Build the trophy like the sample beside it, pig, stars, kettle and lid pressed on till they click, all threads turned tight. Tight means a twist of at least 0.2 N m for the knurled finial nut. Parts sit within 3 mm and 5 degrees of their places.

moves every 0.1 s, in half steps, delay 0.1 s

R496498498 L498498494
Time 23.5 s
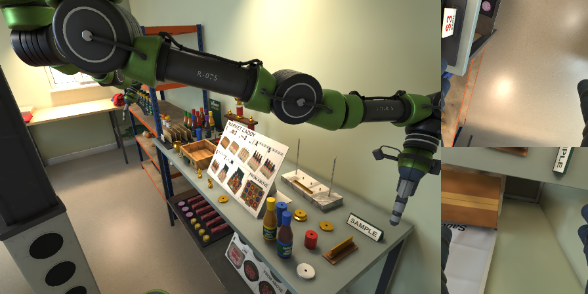C525 R604599364500600500570500572126t500425646i512574647m488574647e531528370 L360600602500600500430500428126t500575645i512426647m488426647e368528530

R496492498e502488502 L498492496e502486500
R494478498e500478502 L498478496e502476502
R494460498e498468502 L500460496e502462500
R494444498e498456502 L500444494e502460498
R494438498e502444502 L497438492e502452500
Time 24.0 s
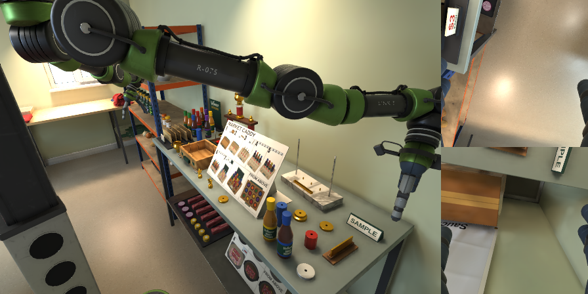C525 R604594364500600500570500572126t500425646i512574647m488574647e531524370 L360594602500600500430500428126t500575645i512426647m488426647e368524529

R494440498e502440502 L497440492e502446500
R494444498e502438502 L498444494e502440502
R494452498e502442502 L500454494e502436504
R494468498e504448502 L500468496e502442506
Re504466502 Le502462506
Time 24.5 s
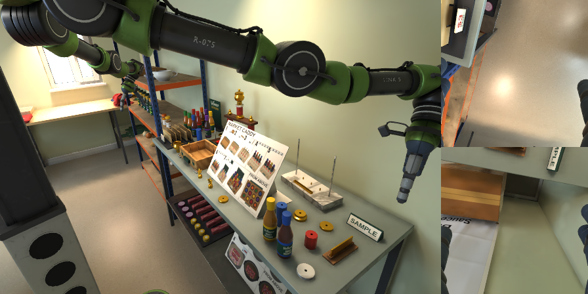C525 R604582364500600500570500572126t500425646i512574647m488574647e531512370 L360583602500600500430500428126t500575645i512426647m488426647e368512529

hold
hold
hold
R502504500502504494500 L504506498506498496500
R510514501503510486500 L512520503511494489500
R518530505504520472500 L527546506523486480500
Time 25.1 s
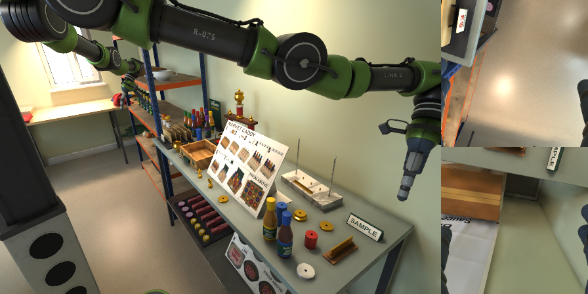C525 R605583364502600500571499571126t500425646i512574647m488574647e531513370 L361583603501600501431502428126t500575645i512426647m488426647e368514528

R523540508505528460500 L543562509532478473500
R515542513506538451500 L554568494540468469500
R505536516506544447500 L561560479544460467500
R489526519508550447500 L565546455544454467500
R477514520510552449500 L567530435541450465500
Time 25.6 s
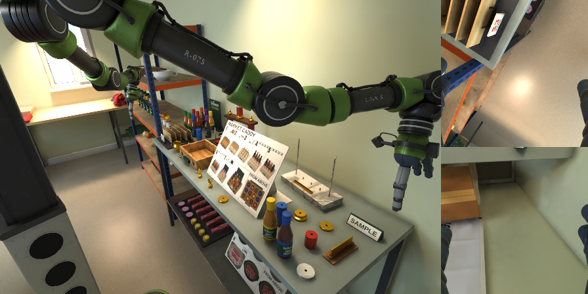C525 R609592368538593499582467546126t500425646i512574647m488574647e516537370 L374598602519592534456539419126t500575645i512426647m488426647e367542510

R465504521514556453500 L571512412539446465500
R458498521517560457500 L576500398537444463500
R452494522519562460500 L581488385533442463500
R446490522521564466500 L587478379529442462500
R440488523524564472500 L589472377525442460500
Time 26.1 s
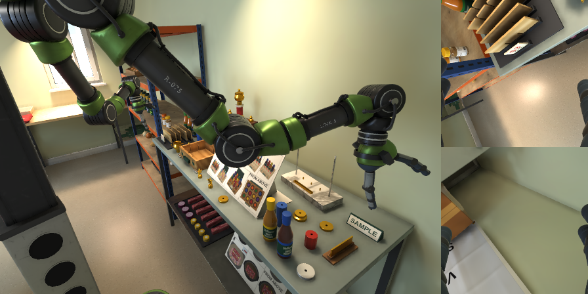C525 R600591373563577486578437502126t500425646i512574647m488574647e495556371 L392598580518573566505567426126t500575645i512426647m488426647e369566474

R436486523526566476500 L589472375523442458500
R432484523529566480500 L583472375521440458500
R432484523533568483500 L579474374517438459500
R432484523535566489500 L570474372517438459500
R436486523537566491500 L564476371517440459500
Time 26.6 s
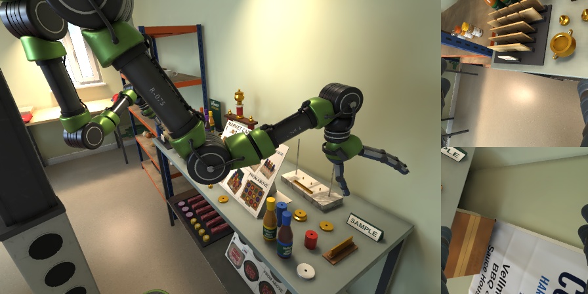C525 R587588377563572471558432455126t500425646i512574647m488574647e481564371 L409592556504558581552568448126t500575645i512426647m488426647e364572441

R442486523538566493500 L554474371519444454500
R443488520540564495500 L549472376520452446500
R447490520542562497500 L537472387517464438500
R449492520544562497500 L528476400513476431500
R451494520544562497500 L510482419507484431500
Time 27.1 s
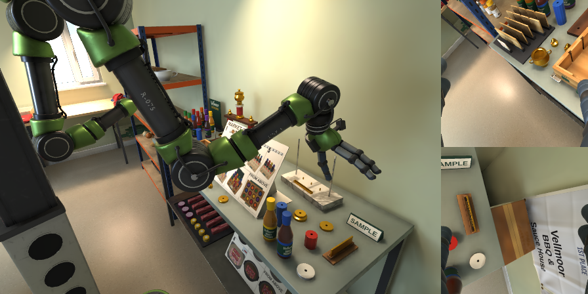C525 R574586382548581466518453413126t500425646i512574647m488574647e472567370 L422585526493547588590540485126t500575645i512426647m488426647e345569425

R453494518546560496500 L495486438501492434500
R455496517548558498500 L485490461498496448500
R457498515550556500500 L484492477497496464500
R463498513548552500500 L487494491499498482500
R467496511544548501500
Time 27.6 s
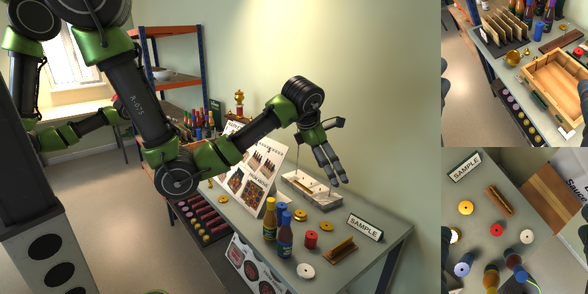C525 R564586386536591480476488404126t500425646i512574647m488574647e463570368 L421583517506548588599505490126t500575645i512426647m488426647e333563416

R475496508534536501500
R482498505524524500500
R490498503514512499500
R494498500506506500500
hold
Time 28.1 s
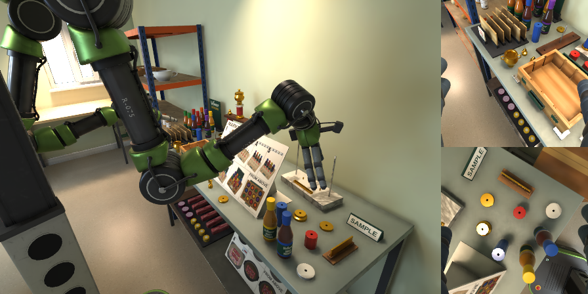C525 R560585388532594490458505409126t500425646i512574647m488574647e458571366 L421583518506548588599505490126t500575645i512426647m488426647e333563416

hold
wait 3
R496498498 L498500498
hold
R496498498 L496500498
hold
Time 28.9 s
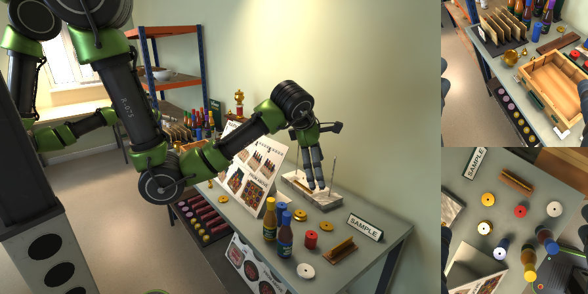C525 R560585388532594490458505409126t500425646i512574647m488574647e458571366 L421583517506548588599505490126t500575645i512426647m488426647e333563416

hold
hold
B502500498
B510502492
B522505484
B534507476
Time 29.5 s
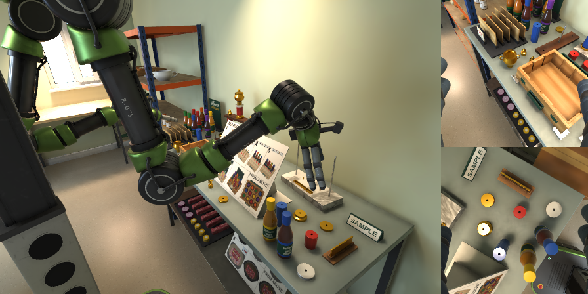C525 R561585386532594490456505410126t500425646i512574647m488574647e459571368 L423582518508547588599505488126t500575645i512426647m488426647e336563421

B544508469
B551509463
B554509461
B554509461
B551509462
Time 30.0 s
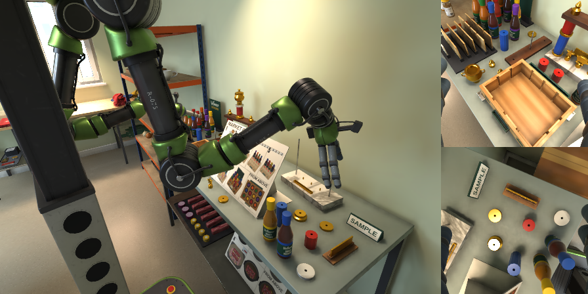C525 R576585387530594485445505416126t500425646i512574647m488574647e472571381 L456583536519548586597505476126t500575645i512426647m488426647e357563450

B545508466
B537506472
B527505480
B515503489
hold
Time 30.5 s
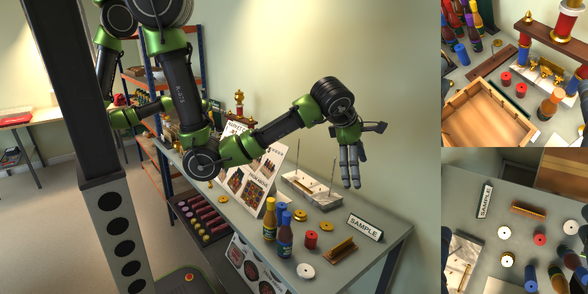C525 R587585384528594482436505423126t500425646i512574647m488574647e482571389 L485583545528548583594505466126t500575645i512426647m488426647e373563468

hold
L494496494
hold
hold
hold
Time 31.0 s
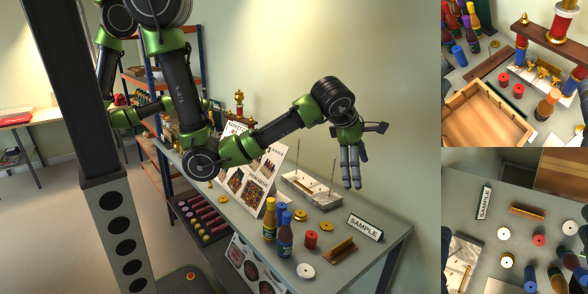C525 R585585383529594482436505423126t500425646i512574647m488574647e482571389 L483583543528547583594505466126t500575645i512426647m488426647e373563468

hold
hold
hold
hold
L498498494
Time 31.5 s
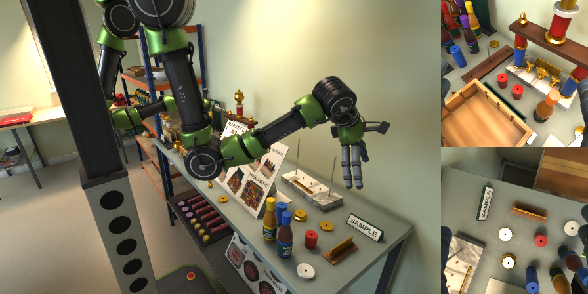C525 R586585384529594482436505423126t500425646i512574647m488574647e482571389 L484583544528548583594505466126t500575645i512426647m488426647e373563468

R498500498 L501500492502498500500
L500500498
L498500506500500498500
R498500500
hold
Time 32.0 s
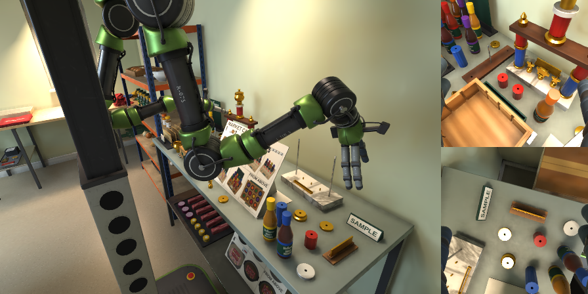C525 R586585384529594482437505423126t500425646i512574647m488574647e482571389 L484583544528547584594505466126t500575645i512426647m488426647e373563468

hold
hold
R493496511502496500500 L500500504498494502500
R488492523502490498500 L503502512494486506500
R480488548504478496500 L502500528489472509500
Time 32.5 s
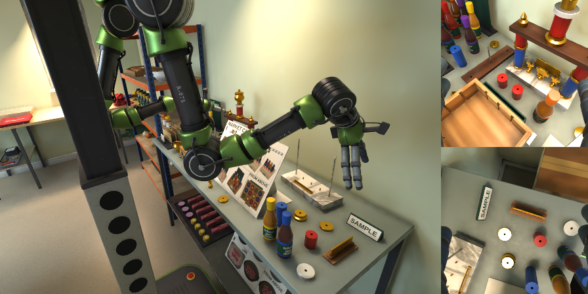C525 R586585384529594483438505422126t500425646i512574647m488574647e481571389 L484583545526548584594505468126t500575645i512426647m488426647e375564469

R471484572503468492500 L496498550483460509500
R461478599505456490500 L480500584473450508500
R453474620507448487500 L460504611464448507500
R448470630509442485500 L440508627460454501500
R444468635509440485500 L426508630460460495500
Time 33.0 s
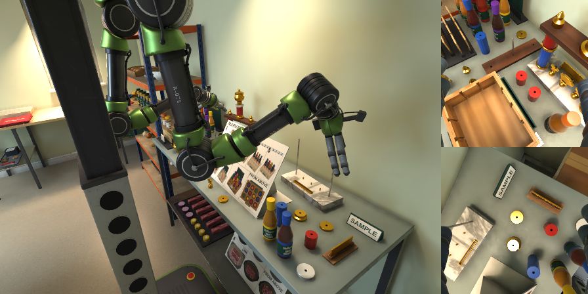C525 R578580407540592499468513406126t500425646i512574647m488574647e473572390 L478585564494567574600508501126t500575645i512426647m488426647e396570475

R442468637509440485500 L425506618465468493500
R444468637509438485500 L431504600471474492500
R444472637509438485500 L449502572480480496500
R446474635509438485500 L468502549486486499500
R446480635511438485500 L484500523
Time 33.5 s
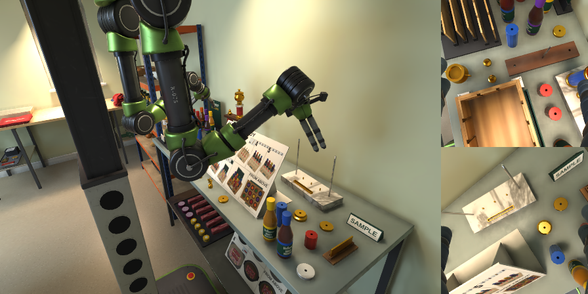C525 R566574436545587522511519402126t500425646i512574647m488574647e470572391 L465586583485581557598505519126t500575645i512426647m488426647e409572484

R448486630513440485500 L493500509498498500500
R451492616513446487500 L498498500
R457498598511456489500
R469502571510468493500
R479502546506478496500
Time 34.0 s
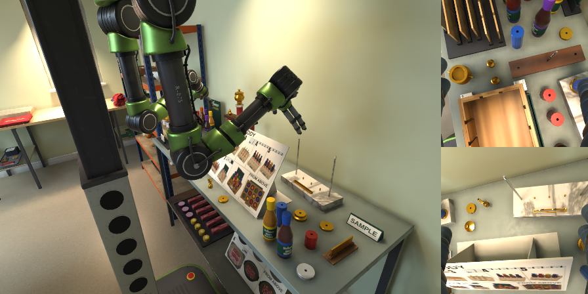C525 R555572462540580546551522417126t500425646i512574647m488574647e472572392 L464586585484582555598505520126t500575645i512426647m488426647e410572485

R490500523504488500500
hold
hold
hold
hold
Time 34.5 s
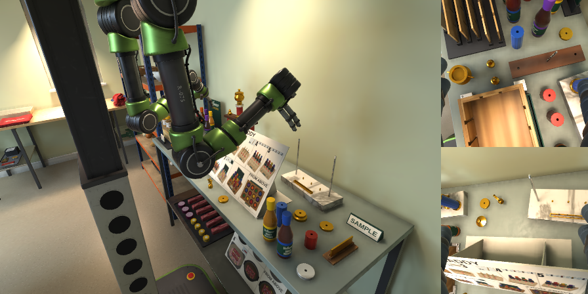C525 R554572467537578550557524421126t500425646i512574647m488574647e473572393 L464586585484582555598505520126t500575645i512426647m488426647e410572485

hold
R500500498
L500498498
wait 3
R503500490498500498500 L492494507500498500500
R508500479496500496500 L485488519500494500500
R521500460494500494500 L473480542500488500500
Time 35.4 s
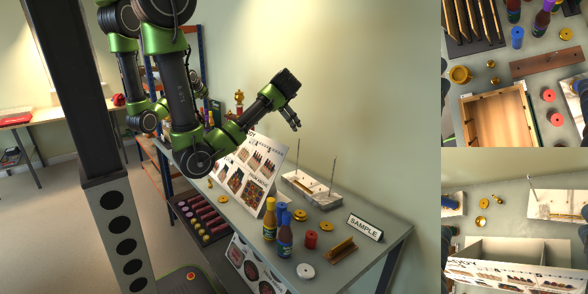C525 R555573465537578549557523421126t500425646i512574647m488574647e473572393 L463585586483582555598505522126t500575645i512426647m488426647e411572486

R532500441489500493500 L461472565500484500500
R548502418485500491500 L447462590500478500500
R557502403481500489500 L438456605500474500500
R564502393477500488500 L438456601500474500500
R562502391477500486500 L445460589500478500500
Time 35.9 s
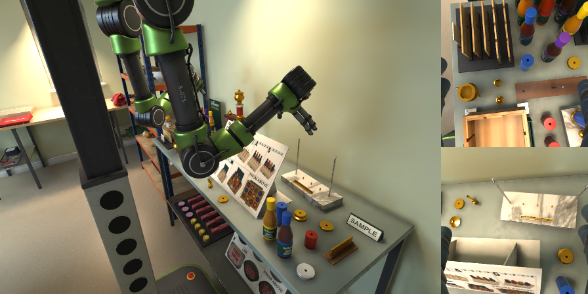C525 R567573445544581539559507419126t500425646i512574647m488574647e478571393 L451577608474582551592505539126t500575645i512426647m488426647e417570501

R555502402479502488500 L459470563500484500500
R544502416483502491500 L473480540502488500500
R531500439487500493500 L485488517
R521498460492500495500
R510498479
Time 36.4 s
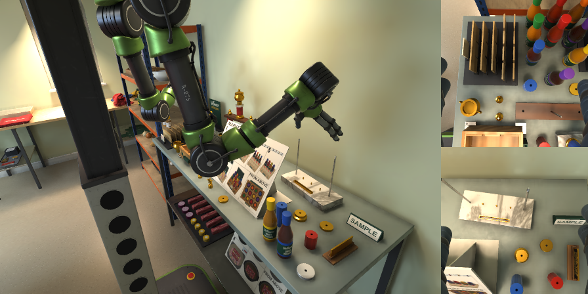C525 R576574431549581531559496419126t500425646i512574647m488574647e484571392 L446574615471582549589505545126t500575645i512426647m488426647e419568509

hold
L498500500
hold
hold
R488502501498496496500t500504500i500496500m500496500
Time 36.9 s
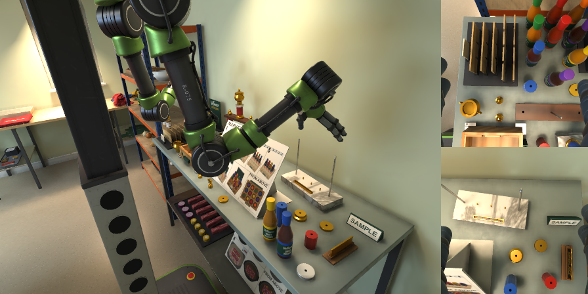C525 R577574430550581530558495419126t500425646i512574647m488574647e485570392 L446574615470582549589505545126t500575645i512426647m488426647e419568509

R474504504495488490500t500512500i500488500m500488500
R453508510492476481500t500512500
R433512515488464471500t500511499i500490499m500490499
R419520520481456463500t500511499i500489499m500489499
R413524521475450462500t500511500i500489500m500489500 L498498498
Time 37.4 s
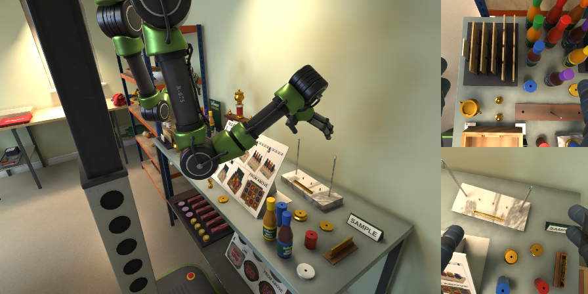C525 R564576433557574536572475436095t500444645i512555646m488555646e472572391 L446574615470582549589505545126t500575645i512426647m488426647e419568509

R415530523471446462500t500512500i500488500m500488500
R419532520467444464500t500513500i500487500m500487500
R425538520467442468500t500512500i500488500m500488500
R427540520466442471500t500512500i500488500m500488500
R431542517466442471500t500504500i500497500m500497500
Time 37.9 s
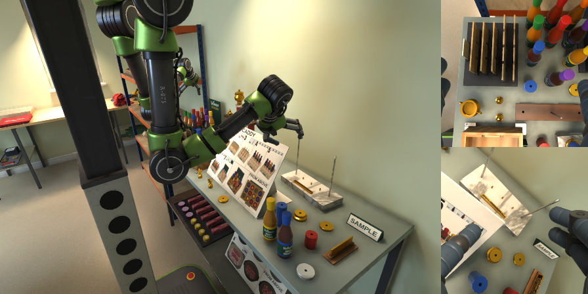C525 R549584438559568543580446476062t500460646i512539647m488539647e454571386 L446574615470582549589505545126t500575645i512426647m488426647e419568509

R431544517466442471500t500513498i500490499m500490499
R433546515468440472500t500501500i500499500m500499500
R435548515468440472500t500511498i500491499m500491499
R439548515468440472500t500498501i500500501m500500501
R441550515468440472500
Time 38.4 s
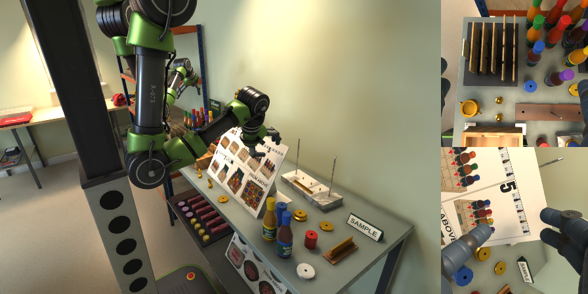C525 R534594442553567552565429527045t500470644i512532646m488532646e444568377 L446574615471582549589505545126t500575645i512426647m488426647e419568509

R443550514468440474500
R445552512468440474500
R445554512468440474500
R445556512468438474500
R445558510468438474500
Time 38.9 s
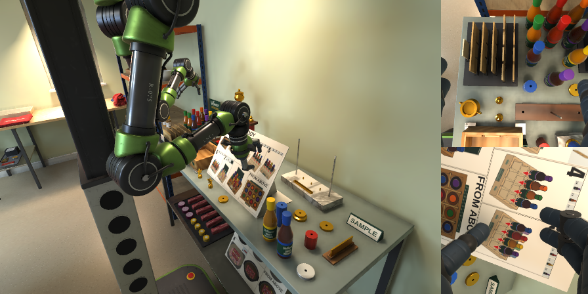C525 R521606445541571557527431567051t500466646i512534647m488534647e442565365 L446574615471582549589505545126t500575645i512426647m488426647e419568509

R447558510470438474500
R447562510472438474500
R447562512472438474500
R447564512472438472500
R447564514474438472500
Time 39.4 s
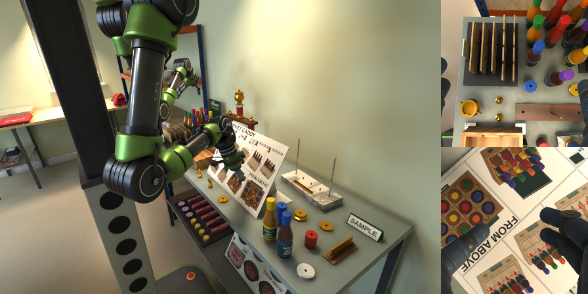C525 R509620448529577557476449582051t500466646i512534647m488534647e449563355 L446574615471582549589505545126t500575645i512426647m488426647e419568509

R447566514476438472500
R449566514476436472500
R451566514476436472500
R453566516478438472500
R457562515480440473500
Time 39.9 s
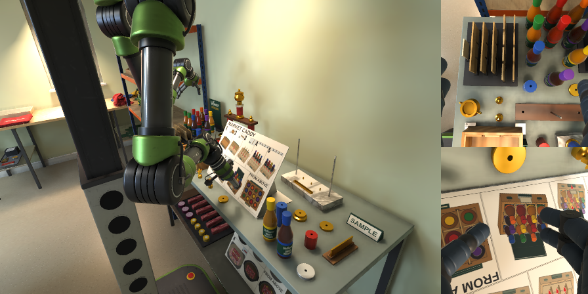C525 R497637452519583553426477563051t500466646i512534647m488534647e461563351 L446574615470582549589505545126t500575645i512426647m488426647e419568509

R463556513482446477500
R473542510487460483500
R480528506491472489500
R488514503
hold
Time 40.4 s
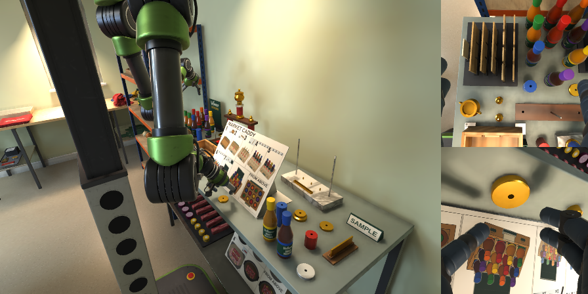C525 R492645454515585550410490543051t500466646i512534647m488534647e467564353 L446574615471582549589505545126t500575645i512426647m488426647e419568509

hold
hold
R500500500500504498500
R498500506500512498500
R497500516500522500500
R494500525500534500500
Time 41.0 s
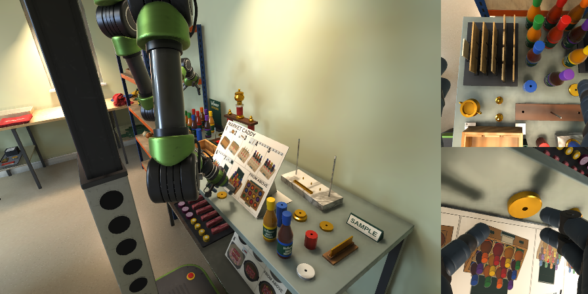C525 R492645455518585549413491549051t500466646i512534647m488534647e469566356 L446574615470582549589505545126t500575645i512426647m488426647e419568509

R492498529500540500500
R492498529500540500500
R494498523500532500500
R495498514500522500500
R496500506
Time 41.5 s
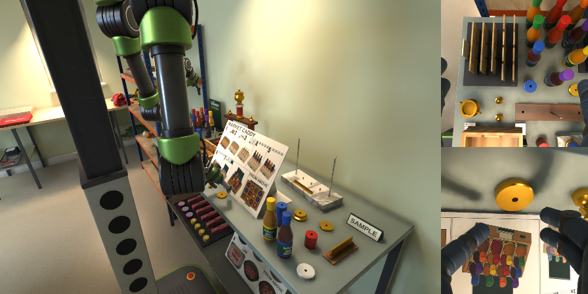C525 R491645461531585543429490570051t500466646i512534647m488534647e470569368 L446574615471582549589505545126t500575645i512426647m488426647e419568509

hold
hold
hold
R500510500
R500524502500502500500
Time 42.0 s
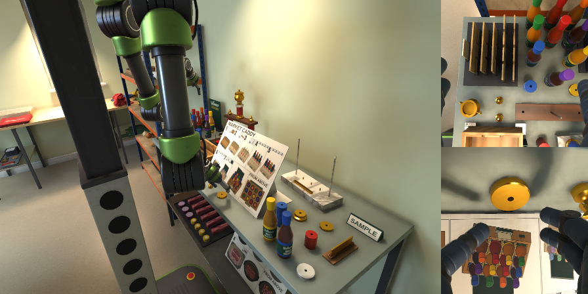C525 R490645461531585542430490571051t500466646i512534647m488534647e470570369 L446574615471582549589505545126t500575645i512426647m488426647e419568509

R500538500
R500544500
R500538498
R500526498
hold
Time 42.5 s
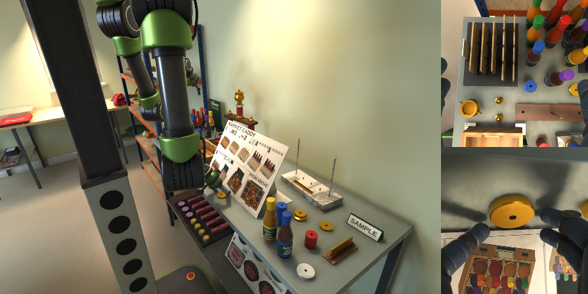C525 R491653462532585542431491572051t500466646i512534647m488534647e469570373 L446574615471582549589505545126t500575645i512426647m488426647e419568509

hold
hold
Ri500500499
hold
Rt500504500i500495499m500495499
Rt500505500i500495500m500494499
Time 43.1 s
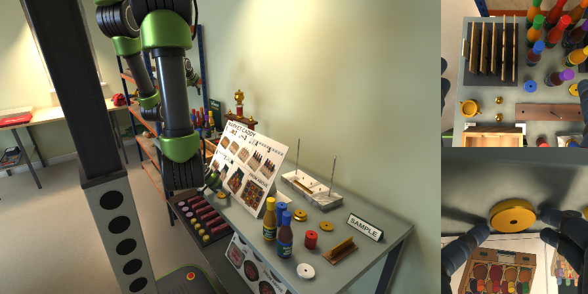C525 R491654462533585541431492572048t500466645i512531646m488531647e469570373 L446574615471582549589505545126t500575645i512426647m488426647e419568509

hold
Ri500496500m500495500
Rt500505500
Ri500496500
Rt500505500i500496500
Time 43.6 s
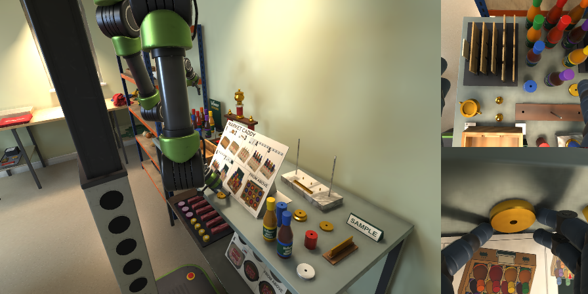C525 R491654462532585542431491572040t500471645i512529646m488526646e469570373 L446574615471582549589505545126t500575645i512426647m488426647e419568509

Rt500501500i500499500m500499500
R500506496t500504499i500496500m500496499
Rt500507498i500493499m500494499
Rt500508498m500494499
Ri500493499
Ri500492499m500497499
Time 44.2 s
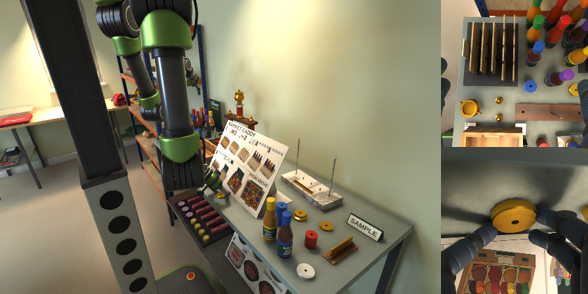C525 R491654462532585542431490572033t500474644i512529646m488519645e469570372 L446574615471582549589505545126t500575645i512426647m488426647e419568509

Rt500506499
hold
Rm500499500
R500504496
R500492496t500505499
R500474496i500492499
R504442496t500504499m500501500
R510410495500498502500t500501500i500495499m500503501
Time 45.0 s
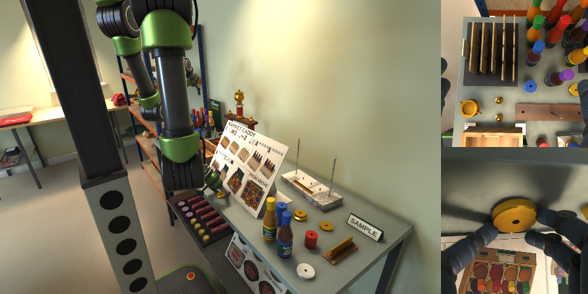C525 R491650462532585542431490572032t500475645i512529646m488517645e469570371 L446574615470582549589505545126t500575645i512426647m488426647e419568509

R533384487498496506500m500504501
R557368480497496510500t500501500
R578364470497496510500
R590366465497494510500t500503499i500494499m500499500
R597370462499494508500t500505499i500493499m500498500
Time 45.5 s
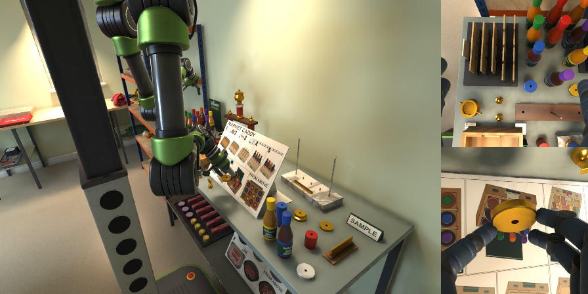C525 R504622458523588541429487569034t500473645i512528646m488521646e462568362 L446574615471582549589505545126t500575645i512426647m488426647e419568509

R600370464498494506500t500506499m500497500
R604374464498496504500i500493499
R608378464500496502500
R614384463502496502500t500503499i500494499m500501500
R619392461502496500500t500502499m500502500
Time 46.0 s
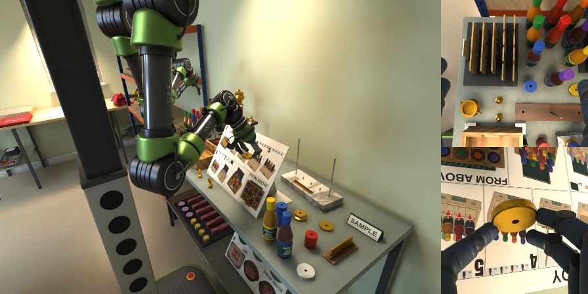C525 R525596451518589541427484567032t500475645i512529647m488518646e455570374 L446574615471582549589505545126t500575645i512426647m488426647e419568509

R629406462502496496500t500501500i500495499m500503500
R638422463502496494500t500501500
R646448467502498494500t500502500i500494499m500501500
R654470470501500492500t500504499m500499500
R659494476501500492500t500505499
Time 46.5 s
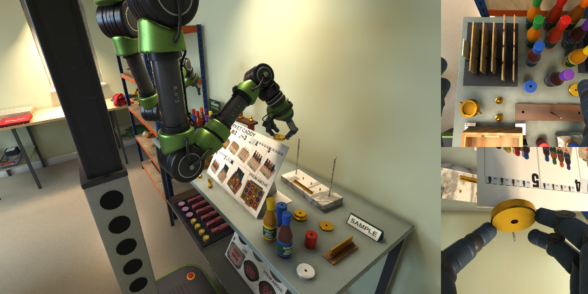C525 R559578444518588544425484564034t500473645i512528646m488521646e472572393 L446574615471582549589505545126t500575645i512426647m488426647e419568509

R661510480501500490500
R659522482501500490500
R653532482503500490500t500503499i500495499
R627548484503498490500m500501500
R593564487503498490500t500502499i500496499
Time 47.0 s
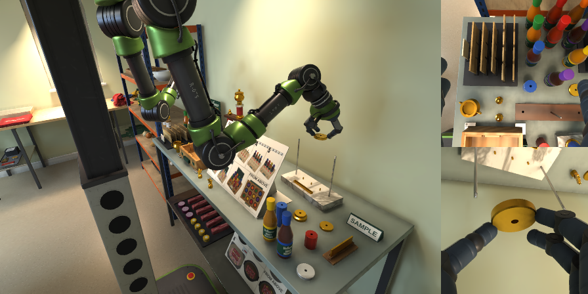C525 R591582441523586545424487563033t500473645i512528647m488520646e493568399 L446574615471582549589505545126t500575645i512426647m488426647e419568509

R550564492t500502500
R520550496t500503500i500495499
R502530500t500505499i500494499m500499500
Rt500504499i500495499
Rt500503499i500496499m500500501
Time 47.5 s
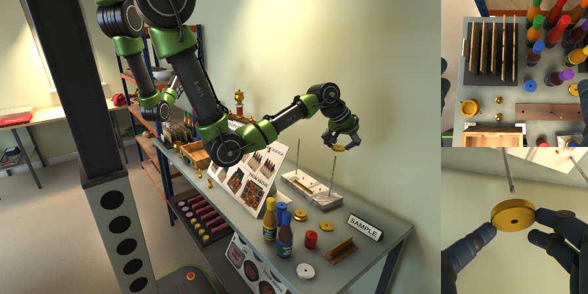C525 R601593439526585546423489563034t500474645i512528647m488520646e494568399 L446574615471582549589505545126t500575645i512426647m488426647e419569509

Rm500501500
R498500500
hold
Ri500495499
R496504498
R496512500
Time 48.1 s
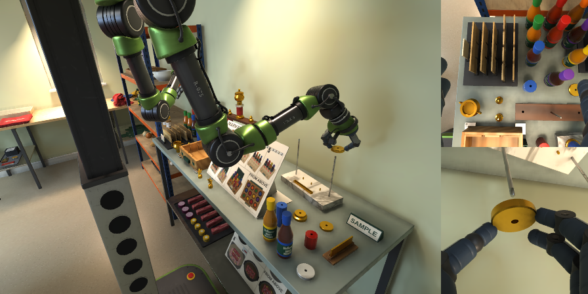C525 R601593440526585546423490563034t500473645i512528647m488521646e493568399 L446574615470582549589505545126t500575645i512426647m488426647e419568509

R494520500
R494526502
R496526500
R498522500
R498514498
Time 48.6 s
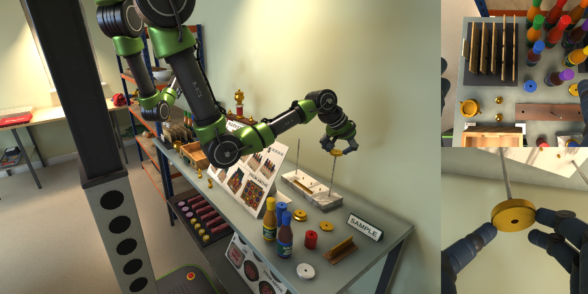C525 R600598440526585546423489563034t500473645i512528647m488521646e492568398 L446574615470582549589505545126t500575645i512426647m488426647e419568509

R498512498
R498510498
R498508498
R498506498
hold
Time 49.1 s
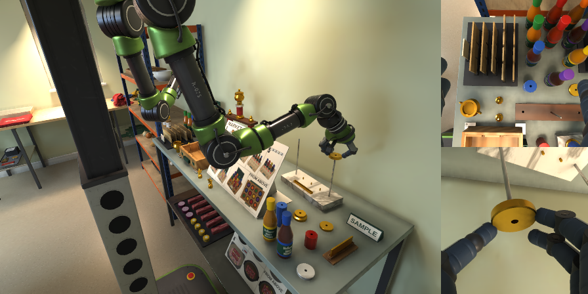C525 R600601440526585546423489563034t500473645i512528647m488521646e491569398 L446574615470582549589505545126t500575645i512426647m488426647e419568509

hold
R500498498
hold
hold
hold
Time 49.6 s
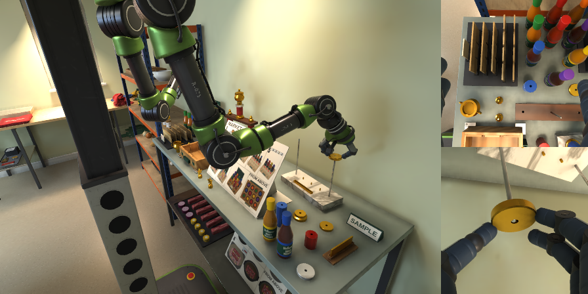C525 R600602440526585546423490563034t500473645i512528647m488521646e491569398 L446574615470582549589505545126t500575645i512426647m488426647e419568509

R498510498
R498526498
R498552498
R498570498
R498580498
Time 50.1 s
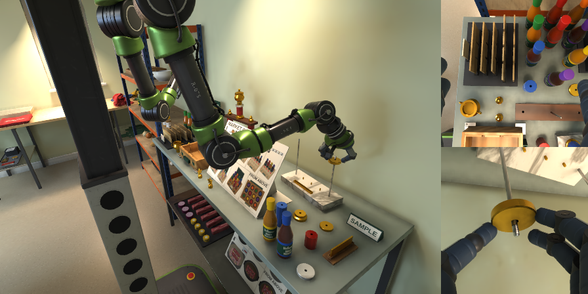C525 R600609440526585546423489563034t500473645i512528647m488521646e490569398 L446574615471582549589505545126t500575645i512426647m488426647e419568509

R498584498
R498584498
R496586498
R498584498
R498584498
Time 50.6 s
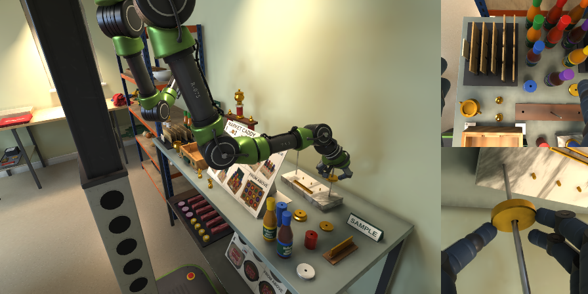C525 R600629440526585546423489563034t500473645i512528647m488521646e490569398 L446574615471582549589505545126t500575645i512426647m488426647e419568509

R498580498
R498572498
R498556498i500494499m500499500
R498538498i500495499
R498524498t500502500
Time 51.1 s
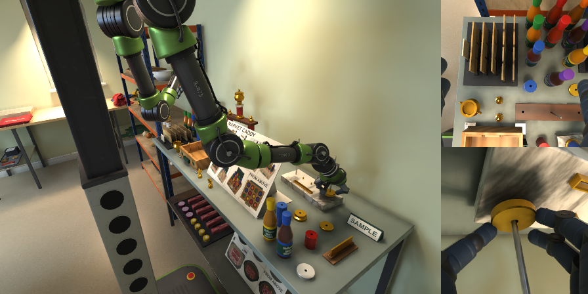C525 R600644440526585546423489563034t500473645i512528647m488520646e494568399 L446574615470582549589505545126t500575645i512426647m488426647e419568509

R498514498
hold
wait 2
Ri500497499
Rt500501500i500499500
Rt500499500i500501500m500501500
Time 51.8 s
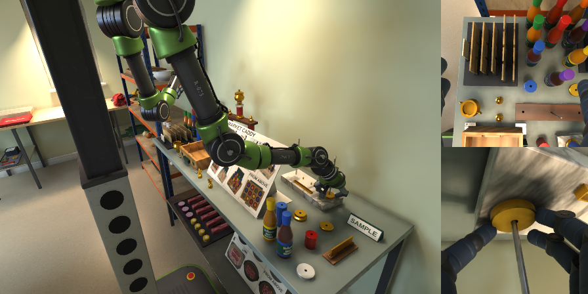C525 R600646440526585546423490563035t500473645i512529647m488520646e494568399 L446574615471582549589505545126t500575645i512426647m488426647e419568509

Rt500497500i500502500m500503500
Rt500496500i500503500m500504500
Rt500495500i500504500m500505500
Rt500492500i500504500m500510500
Rt500491501i500502500m500509501
R500502498t500491501m500507501
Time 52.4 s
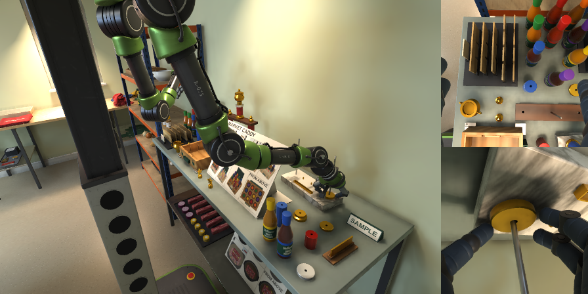C525 R600645440526585546423490563047t500468645i512533647m488530646e494568399 L446574615471582549589505545126t500575645i512426647m488426647e419568509

hold
Rt500493500
hold
R500500496
R495492492
R493480485t500497501
R486460475t500501501
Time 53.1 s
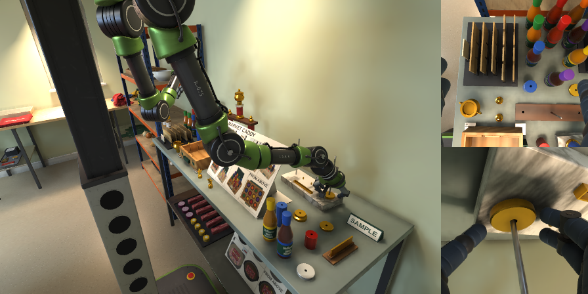C525 R600644440526585546423490563056t500460645i512533647m488533647e493568399 L446574615470582549589505545126t500575645i512426647m488426647e419569509

R477442466t500504500
R458430455496506502500t500505500
R438430447494512504500
R407448443489524509500
R383468441485534513500
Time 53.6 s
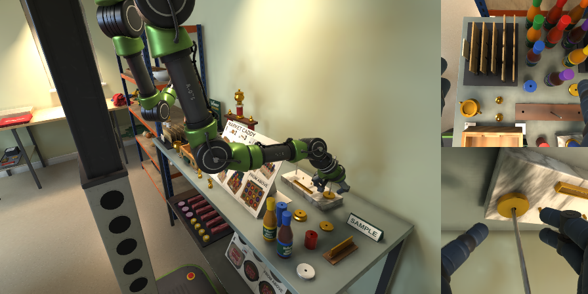C525 R591632431527586543426490567051t500465646i512533647m488533647e479571394 L446574615470582549589505545126t500575645i512426647m488426647e419568509

R367480442481538515500
R363484442481538515500
R363488444483536515500
R366492448483536515500
R379502459485532513500
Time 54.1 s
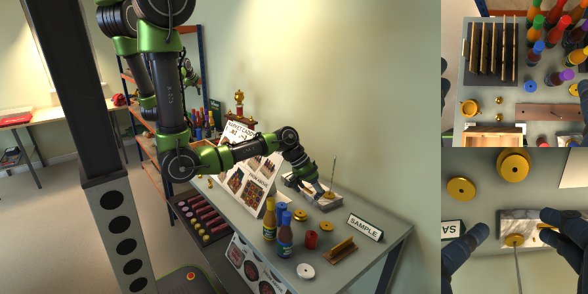C525 R559628416526594521451494587051t500465646i512533647m488533647e457571386 L446574615471582549589505545126t500575645i512426647m488426647e419568509

R398512474485526509500
R427518486488520505500
R453516494490512503500
R476510498
R490506499498502502500
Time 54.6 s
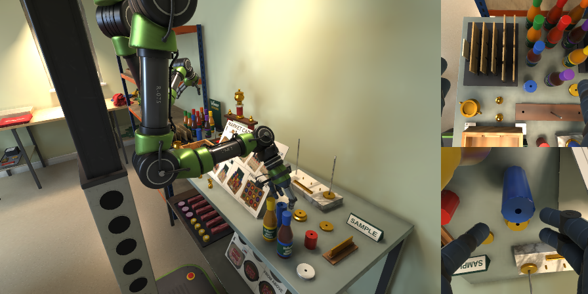C525 R544630413524597509464500593051t500465646i512533647m488533647e450570380 L446574615471582549589505545126t500575645i512426647m488426647e419568509

hold
hold
hold
R500508500t500502500i500498500m500498500
R500518500t500507498i500495499m500495499
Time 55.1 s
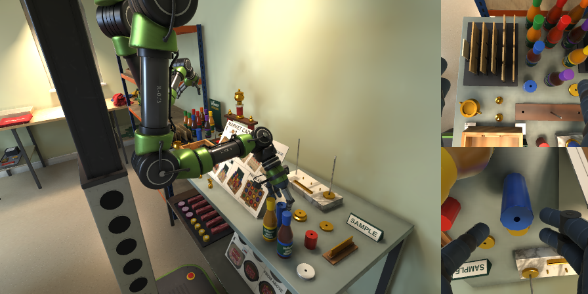C525 R544631413524597509464500593050t500466646i512533647m488533647e450570380 L446574615471582549589505545126t500575645i512426647m488426647e419568509

R500534500t500503500i500498500m500498500
R498542500t500500501
R498538500t500498501
R498528498
hold
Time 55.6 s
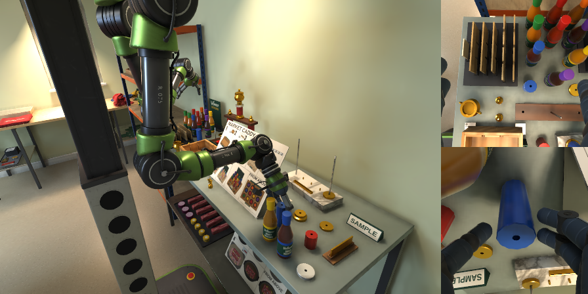C525 R544639413524597509464500593046t500468646i512531646m488531647e451570380 L446574615470582549589505545126t500575645i512426647m488426647e419568509

hold
hold
R500500498t500505500i500496500m500496500
Rt500506500i500495500m500495500
Rt500506500i500495500m500495500
Rt500506500i500495500m500495500
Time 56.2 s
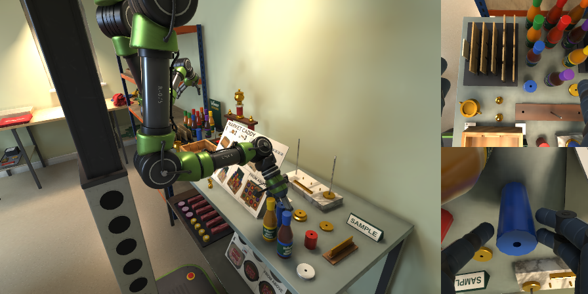C525 R544639413524597509464500593038t500473646i512527646m488527647e451570381 L446574615471582549589505545126t500575645i512426647m488426647e419568509

Rt500506500i500495500m500495500
Rt500506500i500495500m500495500
Rt500503499i500499500m500498500
Rt500508497i500495498m500495498
Rt500512495i500491497m500491497
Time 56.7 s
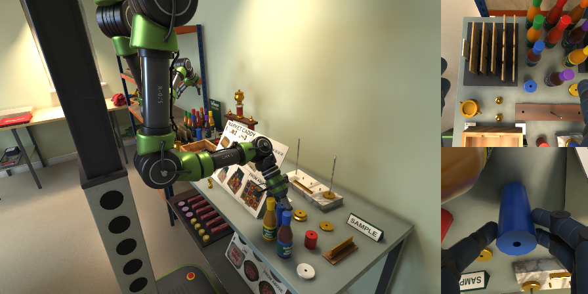C525 R544639413524597509464500593030t500477646i512524647m488524647e451570381 L446574615471582549589505545126t500575645i512426647m488426647e419568509

Rt500513495i500490497m500489497
Rt500513496i500489497m500488497
hold
Rt500512496
hold
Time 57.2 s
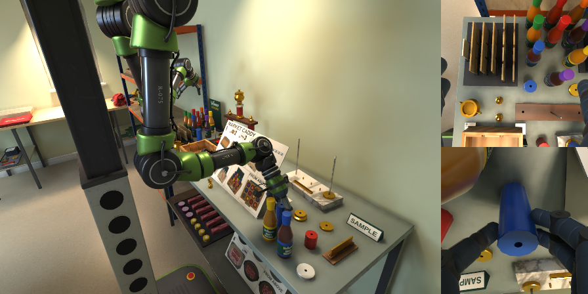C525 R544639413524597509464500593029t500478645i512524646m488524647e451570381 L446574615471582549589505545126t500575645i512426647m488426647e419568509

hold
R498486498
R500470498
R504440500
R514412503
R541390513502496500500
R568380523502492502500
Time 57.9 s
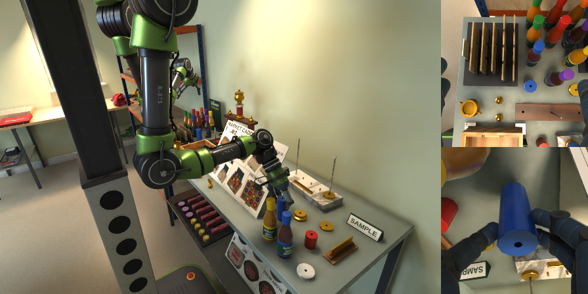C525 R545628413524597509464500593029t500478645i512524646m488524647e452570381 L446574615471582549589505545126t500575645i512426647m488426647e419568509

R593380533502488502500
R603384538502488502500
R610388542502488502500
R608390546502488500500
R608392550500488498500
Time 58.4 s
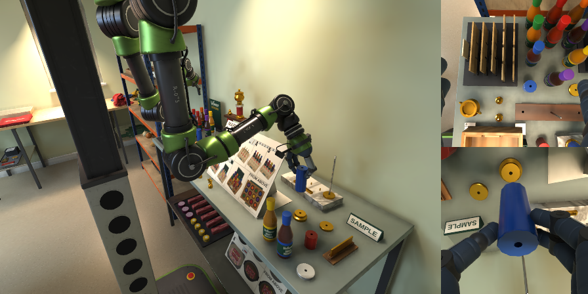C525 R567602422521597513456498590029t500478645i512524646m488524647e476572394 L446574615470582549589505545126t500575645i512426647m488426647e419568509

R608394550500490498500
R608394552500490498500
R606400550502488498500
R596432545502488500500
R579468536500490500500
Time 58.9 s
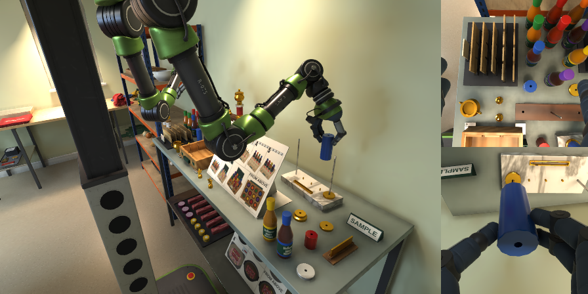C525 R593578436521597515448498585029t500478645i512524646m488524647e503563408 L446574615470582549589505545126t500575645i512426647m488426647e419568509

R548504522500494500500
R521520510
R502518502
hold
R498502498
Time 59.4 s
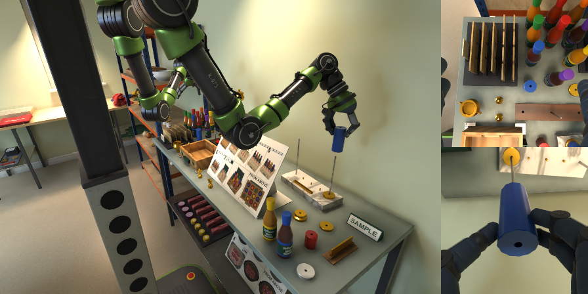C525 R599580439520597516445498584029t500478645i512524646m488524647e507561410 L446574615471582549589505545126t500575645i512426647m488426647e419569509

hold
hold
R498506498
R498514498
R498520498
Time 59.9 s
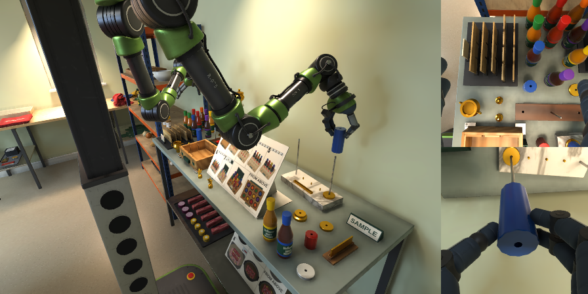C525 R600581439520597516445498584029t500478645i512524646m488524647e507561410 L446574615470582549589505545126t500575645i512426647m488426647e419569509

R498522498
R498518498
R498516498
R498514498500500502500
R498512498
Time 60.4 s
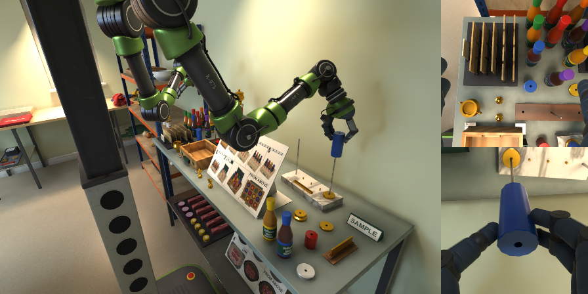C525 R599586439520597516445498584029t500478645i512524646m488524647e506562409 L446574615471582549589505545126t500575645i512426647m488426647e419569509

R498508496
R498506496
hold
R500500498
hold
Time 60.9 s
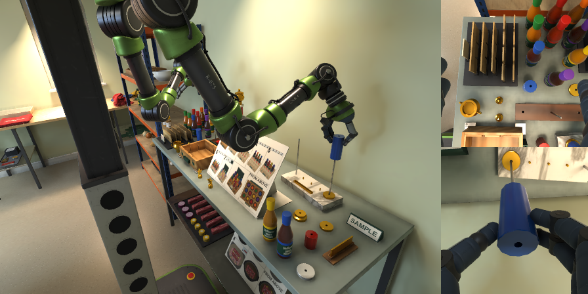C525 R599588439519597516445497584029t500478645i512524646m488524647e505562409 L446574615470582549589505545126t500575645i512426647m488426647e419569509

hold
hold
R498510498
R498524498
R498548498
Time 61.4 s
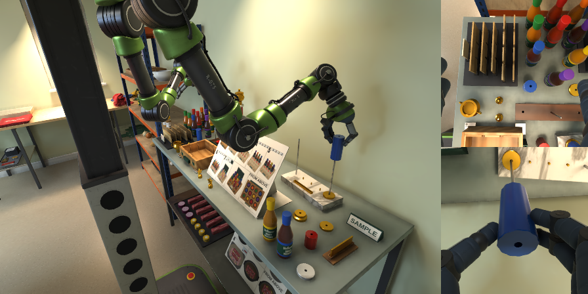C525 R599589439519597516445497584029t500478645i512524646m488524647e505562409 L446574615470582549589505545126t500575645i512426647m488426647e419569509

R498564498
R498576498
R498580498
R498582498
R498582498
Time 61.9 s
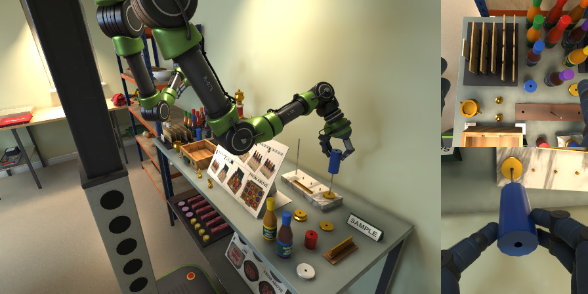C525 R600608439519597516445497584029t500478645i512524646m488524647e502564407 L446574615471582549589505545126t500575645i512426647m488426647e419569509

R498582496t500511497m500488496
R498580496
R498574496
R498566498
R500550498
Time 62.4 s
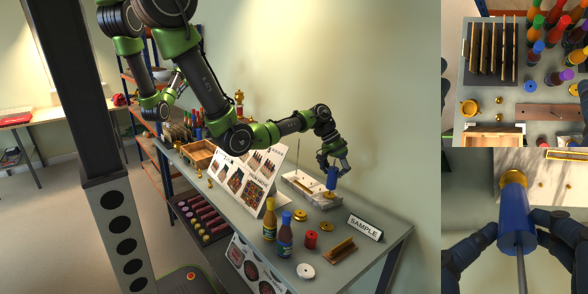C525 R599624439519597516445497584029t500478645i512523646m488524646e501564407 L446574615471582549589505545126t500575645i512426647m488426647e419568509

R500536498
R500522498
R498514498
hold
hold
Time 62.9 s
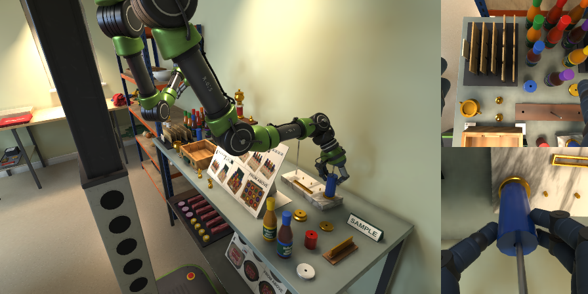C525 R600629439520597516445497584029t500478645i512523646m488523646e502564407 L446574615471582549589505545126t500575645i512426647m488426647e419568509

hold
R498502498500500500500
hold
Rt500509498i500492498m500491498
R498502496t500503499i500497499m500497499
Rt500499500i500501500m500501500
Rt500498500i500502500m500502500
Rt500497500i500503500m500503500
Rt500496500i500504500m500504500
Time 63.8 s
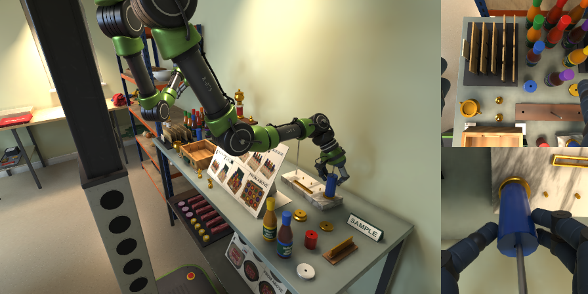C525 R599630439520597516445497584035t500475646i512526646m488527647e502564407 L446574615470582549589505545126t500575645i512426647m488426647e419569509

Rt500493500i500505500m500506500
Rm500503500
hold
hold
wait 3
R498488496
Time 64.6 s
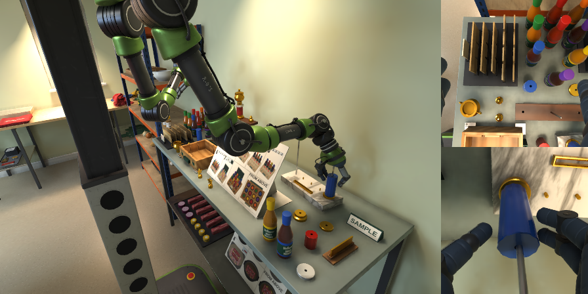C525 R599630439520597516445497584045t500468646i512530646m488530647e501564407 L446574615470582549589505545126t500575645i512426647m488426647e419569509

R494472494
R487448491
R481426487500498500500
R469402490500490502500
R454388498500480504500
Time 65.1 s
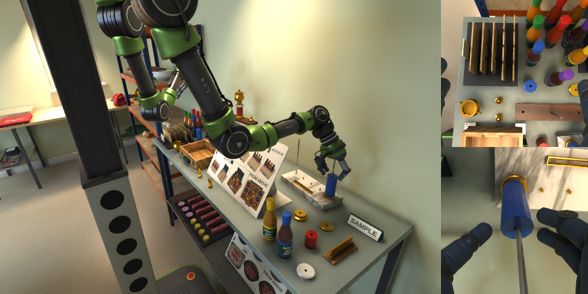C525 R596617437519597516444497583045t500468646i512530646m488530647e498566405 L446574615470582549589505545126t500575645i512426647m488426647e419569509

R433380509498468506500
R413384521498456506500
R396390528498448504500
R384400533498444504500
R375412538498444502500
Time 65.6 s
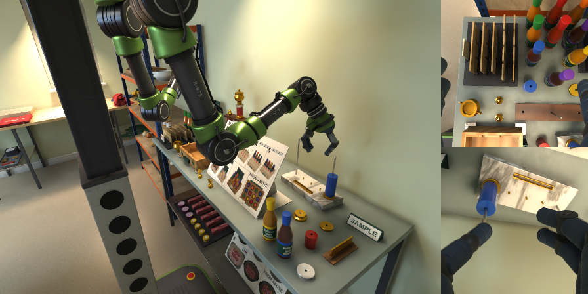C525 R577592442510597520420496560045t500468646i512530646m488530647e487569402 L446574615470582549589505545126t500575645i512426647m488426647e419568509

R369426542498446502500
R361444547500446502500
R357464547500446502500
R353490547500444502500
R355516547498442502500
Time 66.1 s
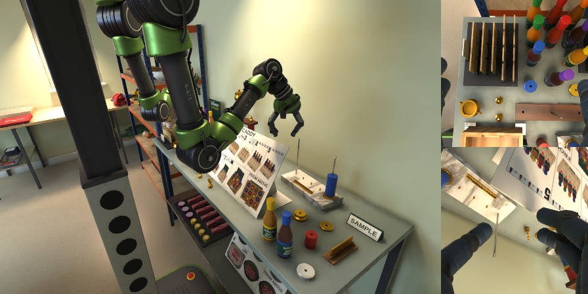C525 R546581452502598521403497523045t500468646i512530646m488530647e473572396 L446574615470582549589505545126t500575645i512426647m488426647e419568509

R359544547498442504500
R365566546498442504500
R373584544498444504500
R381596541500444504500
R387604543500446506500
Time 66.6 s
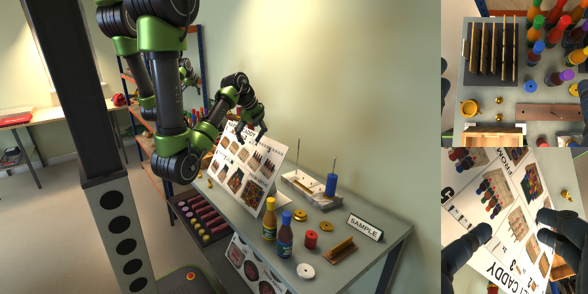C525 R514597463491598516403495475045t500468646i512530646m488530647e461571381 L446574615471582549589505545126t500575645i512426647m488426647e419568509

R391610544500448506500
R395612546500450506500
R397616548502450506500
R401616548502452506500
R403616548502452506500
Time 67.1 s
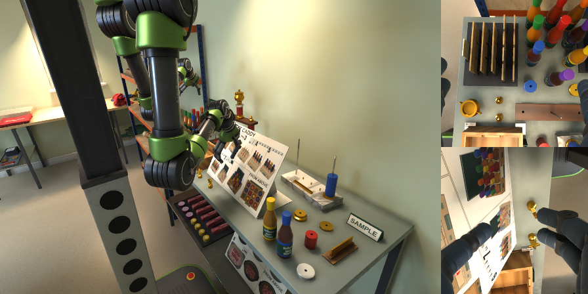C525 R491622473482598510420491441045t500468646i512530646m488530647e462570374 L446574615471582549589505545126t500575645i512426647m488426647e419568509

R413604543500458504500
R425588536500464504500
R446564526502474504500
R463542517502482502500
R481522508
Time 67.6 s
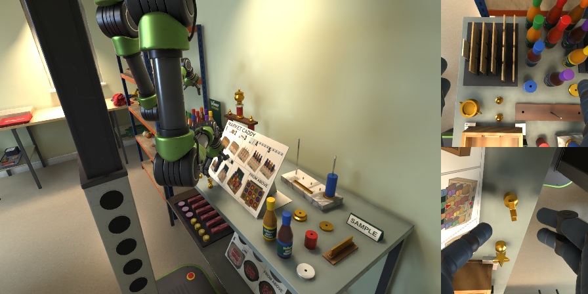C525 R478637479478597506435490425045t500468646i512530646m488530647e465571378 L446574615471582549589505545126t500575645i512426647m488426647e419568509

hold
hold
hold
R500508496500498502500t500504500i500496500m500496500
R502520496t500512500i500488500m500488500
R502534498t500507498i500495499m500495499
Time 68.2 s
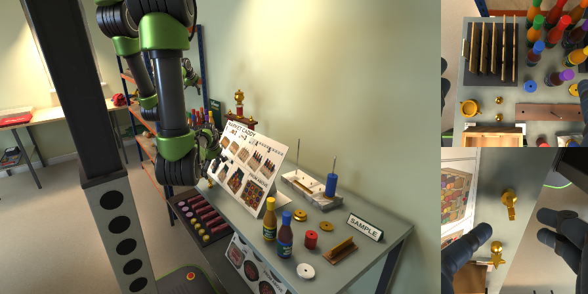C525 R477639480477597505437490423041t500470646i512528646m488529647e466571378 L446574615471582549589505545126t500575645i512426647m488426647e419568509

R500540498t500502500i500498500m500498500
R500536498t500502500i500499500m500499500
R500526496t500512497i500491498m500490498
R500514498t500502500i500498500m500497500
Rt500501500i500499500m500499500
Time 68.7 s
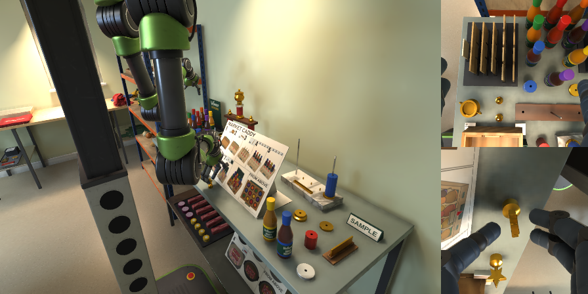C525 R477647480477597505437489423019t500483644i512519645m488518646e466571380 L446574615471582549589505545126t500575645i512426647m488426647e419568509

Rt500509497i500493498m500493498
Rt500500501i500499501m500499501
Rt500503500i500497500m500497500
Rt500499502i500500501m500499501
Rt500502502i500497501m500496501
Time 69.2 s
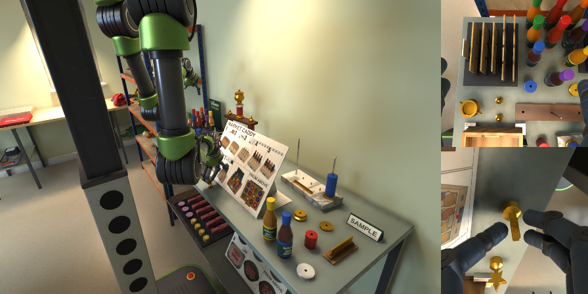C525 R477647480477597505437489423014t500485644i512516646m488516646e466571380 L446574615471582549589505545126t500575645i512426647m488426647e419568509

Rt500502501i500497501
Rt500504500i500496500m500496500
Rt500505500i500495500m500494500
Rt500505500i500495500m500494500
Rt500499500i500495500m500497500
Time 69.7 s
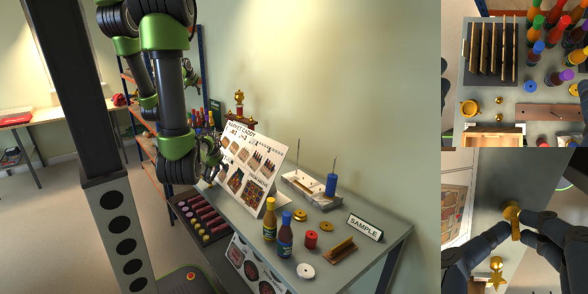C525 R477647480477597506437490423006t500489646i512512647m488511647e466571380 L446574615471582549589505545126t500575645i512426647m488426647e419568509

Rt500506497i500496498m500495497
Rt500516492i500489495m500488494
Rt500525485i500483491m500482490
Rt500526485i500481490m500480490
hold
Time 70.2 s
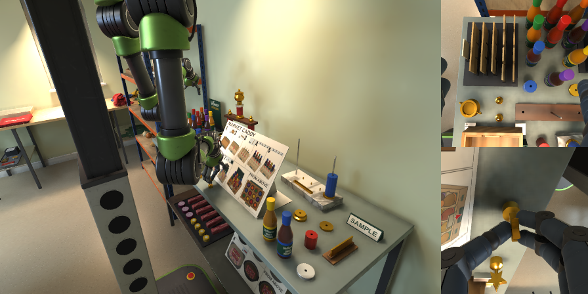C525 R477647480477597505437489423002t500491644i512510646m488509646e466571380 L446574615471582549589505545126t500575645i512426647m488426647e419568509

hold
R498488498
R498474496t500524487
R494450494500498500500
R483438487500492500500
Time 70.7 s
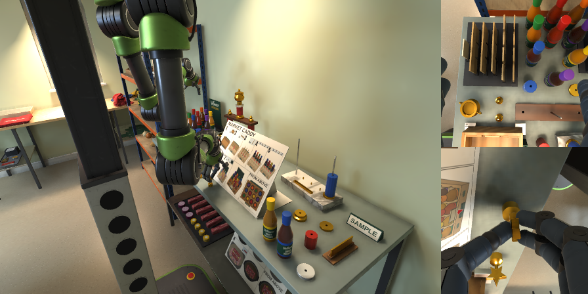C525 R477643480477597506437490423002t500491644i512510646m488509646e466571379 L446574615471582549589505545126t500575645i512426647m488426647e419568509

R449450468500476500500
R416476448500460500500
R403496441500456500500
R412500449500460502500
R435500461500470502500
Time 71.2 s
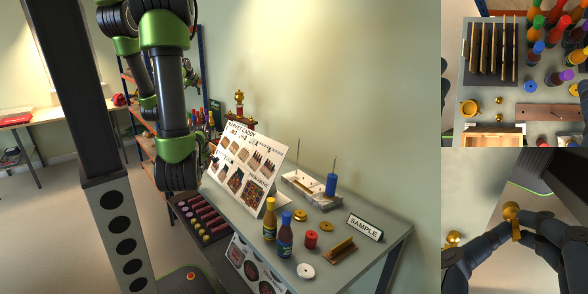C525 R462637470477597500459490410002t500491644i512510646m488509646e468570369 L446574615471582549589505545126t500575645i512426647m488426647e419568509

R458500473500480502500
R477500486
hold
hold
hold
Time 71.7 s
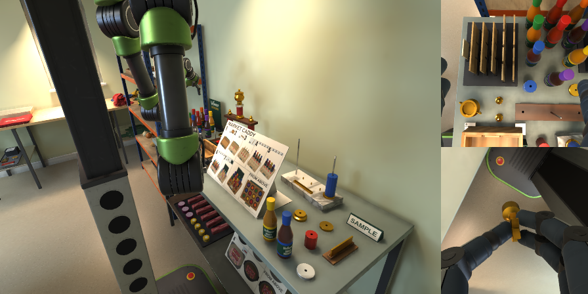C525 R456637467476597498467490406002t500491644i512510646m488509646e469569366 L446574615471582549589505545126t500575645i512426647m488426647e419568509

hold
B500497500
B500487500
B500474500
B500461500
B500450499
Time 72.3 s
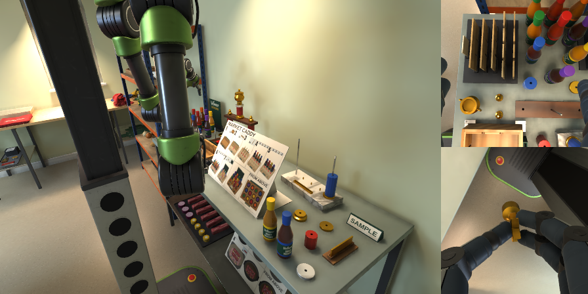C525 R459637462477597497467489406002t500491644i512510646m488509646e474569357 L449575610471582549589505545126t500575645i512426647m488426647e425569500

B500443499
B500440499
B500440499
B500443500
B500450500
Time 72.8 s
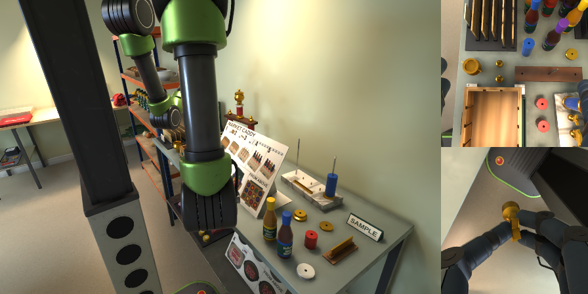C525 R477637433476597498466490406002t500491644i512510646m488509646e491569330 L467573581471582550589505545126t500575645i512426647m488426647e441568473

B500460500
B500472499
B500485499
hold
hold
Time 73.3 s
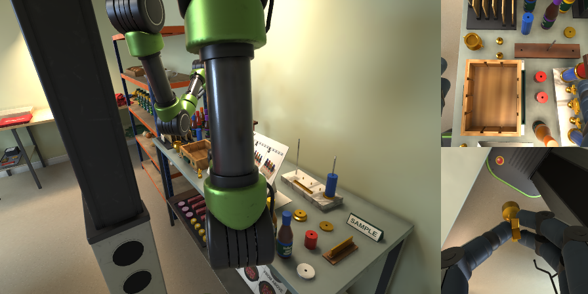C525 R485637418476597498466490406002t500491644i512510646m488509646e497569319 L476573566471582550589505545126t500575645i512426647m488426647e448568461

hold
hold
hold
hold
hold
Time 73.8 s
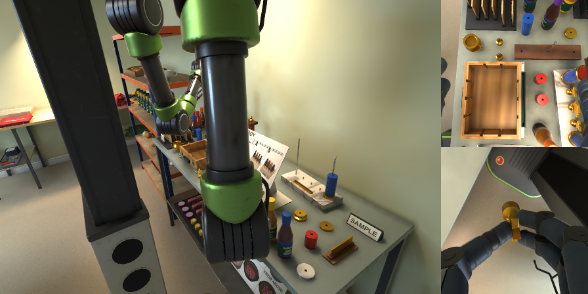C525 R484637420476597498466489406002t500491644i512510646m488509646e497569319 L475574568471582549589505545126t500575645i512426647m488426647e448568462

hold
hold
Rt500523488i500480490
hold
hold
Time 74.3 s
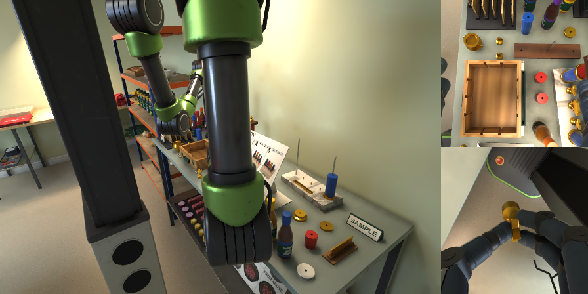C525 R485637420476597498466489406002t500491644i512510646m488509646e497569319 L475574568471582549589505545126t500575645i512426647m488426647e448568462

R500504496 L500502496
R500516496e500518500 L500514496e500518500
R500534498e500536500 L500534496e500536500
R500550498e500550500 L498550498e500550498
R498558500e500552502 L498558498e500552496
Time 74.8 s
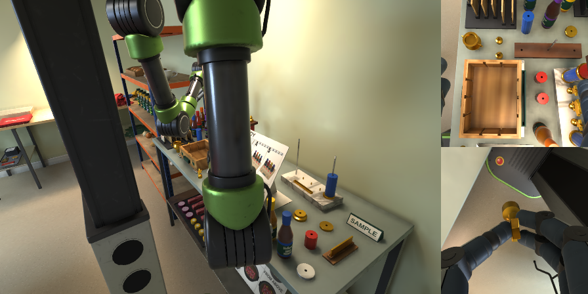C525 R485641419476597498466489406002t500491644i512510646m488509646e497574319 L475578568471582549589505545126t500575645i512426647m488426647e448573461

R498558498e500550502 L498556498e498552496
R498548498e500550500 L500546496e500550500
R500530496e500542498 L500526496e502540506
hold
hold
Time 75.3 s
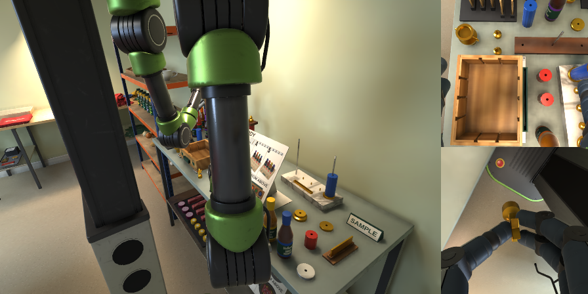C525 R485652419476597498466489406002t500491644i512510646m488509646e497584319 L475589568471582549589505545126t500575645i512426647m488426647e448583462

hold
L498500498
hold
hold
R504494500m500479489
R514484499500502498500
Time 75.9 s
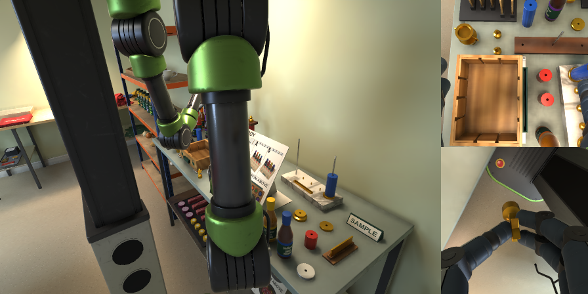C525 R485652419476597498466489406002t500491644i512510646m488509646e497584319 L475589568471582549589505545126t500575645i512426647m488426647e448583462

R536468497498506498500
R560448495496512496500
R586430491496518496500
R609416488498522496500
R625410484500528498500
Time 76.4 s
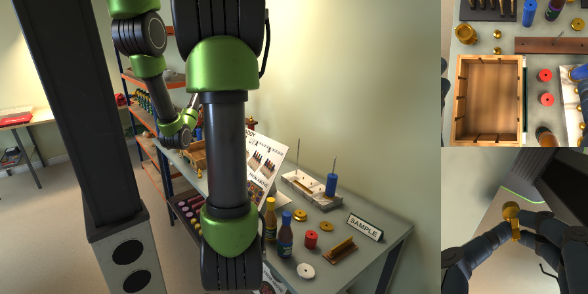C525 R497642419478597498459488410002t500491644i512510646m488509646e492584319 L475589568471582549589505545126t500575645i512426647m488426647e448583462

R635410484502532498500
R641418487502536500500
R646426493504536504500
R649438507506534506500
R652450522506532506500
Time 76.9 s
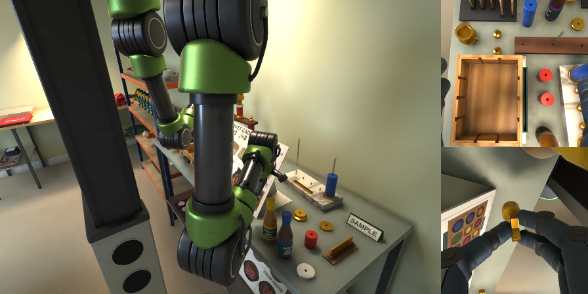C525 R528623418476597506437489423002t500491644i512510646m488509646e488586330 L475589568471582549589505545126t500575645i512426647m488426647e448583462

R650466545504530504500
R645480565502526502500
R631492588500522498500
R613504610498520494500
R596512627495516492500
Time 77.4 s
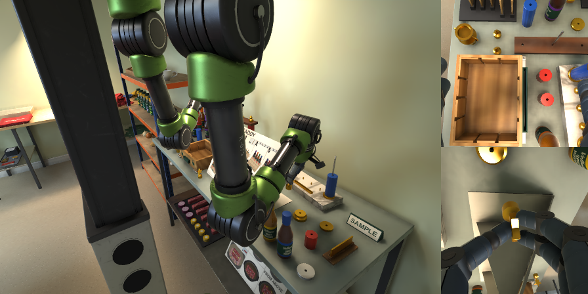C525 R562618435476596513422489438002t500491644i512510646m488509646e506586354 L475589568471582549589505545126t500575645i512426647m488426647e448583462

R581518636496516494500
R575522641496516496500
R575526641498520498500
R569536621498520500500
R557552594500518502500
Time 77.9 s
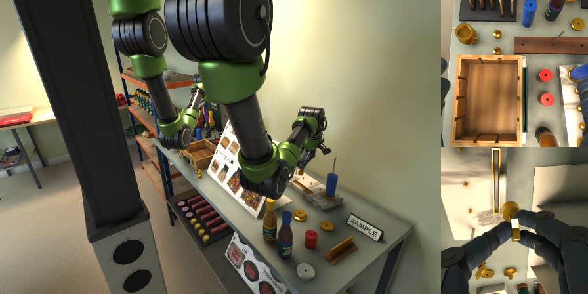C525 R580624465479597512414487450002t500491644i512510646m488509646e525574381 L475589568471582549589505545126t500575645i512426647m488426647e448583461

R538558557502512502500
R518552527
R503536508
hold
hold
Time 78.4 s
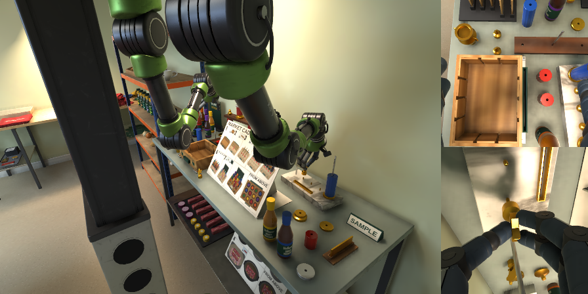C525 R585633473478597514412487455002t500491644i512510646m488509646e530568388 L475589568471582549589505545126t500575645i512426647m488426647e448583461

hold
R500500498
Rt500522488i500479489
R500502498498500498500
R500506498498498496500
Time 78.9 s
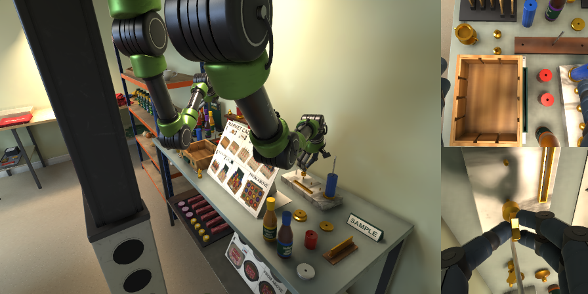C525 R585634473479597514412487455002t500491644i512510646m488509646e530568389 L475589568471582549589505545126t500575645i512426647m488426647e448583461

R498510500498498496500
R498512500
R498514498
R500514498
R500512496
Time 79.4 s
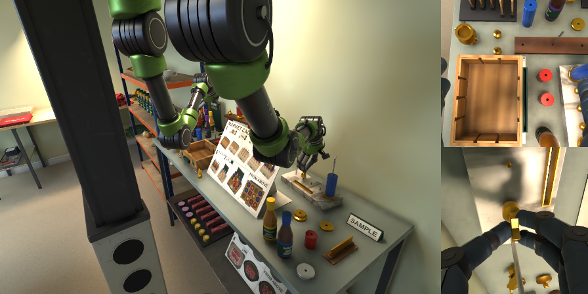C525 R585637474480597512412488454002t500491644i512510646m488509646e530567390 L475589568471582549589505545126t500575645i512426647m488426647e448583461

R500510496
hold
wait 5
R500498496
hold
hold
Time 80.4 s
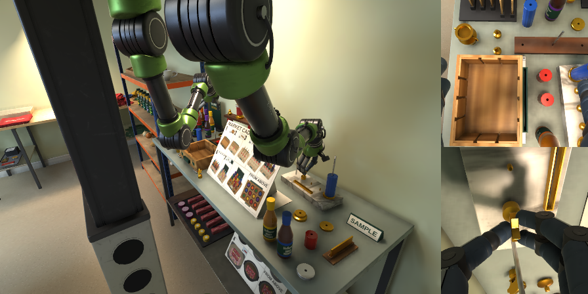C525 R585639474480597512412488454002t500491644i512510646m488509646e530567390 L475589568471582549589505545126t500575645i512426647m488426647e448583461

R500504496
R500510496
R500516496
R498522496498500500500
R498524496
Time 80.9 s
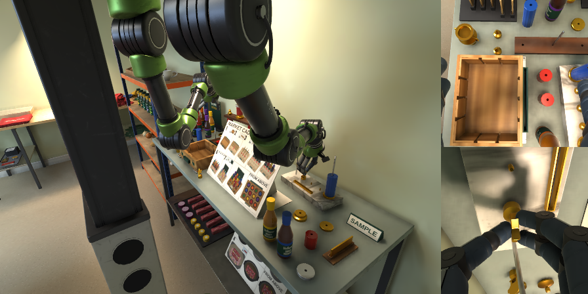C525 R585639474481597512412488454002t500491644i512510646m488509646e531566390 L475588568471582550589505545126t500575645i512426647m488426647e448583461

R498526496
R498526496t500523486i500481491m500480490
R498526496
hold
hold
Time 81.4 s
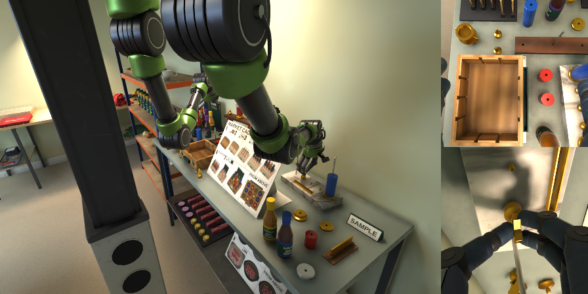C525 R586640474481597512412488454001t500493642i512512645m488511645e531565391 L475589568471582550589505545126t500575645i512426647m488426647e448583462

hold
R496526494
R496528494
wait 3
R496522494
R495516492
R495510492
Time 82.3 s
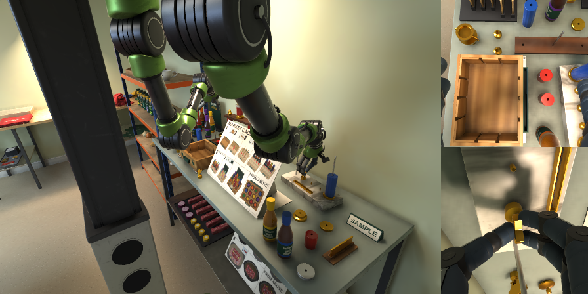C525 R586640474480597512412488454001t500494642i512512646m488512646e531565391 L475589568471582549589505545126t500575645i512426647m488426647e448583462

R497502492
R498498494
R498494494
R498494494
hold
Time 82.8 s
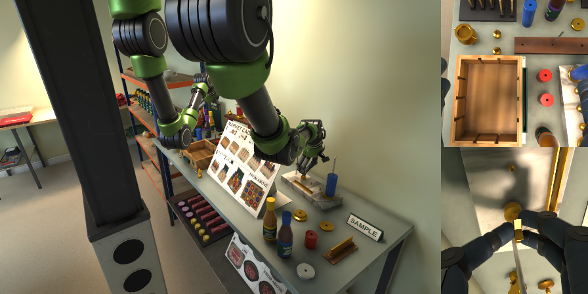C525 R585640474480597511412487454002t500493643i512512646m488511646e531566390 L475589568471582549589505545126t500575645i512426647m488426647e448583462

hold
Rt500517491i500484493m500484493 L502498494502506504500t500496500i500504500m500504500
Rt500506497i500495498m500494498 L507498491505514510500t500488500i500512500m500512500
Rt500499500i500501500m500501500 L519498488508526519500t500488500i500512500m500512500
Rt500498500i500502500m500502500 L527496486510538527500t500489500i500511500m500511500
Rt500498500i500503500m500503500 L533498483513550535500t500489500i500511500m500511500
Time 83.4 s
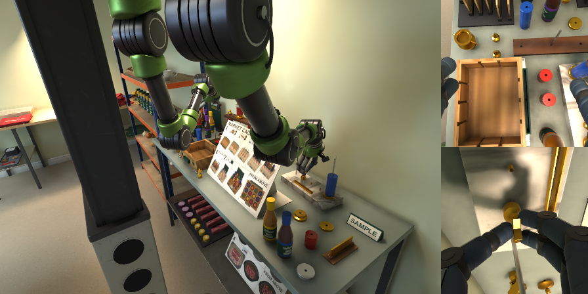C525 R585639474480597511412488454005t500490643i512513646m488512646e530566390 L477589567470578555593511535108t500563646i512438647m488438647e448584459

R500496496t500497500i500504500m500504500 L537498481515556541500t500489500i500511500m500511500
R502486496t500493501i500504500m500505500 L539500481515558543500t500489500i500511500m500511500
R504472494t500493501i500504500 L541500481513558545500t500489500i500511500m500511500
R509448491t500494501m500503500 L539500483513560545500t500489500i500511500m500511500
R511430485500502500500t500496501 L541498483513560543500t500489500i500511500m500511500
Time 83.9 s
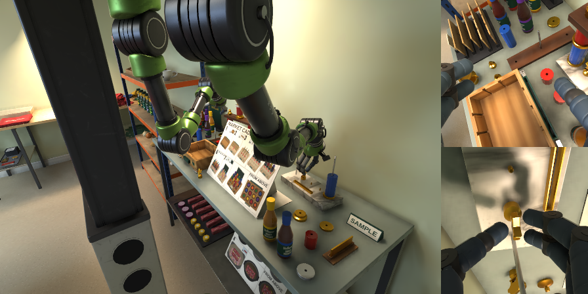C525 R586636473481597511412488454018t500483644i512518646m488518646e530567389 L486588564475562575592540497075t500547646i512454647m488454647e448585454

R499420466498516498500t500498501 L541500483511560543500t500493500i500506500m500506500
R482426443496532494500 L541498481511560543500t500493499i500506499m500506499
R464450419495550490500 L539496483513560543500t500497500i500503500m500503500
R454480397497562490500 L539496483513560541500t500493499i500505499m500505499
R454506377499568492500 L539494485513562541500t500484496i500512498m500512498
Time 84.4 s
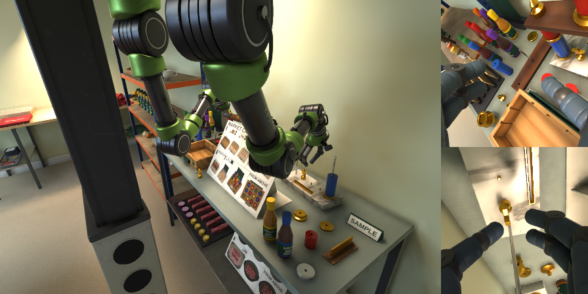C525 R583622460489598514403492479022t500480645i512519646m488519646e521576379 L497588561498548588559572463053t500535645i512465646m488465646e447585452

R459518361504568494500 L541494485513562541500t500496500i500503500m500503500
R470526350504566496500 L541492485515562539500t500504501i500498501m500498501
R478532343504564498500 L541492485515562539500
R486534343504564500500 L541492485515564537500
R492534342506564500500 L541492483515564537500t500502500i500499500m500499500
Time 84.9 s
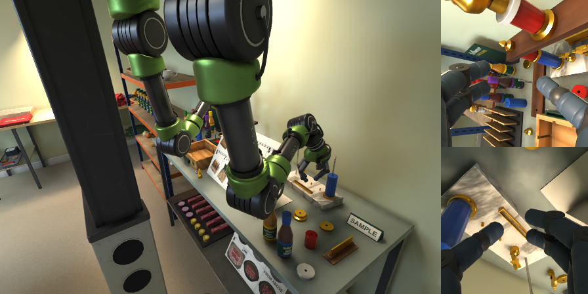C525 R577626431499598520403495525022t500480645i512519646m488519646e506585355 L506587559524542587517587453049t500533645i512467647m488467647e448585452

R498532344506564500500 L541496481515564537500
R500532344506564498500 L540500479515564537500
R498532346504564498500 L542504477513564537500
R496534350504564498500 L542508477511564539500
R496534366504556498500 L546516472509564539500
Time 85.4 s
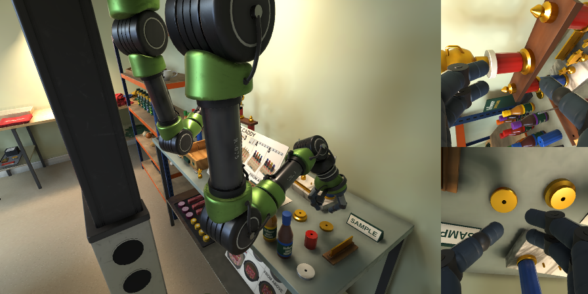C525 R578634397511597522427493568022t500480645i512519646m488519646e491587339 L516587555552545573470589466051t500534645i512466647m488466647e451584456

R495532388502548498500 L548522468507564540500
R498526418502534498500 L553530464505564540500
R498518446500524498500 L555536462503562542500
R498510472500512500500 L561542461501562542500
L563546459499562542500
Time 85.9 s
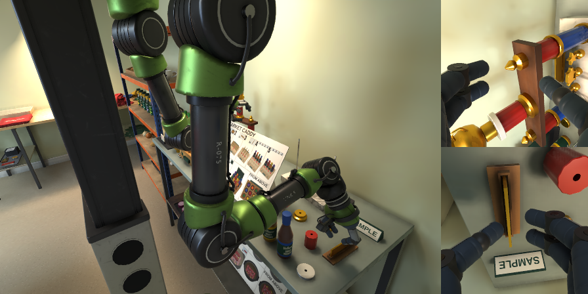C525 R578640376519596520450492586022t500480645i512519646m488519646e484586336 L528594547565561545434575494051t500534645i512466647m488466647e457582461

L565548459499562542500
L563552459501562544500
L559556463503562542500
L558558469505562542500
L552558476507562540500
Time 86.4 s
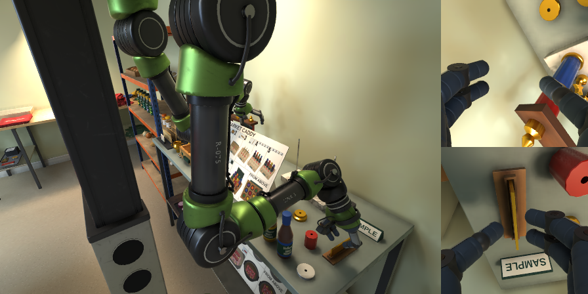C525 R578640376519596520451492587022t500480645i512519646m488519646e484586336 L543606538556582515419549531051t500534645i512466647m488466647e469577466

L547558482509564539500
L539560489511564537500
L532560494513564537500
L526560498513564535500
L520560502513564535500
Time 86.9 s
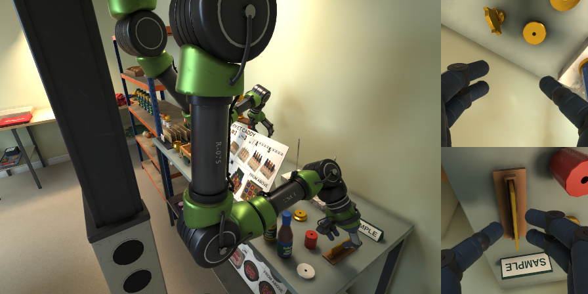C525 R578640376519596520451492587022t500480645i512519646m488519646e484586336 L552621535531595499434522572051t500534645i512466647m488466647e480571469

L516564505513564535500
L511568507513564533500
L504578504510558529500
L498584502508546523500
L496572498505528516500
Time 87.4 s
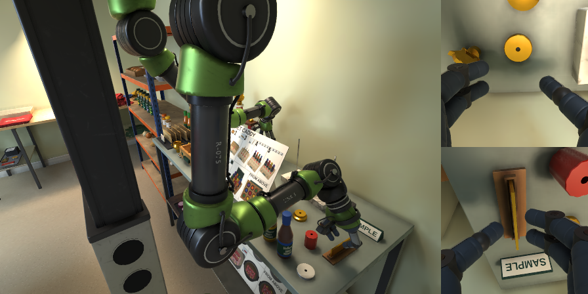C525 R578640376519596520451492587022t500480645i512519646m488519646e484586336 L554639537503600499475502597051t500534645i512466647m488466647e487566471

L496552496
L496526498502504500500
L496512498
hold
L498498498
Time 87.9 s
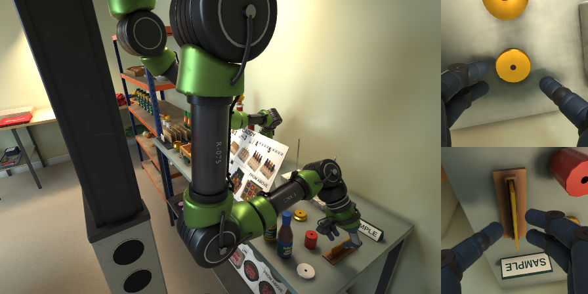C525 R577640376519596520451492587022t500480645i512519646m488519646e484586336 L554646536500600500481500598051t500534645i512466647m488466647e489565472

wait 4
R498500500
hold
hold
hold
R500508502
R498518502
R498532502
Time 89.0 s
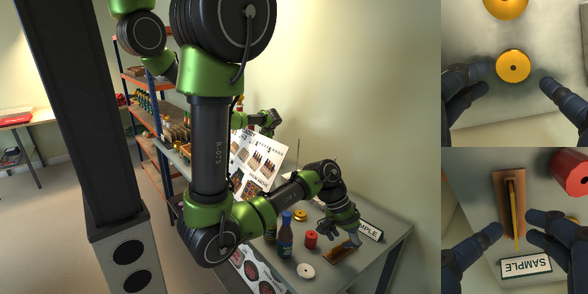C525 R578641376519596520451492587022t500480645i512519646m488519646e484586336 L554646536500600500481500598051t500534645i512466647m488466647e489565472

R498540502
R498536500
R498526500
R498514498
hold
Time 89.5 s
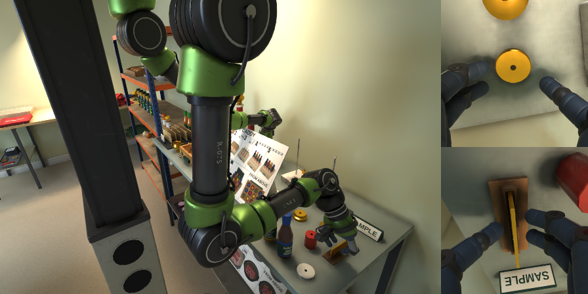C525 R577648376518596520451492587022t500480645i512519646m488519646e485586336 L554646536500600500481500598051t500534645i512466647m488466647e489565472

hold
hold
Rt500504500i500496500m500496500
Rm500495500
Rt500504500i500496500
Rt500504500i500495500m500495500
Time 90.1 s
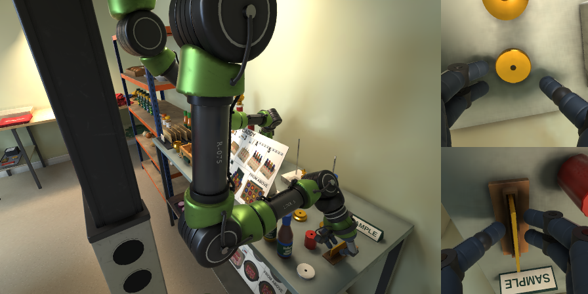C525 R577649376519596520451492587015t500483645i512516646m488515646e484586336 L554646536500600500481500598051t500534645i512466647m488466647e489565472

Rt500504500m500495500
Rt500504500i500495500m500495500
Rt500504500i500495500m500495500
Rt500504500i500495500m500495500
Rt500504500i500495500m500495500
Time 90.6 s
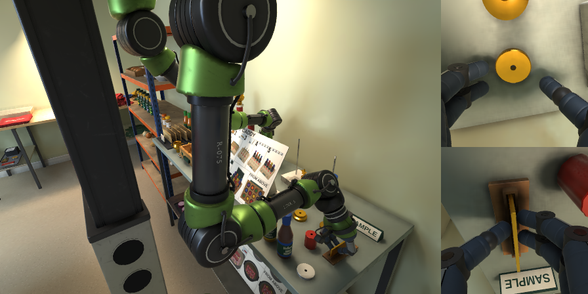C525 R577649376519596520451492587003t500489645i512509647m488509647e484586336 L554646536500600500481500598051t500534645i512466647m488466647e489565472

Rt500501500i500497500m500499500
Rt500506497i500496498m500495498
Rt500512494i500492495m500491495
Rt500516492i500489494m500488494
hold
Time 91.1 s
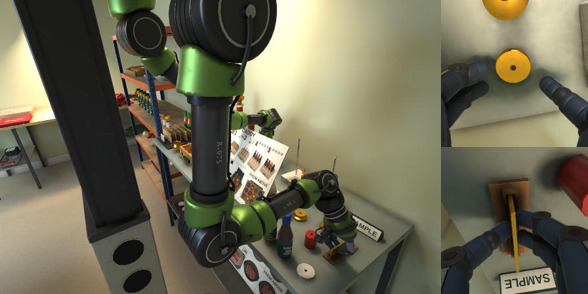C525 R577649376518596520451492587000t500491645i512507646m488507646e484586336 L554646536500600500481500598051t500534645i512466647m488466647e489565472

Ri500489495m500488494
hold
hold
R500486500
R500470500
R500442506500496500500
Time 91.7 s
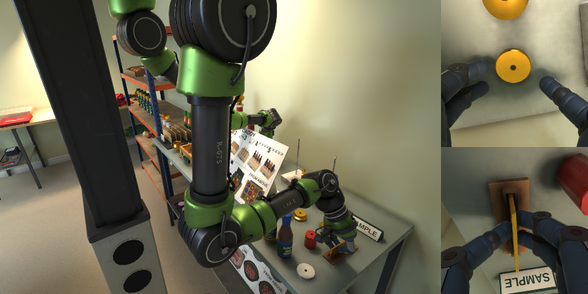C525 R578646377519596520451492587000t500491645i512507646m488507646e485586336 L554646536500600500481500598051t500534645i512466647m488466647e489565472

R499422516500488500500
R500420546500468500500
R502434578500448500500
R504454608498434498500
R504466626496428498500
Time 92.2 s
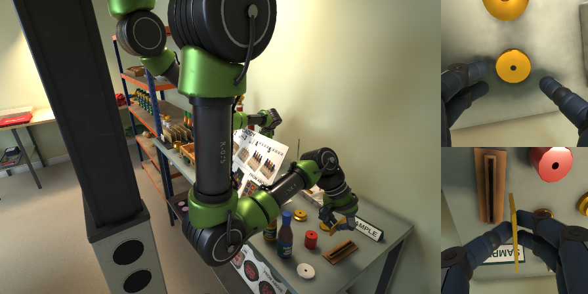C525 R578632389513596523429492570000t500491645i512507646m488507646e489586338 L554646536500600500481500598051t500534645i512466647m488466647e489565472

R500476636496428500500
R499480643498428500500
R499482644500428500500
R499484644498428500500
R499488644496428496500
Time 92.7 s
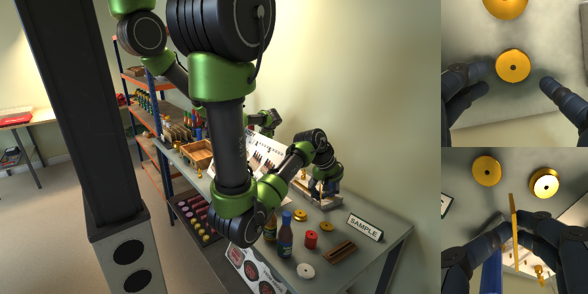C525 R577627424498597523402494516000t500491645i512507646m488507646e502586349 L554646536500600500481500598051t500534645i512466647m488466647e489565472

R501490642496428494500
R506498630498428498500
R513508611502432504500
R520530581507442508500
R524550550509454509500
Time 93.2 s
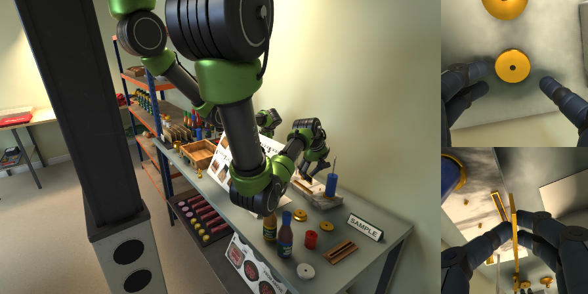C525 R579629449487598518405494469000t500491645i512507646m488507646e514582366 L554646537500600500481500598051t500534645i512466647m488466647e489565472

R518556523509472507500
R511546507
R502526498
R500510498
hold
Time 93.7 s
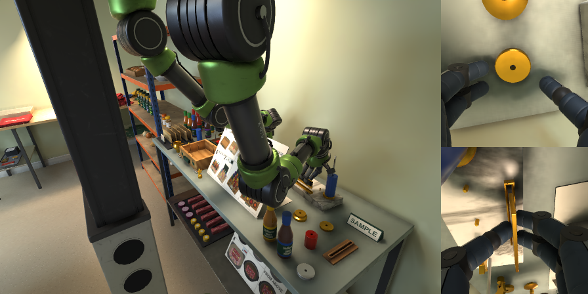C525 R581638452482596520410492457000t500491645i512507646m488507646e518581368 L554646537500600500481500598051t500534645i512466647m488466647e489565472

hold
hold
R500506498
R500512496
R500514496500498500500
R498514498
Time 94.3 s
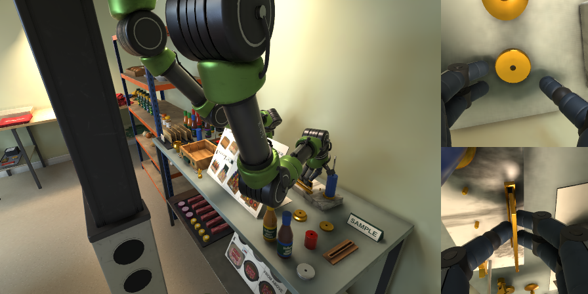C525 R581639452482596520410492457000t500491645i512507646m488507646e518581368 L554646537500600500481500598051t500534645i512466647m488466647e489565472

R498512498
R498510498
R500508498
R500506498
R500504498
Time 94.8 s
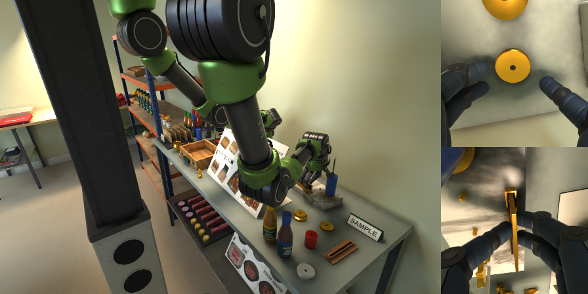C525 R581642452482596520410492456000t500491645i512507646m488507646e518580368 L554646537500600500481500598051t500534645i512466647m488466647e489565472

hold
hold
R500504496
R500506496
R498506496
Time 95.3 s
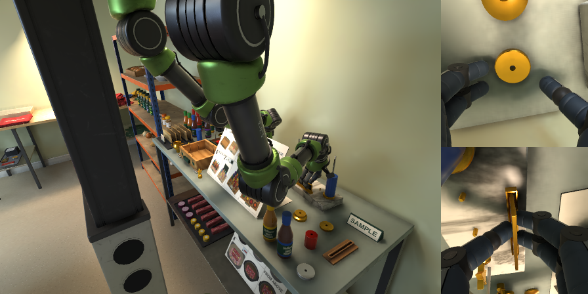C525 R581642452482596520410492456000t500492644i512508646m488507646e518580369 L554646537500600500481500598051t500534645i512466647m488466647e489565472

R498506496
hold
hold
hold
Rt500507497i500494497m500494497
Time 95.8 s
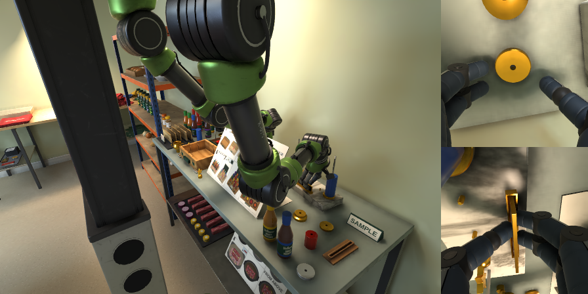C525 R581643452482596520410492456000t500492644i512508646m488507646e518580368 L554646537500600500481500598051t500534645i512466647m488466647e489565472

Rt500501500i500499500m500499500
Rt500498500i500501500m500501500
Rt500497500i500503500m500502500
Rt500496500i500504500m500504500
Rt500492500i500508500m500510500
Rt500484500i500516500m500517500
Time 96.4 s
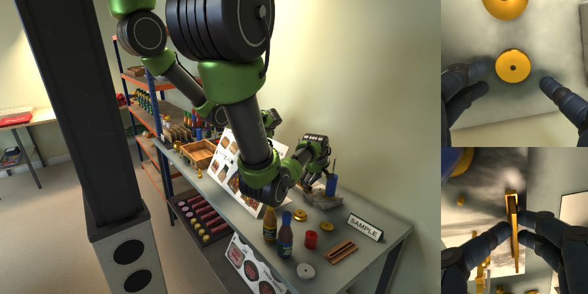C525 R581643452482596520410492456007t500487645i512512646m488511646e518580368 L554646537500600500481500598051t500534645i512466647m488466647e489565472

Rt500480500i500520500m500521500
Ri500516500
Rt500491500
Ri500504500
hold
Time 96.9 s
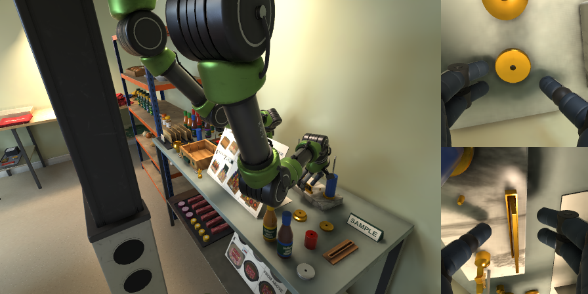C525 R581643452482596520410492456050t500466645i512533646m488533647e518580368 L554646537500600500481500598051t500534645i512466647m488466647e489565472

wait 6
R500492498
R500482496
R500460494500502500500
R495436488500504498500
R478432470502512496500
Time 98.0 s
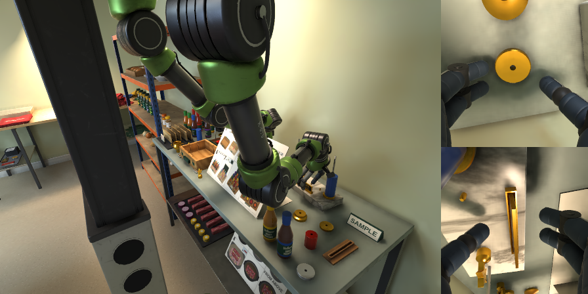C525 R581637451482596520410492457051t500465645i512533646m488533647e518581368 L554646537500600500481500598051t500534645i512466647m488466647e489565472

R451452436505528492500
R450486400514540495500
R480514373522544502500
R515536360527544510500
R533552359529542512500
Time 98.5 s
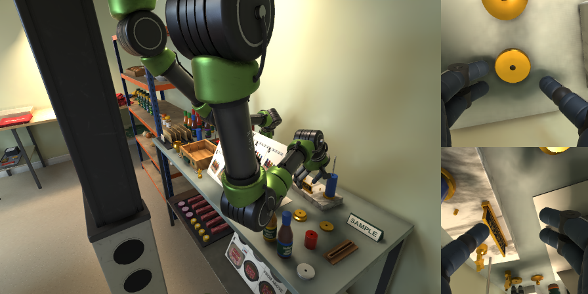C525 R576634431490593535402496483051t500465645i512533646m488533647e502586349 L554646536500600500481500598051t500534645i512466647m488466647e489565472

R534556371527542510500
R528550390521538506500
R517540414514530503500
R512526441510520501500
R505516465506512502500
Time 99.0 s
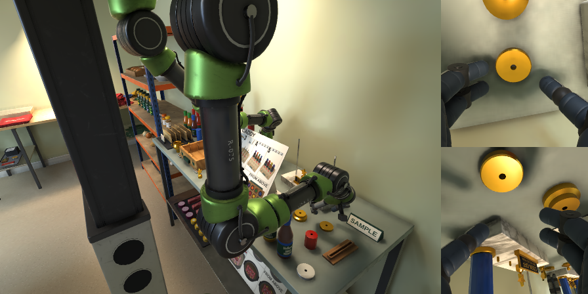C525 R583644408496586551401491508051t500465645i512533646m488533647e491587340 L554646536500600500481500598051t500534645i512466647m488466647e489565472

R503506484
hold
hold
hold
hold
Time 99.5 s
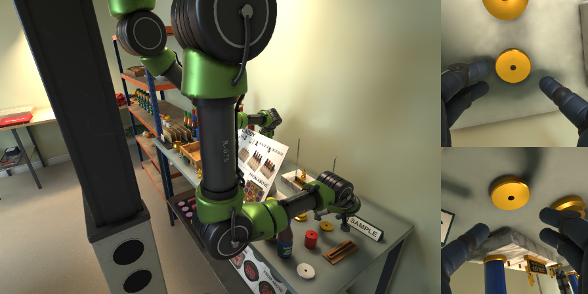C525 R584645406497585552401490510051t500465645i512533646m488533647e491587340 L554646536500600500481500598051t500534645i512466647m488466647e489565472

R496512498
R496526500
R496540500502502500500
R498544502
R498538500
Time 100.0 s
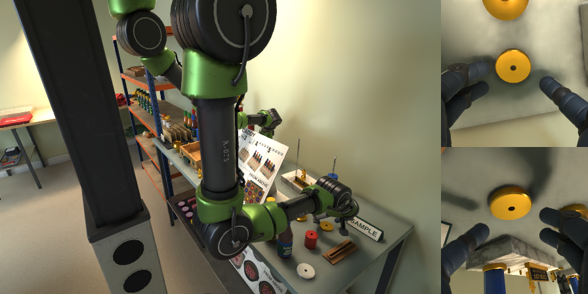C525 R583652407497585553401490511051t500465645i512533646m488533647e491587340 L554646536500600500481500598051t500534645i512466647m488466647e489565472

R498526500
R498512498
Rt500499501
hold
hold
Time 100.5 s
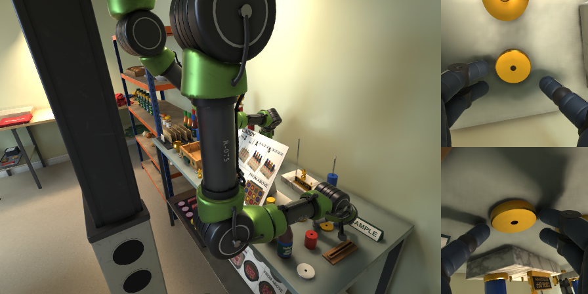C525 R583654407498585553401491511050t500467645i512533646m488533647e492587341 L554646536500600500481500598051t500534645i512466647m488466647e489565472

Rt500504501i500495500m500495500
hold
R496508498t500505500m500495500
Rt500505500i500495500m500495500
Rt500505500
Ri500495500
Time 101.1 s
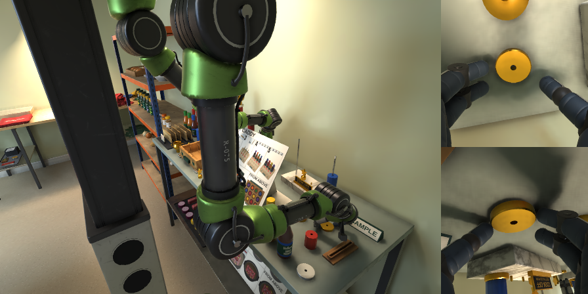C525 R584654407498585553401491511041t500470646i512530646m488527647e492587341 L554646536500600500481500598051t500534645i512466647m488466647e489565472

Rt500502500i500498500
Rt500505498i500496499m500497499
Rt500509498i500493499m500495499
Rt500508498
Rt500507498i500492499m500496499
Rt500507498m500497499
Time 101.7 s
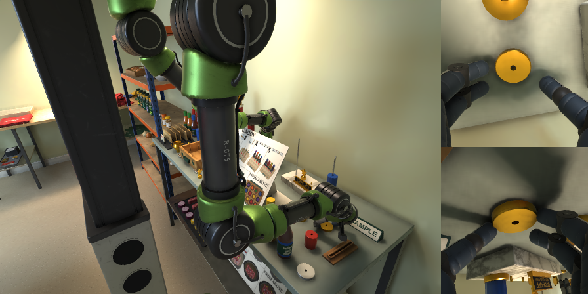C525 R584654407498585553401490511035t500474645i512530646m488521646e492587341 L554646536500600500481500598051t500534645i512466647m488466647e489565472

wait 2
R496494498
R496476498
R496442504500498498500i500490499
R497408514498496498500t500503500i500491499m500501501
R493384541496490500500t500501501i500493499m500503501
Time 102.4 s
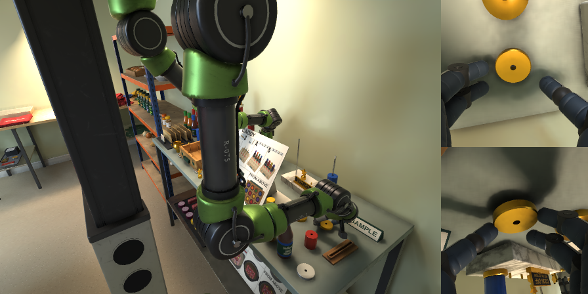C525 R583648407497585553401490510033t500474644i512531647m488519645e491587340 L554646536500600500481500598051t500534645i512466647m488466647e489565472

R489374567496484502500
R485374593496478502500t500503499
R484378610496474502500t500505499
R485386619498474500500t500506499i500492499m500499500
R489390623502474500500t500506499i500491498m500498500
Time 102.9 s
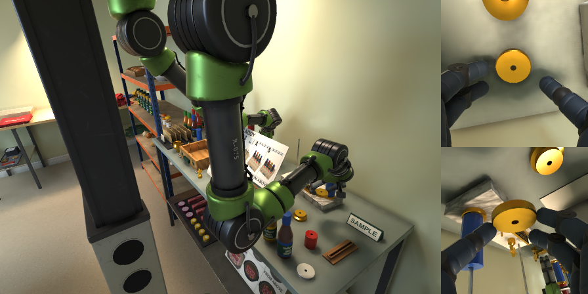C525 R580618428489587548401490495035t500473645i512530647m488521646e502586348 L554646536500600500481500598051t500534645i512466647m488466647e489565472

R492398627504476500500t500505499i500492498
R496404633506474500500t500502500i500495499m500501501
R501412638504474500500
R505418642504474502500m500502500
R507422646504472502500t500503499
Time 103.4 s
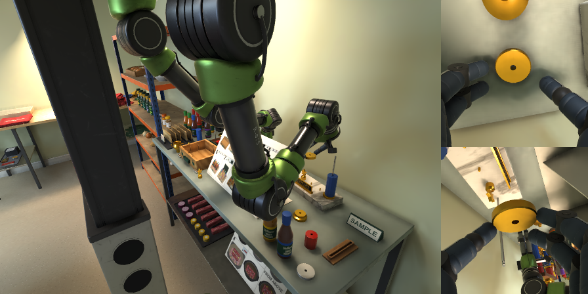C525 R579599455480586547403491477036t500473646i512530647m488521646e519580368 L554646536500600500481500598051t500534645i512466647m488466647e489565472

R509430642504472502500
R508458626502474502500
R506488600502478500500i500494499
R501516560502486500500t500504499i500492498m500498500
R500528526t500506499
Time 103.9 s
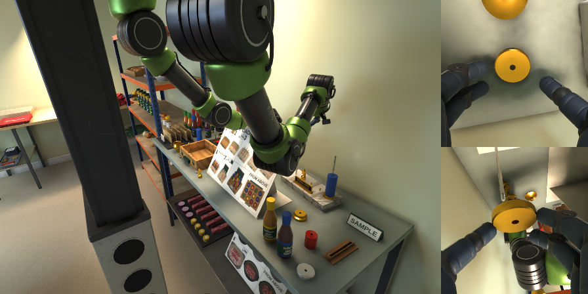C525 R580590484470585543410490458036t500473645i512530647m488522646e531568388 L554646537500600500481500598051t500534645i512466647m488466647e489565472

R498524504i500491498m500497499
Rt500504499i500493499m500500499
Rt500502499i500495499m500502500
R500500496
Ri500494499
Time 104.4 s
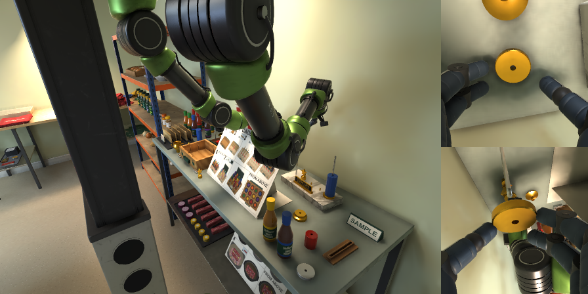C525 R580593486469585544410490457036t500473645i512530647m488522646e530568388 L554646537500600500481500598051t500534645i512466647m488466647e489565472

hold
Rt500503500
Rt500504500m500499501
Rm500499500
R500498496
hold
Rt500503499i500495499m500501500
hold
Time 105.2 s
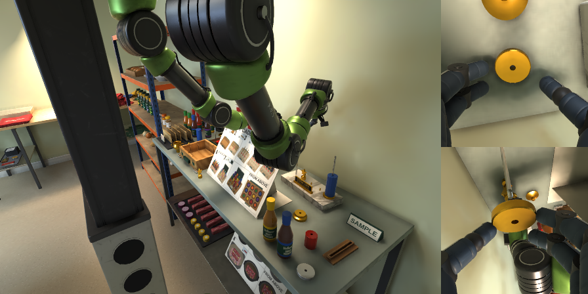C525 R580593485469585544410490457036t500473646i512529647m488522646e530568387 L554646537500600500481500598051t500534645i512466647m488466647e489565472

hold
R498506498
R498516498
R496524498
R496524498
R498520498
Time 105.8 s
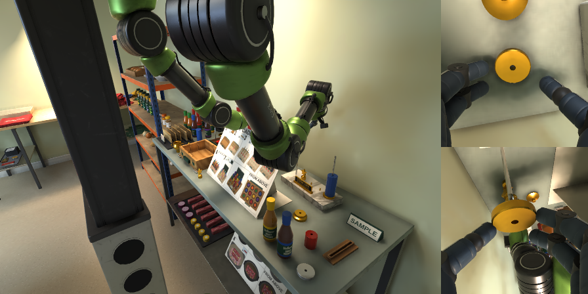C525 R580596485469585544410490457036t500473646i512529647m488522646e530569387 L554646537500600500481500598051t500534645i512466647m488466647e489565472

R498516498
R500514496
R500512496
R500510496
R498506498
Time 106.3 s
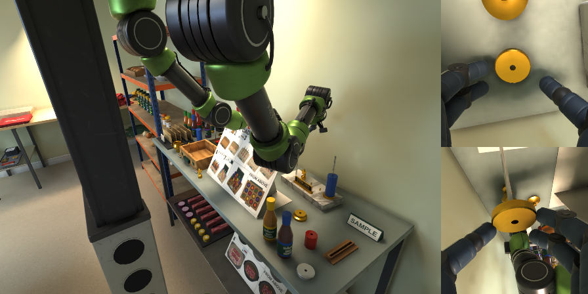C525 R580600485469585544410490457036t500473646i512529647m488522646e529569386 L554646537500600500481500598051t500534645i512466647m488466647e489565472

R498504498
hold
hold
hold
R500510498
R500526498
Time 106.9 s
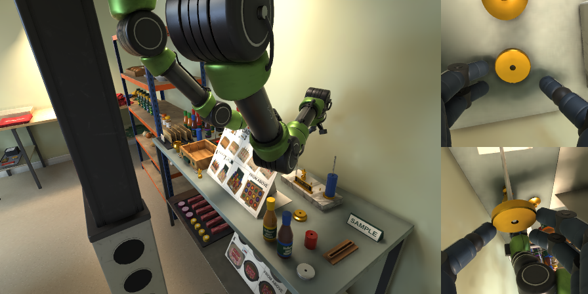C525 R580602486469585544410490457036t500473646i512529647m488522646e529569386 L554646537500600500481500598051t500534645i512466647m488466647e489565472

R498550496
R498566496
R498580496
R498584498500500498500
R498586496
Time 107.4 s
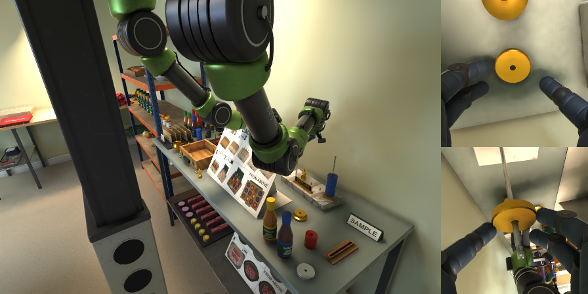C525 R580615486469585543410490457036t500473646i512529647m488522646e528570385 L554646537500600500481500598051t500534645i512466647m488466647e489565472

R498584496
R500584496
R500582498
R500578498
R498572498i500494498m500499500
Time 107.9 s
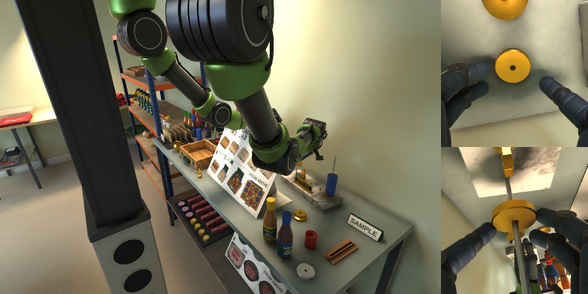C525 R580636486470585543411490456036t500473646i512529647m488522646e529569386 L554646537500600500481500598051t500534645i512466647m488466647e489565472

R498554498t500504499i500493498
R498538496t500505499
R500522496t500503499i500495499
R500514496m500501500
hold
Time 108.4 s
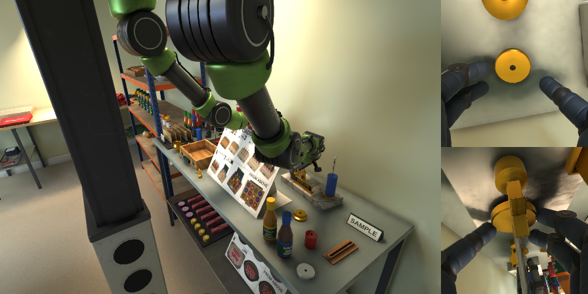C525 R580645485470585543410490457036t500472645i512529646m488521646e531567389 L554646537500600500481500598051t500534645i512466647m488466647e489565472

R498502498
hold
Ri500494499
Rt500504500i500493499m500499500
Ri500495499
Rt500501500i500498500
Rt500499500i500501500m500501500
Rt500497500i500502500m500503500
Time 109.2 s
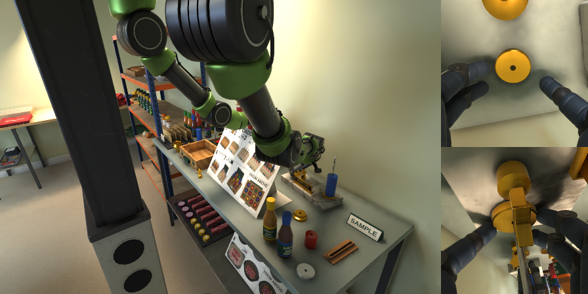C525 R580646486470585543410491457036t500473646i512530647m488521646e531567389 L554646537500600500481500598051t500534645i512466647m488466647e489565472

Rt500496500i500503500m500505500
Rt500495500i500504500m500506500
Rt500493500i500506500m500509500
Rt500492500i500504500
Rt500493500i500499500
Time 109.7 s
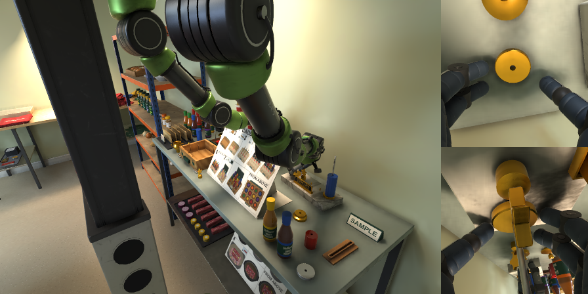C525 R580646486470585543410491457047t500468645i512535647m488530646e531567389 L554646537500600500481500598051t500534645i512466647m488466647e489565472

Rt500494500
Rm500501501
Rt500496501m500501501
R500498496t500497501
R501490492
R505480486t500499501
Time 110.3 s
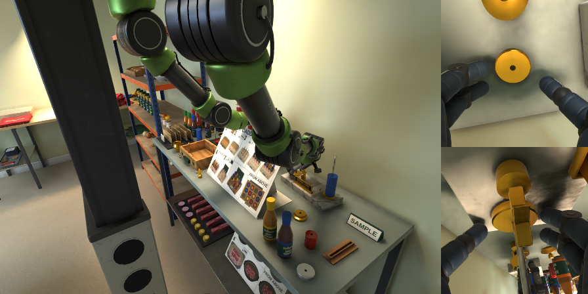C525 R580645486470585543410491457054t500463645i512534647m488533647e531567389 L554646537500600500481500598051t500534645i512466647m488466647e489565472

R512458475t500501500
R517438465500502502500t500503500
R508422447500512502500
R493418432498524504500t500502500
R469432414498542504500
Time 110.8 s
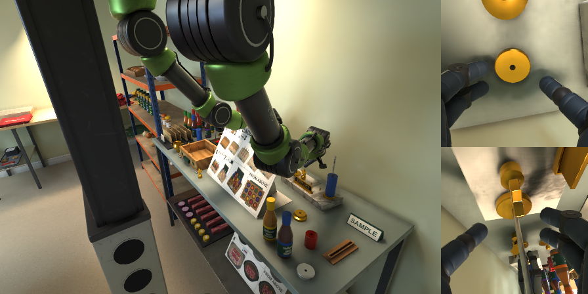C525 R583632477472585545408490463052t500464646i512534647m488533647e526574379 L554646537500600500481500598051t500534645i512466647m488466647e489565472

R458448397500556504500
R462464377502562502500
R473474362502562500500
R487486353500558498500
R494498348500554496500
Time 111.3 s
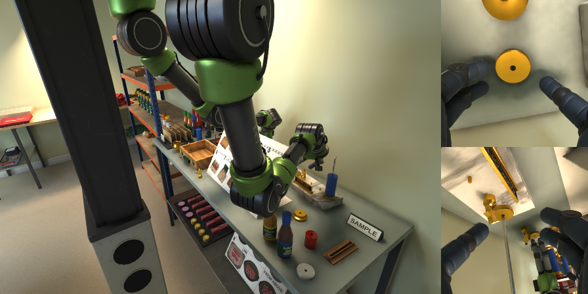C525 R577624453491584553401489501052t500465646i512534647m488533647e507585356 L554646536500600500481500598051t500534645i512466647m488466647e489565472

R500506346501552492500
R502510347505552490500
R502508347509554485500
R501506352511554483500
R498504368509548481500
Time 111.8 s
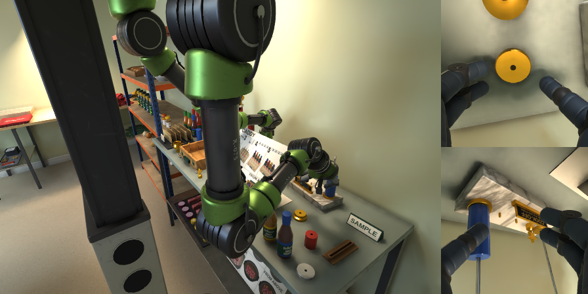C525 R579625420519582555409494541052t500465646i512534647m488533647e487586335 L554646536500600500481500598051t500534645i512466647m488466647e489565472

R498502390507540485500
R500502422503530490500
R500502450502520494500
R500500474
R499500488500504498500
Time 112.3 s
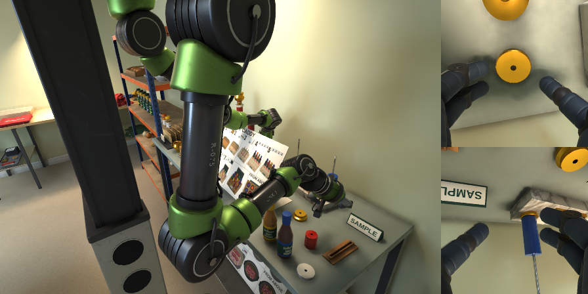C525 R579626400540577550422500562052t500465646i512534647m488533647e477584327 L554646536500600500481500598051t500534645i512466647m488466647e489565472

hold
hold
hold
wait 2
R498500502
hold
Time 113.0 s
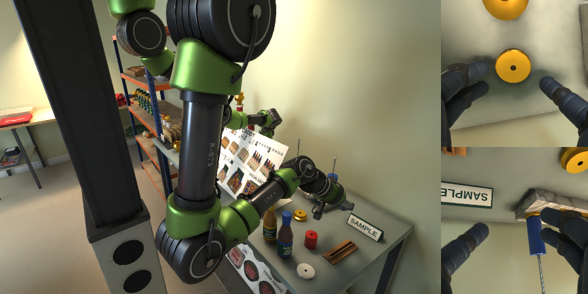C525 R580626399541577550422500563052t500465646i512534647m488533647e477583327 L554646536500600500481500598051t500534645i512466647m488466647e489565472

R498500500
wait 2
L498510498
L498524496
L498536496
L498544496
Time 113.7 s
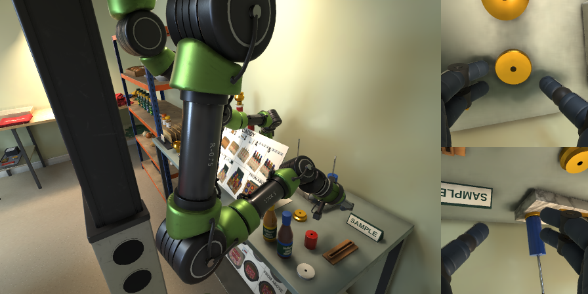C525 R579626399541577550422500563052t500465646i512534647m488533647e477583327 L554648536500600500481500598051t500534645i512466647m488466647e490563473

L496540496
L496530498500500502500
L496518498
hold
hold
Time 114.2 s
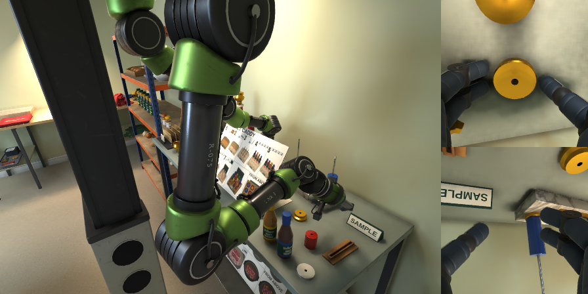C525 R579626399541577550422500563052t500465646i512534647m488533647e477584327 L554654536500600500481500598051t500534645i512466647m488466647e494559476

hold
L496504500500500500500t500496500i500504500m500504500
Lt500495500i500510500m500510500
Lt500495500i500505500m500505500
Lt500495500i500505500m500505500
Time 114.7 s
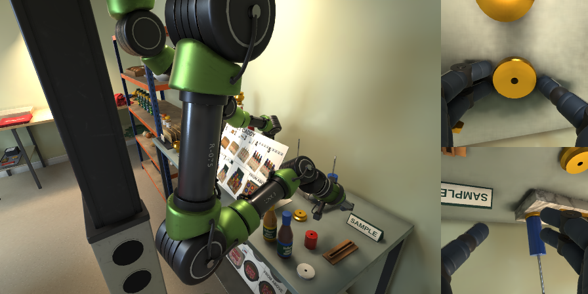C525 R579626399541577550422500563052t500465646i512534647m488533647e477584327 L554654536500600500481500598041t500530645i512472646m488472646e494559476

L494504498t500495500i500505500m500504500
Lt500498500i500502500m500502500
Lt500495499i500505499m500505499
Lt500492497i500507498m500507498
hold
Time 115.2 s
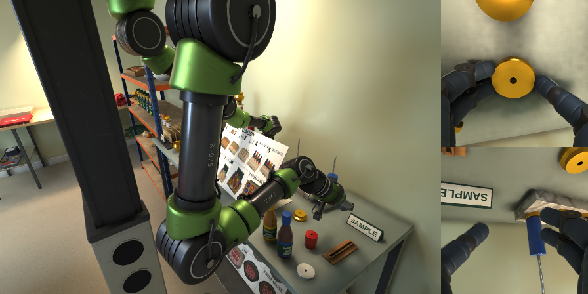C525 R579626399541577550422500563052t500465646i512534647m488533647e477583327 L554654536500600500481500598038t500528645i512473646m488474646e494559475

Lt500491498i500508499m500508499
Lt500495499i500505499m500505499
Lt500494499i500506499m500506499
Lt500493499i500507499m500507499
Lt500491498m500507498
L494502498
L494492500
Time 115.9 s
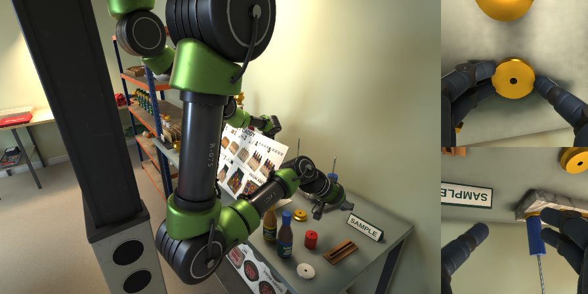C525 R579626399541577550422500563052t500465646i512534647m488533647e477583327 L554654536500600500481500598037t500528645i512473647m488474646e494559475

L496478500t500493499m500506499
L496454500t500494499i500505499m500505499
L498428496500502500500
L507404483500510500500
L517384465500520500500
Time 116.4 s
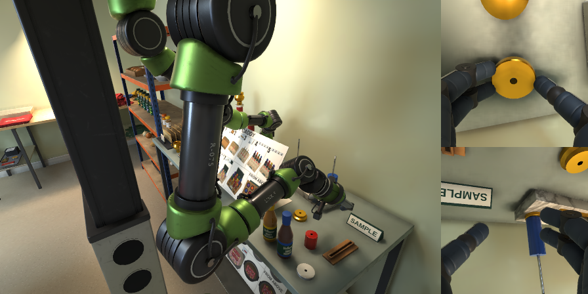C525 R580626399541577550422500563052t500465646i512534647m488533647e477584327 L555643536500600500483500599037t500528645i512473647m488474646e488566471

L529378438500532502500t500493498i500506498m500506498
L536382417498542502500t500492498i500507498m500507499
L541388401498546502500t500491498
L542392394498546500500
L542396390496542500500m500507498
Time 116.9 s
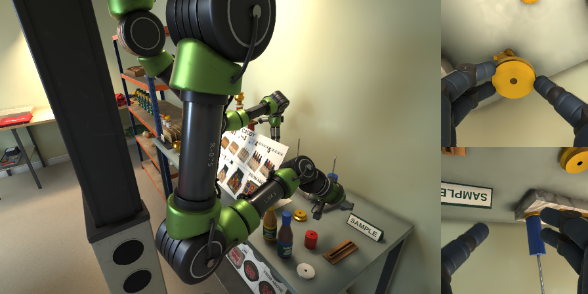C525 R579626399541577550422500563052t500465646i512534647m488533647e477583327 L564615516499600500517500599037t500528645i512474646m488474647e485572461

L542400388496540500500
L545406384496542500500
L547414380496544498500
L551422376498546498500
L554432373498546498500
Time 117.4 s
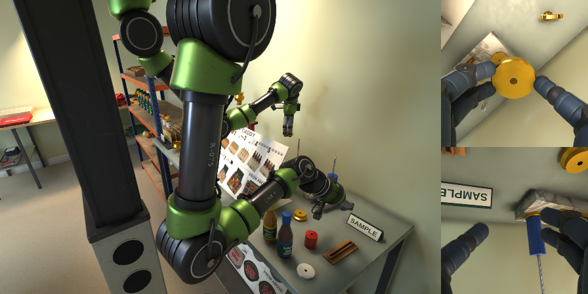C525 R580626399541577550422500563052t500465646i512534647m488533647e477583327 L575595489500600498548502588037t500528645i512474646m488474646e489571453

L558444369500546500500t500493499i500506499m500506499
L562456365500544500500t500494499i500505499m500505499
L564468363500546500500
L564476361498548498500
L564486363500552498500
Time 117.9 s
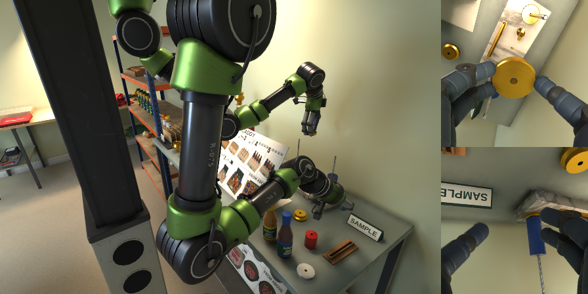C525 R580626399541577550422500563052t500465646i512534647m488533647e477583327 L589587462499600499574502567037t500529645i512474646m488474646e497566443

L560494367500554498500
L550518390500546498500t500492498i500506499m500506499
L534540419500536498500
L519548456500522498500t500491497i500507498m500507498
L505540482t500491498
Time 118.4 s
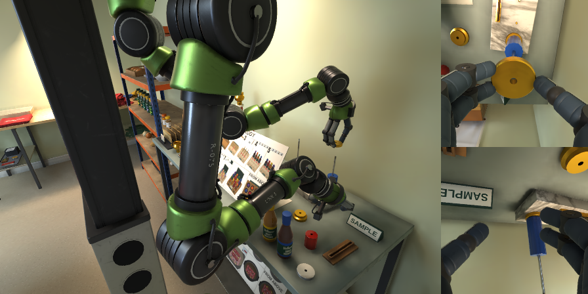C525 R580626399541577550422500563052t500465646i512534647m488533647e477583327 L600592440499600500592501540037t500528645i512473647m488474647e502563435

L498524498t500493499i500506499m500506499
Lt500495499i500505499m500505499
hold
hold
Lt500494499
hold
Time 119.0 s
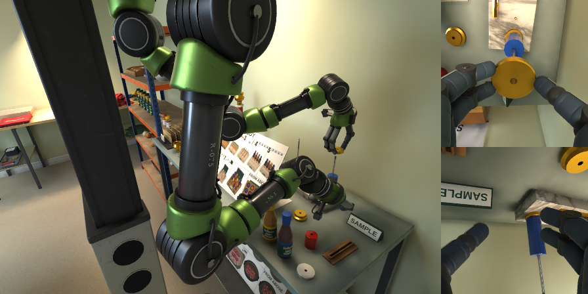C525 R580626399541577550422500563052t500465646i512534647m488533647e477583327 L600595439500600500592501539038t500528645i512473647m488474647e501564435

hold
L496498502
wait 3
L496506502498500498500
L494512502
L494518502
L494518500
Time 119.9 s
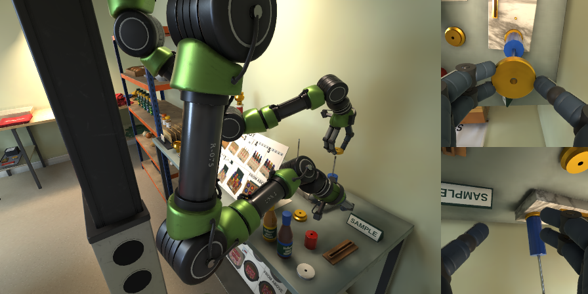C525 R580626399541577550422500563052t500465646i512534647m488533647e477583327 L600597440500600499592500539038t500528645i512473647m488474647e500565436

L494518500500500498500
L496514500
L498512500
L498510500
L496508500
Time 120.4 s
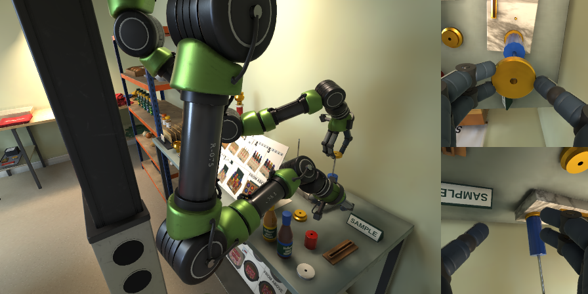C525 R580626399541577550422500563052t500465646i512534647m488533647e477583327 L599601440501600499592499539038t500528645i512473647m488474647e498566436

L496506500
hold
hold
hold
L498510500
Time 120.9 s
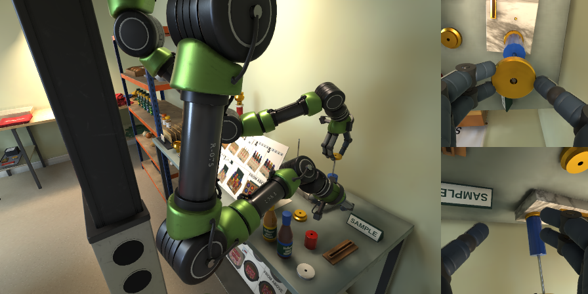C525 R580626399541577550422500563052t500465646i512534647m488533647e477583327 L599602440501600499592500539038t500528645i512473647m488474647e498566436

L498526500
L496548502
L496564502
L496570502
L498566500
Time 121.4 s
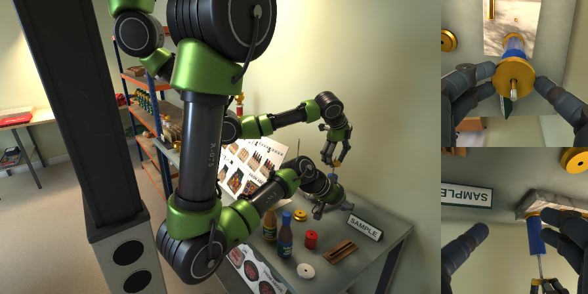C525 R580626399541577550422500563052t500465646i512534647m488533647e477583327 L599613440501600499592500539038t500528645i512474647m488474647e497567436

L498550500
L498534500
L498520500
L496514500
hold
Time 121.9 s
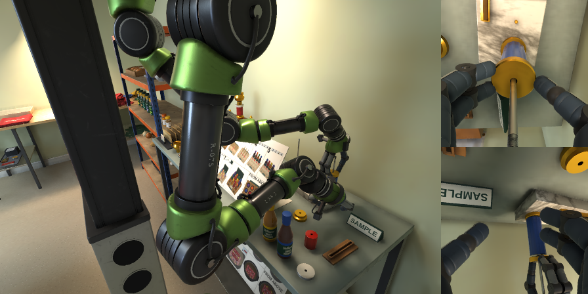C525 R580626399541577550422500563052t500465646i512534647m488533647e477583327 L599621440501600499592500539038t500528645i512473647m488474647e496568436

hold
hold
Lt500497499i500503499m500503499
Lt500499500i500501500m500501500
Lt500502500i500498500m500498500
Lt500503500i500497500m500497500
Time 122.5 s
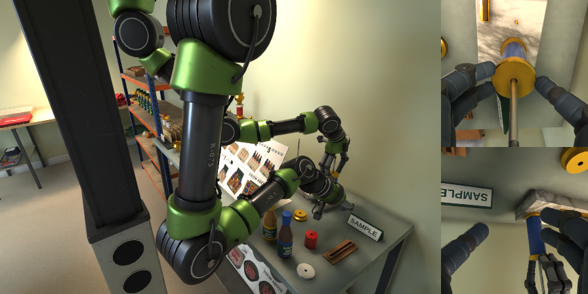C525 R580626399541577550422500563052t500465646i512534647m488533647e477583327 L599621440501600499592500539039t500530646i512473647m488473647e496568436

Lt500504500i500496500m500496500
Lt500504500i500495500m500494500
hold
Lm500497500
hold
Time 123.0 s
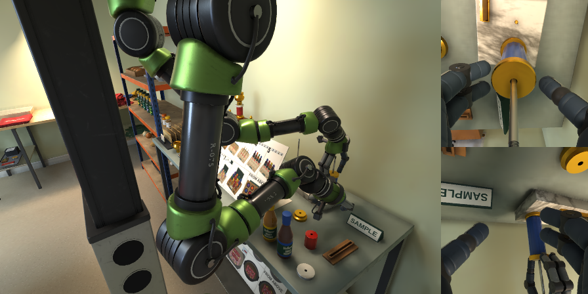C525 R580626399541577550422500563052t500465646i512534647m488533647e477583327 L599622440501600499592500539050t500534645i512467647m488467647e496568436

Li500499500
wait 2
L498492500
L498480500
L494462504496494500500
L489444513488482503500
L480444522478466506500
L474456528470452506500
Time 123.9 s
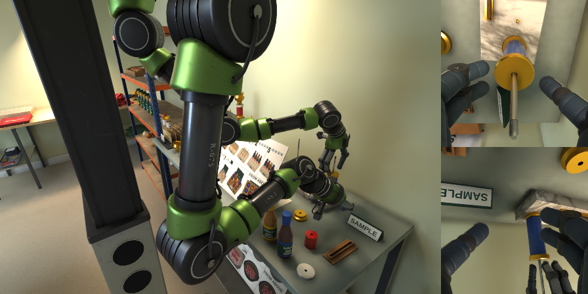C525 R580626399541577550422500563052t500465646i512534647m488533647e477583327 L598615441500600495589502545050t500534645i512467647m488467647e496567437

L472474532464442507500
L472484532462438507500
L474486532462438507500
L476488530464436505500
L480488530464436505500
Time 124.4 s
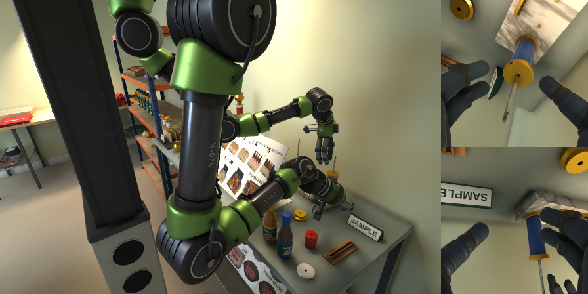C525 R580626399541577550422500563052t500465646i512534647m488533647e477583327 L593609447506594466557525579050t500534645i512467647m488467647e495568443

L482490529466436505500
L486488531466436507500
L486488531468434506500
L488488533468434504500
L488488533468434504500
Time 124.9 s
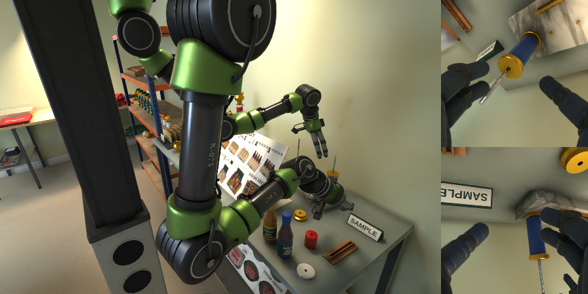C525 R580626399541577550422500563052t500465646i512534647m488533647e477583327 L590607453523584451516546587050t500534645i512467647m488467647e491570449

L488486533468434504500
L488486533470434506500
L490486533470432506500
L488488531470432506500
L488488533472432506500
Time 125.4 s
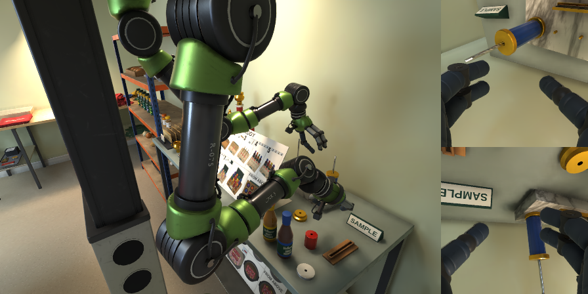C525 R580626399541577550422500563052t500465646i512534647m488533647e477583327 L589603461549573451468567567050t500534645i512467647m488467647e487572452

L486488533472434506500
L486488533473434508500
L482490531471432508500
L482492531473432508500
L480494532473432508500
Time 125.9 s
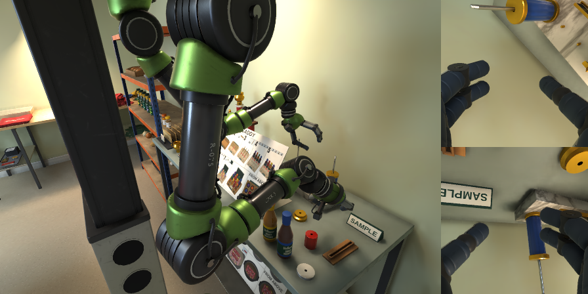C525 R580626399541577550422500563052t500465646i512534647m488533647e477583327 L586601468565567465440574531050t500534645i512467647m488467647e482575454

L478496532473432510500
L478498532473432510500
L477502534473432510500
L475504534475432512500
L473506534475432512500
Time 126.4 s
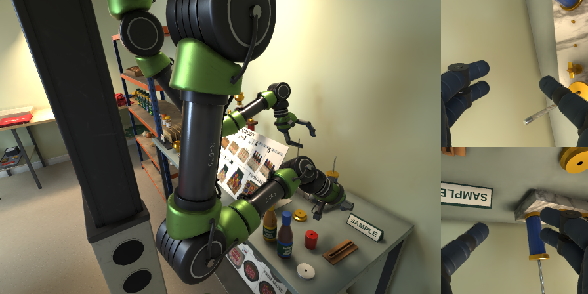C525 R580626399541577550422500563052t500465646i512534647m488533647e477583327 L582601476573567488432570480050t500534645i512467647m488467647e477577454

L473508534475432512500
L473512536475432512500
L475516536475432512500
L475518538475432512500
L475522540475432512500
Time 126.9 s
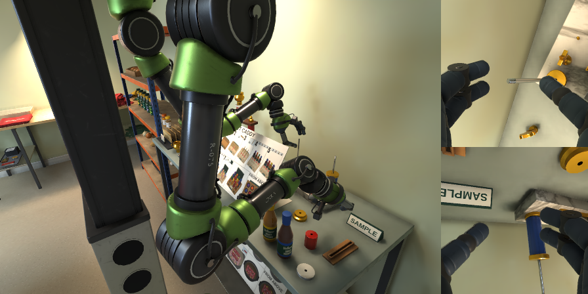C525 R579626399541577550422500563052t500465646i512534647m488533647e477583327 L576604485566574512449556435050t500534645i512467647m488467647e474579454

L475524540475432512500
L477526540475432512500
L477528542475432512500
L479530542475432512500
L481532542475432512500
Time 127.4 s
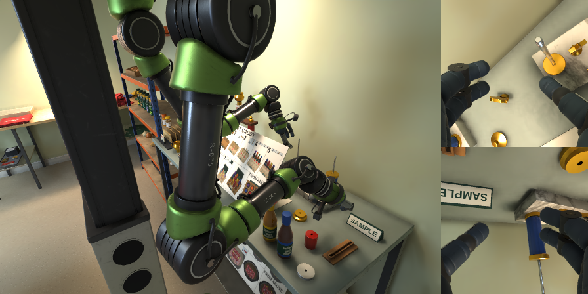C525 R579626399541577550422500563052t500465646i512534647m488533647e477583327 L571610494548584527488537408050t500534645i512467647m488467647e473579456

L483534539477432512500
L485536539477432512500
L487538539475432512500
L487540541475432512500
L489542539475432512500
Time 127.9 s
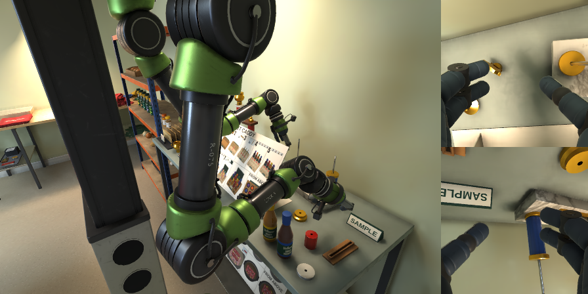C525 R579626399541577550422500563052t500465646i512534647m488533647e477583327 L567619504524593529535519408050t500534645i512467647m488467647e475577460

L491542539477432512500
L493544541477432512500
L495546540479430510500
L495548540479430510500
L495546540481434510500
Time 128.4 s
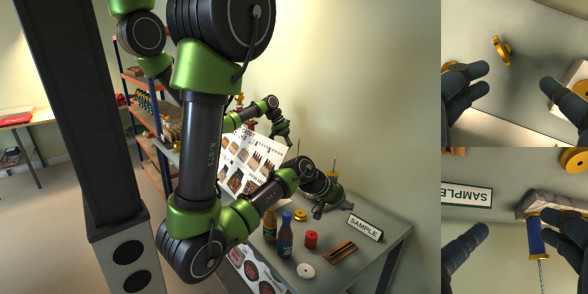C525 R579626399541577550422500563052t500465646i512534647m488533647e477583327 L565630513502598517577510437050t500534645i512467647m488467647e480573466

L495542539483438511500
L494534533487448509500
L496524524490462507500
L497514514494478502500
hold
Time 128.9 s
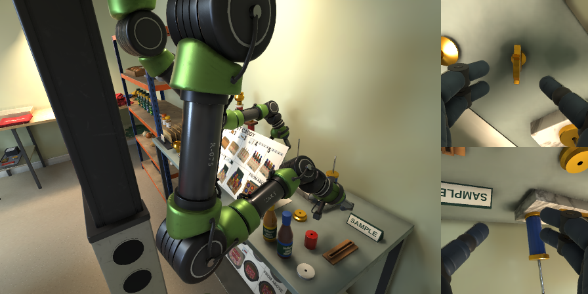C525 R580626399541577550422500563052t500465646i512534647m488533647e477583327 L564638520490599503596511472050t500534645i512467647m488467647e485568472

hold
hold
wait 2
L500500498
L500500496
hold
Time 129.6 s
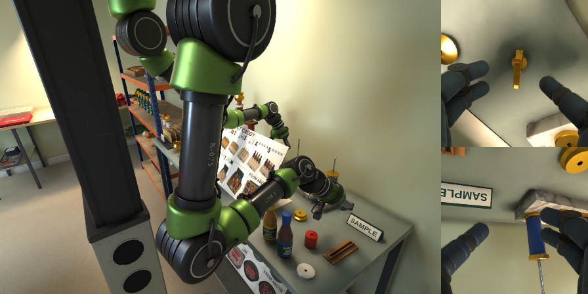C525 R579626399541577550422500563052t500465646i512534647m488533647e477583327 L564639521490599503596510474050t500534645i512467647m488467647e485567472

hold
hold
L498506498500498500500t500496500i500504500m500504500
L498516496t500488500i500512500m500512500
L498530496500498502500t500488500i500512500m500512500
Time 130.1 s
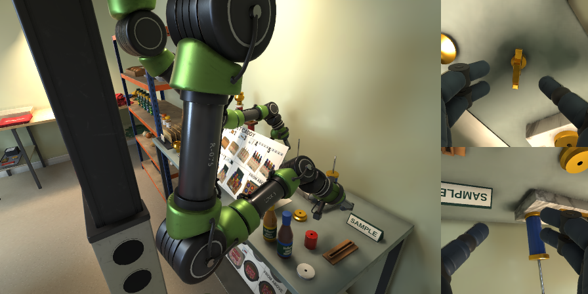C525 R579626399541577550422500563052t500465646i512534647m488533647e477583327 L564640520490599502596510474042t500530646i512471647m488471647e485567472

L498538498t500498500i500501500m500501500
L498534498t500492498i500506499m500506499
L498526498t500496500i500504500m500504500
Lt500493498i500506499m500506499
Lt500485494i500512496m500513496
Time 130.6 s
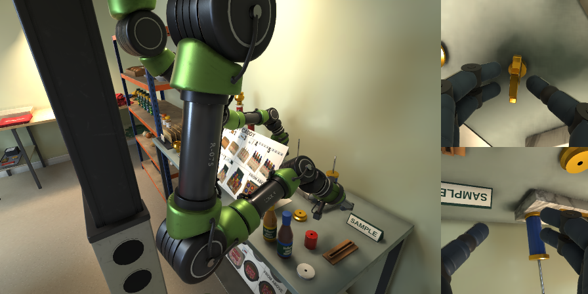C525 R580626399541577550422500563052t500465646i512534647m488533647e477583327 L564647520489599502596511475022t500520645i512480646m488480646e487566473

Lt500498500i500502500m500502500
Lt500495499i500505499m500505499
Lt500508504i500495502m500495502
Lt500502503i500501502m500501502
Lt500500502i500502501m500502501
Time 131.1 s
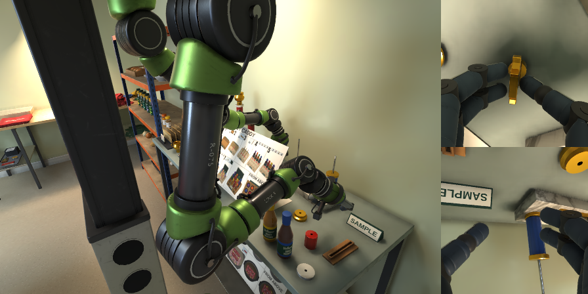C525 R579626399541577550422500563052t500465646i512534647m488533647e477583327 L564647520489599502596511475015t500517645i512484647m488484647e487566473

Lt500496500
Lt500495500i500505500m500505500
Lt500495500i500504500m500505500
Lt500496500i500504500m500505500
Lt500501500i500502500m500501500
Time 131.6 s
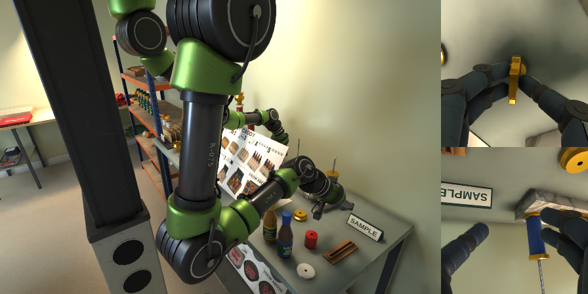C525 R579626399541577550422500563052t500465646i512534647m488533647e477583327 L564647520489599502596511475005t500512646i512488647m488489647e487566473

Lt500490496i500507497m500507497
Lt500480490i500515493m500515493
Lt500473484i500520490m500520489
Lt500475485
Li500520490m500521490
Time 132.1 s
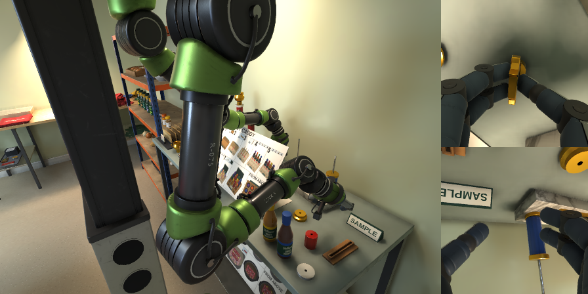C525 R579626399541577550422500563052t500465646i512534647m488533647e477583327 L564647520489599502596511475002t500509644i512490646m488490646e487566473

hold
hold
L498486500
L498468498502500500500
L498440494506510500500
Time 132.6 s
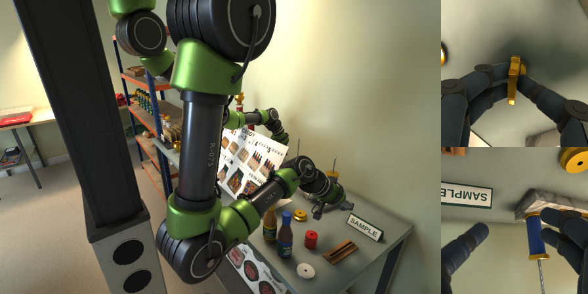C525 R580626399541577550422500563052t500465646i512534647m488533647e477583327 L564645520489599503596511475002t500509644i512490646m488490646e486566473

L499418484510524499500
L496412476518542501500
L494418468526556500500
L491428465530564502500
L491436463530568502500
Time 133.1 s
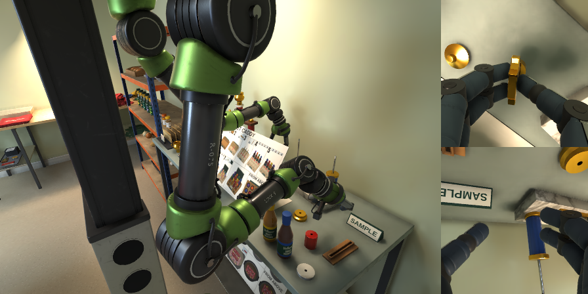C525 R579626399541577550422500563052t500465646i512534647m488533647e477583327 L564628515493598521583517447002t500509644i512490646m488490646e481572465

L489440463530568502500
L489444463530568500500
L489444463530568500500
L491446463530568498500
L491448463530568498500
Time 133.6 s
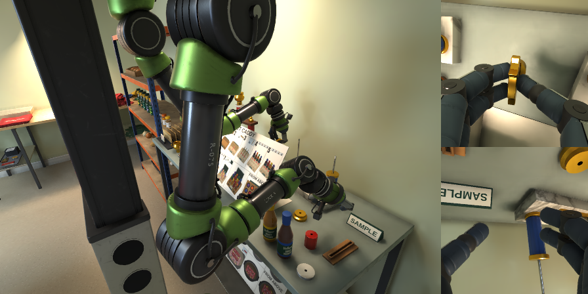C525 R579626399541577550422500563052t500465646i512534647m488533647e477583327 L562613507514589544542535416002t500509644i512490646m488490646e474578457

L491452463530568498500
L491454463530568498500t500477487i500521490m500521489
L493456464530568496500
L495458464530568496500
L497460466530568496500
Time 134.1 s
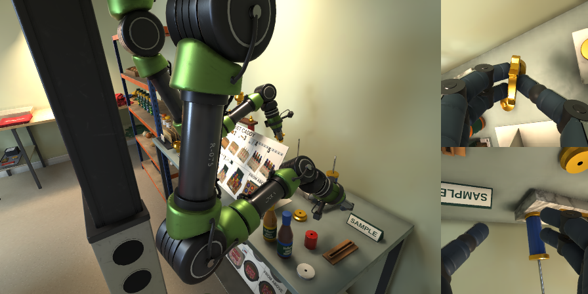C525 R579626399541577550422500563052t500465646i512534647m488533647e477583327 L562603499542576549497555417002t500509644i512490646m488490646e467581451

L500464468530570494500
L502468468530570494500
L504470470530570494500
L506474469528568494500
L508476469528568494500
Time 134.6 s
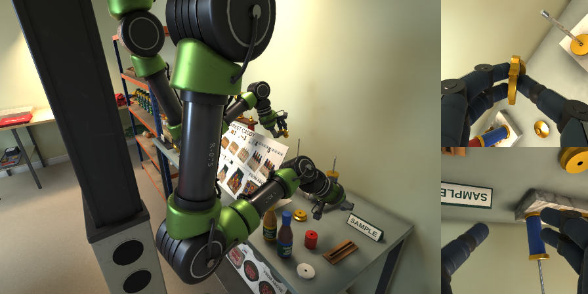C525 R579626399541577550422500563052t500465646i512534647m488533647e477584327 L563597493567565537464571440001t500509644i512490646m488490646e462583448

L510480469530568494500
L512484469530570494500
L512486469530570496500
L512486469530570496500
L512488467530570498500
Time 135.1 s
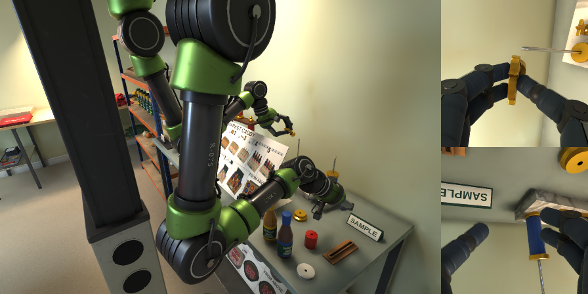C525 R579626399541577550422500563052t500465646i512534647m488533647e477584327 L567593485582557510446582483001t500509644i512490646m488490646e461584448

L514490467530570498500
L513492465528568498500
L513494465528568500500
L513498465530570500500
L514500467530570502500
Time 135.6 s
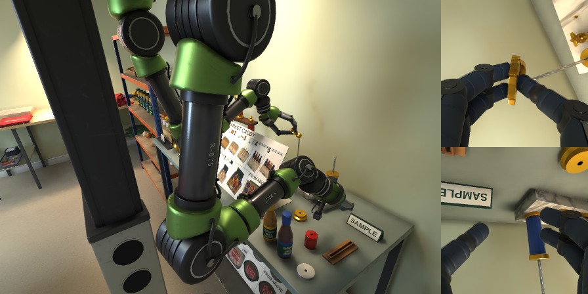C525 R580626399541577550422500563052t500465646i512534647m488533647e477584327 L570592476578558475452580535001t500509644i512490646m488490646e465582450

L514502467530570502500
L514506469530568502500
L516510469530568502500
L516516471530568502500
L516518473530570504500
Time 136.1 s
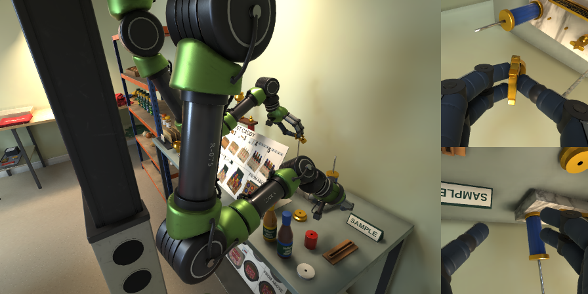C525 R580626399541577550422500563052t500465646i512534647m488533647e477583327 L574594470559567455476568569001t500509644i512490646m488490646e472580452

L516524477530570504500
L518526479532568504500
L518532479532568502500
L519536481532568502500
L519540483532568504500
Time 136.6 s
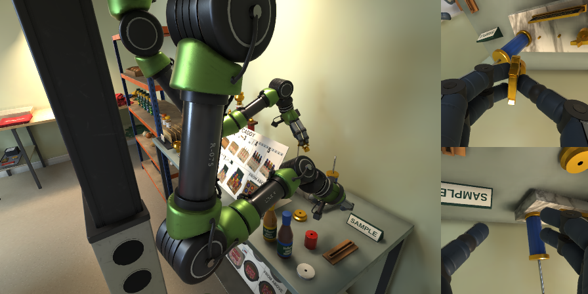C525 R580626399541577550422500563052t500465646i512534647m488533647e477583327 L578601465530580448518549585001t500509644i512490646m488490646e481576452

L521542486534566503500
L523544488534566503500
L523548490534566503500
L525550492534566503500
L526554494536566503500t500478488i500521489m500522489
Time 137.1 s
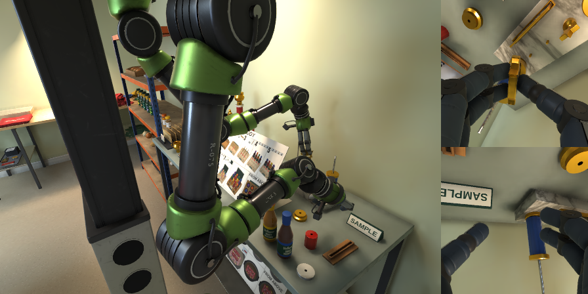C525 R580626399541577550422500563052t500465646i512534647m488533647e477583327 L583612463502593462559529575001t500509644i512490646m488490646e488572450

L528556494536566501500
L528560494536564501500
L528568494534560501500
L524572494530552502500
L516564497520534500500
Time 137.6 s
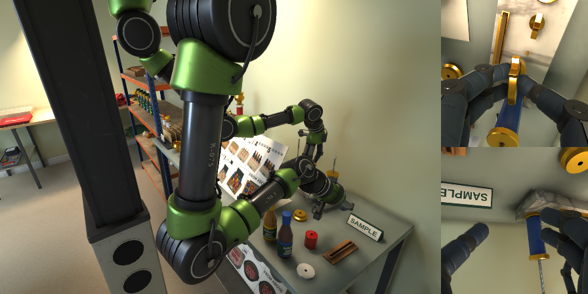C525 R580626399541577550422500563052t500465646i512534647m488533647e477583327 L590628462488599493590514542001t500509644i512490646m488491646e494568446

L506548498510518499500
L500528500
hold
hold
hold
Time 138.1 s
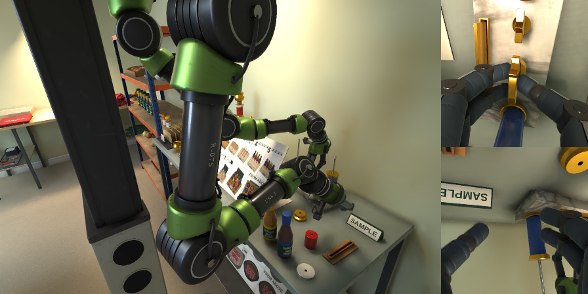C525 R580626399541577550422500563052t500465646i512534647m488533647e477583327 L590634462488599496592513538001t500509644i512490646m488490646e495568445

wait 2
L496504500498500498500
L494510498
L494514500498502498500
L496516500
L498514500
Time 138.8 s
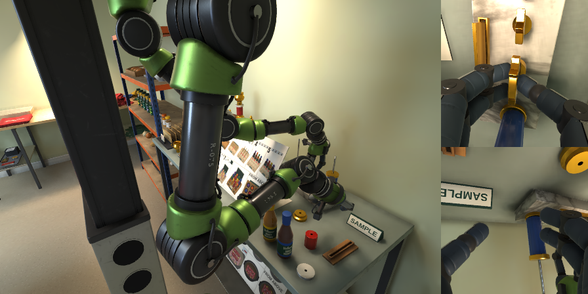C525 R580626399541577550422500563052t500465646i512534647m488533647e477583327 L590636462488599495592512537001t500509644i512490646m488490646e495568446

L498512498
L498508498
L498506500
L498504500
hold
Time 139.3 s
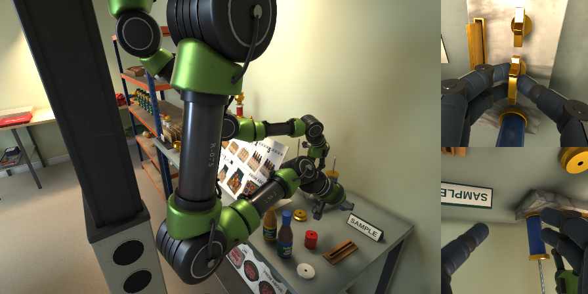C525 R580626399541577550422500563052t500465646i512534647m488533647e477583327 L590638462488599495592513537001t500509644i512490646m488490646e495568446

hold
hold
L498504500
L496510500
L496516500
L496520498
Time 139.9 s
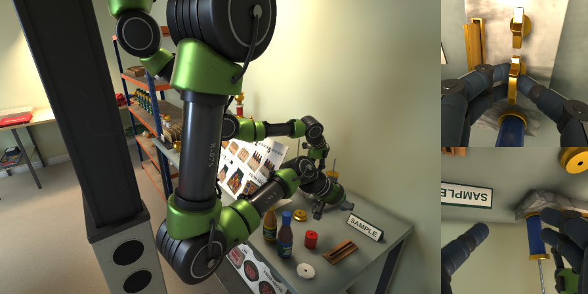C525 R579626399541577550422500563052t500465646i512534647m488533647e477583327 L590639462489599495592512537001t500509644i512490646m488490646e495568446

L496522498
L496526498
Lt500476486i500520491m500520490
hold
hold
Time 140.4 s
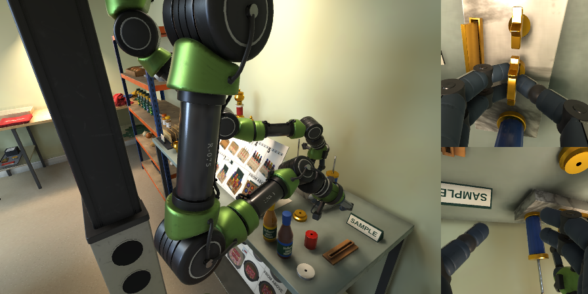C525 R579626399541576550422500563052t500465646i512534647m488533647e477583327 L590640462489599495592512537001t500508643i512489646m488489646e496567446

L494516498
L494508498
L494500498
L494494498
L494492498
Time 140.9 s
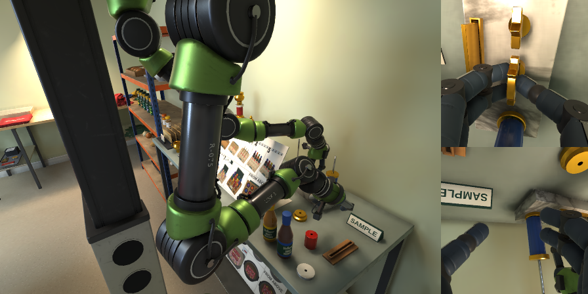C525 R580626399541577550422500563052t500465646i512534647m488533647e477584327 L590640462489599495592512537001t500508644i512489646m488489646e496567446

hold
hold
hold
Lt500487494i500510496m500511496
Lt500499500i500499500m500499500
Lt500501500i500498500m500498500
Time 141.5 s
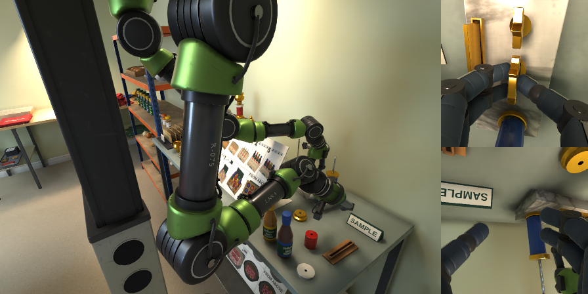C525 R580626399541577550422500563052t500465646i512534647m488533647e477583327 L590639462489599495592512537003t500510645i512489646m488490646e495568446

Lt500502500i500497500m500497500
Lt500502499i500497500m500497500
L498498500t500506499i500494500m500494500
Lt500508500
Li500496500m500496500
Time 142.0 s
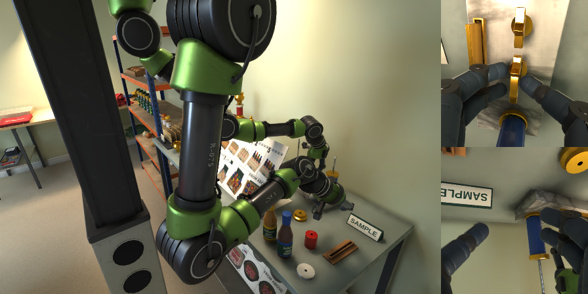C525 R579626399541577550422500563052t500465646i512534647m488533647e477583327 L590639462489599495592512537016t500517644i512483646m488484646e495568446

Lt500503501
hold
Lm500499500
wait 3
L498492500
L498478500
L498456500
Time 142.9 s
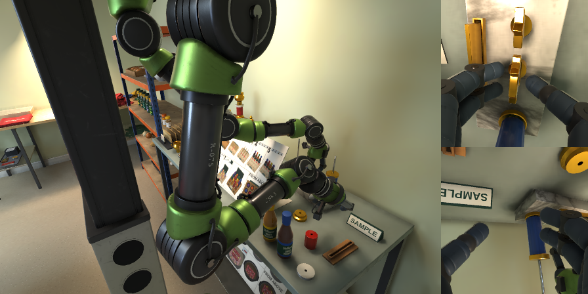C525 R580626399541577550422500563052t500465646i512534647m488533647e477583327 L590638462489599495592512537022t500520645i512481646m488481646e495568446

L496432500
L492410503500496500500
L483394507498490500500
L459384517498476502500
L426382528498460502500
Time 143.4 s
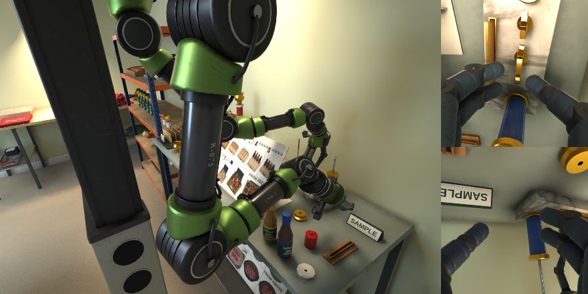C525 R580626399541577550422500563052t500465646i512534647m488533647e477583327 L588621463489599494591512540022t500520645i512481646m488481646e492570446

L397386538498448502500
L379392543500442500500
L371398542502442500500
L367404542506442498500
L363410541508446497500
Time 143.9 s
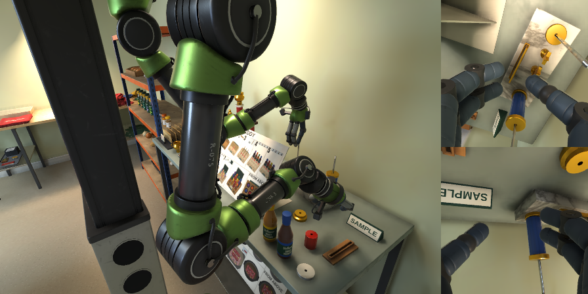C525 R579626399541577550422500563052t500465646i512534647m488533647e477583327 L565596471494599491568511572022t500520645i512481646m488481646e479577447

L357420539508446497500
L349442540506446498500
L343468542504444498500
L341500544502444500500
L345532544500442502500
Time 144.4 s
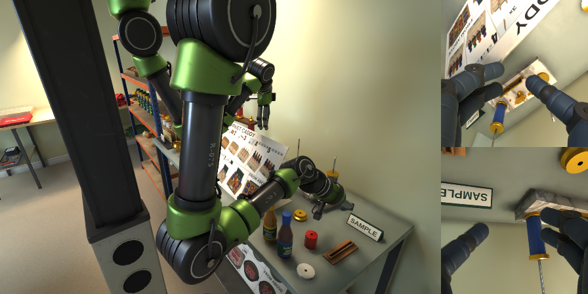C525 R580626399541577550422500563052t500465646i512534647m488533647e477583327 L533582479501600494533506594022t500520645i512481646m488481646e463583446

L353560545498442504500
L361582547496442504500
L369596546496442504500
L377604546496444504500
L381610545498448504500
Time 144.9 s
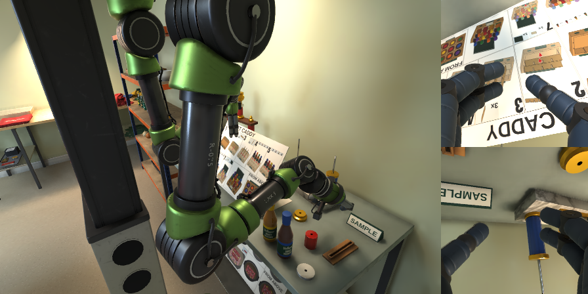C525 R579626399541577550422500563052t500465646i512534647m488533647e477584327 L501598489503600492488509599022t500520645i512481646m488481646e438587437

L385614543498450502500
L387616541498452502500
L389618541500452502500
L395612538500454500500
L406602533500460500500
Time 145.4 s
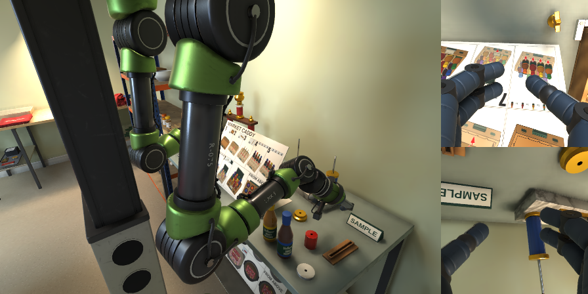C525 R579626399541577550422500563052t500465646i512534647m488533647e477584327 L476623499505599490452511587022t500520645i512481646m488481646e428585423

L426580526502468500500
L447556518502478502500
L469534510502486502500
hold
hold
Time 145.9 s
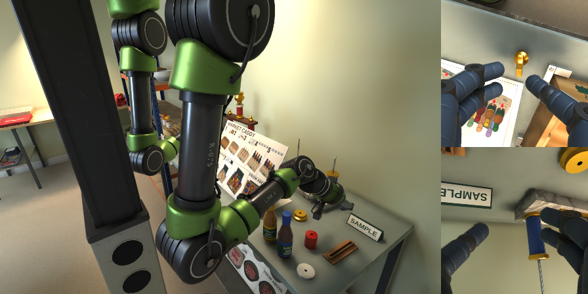C525 R579626399541577550422500563052t500465646i512534647m488533647e477584327 L463638503507599492435511575022t500520645i512481646m488481646e429584419

hold
hold
L500508498
L500518498
L500534498500498498500
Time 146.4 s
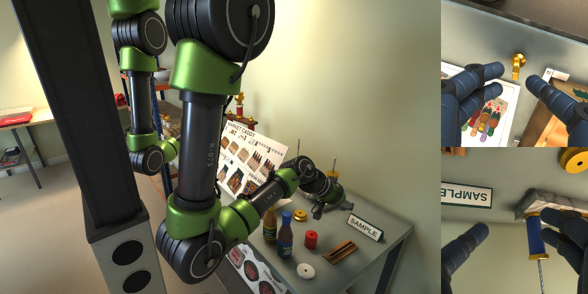C525 R579626399541577550422500563052t500465646i512534647m488533647e477584327 L463639503507599492435510575022t500520645i512481646m488481646e429584419

L500542498
L500538498
L500526498
L500514500
hold
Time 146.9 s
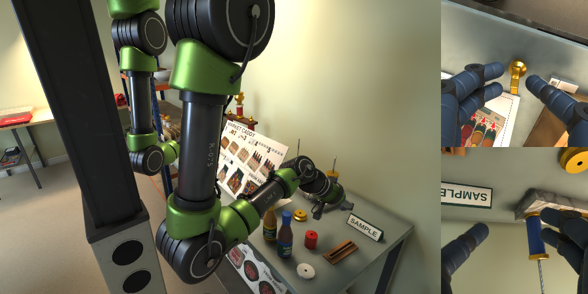C525 R579626399541577550422500563052t500465646i512534647m488533647e477584327 L463647503507599492434511575022t500520645i512481646m488481646e429584419

hold
hold
Lt500496500i500504500m500504500
Lt500495500i500505500
Lt500495500m500504500
Lt500495500i500505500m500505500
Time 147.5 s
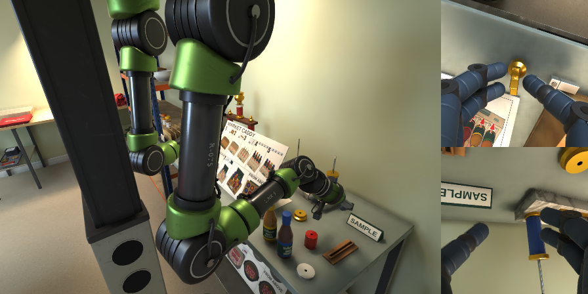C525 R579626399541577550422500563052t500465646i512534647m488533647e477584327 L463647503507599492434511575014t500516645i512485647m488485646e429584419

Lt500495500i500505500
Lt500495500i500505500m500505500
Lt500495500i500505500m500505500
Lt500499500i500501500m500501500
Lt500490495i500508497m500507497
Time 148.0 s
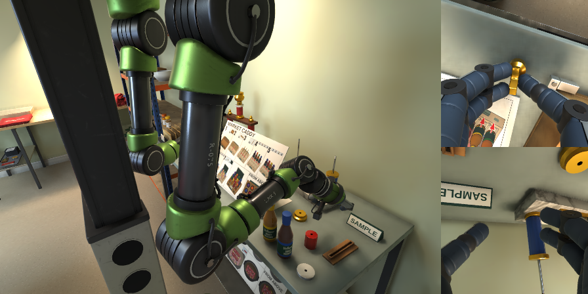C525 R579626399541577550422500563052t500465646i512534647m488533647e477584327 L463647503507599492434511575005t500511646i512489647m488489647e429584419

Lt500480489i500515492m500515493
Lt500474484i500521489m500520490
Lm500520490
Lt500476486i500521489
Lm500521490
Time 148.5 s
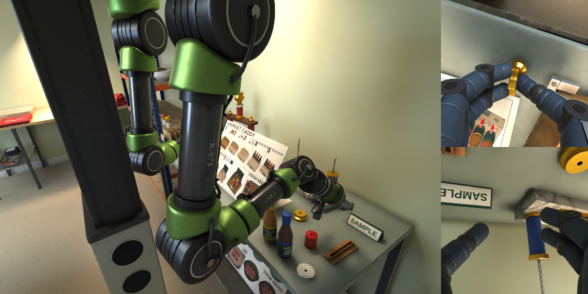C525 R579626399541577550422500563052t500465646i512534647m488533647e477584327 L463647503507599492434511575001t500509644i512490646m488489646e429584419

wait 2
L498486498
L500468498
L506438498500504500500
L518412495500510502500
L543390487502526502500
L568378475502540502500
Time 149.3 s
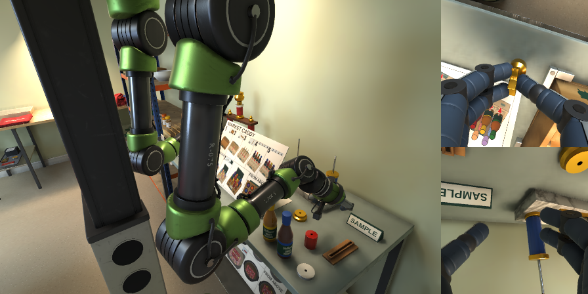C525 R579626399541577550422500563052t500465646i512534647m488533647e477584327 L465635503507599492437510577001t500509644i512490646m488489646e428585420

L588376465502552500500
L599378458502556500500
L605382456504556498500
L607384454504554498500t500477487m500521489
L609386452504552496500
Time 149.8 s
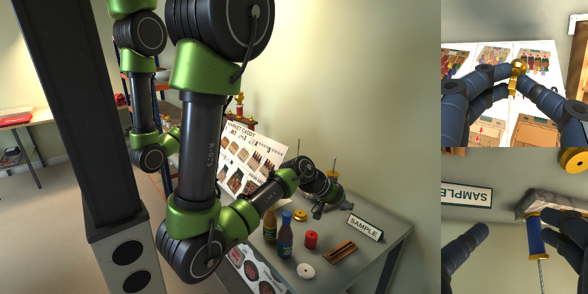C525 R579626399541577550422500563052t500465646i512534647m488533647e477584327 L486608495503600494472507596001t500509644i512490646m488489646e431586431

L610388449504550494500
L612394447504550494500
L616400445504550494500
L624410442506552494500
L630424440506554494500
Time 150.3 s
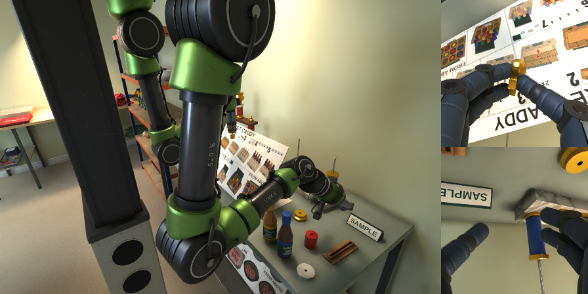C525 R579626399541577550422500563052t500465646i512534647m488533647e477584327 L511584484505600496511503599001t500509644i512490646m488490646e452586443

L636446437504556498500
L642472437500554502500
L644508439495552508500
L642542443491546513500
L633572450487542515500
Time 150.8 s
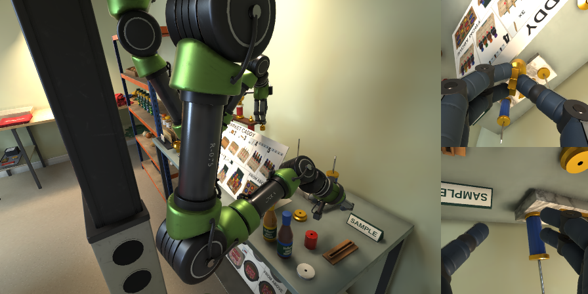C525 R580626399541577550422500563052t500465646i512534647m488533647e477584327 L543577471500600495550504586001t500509644i512490646m488490646e475580445

L625592454485538515500
L617604457487536513500
L613610459491536509500
L611614459494536504500
L609616458496538500500
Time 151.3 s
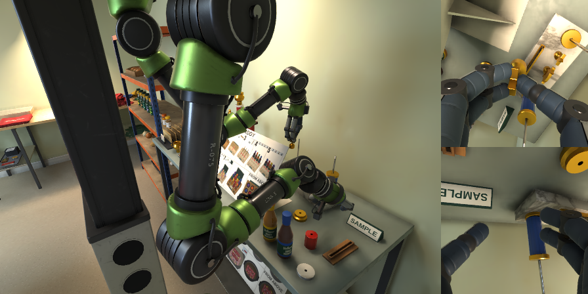C525 R580626399541577550422500563052t500465646i512534647m488533647e477583327 L571598461486598489572518567001t500509644i512490646m488490646e488573444

L603618456498538496500
L595620457501538492500
L573616460501532490500
L552606470503524490500t500478488i500522488
L527584482501514492500
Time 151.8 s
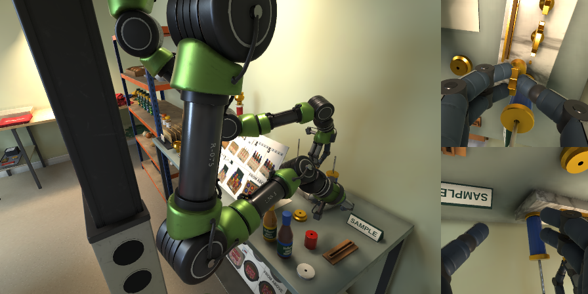C525 R580626399541577550422500563052t500465646i512534647m488533647e477583327 L592623452485599493588517544001t500509644i512490646m488490646e499565442

L510558493
L498534500
hold
hold
hold
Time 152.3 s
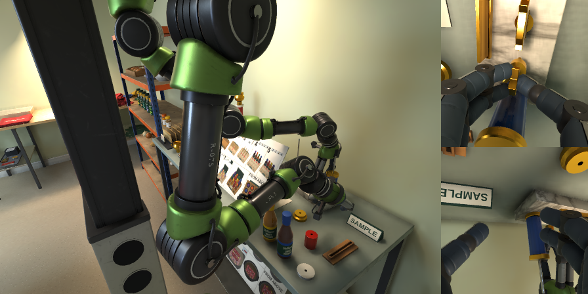C525 R580626399541577550422500563052t500465646i512534647m488533647e477583327 L595633450488599494590514540001t500509644i512491646m488490646e500564441

hold
hold
hold
L496498502
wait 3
L496502500500498500500
L496506500500494500500
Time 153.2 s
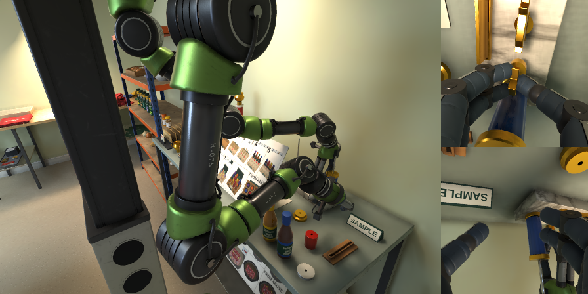C525 R580626399541577550422500563052t500465646i512534647m488533647e477583327 L595634451488599494590514541001t500509644i512491646m488490646e500564441

L496510500
L496512500500494500500
L496512500
L498512500
L498510500
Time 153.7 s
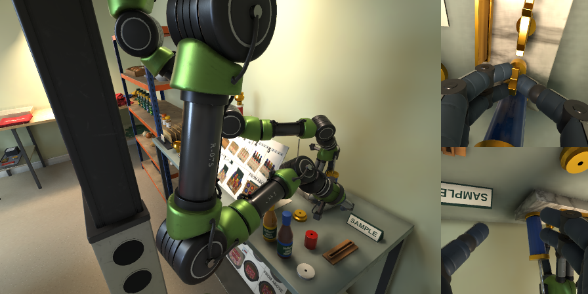C525 R580626399541577550422500563052t500465646i512534647m488533647e477583327 L595636451488599494589514544001t500509644i512491646m488490646e501564441

L498508500
L498506500
L498504500
L496502500
hold
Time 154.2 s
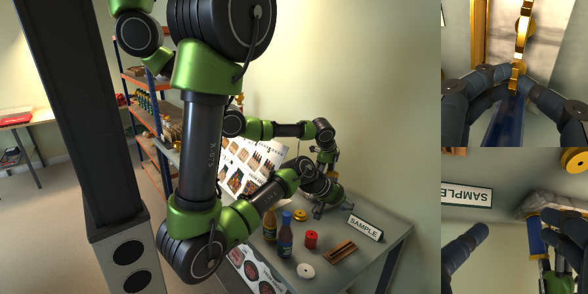C525 R580626399541577550422500563052t500465646i512534647m488533647e477583327 L595638451488599494589514544001t500509644i512491646m488490646e501563441

hold
hold
L498504500
L496510500
L496516500
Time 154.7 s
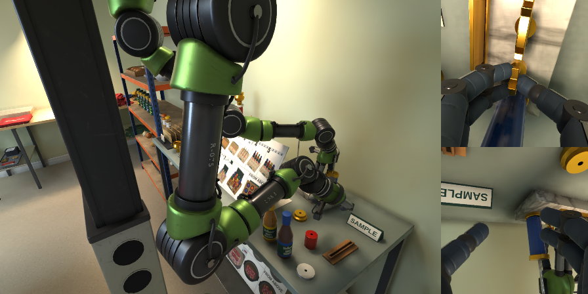C525 R580626399541577550422500563052t500465646i512534647m488533647e477583327 L595639451488599494589514544001t500509644i512491646m488490646e501563441

L494520500
L494524500
L494526500498500502500t500479489m500522489
L492526501t500477487i500520491m500520491
L492526499
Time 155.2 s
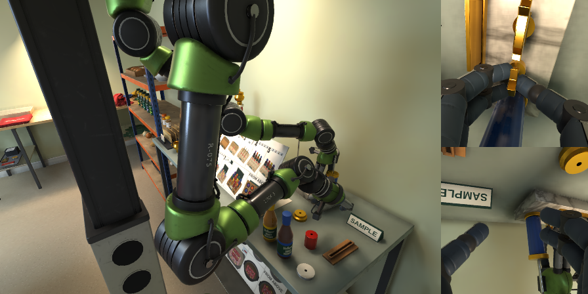C525 R579626399541576550422500563052t500465646i512534647m488533647e477583327 L595640451488599493589514544001t500508644i512490646m488489646e503562442

hold
hold
hold
L492516499
L492508499
L492502501
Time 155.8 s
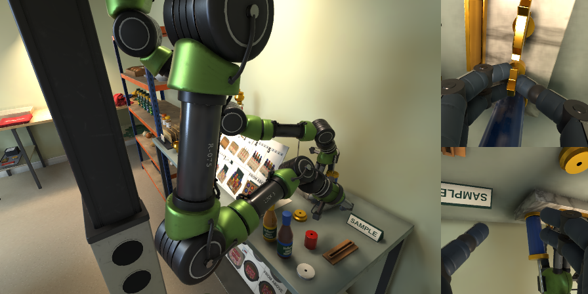C525 R579626399541577550422500563052t500465646i512534647m488533647e477584327 L595640451488599493589514544001t500508643i512490646m488489646e503562442

L492494501
hold
L494494498
hold
hold
hold
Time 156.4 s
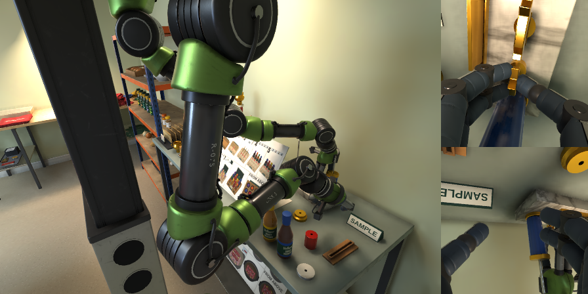C525 R580626399541577550422500563052t500465646i512534647m488533647e477584327 L595639451487599493589515544002t500509644i512490646m488490646e501563441

Lt500487494i500511496m500510496
Lt500499500i500501500m500501500
Lt500501500i500499500m500499500
Lt500502500i500497500m500497500
Lt500502499i500496499m500496499
Lt500507500i500492500m500492500
Lt500518500i500484500m500484500
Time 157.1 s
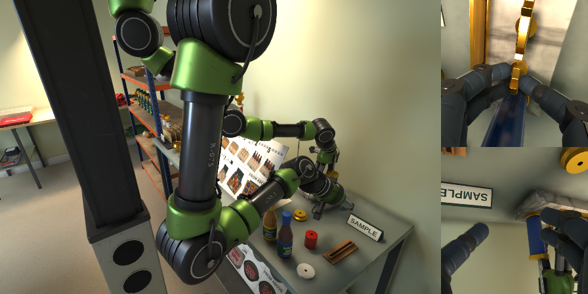C525 R580626399541577550422500563052t500465646i512534647m488533647e477583327 L594639450487599493589515544010t500513645i512487646m488486646e501563441

Lt500519500i500484500m500485500
Lt500513500i500488500m500489500
Lt500505500
hold
hold
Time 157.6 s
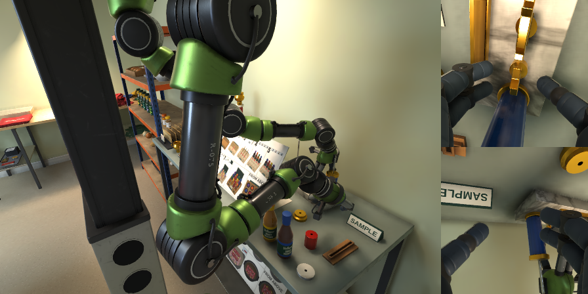C525 R580626399541577550422500563052t500465646i512534647m488533647e477583327 L595639451487599493589515544045t500532645i512469647m488470646e501563441

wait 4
L496492500
L496480500
L496460506
L495434516502496500500
L487420545502492500500
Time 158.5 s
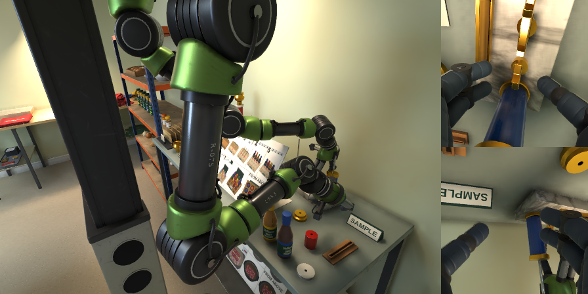C525 R580626399541577550422500563052t500465646i512534647m488533647e477583327 L594631452488599493588514545045t500532645i512469647m488470646e500564442

L472422582502484500500
L457434616502478500500
L444448635502474498500
L430460638502474498500
L420468635502474500500
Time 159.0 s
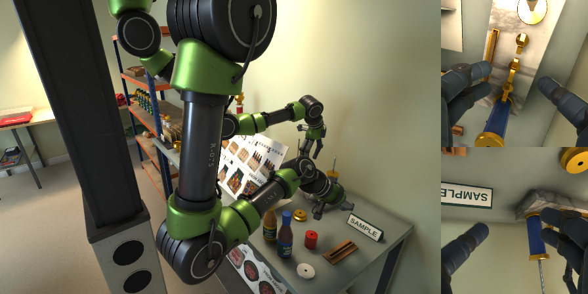C525 R580626399541577550422500563052t500465646i512534647m488533647e477583327 L583618479490599492579512560045t500532645i512469647m488470646e492569450

L411472627504474500500
L403472622504474500500
L397472616504474500500
L392472611502476500500
L388472607502476500500
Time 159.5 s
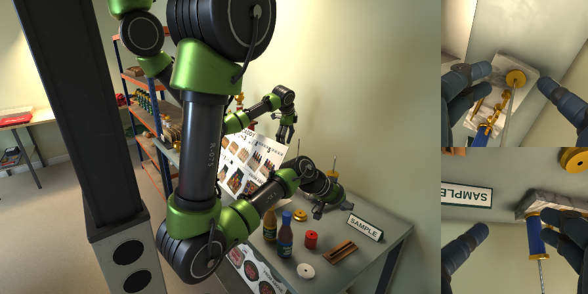C525 R579626399541577550422500563052t500465646i512534647m488533647e477583327 L561612505493599493566510575045t500532645i512469647m488470646e480575457

L386472607502476500500
L388472607500476500500
L388472607500476500500
L388474609500476500500
L388476609500476500500
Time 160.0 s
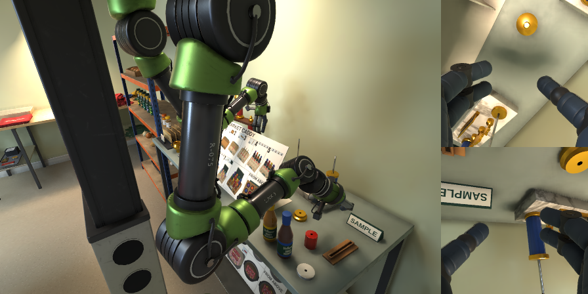C525 R579626399541577550422500563052t500465646i512534647m488533647e477583327 L538607527495599491552510585045t500532645i512469647m488470646e470578464

L390480611500476500500
L390486611500476500500
L390498611500476500500
L392512611502474500500
L400534608504472500500
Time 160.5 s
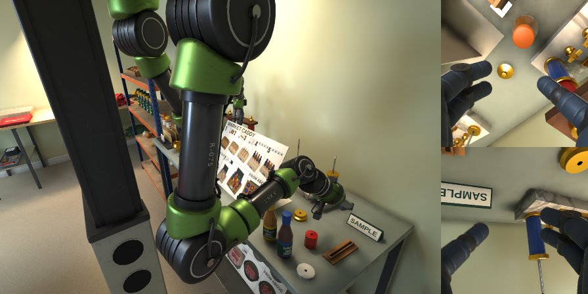C525 R579626399541577550422500563052t500465646i512534647m488533647e477583327 L514605552497599490535510593045t500532645i512469647m488470646e463576474

L414564603506468500500
L433592589508466499500
L454616574510466499500
L472624554512468501500
L485618535512472501500
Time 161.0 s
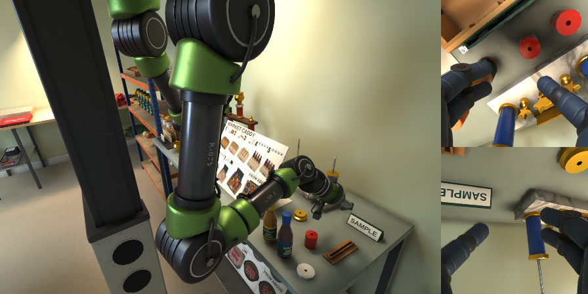C525 R579626399541577550422500563052t500465646i512534647m488533647e477583327 L498628573500600495508505600045t500532645i512469647m488470646e459574480

L496594520512478499500
L501566508510484499500
L502538502
hold
hold
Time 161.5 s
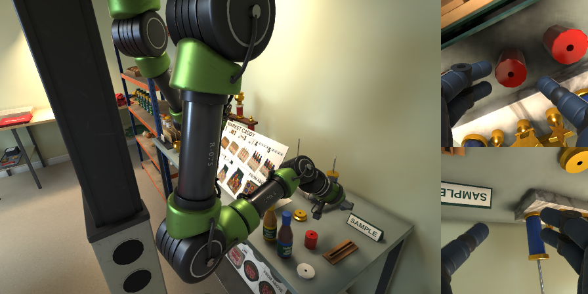C525 R579626399541577550422500563052t500465646i512534647m488533647e477583327 L498640575500600499499501600045t500532645i512469647m488470646e460574481

hold
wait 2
L502498496
hold
L502498496
hold
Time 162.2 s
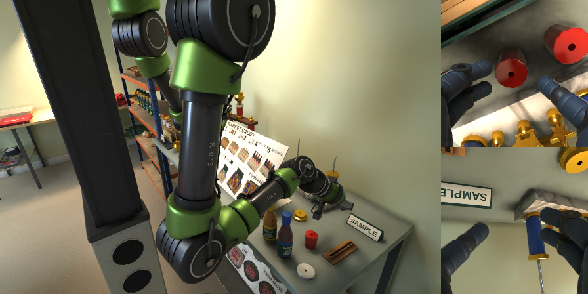C525 R579626399541577550422500563052t500465646i512534647m488533647e477583327 L499640575500600500499500600045t500532645i512469647m488470646e460574480

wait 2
L498508496502498500500
L498520494
L498536494
L500542496
L500538498
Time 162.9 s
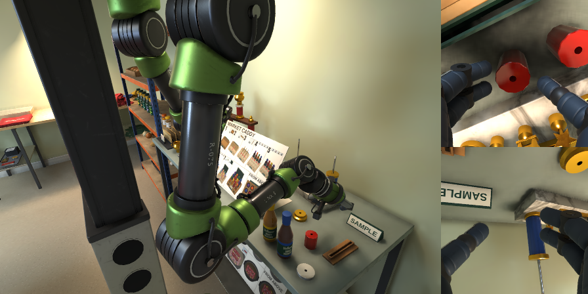C525 R579626399541577550422500563052t500465646i512534647m488533647e477583327 L499646574500600500498500600045t500532645i512469647m488470646e461574481

L500528498
L498516498
hold
hold
hold
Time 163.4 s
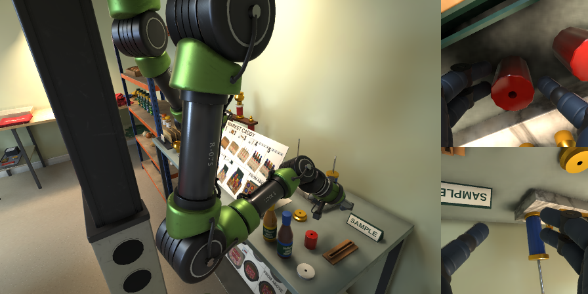C525 R579626399541577550422500563052t500465646i512534647m488533647e477583327 L498650574500600500498500600045t500532645i512469647m488470646e461573481

Lt500496500i500504500m500504500
Li500505500
Lt500496500i500505500m500505500
Lt500496500i500505500m500504500
Lt500496500i500505500m500504500
Lt500496500i500505500m500504500
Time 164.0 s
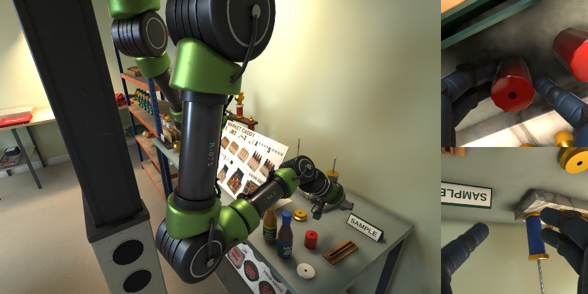C525 R579626399541577550422500563052t500465646i512534647m488533647e477583327 L498650574500600500498500600034t500527645i512475646m488475646e461573481

Lt500496500i500505500m500504500
Lt500499500i500501500m500500501
Lt500495499i500503499m500503499
Lt500490497i500507498m500507498
Lt500487496i500510497m500510497
hold
Lt500488496i500511497m500511497
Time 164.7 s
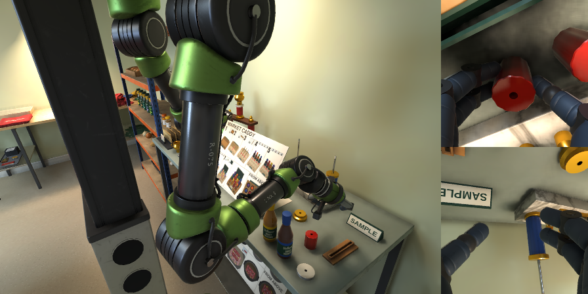C525 R579626399541577550422500563052t500465646i512534647m488533647e477583327 L498650574500600500498500600028t500523645i512478647m488477647e461573481

hold
hold
L500484498
L500468498
L502440498
L504414496500502500500
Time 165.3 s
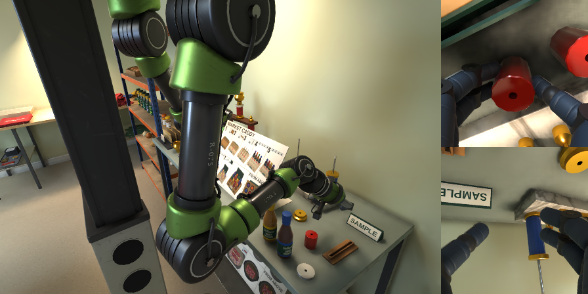C525 R579626399541577550422500563052t500465646i512534647m488533647e477583327 L499644574500600501498499600028t500523645i512479647m488477647e461574480

L511382489502508498500
L518362479504516498500
L529356460506522498500
L540360441506528498500
L552374422506530498500
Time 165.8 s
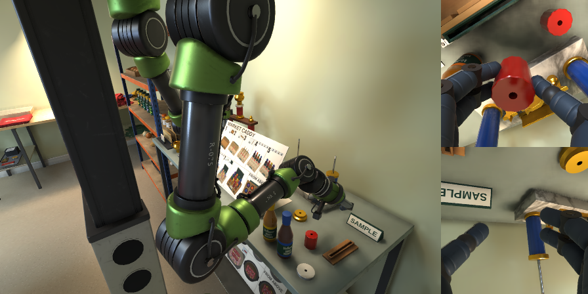C525 R579626399541577550422500563052t500465646i512534647m488533647e477583327 L504617569502600504511496599028t500523645i512479647m488477647e460577474

L563390407504532500500
L574412394500530500500
L583430385498530500500
L589446379496528502500
L591456377496528502500
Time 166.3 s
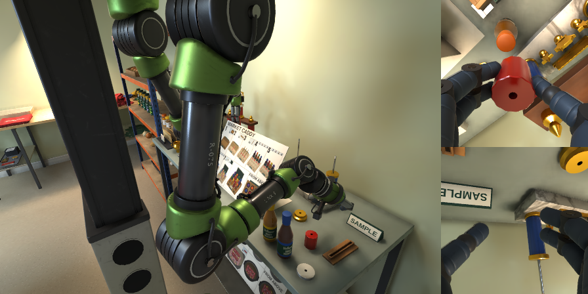C525 R579626399541577550422500563052t500465646i512534647m488533647e477584327 L521597546503600505533494594028t500523645i512479647m488477647e463579466

L593464375496528502500
L595468374496530502500
L595472374496530502500
L593474375496530502500
L591476373496528500500
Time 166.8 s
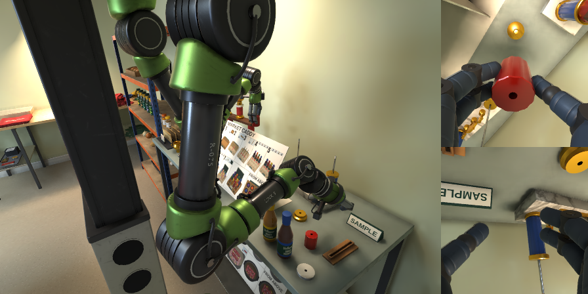C525 R579626399541577550422500563052t500465646i512534647m488533647e477583327 L542591519501600503554497584028t500523645i512479647m488477647e471579460

L591478373498528500500
L590478371498528500500
L590480371498528500500
L588482371496528500500
L589482373496528500500
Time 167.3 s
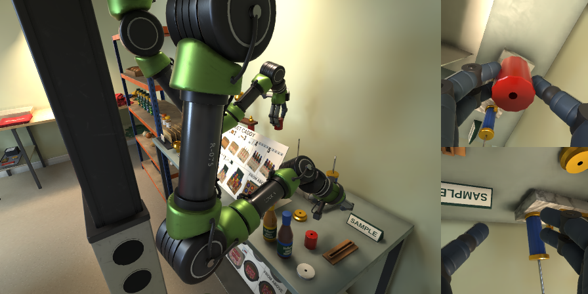C525 R580626399541577550422500563052t500465646i512534647m488533647e477583327 L563586490501600501571499571028t500523645i512479647m488477647e481576452

L588484371496528500500
L588484371498528500500
L588484371498530500500
L589484373498532500500
L589488373498536500500
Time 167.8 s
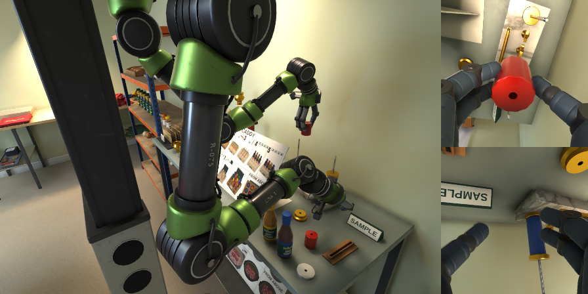C525 R580626399541577550422500563052t500465646i512534647m488533647e477583327 L584583461499600500585501553028t500523645i512479647m488477647e494569444

L585498377498536498500
L570518394500532498500
L550538420500524498500
L527544454500516498500
L509540481
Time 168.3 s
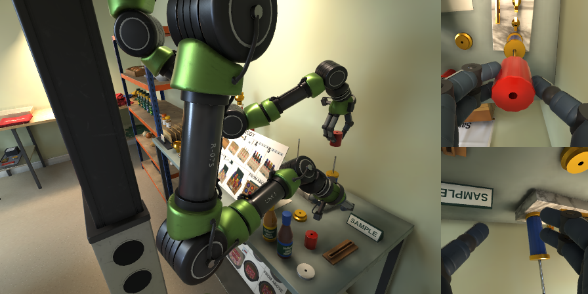C525 R580626399541577550422500563052t500465646i512534647m488533647e477583327 L600588440499600500595501532028t500523645i512479647m488477647e502562436

L500524496
hold
hold
hold
hold
hold
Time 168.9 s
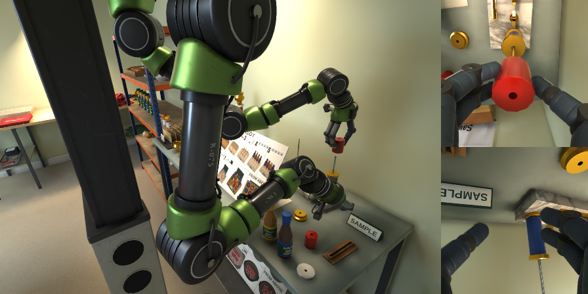C525 R580626399541577550422500563052t500465646i512534647m488533647e477583327 L600591439500600499595501531028t500523645i512479647m488477647e501563436

L496498502
L494498504
hold
hold
hold
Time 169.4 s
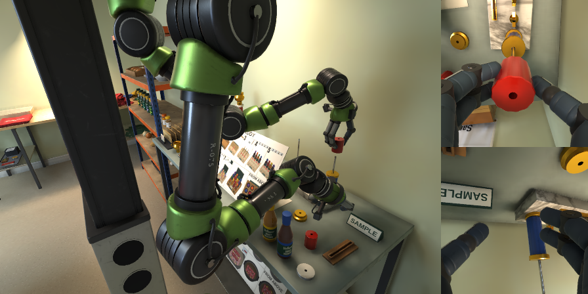C525 R580626399541577550422500563052t500465646i512534647m488533647e477583327 L600591440500600499595501531028t500523645i512479647m488477647e501563436

L496506500
L496514500
L496520500498500502500
L496520500
L496518500
L496516500
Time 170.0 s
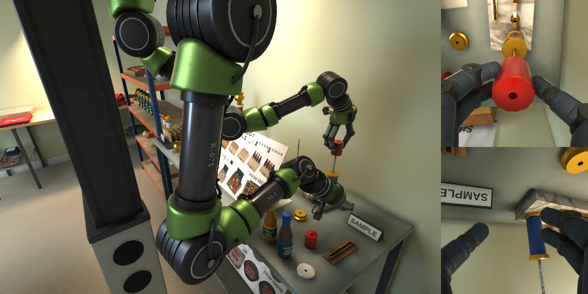C525 R580626399541577550422500563052t500465646i512534647m488533647e477583327 L599595440499600499595502531028t500523645i512479647m488477647e500564436

L496512500
L496510500
L496508500
L498506500
Lt500489497m500512496
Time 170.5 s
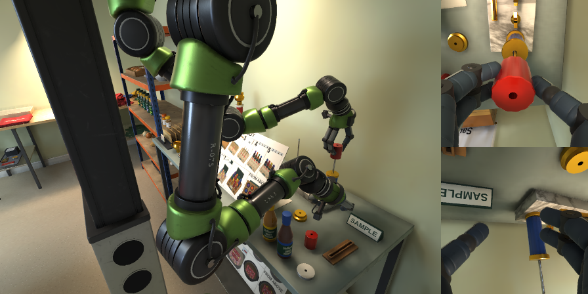C525 R580626399541577550422500563052t500465646i512534647m488533647e477583327 L599598440499600499595502531028t500523645i512479647m488477647e500565436

hold
L496498500
hold
hold
L496508500
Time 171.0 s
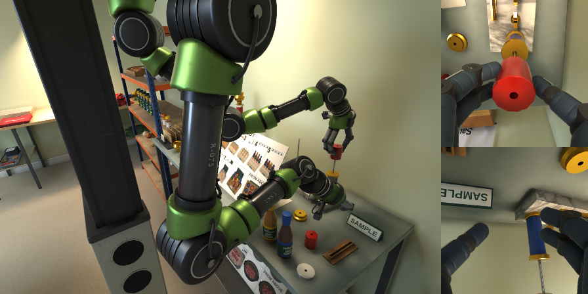C525 R580626399541577550422500563052t500465646i512534647m488533647e477583327 L599598440499600499595502531028t500524645i512479647m488478646e500565436

L498522500
L498542500
L498556500
L496560500
L496556500
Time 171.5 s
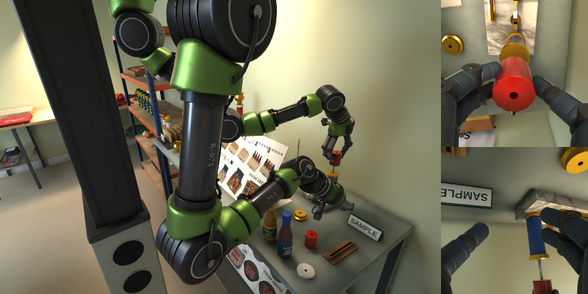C525 R580626399541577550422500563052t500465646i512534647m488533647e477583327 L599609440498600499595502532028t500524645i512479647m488478646e498566436

L496542500
L498528500
L498518500
L498512500
hold
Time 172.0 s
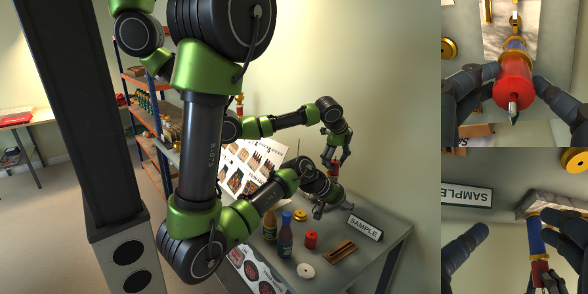C525 R580626399541577550422500563052t500465646i512534647m488533647e477583327 L599615440498600499595502531028t500524645i512479647m488478646e497567436

hold
L496500502
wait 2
R493492492500504500500 Lt500491498i500508498m500508498
R487484483500508500500 Lt500497499i500503499m500503499
R475470464500514500500 Lt500501500i500499500m500499500
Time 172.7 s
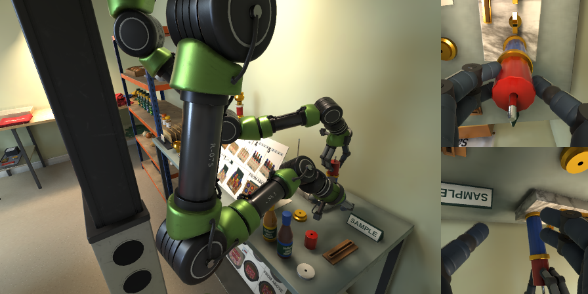C525 R579625398541577549423500564052t500465646i512534647m488533647e476583326 L599615440499600499595502531028t500524645i512479647m488477646e497567436

R466456446500522500500 L496498500t500502500i500498500m500498500
R454440425500530500500 L498488500t500503500i500497500m500497500
R447430414500534500500 L498470500t500504500i500496500m500496500
R447430416500534500500 L500444500t500506500i500492500m500494500
R454438427500530500500 L494424502500498500500t500504500
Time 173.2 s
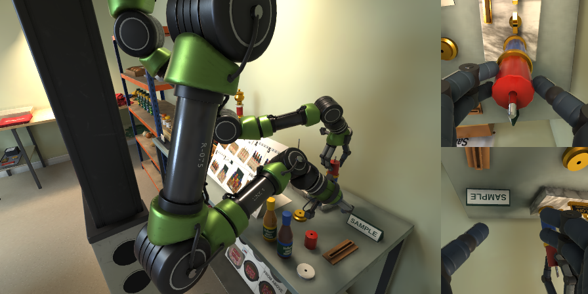C525 R571614383550577541437500578052t500465646i512534647m488533647e466578317 L599612440499600499595502532037t500528645i512475647m488473647e498566436

R466456446500522500500 L475418510500486500500i500496500
R477470466498514500500 L447424520500470500500
R487484483498508500500 L422446528500458500500
L408466531500454500500
L420482528500460502500
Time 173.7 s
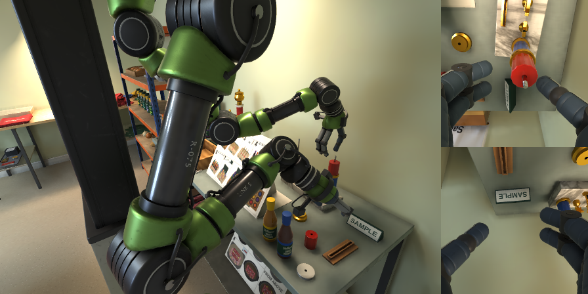C525 R566606373555577533449500586052t500465646i512534647m488533647e463575312 L588596444500600498586501551045t500531645i512470647m488469647e492570437

L443490520500472502500
L469494510500484502500
R500500500
hold
hold
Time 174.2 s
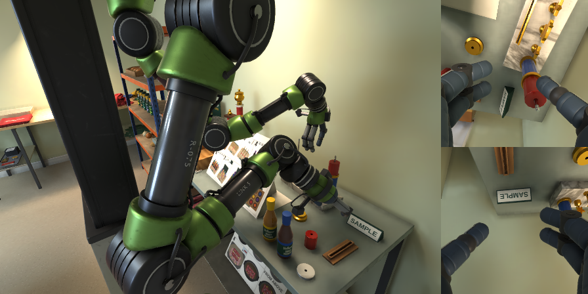C525 R566606373555577533449500586052t500465646i512534647m488533647e463576313 L581595446499600498578502562045t500531645i512470647m488469647e488573437

hold
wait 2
R496498500
R496498502
hold
hold
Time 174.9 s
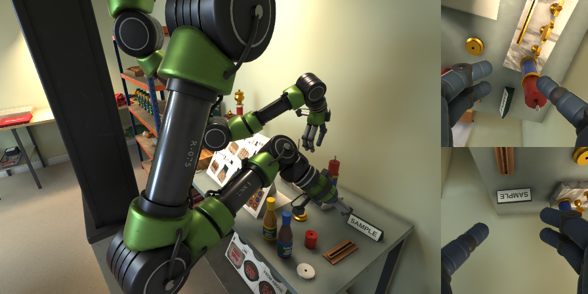C525 R566606374555577533449500586052t500465646i512534647m488533647e463576312 L581595446499600498578502562045t500531645i512470647m488469647e488573437

hold
R496498500 B500503500
B500512500
B500525500
R492496507500500498500 B500538499
B500549499
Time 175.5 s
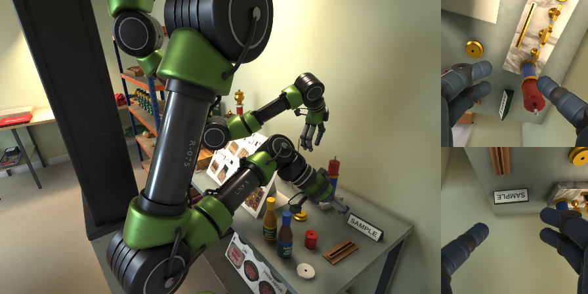C525 R563606378555577533449499586052t500465646i512534647m488533647e459576320 L578595451499600499578502562045t500531645i512470647m488469647e483573445

B500557499
B500561500
B500562500
B500561499
B500556499
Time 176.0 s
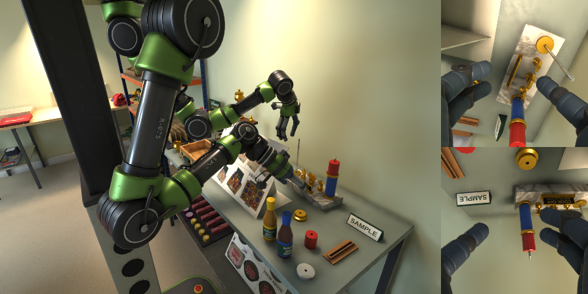C525 R543605410556576533449500586052t500465646i512534647m488533647e441575348 L559595483499600498579502562045t500531645i512470647m488469647e467573473

R500500498 B500549499
B500539500
B500528500
B500515500
L503500490502500500500
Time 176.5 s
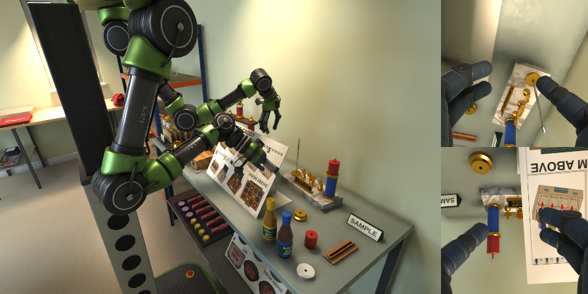C525 R533605427556576532449501586052t500465646i512534647m488533647e431575365 L549595499499600498579502562045t500531645i512470647m488469647e457573490

hold
hold
L498498500
hold
hold
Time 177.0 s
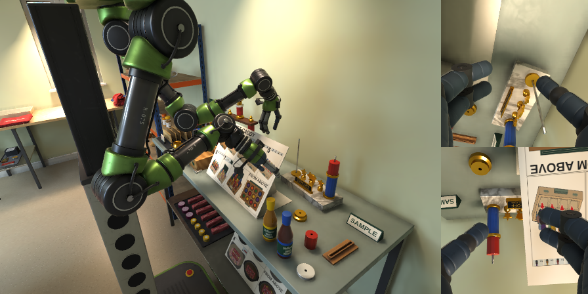C525 R534606425555576533449500586052t500465646i512534647m488533647e431575365 L550595497499600499579501562045t500531645i512470647m488469647e457573489

hold
hold
hold
L493500509500498500500
L484500525500494498500
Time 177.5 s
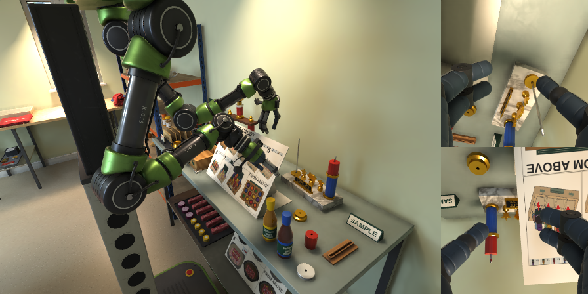C525 R534606426556576533449500586052t500465646i512534647m488533647e431575365 L550595499499600499578502562045t500531645i512470647m488469647e457573490

L468502555498486496500
L454504580495480492500
L438506607495474490500
L427508624495470490500
L420508635495466488500
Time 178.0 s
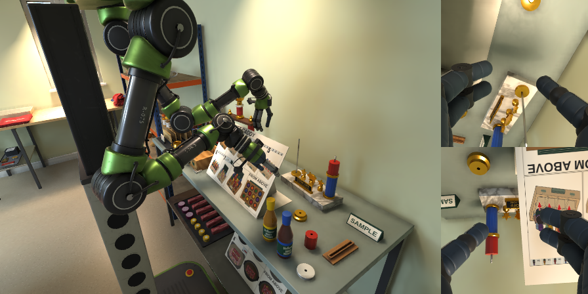C525 R534606426555576533449500586052t500465646i512534647m488533647e431575365 L541596514504600496570500572045t500531645i512470647m488469647e447578496

L416510637495464488500
L412512635497464488500
L410514631497462488500
L406516630497462488500
L403518626497460488500
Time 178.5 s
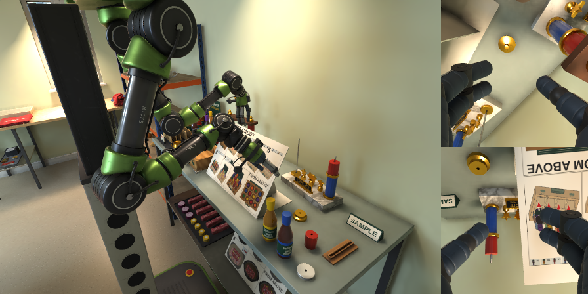C525 R534606426556576533449500586052t500465646i512534647m488533647e431575365 L522599544515599495547497588045t500531645i512470647m488469647e433583502

L401522624499460488500
L399524622499460488500
L397528620501460488500
L397528618501460488500
L397530616503460490500
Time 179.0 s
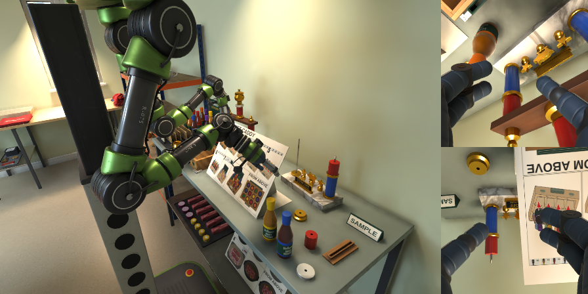C525 R534606426556576533449500586052t500465646i512534647m488533647e431575365 L500604572526597500517496598045t500531645i512470647m488469647e422585503

L399530616503460490500
L399532616503460490500
L399534618503460488500
L399534618503456486500
L401534618501454486500
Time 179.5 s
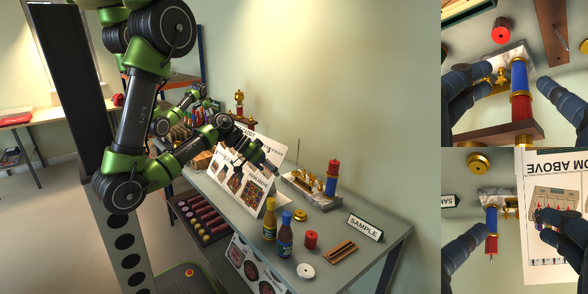C525 R534606426556576533449500586052t500465646i512534647m488533647e431575365 L477612598533594510486495599045t500531645i512470647m488469647e417585506

L401538616501452484500
L406546610501452484500
L422560586501460486500
L446570558499472490500
L472564528
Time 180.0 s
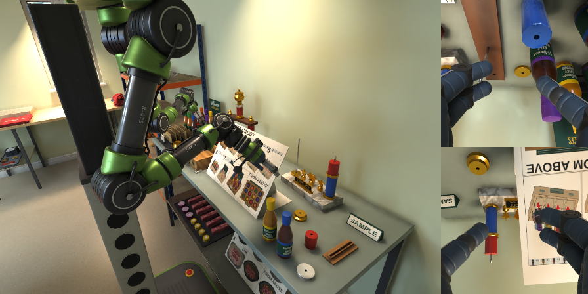C525 R534606426556576533449500586052t500465646i512534647m488533647e431575365 L457622622539590521453499588045t500531645i512470647m488469647e416583514

L489546509
L498524500
hold
hold
hold
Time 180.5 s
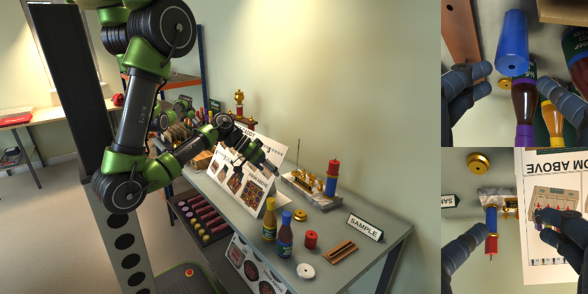C525 R534606426556576533449500586052t500465646i512534647m488533647e431575365 L455631625539589523449500586045t500531645i512470647m488469647e415583515

hold
hold
L500498496
L502498496
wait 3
L496508496500498500500
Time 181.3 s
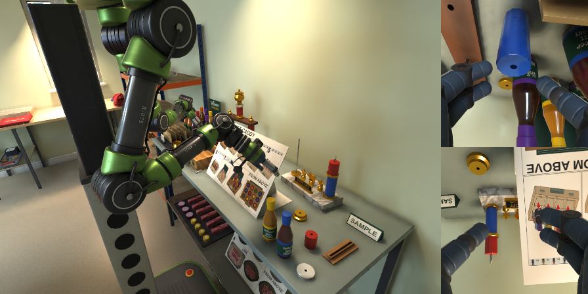C525 R534606426556576533449500586052t500465646i512534647m488533647e431575365 L455631624539589523450500586045t500531645i512470647m488469647e415583514

L492522495
L491542493
L496556494
L498562496502500500500
L500562498
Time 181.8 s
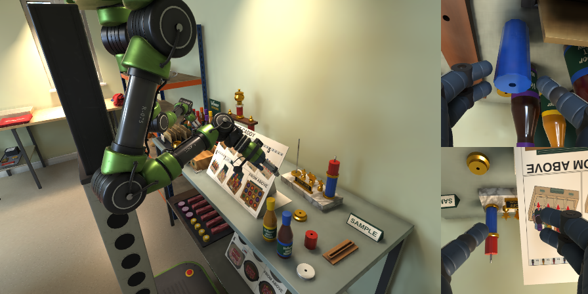C525 R534606426556576533449500586052t500465646i512534647m488533647e431575365 L454639624539589523449500586045t500531645i512470647m488469647e415584514

L500550498
L500534498
L498516498
hold
hold
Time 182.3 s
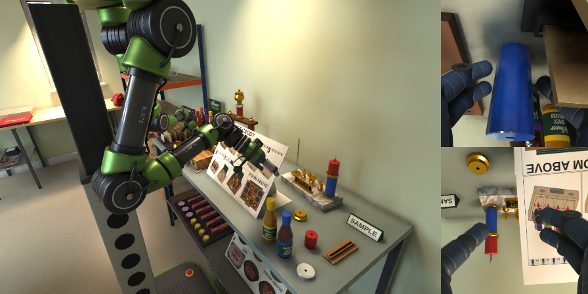C525 R534606426556576533449500586052t500465646i512534647m488533647e431575365 L454648624539589524449500586045t500531645i512470647m488469647e415583514

hold
Lt500495500i500505500m500505500
hold
Li500505500m500505500
Lt500496500i500505500m500505500
Lt500496500i500505500m500505500
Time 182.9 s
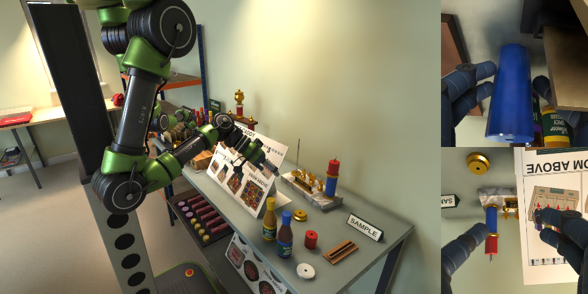C525 R534606426556576533449500586052t500465646i512534647m488533647e431575365 L454648624539589524449500586035t500527645i512475647m488474647e415583514

Lt500496500i500505500m500505500
Lt500499500i500501500m500501500
Lt500494498i500505498m500504498
Lt500489496i500508497m500507497
Lt500487495i500511496m500509497
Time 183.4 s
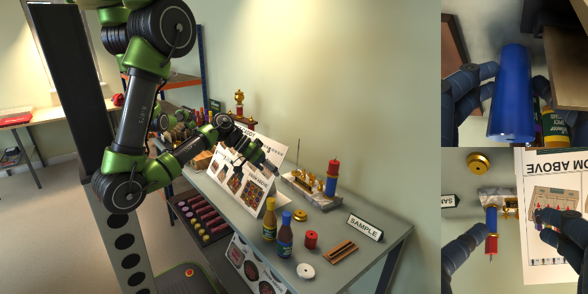C525 R534606426556576533449500586052t500465646i512534647m488533647e431575365 L454648624539589524449500586030t500524645i512477647m488477646e415583514

Lt500488496
Lm500509498
hold
hold
L500486498
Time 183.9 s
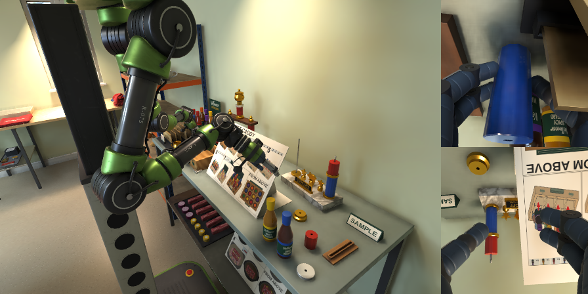C525 R534606426556576533449500586052t500465646i512534647m488533647e431575365 L454648624539589524449500586029t500523644i512477646m488477646e415583514

L500470498
L505440492500504500500
L517418481500508500500
L543406455502518502500
L567410427504530502500
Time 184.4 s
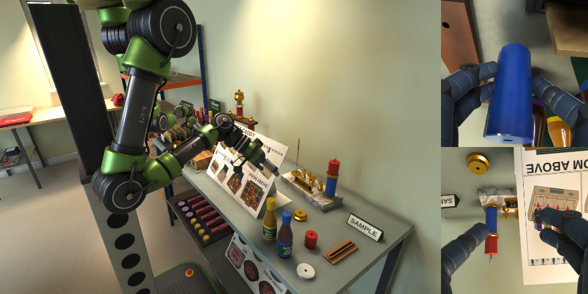C525 R534606426556576533449500586052t500465646i512534647m488533647e431575365 L459633619540589522455499589029t500523644i512477646m488477646e415584511

L585418405506538502500
L592428393506540500500
L596434388504540500500
L596436388502538498500
L598438388500538498500
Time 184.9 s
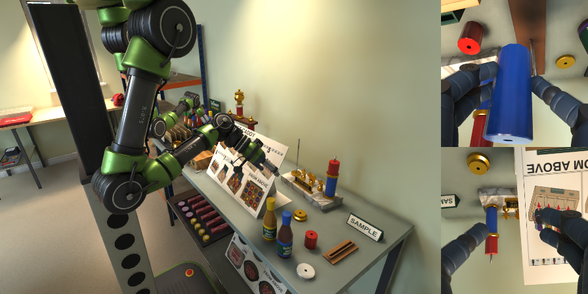C525 R534606426556576533449500586052t500465646i512534647m488533647e431575365 L478619598544589514480495598029t500523644i512477646m488477646e414586501

L598440388500536498500
L598440386500536498500
L598442386498534498500
L598444386498536498500
L600446386498536498500
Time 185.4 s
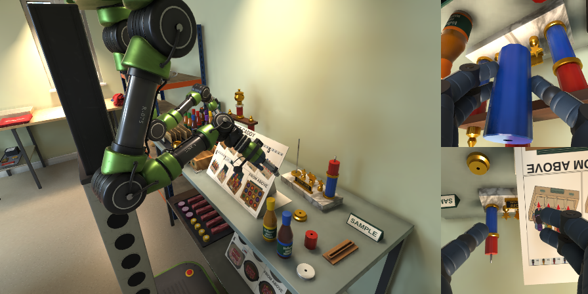C525 R534606426556576533449500586052t500465646i512534647m488533647e431575365 L500606573547589501507495600029t500523644i512477646m488477646e415586498

L599450384500538498500
L599450384500538498500
L599454382500538498500
L599454382498538500500
L599458382498538500500
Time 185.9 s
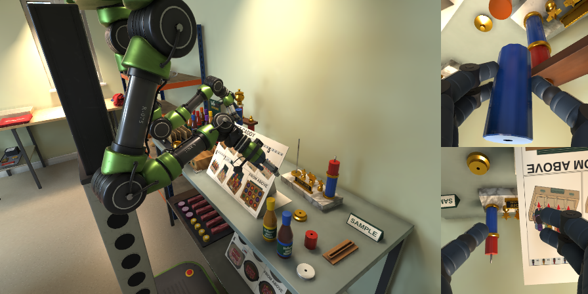C525 R534606426556576533449500586052t500465646i512534647m488533647e431575365 L526594545545588487538495592029t500523644i512477646m488477646e424585500

L601460384496538500500
L603462384496538500500
L603462384496538500500
L604464386496538500500
L604464386494538502500
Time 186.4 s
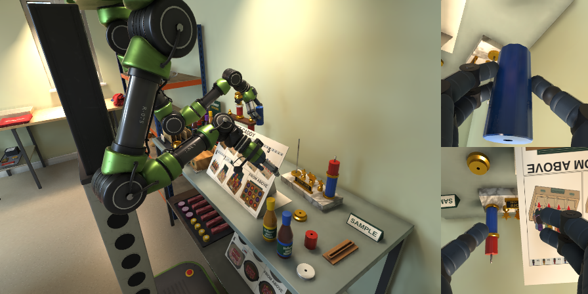C525 R534606426556576533449500586052t500465646i512534647m488533647e431575365 L547587521538588474561497579029t500523644i512477646m488477646e442580501

L606466388494540502500
L608468385496544504500
L608472385498548502500
L602478388498548502500
L585500403500542500500
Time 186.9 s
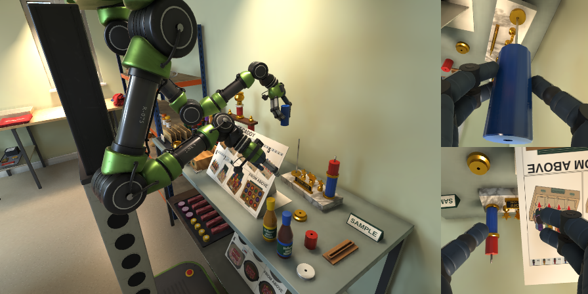C525 R534606426556576533449500586052t500465646i512534647m488533647e431575365 L574581493522589460586502551029t500523644i512477646m488477646e465567498

L564522423500534500500t500490497i500511497m500510497
L537536455500520500500
L515536481
L502524498500502498500
hold
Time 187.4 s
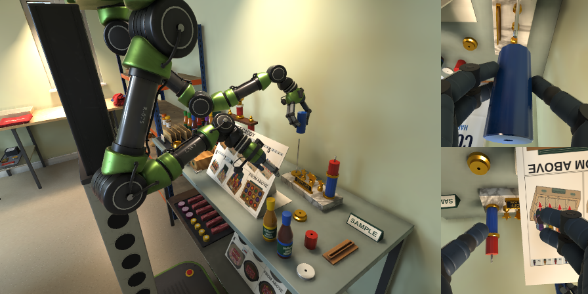C525 R534606426556576533449500586052t500465646i512534647m488533647e431575365 L581587485517589457592502540029t500523644i512477647m488478646e472561495

L496502502
hold
hold
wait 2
L496498502
L494498504
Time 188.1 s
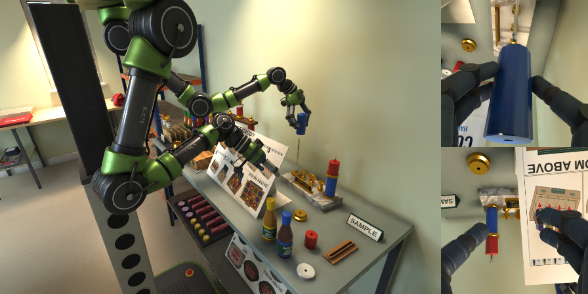C525 R534606426556576533449500586052t500465646i512534647m488533647e431575365 L581587485517589458592501540029t500523644i512477647m488478646e472561495

hold
hold
hold
L496506500
L496516498
L496524498502500502500
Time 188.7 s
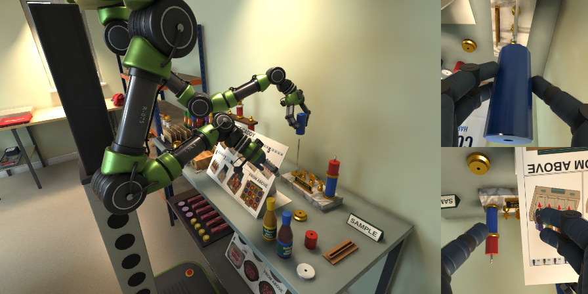C525 R534606426556576533449500586052t500465646i512534647m488533647e431575365 L580588486517589458592501540029t500523644i512477647m488478646e471562496

L496524498
L496522498
L496518500
L496514500
L496512500
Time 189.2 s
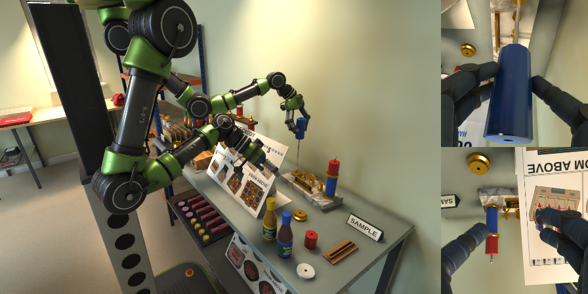C525 R534606426556576533449500586052t500465646i512534647m488533647e431575365 L580593485516589458592502540029t500523644i512477647m488478646e471563495

L496510500
L496508500
hold
hold
hold
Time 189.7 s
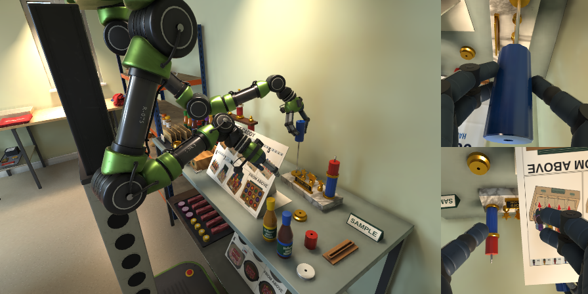C525 R534606426556576533449500586052t500465646i512534647m488533647e431575365 L580596485516589458592502540029t500523644i512477647m488478646e470563495

L498510500
L498524500
L496546500
L496564500
L496576500
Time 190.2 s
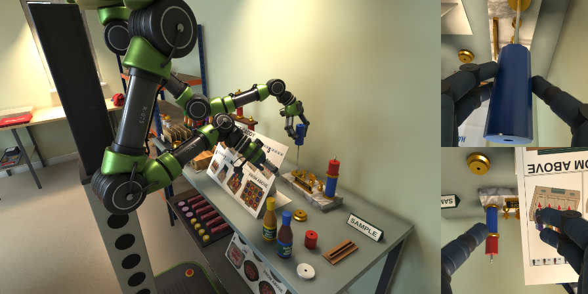C525 R534606426556576533449500586052t500465646i512534647m488533647e431575365 L580603485516589458592502540029t500523644i512477647m488478646e469564495

L498580500
L496580500
L496580500
L496580500
L496580500
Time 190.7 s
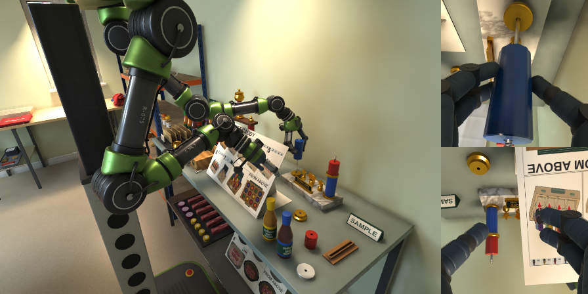C525 R534606426556576533449500586052t500465646i512534647m488533647e431575365 L580622485516589458592502540029t500523644i512477647m488478646e469564495

L496574500
L496566500
L498550500
L498534500
L498520500
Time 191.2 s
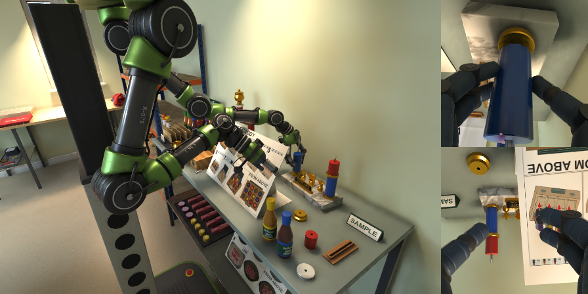C525 R534606426556576533449500586052t500465646i512534647m488533647e431575365 L580636485516589458592502540029t500523644i512477646m488478646e472562495

L498512500
L498506500
hold
L496500500
hold
hold
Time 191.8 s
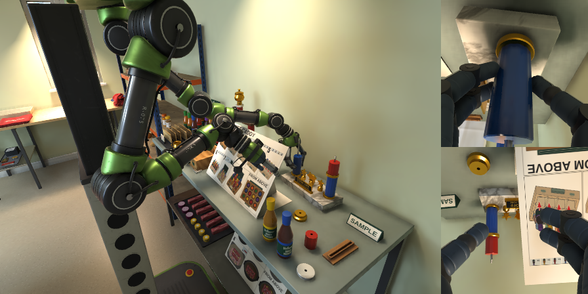C525 R534606426556576533449500586052t500465646i512534647m488533647e431575365 L580637485516589458592502540029t500523644i512477646m488478646e472561495

R486500503 Lt500492499i500509498m500508498
R470502504 Lt500497499i500503499m500503499
R440504507 Lt500501500i500499500m500499500
R416508506 L496498500t500502500i500498500m500498500
R400510508 L496488502t500503500i500497500m500497500
R400510506 L496470506t500504500i500496500m500496500
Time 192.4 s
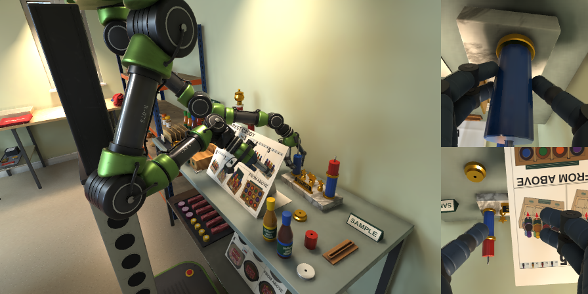C525 R521607427556576533449500586052t500465646i512534647m488533647e438570349 L580637485516589458592502540034t500526645i512475647m488476646e472561495

R420508504 L495442512t500506500i500494500m500494500
R444504502 L491422519t500504500
R468502502 L486406525
L479398534500494502500t500501501
L454404556500480504500m500499500
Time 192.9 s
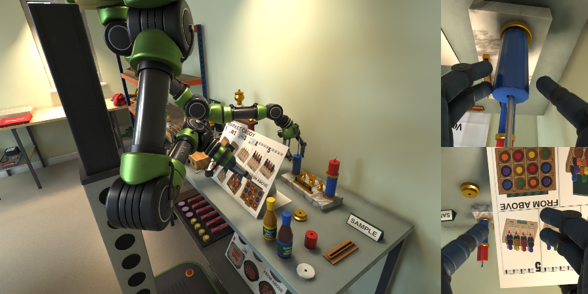C525 R509608427556576533449500586052t500465646i512534647m488533647e455568339 L578620489517590459591502541045t500532645i512469647m488470646e466566497

L428412580501464508500
L401430598501452510500
L388440607501444510500
L382448609503444510500
L380450610505446510500
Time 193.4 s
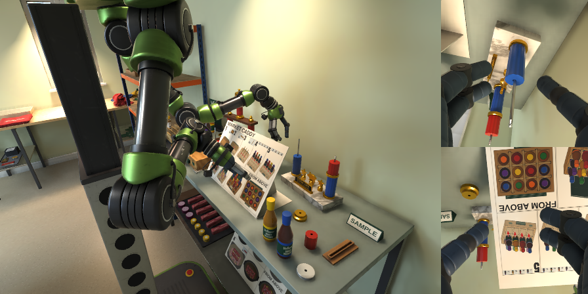C525 R509608427555576533449500586052t500465646i512534647m488533647e455568339 L558604510525591467572506570046t500532646i512469647m488469646e450576499

L382452607505448510500
L382452607505450512500
L380454608505448512500
L378456606505446512500
L371462600505446510500
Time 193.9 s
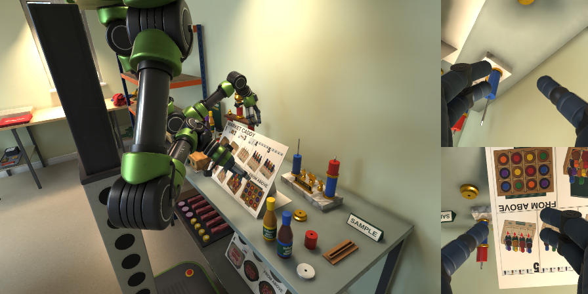C525 R509608427555576533449500586052t500465646i512534647m488533647e455568339 L531594534529594481538507592046t500532646i512469647m488469646e438581502

L365470593505444510500
L356482579507444510500
L351492566509446509500
L359500549509452507500
L377504538508460505500
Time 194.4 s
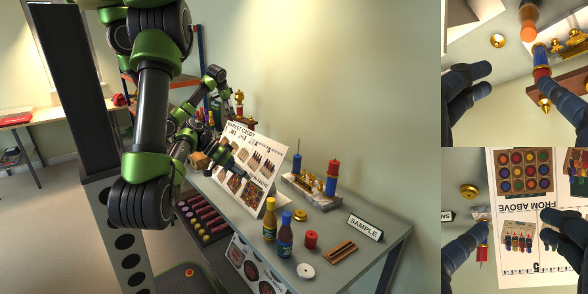C525 R509608427555576533449500586052t500465646i512534647m488533647e455568339 L500590551528596497497504600046t500532646i512469647m488469646e424585500

L408506523506470506500
L439506515504480504500
L468504506
L488502503502496502500
hold
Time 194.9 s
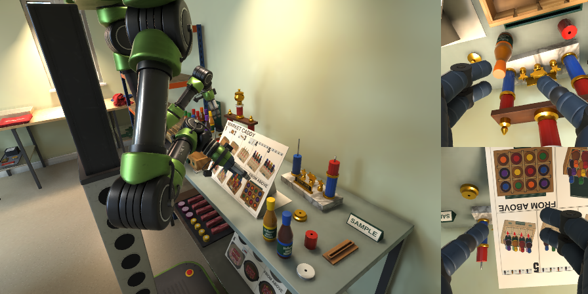C525 R509608427556576533449500586052t500465646i512534647m488533647e455568339 L487591554526596504482501598046t500532646i512469647m488469646e416586496

hold
L498500500
hold
hold
L498500498
L498502498
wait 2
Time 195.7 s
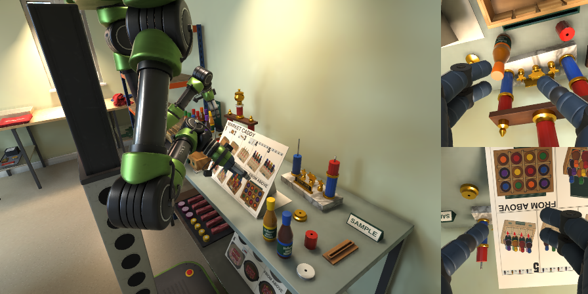C525 R509608427556576533449500586052t500465646i512534647m488533647e455568339 L487591554526597505482500598046t500532646i512469647m488469646e416586496

hold
R498500500
R498506500e500508500 L498506500e502506500
R498518500e500520500 L498518500e502520500
R498534500e500536500 L498534500e502536500
R498548500e500546500 L498548498e500546500
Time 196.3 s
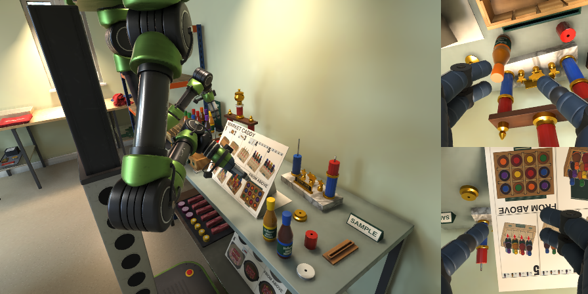C525 R509613427556576533449500586052t500465646i512534647m488533647e455571339 L487595554526597505482500598046t500532646i512469647m488469646e416589496

R498560500e500550500 L498560498e496552496
R498560500e500552500 L500562498e496552496
R498556500e500552500 L498556500e498552498
R498554500e500550500 L498552500e500552500
R498552498e500550500 L498550500e500550500
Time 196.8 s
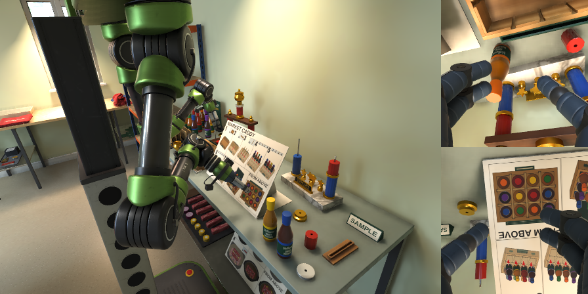C525 R509625428556576533449500586052t500465646i512534647m488533647e455582339 L487607554526597505482500598046t500532646i512469647m488469646e415601495

R498550498e500550500 L498548500e502550500
R498546498e500550500 L498546500e502550502
R498546500e500550500 L498546500e502550502
R500548500e500550500 L498548500e500550500
R500548500e498550500 L498548500e502550500
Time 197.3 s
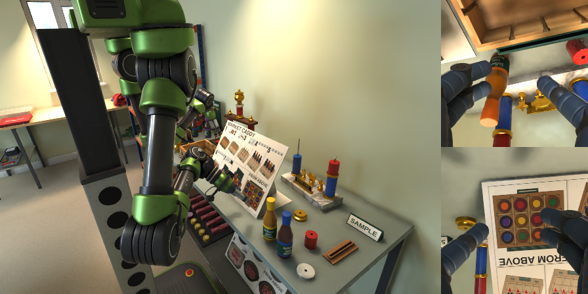C525 R509637427556576533449500586052t500465646i512534647m488533647e455594339 L487620554526597505482500598046t500532646i512469647m488469646e415612495

R498546500e500550500 L498546498e502550502
R498538500e500550500 L498538498e506550504
R498524500e500538500 L500524498e508536505
hold
L498502500
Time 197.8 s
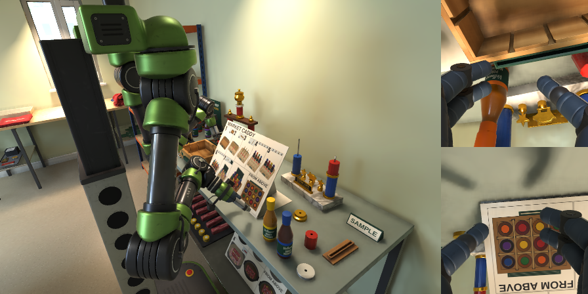C525 R509643428555576533449500586052t500465646i512534647m488533647e455603339 L487626554526597505482500598046t500532646i512469647m488469646e416621496

hold
hold
hold
hold
L501502512500502502500t500503500i500497500m500497500
L502502530500506502500
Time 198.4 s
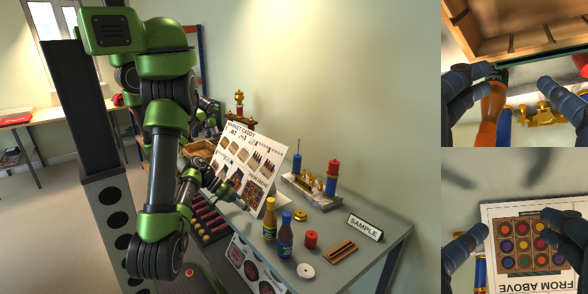C525 R509643428556576533449500586052t500465646i512534647m488533647e455603340 L487626554526597505482500598046t500532646i512469647m488469646e416621496

L503504560500512504500i500498500
L501504590500516502500
L499508620498522502500
L497508645496528500500
L500510656496532500500
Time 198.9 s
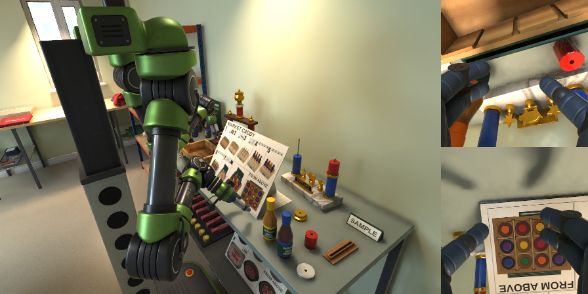C525 R509643427556576533449500586052t500465646i512534647m488533647e455603339 L487627572524597500494501600051t500535646i512467647m488467646e423619506

L506510660496532500500
L520510659498530504500
L534510656501528510500
L548514653503528518500
L554518648506526524500
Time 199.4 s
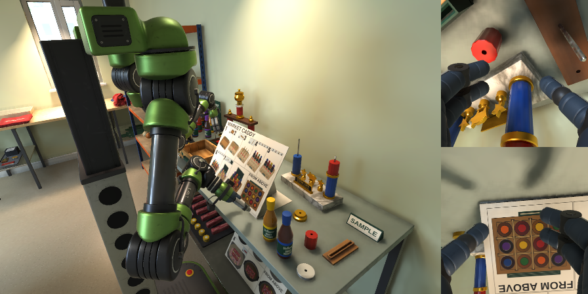C525 R509643428556576533449500586052t500465646i512534647m488533647e455603339 L491630607518598492517505598051t500535646i512467647m488467646e435608532

L545532645510524525500
L529548638512520523500
L505560616513514517500
L485560591513508509500
L477550560510504503500
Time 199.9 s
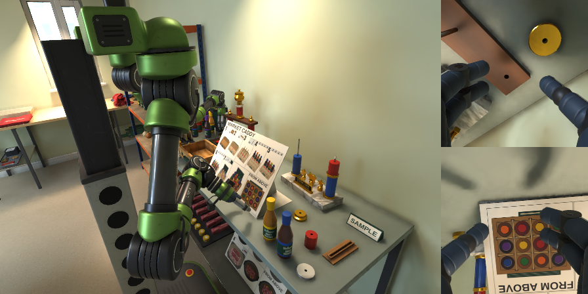C525 R509643428556576533449500586052t500465646i512534647m488533647e455603339 L497640638500600496532504595051t500535646i512467647m488467646e445589552

L479534536508502499500
L489518517
L496508504
hold
hold
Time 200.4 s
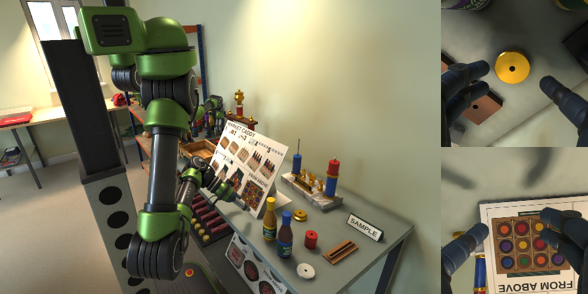C525 R509643428556576533449500586052t500465646i512534647m488533647e455603339 L494646645500600500533500594051t500535646i512467647m488467646e444587554

hold
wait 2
L500496496
hold
L500496496
hold
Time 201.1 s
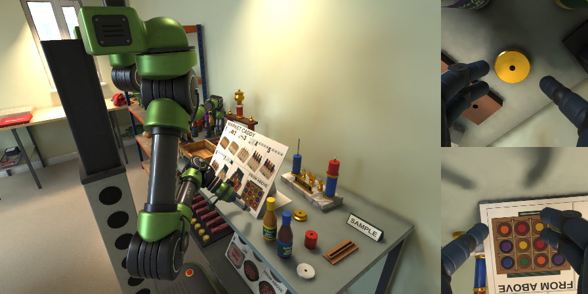C525 R509643428556576533449500586052t500465646i512534647m488533647e455603339 L494646645500600500533500594051t500535646i512467647m488467646e444587554

hold
L498510496
L498522496
L498536494
L498540496
L498536496
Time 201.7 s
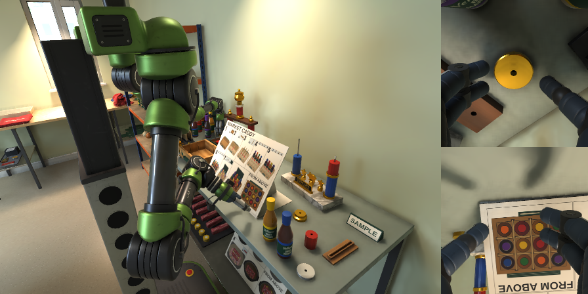C525 R509643428556576533449500586052t500465646i512534647m488533647e455603339 L494652644500600500533500594051t500535646i512467647m488467646e444587553

L500524498
L500512498
hold
hold
hold
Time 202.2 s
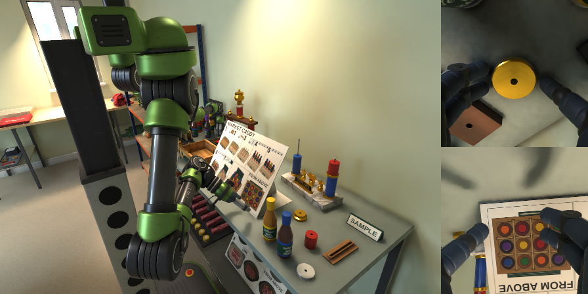C525 R509643428556576533449500586052t500465646i512534647m488533647e455603339 L494654644500600500533500594051t500535646i512467646m488467646e445587554

Lt500496500i500504500m500504500
Lt500495500i500510500m500510500
Lt500495500i500506500m500506500
Lt500495500i500505500m500505500
Lt500495500i500504500m500503500
Lt500495500m500503500
Lt500497499i500502500m500502500
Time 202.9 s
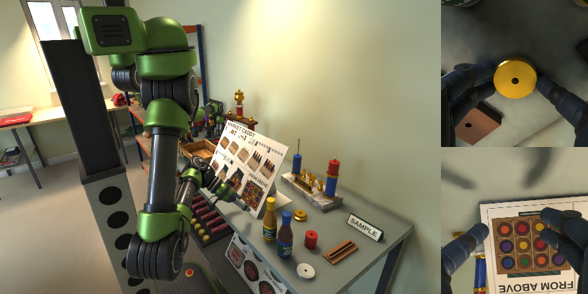C525 R509643428556576533449500586052t500465646i512534647m488533647e455603339 L494654645500600500533500594039t500530646i512473647m488474647e445587554

Lt500494498i500504499m500504499
Lt500491497i500506498m500506498
hold
Lt500491498i500506499m500507499
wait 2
L498492498
L498474498
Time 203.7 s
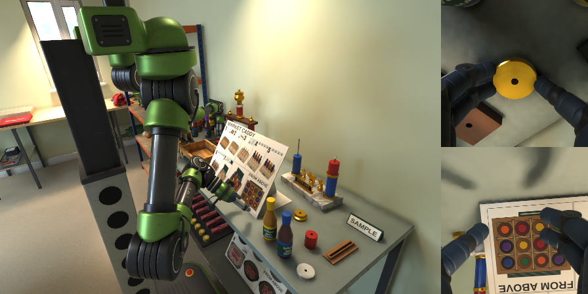C525 R509643428556576533449500586052t500465646i512534647m488533647e455603339 L494655644500600500533500594037t500528645i512474646m488474646e445587554

L500442496t500493499i500505499m500506499
L506412494500502500500t500495499m500505498
L516382479498504502500i500505499
L525364466496506502500m500505499
L534356451494506502500
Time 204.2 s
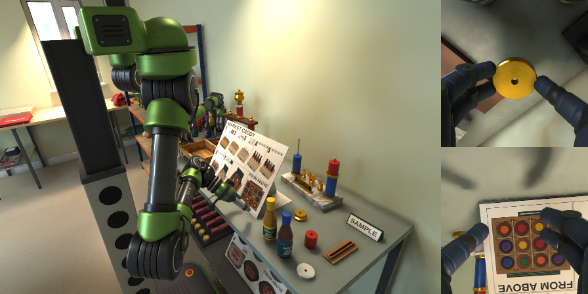C525 R509643428556576533449500586052t500465646i512534647m488533647e455603339 L496635642499600499535501594038t500529645i512474646m488474646e446588552

L536356443492506501500t500493499m500506499
L539358435490508501500i500506499m500507499
L539358431490508501500t500492498m500507498
L541360429492508501500
L539360427492508499500m500507498
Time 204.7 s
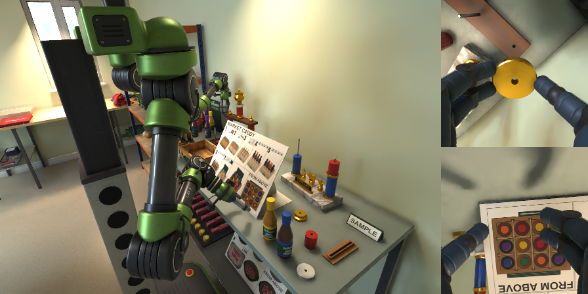C525 R509643428556576533449500586052t500465646i512534647m488533647e455603339 L505604628499600493540506591037t500528645i512474646m488474646e452583552

L540362425494508498500i500507498
L542364423494508496500
L546366420494508496500
L548370416494510496500
L551378408496510496500
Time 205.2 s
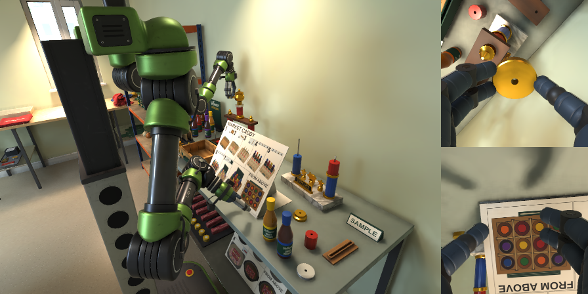C525 R509643428556576533449500586052t500465646i512534647m488533647e455603339 L515574611501599489546509588037t500528645i512474646m488474646e463573552

L554390400498512496500
L562408387500514496500t500495499i500504499m500505499
L565428377502518496500
L568456366504520498500
L569478360506522498500
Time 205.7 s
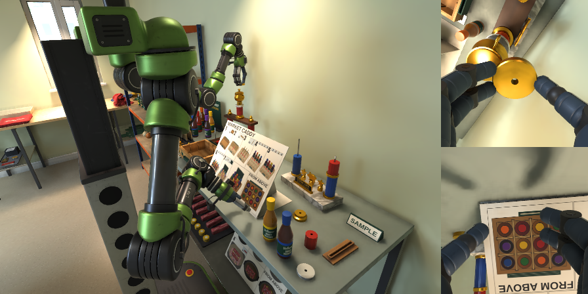C525 R509643428556576533449500586052t500465646i512534647m488533647e455603339 L530555586502599490557507582037t500529645i512474646m488474646e476565544

L569500358506524498500
L567514358504524498500
L565528359504524500500
L566534361502524500500
L566540361502522500500
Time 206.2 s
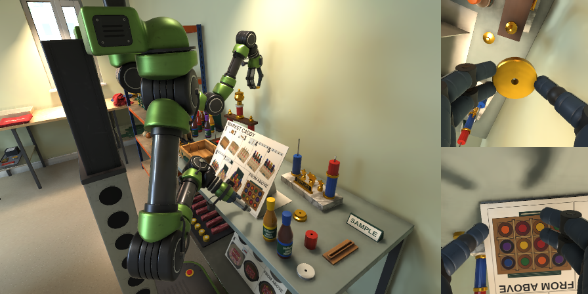C525 R509643428556576533449500586052t500465646i512534647m488533647e455603339 L548559551501600494572503569037t500529645i512474646m488474646e485570524

L564542363502522500500
L562546363500522502500
L562548365500522502500
L562550365500522502500
L562550367502524500500
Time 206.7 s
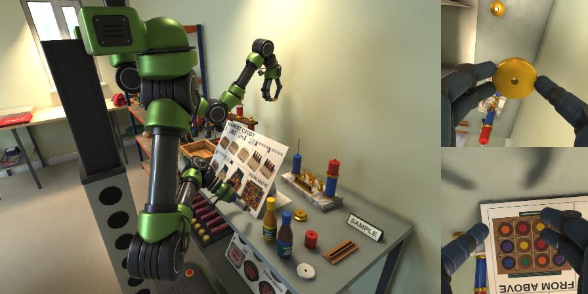C525 R509643427556576533449500586052t500465646i512534647m488533647e455603339 L561569524499600495582504557037t500529645i512474646m488474646e488574506

L562552365502526500500
L562554367502528498500
L558560369504528498500t500493499i500505499m500506499
L553566376504528496500i500506499m500507499
L540574397502524496500t500492498m500508498
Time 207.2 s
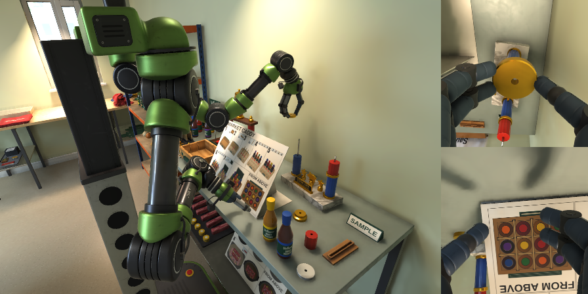C525 R509643427556576533449500586052t500465646i512534647m488533647e455603339 L576582494498600498592503539037t500529645i512474646m488474646e489575489

L526576426502520496500
L513564459m500507498
L505546484
L500524498t500495500i500504499m500505499
hold
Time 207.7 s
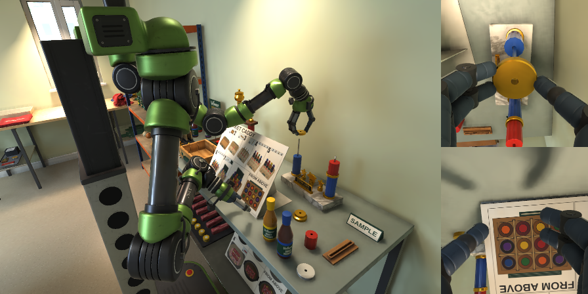C525 R509643427555576533449500586052t500465646i512534647m488533647e455603339 L580595484499600499595501531037t500529645i512474646m488474646e487578485

Lt500495499
hold
hold
hold
L496498502
L494498504
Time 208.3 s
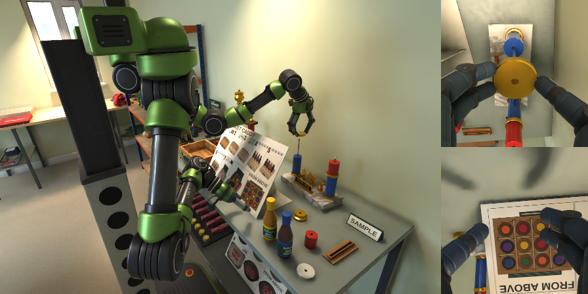C525 R509643427555576533449500586052t500465646i512534647m488533647e455603339 L580596484500600499595501531038t500529645i512474646m488475646e487579485

L494498504
hold
hold
hold
L496506500
L494514500
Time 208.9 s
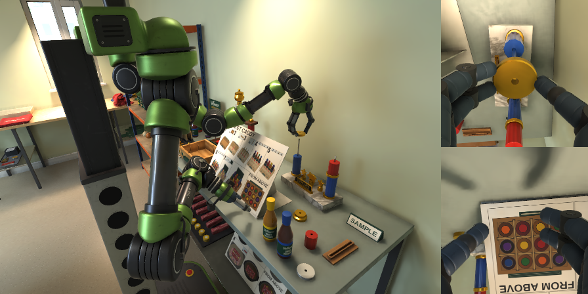C525 R509643427555576533449500586052t500465646i512534647m488533647e455603339 L580596484500600499595501531038t500529645i512474646m488475646e487579485

L494520500
L494518500498500498500
L496516500
L496514502
L498512502
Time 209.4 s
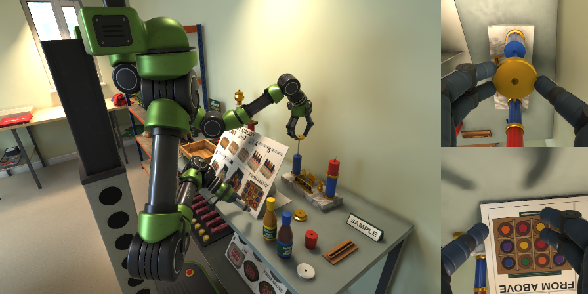C525 R509643427555576533449500586052t500465646i512534647m488533647e455603339 L580600484500600498595500531038t500529645i512474646m488475646e485582485

L498510500
L496508500
L496506500
hold
hold
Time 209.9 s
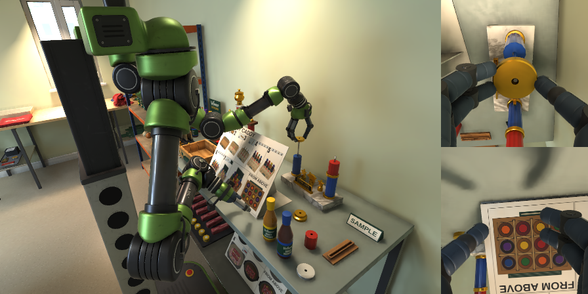C525 R509643427555576533449500586052t500465646i512534647m488533647e455603339 L580602484500600498595500531038t500529645i512474646m488475646e484582485

hold
L496510500
L496524500
L496548500
L498562500
L498570502
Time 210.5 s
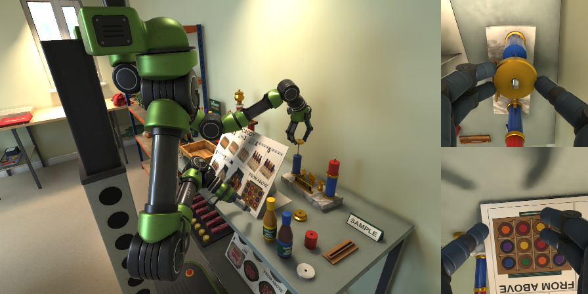C525 R509643427555576533449500586052t500465646i512534647m488533647e455603339 L580608484500600498595500531038t500529645i512474646m488475646e482585485

L496566502
L496550502
L496536500
L498522500
L498512500
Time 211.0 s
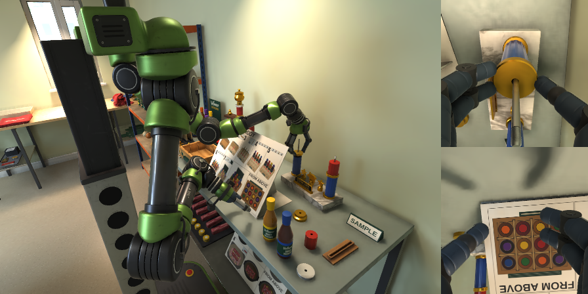C525 R509643427555576533449500586052t500465646i512534647m488533647e455603339 L580621484500600498595500531038t500529645i512474646m488475646e480588486

hold
L496502500
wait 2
Lt500497499i500502499m500503499
Lt500499500i500500501m500500501
Lt500501500i500498500m500498500
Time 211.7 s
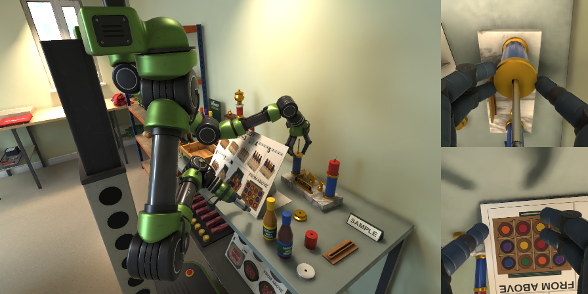C525 R509643427556576533449500586052t500465646i512534647m488533647e455603339 L580622484500600498595500531038t500530645i512474646m488474647e479589486

Lt500503500i500497500m500497500
Lt500504500i500496500m500496500
Lt500505500i500495500m500494500
Lt500502500
Lt500501500i500497500
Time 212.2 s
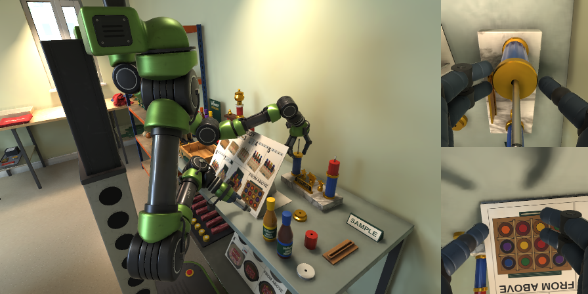C525 R509643427556576533449500586052t500465646i512534647m488533647e455603339 L579622484500600498595500531050t500534645i512468646m488467647e479589486

hold
hold
L498490502i500499500
L498480502
L494458506500498500500
L487436515500494500500
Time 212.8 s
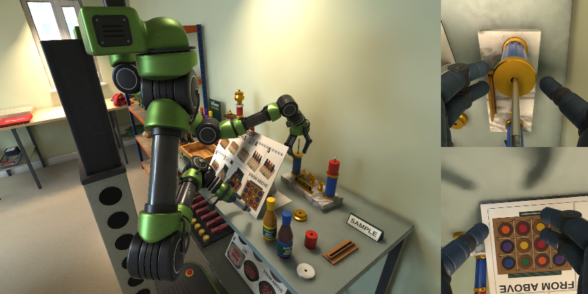C525 R509643427555576533449500586052t500465646i512534647m488533647e455603339 L579619485500600498595500531050t500534645i512467646m488467647e480588486

L471424540500480500500
L446432574498462502500
L419450600496446502500
L405466616494440502500
L395476618496438502500
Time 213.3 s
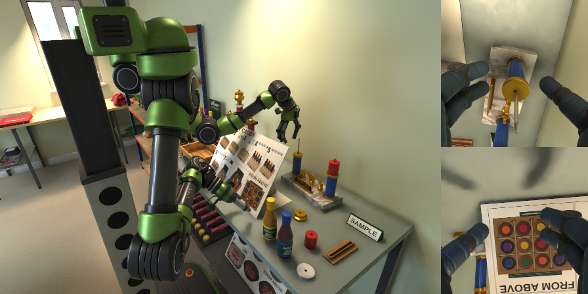C525 R509643427555576533449500586052t500465646i512534647m488533647e455603339 L567606501501600496582502557050t500534645i512467646m488467647e477592492

L390480615496440502500
L388482611498442502500
L386484609498444502500
L386486611500446500500
L386490613500446500500
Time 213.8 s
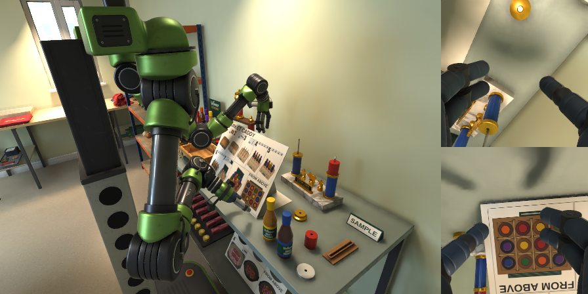C525 R509643427555576533449500586052t500465646i512534647m488533647e455603339 L540602528504600494546503589050t500534645i512467646m488467647e467600501

L388496615500446500500
L391502617500446500500
L393512617500446498500
L395522616502446496500
L401536616502448494500
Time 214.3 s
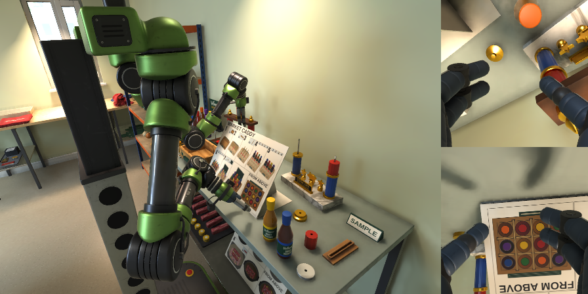C525 R509643428555576533449500586052t500465646i512534647m488533647e455603339 L519603551508600496510503599050t500534645i512467646m488467647e455606511

L406552614504450494500
L412570609503452492500
L419586600505454492500
L427598594505456490500
L432606585507458487500
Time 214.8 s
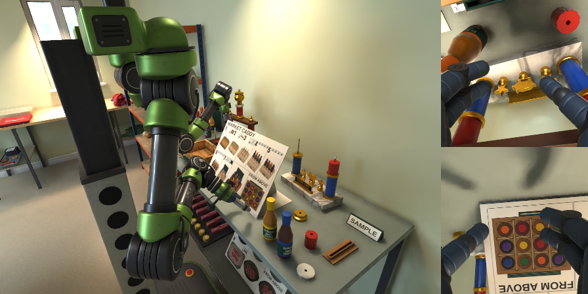C525 R509643428556576533449500586052t500465646i512534647m488533647e455603339 L498622577515599503470502595050t500534645i512467646m488467647e440613514

L440606575507462487500
L448596560509468487500
L461576545507476489500
L472552530507482491500
L483530517
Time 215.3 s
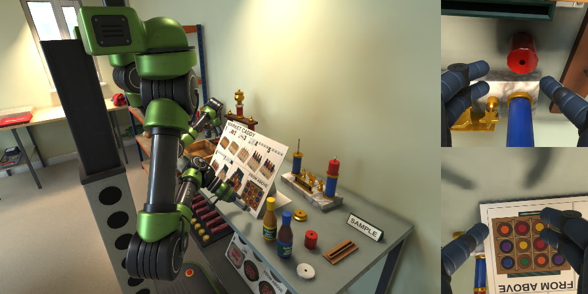C525 R509643428556576533449500586052t500465646i512534647m488533647e455603339 L489639588522597511451501587050t500534645i512467646m488467647e429617511

hold
hold
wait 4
L500498498
hold
L500500498
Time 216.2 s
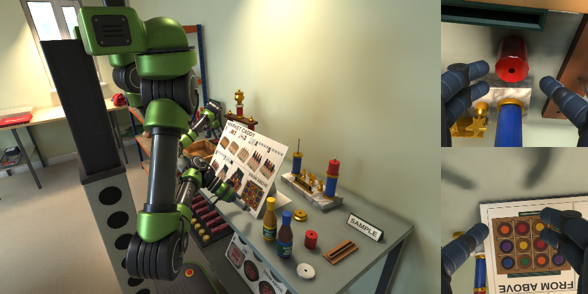C525 R509643428556576533449500586052t500465646i512534647m488533647e455603340 L489641589522597513450500586050t500534645i512467646m488467647e428618510

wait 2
L498498498
L498504498500498500500t500498500i500501500m500502500
L496512496t500493499i500505499m500505499
L496526496t500497500i500502500m500502500
L496540496t500493499i500506499m500506499
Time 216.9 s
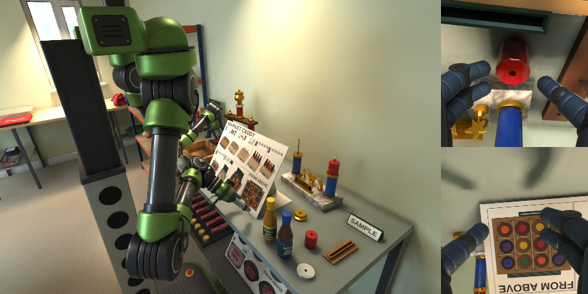C525 R509643428556576533449500586052t500465646i512534647m488533647e455603340 L489643589522597513449500586043t500530645i512469646m488470646e427618510

L498542498t500502501i500500501m500499501
L498536498m500499500
L498520498
L498510498i500499500
Lm500499500
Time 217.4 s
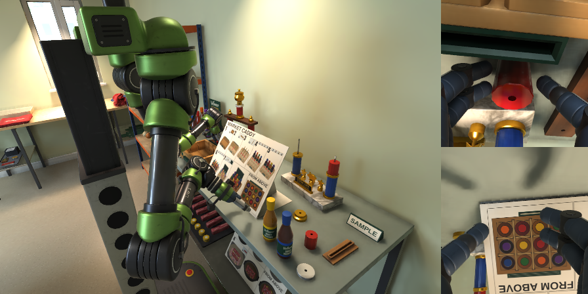C525 R509643428556576533449500586052t500465646i512534647m488533647e455603340 L489650589522597513449500586045t500532646i512470647m488470646e426618508

hold
L498498500
hold
Lt500494500i500505500m500505500
hold
Lt500494500i500505500
Lt500494500i500505500m500505500
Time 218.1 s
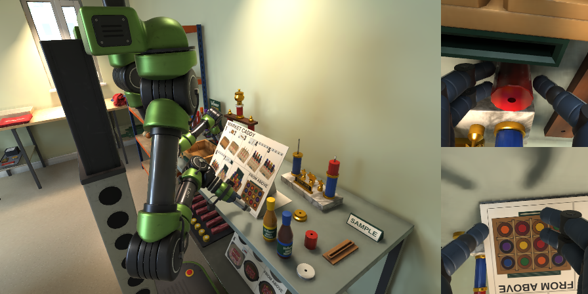C525 R509643428556576533449500586052t500465646i512534647m488533647e455603340 L489650589522597513449500586035t500526646i512474647m488474646e426618508

Lt500494500i500505500
Lt500497500i500505500m500504500
Lt500496498i500502499m500502499
Lt500491497i500506498m500505499
Lt500486495i500509497m500509497
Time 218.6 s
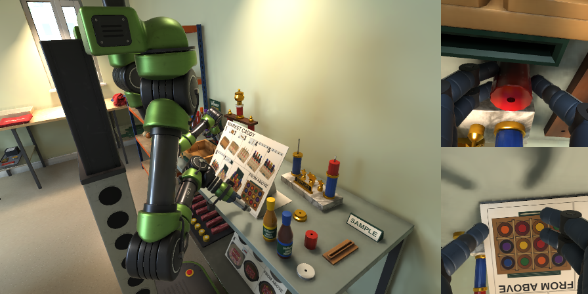C525 R509643428556576533449500586052t500465646i512534647m488533647e455603340 L489650589522597513449500586030t500523645i512476647m488475647e426618508

Li500511497m500510497
Lm500511497
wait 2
L498486498
L498468498
L504438496500502502500
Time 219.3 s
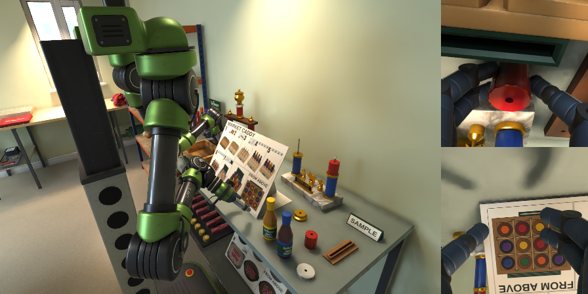C525 R509643428556576533449500586052t500465646i512534647m488533647e455603340 L488649589522597513449500586029t500522645i512476647m488476646e426618508

L511410489500504504500
L530388472499510508500
L548376450495516512500
L563376431495522514500
L572382416495526512500
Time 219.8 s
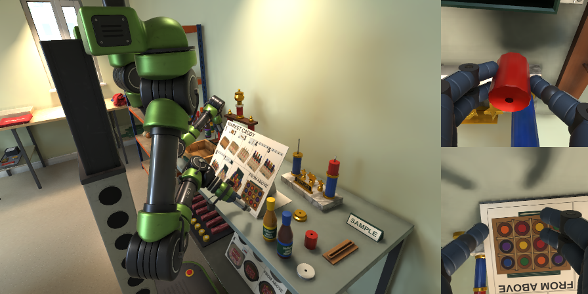C525 R509643428556576533449500586052t500465646i512534647m488533647e455603340 L495627583517598510455499589029t500522645i512476647m488476646e437614514

L577394404499526508500
L582404397502526504500
L586414393506524498500
L592422393510524493500
L596432390509524491500
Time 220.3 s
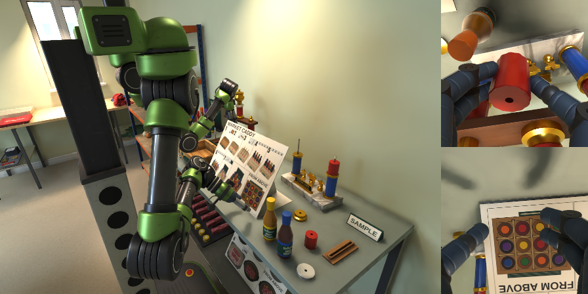C525 R509643428556576533449500586052t500465646i512534647m488533647e455603339 L513605561515598509473495596029t500522645i512476647m488476646e453608511

L600442390507522489500
L602448388503522490500
L604452388501520492500
L602454388499520492500
L602456386498518494500
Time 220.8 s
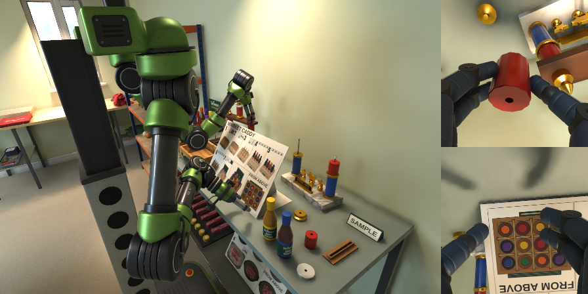C525 R509643427556576533449500586052t500465646i512534647m488533647e455603339 L540592534524597510491492599029t500522645i512476647m488476646e467600501

L599458382496516494500
L597460380494516496500
L597462378492516499500
L595462380492514499500
L595464378492514499500
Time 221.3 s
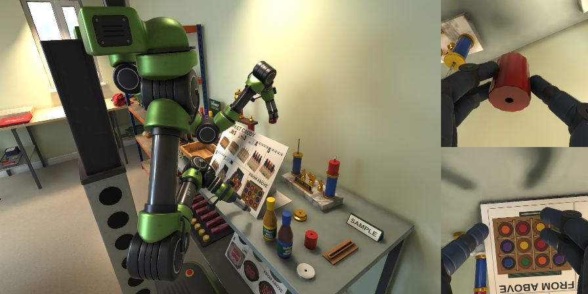C525 R509643427556576533449500586052t500465646i512534647m488533647e455603339 L561584510526597504502495600029t500522645i512476647m488476646e482586489

L589472381490514501500
L574498398490514501500
L556524419492510501500
L533540453494506500500
L513538481
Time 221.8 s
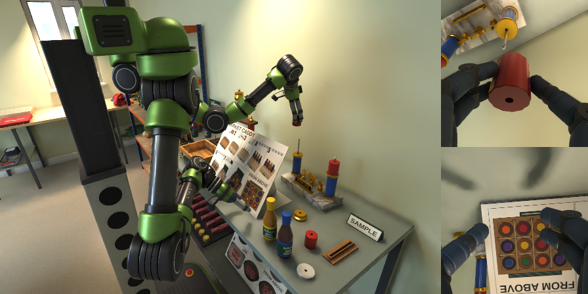C525 R509643427556576533449500586052t500465646i512534647m488533647e455603339 L579584486524597495512502599029t500522645i512476647m488476646e490573480

L500524498
hold
hold
hold
hold
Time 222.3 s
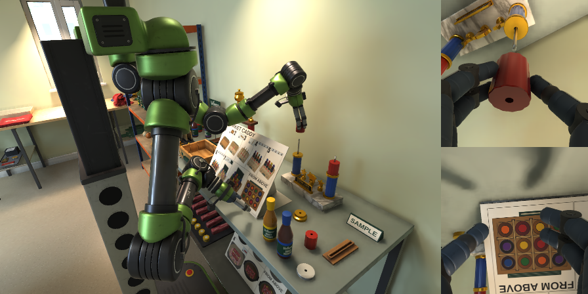C525 R509643427556576533449500586052t500465646i512534647m488533647e455603339 L580587485524597494512503599029t500522645i512476647m488476646e489575480

hold
hold
L496498502
L496498502
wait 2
L496508502
L496516500
L494526500500500498500
L496528500
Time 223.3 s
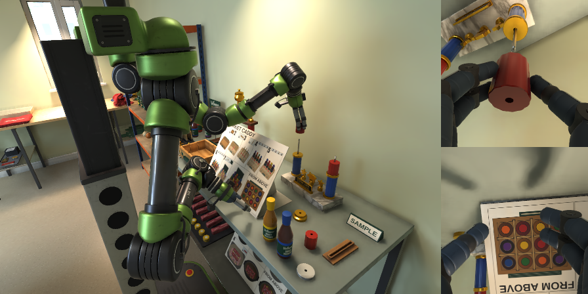C525 R509643427555576533449500586052t500465646i512534647m488533647e455603339 L580589486524597494512503599029t500522645i512476647m488476646e488576481

L496528500
L496526500
L496522500
L496516500
L496512500
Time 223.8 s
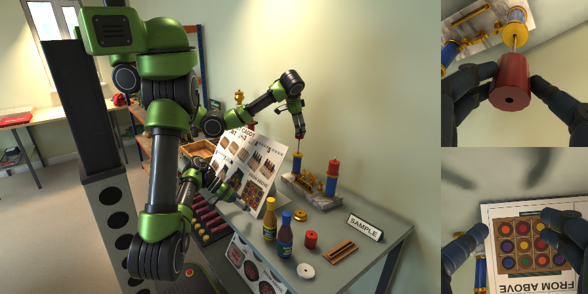C525 R509643427555576533449500586052t500465646i512534647m488533647e455603339 L579596486525597494512503599029t500522645i512476647m488476646e486579481

L496510500t500489497i500512497m500511497
L496508500
L496506500
Lt500490497i500509497m500509497
Lt500492498i500508498m500507498
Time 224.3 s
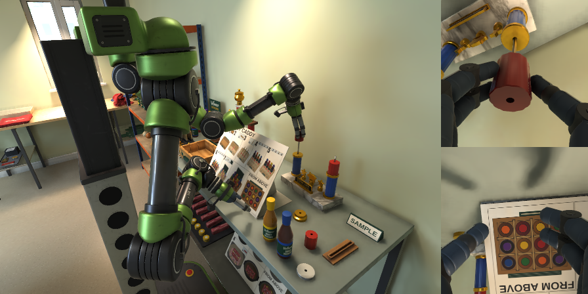C525 R509643427555576533449500586052t500465646i512534647m488533647e455603339 L579598485525597494512503599029t500522645i512477647m488476646e485580481

hold
hold
L498508502
L498522502
L496542502
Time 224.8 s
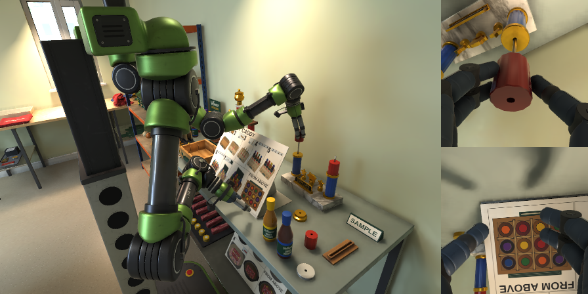C525 R509643427555576533449500586052t500465646i512534647m488533647e455603339 L579599486525597494512503599029t500523646i512477647m488476646e485581481

L496556500
L496560500
L496556500
L496542502
L496530502
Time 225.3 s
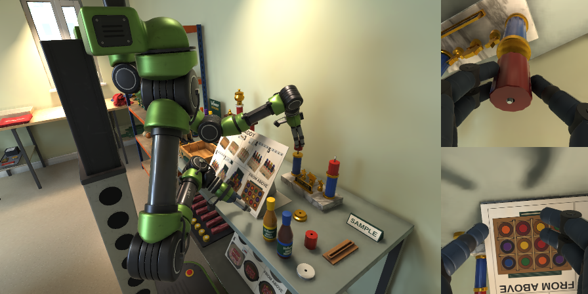C525 R509643427555576533449500586052t500465646i512534647m488533647e455603339 L579611485525597495512503599029t500523646i512477647m488476646e482585481

L496518502
L498512500
hold
hold
Lt500490497i500509497m500508498
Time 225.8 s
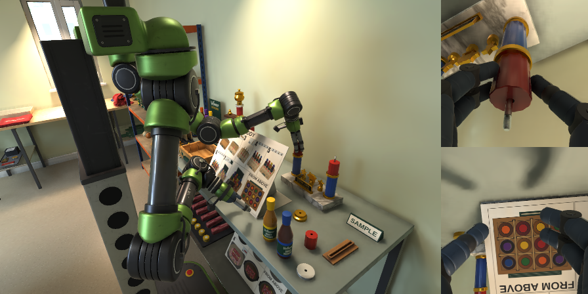C525 R509643427556576533449500586052t500465646i512534647m488533647e455603339 L579615486525597495512502599030t500523645i512476646m488476646e481586481

Lt500489497i500510497m500509498
Lt500487496m500510497
Lt500491497i500508498m500508498
Lt500497499i500503499m500503499
Lt500501500i500499500m500499500
Lt500502500i500498500m500498500
Lt500503500i500497500m500497500
Lt500504500i500496500m500496500
Lt500513500i500488500m500488500
Lt500517500i500485500m500484500
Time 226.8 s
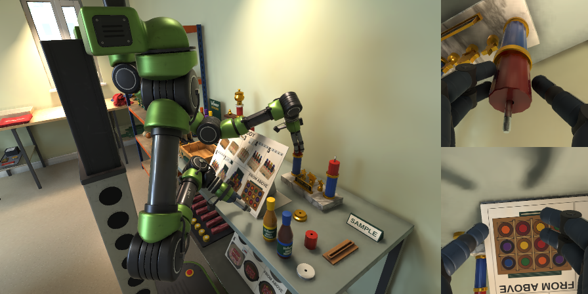C525 R509643427555576533449500586052t500465646i512534647m488533647e455603339 L579615486525597494512503599042t500530646i512471647m488470646e481586481

Lm500488500
Li500493500
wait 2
L496498502
hold
L496496502
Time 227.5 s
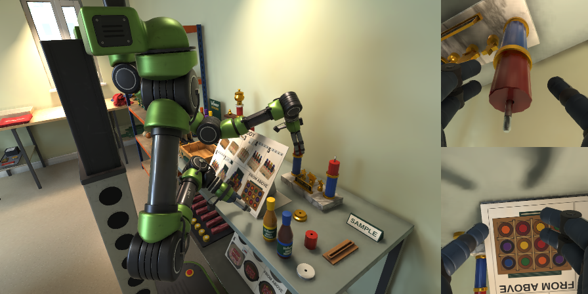C525 R509643427555576533449500586052t500465646i512534647m488533647e455603339 L579615486525597494512503599067t500543646i512459647m488458646e481586481

L494486500
L490470503
L482444503
L473424512
L455418538502496502500
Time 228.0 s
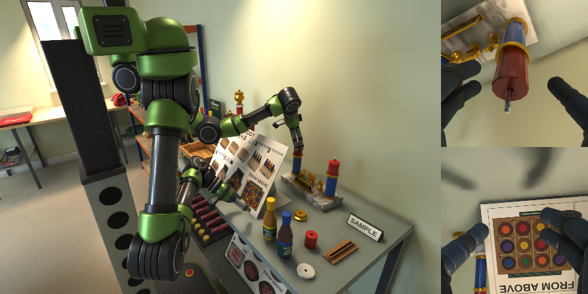C525 R509643427555576533449500586052t500465646i512534647m488533647e455603339 L576605487525597495512502599067t500543646i512459647m488458646e481586482

L435428571504490504500
L418454603504486506500
L405480622506482506500
L400498632506482506500
L396504632508482505500
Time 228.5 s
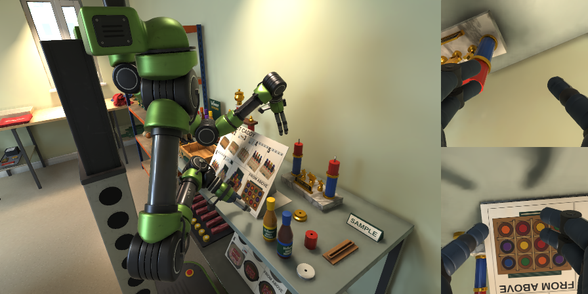C525 R509643428555576533449500586052t500465646i512534647m488533647e455603339 L559597508523597500502499600067t500543646i512459647m488458646e476593490

L396504632508484505500
L396504632508484505500
L394508633508484505500
L392512629506482506500
L389518625505482508500
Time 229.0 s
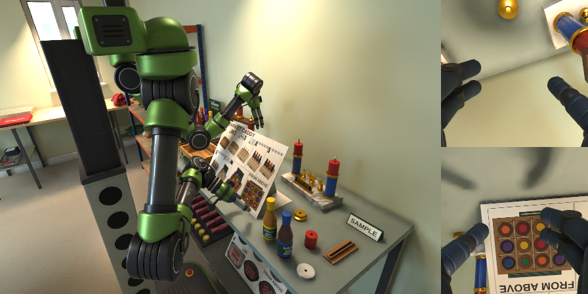C525 R509643427555576533449500586052t500465646i512534647m488533647e455603339 L536599537519598508490493599067t500543646i512459647m488458646e464603502

L389522621501480510500
L389532619499478512500
L389540617497478512500
L390548615497478510500
L394556612495478510500
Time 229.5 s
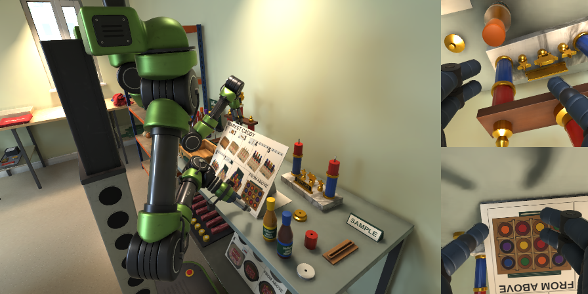C525 R509643428555576533449500586052t500465646i512534647m488533647e455603339 L509608566509599509473494596067t500543646i512459647m488458646e451608512

L400568612495478508500
L404576612494478506500
L410586609496480506500
L416590609496482504500
L420598606496484504500
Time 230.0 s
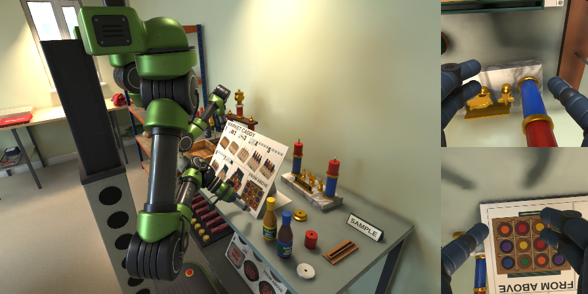C525 R509643428556576533449500586052t500465646i512534647m488533647e455603339 L490624588503600505459497591067t500543646i512459647m488458646e439612519

L426598604494484504500
L435590595494486502500
L446576582494490502500
L463556561496494502500
L475536538498496502500
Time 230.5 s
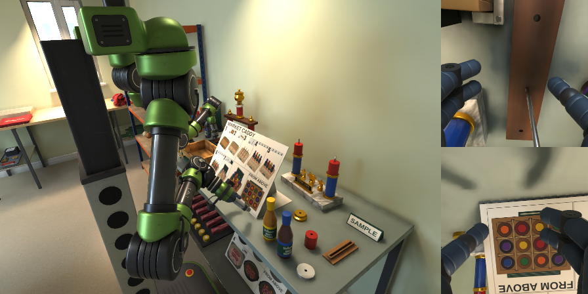C525 R509643428556576533449500586052t500465646i512534647m488533647e455603339 L476644608500600500451500587067t500543646i512459647m488458646e434611526

L487516519
hold
L498500500
hold
hold
hold
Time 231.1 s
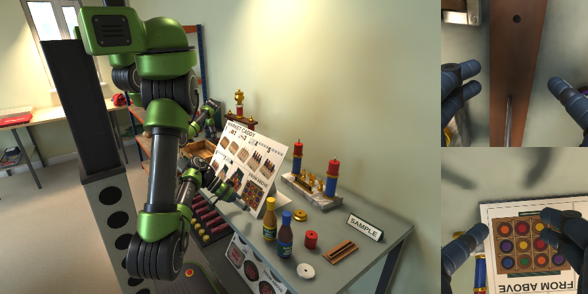C525 R509643428556576533449500586052t500465646i512534647m488533647e455603339 L474646611500600500450500587067t500543646i512459647m488458646e434610527

L500498498
L502498496
hold
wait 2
L498506498
L498516496
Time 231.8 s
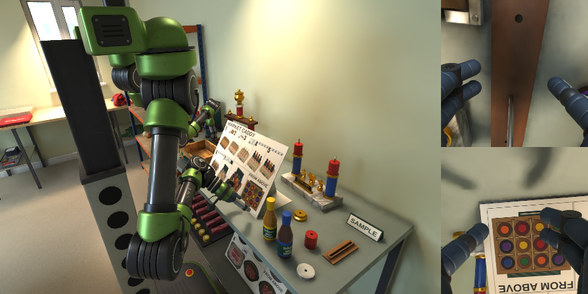C525 R509643428556576533449500586052t500465646i512534647m488533647e455603339 L474646610500600500450500587067t500543646i512459647m488458646e434610527

L498530496
L498538496
L498536498
L498526498
L498514498
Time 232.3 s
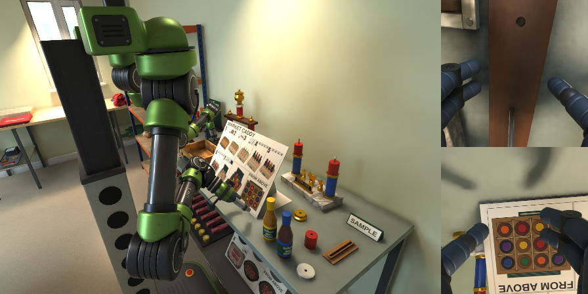C525 R509643428556576533449500586052t500465646i512534647m488533647e455603339 L474653610500600500450500587067t500543646i512459647m488458646e433611526

hold
hold
hold
Lt500496500i500504500m500504500
Lt500495500i500505500m500505500
Lt500495500i500505500m500505500
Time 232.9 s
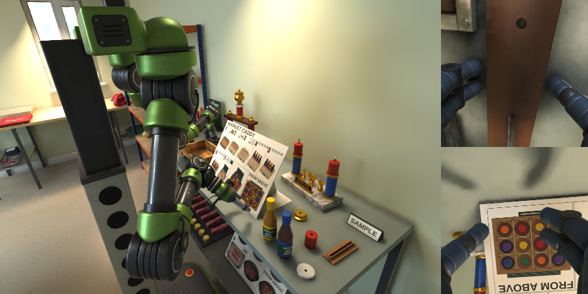C525 R509643428556576533449500586052t500465646i512534647m488533647e455603339 L474654610500600500450500587060t500540646i512462647m488462646e433611525

Lt500495500i500505500m500505500
Lt500495500i500505500m500505500
Lt500495500i500505500m500505500
Lt500500499i500501500m500505500
Lt500492498i500506499m500505499
Lt500483496i500512497m500511498
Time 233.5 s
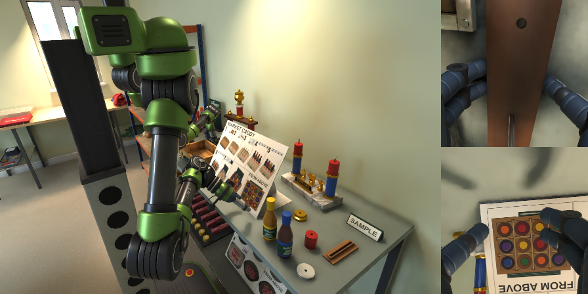C525 R509643428556576533449500586052t500465646i512534647m488533647e455603339 L474654610500600500450500587052t500536645i512466647m488467647e433611525

Lt500476494i500517496m500516496
Lt500478494
Lt500478494i500518496m500518496
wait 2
L500484500
L500468500
L498436498502498498500
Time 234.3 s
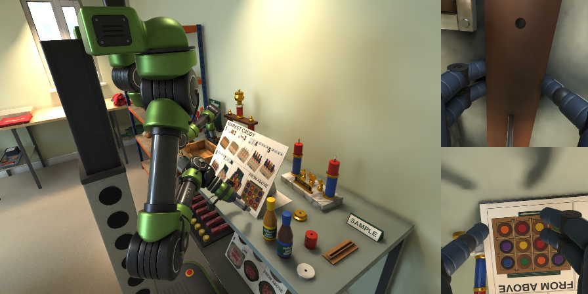C525 R509643428556576533449500586052t500465646i512534647m488533647e455603339 L474652610500600500450500587050t500534645i512466646m488467646e433611526

L498410496501498492500
L495376492503500482500
L493354487506502471500
L492342475509506463500
L493342462511510459500
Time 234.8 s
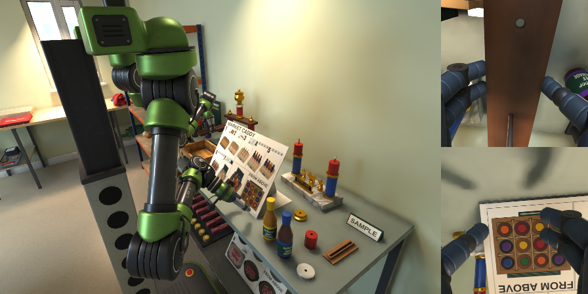C525 R509643428556576533449500586052t500465646i512534647m488533647e455603339 L474626608515599504451504587050t500534645i512466646m488467646e432611527

L500346450513514457500
L505352439515518457500
L517358429515522459500
L526366418515526461500
L541376407515530467500
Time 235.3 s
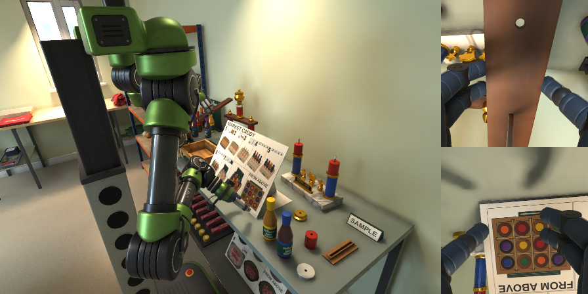C525 R509643428556576533449500586052t500465646i512534647m488533647e455603339 L478590593549587510468507595050t500534645i512466646m488467646e430611528

L552390400516534473500
L570408390515538481500
L581426385513542489500
L595450380512544499500
L601468380513544507500
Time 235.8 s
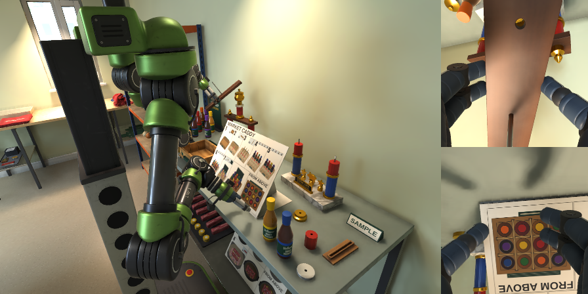C525 R509643428556576533449500586052t500465646i512534647m488533647e455603340 L494573571559580504495499600050t500534645i512466646m488467646e440608527

L607484379513544513500
L607494379513542517500
L607502377514540521500
L607508377514540523500
L607510377512538523500
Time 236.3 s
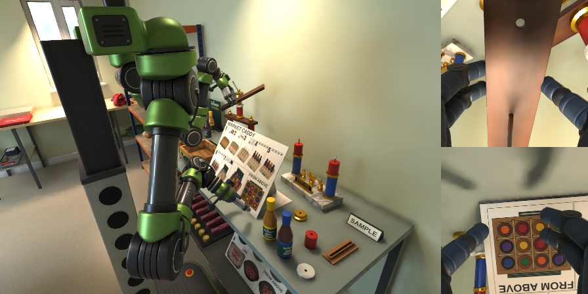C525 R509643428556576533449500586052t500465646i512534647m488533647e455603339 L518573544546588496528490596050t500534645i512466646m488467646e457604515

L605512380510536521500
L605514382508534521500
L607518381506532520500
L609518383504532520500
L609520383504532520500
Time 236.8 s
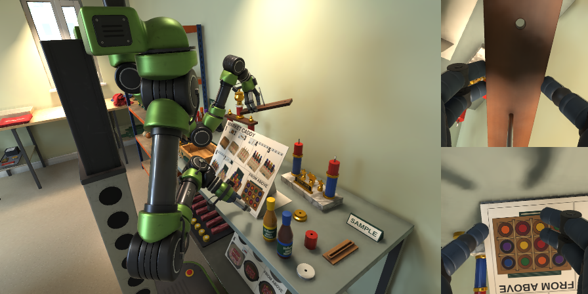C525 R509643427556576533449500586052t500465646i512534647m488533647e455603339 L543577517528596491554492584050t500534645i512466646m488467646e471597500

L610520385506534520500
L610522387507536517500
L610522387509538517500
L610524387509542517500
L606528386511546515500
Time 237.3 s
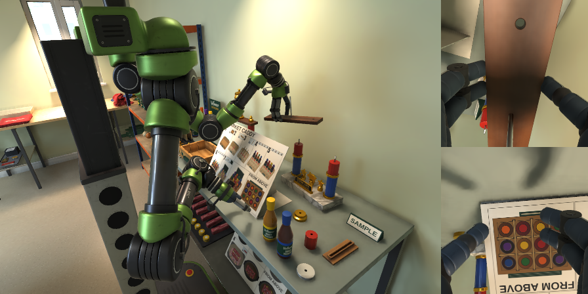C525 R509643427556576533449500586052t500465646i512534647m488533647e455603339 L568582492509599492576498565050t500534645i512466646m488467646e484583487

L598536388513548513500
L579550404511542509500
L557560427508534505500
L529558460504520502500
L511544485
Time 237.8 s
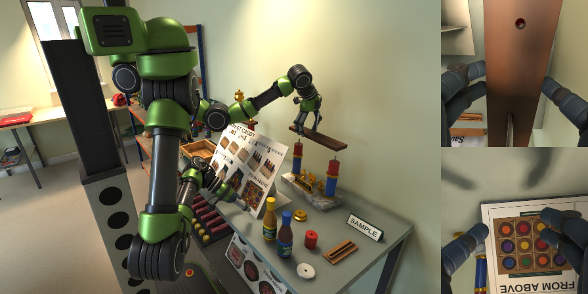C525 R509643427556576533449500586052t500465646i512534647m488533647e455603339 L585594472498600500592502540050t500534645i512467646m488467646e491571478

L502524500
L498510502
hold
hold
hold
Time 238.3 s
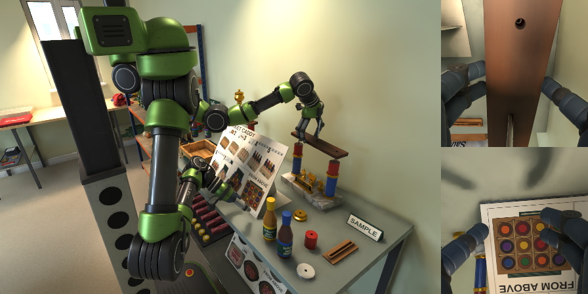C525 R509643427555576533449500586052t500465646i512534647m488533647e455603339 L586597472499600499592501539050t500534645i512466646m488467646e490572478

hold
hold
L496496504
L494496504
hold
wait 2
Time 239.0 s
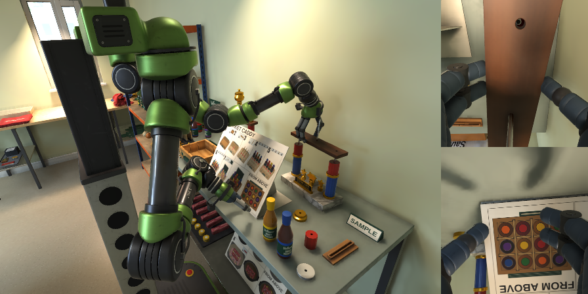C525 R509643427555576533449500586052t500465646i512534647m488533647e455603339 L585597472499600499592501539050t500534645i512466646m488467646e490572478

R504496500494500502500t500497500i500503500m500503500
R514490497485500507500t500489500i500512500m500512500 Lt500479495
R533476491471500514500t500481500i500520500m500520500
R553460484458500521500t500480500i500521500m500521500
R574436474450498530500t500486499
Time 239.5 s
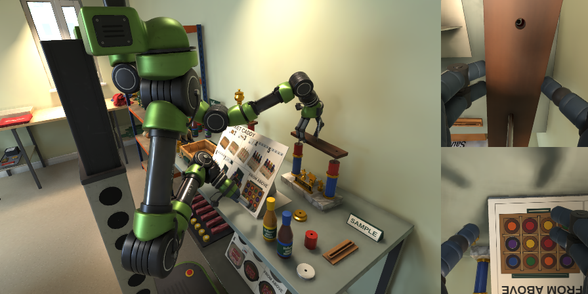C525 R515640426549585521449509585087t500448646i512551647m488551647e446609351 L585597472499600499592501539050t500534645i512467646m488467646e490572478

R590416465449496536500m500507499
R599396460455492536500
R603384462464488531500
R602374472474482522500
R601370482479478516500
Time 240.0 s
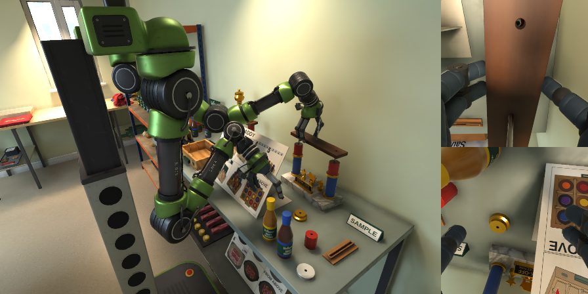C525 R536618418526596495439521576100t500441645i512558647m488558647e459622391 L586597472499600499592501539050t500534645i512467646m488467646e490572478

R600370494483474509500
R598370500484472505500
R602374500482472501500
R606380492478472502500
R613388481476474502500
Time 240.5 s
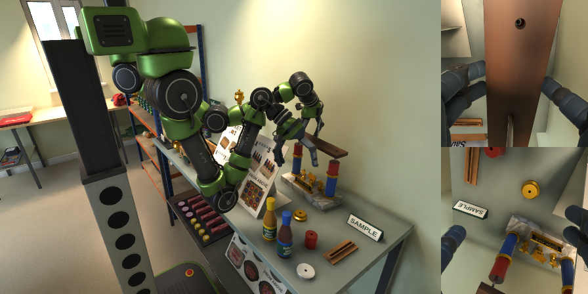C525 R560590417523596486423527559100t500441645i512558647m488558646e495615413 L586597472499600499592501539050t500534645i512467646m488467646e490572478

R618396473478474502500
R627408476488474501500
R629420488502472498500
R614434521528470494500
R585444556550472492500
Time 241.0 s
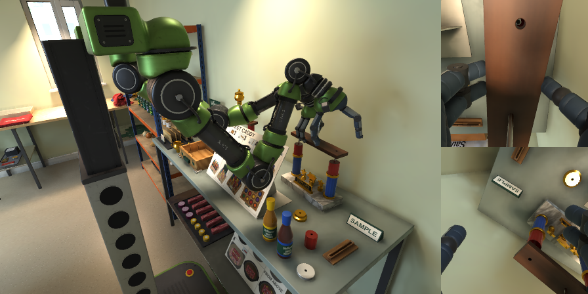C525 R589570414525596487413528540100t500441645i512558647m488558646e522599416 L586597472499600499592501539050t500534645i512467646m488467646e490573478

R546450583566474493500
R513454597572476496500
R480460602572478502500
R456472602571478509500
R448508580555482514500
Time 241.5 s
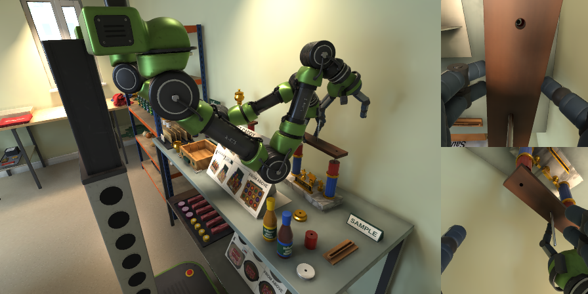C525 R591560437522587544406507532100t500441645i512558647m488558646e531592411 L585597472499600499592501539050t500534645i512467646m488467646e490573478

R448550554537488515500 Lm500519495
R460580529521494510500
R473594514
R481596508
R484598505
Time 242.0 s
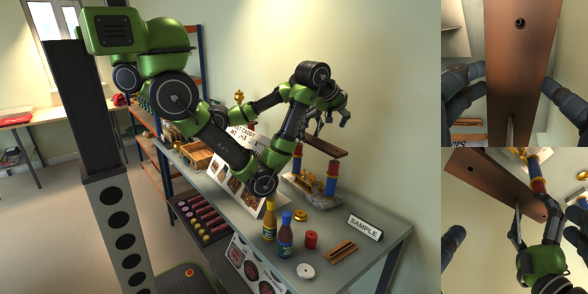C525 R584578443515582556404498529100t500441645i512558647m488558646e517605407 L585597472499600499592501539050t500534645i512467646m488467646e490573478

R486596503
R488592503
R488576503
R490554503
R494530500
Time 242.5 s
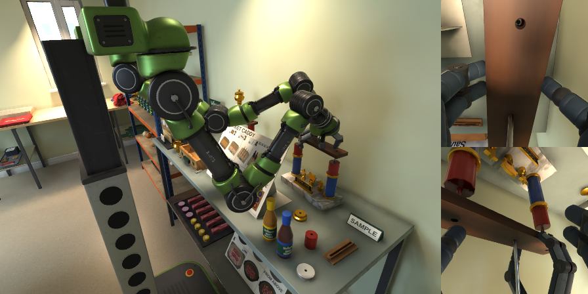C525 R583595443515582556404497529100t500441645i512558647m488558646e502614404 L585597472499600499592501539050t500534645i512467646m488467646e490573478

hold
R496502500
hold
hold
L496500502496502498500
Rt500501501 L496502502492502497500
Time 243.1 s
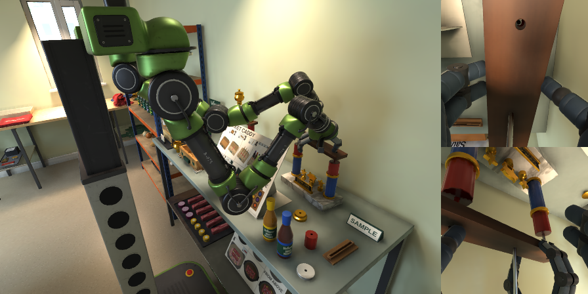C525 R583597443515582556404498529101t500440645i512558647m488558646e500614404 L585597472499600499592501539050t500534645i512467646m488467646e490573478

L494506502488502497500
L494506502488502497500
L496510500490502497500
L496512500
L496512500
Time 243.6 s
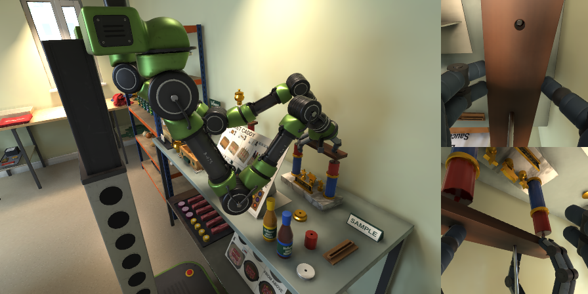C525 R583597443515582556404498529100t500441646i512558647m488558646e500614404 L585600472501600492593502538050t500534645i512467646m488467646e488576480

R498498500500500502500 L496510500
L496508500
L496506500
hold
hold
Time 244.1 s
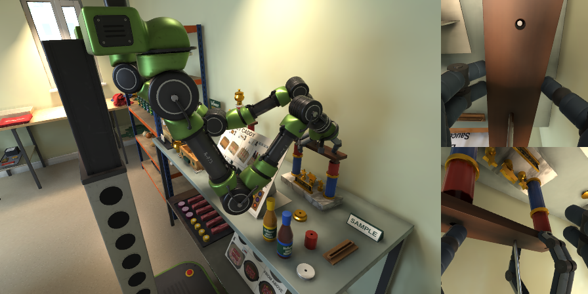C525 R583597443514582556404497529100t500441646i512558647m488558646e501614404 L585602472501600491593502537050t500534645i512467646m488467646e487577480

hold
L496504500
L496508502
L496514502
L496518502
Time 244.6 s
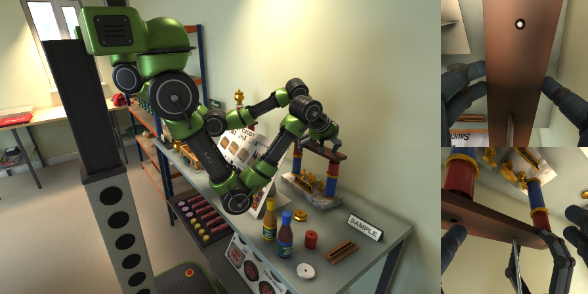C525 R583597443514582556404497529100t500441646i512558647m488558646e501614404 L585604472502600492593502537050t500534645i512467646m488467646e487578480

L496518500
L496514500
hold
hold
R495498492500506498500 L498502500t500484497i500514497m500514496
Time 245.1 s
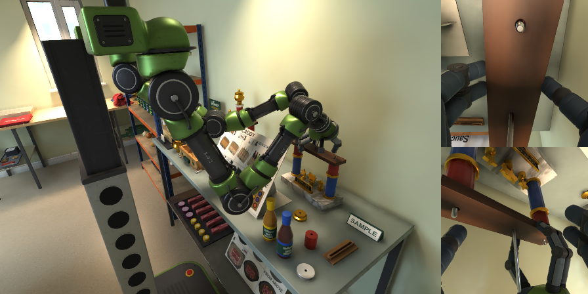C525 R583597443514582556404497529100t500441646i512558647m488558646e501614404 L585607472502600491593502538050t500534645i512467646m488467646e486579480

R492496481502512498500 Lt500495499i500505499m500505499
R487496457504526496500 Lt500501500i500499500m500499500
R483498437506538494500 Lt500502500i500498500m500498500
R480500427508544493500 Lt500503500i500497500m500497500
R480498425508544493500 L496498502t500504500i500496500m500496500
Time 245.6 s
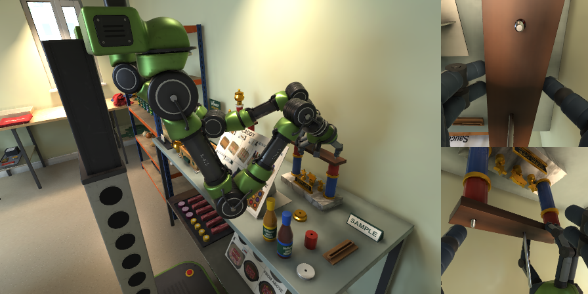C525 R581597431531579553414499551100t500441646i512558647m488558646e493617401 L585607472501600491593502537056t500537645i512464646m488464646e486579480

R483498441506536494500 L496484502t500506500i500494500m500494500
R487498459502526496500 L494468504500498500500
R492500481500514498500 L489446513492488499500
L480432524480476498500
L465438541468462496500t500500501
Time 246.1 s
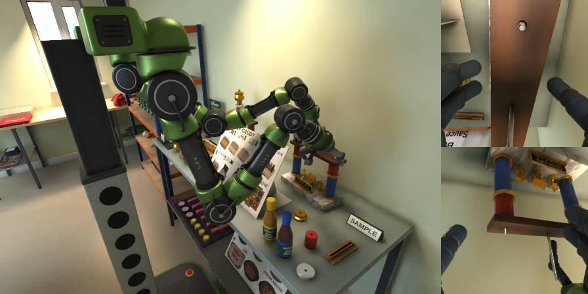C525 R579597424540577549423500564100t500441646i512558647m488558646e487619399 L584599474503599487590503543066t500543645i512459646m488459646e487578482

L452452554458452497500t500500501
L443468565454446496500
L439476567452444496500
L435480567452444496500
L433482567454442496500
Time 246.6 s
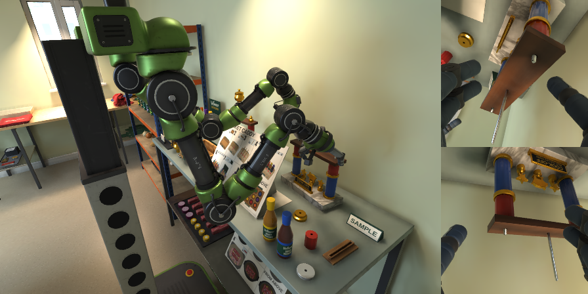C525 R579597424540577549423500563100t500441646i512558647m488558646e487619399 L573591486519589458567520572067t500543646i512459646m488459646e480588494

L429484570454442496500
L425484574456440495500
L422486576456440495500
L420488578457440493500
L420490578457440493500
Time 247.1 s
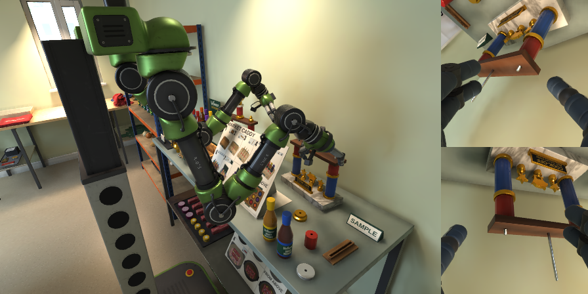C525 R579597424540577549423500563100t500441646i512558647m488558646e487619399 L557588502547570445531545584067t500543646i512459646m488459646e465601504

L420492578459438493500
L422494576459438493500
L422498576461438493500
L425500574461438493500
L427504570461436491500
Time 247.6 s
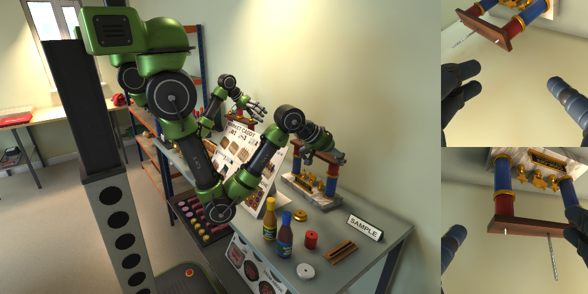C525 R579597424540577549423500563100t500441646i512558647m488558646e487619399 L540586520575550457495570572067t500543646i512459646m488459646e447611508

L431506565461436491500
L433510563461436491500
L434512559463438491500
L438516555463438489500
L440518551461438489500
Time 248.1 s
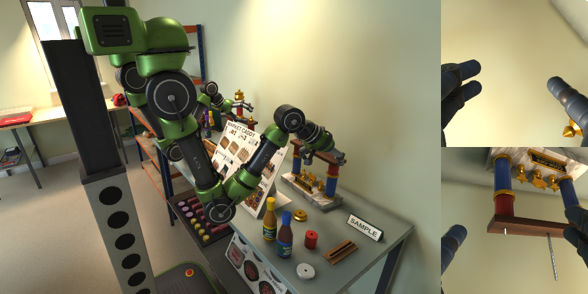C525 R579597424540577549423500563100t500441646i512558647m488558646e487619399 L526588534593534487473588540067t500543646i512459646m488459646e430618504

L440520549461436489500
L439522547461436489500
L439522545461436487500
L439524543459438487500
L437526541459438487500
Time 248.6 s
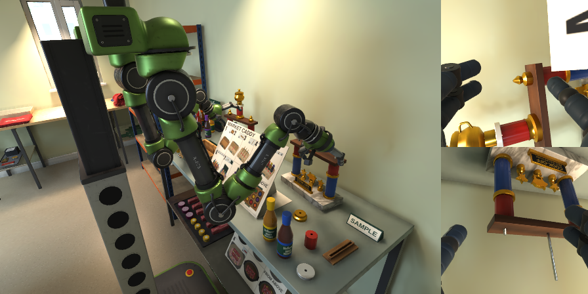C525 R579597424540577549423500563100t500441646i512558647m488558646e487619399 L512593546593527524473596497067t500543646i512459646m488459646e415621496

L437526541459438489500
L437528541459438489500
L437528539459438489500
L439528539457438489500
L439528539457438489500
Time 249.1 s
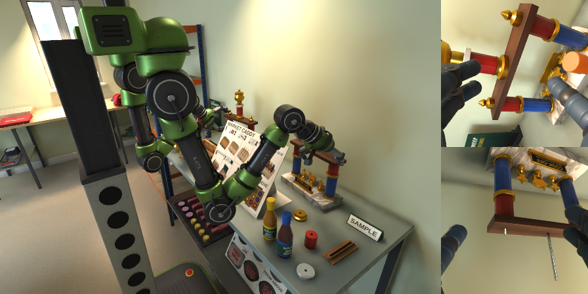C525 R579597424540577549423500563100t500441646i512558647m488558646e487619399 L498600555576532556493590457067t500543646i512459646m488459646e407622489

L439526539457440489500
L439526539457440491500
L441526539457440491500
L443526538457438491500
L445526538457438491500
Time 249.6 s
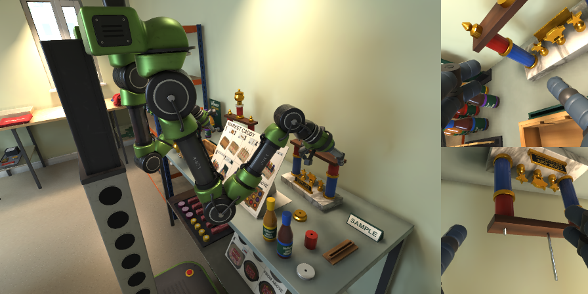C525 R579597424540577549423500563100t500441646i512558647m488558646e487619399 L484606564548550572526571434067t500543646i512459646m488459646e406622489

L447526540455438491500
L447528540455440491500
L449528540457440491500
L449528540457440491500
L449528540457438491500
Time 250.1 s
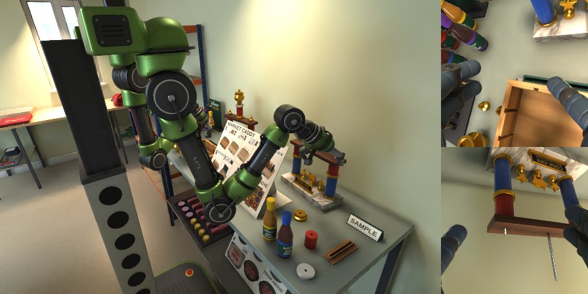C525 R579597424540577549423500563100t500441646i512558647m488558646e487619399 L472613573519572567562544435067t500543646i512459646m488459646e411622495

L449530540457438491500
L451530540457438489500
L453530538459440489500
L453530538459440487500
R498498498 L453532536459440487500
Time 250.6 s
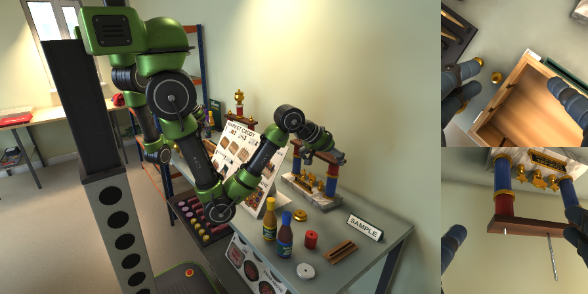C525 R579597424540577549423500563100t500441646i512558647m488558646e487619399 L461621582499590543590520462067t500543646i512459646m488459646e415621504

L453532536459438487500
L454532534459438487500
L454538532459440485500
L458546529461442485500
L465566519469454486500
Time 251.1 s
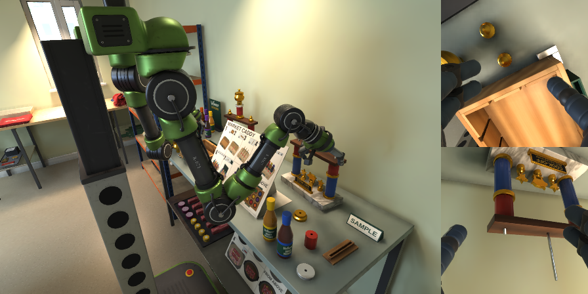C525 R579597424540577549423500563100t500441646i512558647m488558646e487619399 L451630588497599510600503504067t500543646i512459646m488459646e414619512

L475578508479468492500
L484572499490484495500
L492554497496494498500
L498528496
hold
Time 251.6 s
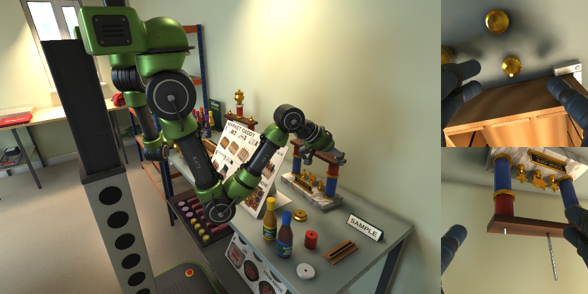C525 R579597424540577549423500563100t500441646i512558647m488558646e487619399 L448644589500600500598500518067t500543646i512459646m488459646e412620508

hold
L498500498
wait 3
L500498498
R500500498 L502498496
hold
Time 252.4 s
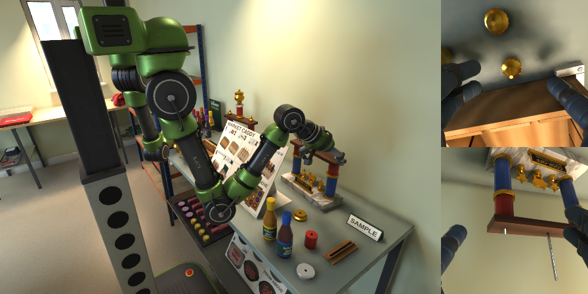C525 R579597424540577549423500563100t500441646i512558647m488558646e487619399 L448644589500600500598500518067t500543646i512459646m488459646e412620508

hold
hold
Lt500496500i500504501m500504501
Lt500488500i500512501m500512501
Lt500488500i500512500m500512500
Lt500496500i500503500m500502500
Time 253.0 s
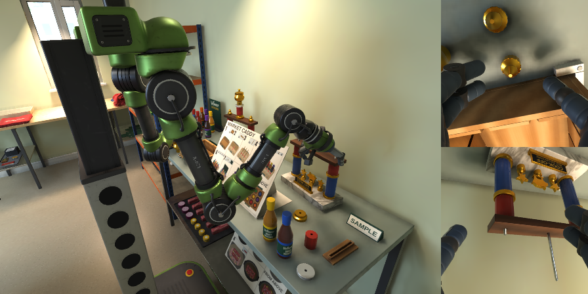C525 R579597424540577549423500563100t500441646i512558647m488558646e487619399 L448644589500600500598500518049t500533646i512467647m488468647e412620508

Lt500492498i500507499m500507499
Lt500496500i500504500m500504500
Lt500493498i500506499m500506499
Lt500485496i500512497m500512497
Lt500501500i500501500m500501500
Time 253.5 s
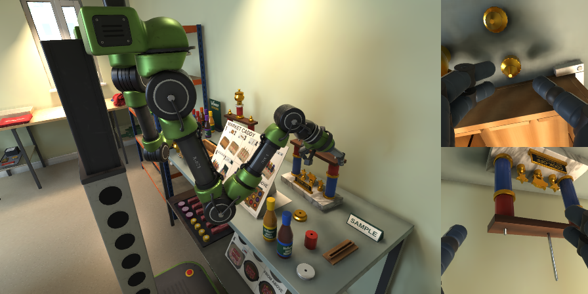C525 R579597424540577549423500563100t500441646i512558647m488558646e487619399 L448644589500600500598500518030t500523644i512476646m488476646e412620508

Lt500505502i500497501
Lm500495502
hold
L498502498i500499500
L498510496
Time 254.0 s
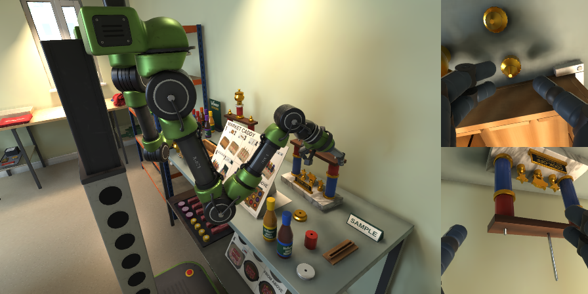C525 R579597424540577549423500563100t500441646i512558647m488558646e487619399 L448644589500600500598500518037t500528646i512473646m488473647e412620508

L496522494
L498538494
L498548496
L498546496
L498534498
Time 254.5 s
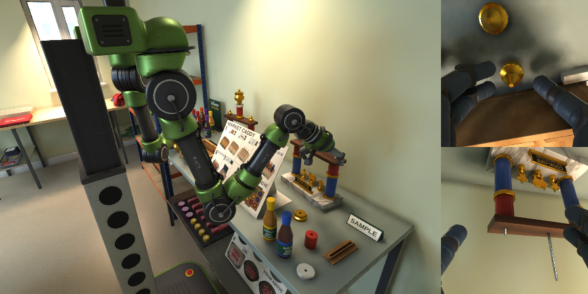C525 R579597424540577549423500563100t500441646i512558647m488558646e487619399 L448652588500600500598500518037t500528646i512473646m488473647e411621504

hold
L498506498
hold
hold
Lt500495500i500505500m500505500
hold
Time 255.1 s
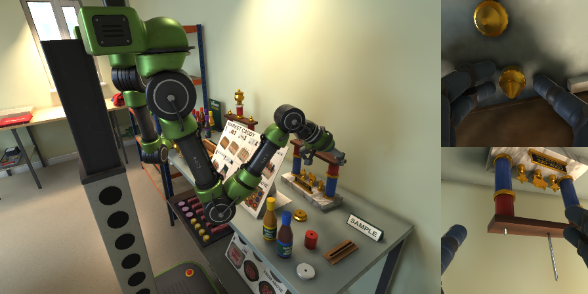C525 R579597424540577549423500563100t500441646i512558647m488558646e487619399 L447654588500600500598500518036t500527646i512474646m488474647e411621504

Lt500495500m500506500
L500500500t500495500i500505500m500505500
Lt500495500i500505500m500505500
Lt500495500i500505500m500505500
Lt500495500i500505500m500505500
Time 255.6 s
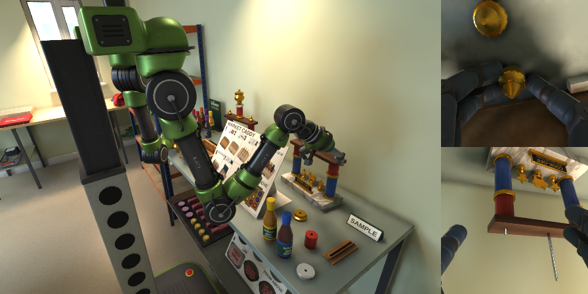C525 R579597424540577549423500563100t500441646i512558647m488558646e487619399 L448654588500600500598500518020t500519646i512481647m488482647e411621504

Lt500499500i500499500m500506500
Lt500494498i500504499m500504499
Lt500484493i500512495m500511495
Lt500475487i500520492m500518491
Lt500474487i500521491m500520491
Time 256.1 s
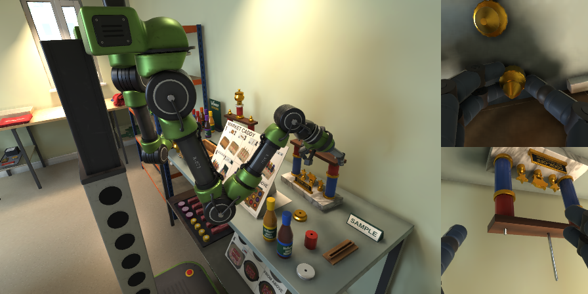C525 R579597424540577549423500563100t500441646i512558647m488558646e487619399 L448654588500600500598500518015t500516644i512482646m488485646e411621504

Li500521491
Lt500476488i500522491m500520491
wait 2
L498484500
L498468500
L496442502
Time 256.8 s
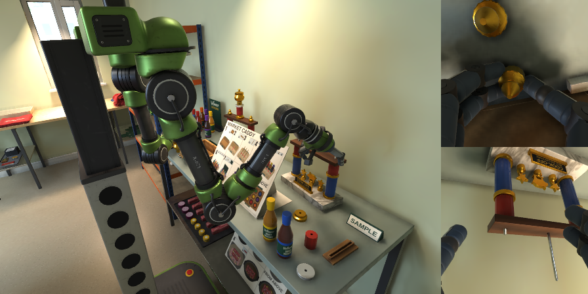C525 R579597424540577549423500563100t500441646i512558647m488558646e487619399 L448653588500600500598500518015t500516644i512482646m488485646e411621504

L498420500
L512398493500504500500
L531390482500512500500
L563394459498522502500
L591404437498530502500
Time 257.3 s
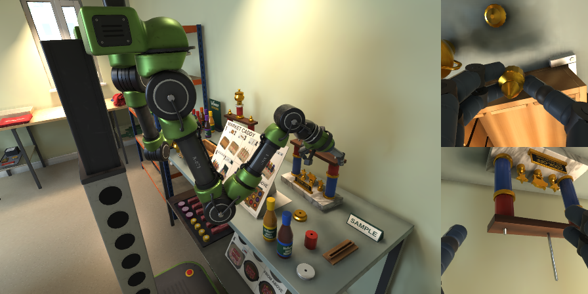C525 R579597424540577549423500563100t500441646i512558647m488558646e487619399 L451634587500600500599500514015t500516644i512482646m488485646e414619512

L612418417498534502500
L619430409500534502500
L623440404500530500500
L625448402500528498500
L625452402500526498500t500477489
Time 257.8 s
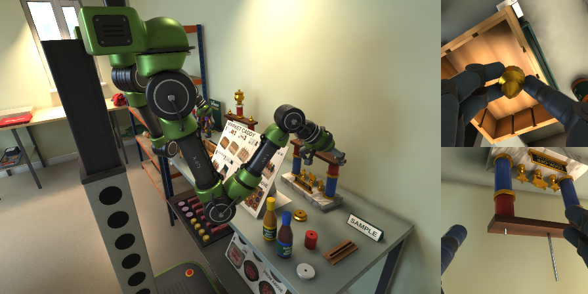C525 R579597424540577549423500564100t500441646i512558647m488558646e487619399 L479616567498600501599502488015t500516644i512482646m488485646e425617516

L627454402498526498500
L627456402498526498500
L629458402498528500500
L629460402500528500500
L629460402500530502500
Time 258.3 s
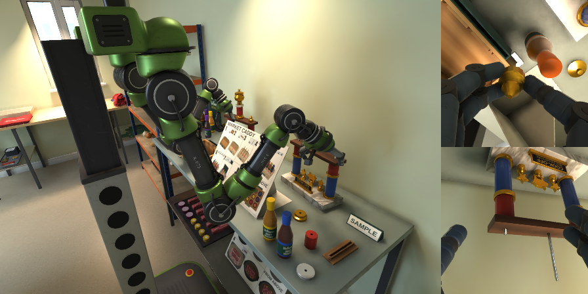C525 R579597424540577549423500564100t500441646i512558647m488558646e487619399 L508606545498600501594503467015t500516644i512482646m488485646e443611516

L627460400500528502500
L625460398498528502500
L622462394498526502500
L620464394498526502500
L618464393500524502500
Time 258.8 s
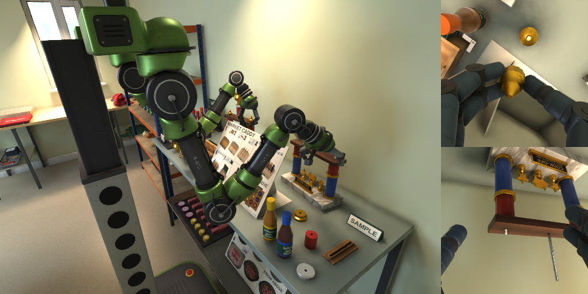C525 R579597424540577549423500564100t500441646i512558647m488558646e487619399 L534599525495600501586505450015t500516644i512482646m488485646e465600510

L618464391500524500500
L618466391500524498500
L618468391500526498500
L618472393502528498500
L614478395502530496500
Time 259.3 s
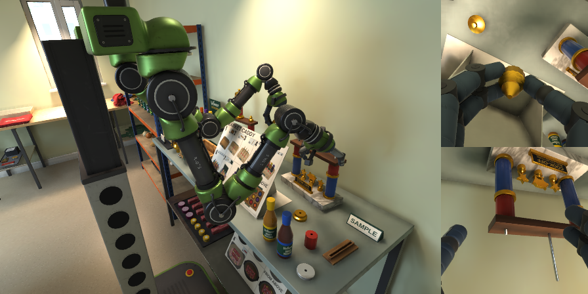C525 R580597424540577549423500564100t500441646i512558647m488558646e487619399 L562592501494600503575506434015t500516644i512482646m488485646e484582500

L595500406502530496500
L572524424502526496500i500523490
L541540455
L517540483
L502526500500502496500
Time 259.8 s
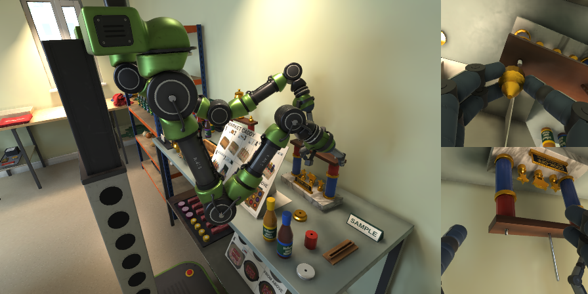C525 R580597424540577549423500563100t500441646i512558647m488558646e487619399 L580595484495600505561507421015t500516644i512482646m488485646e491571493

L498512504
hold
hold
hold
hold
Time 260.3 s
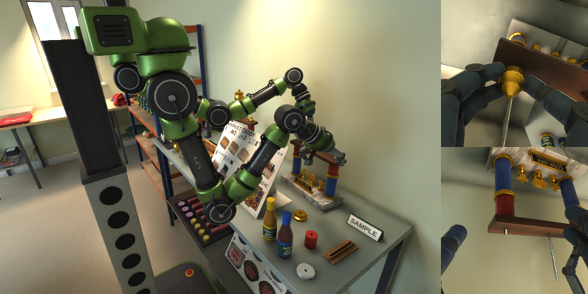C525 R580597424540577549423500563100t500441646i512558647m488558646e487619399 L581597484497600505561506421015t500516644i512482646m488485646e491572493

hold
L494498504
hold
Lt500478490m500521491
hold
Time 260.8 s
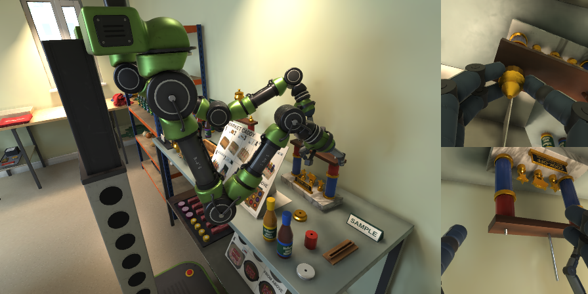C525 R580597424540577549423500563100t500441646i512558647m488558646e487619399 L580597484497600505561506421015t500516644i512482646m488485646e491572493

hold
L496504500
L496510500498500500500
L496514500
L496514500
L496512500
L496510500
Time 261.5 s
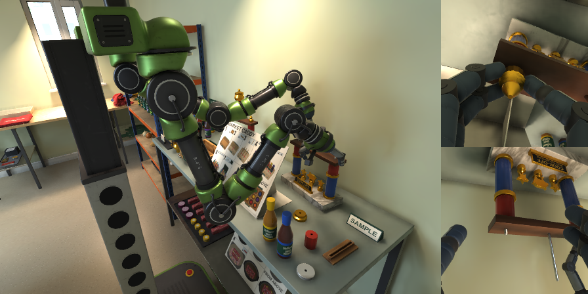C525 R580597424540577549423500563100t500441646i512558647m488558646e487619399 L580600484496600504561506421015t500516644i512483646m488485646e490574493

L496506500
L496506500
hold
hold
hold
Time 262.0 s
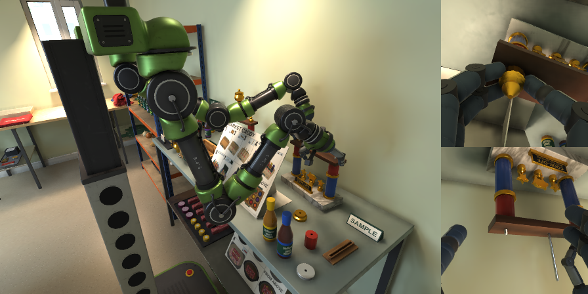C525 R580597424540577549423500563100t500441646i512558647m488558646e487619399 L580602484497600504561506421015t500516644i512483646m488485646e490574493

L496500500
L496504500500502500500
L496504500500516500500
L496500500500530500500
L496500500500540500500
L496500500500544500500
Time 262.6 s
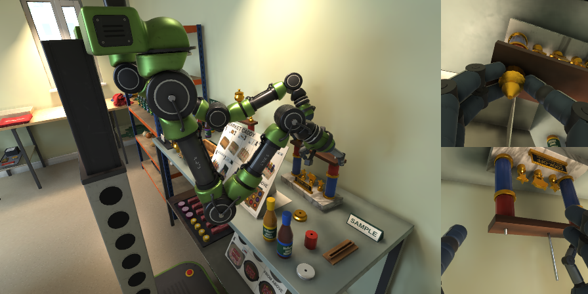C525 R579597424540577549423500563100t500441646i512558647m488558646e487619399 L580602484497600505552506414015t500516644i512483646m488485646e491573493

L496500500500546500500
L494500500500546500500
L494500500500544500500
L496500500500544500500
L496500500498544500500
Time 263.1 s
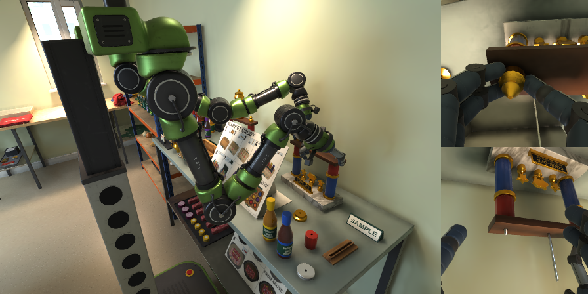C525 R580597424540577549423500563100t500441646i512558647m488558646e487619399 L580602484499600506516506401015t500516644i512483646m488485646e493567494

L494500500498546500500
L494500500500546500500
L494500500500542502500
L496500500500528502500
L496500500500514500500
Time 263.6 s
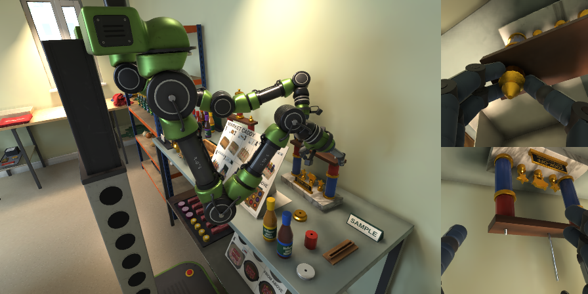C525 R580597424540577549423500563100t500441646i512558647m488558646e487619399 L579602484501600505484505401015t500516644i512483646m488485646e496559495

hold
hold
Lt500478491i500523489
Lt500483493i500518492m500516493
Lt500494498i500506498m500505498
Lt500501500i500499500m500499500
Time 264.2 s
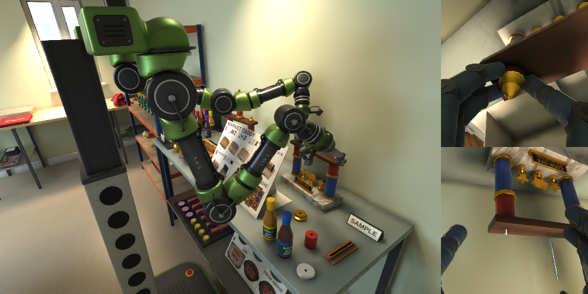C525 R579597424540577549423500563100t500441646i512558647m488558646e487619399 L579602484501600505482505402016t500517644i512482646m488485646e496559495

Lt500502500i500498500m500498500
Lt500503500i500497500m500497500
Lt500504500i500497500m500497500
Lt500507500i500494500m500492500
Lt500506501i500496500
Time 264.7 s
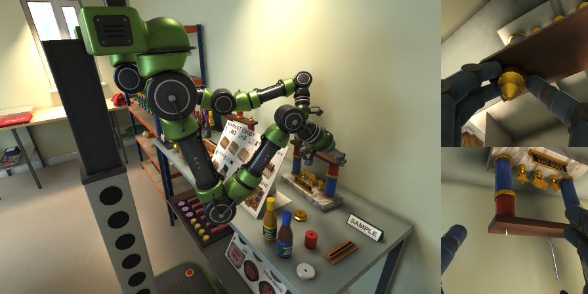C525 R580597424540577549423500563100t500441646i512558647m488558646e487619399 L580603484501600505482505402027t500522645i512477646m488479646e496559494

Lm500495500
hold
Lt500501500
Lt500501500
hold
Lt500501500
hold
L496488500t500501500
L496474500
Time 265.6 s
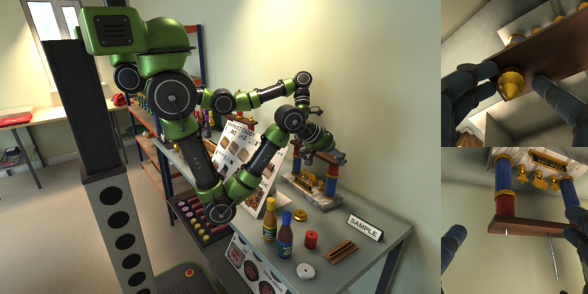C525 R580597424540577549423500563100t500441646i512558647m488558646e487619399 L580602484501600505482505402035t500527645i512475646m488474647e496559494

L496450500
L498432500500496500500
L505424492500480496500
L511428483501462492500t500499500
L508448475499448490500
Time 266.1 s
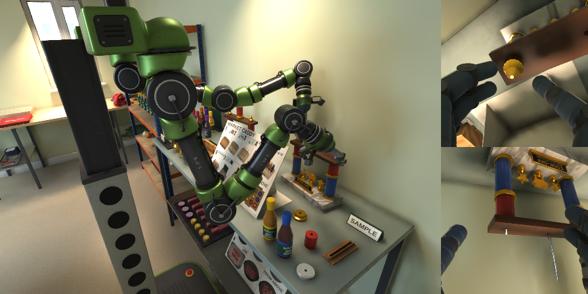C525 R580597424540577549423500563100t500441646i512558647m488558646e487619399 L581589483502600506493506400035t500527645i512475646m488474647e498556494

L498462472497440492500
L468456480498436500500
L441440490500436506500
L433438495499440508500
L441448494496448504500
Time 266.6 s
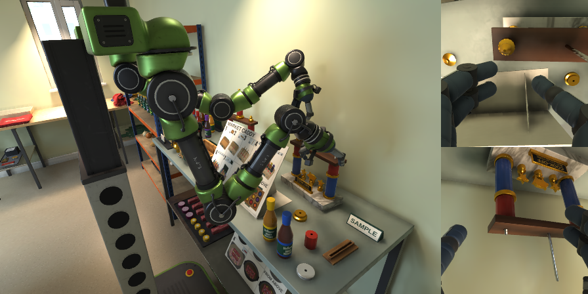C525 R580597424540577549423500563100t500441646i512558647m488558646e487619399 L575578479500600506539506408035t500526645i512475646m488474647e494566491

L458466495496460502500
L472478496498474502500
L484486497500486502500
L492494501500494502500
hold
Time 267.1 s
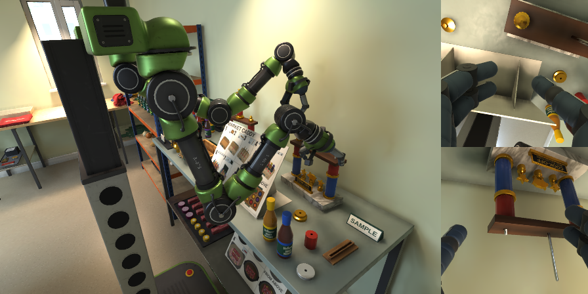C525 R580597424540577549423500563100t500441646i512558647m488558646e487619399 L569573477497600505557505418035t500526645i512475646m488474647e492569490

L496498502
hold
hold
B500494500
B500482500
B500469500
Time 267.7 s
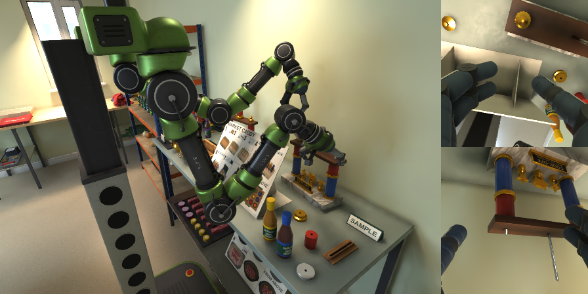C525 R580596422540577549423500563100t500441646i512558647m488558646e489619396 L570572476497600504557505418034t500526645i512475646m488474647e494569487

R503502490502500500500 B499459500
B499451499
B499447499
R498498498 B500446499
B500448500
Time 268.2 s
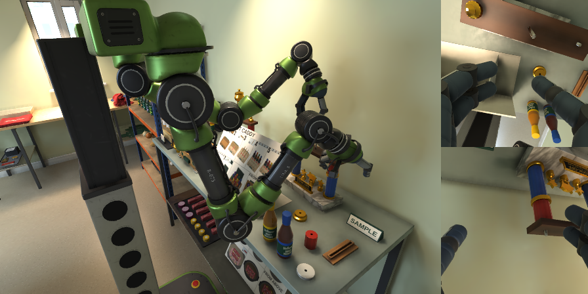C525 R593597400540577550423500564100t500441646i512558647m488558646e502619373 L582573454497600505557506418034t500526645i512475646m488474647e507569464

B500454500
B499462500
B499473499
B500485499
hold
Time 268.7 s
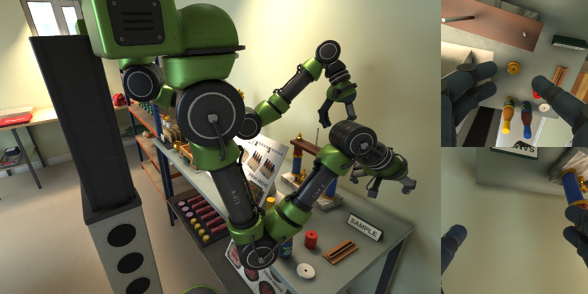C525 R604597381541577550423499564100t500441646i512558647m488558646e511619357 L593573435497600505556506418034t500526645i512475646m488474647e516569449

hold
hold
hold
hold
hold
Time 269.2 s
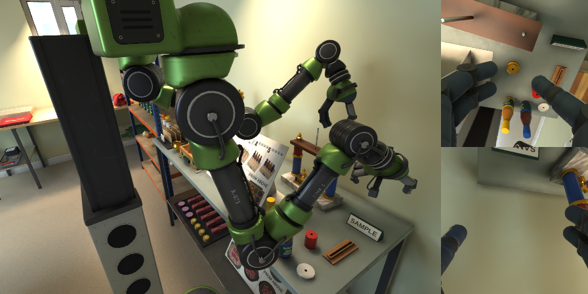C525 R603597383541577549423500564100t500441646i512558647m488558646e511619357 L592573436497600504557505418034t500526645i512475646m488474647e516569448

hold
hold
hold
R496498502 L495498514504500496500t500502500i500498500m500499500
L496498526509502491500
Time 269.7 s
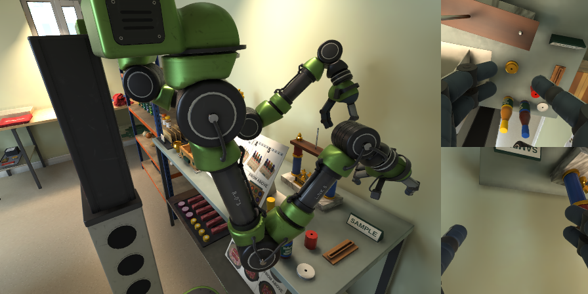C525 R603597382541577549423500564100t500441646i512558647m488558646e511619357 L593573436497600505557505418035t500526645i512475646m488474647e516569448

L496496554519502485500
L494494585529504480500m500499500
L491492617538504475500
L486490637546506472500
L479488650552508472500
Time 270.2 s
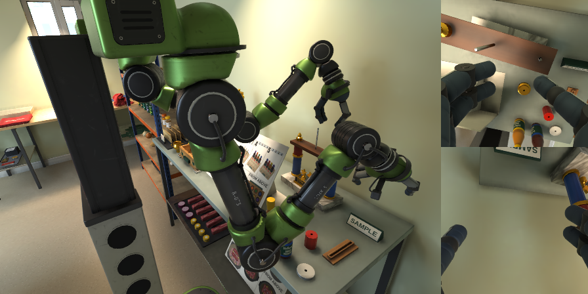C525 R603597382541577549423500564100t500441646i512558647m488558646e511619357 L592572457513595527556516418038t500528645i512473646m488473647e513576453

L474484652554510476500
L469480651557510482500
L465478651557512486500
L459474650558514492500
L455472648556514496500
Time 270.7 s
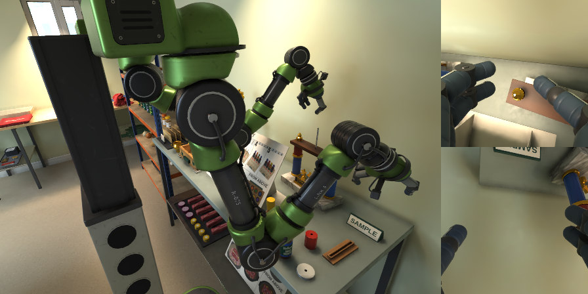C525 R603597382541577549423500564100t500441646i512558647m488558646e511619357 L587568488529575559553538424038t500528645i512473646m488473647e505585461

L451468646556516500500
L449466644554516504500
L445462645553518508500
L443458643553518512500
L439456641551520516500
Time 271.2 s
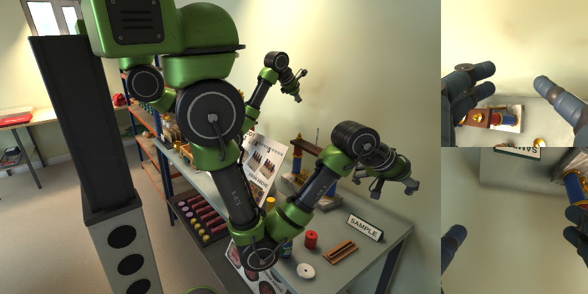C525 R603597382541577549423500564100t500441646i512558647m488558646e511619357 L575559524538544581541571443038t500528645i512473646m488473647e498591472

L436456637550522518500
L430456636546524523500
L426456634544524525500
L420458635542524529500
L414462631542526531500
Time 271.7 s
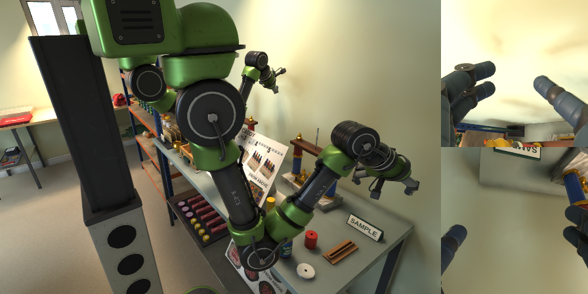C525 R603597382541577549423500564100t500441646i512558647m488558646e511619357 L561550552547523585521591464038t500528645i512473646m488473647e489592487

L406470628541526535500
L397480622537526539500
L389492617533526544500
L384506609530528548500
L379524600524526550500
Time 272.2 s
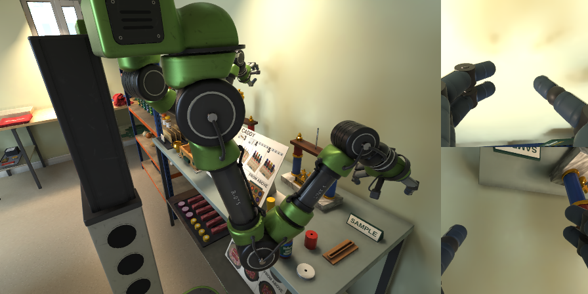C525 R603597382541577549423500564100t500441646i512558647m488558646e511619357 L539545580559515579487599491038t500528645i512473646m488473647e476591503

L376542588518526553500
L377560576512524555500
L381574563506522556500
L386590551500520554500
L389600541494516553500
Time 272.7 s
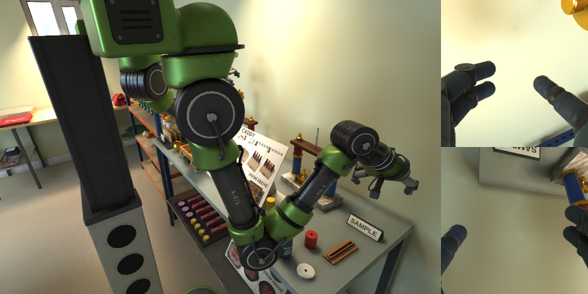C525 R603597382541577549423500564100t500441646i512558647m488558646e511619357 L512557598564533569448585507038t500528645i512473646m488473647e461592511

L392608530490516549500
L396610524486514547500
L399616518481512546500
L401618512477510546500
L402620508475510544500
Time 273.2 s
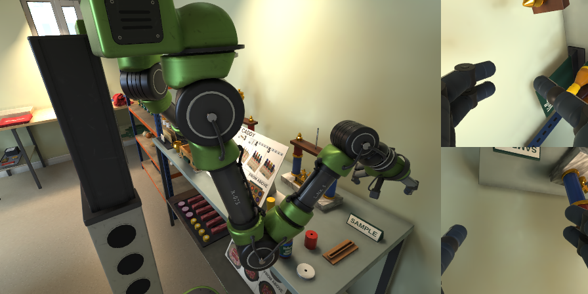C525 R603597382541577549423500564100t500441646i512558647m488558646e511619357 L486586605552565555419559507038t500528645i512473646m488473647e451596511

L404620503473508542500
L406620501471508540500
L406620499467506541500
L404620497465504539500
L403618495465504539500
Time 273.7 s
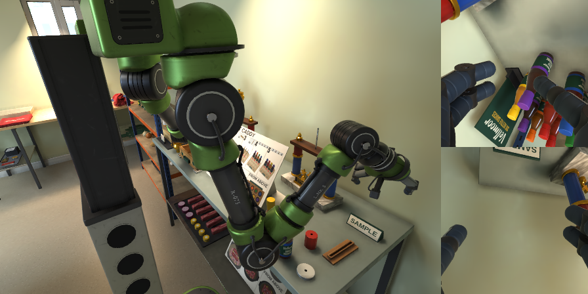C525 R603597382541577549423500564100t500441646i512558647m488558646e511619357 L466611605533587536406535502038t500528645i512473646m488473647e446597511

L403618491465504537500
L405614489463504537500
L411600489466502533500
L423582490470502528500
L443560490480502522500
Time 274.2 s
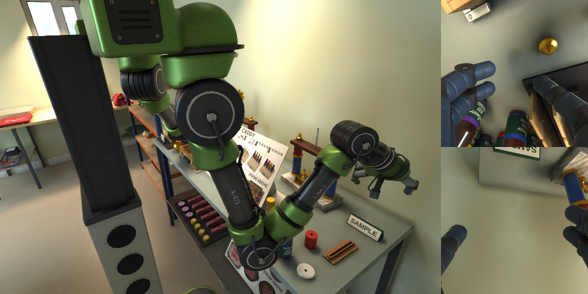C525 R603597382541577549423500564100t500441646i512558647m488558646e511619357 L443639603507600506400507499038t500528645i512473646m488473647e443594515

L461538493487500515500
L479518494
L492504497498500504500
hold
hold
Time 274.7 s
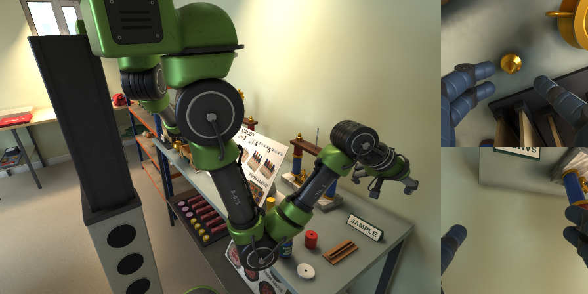C525 R603597382541577549423500564100t500441646i512558647m488558646e511619357 L438645602500600500400500499038t500528645i512473646m488473647e442593516

hold
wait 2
L502496494
L503496492
hold
L502498496
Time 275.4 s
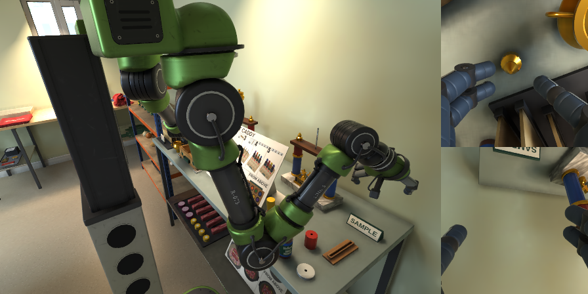C525 R603597382541577549423500564100t500441646i512558647m488558646e511619357 L438644601500600500400500499038t500528645i512473646m488473647e442593516

hold
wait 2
L500508496
L500520494
L499536492
L500546494
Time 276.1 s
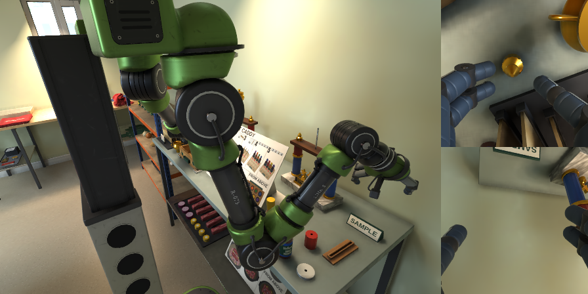C525 R603597382541577549423500564100t500441646i512558647m488558646e511619357 L439647601500600500400500499038t500528645i512473646m488473647e442594516

L500542496
L498530498
hold
hold
L500498496
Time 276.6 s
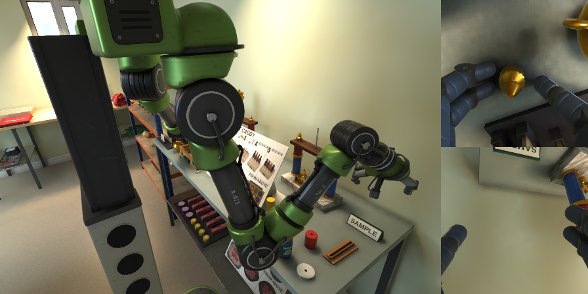C525 R603597382541577549423500564100t500441646i512558647m488558646e511619357 L438654601500600500400500499038t500528645i512473646m488473647e442594515

hold
hold
L500498498t500496500i500504500m500504500
Lt500495500i500505500m500505500
Lm500505500
Lt500495500i500505500m500505500
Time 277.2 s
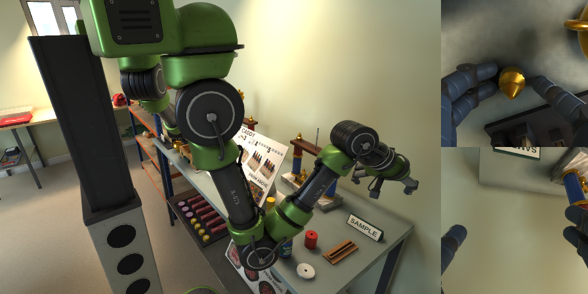C525 R603597382541577549423500564100t500441646i512558647m488558646e511619357 L439654601500600500400500499031t500525645i512476646m488477647e442594515

Lt500495500i500505500m500505500
Lt500495500m500505500
Lt500495500i500505500m500505500
Lt500501500i500505500m500501500
Lt500501500i500502500
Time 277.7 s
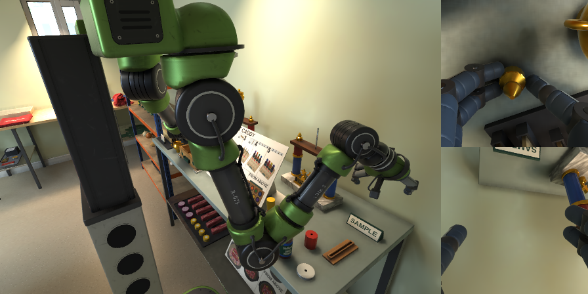C525 R603597382541577549423500564100t500441646i512558647m488558646e511619357 L438654601500600500400500499020t500519646i512482647m488482647e442594515

Lt500489496i500506498m500508497
Lt500478491i500512495m500516494
Li500513494
Lm500516494
Lt500483493i500513495
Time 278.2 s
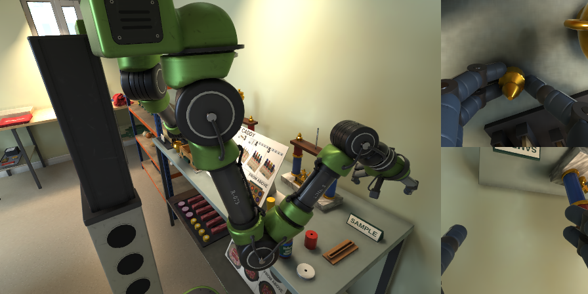C525 R603597382541577549423500564100t500441646i512558647m488558646e511619357 L438654601500600500400500499016t500517644i512484646m488482646e442594515

hold
hold
L500484498
L500466496
L510438493500506500500
L525414484498514502500
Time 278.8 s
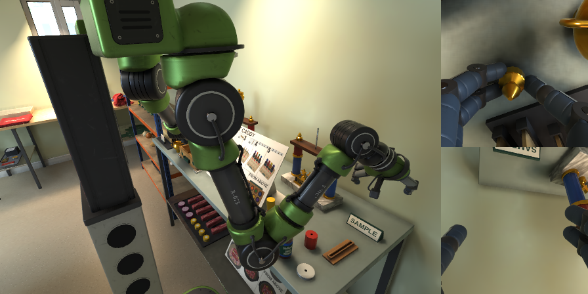C525 R603597382541577549423500564100t500441646i512558647m488558646e511619357 L439650600500600500400500500016t500517644i512484646m488482646e442594515

L557402463498528506500
L588404441499542508500t500481492i500514494m500518493
L608414419499552512500t500479490i500516493m500520492
L615422409499556512500t500477489i500518493m500522491
L617428403501554512500t500476488i500519492m500523490
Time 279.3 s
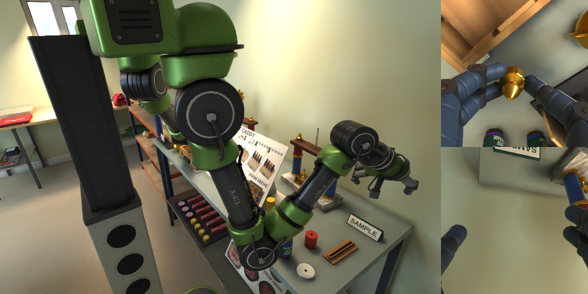C525 R603597382541577549423500564100t500441646i512558647m488558646e511619357 L460628586492600501407492535016t500516644i512484646m488483646e451601505

L617432401503552510500
L617434399503550510500
L617436401505548508500
L619438401506546506500
L619440401506546504500
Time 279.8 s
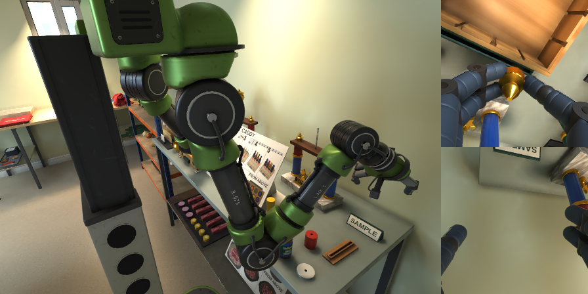C525 R603597382541577549423500564100t500441646i512558647m488558646e511619357 L487614565487599509427484567016t500516644i512484646m488483646e462607491

L617442399506544502500
L615442399506544502500
L614444397508542501500
L614446395508542501500
L612448391506542500500
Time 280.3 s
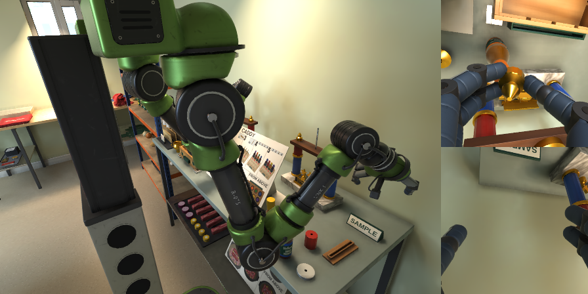C525 R603597382541577549423500564100t500441646i512558647m488558646e511619357 L511602545490598519451479585016t500516644i512484646m488483646e473607480

L610448389506542500500
L608448387506542500500
L606450388506540500500
L604452386504538500500
L603452384502538500500
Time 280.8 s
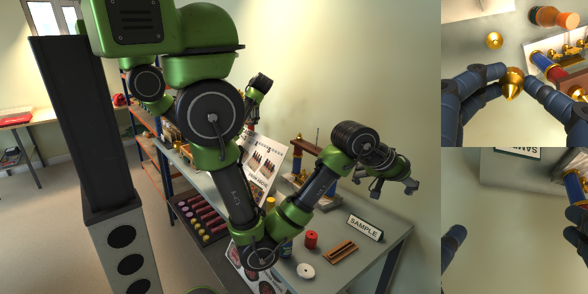C525 R603597382541577549423500564100t500441646i512558647m488558646e511619357 L537591520496597526480474594016t500516644i512484646m488483646e485603468

L601450382500536500500
L599450382498534500500
L597450380496532498500
L597452380494530498500
L595454378492530499500
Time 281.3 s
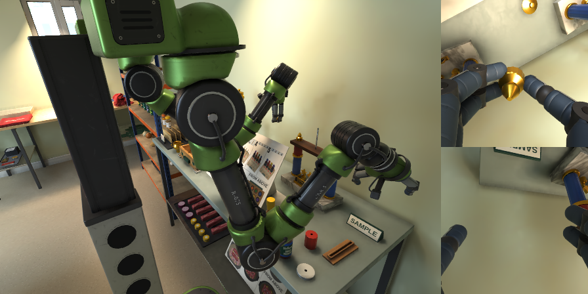C525 R603597382541577549423500564100t500441646i512558647m488558646e511619357 L563580491503597524507476597016t500516644i512484646m488483646e499593456

L595460376492530501500
L595468374490530501500
L595478374486530503500
L595496374482530505500
L593516377481530508500
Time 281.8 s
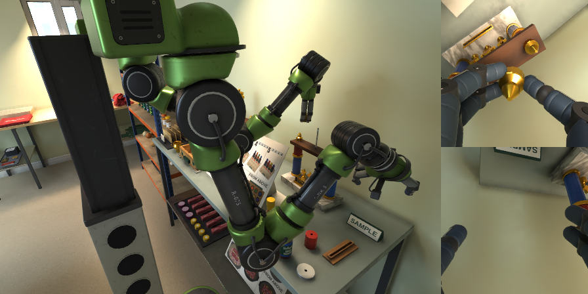C525 R603597382541577549423500564100t500441646i512558647m488558646e511619357 L583575465504599516528484595016t500516644i512484646m488483646e511579444

L585544379477528508500
L574568388475524510500
L553586410477518508500
L533592435480512506500t500477490
L514578467488508503500
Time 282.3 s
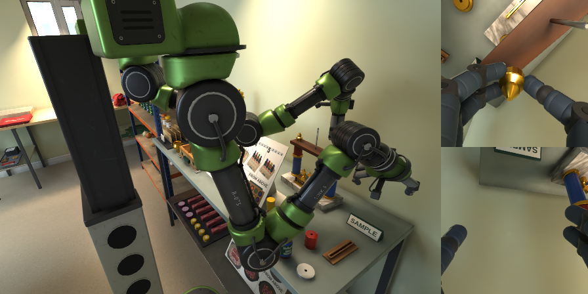C525 R604597382541577549423500564100t500441646i512558647m488558646e511619357 L599589442498600499545502589016t500516644i512484646m488483646e515571437

L503556488
L498530498
hold
hold
hold
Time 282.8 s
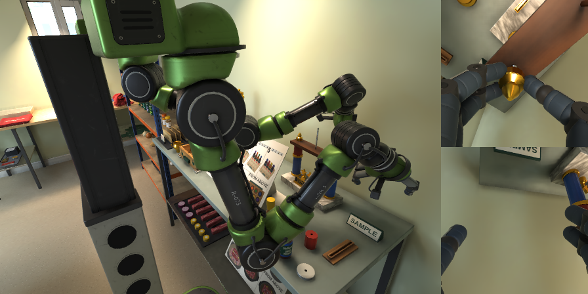C525 R603597382541577549423500564100t500441646i512558647m488558646e511619357 L600597440498600497546504589016t500516644i512484646m488483646e513573437

hold
hold
L494498504
L492498505
hold
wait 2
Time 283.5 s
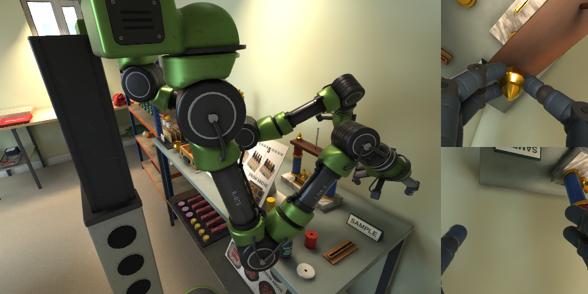C525 R603597382541577549423500564100t500441646i512558647m488558646e511619357 L599597440498600497546504589016t500516644i512484646m488483646e513574438

L498506500498500498500
L498512500496500498500m500524489
L498516500
L498516500
L496514500
L496512500
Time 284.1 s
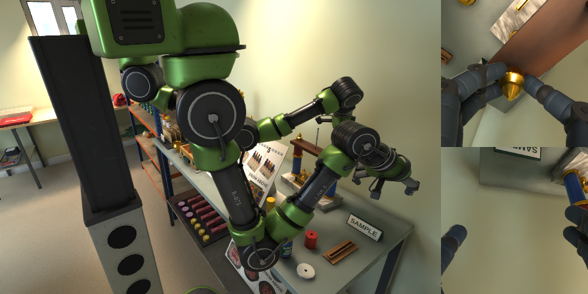C525 R603597382541577549423500564100t500441646i512558647m488558646e511619357 L600600440498600495546505589016t500516644i512484646m488483646e512575438

L496510500
hold
L498504500
hold
hold
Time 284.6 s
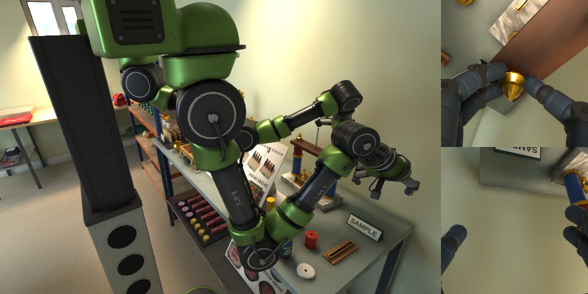C525 R603597382541577549423500564100t500441646i512558647m488558646e511619357 L599602440498600495546505589015t500516644i512484646m488483646e512576438

hold
L498500500
L496504500500502500500
L498504500500514500500
L498504500500530500500
L498504500500540500500
L498504500500544500500
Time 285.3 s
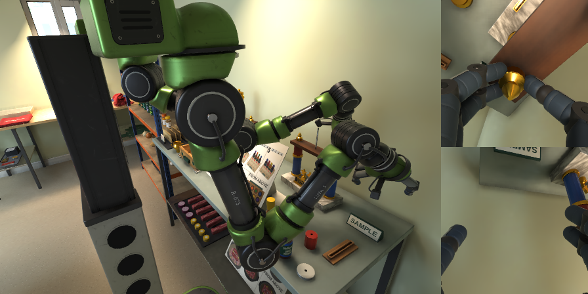C525 R603597382541577549423500564100t500441646i512558647m488558646e511619357 L599602440498600495556505583015t500516644i512484646m488483646e511578439

L498502500500546500500
L498502500500546500500
L498504500498546500500
L498504500498546500500
L498502500500546500500
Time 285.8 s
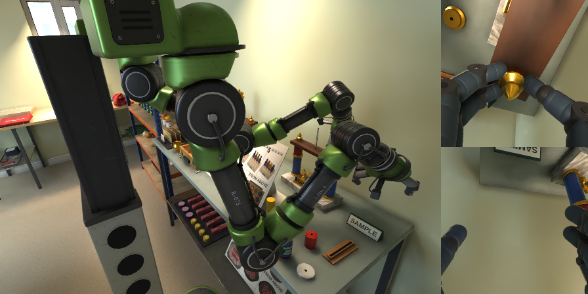C525 R603597382541577549423500564100t500441646i512558647m488558646e511619357 L600602440497600496580505559015t500516644i512484646m488483646e509581441

L498502500500546500500
R498498500 L498502500500546500500
L498504500500544500500
L498502500500530500500
hold
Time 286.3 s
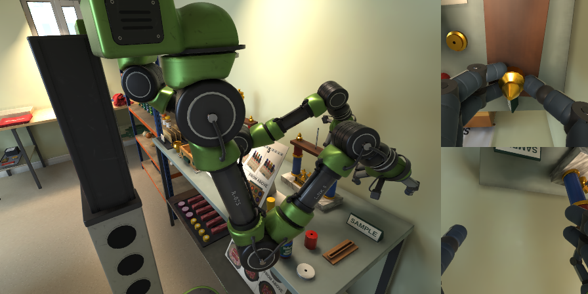C525 R603597382541577549423500564100t500441646i512558647m488558646e511619357 L600602440496600498596505529015t500516644i512484646m488483646e508583443

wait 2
Lt500483493i500515494m500518493
Lt500494498i500505498m500506498
Lt500501500i500499500m500499500
Lt500502500i500498500m500498500
Lt500503500i500497500m500498500
Lt500504500i500497500m500497500
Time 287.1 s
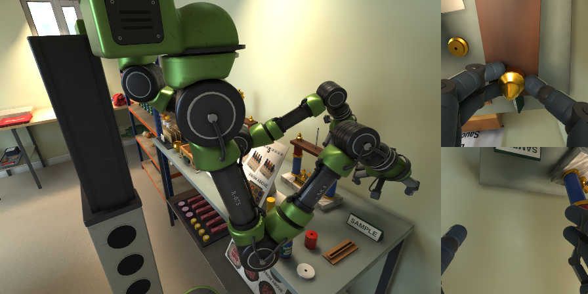C525 R603597382541577549423500564100t500441646i512558647m488558646e511619357 L600603440495600498597505526021t500519645i512481646m488480647e508583443

Lt500507500i500493500m500494500
Lt500506501
Lt500505501i500496500m500497500
Lt500503501
Lt500503500
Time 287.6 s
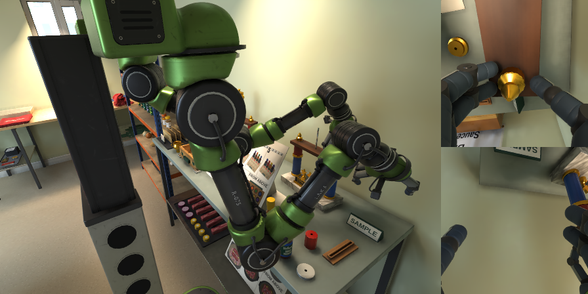C525 R603597382541577549423500564100t500441646i512558647m488558646e511619357 L600603440495600498597505526034t500526645i512475646m488475647e508583443

L498500500
hold
Lt500499500
L496496500t500499500
L496486500
L496474502
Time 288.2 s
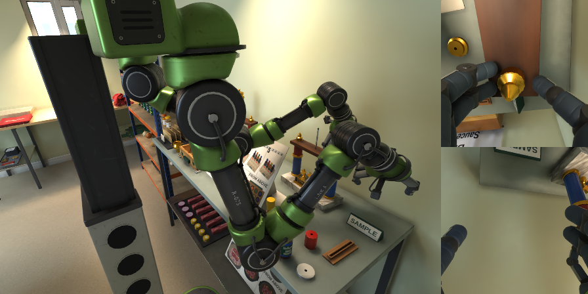C525 R603597382541577549423500564100t500441646i512558647m488558646e511619357 L600602440495600498597505526035t500527645i512475646m488475647e508583443

L496450502
L496432502500498500500
L498416500500484500500
L498412500500468500500
L498426500500450500500
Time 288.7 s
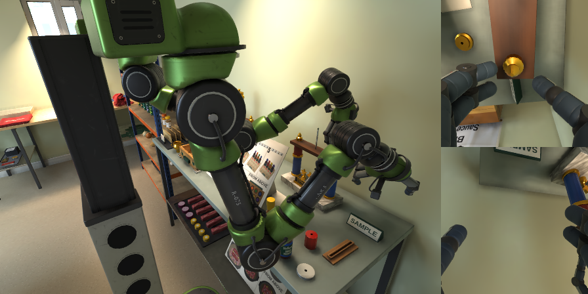C525 R603597382541577549423500564100t500441646i512558647m488558646e511619357 L600588440496600497594505534035t500527645i512475646m488475647e512576442

L496444500500440500500
L496454500500434500500
L496454500500434500500
L496456502500438500500
L494464500500446500500
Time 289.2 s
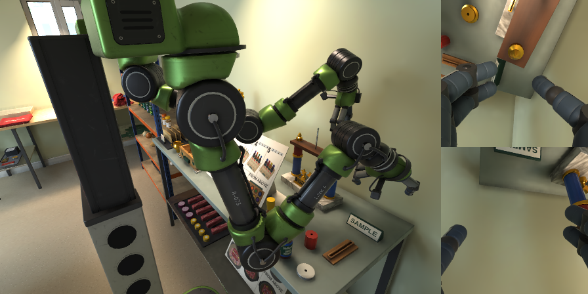C525 R603597382541577549423500564100t500441646i512558647m488558646e511619357 L600576440498600495564505577035t500527645i512475646m488475647e517566438

L494474500500458500500
L496482500500472500500
L496490502
hold
hold
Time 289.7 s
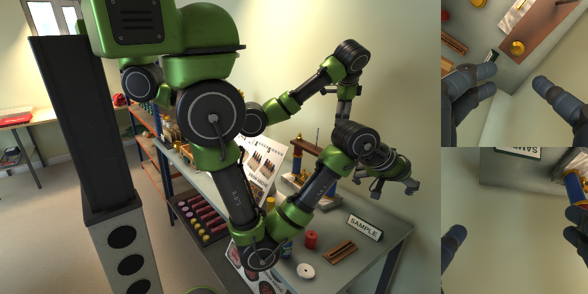C525 R603597382541577549423500564100t500441646i512558647m488558646e511619357 L600573440498600495551505586035t500527645i512475646m488475647e519562437

hold
R496496500 L496496500
R496488500e502490500 L496488500e502488500
R498476500e502476500 L496476500e500474500
R498462500e500462500 L496462500e500462500
R496452500e502452500 L496452500e502450500
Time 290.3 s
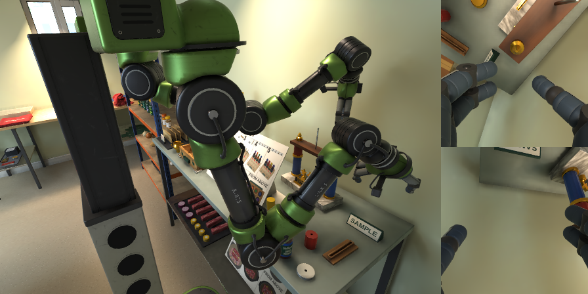C525 R604593382541577549423500564100t500441646i512558647m488558646e511616357 L600569440498600495551505586035t500527645i512475646m488475647e519559437

R496442500e508448501 L496442502e502444500
R496438502e512446501 L496438502e504440500
R498442502e508448501 L496442502e502442500
R496444502e506448502 L496444500e502444500
R496448500e502450500 L496448500e502446500
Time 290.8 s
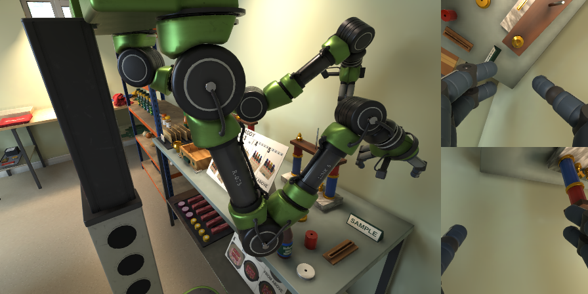C525 R604581382541577549423500564100t500441646i512558647m488558646e512604357 L600557440498600495551505586035t500527645i512475646m488475647e519546437

R496448500e502450500 L496448500e502448500
R496450500e500450500 L496452500e500450500
R498448500e502450500 L496450500e500448500
R498448500e502448500 L496448502e502446500
R498446500e502448500 L496446502e502446500
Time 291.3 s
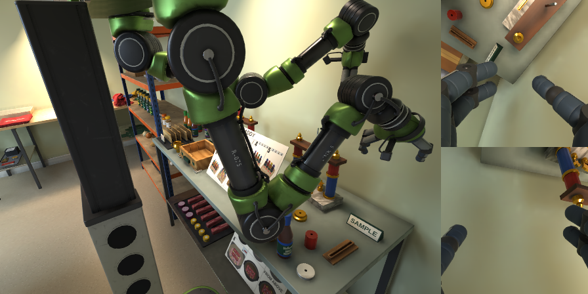C525 R604569382541577549423500564100t500441646i512558647m488558646e512593357 L600545440498600495551505586035t500527645i512475646m488475647e519535437

R496448502e502448500 L496448502e502446500
R496448502e502450500 L496448500e502448500
R496450502e500450500 L496450500e500448500
R496446500e502448500 L496448500e502446500
R496448500e500448500 L496448500e500446500
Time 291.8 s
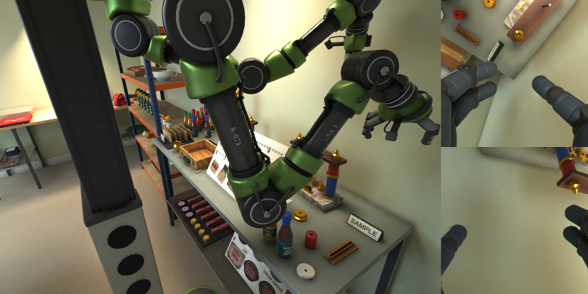C525 R604557382541577549423500564100t500441646i512558647m488558646e512581357 L600533440498600495551505586035t500527645i512475646m488475647e519524437

R496448500e500448500 L496448500e500446500
R496452500e498450500 L496450502e500448500
R496456500e496452500 L496456502e500452500
R496466500e492460499 L496468502e498462500
R496480502e494474500 L496480500
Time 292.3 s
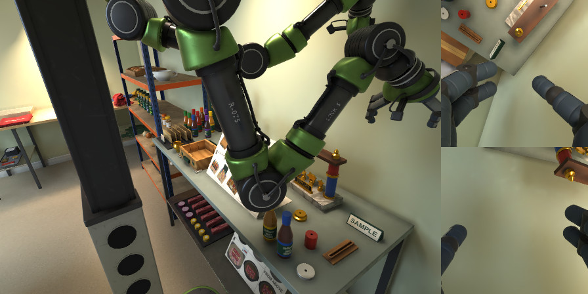C525 R603548382541577549423500564100t500441646i512558647m488558646e511571357 L600524440498600495551505586035t500527645i512475646m488475647e519513437

hold
hold
R498496500
hold
hold
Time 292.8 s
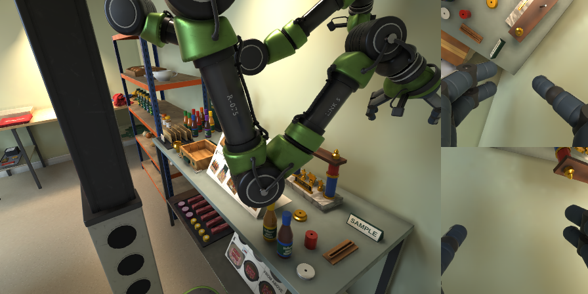C525 R604547382541577549423500564100t500441646i512558647m488558646e511569357 L600523440498600495551506586035t500527645i512475646m488475647e519512437

Rt500499499m500499500 L494498502500498498500m500499500
Rt500508499i500491500m500490500 L494502506498494496500
Rt500511500i500489500m500488500 L497508510495486492500
Rt500512500i500489500m500488500 L499520516491474485500
Rt500512500i500489500m500488500 L500530522484462477500
Rt500512500i500488500m500488500 L500540526480452471500
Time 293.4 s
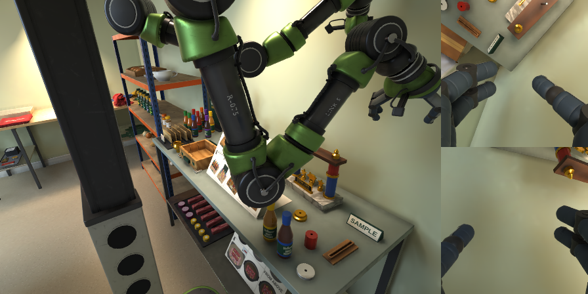C525 R604547382541577549423500564077t500453646i512547647m488546646e511569357 L600526441506599491541506591035t500527645i512475646m488474647e517517439

Rt500512500i500488500m500488500 L500544528476446470500
Rt500512500i500488500m500488500 L498546526473442468500
Rt500511500i500488500m500490500 L498544524471440468500
Rt500507499i500494499m500495499 L498542520471440468500
Rt500503500i500497500m500498500 L498542520472440470500
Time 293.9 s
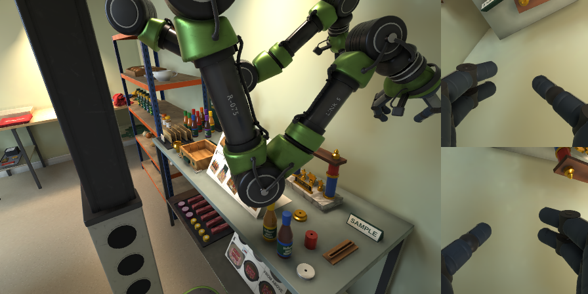C525 R603547382541577549423500564042t500470646i512529647m488529647e511569357 L602536447535592481503519598035t500527645i512475646m488474647e509531444

Rt500506499i500495499m500496499 L497542518472440472500
Rt500514496i500489498m500490498 L496540520472438472500
Rt500502500i500498500m500499500 L494538521470438474500
Rt500495501i500502501m500502501 L492538523470438474500
L492536523470438476500
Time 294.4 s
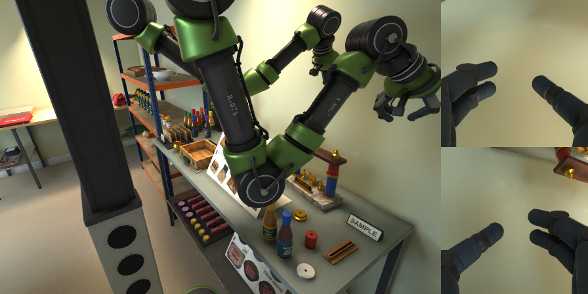C525 R604547382541577549423500564027t500479644i512522646m488523645e511569357 L602545451562577486465543583035t500527645i512475646m488474647e500543447

R496498502t500496501 L490536523470438476500
R496502506504506502500 L488536525470438478500
R497508510508512505500 L486536527470436478500
R496518522517524509500 L484534527470436480500
R494526533525536514500 L482534527468436480500
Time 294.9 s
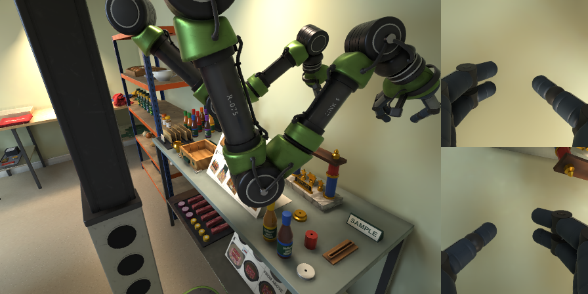C525 R604548383541576550426496567036t500473645i512525647m488526646e510569358 L601553457577563505442567547035t500527645i512475646m488474647e492550448

R493534543533546517500 L480534530469436482500
R494538549540552521500 L480532532469436484500
R492542551542554523500 L480532532469436484500
R494542551542554523500 L480530532469434484500
R494542551542554523500 L480530532469434486500
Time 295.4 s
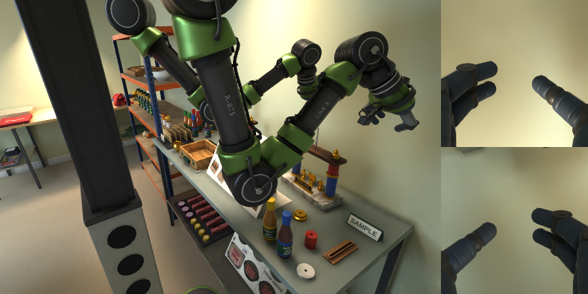C525 R603557393549569553458466584036t500473645i512525647m488526646e506570360 L597561464577557530441581499035t500527645i512475646m488474647e487554448

R494544551540556523500 L480528530469434488500
R494544551540558521500 L480526530469436488500
R496544550540558521500 L482524529469436488500
R496542552540558521500 L482524527467436488500
R496540554540558521500 L484522525467436488500
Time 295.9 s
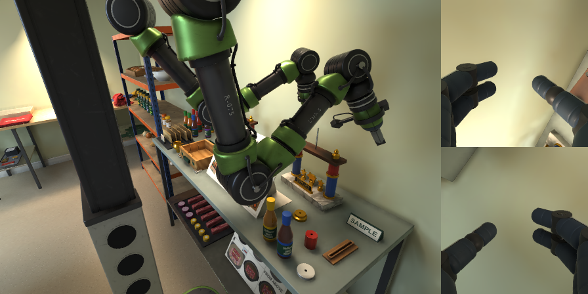C525 R602567404561562549503436577036t500473645i512525647m488526646e504570361 L593567471561560552461579453035t500527645i512475646m488474647e487554450

R494540557540558521500 L482522523467436488500
R494540557538558521500 L484522523467436490500
R494538555538558523500 L484522521465436491500
R494536555536558523500 L483522519465436491500
R492534553536558525500 L483522517465436491500
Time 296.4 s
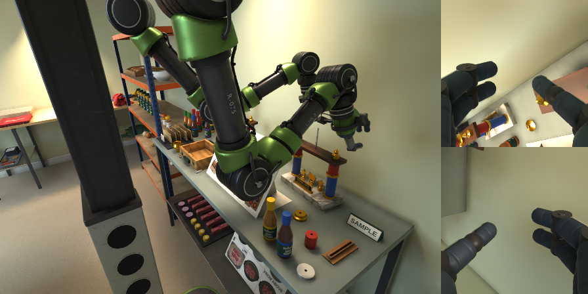C525 R602576416571561537544422545036t500473645i512525647m488526646e506570365 L590573476538571560499565424035t500527645i512475646m488474647e488553452

R490532551534558527500 L483522517465436493500
R490528549533558532500 L483522515465436493500
R490522547531556534500 L483522513465436493500
R491518543529556536500 L485522511465436493500
R491514541527556538500 L487522511465436493500
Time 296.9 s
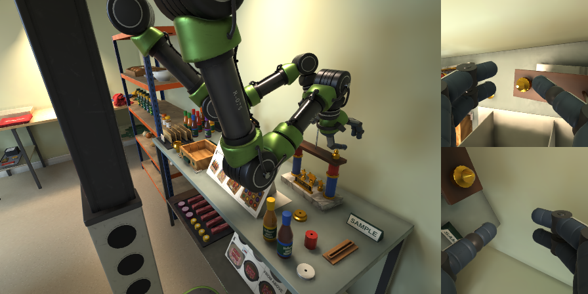C525 R600583427568570521572430499036t500473645i512525647m488526646e511568371 L586579479514585552543542420035t500527645i512475646m488474647e489552456

R491510539523556540500 L487524511465436491500
R491508537519554545500 L487524511465436491500
R493508535516552549500 L485526511465438491500
R494510533514550551500 L485526513465438491500
R498512528510546553500 L487528513465436491500
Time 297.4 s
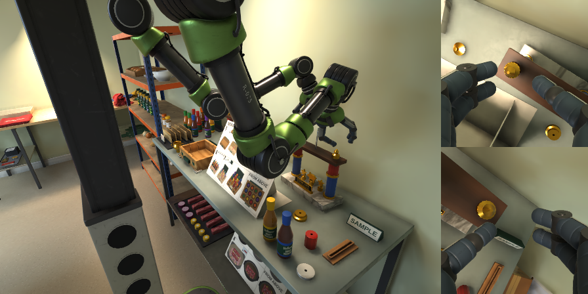C525 R598587436544590507581464453036t500473645i512525647m488526646e522562378 L583585482498596527583517446035t500527645i512475646m488474647e487553460

R500514524506544556500 L487528515467436490500
R503518516502538556500 L487526515469440490500
R505520510500532552500 L487524515473448490500
R504518504499522540500 L491518513479460492500
R502512500500514526500 L493514509487474493500
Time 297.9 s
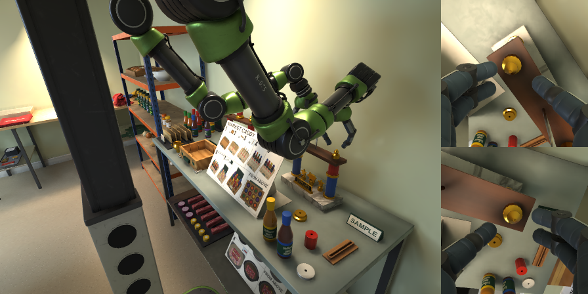C525 R599591440506600500572496431036t500473645i512525647m488526646e536553383 L581592484499600503599502485035t500527645i512475646m488474647e482556463

R498506498501508512500 L494504504494486496500
R498500498500504504500
hold
hold
hold
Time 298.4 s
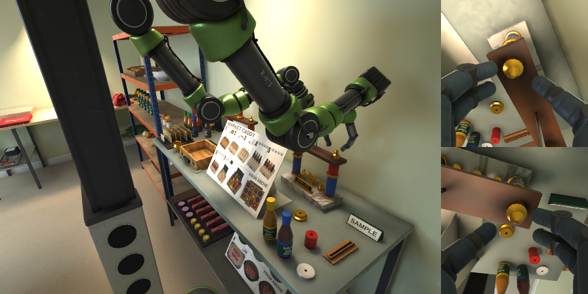C525 R599592440500600500570500428036t500473645i512525647m488526646e537552384 L580592485500600500600500491035t500527645i512475646m488474647e481557463

hold
hold
L498500498
hold
hold
L498498498
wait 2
R498508500t500501500i500499500 L498506498m500501500
R498520500500496500500t500507498i500494499m500495499 L498514498500498498500t500493498i500505499m500506498
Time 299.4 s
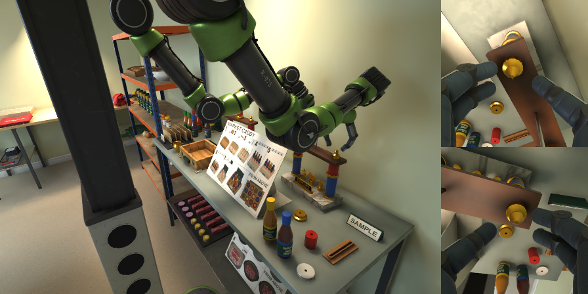C525 R599593440500600500570500429035t500474645i512525647m488526646e537552384 L581593485500600500600500491035t500527645i512475646m488474647e482557463

R498528500500490500500t500503500i500496500m500497500 L498526496500494498500t500497500i500502500m500503500
R498530500500482500500t500506499i500495499m500495499 L498532498500488500500t500494499i500504499m500505499
R498532500500476500500t500513496i500490497m500490497 L498536498500484500500t500486495i500511497m500511497
R496534500500472500500t500501500i500498500m500499500 L498534500500482500500t500499500i500501500m500501500
R496528498500476500500t500496502i500503501 L498528500500486498500t500494498i500505499m500505499
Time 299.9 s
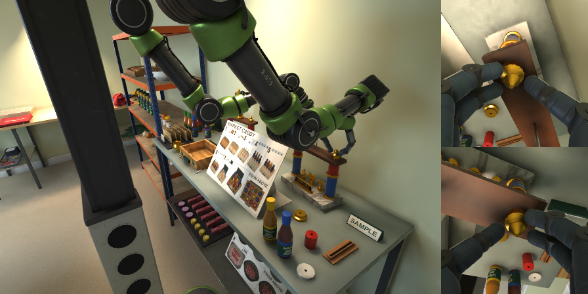C525 R599600440500600500579500439015t500485643i512516645m488518644e538551385 L581600484500600500600500500015t500515642i512483644m488483644e480558462

R498518498500484500500m500504502 L498518500500490498500t500508503i500495502m500495502
R496510498500492500500t500495501i500504501 L498514498500494500500t500507503i500496502m500496502
R498502500t500498501 L498510498t500508503i500496502m500496502
Ri500501500 Lt500503502i500499501m500498501
R498498500t500501500 Lt500500501m500500499
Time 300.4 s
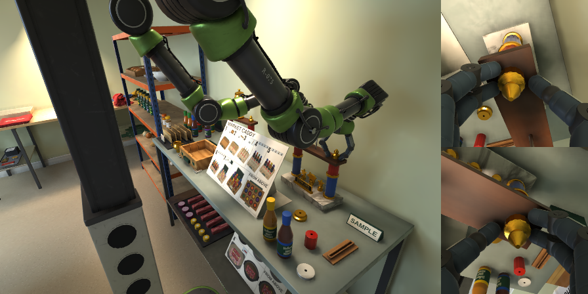C525 R599603440500600500583500445029t500476646i512522647m488522646e539550385 L581603484500600500600500504029t500524646i512478647m488478647e480558462

Ri500499500 Lt500499500m500501500
Lt500499499
Lt500499499
hold
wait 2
R496498498500504500500t500505500i500495500m500495500 L498498500500506500500t500495500i500506500m500506500
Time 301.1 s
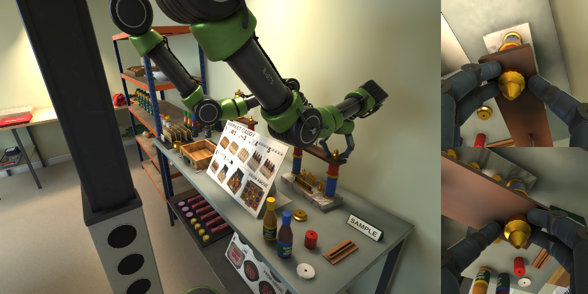C525 R599603440500600500583500445027t500477646i512521647m488522646e539550385 L581603484500600500600500504027t500523645i512478647m488479647e479558461

R496498498500516500500 L498498500500518500500
R498498498500546500500t500505500i500495500m500495500 L496500498500552500500t500495500i500506500m500506500
R498498500500578500500i500500499m500501500 L496500498500588500500t500495500i500500499m500500499
R500498500500600500500t500504498i500497499m500497499 L498500498500612500500t500497499i500504498m500503499
R500498500502608500500t500508497i500494498m500493498 L500500500498622500500t500494497i500508497m500505498
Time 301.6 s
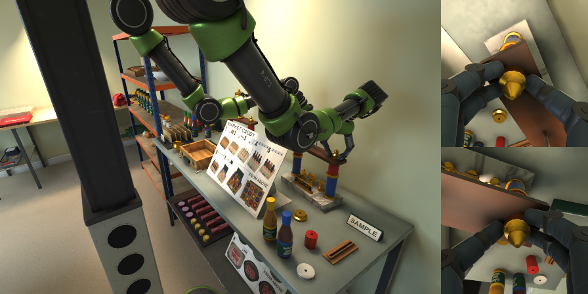C525 R599602440500600499555500416020t500482646i512518646m488519647e534555382 L580603484500600501592501460019t500518646i512481647m488483647e482556465

R500498500502610500500t500511496i500491498m500491497 L498498498498622500500t500491496i500511497m500509497
R498498500502610500500t500510496 L496498498498622500500t500491496
R498498500500608500500t500511496 L498498498498624498500
R500498500500608498500t500510496i500492497 L498498498498624500500
R500498500500608498500 L498496498500624500500t500491497
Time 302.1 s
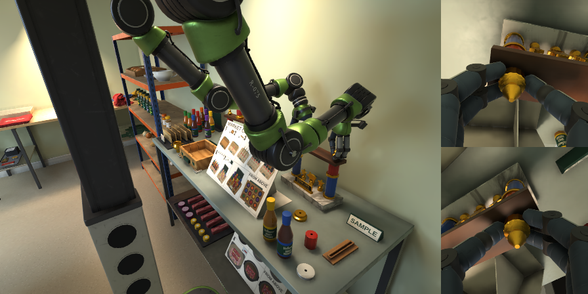C525 R599603440499600500482500402017t500483645i512517647m488517646e523562377 L580603484500600501530500405016t500517645i512483646m488484646e494545472

R498498498500604498500 L498496498500616500500
R498498500500572498500 L498496498498580500500
L498496498498540500500
R498498500500510500500 L498496496500514500500
hold
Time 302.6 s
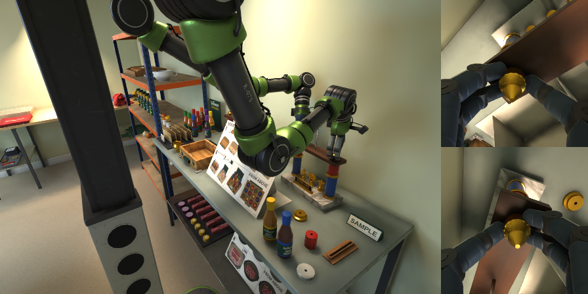C525 R600603440500600500431500427016t500484645i512517646m488517646e519564377 L580603484501600499467499406016t500517645i512483646m488484646e504534473

hold
R498498500500492500500t500507497i500494498m500494498 L500496496500492500500t500493497i500506498m500506498
R496498500500480500500t500502499i500498499m500498499 L500496498500478500500t500498499i500502499m500502499
R496498498500450500500t500499500i500501500m500501500 L500498498502444500500t500501500i500499500m500499500
R496498498500422500500t500498500i500502500m500502500 L502498498502410500500t500502500i500498500m500498500
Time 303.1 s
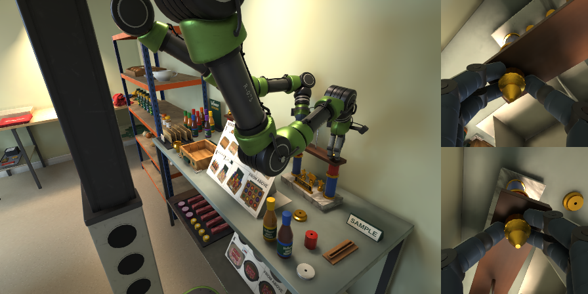C525 R600603440500600500441500419018t500482645i512518646m488518646e520564377 L580603484500600500479500402018t500518645i512483646m488482647e502536473

R496498498500400500500t500498500i500502500m500503500 L500498498500386500500t500502500i500497500m500498500
R496498500502394500500m500502500 L498498500498380500500
R496498500502392500500 L498498500498378498500t500501500
R496496500502392500500 L498498498500378498500m500501499
R496496500500390500500 L498498498500378498500
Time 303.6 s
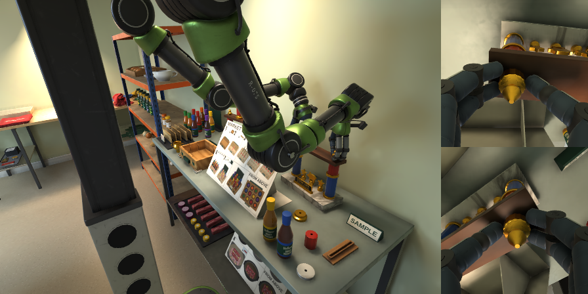C525 R599603440500600500508500400023t500480645i512520647m488520646e528559378 L581603484500600500557500418023t500520645i512480647m488480647e487551469

R496498498500390500500 L498498500500380498500
R498498498500392502500 L498498500500380498500
R498498498500398502500 L500498500500386498500
R498498500500430502500 L500498500500420498500
R496498500 L500498498500460498500t500501500m500499500
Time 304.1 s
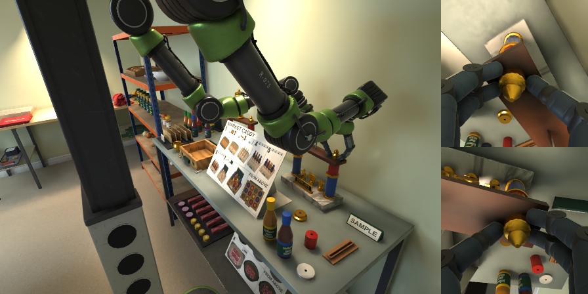C525 R599603440500600500578500438023t500480645i512520647m488520646e539551385 L581603485500600500600500494023t500520645i512480647m488480646e480558462

R496498500500490500500t500499500
hold
L496498498
R498498498t500503500i500496500m500501500 Lt500497501m500503501
R498498498500506500500i500495500 L496500498500506500500m500504501
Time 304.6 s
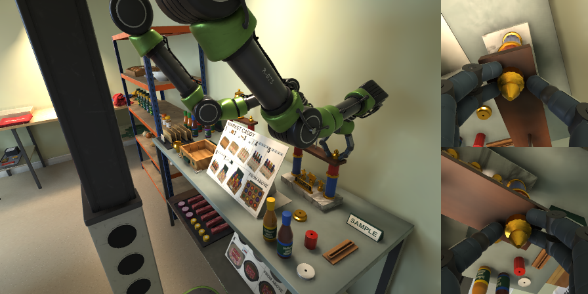C525 R599603440500600500584500445023t500480645i512520647m488521646e539550385 L581603484501600500600499505024t500521645i512479647m488480646e479558462

R498498498500516500500t500504500i500495500 L496500498500518502500t500496500m500504500
R498500498500546500500t500504501i500501500 L496500498500552502500t500495500m500501500
R498500500500578498500t500501500i500498499m500498500 L496498498500588502500t500498499i500501499m500502499
R500498500500600498500t500505498i500494498m500495499 L496498498500612500500t500495498i500505499m500505499
R500498498500608500500t500509496i500491497m500492498 L496500496498620500500t500491496i500507498m500508497
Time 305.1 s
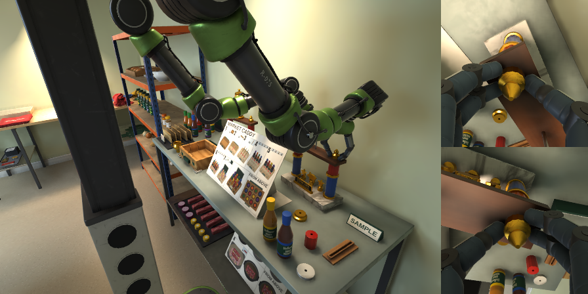C525 R599603440500600500562500422020t500482646i512518647m488520646e534555381 L580603484499600500595501469019t500518646i512480646m488482647e482556465

R500498498502610500500t500509496i500491497 L496498498498622498500t500489496i500507498m500508497
R498498498502612500500t500510496i500491497m500494498 L496498498498624500500
R498498498502612498500 L496498498500624500500i500506498
R498498498500610498500 L496498498500624500500
R498498498500610498500 L496498498500622500500m500508498
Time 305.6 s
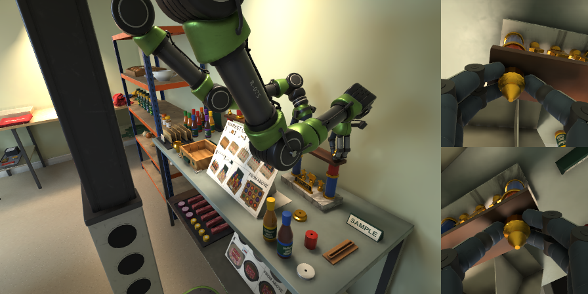C525 R599603440500600500482500402017t500483645i512516646m488517646e523562377 L580603484500600501530501405016t500516645i512482646m488483646e494545471

R498496498500604500500 L496498498498616500500
R498496500502572498500 L496496498498580500500
R498496500502536498500 L496496498500542500500
R498496500500512498500
hold
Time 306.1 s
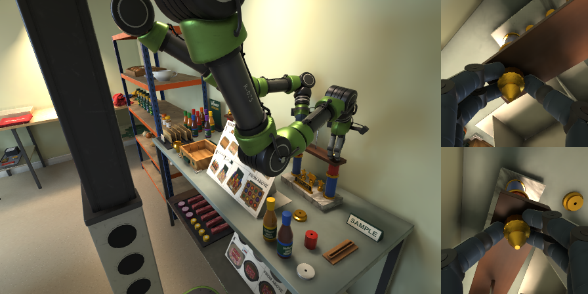C525 R600603440500600500431500427017t500483645i512516646m488517646e519564377 L579603484500600500466500406016t500516645i512482646m488483646e503534473

Rt500509497i500493498m500497499
Rt500505498i500495499m500499500 L498498498500498500500t500494498i500505499m500507498
R496496500500492500500t500502500i500498500m500499500 L500498498500490500500t500498499i500502499m500502499
R496498500500482500500t500499500i500500499m500500499 L500498498500478500500t500501500i500499500m500499500
R496498500500452500500t500498500i500502500m500502500 L500498498502444500500t500502500i500498500m500498500
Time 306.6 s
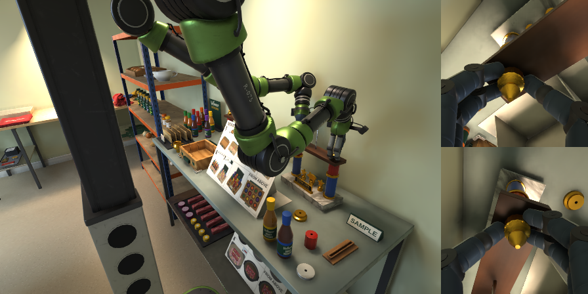C525 R600603440500600500433500426018t500482645i512517647m488518646e519564377 L580603484500600500469500405018t500517645i512481646m488482647e503535473

R496498500500422500500 L500498500502410500500t500502500i500497500m500498500
R496498500500400500500i500501500 L498498500500388500500i500498500
R496498500502392500500 L498498500500380498500
R496498500502392500500 L498498500500380498500i500502500
R498498498502392500500m500498500 L498498500500378498500
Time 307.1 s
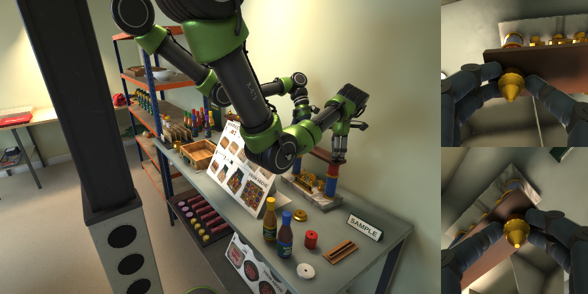C525 R599603440500600500491500400023t500480645i512520647m488520646e526561378 L580603484499600501540501408023t500519645i512479646m488479647e490549470

R498498498500392500500i500499499 L498498500500378498500
R496498498500392500500t500499500i500500499m500499500 L498498500500378498500
R496498498500392500500 L498498500500380498500i500501500
R496498500500398502500i500501500 L498498500500386498500
R496496500500428502500 L500498500500422498500
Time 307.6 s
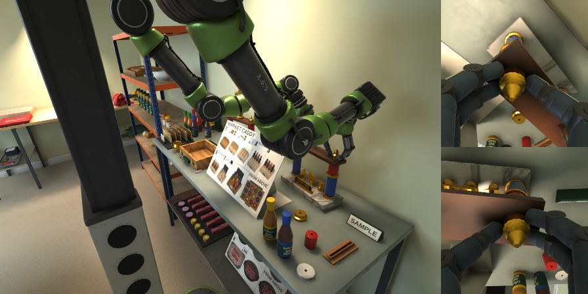C525 R599603440501600500574500432023t500480645i512520646m488519646e537553383 L580603484499600500599501487022t500519645i512481646m488480647e480558463

L500498498500460498500
hold
R498498500
hold
Rt500503500i500497500m500501500 L496498498500502500500t500497500i500499500m500504500
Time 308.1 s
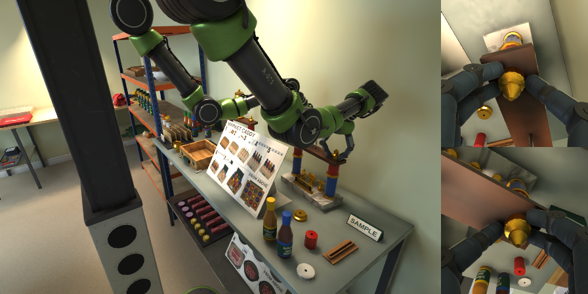C525 R599603440500600500583500445023t500480645i512520646m488519646e539550385 L581603484500600500600500505022t500519645i512480646m488480647e480558462

R498498500500504500500t500504500i500496500 L496500498500506500500t500496500m500505500
R498500500500516498500t500504500 L496500498500518500500t500501500m500505500
R498500498500546498500t500502500i500501500 L496500498500552500500t500499499m500501499
R498500498500578498500t500503499i500498500m500497500 L496500498502588500500t500495498i500503499m500503498
R500498500500600500500t500507497i500495498m500495499 L496498500500612500500t500491497i500506498m500505498
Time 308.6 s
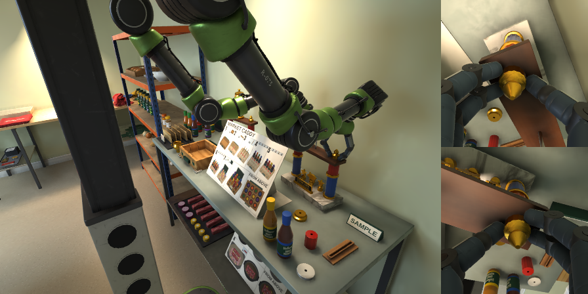C525 R599603440501600500568499426020t500482645i512518646m488520646e536553383 L580603484500600500597500477020t500518645i512480646m488484646e480557463

R500498500500608500500t500509496i500493497m500493498 L498498498500620500500t500489496i500508498m500507498
R500498500502610500500t500509496i500492497 L496498498498622500500
R500498498502610500500i500493498 L496498498498624500500
R500498498502610498500 L496498498498624500500t500491497m500507498
R500496498500610498500 L496496498500624500500t500492498i500505499m500506498
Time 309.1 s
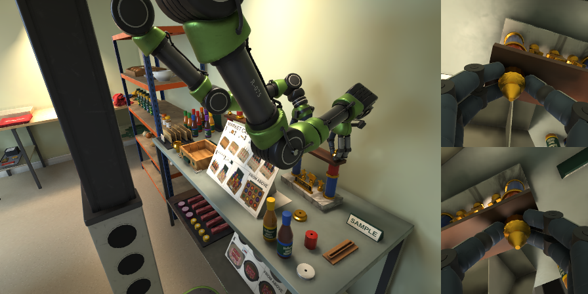C525 R599603440500600500490500401017t500483645i512517646m488517646e525561377 L580603484500600501539501408016t500517644i512482646m488484646e491548470

R500496498500608498500 L496496498500624500500t500491497i500506498
R500498498502602498500 L496496498500616502500m500507498
R498498500502572498500 L496496498498580502500
R498496500 L498496498498540502500
hold
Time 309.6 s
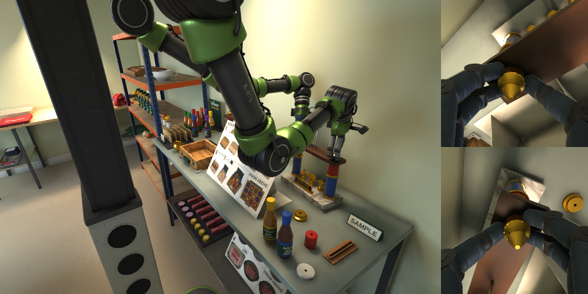C525 R600603440500600500432500427017t500483644i512517646m488517646e519564377 L579603484500600500468500405016t500516644i512482646m488484646e503534473

hold
hold
R498496500500494500500t500506498i500495498m500496499 L498496496502492500500t500494498i500504499m500506498
R498496500500482500500t500502500i500498500m500499500 L498496496502480500500t500498499i500501499m500502499
R496498500500450500500t500499500i500501500m500501500 L500498498502446500500t500501500i500499500m500499500
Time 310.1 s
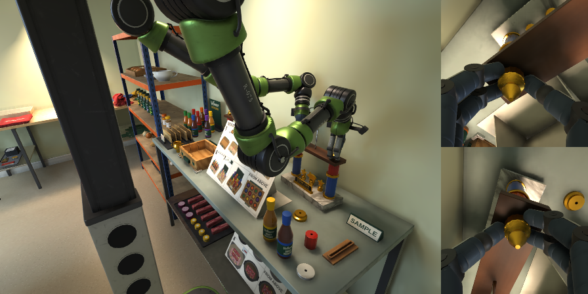C525 R600603440500600500434500425018t500483645i512518646m488518646e519564377 L580603484500600500471500404017t500516644i512481646m488483646e503535473

R496498498500420500500t500498500i500501500m500502500 L500498498502410500500t500502500i500498500m500498500
R496498498500400500500 L500498500500386498500
R496498500500394500500 L498498500500380498500
R496498500500392500500 L498498500500378498500i500501500
R496498500500392500500m500499500 L498498498500378498500i500502500m500502500
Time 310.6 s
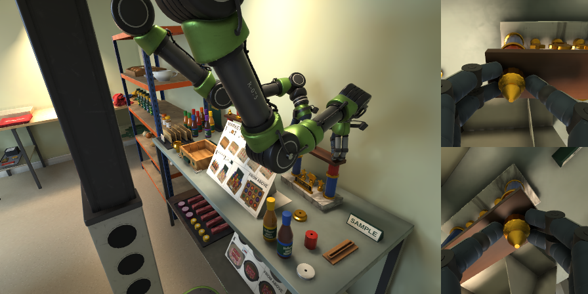C525 R599603440501600499500499400022t500481645i512520646m488520646e526561378 L580603484499600501548501412022t500519645i512479646m488480646e490549470

R496498498500392500500 L498498500500378498500
R496498498500392502500 L498498500500380498500m500501500
R498498498500392502500 L498498500500380498500
R498498500500398502500 L498498500500386498500
R496496500502428502500 L500498500500420496500
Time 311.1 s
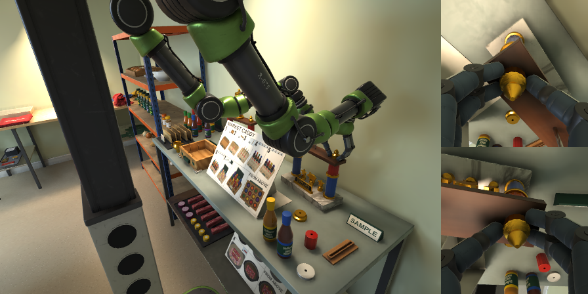C525 R599603440501600500574499432022t500481645i512520646m488519646e537552384 L580603484499600500599501487021t500519645i512481646m488481646e480558463

R496496500
R496496498500490500500
L496498498500498500500
R498498500
Rm500499499
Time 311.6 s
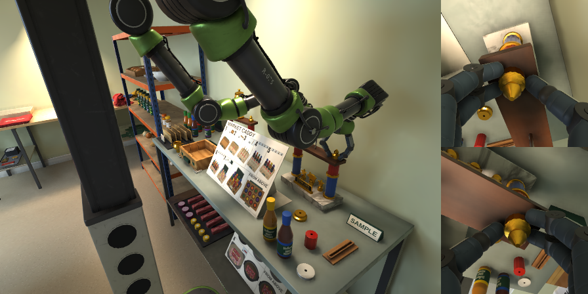C525 R599603440500600500583500445022t500481645i512519646m488519646e539550385 L580603484500600500600500504021t500519645i512481646m488481647e479558462

Rt500502501i500496500m500501500 Lt500501500i500503500m500504500
R498498500500504500500t500503501 L498498498500506500500t500502501i500499501m500505500
R498500500500516500500t500504501i500496500m500502501 L498498498500518502500t500501501m500501500
R498500500500546500500t500501499i500499499m500499500 L498500498500552502500t500496499i500502499m500502499
R500500500500578500500t500505497i500495498m500496499 L498500498500588502500t500492497i500506498m500505498
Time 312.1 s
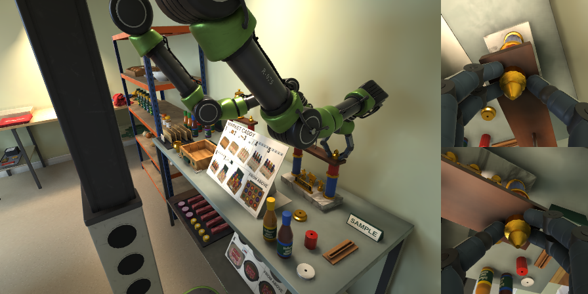C525 R599603440500600500573500432019t500482646i512517646m488520646e538551384 L580603484499600500599501485020t500519645i512481646m488484646e480558462

R500500498500600500500t500508496i500493497m500493498 L498498498500612500500t500490496i500508497m500507497
R498498498500608498500t500509496i500493498m500493498 L498498498498620500500
R498498498500610498500 L496496498498622498500i500508498m500506498
R498498498502610498500 L496496498498624498500t500492498i500507498
R498498498502610500500t500509497i500493498 L496496498498624500500
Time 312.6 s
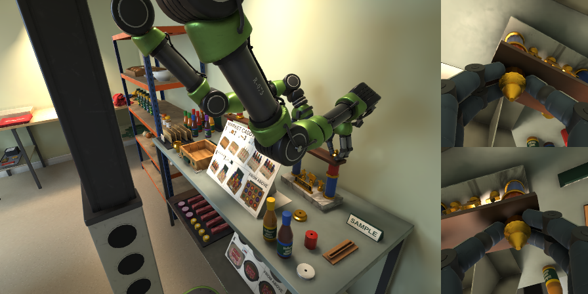C525 R599603440500600499507499400017t500483644i512516646m488518646e527560378 L580603484500600501555501417017t500517644i512482646m488485646e488551469

R498498498502610498500 L498496498498622500500
R498498498500610498500 L496496498500622500500
R498498498500602498500 L496496498500616500500
R498496500502572498500 L496496496500582500500
hold
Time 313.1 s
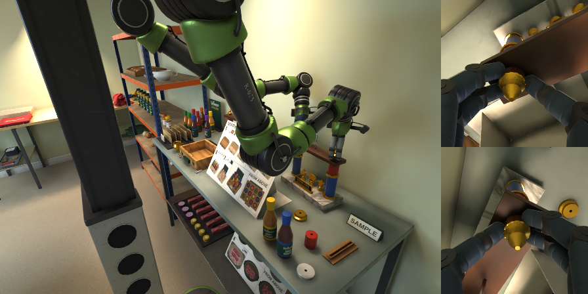C525 R600603440500600500433500426017t500484645i512516646m488518646e519564377 L580603484500600500469500405016t500517644i512482646m488484646e503535473

hold
hold
Li500508498m500508498
Rt500506498i500494498m500495499 Lt500495498i500506498m500506498
R496498500498492500500t500502499i500498499m500498499 L498496498500492500500t500498499i500502499m500502499
R496498500498480500500t500499500i500501500m500501500 L500498498500480500500t500501500i500499500m500499500
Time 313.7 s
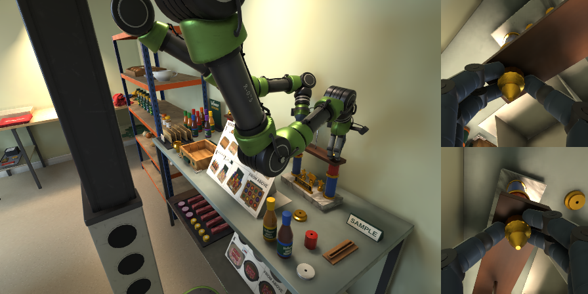C525 R600603440500600500433500426018t500483645i512517646m488519646e519564377 L580603484500600499469499405018t500517644i512481646m488483646e503534473

R496498500498450500500t500498500i500502500m500502500 L500498498502444500500t500502500i500498500m500498500
R496498500500420500500m500502500 L500498498502410500500t500502500
R496498500500400500500 L498498500502388500500
R496498500502394500500 L498498500500380500500
R496498500500392500500m500499500 L498498500500378498500i500501500
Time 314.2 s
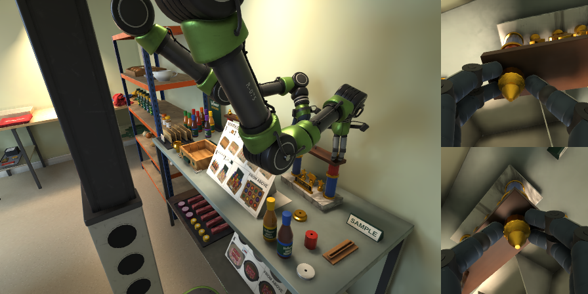C525 R599603440500600499483499401022t500481645i512519646m488521646e524562377 L580603484499600501531501405022t500519645i512479646m488480647e493546471

R496498500500392500500 L500498500500378498500
R496498500500390502500 L498498500500378498500
R496498498500392502500m500499500 L498498500500378498500
R498498498500392502500 L498500500500380498500
R498498498500398500500 L500498500502386498500
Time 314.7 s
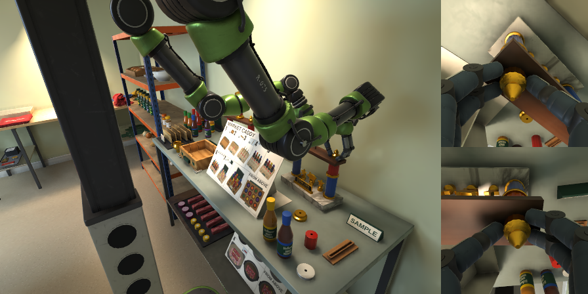C525 R599603440501600499562499422022t500481645i512519646m488520646e535554382 L580603484499600500595501470022t500520645i512480646m488481646e481557464

R496496498502428502500 L500498500502422498500t500499500
L498498498502460498500
R496498500500490500500 L498498498500488498500
R498498500
hold
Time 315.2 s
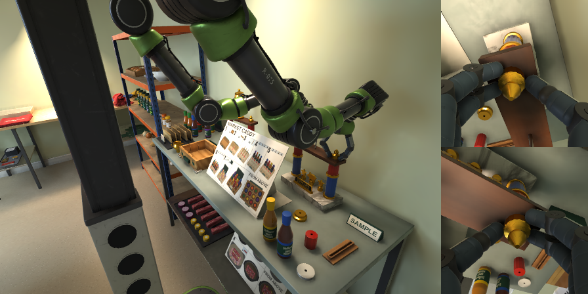C525 R599603440500600500584500445021t500481645i512519646m488520646e539550385 L581603484500600500600500504022t500519645i512480646m488481646e479558462

R498498500500502500500t500502501i500496501m500501501 L496498498500502500500t500497501i500504500
R498498500500506500500t500503501 L496498498500506500500t500502501
R498498500500516500500t500504500i500495500m500501500 L496498498500518500500t500501500i500501500
R498498498500546500500t500502499i500498499m500498499 L496500498500552502500t500496498i500502499m500503499
R498500500500578500500t500505497i500495497m500494498 L496500498500588502500t500492497i500505498m500506498
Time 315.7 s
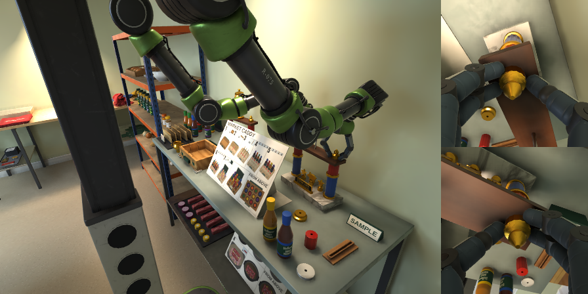C525 R599603440500600500577500436019t500483646i512517647m488520647e538552384 L580603484500600500600500492021t500520645i512481647m488481646e480558462

R500500500500600500500t500507497i500494497m500493498 L498498498500612500500t500493498
R500498500500608500500t500508497i500494498 L498498498498620500500t500496499m500502500
R498496498500610498500i500494498 L496498498498622500500t500495499m500503500
R498496498502610498500t500508497i500493498 L496498496498622500500i500506498m500503499
R498498498502610498500t500509496m500494498 L496498498498622500500t500494498m500504499
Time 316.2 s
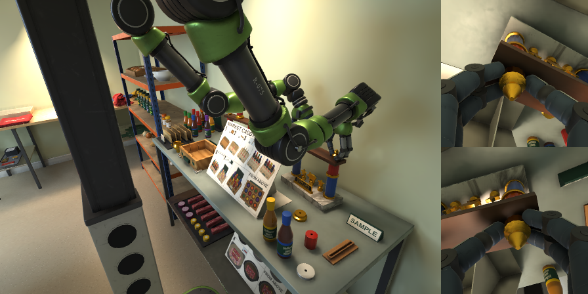C525 R599603440500600499507499400017t500483645i512516646m488518646e527560378 L580603484499600501555501417018t500518645i512482646m488484646e489550469

R498498498502610498500 L496498498498624500500i500507498
R498496498500608498500t500509497 L496498498498624500500
R498496500500602498500 L496496496498616500500
R498496500502572498500 L496496496498580500500t500493498i500507498m500506498
L496496496500540500500t500492498i500508498m500507498
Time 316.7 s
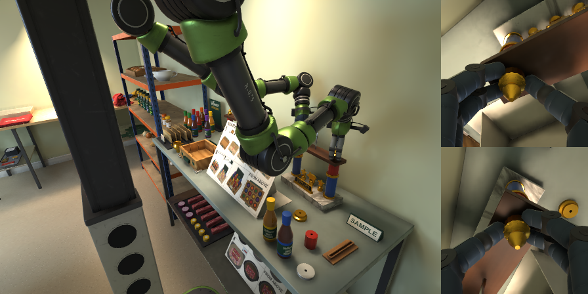C525 R600603440500600500433500426017t500484645i512516646m488518646e519564377 L580603484500600500469499405017t500517644i512482646m488484646e503535473

hold
Lm500508497
Lt500493497i500509497
Rt500506498i500494498m500495499 Lt500495498i500507498m500506498
R496498500498492500500t500502499i500498499m500498499 L498498498500492500500t500498499i500502499m500502499
R496498500498482500500t500499500i500501500m500501500 L498498498500478500500t500501500i500499500m500499500
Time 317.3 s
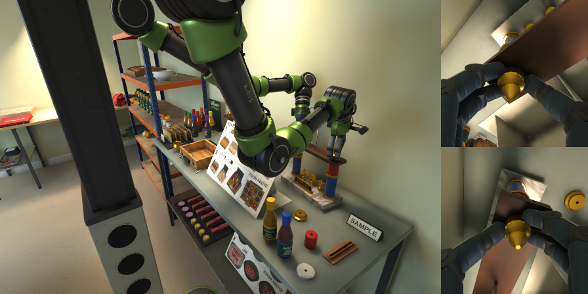C525 R600603440501600500432501427017t500483645i512517647m488519646e519564377 L580603484499600500467500406017t500517645i512481646m488483646e504534473

R496498500498450500500t500498500i500502500m500502500 L500498498502444498500t500502500i500498500m500498500
R496498500500420500500t500498500i500502500m500502500 L500498500502410498500t500502500i500498500m500498500
R496498500500400502500 L498498500502388498500
R496498500500394502500 L498498500500380500500t500501500
R496498500500392500500m500498500 L498498500500378498500i500501500
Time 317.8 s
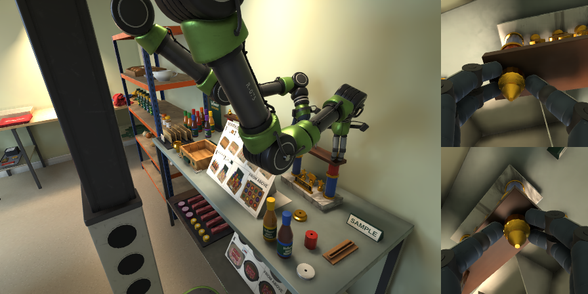C525 R599603440500600499483499402023t500480645i512520647m488521646e524562377 L580603484499600501531501405023t500519645i512479646m488480646e493546471

R496498500502392500500m500498500 L500498500500378498500t500501500i500501500
R496498500502392500500 L498498500500378498500t500501500
R498498498500392502500t500499500i500501500 L498498500500378498500t500501500
R498498498500392502500 L498498500500380498500
R498498498500398502500 L500498500500386498500
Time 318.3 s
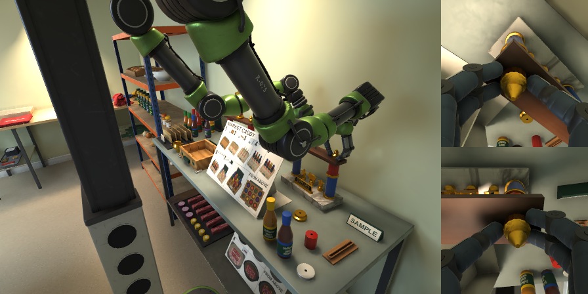C525 R599603440500600499562499421023t500480645i512520647m488519646e535554382 L580603484499600500595501470024t500521645i512480646m488480646e481557464

R496496500500428502500 L500498500500422498500
R496496500500464500500 L500498498500460498500
Rm500501500 Li500499500
hold
R498498500500500500500 L496498498
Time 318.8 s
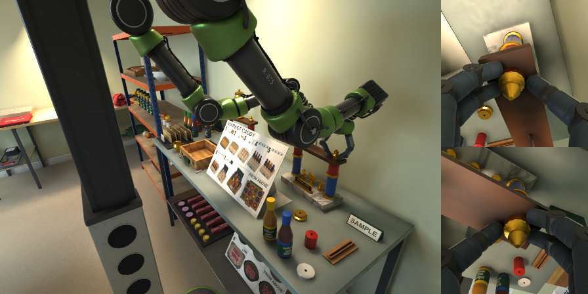C525 R599603440500600500583500445024t500480645i512520647m488520646e539550385 L581603484500600500600500504024t500521645i512479646m488480646e480558462

Lt500501500
Rm500499500
Rt500503501i500496500m500501501 L498500498500502500500t500497500i500504500m500504500
R498500498500506500500t500504501i500495500 L498500498500506500500i500505500
R496500498500516500500t500504500i500495500m500501500 L498500498500518500500t500496500m500504500
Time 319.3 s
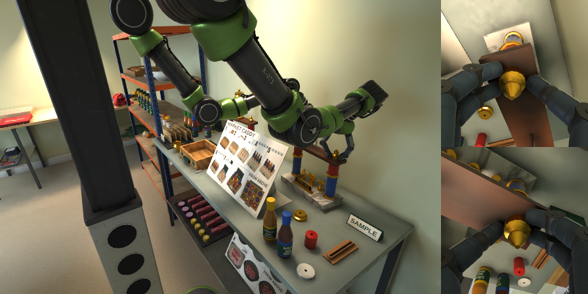C525 R599603440500600500583500444021t500481646i512518647m488521647e539550385 L580603484500600500600500503021t500520645i512481647m488482646e480558462

R498500498500546500500t500501500i500495500 L496498498500552500500t500501500i500501500m500501500
R498500500500578500500t500504499i500497499m500496499 L496500498500588500500t500497499i500503499m500503499
R500500500500600500500t500508497i500495498m500493498 L498500500500612500500t500492497i500506498m500505498
R498498498500608500500t500512495i500493496m500491497 L498498498500620500500t500490496i500508497m500507497
R498498498500610498500t500510496i500492497 L498498498500622500500t500491497i500508497
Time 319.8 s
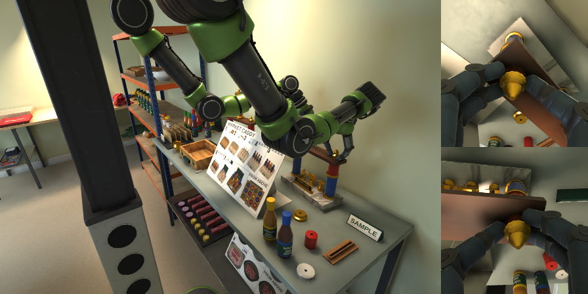C525 R599603440500600499540499409017t500484645i512516646m488519646e532557380 L580603484499600501582501443017t500518644i512482646m488485646e484554466

R498498498502612498500t500511496i500492497m500493498 L496498498498622498500i500509497m500506498
R498498498502612498500t500510496 L496498498498624500500
R498498498502610498500 L496498498498624500500
R498498498500610500500 L496498498498624500500
R498498498500604500500 L496496498498616500500
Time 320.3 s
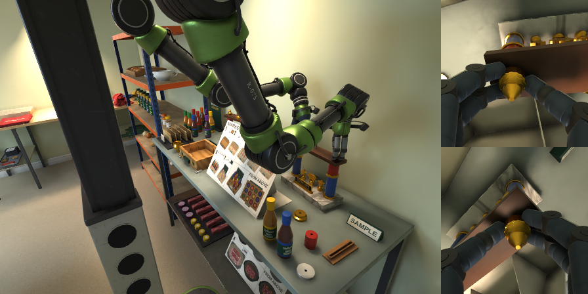C525 R600603440500600500458499409016t500484645i512516646m488518646e522563377 L580603484500600500501500400016t500517644i512483646m488484646e497541472

R498498500502572498500 L496496496500580502500
R496498500502538498500 L498496496500540502500
R496496500500512498500
hold
hold
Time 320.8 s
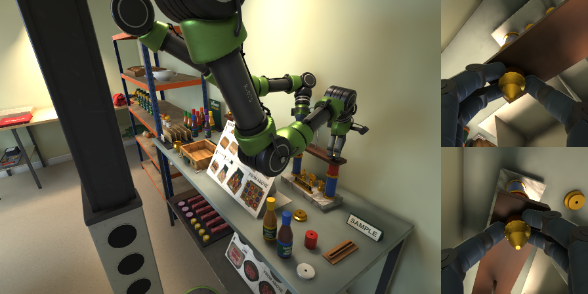C525 R600603440500600500431500428016t500484645i512516646m488518646e519564377 L580603484500600500466499406016t500517644i512483646m488484646e504533473

R496496500500494500500t500508498i500494498m500495499 L498496496502492500500t500494498i500506498m500505498
R496498500500482500500t500503499i500498499m500498499 L498496496502480500500t500498500i500502500m500502500
R494498500500450500500t500499500i500501500m500501500 L500498498502446498500t500501500i500499500m500499500
R494498500500420500500t500498500i500502500m500502500 L500498498502410498500t500502500i500498500m500499500
R494498500500400500500t500498500i500502500m500503500 L498498498500386500500
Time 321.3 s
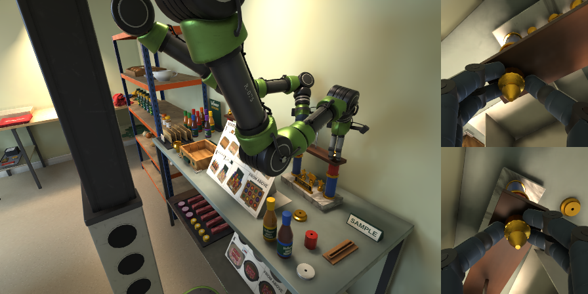C525 R599603440500600499459499409021t500481645i512518647m488520646e521563376 L580603484500600501503501400021t500519645i512481646m488481647e499540472

R496498500500394500500m500502500 L498498500500380500500
R496498500500392500500m500499500 L498498500500378498500
R498498500502390500500t500500499 L500498500500378498500m500502499
R498498500502390502500 L498498498500378498500
R498498498500392502500 L498498500500380498500
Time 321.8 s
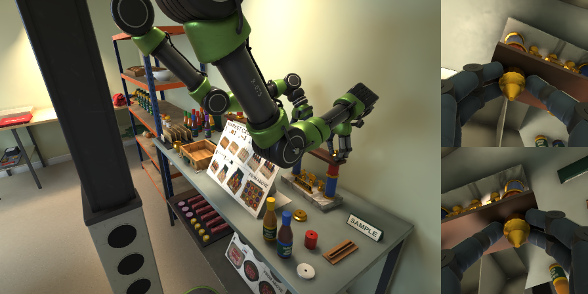C525 R599603440500600500541500409022t500480645i512519646m488520646e530558379 L580603484499600500583501444022t500520645i512480646m488481646e485553467

R498498498500392500500 L498500500500380498500
R496498498500398500500 L500498500500386498500
R496496500500430502500t500501500 L500498500500420498500
R496496500500464502500 L498498498502460498500
Rt500499501i500501500 Li500501500
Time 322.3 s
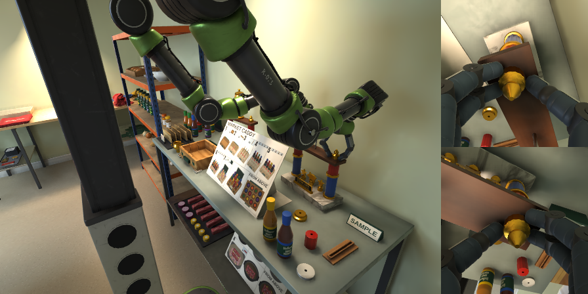C525 R599603440500600500583500445022t500481645i512519646m488520646e539550385 L580603484500600500600500504022t500520645i512480646m488481646e480558462

hold
hold
R498498500500506498500t500503500i500496500m500501500 L498498498500506500500t500502501i500503501m500498501
R498500500500518498500t500505500 L498498498498518500500i500504500
R498500498500548500500i500495500 L498498498498552500500t500500501i500501500m500499501
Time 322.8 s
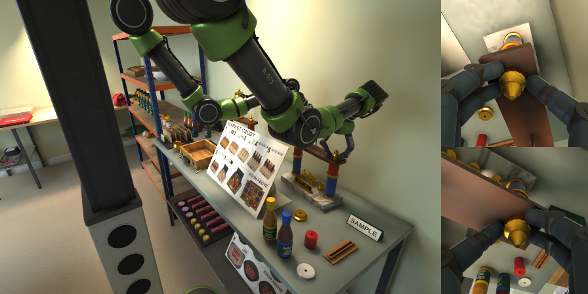C525 R599603440500600500581500442021t500482645i512518647m488520646e539551385 L580603484500600500600500500023t500521645i512481647m488480646e480558462

R498500500500578500500t500499500i500499500 L496500498500588500500t500496498i500503498m500503499
R500498500500600500500t500503499i500497499m500497500 L498498500500612500500t500492497i500506498m500506498
R500498500500608500500t500508497i500494498m500494499 L498498498500620500500t500492497i500507498m500507498
R498498498502610500500t500511496i500492497m500492498 L498498498498622500500t500495498i500505498m500504499
R498498498502610498500m500494498 L496496496498624500500t500495498
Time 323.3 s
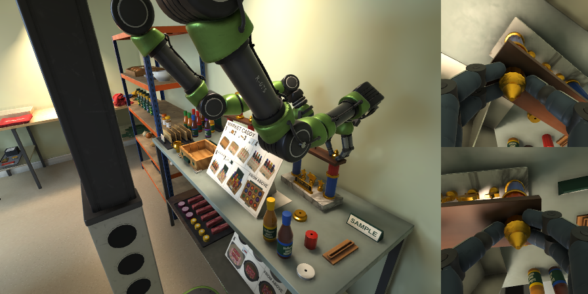C525 R599603441500600499524499403017t500483645i512516646m488519646e530558379 L580603484499600501570501429017t500518644i512483646m488483646e486553468

R498498498502610498500t500510496i500492497m500493498 L496496498498624500500t500494498i500505498m500504498
R498498498500610498500 L496496498498624500500t500493498i500506498m500505498
R498498498500610498500 L496496498498622500500t500495499i500505499m500504499
R498498498502604498500 L496496496498616500500t500494498i500506498
R496498500502574498500 L496496496498580500500t500493498m500505498
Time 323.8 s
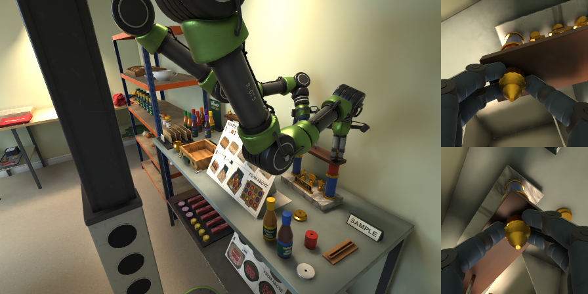C525 R600603440500600499444499417017t500483645i512516646m488518646e520563377 L580603484500600500483500401017t500517644i512483646m488483646e501537473

L496496496500540500500t500492498i500507498m500507498
L498496496500512500500t500493498
L498496498
Li500508498
hold
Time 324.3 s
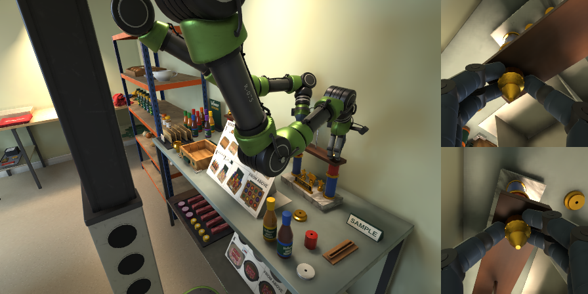C525 R600603440500600500431500428017t500484645i512516646m488518646e519564377 L580603484499600499466499406017t500517644i512483646m488483646e504533473

Rt500507497i500494498m500495498 Lt500495498i500506498m500506498
R496498500500494500500t500503499i500498499m500498499 L498498498502492498500t500498499i500502499m500502499
R496498500500482500500t500499500i500501500m500501500 L498498498502478498500t500501500i500499500m500499500
R494498500500450500500t500498500i500502500m500502500 L500498498502444500500t500502500i500498500m500498500
R494498500500420500500t500498500i500502500m500502500 L500498500502410500500
R496498500500400500500 L498498500500388500500
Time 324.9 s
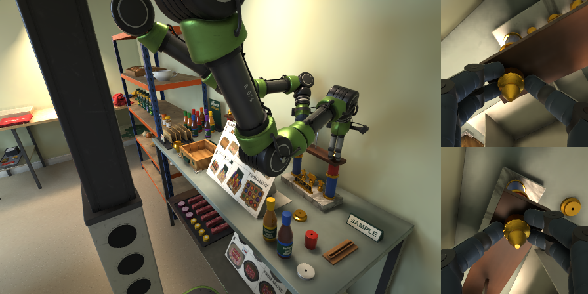C525 R599603440500600500459500409022t500481645i512519646m488520646e520563376 L580603484499600501503501400022t500519645i512480646m488480646e500539473

R496498500500394500500m500500501 L498498500500380498500
R496498500500392500500m500499500 L498498500500378498500
R496498500500392500500 L498498500500378498500
R498498500500390500500 L498498498500378498500
R498498500500390500500 L498498500500378498500
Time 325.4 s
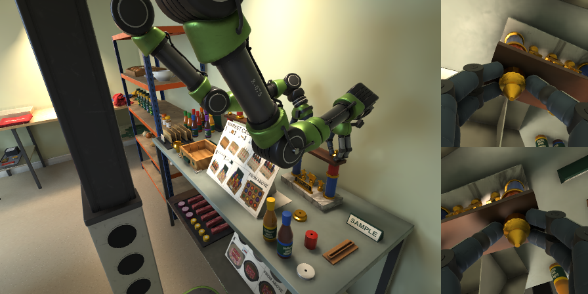C525 R599603440501600499541499409022t500481645i512520646m488520646e530558380 L580603484499600500583501444022t500520645i512480646m488480646e485553467

R498498498500392502500 L498498500500378498500
R496498498500398502500 L500498500500386498500t500499500
R496498498500430502500 L500498500500422498500
L498498498500462498500
R496496500500490500500t500499500
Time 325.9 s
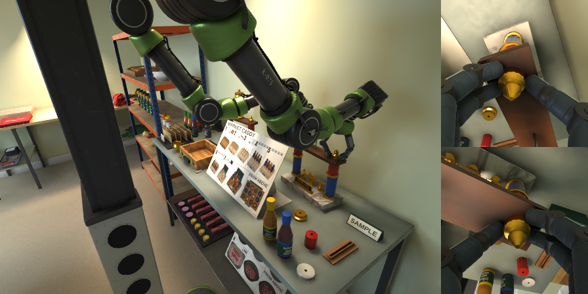C525 R599603440500600500583500444022t500481645i512520646m488520646e539551385 L581603484500600499600500504022t500519645i512480646m488480646e480558462

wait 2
Lt500499499
hold
R498498498500502500500t500504500i500496500m500501500 L498498498500502500500t500502501i500504501m500504501
R498498498500508500500 L498498498502508500500i500504500
R498498498500530500500i500495500 L498498498502532500500t500502501i500499500m500504500
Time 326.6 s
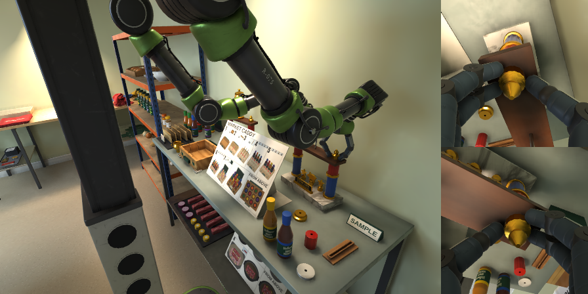C525 R599603440500600500581500442020t500482645i512518647m488521646e539551385 L580603484500600500600500500022t500521645i512481647m488482647e479558462

R500500500500564500500t500500499i500499500m500499500 L498500498500570502500t500500501i500502499m500501499
R500500500500592500500t500503498i500496498m500497499 L498500498500602502500t500496499i500505499m500503499
R500500498500606500500t500507497i500494497m500494498 L498500498498618500500t500492497i500509498m500506498
R498498498502610500500t500510497i500493497m500493498 L498500498498622500500t500490496i500510497m500508497
R498498498502610498500t500509497i500494498 L498498498498622500500
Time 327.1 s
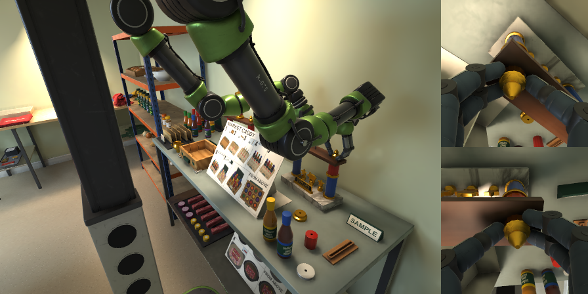C525 R599603440500600499532499405017t500483644i512516646m488518645e531558380 L580603484499600501577501436017t500518644i512483646m488485646e485554467

R498498498502610498500 L498498498498624500500m500507498
R498498498500610500500 L498498498498624500500
R498498498502610500500 L498498498498624500500
R498498498502610498500m500496499 L498498498498622500500
R498498498502590498500 L498496496498600500500
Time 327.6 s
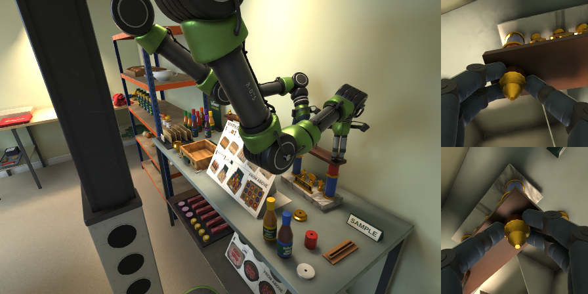C525 R600603440500600500450500413017t500483644i512516646m488518645e521563377 L580603484500600501492501400016t500518644i512483646m488485646e499539473

R498498500500554498500 L498496496498560500500
hold
hold
hold
hold
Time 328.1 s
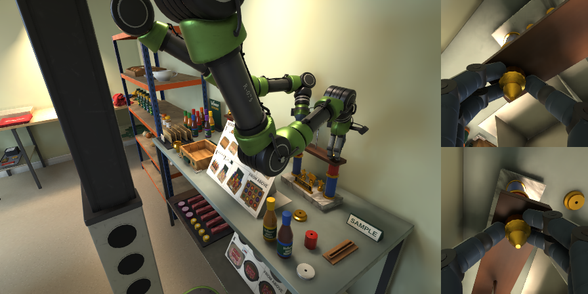C525 R600603440500600500431500428017t500484644i512517646m488518646e519564377 L580603484500600500467500406016t500518644i512483646m488485646e504534473

R496498500500494500500t500504499i500496499m500497499 L500496496500492500500t500496499i500504499m500504499
R496498500500482500500t500499500i500499500m500499500 L500496496500480500500t500501500i500501500m500501500
R496498500500450500500t500498500i500501500m500502500 L500498496502446500500t500502500i500499500m500499500
R496498500500420500500i500501500 L500498496502410500500t500502500i500498500m500499500
R496498500500400500500 L500500498502386500500
R496498500502394500500 L498500498500378500500m500501499
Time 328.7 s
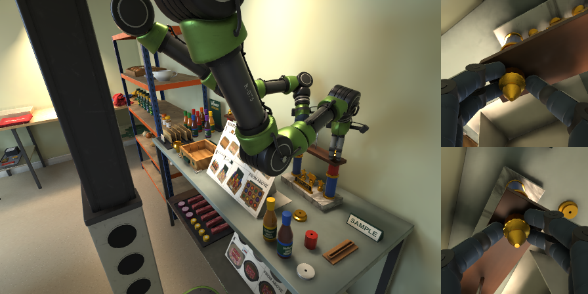C525 R599603440500600499466499406022t500481645i512519647m488520646e522563377 L580603484500600501512501401022t500520644i512481647m488481647e496543472

R496498498502392500500 L498498498500378500500
R498498498502392500500m500499500 L498498498500378498500t500499500
R498498500500390500500i500499499 L498498500500378498500m500503499
R498498500500390500500t500501500 L498500500500378498500
R496498498500392502500m500499500 L498498500502378498500
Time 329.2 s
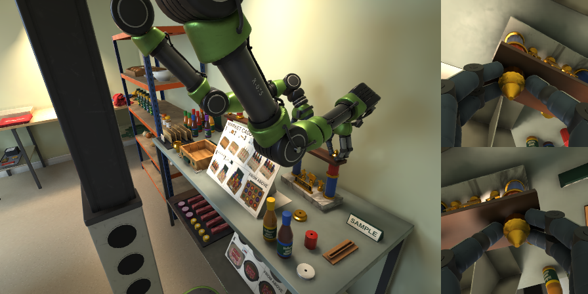C525 R599603440501600500541499409021t500481644i512519646m488520646e533556381 L580603484499600500583501444021t500520644i512480647m488482646e483555466

R496498498500398502500 L500498500502384496500
R496496498500430502500t500502499i500499500 L500496500502420496500
Lm500501500
R498498500500490500500 L498498500500488498500
R498498500
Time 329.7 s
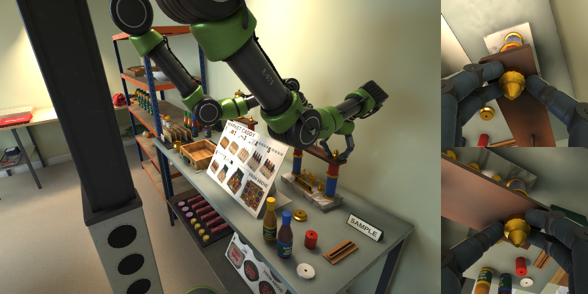C525 R599603440500600500583500444020t500482644i512519646m488519646e539550385 L581603484500600500600500504021t500519645i512480647m488482646e479558462

Li500501499
Rt500497502i500497501m500502501 Lt500498501m500500501
R498498500500506500500i500496501 L498498498500506502500t500497501i500501500
R498498498500516500500t500498501i500501500m500501500 L498498498500518502500t500501500m500501499
R498498498500546500500t500504498i500498498m500497499 L498500498500552502500t500498498i500504499m500505498
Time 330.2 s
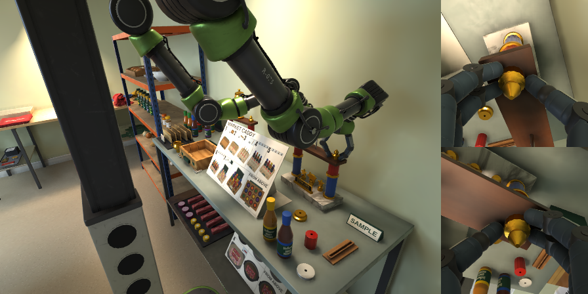C525 R599603440500600500581500442023t500479646i512518647m488521647e539551385 L581603484500600500600500500021t500519645i512480647m488482647e480558462

R498498500500578500500t500508497i500495497m500493498 L496500498500588500500t500494497i500507498m500507497
R498498500500600500500t500510497i500493498m500492498 L496498498500612500500t500491497i500508498m500508498
R498498500500608500500t500507498m500495499 L498498498498620500500i500507498m500506499
R500498500500610498500t500507498i500494498m500495499 L498496498498624500500i500507498
R498498500500610498500 L498496498498624500500m500506498
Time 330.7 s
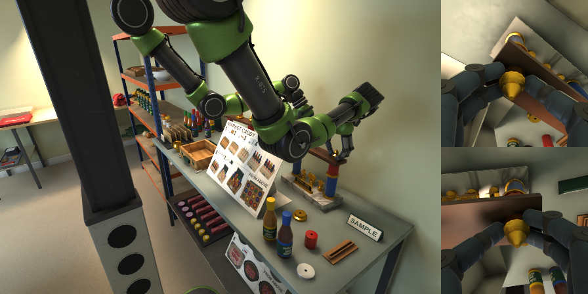C525 R599603440500600499524499403017t500483644i512517646m488517646e530558379 L580603484499600501570502429017t500517644i512482646m488485646e486552468

R498498500502610498500t500508497i500493498m500494498 L496496498498624500500
R500498498502610498500 L496498498498624500500
R500498498502610498500 L498498498498624500500
R500498498500604498500 L498496498498616500500
R498498500500572498500 L498496498498580502500
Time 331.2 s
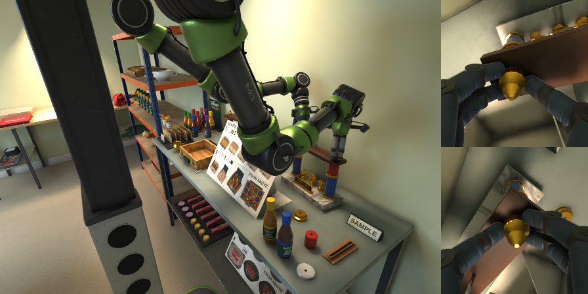C525 R600603440500600500438500422017t500483644i512516646m488517646e520563377 L580603484500600501477501403016t500517644i512482646m488485646e501538473

L498496496498540502500
hold
L498496496500504500500
hold
hold
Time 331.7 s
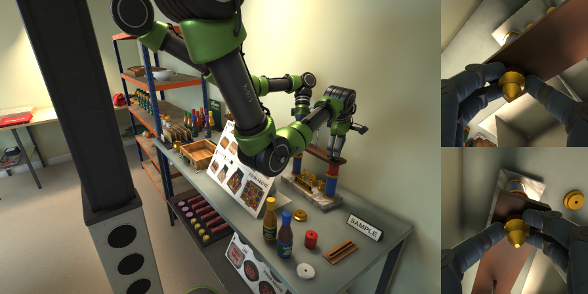C525 R600603440500600500431500428017t500483644i512517646m488517646e519564377 L580603484500600500466500406016t500517644i512482646m488484646e504533473

R498498500500492500500t500506498i500494498m500495499 L498496496500492500500t500494498i500505498m500505498
R498498500500480500500t500502500i500498500m500498500 L500496496500478500500t500498499i500502499m500502499
R496498500500450500500t500499500i500501500m500501500 L500498498500444500500t500501500i500499500m500499500
R496498500500422500500t500498500i500501500m500502500 L500498498502410500500t500502500i500498500m500499500
R496498500500400500500 L500498498502388500500
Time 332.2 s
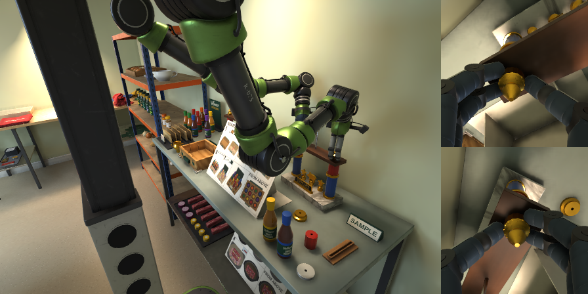C525 R599603440500600499459500409021t500481645i512519647m488519646e520563376 L580603484499600501504501400021t500519644i512480646m488481646e499539473

R498498500500394500500 L500498498500380498500
R496498500500392500500 L498498500500378498500i500501500
R498498500502392500500m500499500 L498498498500378498500i500501500
R496498498502390500500t500501500 L498498498500378498500m500502499
R496498498500390502500i500499499 L498498500500380498500
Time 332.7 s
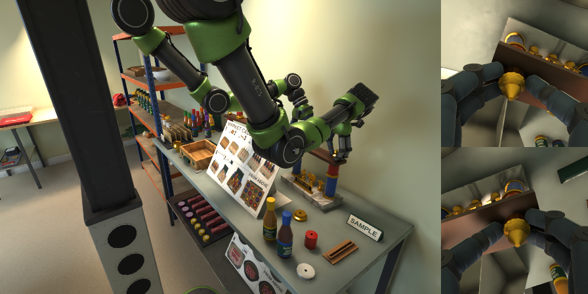C525 R599603440501600500533500405022t500481644i512519647m488519646e530558379 L580603484499600500577501437021t500519644i512480646m488481646e485553467

R498498498500392500500 L498498500500380498500
R498498500500398502500 L500498500502386498500
R496498500500430502500 L500498500502420498500
R496496500 Lt500499500
R496496498500490500500 L498498498500488498500m500501500
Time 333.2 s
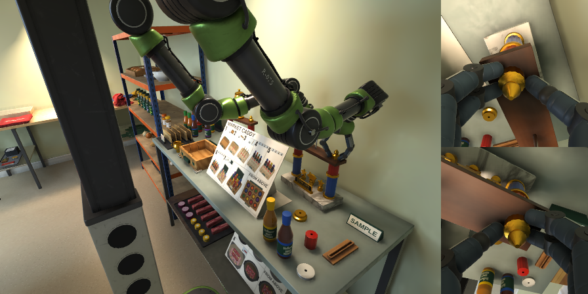C525 R599603440500600500583500444021t500481644i512519646m488519646e539551385 L581603484499600500600501504021t500519644i512480646m488481646e480558462

Ri500499500m500500499
R498498500
Rt500502501i500501501m500501500 Lt500500501m500501500
R498498500500506500500t500503501m500502501 L496498500500506500500t500497499i500503499m500503499
R498498498500516500500t500503501 L496498498500518500500t500492497i500506498m500506498
R498500498500546498500t500500499i500498500m500499500 L496498498500552502500t500491497i500508498m500507498
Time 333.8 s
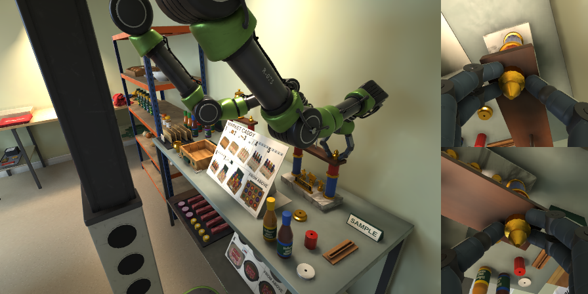C525 R599603440500600500582500443021t500482646i512520647m488520646e539551385 L580603484500600500600500502020t500519645i512481646m488482646e480558462

R500500500500578498500t500503498i500496499m500497499 L496498498500588502500
R500498500500600500500t500505498i500495499m500496499 L496498498500612500500
R500498500500608500500t500506498i500496498m500496499 L496498498498620498500
R500498500502610500500t500507498i500496498 L498498498498622500500i500508498
R498498500502610498500i500496498m500497499 L498498498498624500500m500505499
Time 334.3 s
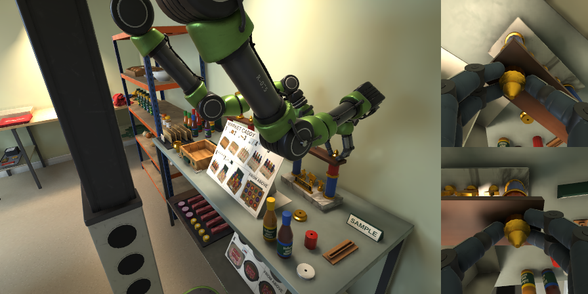C525 R599603440500600499532499405019t500483645i512518646m488518646e530558379 L580603484499600501577501436018t500518644i512482646m488484646e486553468

R500498498502608498500t500508497i500495498m500496498 L496498498498624500500
R500498498500608498500t500506498i500495499m500497499 L496498498498624500500
R500498498500608500500t500508497m500496499 L496498498498622500500
R498498498500604500500i500494498m500495499 L496498498498616502500
R498498500502572498500t500509497i500493498 L496496498498580502500
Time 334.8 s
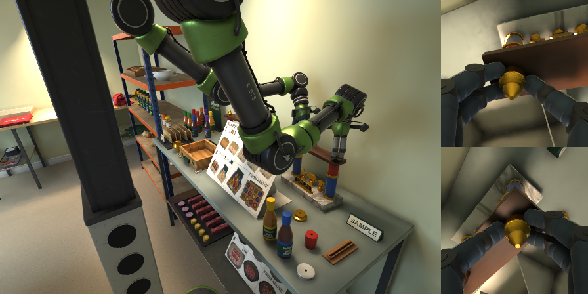C525 R600603440500600500450499413018t500483645i512518646m488518646e520563377 L580603484500600500493500400018t500518644i512482646m488484646e501538473

R498496500t500510497m500494499 L498496496500542502500
R498496500500510498500i500492498m500494498
Rm500493498
Rt500507497i500493498m500494498
R496498498t500504499i500495499m500497499 L498498496500498500500t500494498i500506498m500505498
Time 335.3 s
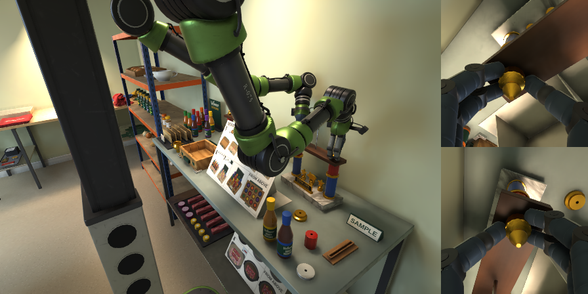C525 R600603440501600500431500427017t500484645i512518647m488518646e519564377 L580603484500600500466500406018t500517644i512482646m488483646e504533473

R496498498500494500500t500501500i500498500m500499500 L498498496500490500500t500498499i500502499m500502499
R496498498500482500500t500499500i500501500m500501500 L498498496500478500500t500501500i500499500m500499500
R496498498500452500500t500498500i500502500m500502500 L500498498502444500500t500502500i500499500m500499500
R496498500500420500500i500502500m500503500 L500498500502410500500i500499500
R496498500500400500500 L498498500502388500500
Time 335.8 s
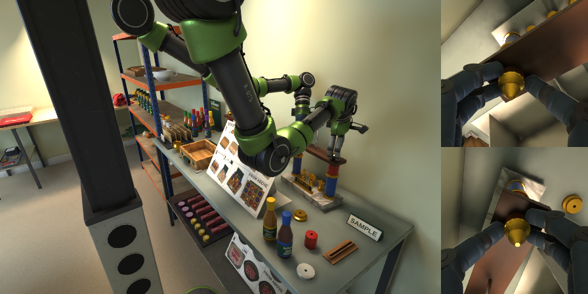C525 R600603440501600500445500416021t500481645i512520647m488520646e520563376 L580603484499600500487500401022t500519644i512480646m488481646e499539473

R496498500500394500500m500501500 L498498498500380498500
R496498498500392500500t500500499m500499500 L498498498500380498500
R496498498500392500500 L498498498500378498500
R498498500500390502500 L498498500500378498500
R498498500500390502500 L498498500500378498500t500499500
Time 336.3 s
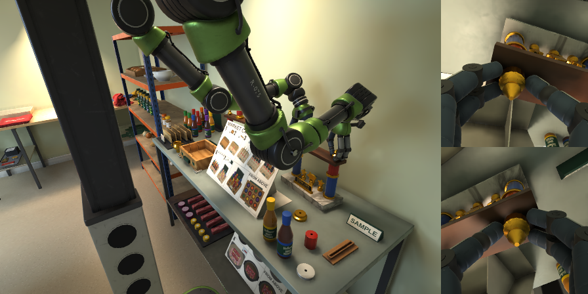C525 R599603440501600499524499403023t500481645i512521647m488520646e530558379 L580603484499600500571501430022t500520644i512480646m488481646e485554467

R498498498500392502500 L498498500500380498500m500499500
R496498498500398500500 L500498500500386498500m500499500
R496498498500430500500 L500498500502422498500
L498498498502460498500
R498498500500490502500t500499501
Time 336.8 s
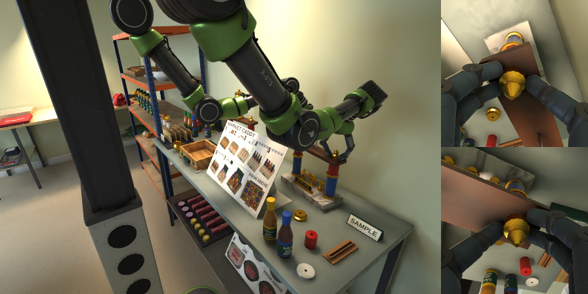C525 R599603440501600500582499443023t500481645i512521647m488520646e539551385 L581603484500600500600500502022t500519645i512480646m488480646e480558462

R498498500
Rt500499500
L498500500
hold
R496498498500504500500t500504500i500494499m500496500 L498498500500504500500t500497501i500505500m500504500
R496498498500508498500i500494500 L498498498498510500500
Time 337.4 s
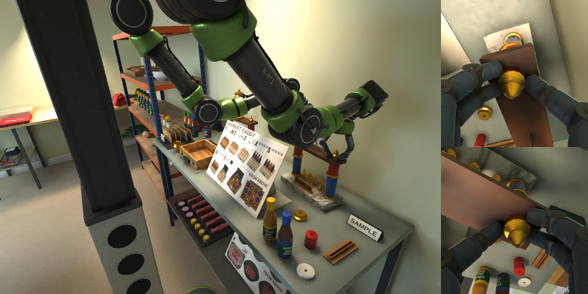C525 R599603440500600500583500444023t500480645i512520647m488520646e539550385 L581603484500600500600500504021t500519645i512480646m488481646e480558462

R498498498500530498500i500494500m500495501 L496500498498534500500t500502501i500505500m500501500
R498498500500562500500t500501500i500499500m500499500 L496500498500570500500t500499499i500502499m500502499
R498500500500590500500t500504498i500496498m500497498 L496500498500602500500t500494497i500504498m500504498
R498500500502604500500t500509497i500493497m500494497 L498500498500618500500t500488496i500506498m500506498
R500500500502610500500t500510496i500492497m500492497 L498498496498622500500i500506498m500506498
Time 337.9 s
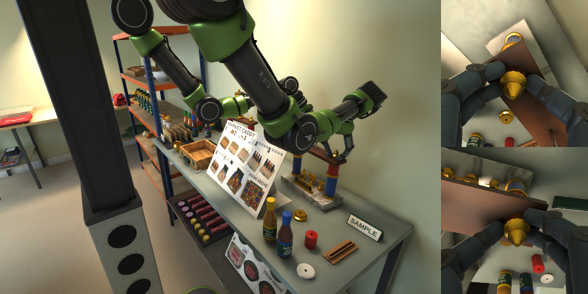C525 R599603440500600499548499412018t500483645i512517647m488517646e533556381 L580603484499600501587501451018t500518645i512483646m488482646e483555466

R500498500502610500500i500492497 L496498498498622500500i500507498
R498498500500610498500 L496498498498622500500t500491497m500507498
R498498498500610498500 L496498498498624500500
R498498498500610498500 L496498498498624500500
R500498498502610498500 L496498498498624500500
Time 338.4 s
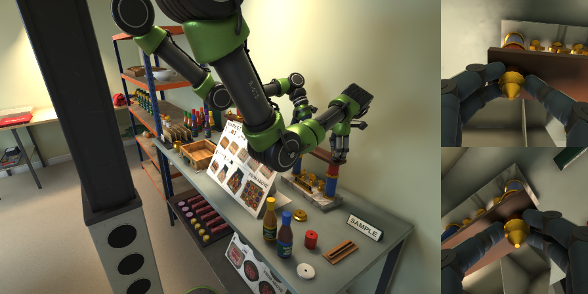C525 R599603440500600499465499406017t500483645i512516646m488516646e522563377 L580603484500600500511500401018t500517645i512483646m488482646e496543472

R500496500502588498500 L496498498498600500500
R498496500502552498500 L496498498498560500500
L496498498500524500500
hold
L498498498
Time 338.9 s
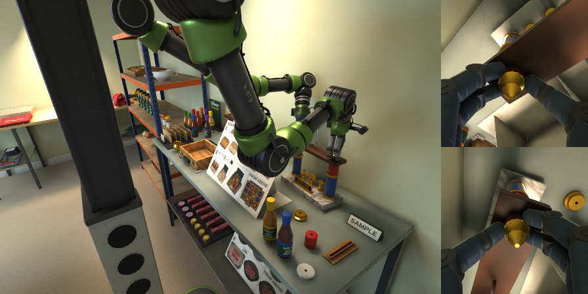C525 R600603440501600500431501427017t500483644i512517646m488517646e518564377 L580603484500600499466499406018t500517645i512483646m488482646e504533473

hold
hold
R498498500500494500500t500505499i500496499m500496499 L498498498502490500500t500495498i500504499m500504499
R498498500500482500500t500501500i500499500m500499500 L498498498502478500500t500499500i500501500m500501500
R496498500500452500500t500498500i500501500m500501500 L500498498502444500500t500502500i500498500m500499500
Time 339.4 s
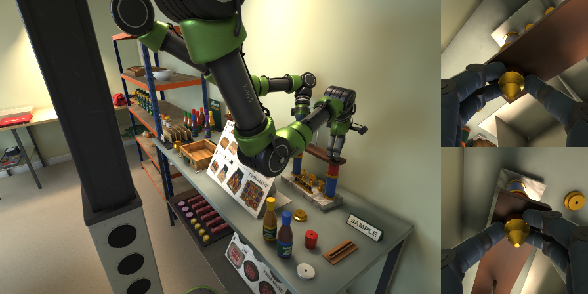C525 R600603440501600500433500426017t500483645i512517647m488517646e519564377 L580603484500600500469500405018t500517645i512483646m488481646e503534473

R496498500498422500500t500498500i500502500m500502500 L500498500500412500500i500498500m500498500
R496498500500400500500 L498500500500388500500
R498498500500392500500 L498498500500380498500t500501500
R496498498500392500500 L498498498500378498500i500499500m500501500
R498498498500392500500 L498498500500378498500
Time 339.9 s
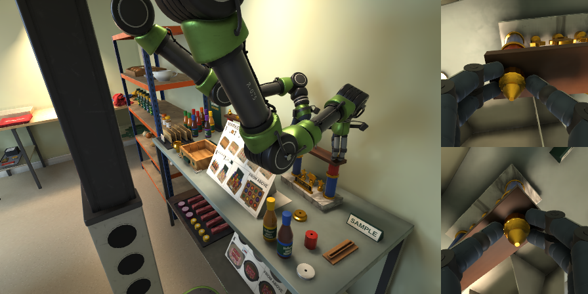C525 R599603440501600499491499400022t500480645i512520647m488519647e526561378 L580603484499600500540501408023t500520645i512481646m488479647e490549470

R496498500500392502500 L498498500500378498500
R496498500500392502500 L498498500500378498500t500501500m500499500
R496498498500392502500 L498498500500380498500m500499500
R498498498502398500500 L500498500502386498500t500501500
R496498500502428502500 L500498500502422498500
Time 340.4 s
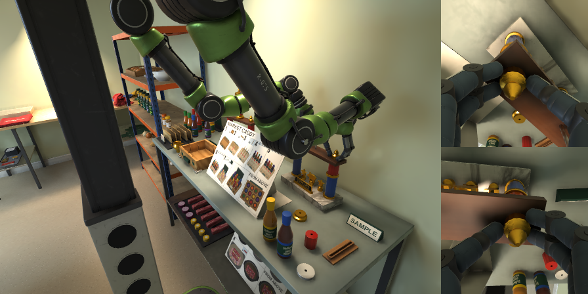C525 R599603440501600500568499427022t500480645i512520647m488519647e537553383 L580603484499600500598501478024t500521645i512480646m488479647e480557463

R496498500 L500498498500460498500
hold
hold
hold
R498498500498506498500t500503501i500496500 L496498498502506500500t500497500m500504500
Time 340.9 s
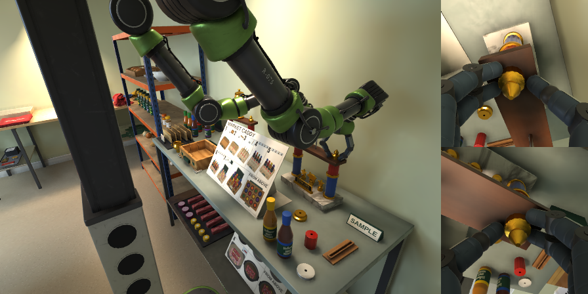C525 R599603440500600500583500445022t500480645i512520647m488520647e539550385 L581603484500600500600500504024t500521645i512480647m488479647e480558462

R498498500498516498500t500504501i500495500 L496498498502518500500t500496500m500505500
R498498500500546498500t500504500i500495500 L496500496500552502500m500505500
R500498500500578500500t500502499i500498499m500498500 L496500498500588502500t500496500m500505500
R500500500502600500500t500506498i500495498m500495499 L498498498500612500500t500498500i500502500m500501500
R500498498502608500500t500510496i500492497m500492498 L498498498498620500500t500494498i500505499m500503499
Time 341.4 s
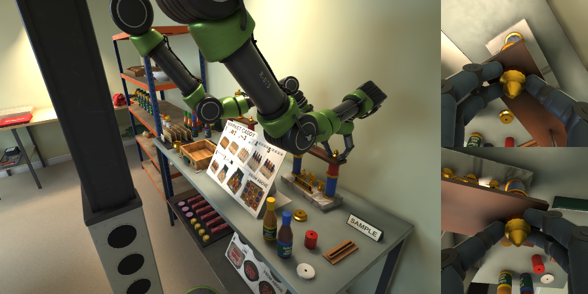C525 R599603440500600499547499412018t500483646i512517647m488518647e534555382 L580603484499600501587501452019t500518645i512480647m488484647e482556465

R498498498502610498500t500511496i500492497 L496500498498624500500t500491496i500508498m500507497
R498498500500610498500t500512496i500491497m500492498 L496500498498624500500t500491496
R498498500500608498500m500493498 L496498498498624500500t500490497i500508498m500509497
R500498498500608500500 L496498500498624500500
R498498498502608498500t500511496 L496498500498624500500
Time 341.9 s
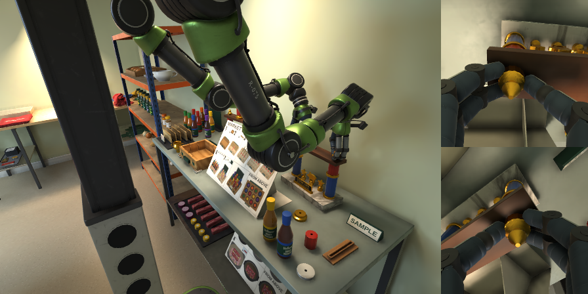C525 R599603440500600499473499404016t500484646i512517647m488517646e523562377 L580603484500600501521501402016t500517645i512482646m488484646e494545471

R498498498502604498500 L496498498498616502500i500507498
R498498500500572498500 L496498498498580502500
R498498500500536498500 L498498498498542502500
L498498496500514500500
hold
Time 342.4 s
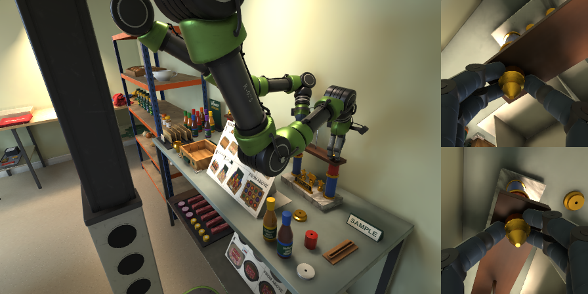C525 R600603440501600500431501428016t500484645i512517647m488517647e519564377 L579603484500600500466499406016t500517645i512482646m488484646e504533473

L498498496
hold
Rt500508497i500493498m500495498 L498498496500498500500t500493497i500505498m500507498
R496498500500492500500t500503499i500498499m500498499 L498498496500492500500t500498499i500502499m500502499
R496498500500480500500t500499500i500501500m500501500 L500498498500478500500t500501500i500499500m500499500
R496498500498450500500t500498500i500502500m500502500 L500498498502446500500t500502500i500498500m500498500
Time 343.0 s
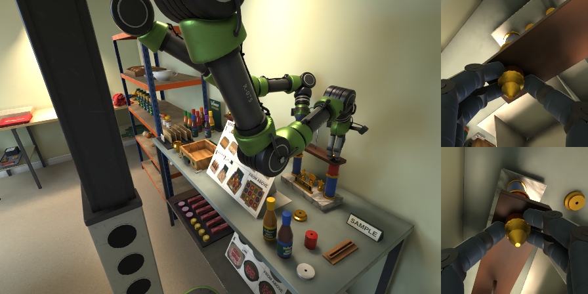C525 R600603440501600500434501425018t500483646i512518647m488518647e519564376 L580603484500600500471500404018t500517645i512481646m488483647e503535473

R496498498498420500500t500497500i500503500m500503500 L500498498502410500500t500503500i500497500m500498500
R496498498498400500500t500497500m500503500 L498498500500388500500
R496498500500394502500 L498498500500380500500m500499500
R496498500500392502500m500499500 L498498500500378498500i500501500
R496498500500392502500t500499500m500499500 L498498498500378498500i500501500
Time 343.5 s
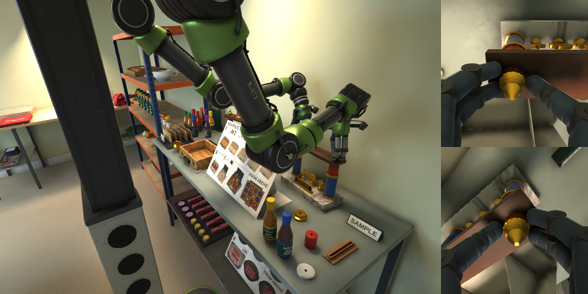C525 R599603440500600499499499400025t500479646i512521647m488521647e526561378 L580603484499600501548501412024t500520645i512479647m488480647e490549470

R496498498500390500500 L498500498500378498500t500501500
R496498498502390500500t500499500 L498498500500380498500
R498498498500392502500 L498498500500380498500
R498498500500398502500 L500498500500386498500t500501500
R498498500500430502500 L500498500502420498500m500499500
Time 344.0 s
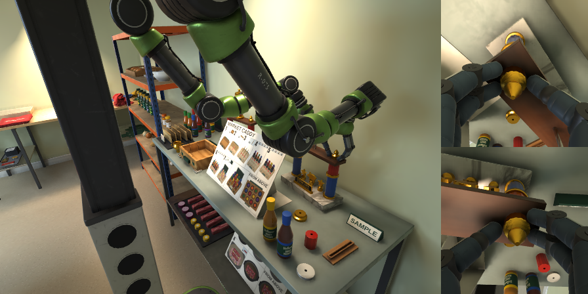C525 R599603440501600500574499433025t500478646i512521647m488520647e537552384 L580603484499600500599501487024t500521645i512479646m488480647e480557463

L500498498502460498500
R496498498500490500500
hold
hold
R498498500
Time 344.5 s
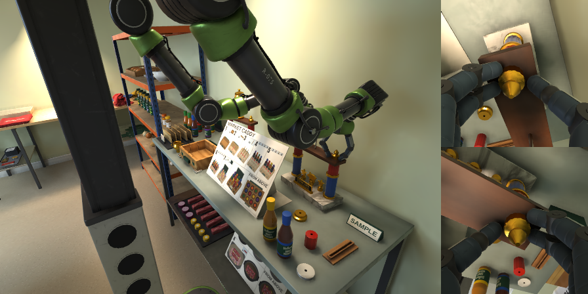C525 R599603440500600500583500445025t500478646i512521647m488520647e539551385 L580603484500600500600500504025t500522645i512479646m488479647e480558462

hold
R498498500500504500500t500505500i500494500m500495500 L498500500500504500500t500496500i500505500m500506499
R498498500500508500500 L498500500498508500500
R498498500500530500500t500505500i500494500m500500499 L496498500498534500500t500496500i500501500m500505500
R498500500500562500500t500501499i500498499m500498499 L496498498500570500500t500501500i500501500m500501500
R498500500500590500500t500505498i500496498m500495498 L496500498500602500500t500497499i500504499m500502499
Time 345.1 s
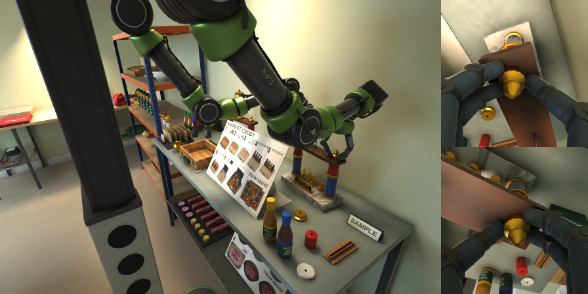C525 R599603440500600500577500436019t500482646i512517647m488519647e537552384 L580603484499600500600501492020t500519645i512481647m488483647e480557463

R498500500500606500500t500509496i500493497m500491498 L498500498500618500500t500492497i500508497m500504498
R498498500502610498500t500511496i500492497m500490497 L498498498498622500500t500489496i500509497m500507497
R498498500502610498500i500492497 L496498498498622500500t500491497
R498498498502610498500 L496498498498622500500m500507498
R498498498502610500500m500492498 L496498498498624500500
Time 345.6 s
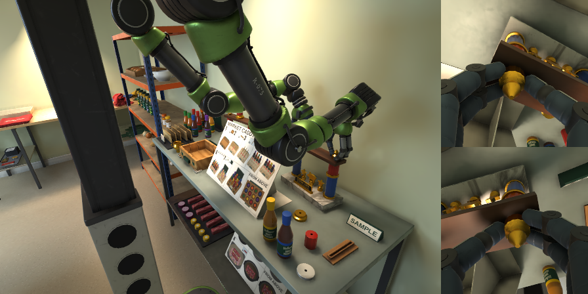C525 R599603440500600499507499400016t500483645i512516646m488517646e526561378 L580603484499600501556501417016t500517644i512483646m488484646e490549470

R498498500500610498500 L496498498498624500500
R498498500500610498500 L496498498498624500500
R498496500502590498500 L496498498498600500500
R498496500502554498500 L496496498498560500500
hold
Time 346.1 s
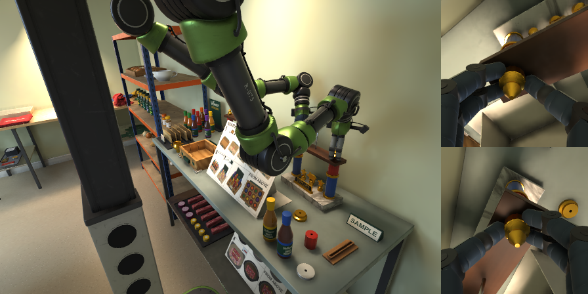C525 R600603440500600500435500424016t500483645i512516646m488517646e519564377 L580603484500600500472500404016t500517644i512483646m488484646e503534473

hold
hold
L498498496
R498498500500496500500t500505499i500496499m500496499 L498498496502496500500t500496499i500504499m500504499
R496498500500490500500t500501500i500499500m500499500 L498498496502488500500t500501500i500501500m500501500
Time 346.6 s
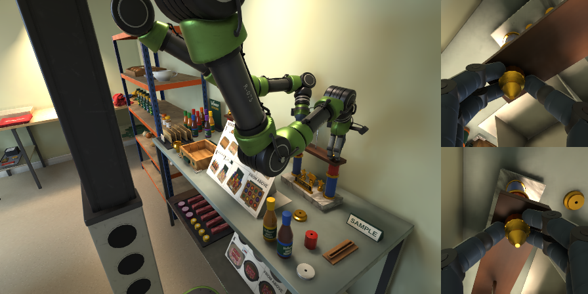C525 R600603440500600500432500427017t500483645i512516646m488517647e519564377 L580603484500600499467499406017t500517645i512483646m488484646e504534473

R496498500500468500500t500499500i500501500m500502500 L500498498502464500500t500502500i500499500m500499500
R496498500500436500500t500497500i500503500m500503500 L500498498502426500500t500502500i500498500m500498500
R496498500500408500500 L500500498500396500500
R496498500500396500500 L498500498500382500500t500501500
R496498500500392500500 L498498500500380500500
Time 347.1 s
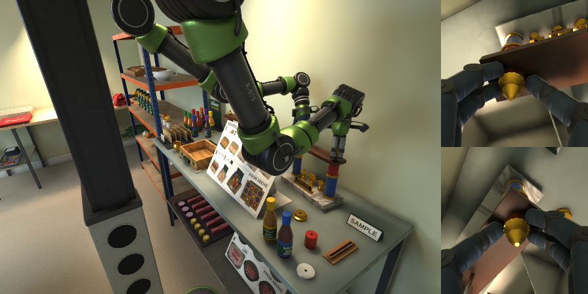C525 R599603440500600499482499402023t500480645i512520647m488520647e523562377 L580603484499600500531501405022t500520645i512480647m488480647e495544472

R496498500500392500500 L498498500500378498500m500501499
R498498500502390500500 L498498500500378498500
R498498500502390500500 L498498500500378498500m500499500
R498498498500392500500 L498498500500378498500
R496498498500392500500t500499500 L498498500502380498500
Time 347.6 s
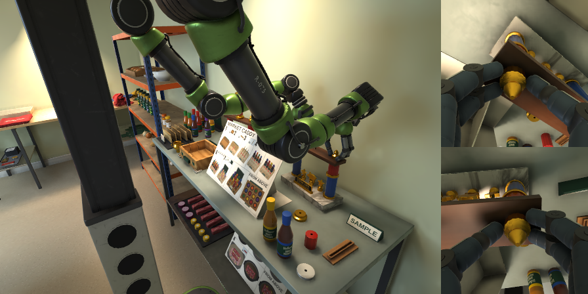C525 R599603440501600500555499417023t500480645i512520647m488520647e534555381 L580603484499600500592501461023t500520645i512480647m488480646e482556465

R496498498500412502500 L500498500502402498500
R496498500500448502500 L500498498500442498500
L500498498500476498500
Ri500501500
hold
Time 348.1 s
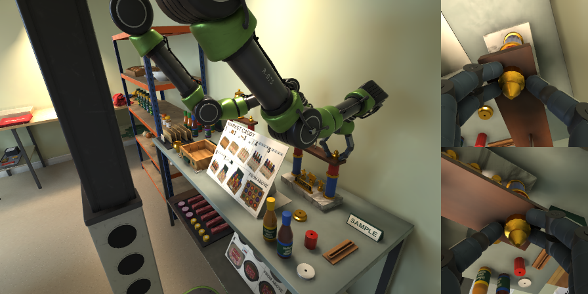C525 R599603440500600500583500445024t500479645i512520647m488521647e539550385 L581603484500600500600500504023t500520645i512480647m488480646e480558462

hold
R498498498500506500500t500505500i500494500 L496498498500506500500t500497501m500504500
R498498498500516500500i500494500 L496498498500518500500
R498498498500546500500i500494500 L496500498500552500500t500496500m500504500
R498498500500578498500t500501499i500498499m500498499 L496500498500588502500t500501500m500502500
R498498500500600500500t500505498i500496498m500495499 L496500498500612502500t500497498i500503499m500502499
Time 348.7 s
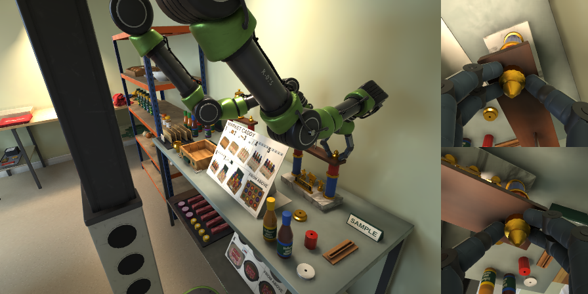C525 R599603440500600500568499426020t500482646i512517647m488521647e536553383 L580603484499600500597501477020t500518646i512480647m488483647e481557463

R498498498500608500500t500509496i500493497m500492498 L496500498500620500500t500493497i500506498m500504498
R500498498500610500500t500510496i500492497m500492498 L496500498498622498500t500488496i500508498m500507498
R498498498502610498500t500510496i500492497 L496498498498624500500m500507498
R498498498502610498500m500494498 L496498500498624500500t500490497
R498498498502610498500 L496498500498624500500t500491497i500507498
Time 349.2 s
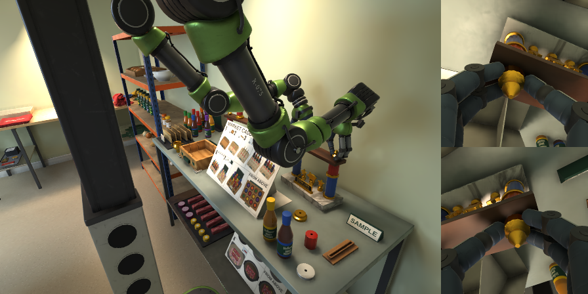C525 R599603440500600499499499400017t500483645i512516646m488518646e525561377 L580603484499600501547501412016t500516644i512482646m488484646e491548470

R498498498500610498500 L496498500498622500500
R498498498500604498500 L496498500500616500500
R498496500502574498500 L496496498500582500500
hold
hold
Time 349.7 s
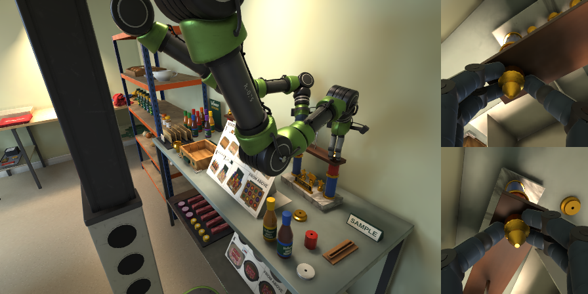C525 R600603440500600500433500426016t500483645i512516646m488518646e519564377 L579603484500600500469500405016t500516645i512482646m488484646e503534473

hold
hold
R496496500500494500500t500505499i500496499m500497499 L498498498500492500500t500496499i500504499m500504499
R496496500500482500500t500501500i500499500m500499500 L500498498500478500500t500501500i500501500m500501500
R496498500498450500500t500499500i500501500m500502500 L500498498502444500500t500502500i500499500m500499500
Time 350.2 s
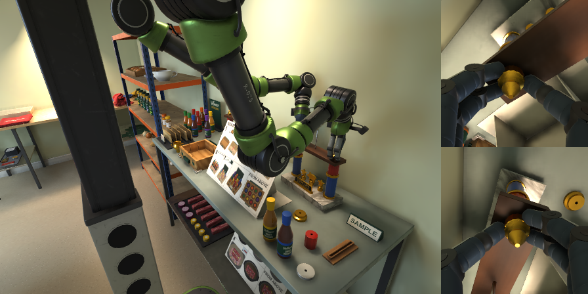C525 R600603440500600500434500425018t500483645i512517647m488518646e519564376 L580603484500600499470499404018t500517645i512482646m488483646e503535473

R496498500498420500500t500498500i500502500m500502500 L500498498502410500500t500502500i500497500m500498500
R496498500500400500500m500502500 L498500500502388500500
R496498500500394500500 L498498500500380500500
R496498500502392500500t500500499m500499500 L498498500500378498500i500501500
R496498500500390500500m500499500 L500498500500378498500
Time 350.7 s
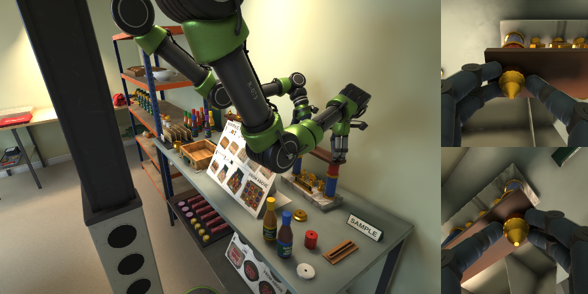C525 R599603440501600499499499400022t500480645i512519647m488520646e526561378 L580603484499600500548501412022t500519645i512479646m488481647e490549470

R498498500500390502500i500499499 L500500500500378498500
R498498500500392502500 L498498500500378498500
R498498498500392502500 L498498502500378498500
R496496498500398502500 L498498500502386498500
R496496500500430500500 L498498500502422498500
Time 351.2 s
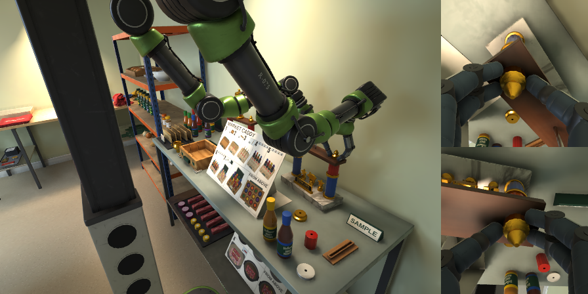C525 R599603440500600499578499438022t500480644i512519646m488519646e537552384 L580603484499600500600501494022t500520645i512480646m488481647e480558463

R496496500502464500500 L498498498500462498500t500500499
Ri500501500
R496498500500498500500 L498498498500498500500t500499499
Ri500501500
Lt500499500
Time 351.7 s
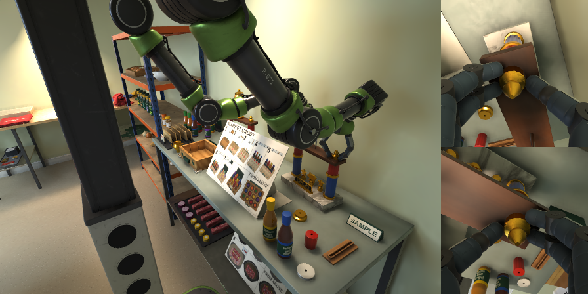C525 R599603440500600500584500445023t500480644i512520646m488520646e539551385 L580603484500600500600500504022t500519644i512480646m488481647e479558462

R498498500500502500500t500501501i500497500m500501500 Lt500499501i500504500m500504500
R498498498500506500500t500502501i500496500 L496498500500506500500t500498501m500505500
R498498498500516500500t500503501 L496498498500518500500t500502501i500499500m500505500
R498500498500546500500t500504500i500501500 L496500498500552500500t500499499i500502499m500501499
R498500500500578500500t500501500i500499500 L498500498500586500500t500494498i500505498m500503498
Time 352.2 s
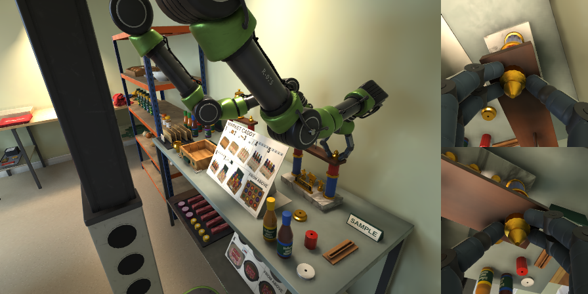C525 R599603440500600500577500436020t500482646i512518647m488521646e538552384 L580603484499600500600501491020t500520645i512481647m488484647e480558462

R500500500500600500500t500503498i500496499m500497499 L498498498500610500500t500493498i500506498m500504498
R500498500500608500500t500507497i500492498m500494498 L498498498500620500500t500495499i500504499m500503499
R500498498500610500500t500510496i500491497m500492498 L498498498498624500500i500504499m500504499
R498498500502610498500 L496498498498624500500t500495498i500505498m500505498
R498498500502610498500m500495499 L496498498498622500500t500494498i500506498m500506498
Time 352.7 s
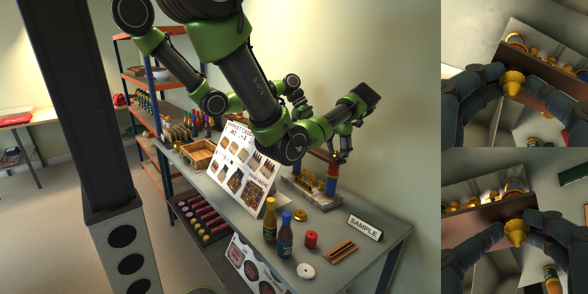C525 R599603440500600499507499400017t500483645i512517646m488517646e527560378 L580603484499600501555501417017t500518645i512482646m488484646e489550469

R498498498500610498500 L496498498498622500500t500493498
R498498498500610498500 L496498498498622500500
R498498498500602498500 L496496498498616500500t500493497i500507498m500507498
R498496500502570498500 L496496496500582500500
R498496500502536498500
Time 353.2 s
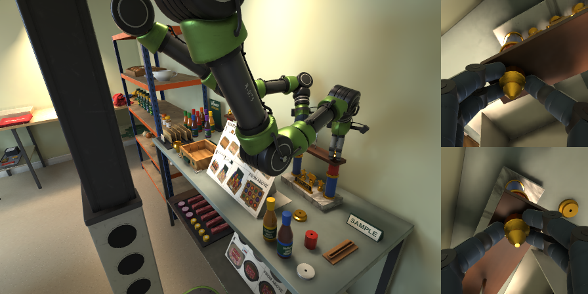C525 R600603440500600500433500426017t500483645i512517646m488518646e519564377 L580603484500600500469500405016t500517644i512483646m488484646e503535473

hold
L498496496500502500500
hold
hold
R496498500498492500500t500507498i500494498m500496499 L498498496502492500500t500495499i500506499m500506498
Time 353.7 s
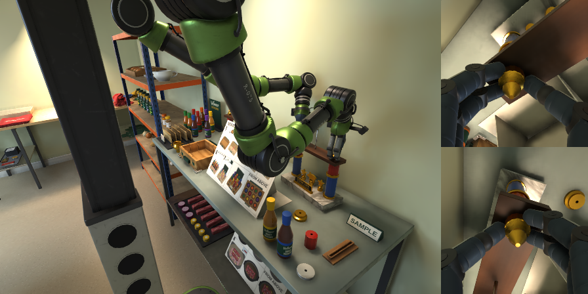C525 R600603440500600500431500428017t500483645i512517646m488518646e519564377 L579603484499600499466499406016t500517644i512482646m488484646e504533473

R496498500498480500500t500502499i500498499m500499499 L498498498502478500500t500498500i500502500m500502500
R496498500500450500500t500499500i500501500m500501500 L500498498502444498500t500501500i500499500m500499500
R496498500500420500500t500498500i500502500m500502500 L500498498502410498500t500502500i500498500m500499500
R496498500500400500500m500502500 L498498498500388498500
R496498500500394500500 L498498500500380498500
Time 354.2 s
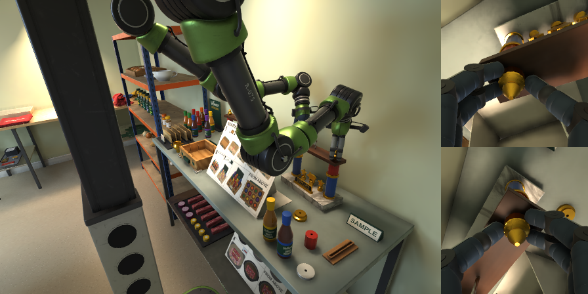C525 R599603440500600499466499406022t500481645i512519646m488520646e522563377 L580603484499600501512501401021t500519645i512480647m488481647e496543472

R496498500500392502500m500501500 L500498500500378498500
R496498498500392502500m500499500 L500498500500378498500t500499499m500501499
R498498498502390502500m500499500 L500498500500378498500
R498498498502390500500 L498498500500378498500
R498498498502392500500 L498498500500378498500
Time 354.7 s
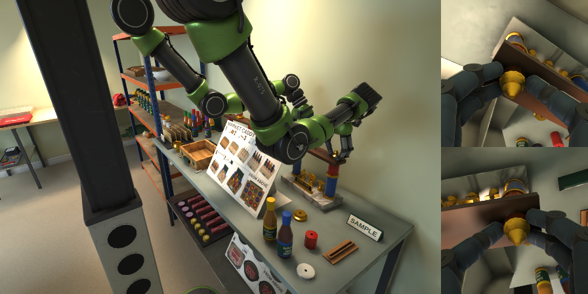C525 R599603440500600500548499412022t500481645i512520646m488519646e533556381 L580603484499600500588501452022t500520644i512480646m488481646e483555466

R496496498500398500500 L498498500500386498500m500501500
R496496498500430502500 L498498500500422498500
R496496500500464502500 L498498498500460498500
Lt500499500
hold
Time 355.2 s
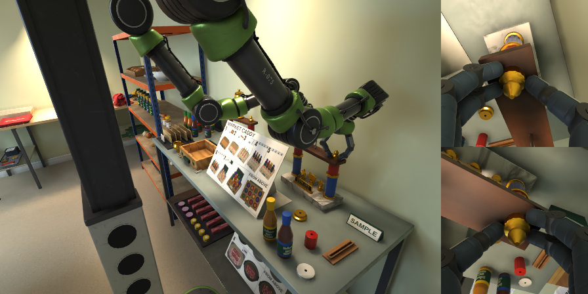C525 R599603440500600500584500445022t500481645i512520646m488519646e539550385 L580603484500600500600500505021t500519644i512480646m488481646e479558462

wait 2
Lt500498500
R498498500500504498500t500503501i500496501m500502501 L498498500500504500500t500503501i500505500m500504500
R498500498500508498500i500496501 L498498498502510500500
R498500498500530498500t500504500i500495500 L498498498502534500500t500502501i500499500m500499500
R498500500500564500500t500502499i500498499m500499500 L498500498500570500500t500497500i500502499m500502499
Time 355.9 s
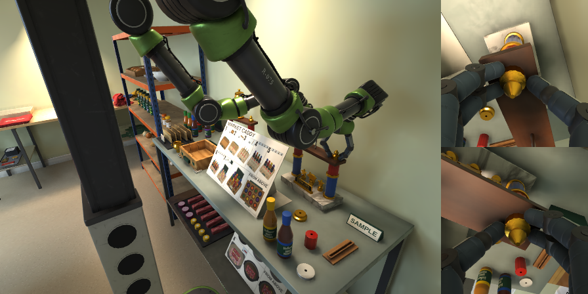C525 R599603440501600500580499440020t500483646i512518648m488521647e538551385 L580603484500600501600500497022t500522645i512481647m488483647e480558462

R500500500500592500500t500505498i500495498m500496499 L498500498500602502500t500492498i500506498m500505498
R500500500500606500500t500509496i500493497m500493498 L498498498498618500500t500490496i500508497m500507497
R498498498500608500500t500510496i500491497m500492498 L498498496498622500500t500492497
R498498498502610500500 L498498498498622500500t500492497i500508497m500507498
R498498498502610498500t500510496i500491497 L498496498498624500500t500492498i500507498
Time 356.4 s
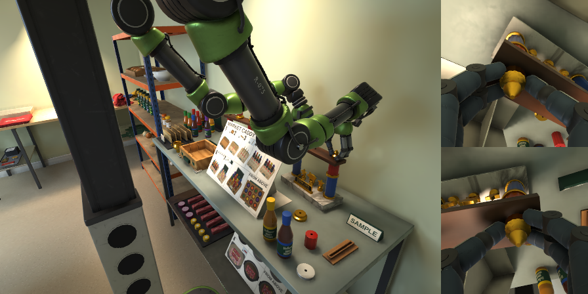C525 R599603441500600499515499401017t500484645i512517647m488518646e528559379 L580603484499600501563501423017t500518644i512483646m488485645e487552468

R498498498502610498500 L496496498498624500500
R498498498500610498500 L496496498498624500500
R498498498500610498500 L496496498500624500500
R498498498502590498500 L496496498498600500500
R498498500502554498500 L498496496498560500500
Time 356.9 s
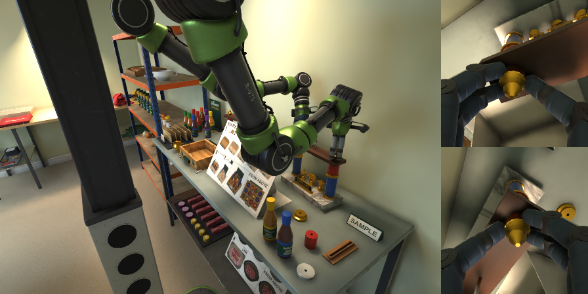C525 R600603440500600500435500424017t500484645i512516646m488518646e519564377 L579603484500600500472500404017t500518644i512483646m488485646e502536473

L498496496
L498496496502508500500
hold
Li500510497
R496498500500498500500t500505498i500496499m500497499 Lt500496499i500505499m500504499
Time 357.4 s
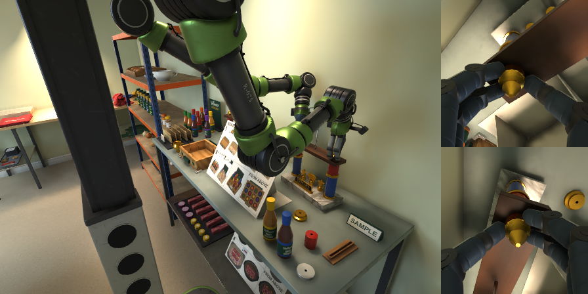C525 R600603440500600500431500428016t500484645i512516647m488518646e519564377 L579603484500600500466500406017t500517644i512482646m488485646e504534473

R496498500500494500500t500499500i500499500m500499500 L502498496502498500500t500501500i500501500m500501500
R496498500500488500500t500498500i500501500m500501500 L504498496502494500500t500502500i500499500m500499500
R496498500500480500500t500498500i500503500m500503500 L504498496502490500500t500503500i500497500m500497500
R496498500498456500500t500498500i500503500m500504500 L504498498500478498500
R496500500498418500500t500498500m500502500 L504498498500462498500t500501500
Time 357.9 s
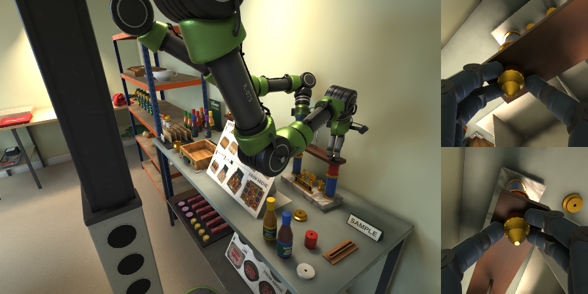C525 R599603440500600500441500419022t500481645i512520647m488521646e519564377 L580603484499600500472500404023t500520645i512479647m488481647e504534473

R498500498498388500500i500501500 L502498500502446500500
R498498498500374500500 L498500498502440500500
R496498498502370502500 L498498498500436500500m500502499
R496498500502370502500 L496498500500436498500i500501500m500503499
R496498500500370502500 L498498500500438498500
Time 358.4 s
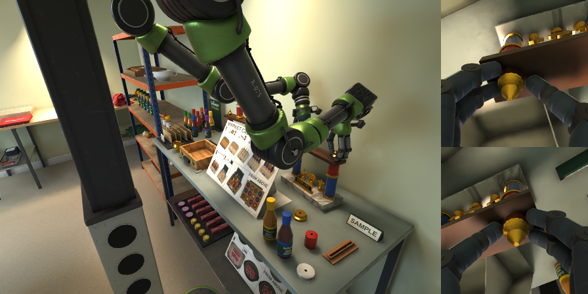C525 R599603440501600499529499404024t500480645i512520647m488521647e530558379 L580603484499600500517500401024t500521645i512479647m488480646e496543472

R496498500500370502500 L498500500500438498500m500503499
R496498498500392502500 L498498500500450500500m500503499
R496498498502436502500t500499500i500501500 L498498498500470500500
L498498498
hold
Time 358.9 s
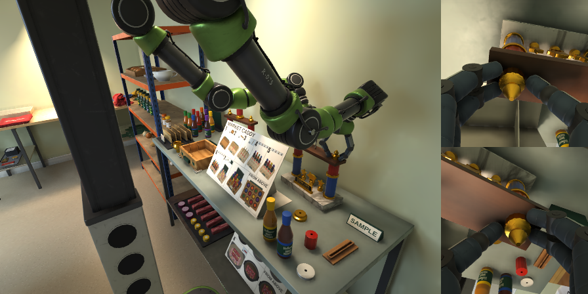C525 R599603440500600500583500444025t500479645i512521647m488521647e539551385 L581603484499600500547500412024t500521645i512479647m488480646e490549470

R498498498i500501500 Lm500504499
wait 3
R500498498
hold
hold
Rt500499500 Lm500504499
hold
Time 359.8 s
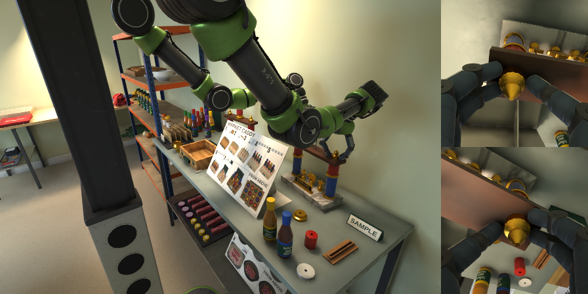C525 R599603440500600500583500444027t500478645i512522647m488521647e539551385 L580603484500600500547500412023t500521645i512479647m488481646e490549470

hold
Rt500504500i500495500m500495500 Lt500497501i500505500m500501500
R498498498500504500500 L498498496500502500500m500499500
R498498498500508500500i500495500m500495500 L498498496500504500500t500496501i500505500
R496498500500518500500t500504501i500495500m500501500 L498498498500508500500t500495500i500501500
R498500500500548500500t500501500i500499500m500499500 L498498498500522500500t500499499i500502499
R498500500500578500500t500506498i500494498m500493498 L496498498500538500500t500494497i500508497m500506498
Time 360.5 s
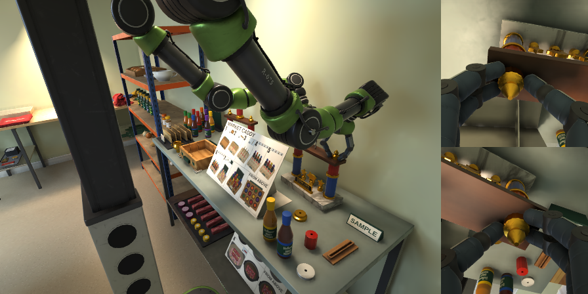C525 R599603440500600500578500438019t500482646i512517647m488519647e538552384 L581603484500600500544500410019t500517646i512482647m488479646e491548470

R498500498500598500500t500512495i500490496m500488496 L496498498500548500500t500487494i500513495m500511496
R498498498500606498500t500517492i500487494m500485494 L496498498500550500500t500482492i500516494m500514495
R498498498500608498500 L496498496500552500500m500512496
R498498498500610498500t500517493i500487496m500485495 L494496498500552500500i500513495m500513496
R498498498502610498500i500487496 L494496498500552500500t500484493i500512496
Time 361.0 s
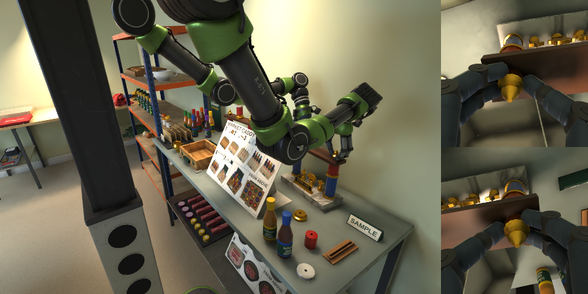C525 R599603440500600499506499400016t500483645i512515646m488517646e527560378 L580603484500600500505500400015t500516644i512485646m488481645e497541472

R498498498502610498500 L494496498500552500500
R498498500502608498500 L496496498500552500500
R498498500500602498500 L498496498500550500500i500514495m500510497
R498498500500572498500 L498496498500534500500
L498496498500518500500
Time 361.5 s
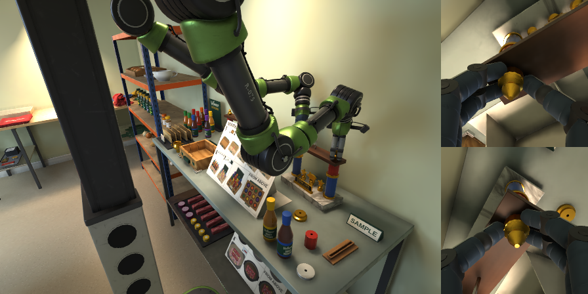C525 R600603440500600499435500424016t500483645i512514646m488517647e519564377 L580603484500600500469500405015t500515644i512484647m488483646e504534473

hold
R494498504500504500500i500490496m500484494
hold
hold
R492498505500496500500t500513495i500493497m500487496 L500498498500500498500t500488496i500512496m500507498
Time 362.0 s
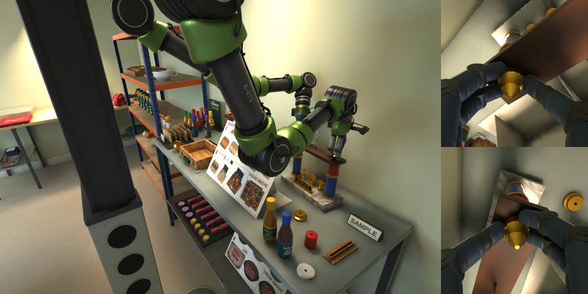C525 R600603440500600499431500427015t500483645i512513646m488518647e519564377 L580603484499600501467500406015t500515644i512483647m488483646e504533473

R492498505500492500500t500504499i500498499m500496499 L500498498500496498500t500496499i500504499m500502499
R492498505500484500500t500499500i500501500m500501500 L500498498500492498500t500501500i500499500m500499500
R492498505500472500500t500498500i500502500m500502500 L500498498500484500500t500502500i500498500m500498500
R490498505500444500500t500497500i500502500m500503500 L500498498500468500500t500503500i500497500m500497500
R490498503500414500500t500497500i500502500m500503500 L500498498500450500500
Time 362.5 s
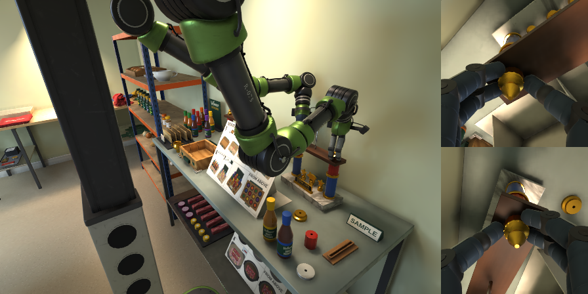C525 R600603440500600500441500419021t500480645i512516647m488519647e520563377 L580603484500600501474500404020t500518645i512482647m488480646e503535473

R492498501500392500500i500501499m500503500 L498498498500438498500
R496498500500392500500t500500499 L498498500498436498500
R498498500502424500500 L498498500498456498500
R498498500502462502500t500501500 L498498500500478500500
R498498500 Lt500501500i500499500m500501500
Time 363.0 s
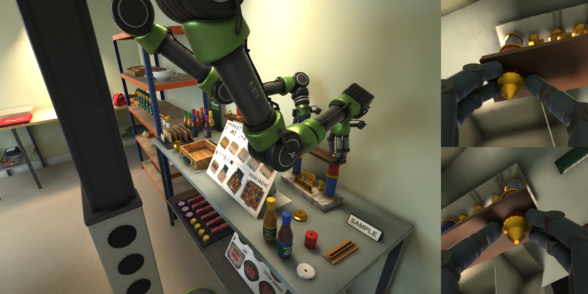C525 R599603440501600500505500400025t500479644i512519646m488522647e526560378 L580603484500600500513500401023t500519645i512480647m488479646e496543472

R498498500500498500500
Lt500501500
Rt500503501i500501500m500495500 Lt500501500
R496498500500502500500t500504500 Lm500502500
R498498500500504500500t500504500m500494499
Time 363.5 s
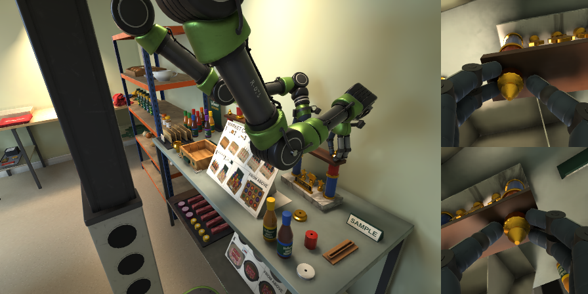C525 R599603440500600500508500400022t500481646i512520646m488519647e527560378 L580603484500600500515500401025t500521645i512479647m488479646e496543472

R498498498500510500500t500501500m500494500
R498498498500516500500t500503499i500498500m500497499
R498498498500532500500t500509496i500494498m500493497
R500498500500546500500t500515494i500489497m500489496
R500498500500558498500t500516493i500489496m500488495
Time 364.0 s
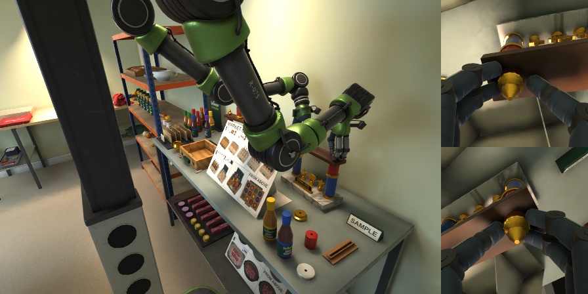C525 R599603441500600500490500401017t500483645i512519646m488515646e525561377 L580603484500600500515500401025t500521645i512479647m488479646e496543472

R500498498500562498500t500517493i500488496m500489496
R500498498500562498500
R498498498500562500500m500489496
R498498498500562500500m500488495
R496498498502560500500 Lm500502499
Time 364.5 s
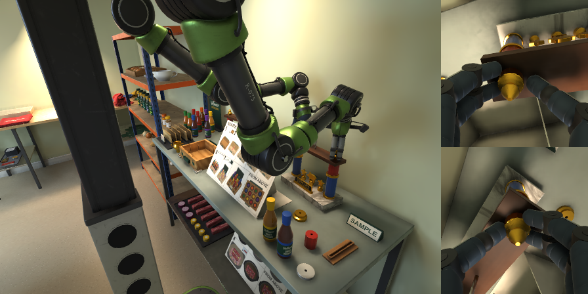C525 R600603440500600499446499416015t500484644i512516646m488517646e520563377 L581603484500600500515501401025t500521645i512479647m488479646e496543472

R496498500502542498500
R494498500500522498500
hold
hold
hold
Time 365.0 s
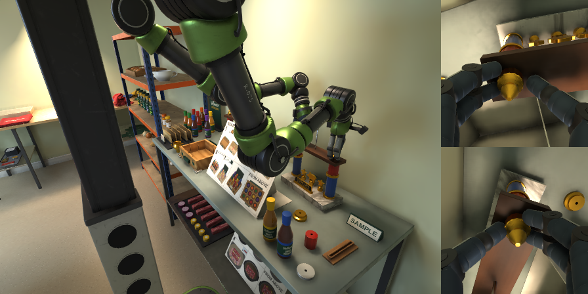C525 R600603440501600500431500427016t500484644i512516646m488517646e519564377 L581603484500600500515501401025t500521645i512479647m488479646e496543472

R494498500500498502500t500508497i500496499m500493498 L496498500500498498500
R494498500500492502500t500499500i500499500m500499500 L496498500500496498500
R494498500500484500500t500498500i500501500m500501500 L496498500500492500500
R494498500500472500500t500498500i500503500m500503500 L496498498500486500500m500503500
R494498500500438500500t500499500 L498498500500470500500
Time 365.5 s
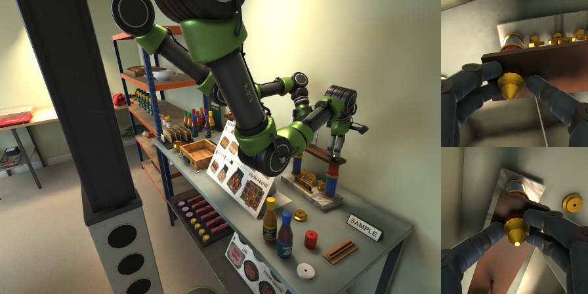C525 R599603440500600500438500421020t500481645i512518646m488518646e519564377 L580603484500600501519501402025t500521645i512479647m488480646e495544472

R494498498498404502500t500499500 L498498500500454498500
R494498498500380500500 L498498500498442498500
R496498498502372502500 L498498498498438500500m500502499
R496498498502368502500 L498498498500438500500
R498498498502368502500i500499500 L500498500500438500500
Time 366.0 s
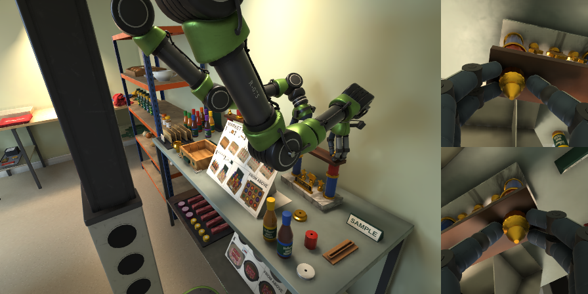C525 R598603440500600499519499402023t500480645i512520646m488520646e528559379 L580603484500600500557500418024t500521645i512479647m488481646e489550469

R498498498502368500500 L498498500500438498500
R498496498500378500500 L498498502500442498500
R496496498500414502500 L498498500500460498500
hold
Ri500499499 L498498498502494500500
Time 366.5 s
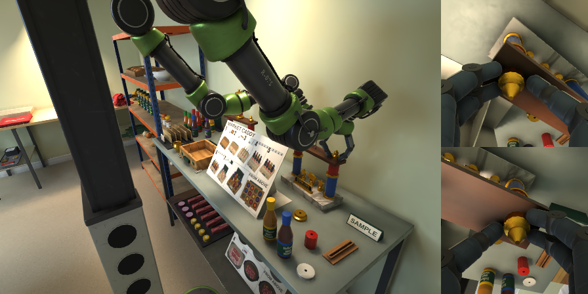C525 R598603440500600500583500445023t500480645i512521646m488520646e539551385 L581603484500600499583499444024t500521645i512479647m488480646e484555467

R498498498500498500500i500498499
hold
Ri500497499 Lm500501500
Rt500502501i500501500m500497500 Lt500497501i500505500m500499501
Rt500503501m500496501
R498498500500502500500t500504501i500502501 L496498500500502500500t500496500i500506500m500499500
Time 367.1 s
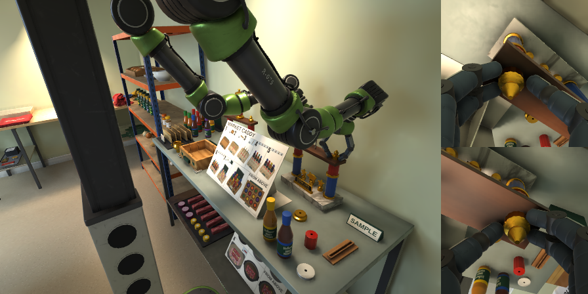C525 R598603440500600500583500445021t500481645i512521646m488518647e539551385 L581603484500600500583500445022t500519646i512481647m488479647e484555466

R498498498500506500500t500505500m500495500 L496498498500504500500t500495500i500501500
R498498498500510500500t500501499m500498499 L498498498500508500500t500496498i500504498m500503499
R498498498500520500500t500511495i500492497m500491496 L498498498500520500500t500487495i500511496m500510497
R498498500500528498500t500520490i500484494m500484493 L498498498500530500500t500480490i500518493m500517495
R498498500500536498500t500527486i500480492m500479491 L496498498500536500500t500480491i500519493m500515495
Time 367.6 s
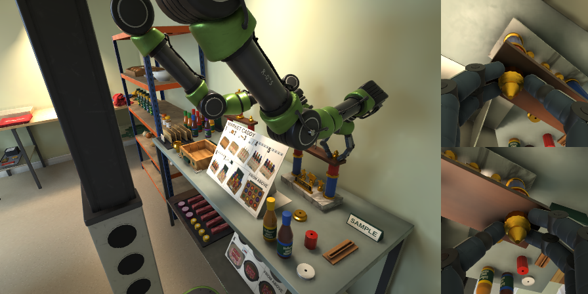C525 R598603440500600499577500436016t500484645i512520646m488515646e537552384 L581603484500600500577500436017t500516645i512482647m488482646e485554467

R500496500500538498500i500482493 L496498498498538500500t500479490i500519492m500515495
R500496500500540500500t500525487 L496498498498540500500t500477489i500521491m500516494
R500496500502540500500 L498496498500540500500t500475487i500523490m500518493
R500496500502542500500 L498496498500540500500m500517493
R502496500502538498500 L498496498500538500500
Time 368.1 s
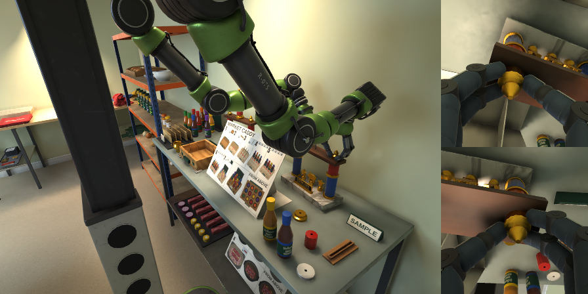C525 R598603440500600500555500416012t500486644i512520645m488510645e533556381 L580603484500600500555500416014t500515644i512483647m488484645e489550469

R502496500500528498500i500480493m500488495 L498498500500526500500
hold
R502496500
hold
hold
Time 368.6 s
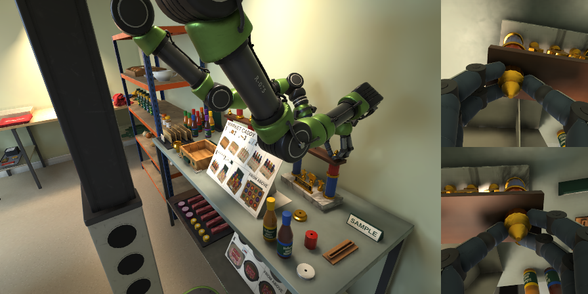C525 R598603440500600499545499411011t500486644i512520646m488509644e532557380 L580603484500600500545500411014t500515644i512483647m488484645e491548470

hold
Rt500512495i500489497m500495498 Lt500488495i500512496m500508497
Rt500499500i500499500m500500501 Lt500499500i500501500m500501500
Rt500499500i500501500m500502500 Lt500501500i500499500m500499500
Rt500498500i500503500m500503500 L498498498t500502500i500498500m500497500
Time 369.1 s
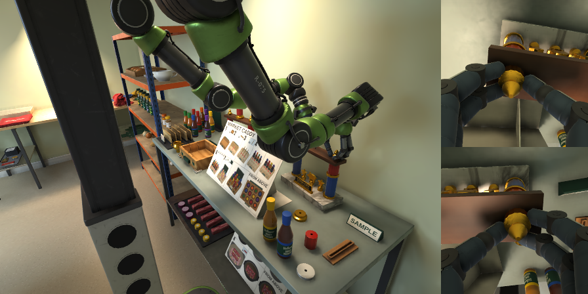C525 R598603440500600499544499410015t500484645i512521646m488510645e532557380 L580603484500600500545500411018t500517645i512481647m488483646e491548470

Rt500498500i500504500m500504500 Lt500503500i500497500m500496500
Rt500491500i500508500m500514501 Lt500508500i500492499m500492500
Rt500487500i500508500m500519501 Lt500510500i500490499m500489500
Rt500490500i500504500m500520501 Li500493500m500493501
Rt500495501i500500501m500510501 Li500497500
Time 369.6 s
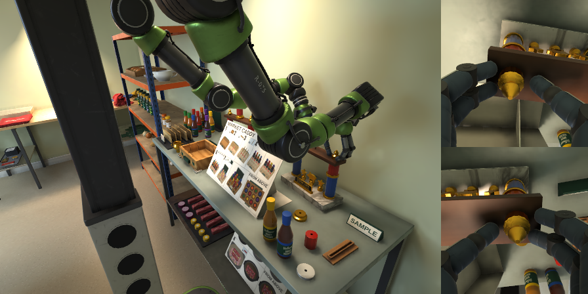C525 R599603440500600500544499410039t500472645i512530646m488527646e532557380 L581603484500600500545500411038t500527645i512472646m488473646e491548470

Rm500502501 Lt500502500
Ri500499500m500498500 Lt500501501
Rm500497500
R498494498 L496492500
R498484500 L498484500
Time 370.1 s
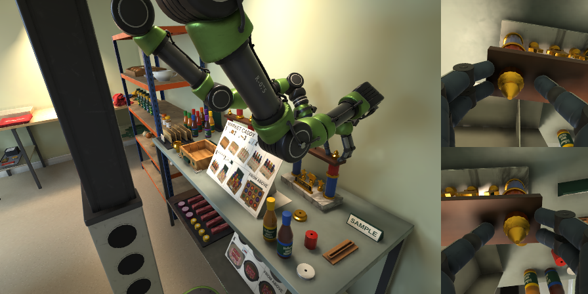C525 R599602440500600499544499410041t500471646i512528647m488528646e532557380 L580602484500600500545500411040t500529646i512472646m488472647e491548470

R500470500 L498470500
R498452500 L496454498
R498448500 L496448498
R498454500 L496456498
R498470500 L496470498
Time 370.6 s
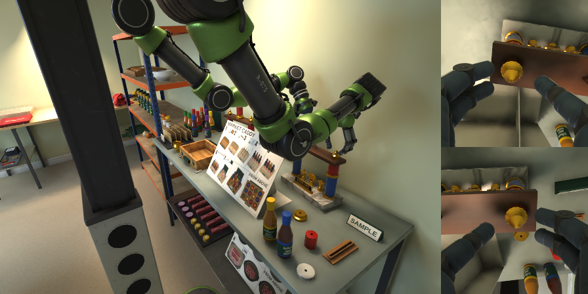C525 R599593440501600500544499410040t500471646i512528647m488528646e533556381 L580593484500600500545500411040t500529646i512472646m488472647e491548470

hold
hold
R498498498
hold
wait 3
R496498500
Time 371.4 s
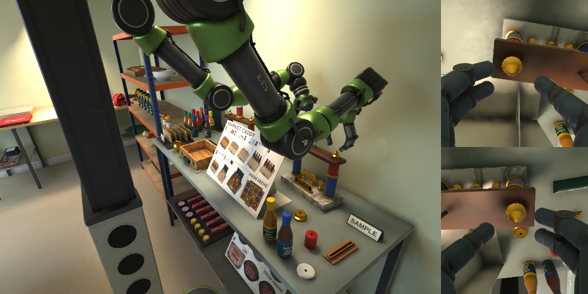C525 R599592440500600500544499410040t500471646i512528647m488528646e534556381 L580592484500600500545500411040t500529646i512472646m488472647e491548470

hold
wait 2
R498510498t500505500i500496500m500496500
R498522498i500495500m500495500
R498536498t500505500i500495500
R496542498t500501500i500499500m500499500
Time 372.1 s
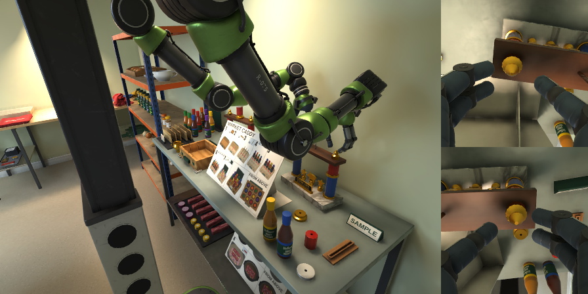C525 R599596440500600499544499410032t500475646i512524647m488524646e533556381 L580592484500600500545500411040t500529646i512472646m488472647e491548470

R496540498t500506498i500496499m500496499
R496534498t500502500i500498500m500498500
Rt500504499i500497500m500497500
Rt500499501i500501501m500501501
Ri500500501m500500501
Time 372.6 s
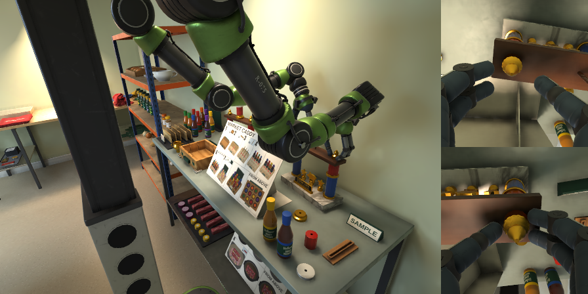C525 R599602440500600499544499410027t500478645i512522647m488522647e532557380 L580592484500600500545500411040t500529646i512472646m488472647e491548470

hold
Rt500499500i500499500
R498500500t500504500i500495500m500495500
Rt500505500i500494500m500494500
R498500500502500502500t500505500i500494500m500494500
R498498500502502502500i500499499m500494499
R498498500500504500500t500505498i500494498m500495498
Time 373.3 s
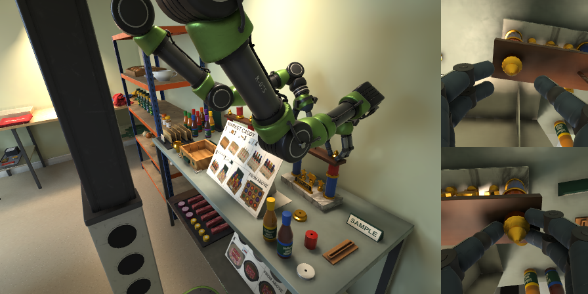C525 R599603440499600500544500410020t500481646i512519647m488517647e532557380 L580592484500600500545500411040t500529646i512472646m488472647e491548470

R498498500500506500500t500516493i500486494m500488495
R498498500500510500500t500520490i500482493m500485493
R498498500500516500500t500519492m500485494
R498496500500522498500t500520490i500481493m500483493
R498496500500526498500t500523489i500479492m500482492
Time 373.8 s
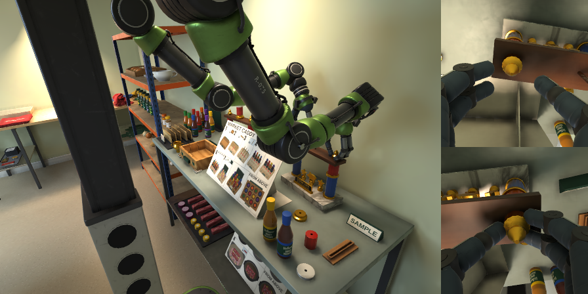C525 R598603440500600500535500407016t500483645i512518647m488515646e531558380 L580592484500600500545500411040t500529646i512472646m488472647e491548470

R500496500500528500500t500525487i500477490m500480491
R500496500500530500500m500482492
R500496500502528500500
R498496498502520500500
R498496498
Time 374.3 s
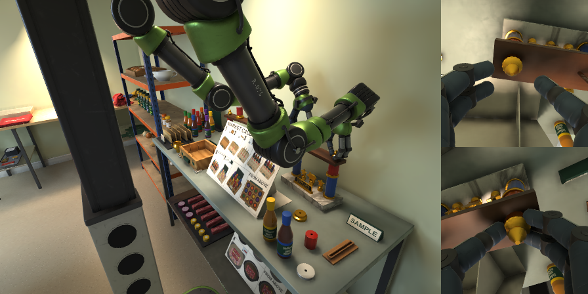C525 R599603440500600500516500401015t500484644i512516646m488515646e528559378 L580592484500600500545500411040t500529646i512472646m488472647e491548470

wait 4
R496494498
hold
hold
R496494498500508500500
R496494498500514500500
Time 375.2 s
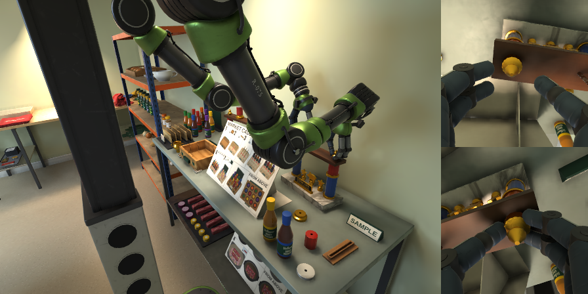C525 R599603440500600500514500401015t500484644i512516646m488515646e528560378 L580593484500600500545500411040t500529646i512472646m488472647e491548470

R496494498500520500500
R496494498500522500500i500480491m500480491
R496496498500526500500
R494496498500526500500
hold
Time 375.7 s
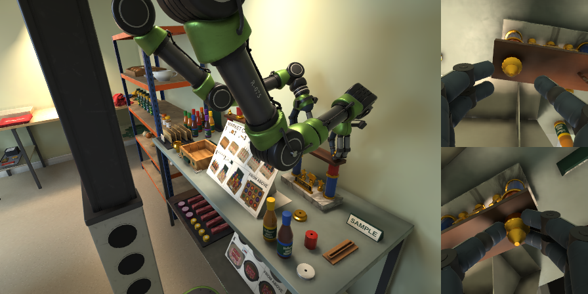C525 R599603440499600500496500400014t500484644i512515646m488516646e526561377 L580593484500600500545500411040t500529646i512472646m488472647e491548470

R494496498500510500500
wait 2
Rt500519491i500486494m500483493
Rt500506497i500495498m500494498 L496496498
Rt500499500i500501500m500501500
Rt500498500i500502500m500502500
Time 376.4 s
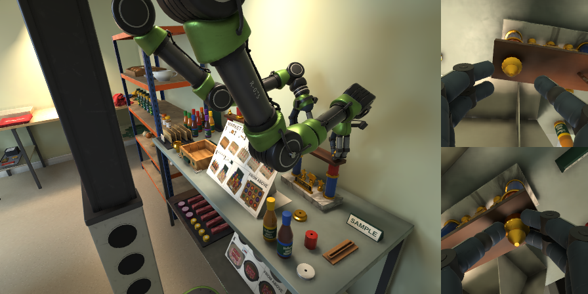C525 R599602440500600500494500400018t500481645i512516646m488517647e525561377 L580592484500600500545500411040t500529646i512472646m488472647e491548470

Rt500498500i500503500m500503500
Rt500497500i500504500m500504500
Rt500490500i500511500m500510500
Rt500490501i500512500
R498498500t500494501i500508500
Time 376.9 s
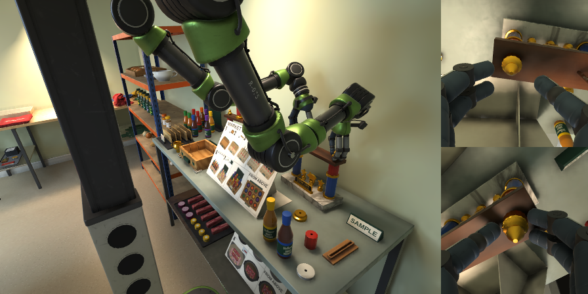C525 R599602440499600500494500400036t500473645i512526647m488525647e525561377 L580592484500600500545500411040t500529646i512472646m488472647e491548470

Ri500502500
hold
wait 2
R498490500
R498478500
R498460500
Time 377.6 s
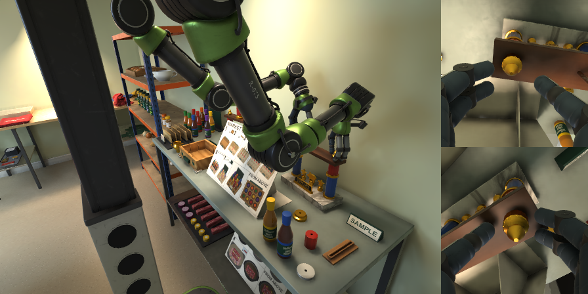C525 R599601440499600500494500400040t500471646i512528647m488528647e525561377 L580592484500600500545500411040t500529646i512472646m488472647e491548470

R500448498
R500450498
R500462498
R498478500
hold
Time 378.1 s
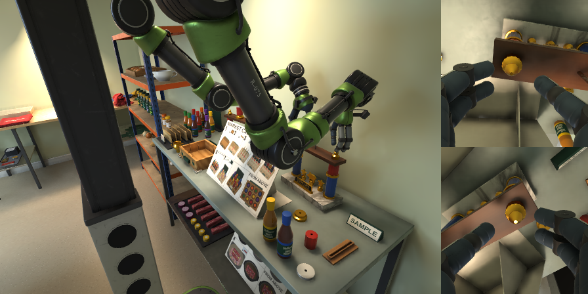C525 R599592440499600500494500400040t500471646i512528647m488528647e527560378 L580592484500600500545500411040t500529646i512472646m488472647e491548470

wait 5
R498500500
hold
hold
hold
R486502495500498498500t500496500i500504500m500504500 L491492509504506498500t500504500i500496500m500496500
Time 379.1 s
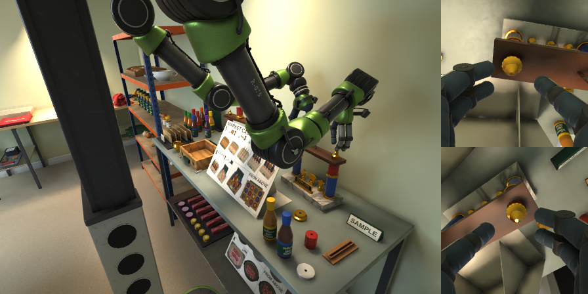C525 R599592440499600500494500400040t500471646i512528647m488528647e527560379 L580592484500600500545500411040t500529646i512472646m488472647e491548470

R471506490502496500500t500495500i500505500m500505500 L480486522508512495500t500511500i500489500m500489500
R446520480502492500500 L461476545517522493500i500490500
R425536470502488500500 L443470571529532490500
R411566461502484500500 L427470598541540485500
R406592453500484502500 L415478617549544482500
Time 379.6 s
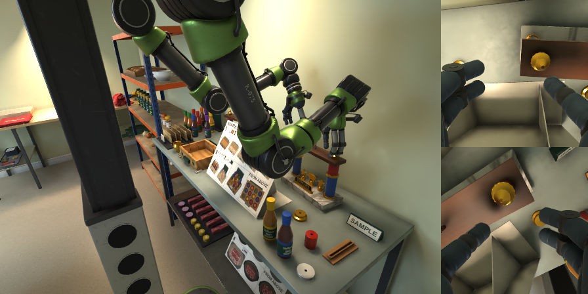C525 R588598436500600501501501400050t500466646i512533647m488533647e517566372 L572588496508598516528513405061t500540646i512461646m488461647e485553471

R412614453500484502500 L407486627555546484500
R420626456498484500500 L406494632557548486500
R431636459498486498500 L404498632557550490500
R439636463498486498500 L402502632556552494500
R447624466500488498500 L396506630552554500500
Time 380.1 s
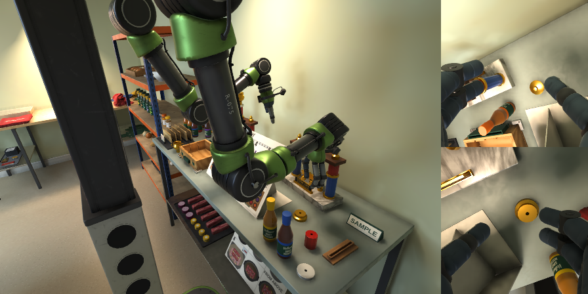C525 R570630425500600500514500401050t500466646i512533647m488533647e500571362 L549586528533580549493554416061t500540646i512461646m488461647e467563471

R456604471500490498500 L389508627549556508500
R466576479500492500500 L383514619541560517500
R477548486 L376518612536562521500
R487524491 L369528602526562528500
L363536593520562531500
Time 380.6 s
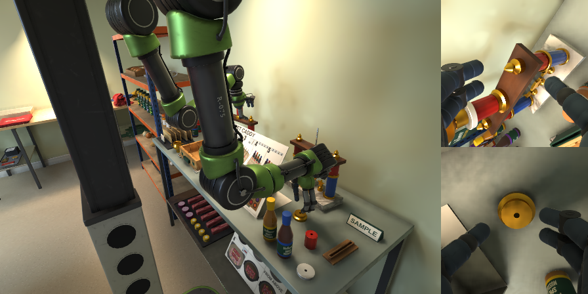C525 R564643421500600500518500402050t500466646i512533647m488533647e495572358 L525589552547571552455570444061t500540646i512461646m488461647e453567472

L360542583513562533500
L355548573507560536500
L354554563503558536500
L354558557501558536500
L354562551497556536500
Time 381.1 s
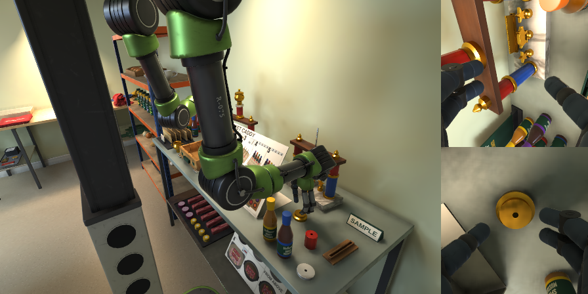C525 R564643421500600500518500402050t500466646i512533647m488533647e495572358 L493600567548581533420556478061t500540646i512461646m488461647e445567477

L353564547497554538500
L355566543495554539500
L355568541495554540500
R500500498 L357568539495554540500
L357568539497554540500
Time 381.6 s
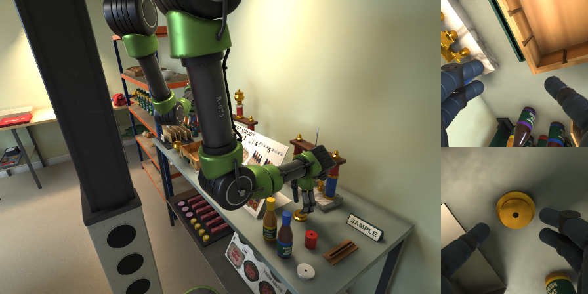C525 R564643421500600500518500402050t500466646i512533647m488533647e495572358 L460616577532594511406530514061t500540646i512461646m488461647e440565484

L356568537497554540500
L358566535497554540500
L370558532499550536500
L388550527498544530500
L419536520500532522500
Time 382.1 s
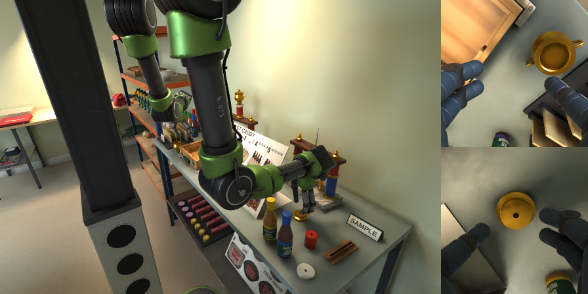C525 R564644421500600500518500402050t500466646i512533647m488533647e495572358 L428631584505600499415504553061t500540646i512461646m488461647e435563489

L447524512501522514500
L474512506
hold
hold
hold
hold
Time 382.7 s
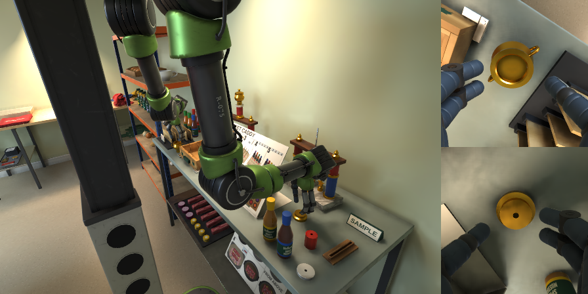C525 R564644421500600500518500402050t500466646i512533647m488533647e495572358 L423634586500600499419501558061t500540646i512461646m488461647e433562490

hold
L500498496
R500500496 L502498496
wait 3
R500508498
R500518498
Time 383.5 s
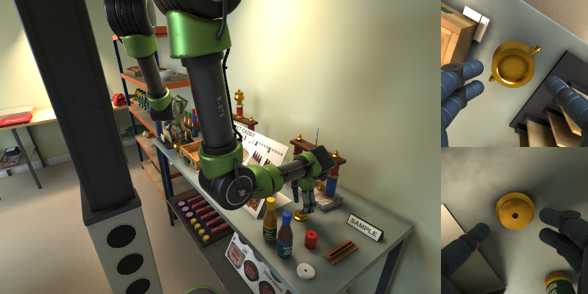C525 R564644421500600500518500402050t500466646i512533647m488533647e495572359 L423634585500600499419501558061t500540646i512461646m488461647e433563490

R500530500
R500538500500500498500
R500536498
R500526498
R500512498
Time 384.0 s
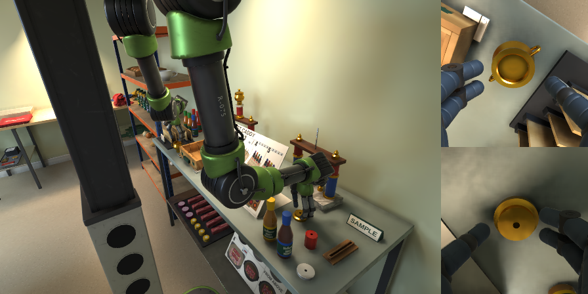C525 R564651421500600500518500402050t500466646i512533647m488533647e497571360 L423634585500600499419501558061t500540646i512461646m488461647e433563490

hold
hold
hold
Rt500505500i500495500m500495500
hold
Rt500505500i500495500m500495500
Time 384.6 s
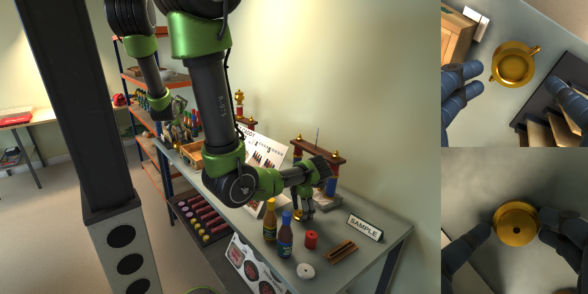C525 R564652421500600500518500402042t500470646i512529647m488529647e497571360 L423634585500600499419501558061t500540646i512461646m488461647e433563490

Rt500505500i500495500m500495500
Rt500505500i500495500m500495500
Rt500505500i500495500m500495500
Rt500502500i500495500m500499500
Rt500503499i500498499m500498499
Rt500508497i500495498m500494498
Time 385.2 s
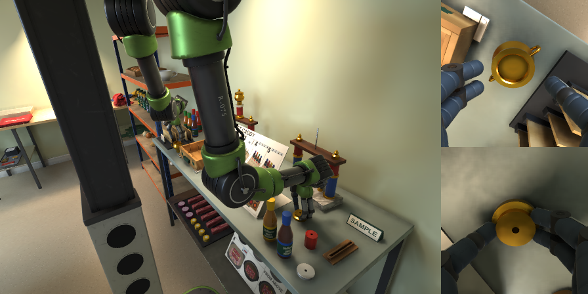C525 R564652421501600500518500402034t500474646i512525647m488525647e497571360 L423634585500600499419501558061t500540646i512461646m488461647e433563490

Rt500513495i500491497m500490497
Rt500514496i500489497m500489497
Rt500512496
hold
Rt500512497
Rm500488497
hold
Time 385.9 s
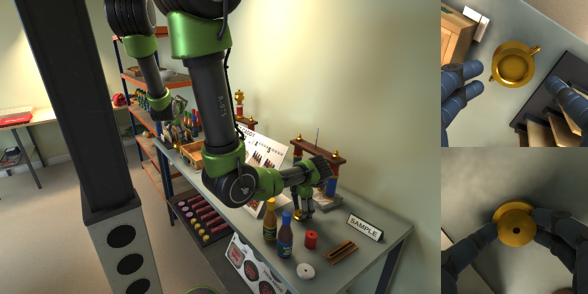C525 R564652421501600500518500402032t500476645i512525647m488526647e497571360 L423634585500600499419501558061t500540646i512461646m488461647e433563490

R500494498
R500482498
R500460498
R502432502502498500500
R509406509500494500500
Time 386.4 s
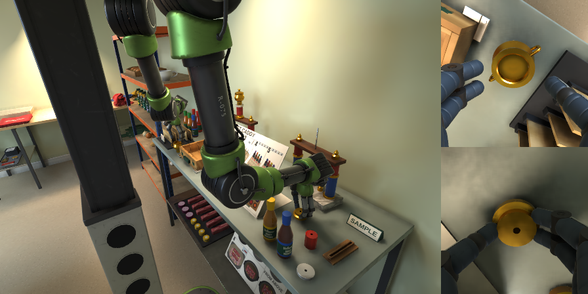C525 R564646422501600500518500402032t500476645i512525647m488526647e496572359 L423634585500600499419501558061t500540646i512461646m488461647e433563490

R518382523500490502500
R527368538500486502500
R536364549498484502500
R540364557498482500500
R541366561498482500500
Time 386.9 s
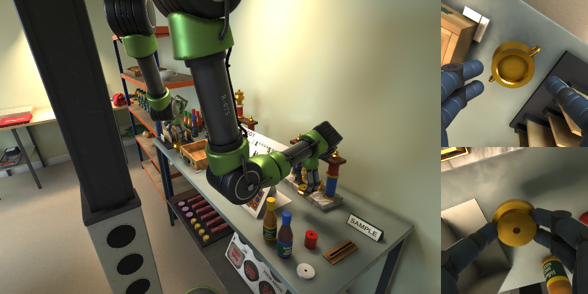C525 R570621429500600500527500404032t500476645i512525647m488526647e504570365 L423634585500600499419501558061t500540646i512461646m488461647e433563490

R539366561498482500500
R539366563500484500500
R539366563500484500500
R539368565500484500500
R541372569500482500500
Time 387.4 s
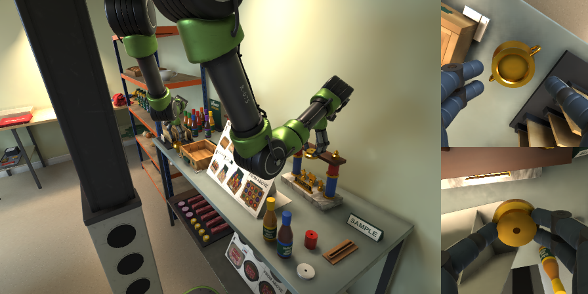C525 R579588446501600499541499409032t500476645i512525647m488526647e522562380 L423634585500600499419501558061t500540646i512461646m488461647e433563490

R544376573498480498500
R544402571498480498500
R537442565498482498500
R526484548500488500500
R514512525
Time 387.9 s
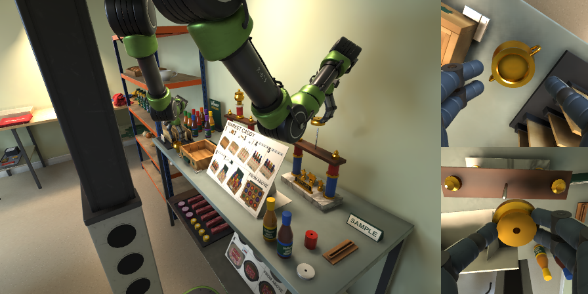C525 R588570460502600497552497415032t500476645i512525647m488526647e536547395 L423634586500600499419501558061t500540646i512461646m488461647e433563490

R504520506
hold
hold
hold
hold
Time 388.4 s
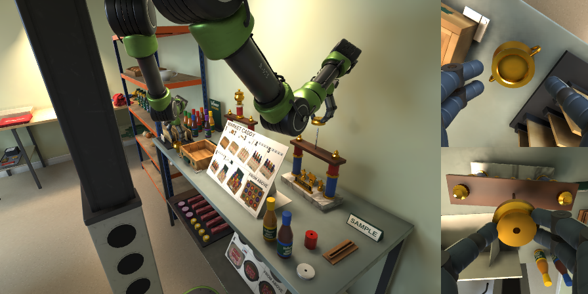C525 R589573463502600498553497416032t500476645i512525647m488526647e536547396 L423634585500600499419501558061t500540646i512461646m488461647e433563490

R502506498t500511497i500488496
R502514498
R502518498498500502500
R502518498
R502516498
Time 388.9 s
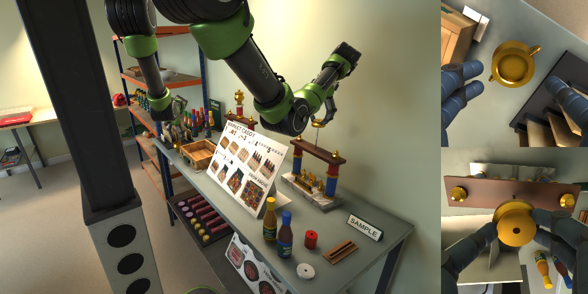C525 R589576463501600497554497416032t500476645i512525647m488526647e536547396 L423634585500600499419501558061t500540646i512461646m488461647e433563490

R500514498
R498512496
R498510496
R500510496t500512496i500489497m500489497
R500506496
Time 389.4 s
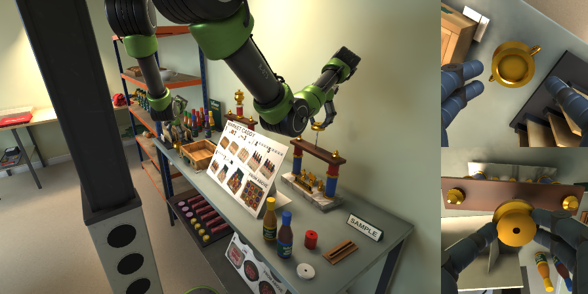C525 R590579463501600497554497416032t500476645i512525647m488526647e536548395 L423634585500600499419501558061t500540646i512461646m488461647e433563490

R500504496
hold
hold
hold
R498510496
R500526498
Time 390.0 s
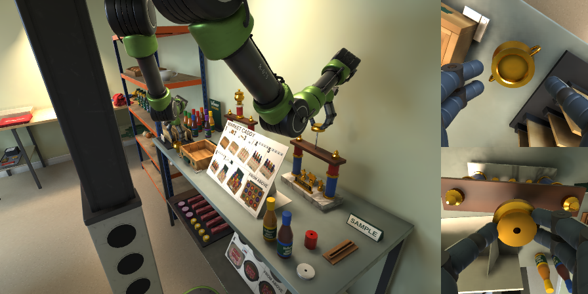C525 R590580463501600497554497416032t500477645i512525647m488526647e536548395 L423634585500600499419501558061t500540646i512461646m488461647e433563490

R500552498
R500568498
R500578496
R500574496
R500558496
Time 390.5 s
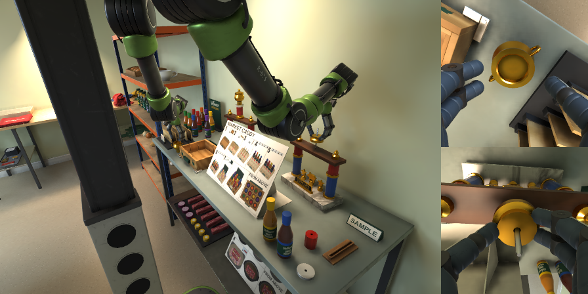C525 R590595463500600497554497416032t500477645i512525647m488526647e534550394 L423634585500600499419501558061t500540646i512461646m488461647e433563490

R500540496
R500524496
R500514496
R500506498
R500502498
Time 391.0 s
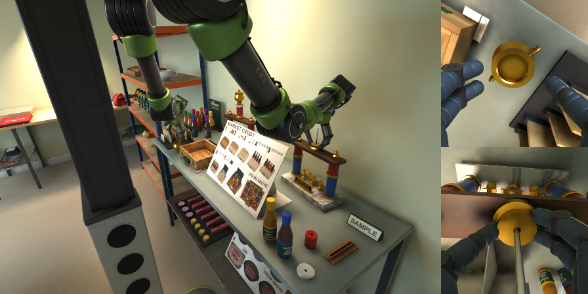C525 R590600463501600497553497416032t500477645i512525647m488526647e533550393 L423634585500600499419501558061t500540646i512461646m488461647e433563490

hold
hold
Rt500506499i500494499m500494499
Rt500501500i500500501m500500501
Rt500498500i500502500m500502500
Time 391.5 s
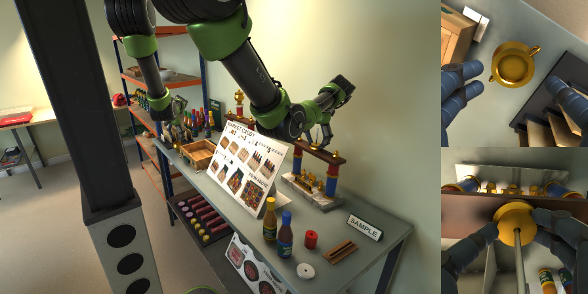C525 R590601463501600497553497416033t500476645i512526647m488527648e533550393 L423634585500600499419501558061t500540646i512461646m488461647e433563490

Rt500497500i500503500m500503500
Rt500496500i500505500m500504500
Rt500493500i500507499m500507499
Rt500491500i500505499m500505499
Rt500492501m500502500
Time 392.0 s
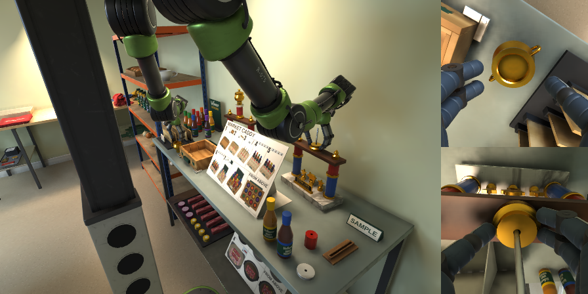C525 R590601463501600497553497416048t500467645i512532646m488533647e533550393 L423634585500600499419501558061t500540646i512461646m488461647e433563490

Rt500497501i500501500
Rm500499500
Rt500501500
Rt500501500
R500492496
R500480496
R496462494500494496500
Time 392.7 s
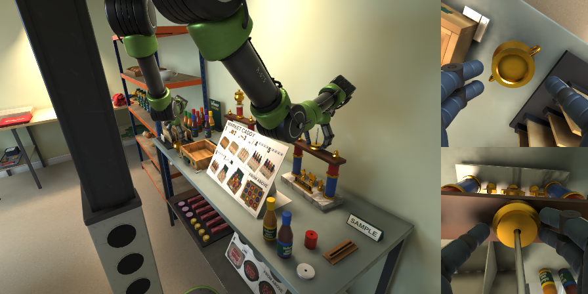C525 R590600463501600497554497416050t500466646i512533646m488532647e533550393 L423634585500600499419501558061t500540646i512461646m488461647e433563490

R489444489499484490500
R480448477498470480500
R475472466498454470500
R472502454495444464500
R472520448495438462500
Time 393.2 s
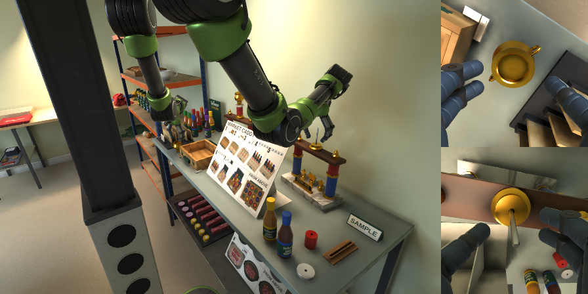C525 R587592459515599498569488429049t500466646i512533646m488532647e527556390 L423634586500600499419501558061t500540646i512461646m488461647e433563490

R474528444493438462500
R475530440493436464500
R479532433493436466500
R485534429494434468500
R488534423492434469500
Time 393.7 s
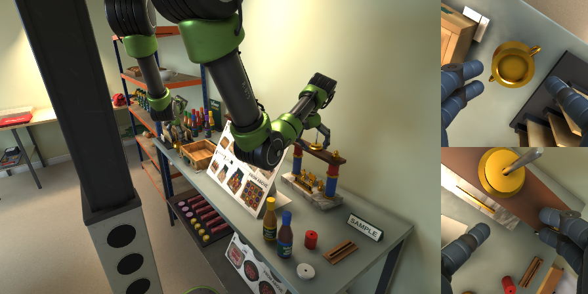C525 R582598447541591509588463469049t500466646i512533646m488532647e513566377 L423634585500600499419501558061t500540646i512461646m488461647e433563490

R488534421490434471500
R488536419488434473500
R488536419486434473500
R488534421482432475500
R486532423478432478500
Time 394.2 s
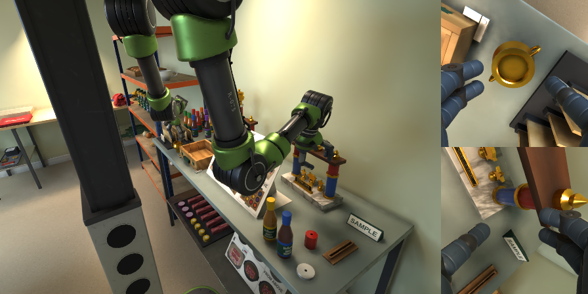C525 R581606429552581526580443518049t500466646i512533646m488532647e500571363 L423634585500600499419501558061t500540646i512461646m488461647e433563490

R484532427474434480500
R483532429473434482500
R483532433471434484500
R483532435469434488500
R481532441469434490500
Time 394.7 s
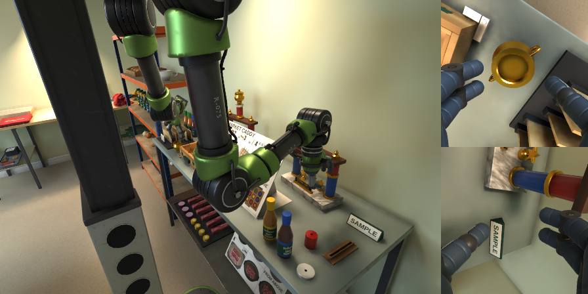C525 R577613414547580537550442564049t500466646i512533646m488532647e490572355 L423634585500600499419501558061t500540646i512461646m488461647e433563490

R482532443471434492500
R482532447471432492500
R484532451473432492500
R482534453473432494500
R483534455473432494500
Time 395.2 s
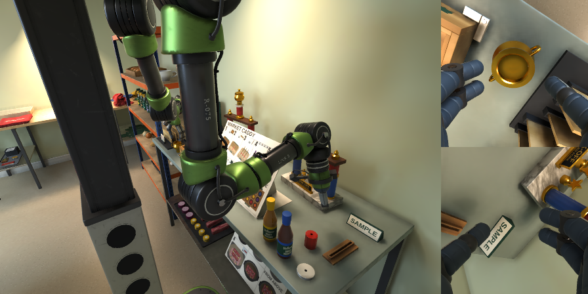C525 R574621402532586539504457590049t500466646i512533646m488532647e483572351 L423634585500600499419501558061t500540646i512461646m488461647e434563490

R482536453473432494500
R483540455471432494500
R479544456469434492500
R475548458469434488500
R469550460469438486500
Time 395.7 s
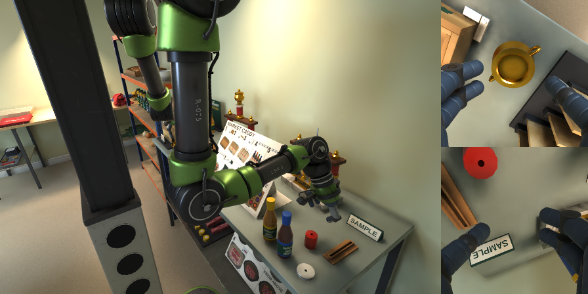C525 R569630393517593532454478586049t500466646i512533646m488532647e476571347 L423634585500600499419501558061t500540646i512461646m488461647e433563490

R463550467471442486500
R466544475477452488500
R471534484483466489500
R481520489491480493500
hold
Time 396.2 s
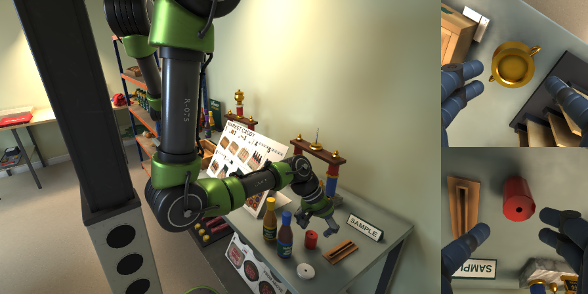C525 R563640387516597520424499565049t500466646i512533646m488532647e468569342 L423634585500600499419501558061t500540646i512461646m488461647e434563490

hold
R498500498
hold
hold
R498510500t500502500i500499500m500498500
R498520500500502500500t500506499i500496499m500495499
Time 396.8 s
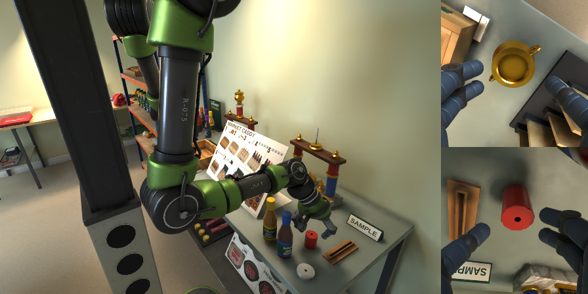C525 R562641386516597520423500563049t500466646i512533646m488532647e468569341 L423634585500600499419501558061t500540646i512461646m488461647e434563490

R498536500t500502500i500499500m500498500
R498544498i500499500m500501500
R498540498t500498500m500502500
R500530498
Rt500499500
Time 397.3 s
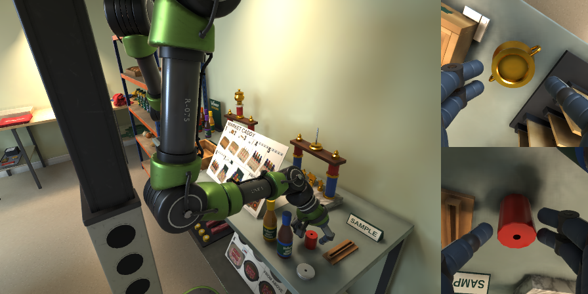C525 R562649387516597520423500564046t500468645i512531646m488531646e470570342 L423634586500600499419501558061t500540646i512461646m488461647e434563490

hold
hold
hold
Rt500505500i500496500m500495500
hold
Rt500505500i500496500
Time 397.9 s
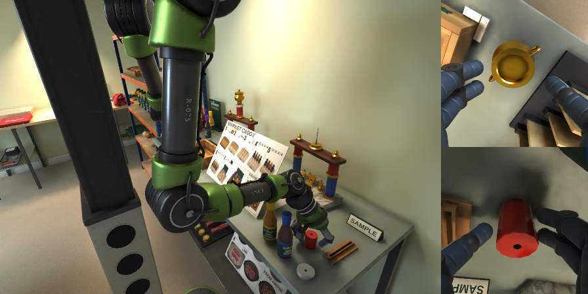C525 R562650387517597520423500564039t500472645i512528646m488527646e470570342 L423634585500600499419501558061t500540646i512461646m488461647e434563490

Rt500505500i500496500m500495500
Rt500505500i500496500
Rt500505500i500496500m500495500
Rt500502500i500496500m500495500
Ri500499500m500499500
Rt500507498i500496499m500496499
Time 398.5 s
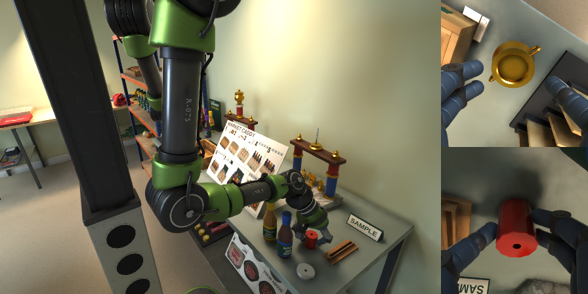C525 R562650387517597520423500564031t500476646i512524647m488523647e470570342 L423634585500600499419501558061t500540646i512461646m488461647e434563490

Rt500513496i500492498m500492498
Rt500513495i500491497m500491497
Rt500513496i500489497m500489497
hold
hold
R498488498
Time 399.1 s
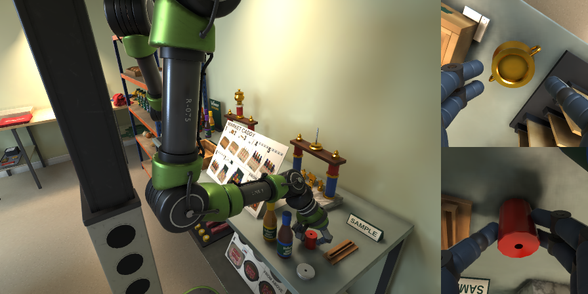C525 R562650387517597520423500564028t500478645i512524646m488523647e470570342 L423634585500600499419501558061t500540646i512461646m488461647e434563490

R500470498
R504440502
R511414509500498500500
R524390530500496502500
R538376553500492504500
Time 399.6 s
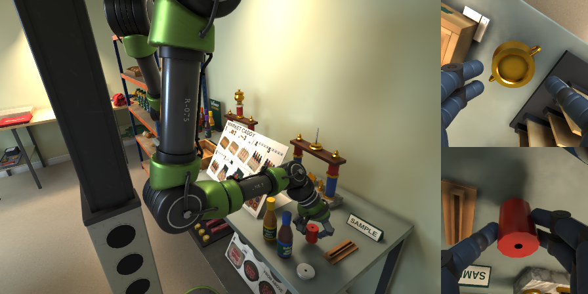C525 R564636389516597520423500563028t500478645i512524646m488523647e470570342 L423634585500600499419501558061t500540646i512461646m488461647e434563490

R548374577500490504500
R551378588500490504500
R548382599
R544384603502496502500
R538386607
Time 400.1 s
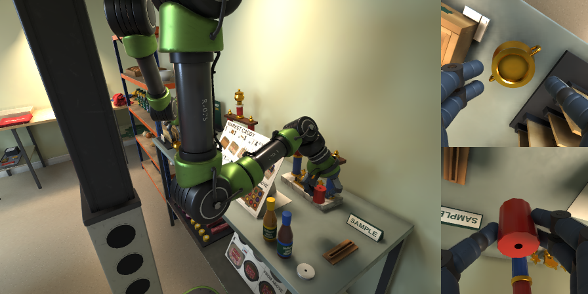C525 R573611407513597521419498559028t500478645i512524646m488523647e488572354 L423634586500600499419501558061t500540646i512461646m488461647e434563490

R534388608502498500500
R532388608502496498500
R532388608
R535388610502496500500
R536388608502496500500
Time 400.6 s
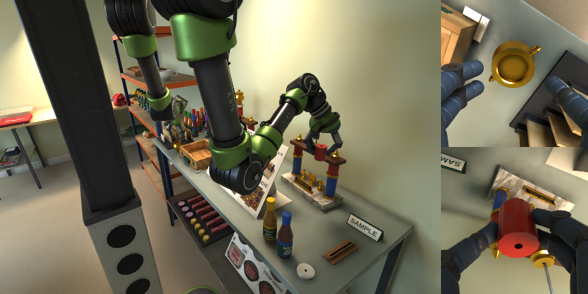C525 R581586432514597522418499557028t500478645i512524646m488523647e507568375 L423634585500600499419501558061t500540646i512461646m488461647e433563490

R538388607502496500500
R536394606502496500500
R532422598502496502500
R524456582
R516494551
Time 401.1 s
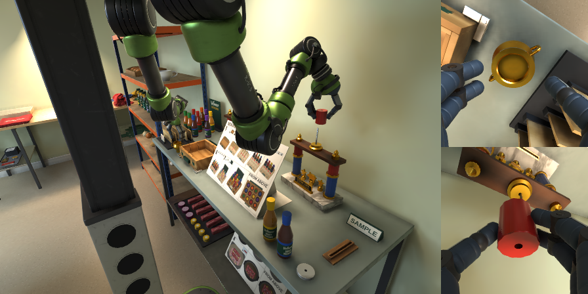C525 R589564458512597523416497554028t500478645i512524646m488523647e522555397 L423634586500600499419501558061t500540646i512461646m488461647e433563490

R506516522
R500520502
hold
hold
hold
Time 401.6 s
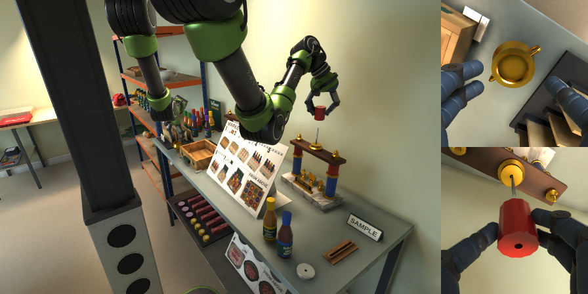C525 R590567462512596523416497554028t500478645i512524646m488523647e522554398 L423634585500600499419501558061t500540646i512461646m488461647e433563490

hold
R500508498
R500516498
R500526496
R498528496
R498528496498500500500
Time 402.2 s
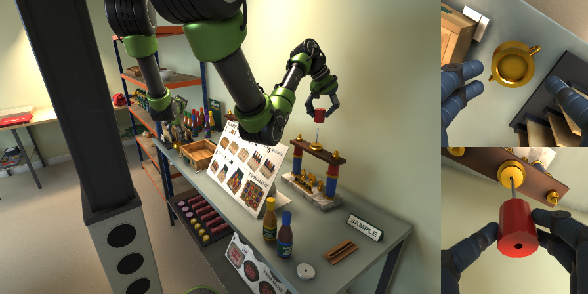C525 R590570462512597523416497554028t500478645i512524646m488523647e521555397 L423634586500600499419501558061t500540646i512461646m488461647e433563490

R498524498
R500522498
R500518498
R500514496
R500510496
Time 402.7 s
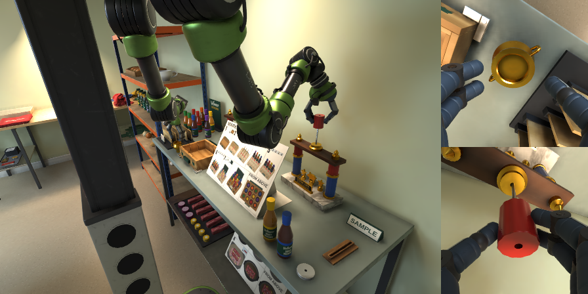C525 R590576462512597522416498554028t500478645i512524646m488523647e520556396 L423634586500600499419501558061t500540646i512461646m488461647e433563490

R498508496
R498506496
hold
hold
hold
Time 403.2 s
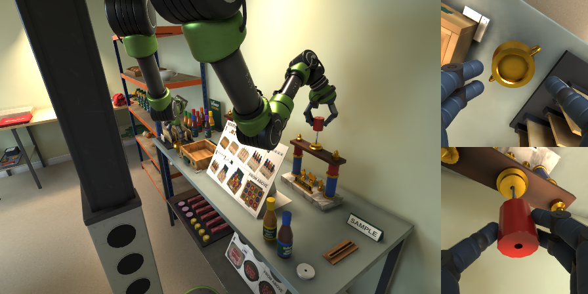C525 R590578462512597522416498554028t500478645i512524646m488523647e520556395 L423634585500600499419501558061t500540646i512461646m488461647e433563490

R500508496
R500520496t500511497i500488497
R500540496
R500554498
R500558498
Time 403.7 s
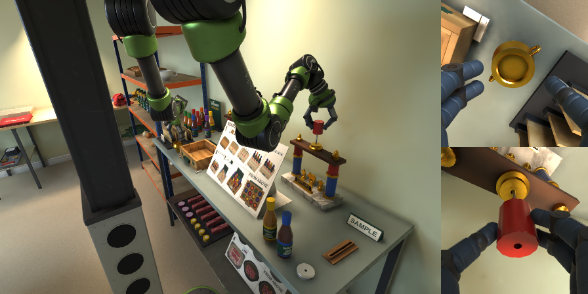C525 R590585462512597522416498554028t500478645i512524646m488522647e519557394 L423634585500600499419501558061t500540646i512461646m488461647e433563490

R498552496
R500538496
R500526496
R500516496
R500512496
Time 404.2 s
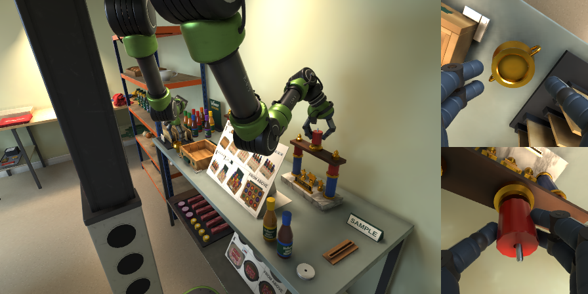C525 R590592462512597522416498554028t500478645i512523646m488522647e517559392 L423634585500600499419501558061t500540646i512461646m488461647e433563490

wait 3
Rt500506498i500495498m500495498
Rt500500501i500499500m500499500
Rt500498500i500501500m500501500
Rt500497500i500502500m500502500
Rt500496500i500504500m500504500
Rt500492500i500508500m500509500
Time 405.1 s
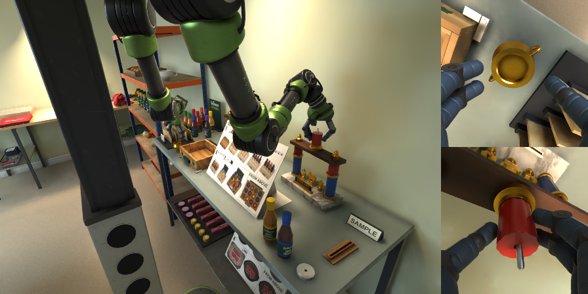C525 R590593462512597522416498554034t500474646i512526647m488525647e517559392 L423634586500600499419501558061t500540646i512461646m488461647e433563490

Rt500489500i500510500m500511500
R498498498i500507500
hold
hold
hold
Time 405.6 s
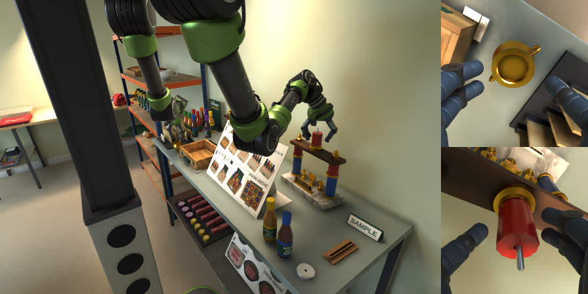C525 R590593462512597522416498554055t500464646i512535647m488535647e517559392 L423634585500600499419501558061t500540646i512461646m488461647e433563490

hold
R498492494
R497480492
R495460486
R491436483
R483432461500506500500
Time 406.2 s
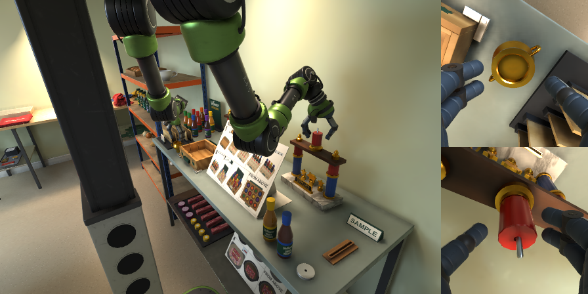C525 R589587460512597522416498554055t500464646i512535647m488536647e517559392 L423634585500600499419501558061t500540646i512461646m488461647e433563490

R470450428498520504500
R462492397497532508500
R457534379497542510500
R454564369497544512500
R454580367495544512500
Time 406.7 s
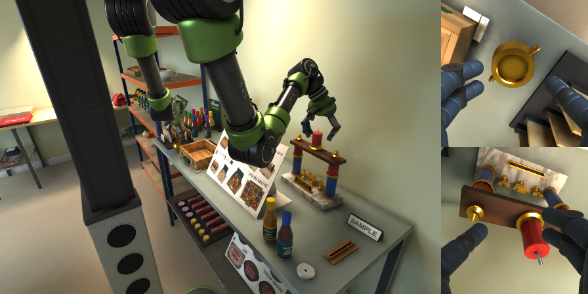C525 R581589436511598518434494575055t500464646i512535647m488536647e511565381 L423634585500600499419501558061t500540646i512461646m488461647e433563490

R454584367495542512500
R452586369495540510500
R452584371495540510500
R450584371493540511500
R452586371493542513500
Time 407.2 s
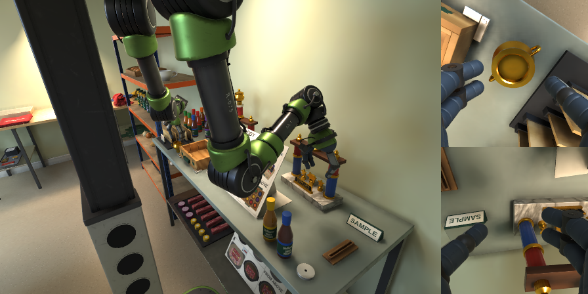C525 R572606410508599512458493591055t500464646i512535647m488536647e498571363 L423634585500600499419501558061t500540646i512461646m488461647e433563490

R452586371495542512500
R452586371495540510500
R450586371497538510500
R450590373497538508500
R449592380497538508500
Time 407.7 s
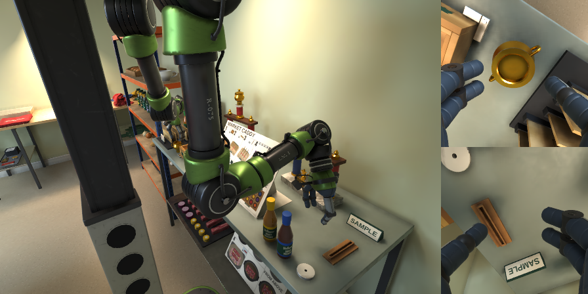C525 R561626381502600507489493599055t500464646i512535647m488536647e483572351 L423634585500600499419501558061t500540646i512461646m488461647e433563490

R448592394494536506500
R449588416492534505500
R457574441490528503500
R467552462490522501500
R480530479492514499500
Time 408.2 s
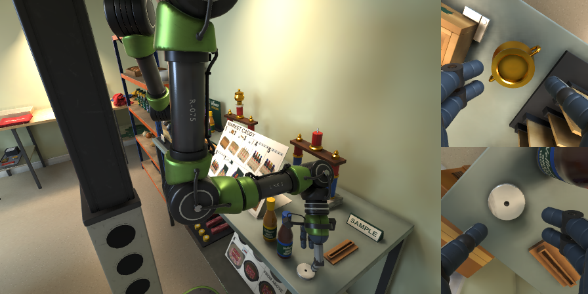C525 R551644364500600502513499599055t500464646i512535647m488536647e475571349 L423634585500600499419501558061t500540646i512461646m488461647e434563490

R489514489
hold
hold
hold
R498512500
R496524502502500502500
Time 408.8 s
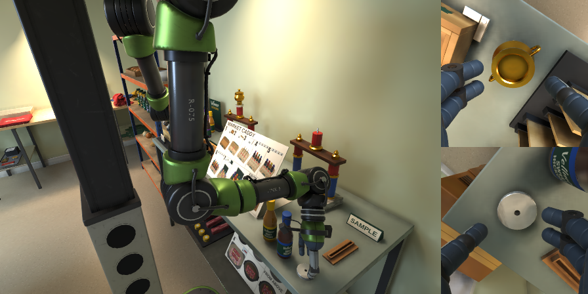C525 R550646363500600499516501599055t500464646i512535647m488536647e475571349 L423634585500600499419501558061t500540646i512461646m488461647e434563490

R496538502
R498542500
R500538500
R500526498
R500514498
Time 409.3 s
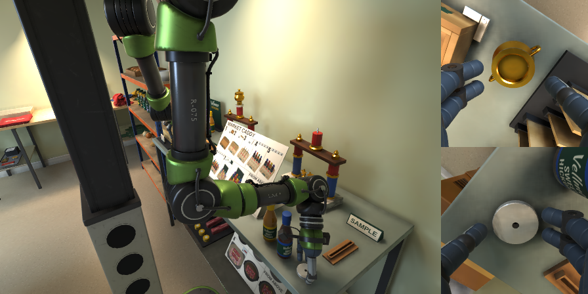C525 R550654363499600500516500599055t500464646i512535647m488536646e477571349 L423634585500600499419501558061t500540646i512461646m488461647e434563490

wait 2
R498506496
hold
Rt500504500i500496500m500496500
Rt500507500i500494500m500493500
Rt500504500i500497500m500497500
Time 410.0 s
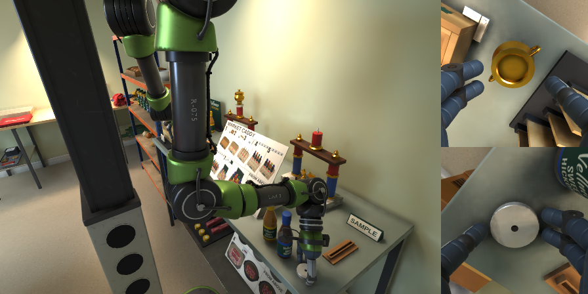C525 R550654363500600500516500599052t500465645i512533646m488534646e477571349 L423634585500600499419501558061t500540646i512461646m488461647e434563490

Rt500507499i500495500m500495500
Rt500510498i500493499m500493499
hold
Rt500507499i500492499m500493499
Rm500493499
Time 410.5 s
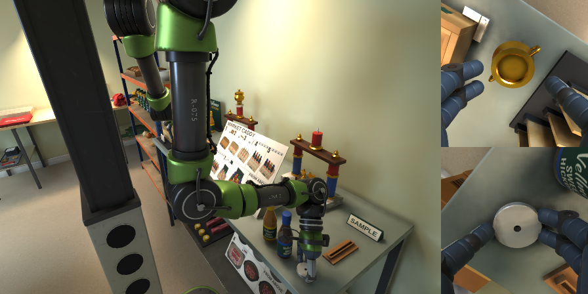C525 R550655364500600501516499599042t500472645i512530646m488530646e477571349 L423634586500600499419501558061t500540646i512461646m488461647e434563490

Ri500492499
Rt500506499m500493499
R498502496
R498492496
R498478496
R502448498
R510420505500496500500
R532396522500484500500
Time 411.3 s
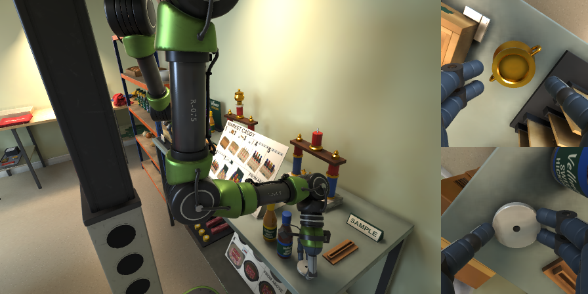C525 R550647364500600500516500599041t500471645i512529646m488529646e475571349 L423634585500600499419501558061t500540646i512461646m488461647e434563490

R553386540500474500500
R569386561500464500500
R572394577502458498500
R569404593502454496500
R560410604504454494500
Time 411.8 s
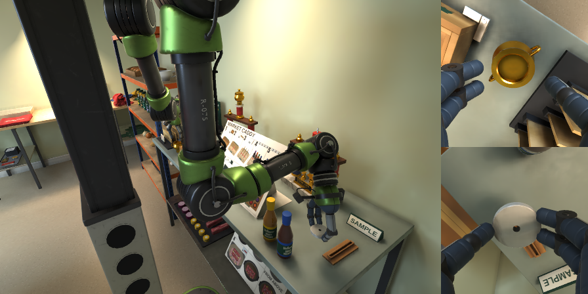C525 R564623378501600501489500599041t500471645i512529646m488529646e486572353 L423634586500600499419501558061t500540646i512461646m488461647e434563490

R551414614504454494500
R545418619504454494500
R543418621504456494500
R545418621502458494500
R545416619502460494500
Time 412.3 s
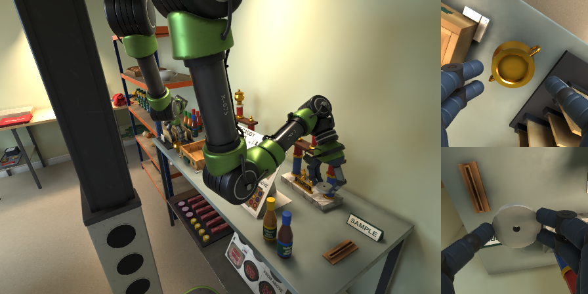C525 R575604405505600503455499589041t500471645i512529646m488529646e501571365 L423634585500600499419501558061t500540646i512461646m488461647e433563490

R543414619500462496500
R539412619500466498500
R537412619500468498500
R535412620500468500500
R533412620498468502500
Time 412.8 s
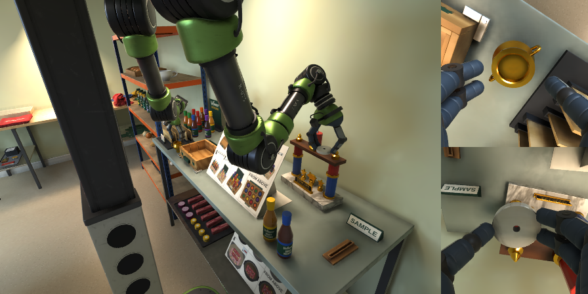C525 R584585433506600503433501574041t500471645i512529646m488529646e515563385 L423634586500600499419501558061t500540646i512461646m488461647e433563490

R531412622498468504500
R529420618496468504500
R524450604496470504500
R518486581496476504500
R510514547500484502500
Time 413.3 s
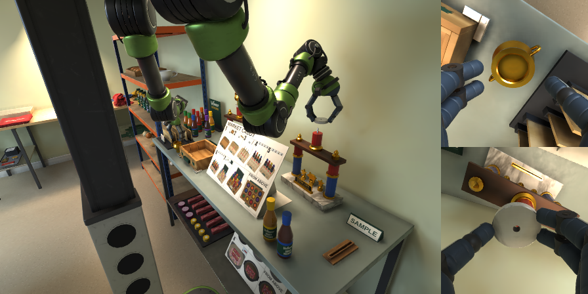C525 R590571459501600500417501556041t500471645i512529646m488529646e526548404 L423634586500600499419501558061t500540646i512461646m488461647e433563490

R504524520
R500520502502498500500
hold
hold
hold
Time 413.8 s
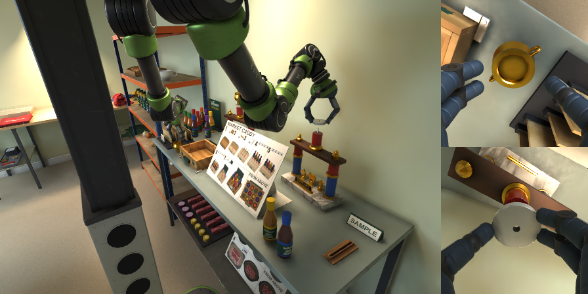C525 R590575462501600501416500553041t500471645i512529646m488529646e526547405 L423634585500600499419501558061t500540646i512461646m488461647e433563490

R498506498502500498500
R498514498504500498500
R496518498
R498520496
R498518496502500498500
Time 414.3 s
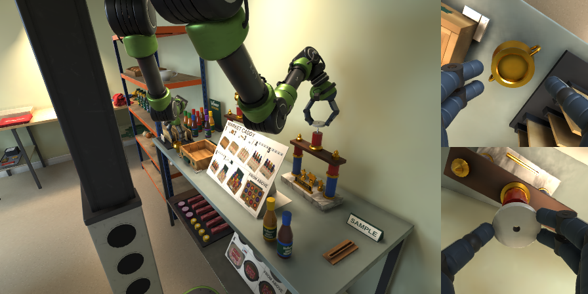C525 R590578462502600502416500554041t500471645i512529646m488529646e525549404 L423634585500600499419501558061t500540646i512461646m488461647e433563490

R498516498
R498512498
R500510498
R500508496
R500506496
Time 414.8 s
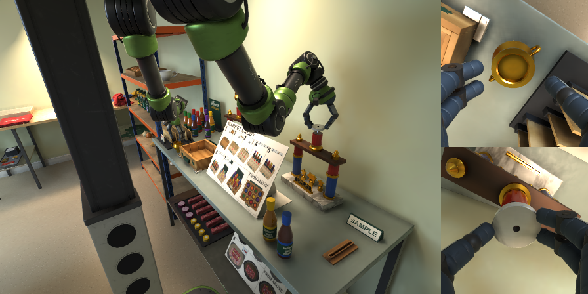C525 R590581462503600503415501553041t500471645i512529646m488529646e524550403 L423634586500600499419501558061t500540646i512461646m488461647e433563490

hold
hold
hold
R498502496
R498506496
R500510496
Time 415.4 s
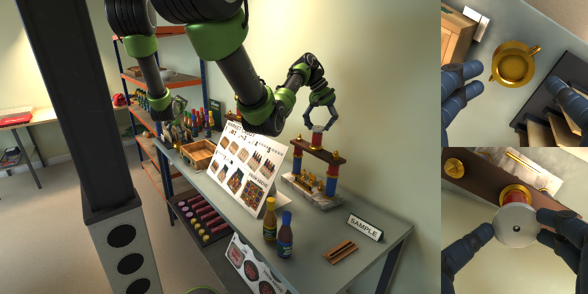C525 R590582462503600503416501554041t500471645i512529646m488529646e524550403 L423634585500600499419501558061t500540646i512461646m488461647e433563490

R500514498
R500514498
R500510496
hold
R500502496
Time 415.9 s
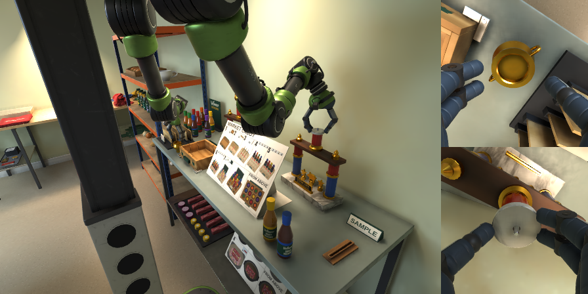C525 R590585462503600503415501553041t500471645i512529646m488529646e524550402 L423634585500600499419501558061t500540646i512461646m488461647e433563490

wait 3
Rt500504499i500497500m500497500
Rt500499500i500499500m500499500
Rt500498500i500501500m500501500
Rt500497500i500503500m500503500
Rt500497500i500504500m500504500
Rt500496500i500505500m500505500
Rt500496500m500503500
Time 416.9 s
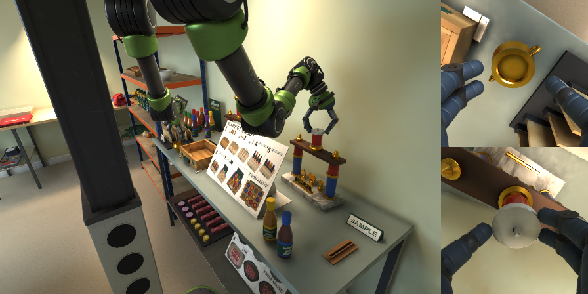C525 R590585462502600503416501553048t500467645i512532646m488533646e524550402 L423634585500600499419501558061t500540646i512461646m488461647e433563490

Rm500502500
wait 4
R498492498
R498482498
R497464492500498500500
R495444484500496502500
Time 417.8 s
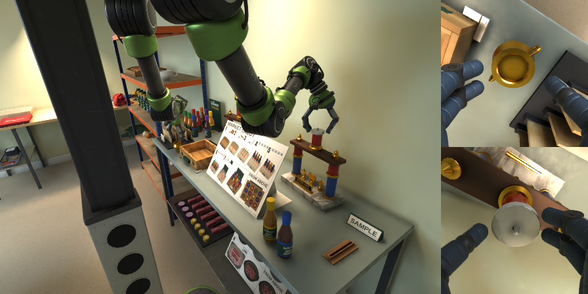C525 R590584462503600503415501553054t500464645i512535646m488535646e524550402 L423634585500600499419501558061t500540646i512461646m488461647e433563490

R485454459500492502500
R470492424502484502500
R460538395500478500500
R457562381500476500500
R457574379500478500500
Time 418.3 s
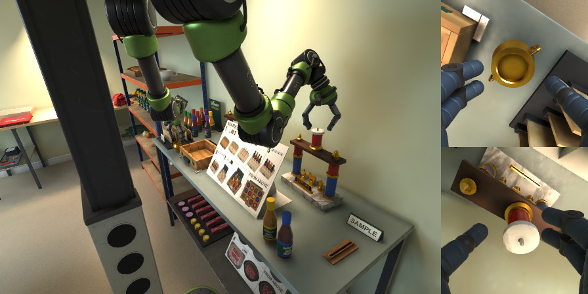C525 R585581449502600503410500544054t500464645i512535646m488535646e517560389 L423634586500600499419501558061t500540646i512461646m488461647e433563490

R459578379500480500500
R459582383500480500500
R461580385498480500500
R464574394500480500500
R467562408500484500500
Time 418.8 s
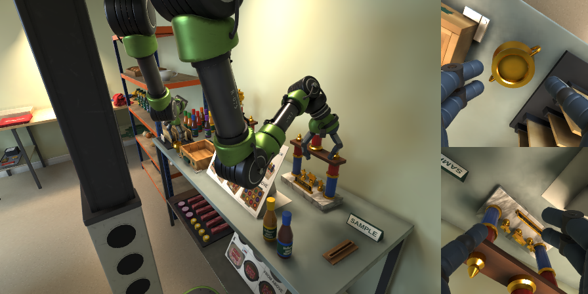C525 R576601420501600504404500527054t500464645i512535646m488535646e499571365 L423634585500600499419501558061t500540646i512461646m488461647e433563490

R475548430500488498500
R482534451500492498500
R490520471
R495510484500498500500
hold
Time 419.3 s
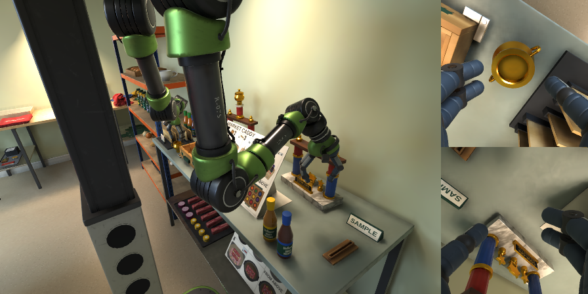C525 R572608410502600504402501521054t500464645i512535646m488535646e490572356 L423634585500600499419501558061t500540646i512461646m488461647e433563490

hold
hold
hold
L498506494
L498516494502500502500
L497530492
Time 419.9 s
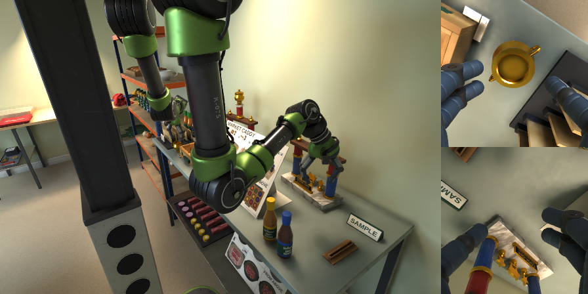C525 R572608410501600504402501521054t500464645i512535646m488535646e490572356 L423634585500600500419501558061t500540646i512461646m488461647e433563490

L500536494
L500534496
L500524498
L498512498
hold
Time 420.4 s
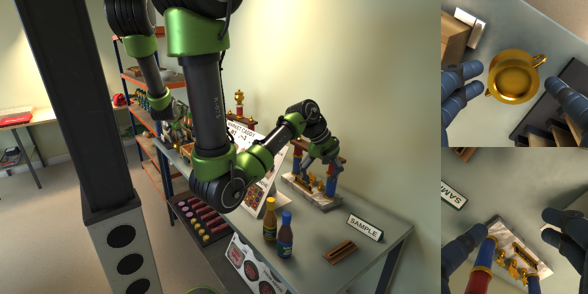C525 R572608410501600504402501521054t500464645i512535646m488535646e490572356 L423642585500600500419500558061t500540646i512461646m488461647e434562491

hold
hold
Lt500496500i500504500m500504500
Lt500495500i500505500m500505500
Lt500495500i500505500m500505500
Lt500495500i500505500m500505500
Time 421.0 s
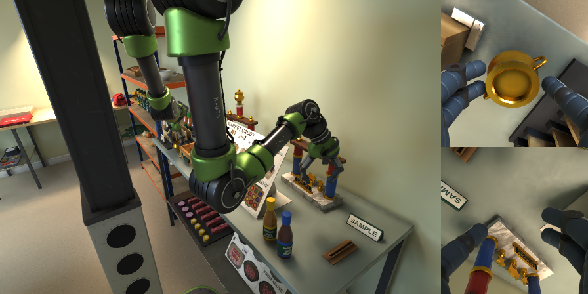C525 R572608410501600504402501521054t500464645i512535646m488535646e490572356 L423642585500600500419499558052t500535646i512466647m488466647e434562491

Lt500495500i500505500m500505500
Lt500495500i500505500m500505500
Lt500495500i500505500m500506500
Lt500499500i500505500m500501500
Lt500494498i500504499m500504499
Lt500483495i500511497m500512497
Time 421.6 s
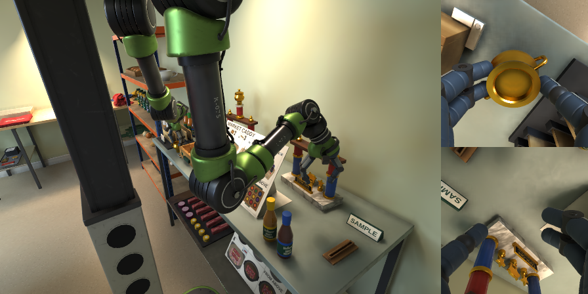C525 R572608410501600504402501521054t500464645i512535646m488535646e490572356 L423642585500600500419499558043t500531646i512471647m488470647e434562491

Lt500473490i500519494m500520494
Lt500472489i500521493m500522493
Li500522494m500524493
Lt500474490i500522493
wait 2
L500484498
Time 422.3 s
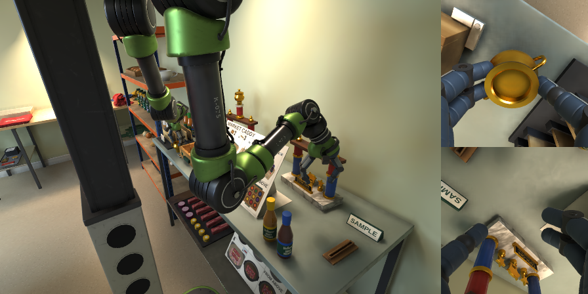C525 R572608410501600504402501521054t500464645i512535646m488535646e490572356 L423642585500600500419499558040t500528644i512471646m488470647e434562491

L502468496
L508440493500502500500
L517416483500506500500
L543400465500516502500
L570396442500524504500
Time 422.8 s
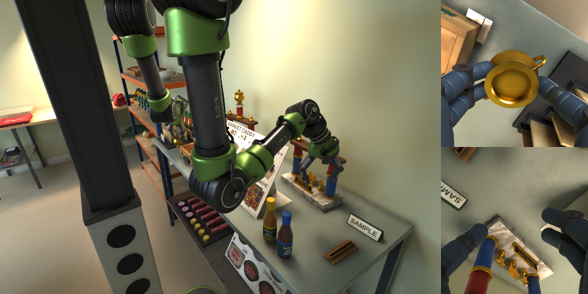C525 R572608410501600504402501521054t500464645i512535646m488535646e490572356 L428626582499600501422499563040t500528644i512471646m488470647e434565485

L590400423500530504500
L598404412500532504500
L599410408498530504500
L599412408498528502500
L599414408496526500500
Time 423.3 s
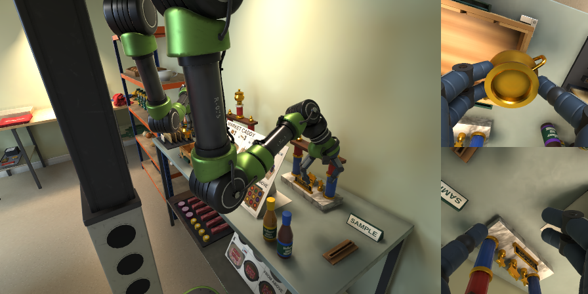C525 R572608410501600504402501521054t500464645i512535646m488535646e490572356 L447607565496600502437496578040t500528644i512471646m488470647e437570469

L601414408496526500500
L603416408496526500500
L605418408498524498500
L605422408498524498500
L607424408498524496500
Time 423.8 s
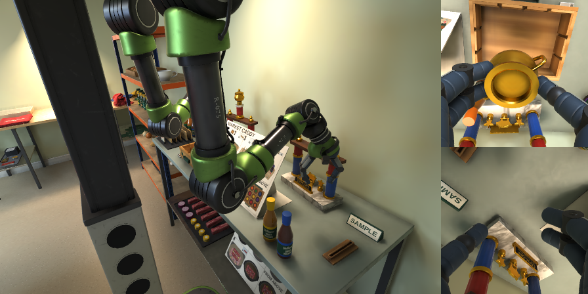C525 R572608410501600504402501521054t500464645i512535646m488535646e490572356 L471589545496600501453497588040t500528644i512471646m488470647e440571462

L611428407500526498500
L613430407502528498500
L617436407504530496500
L619438409504530496500
L621444408504530496500
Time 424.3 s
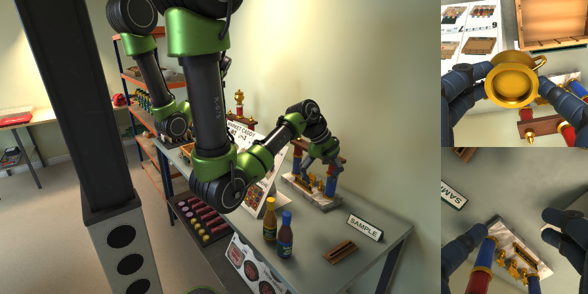C525 R572608410501600504402501521054t500464645i512535646m488535646e490572356 L496574525498600504474495596040t500528644i512471646m488470647e448570462

L623448408504528496500
L625456408504528496500
L627460408502526496500
L627466408500526496500
L629470410500524498500
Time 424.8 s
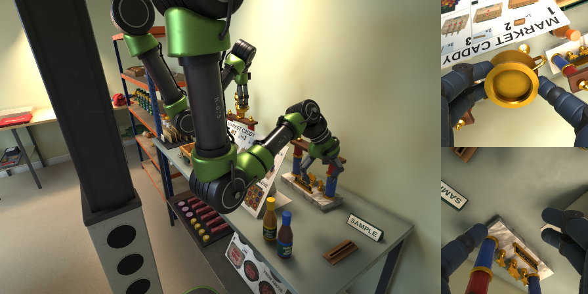C525 R572608410501600504402501521054t500464645i512535646m488535646e490572356 L528564503502600507496493600039t500528644i512471646m488470647e463566461

L630474412498522498500t500475491m500524492
L632476412498520498500
L632478412496520498500
L632478412496522498500
L630478414496522500500
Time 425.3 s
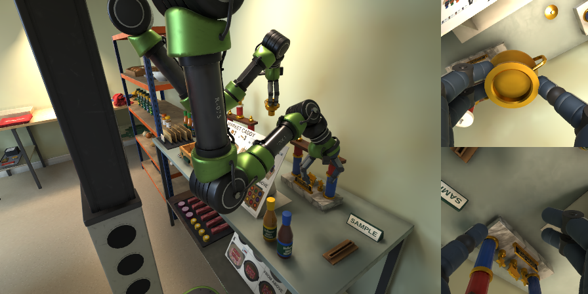C525 R572608410501600504402501521054t500464645i512535646m488535646e490572356 L555560486503600505511495599039t500528644i512471646m488471646e483557456

L630478412494522500500
L627480410494522500500
R498498500 L624488412494522498500
L604508422494520498500
L577528438494518498500
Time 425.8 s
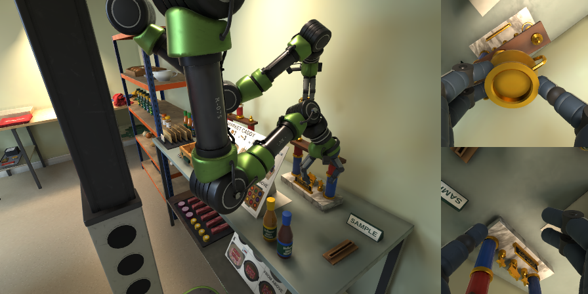C525 R572608410501600504402500521054t500464645i512535646m488535646e490572356 L583557467502600501527499596039t500528644i512471646m488471646e501542449

L545538462
L519536485
L502524500
hold
hold
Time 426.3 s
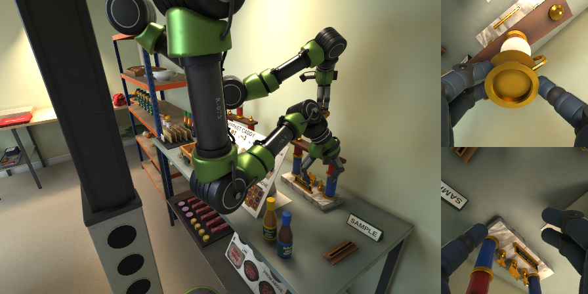C525 R572608410501600504402500521054t500464645i512535646m488535646e490572356 L590564462502600499532500595039t500528644i512471646m488471646e502540447

hold
L498498500
hold
L496504500
L494510502
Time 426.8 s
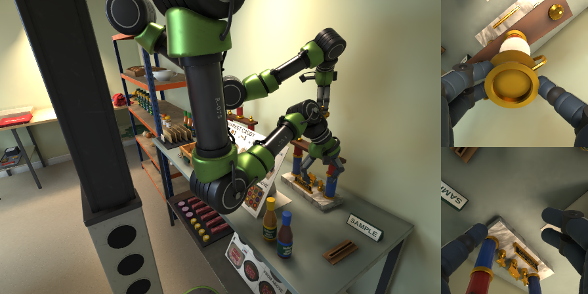C525 R572608410501600504402500521054t500464645i512535646m488535646e490572356 L590564462502600499532500595039t500528644i512471646m488471646e502540448

L494516502500502498500
L494514502
L496514502
L496512502
L496510500
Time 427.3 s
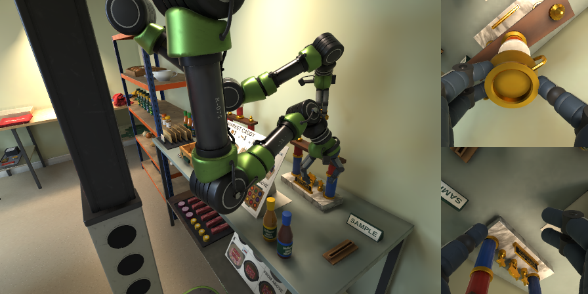C525 R572608410501600504402500521054t500464645i512535646m488535646e490572356 L589568462503600499533500594039t500528644i512471646m488471646e501542448

L496508500
L496506500
L496504500
hold
L498500500
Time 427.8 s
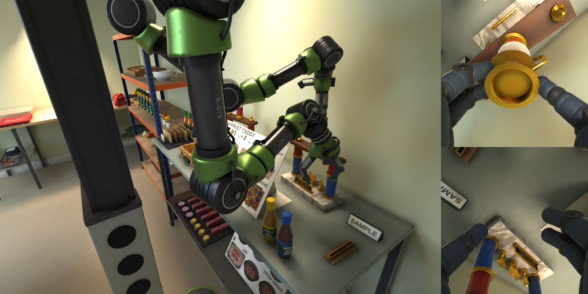C525 R572608410501600504402500521054t500464645i512535646m488535646e490572356 L589570463503600499533500594039t500528644i512471646m488471646e500543448

hold
hold
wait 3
L494496500
hold
L494498500
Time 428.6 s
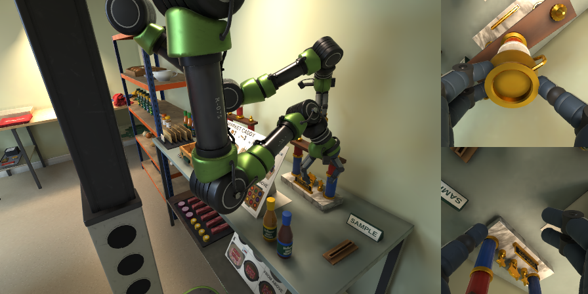C525 R572608410501600504402500521054t500464645i512535646m488535646e490572356 L589570463503600499533500594039t500528644i512471646m488471646e500543448

hold
hold
L496504500
L496510500
L496516500
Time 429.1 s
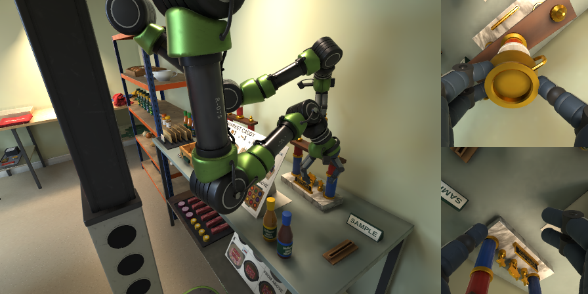C525 R572608410501600504402500521054t500464645i512535646m488535646e490572356 L589570463503600499533500594039t500528644i512472646m488471646e500543448

L496520502
L496524502
L496526502
Lt500473490i500521495m500522494
hold
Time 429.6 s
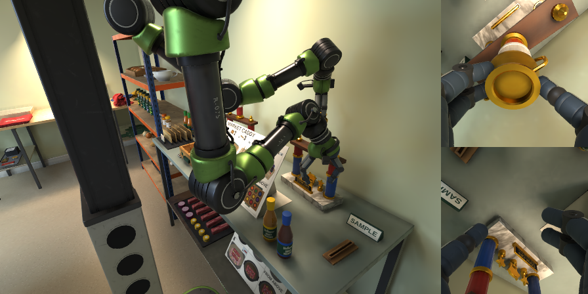C525 R572608409501600504402501521054t500464645i512535646m488535646e490572356 L589571462504600498533500594039t500528644i512472645m488471646e500543448

hold
L496520502
L494516502
L494508502
L494502502
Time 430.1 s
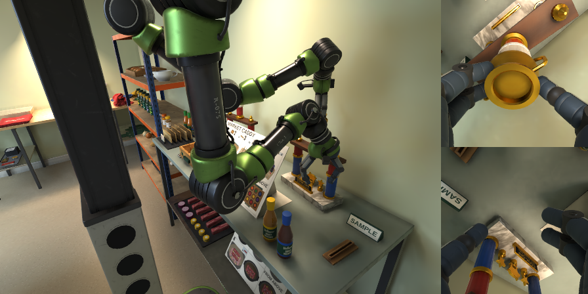C525 R572608410501600504402500521054t500464645i512535646m488535646e491572356 L589571463503600498533501594039t500528644i512472646m488471646e500543448

L494496500
L494494500
L494492500
hold
L494494500
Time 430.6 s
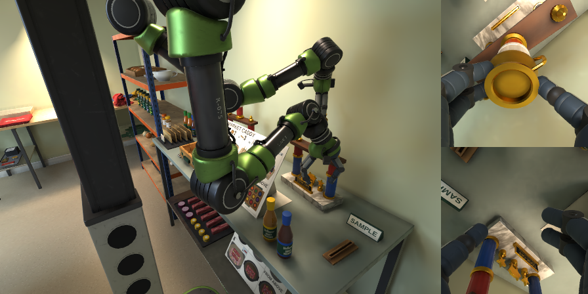C525 R572608410501600504402500521054t500464645i512535646m488535646e490572356 L589570463503600499533500594039t500528644i512472646m488470646e500543448

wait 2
Lt500486496i500511497m500512497
Lt500499500i500501500m500501500
Lt500501500i500499500m500499500
Lt500502500i500497500m500497500
Lt500503500i500496500m500496500
Lt500506500i500493500m500494500
Lt500507500
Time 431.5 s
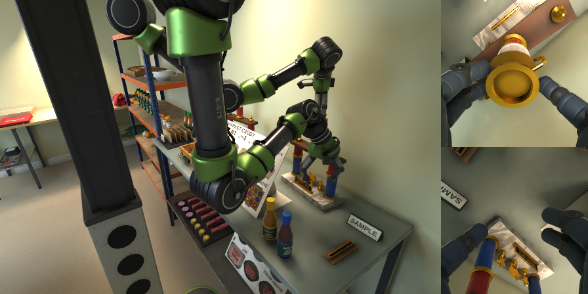C525 R572608410501600504402500521054t500464645i512535646m488535646e490572356 L589570463503600499533500594050t500533645i512467647m488465647e500543448

Lt500505501m500497500
L498500500
hold
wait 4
L496492500
L496482500
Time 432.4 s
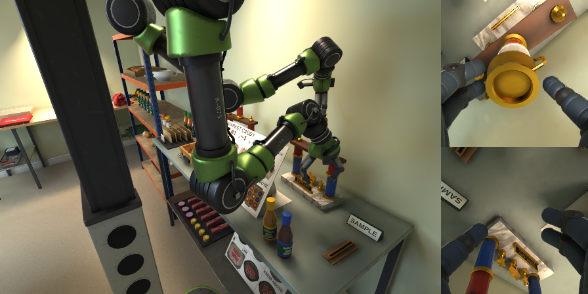C525 R572608410501600504402500521054t500464645i512535646m488535646e490572356 L589570463503600499533500594058t500538646i512463646m488463647e500543448

L492462507500496500500
L487438515500490500500
L469440537498476498500
L443468567498458494500
L421512590498442494500
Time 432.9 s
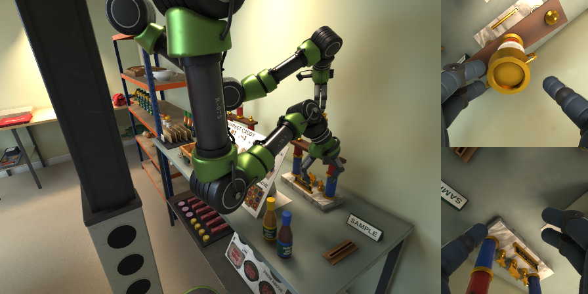C525 R572608409501600504402500521054t500464645i512535646m488535646e490572356 L586560467504600499524500597058t500538646i512463646m488463647e500543450

L413550599500434494500
L417576597502434494500
L427596590504436494500
L434608583506438496500
L440614579506440498500
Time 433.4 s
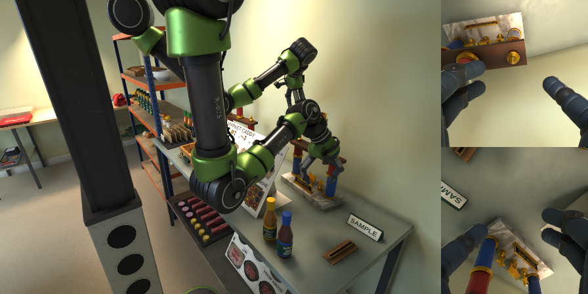C525 R572608410501600504402500521054t500464645i512535646m488535646e490572356 L567577489510599503470500595058t500538646i512463646m488463647e488553458

L440618575506442498500
L440618575506442498500
L437618573506440498500
L435616573506438496500
L435616573506438496500
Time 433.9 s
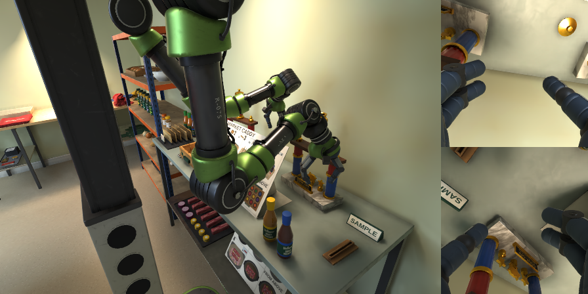C525 R572608410501600504402500521054t500464645i512535646m488535646e490572356 L554604506508599511430497572058t500538646i512463646m488463647e479558463

L433618571506440496500
L435618569508442493500
L439618567508444493500
L445610562508450493500
L452596554508456493500
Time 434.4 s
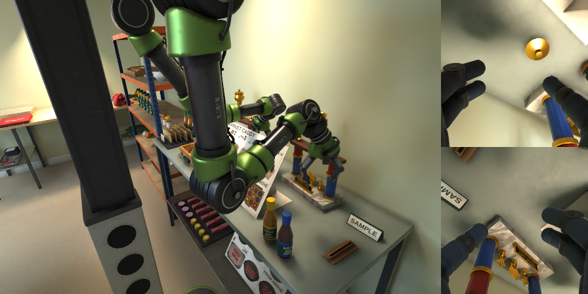C525 R572608410501600504402501521054t500464645i512535646m488535646e490572356 L540630522505598519406498534058t500538646i512463646m488463647e476558470

L461574541508466495500
L474550528506476496500
L483528515502486498500
hold
hold
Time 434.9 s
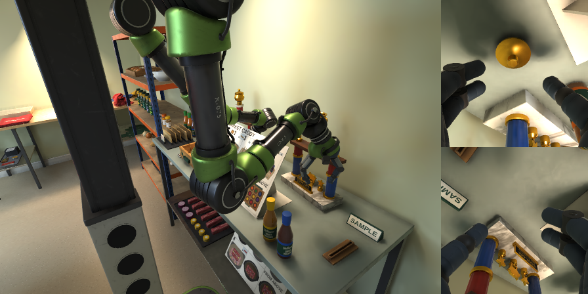C525 R572608410501600504402501521054t500464645i512535646m488535646e490572356 L534642528504597523401500517058t500538646i512463646m488463647e478556474

L498498500
hold
hold
L500492500498504500500t500492500i500508500m500509500
L500486502496510500500t500488500i500512500m500512500
L502484504490522501500t500488500i500512500m500512500
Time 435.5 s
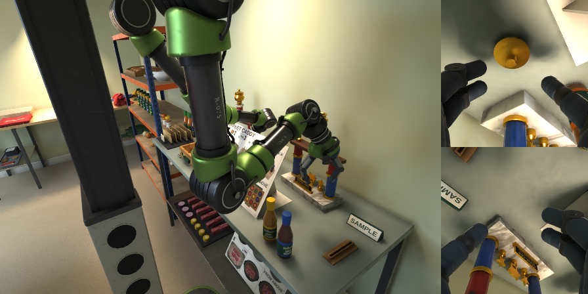C525 R572608410501600504402500521054t500464645i512535646m488535646e490572356 L534641529504597522402500519046t500532646i512469647m488469647e478556474

L502486504484532503500t500489500i500511500m500511500
L500498504483538507500t500493498i500505499m500506499
L498508502487540507500t500497500i500503500m500503500
L496512502492534505500t500494499i500504499m500504499
L494510498496524502500t500487496i500510497m500510497
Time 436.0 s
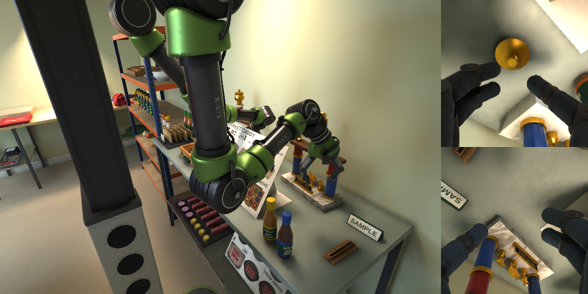C525 R572608410501600504402500521054t500464645i512535646m488535646e490572356 L535641529505599510410500545025t500521645i512479646m488479646e477556475

L494504498498512500500t500498500i500501500m500502500
Lt500505501m500498501
L498500498
Lt500504501
hold
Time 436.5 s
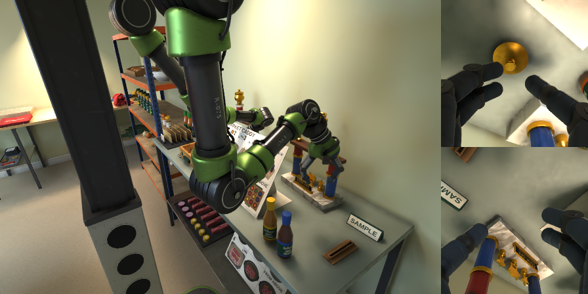C525 R572608410501600504402500521054t500464645i512535646m488535646e490572356 L534642529505599509413500549023t500521645i512480646m488480647e476557475

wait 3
L500498498
hold
hold
L498498498
hold
hold
L498506498
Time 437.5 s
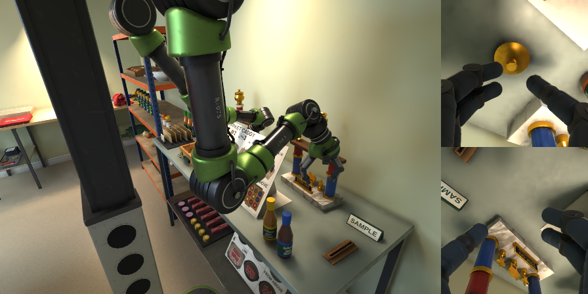C525 R572608410501600504402500521054t500464645i512535646m488535646e490572356 L535642529505599509413500549024t500521645i512480646m488480647e477557475

L498518498
L498530498
L498538498
L498534498
L498526498
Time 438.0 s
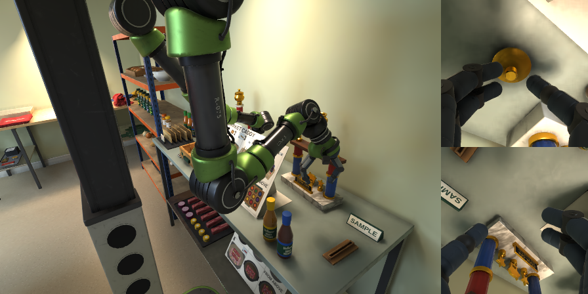C525 R572608410501600504402501521054t500464645i512535646m488535646e490572356 L534649529505599509413500549024t500521645i512480646m488480647e480554477

L498512498
hold
hold
hold
Lt500496500i500504500m500505500
hold
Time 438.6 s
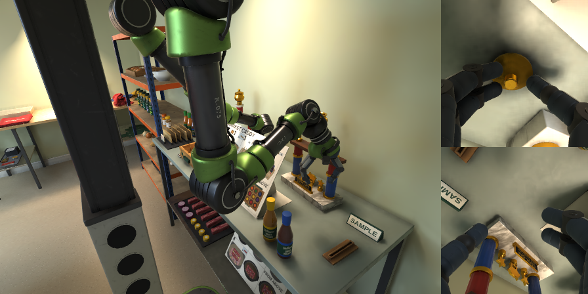C525 R572608410501600504402500521054t500464645i512535646m488535646e490572356 L534651529505599509413500549022t500520645i512480646m488481647e482553478

Lt500496500m500505500
Lt500496500i500504500m500505500
Lt500496500i500504500m500505500
Lt500496500m500505500
Lt500496500i500504500m500505500
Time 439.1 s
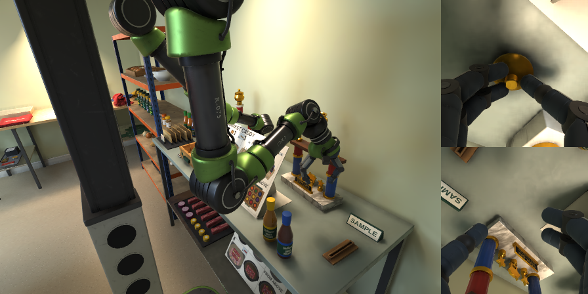C525 R572608410501600504402500521054t500464645i512535646m488535646e490572356 L534651529505599509413500549009t500514645i512486646m488489647e482553478

Lt500496500i500504500m500505500
Lt500501500i500504500m500500499
Li500504500m500500499
Li500504500
Li500504500
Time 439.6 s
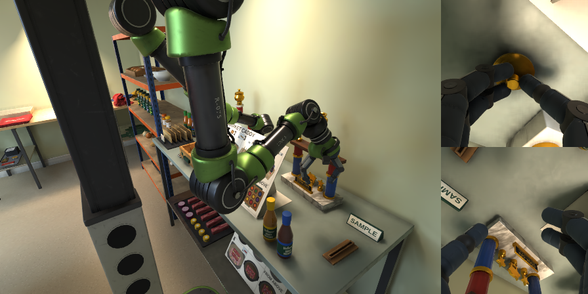C525 R572608410501600504402500521054t500464645i512535646m488535646e490572356 L534651529505599509413500549006t500514646i512491646m488490647e481553478

Lt500495498i500502499m500503499
Lt500491497i500504498m500506498
Lt500490496i500505497m500507497
hold
Li500506497
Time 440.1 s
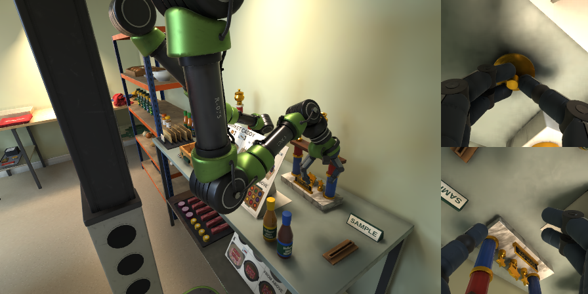C525 R572608410501600504402500521054t500464645i512535646m488535646e490572356 L534651529505599509413500549002t500511644i512492646m488491646e481553478

Li500505498m500506498
hold
hold
L498486500
L498470500
L502438498502504500500
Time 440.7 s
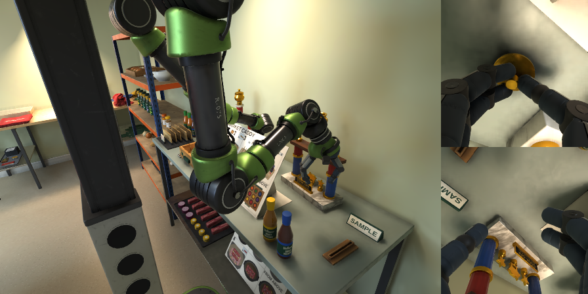C525 R572608410501600504402500521054t500464645i512535646m488535646e490572356 L534649529505599509413500549002t500511644i512492646m488491646e480554477

L509410491500508500500
L526386472500520500500t500492497
L540372453498530502500t500491496i500507497m500508497
L555368436498538502500t500490496
L560368425498540504500t500489495i500508496m500509496
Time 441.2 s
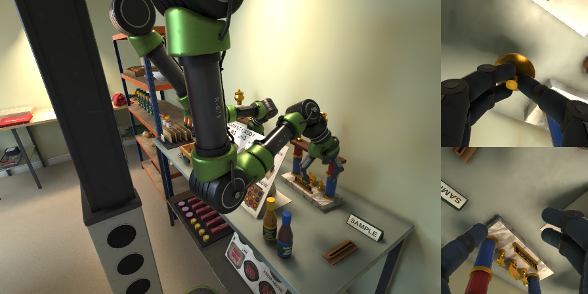C525 R572608410501600504402501521054t500464645i512535646m488535646e490572356 L541625523506600508422500563002t500511644i512492646m488491646e474560470

L564372421498538502500i500508497
L566372417498536502500t500490496
L566374417498536500500
L566376417498538500500
L566380417498542498500
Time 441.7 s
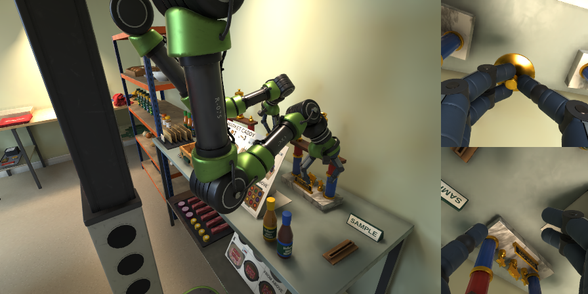C525 R572608410501600504402500521054t500464645i512535646m488535646e490572356 L556597505507600505444499583001t500510644i512492646m488491646e481557463

L568380415500544498500
L568382415502546496500t500491496i500507497m500508497
L567382413502546496500t500494498i500505498m500506498
L567384411500544496500
L567386409500544496500
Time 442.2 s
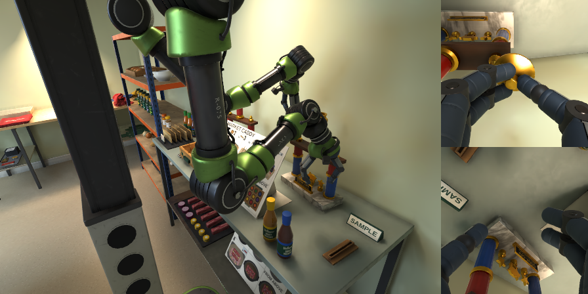C525 R572608410501600504402500521054t500464645i512535646m488535646e490572356 L572570486510599503475500597002t500511644i512492646m488491646e492550457

L567392405498544498500t500493497
L567404403496546500500
L559438409494542500500
L546478424496536502500
L526512452496524500500
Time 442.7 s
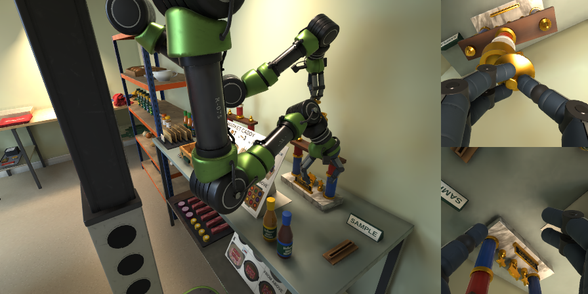C525 R572608410501600504402500521054t500464645i512535646m488535646e490572356 L587553465510599497508502600002t500511644i512492646m488491646e504538449

L510526477
L500522496
hold
hold
hold
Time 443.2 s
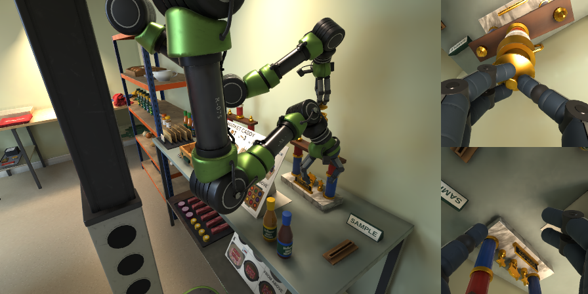C525 R572608410501600504402500521054t500464645i512535646m488535646e490572356 L589557462510599495513503599002t500511644i512492646m488491646e504539448

hold
hold
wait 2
L494498502
hold
hold
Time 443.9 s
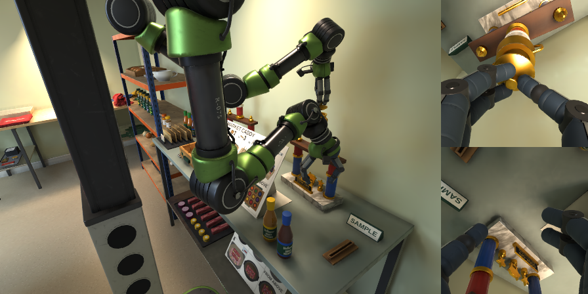C525 R572608410501600504402500521054t500464645i512535646m488535646e490572356 L589557462510599495513503599002t500511644i512492646m488491646e503539448

hold
L498506500500500502500
L498514502498500502500
L498520502498500502500
L498522502
L498518502
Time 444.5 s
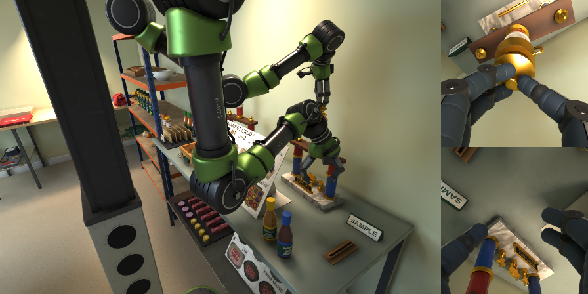C525 R572608410501600504402500521054t500464645i512535646m488535646e490572356 L589560463508599494513504599002t500511644i512492646m488491646e503540449

L498512500
L496508500
L496506500
hold
hold
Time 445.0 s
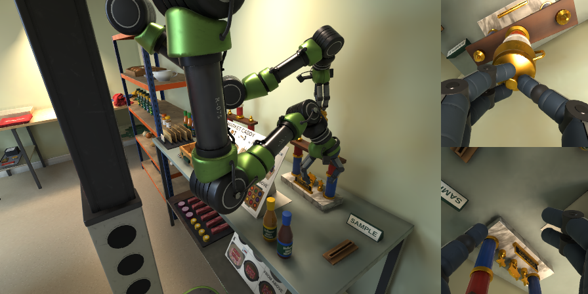C525 R572608410501600504402500521054t500464645i512535646m488535646e490572356 L589563463508599495513504599002t500511644i512492646m488491646e502540449

hold
L496504500
L496508500
L498514500
L498518500t500492497
L498522500t500491497i500506498m500507497
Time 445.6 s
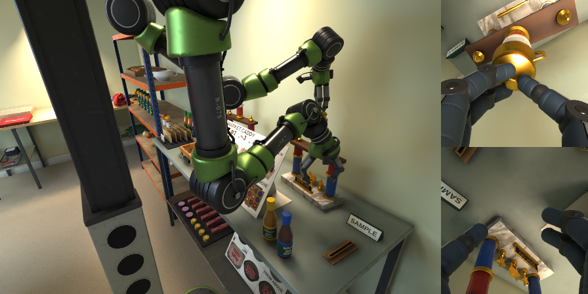C525 R572608410501600504402500521054t500464645i512535646m488535646e490572356 L589563463509599494513504599002t500511644i512493646m488491646e502541449

L498526500t500490495i500507497m500508496
L498528500t500489495i500508497
L498530502m500508497
L498530502
hold
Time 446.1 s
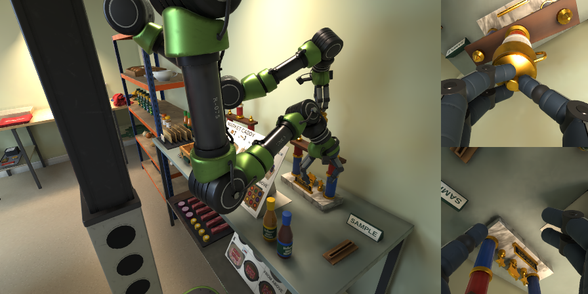C525 R572608409501600504402501521054t500464645i512535646m488535646e491572356 L589564463509599495513504599001t500511644i512492644m488492645e502540449

hold
L498524500
L498518500
L496512500
L496504500
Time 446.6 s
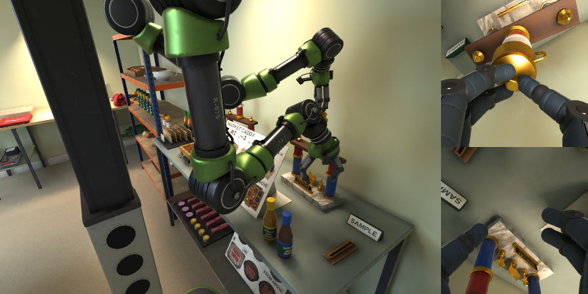C525 R572608410501600504402501521054t500464645i512535646m488535646e491572356 L589564463509599494513504599001t500511644i512492644m488492645e502540449

L496498500
L496494500
L496494500500500500500
hold
Lt500493498i500505499m500506498
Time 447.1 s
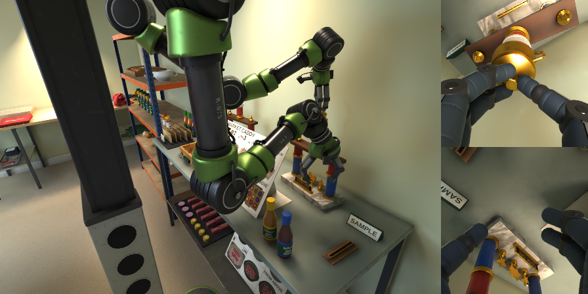C525 R572608410501600504402500521054t500464645i512535646m488535646e490572356 L589563463508599494513505599002t500511644i512492646m488491646e502541449

Li500505498
Lt500491497i500506498m500507497
L496496500t500491496
Lt500501499i500497500m500498499
Lt500519501i500479501m500482501
Lt500526501i500471501m500468500
Lt500529501i500474501m500471501
Li500480500m500481500
Li500489499m500491499
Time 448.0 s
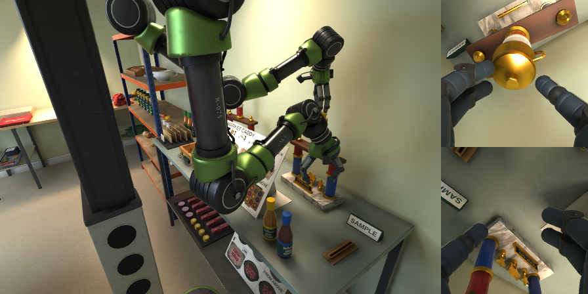C525 R572608410501600504402500521054t500464645i512535646m488535646e490572356 L589563463508599494513505599062t500541646i512463647m488461647e502540449

hold
hold
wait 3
L496496500
L496488500
L494474502
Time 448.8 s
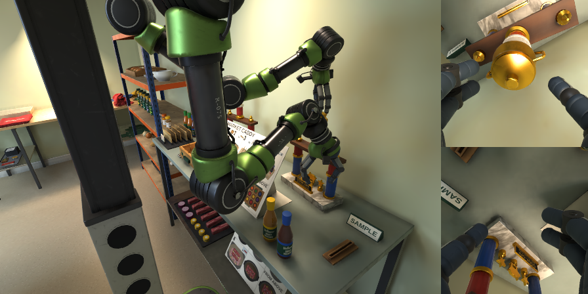C525 R572608410501600504402500521054t500464645i512535646m488535646e490572356 L589563463508599494513505599070t500544646i512457646m488457646e502540449

L492450503
L490430501500502500500
L488420477496510500500
L486428445490522501500
L483454403484534501500
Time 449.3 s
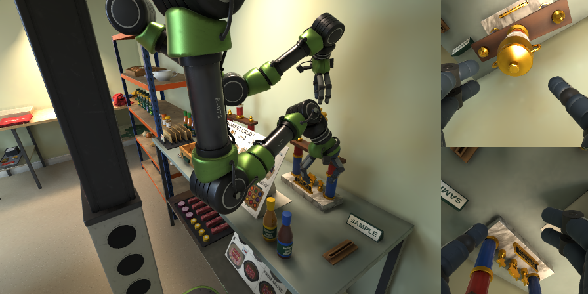C525 R572608410501600504402500521054t500464645i512535646m488535646e490572356 L588550461508599493517506598070t500544646i512457646m488457646e506537448

L481480377482540501500
L480494375484540499500
L484496391486534499500
L488496423488524499500
L490498451492516501500
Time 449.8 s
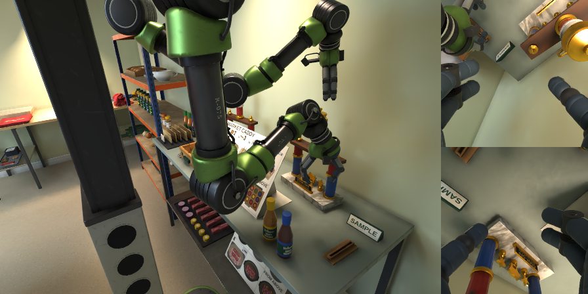C525 R572608409501600504402500521054t500464645i512535646m488535646e490572356 L585546436504598480543517589070t500544646i512457646m488457646e504538440

L494498476
L495500492498504500500
hold
hold
hold
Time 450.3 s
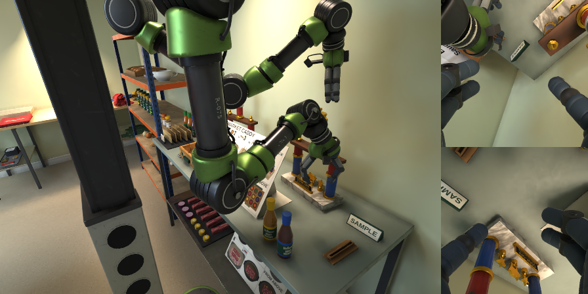C525 R572608410501600504402500521054t500464645i512535646m488535646e490572356 L584546431503597477548519586070t500544646i512457646m488457646e504538439

hold
hold
hold
hold
hold
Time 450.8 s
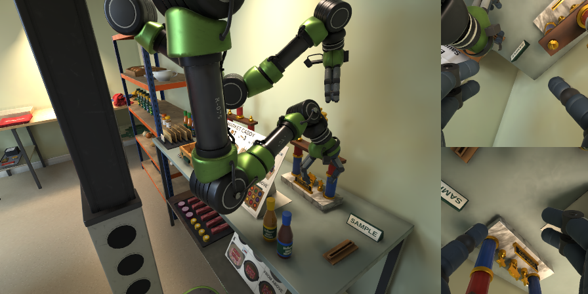C525 R572608410501600504402500521054t500464645i512535646m488535646e490572356 L584546431503597477548519586070t500544646i512457646m488457646e504538439

hold
hold
hold
hold
hold
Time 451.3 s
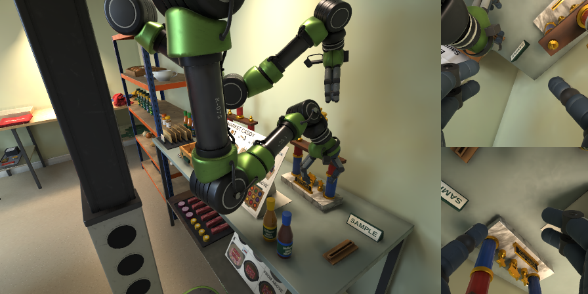C525 R572608410501600504402500521054t500464645i512535646m488535646e490572356 L584546431503597477548519586070t500544646i512457646m488457646e504538439

done
